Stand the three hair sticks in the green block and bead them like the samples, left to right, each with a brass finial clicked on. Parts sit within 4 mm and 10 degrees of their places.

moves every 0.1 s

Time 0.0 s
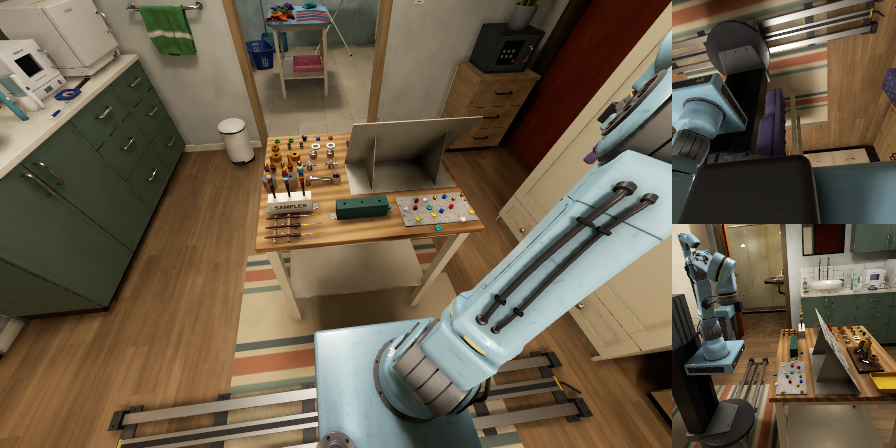C552 R634582355500600500599500510072e575530298

hold
B500495500
B500482500
B500467500
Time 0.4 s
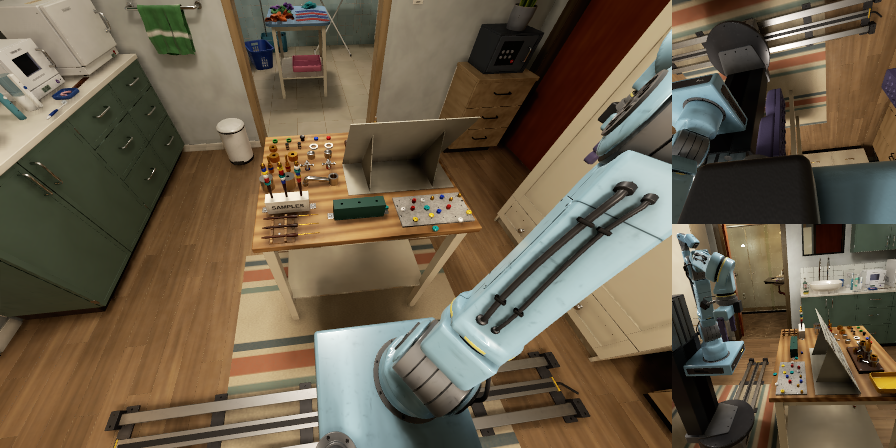C552 R634581355501600500599499510072e574530298

B500455500
B500452500
B500457500
B500471500
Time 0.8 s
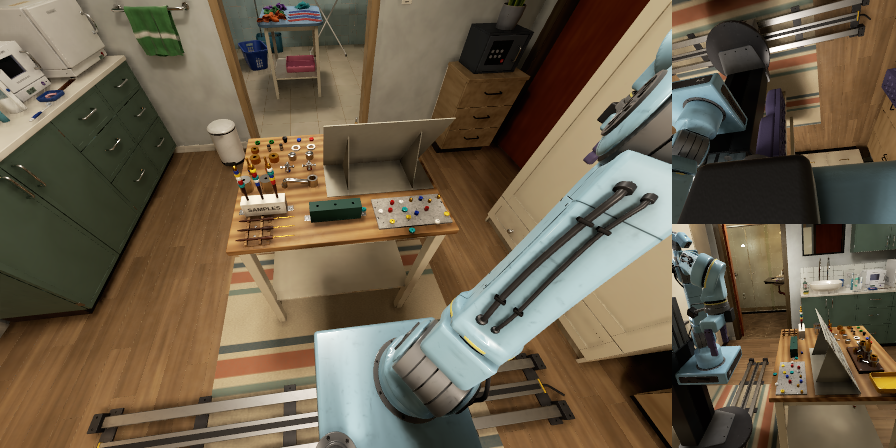C552 R634582355500600500599500510072e573530298

B500487500
hold
hold
hold
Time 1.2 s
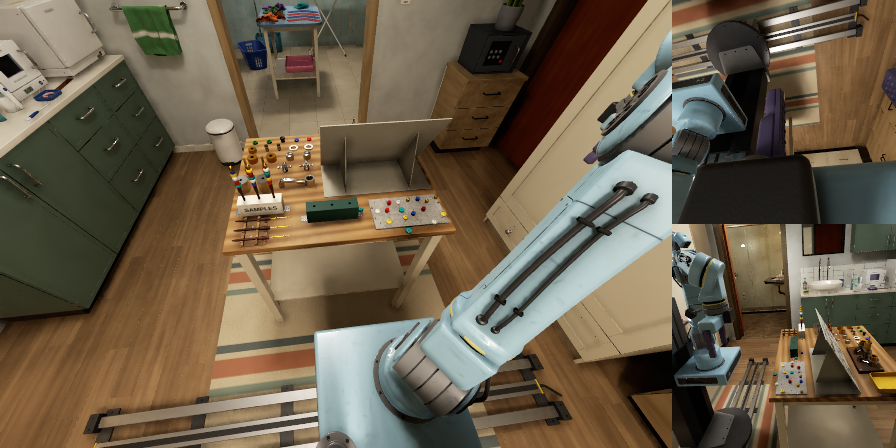C552 R634582355500600500599500510072e576530298

hold
hold
R489499503499500500500
R476498506497500500500
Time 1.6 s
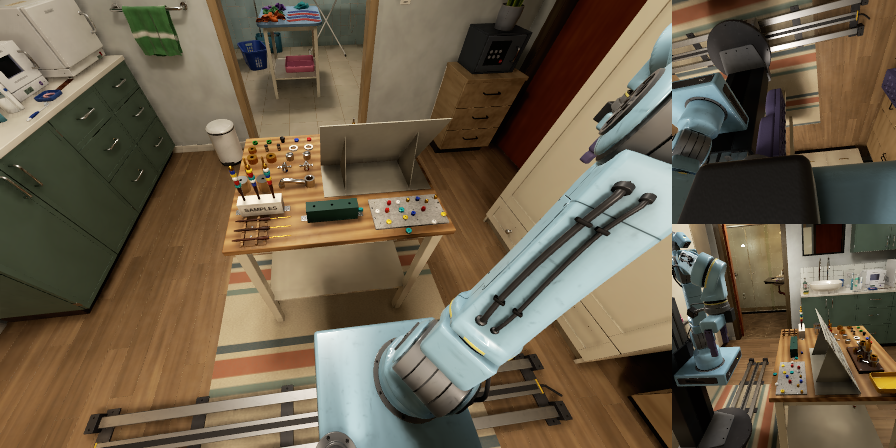C552 R631581356500600499599500510072e574530298

R461499510495500499500
R452502512494500499500
R448504513494500499500
R447507513494500500500
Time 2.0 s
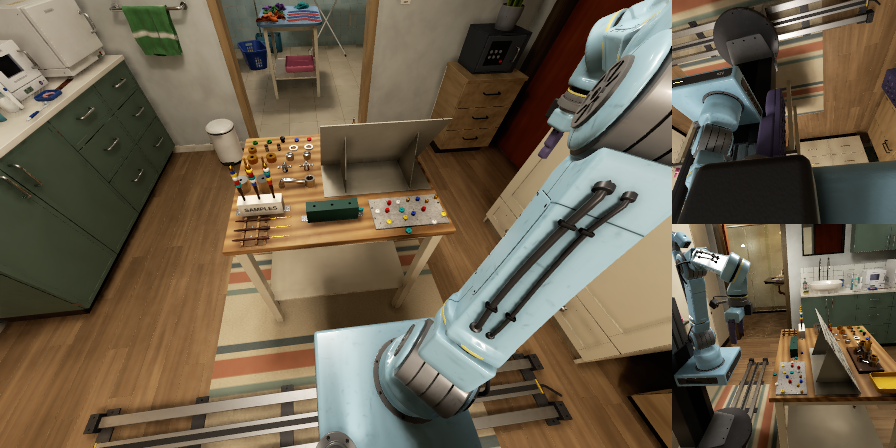C552 R611583361502600491599499510072e565527299

R447510514494500500500
R447511514494500499500
R448511513494500499500
R448512513494499500500
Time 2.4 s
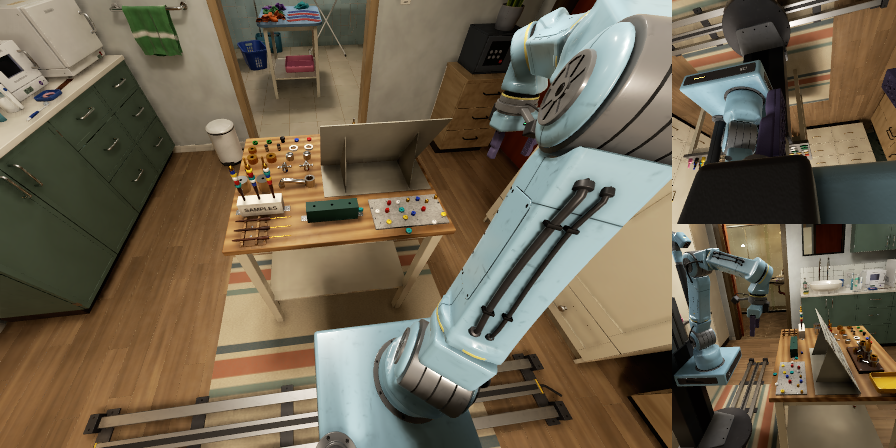C552 R587587367503598482599499510072e558526301

R448514514493499500500
R448513513493500500500
R448513513494500499500
R449513513494500499500
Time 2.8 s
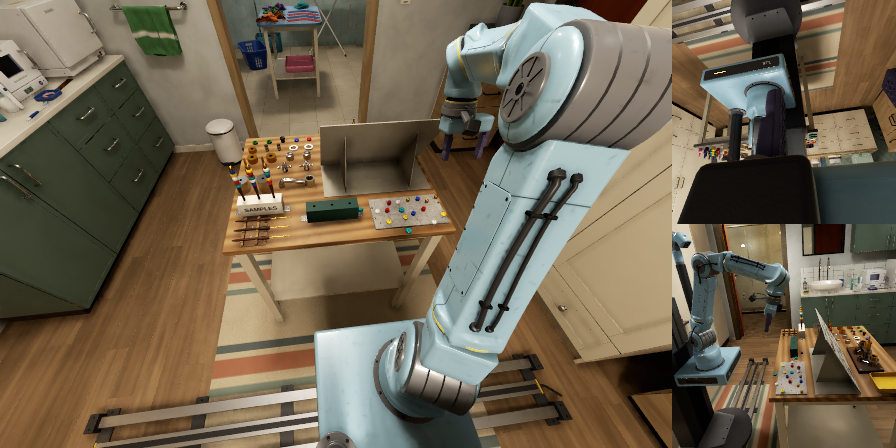C552 R565593373504596472599499511072e553528308

R448513513494500500500
R447514514494500500500
R448514513494500500500
R449513513494500500500e488515527
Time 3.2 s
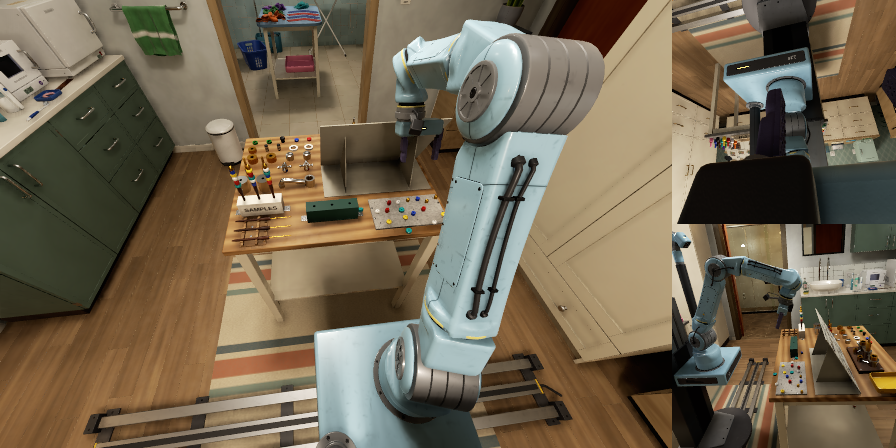C552 R542599379504593463599500511072e547533318

R452512513494500499500e488516527
R459510511495500499500
R475506506
hold
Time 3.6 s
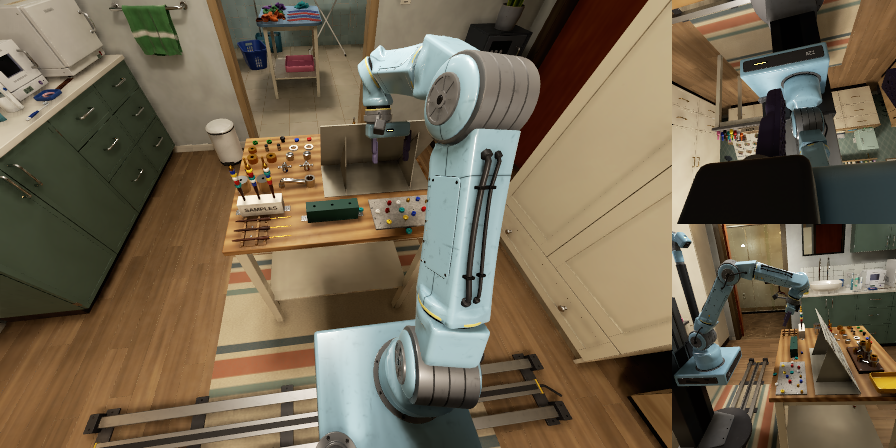C552 R527603383505591458599499511072e542538327

R501500500500500501500
hold
R498500500
R490495497501501500500
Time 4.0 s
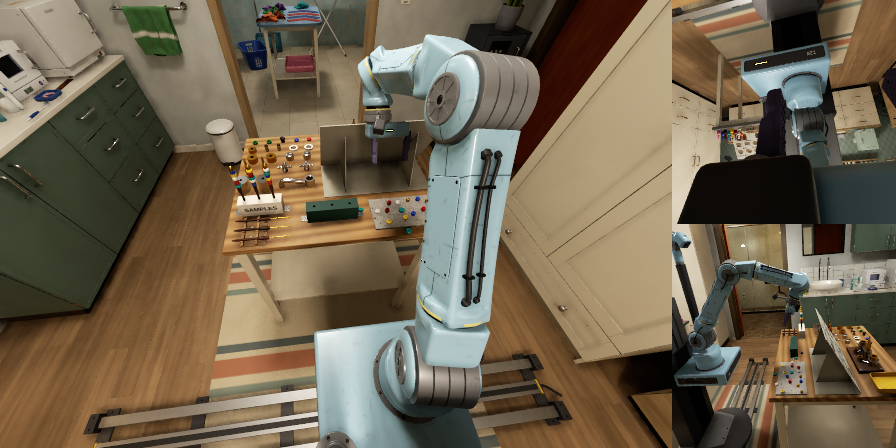C552 R527603383504591458599500511072e542539328

R478491494501501500460
R463491490501502500460
R452494487502503500460
R447496485502503500460
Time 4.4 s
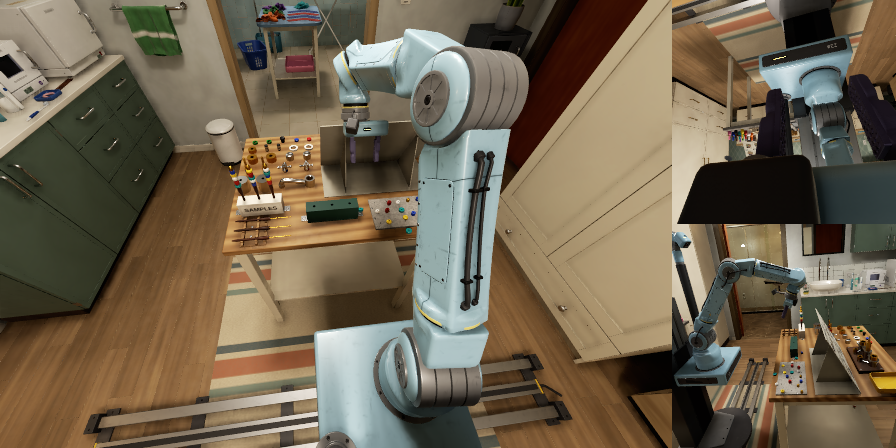C552 R510599379503592460600500507041e537537325

R446498485502502500500
R446502486502502500500
R445503485502503501500
R446503485502503501500
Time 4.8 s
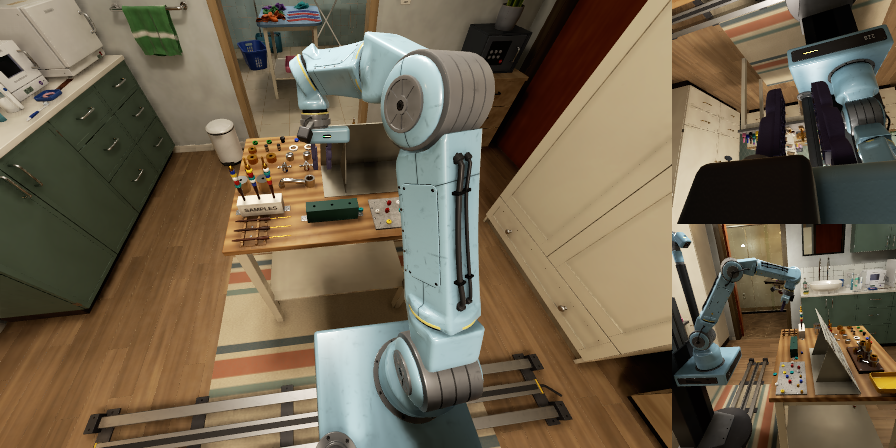C552 R486600373501593463600500503021e527537323

R447504486502503500500
R449504487502503500500
R457504489502502501500
R475502493
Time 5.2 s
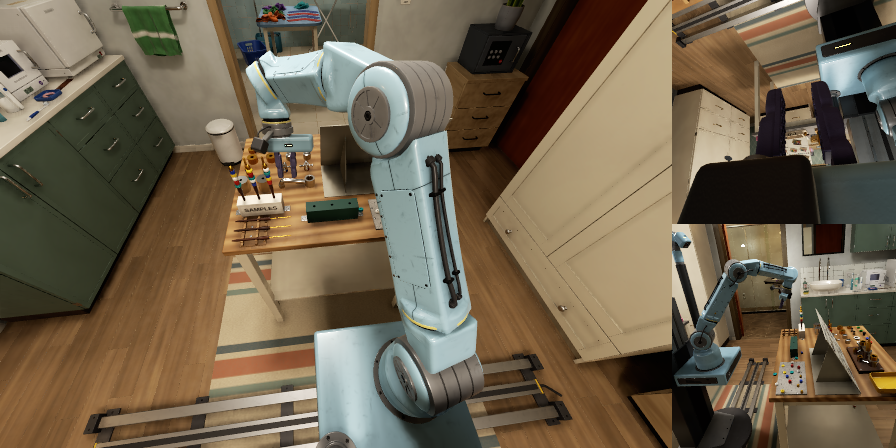C552 R466601367500594465600500500021e518539324

hold
R500500500500501500500
hold
R500500500
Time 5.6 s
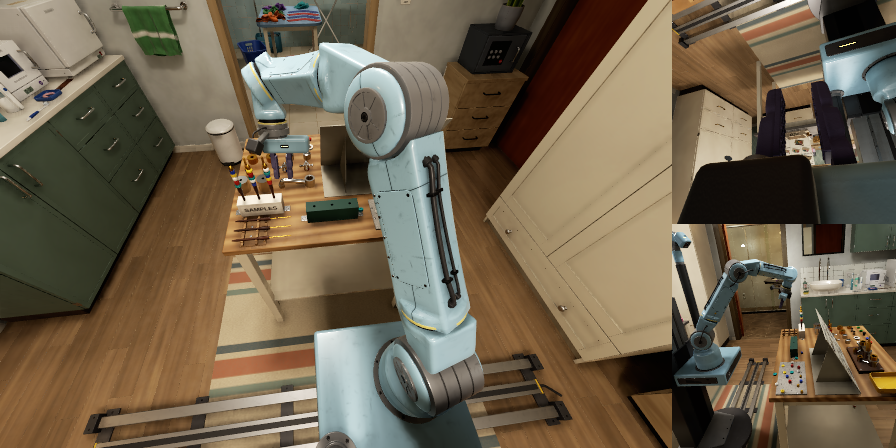C552 R465601367500594466600500499021e517539324

R500499500
R497494499499503501500
R492489498499508501500
R486485497498513502500
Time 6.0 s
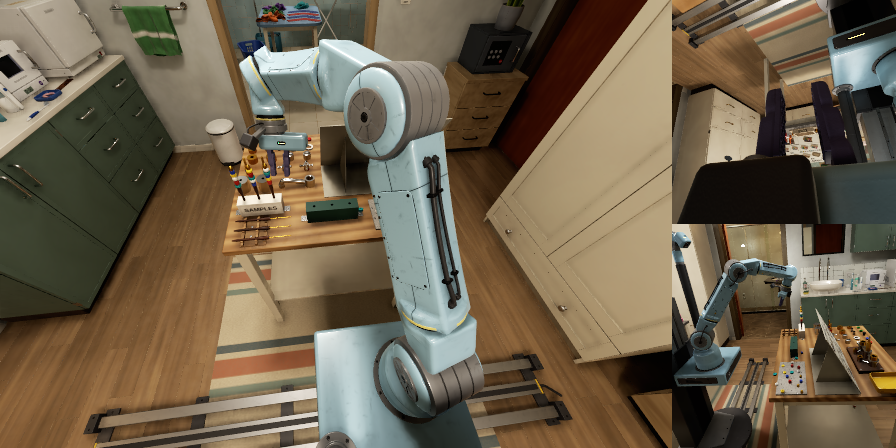C552 R462598367496593465600501491021e516539323

R479484495497516503500
R476488495496517503500
R475495495496516503500
R479506496497517503500
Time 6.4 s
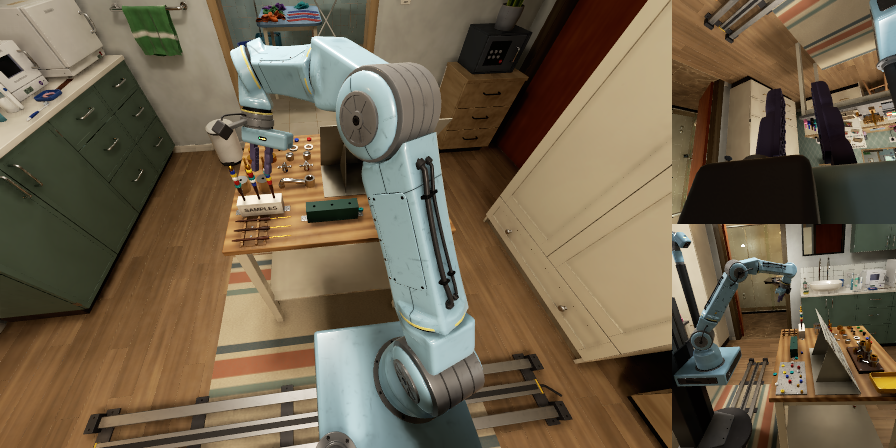C552 R452594365482591462594505466021e514539323

R484514497497518503500
R489520497496518504500
R492524499496518504500
R495526500497518503500
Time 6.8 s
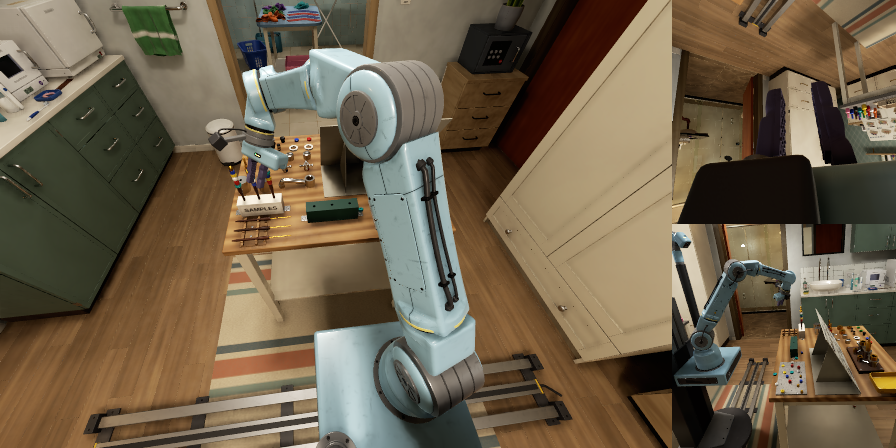C552 R447604364467588465581507442021e514539322

R496528500497518503500
R497530500497518503500
R499530501497518503500
R499530501496518503500e505502505
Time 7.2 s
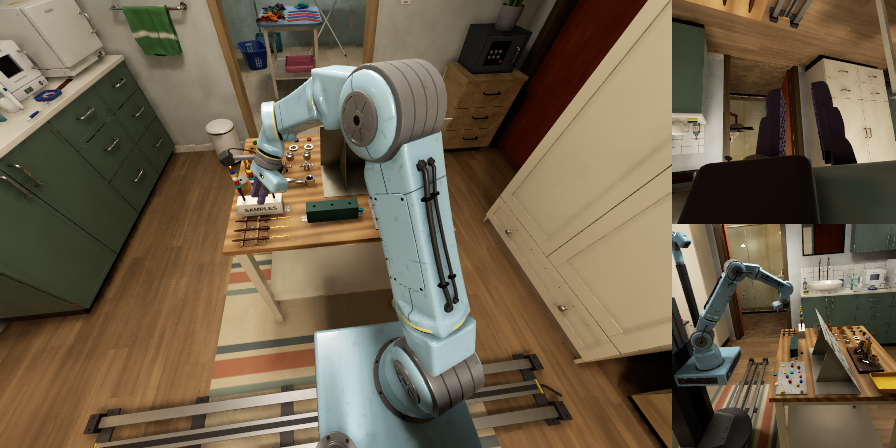C552 R446617364454584471562507422021e515538321

R499530501496518503500
R499531502497518503500
R499530501497518503500
R499530501497518503500
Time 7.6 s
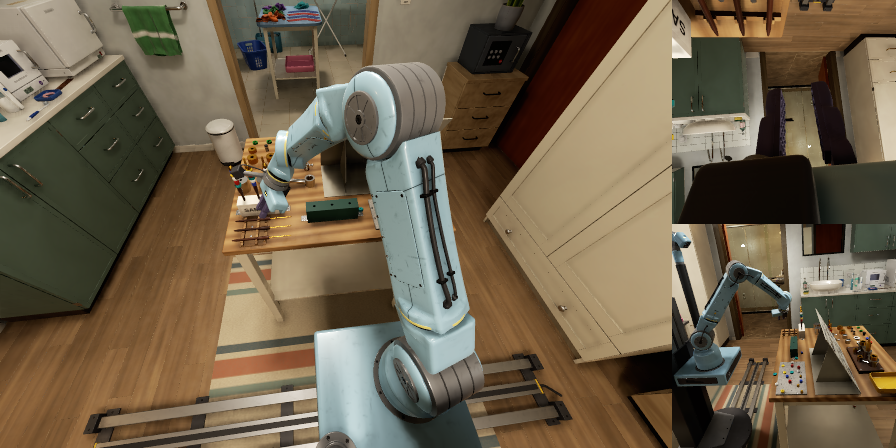C552 R446630365444580481538504407021e516540324

R499531501497518504500
R498531502497517503500
R497532504497515503500
R493534507498511502500
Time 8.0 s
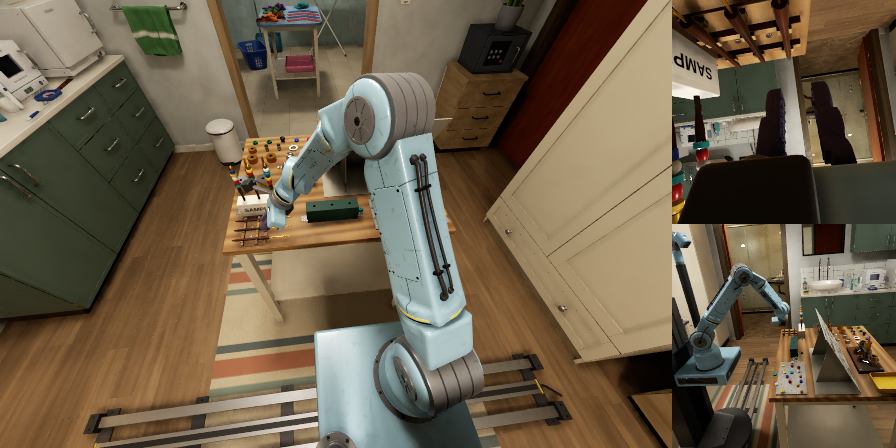C552 R444644366437577492514501401021e516544330

R491535509498507501500
R492522506499503501500
R497507502
hold
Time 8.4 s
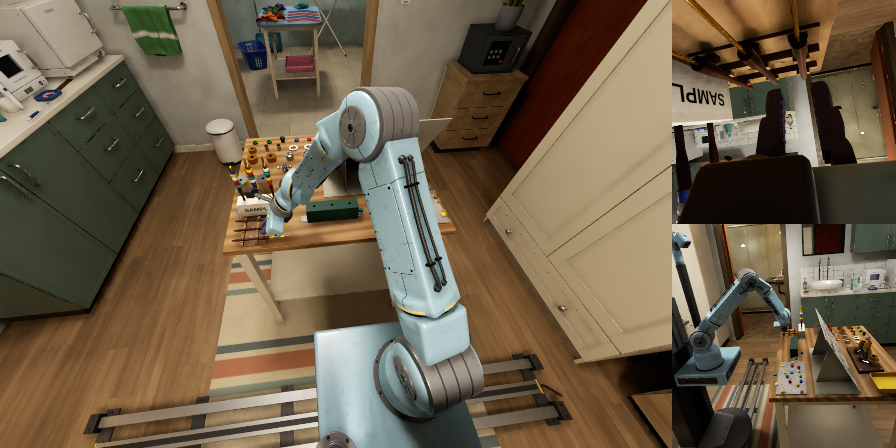C552 R442652368436576494510500400021e514551337

hold
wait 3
R499499500
hold
hold
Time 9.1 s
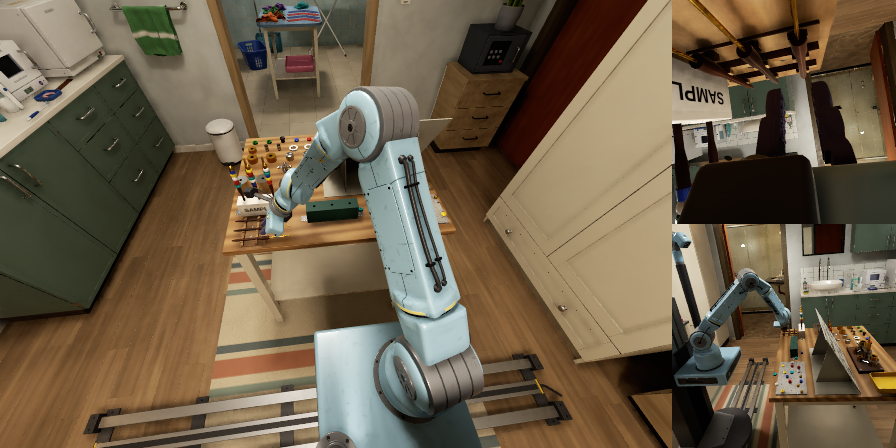C552 R442652368436576494510500401021e514551337

hold
R500510496
R501520494
R501524495
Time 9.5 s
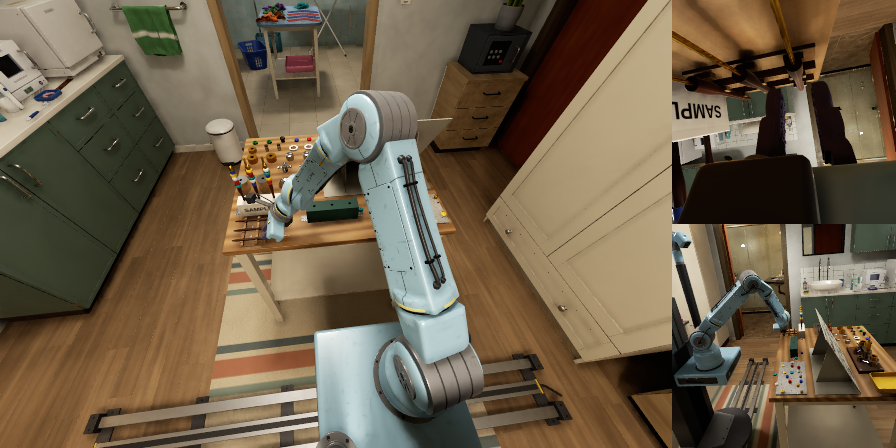C552 R442657367436576494510500401021e515553340

R501521497
R500513497
R500504497
hold
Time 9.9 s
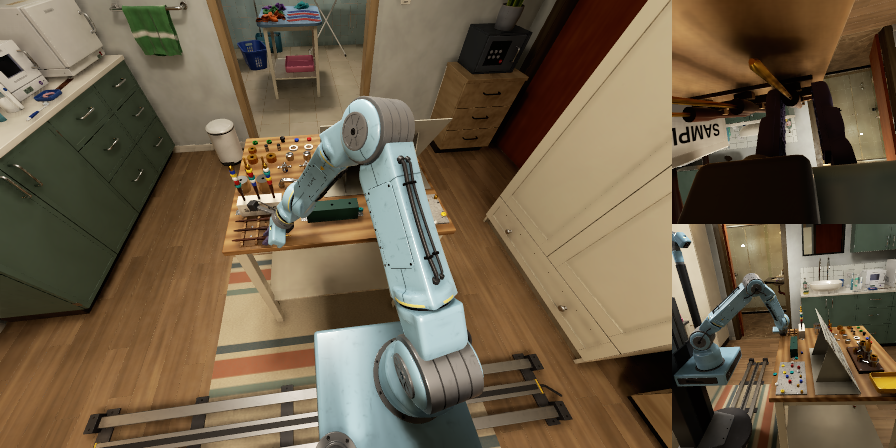C552 R442662365436576494510500401021e516558344

hold
hold
R500500500500500500479
hold
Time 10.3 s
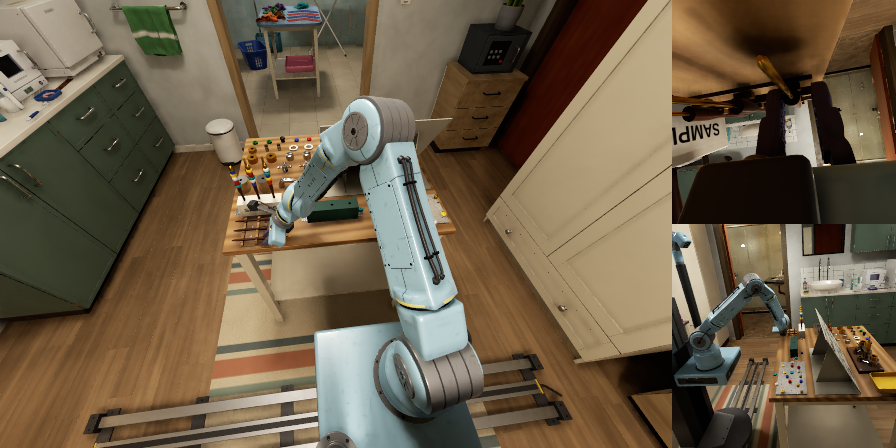C552 R442662365436576494510500401018e516557344

hold
hold
hold
hold
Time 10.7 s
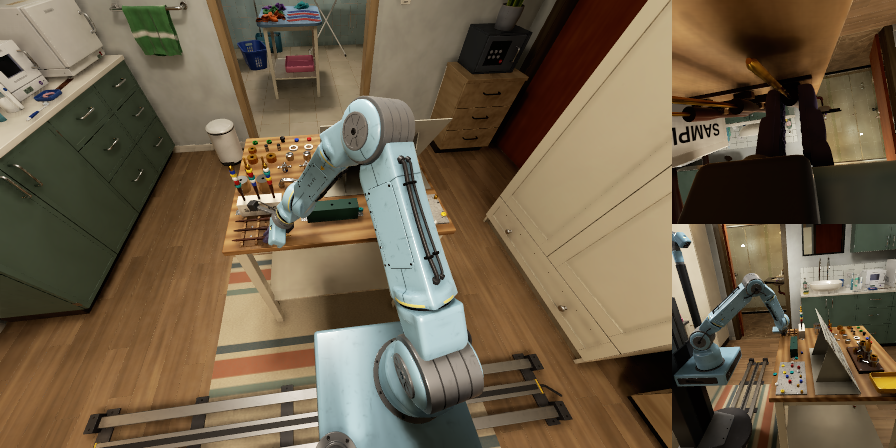C552 R442662365436576494510500401011e516558344

R500492500
R500479500500500499500
R502469500501500496500
R504464501503498492500
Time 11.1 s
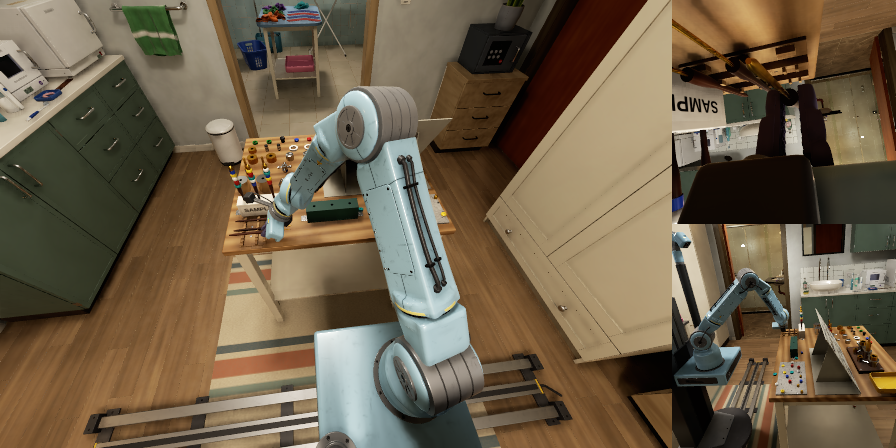C552 R443652366439579494510501401011e514551337

R506463502504497488500
R507461503505497484500
R508461503505497483500
R510461504505497482500
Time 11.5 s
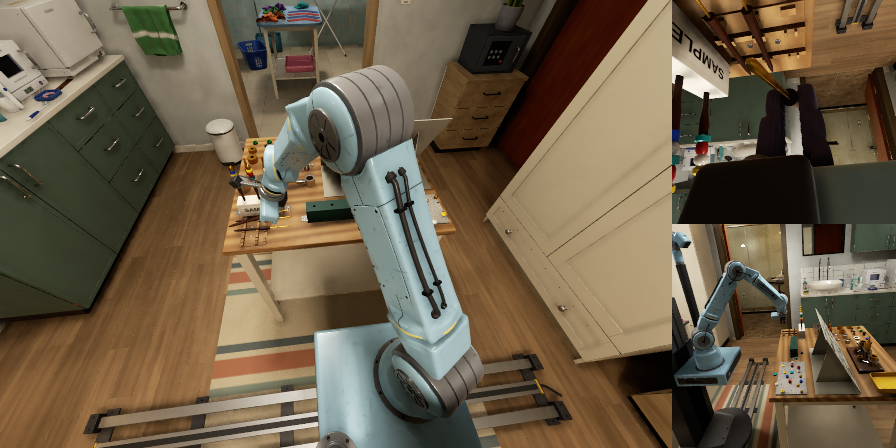C552 R446635367458591497516504401011e505540318

R512464505506497482500
R514466506506497482500
R518470508506496482500
R521474509506496482500
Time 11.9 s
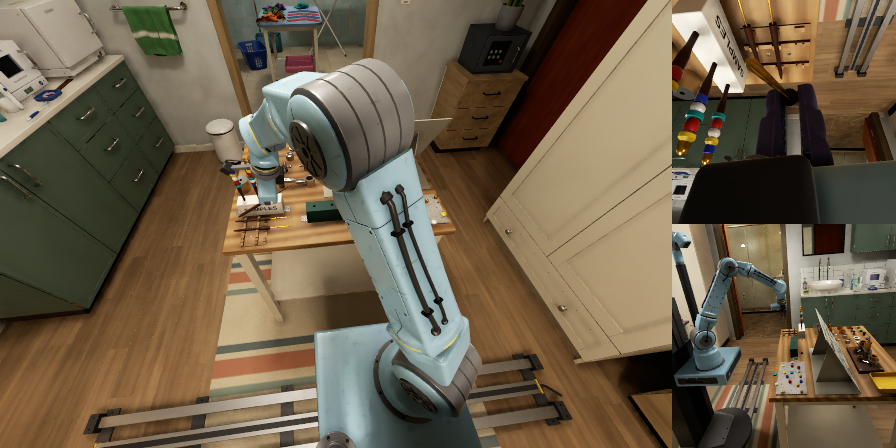C552 R453620369484599504523508403011e502535307

R524478510505497483500
R527481511505497483500
R531486513505496482500
R533490514506496482500
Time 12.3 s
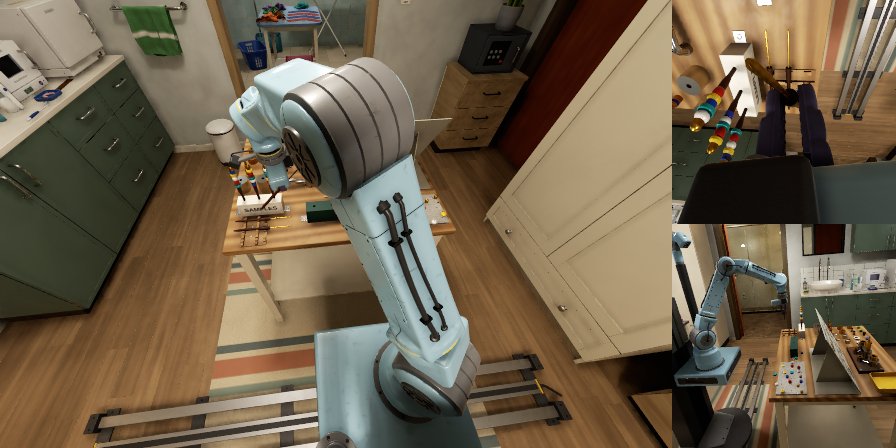C552 R466613374509599511530508405011e501534303

R537494516506496482500
R540497516505496482500
R541499517505497482500
R541500518505497482500
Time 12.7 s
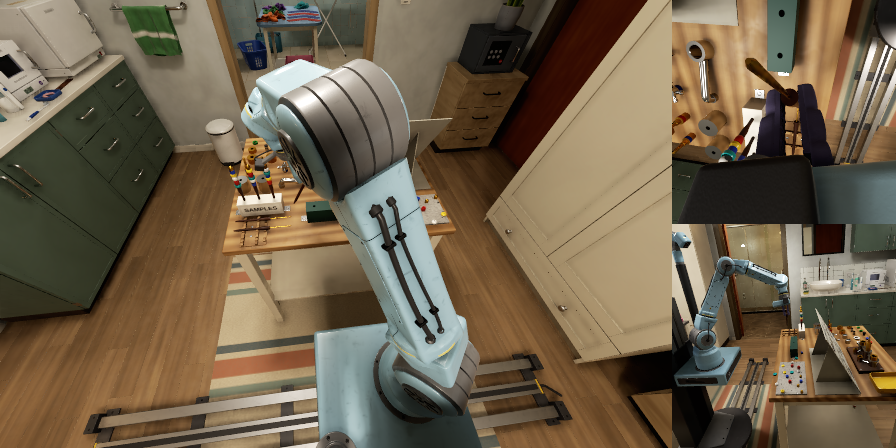C552 R483611381534592520536507407011e500535303

R541501517505496482500
R541502517506496482500
R540504517506496483500
R539508517505496482500
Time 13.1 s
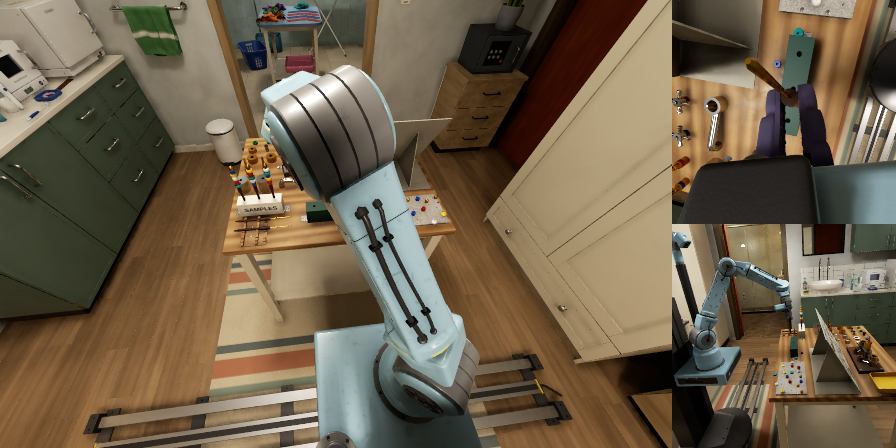C552 R501612388555578529543504410011e498536304

R534510514505497484500
R526512511504497486500
R518517507503498490500
R510523504502499494500
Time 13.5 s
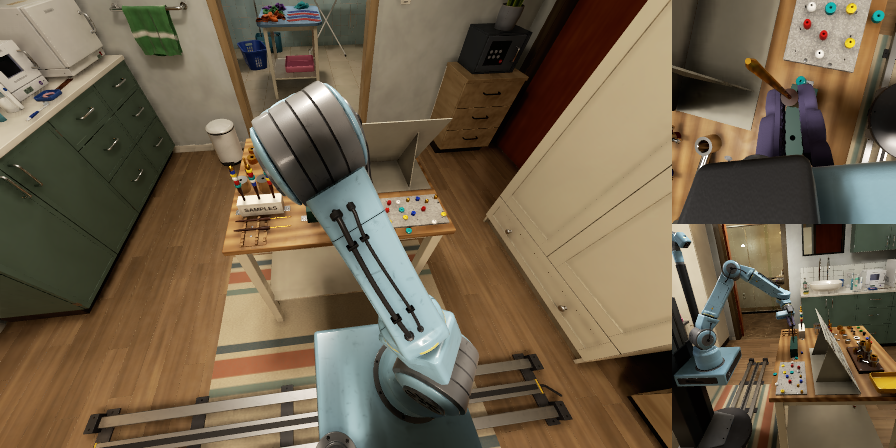C552 R512618392567565535546501411011e492540307

R504520502
hold
R500502500500500500500
hold
hold
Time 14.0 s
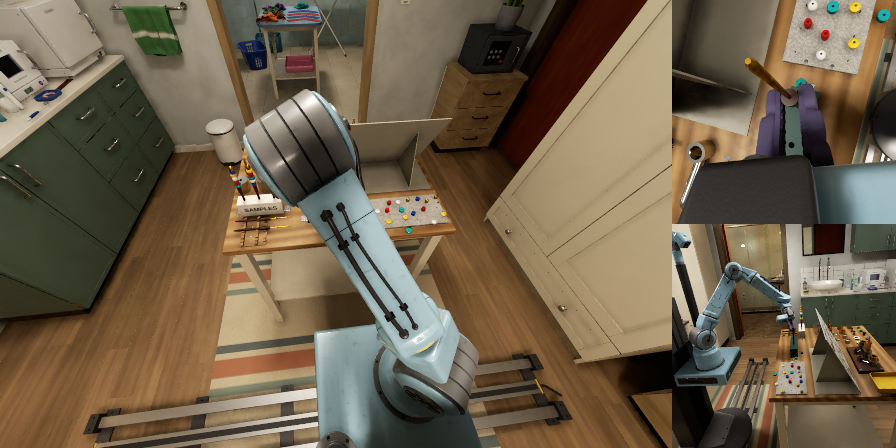C552 R512622393568564536547501412011e489543308

hold
hold
R500503500
R501505500
R501505500
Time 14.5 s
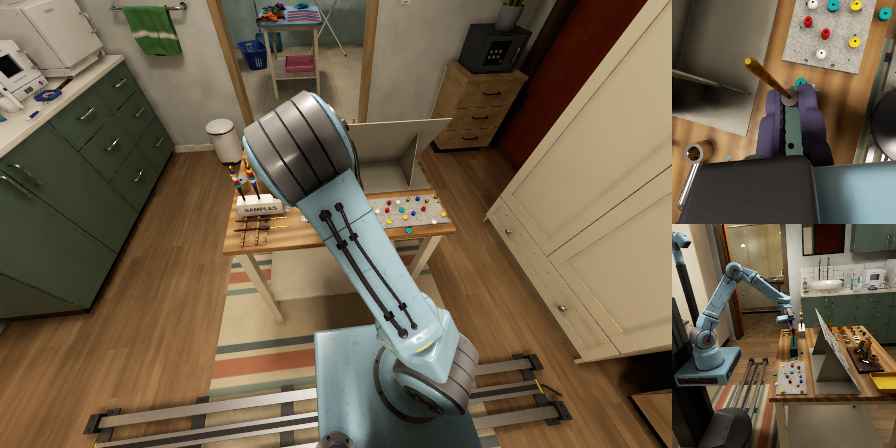C552 R512623393568564536547501412011e489543309

R500504499
R499505499
R500505500
hold
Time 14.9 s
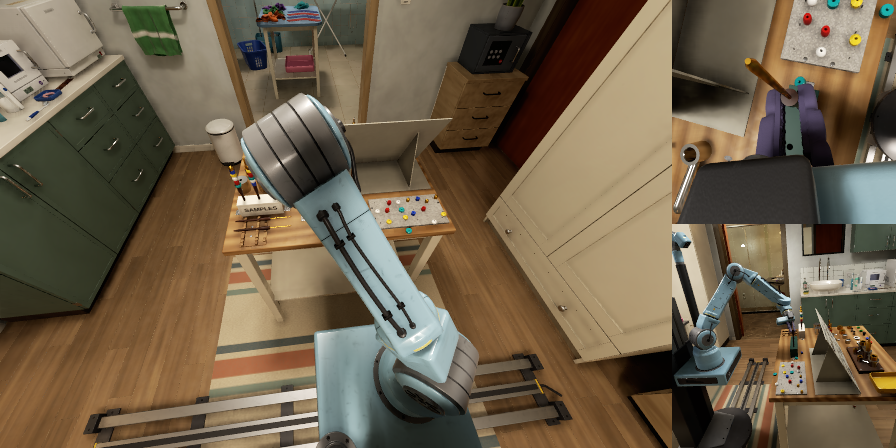C552 R512625393568564536546501411011e488544309

hold
hold
R499512500
R500524500
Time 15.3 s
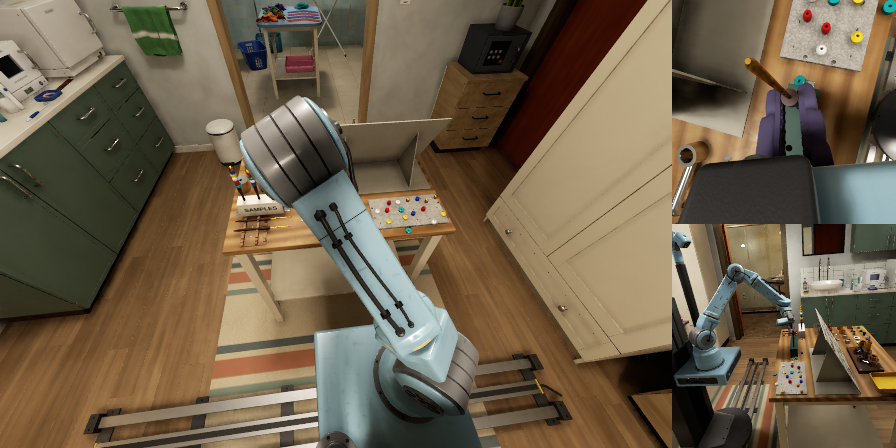C552 R512629393568564536546501411011e487545310

R500528500
R500524500
R500514500
R500505500500500500510
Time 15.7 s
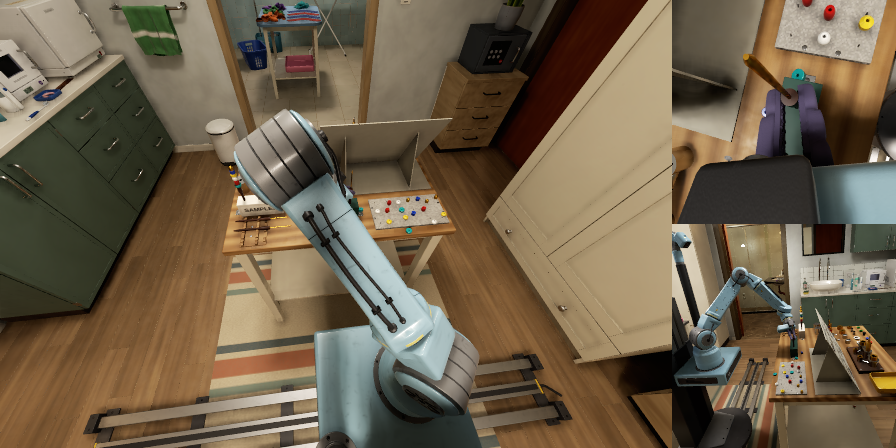C552 R512637393568564536547501411011e483550313

R499500501
R498500502
hold
hold
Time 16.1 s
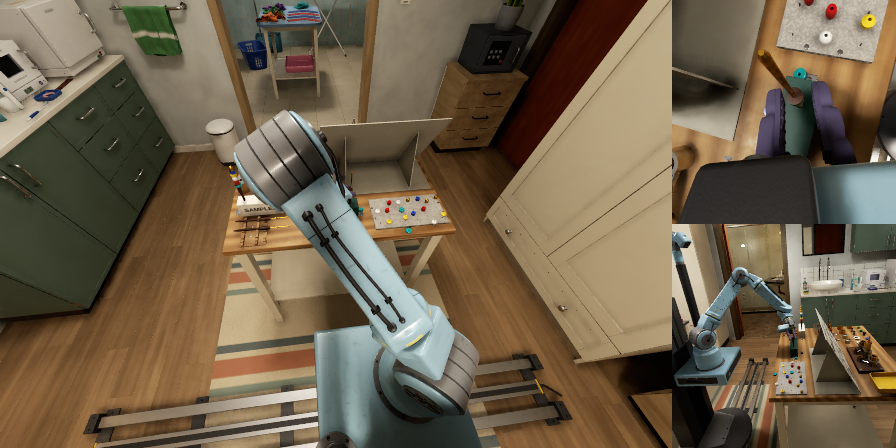C552 R512637393568564536546501411021e483551314

hold
hold
hold
hold
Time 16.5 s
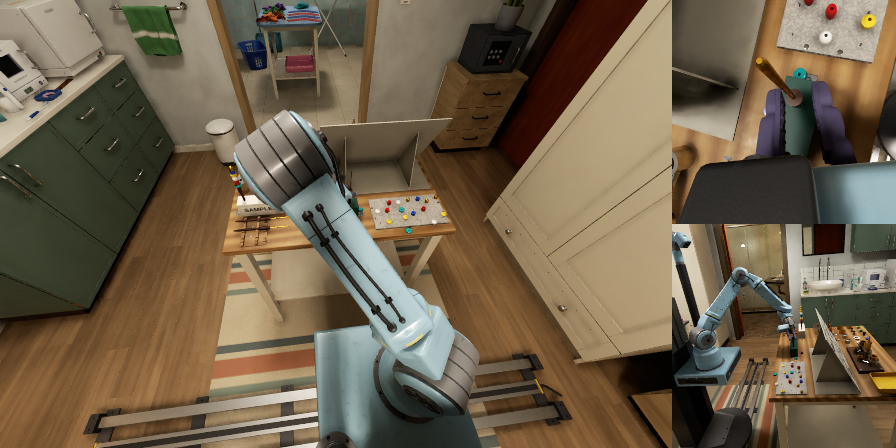C552 R512637393568564536546501411021e483551314

hold
R490491495
R480483490499500501500
R477485488498501505500
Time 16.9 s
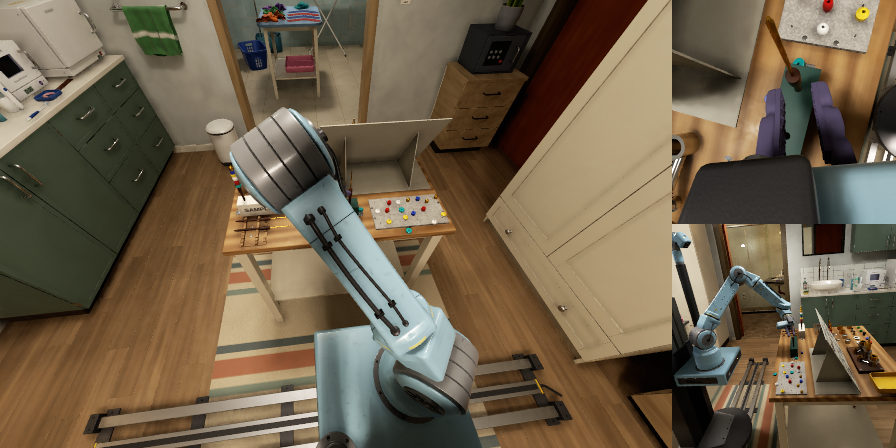C552 R506633391567566535546501411021e484549311

R479492489497502510500
R478495489496503514500
R476497488495504517500
R475498488494504518500
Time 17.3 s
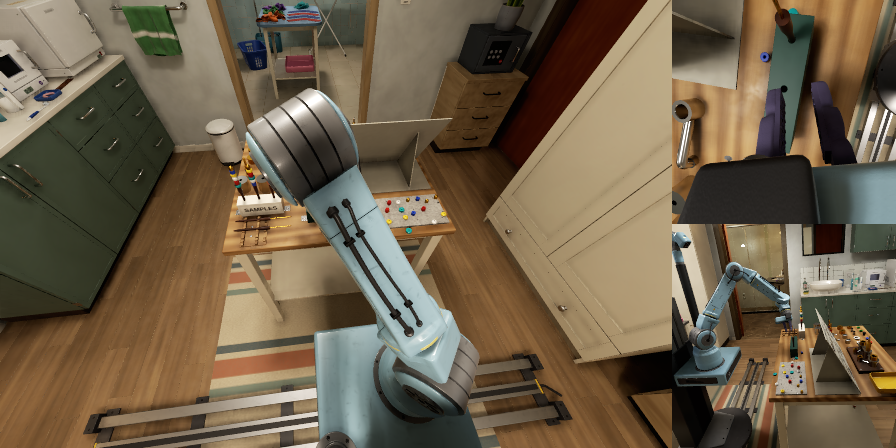C552 R496631386552581528541505409021e490543309

R474498488494503518500
R474498488494503519500
R474499489494504519500
R474500490494504518500
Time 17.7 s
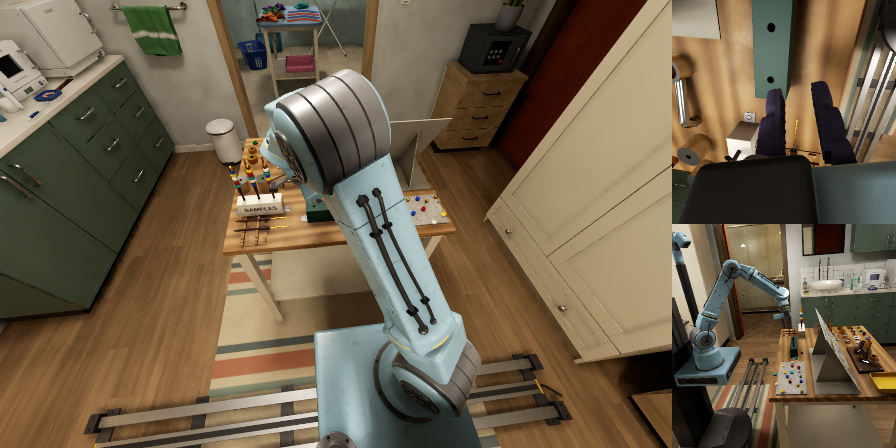C552 R484630380528594518535508406021e498538309

R474501490494503518500
R474503492494503519500
R474505493494504519500
R474507494494504518500
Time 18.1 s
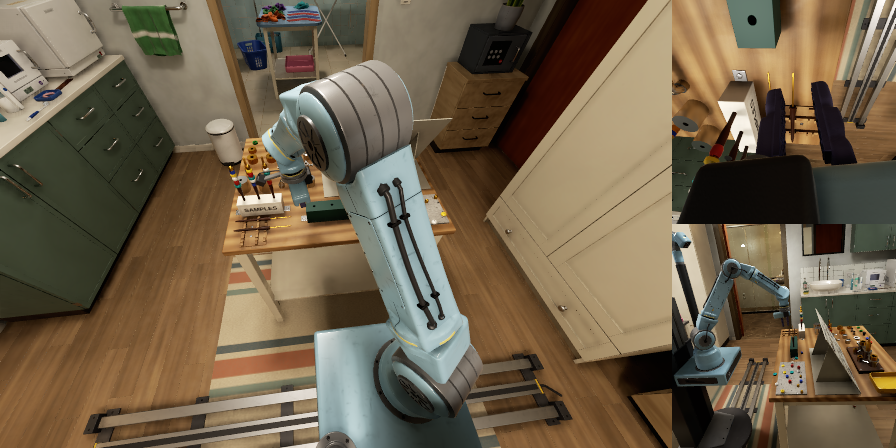C552 R473631377502600509527508404021e503537311

R474509495494504519500
R475511497494503519500
R476512498494503519500
R475513498494504519500
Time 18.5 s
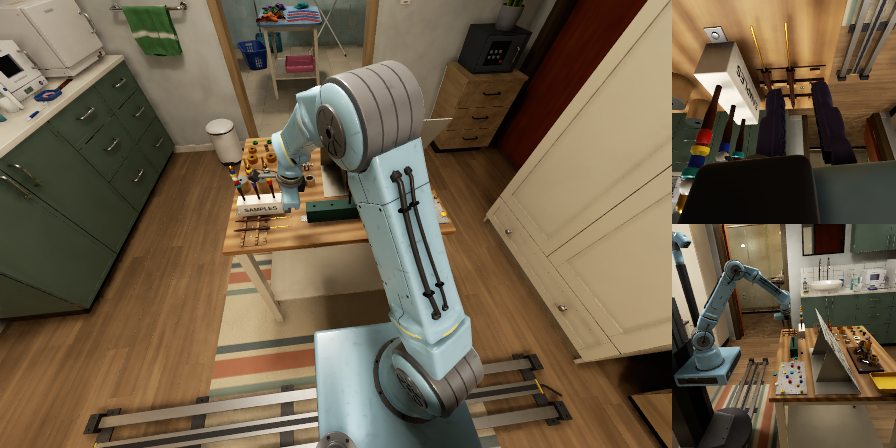C552 R461636376475597501520507402021e508539318

R475514499494504519500
R474514499494503519500e516512527
R475514499494503518500e518515529
R476514500494504517500
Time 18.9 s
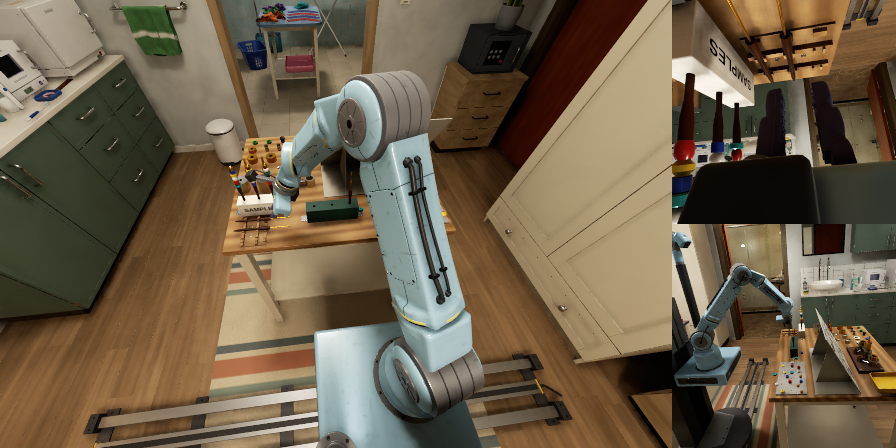C552 R450641376450586496513503401021e514543328

R476517501495504517500
R478524505496502513500
R481528508498501508500
R488520505499501504500
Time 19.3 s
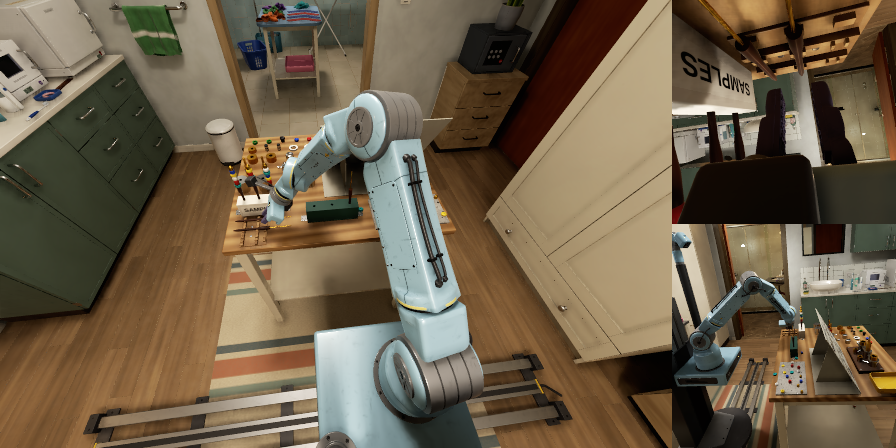C552 R441651378436577494510500400021e518554341

R496507501
hold
hold
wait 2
R501501500
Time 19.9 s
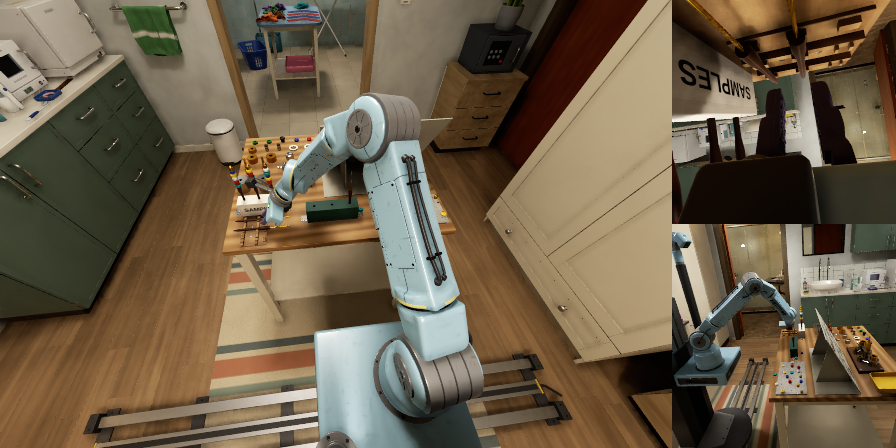C552 R441652378436576494509500400021e517556343

hold
hold
hold
R500510497
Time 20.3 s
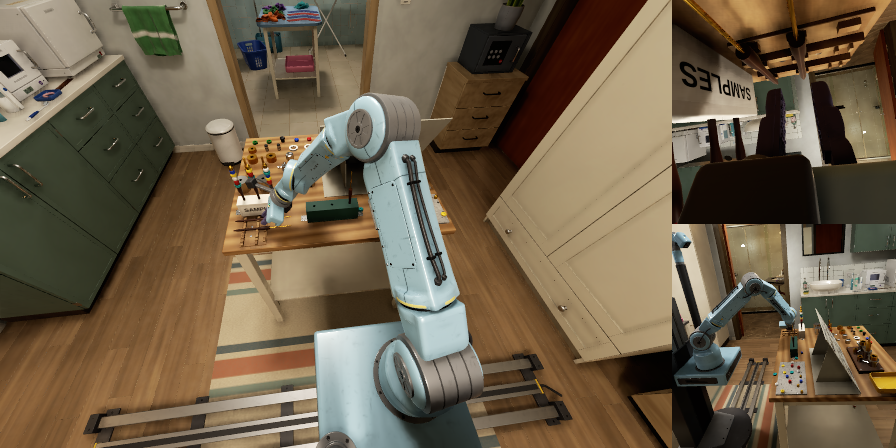C552 R441652378436576494509500400021e518556343

R500520495
R501524496
R501520497
R500512497
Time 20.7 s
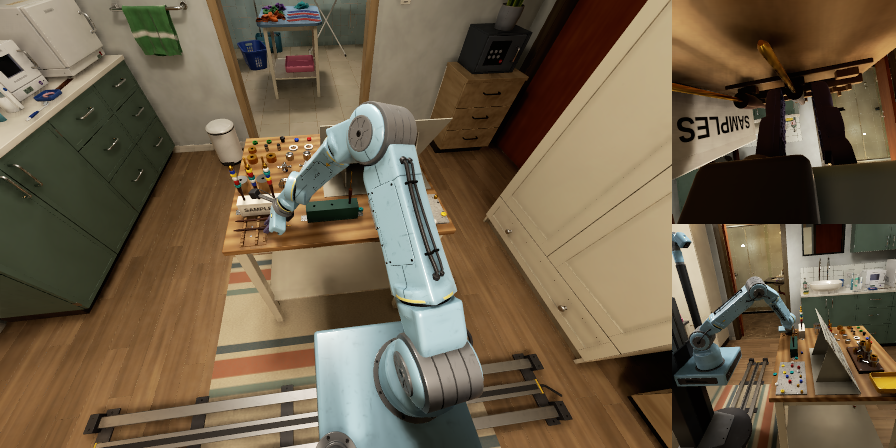C552 R441661376436576494509500400021e519562348

R500504497
hold
hold
R500500500500500500479
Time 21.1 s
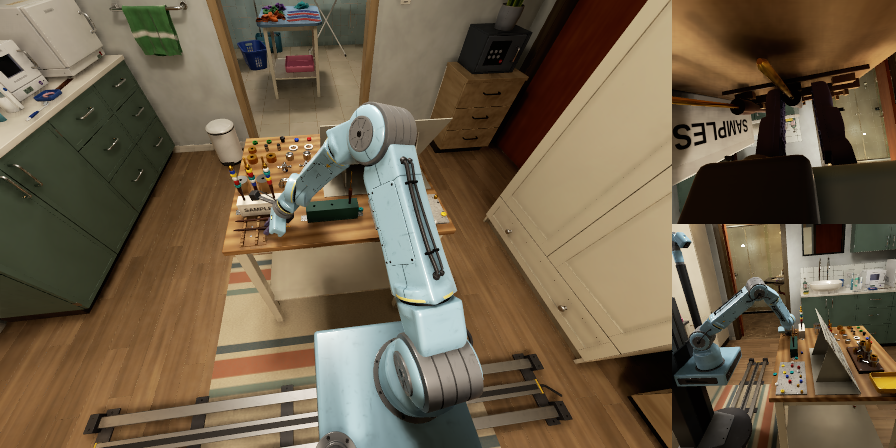C552 R441662376436576494509500400021e519562348

hold
hold
hold
hold
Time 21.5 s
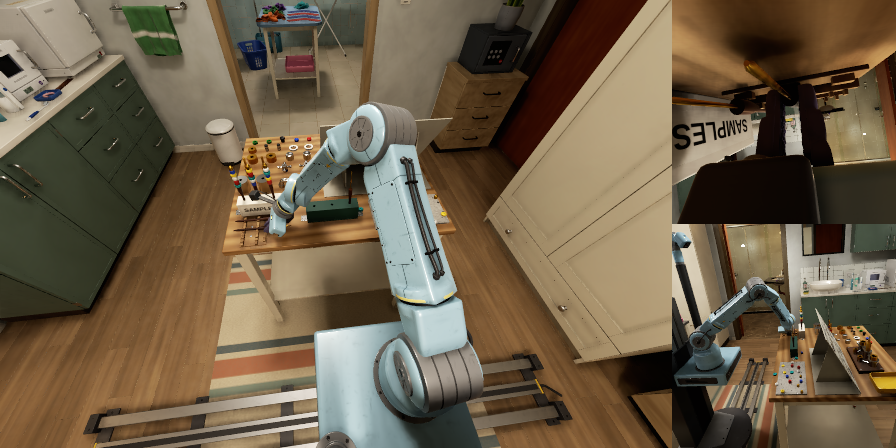C552 R441662375436576494510500400011e519562348

hold
R500498500
R500486500
R501473500500500498500
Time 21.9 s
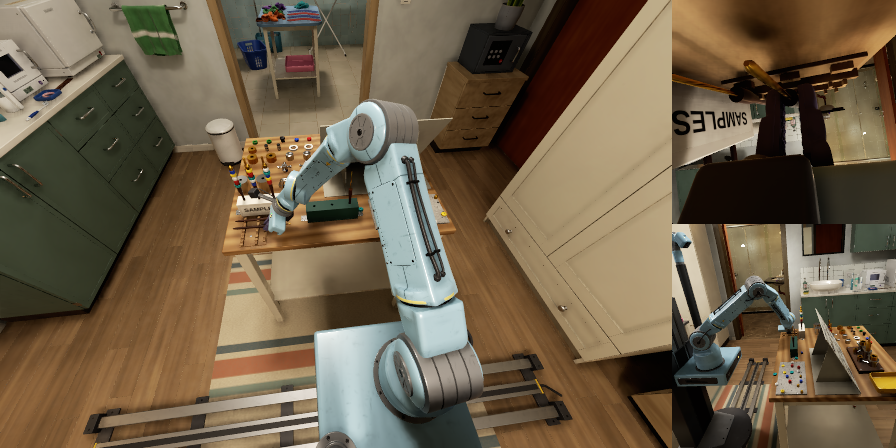C552 R441658375436577494509500400011e519561347

R502468500502499494500
R503469501503498490500
R505469501504497487500
R506466501505496484500
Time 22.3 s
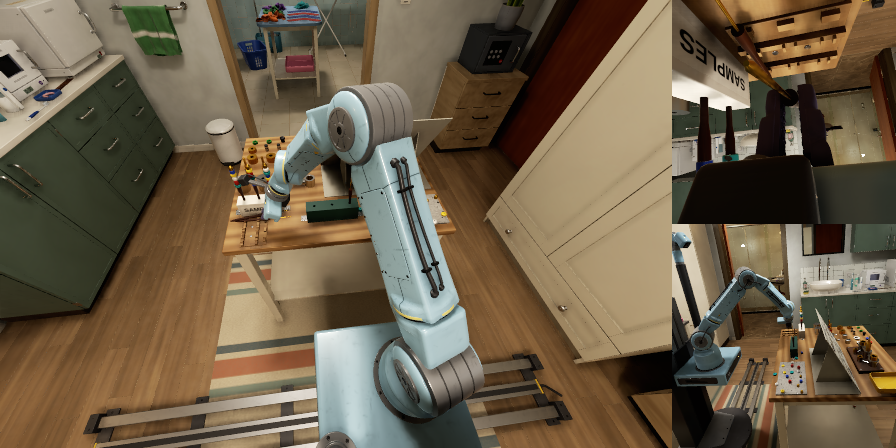C552 R443644376449586496513503401011e510549333

R506465502505496482500
R507466503506497482500
R509466503506497482500
R510467502506497482500
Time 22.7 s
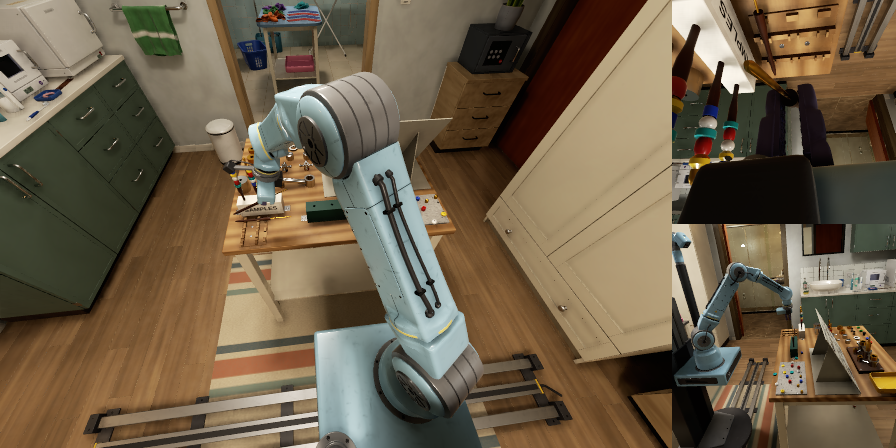C552 R447628377473596501520507402011e502542318

R512470504505497482500
R514474505505496482500
R518477506506496482500
R521480506506496482500
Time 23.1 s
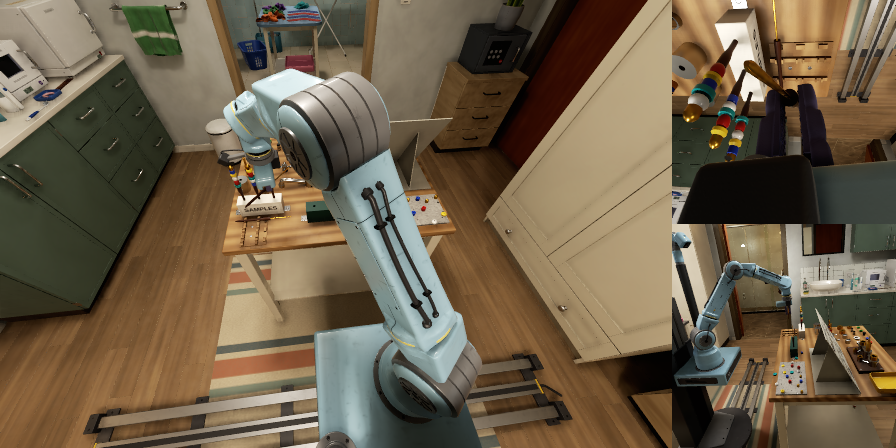C552 R454617379499600509527508404011e498540312

R524484507505496482500
R527488509505497482500
R530492510506497483500
R533494510505496483500
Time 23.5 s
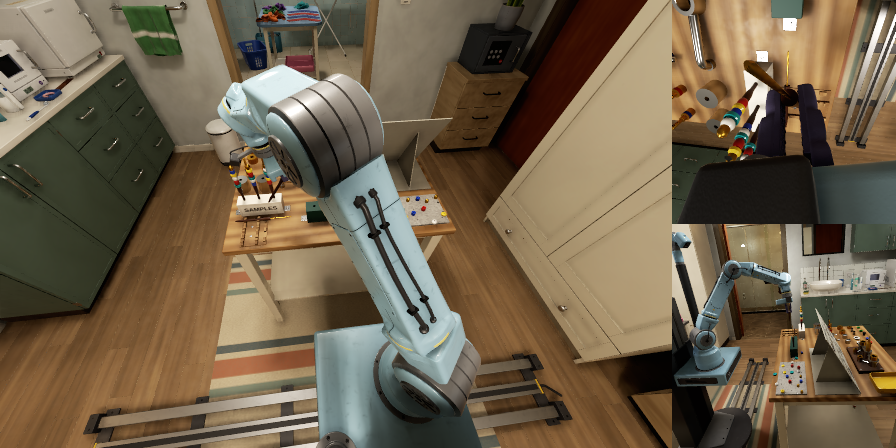C552 R466612382524596517534508406011e496539308

R536497511505496482500
R537500511505497482500
R537502511506496482500
R536503511506496482500
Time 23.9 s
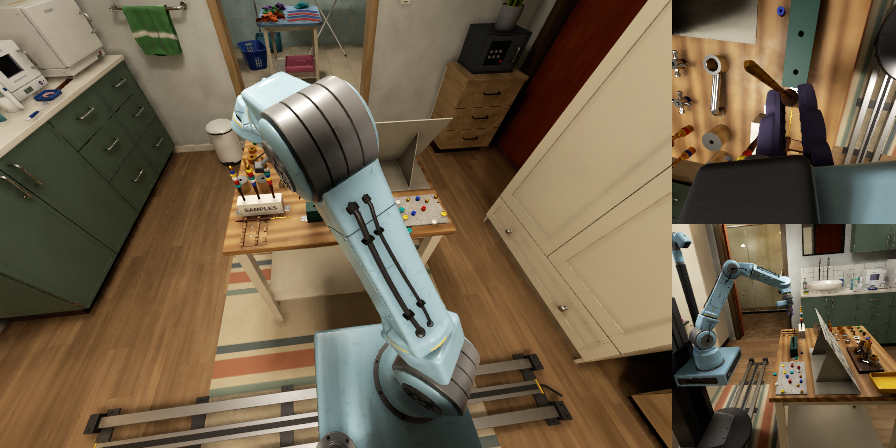C552 R482611387547584526541505409011e494539307

R534505510505497482500
R531508510505497483500
R526511508505497485500
R520514506504497488500e491507504
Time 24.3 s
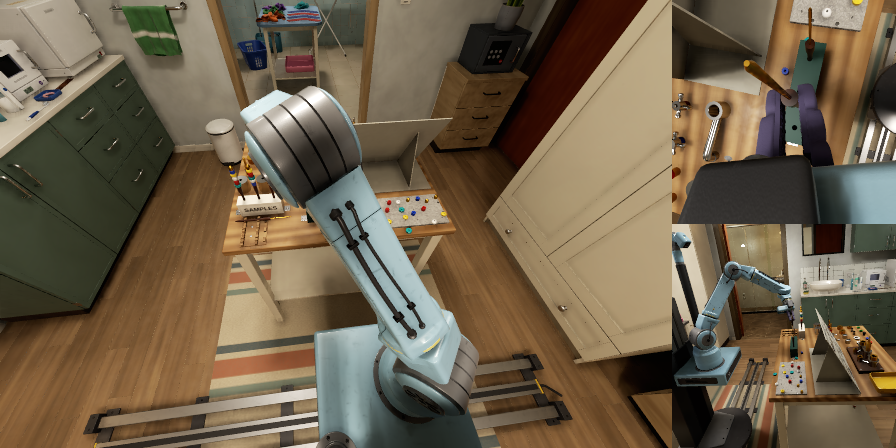C552 R495615391564569534546501411011e490542307

R510520503502498492500
R505522502501499496500
R501515500
R501505500
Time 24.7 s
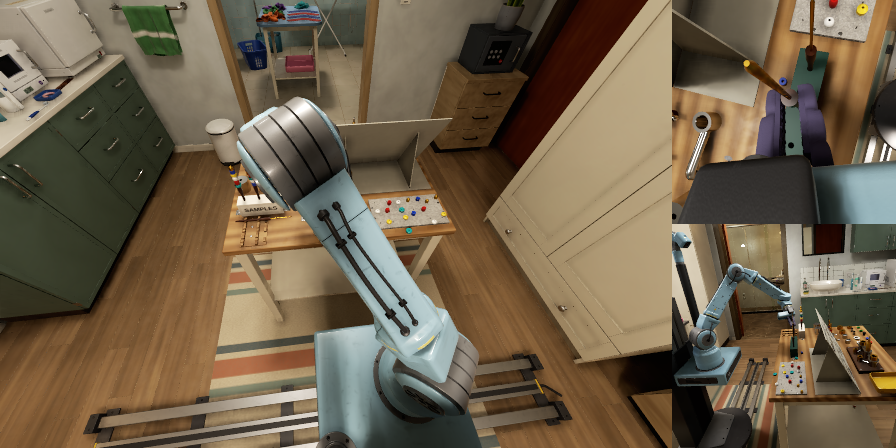C552 R497622391568564536547500412011e487545309

hold
hold
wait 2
R500501500
R500503500
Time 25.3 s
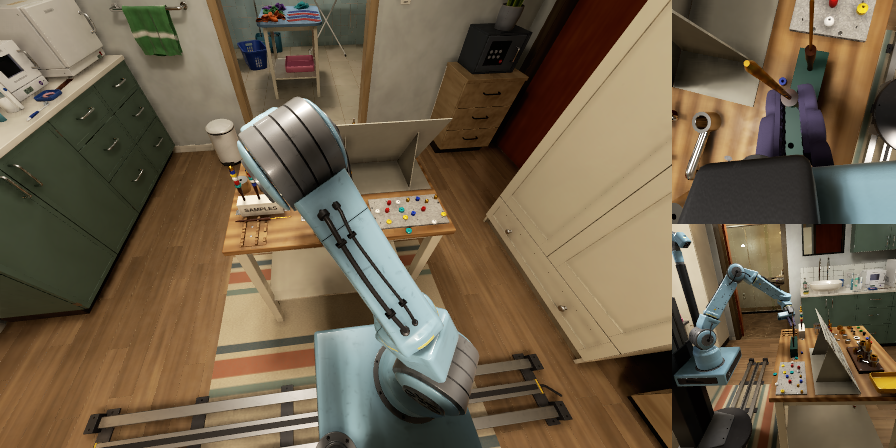C552 R497623391567565536547500412011e487545309

R499504500
R499505500
R500505500
R500505500
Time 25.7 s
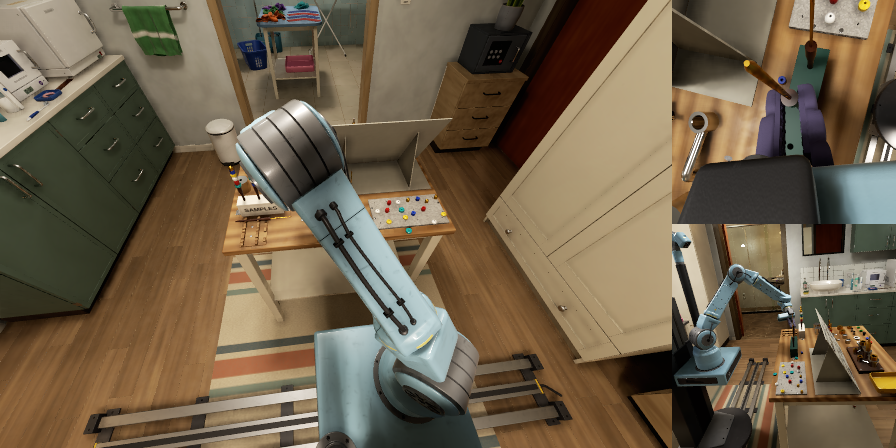C552 R497625391567565536547500412011e486546310

R500503500
R500502499
hold
R500500500
hold
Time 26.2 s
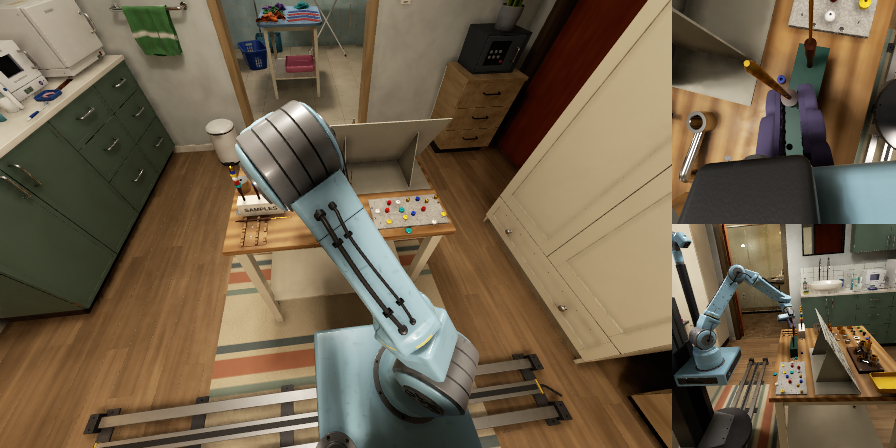C552 R497625391567565536547500412011e486546310

R500506500
R500518500
R500526500
R500527500
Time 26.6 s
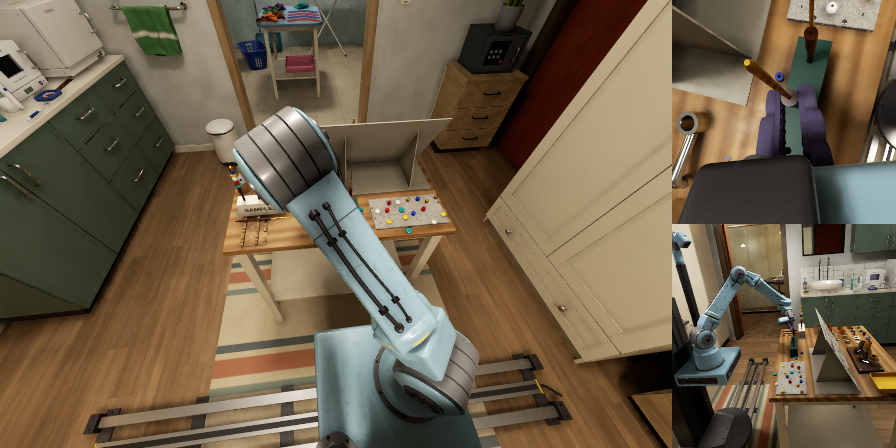C552 R497632391568565536547500412011e484549312

R500519500
R500509500
R500502500500500500510
R499500502
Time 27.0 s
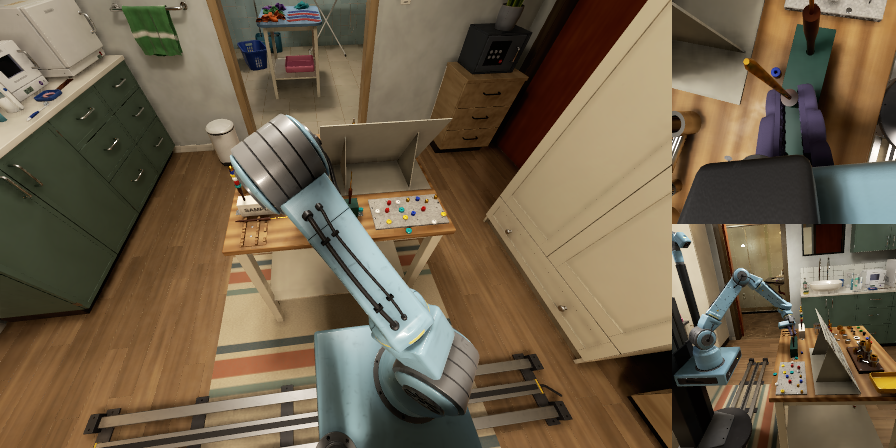C552 R497637391567565536547500412011e482552314

hold
hold
hold
hold
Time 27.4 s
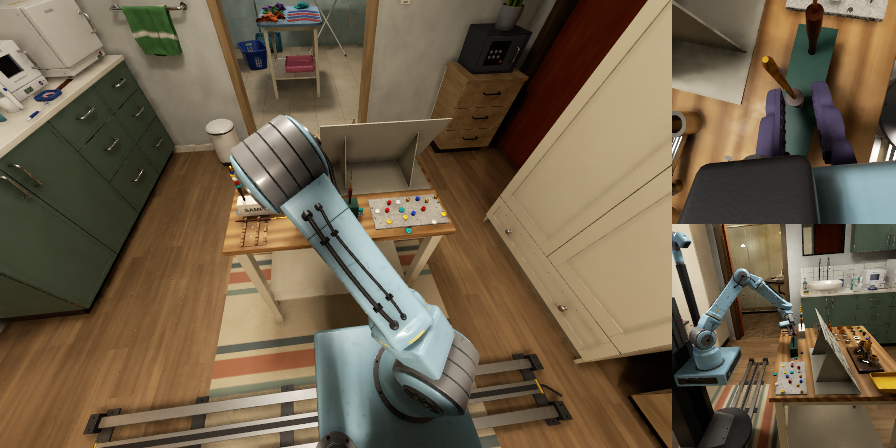C552 R497637392568564536547500412021e481552314

hold
hold
hold
R490491495
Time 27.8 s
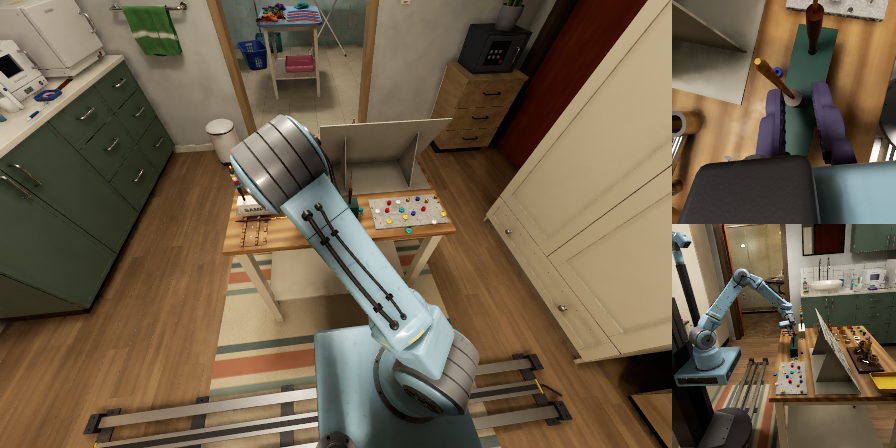C552 R497637392568564536547500412021e481552314

R481484491500501501500
R479486491499501505500
R482493495498501510500
R482497497497502514500
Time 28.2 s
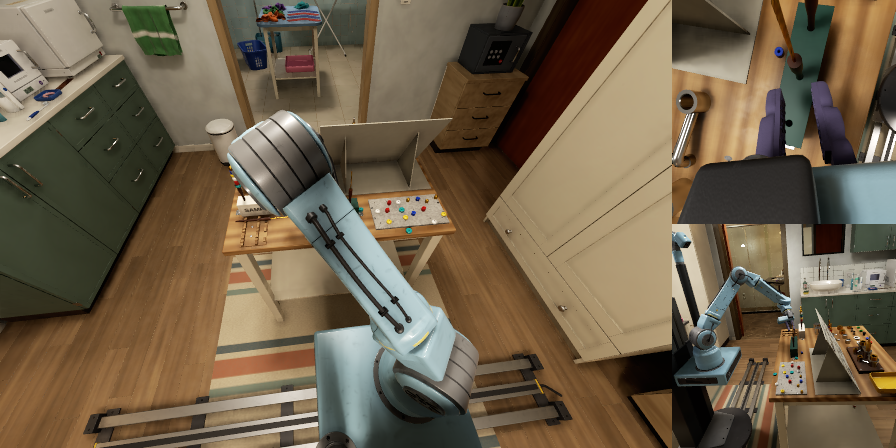C552 R488632389563570534546503411021e483549311

R480500498496502517500
R479502499496502519500
R480503498496502519500
R480504498495501519500
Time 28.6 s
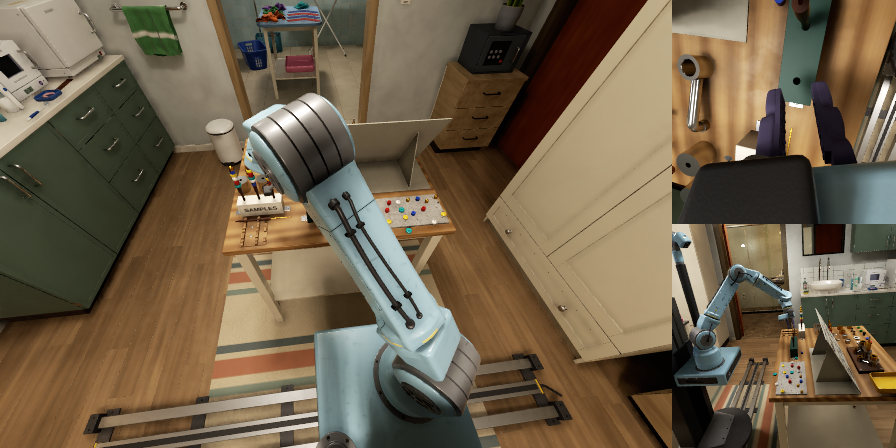C552 R480632388543586528541509409021e490545313

R480504498495501519500
R479505498496502520500
R479506498496502519500
R480507499496502519500
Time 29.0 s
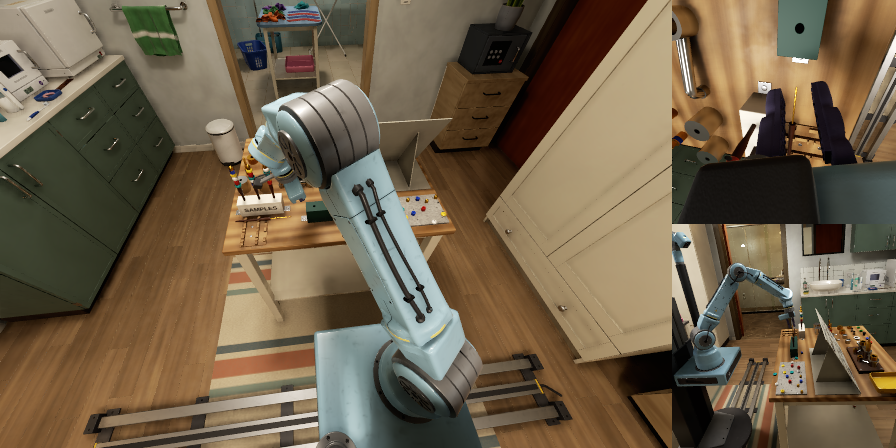C552 R470635387517596522535515408021e497543316

R480507499496502519500
R480507498495502519500
R480507498495502519500
R481507498496502519500
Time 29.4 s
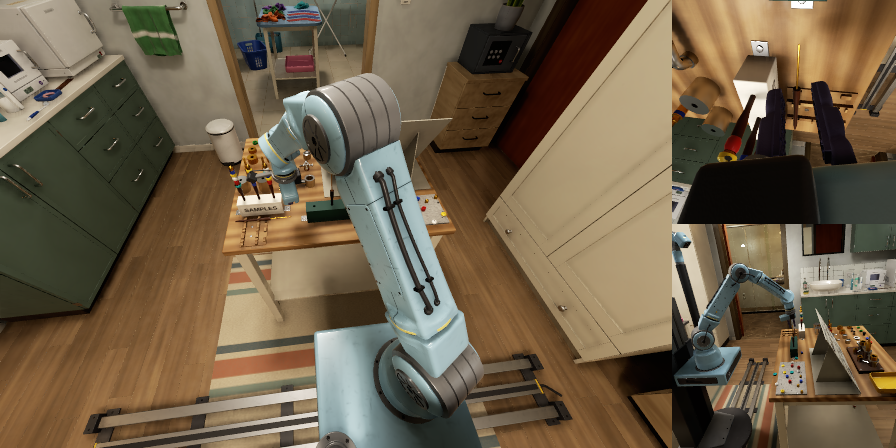C552 R462637387490598516527518406021e504543322

R481508498496501520500
R481508498495501519500
R481508499495502519500
R480507498496502519500
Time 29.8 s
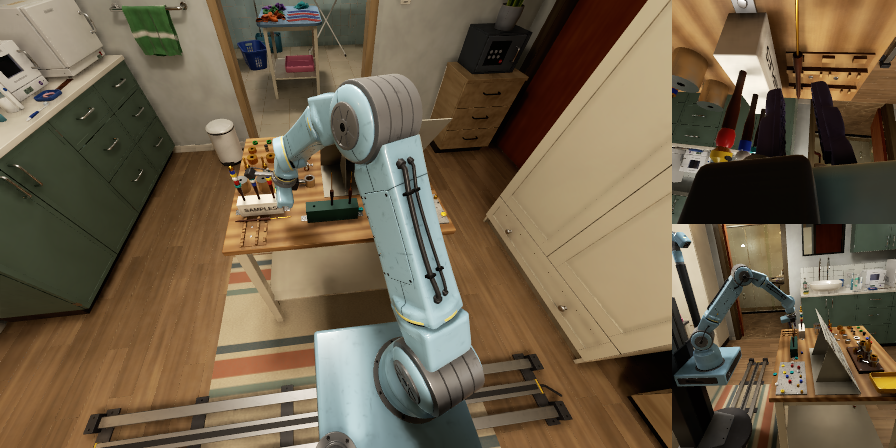C552 R453641386463592511520519404021e513545330

R481507498496502519500
R481508499496502518500
R481511501496501516500
R482519505497501512500
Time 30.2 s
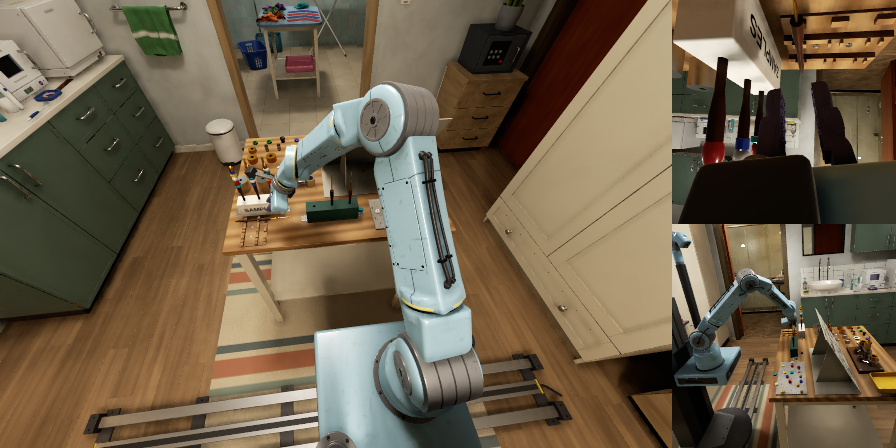C552 R444644386440580507512518402021e523553342

R484525508498501508500
R489518505
hold
hold
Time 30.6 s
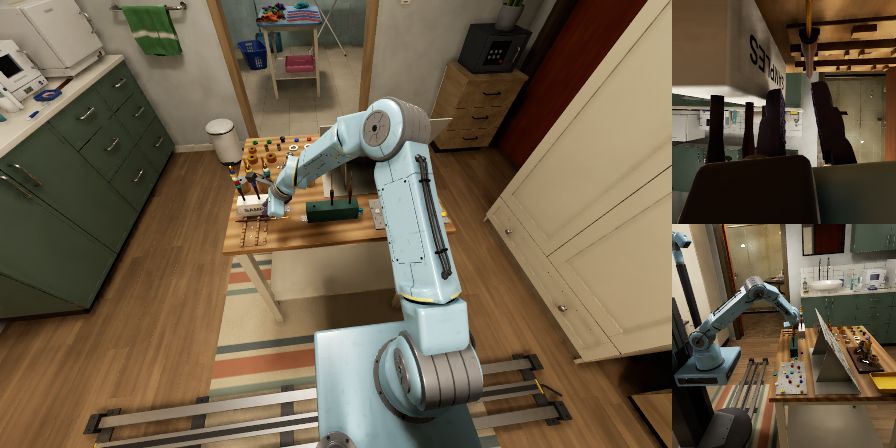C552 R440651388435576507510517402021e525561349

hold
R501511497
R501521494
R501525495
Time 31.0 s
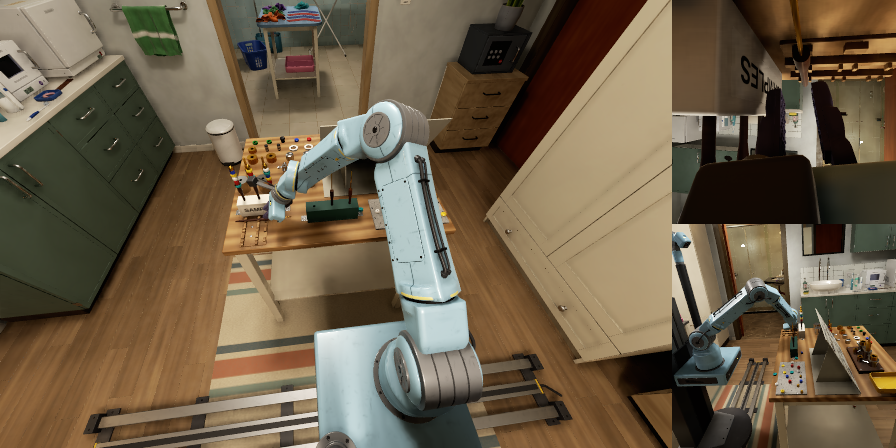C552 R440655387435576507510517402021e525564351

R500522496
R500513497
R501505498
R501500498
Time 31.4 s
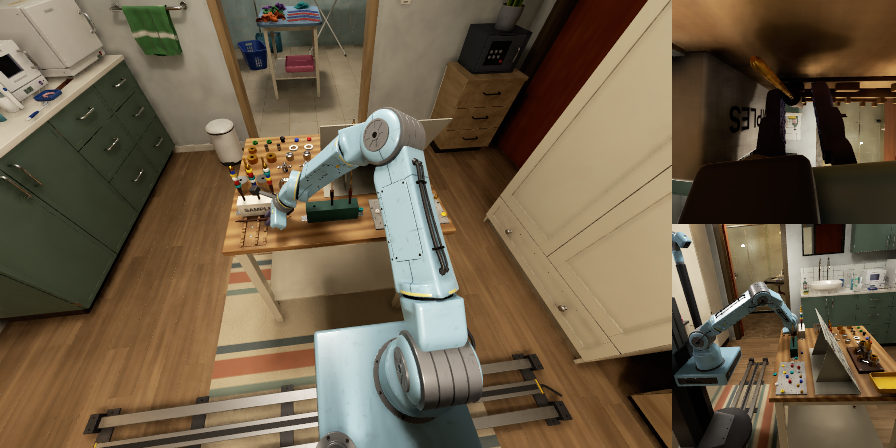C552 R440662386435576507510517402021e526568354

R500500499
hold
R500500500500499500479
hold
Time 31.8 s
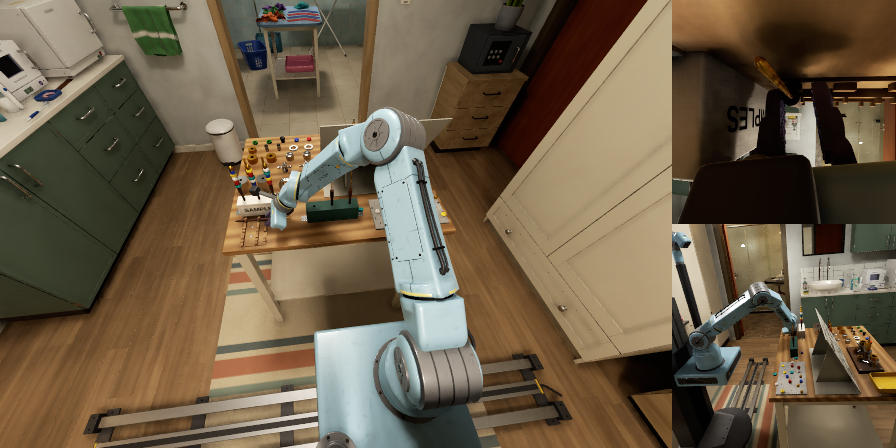C552 R440662385435576506510517402020e526568354

hold
hold
hold
hold
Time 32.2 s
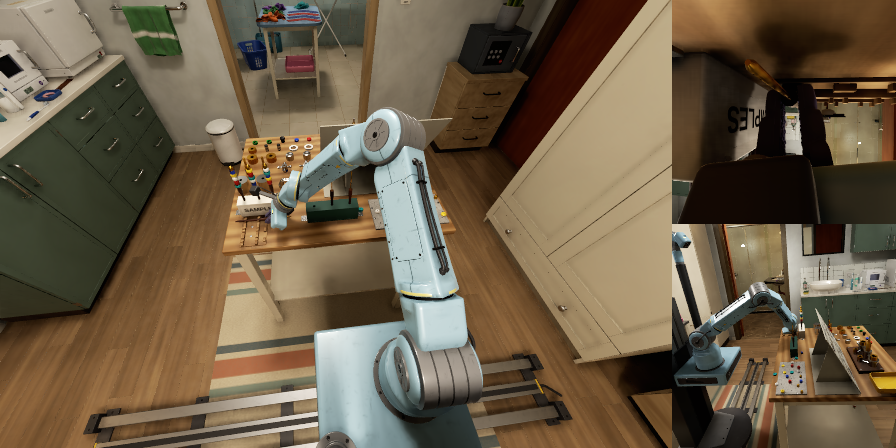C552 R440662385435576506511517402011e526568354

R500497500
R500485500
R501474500501500499500e499479486
R505474500502500494500e490473479
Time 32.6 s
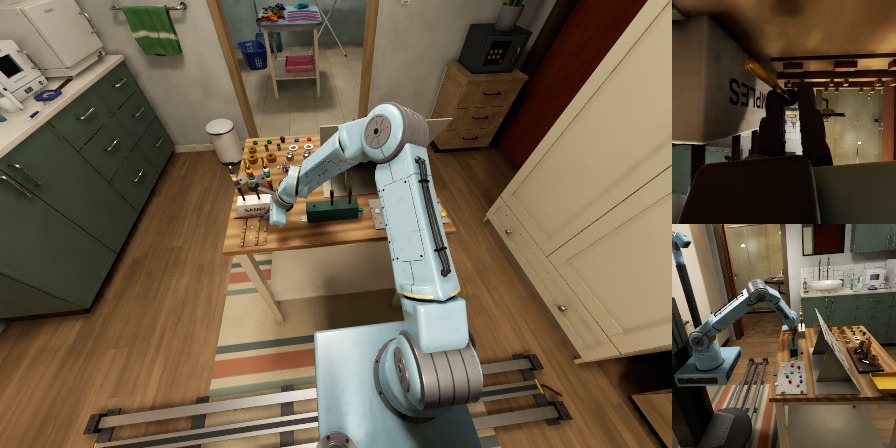C552 R440656385435576507511517402011e526563351

R508480501502499490500e479471473
R511483501503498486500e469472467
R514483502504498482500e465473463
R516482502504498480500
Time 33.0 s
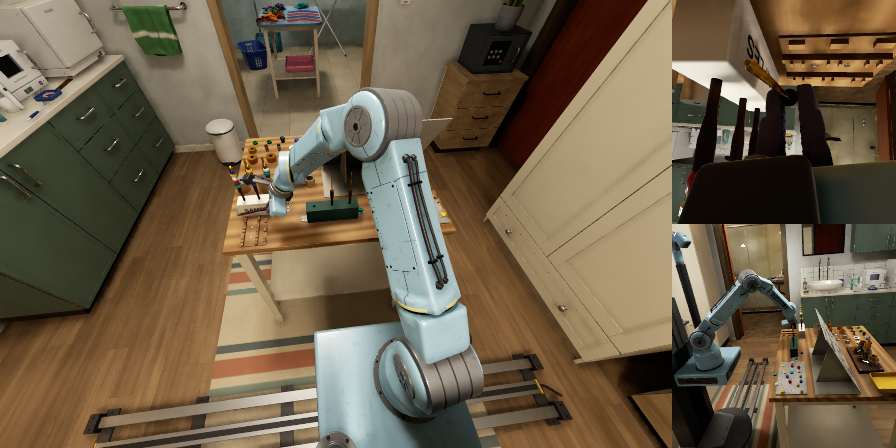C552 R445647386451587509517519403011e514551337

R516482502504498480500
R516483502505498480500
R516482502505498480500
R517482502504499480500
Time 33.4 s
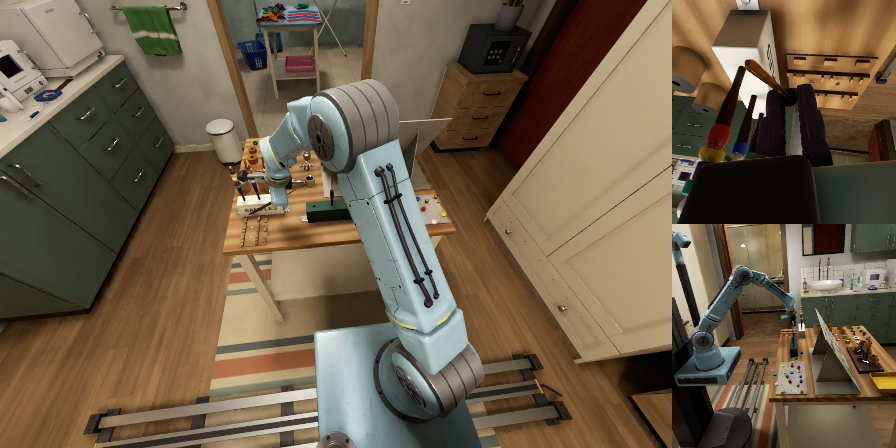C552 R452639387478597513525519405011e503545325

R517482502504499480500
R516482503505498481500
R516481502505498480500
R517481502504498480500
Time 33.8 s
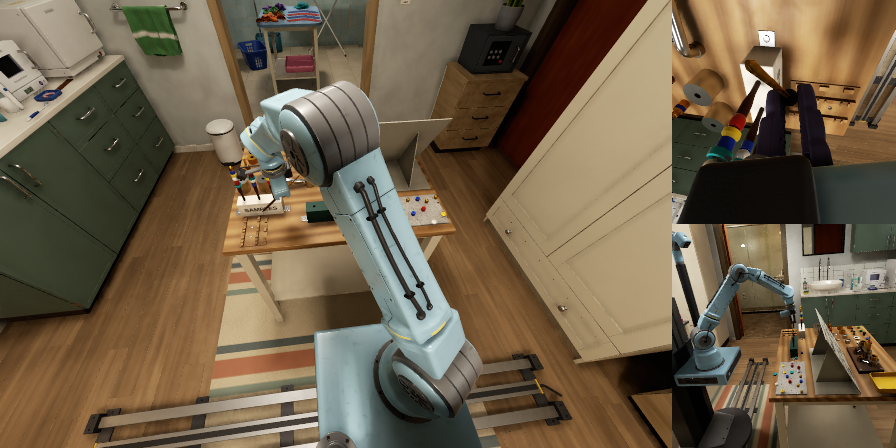C552 R460631387506598519532516407011e496544317

R517482502504498480500
R517483503504498480500
R517484503505497480500
R518486502505497480500
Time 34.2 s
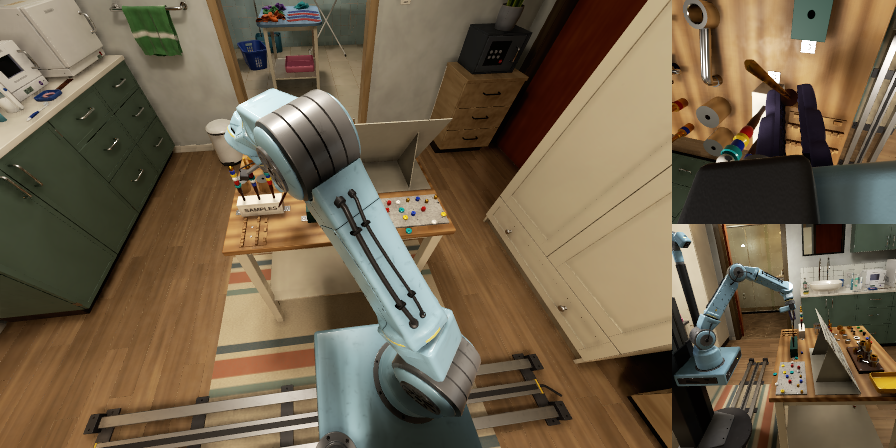C552 R467623388533591526539512409011e490544312

R519488502504498480500
R521490503504498480500
R521492503504498481500
R520494502504498483500
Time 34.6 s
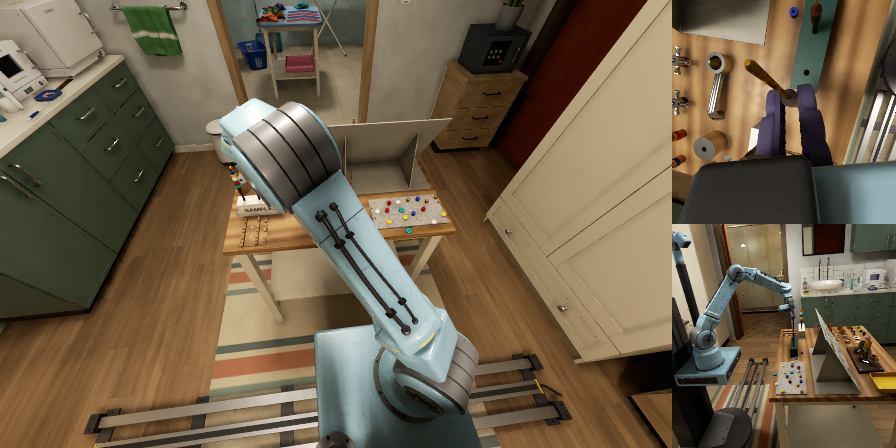C552 R476618389556576532545505411011e485546308

R518499502504499485500
R513509502502499489500
R507517501501499494500
R503513500
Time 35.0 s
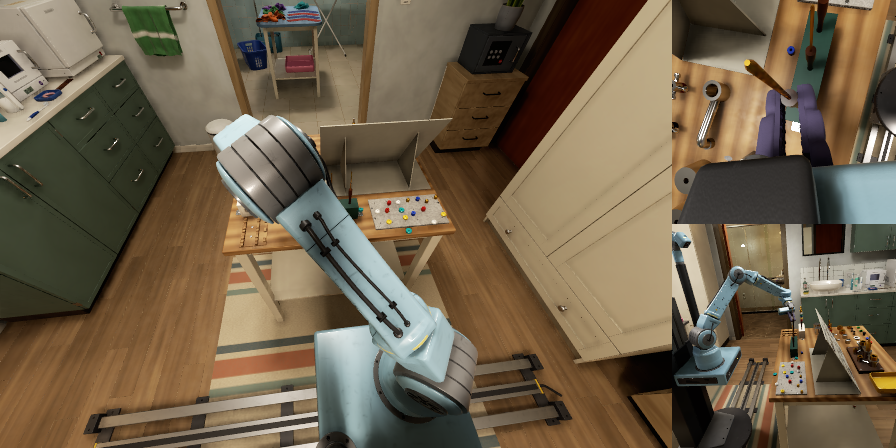C552 R482621390567565536547500411011e480550308

hold
hold
hold
R500501500
R500503500
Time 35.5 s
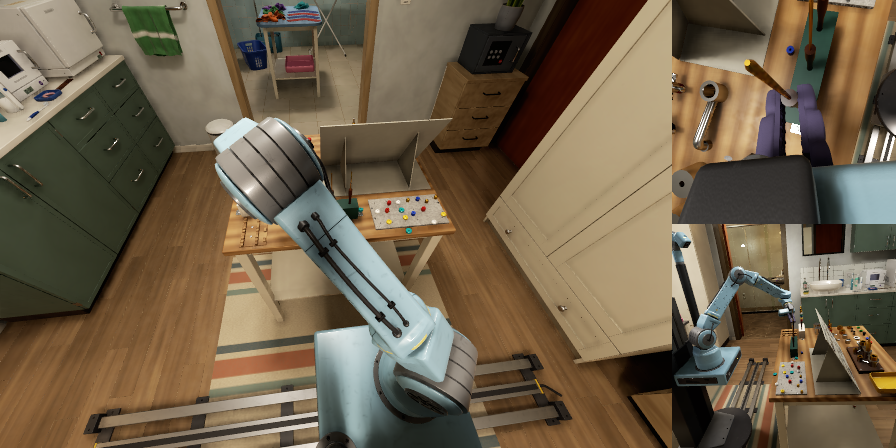C552 R482622390567565536547500412011e480550308

R500505500500500499500
R500505500
R500505500
R500505500
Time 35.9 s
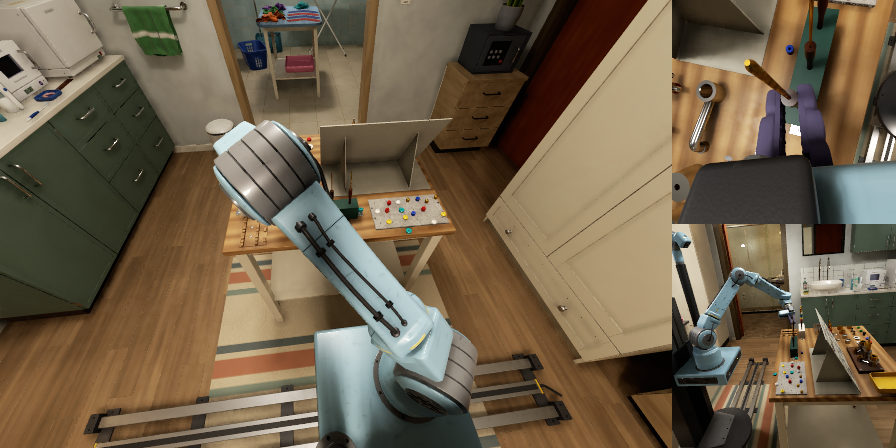C552 R482624390568564536547500412011e479551308

R500504500
hold
hold
hold
R499512500
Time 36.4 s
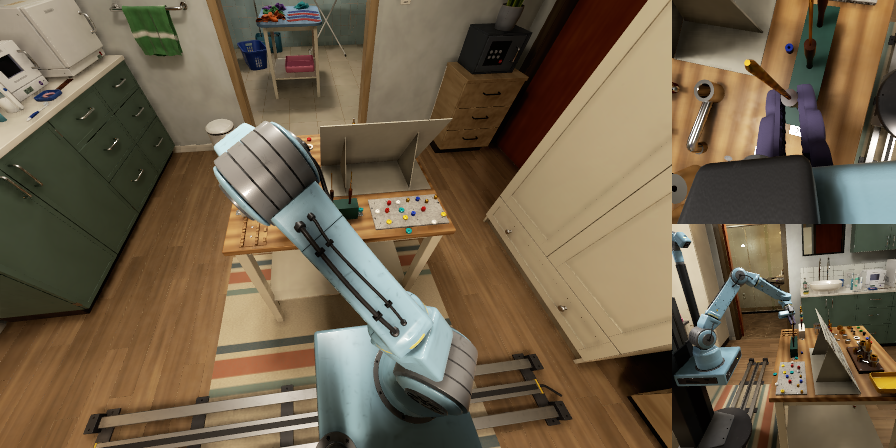C552 R482625390568564536547500412011e479551309

R499524500e496509508
R500528500
R501523500
R500514499
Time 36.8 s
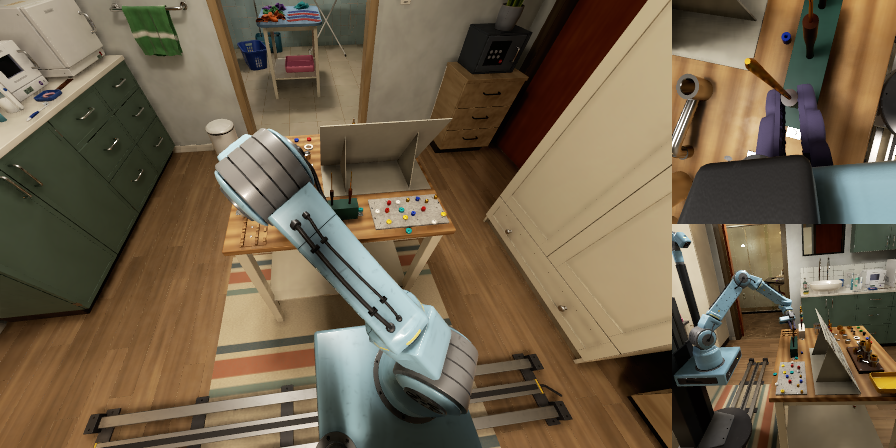C552 R482636390568564536547500412011e476556312

R500505500500500501510
R500500501
R499500503
hold
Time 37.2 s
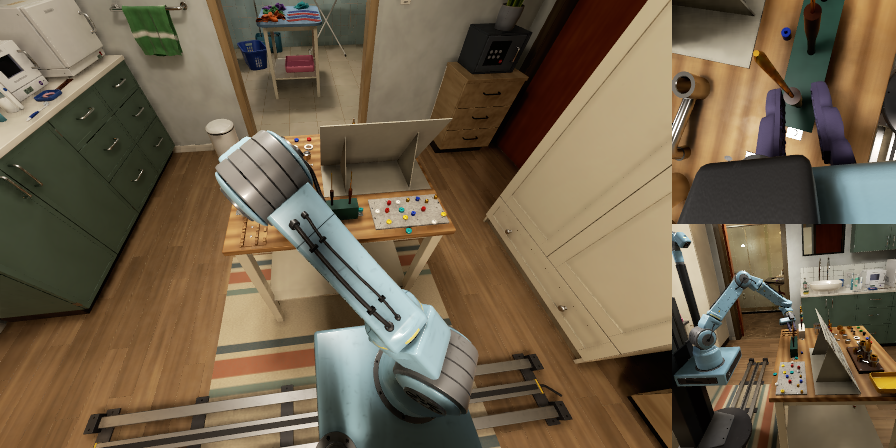C552 R482637390567564536547500412021e476556312

hold
hold
hold
hold
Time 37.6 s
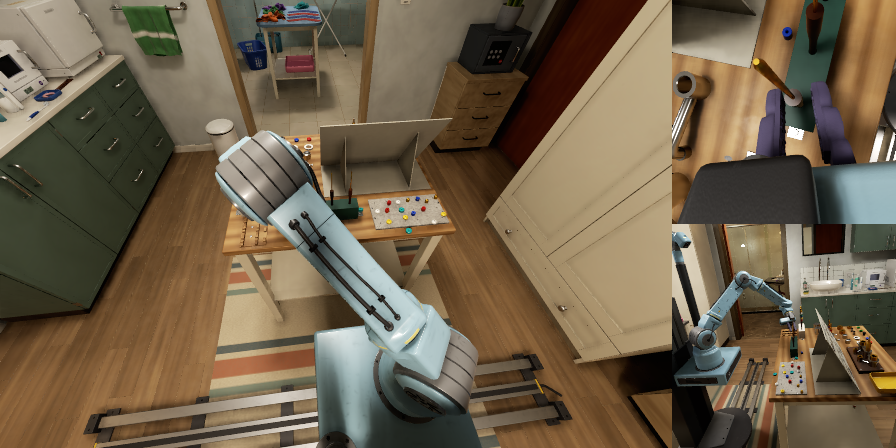C552 R482637390567565536547500412021e476556313

R490491494
R481481489
R483476485
R493477484500500499508
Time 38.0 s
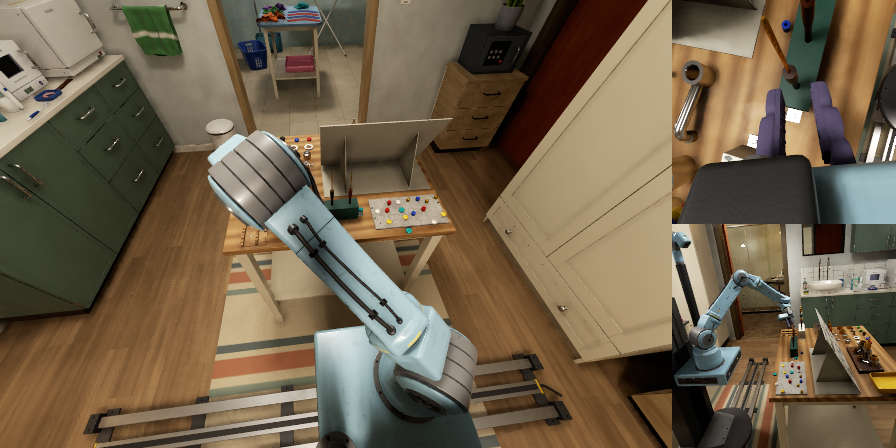C552 R476630386567565536547500412021e476554308

R509475480499498499500
R523473477499496499500
R534472478498493499500
R535473481497489499500
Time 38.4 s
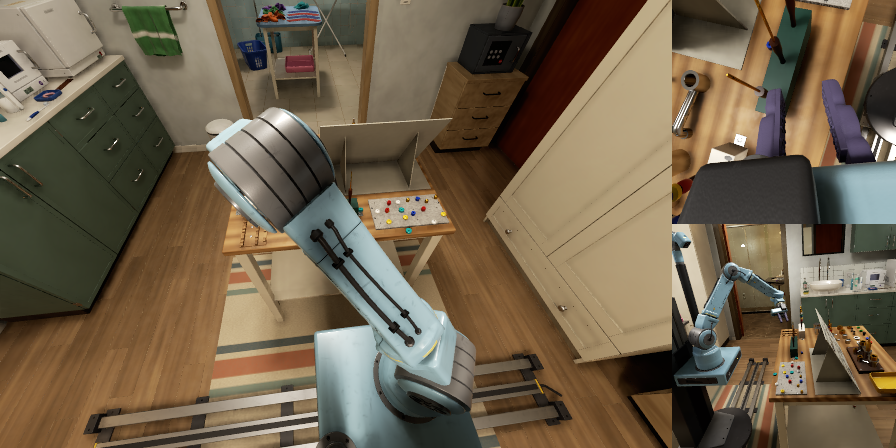C552 R484619377566564539552498415029e485541299

R533478489495486499500
R529485496495483498500
R524492504495482498500
R519495508494482498500
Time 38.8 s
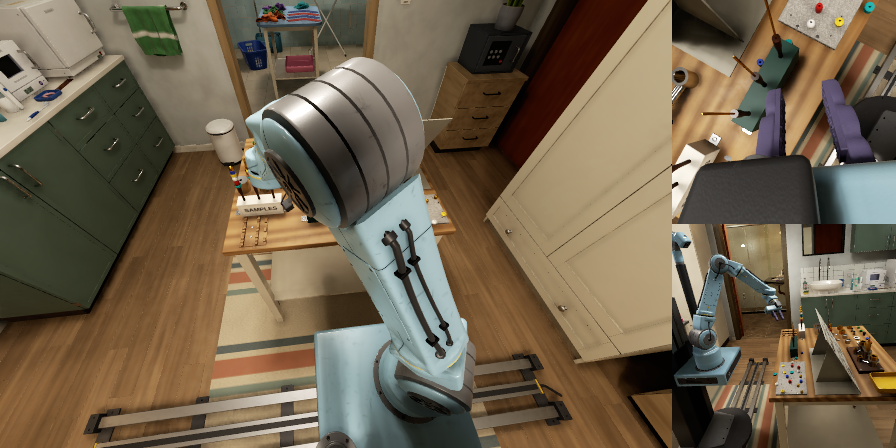C552 R497612375556566550571491430029e501531292

R516498512494482498500
R514500513495483498500
R514500513495483498500
R514501513495482498500
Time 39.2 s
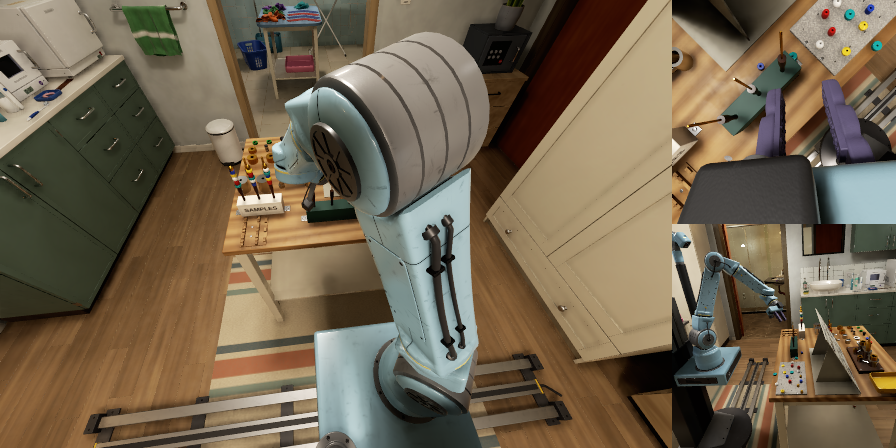C552 R504612380544569557587484453029e509527292

R515500513495481498500
R514501512494482498500
R514500512494482498500
R514500512495482498500
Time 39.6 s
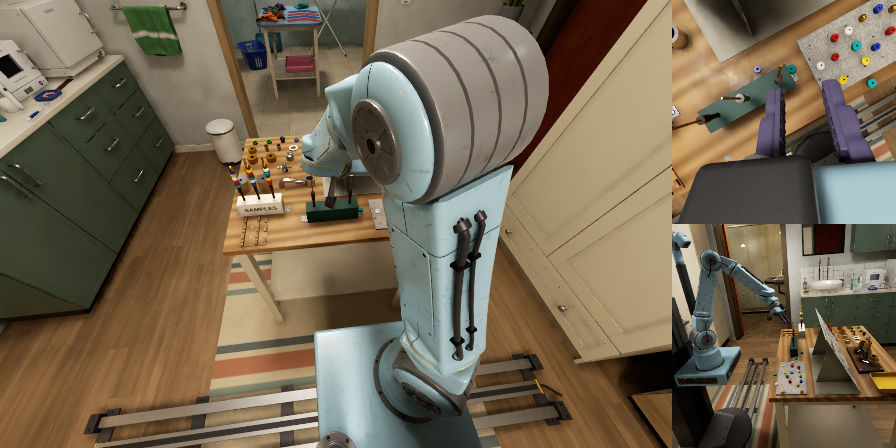C552 R510612385530573561596478480029e517525293

R515500512495482498500
R514501512495482498500
R513501512495483499500
R512502511495483499500
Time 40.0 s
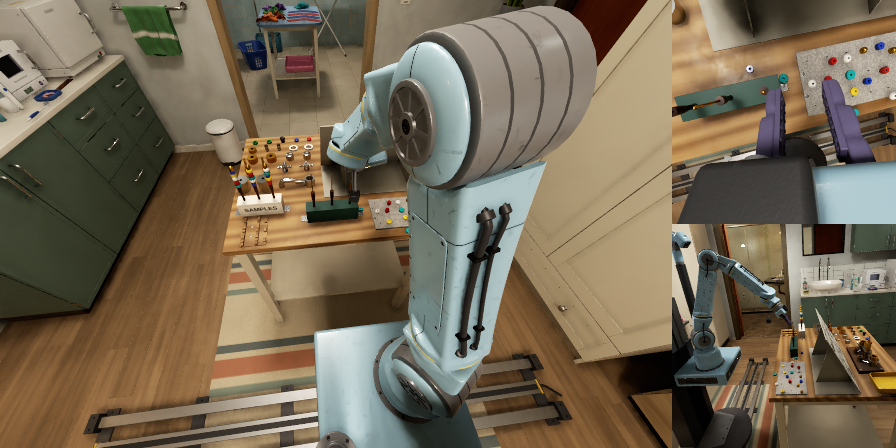C552 R516612390515577562596475508029e524525295

R511503509495483498500
R509505506495484498500
R507506505495484498500
R507508505495484498500e516502511
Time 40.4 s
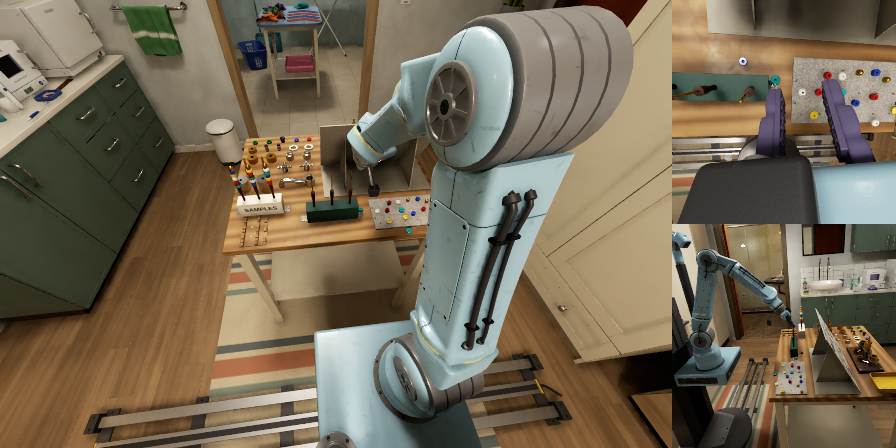C552 R520614394502582558591474533029e532525300

R506510505495484499500e515503512
R503513503495483499500e518504514
R504514502495482498500e522506516
R502516501495482498500e523507517
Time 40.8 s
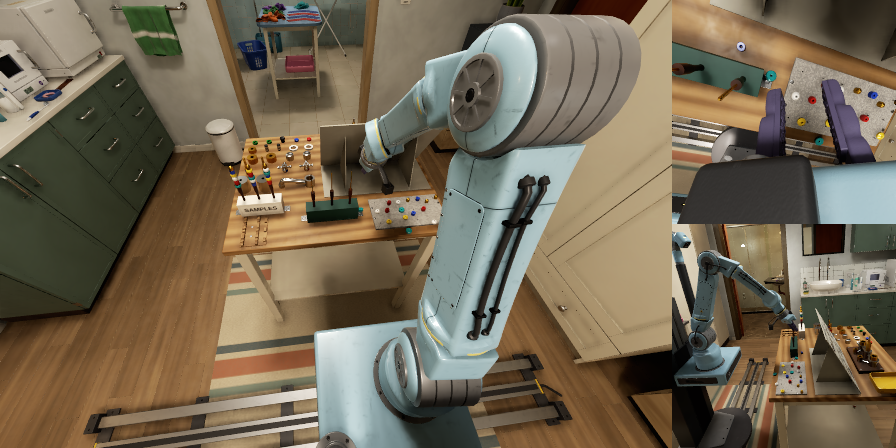C552 R523620395491586550579475557029e540527306

R500518500495482498500
R499520499495481498500
R499521498494481498500
R500521498494482498500
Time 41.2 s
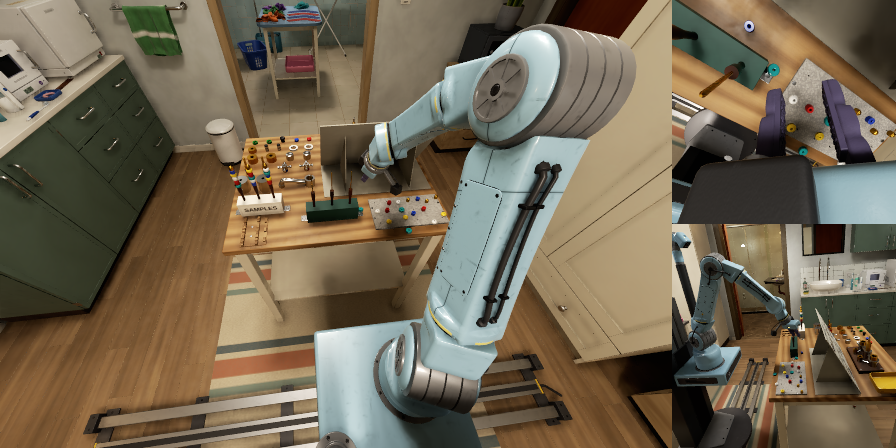C552 R522628395481590539559479578029e550531314

R499520498495482499500
R499520498495482499500
R500520498495482498500
R499521498495482498500
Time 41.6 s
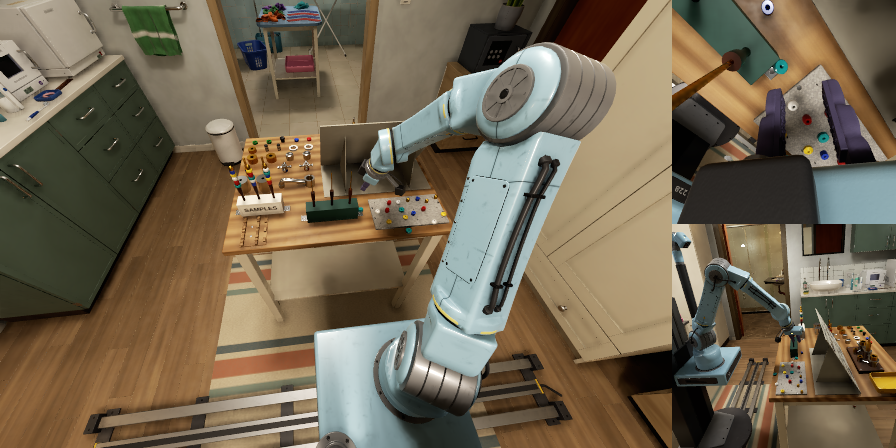C552 R522637394474593526535484592029e558537323

R500521498494482498500
R500521498494482498500
R500520498495482498500
R500520498495482498500
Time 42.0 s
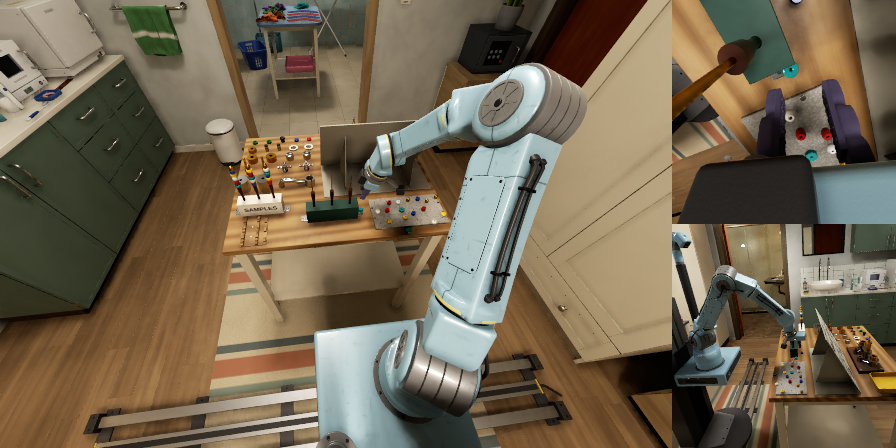C552 R522646393472596510508492599029e563545332

R500520498495483498500
R500517498495485499500
R500513498496488499500
R501508499498493499500
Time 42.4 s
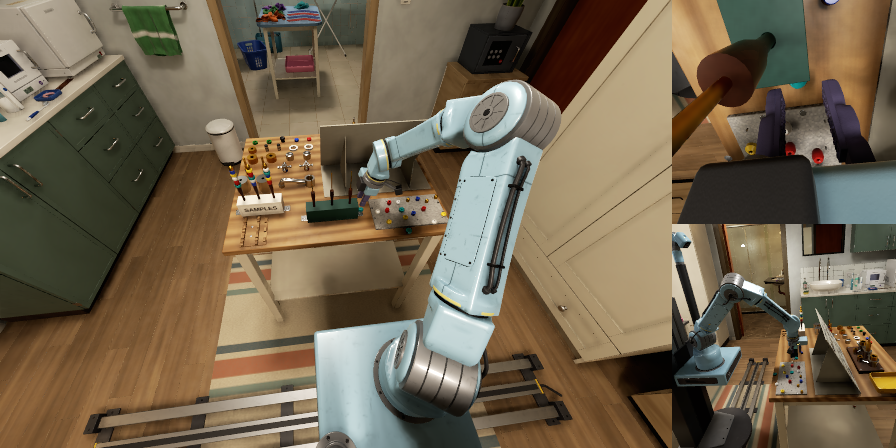C552 R522654392474596497485499599029e565553339

R500503500
R500501500500499500500
hold
hold
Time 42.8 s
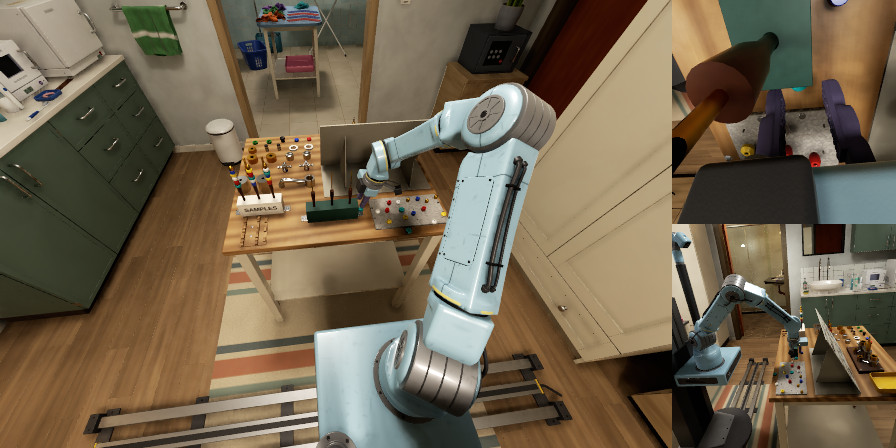C552 R522655392474597495482500598029e566553340

R501508500500504500500
R502516500500508500500
R501520500500507500500
R500518500
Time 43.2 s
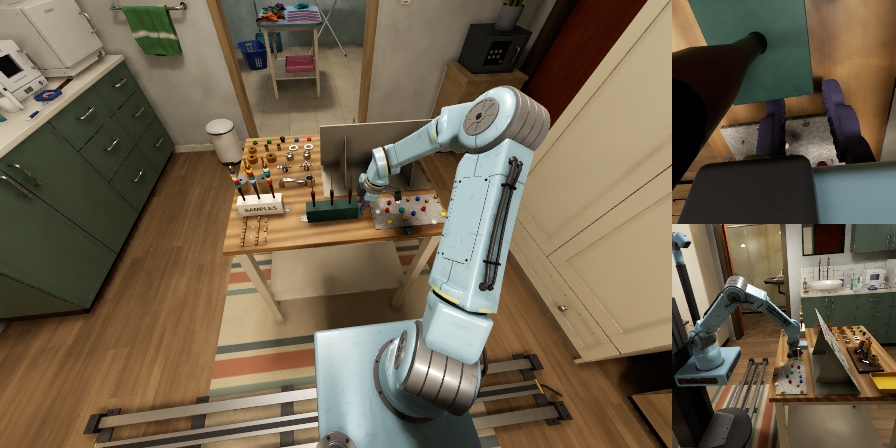C552 R523660392474596497489500599029e565556342

R500512501
R501505503
R501500505
R500500507
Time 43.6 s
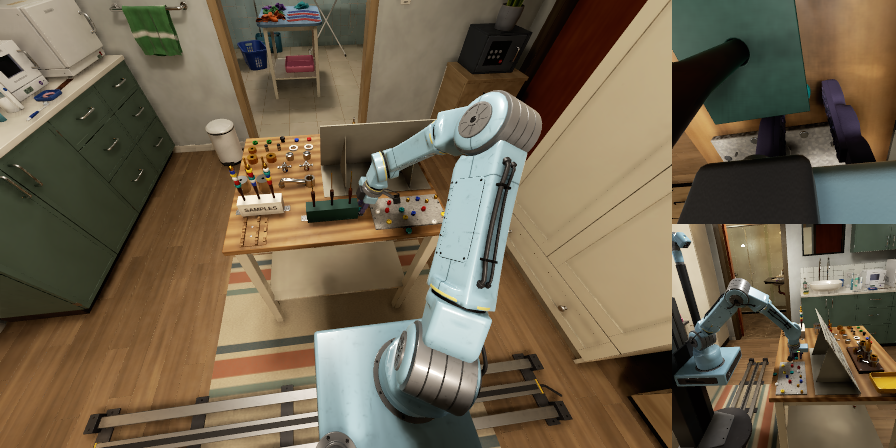C552 R523663394474596498490500599029e565558344

R500500508
R499500508
R499501508
R498501508
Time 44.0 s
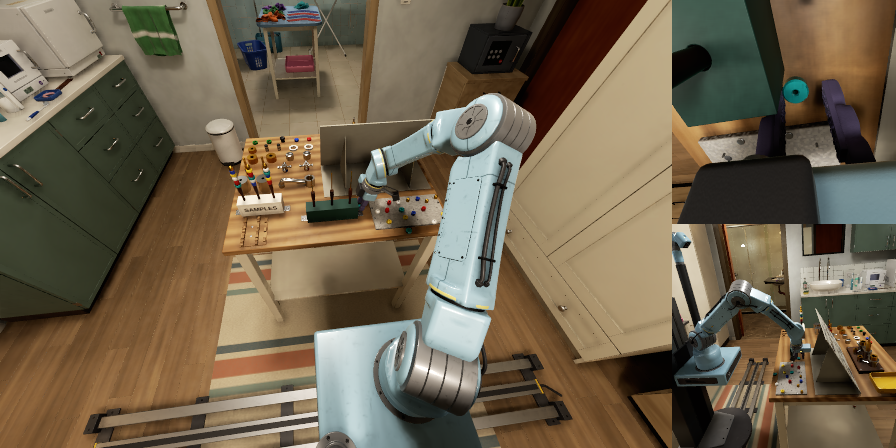C552 R523663397474596498490500599029e565560346

R498501506
R498501503
R499501501
hold
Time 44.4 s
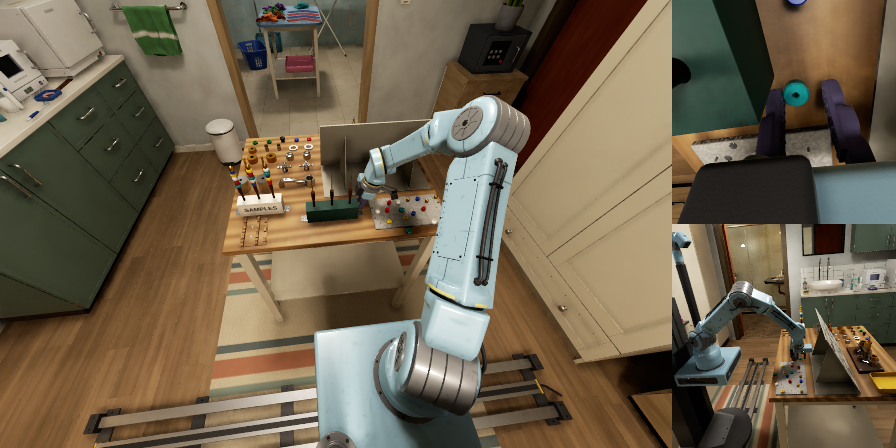C552 R522664399474597498490500599029e564561347

hold
R498500500500501500497
R497500499500501500471
hold
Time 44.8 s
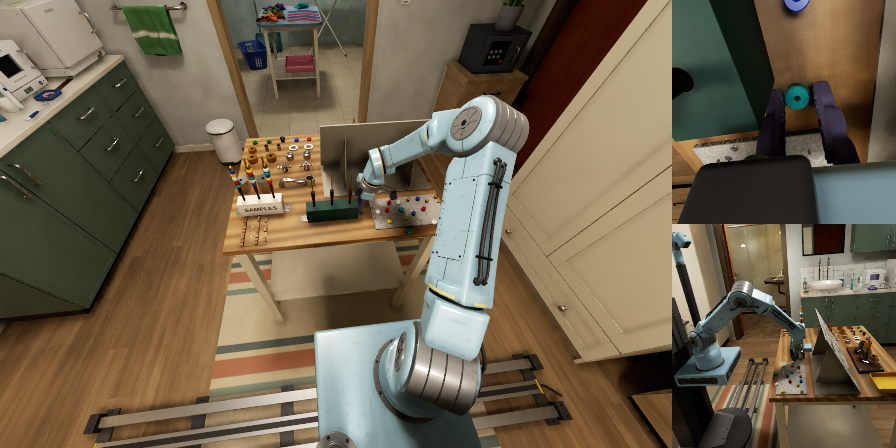C552 R521664399474597498491500600018e564561347

hold
hold
R499498500
R499486500
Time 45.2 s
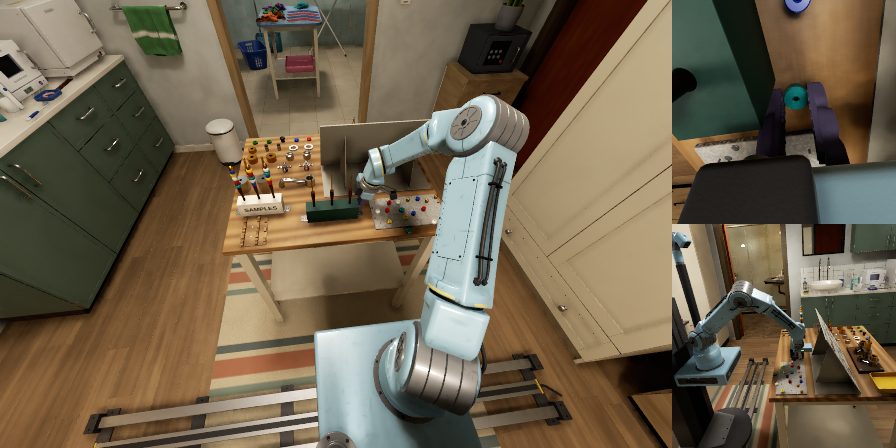C552 R521663398474596498491500600018e564560347

R500472500
R501460500500501500500
R500452501500503500500
R499448500500504500500
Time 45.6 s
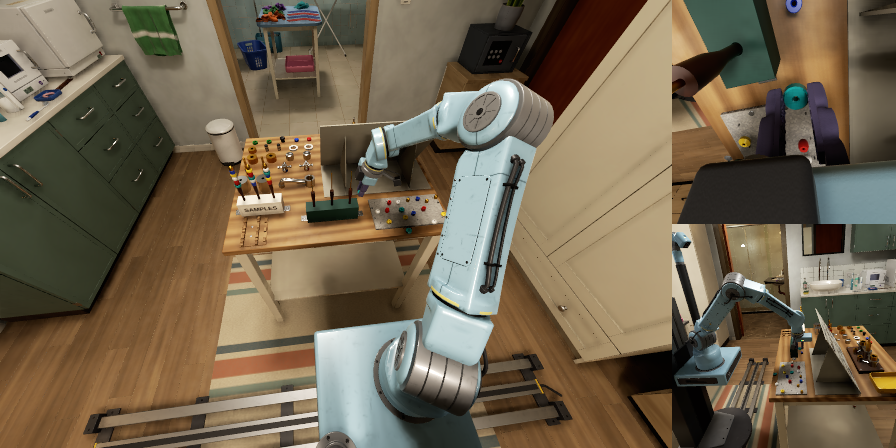C552 R521645399474597499494499600018e563552339

R500448500500504500500
R500449499499504500500
R497450498499505500500
R494450494500506500500
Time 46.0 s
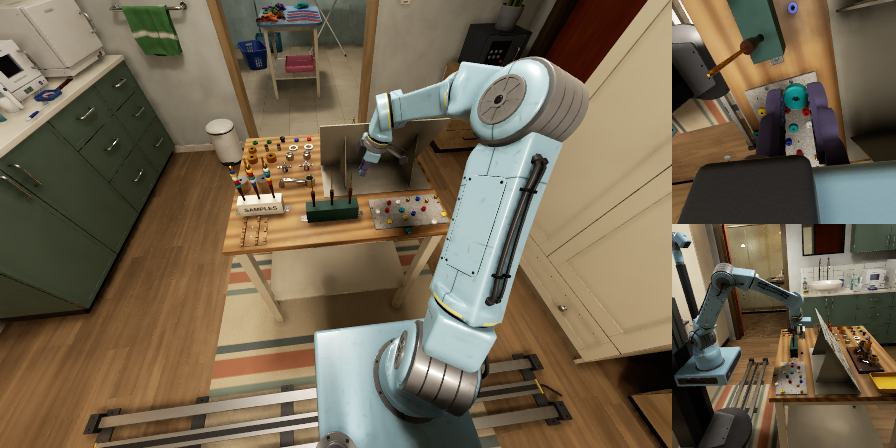C552 R520622398474597501501500600018e560542329

R491452490500506500500
R485457484500507500500
R478465477499508500500
R471477469499509500500
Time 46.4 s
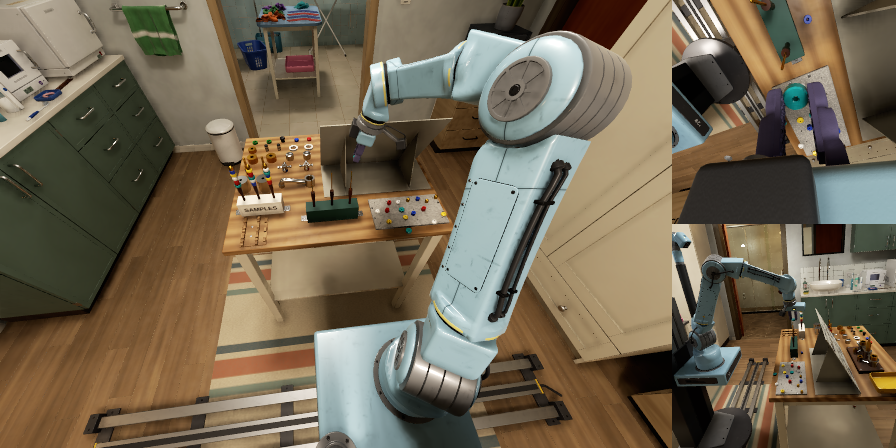C552 R512605389474597503512500599018e554533317

R467488466500509500500
R463498470500510500500
R460504478500511500500
R457510493500511500500
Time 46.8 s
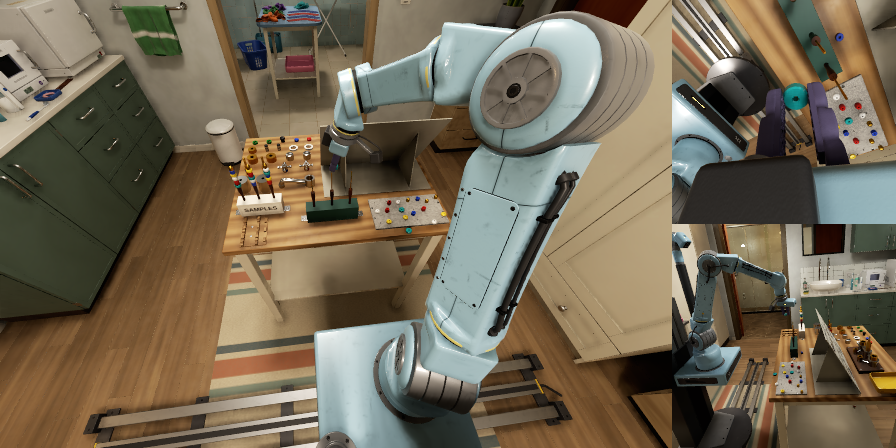C552 R495604378475597508528500596018e546527307

R458513507500511500500
R463515517500510500500
R471512520500508500500
R484507514500505500500
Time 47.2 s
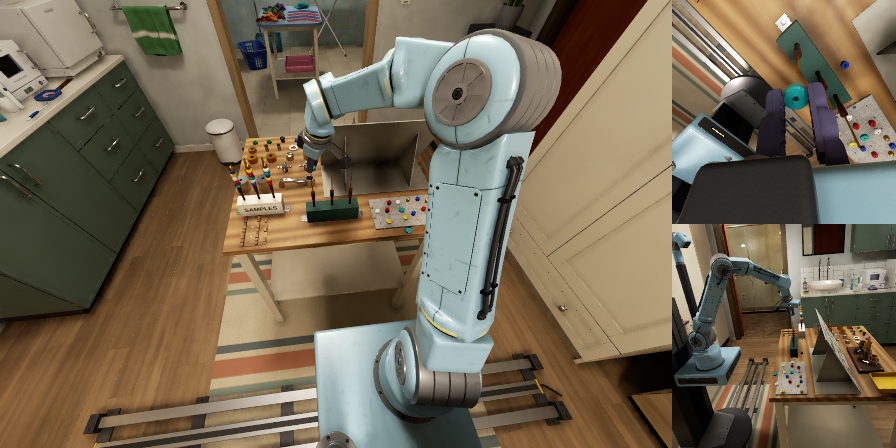C552 R481610385476597510540500591018e538532317

R493503507
hold
hold
hold
R500500500
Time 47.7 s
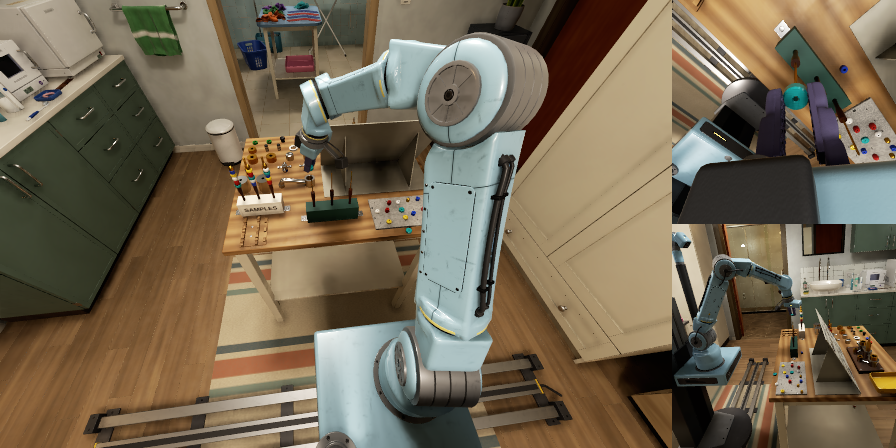C552 R480610386476597511541500591018e537533319

R500501500
R500506500
R501511500
R501513500
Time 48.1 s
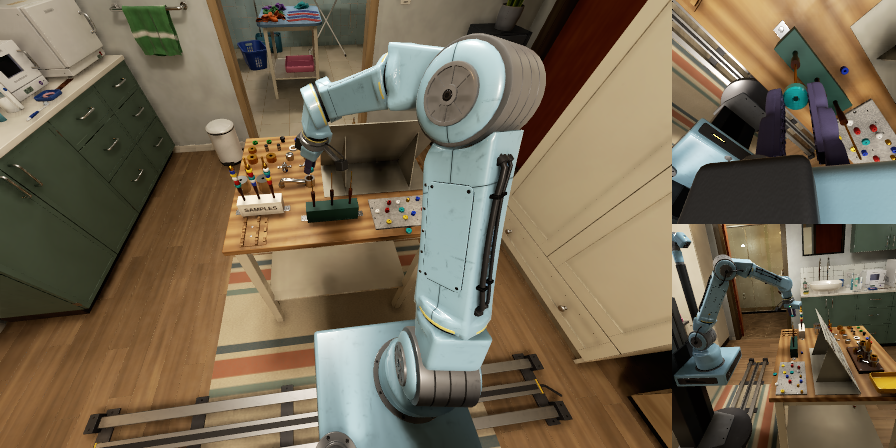C552 R480613386476597511541500591018e537533320

R500513500
R499521500
R500529500
R500533500
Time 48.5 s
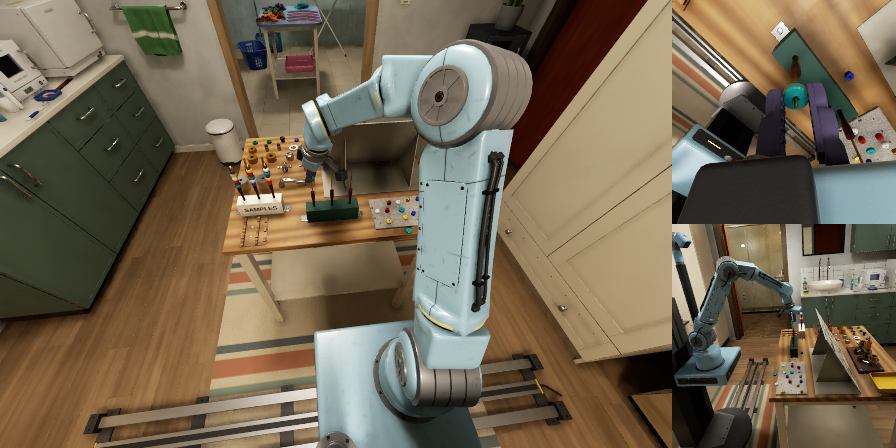C552 R480622386476597511541500591018e536536323

R500532500
R500521500
R500510499500500500510
R500502498500500500509
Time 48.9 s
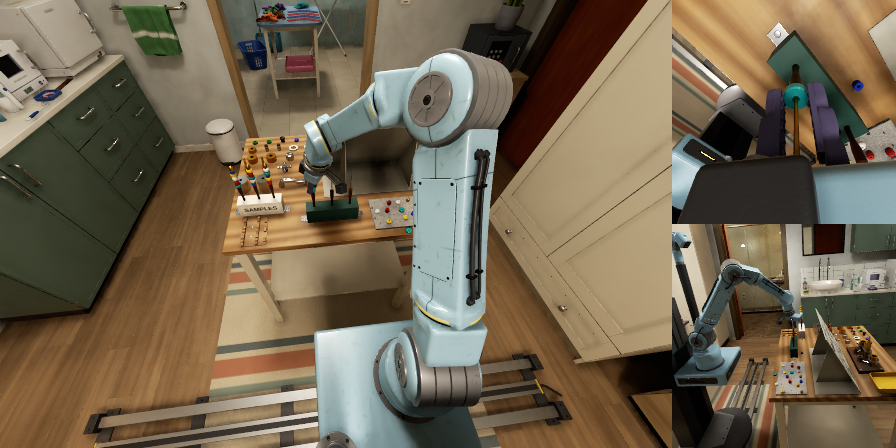C552 R480631386476597511541500591021e535539328

R499500498
hold
R500500499
hold
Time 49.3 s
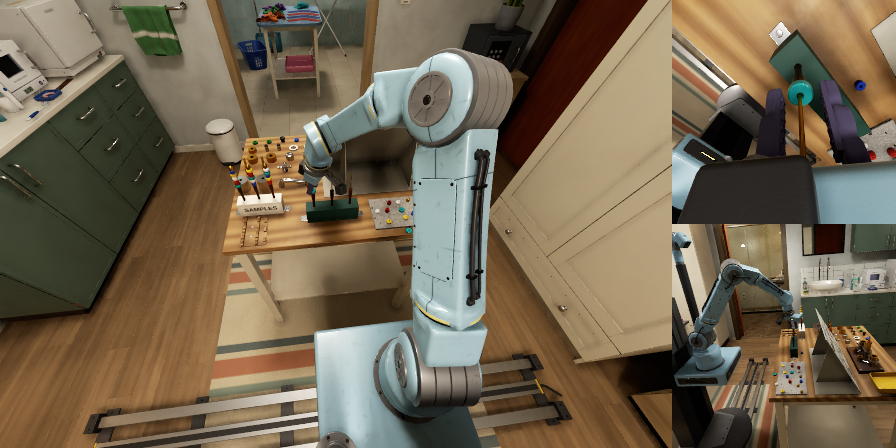C552 R480632385476597511541500591027e535538327

R500500500
hold
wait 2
R500485500
R500469500
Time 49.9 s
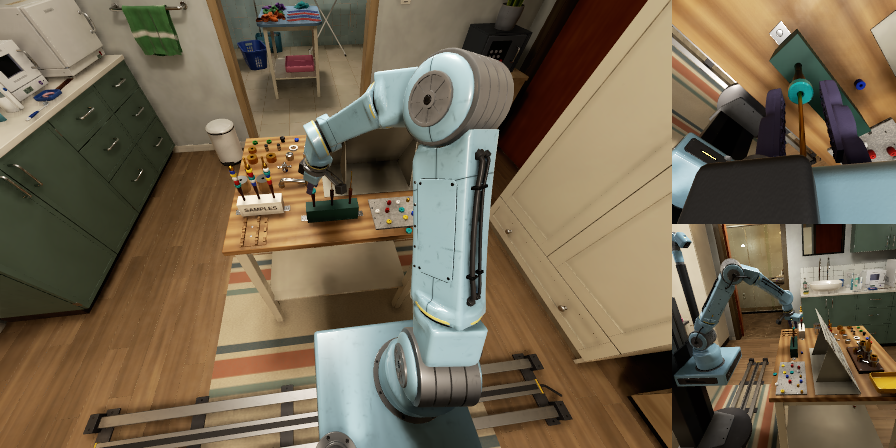C552 R480629385476597511541500591027e536538326

R500458499
R502457500500501500497
R509466501499502499500
R518479501499502498500
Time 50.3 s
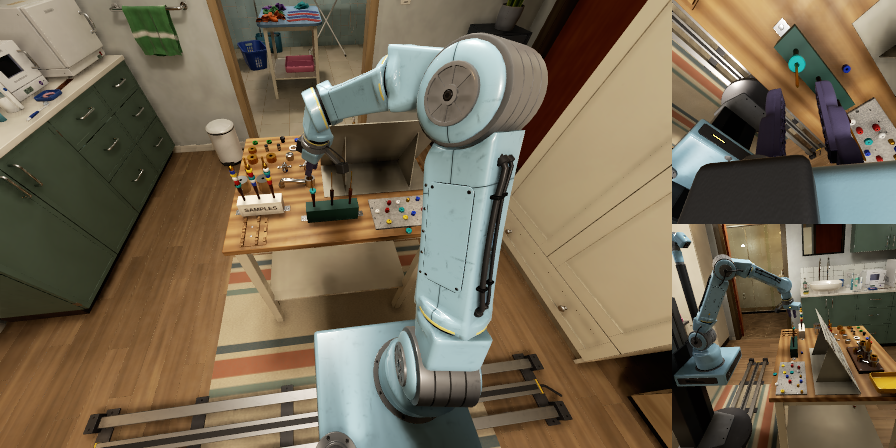C552 R482612385477597511542500591024e537533319

R533489503498505497500
R548493503497507496500
R555500504496508495500
R555507506496508495500
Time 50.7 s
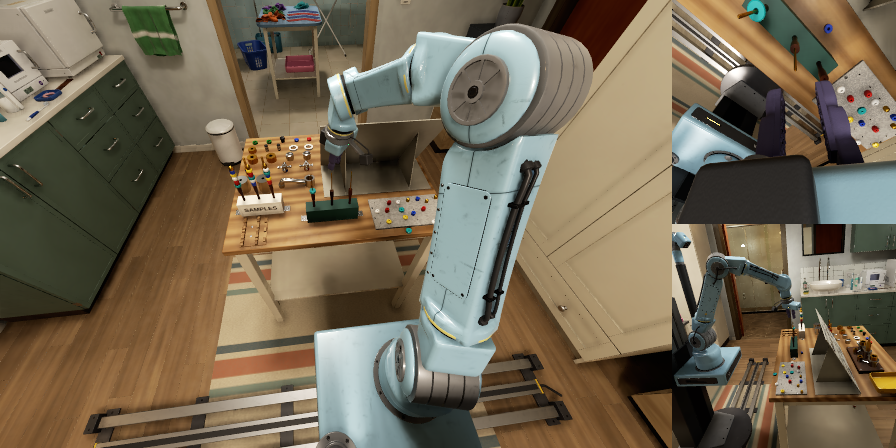C552 R500609386483598509551501586024e542530314

R552515508497508495500
R550522509497508495500
R545530511497507495500
R541536512497506495500
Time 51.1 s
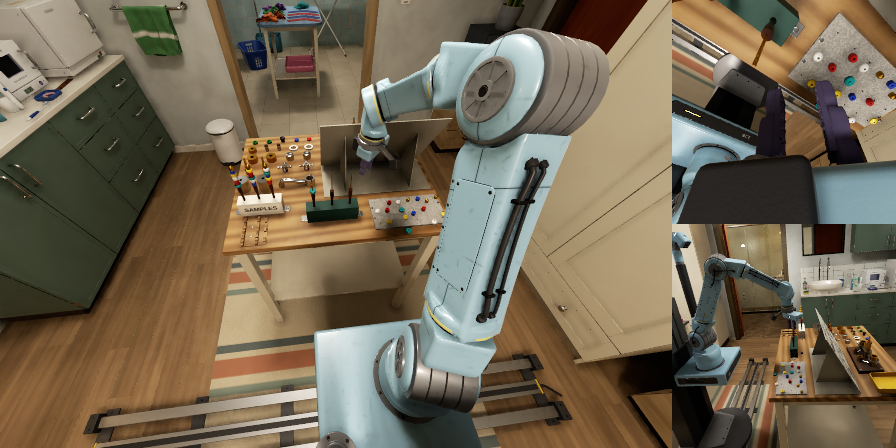C552 R522618390491599505561501580024e548532318

R535540512498505496500e514516524
R532543512498505497500
R532545513498505497500
R530543513499504497500
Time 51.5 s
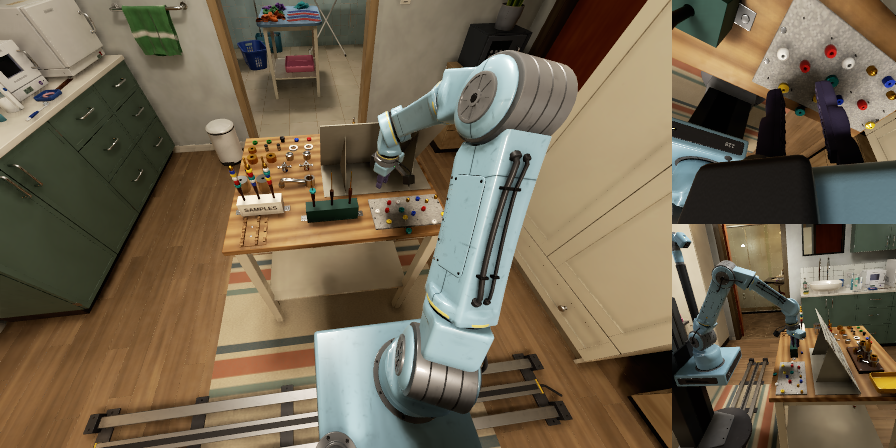C552 R537637395497600502567501575024e553540329

R527540511499504497500
R524535510499504497500
R514521506
hold
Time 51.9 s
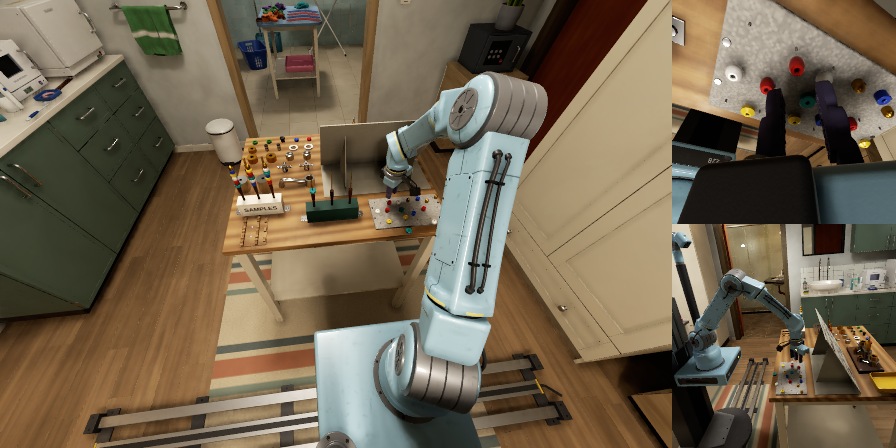C552 R547651399500600500570500571024e557548337

R500500500500500500500
hold
hold
hold
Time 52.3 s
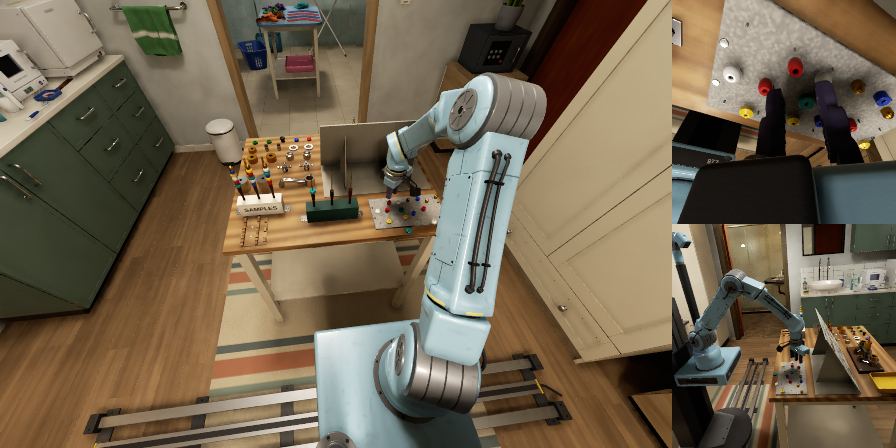C552 R547651399500600500570500571024e557548338

R500499500
R500499500
R500499500
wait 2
R499511500
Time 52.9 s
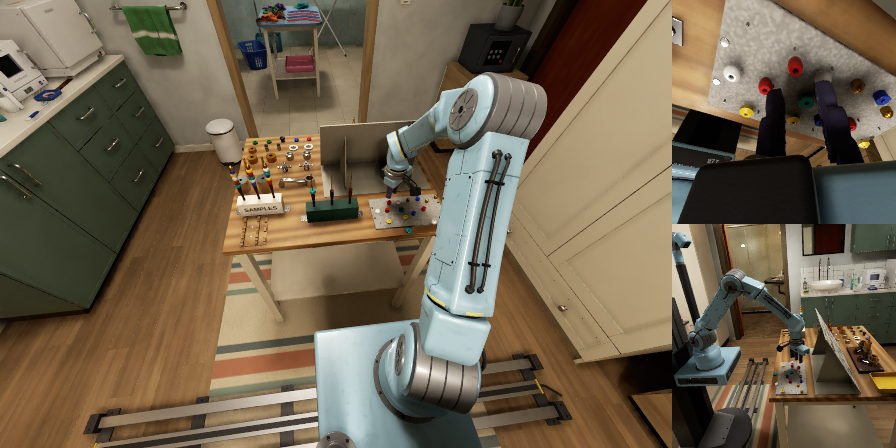C552 R547651399500600500570500571024e557548337

R499523500
R500527500
R500522500500500500497
R501513501
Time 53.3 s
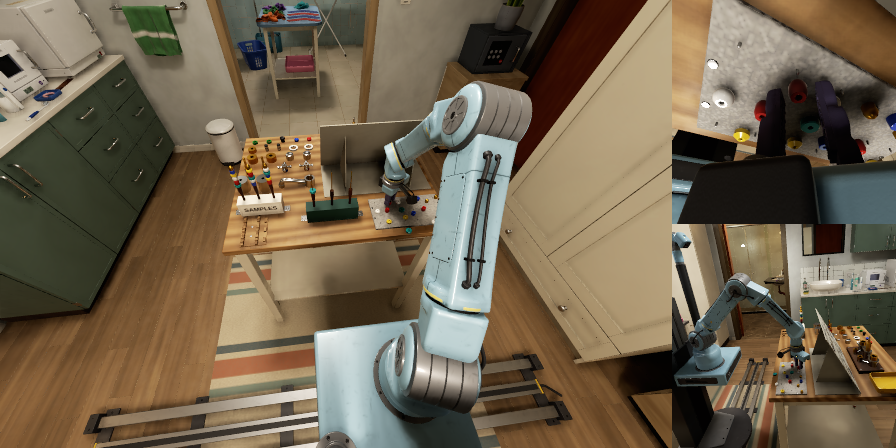C552 R547661400500600500570500571024e557553342

R502504502
hold
R501500501
R500500501500500500479
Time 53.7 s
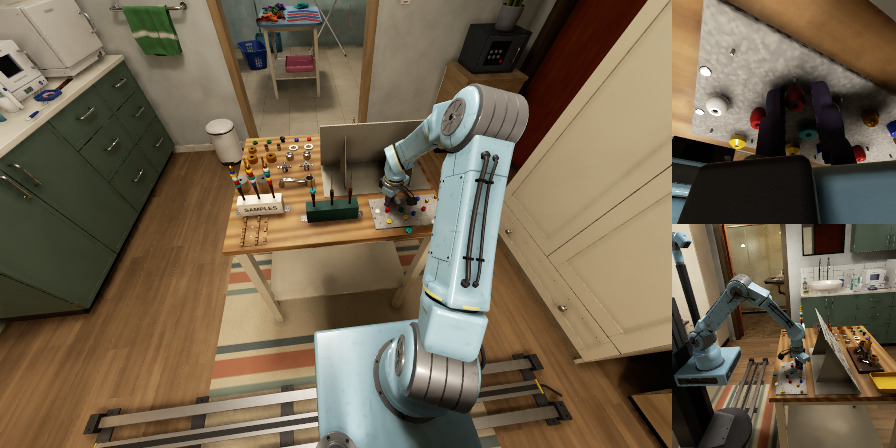C552 R547662400500600500570500571021e557554343

hold
hold
hold
R500498500
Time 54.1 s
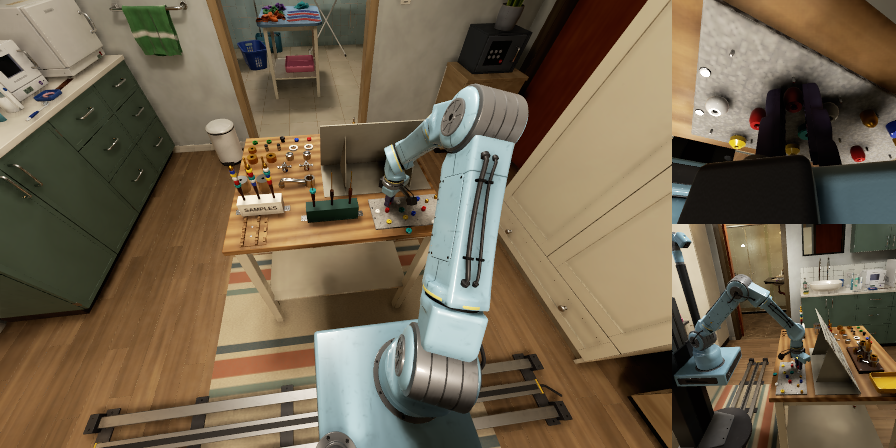C552 R547662400500600500570500571014e557554343

R499487499
R497475497500501500500
R489467490500505500500
R480466483500508500500
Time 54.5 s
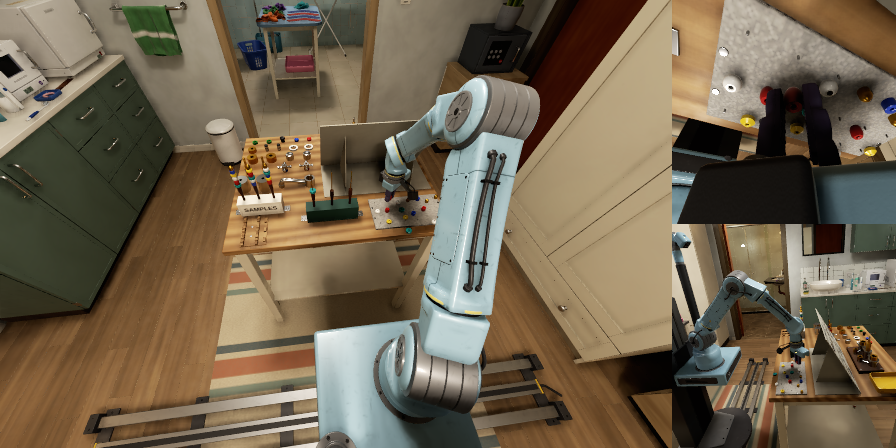C552 R545653398500600501572500569014e555548338

R474464478500509500500
R472463476500510500500
R471463476499511500500
R470463477499512500500
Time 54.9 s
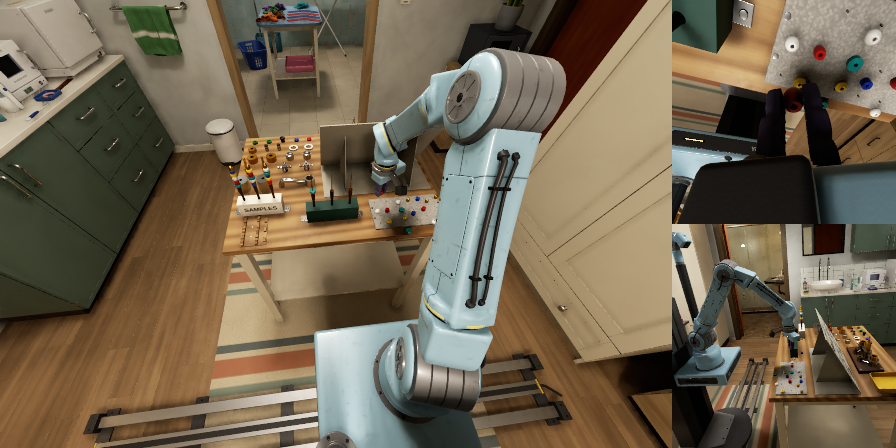C552 R533637388500600501582499557014e547537325

R467464480499512500500
R464466483500512500500
R460469487500512500500
R456472492500513500500
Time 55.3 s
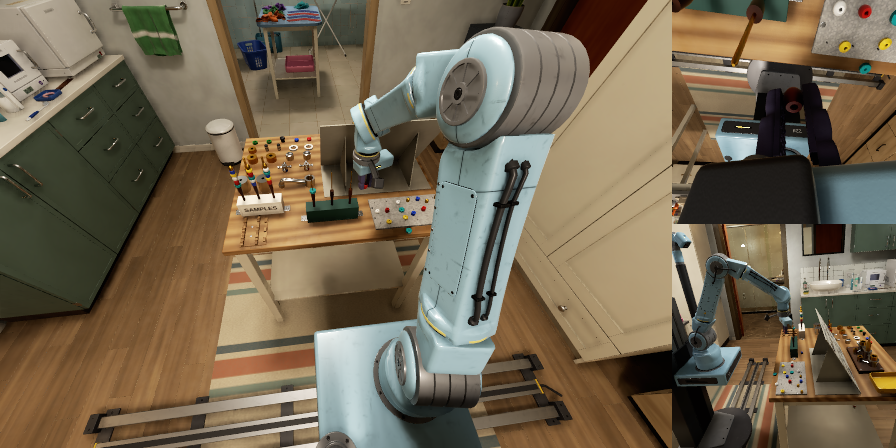C552 R517622381500600501591499541014e539530314

R453476499499513500500
R452481504499512501500
R451487509500512501500
R450490512500512500500
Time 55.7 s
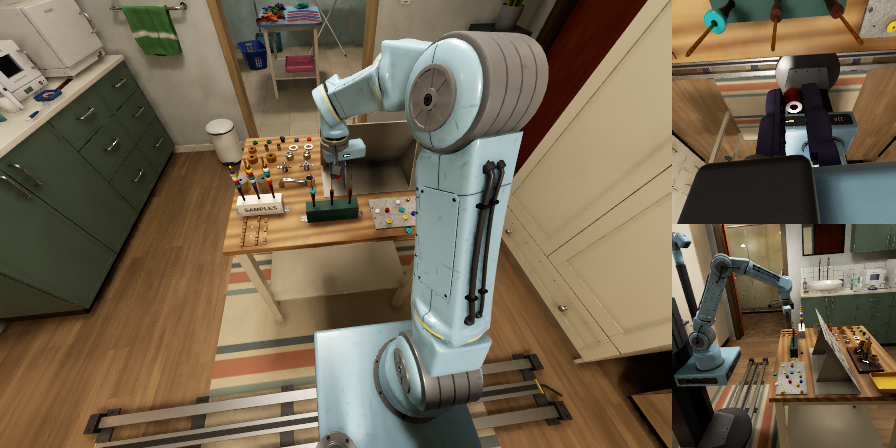C552 R496613382500600500597500523014e531531315

R455494514500510500500
R463496513500508500500
R478498508500505500500
R490500504
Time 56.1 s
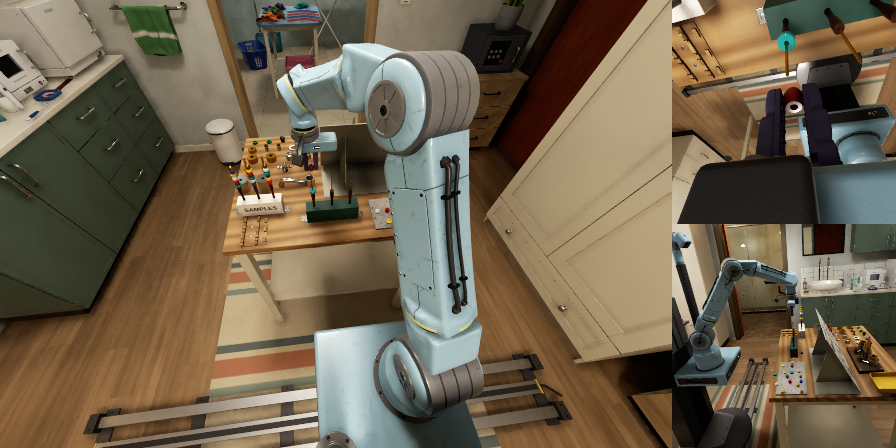C552 R481611387500600500599500510014e522537321

R498500501
hold
hold
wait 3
R500501500
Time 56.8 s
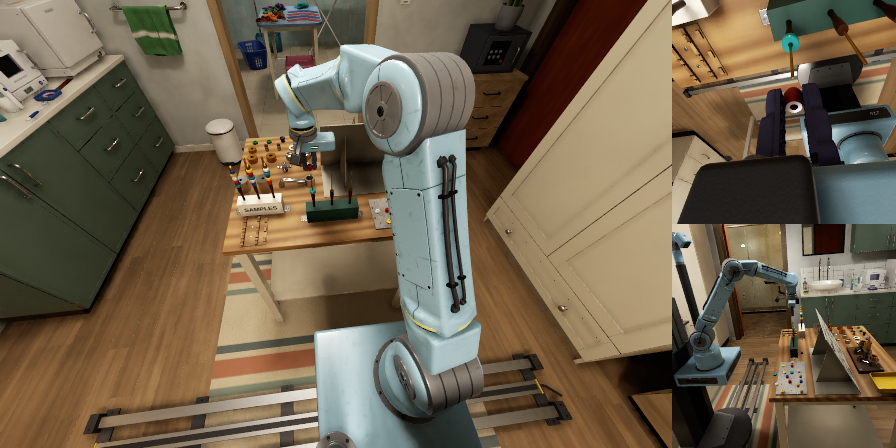C552 R480611388500600500599500510014e522537322

hold
R500500500500501500500
hold
R500500500
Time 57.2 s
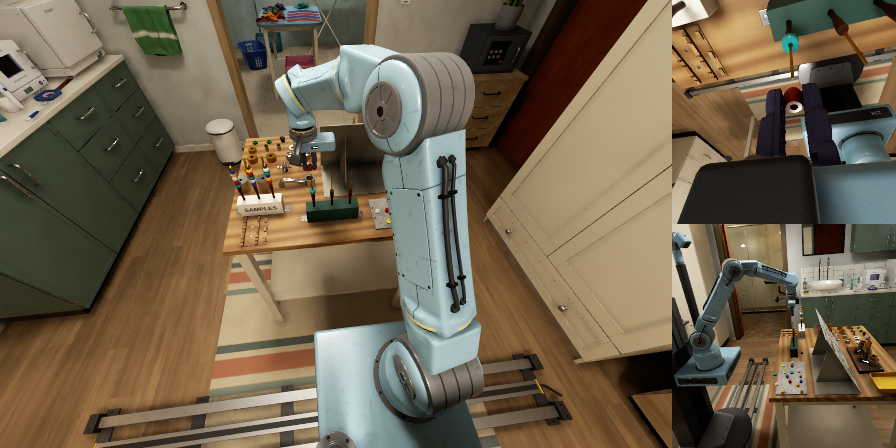C552 R480611388500600500600500509014e522537322

R500503501
R500505501
R501506501
R501506500
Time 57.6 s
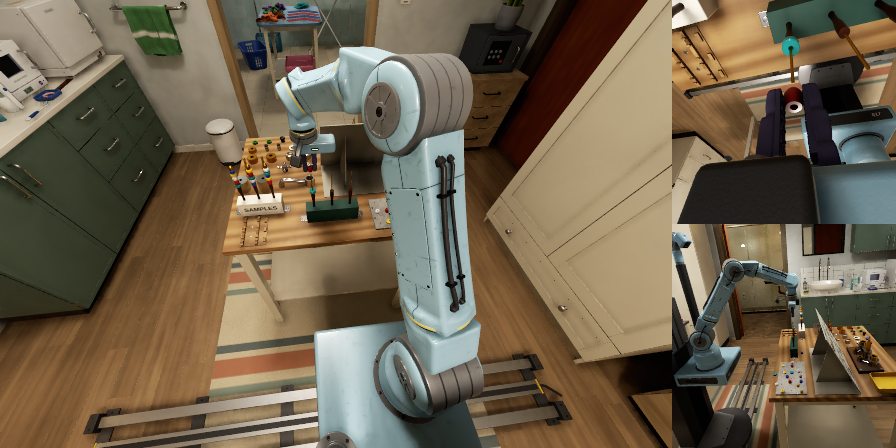C552 R480612388500600500600500509014e521537323

R500506500
R500506500
R500506500e503501503
R500505500
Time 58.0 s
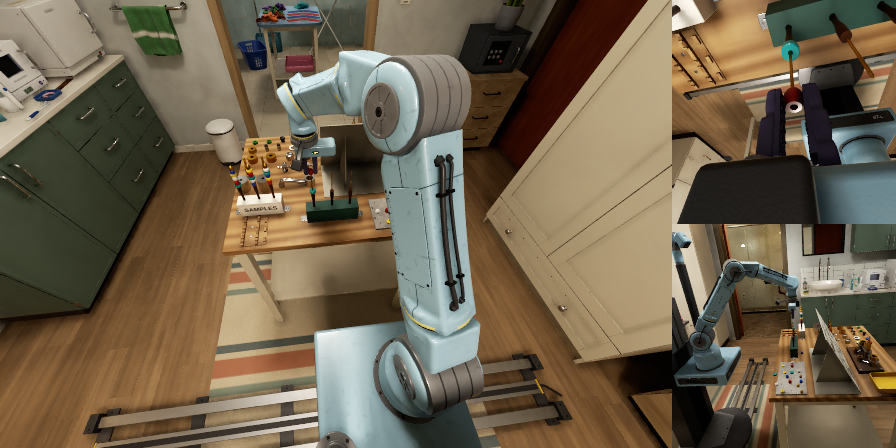C552 R480615388500600500600500509014e522538324

R500505500
R499504499
R500502500
hold
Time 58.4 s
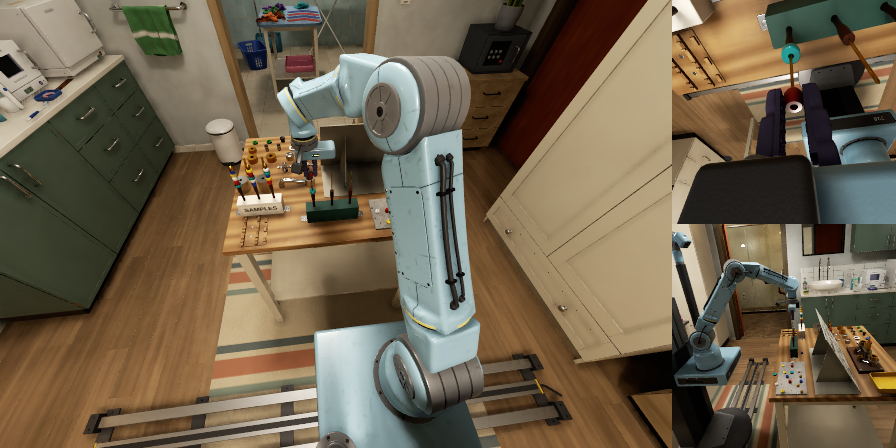C552 R480617388500600500600500510014e522538324

hold
R500512500
R500524500
R500530500
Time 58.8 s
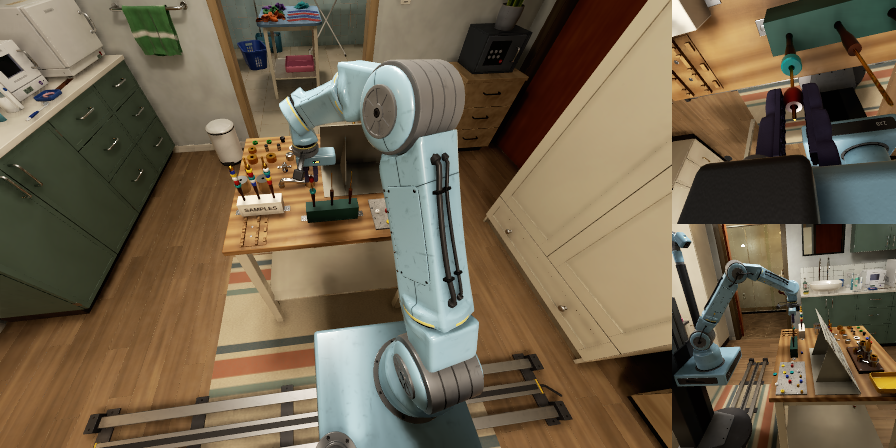C552 R480624388500600500600500510014e521539326

R500528499
R499518500
R499508500500500501510
R499503499500500501509
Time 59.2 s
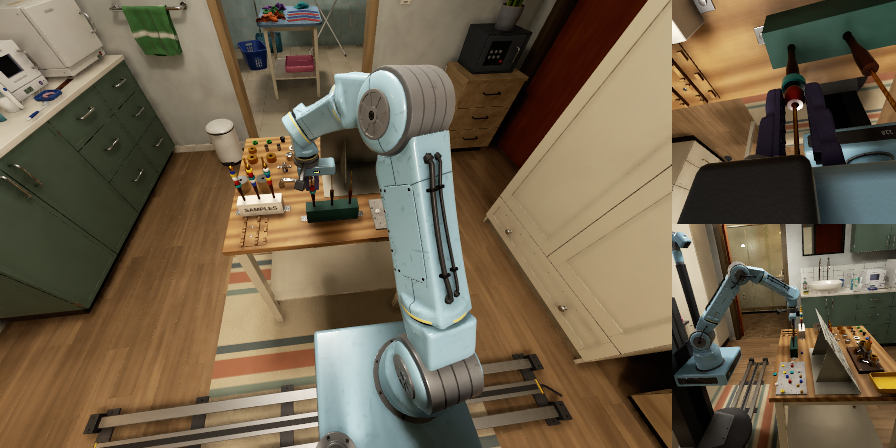C552 R480630388499600500600501509021e520542329

R498501500
hold
hold
hold
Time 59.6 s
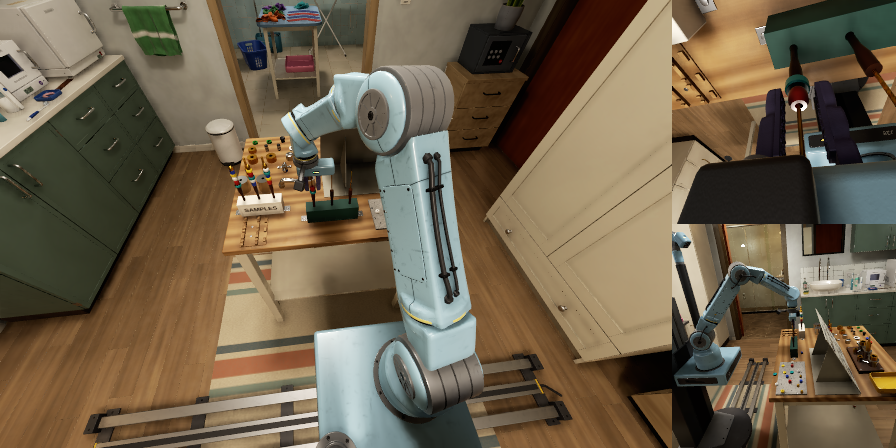C552 R479631388499600500600501509023e520542329

hold
hold
hold
hold
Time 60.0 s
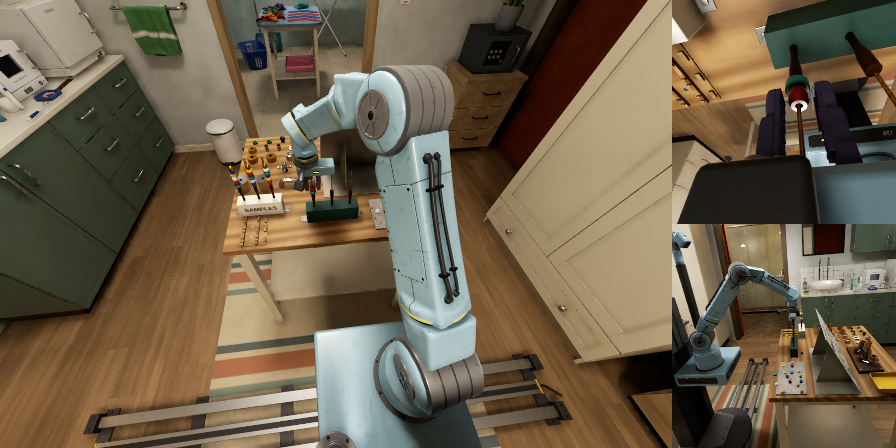C552 R479631388499600500600501509023e520542329

R500495495
R502491488
R504492480
R509497476500500499503
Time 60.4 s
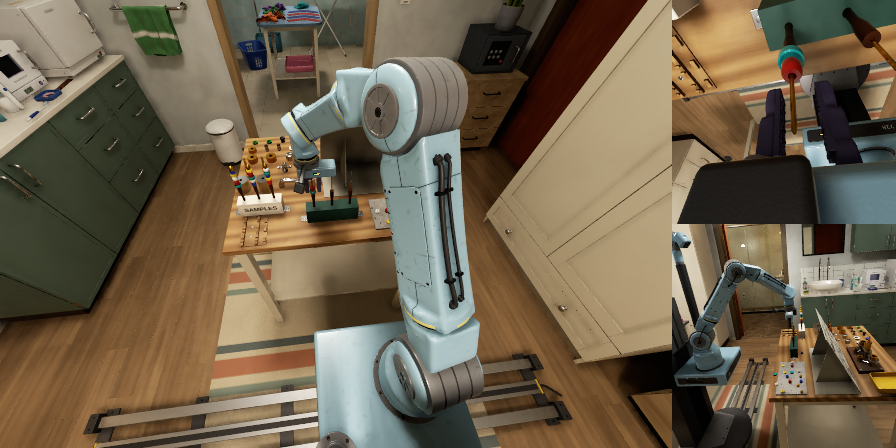C552 R481628382499600500600501510023e521539324

R519503479
R531507486500500500500
R541512492
R546514493
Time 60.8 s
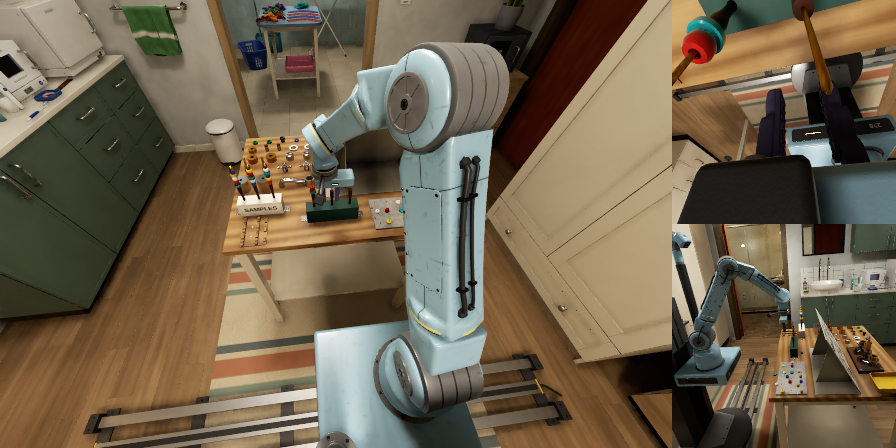C552 R495632376500600500600500510026e527534319

R548515496
R549515501
R549516506
R548517511
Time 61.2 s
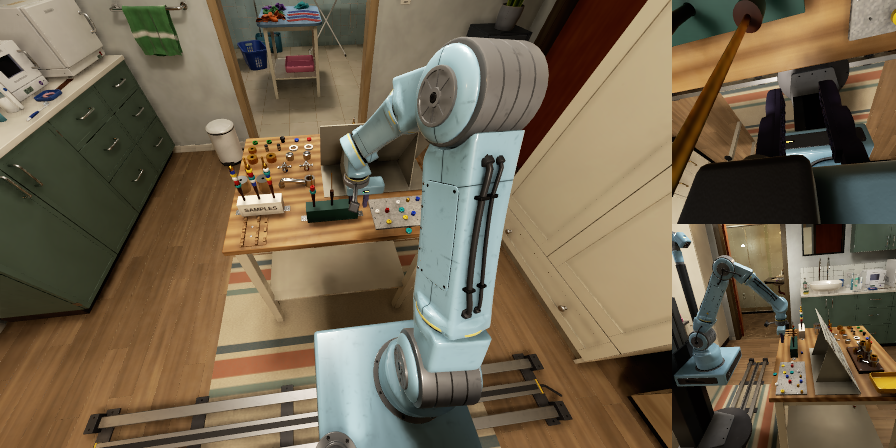C552 R516639377500600500600500510026e536533319

R546516516
R544515520
R542514525
R540514528
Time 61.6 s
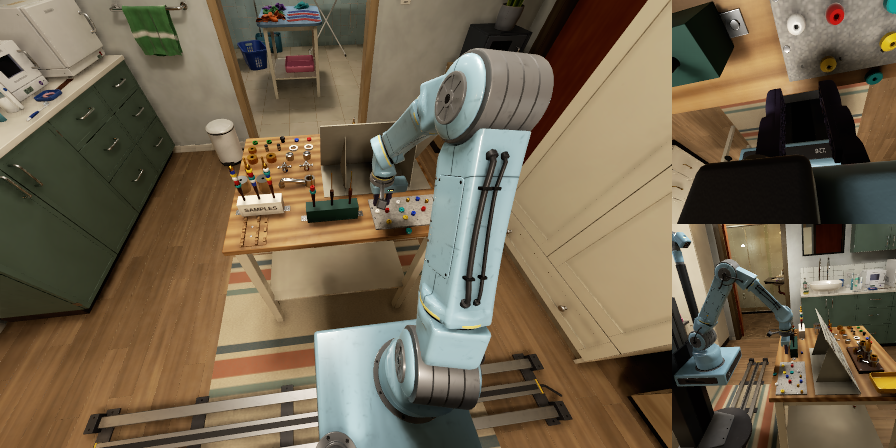C552 R535645386500600500600500510026e545538326

R539514532
R537513533e523521523
R533512531
R529510526
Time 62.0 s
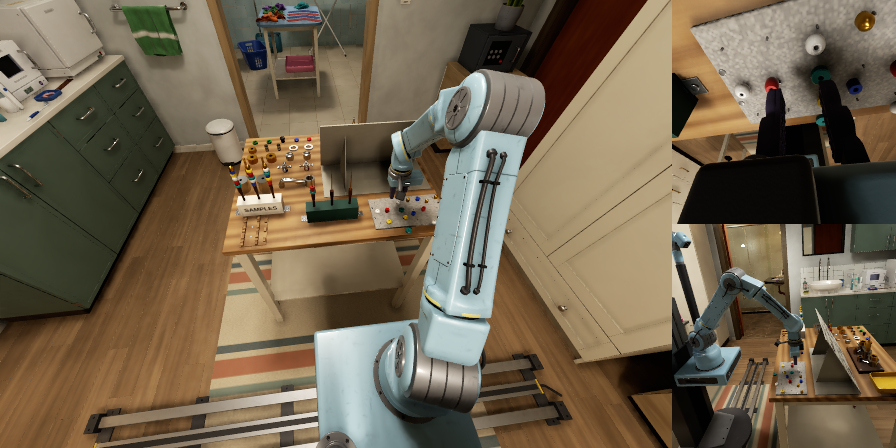C552 R551651399500600500600500510026e554547336

R517506516
hold
hold
hold
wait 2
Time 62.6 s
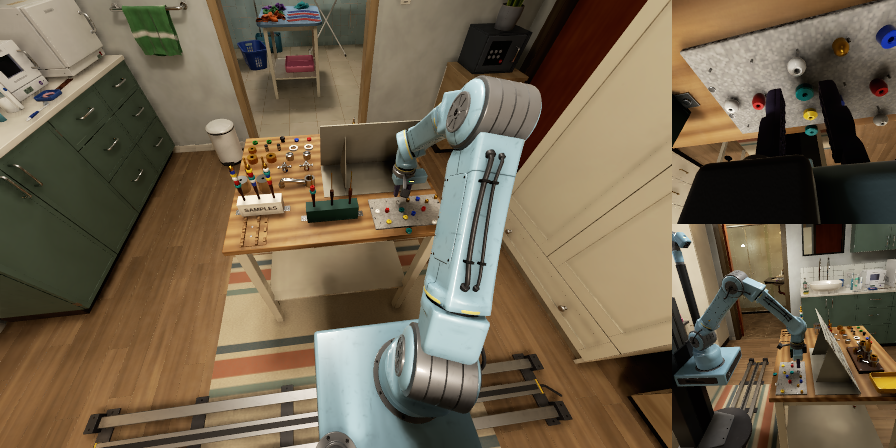C552 R554652402500600500600500510026e556549339

hold
R499500500
hold
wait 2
R500511500
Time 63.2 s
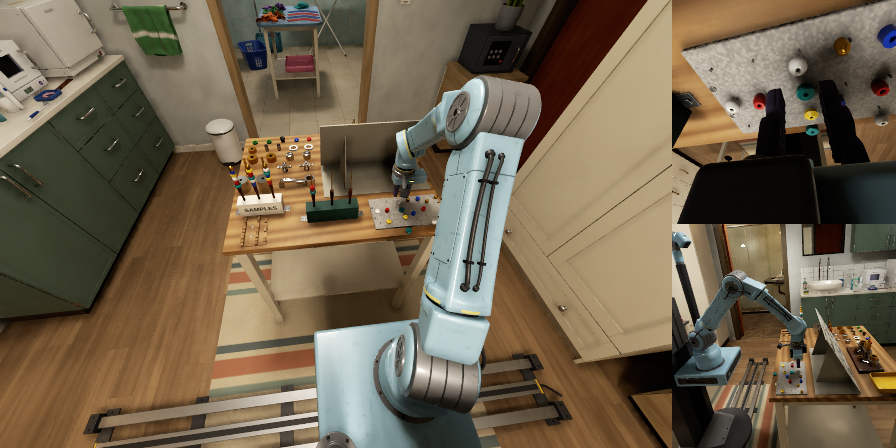C552 R554652402500600500600500510026e556549339

R500522500
R500526500
R501521500501500500497
R502512500
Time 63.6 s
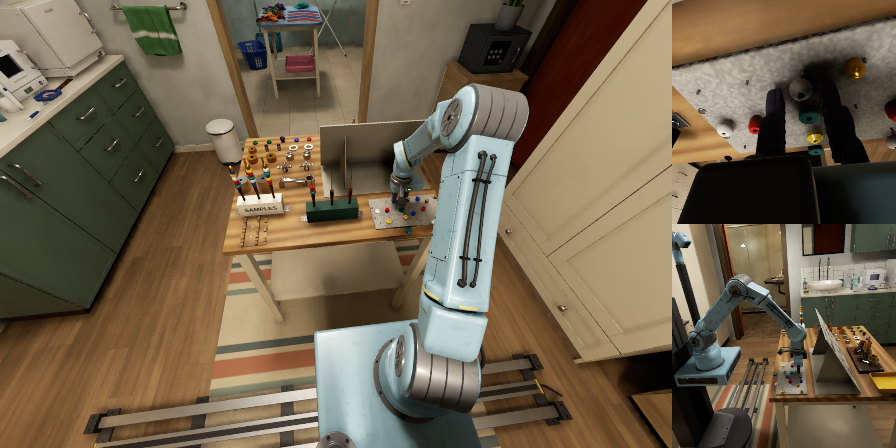C552 R554661402500600501600500510024e557554343

R503504500500500500500
hold
R501500500
R500500501500500500477
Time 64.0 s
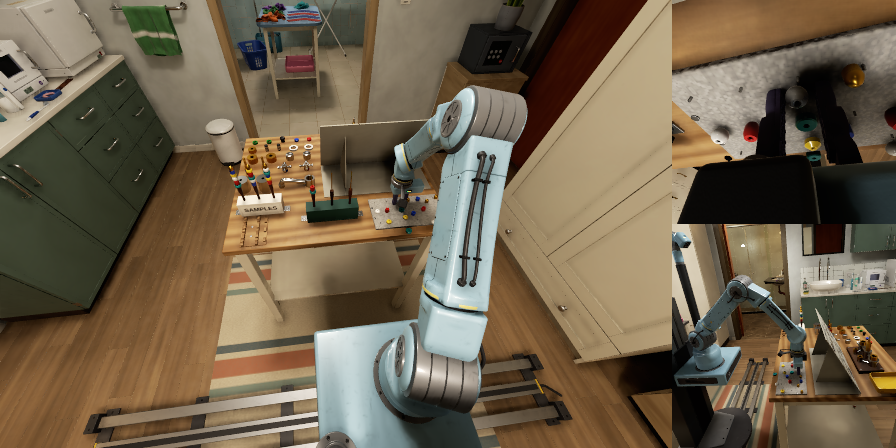C552 R555662402500600501600500510023e557555343

hold
R500500500
hold
R500498500
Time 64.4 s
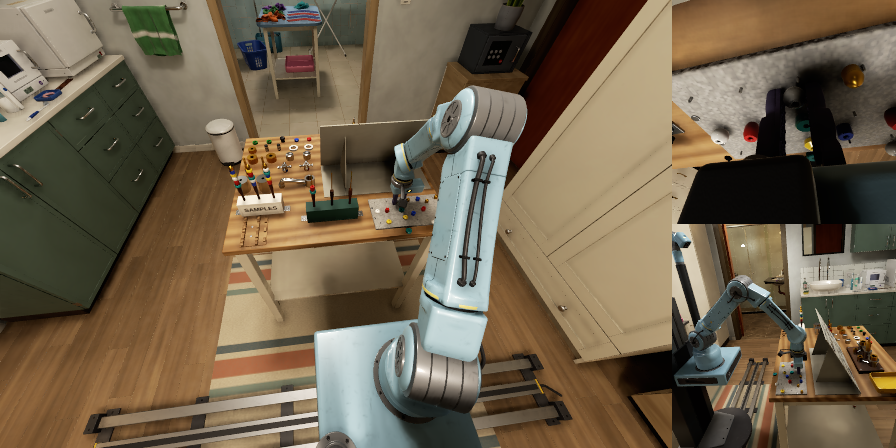C552 R555662402500600501600500510016e557555344

R498485500
R495471499
R485462497
R475459495
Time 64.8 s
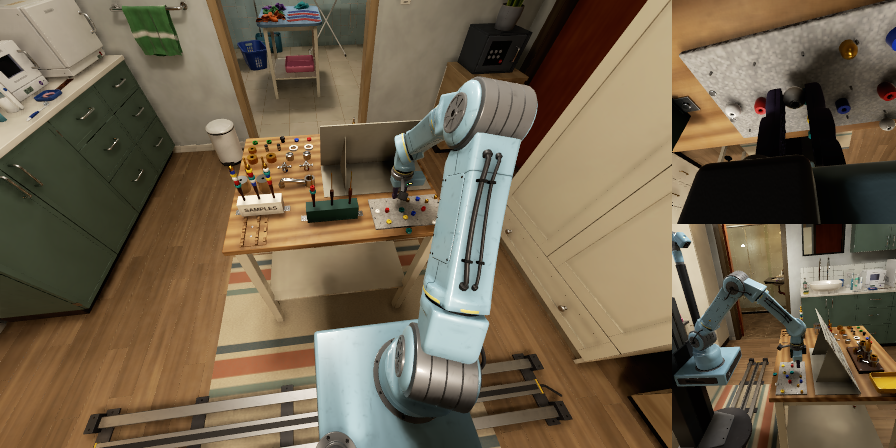C552 R552652401500600501600500510016e555549339

R469457494
R467456493
R466456493
R465457493
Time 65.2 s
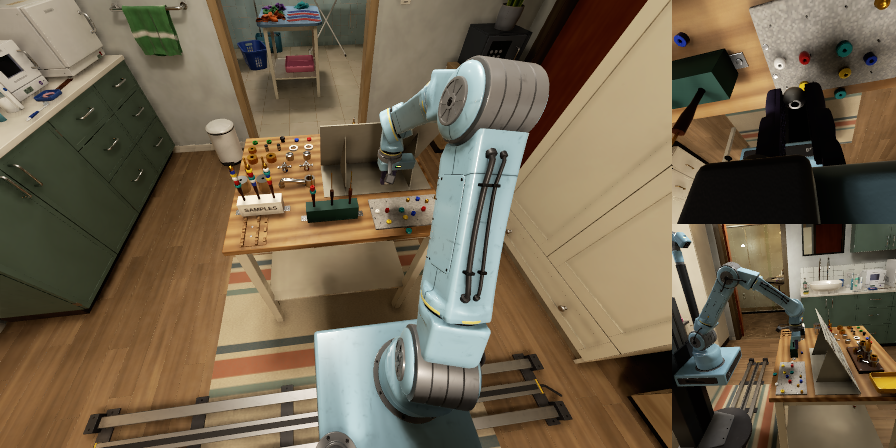C552 R537632399500600501600500509016e547540329

R464459493
R461462493
R457468491
R453473491
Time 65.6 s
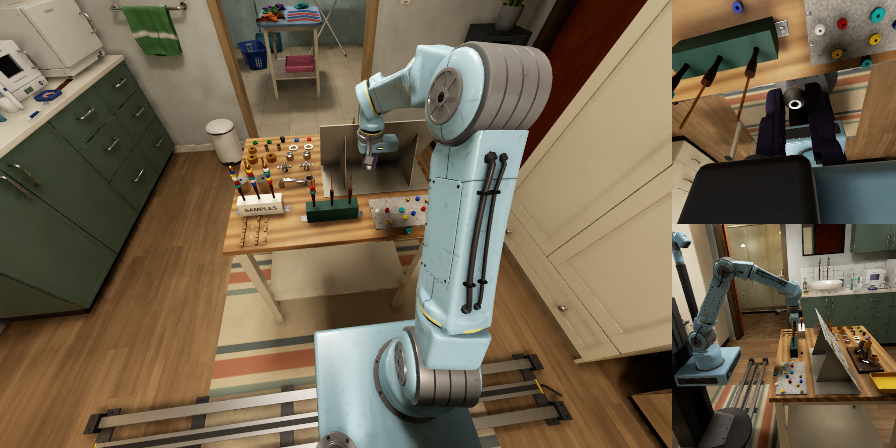C552 R520616395500600501600500510016e539535322

R450480490
R447487489
R445494489
R446499489
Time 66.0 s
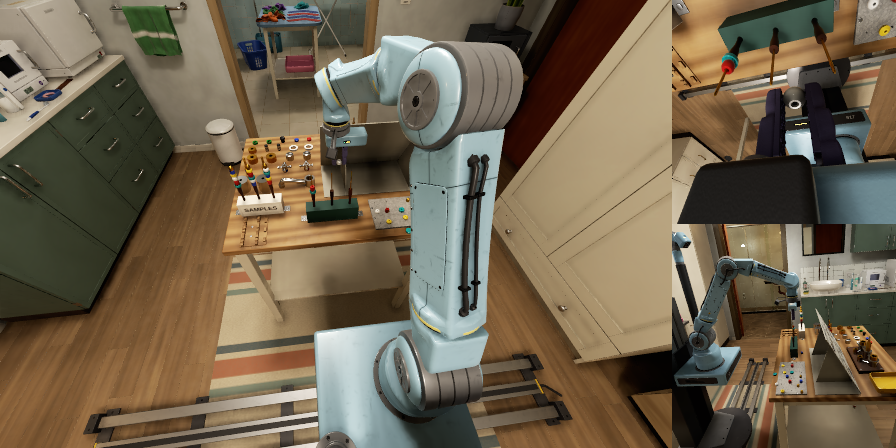C552 R497609391500600501600500510016e530534320

R452503491
R460505492e485507507
R475504495
R490502498
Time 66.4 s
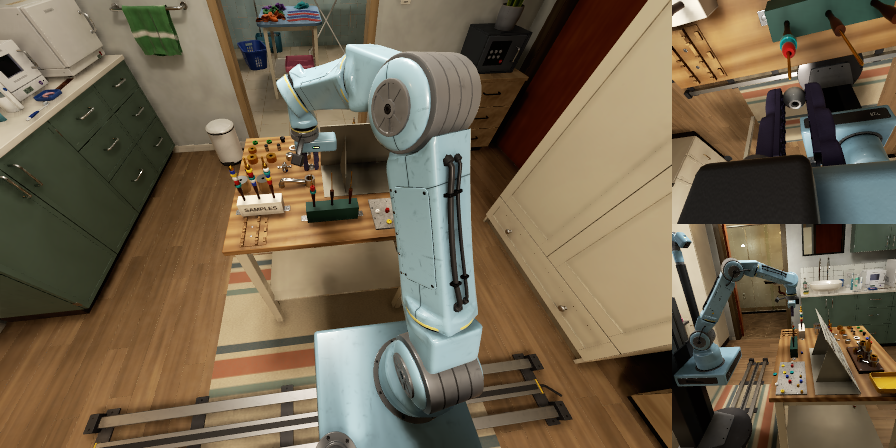C552 R480611388500600500600500510016e523537322

hold
hold
hold
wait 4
R501500501
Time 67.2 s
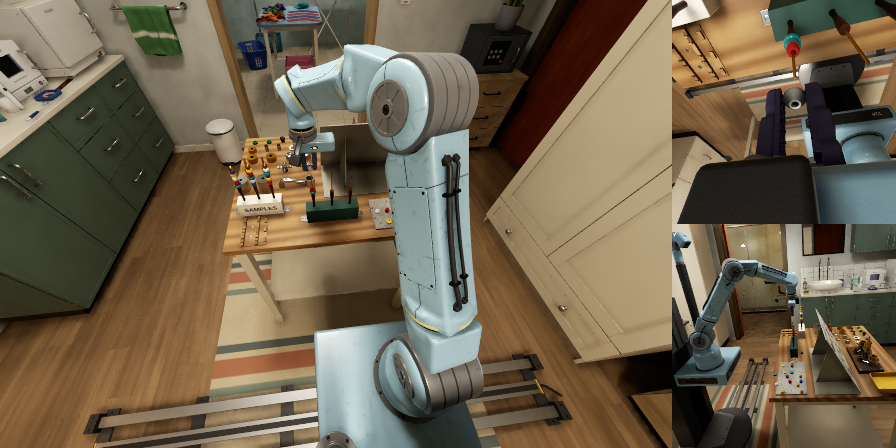C552 R480611388500600501600500510016e523537323

hold
R500500500
hold
R500503500
R501508500
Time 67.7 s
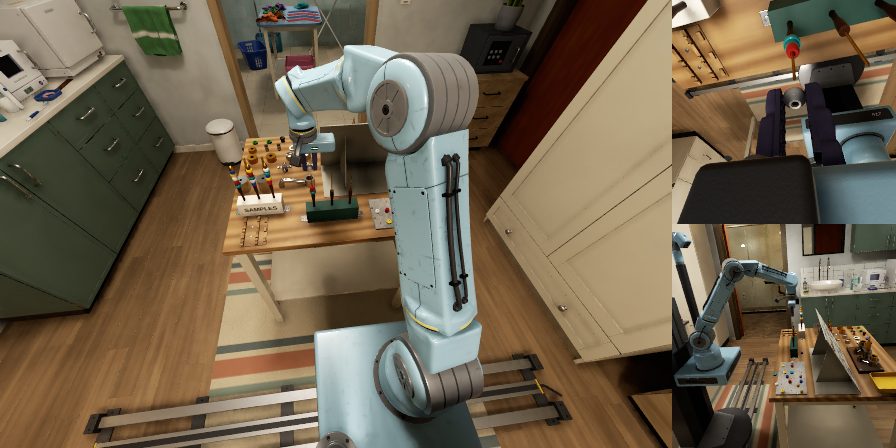C552 R480612388500600501600500510016e523537323

R501512500
R500512500
R500514500
R500518500
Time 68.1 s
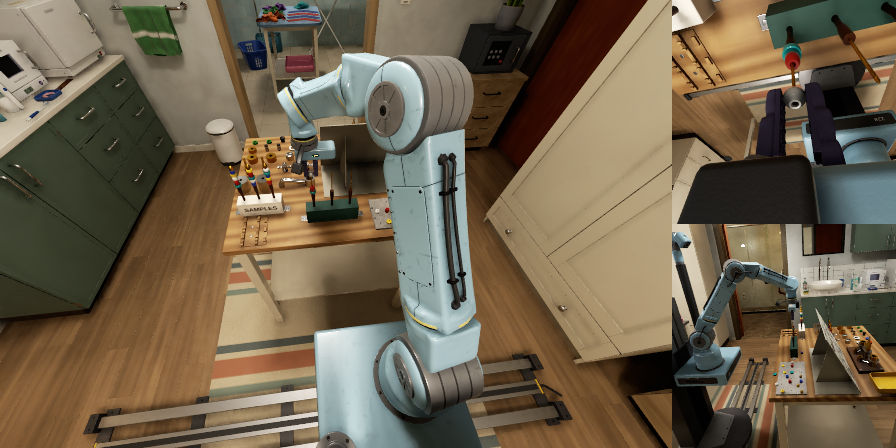C552 R480618388500600501600500510016e523538324

R500521500
R499521500
R499517500
R500511500
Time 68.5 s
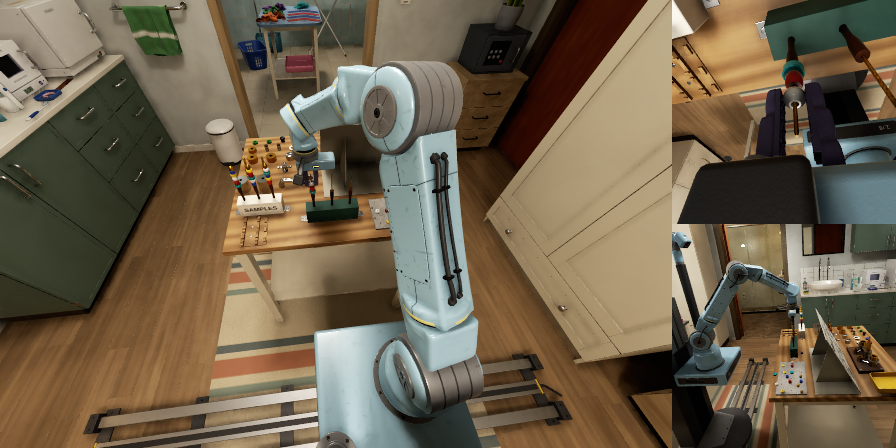C552 R480626388500600500600500510016e522540327

R500505500500500500510
R498501499500500500509
hold
hold
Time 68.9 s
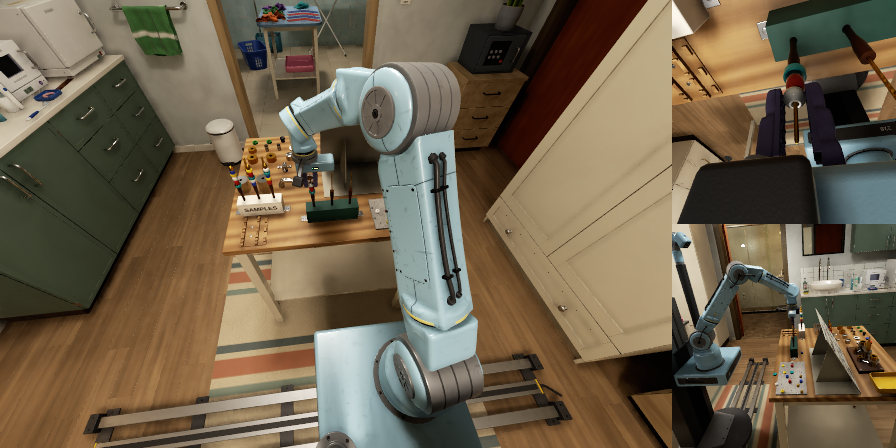C552 R479627388500600500600500510016e521541327

hold
hold
hold
hold
hold
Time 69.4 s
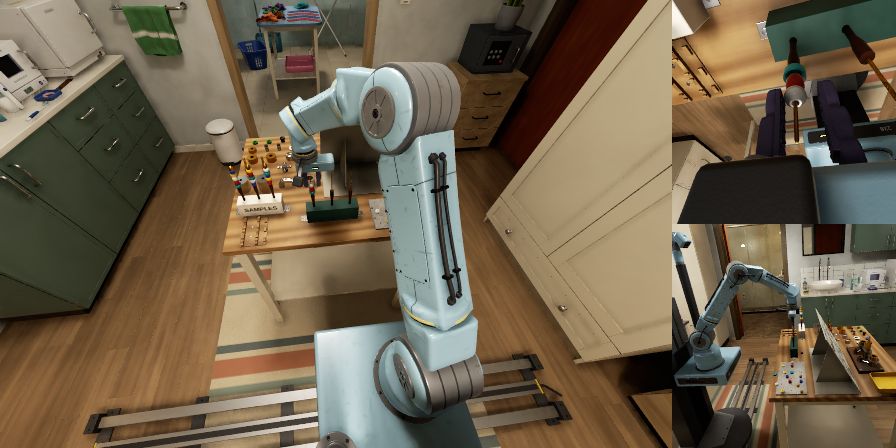C552 R479627388500600500600500510025e521541327

R500495494
R502491487
R506492478
R511498475
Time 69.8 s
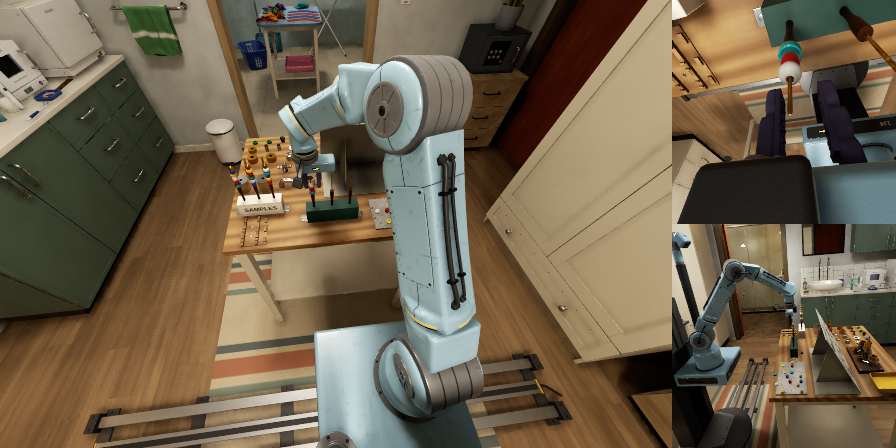C552 R480624382500600501600500510025e523537323

R523505481
R535512490
R545516496
R550518498
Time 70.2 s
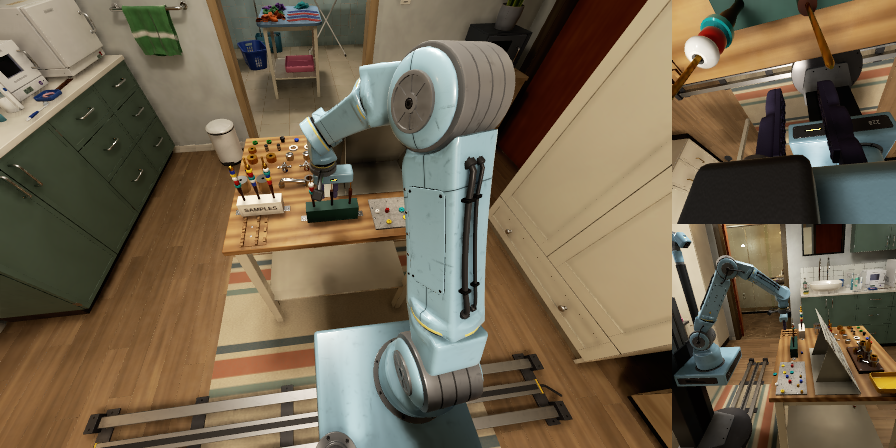C552 R494628376500600501600500510025e529533318

R552519500
R553520502
R552519505
R553520507
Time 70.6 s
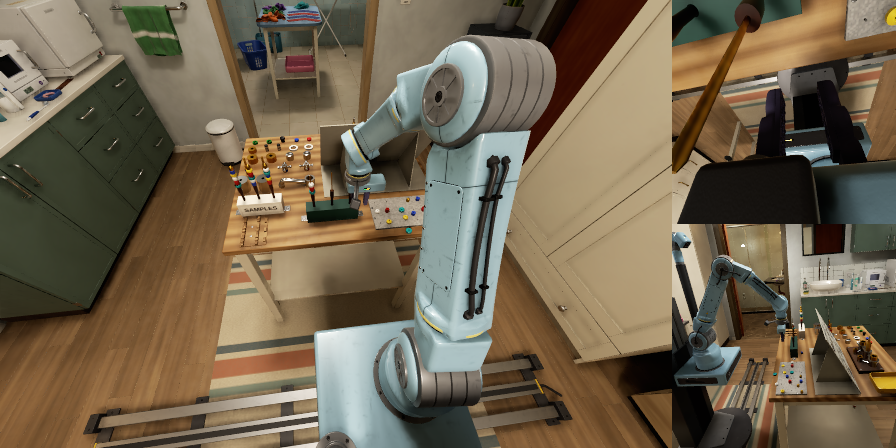C552 R517637377500600501600500510025e538533319

R552520508
R552519509
R551519510
R551519511
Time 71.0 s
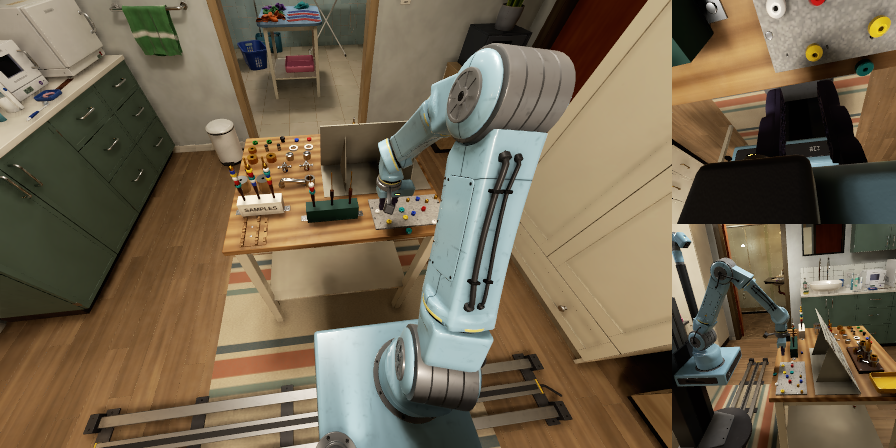C552 R540646381500600500600500510025e549537324

R547518510e528512513
R542516509
R525509505
hold
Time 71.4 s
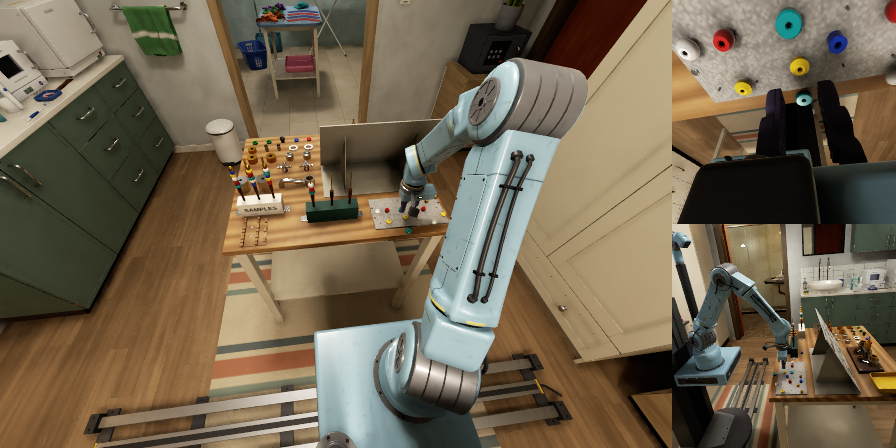C552 R557652384500600500600500510025e558541329

R500499500
hold
R500502500
R500511500
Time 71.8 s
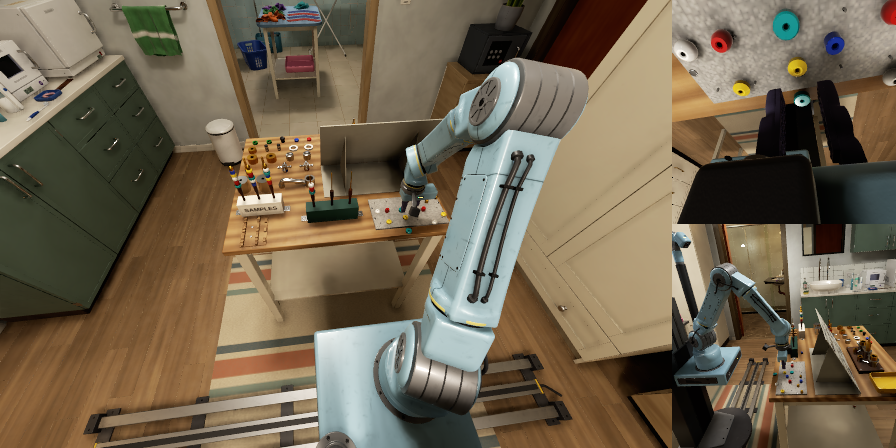C552 R557652384500600500600500510025e559541329

R500521500
R500524500
R500520500
R501512500
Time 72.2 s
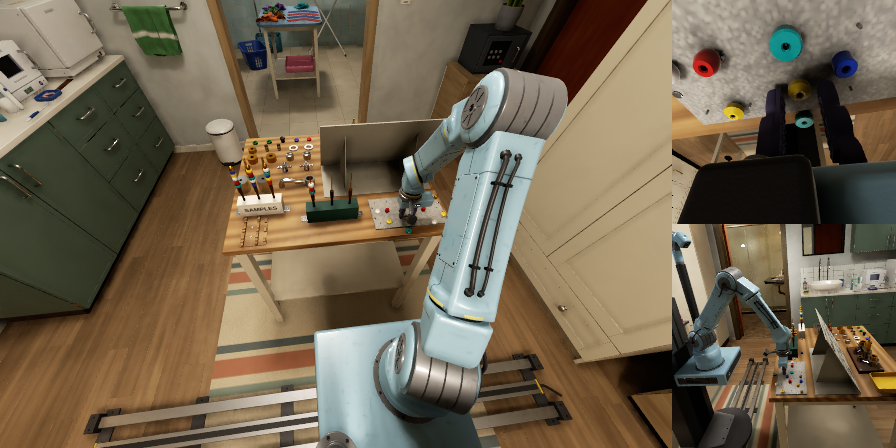C552 R557661384500600500600500510025e559546334

R503504500
hold
hold
R500500501500500500475
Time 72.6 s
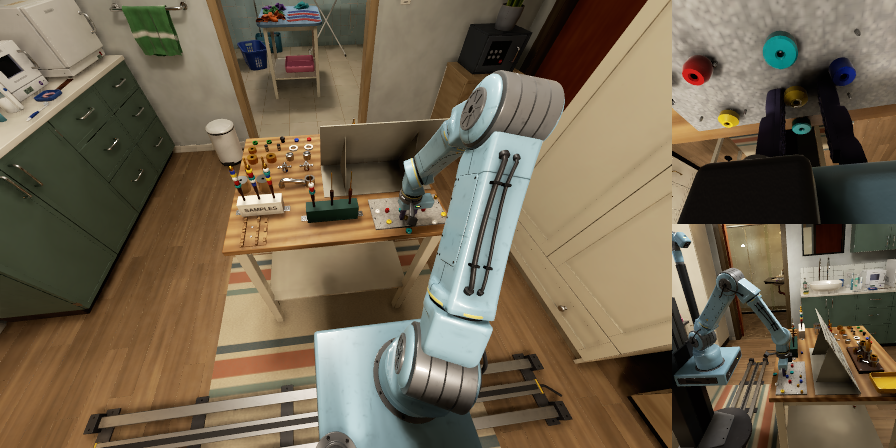C552 R558662384500600500600500510025e560547335

hold
R500500500
hold
hold
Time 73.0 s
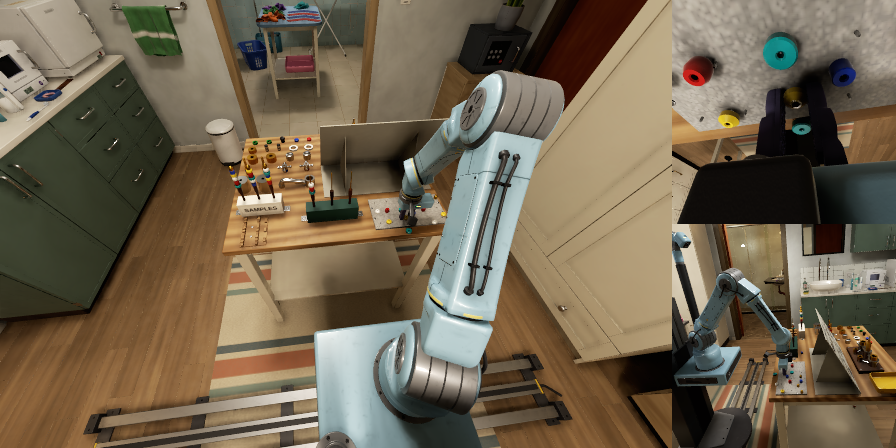C552 R558662384500600500600500510017e560547335

hold
R500498500
R498487500
R495475499
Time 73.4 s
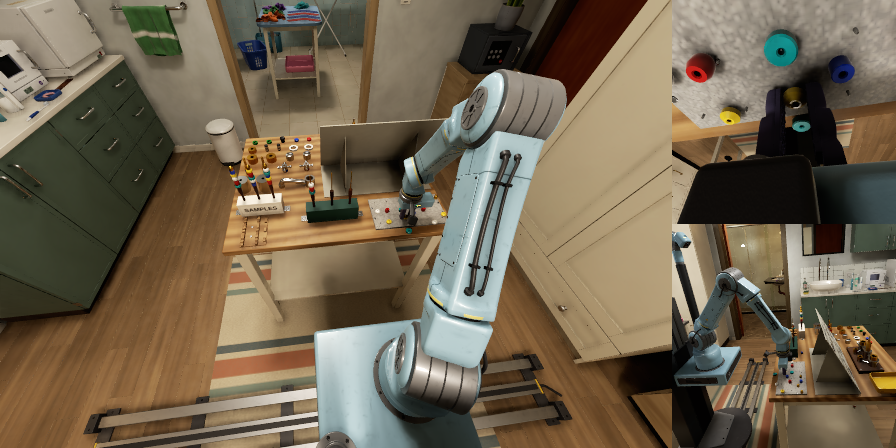C552 R558660384500600500600500510017e559545333

R484470498
R471469498
R462468497
R458467497
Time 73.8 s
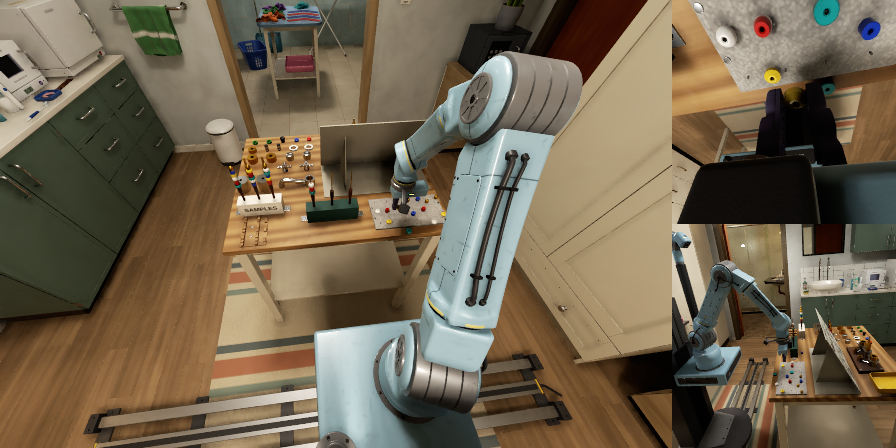C552 R547646383500600501600500510017e552538326

R457467497
R457467497
R457467497
R456468497
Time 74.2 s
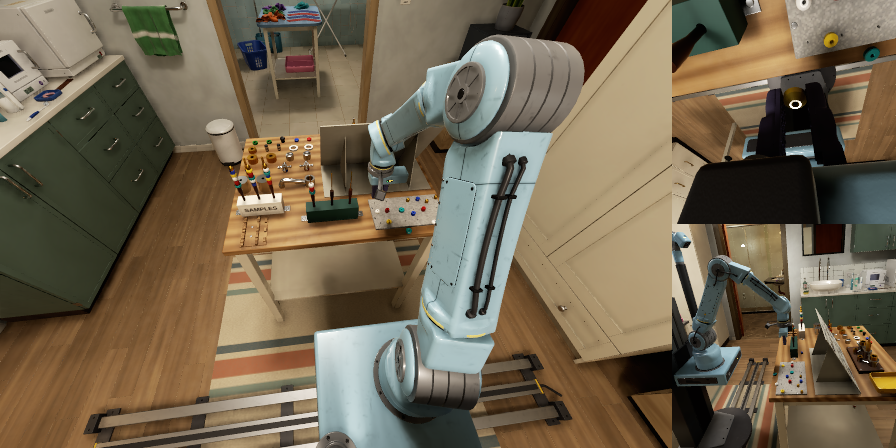C552 R528632382500600501600500510017e543533318

R455469498
R454471500
R452474503
R451478505
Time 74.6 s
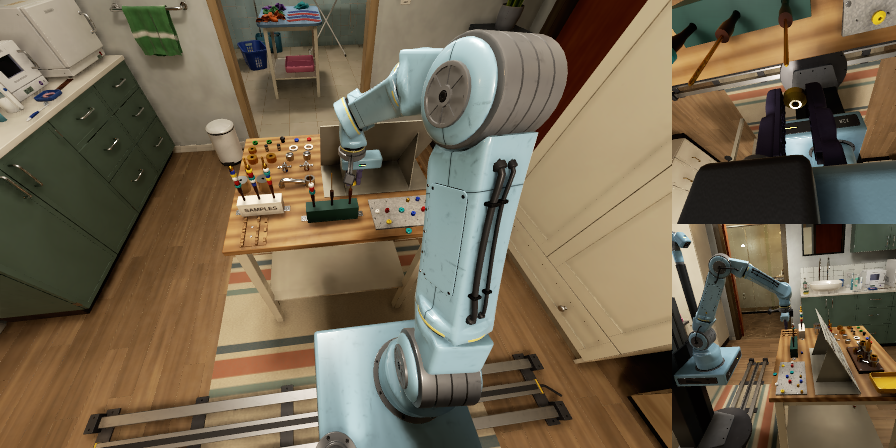C552 R508619382500600501600500510017e535531315

R450482507
R449484508
R454489509
R461493509e484512515
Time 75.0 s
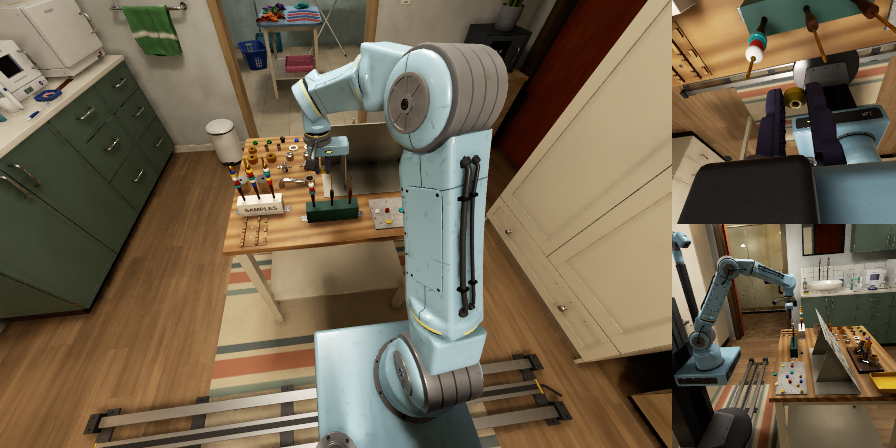C552 R486612386500600500600500510017e526535320

R476497506
R491499503
hold
hold
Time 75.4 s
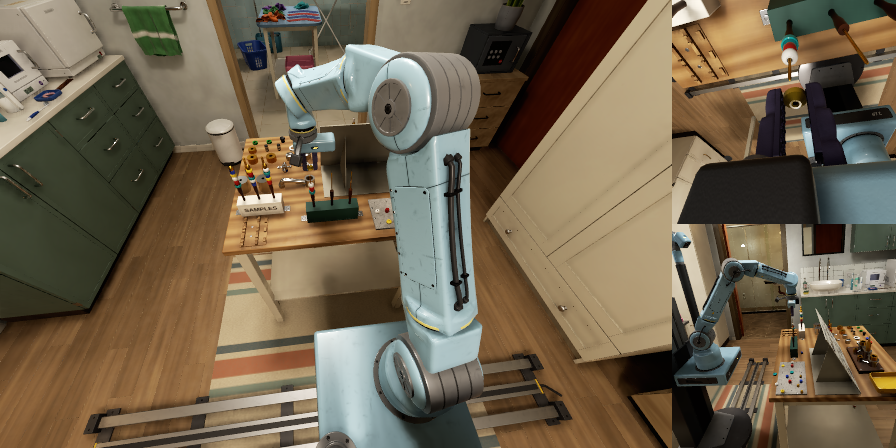C552 R480611388500600500600500510017e524537323

R500500500
hold
R500501500
R498506499
R497510498
R497512499
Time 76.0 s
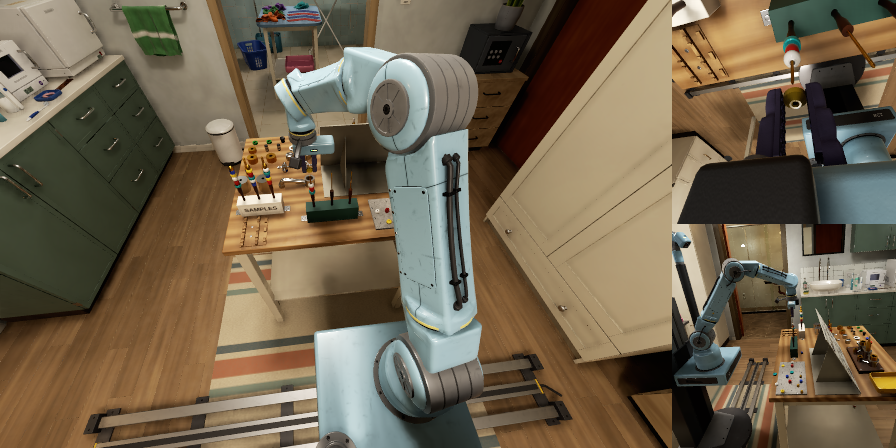C552 R479613387500600500600500510017e523537323

R500513500
R502518501
R504522502
R503517502
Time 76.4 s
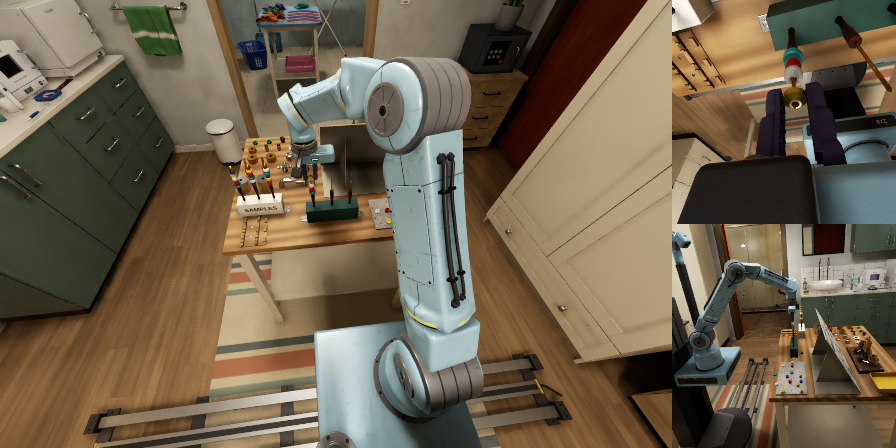C552 R480621388500600500600500510017e523539326

R501509501500500500510
R498503500500500500508
R497501500
hold
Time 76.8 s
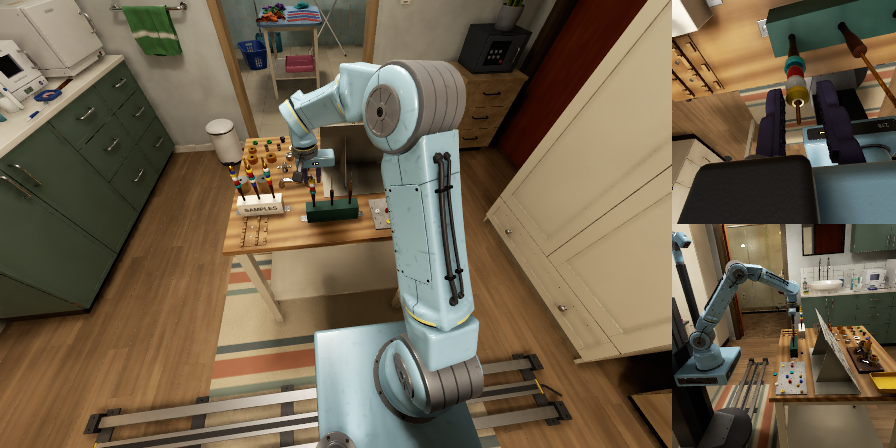C552 R479623388500600500600500510025e522540327

hold
hold
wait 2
R499495504
R499491510
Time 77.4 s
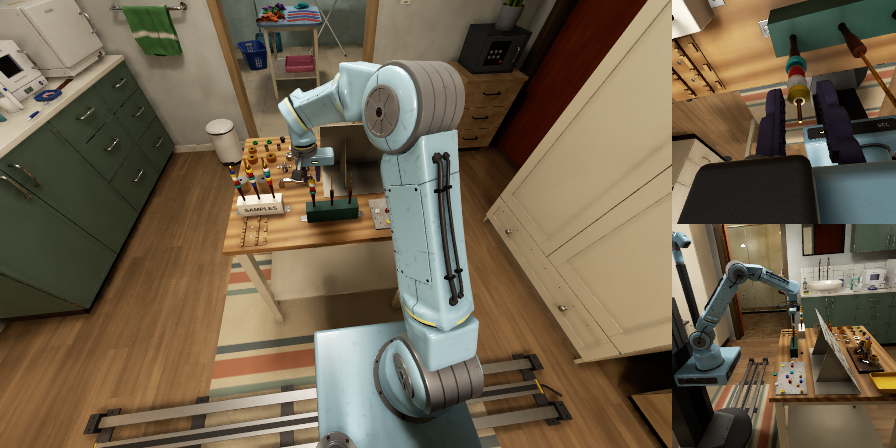C552 R479622389500600500600500510025e522540327

R500493519
R502497524500499500497
R511503520499497500500
R523507513498495499500
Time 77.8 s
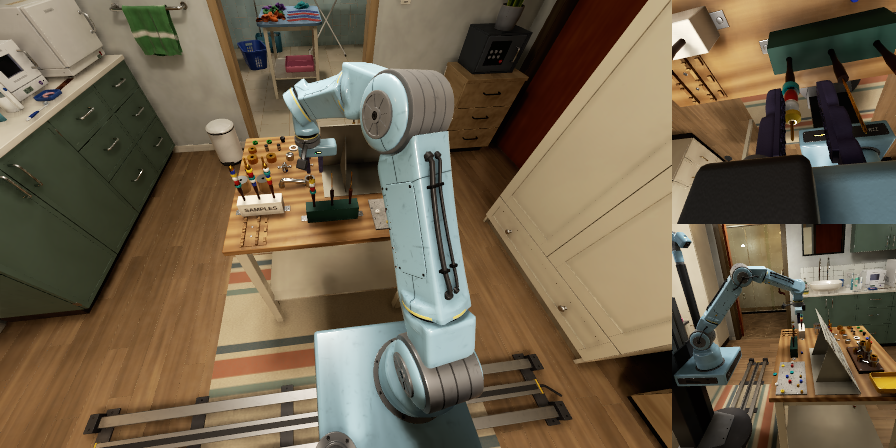C552 R482621397500600499599500513025e522544332

R535512509497493499500
R541516508496491499500
R542516507496491499500
R536514506496493499500
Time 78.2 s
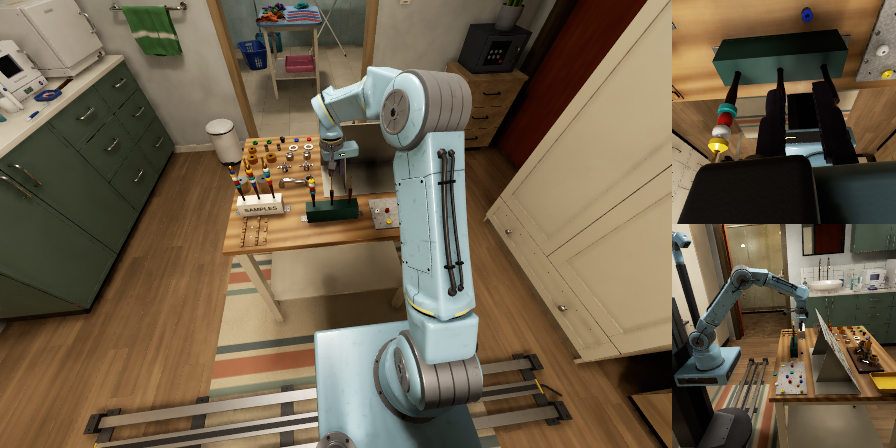C552 R499628401502600494597500525022e530546336

R522508503498496500500
hold
hold
hold
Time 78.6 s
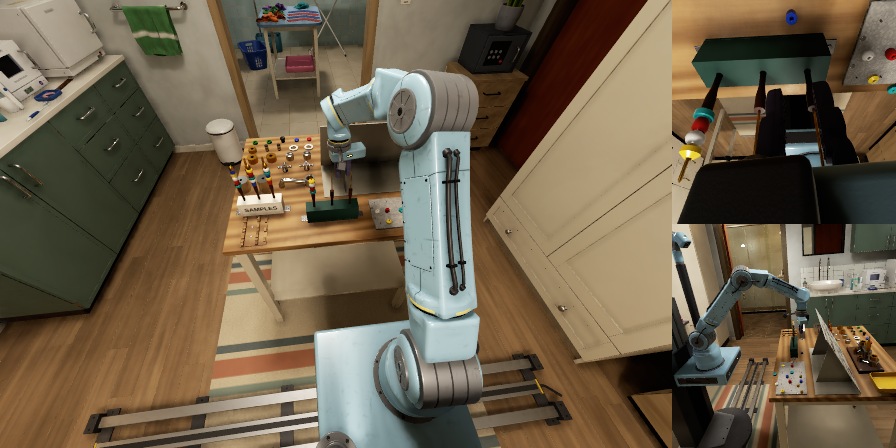C552 R503629401502600493596500527022e533546337

R500514501
R500528500
R500541500e501516516
R500547500
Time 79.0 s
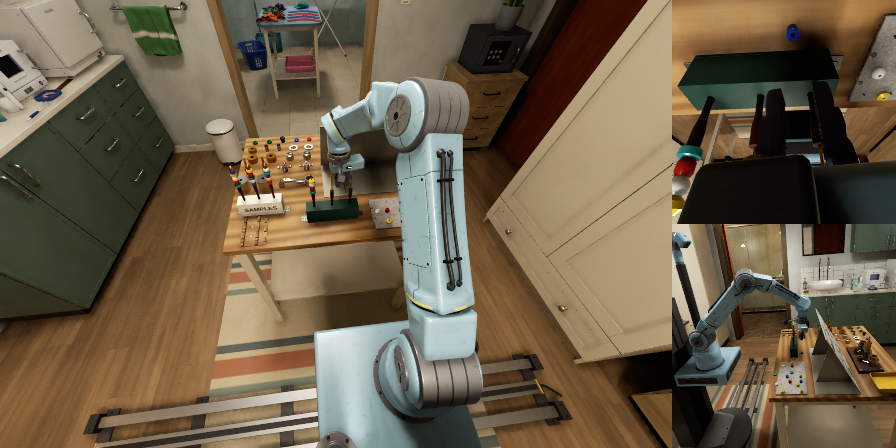C552 R503642401502600492596500527022e533550341

R501551501
R500549500
R500540500
R500529500
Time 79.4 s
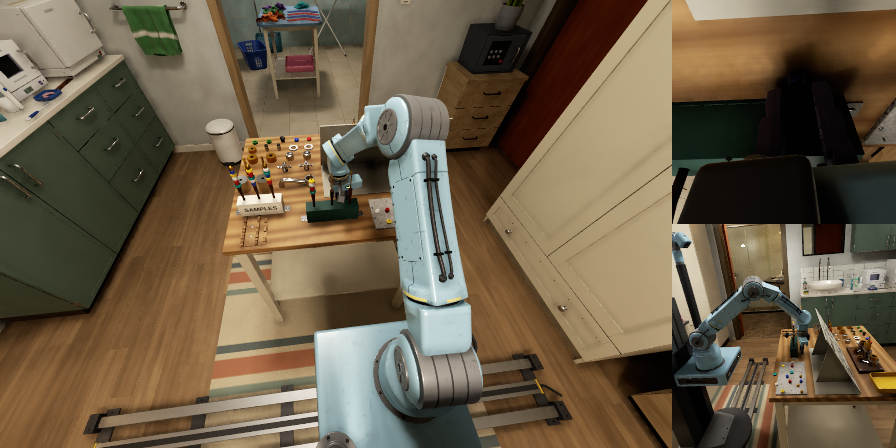C552 R503661401502600492596500527022e531559348

R502515500
R503505501
hold
hold
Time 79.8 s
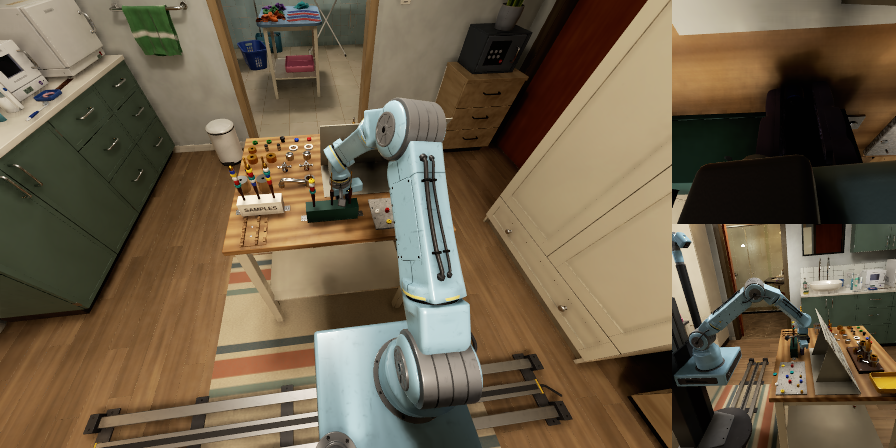C552 R504664402502600493596500527022e531561350

R500499500500500499478
hold
R500500500
hold
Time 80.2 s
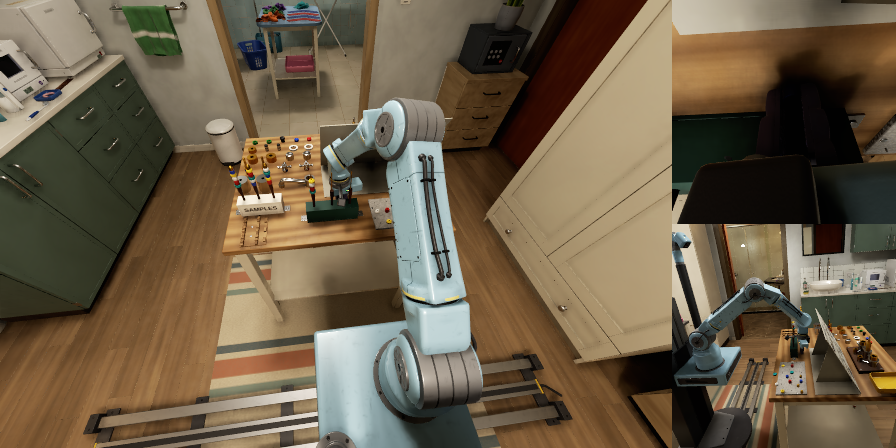C552 R504664402503600493596499527013e531561350

R500498500
R500485500
R500469500
R499455498
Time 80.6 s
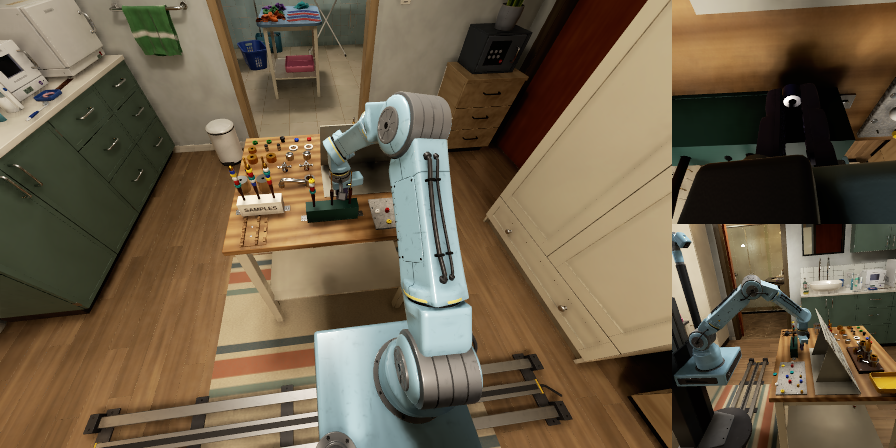C552 R504655402503600493596499527013e531558347

R496449497
R491446495
R487447493
R483449489
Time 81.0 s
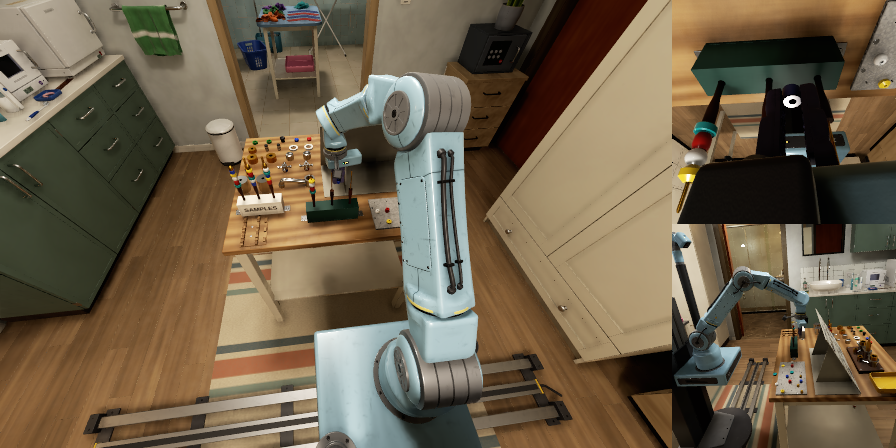C552 R500631399503600493596499527013e531547338

R479452487e496484481
R473455484
R470461482
R467474480
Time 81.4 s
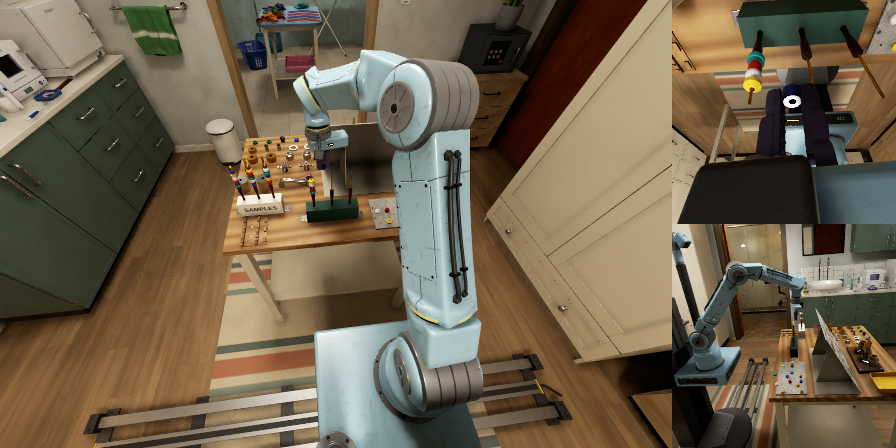C552 R488613392503600493596499527013e527541329

R469487481
R480495488499500501500
R491498494
hold
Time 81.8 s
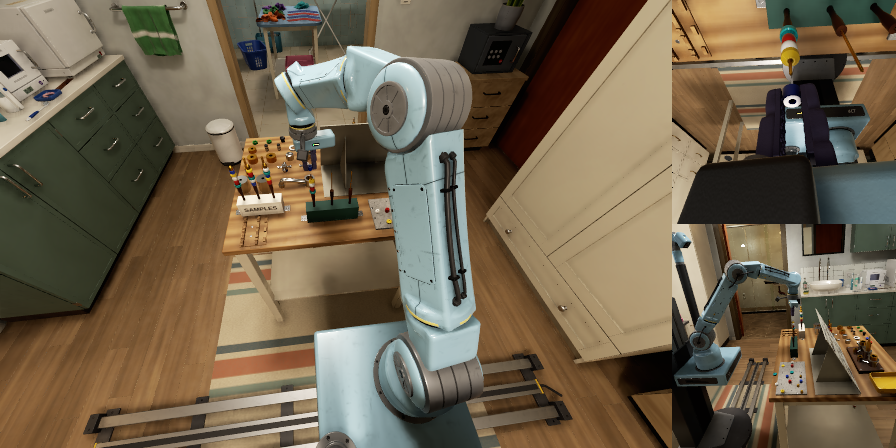C552 R480611387502600492596500527013e524539326

R499500500
hold
hold
R500506500
R501511501
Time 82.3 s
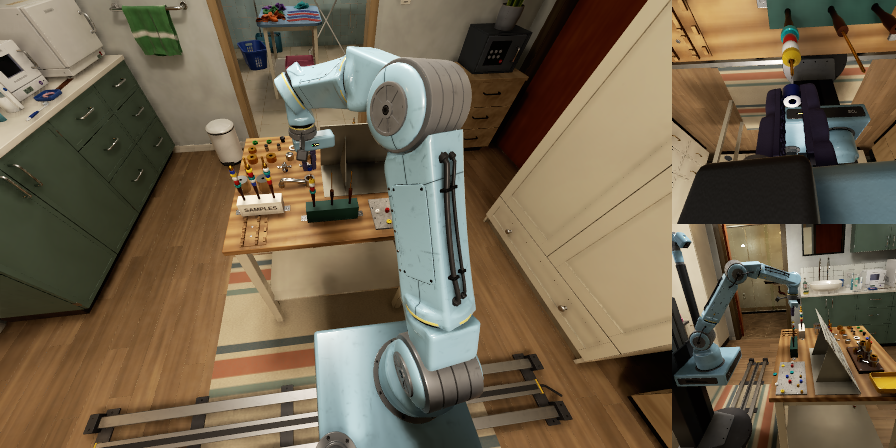C552 R480611387502600492596500527013e524540327

R501513501
R501512500
R500511500
R500511500
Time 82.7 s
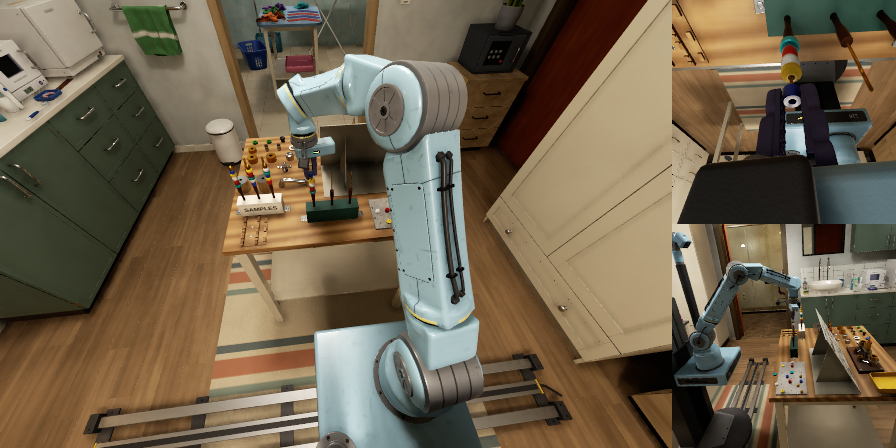C552 R480617387502600492596500527013e523541328

R500509500
R500506500500500500510
R499503499500500500509
R497501499
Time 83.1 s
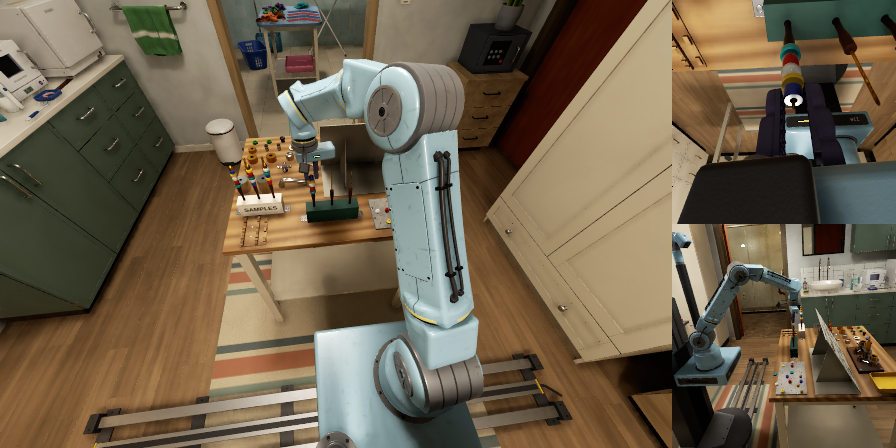C552 R480620387502600492596500527021e523541329

hold
hold
hold
hold
hold
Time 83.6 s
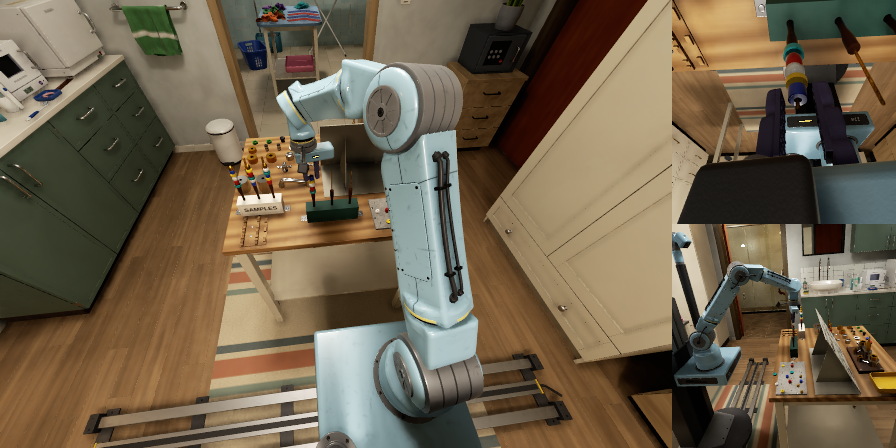C552 R480620387502600492596500527022e523541329

R500486500
R502474500
R511475501
R522483504501501500500
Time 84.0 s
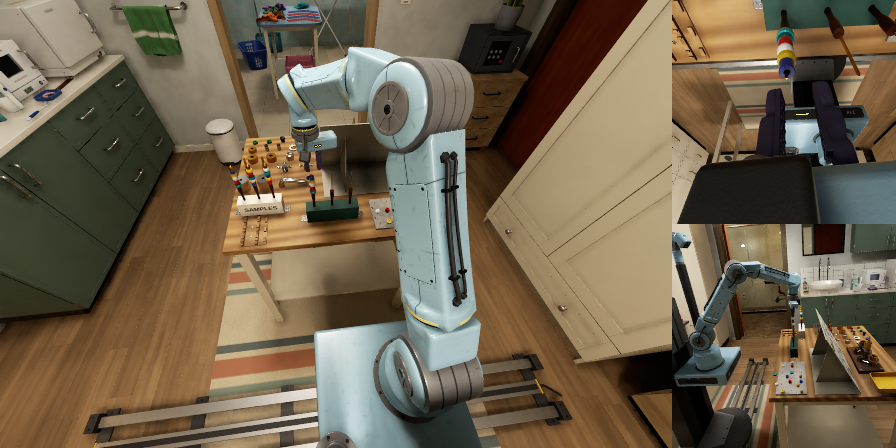C552 R483611387502600492596500527022e524539326

R537490507501502500500
R548494508501502500500
R554500510501503500500
R556504510501503500500
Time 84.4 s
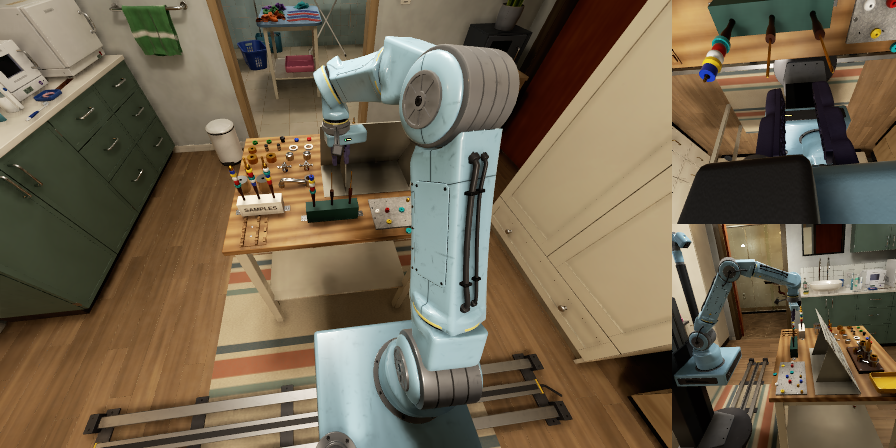C552 R504609391502600494597500523022e533536323

R555509509501502500500
R554514510501502500500
R553520510502503500500
R551524509502503500500
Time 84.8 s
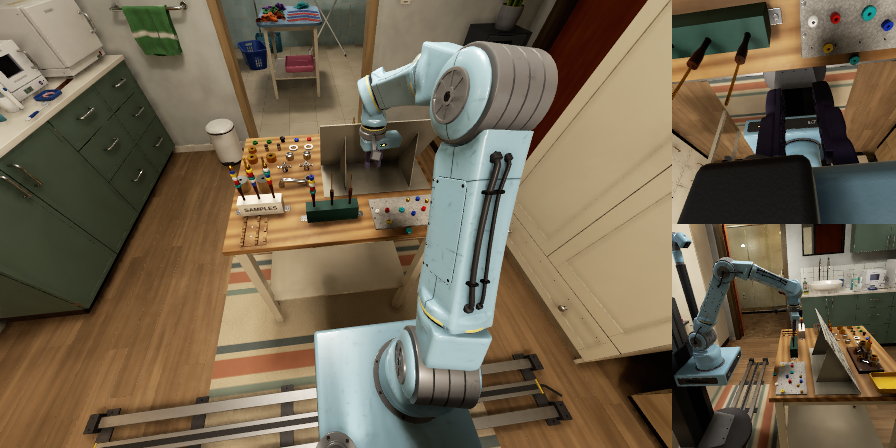C552 R527616395501600496598500519022e542535323

R548527508501502500500e523506509
R547530508501502500500
R548531509501503500500
R546530508501503500500
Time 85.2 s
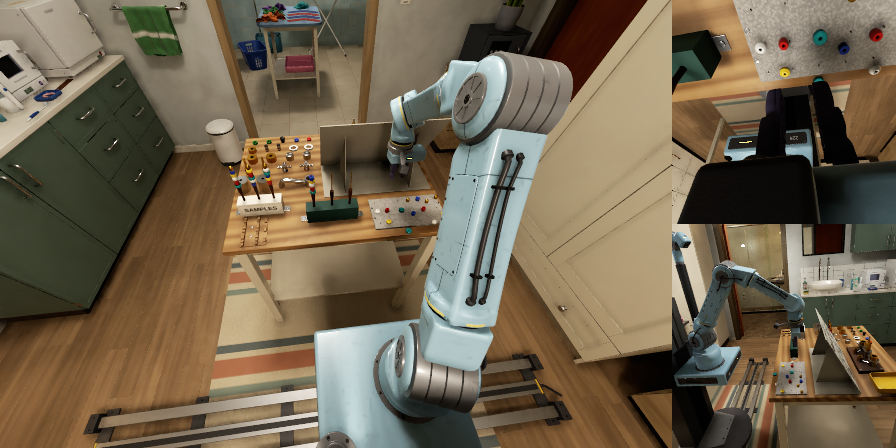C552 R548629398501600497599500516022e552539328

R546531508502502500500
R547531508502502500500
R547531508501503500500
R546531508501503500500
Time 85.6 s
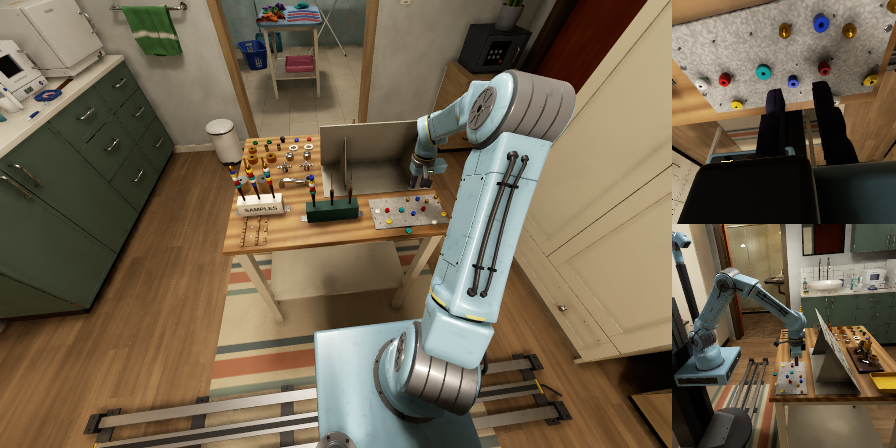C552 R569643401500600499599500512022e562546334

R543528507502502500500
R537524506502502500500
R522515504
R507505502
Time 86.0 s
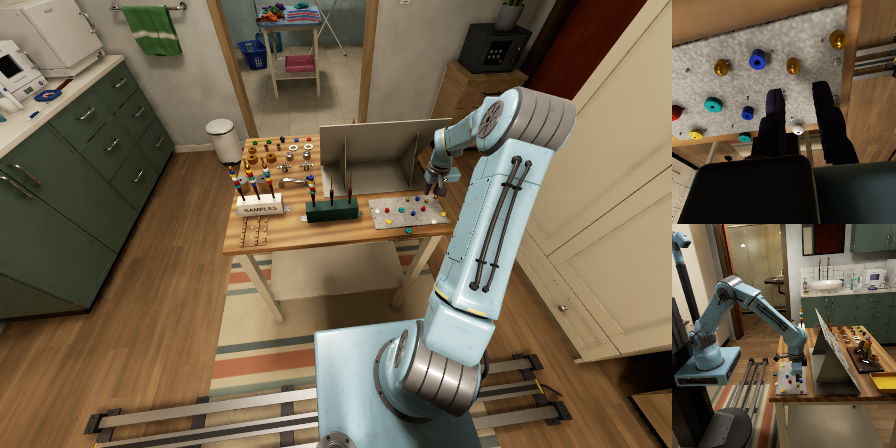C552 R582652403500600501599500510022e570553338

hold
hold
R499511500
R499522499
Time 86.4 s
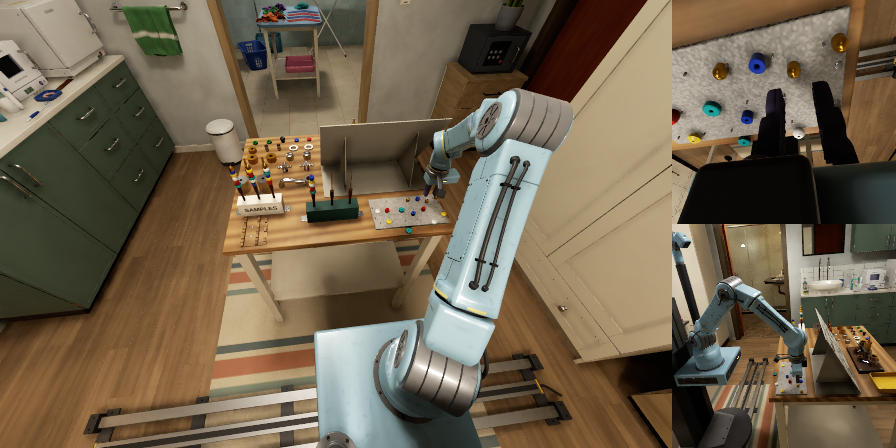C552 R581655404500600501599500510022e571554339

R500525500
R500521500500500500497
R501512500
R503505500
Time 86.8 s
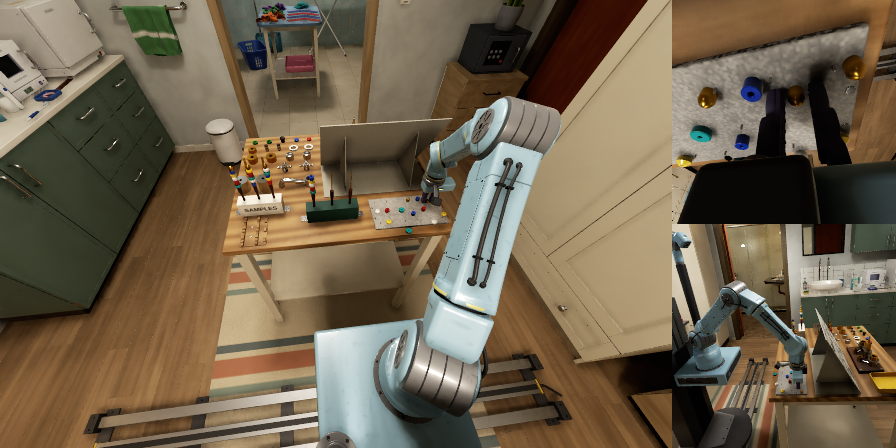C552 R582662403500600501599500510019e572558342

hold
hold
R500500500500500500481
hold
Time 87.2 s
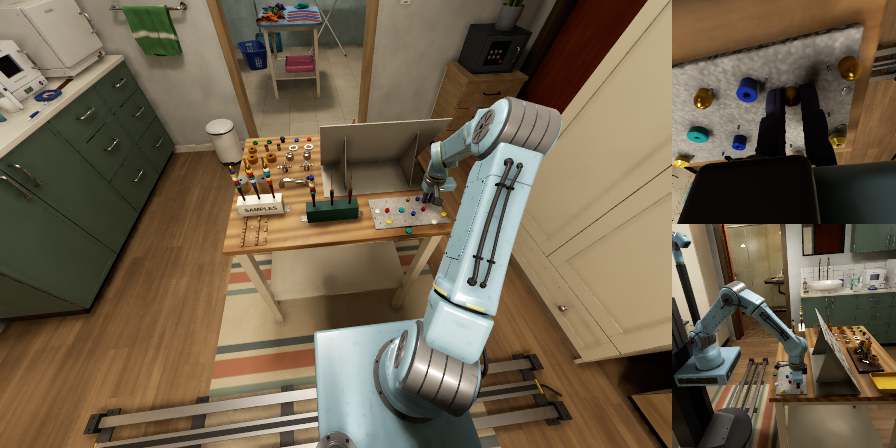C552 R582662404500600501599500510012e572559342

hold
hold
R500498500
R498487500
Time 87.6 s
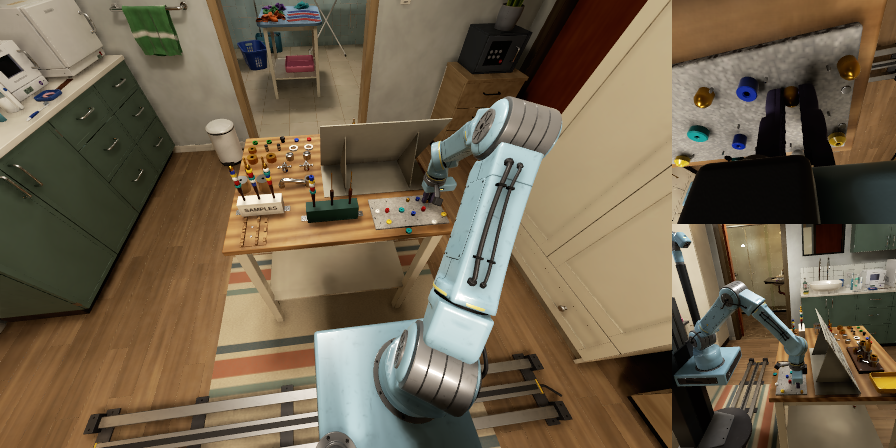C552 R582662403500600501600500510012e572559342

R495476498
R484473494
R472475490
R462474487
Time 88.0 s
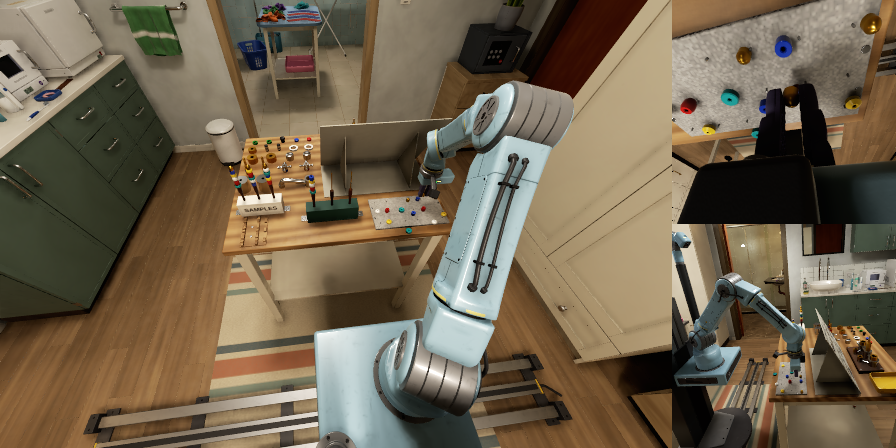C552 R573650400500600501600500510012e567551337

R457473485e479477482
R455472485
R455473485
R455473484
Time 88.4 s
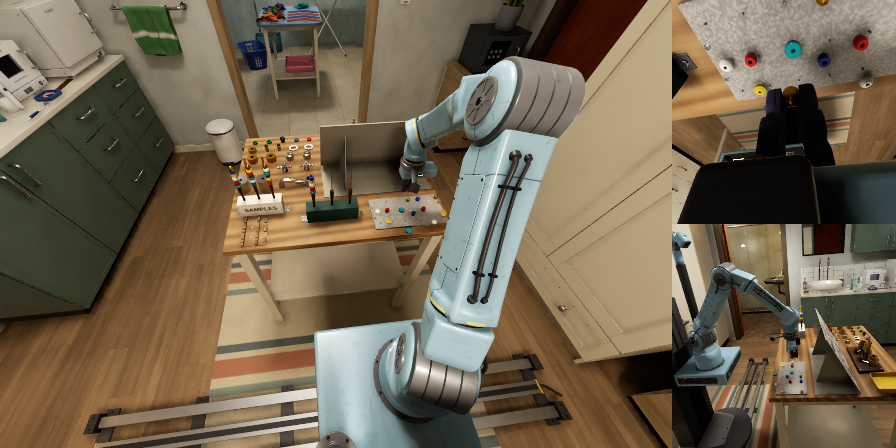C552 R554638394500600501600499510012e557541329

R455473484
R455473484
R455474485
R454474486
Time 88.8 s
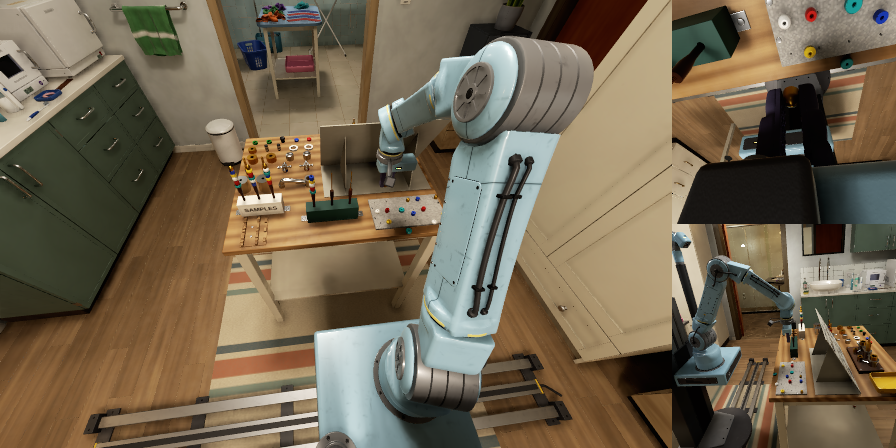C552 R534626387500600501600500510012e547534320

R453476488
R451478491
R450480494
R449482497
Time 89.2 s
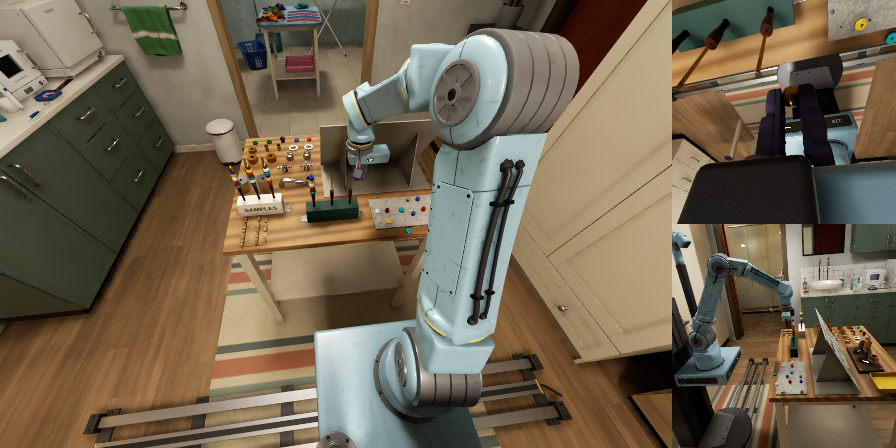C552 R512617384500600501600500510012e539531315

R447485499
R447489502
R448491506
R453494508
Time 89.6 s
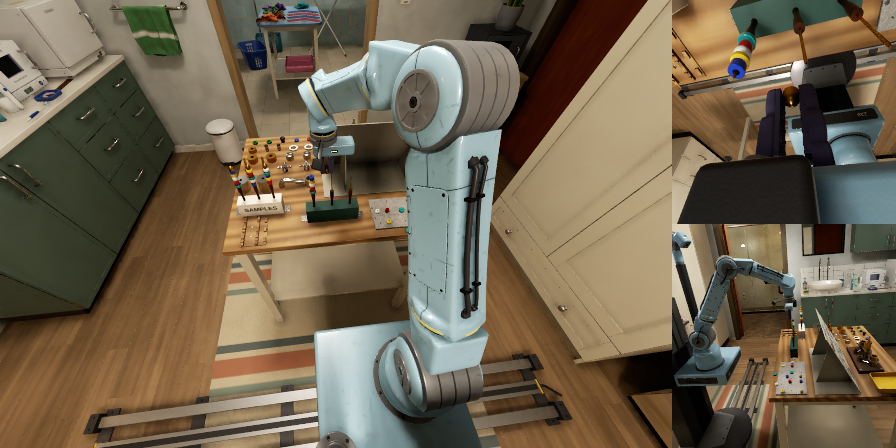C552 R490612386500600501599500510012e529533318

R460496507
R475498505
R490499502
R498500501
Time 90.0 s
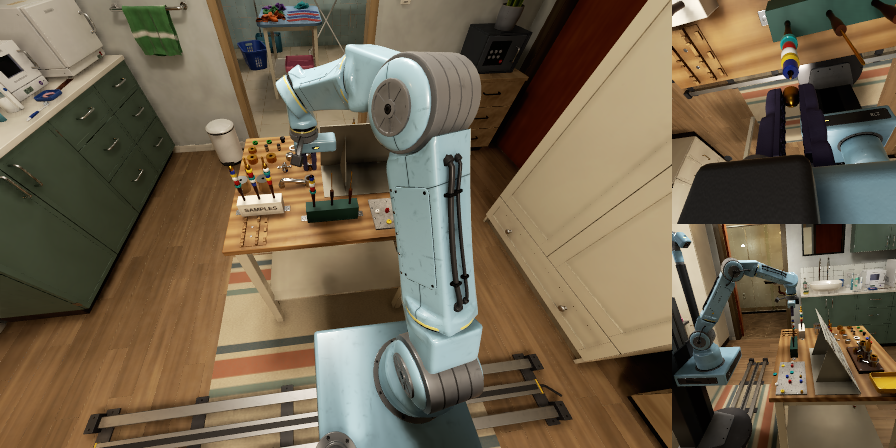C552 R480611388500600501600500510012e523537322

hold
hold
hold
R501505500
R501511501
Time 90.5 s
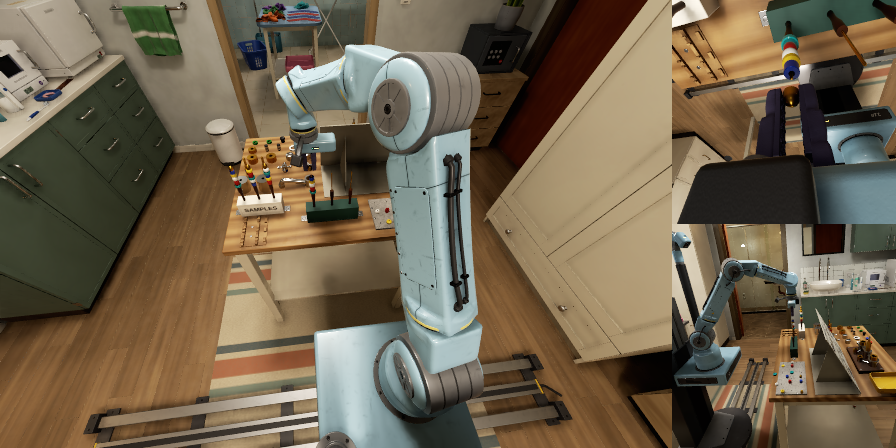C552 R480612388500600501600500510012e523537323

R501512501
R500511500e503503505
R500509499
R500508500
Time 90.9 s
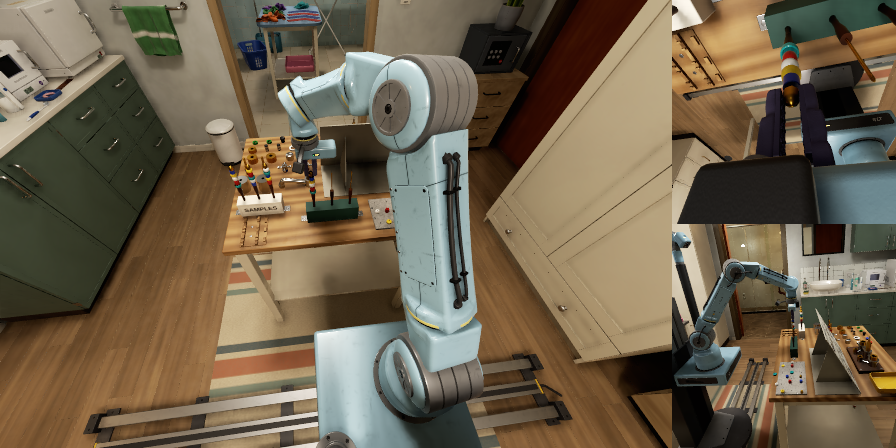C552 R481617388500600501600500510012e524538325

R499505499
R500504499
R500504500
hold
R500500500
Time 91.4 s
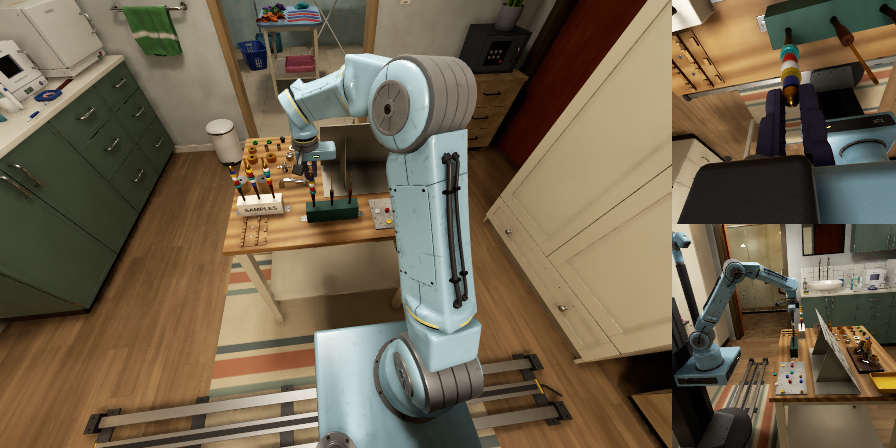C552 R480617388500600501599500510012e524538325

R500496500
R500496500
R500497500
hold
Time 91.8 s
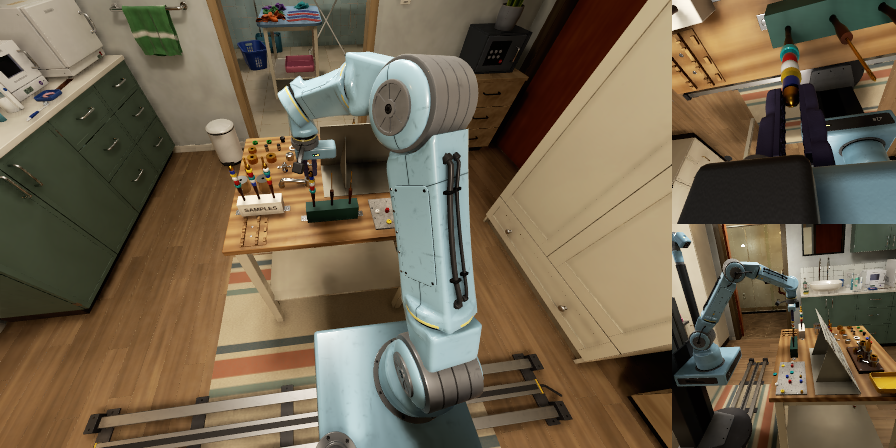C552 R480616388500600501600500510012e524538324

hold
R499501499
R498503499
hold
R499501500499500500510
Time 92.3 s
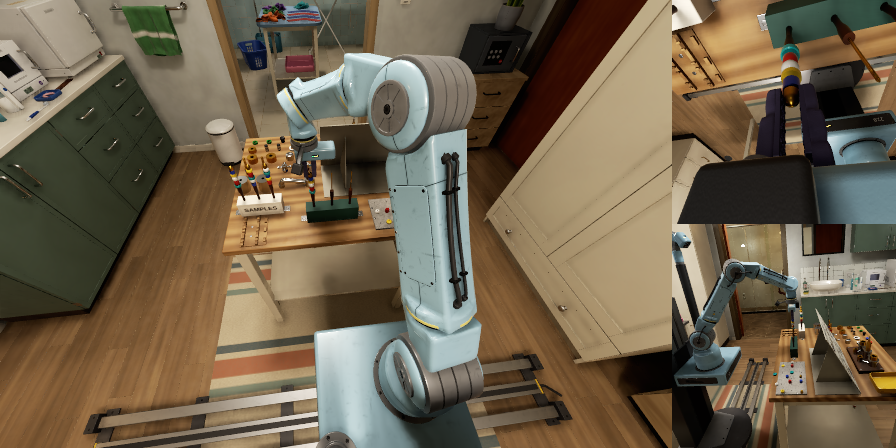C552 R480617387500600501599500510012e524538325

R499500500499500500508
hold
hold
R500500500
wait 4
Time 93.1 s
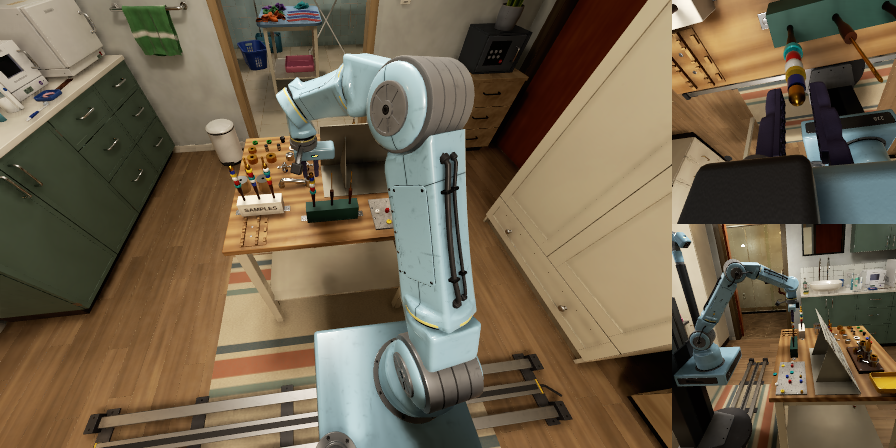C552 R480617387500600500599500510020e523538325

R501489500
R503480499
R510485496
R519497494500500500503
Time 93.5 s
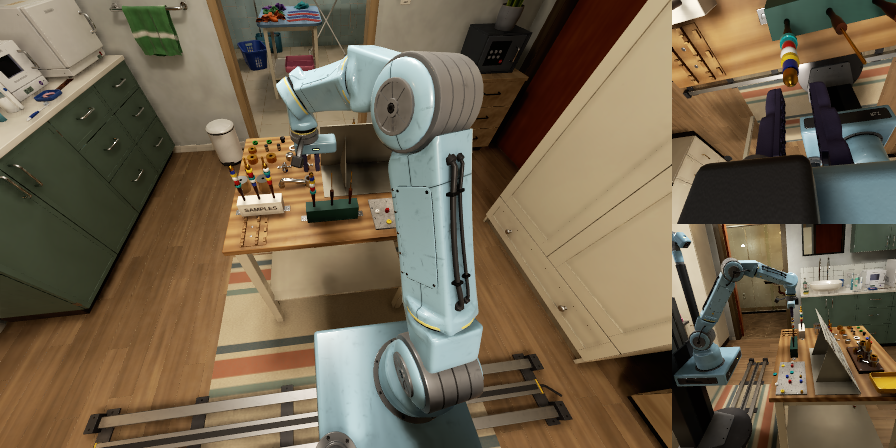C552 R482611387500600500600500510020e525536322

R532507492
R543513492
R549517495
R550520498
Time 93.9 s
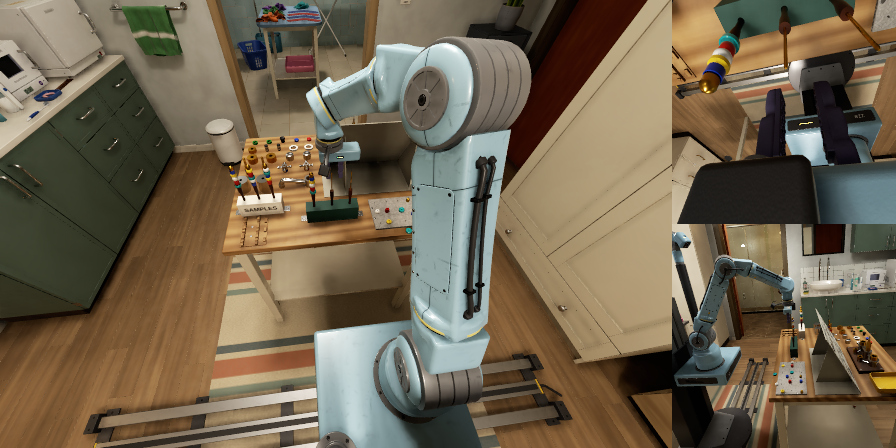C552 R499616384500600500600500510023e533533318

R548522500
R548524502
R547525504
R547526505
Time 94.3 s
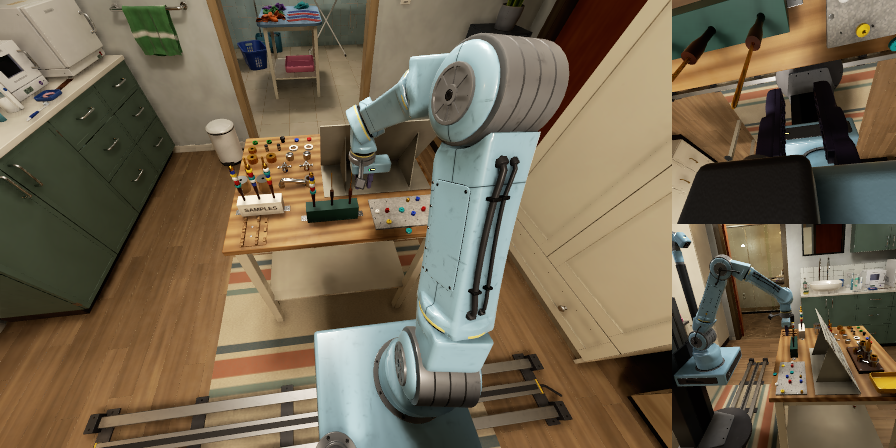C552 R520627384500600500599500510023e540533319

R546526505
R546525505
R546525505
R547526505
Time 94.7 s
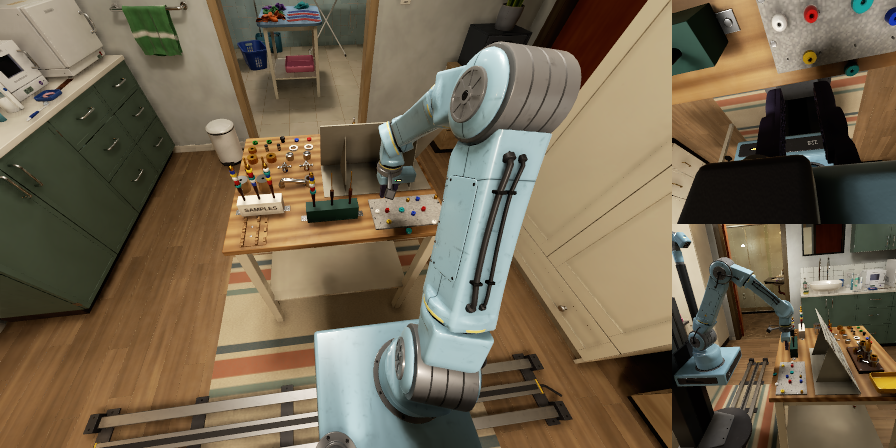C552 R540638386500600500599500510023e549536324

R547526505
R546525506501500500500
R543523505
R537520504e524513510
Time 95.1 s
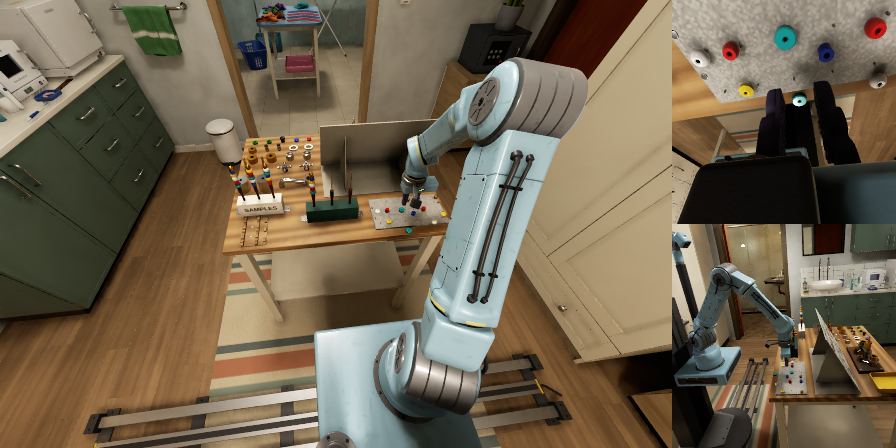C552 R560649388500600501599500510023e559542329

R522512502
R507504501
R499500500
hold
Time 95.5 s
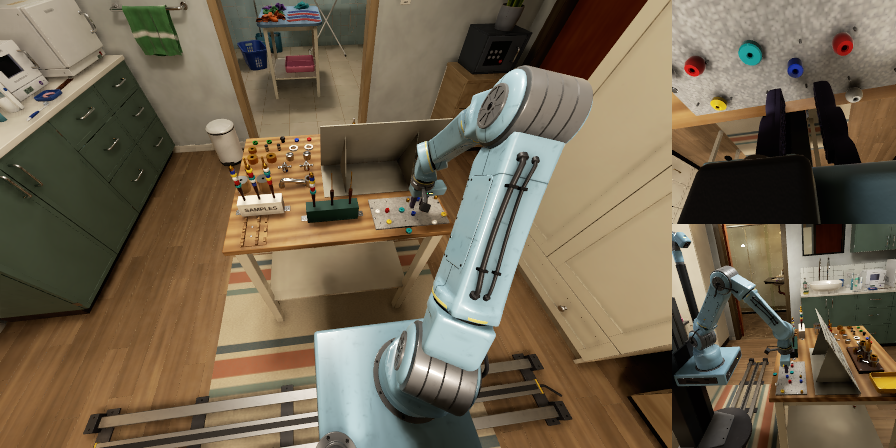C552 R566652389500600501599500510023e564544331

R500501500
R499510500
R499520500
R500523500
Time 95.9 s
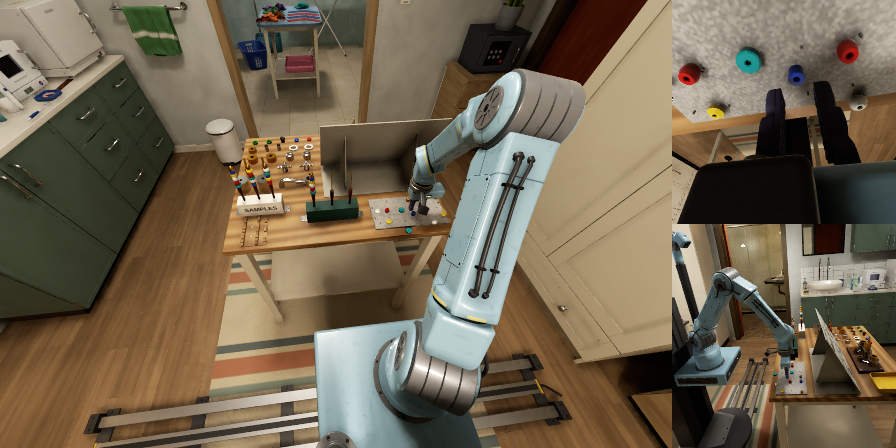C552 R566657389500600501599500510023e564546333

R500520500
R501512500
R503505500
R503500500
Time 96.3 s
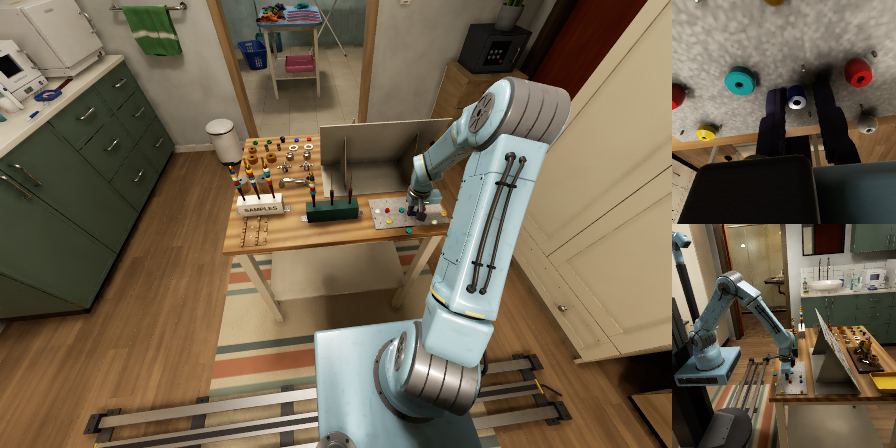C552 R566663389500600501599500510023e565549336

hold
hold
R500499500500500500477
hold
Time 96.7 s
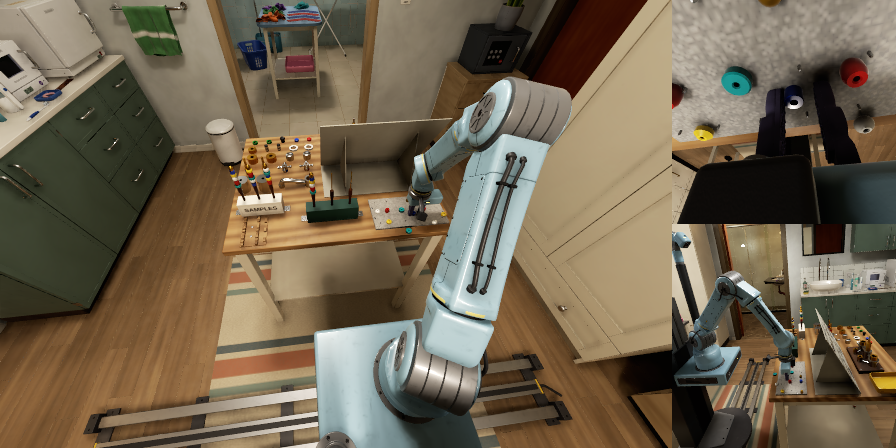C552 R567662389500600501599500510022e565549336

hold
hold
hold
hold
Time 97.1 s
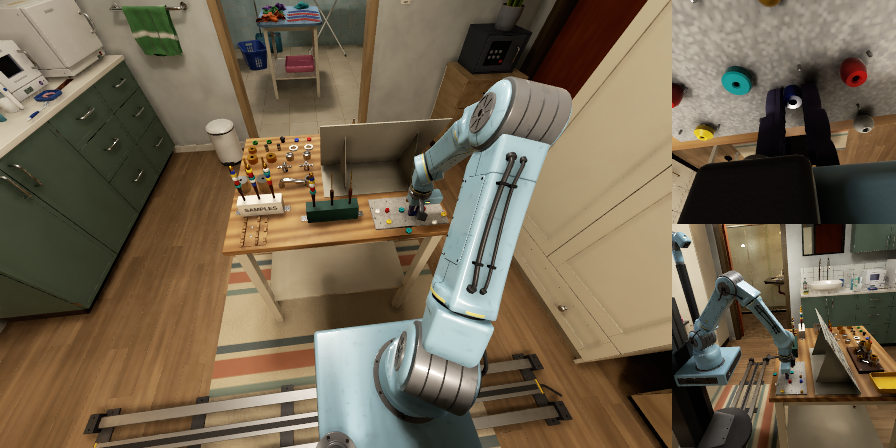C552 R567662389500600501599500510013e565549336

R499494500
R498482500
R491473498
R480473495
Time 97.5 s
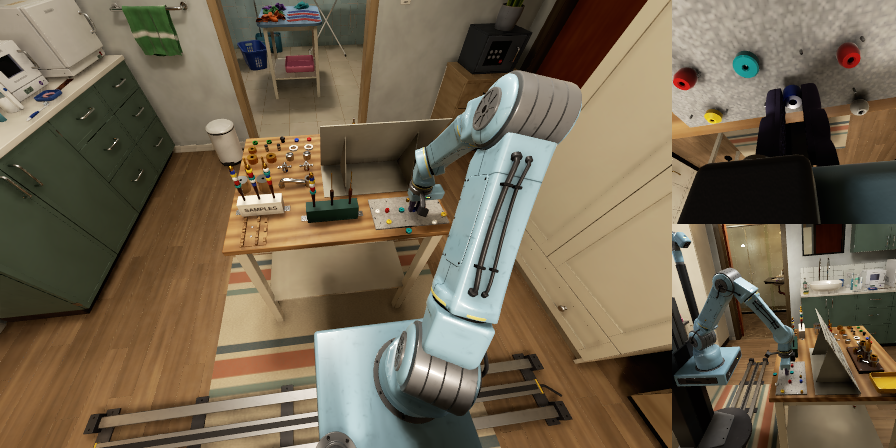C552 R565655388500600501600500510013e563545332

R470473492
R464471490
R460470489
R459470490
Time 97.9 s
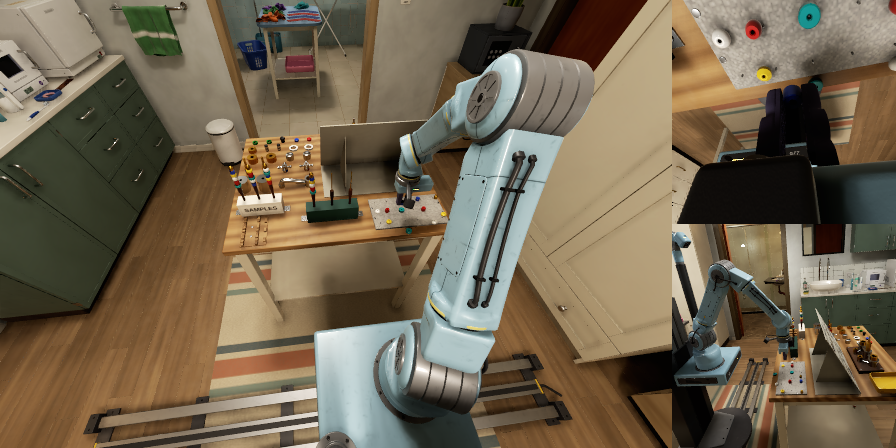C552 R550643384500600501600499510013e554537324

R459470490
R458470491
R458471494
R457472497
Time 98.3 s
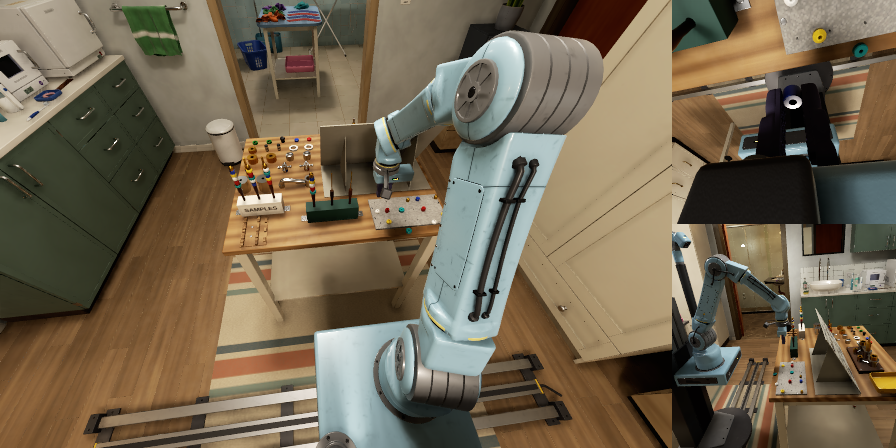C552 R531630381500600501600500510013e545531316

R456473500
R456475504
R455476508
R455478511
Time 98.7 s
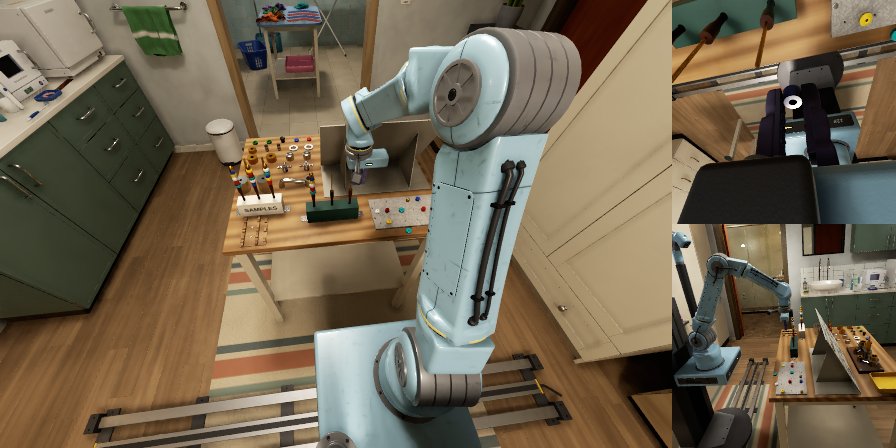C552 R512618383500600501600500510013e537531315

R458481514
R463485515e488510516
R473490512
R486495507
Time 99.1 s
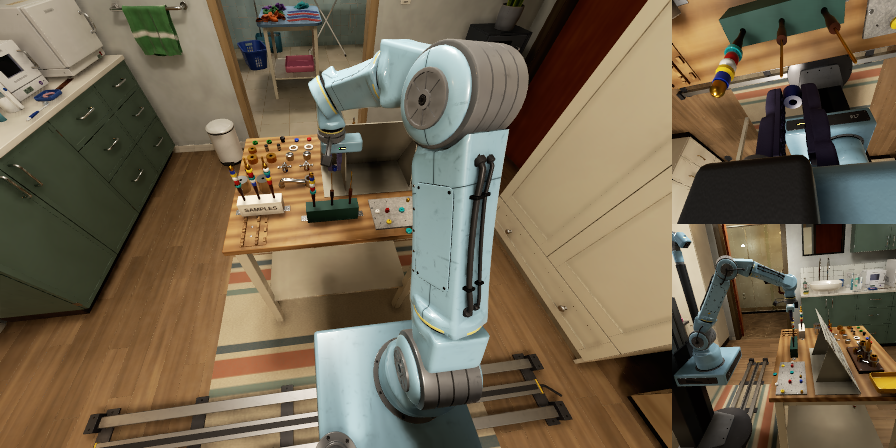C552 R496611388500600501600500510013e532534320

hold
R500500501
hold
hold
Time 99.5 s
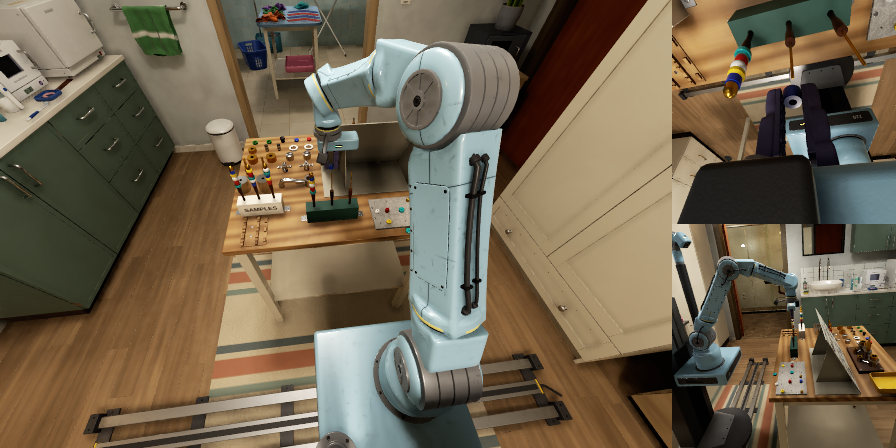C552 R495611389500600501600500510013e531535321

hold
R501505500
R501510500
R501512500
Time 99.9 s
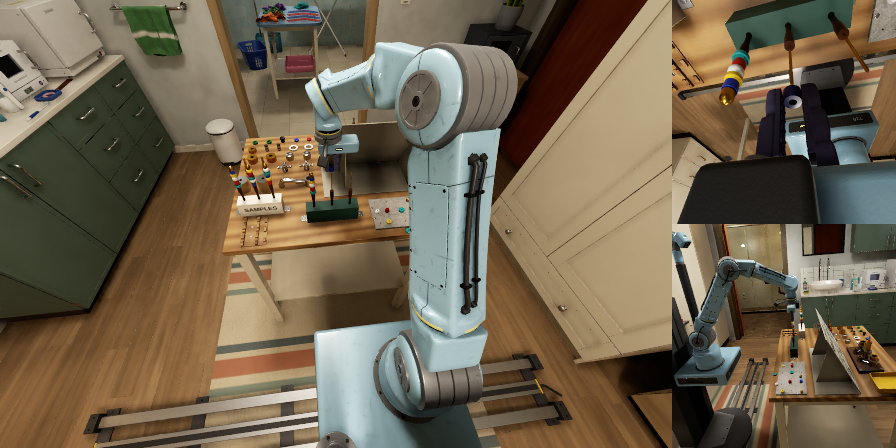C552 R495614389500600501599500510013e531535321

R500513500
R500521500
R499528500
R499531500
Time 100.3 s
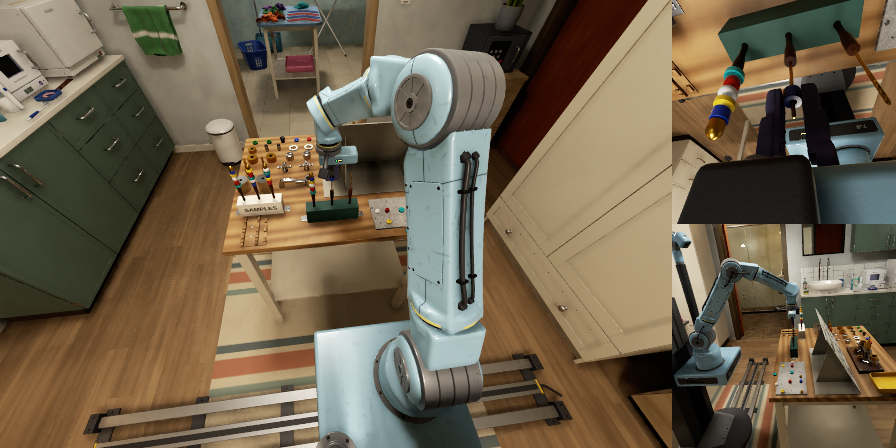C552 R495624389500600501599500510013e531537324

R500530500
R500521500
R500509500500500500510
R499502499500500500509
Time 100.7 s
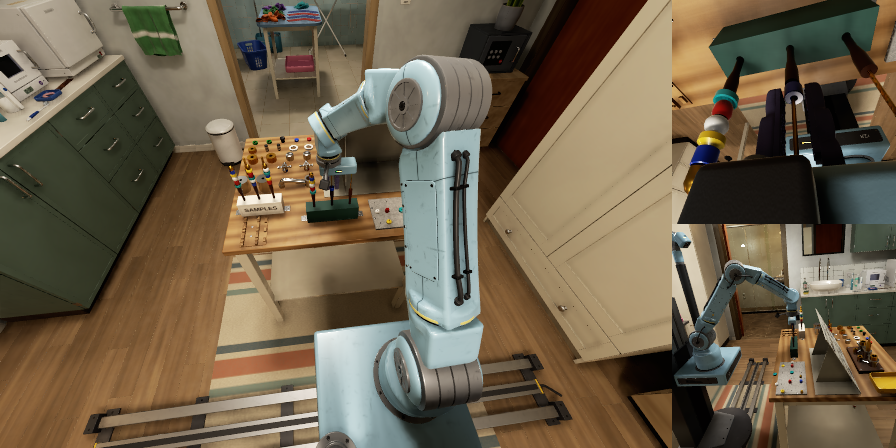C552 R495631389500600501599500510021e530539328

R498501500
hold
R499500500
hold
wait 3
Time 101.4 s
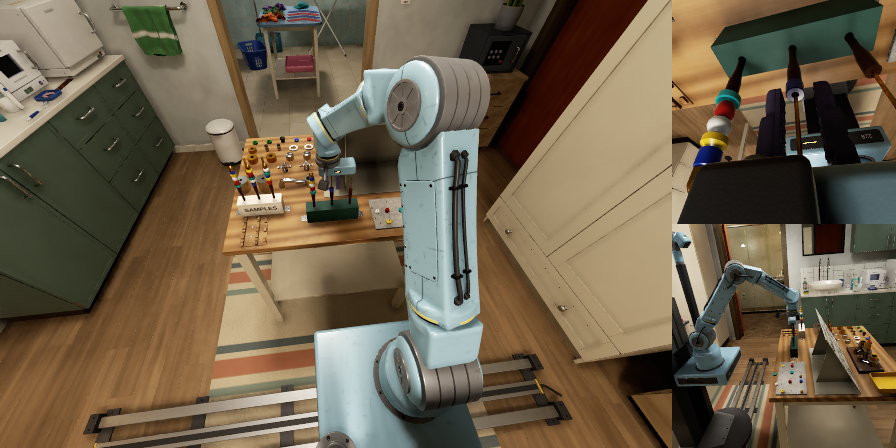C552 R494631389500600501599500510023e529540328

R501495494
R502491487
R504491479
R508496474500500500503
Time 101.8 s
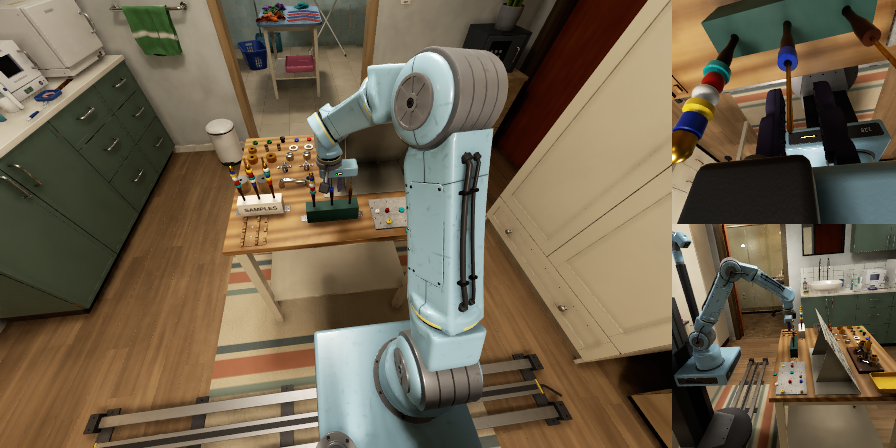C552 R496628382500600501599500510023e530536323

R518501477
R530506484
R541511491
R549513493
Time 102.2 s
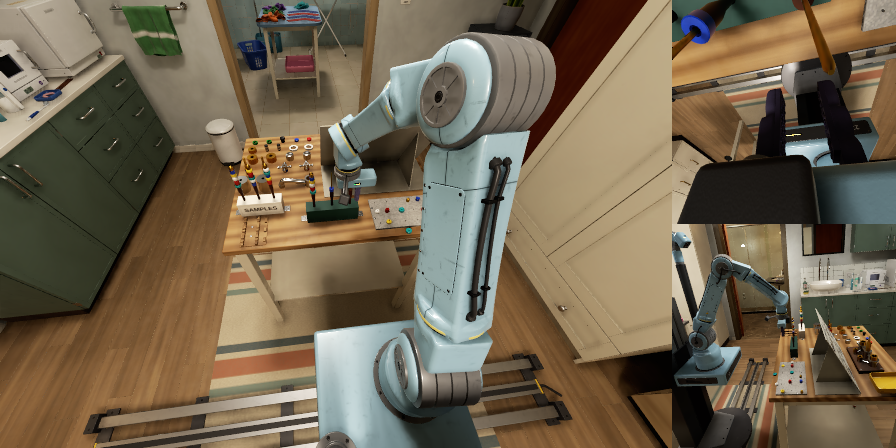C552 R510632376500600501599500510026e536532317

R551514496
R552514499
R552515501
R552515502
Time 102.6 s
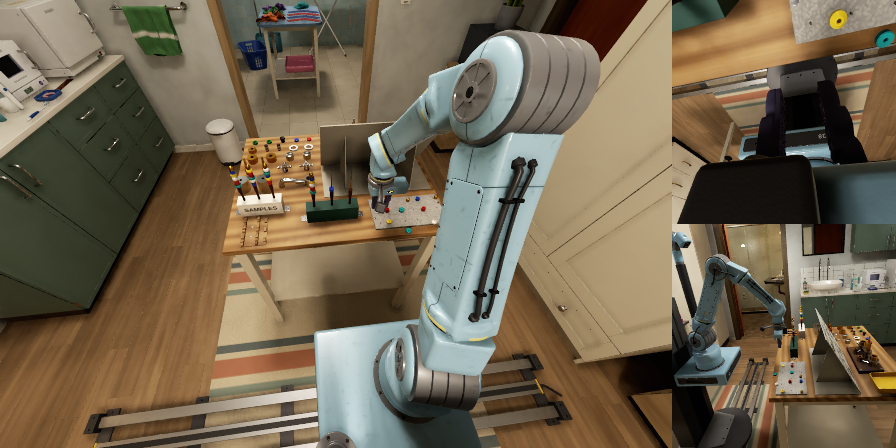C552 R533638375500600501599500510026e545532317

R551514503
R552514504e527507508
R551515505
R552515505
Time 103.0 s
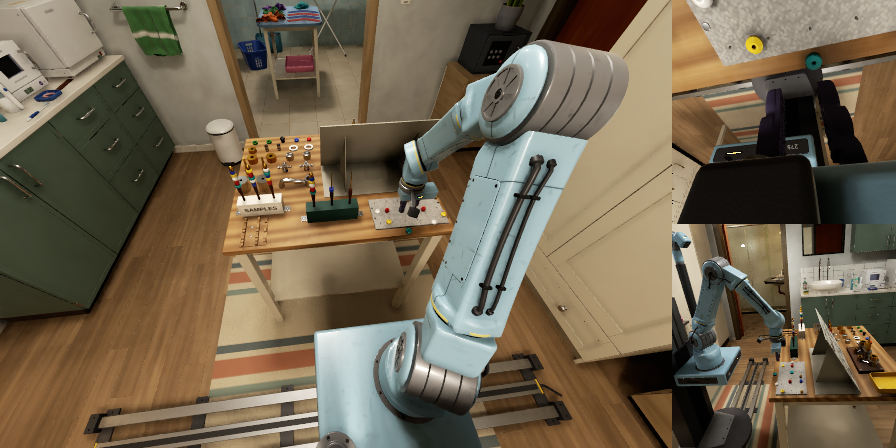C552 R555645377500600501599500510026e556535320

R551514504
R551514504
R547513504
R541512503
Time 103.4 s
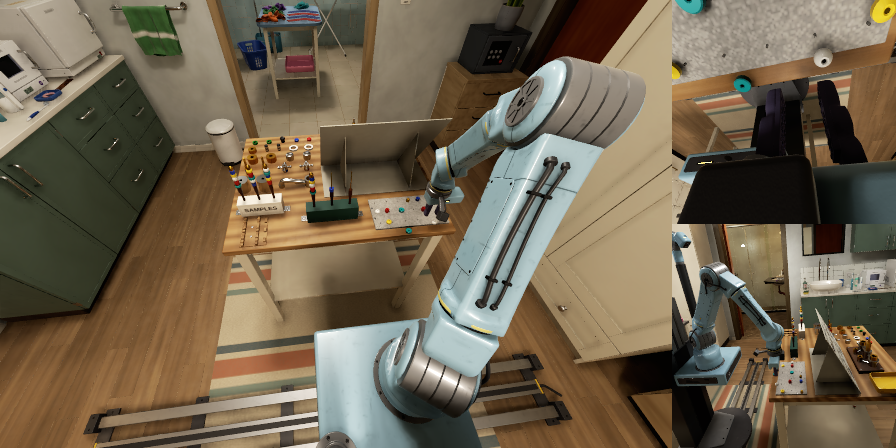C552 R577651378500600500599500510026e568540323

R525507502
hold
hold
R500500500
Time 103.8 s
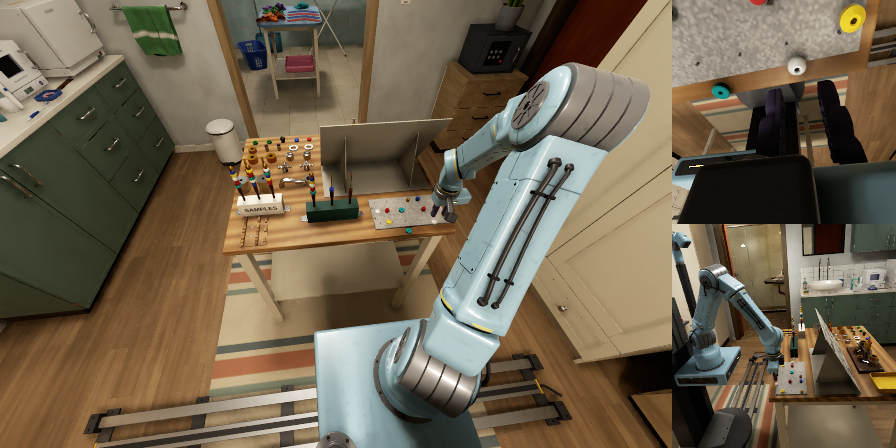C552 R581652378500600501599500510026e571541324

R500502500
R500511500
R499521500
R500524500
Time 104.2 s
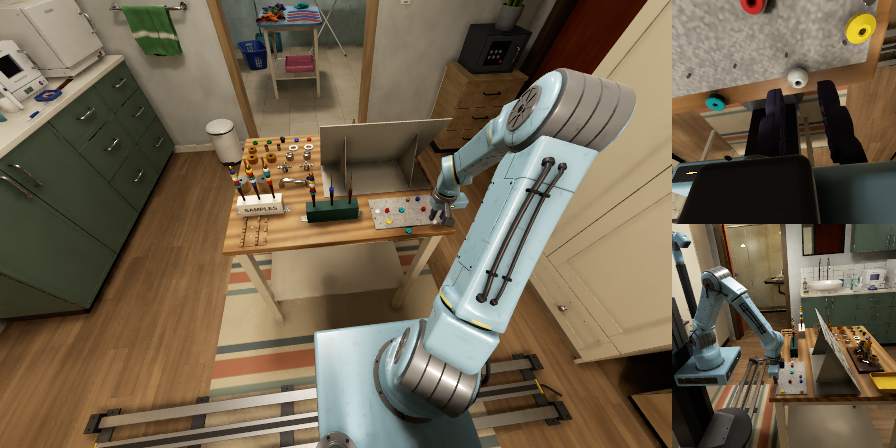C552 R581658378500600500599500510026e572544326

R500521500
R502513500
R503505500
hold
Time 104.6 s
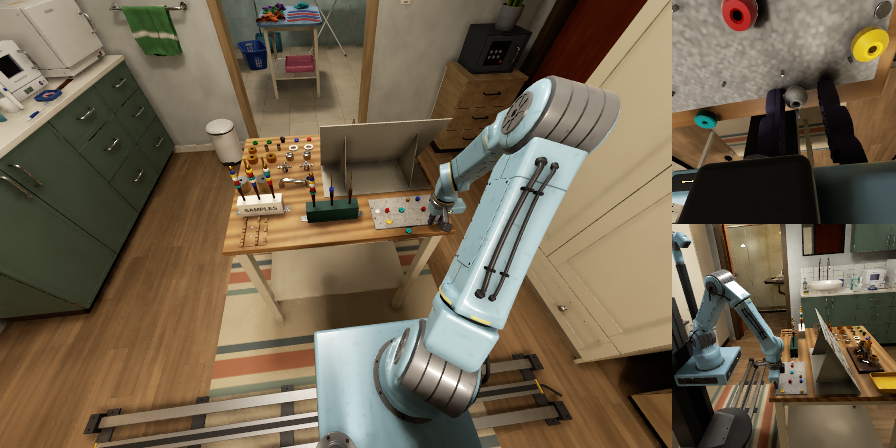C552 R582663378500600501599500510026e573547330

hold
R500499501500500500474
hold
hold
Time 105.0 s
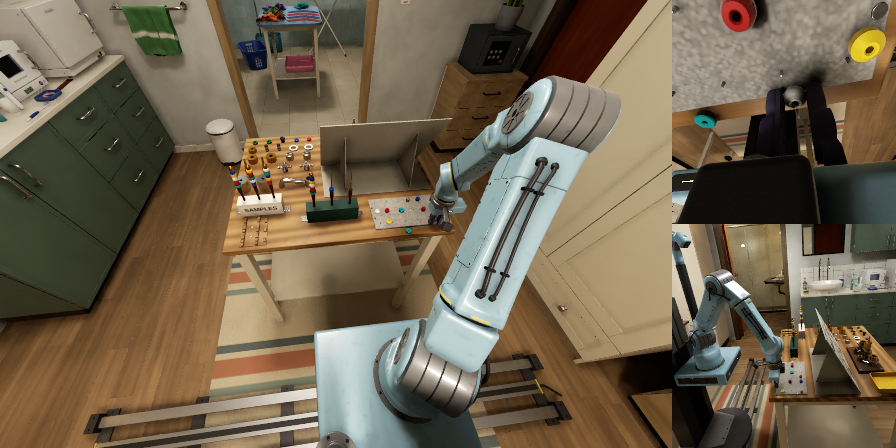C552 R582662379500600501600500510017e573547330

hold
hold
hold
R499498500
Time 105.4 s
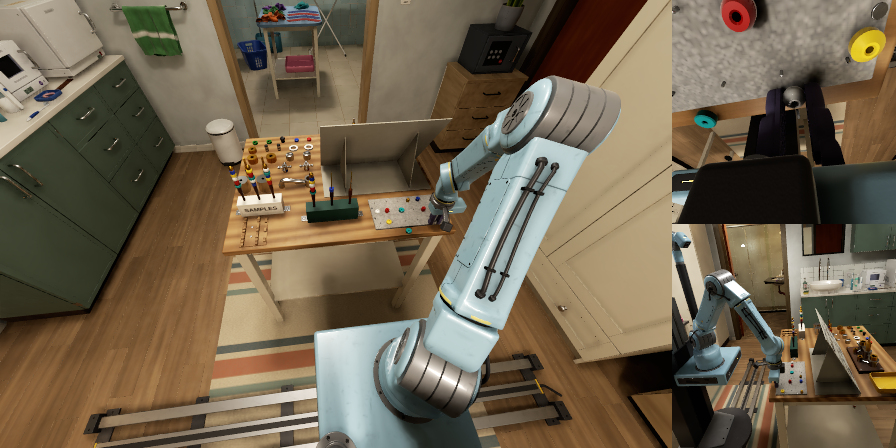C552 R582662379500600501600500510016e573547330

R498488500
R495477500
R485474500
R473475501
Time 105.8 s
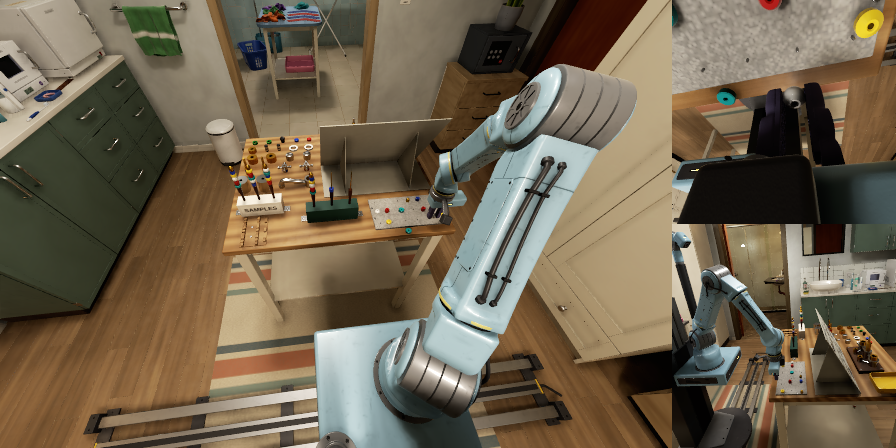C552 R577653379500600501600500510016e570542325

R463475501
R457474501
R454474501
R454474501
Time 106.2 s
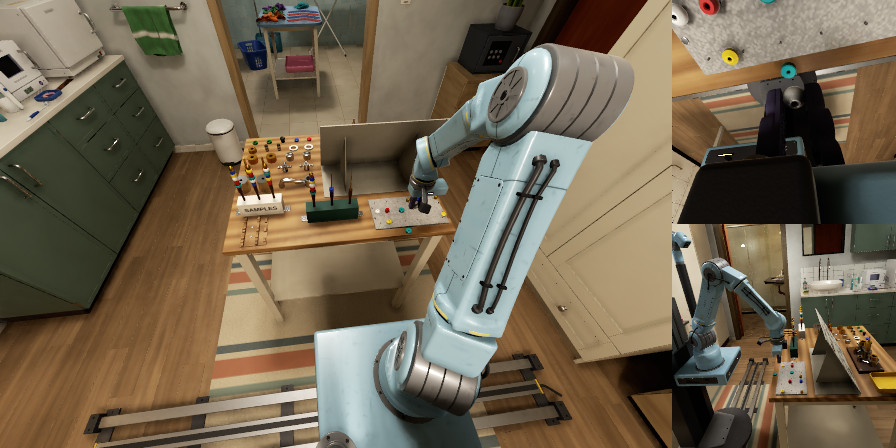C552 R558642379500600501600500510016e559536320

R455474501
R454474502
R455474502e483493490
R455474502e485495491
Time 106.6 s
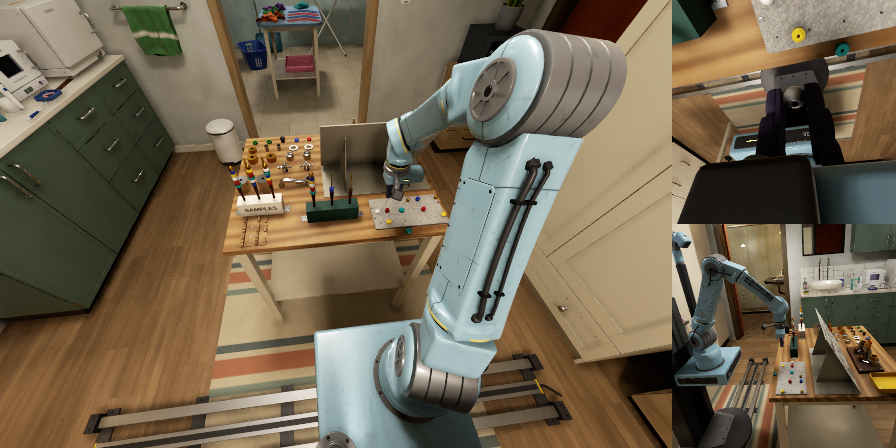C552 R538630380500600501600500510016e550531316

R455474502
R454475503
R454476504
R453477506
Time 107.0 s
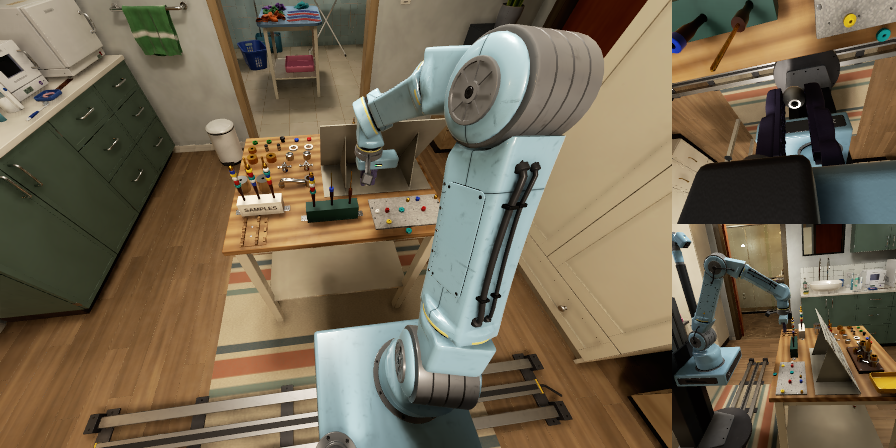C552 R518619382500600501600500510016e542530313

R452480509
R454483512
R458487514
R465491514
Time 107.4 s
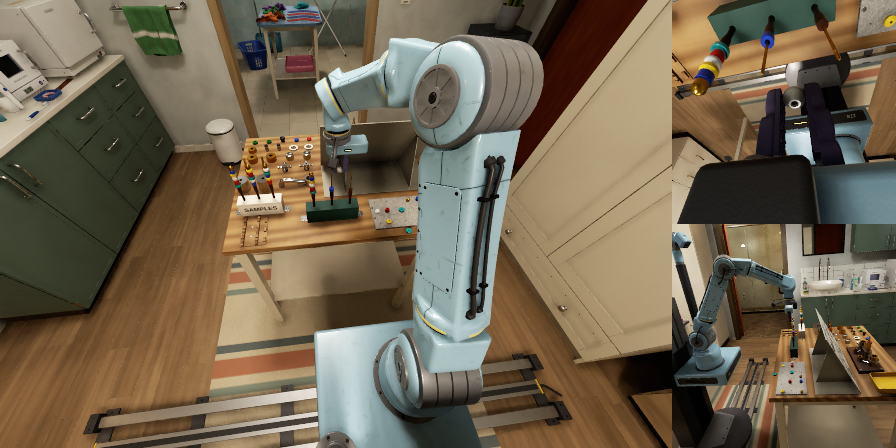C552 R499612387500600500600500510016e534533318

R478495509
R491498504
R498500501
hold
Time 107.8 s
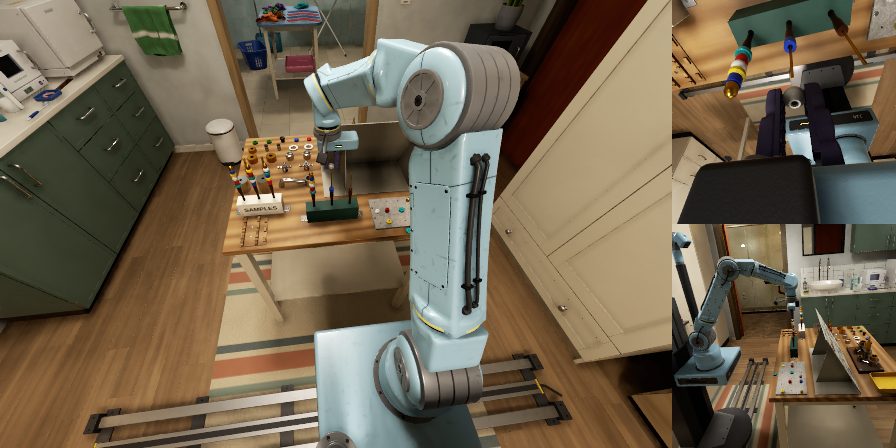C552 R495611389500600501600500510016e532535321

R500500500
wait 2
R500505500
R500510500
R500513500
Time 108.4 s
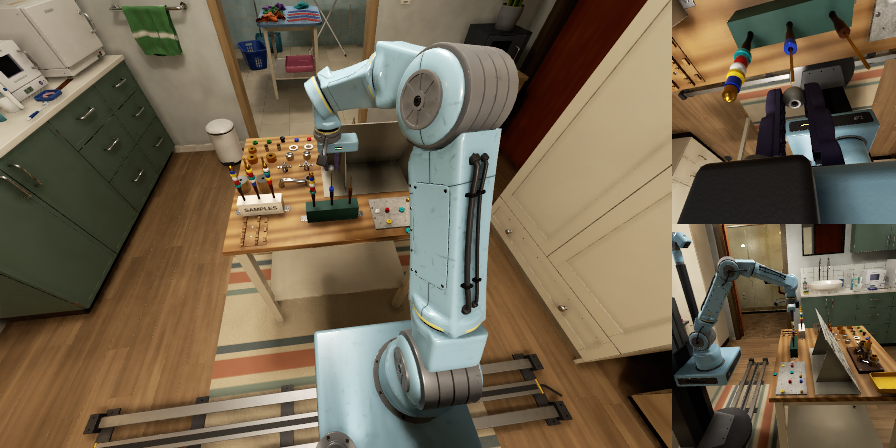C552 R495613389500600501599500510016e531535322

R500513500
R500519500
R500526500
R500529500
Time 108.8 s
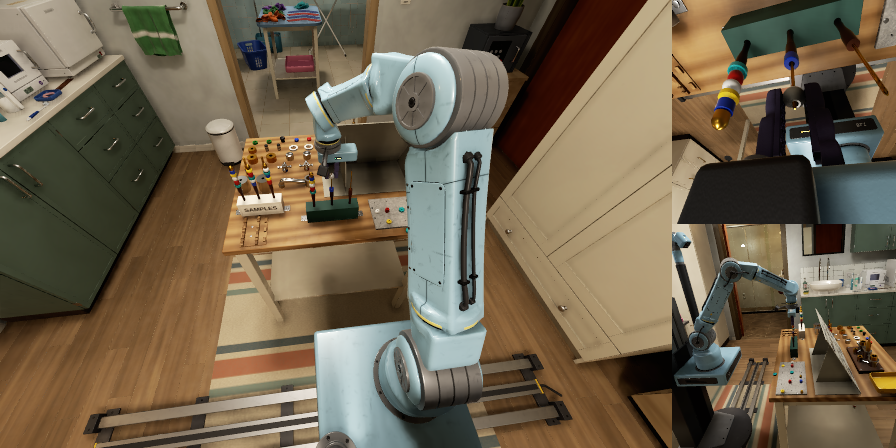C552 R495621389500600501599500510016e531537324

R500526500
R500518500
R500509500500500500510
R499502500500500500509
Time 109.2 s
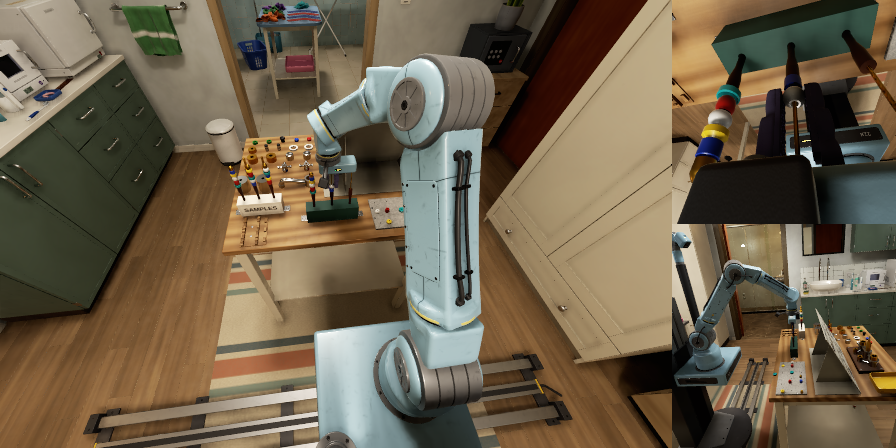C552 R495630389500600501600500510017e530539328

R497500500
hold
hold
hold
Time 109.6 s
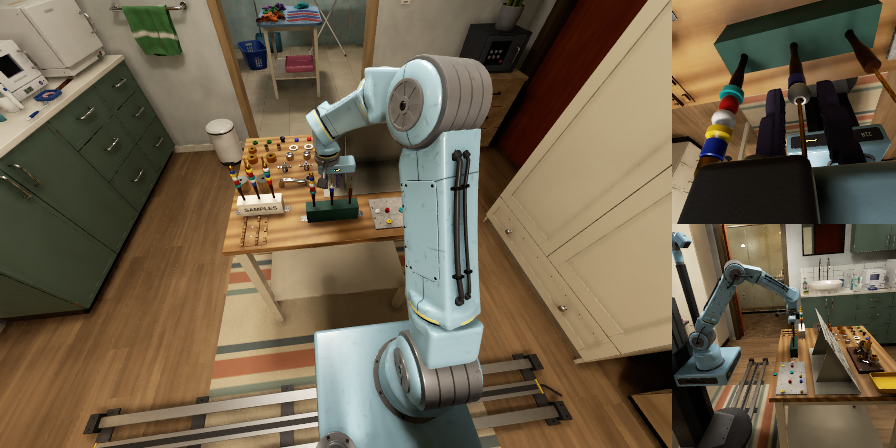C552 R494630389500600500600500510025e530539328

hold
hold
hold
R501496494
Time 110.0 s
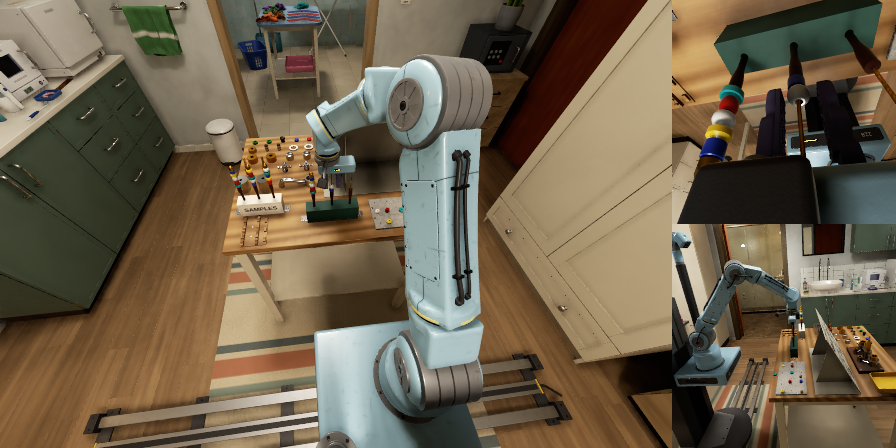C552 R494630389500600500600500510025e530539328

R502491487
R505492478
R511498473500500500503
R522505477
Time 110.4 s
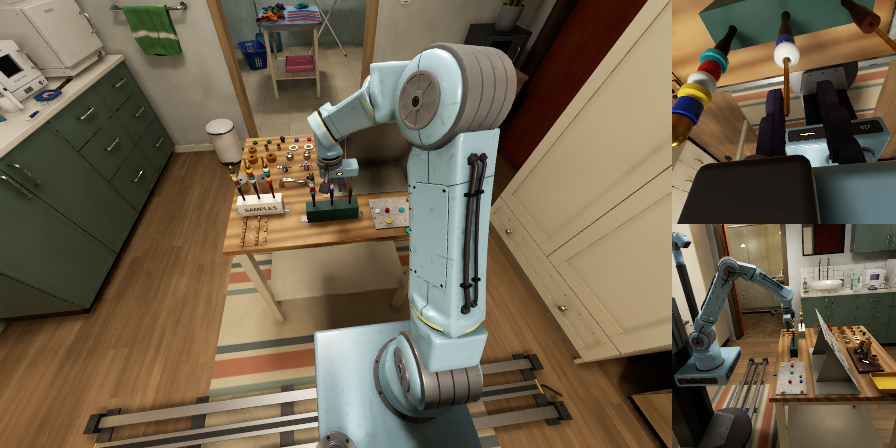C552 R496627381500600501599500510026e532534320

R534512485
R544518493e521497498
R549521499
R551522506
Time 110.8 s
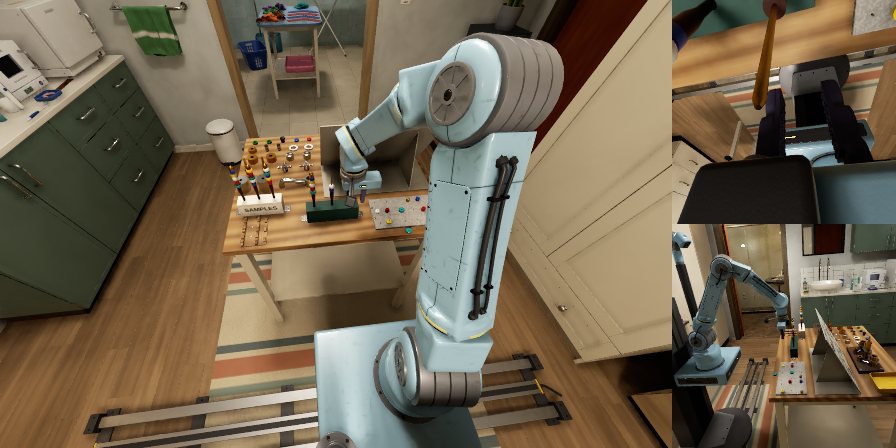C552 R514634377500600501600500510028e540533318

R549522511
R548521516
R548521519
R546521522
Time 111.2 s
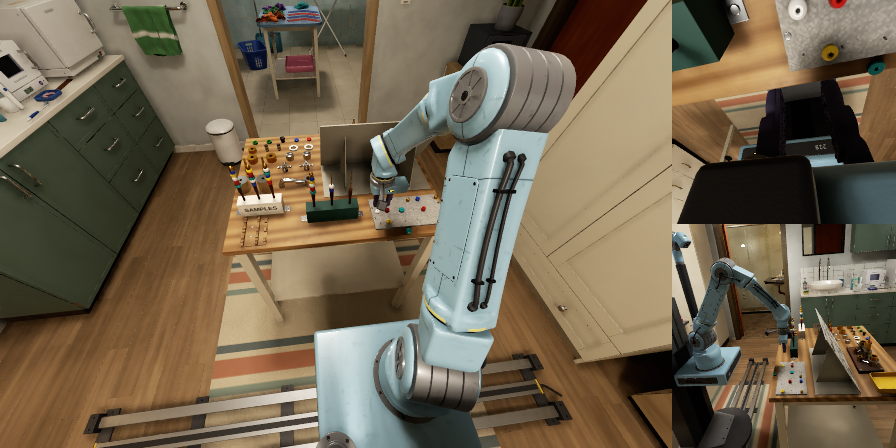C552 R535644383500600500599500510028e549537325

R545521524
R542519523
R537516519
R521509511
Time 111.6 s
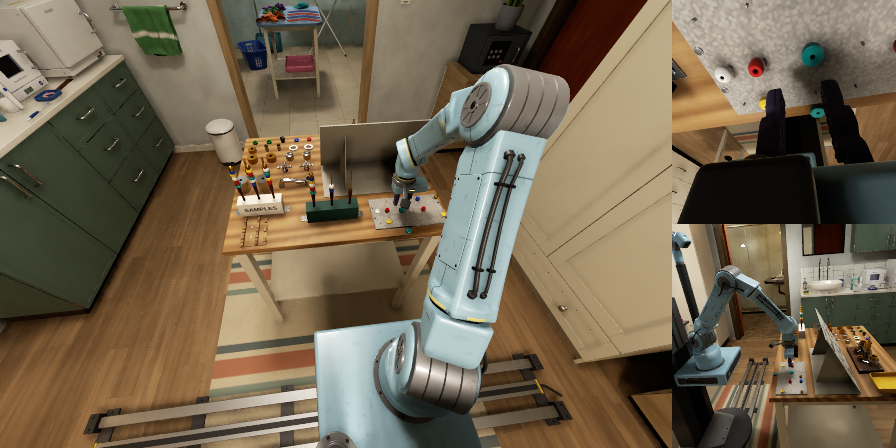C552 R554652392500600500599500510028e559545333

R506503504
hold
hold
R500510500
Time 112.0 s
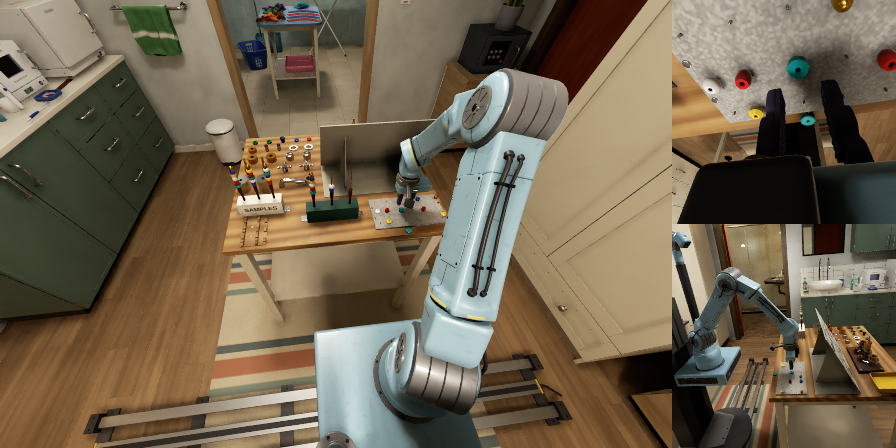C552 R556653393500600500600500510028e560546334

R500519500
R500522500
R500518500500500500497
R501511500500500500497
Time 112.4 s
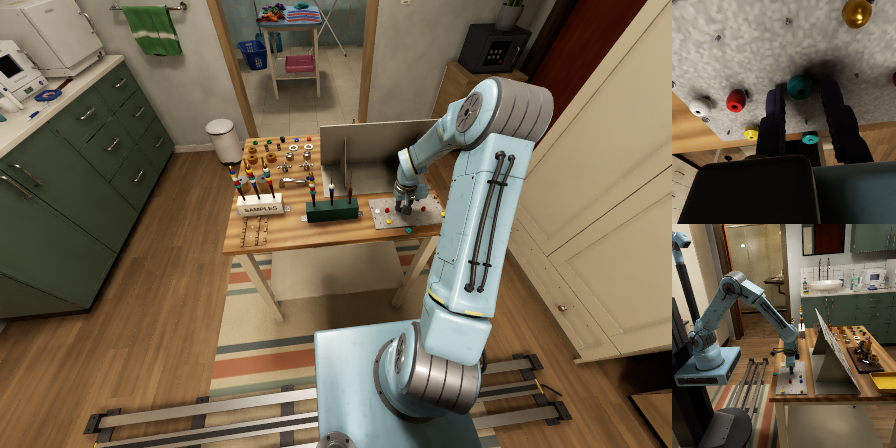C552 R556661393500600500599500510027e560550339

R502504500
R502500500
hold
hold
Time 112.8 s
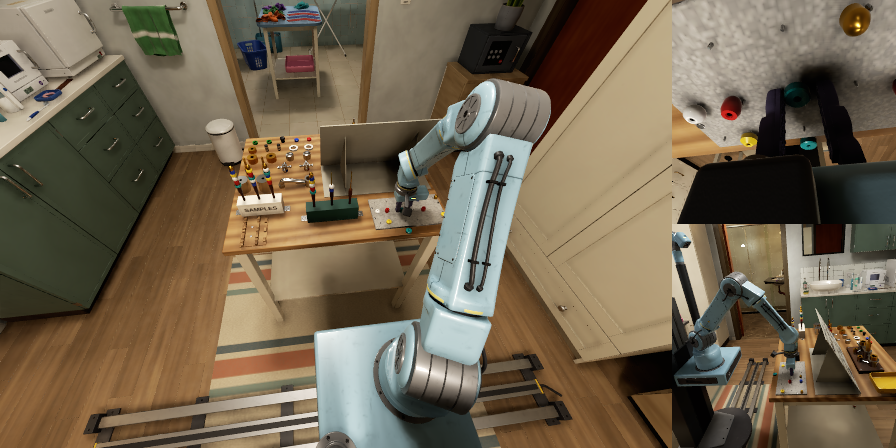C552 R556662393500600500600500510025e561551339

R500500500500500500475
hold
hold
hold
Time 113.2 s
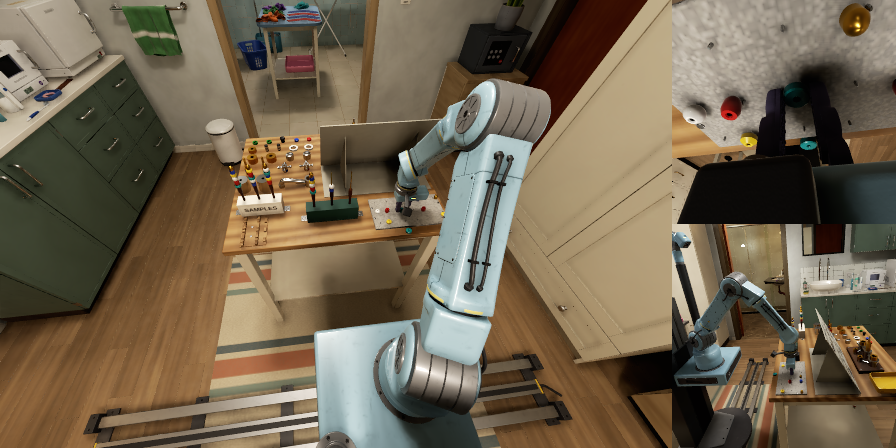C552 R556662393500600500600500510019e561551339

R500498500
R498486499
R495474498
R485468494
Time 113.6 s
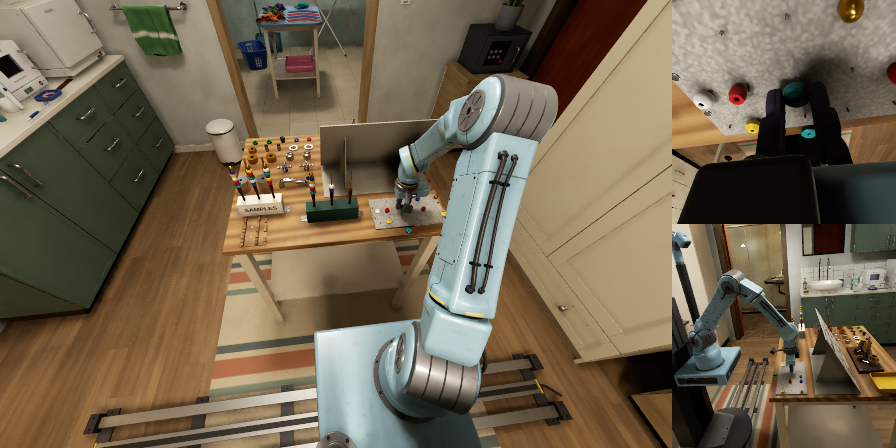C552 R555657393500600501599500510019e560548336

R475466491
R467464488e484479477
R464463486e484480476
R463463486
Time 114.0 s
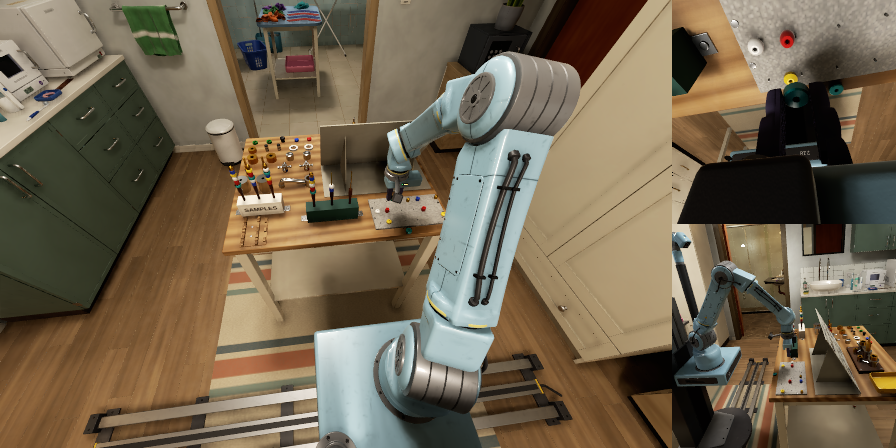C552 R542641388500600501600500510019e553538326

R462463486
R462465489
R460465491
R458467494
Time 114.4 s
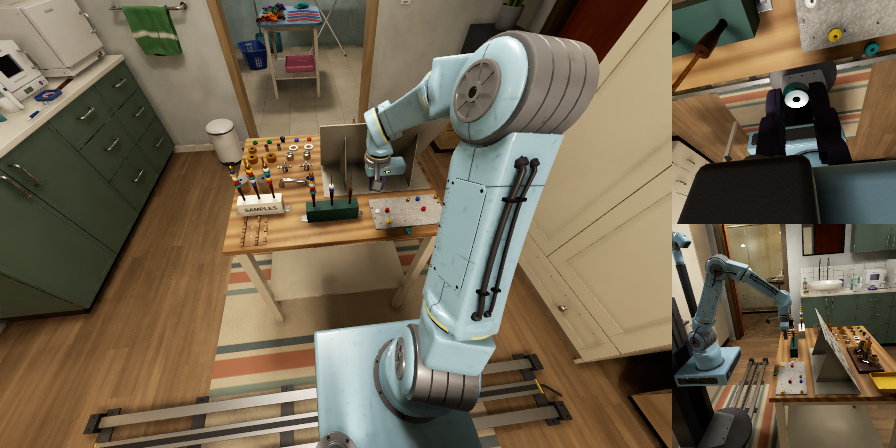C552 R525625383500600501600500510019e545532316

R455470499
R453475505
R453479510
R458486513
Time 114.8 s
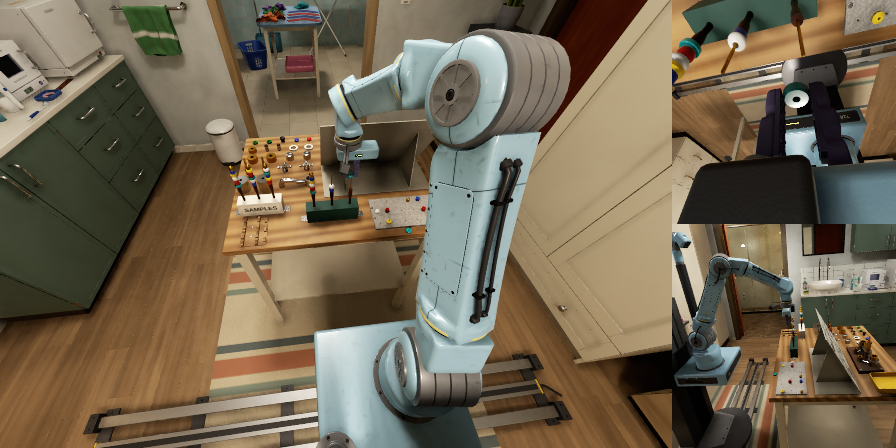C552 R505613385500600500600500510019e537532316

R464491514
R478496510
R490498505
R498500502
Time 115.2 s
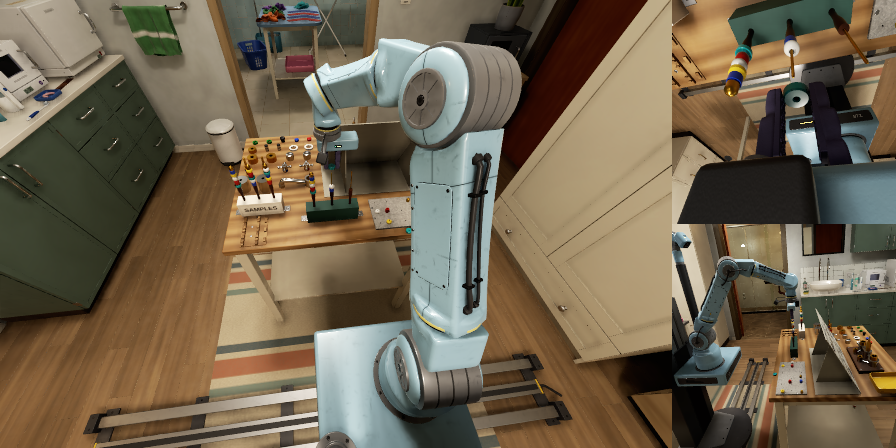C552 R494611389500600500599500510019e532535321

hold
hold
hold
R500505499
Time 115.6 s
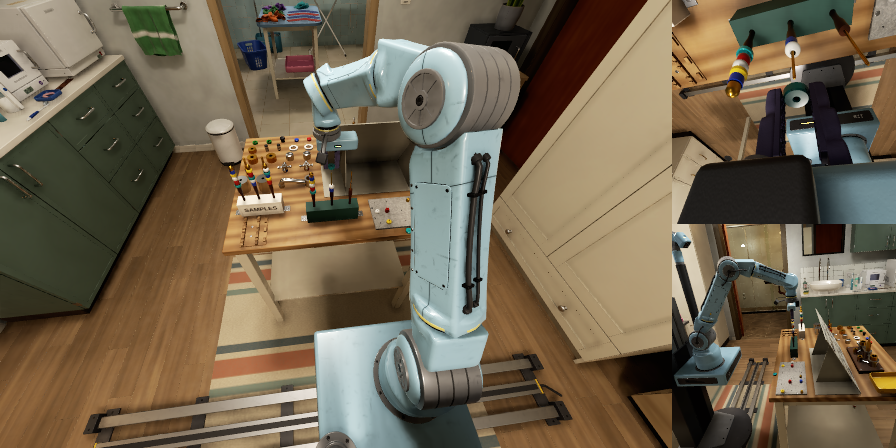C552 R494611389500600500600500510019e532535321

R500510499
R500513499
R500513500
R499515500
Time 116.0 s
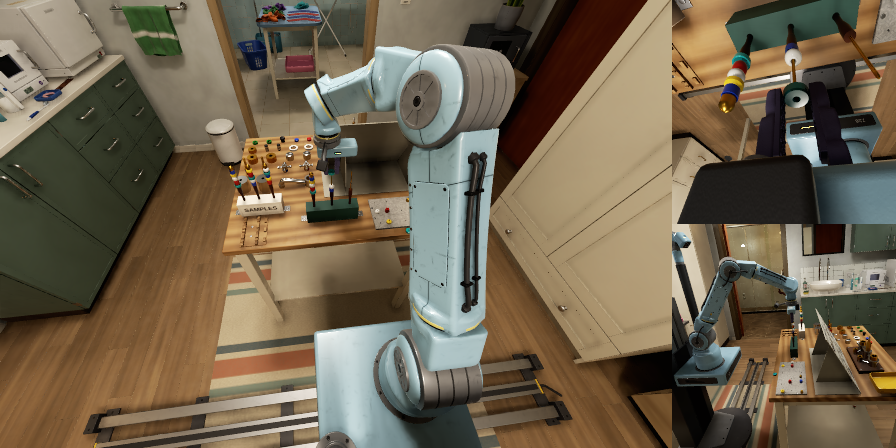C552 R494617389500600500600500510019e532536323

R499519500
R500521500
R500520500
R500514500
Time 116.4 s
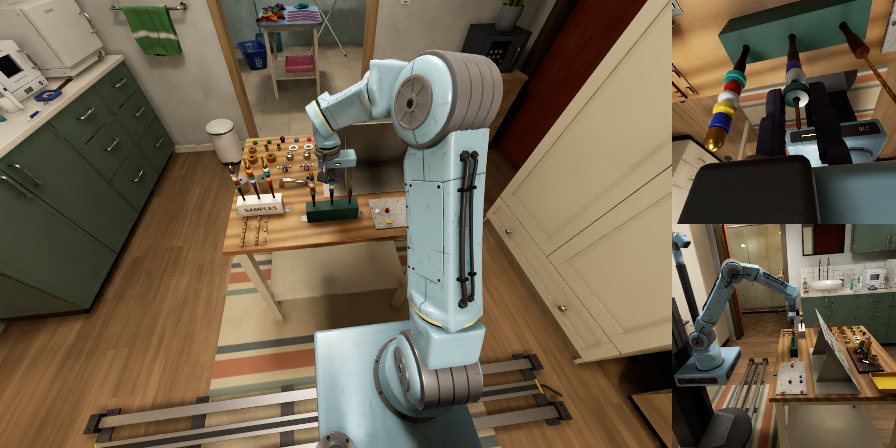C552 R494625389500600500599500510019e531538326

R500507500500500500510
R499502500500500500508
R497501500
hold
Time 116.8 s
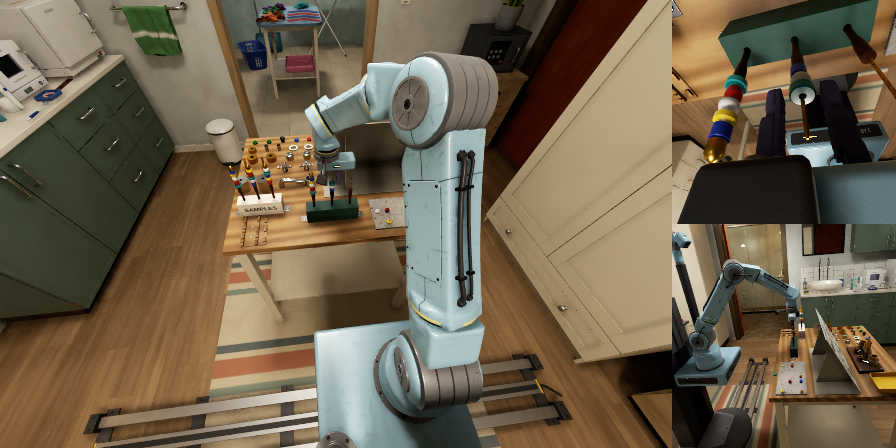C552 R493627389500600500599500510027e531538327

hold
hold
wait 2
R501495494
R502491488
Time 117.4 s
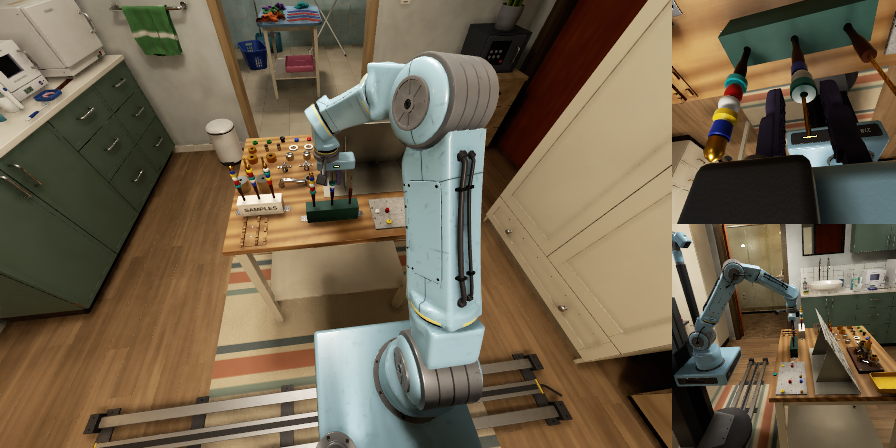C552 R494626388500600500599500510027e531538325

R504491479500501500500
R508496475500502500497e508487481
R517502480500503500500
R527508490500505500500
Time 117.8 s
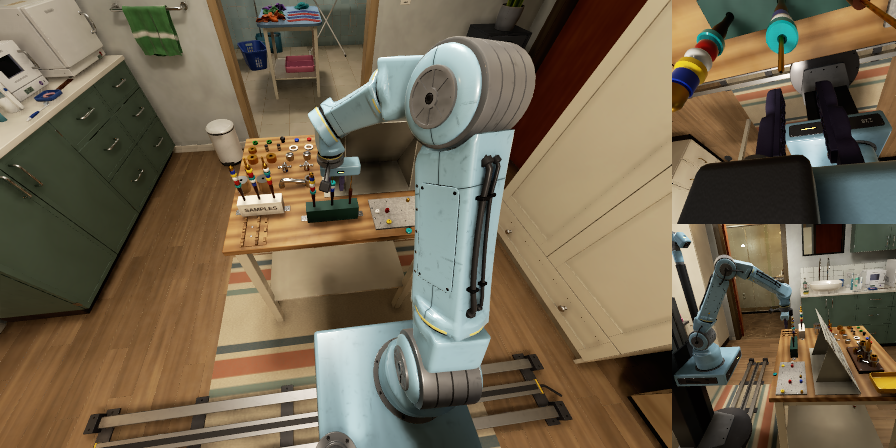C552 R498624379500600501600500507024e534533319

R538513498499508500500
R547515502499510500500
R550517506500511500500
R550517509500511500500
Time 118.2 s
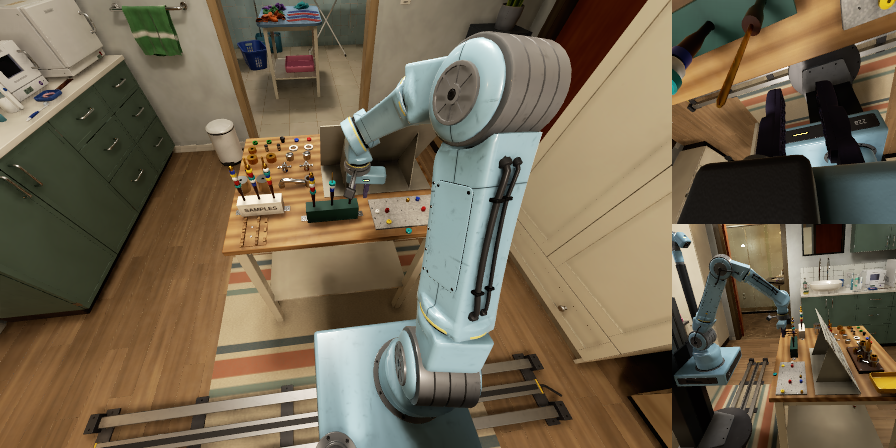C552 R517631379500600500600500493024e540532318

R549517511500511500500
R549518513500511499500
R549517514500510499500
R549517514500510500500
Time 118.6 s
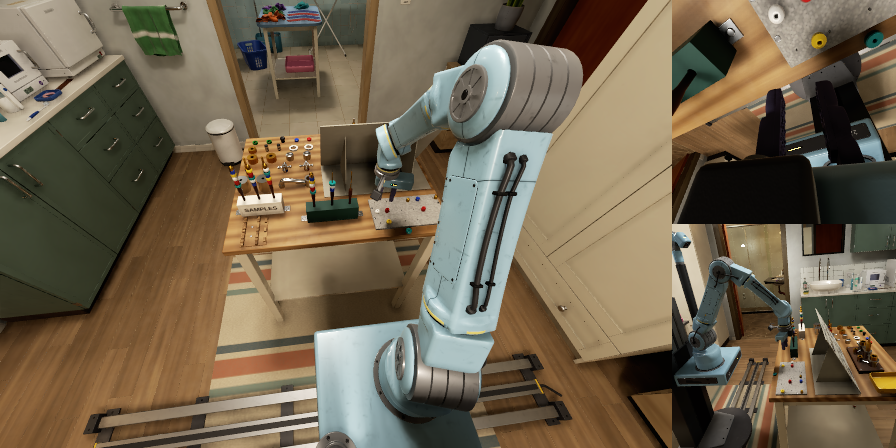C552 R538638384500600500597500477024e548535323

R549517514500511500500
R549517514500511500500
R549517515500510500500e525515514
R548517514501510499500e526517514
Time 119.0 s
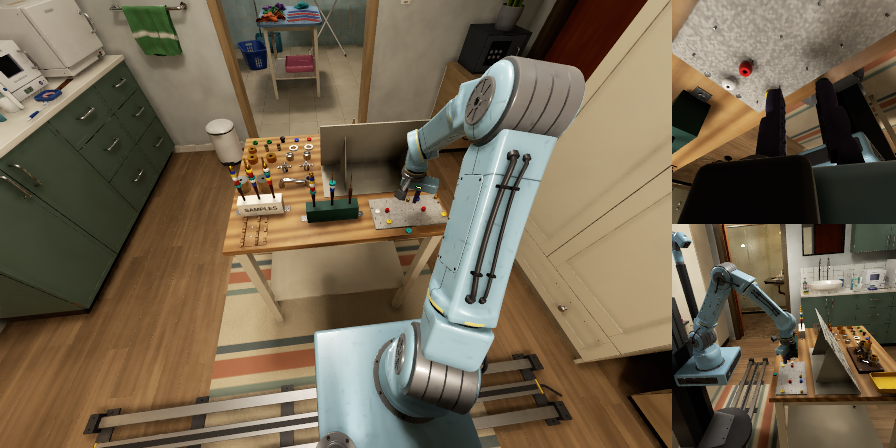C552 R560646390500600500592500462024e558541329

R544516513500510499500e522516513
R538513511500509500500
R523508507
R507503502
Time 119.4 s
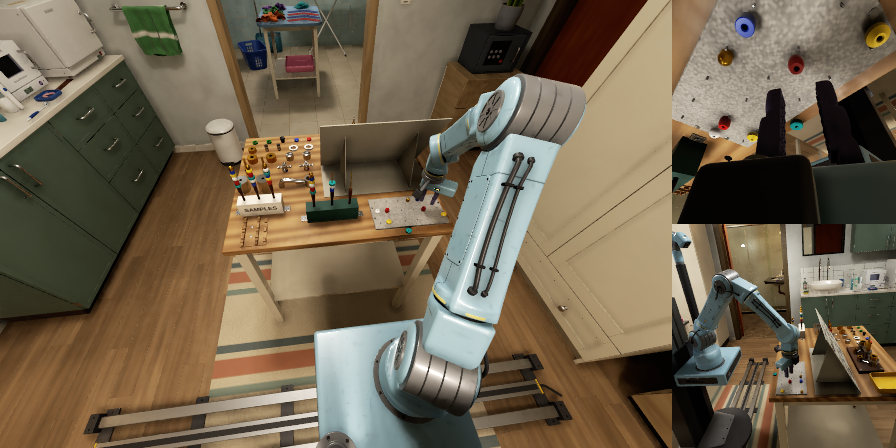C552 R576651395500600500587500451024e566548334

hold
hold
R500511500
R500522500
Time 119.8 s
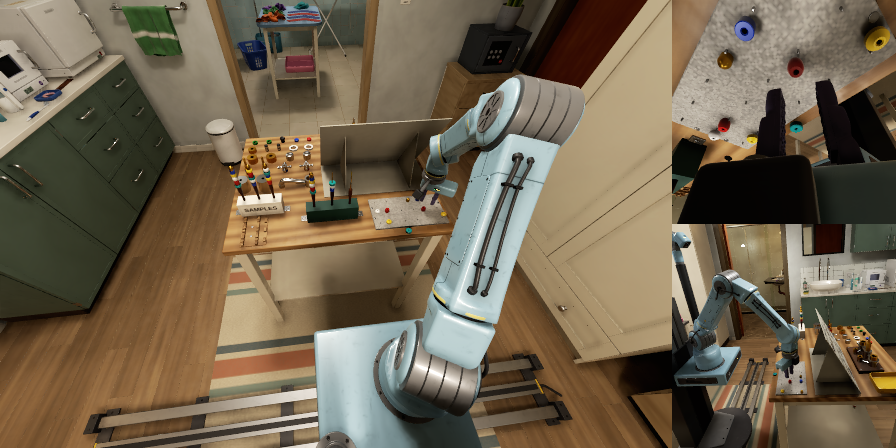C552 R576653395500600500587500451024e567548335

R500526501
R500522500500501500497
R501513499
R503504498
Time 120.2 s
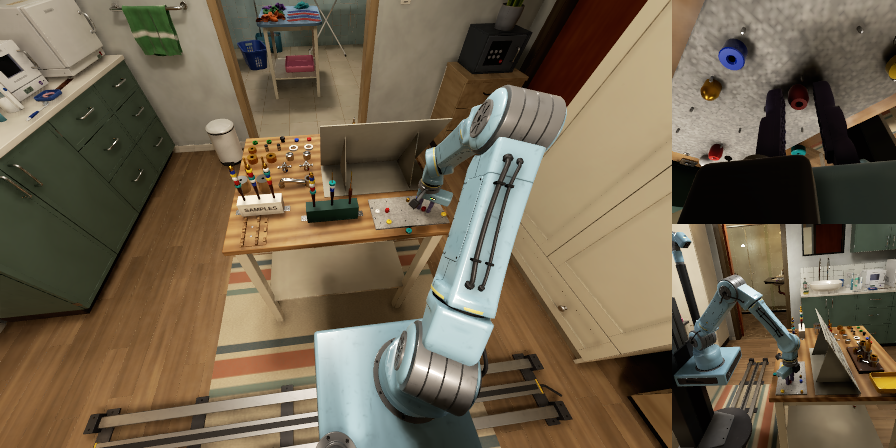C552 R576662395500600500587500451021e568553339

hold
hold
R500500500500500500479
R500500500
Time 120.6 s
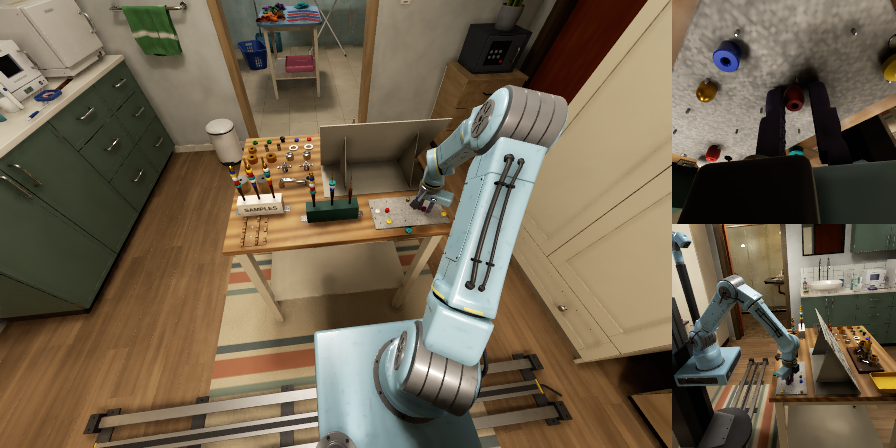C552 R577662394500600500587500451015e568553339

hold
hold
R499498500
R498486500500499500500
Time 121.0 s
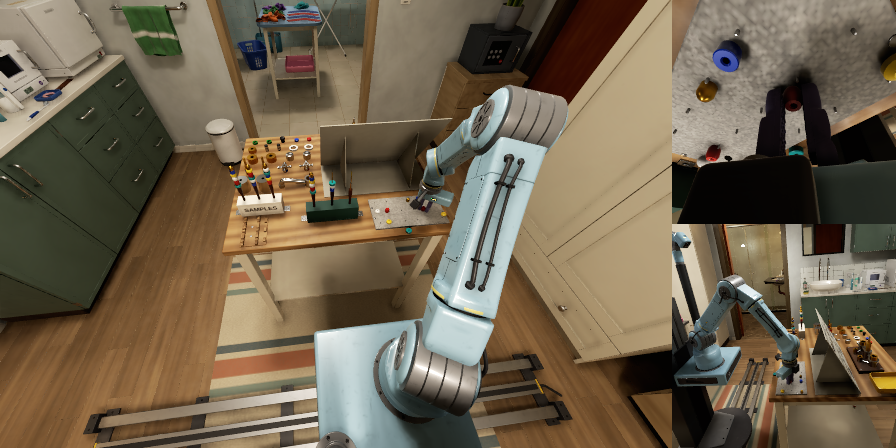C552 R576662394500600500587500451014e568553339

R495473499500498500500
R484465496500496500500
R471463493500493500500
R464461491500491500500
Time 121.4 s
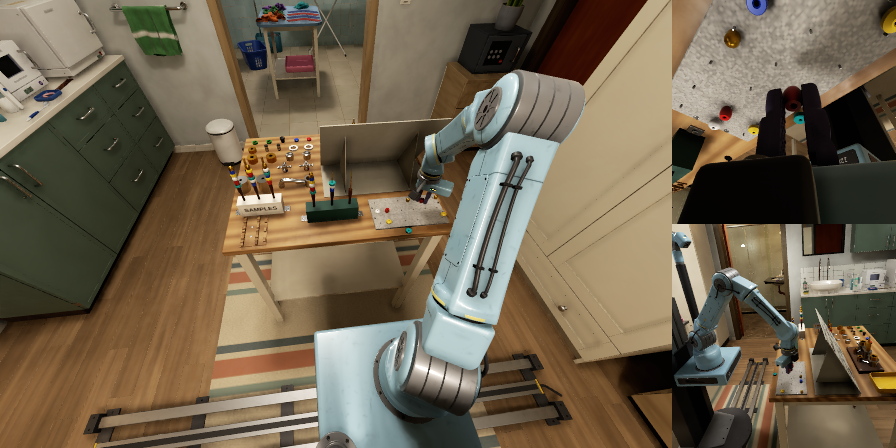C552 R570648393500600500590500456014e563544331

R461460491500490500500
R460461491500490500500
R458461492500490500500
R458464493500489500500
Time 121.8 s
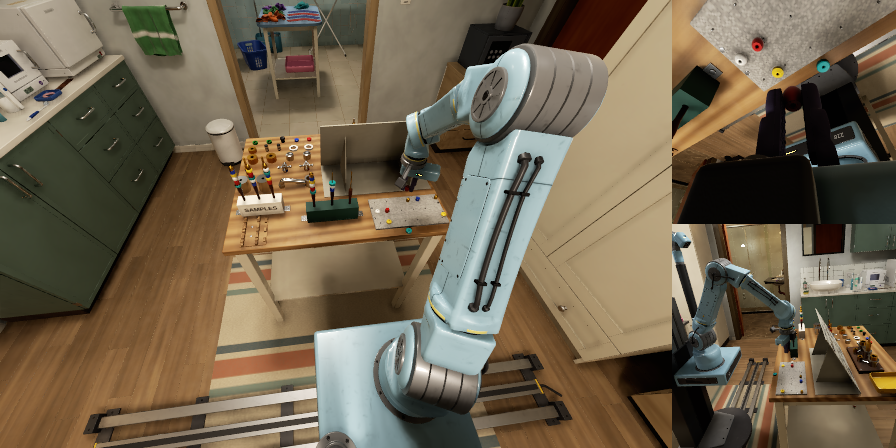C552 R552631389500600501595500470014e553535321

R455467494499489500500
R451471495499489500500
R449475497500490500500
R448479499500489501500
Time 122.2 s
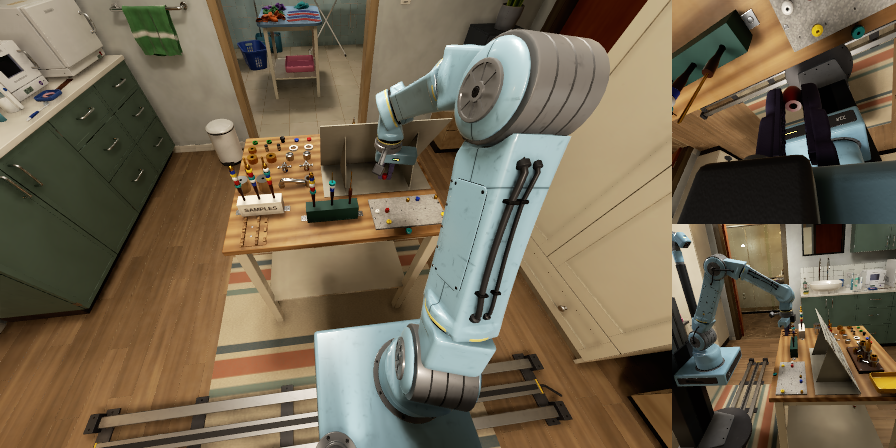C552 R531618387501600500599499486014e545531316

R447484500500489501500
R446489502500490500500e485504508
R445492503500490500500
R450494503500491500500
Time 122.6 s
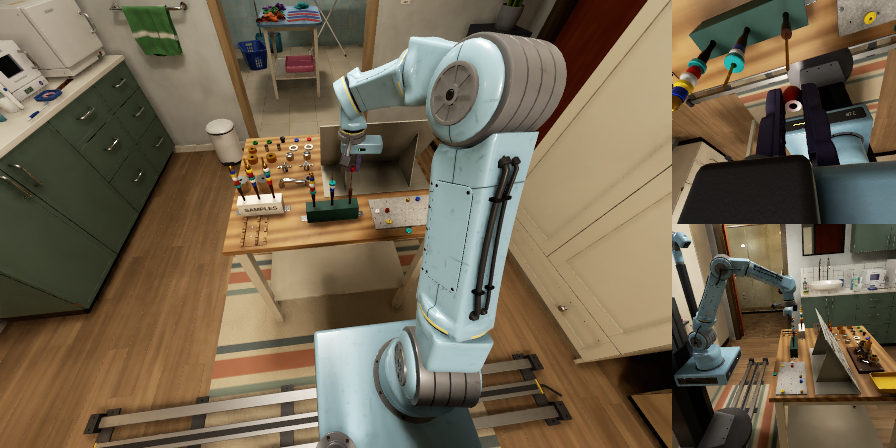C552 R507612388500600500600500502014e538533318

R458497503500493500500
R474498502500496501500
R490500501500498501500
R498499500
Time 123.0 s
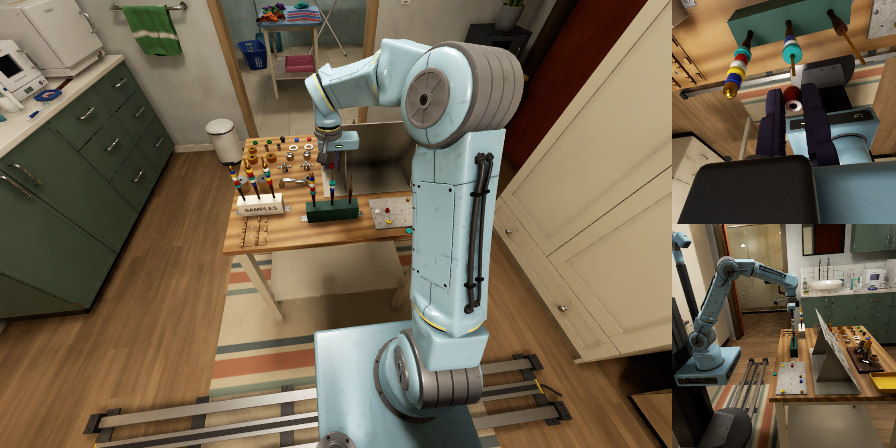C552 R495611389500600500600500509014e533535322

hold
hold
hold
R502506501
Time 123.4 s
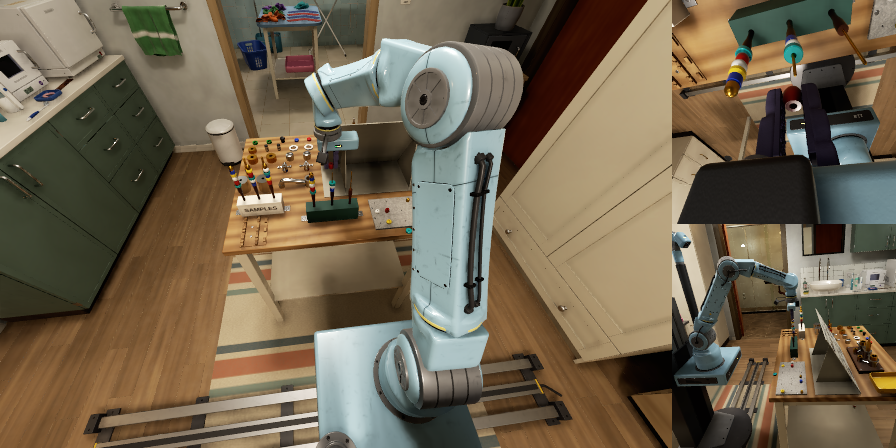C552 R495611389500600500600500510014e533535322

R503511502
R502512502
R500513500
R498520498
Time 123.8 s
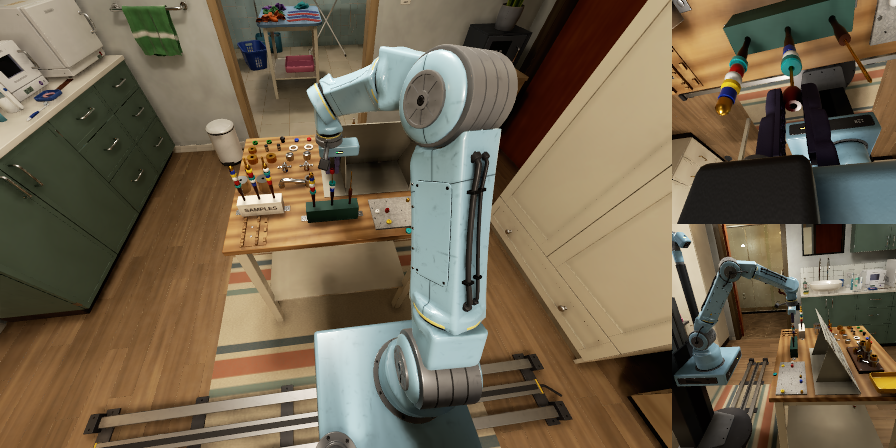C552 R495617390500600500600500509014e533536324

R497526498
R498520499
R499510499500500500510
R499503499500500500509
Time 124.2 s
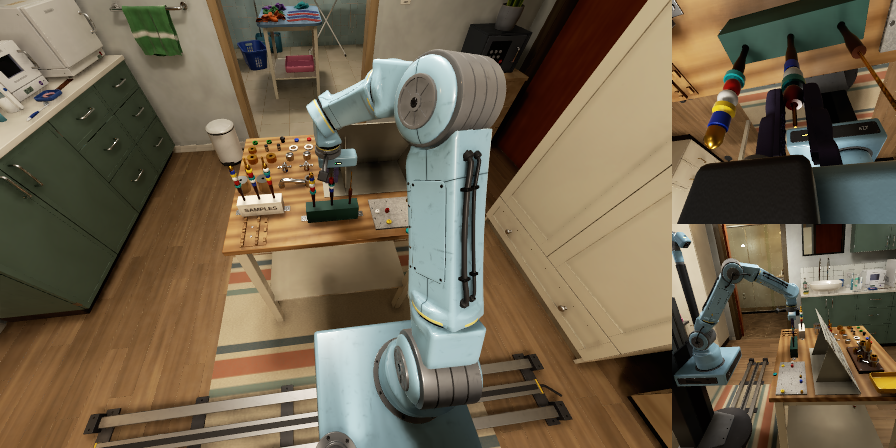C552 R495624389500600500600500510019e532538326

R498501500
R498500500
hold
hold
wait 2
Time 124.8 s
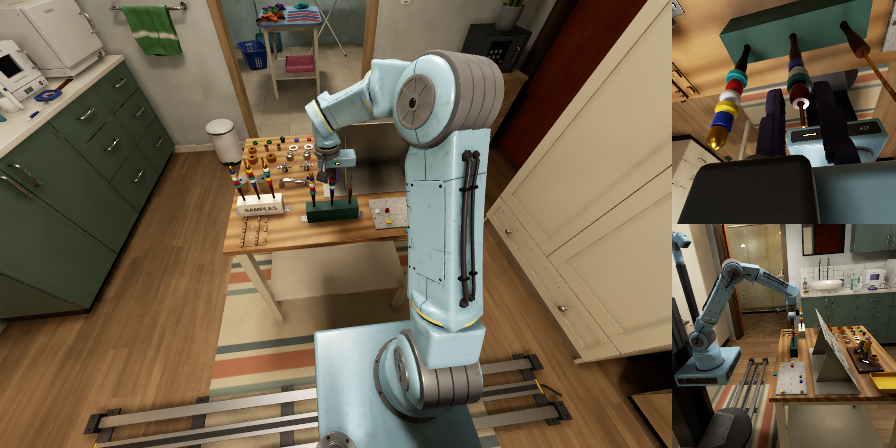C552 R494624389500600500600500510023e532538326

hold
R501495495
R502491488
R504491478
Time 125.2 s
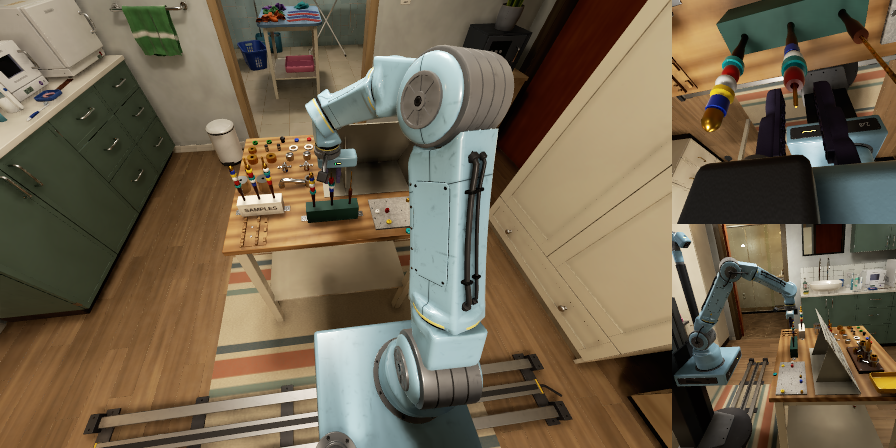C552 R495622385500600500600500510023e532536324

R509496474500500500503
R519503479500501500500
R530508488
R541513495500502500500
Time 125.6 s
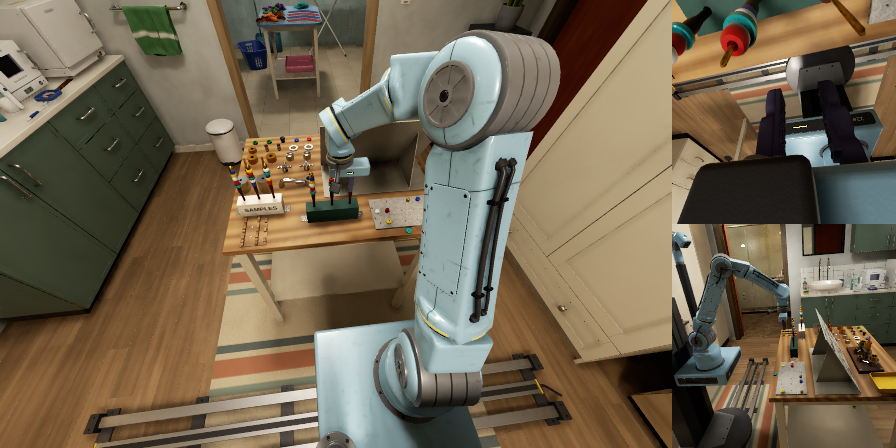C552 R504624377500600500600500508026e536531316

R549515497500503500500
R552517500500503500500
R552517503500503499500e522502503
R551516505
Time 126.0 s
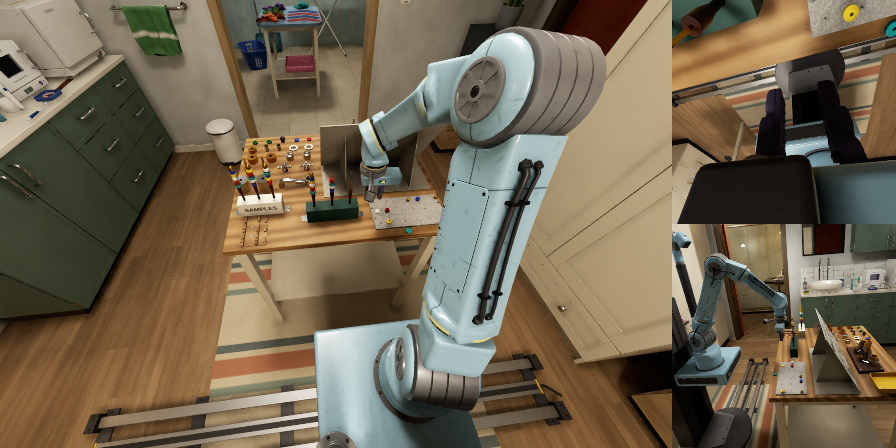C552 R527631378500600500600500504026e545531315

R551516507500502500500
R551517508500503500500
R551517509500503500500
R552517509500503500500
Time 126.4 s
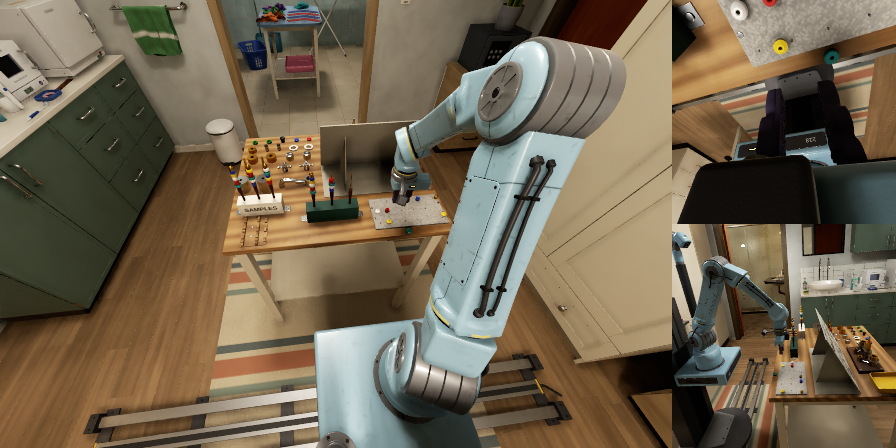C552 R550638381500600500600500500026e554534319

R551517509500503500500
R550516509500503499500
R550516508500503499500
R552517509
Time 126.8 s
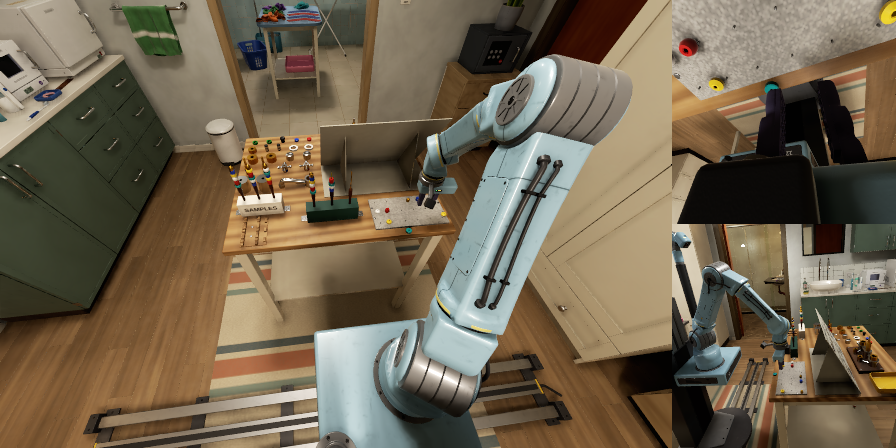C552 R572645384500600500600500496026e565539324

R551517509500502500500
R547515508500503500500
R540513506
R524508504501501500500
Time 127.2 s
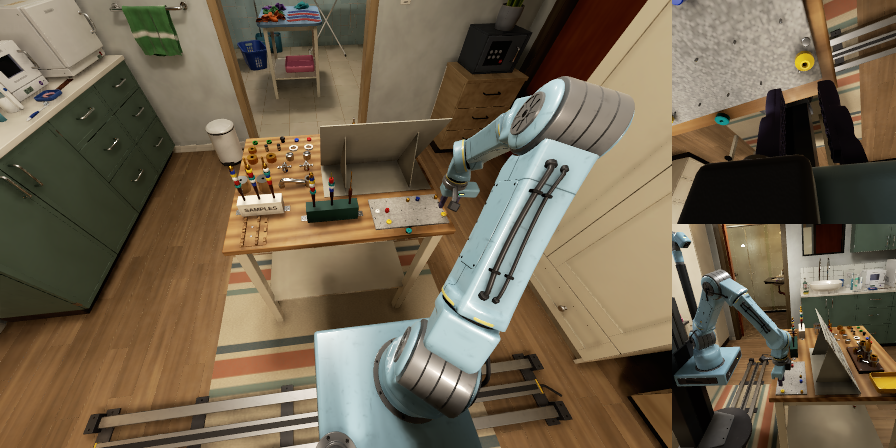C552 R591652387500600500600500493026e576547328

hold
R500499500
hold
R500502500
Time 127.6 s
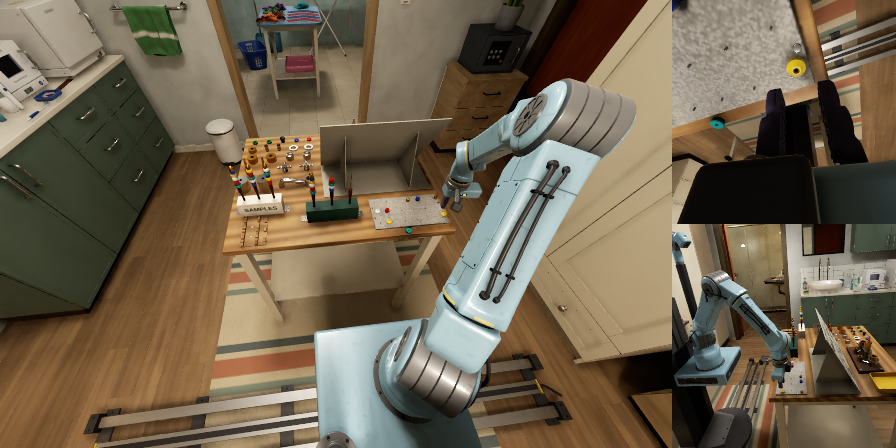C552 R592652387500600501600500493026e577547328

R499510500
R499520500
R500524500
R500521500e506512509
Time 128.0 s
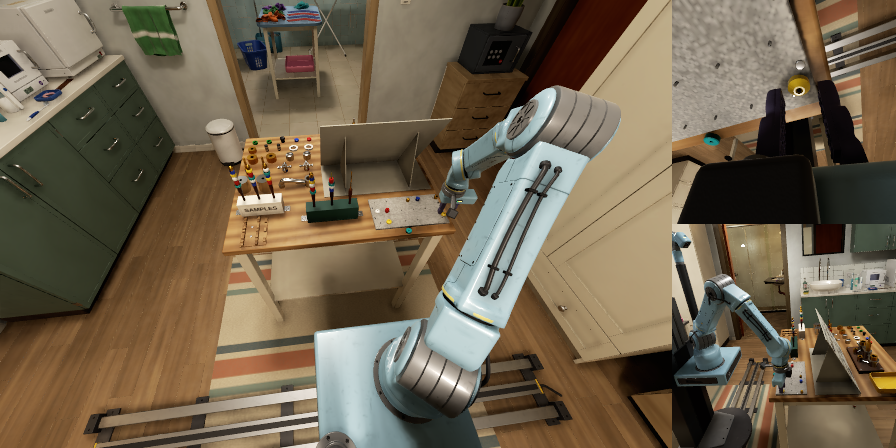C552 R592660387500600501600500493026e578551331

R502512500e505507505
R503504500e503503501
Re501501500
hold
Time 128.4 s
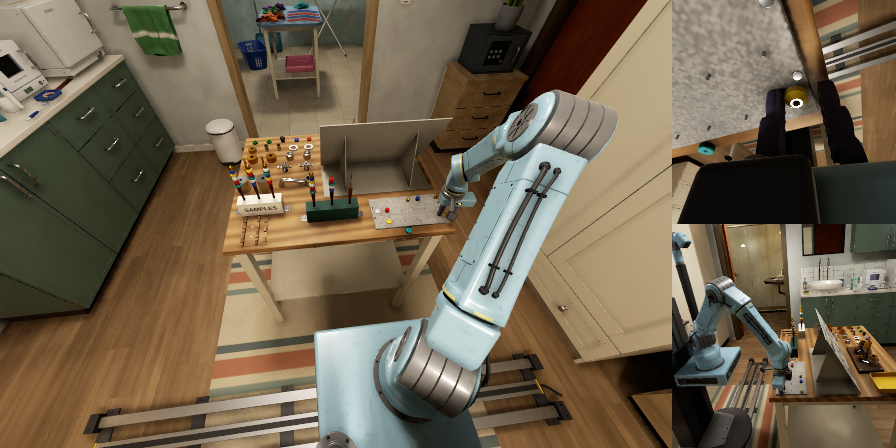C552 R592662388500600501600500493026e580552333

R500500500500501500474
hold
hold
hold
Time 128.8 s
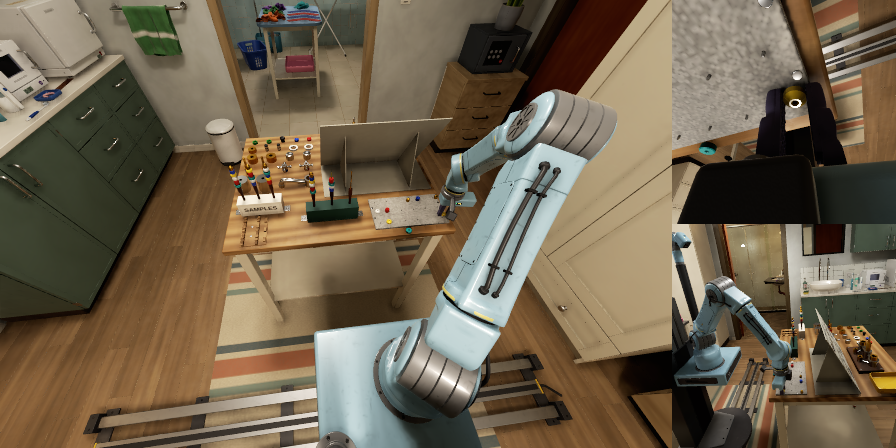C552 R592662388500600501600500492017e580552333

hold
hold
R500498500
R499488500
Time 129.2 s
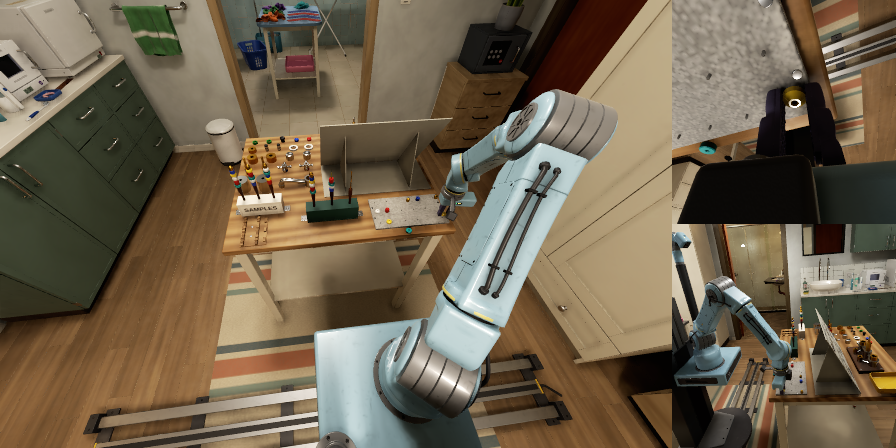C552 R592661387500600500600500492016e580552332

R496477499500499500500
R486473499
R474474498499498500500
R463474497
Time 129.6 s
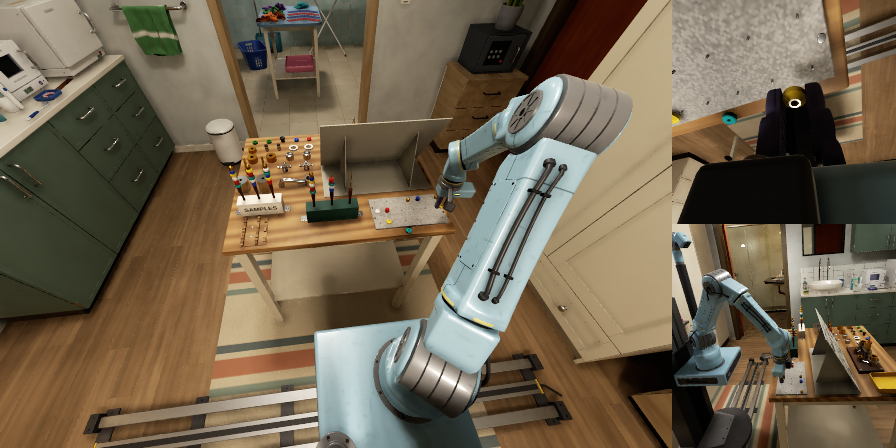C552 R584650387500600500600500494016e574546328

R458473497500498500500
R456472496500497500500
R457473496500497500500
R456473496500498500500
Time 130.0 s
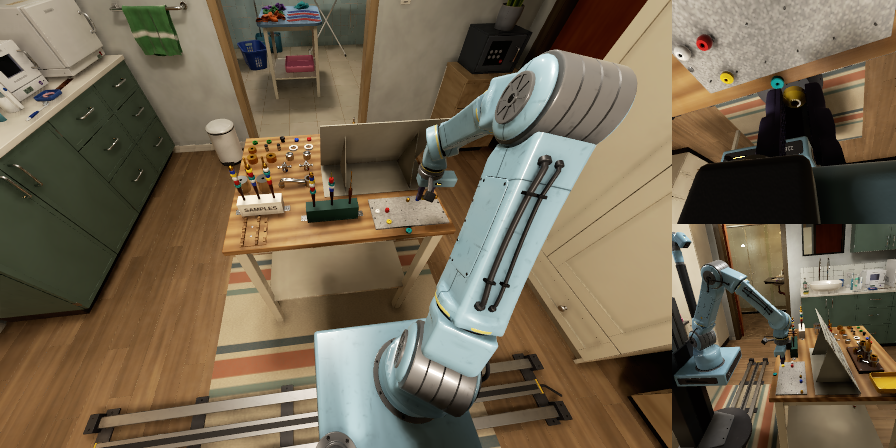C552 R565638385500600501600500497016e563538322

R456473497500498500500
R456473497500497500500
R456473497e484490488
R455474498500498500500
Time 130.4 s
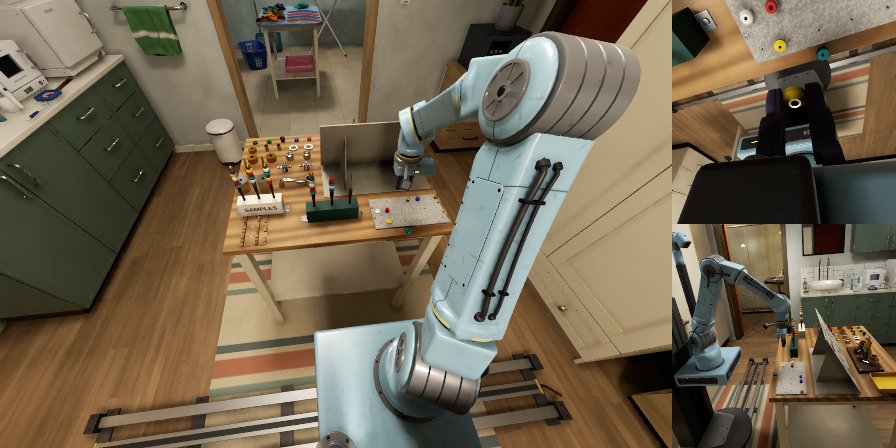C552 R545626384501600501600499501016e554532316

R455476499500497500500
R453478500500497501500
R453481501499498501500
R452483503500498500500
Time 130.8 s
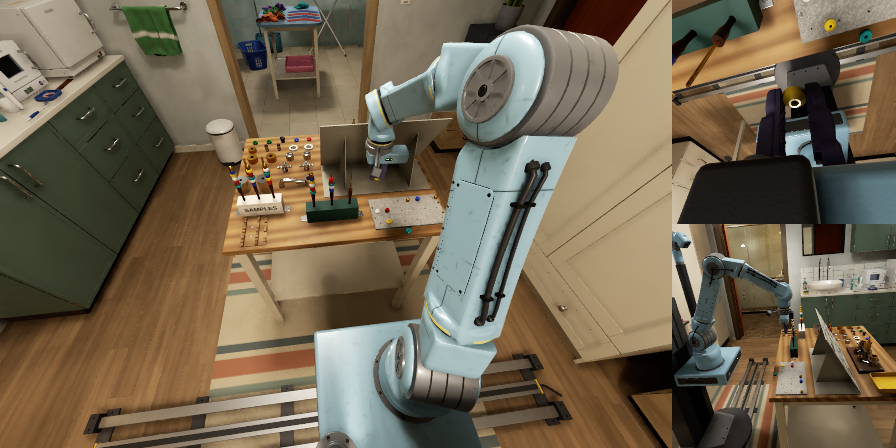C552 R525617385500600500600500504016e546530314

R451486505500497500500
R450488506500497500500
R451490507500498500500
R456493507500498500500
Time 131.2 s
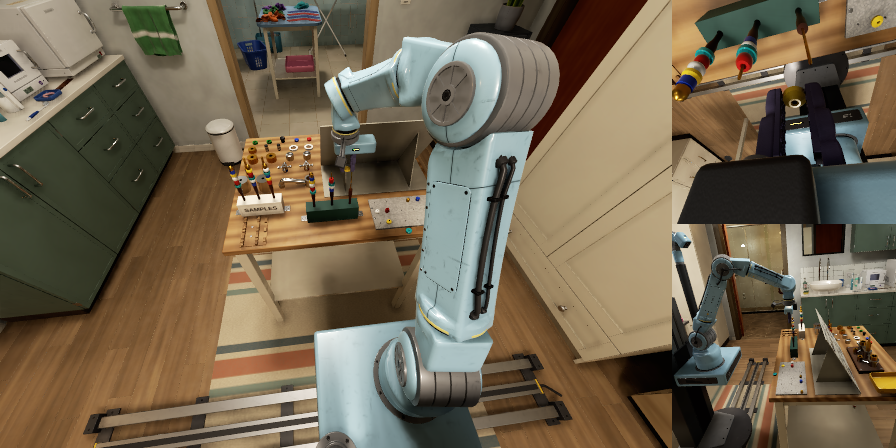C552 R503612387501600500600499508016e538532318

R463496507
R477499505500499501500
R490499502
R498499500
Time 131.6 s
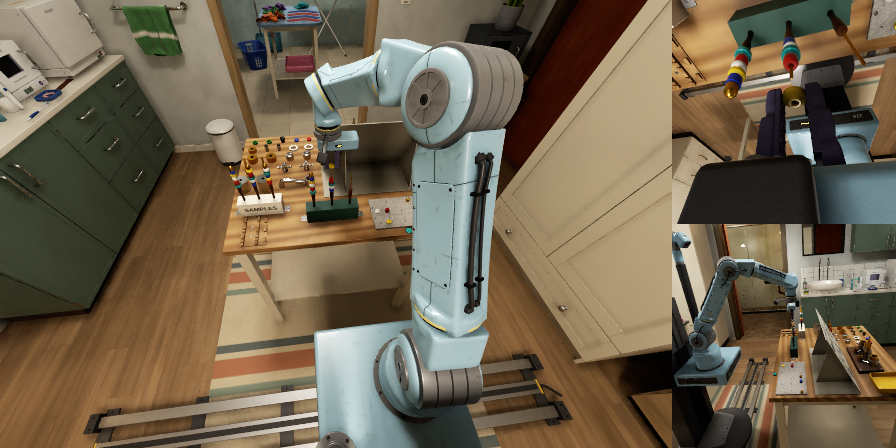C552 R495611389500600501600500510016e533535322

hold
hold
hold
R500505500
R499511500
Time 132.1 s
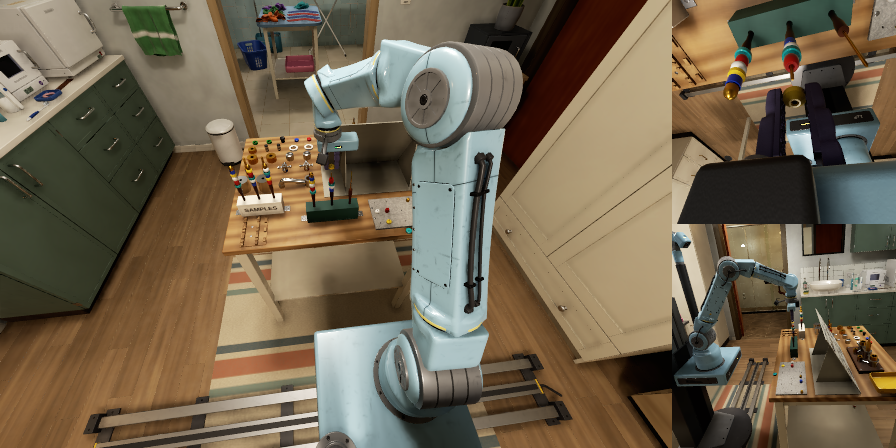C552 R495612389500600500600500510016e533535322

R499513500
R500512500
R500512500
R500513500
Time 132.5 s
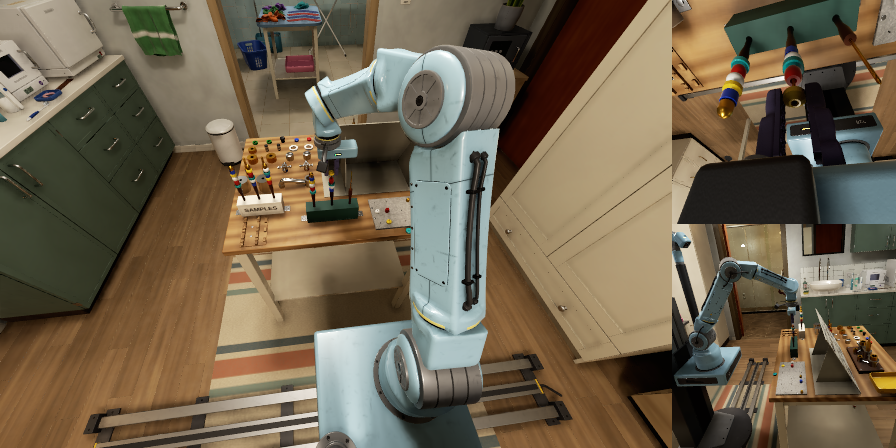C552 R495618389500600500600500510016e533536324

R500510500
R500505500500500500510
R499502500500500500509
R498501499
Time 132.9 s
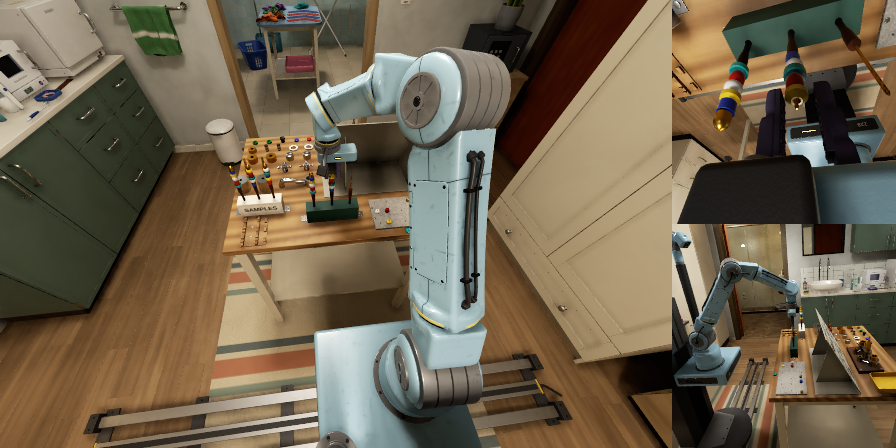C552 R494620389500600500600500509025e532537325

R498500499
R499500500
hold
hold
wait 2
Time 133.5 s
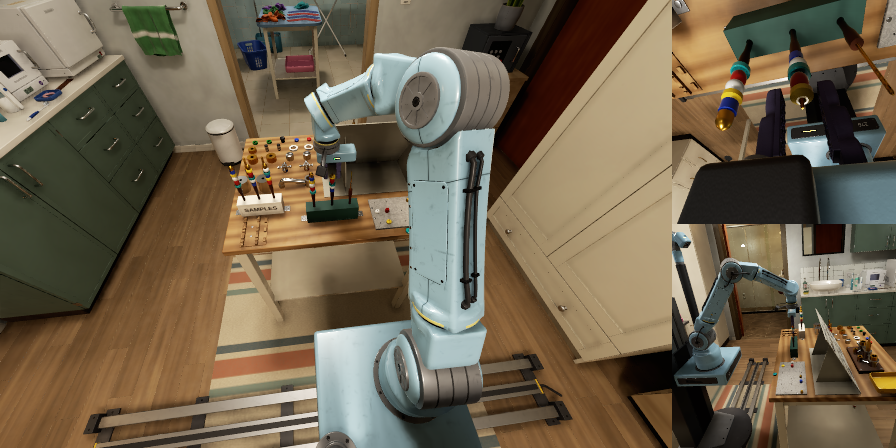C552 R494620389500600500600500510025e532537325

R500486500
R501473500
R507473501500502500500
R515483504500505500496
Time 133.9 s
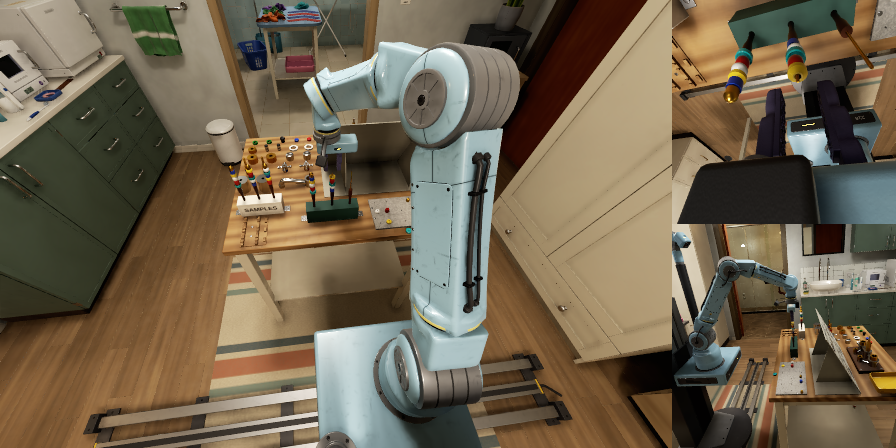C552 R495612389500600500600500508025e533535322

R529494509500511500500
R541504511500516500500e516500501
R548515513500518500500e519502505
R549523513500518500500
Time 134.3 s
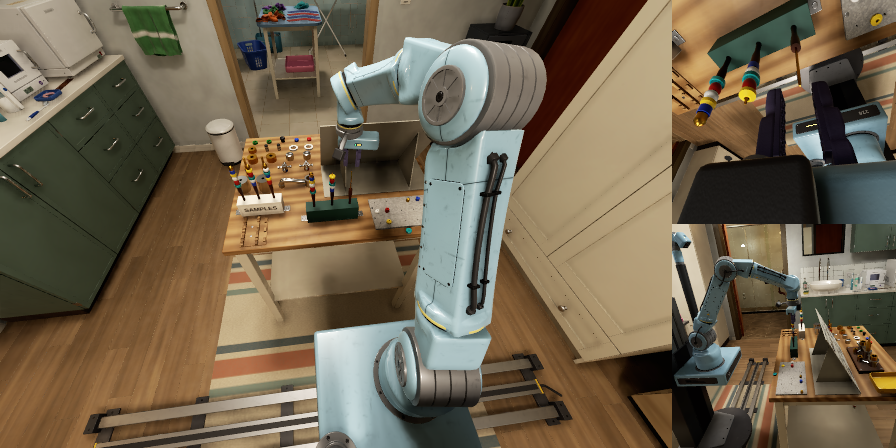C552 R511613394500600501599500487021e539535322

R546528512500518500500
R545531512500518500500
R545532512500518500500
R544533512500517500500
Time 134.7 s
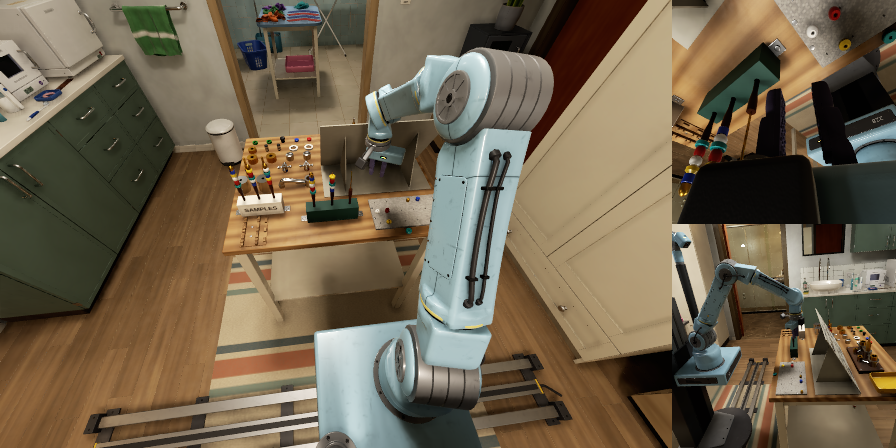C552 R532626399500600500592500461021e546538327

R543533511500517499500
R544534511500518499500
R544533512500517500500
R543532512500517500500
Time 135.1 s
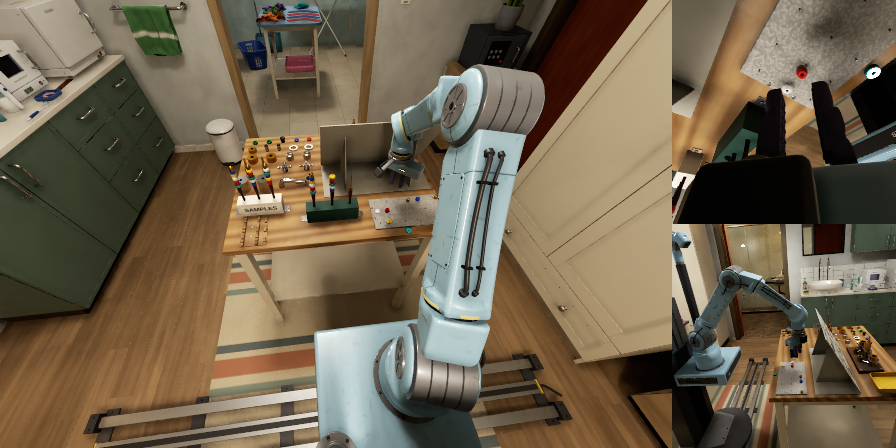C552 R551641404500600500579500438021e552546335

R540530511500516500500
R534526509500513500500
R521515505500508500500
hold
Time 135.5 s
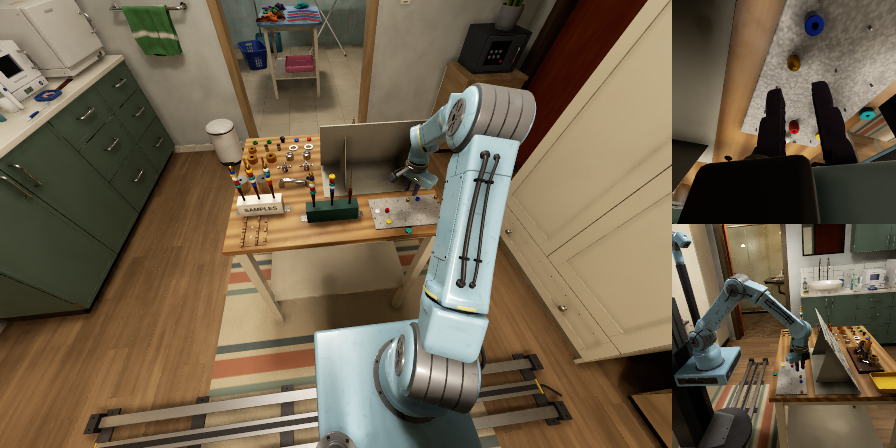C552 R565652407500600500565500424021e558553341

hold
R500500500
R500502500
R500512500
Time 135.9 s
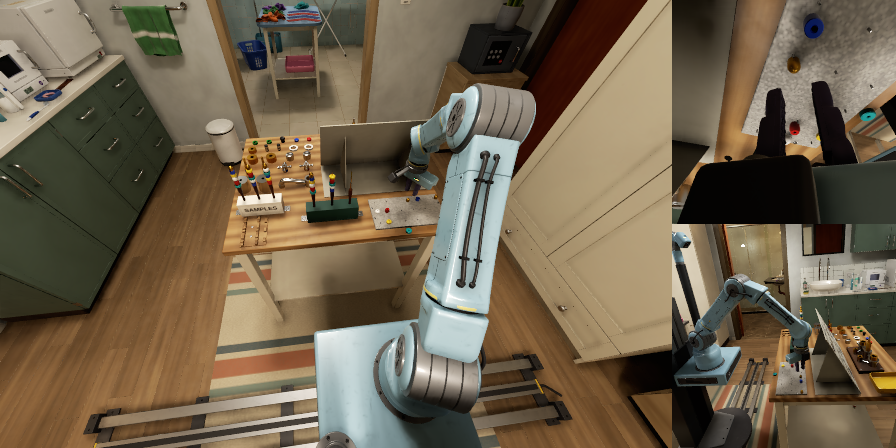C552 R565652407500600500565500424021e559553342

R499522500e504510508
R500525500e505512509
R500521499501500500497e503510508
R501512499e502505504
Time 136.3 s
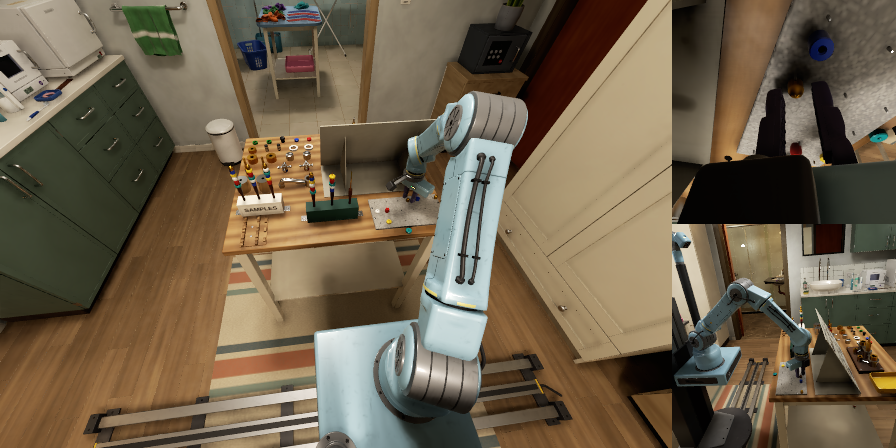C552 R565661407500600500565500424020e560557345

R502504498
R502500498
hold
hold
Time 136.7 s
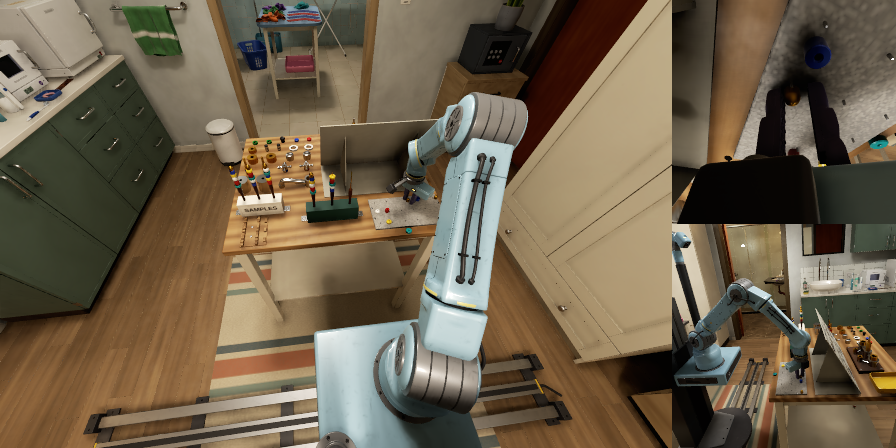C552 R566662406500600501565501424018e561558345

R500500500499500500482
hold
hold
hold
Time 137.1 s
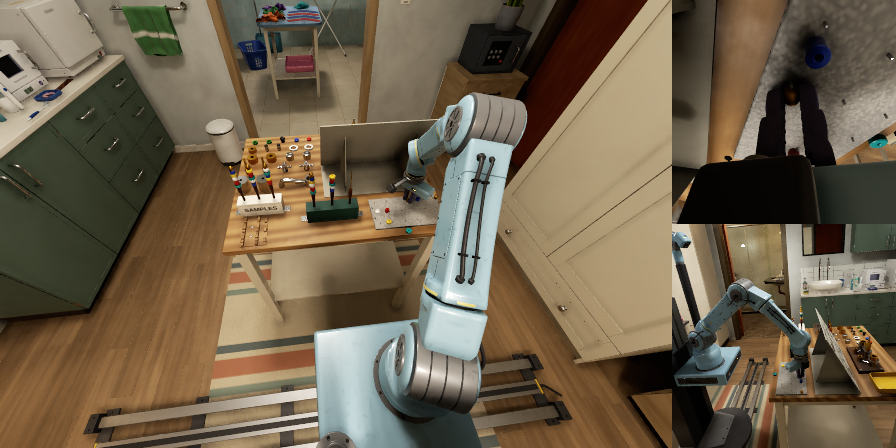C552 R566662406500600500565500424012e560558346

hold
hold
R500498500
R499487500
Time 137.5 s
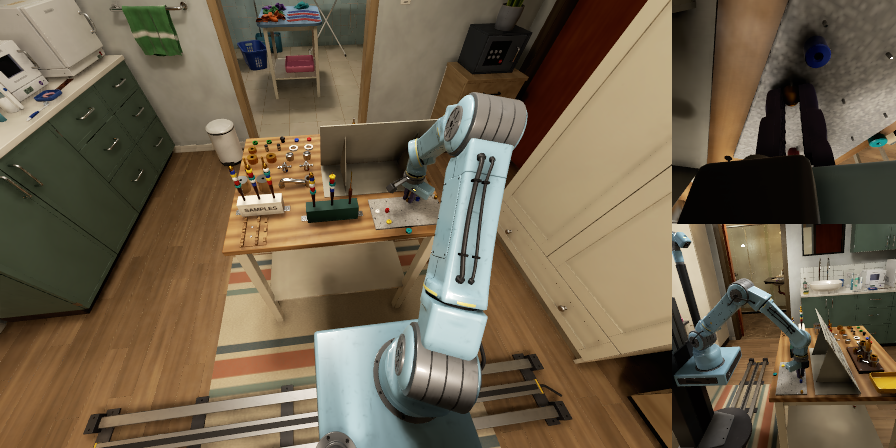C552 R566661406500600500565500424012e560558345

R496475499501498500500
R485468496500494500500
R475466493500490500500
R468464492500486499500
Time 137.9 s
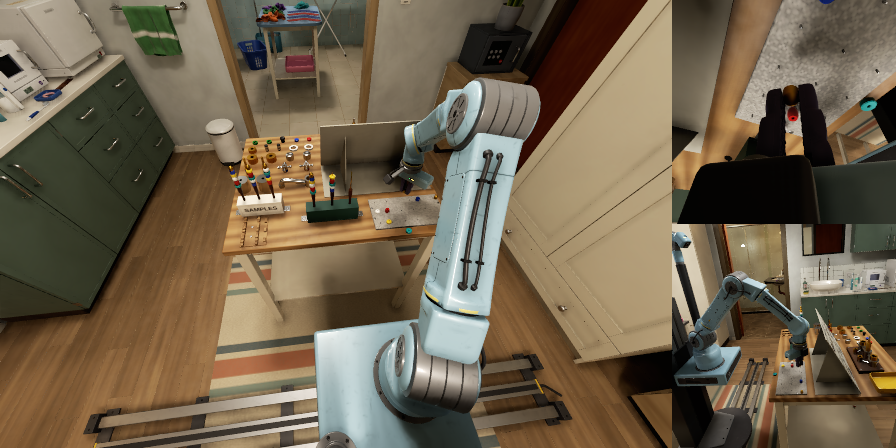C552 R558647404500600501573500432012e557550339

R464463491500484500500
R463464491500485500500
R464463491500485500500
R464463491499484500500
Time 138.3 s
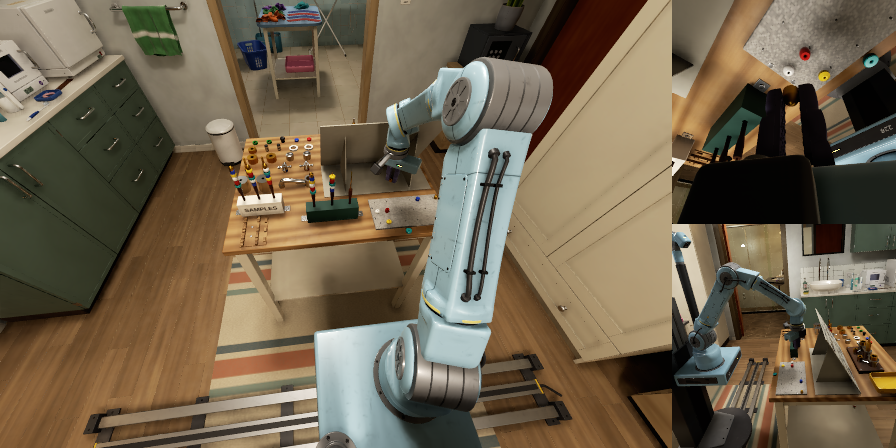C552 R542631401501600501587500451012e550541331

R463464491499484500500
R461466490500484500500
R459468489500483500500
R458472489500483501500
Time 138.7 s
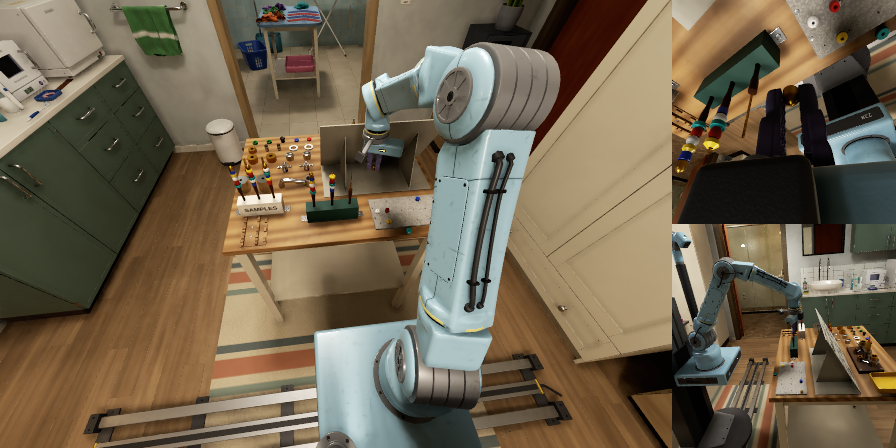C552 R524616396501600500597500475011e543536324

R455477489500483501500
R453484488500483500500e488498496
R451490488500483500500
R455497489500485500500
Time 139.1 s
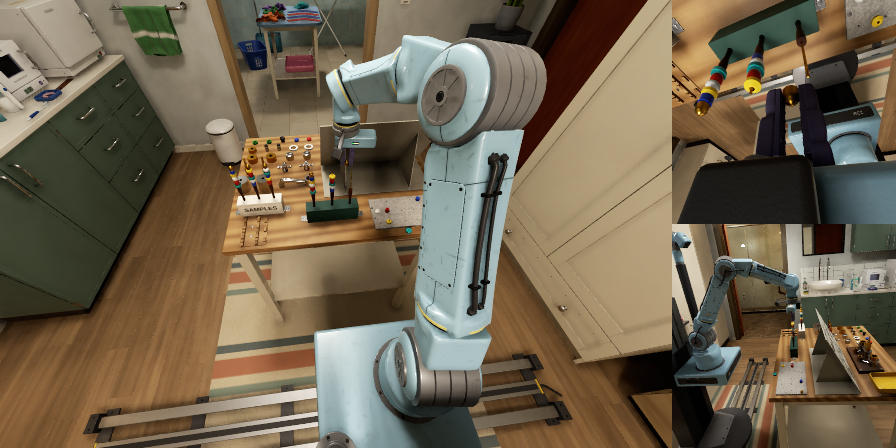C552 R504610391500600501600500500011e538534321

R462502491500487500500
R477503494500492500500
R491501497
R498500499
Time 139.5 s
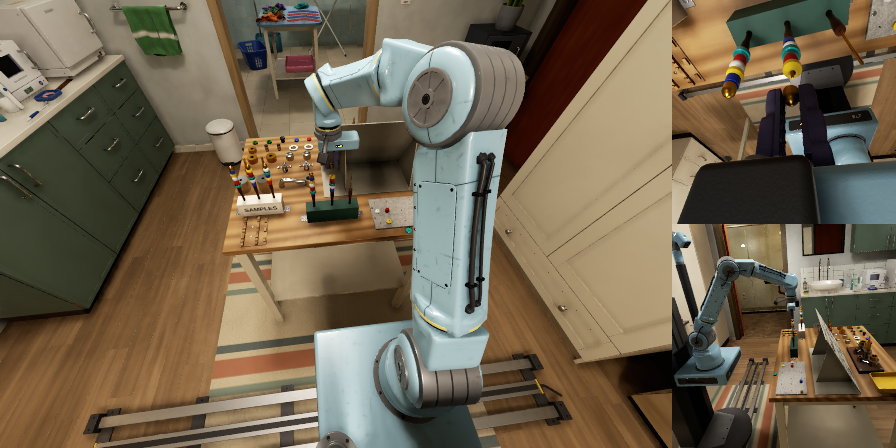C552 R495611389500600501600500510011e534535322

hold
hold
hold
R501506500
R502511500
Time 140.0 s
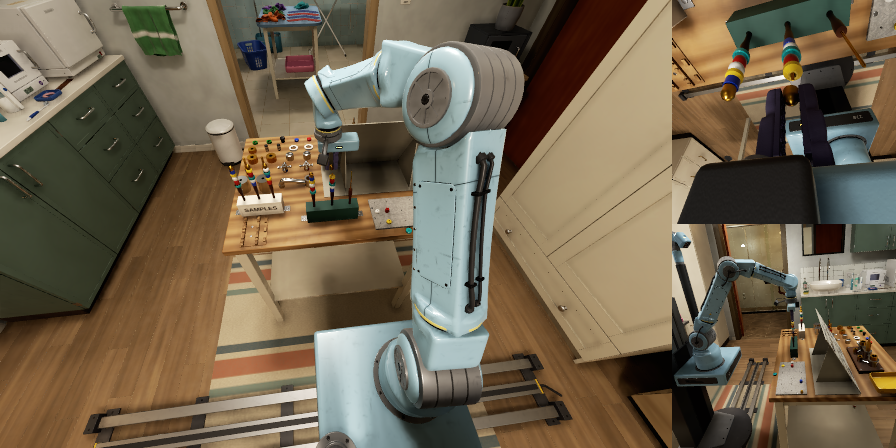C552 R495613389500600501600500509011e534535322

R502512500
R501510500
R500509500
R499508500
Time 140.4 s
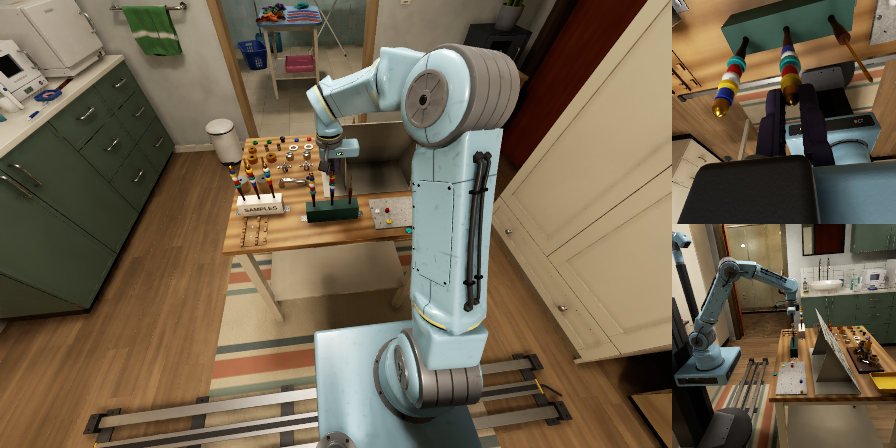C552 R496617389500600501600500509012e534536323

R499505500
R499505500
hold
R500504500
R500500501
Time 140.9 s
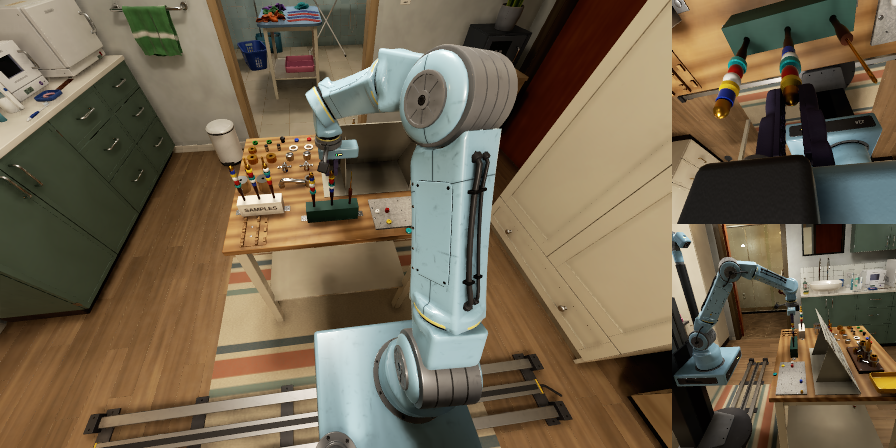C552 R495617389500600501600500509011e533536324

R500497501
R500496500
hold
R500499500
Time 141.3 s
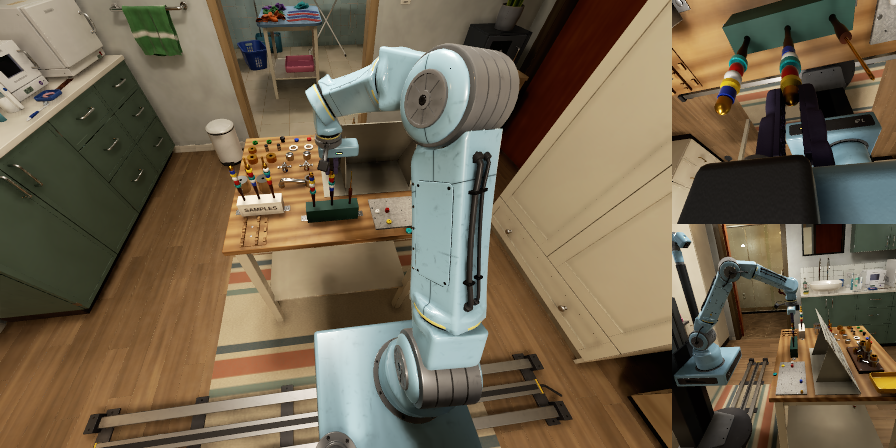C552 R495616389500600501600500509011e533536323

hold
hold
R499502500
R498503500
hold
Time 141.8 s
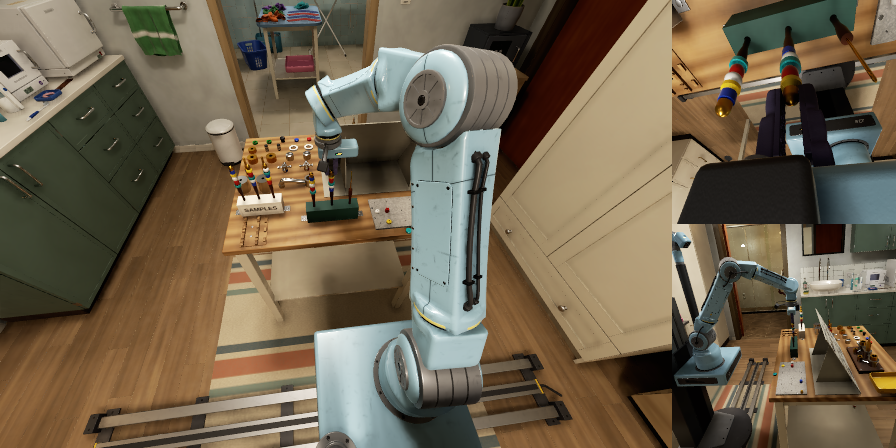C552 R495617389500600501600499509012e533536324

R499500500500499500510
R499500500500499501508
hold
R499500500
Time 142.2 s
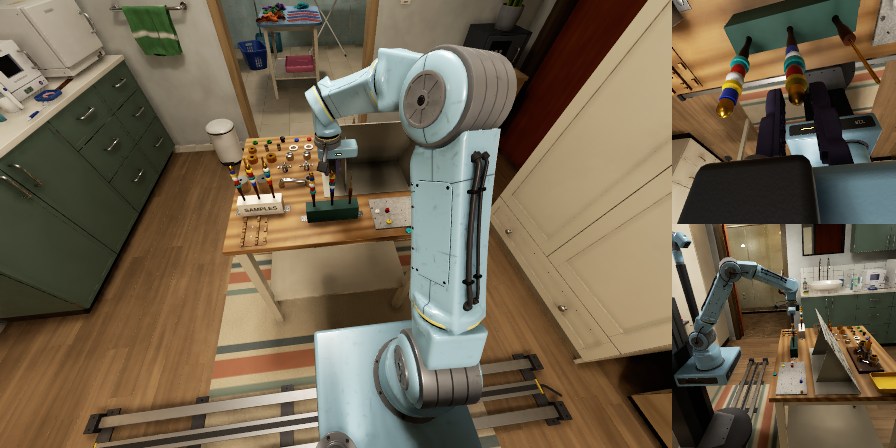C552 R495617389500600501599500510020e533536324

R499500500
hold
hold
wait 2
R501489500
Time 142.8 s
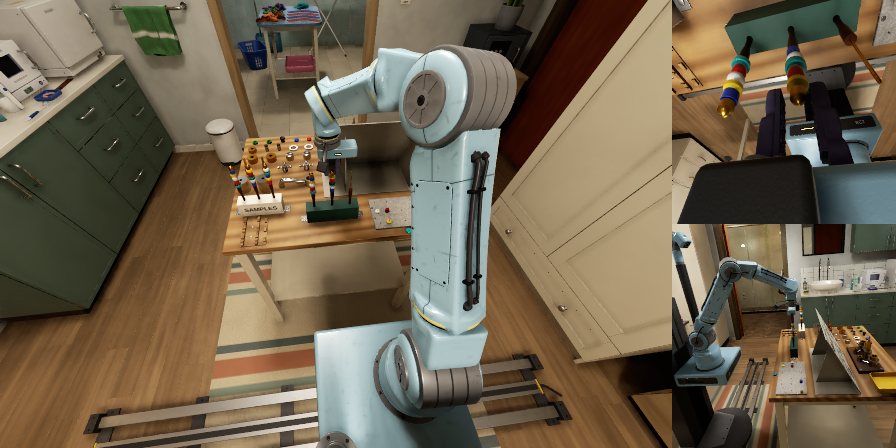C552 R494617389500600501599500510020e533536324

R504478500500499500500
R511479499500495500500
R520488500500491500504
R528497501500487500500
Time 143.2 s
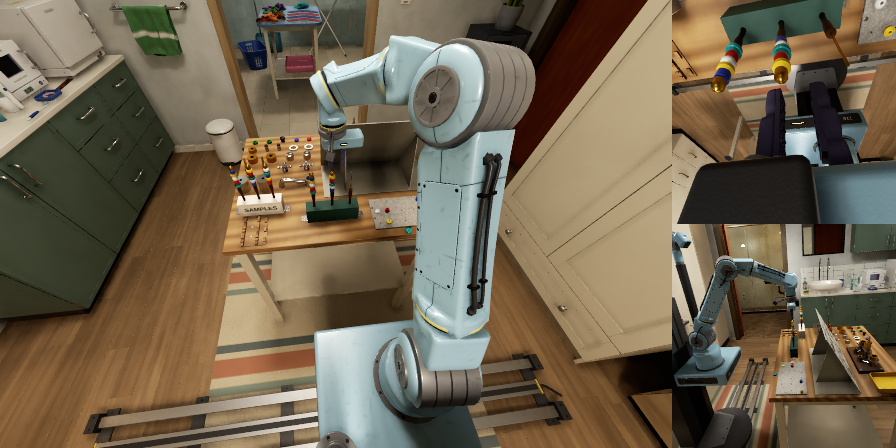C552 R499609389500600501598500517020e536534320

R533503501500483500500
R534511501499481500500
R533517501500482500500
R531523501500482500500
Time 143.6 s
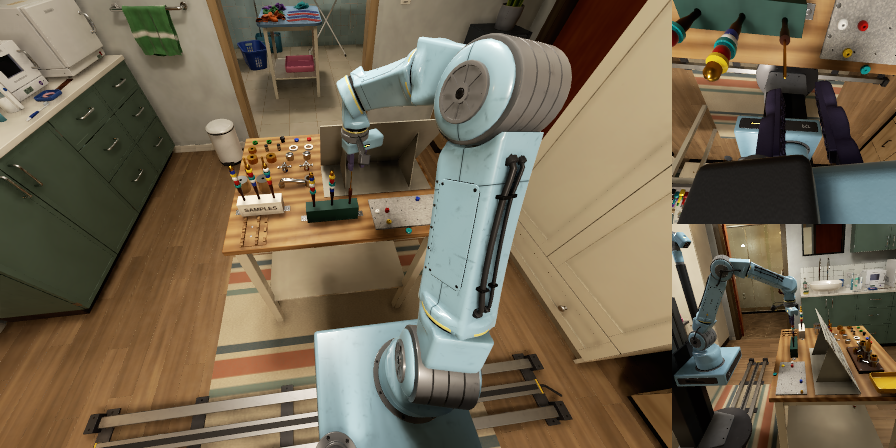C552 R514614389500600500590500543024e543533319

R530527501500482499500
R528532501500482499500e519507510
R527535500500481500500
R528536501500481500500
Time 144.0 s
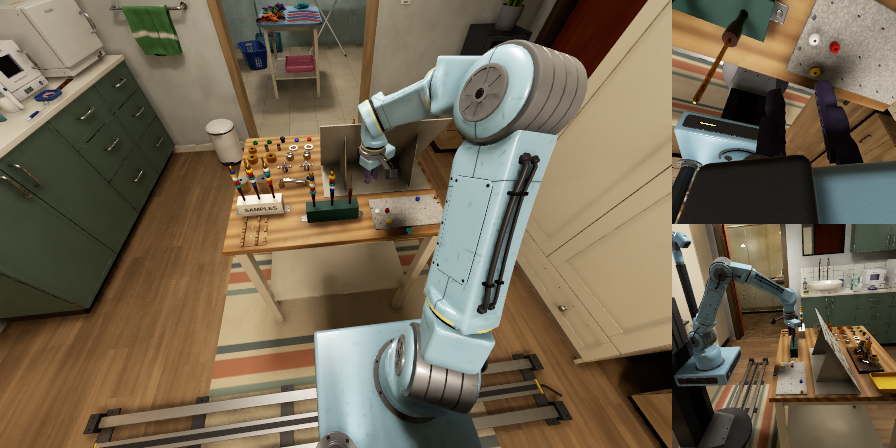C552 R526627389500600500575500566024e551536323

R528537501500482500500
R527537500500482500500
R527536500501482500500
R525534501501483500500
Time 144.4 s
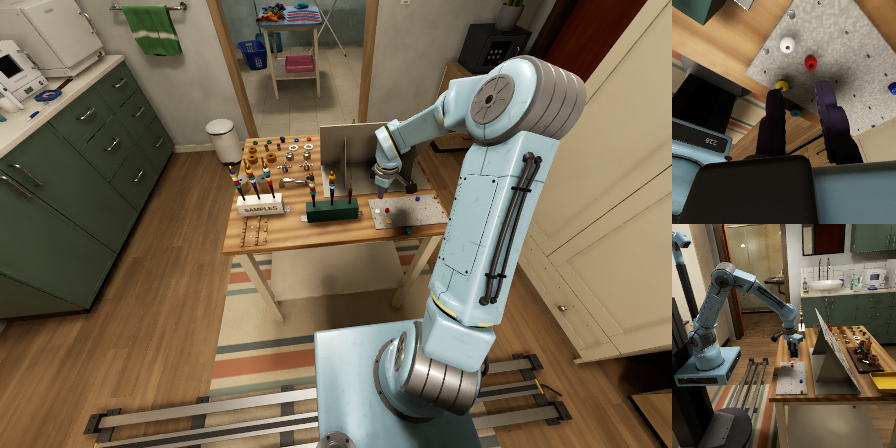C552 R538643390500600500553499585024e559542330

R522529501500486500500
R513517500500492500500
hold
hold
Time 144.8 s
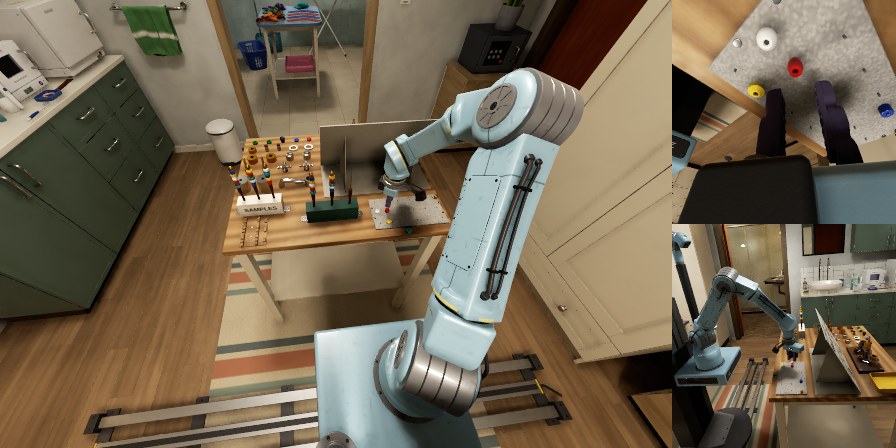C552 R544651390500600500541499591024e564546333

hold
R500512500
R500523500
R499526501
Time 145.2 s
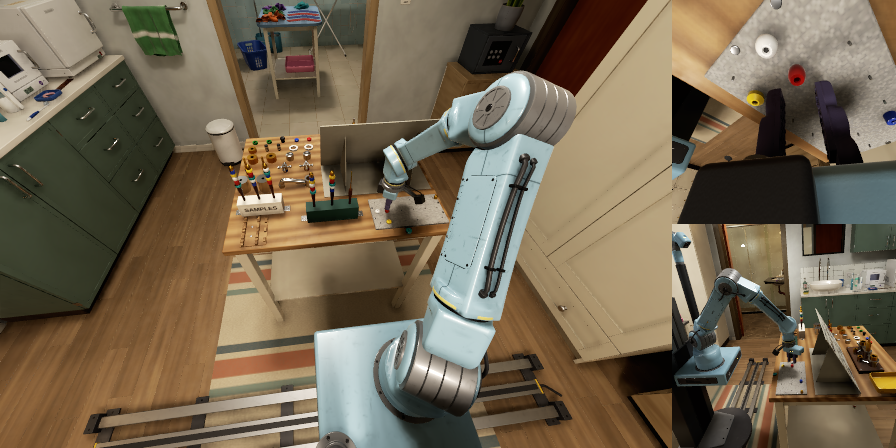C552 R544656390500600500542499591024e564548335

R500522500
R501513501
R502504503
hold
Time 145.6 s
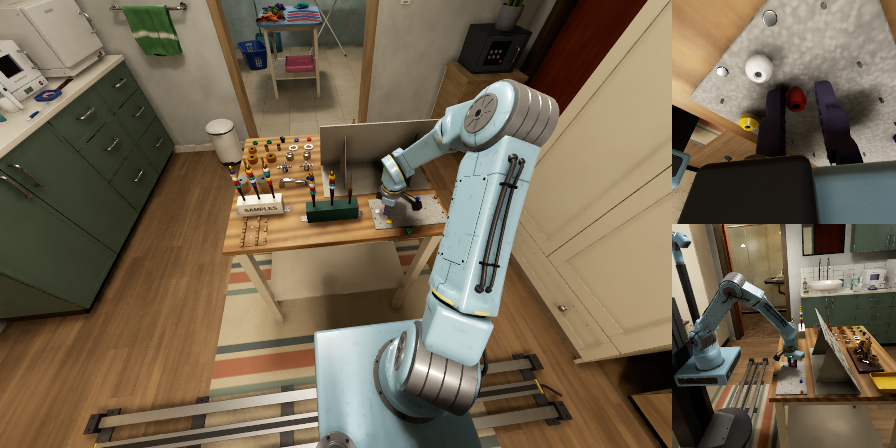C552 R545662390500600501542499591024e564552339

R500500501
R500500500500500500476
hold
hold
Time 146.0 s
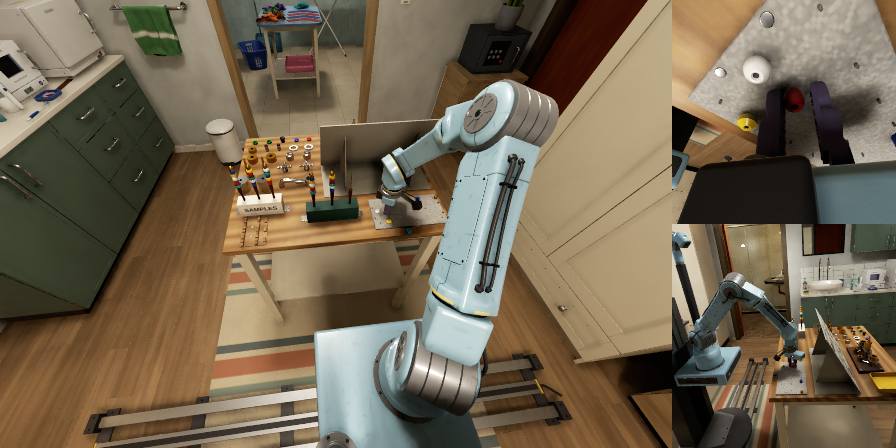C552 R545662391500600501542499591015e564552339

hold
hold
hold
R500498500
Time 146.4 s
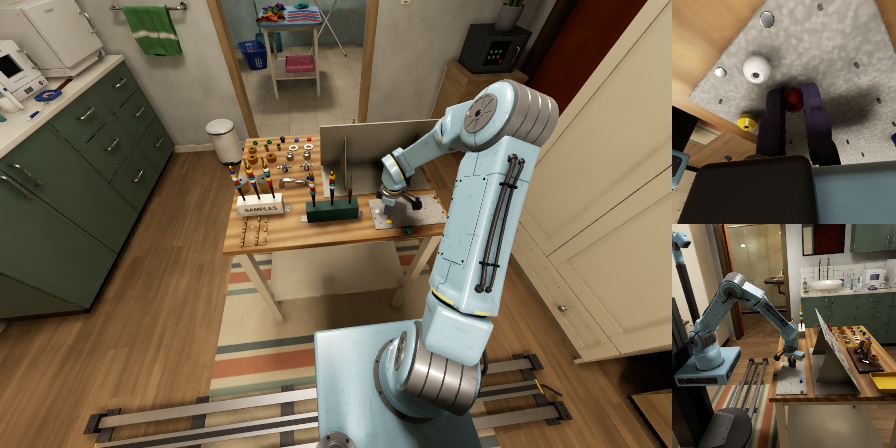C552 R545662391500600501542499591014e564552339

R499487500
R498475500500502500500
R496470500500507500500
R494471500500511500500
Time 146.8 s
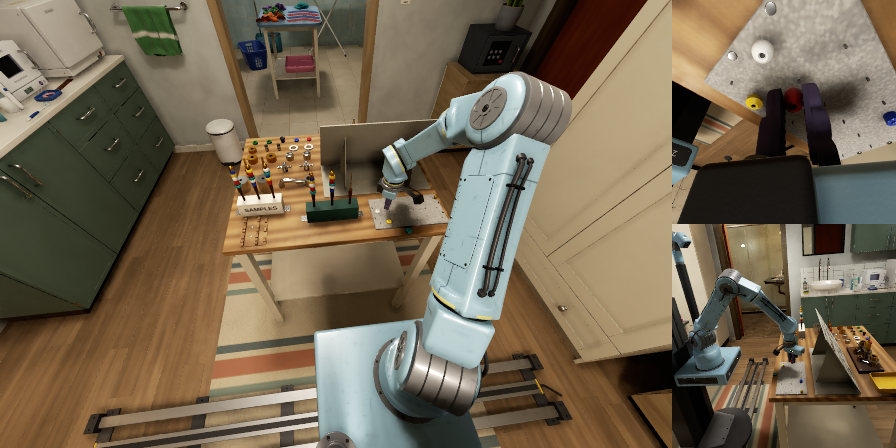C552 R544654391500600501546499589014e563547334

R491469500500514500500
R489466500500517500500
R487466500500518500500
R486468500499518500500e490488487
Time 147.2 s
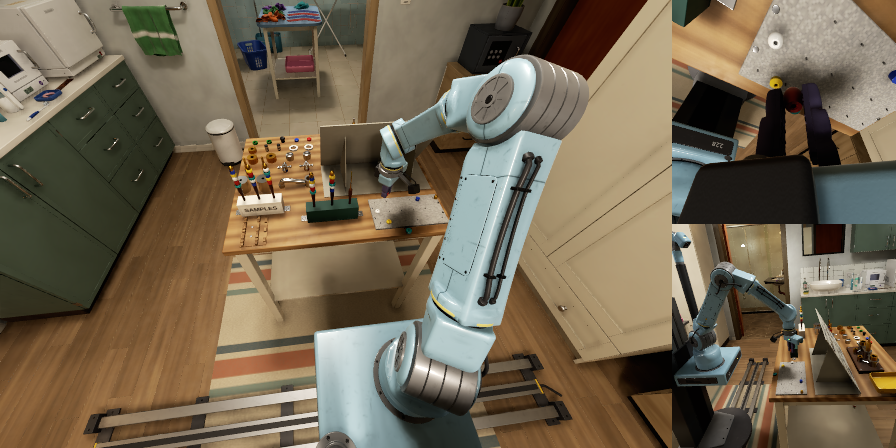C552 R539639391500600501566499575014e557540328

R484470500499518500500
R482472500500518500500
R480473500500518500500
R478474500500518500500
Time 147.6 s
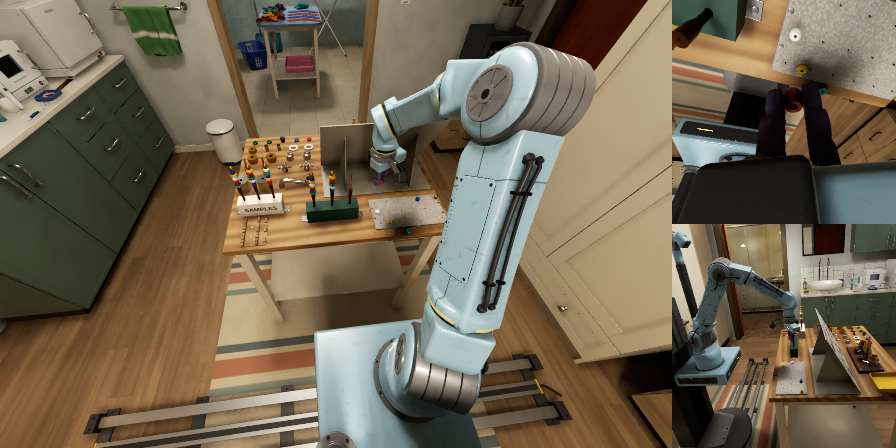C552 R531627391500600501584499554014e552536323

R476476500500518500500
R474478500500517500500
R472480500500518500500
R471482500499518500500
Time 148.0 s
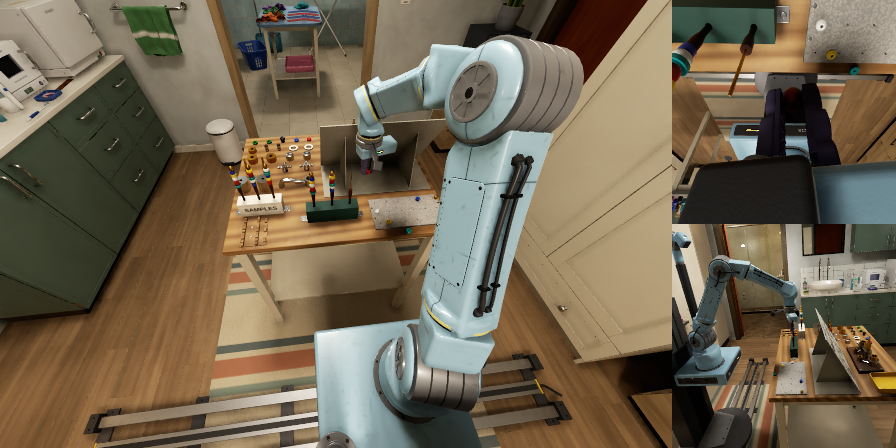C552 R520617391501600501596499530014e545534320

R473485500499516500500
R477488500500513500500
R485493500500508500500
R493497500500503501500
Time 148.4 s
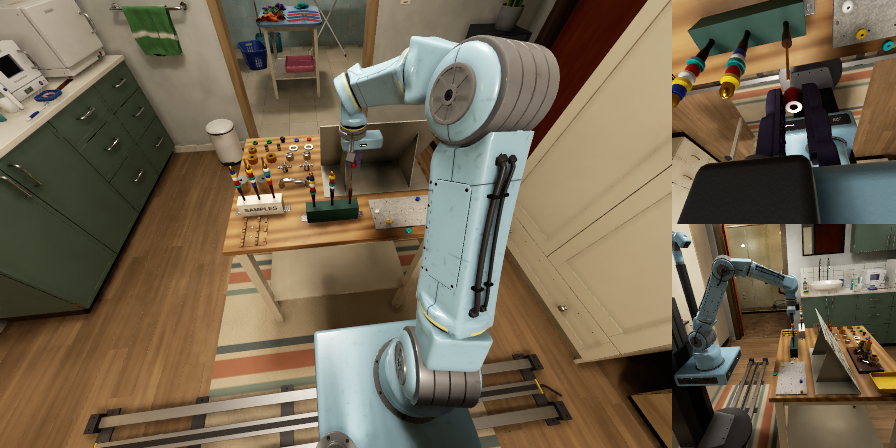C552 R510611391501600500599499510014e539533320

hold
hold
hold
R500505500
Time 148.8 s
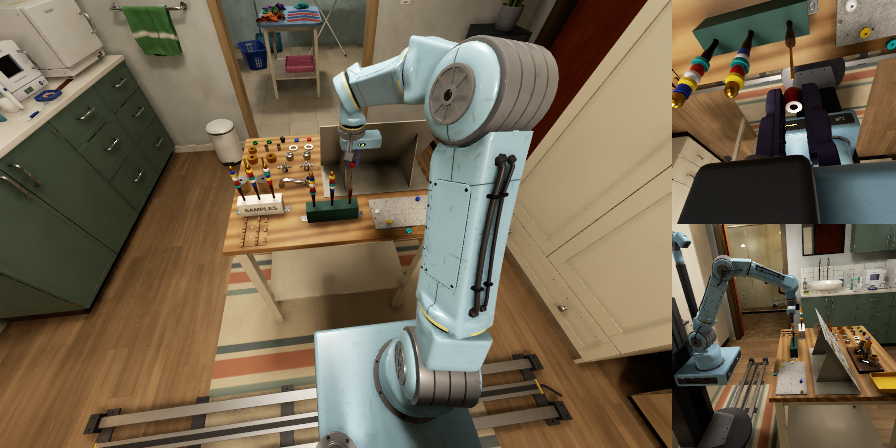C552 R510611391500600500600500510014e539533320

R500510500
R500512500
R500514500
R500521500
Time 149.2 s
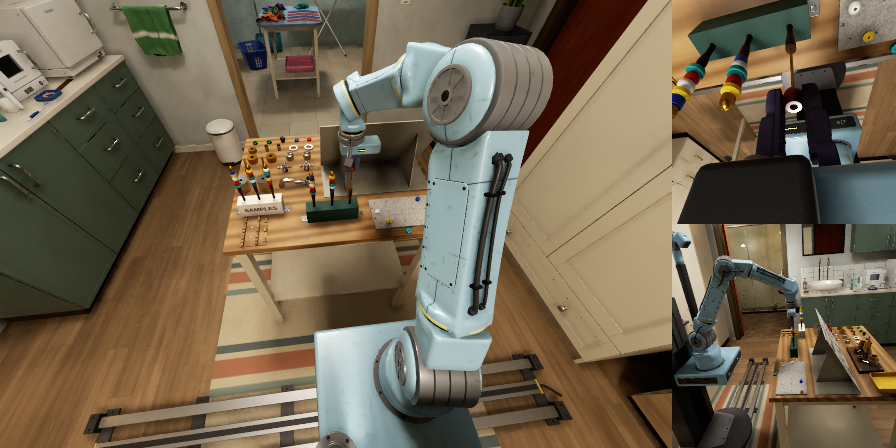C552 R510616391500600500600500510014e539535322

R500528500
R501531500
R501529500
R500520500
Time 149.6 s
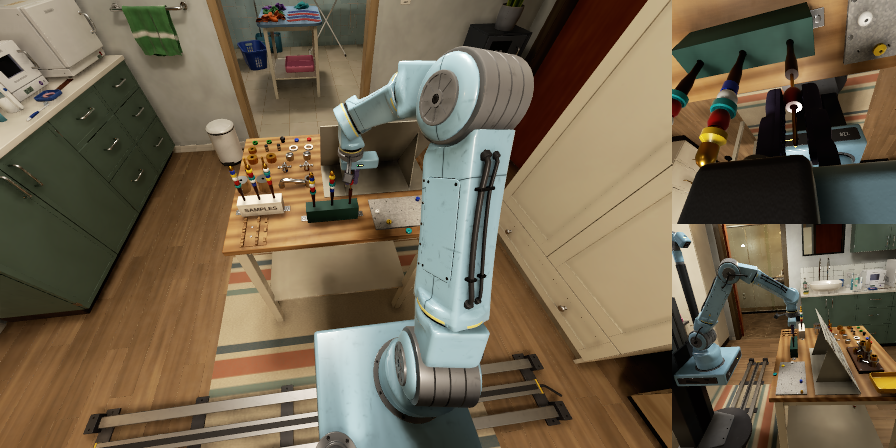C552 R510629391500600500599500510014e539538326

R499509500500500499510
R498502500501500499509
R497500500
hold
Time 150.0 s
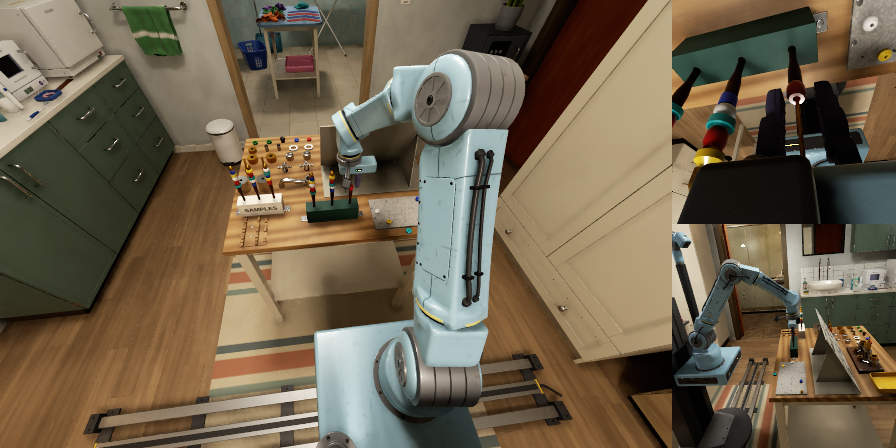C552 R509631391501600501599499510023e538538327

hold
R500500500
hold
hold
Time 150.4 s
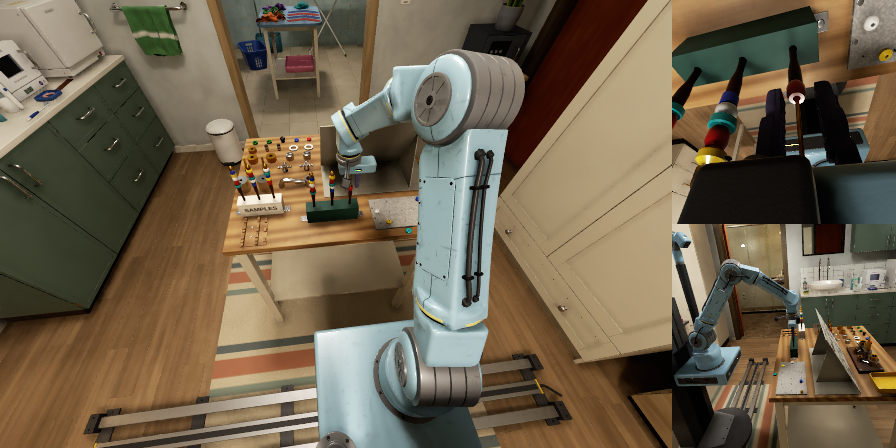C552 R509631391501600501600499510023e538538327

hold
R501495494
R502491487
R503492478500501500500e506489482
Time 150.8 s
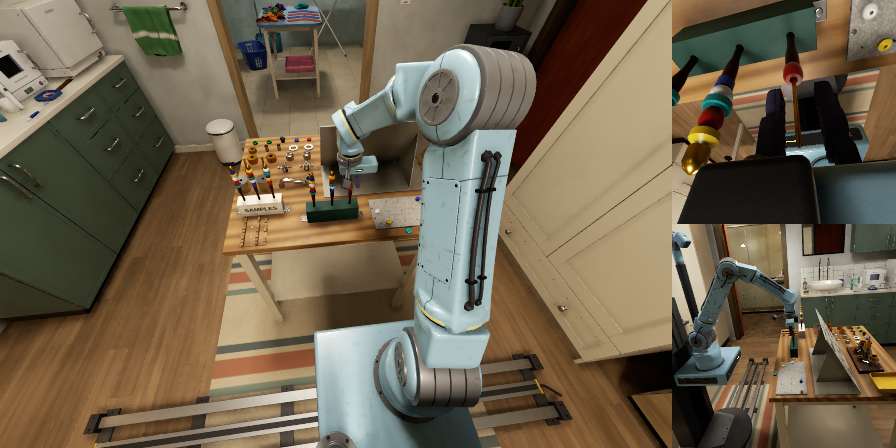C552 R510629387500600501600499510023e538536325

R505497473499503500503
R509502478499507500500
R512506486500511500500
R517511492500515500500
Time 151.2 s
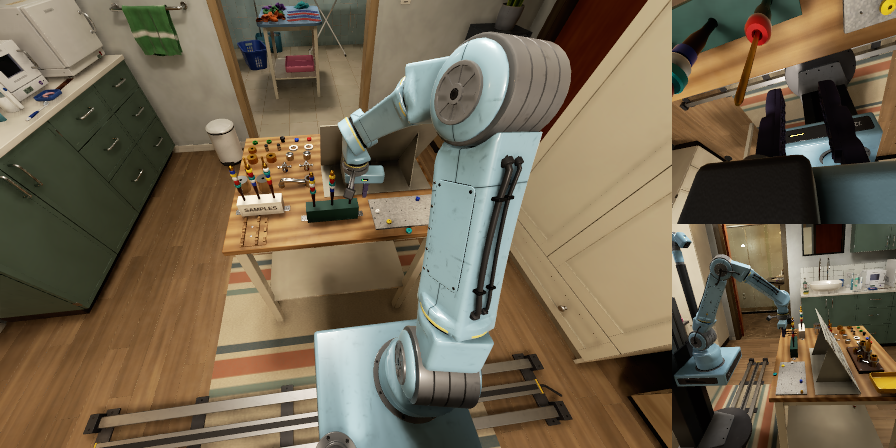C552 R514630378500600500600500497026e540532318

R521514494500517500500
R523516497500519500500
R522517500500519500500
R523517502500519500500
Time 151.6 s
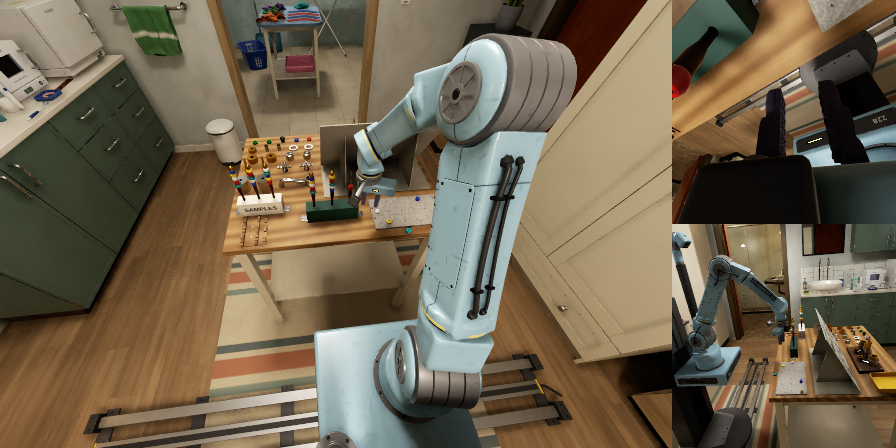C552 R524637378500600501595500469026e542533319

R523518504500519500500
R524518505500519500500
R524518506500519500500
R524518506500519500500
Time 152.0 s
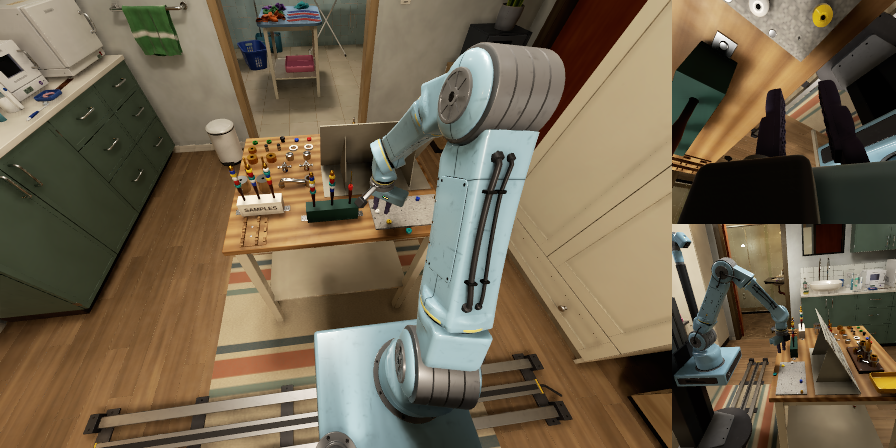C552 R534645380500600500582500443026e544536323

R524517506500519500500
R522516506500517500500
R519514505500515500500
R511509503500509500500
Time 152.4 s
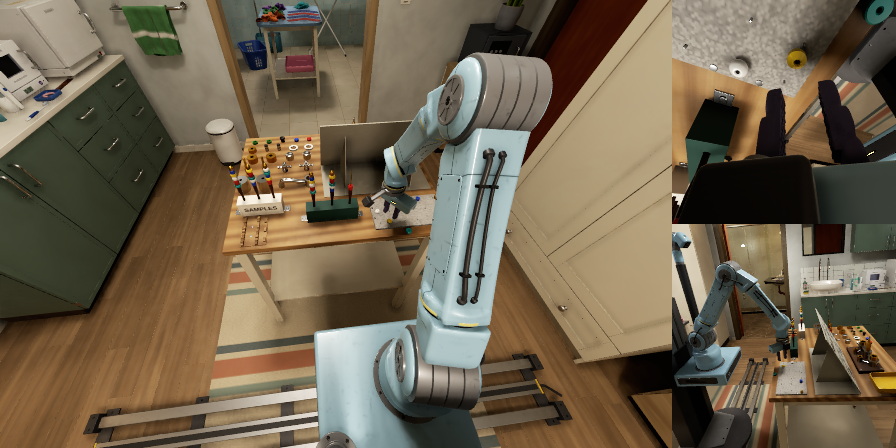C552 R543652382500600500566500425026e547539328

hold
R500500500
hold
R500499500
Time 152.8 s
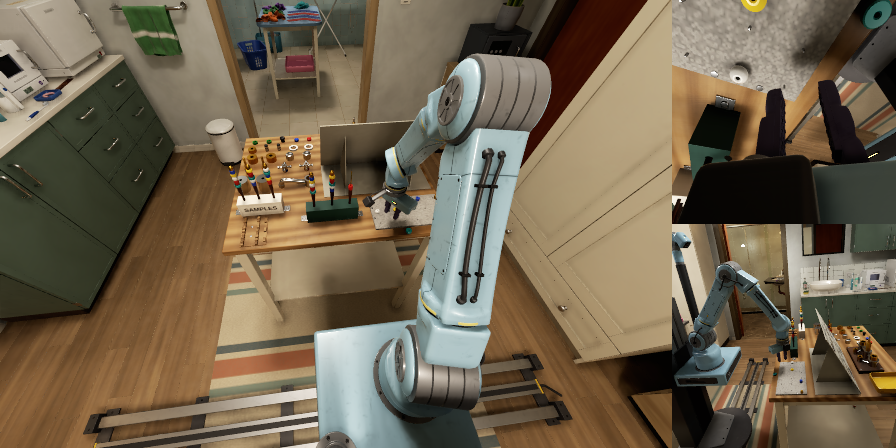C552 R543652382500600500565500424026e547540329

R502496504500497500500
R505493509500494500500
R509494516500490500500
R512498521500487500500
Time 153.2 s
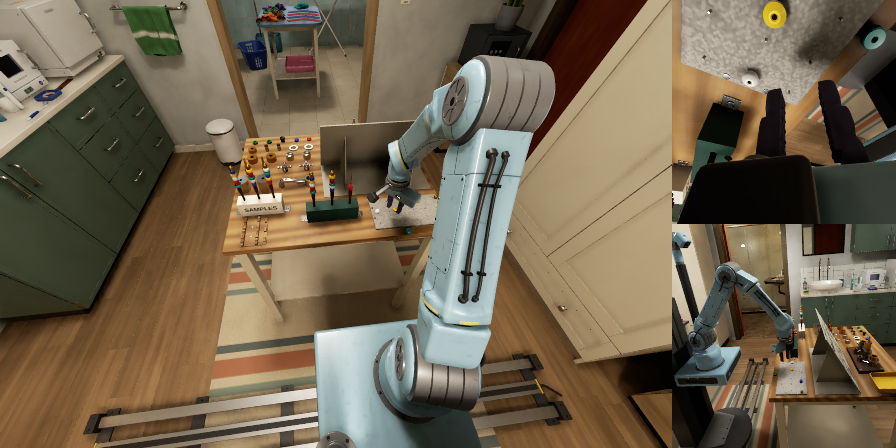C552 R546650387500600500574500432026e549540330

R514504523500486500500
R513508521500488500500
R508506513500493500500
R502502504
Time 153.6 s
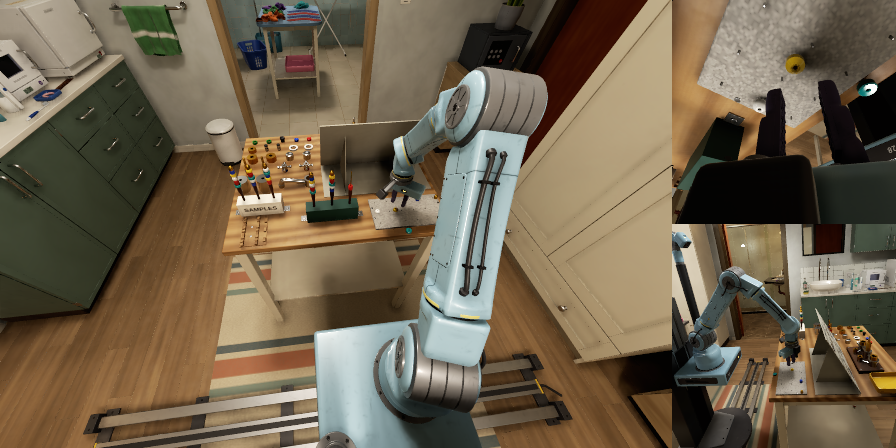C552 R551652394500600500582500443026e553545335

hold
hold
R500499501500502500500
R501500502500504500500
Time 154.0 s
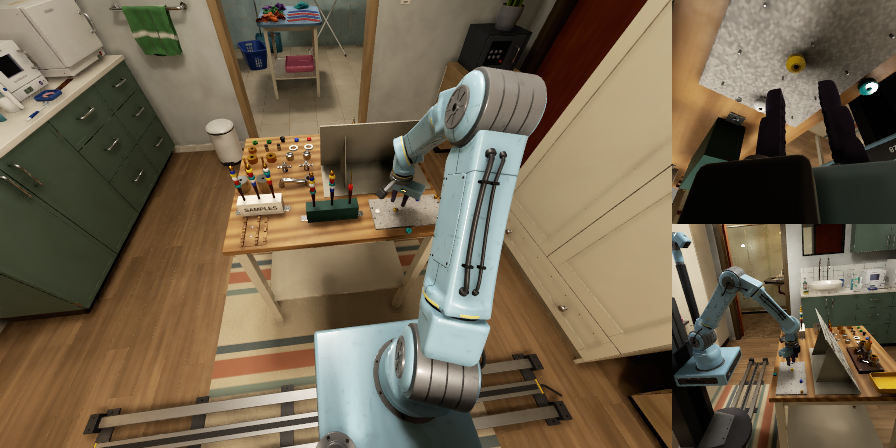C552 R551652394500600500581500442026e553545335

R501511503500505500500
R501522502500506500500
R501525501
R501520500500501500497
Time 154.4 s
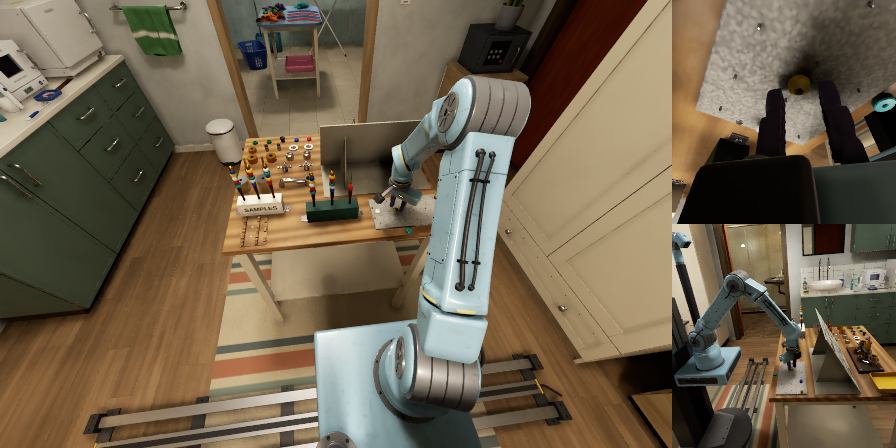C552 R551660395500600500578500437026e553549339

R501512499
R502504498
hold
R501500499
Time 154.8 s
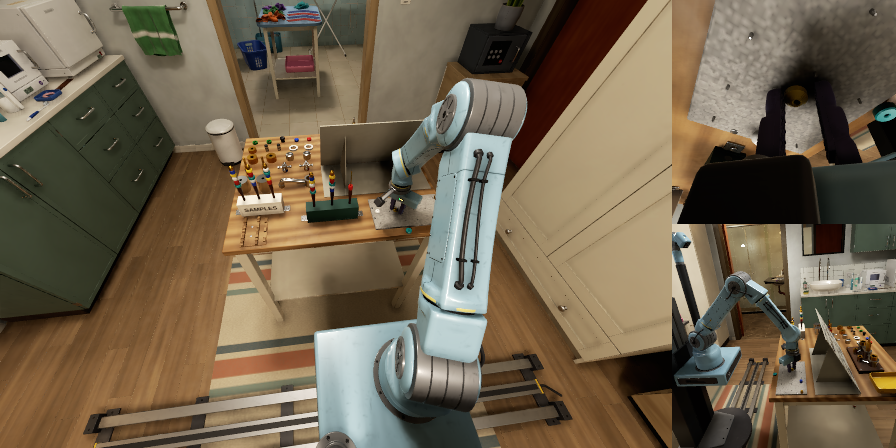C552 R552662395500600500578500437023e553551341

R500500500500500500477
hold
hold
hold
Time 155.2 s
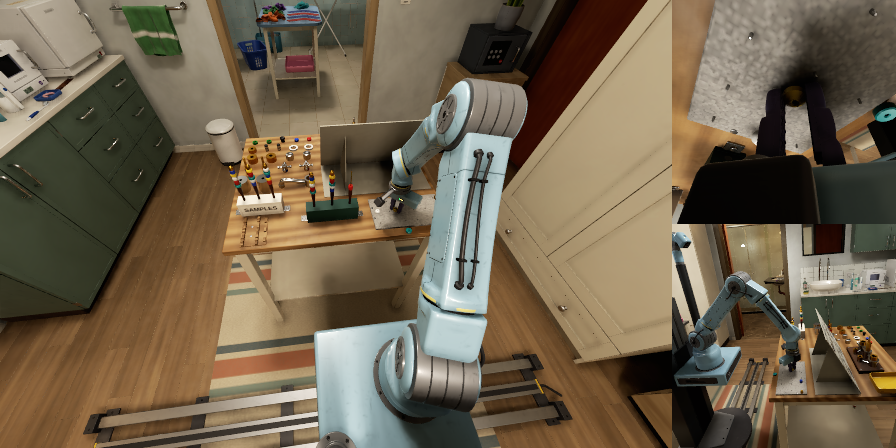C552 R552662395500600500578500437016e553551341

R500498500
R500487500
R498473500500498500500e502486486
R491461499500492500500e500481480
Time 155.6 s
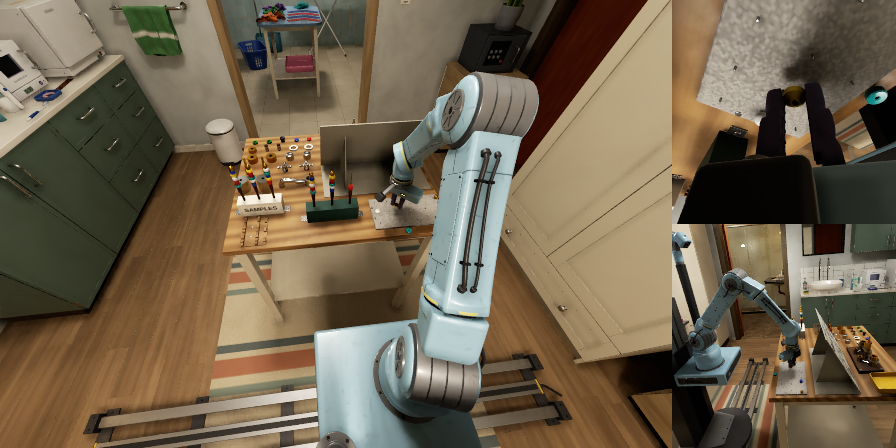C552 R551654395500600500579500439016e553548337

R484456498500487500500
R478455498500484500500
R475457498500482500500
R472460497500482500500
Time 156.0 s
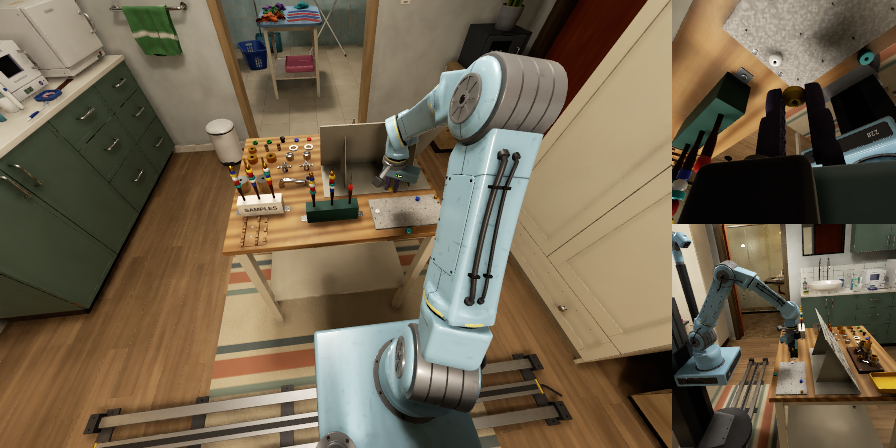C552 R541635394500600500592500460016e550539328

R470463497500482500500
R467465497500482500500
R465469496500483500500
R461471496500482500500
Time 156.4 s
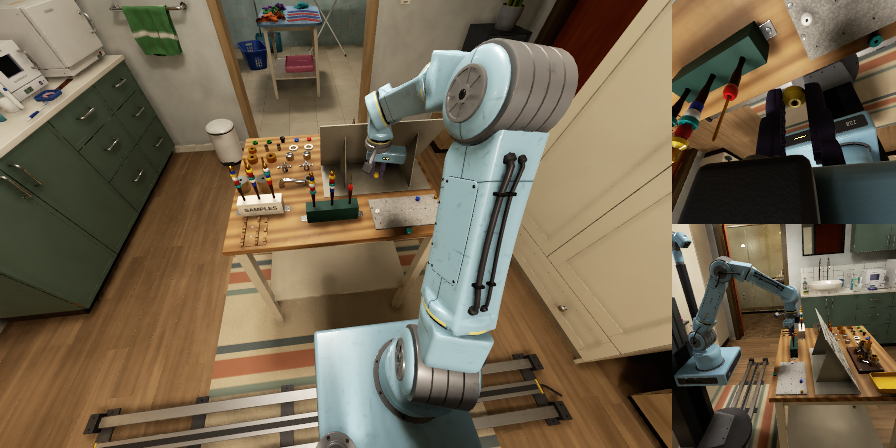C552 R526620392500600501599500486016e545534321

R460473496500482500500
R462479497500485500500
R466484497500487501500
R479491498500492500500
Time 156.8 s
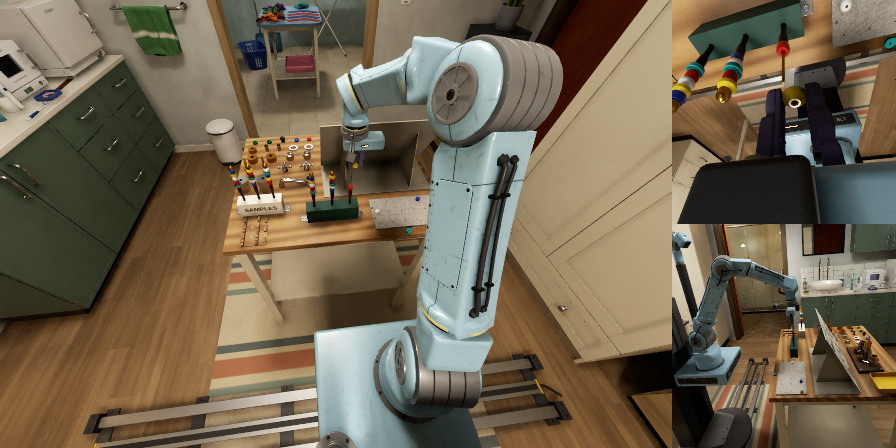C552 R511611391500600501600500508016e540533320

R492496499500497500500
R498499500
R500500500
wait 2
R500505500
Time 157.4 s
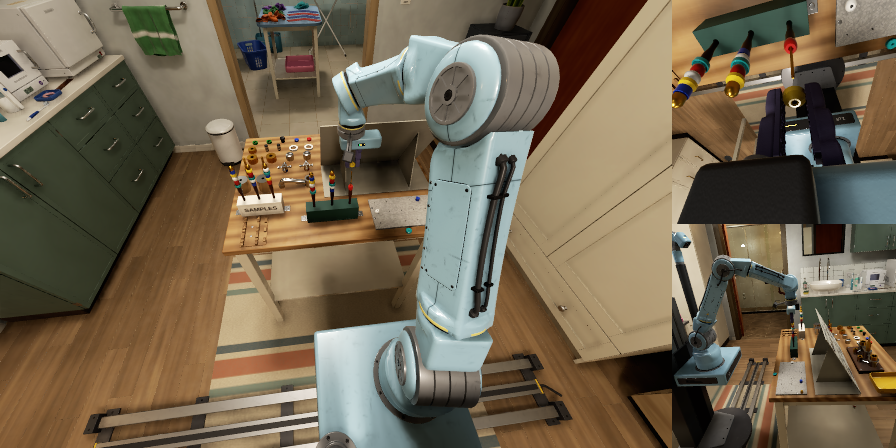C552 R510611391500600501600500509016e539533320

R500511500
R500513500
R500513500
R500518500
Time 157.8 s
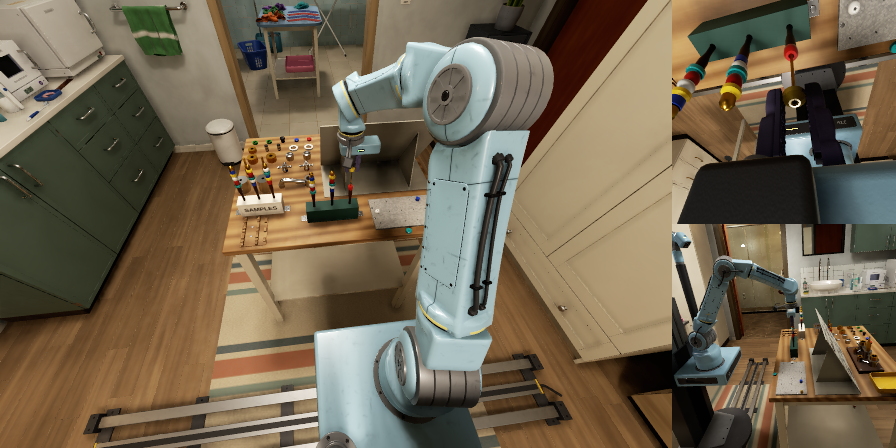C552 R510616391500600501600500509016e539534321

R500524500e503507511
R500527500
R500525500
R499517500
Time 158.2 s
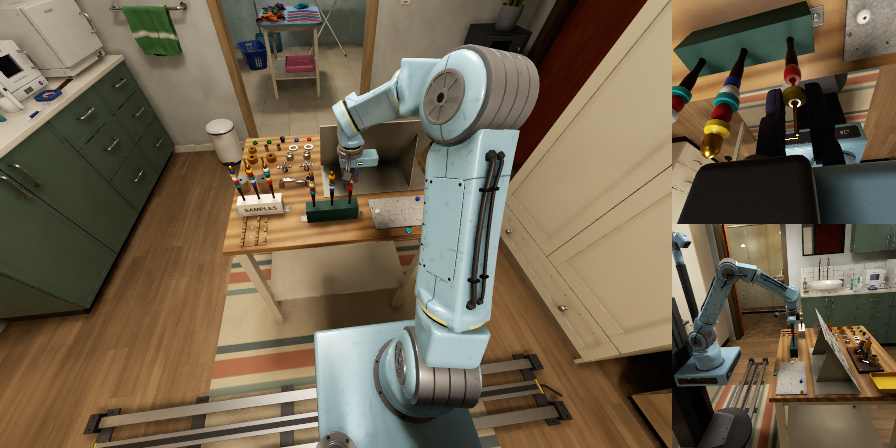C552 R510627391500600501600500509016e540537326

R500508500500500500510
R499503499500500500509
R498501499
hold
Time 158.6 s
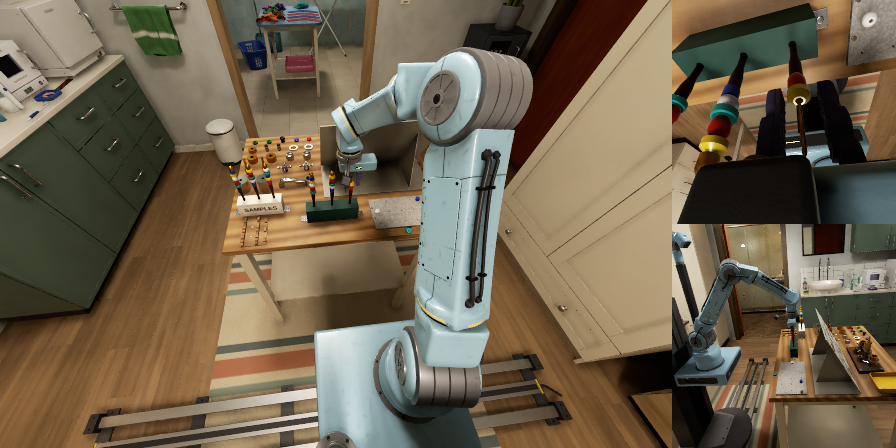C552 R509629391500600501600500509025e540538327

hold
hold
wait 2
R500495494
R501491487
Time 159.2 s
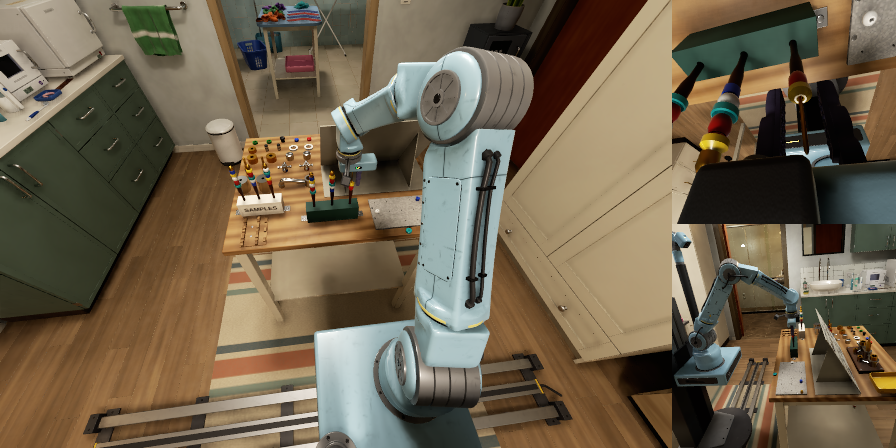C552 R509628389500600501600500509025e540537325

R504491479
R508496476500502500497
R516503483500506500500
R526510495499510500500
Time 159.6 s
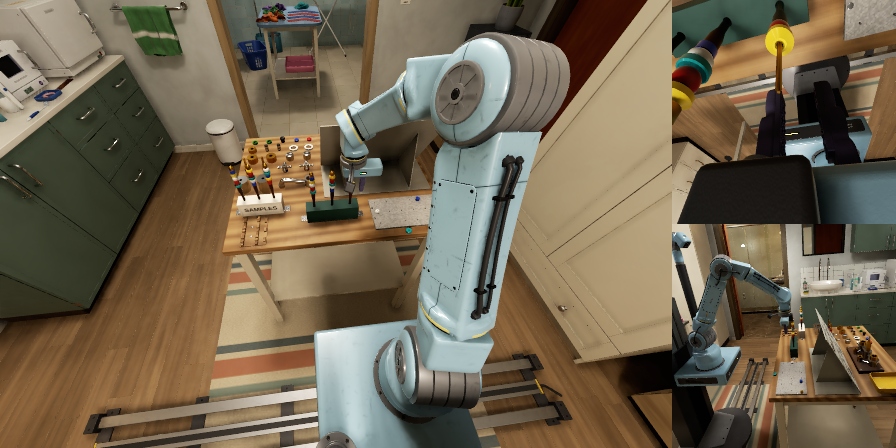C552 R513627381500600501600500505022e541532318

R537515506499515500500
R543518513500518500500
R545518517500519500500
R545519520500519500500
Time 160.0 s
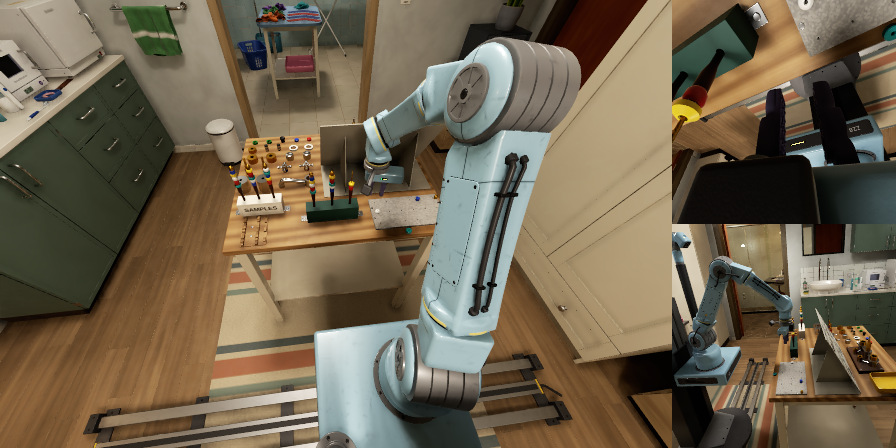C552 R530634385500600500598500480022e546535322

R545519522500519500500
R544518524500519500500
R544518524500519500500
R544519525500520500500
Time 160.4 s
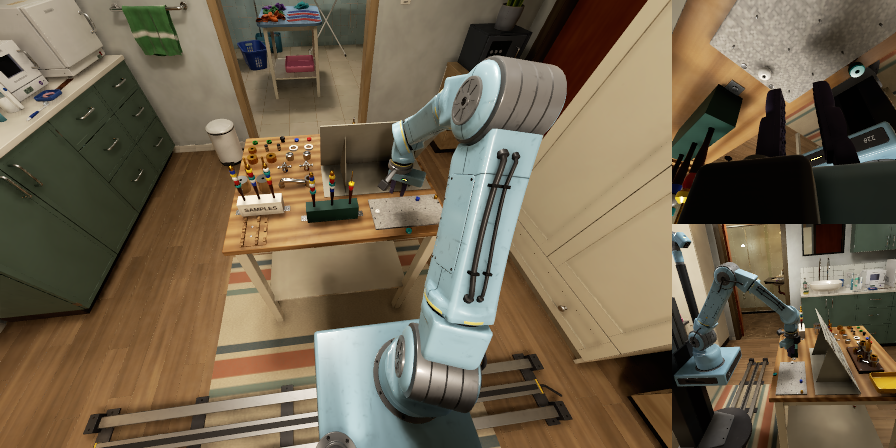C552 R550642395500600500588500453022e553542331

R544519525500520499500e520522521
R543518524500519499500e520523520
R541517522501517500500
R535515520501515500500
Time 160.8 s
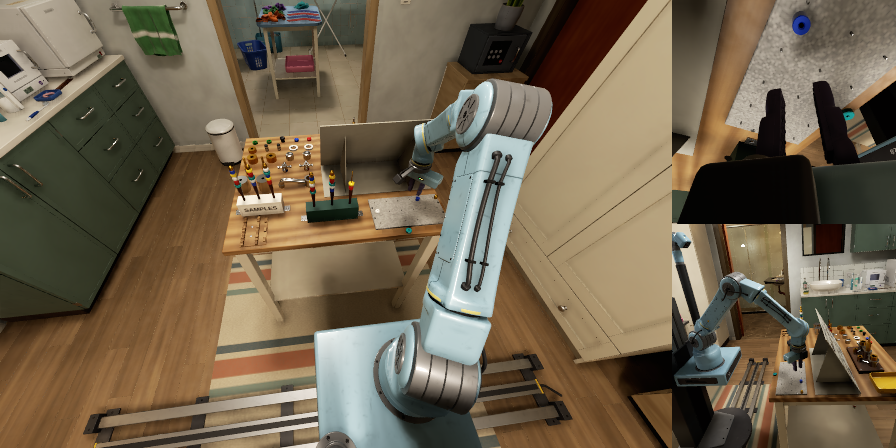C552 R569650405500600500571500430022e562552340

R521509512500509500500
R506503504500503500500
hold
hold
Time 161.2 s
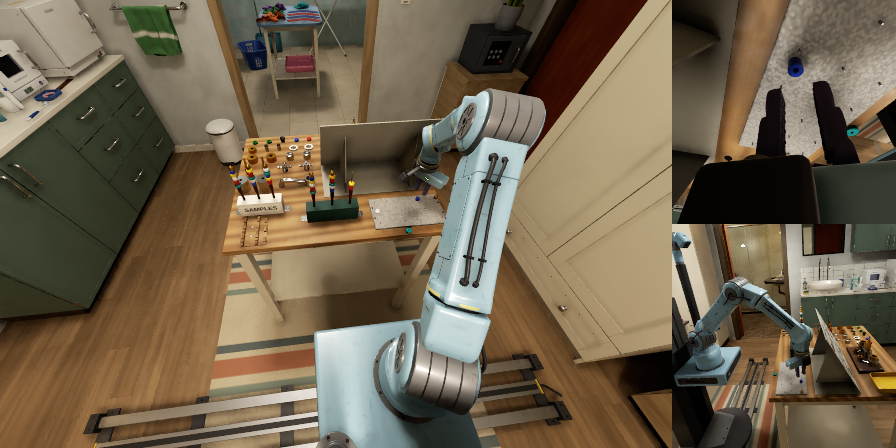C552 R574652409500600500565500424022e564555342

R500510500
R500520500
R500524500
R500520499
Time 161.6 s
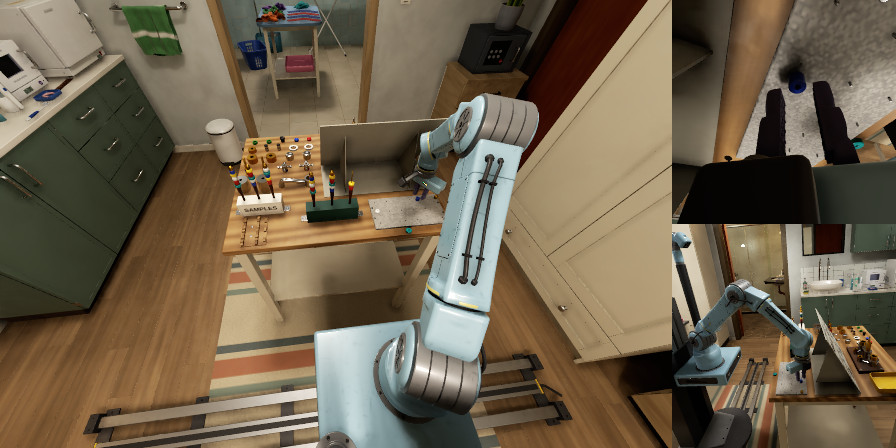C552 R574659409500600500565500424022e564558345

R500512498
R501504498
hold
hold
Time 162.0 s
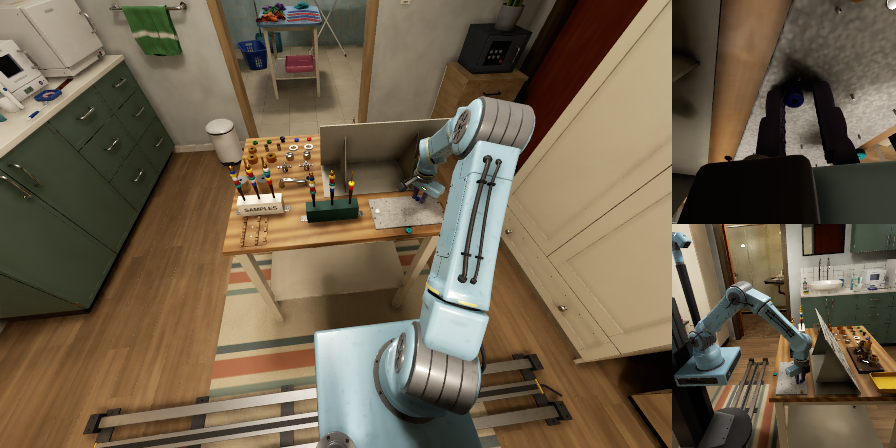C552 R575662408500600500565500424022e565560346

R500500500500500500478
hold
hold
hold
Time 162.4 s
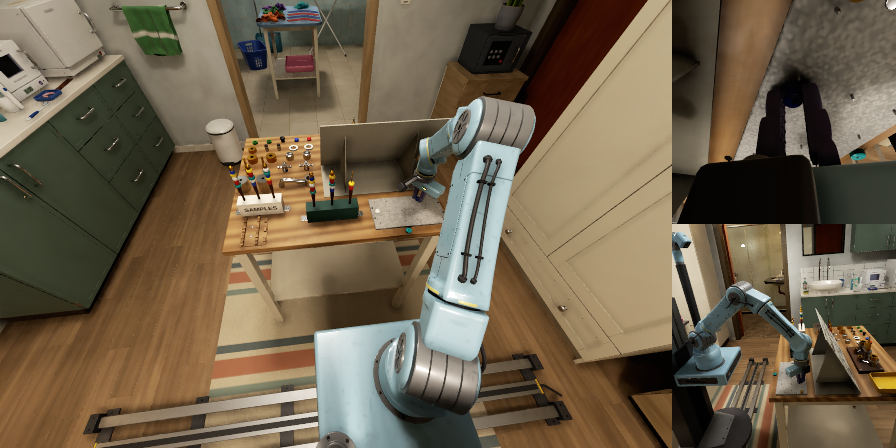C552 R575662408500600500565500424014e565560346

hold
hold
R500498500
R499487500
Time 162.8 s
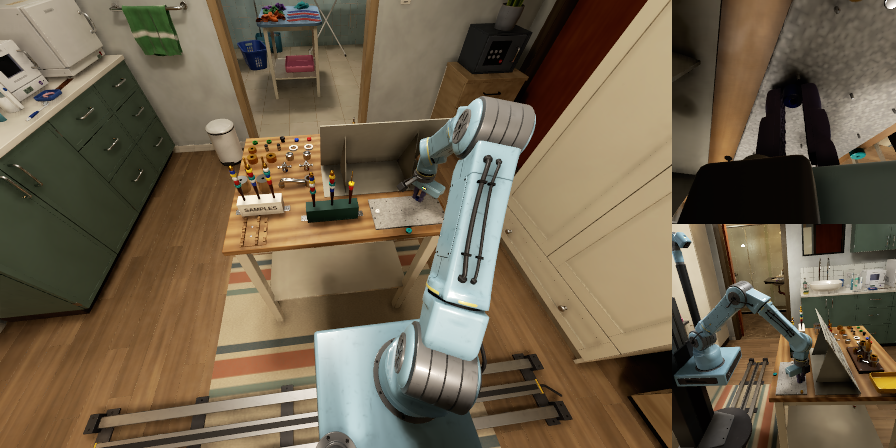C552 R575661408500600500565500424013e565559345

R495475499500498500500
R484468495500492500500
R472469492500487500500
R464467490500484500500
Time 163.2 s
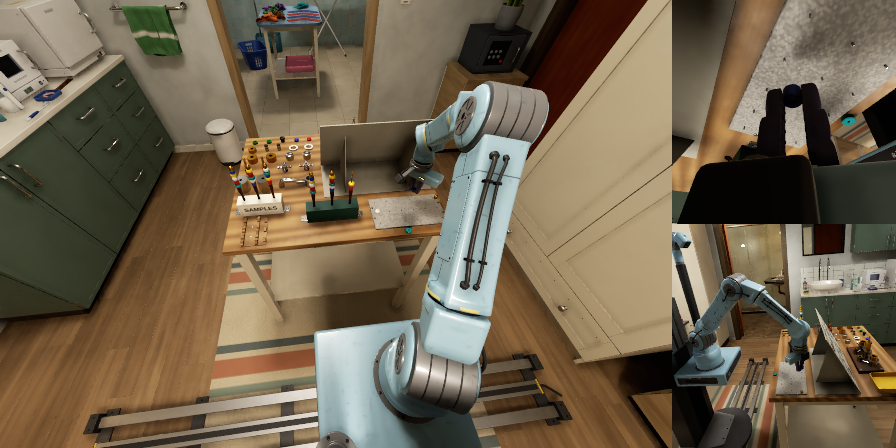C552 R566648406500600501575500434013e561552340

R460467489500482500500
R458467488500481500500
R457468488500481500500
R457469488499482500500
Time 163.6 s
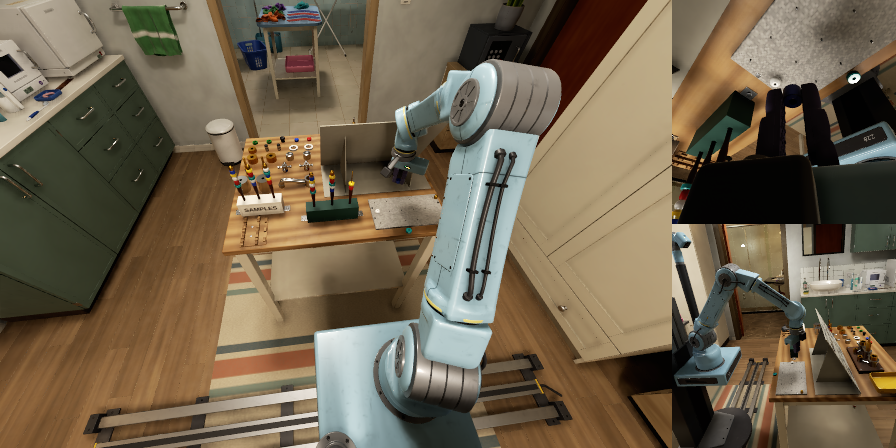C552 R547633401500600501591500458013e553542331

R457470488499481500500
R456471488500481500500
R456472488500482500500
R454473488500481500500e488491488
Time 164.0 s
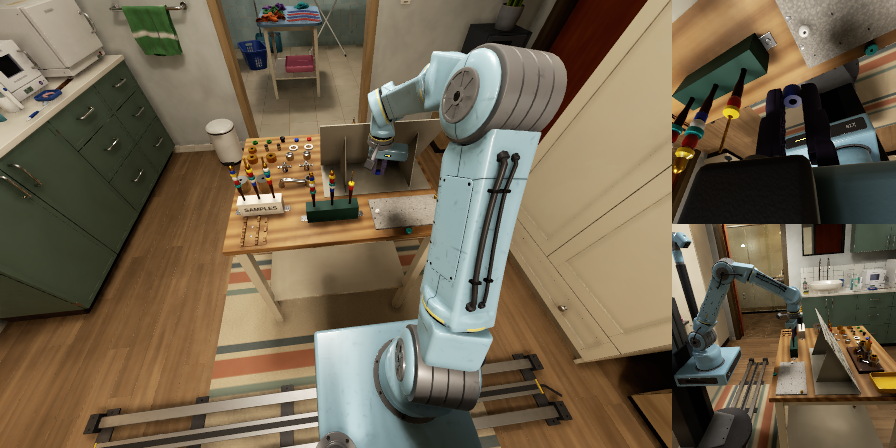C552 R528620395500600501599500485013e546536324

R454474488500481500500
R459477488500483501500
R465481490500487501500
R479489495500492500500
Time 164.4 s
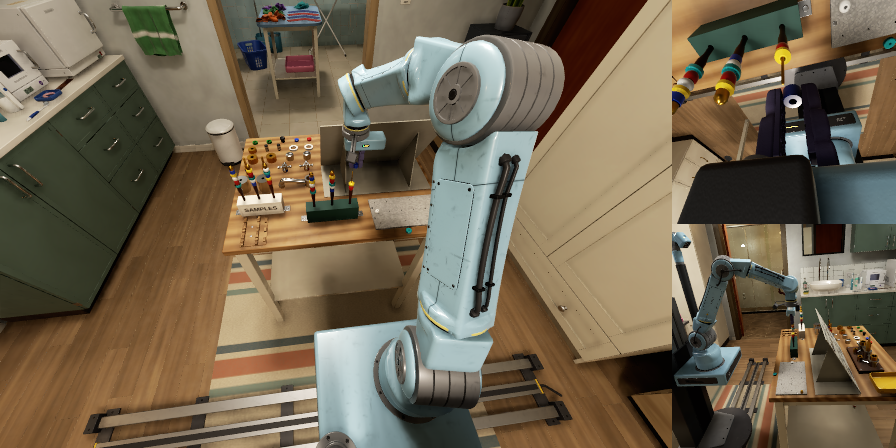C552 R511611391500600501600500508013e541533320

R490495498500496500500
hold
hold
hold
R501506500
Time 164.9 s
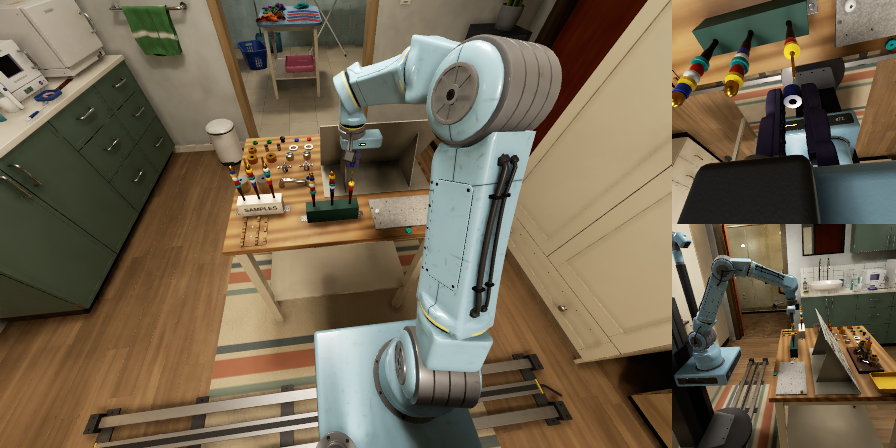C552 R510611391500600501600500510013e540533320

R502511500
R502513500
R501513500
R500515500
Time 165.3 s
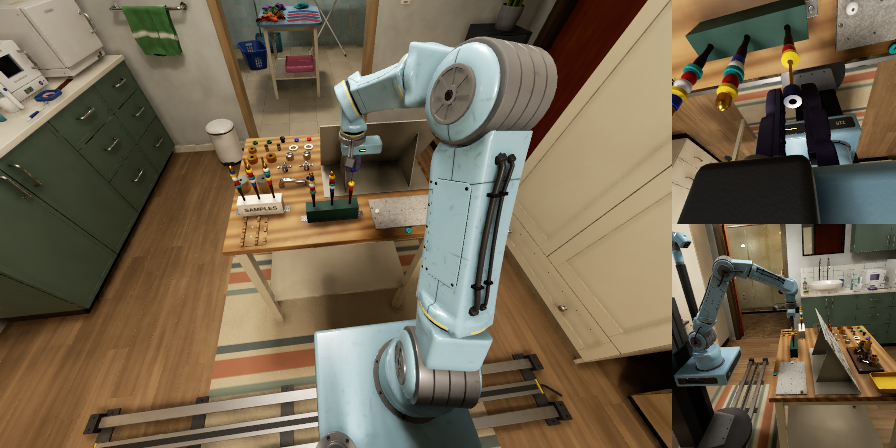C552 R511616391500600501600500510013e540534321

R499518500
R499519500
R499518500
R499513500
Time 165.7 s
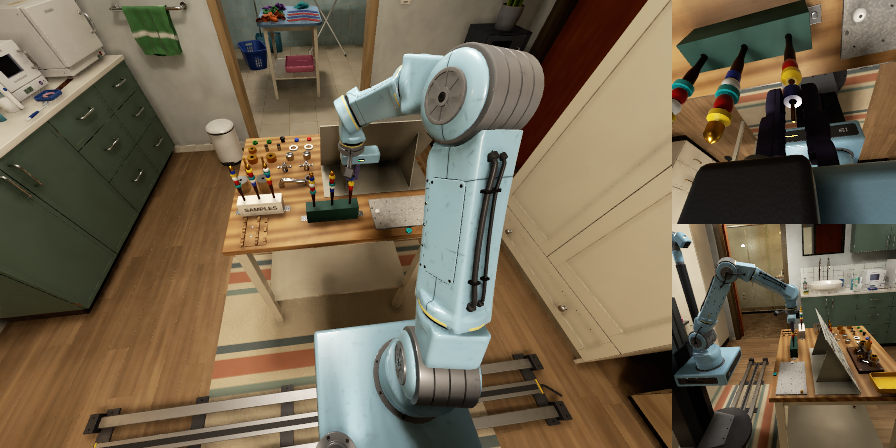C552 R510624391500600501600500510013e540536324

R499507500500500500510
R499502500500500500508
R498501499
hold
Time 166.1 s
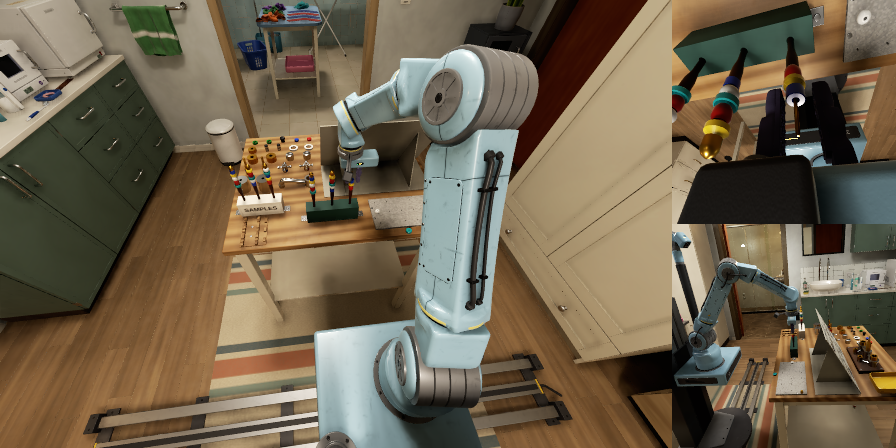C552 R510626391500600501600500510022e539537325

hold
hold
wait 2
R500495496
R501491489
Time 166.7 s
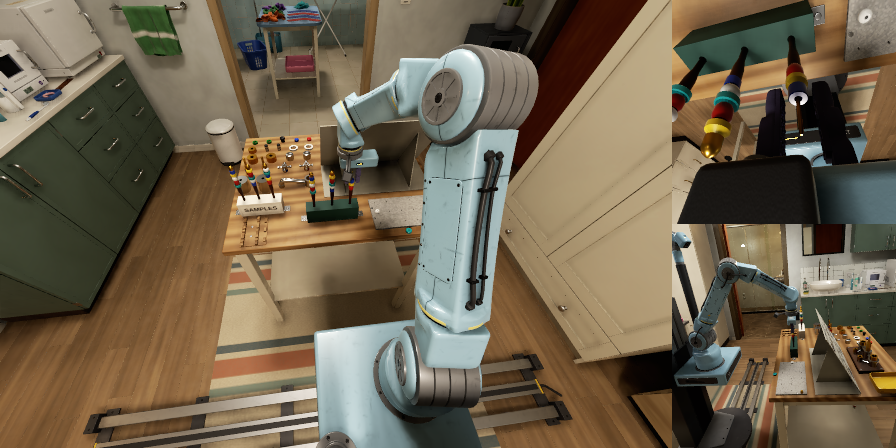C552 R509625390500600500600500510022e539536324

R503491479
R506496473500500500506
R511503475
R518510481
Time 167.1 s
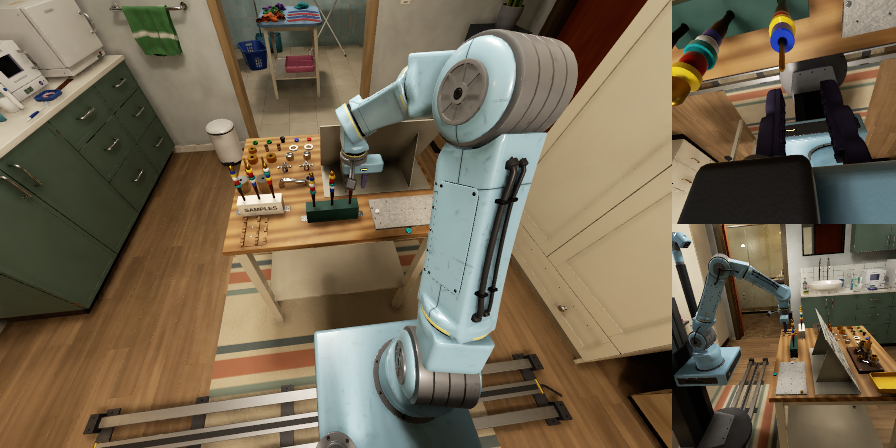C552 R512623380500600501600500510028e541531316

R528519486
R537524486
R541527489
R540527492
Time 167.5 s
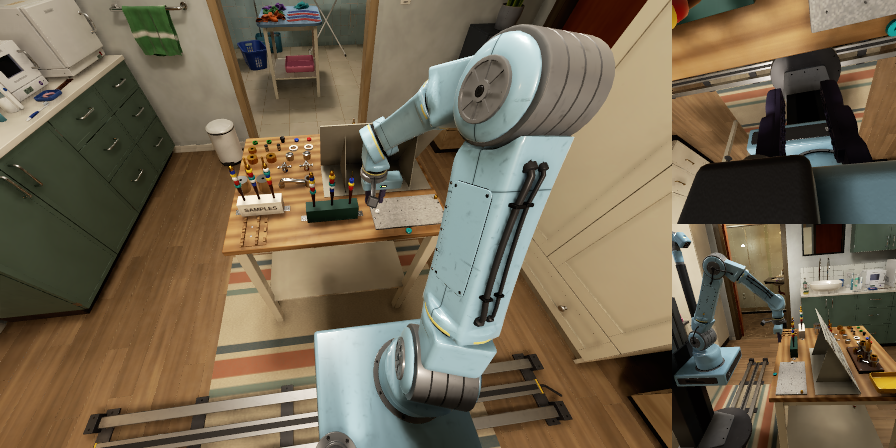C552 R527633374500600501600500510028e546530314

R541528495e520507510
R541528496e522509512
R541529498
R540529498
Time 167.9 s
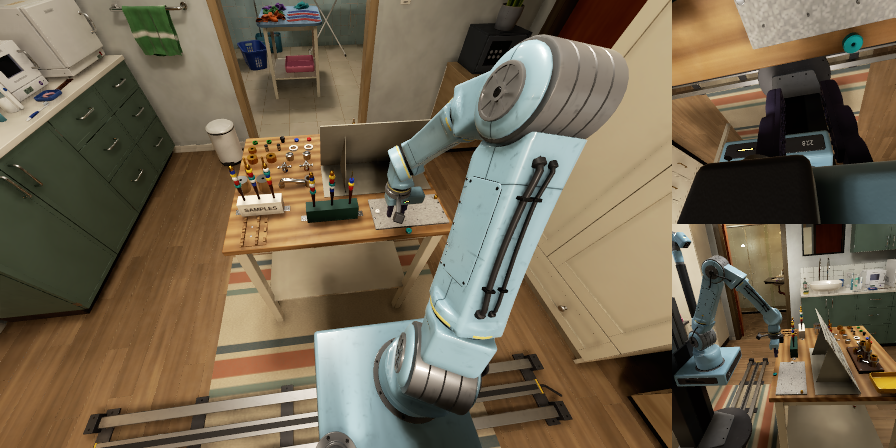C552 R545646372500600500600500510028e555534319

R537526498
R532522498
R519513499
R507504500
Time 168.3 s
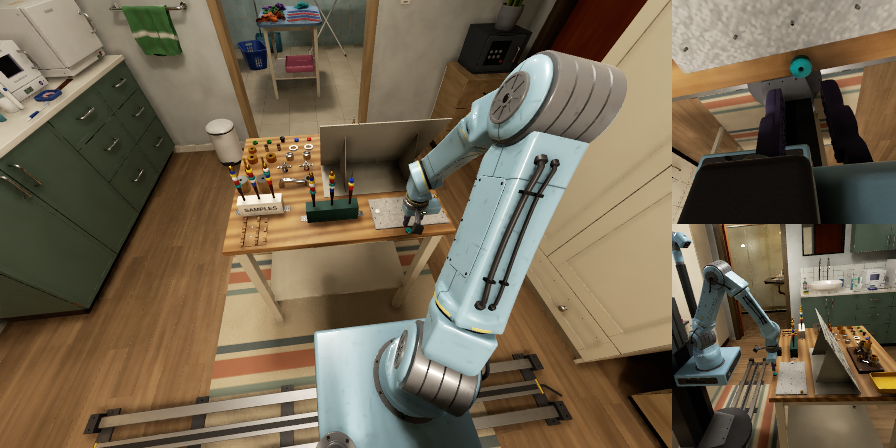C552 R558655371500600500600500510028e562538323

hold
hold
R499509500
R499519500
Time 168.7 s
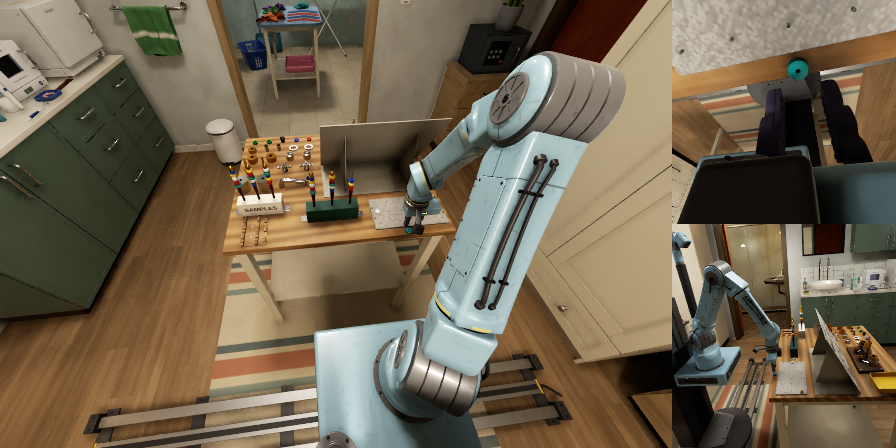C552 R558656371500600501600500510028e562539325

R500522501
R500518500
R501511500
R503504500
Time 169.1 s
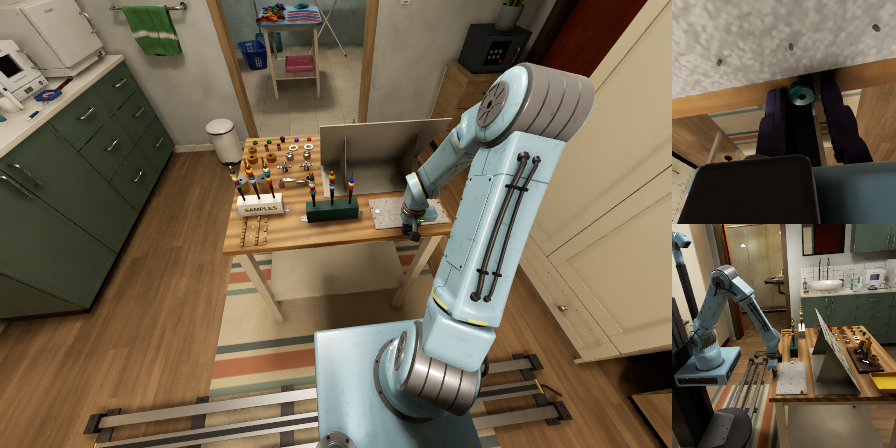C552 R558664371500600500600500510028e562543330

R503500500
hold
hold
R500500500500500500472
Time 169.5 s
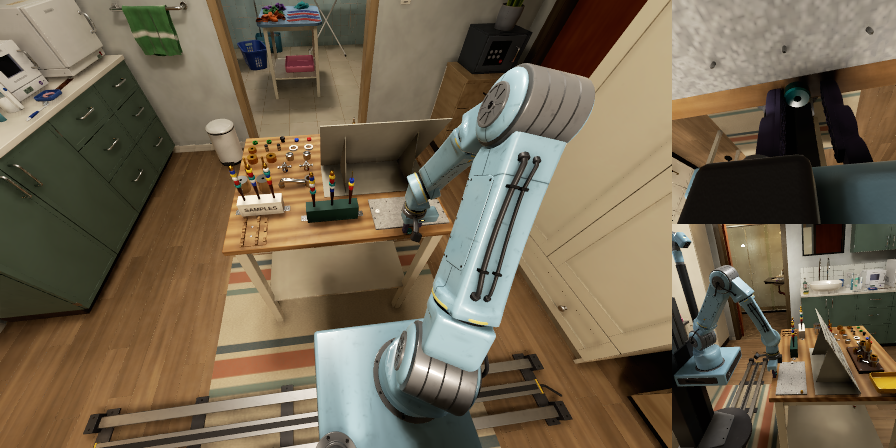C552 R559664371500600501600500510028e563543330

hold
hold
hold
hold
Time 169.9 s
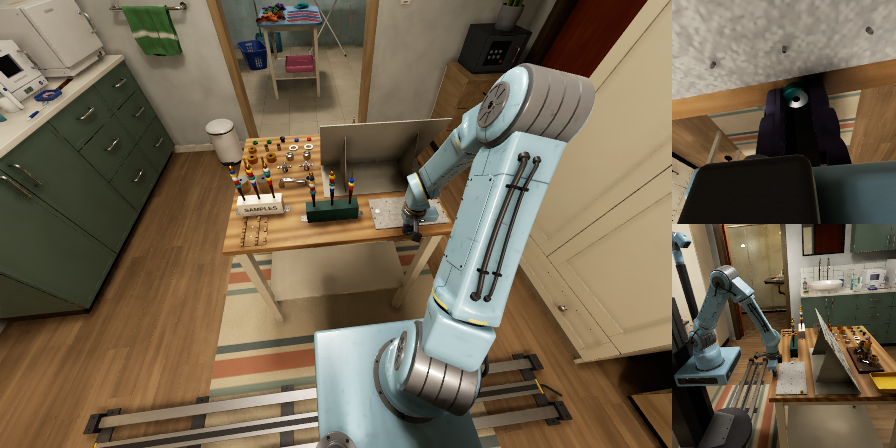C552 R559664371500600501600500510019e563543330

hold
R499492500
R497478501
R491465501
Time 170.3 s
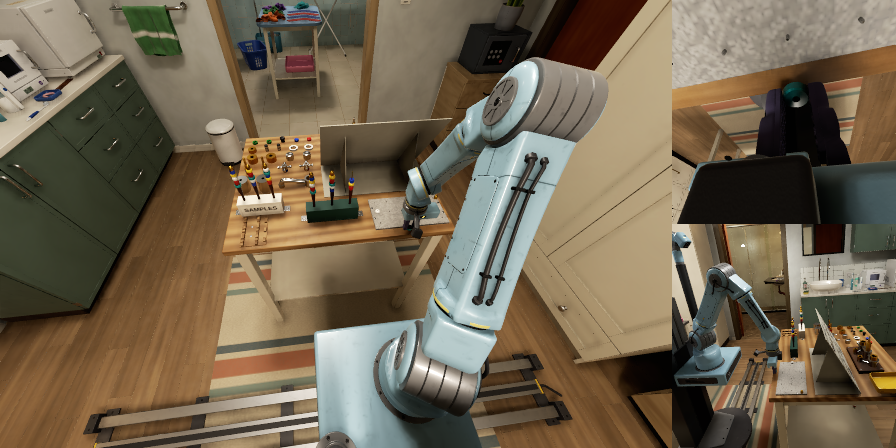C552 R558658372500600501600500510018e562541327

R480458503
R471456505
R467457506
R465458508
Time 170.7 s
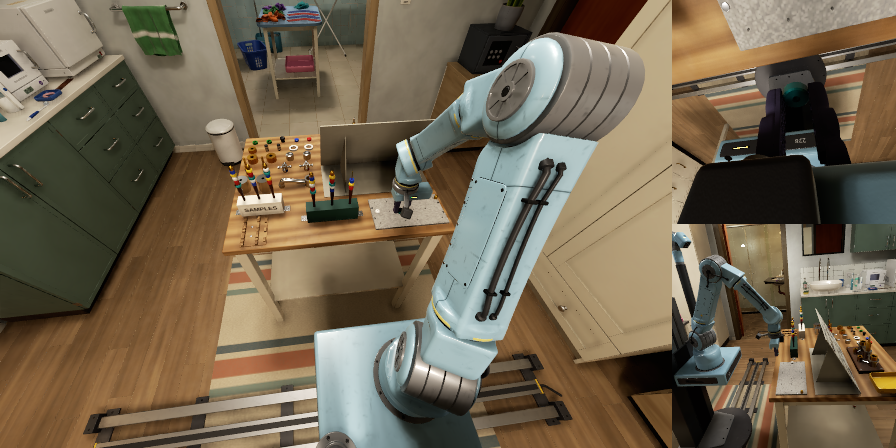C552 R545639374500600501600500510018e555533316

R464459511
R462462513
R460465516
R458468519
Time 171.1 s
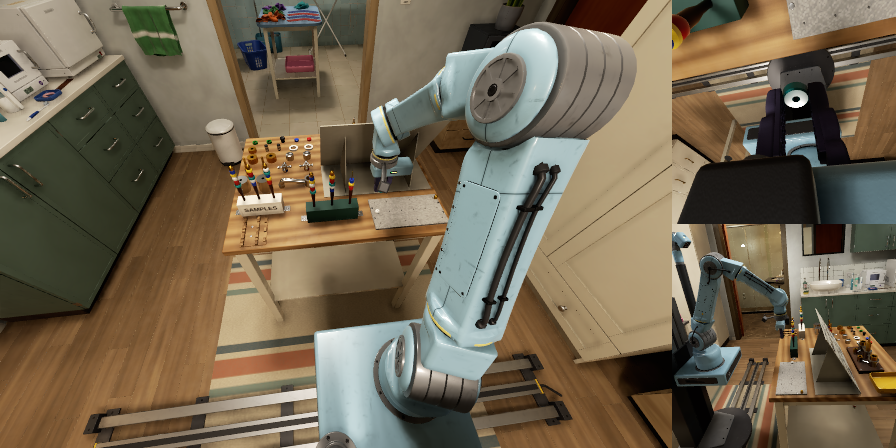C552 R528622380500600501600500510018e547530312

R457471521
R460475521e489508516
R464479521
R474486517
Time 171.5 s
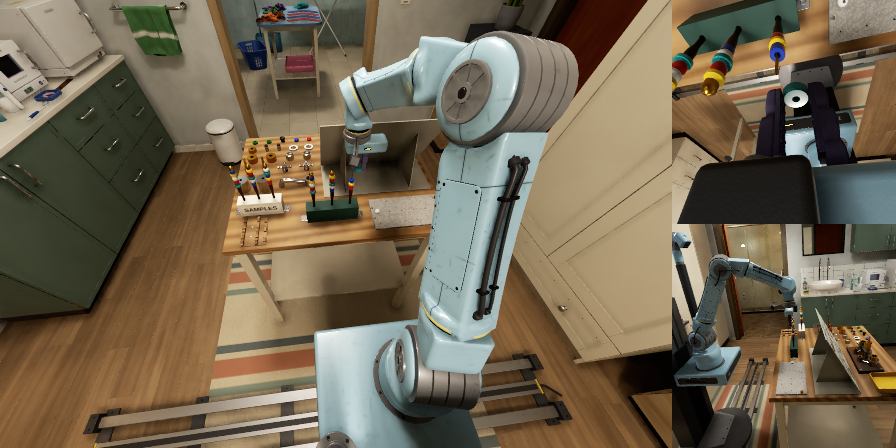C552 R512612389500600500600500510018e542532318

R485494509
R495498503
hold
hold
hold
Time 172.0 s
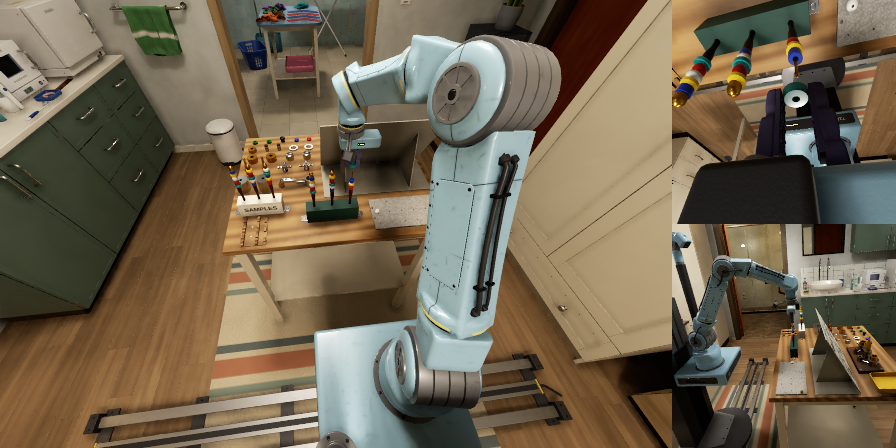C552 R509611391500600501600500510018e540534320

R501506500
R502511500
R502513500
R501513500
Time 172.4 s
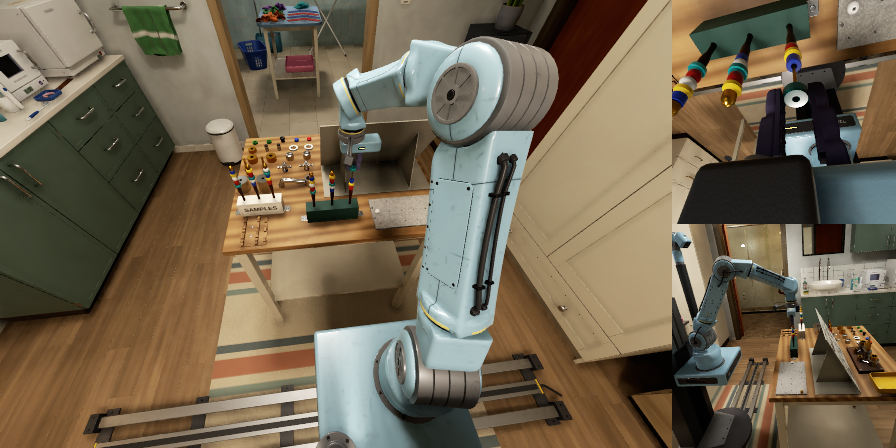C552 R510614391500600501600500510018e541534321

R499517500
R498521500
R499516500
R499508500500500500510
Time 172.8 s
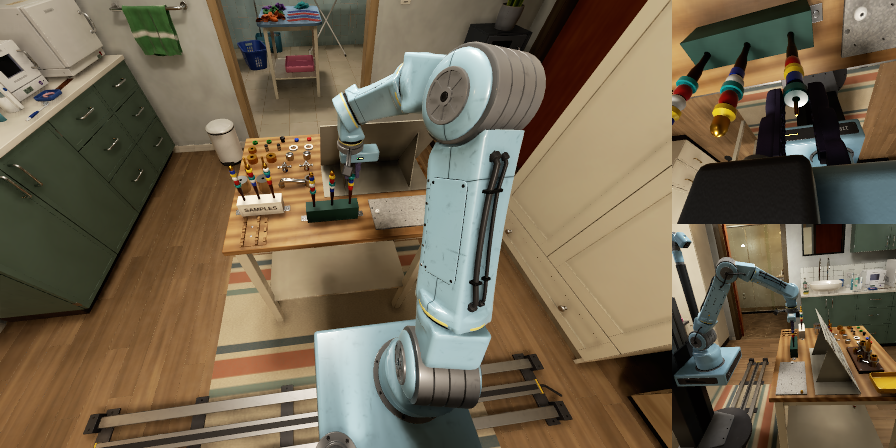C552 R510622391500600501600500510018e540536324

R498502499500500500508
R497501499
hold
R499500500
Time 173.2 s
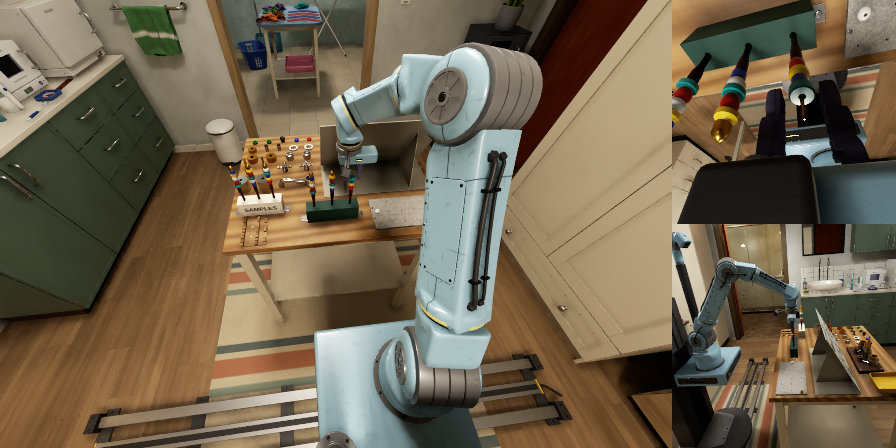C552 R509623391500600501600500510027e540536324

hold
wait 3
R501495494
R502491487
R503492478
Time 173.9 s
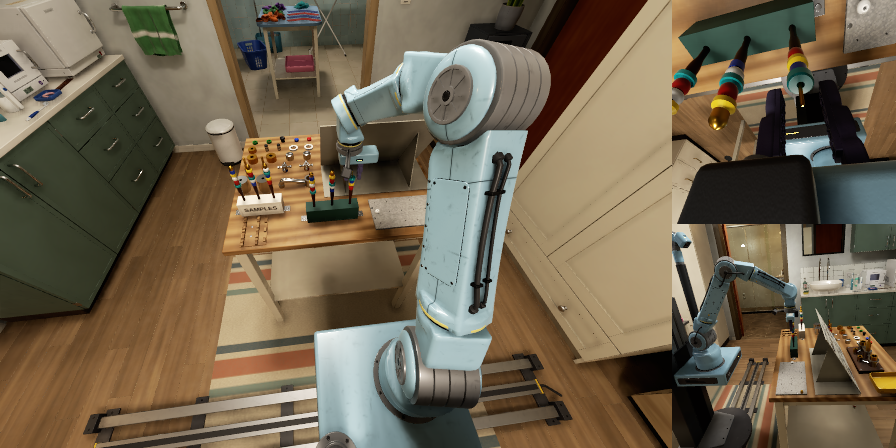C552 R509621388500600501600500510027e540534322

R506498475
R512509480
R518520491
R525533503
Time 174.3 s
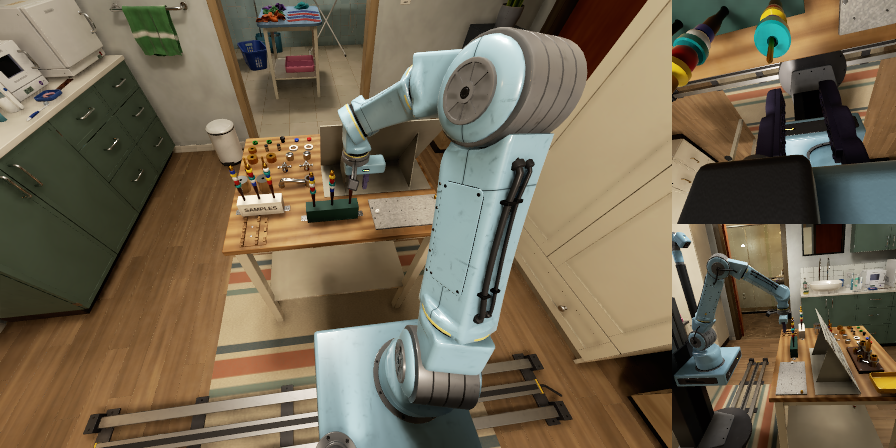C552 R514624380500600501600500510027e542531316

R530541511
R531543516
R531542519
R528539519e516523530
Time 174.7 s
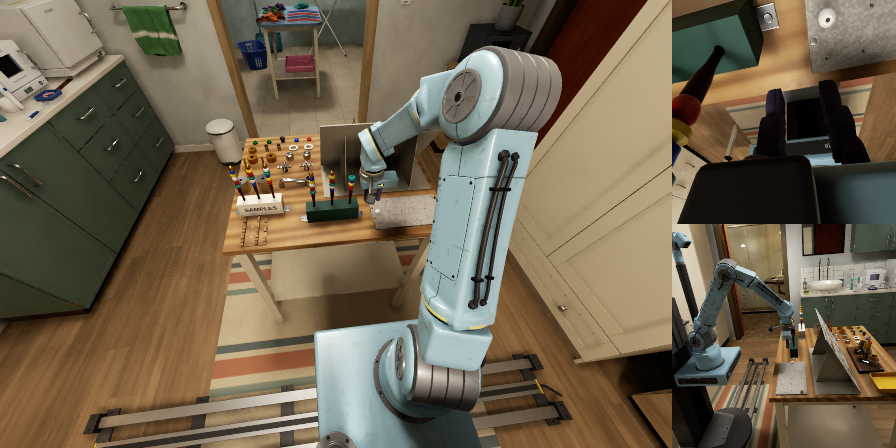C552 R527642386500600500600500510027e547539328

R524534517
R514519510
R505506503
hold
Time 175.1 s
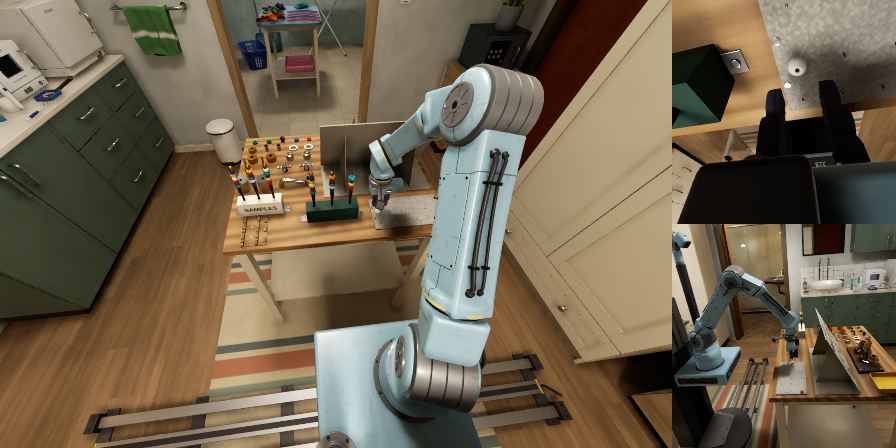C552 R534652391500600500600500510027e552545335

hold
R500511501
R500522500
R500525500
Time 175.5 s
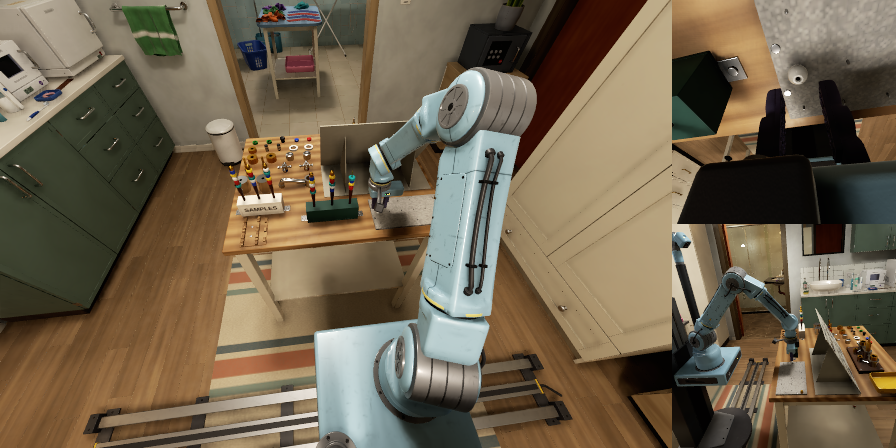C552 R534657391500600500600500510027e551547337

R500520500500500500497
R501513500
R503504501
hold
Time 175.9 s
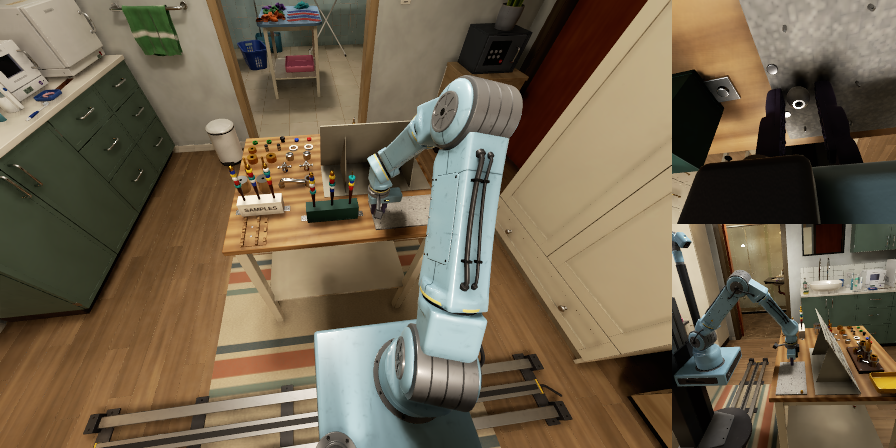C552 R534662391500600500600500510024e551550340

R501500500
R500500500500500500476
R500500500
hold
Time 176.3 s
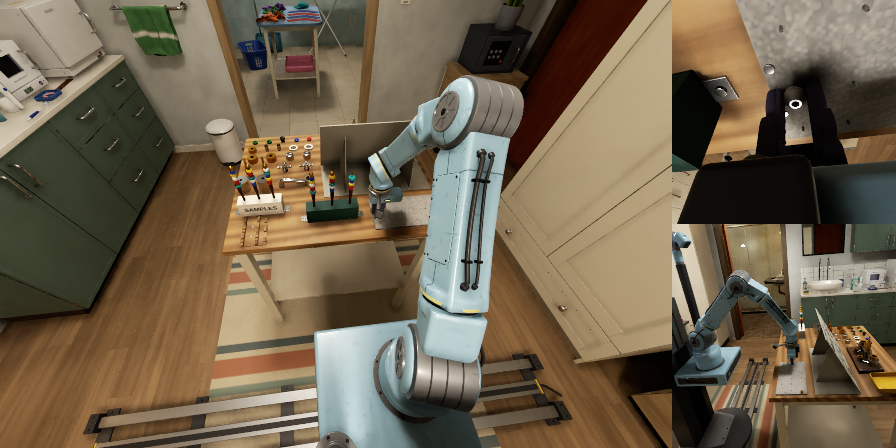C552 R535662391500600500600500510017e551550340

hold
R500498500
R500486500
R500471500
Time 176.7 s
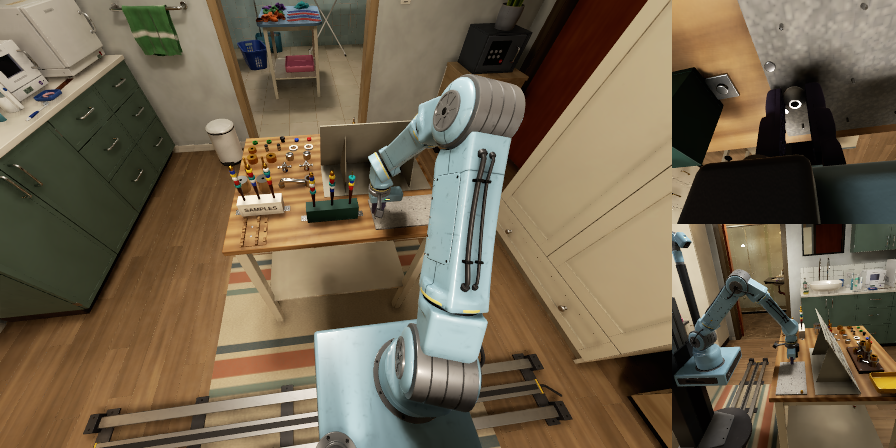C552 R535660391500600500600500510016e551549339

R499458499
R498451500
R496448500
R493448500
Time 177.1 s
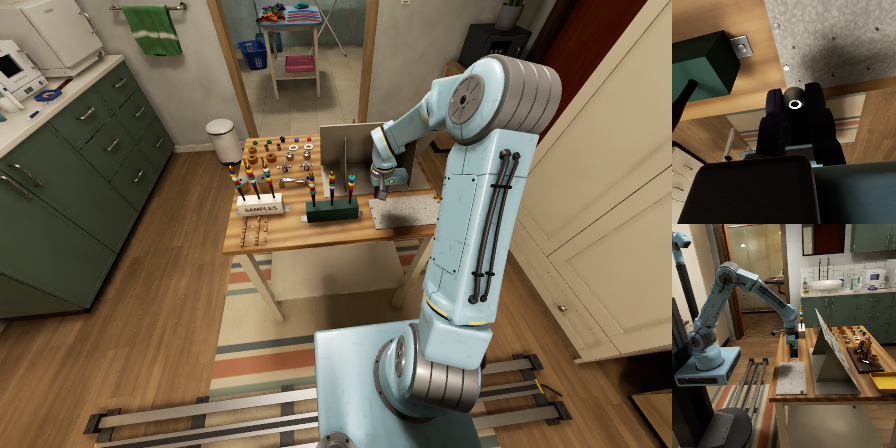C552 R534640391500600501600500510016e551540328

R485451500
R477454500
R468461500
R462467499e487496494
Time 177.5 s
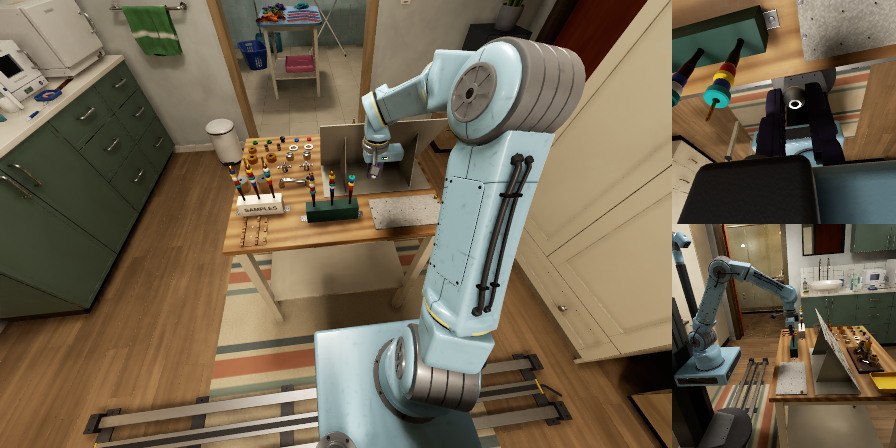C552 R524619391500600501600500510016e546534320

R462475499
R467482500
R478490500
R491497500
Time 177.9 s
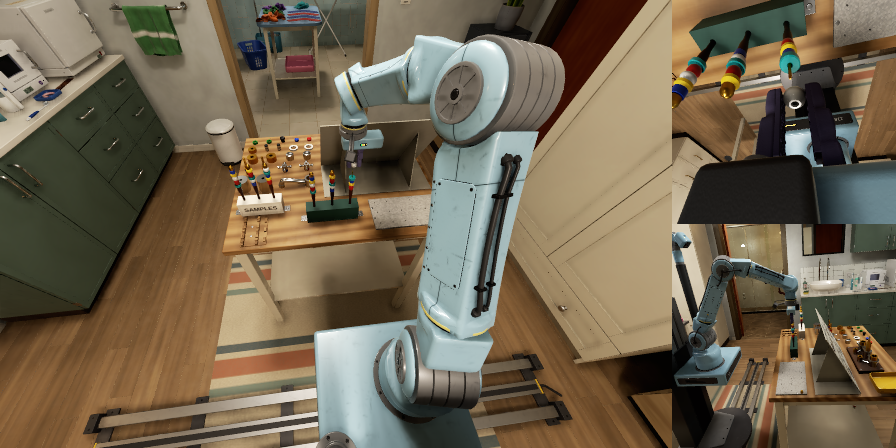C552 R510611391500600500600500510016e541533320

hold
R499500501
hold
hold
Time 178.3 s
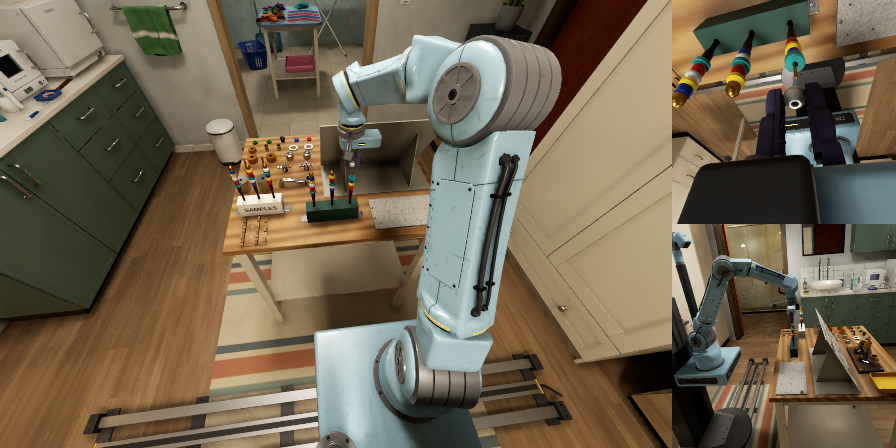C552 R510611391500600500600500510016e540534320

R501506500
R502511500
R502512501
R501512500
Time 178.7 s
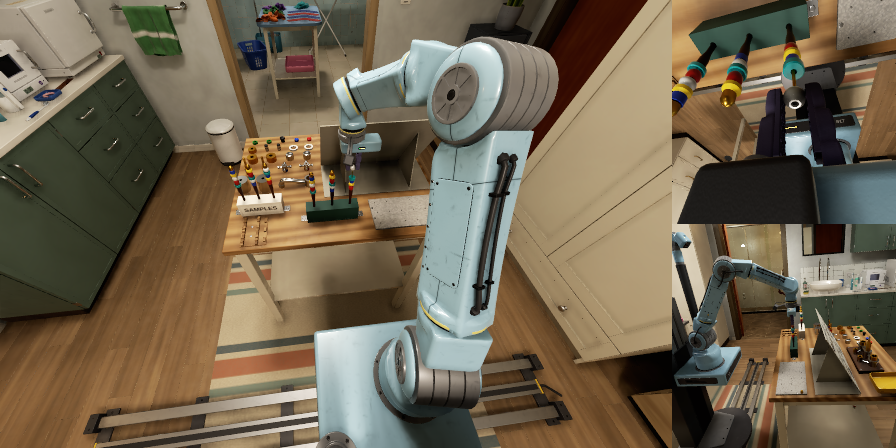C552 R510614391500600500599500510016e541534321

R499513499
R498513500
R499510500
R500506500500500500510
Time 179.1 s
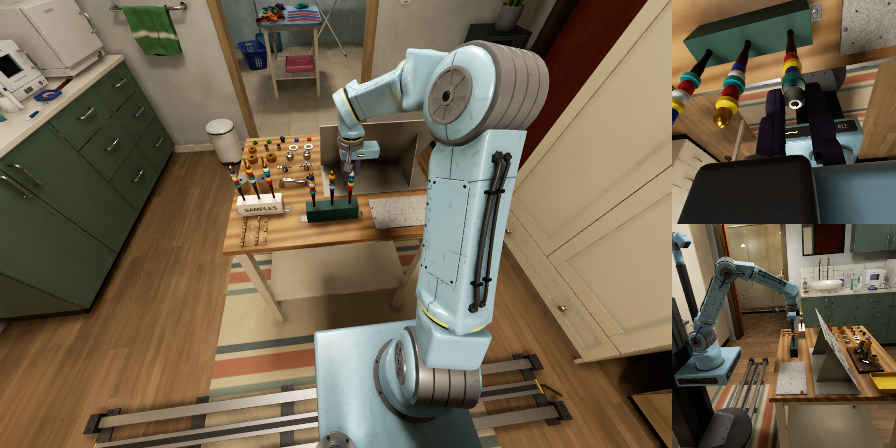C552 R510620391500600500600500510016e540536323

R499503499500500500509
R497501500
hold
hold
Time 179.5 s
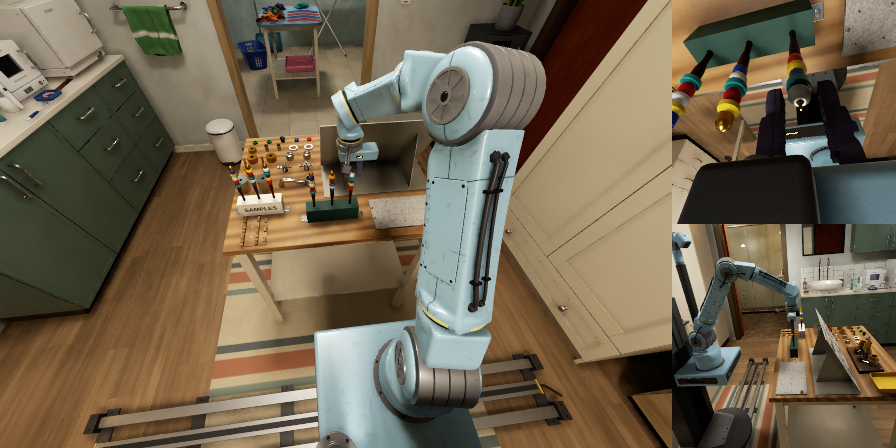C552 R509620391500600500600500510025e540536324

hold
hold
hold
R500487499
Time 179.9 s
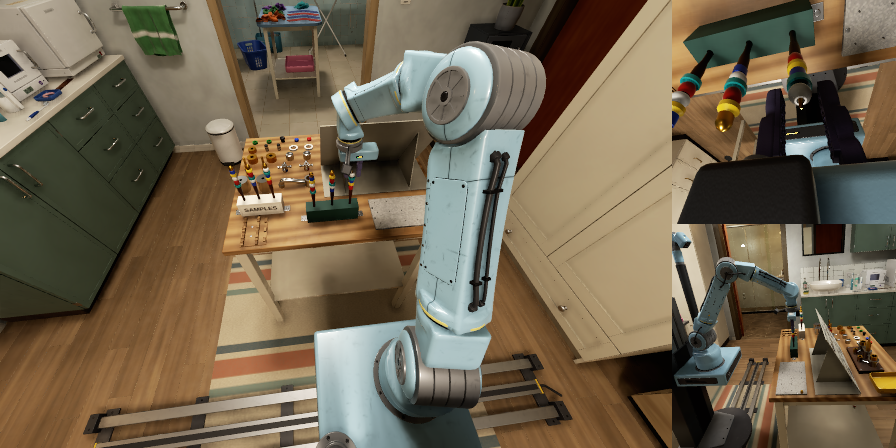C552 R509620391500600500600500510025e540536324

R501475500
R505474500500498500500
R511481503500496500496
R523490505500491500500
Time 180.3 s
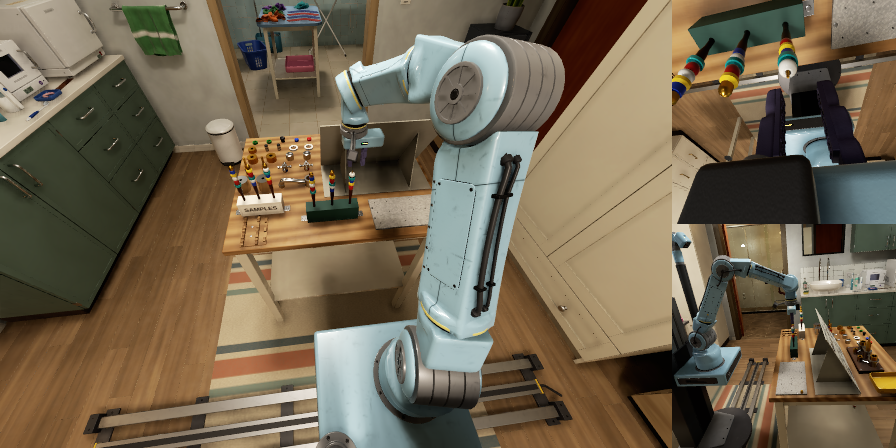C552 R513610391500600500599500515022e541533320

R534497507500487500500
R540505508500484500500
R543511508500482500500
R543516508500482500500
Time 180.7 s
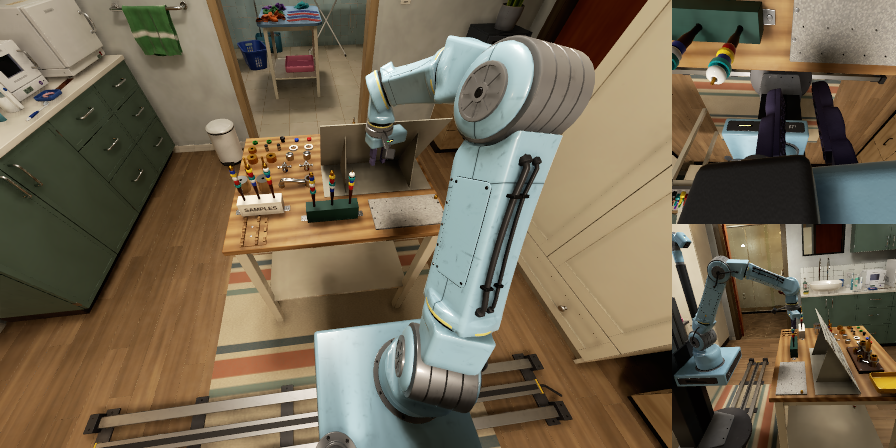C552 R530613395500600500592500539021e549534320

R543520508500482500500e525508509
R543523509500482500500e527510510
R543525509500482500500
R542527508500482500500
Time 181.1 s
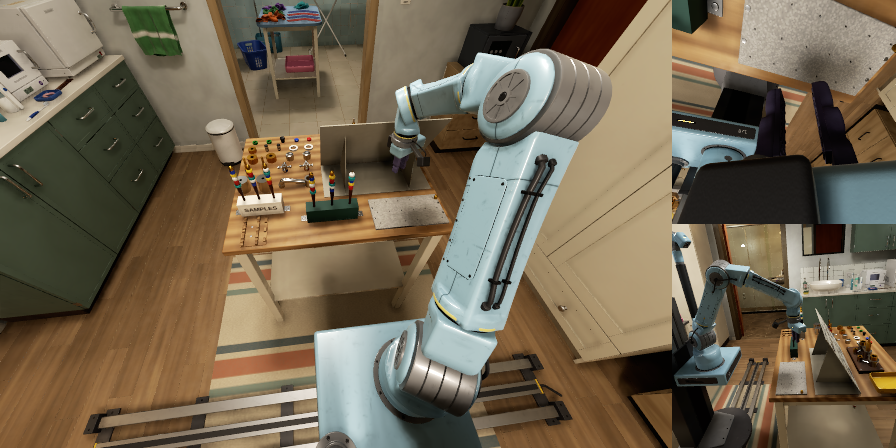C552 R549623398500600500578500562021e560538324

R542527508501482499500
R543527508501482499500
R542527508500483500500
R543528509500483500500
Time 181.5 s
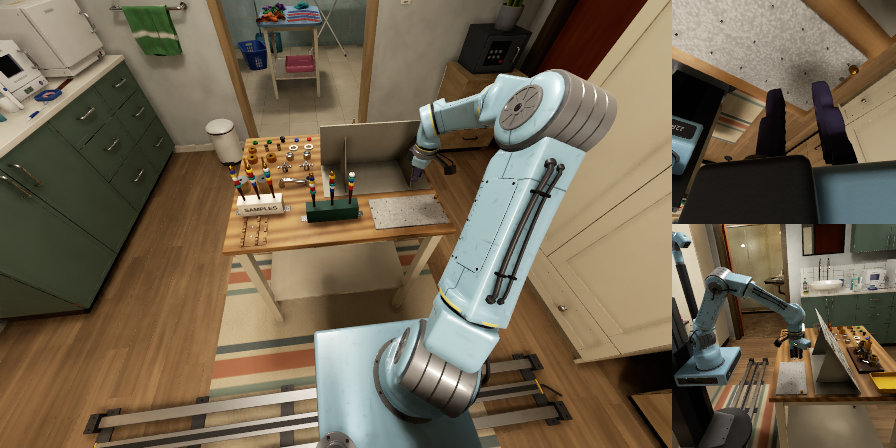C552 R568635401500600500559500581021e571545329

R542527509500482500500
R541527508500482500500
R542527508501482500500
R539525507501484500500
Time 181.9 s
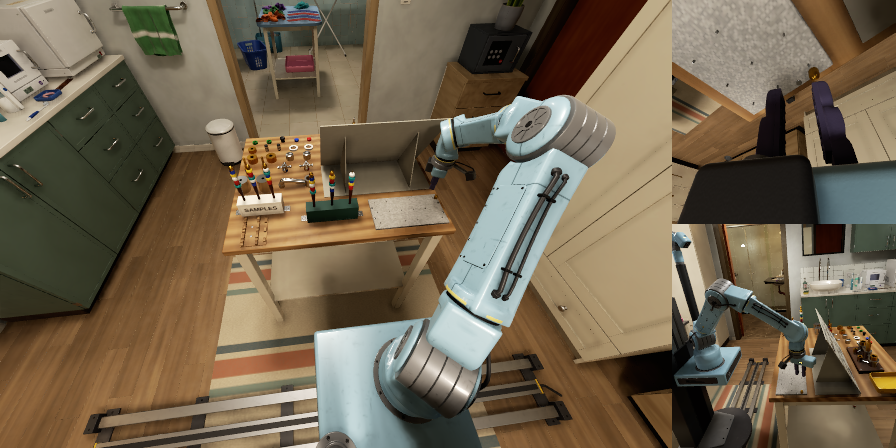C552 R586647405500600500535500594021e583555334

R533521506500486500500
R519513504500491500500
R507504501
R500499500
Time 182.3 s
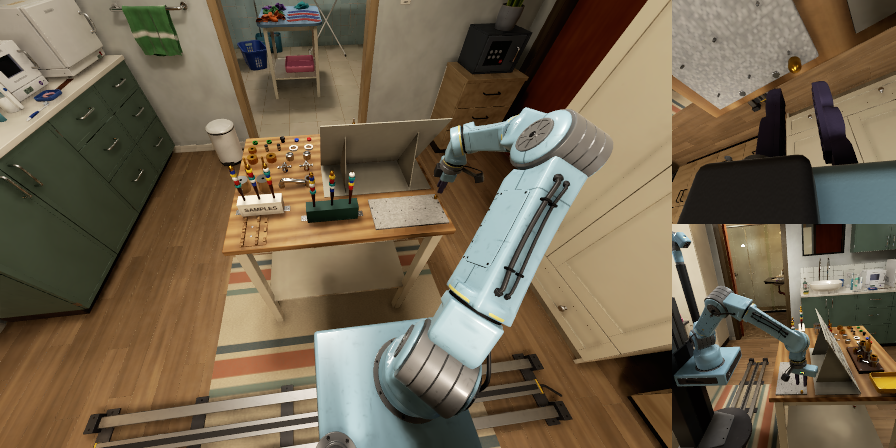C552 R593651406500600500524500597021e589561335

hold
hold
hold
R499511500e504506503
R499522500e506512506
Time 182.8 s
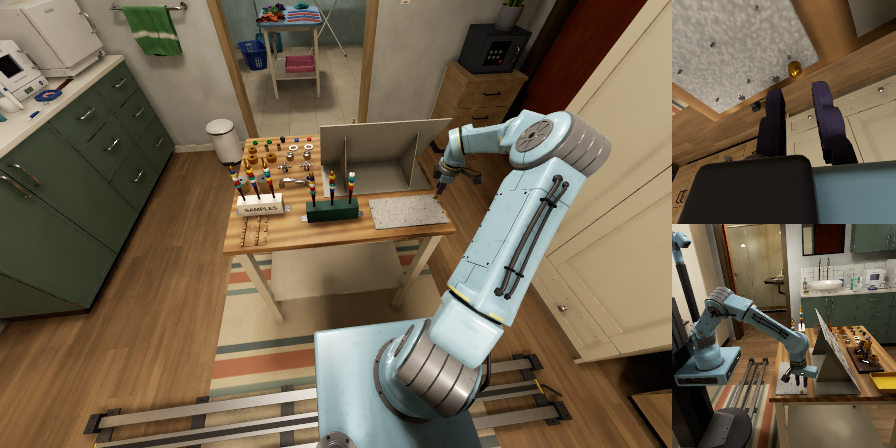C552 R593655406500600500525500597021e589562336

R500526500e505513507
R500522500500500499497e503511507
R500513501e501507505
R501504503
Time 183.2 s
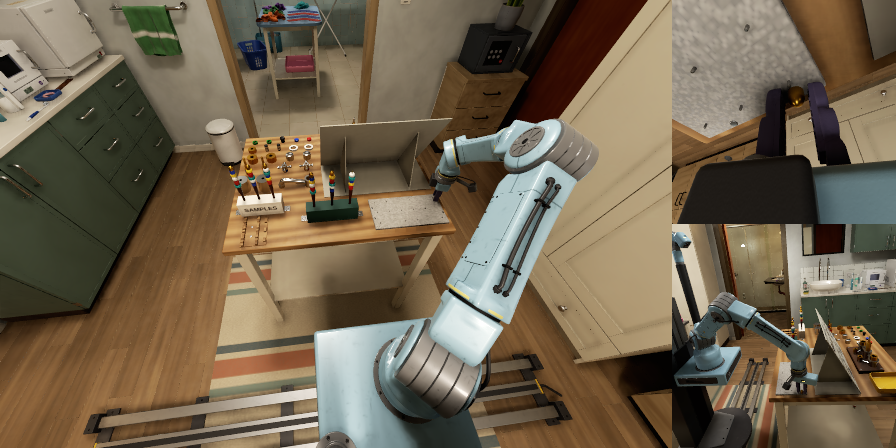C552 R593662406501600500525500597018e591567338

hold
R500500501
hold
R500500500500500500482
hold
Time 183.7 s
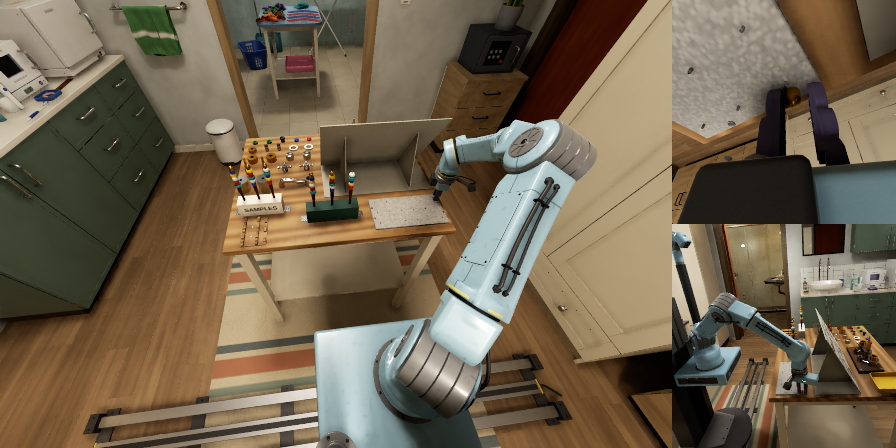C552 R593662407501600500525500597015e591567339

hold
hold
hold
hold
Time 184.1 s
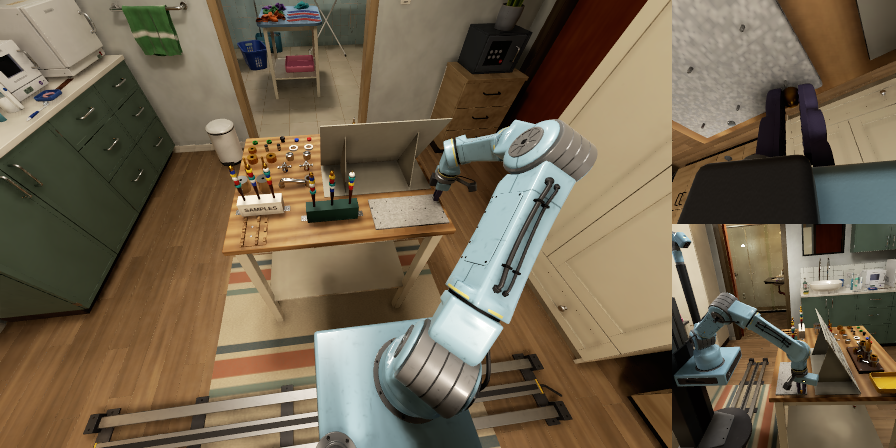C552 R593662407501600500525500597011e591567339

R499493500
R499481500500501500500
R494474499500503500500
R486474497500506500500
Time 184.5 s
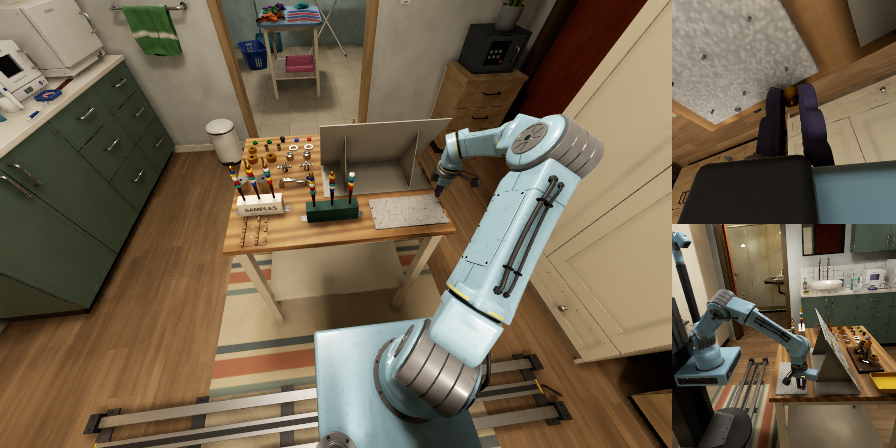C552 R592655407501600500527499596011e589563337

R475475495500510500500
R465473492500514500500
R459472491500516500500
R457473491500516501500
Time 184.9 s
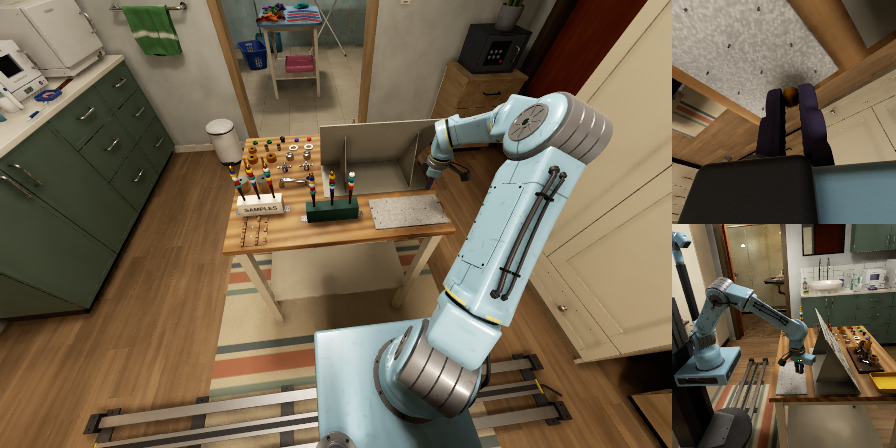C552 R578644404501600501545499589011e579553333

R456475491499516501500
R455476491499516500500
R454477491500516500500
R454478490500516500500
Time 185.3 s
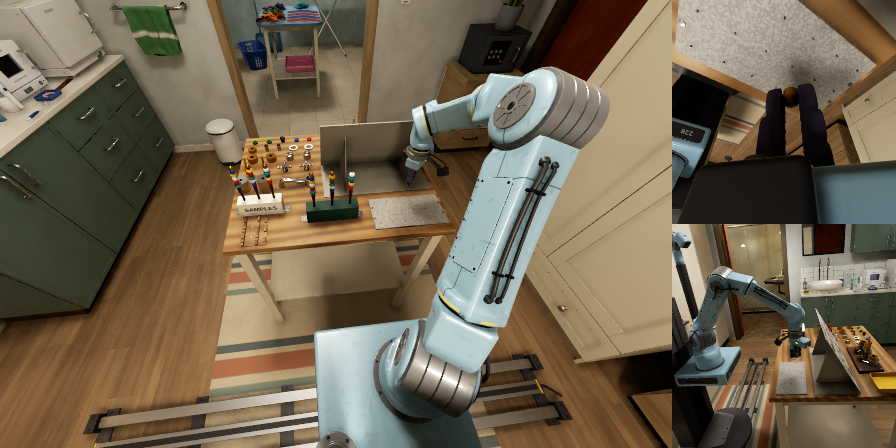C552 R558633400500600501565499576011e567544329

R455478490500516500500
R454479490500516500500e477488491
R454479490500516500500
R455479491499516500500
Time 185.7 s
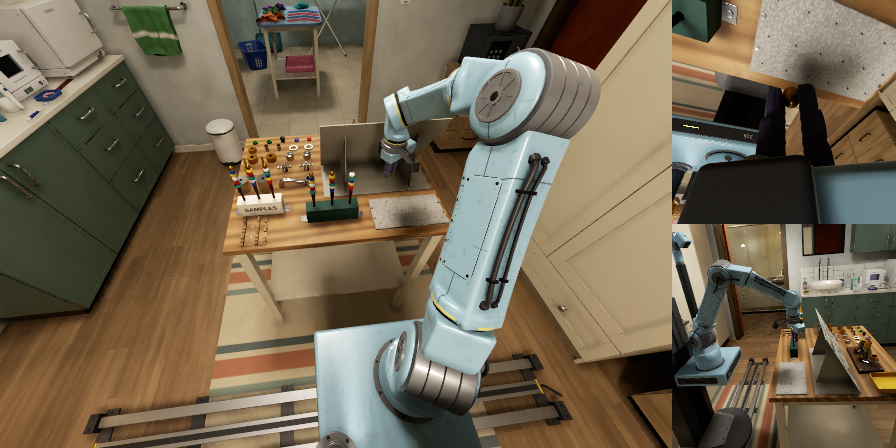C552 R538624396501600501582499557011e556538325

R454478491499516500500
R454479491500516501500
R456480491500515501500
R462483492500514500500
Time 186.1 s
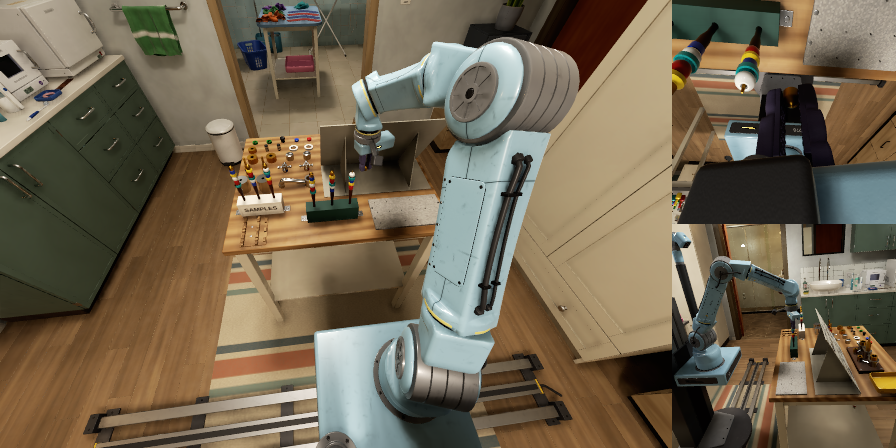C552 R518615392500600500593500536011e545534321

R472487494500510500500
R486493497500505500500
R496498499
R499500500
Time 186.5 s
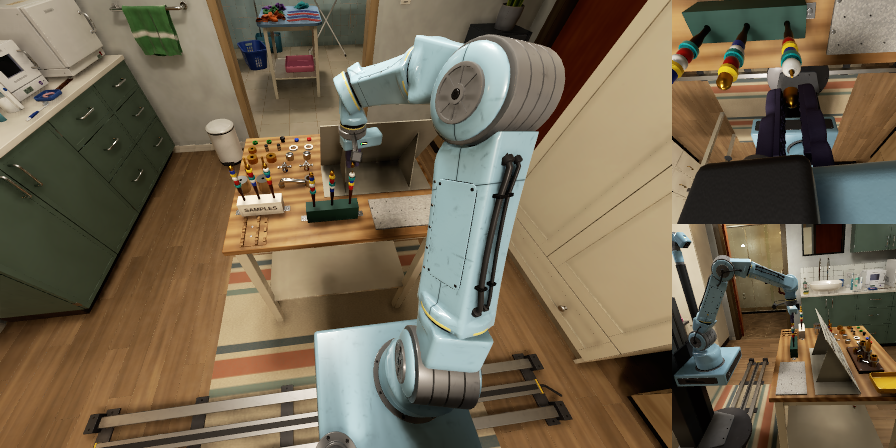C552 R510611390500600500596500527011e541534320

hold
hold
hold
R501501500
R501503501
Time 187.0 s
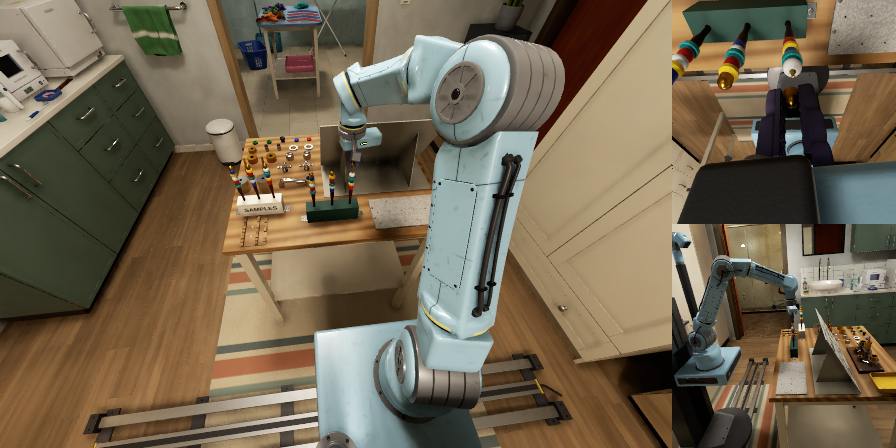C552 R510611390500600500596500527011e541534320

R501505502
R501506502
R501506501
R500505500
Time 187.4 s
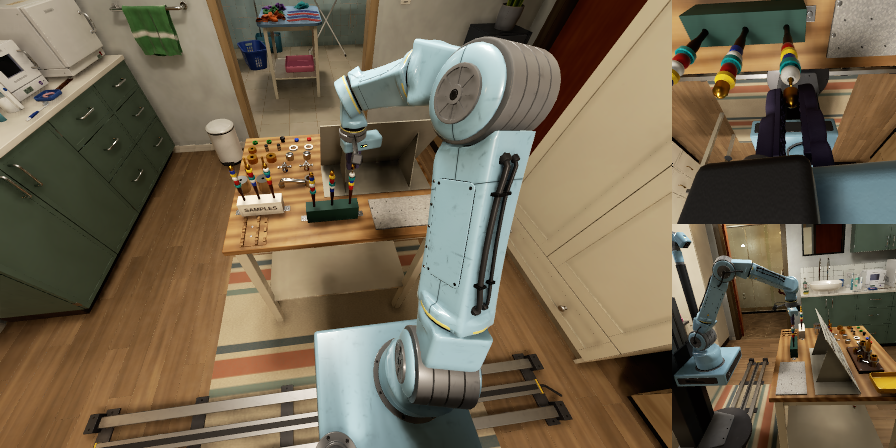C552 R511613391500600500596500527011e541534321

R500505500
R500506500
R500506500
hold
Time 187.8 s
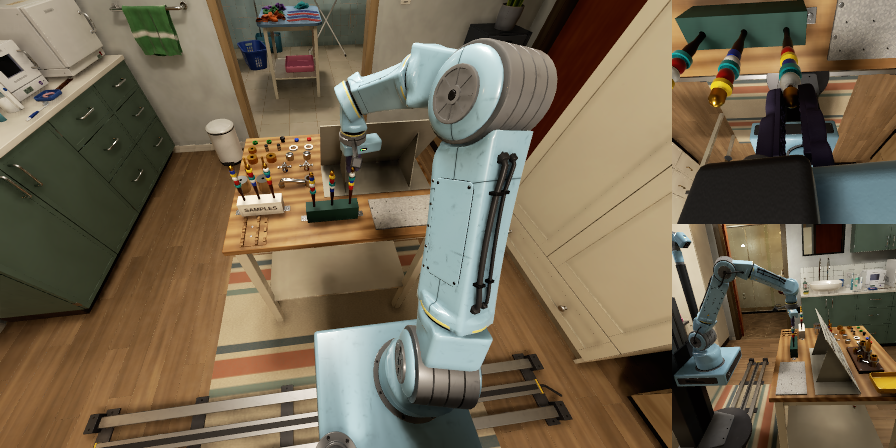C552 R511616391500600500596500527011e541535322

hold
R500500500
R499502499
R499505499
R499505499
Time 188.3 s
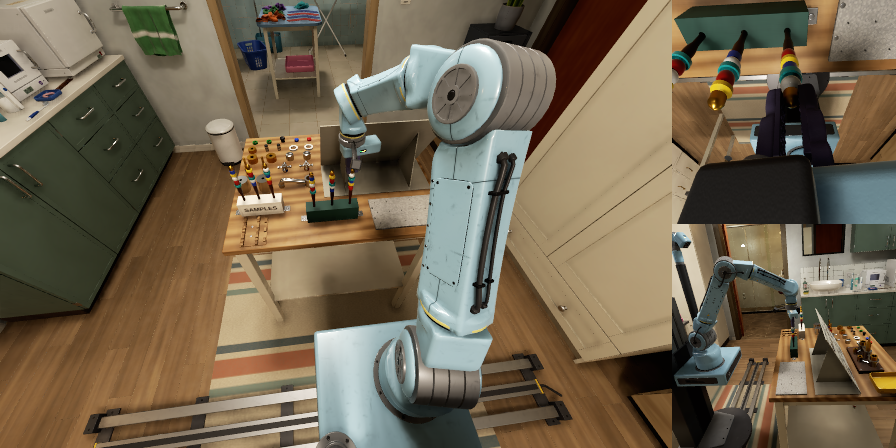C552 R510617391500600501596500527011e541535322

R499504499
R500504499
R500503499
R500499500
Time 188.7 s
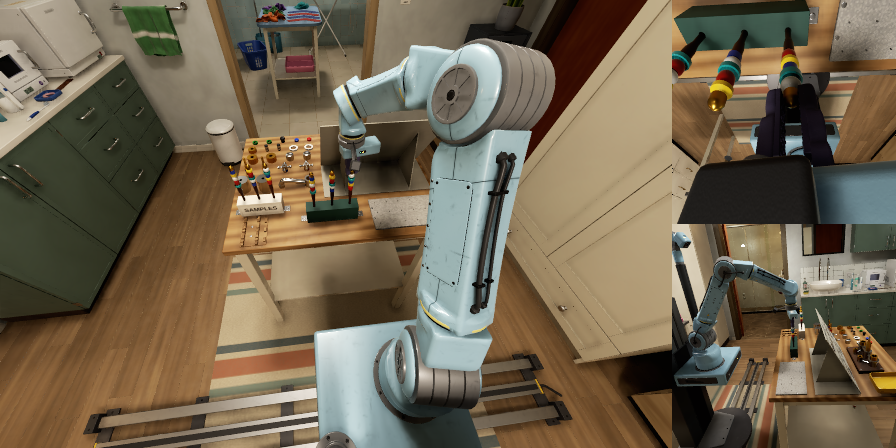C552 R510617391500600501596500527011e541535322

R500496500
R500495500
hold
hold
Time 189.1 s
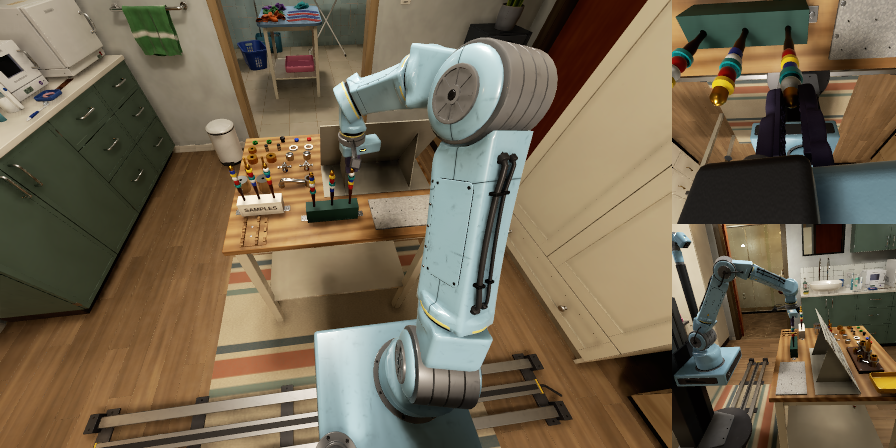C552 R510616391500600500596500527011e541535322

hold
R499502500
R499503499
R499502499
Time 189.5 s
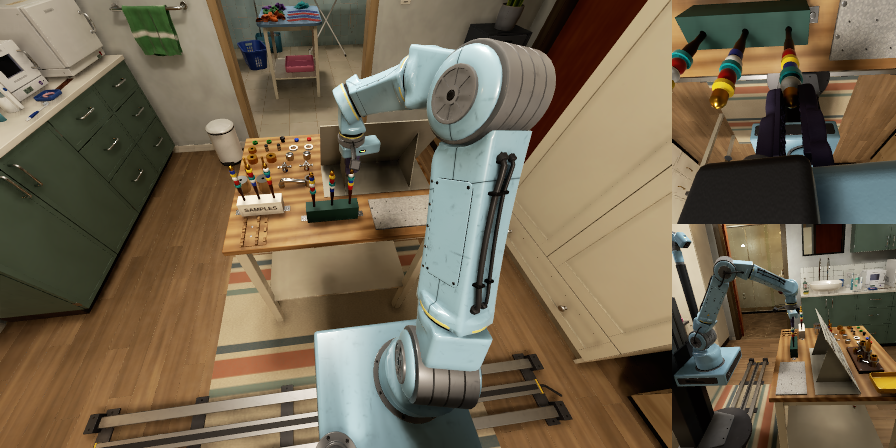C552 R510617390500600501596499527011e541535322

R499501499500500500510
R499500500500500500509
R499500500
hold
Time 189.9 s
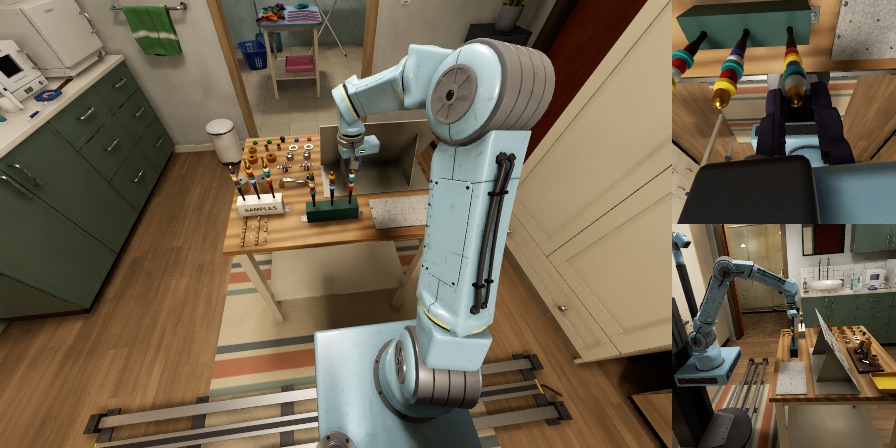C552 R510617390500600501596499527020e541535322

hold
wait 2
R501496496
R503492491
R507491480
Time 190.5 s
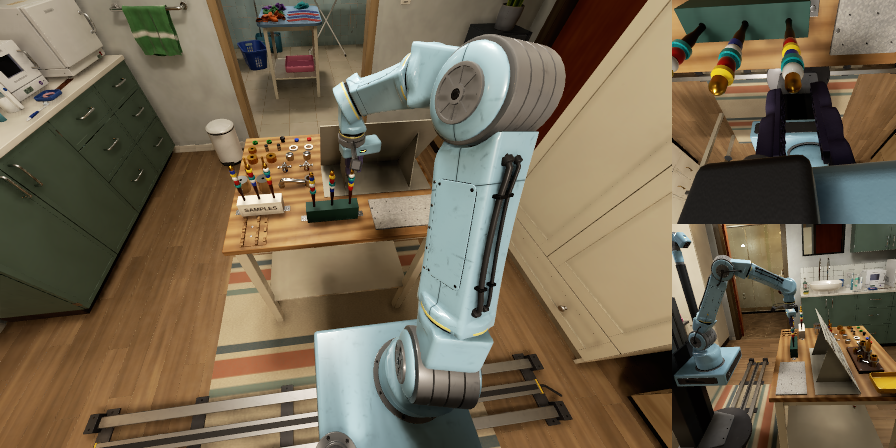C552 R510615387500600501596499527020e541533320

R511493471500501500500
R519494466500504500500
R526495465499507500500
R529495465499508500500
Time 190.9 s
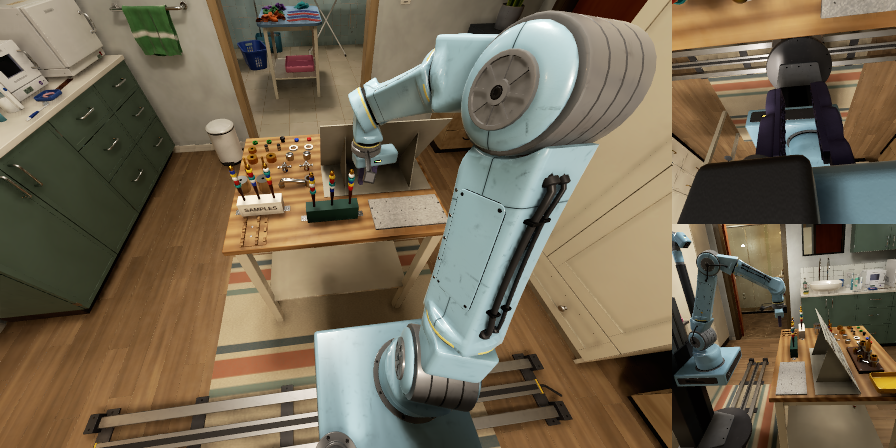C552 R519612373500600500598500520020e543527306

R529495466500508500500
R526496470500507500500
R522497476500506500500
R512498486
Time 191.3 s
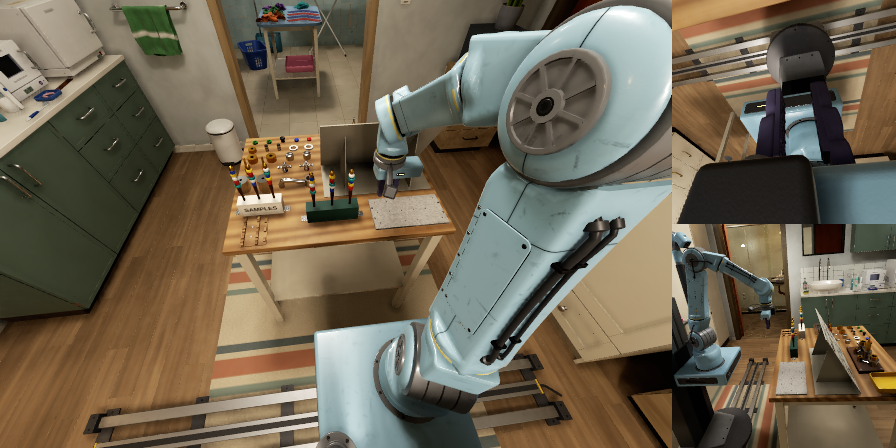C552 R530611360500600501600500510020e543522290

hold
R500500500499500500500
hold
hold
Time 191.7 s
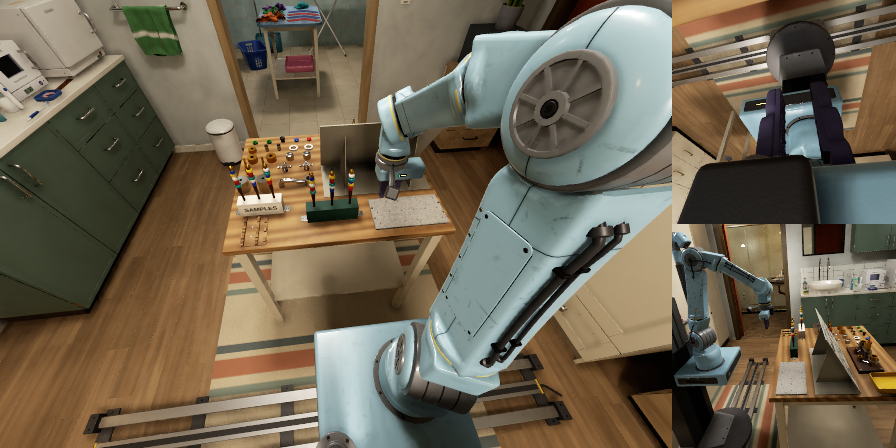C552 R530610360500600500600500510020e543522289

hold
hold
hold
hold
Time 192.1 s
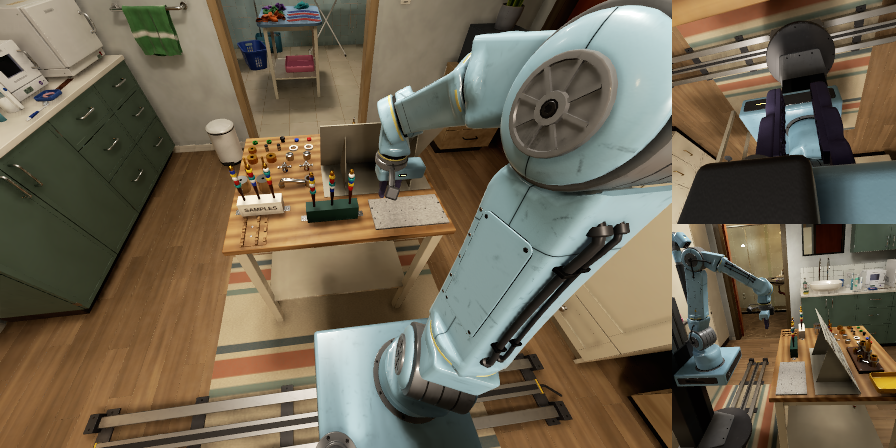C552 R530611360500600500600500510020e543522289

hold
hold
hold
hold
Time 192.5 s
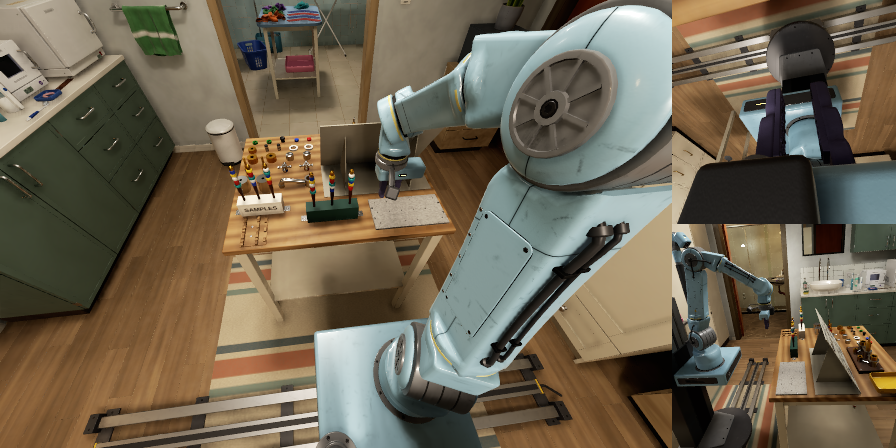C552 R530611360500600500600500510020e543522289

done
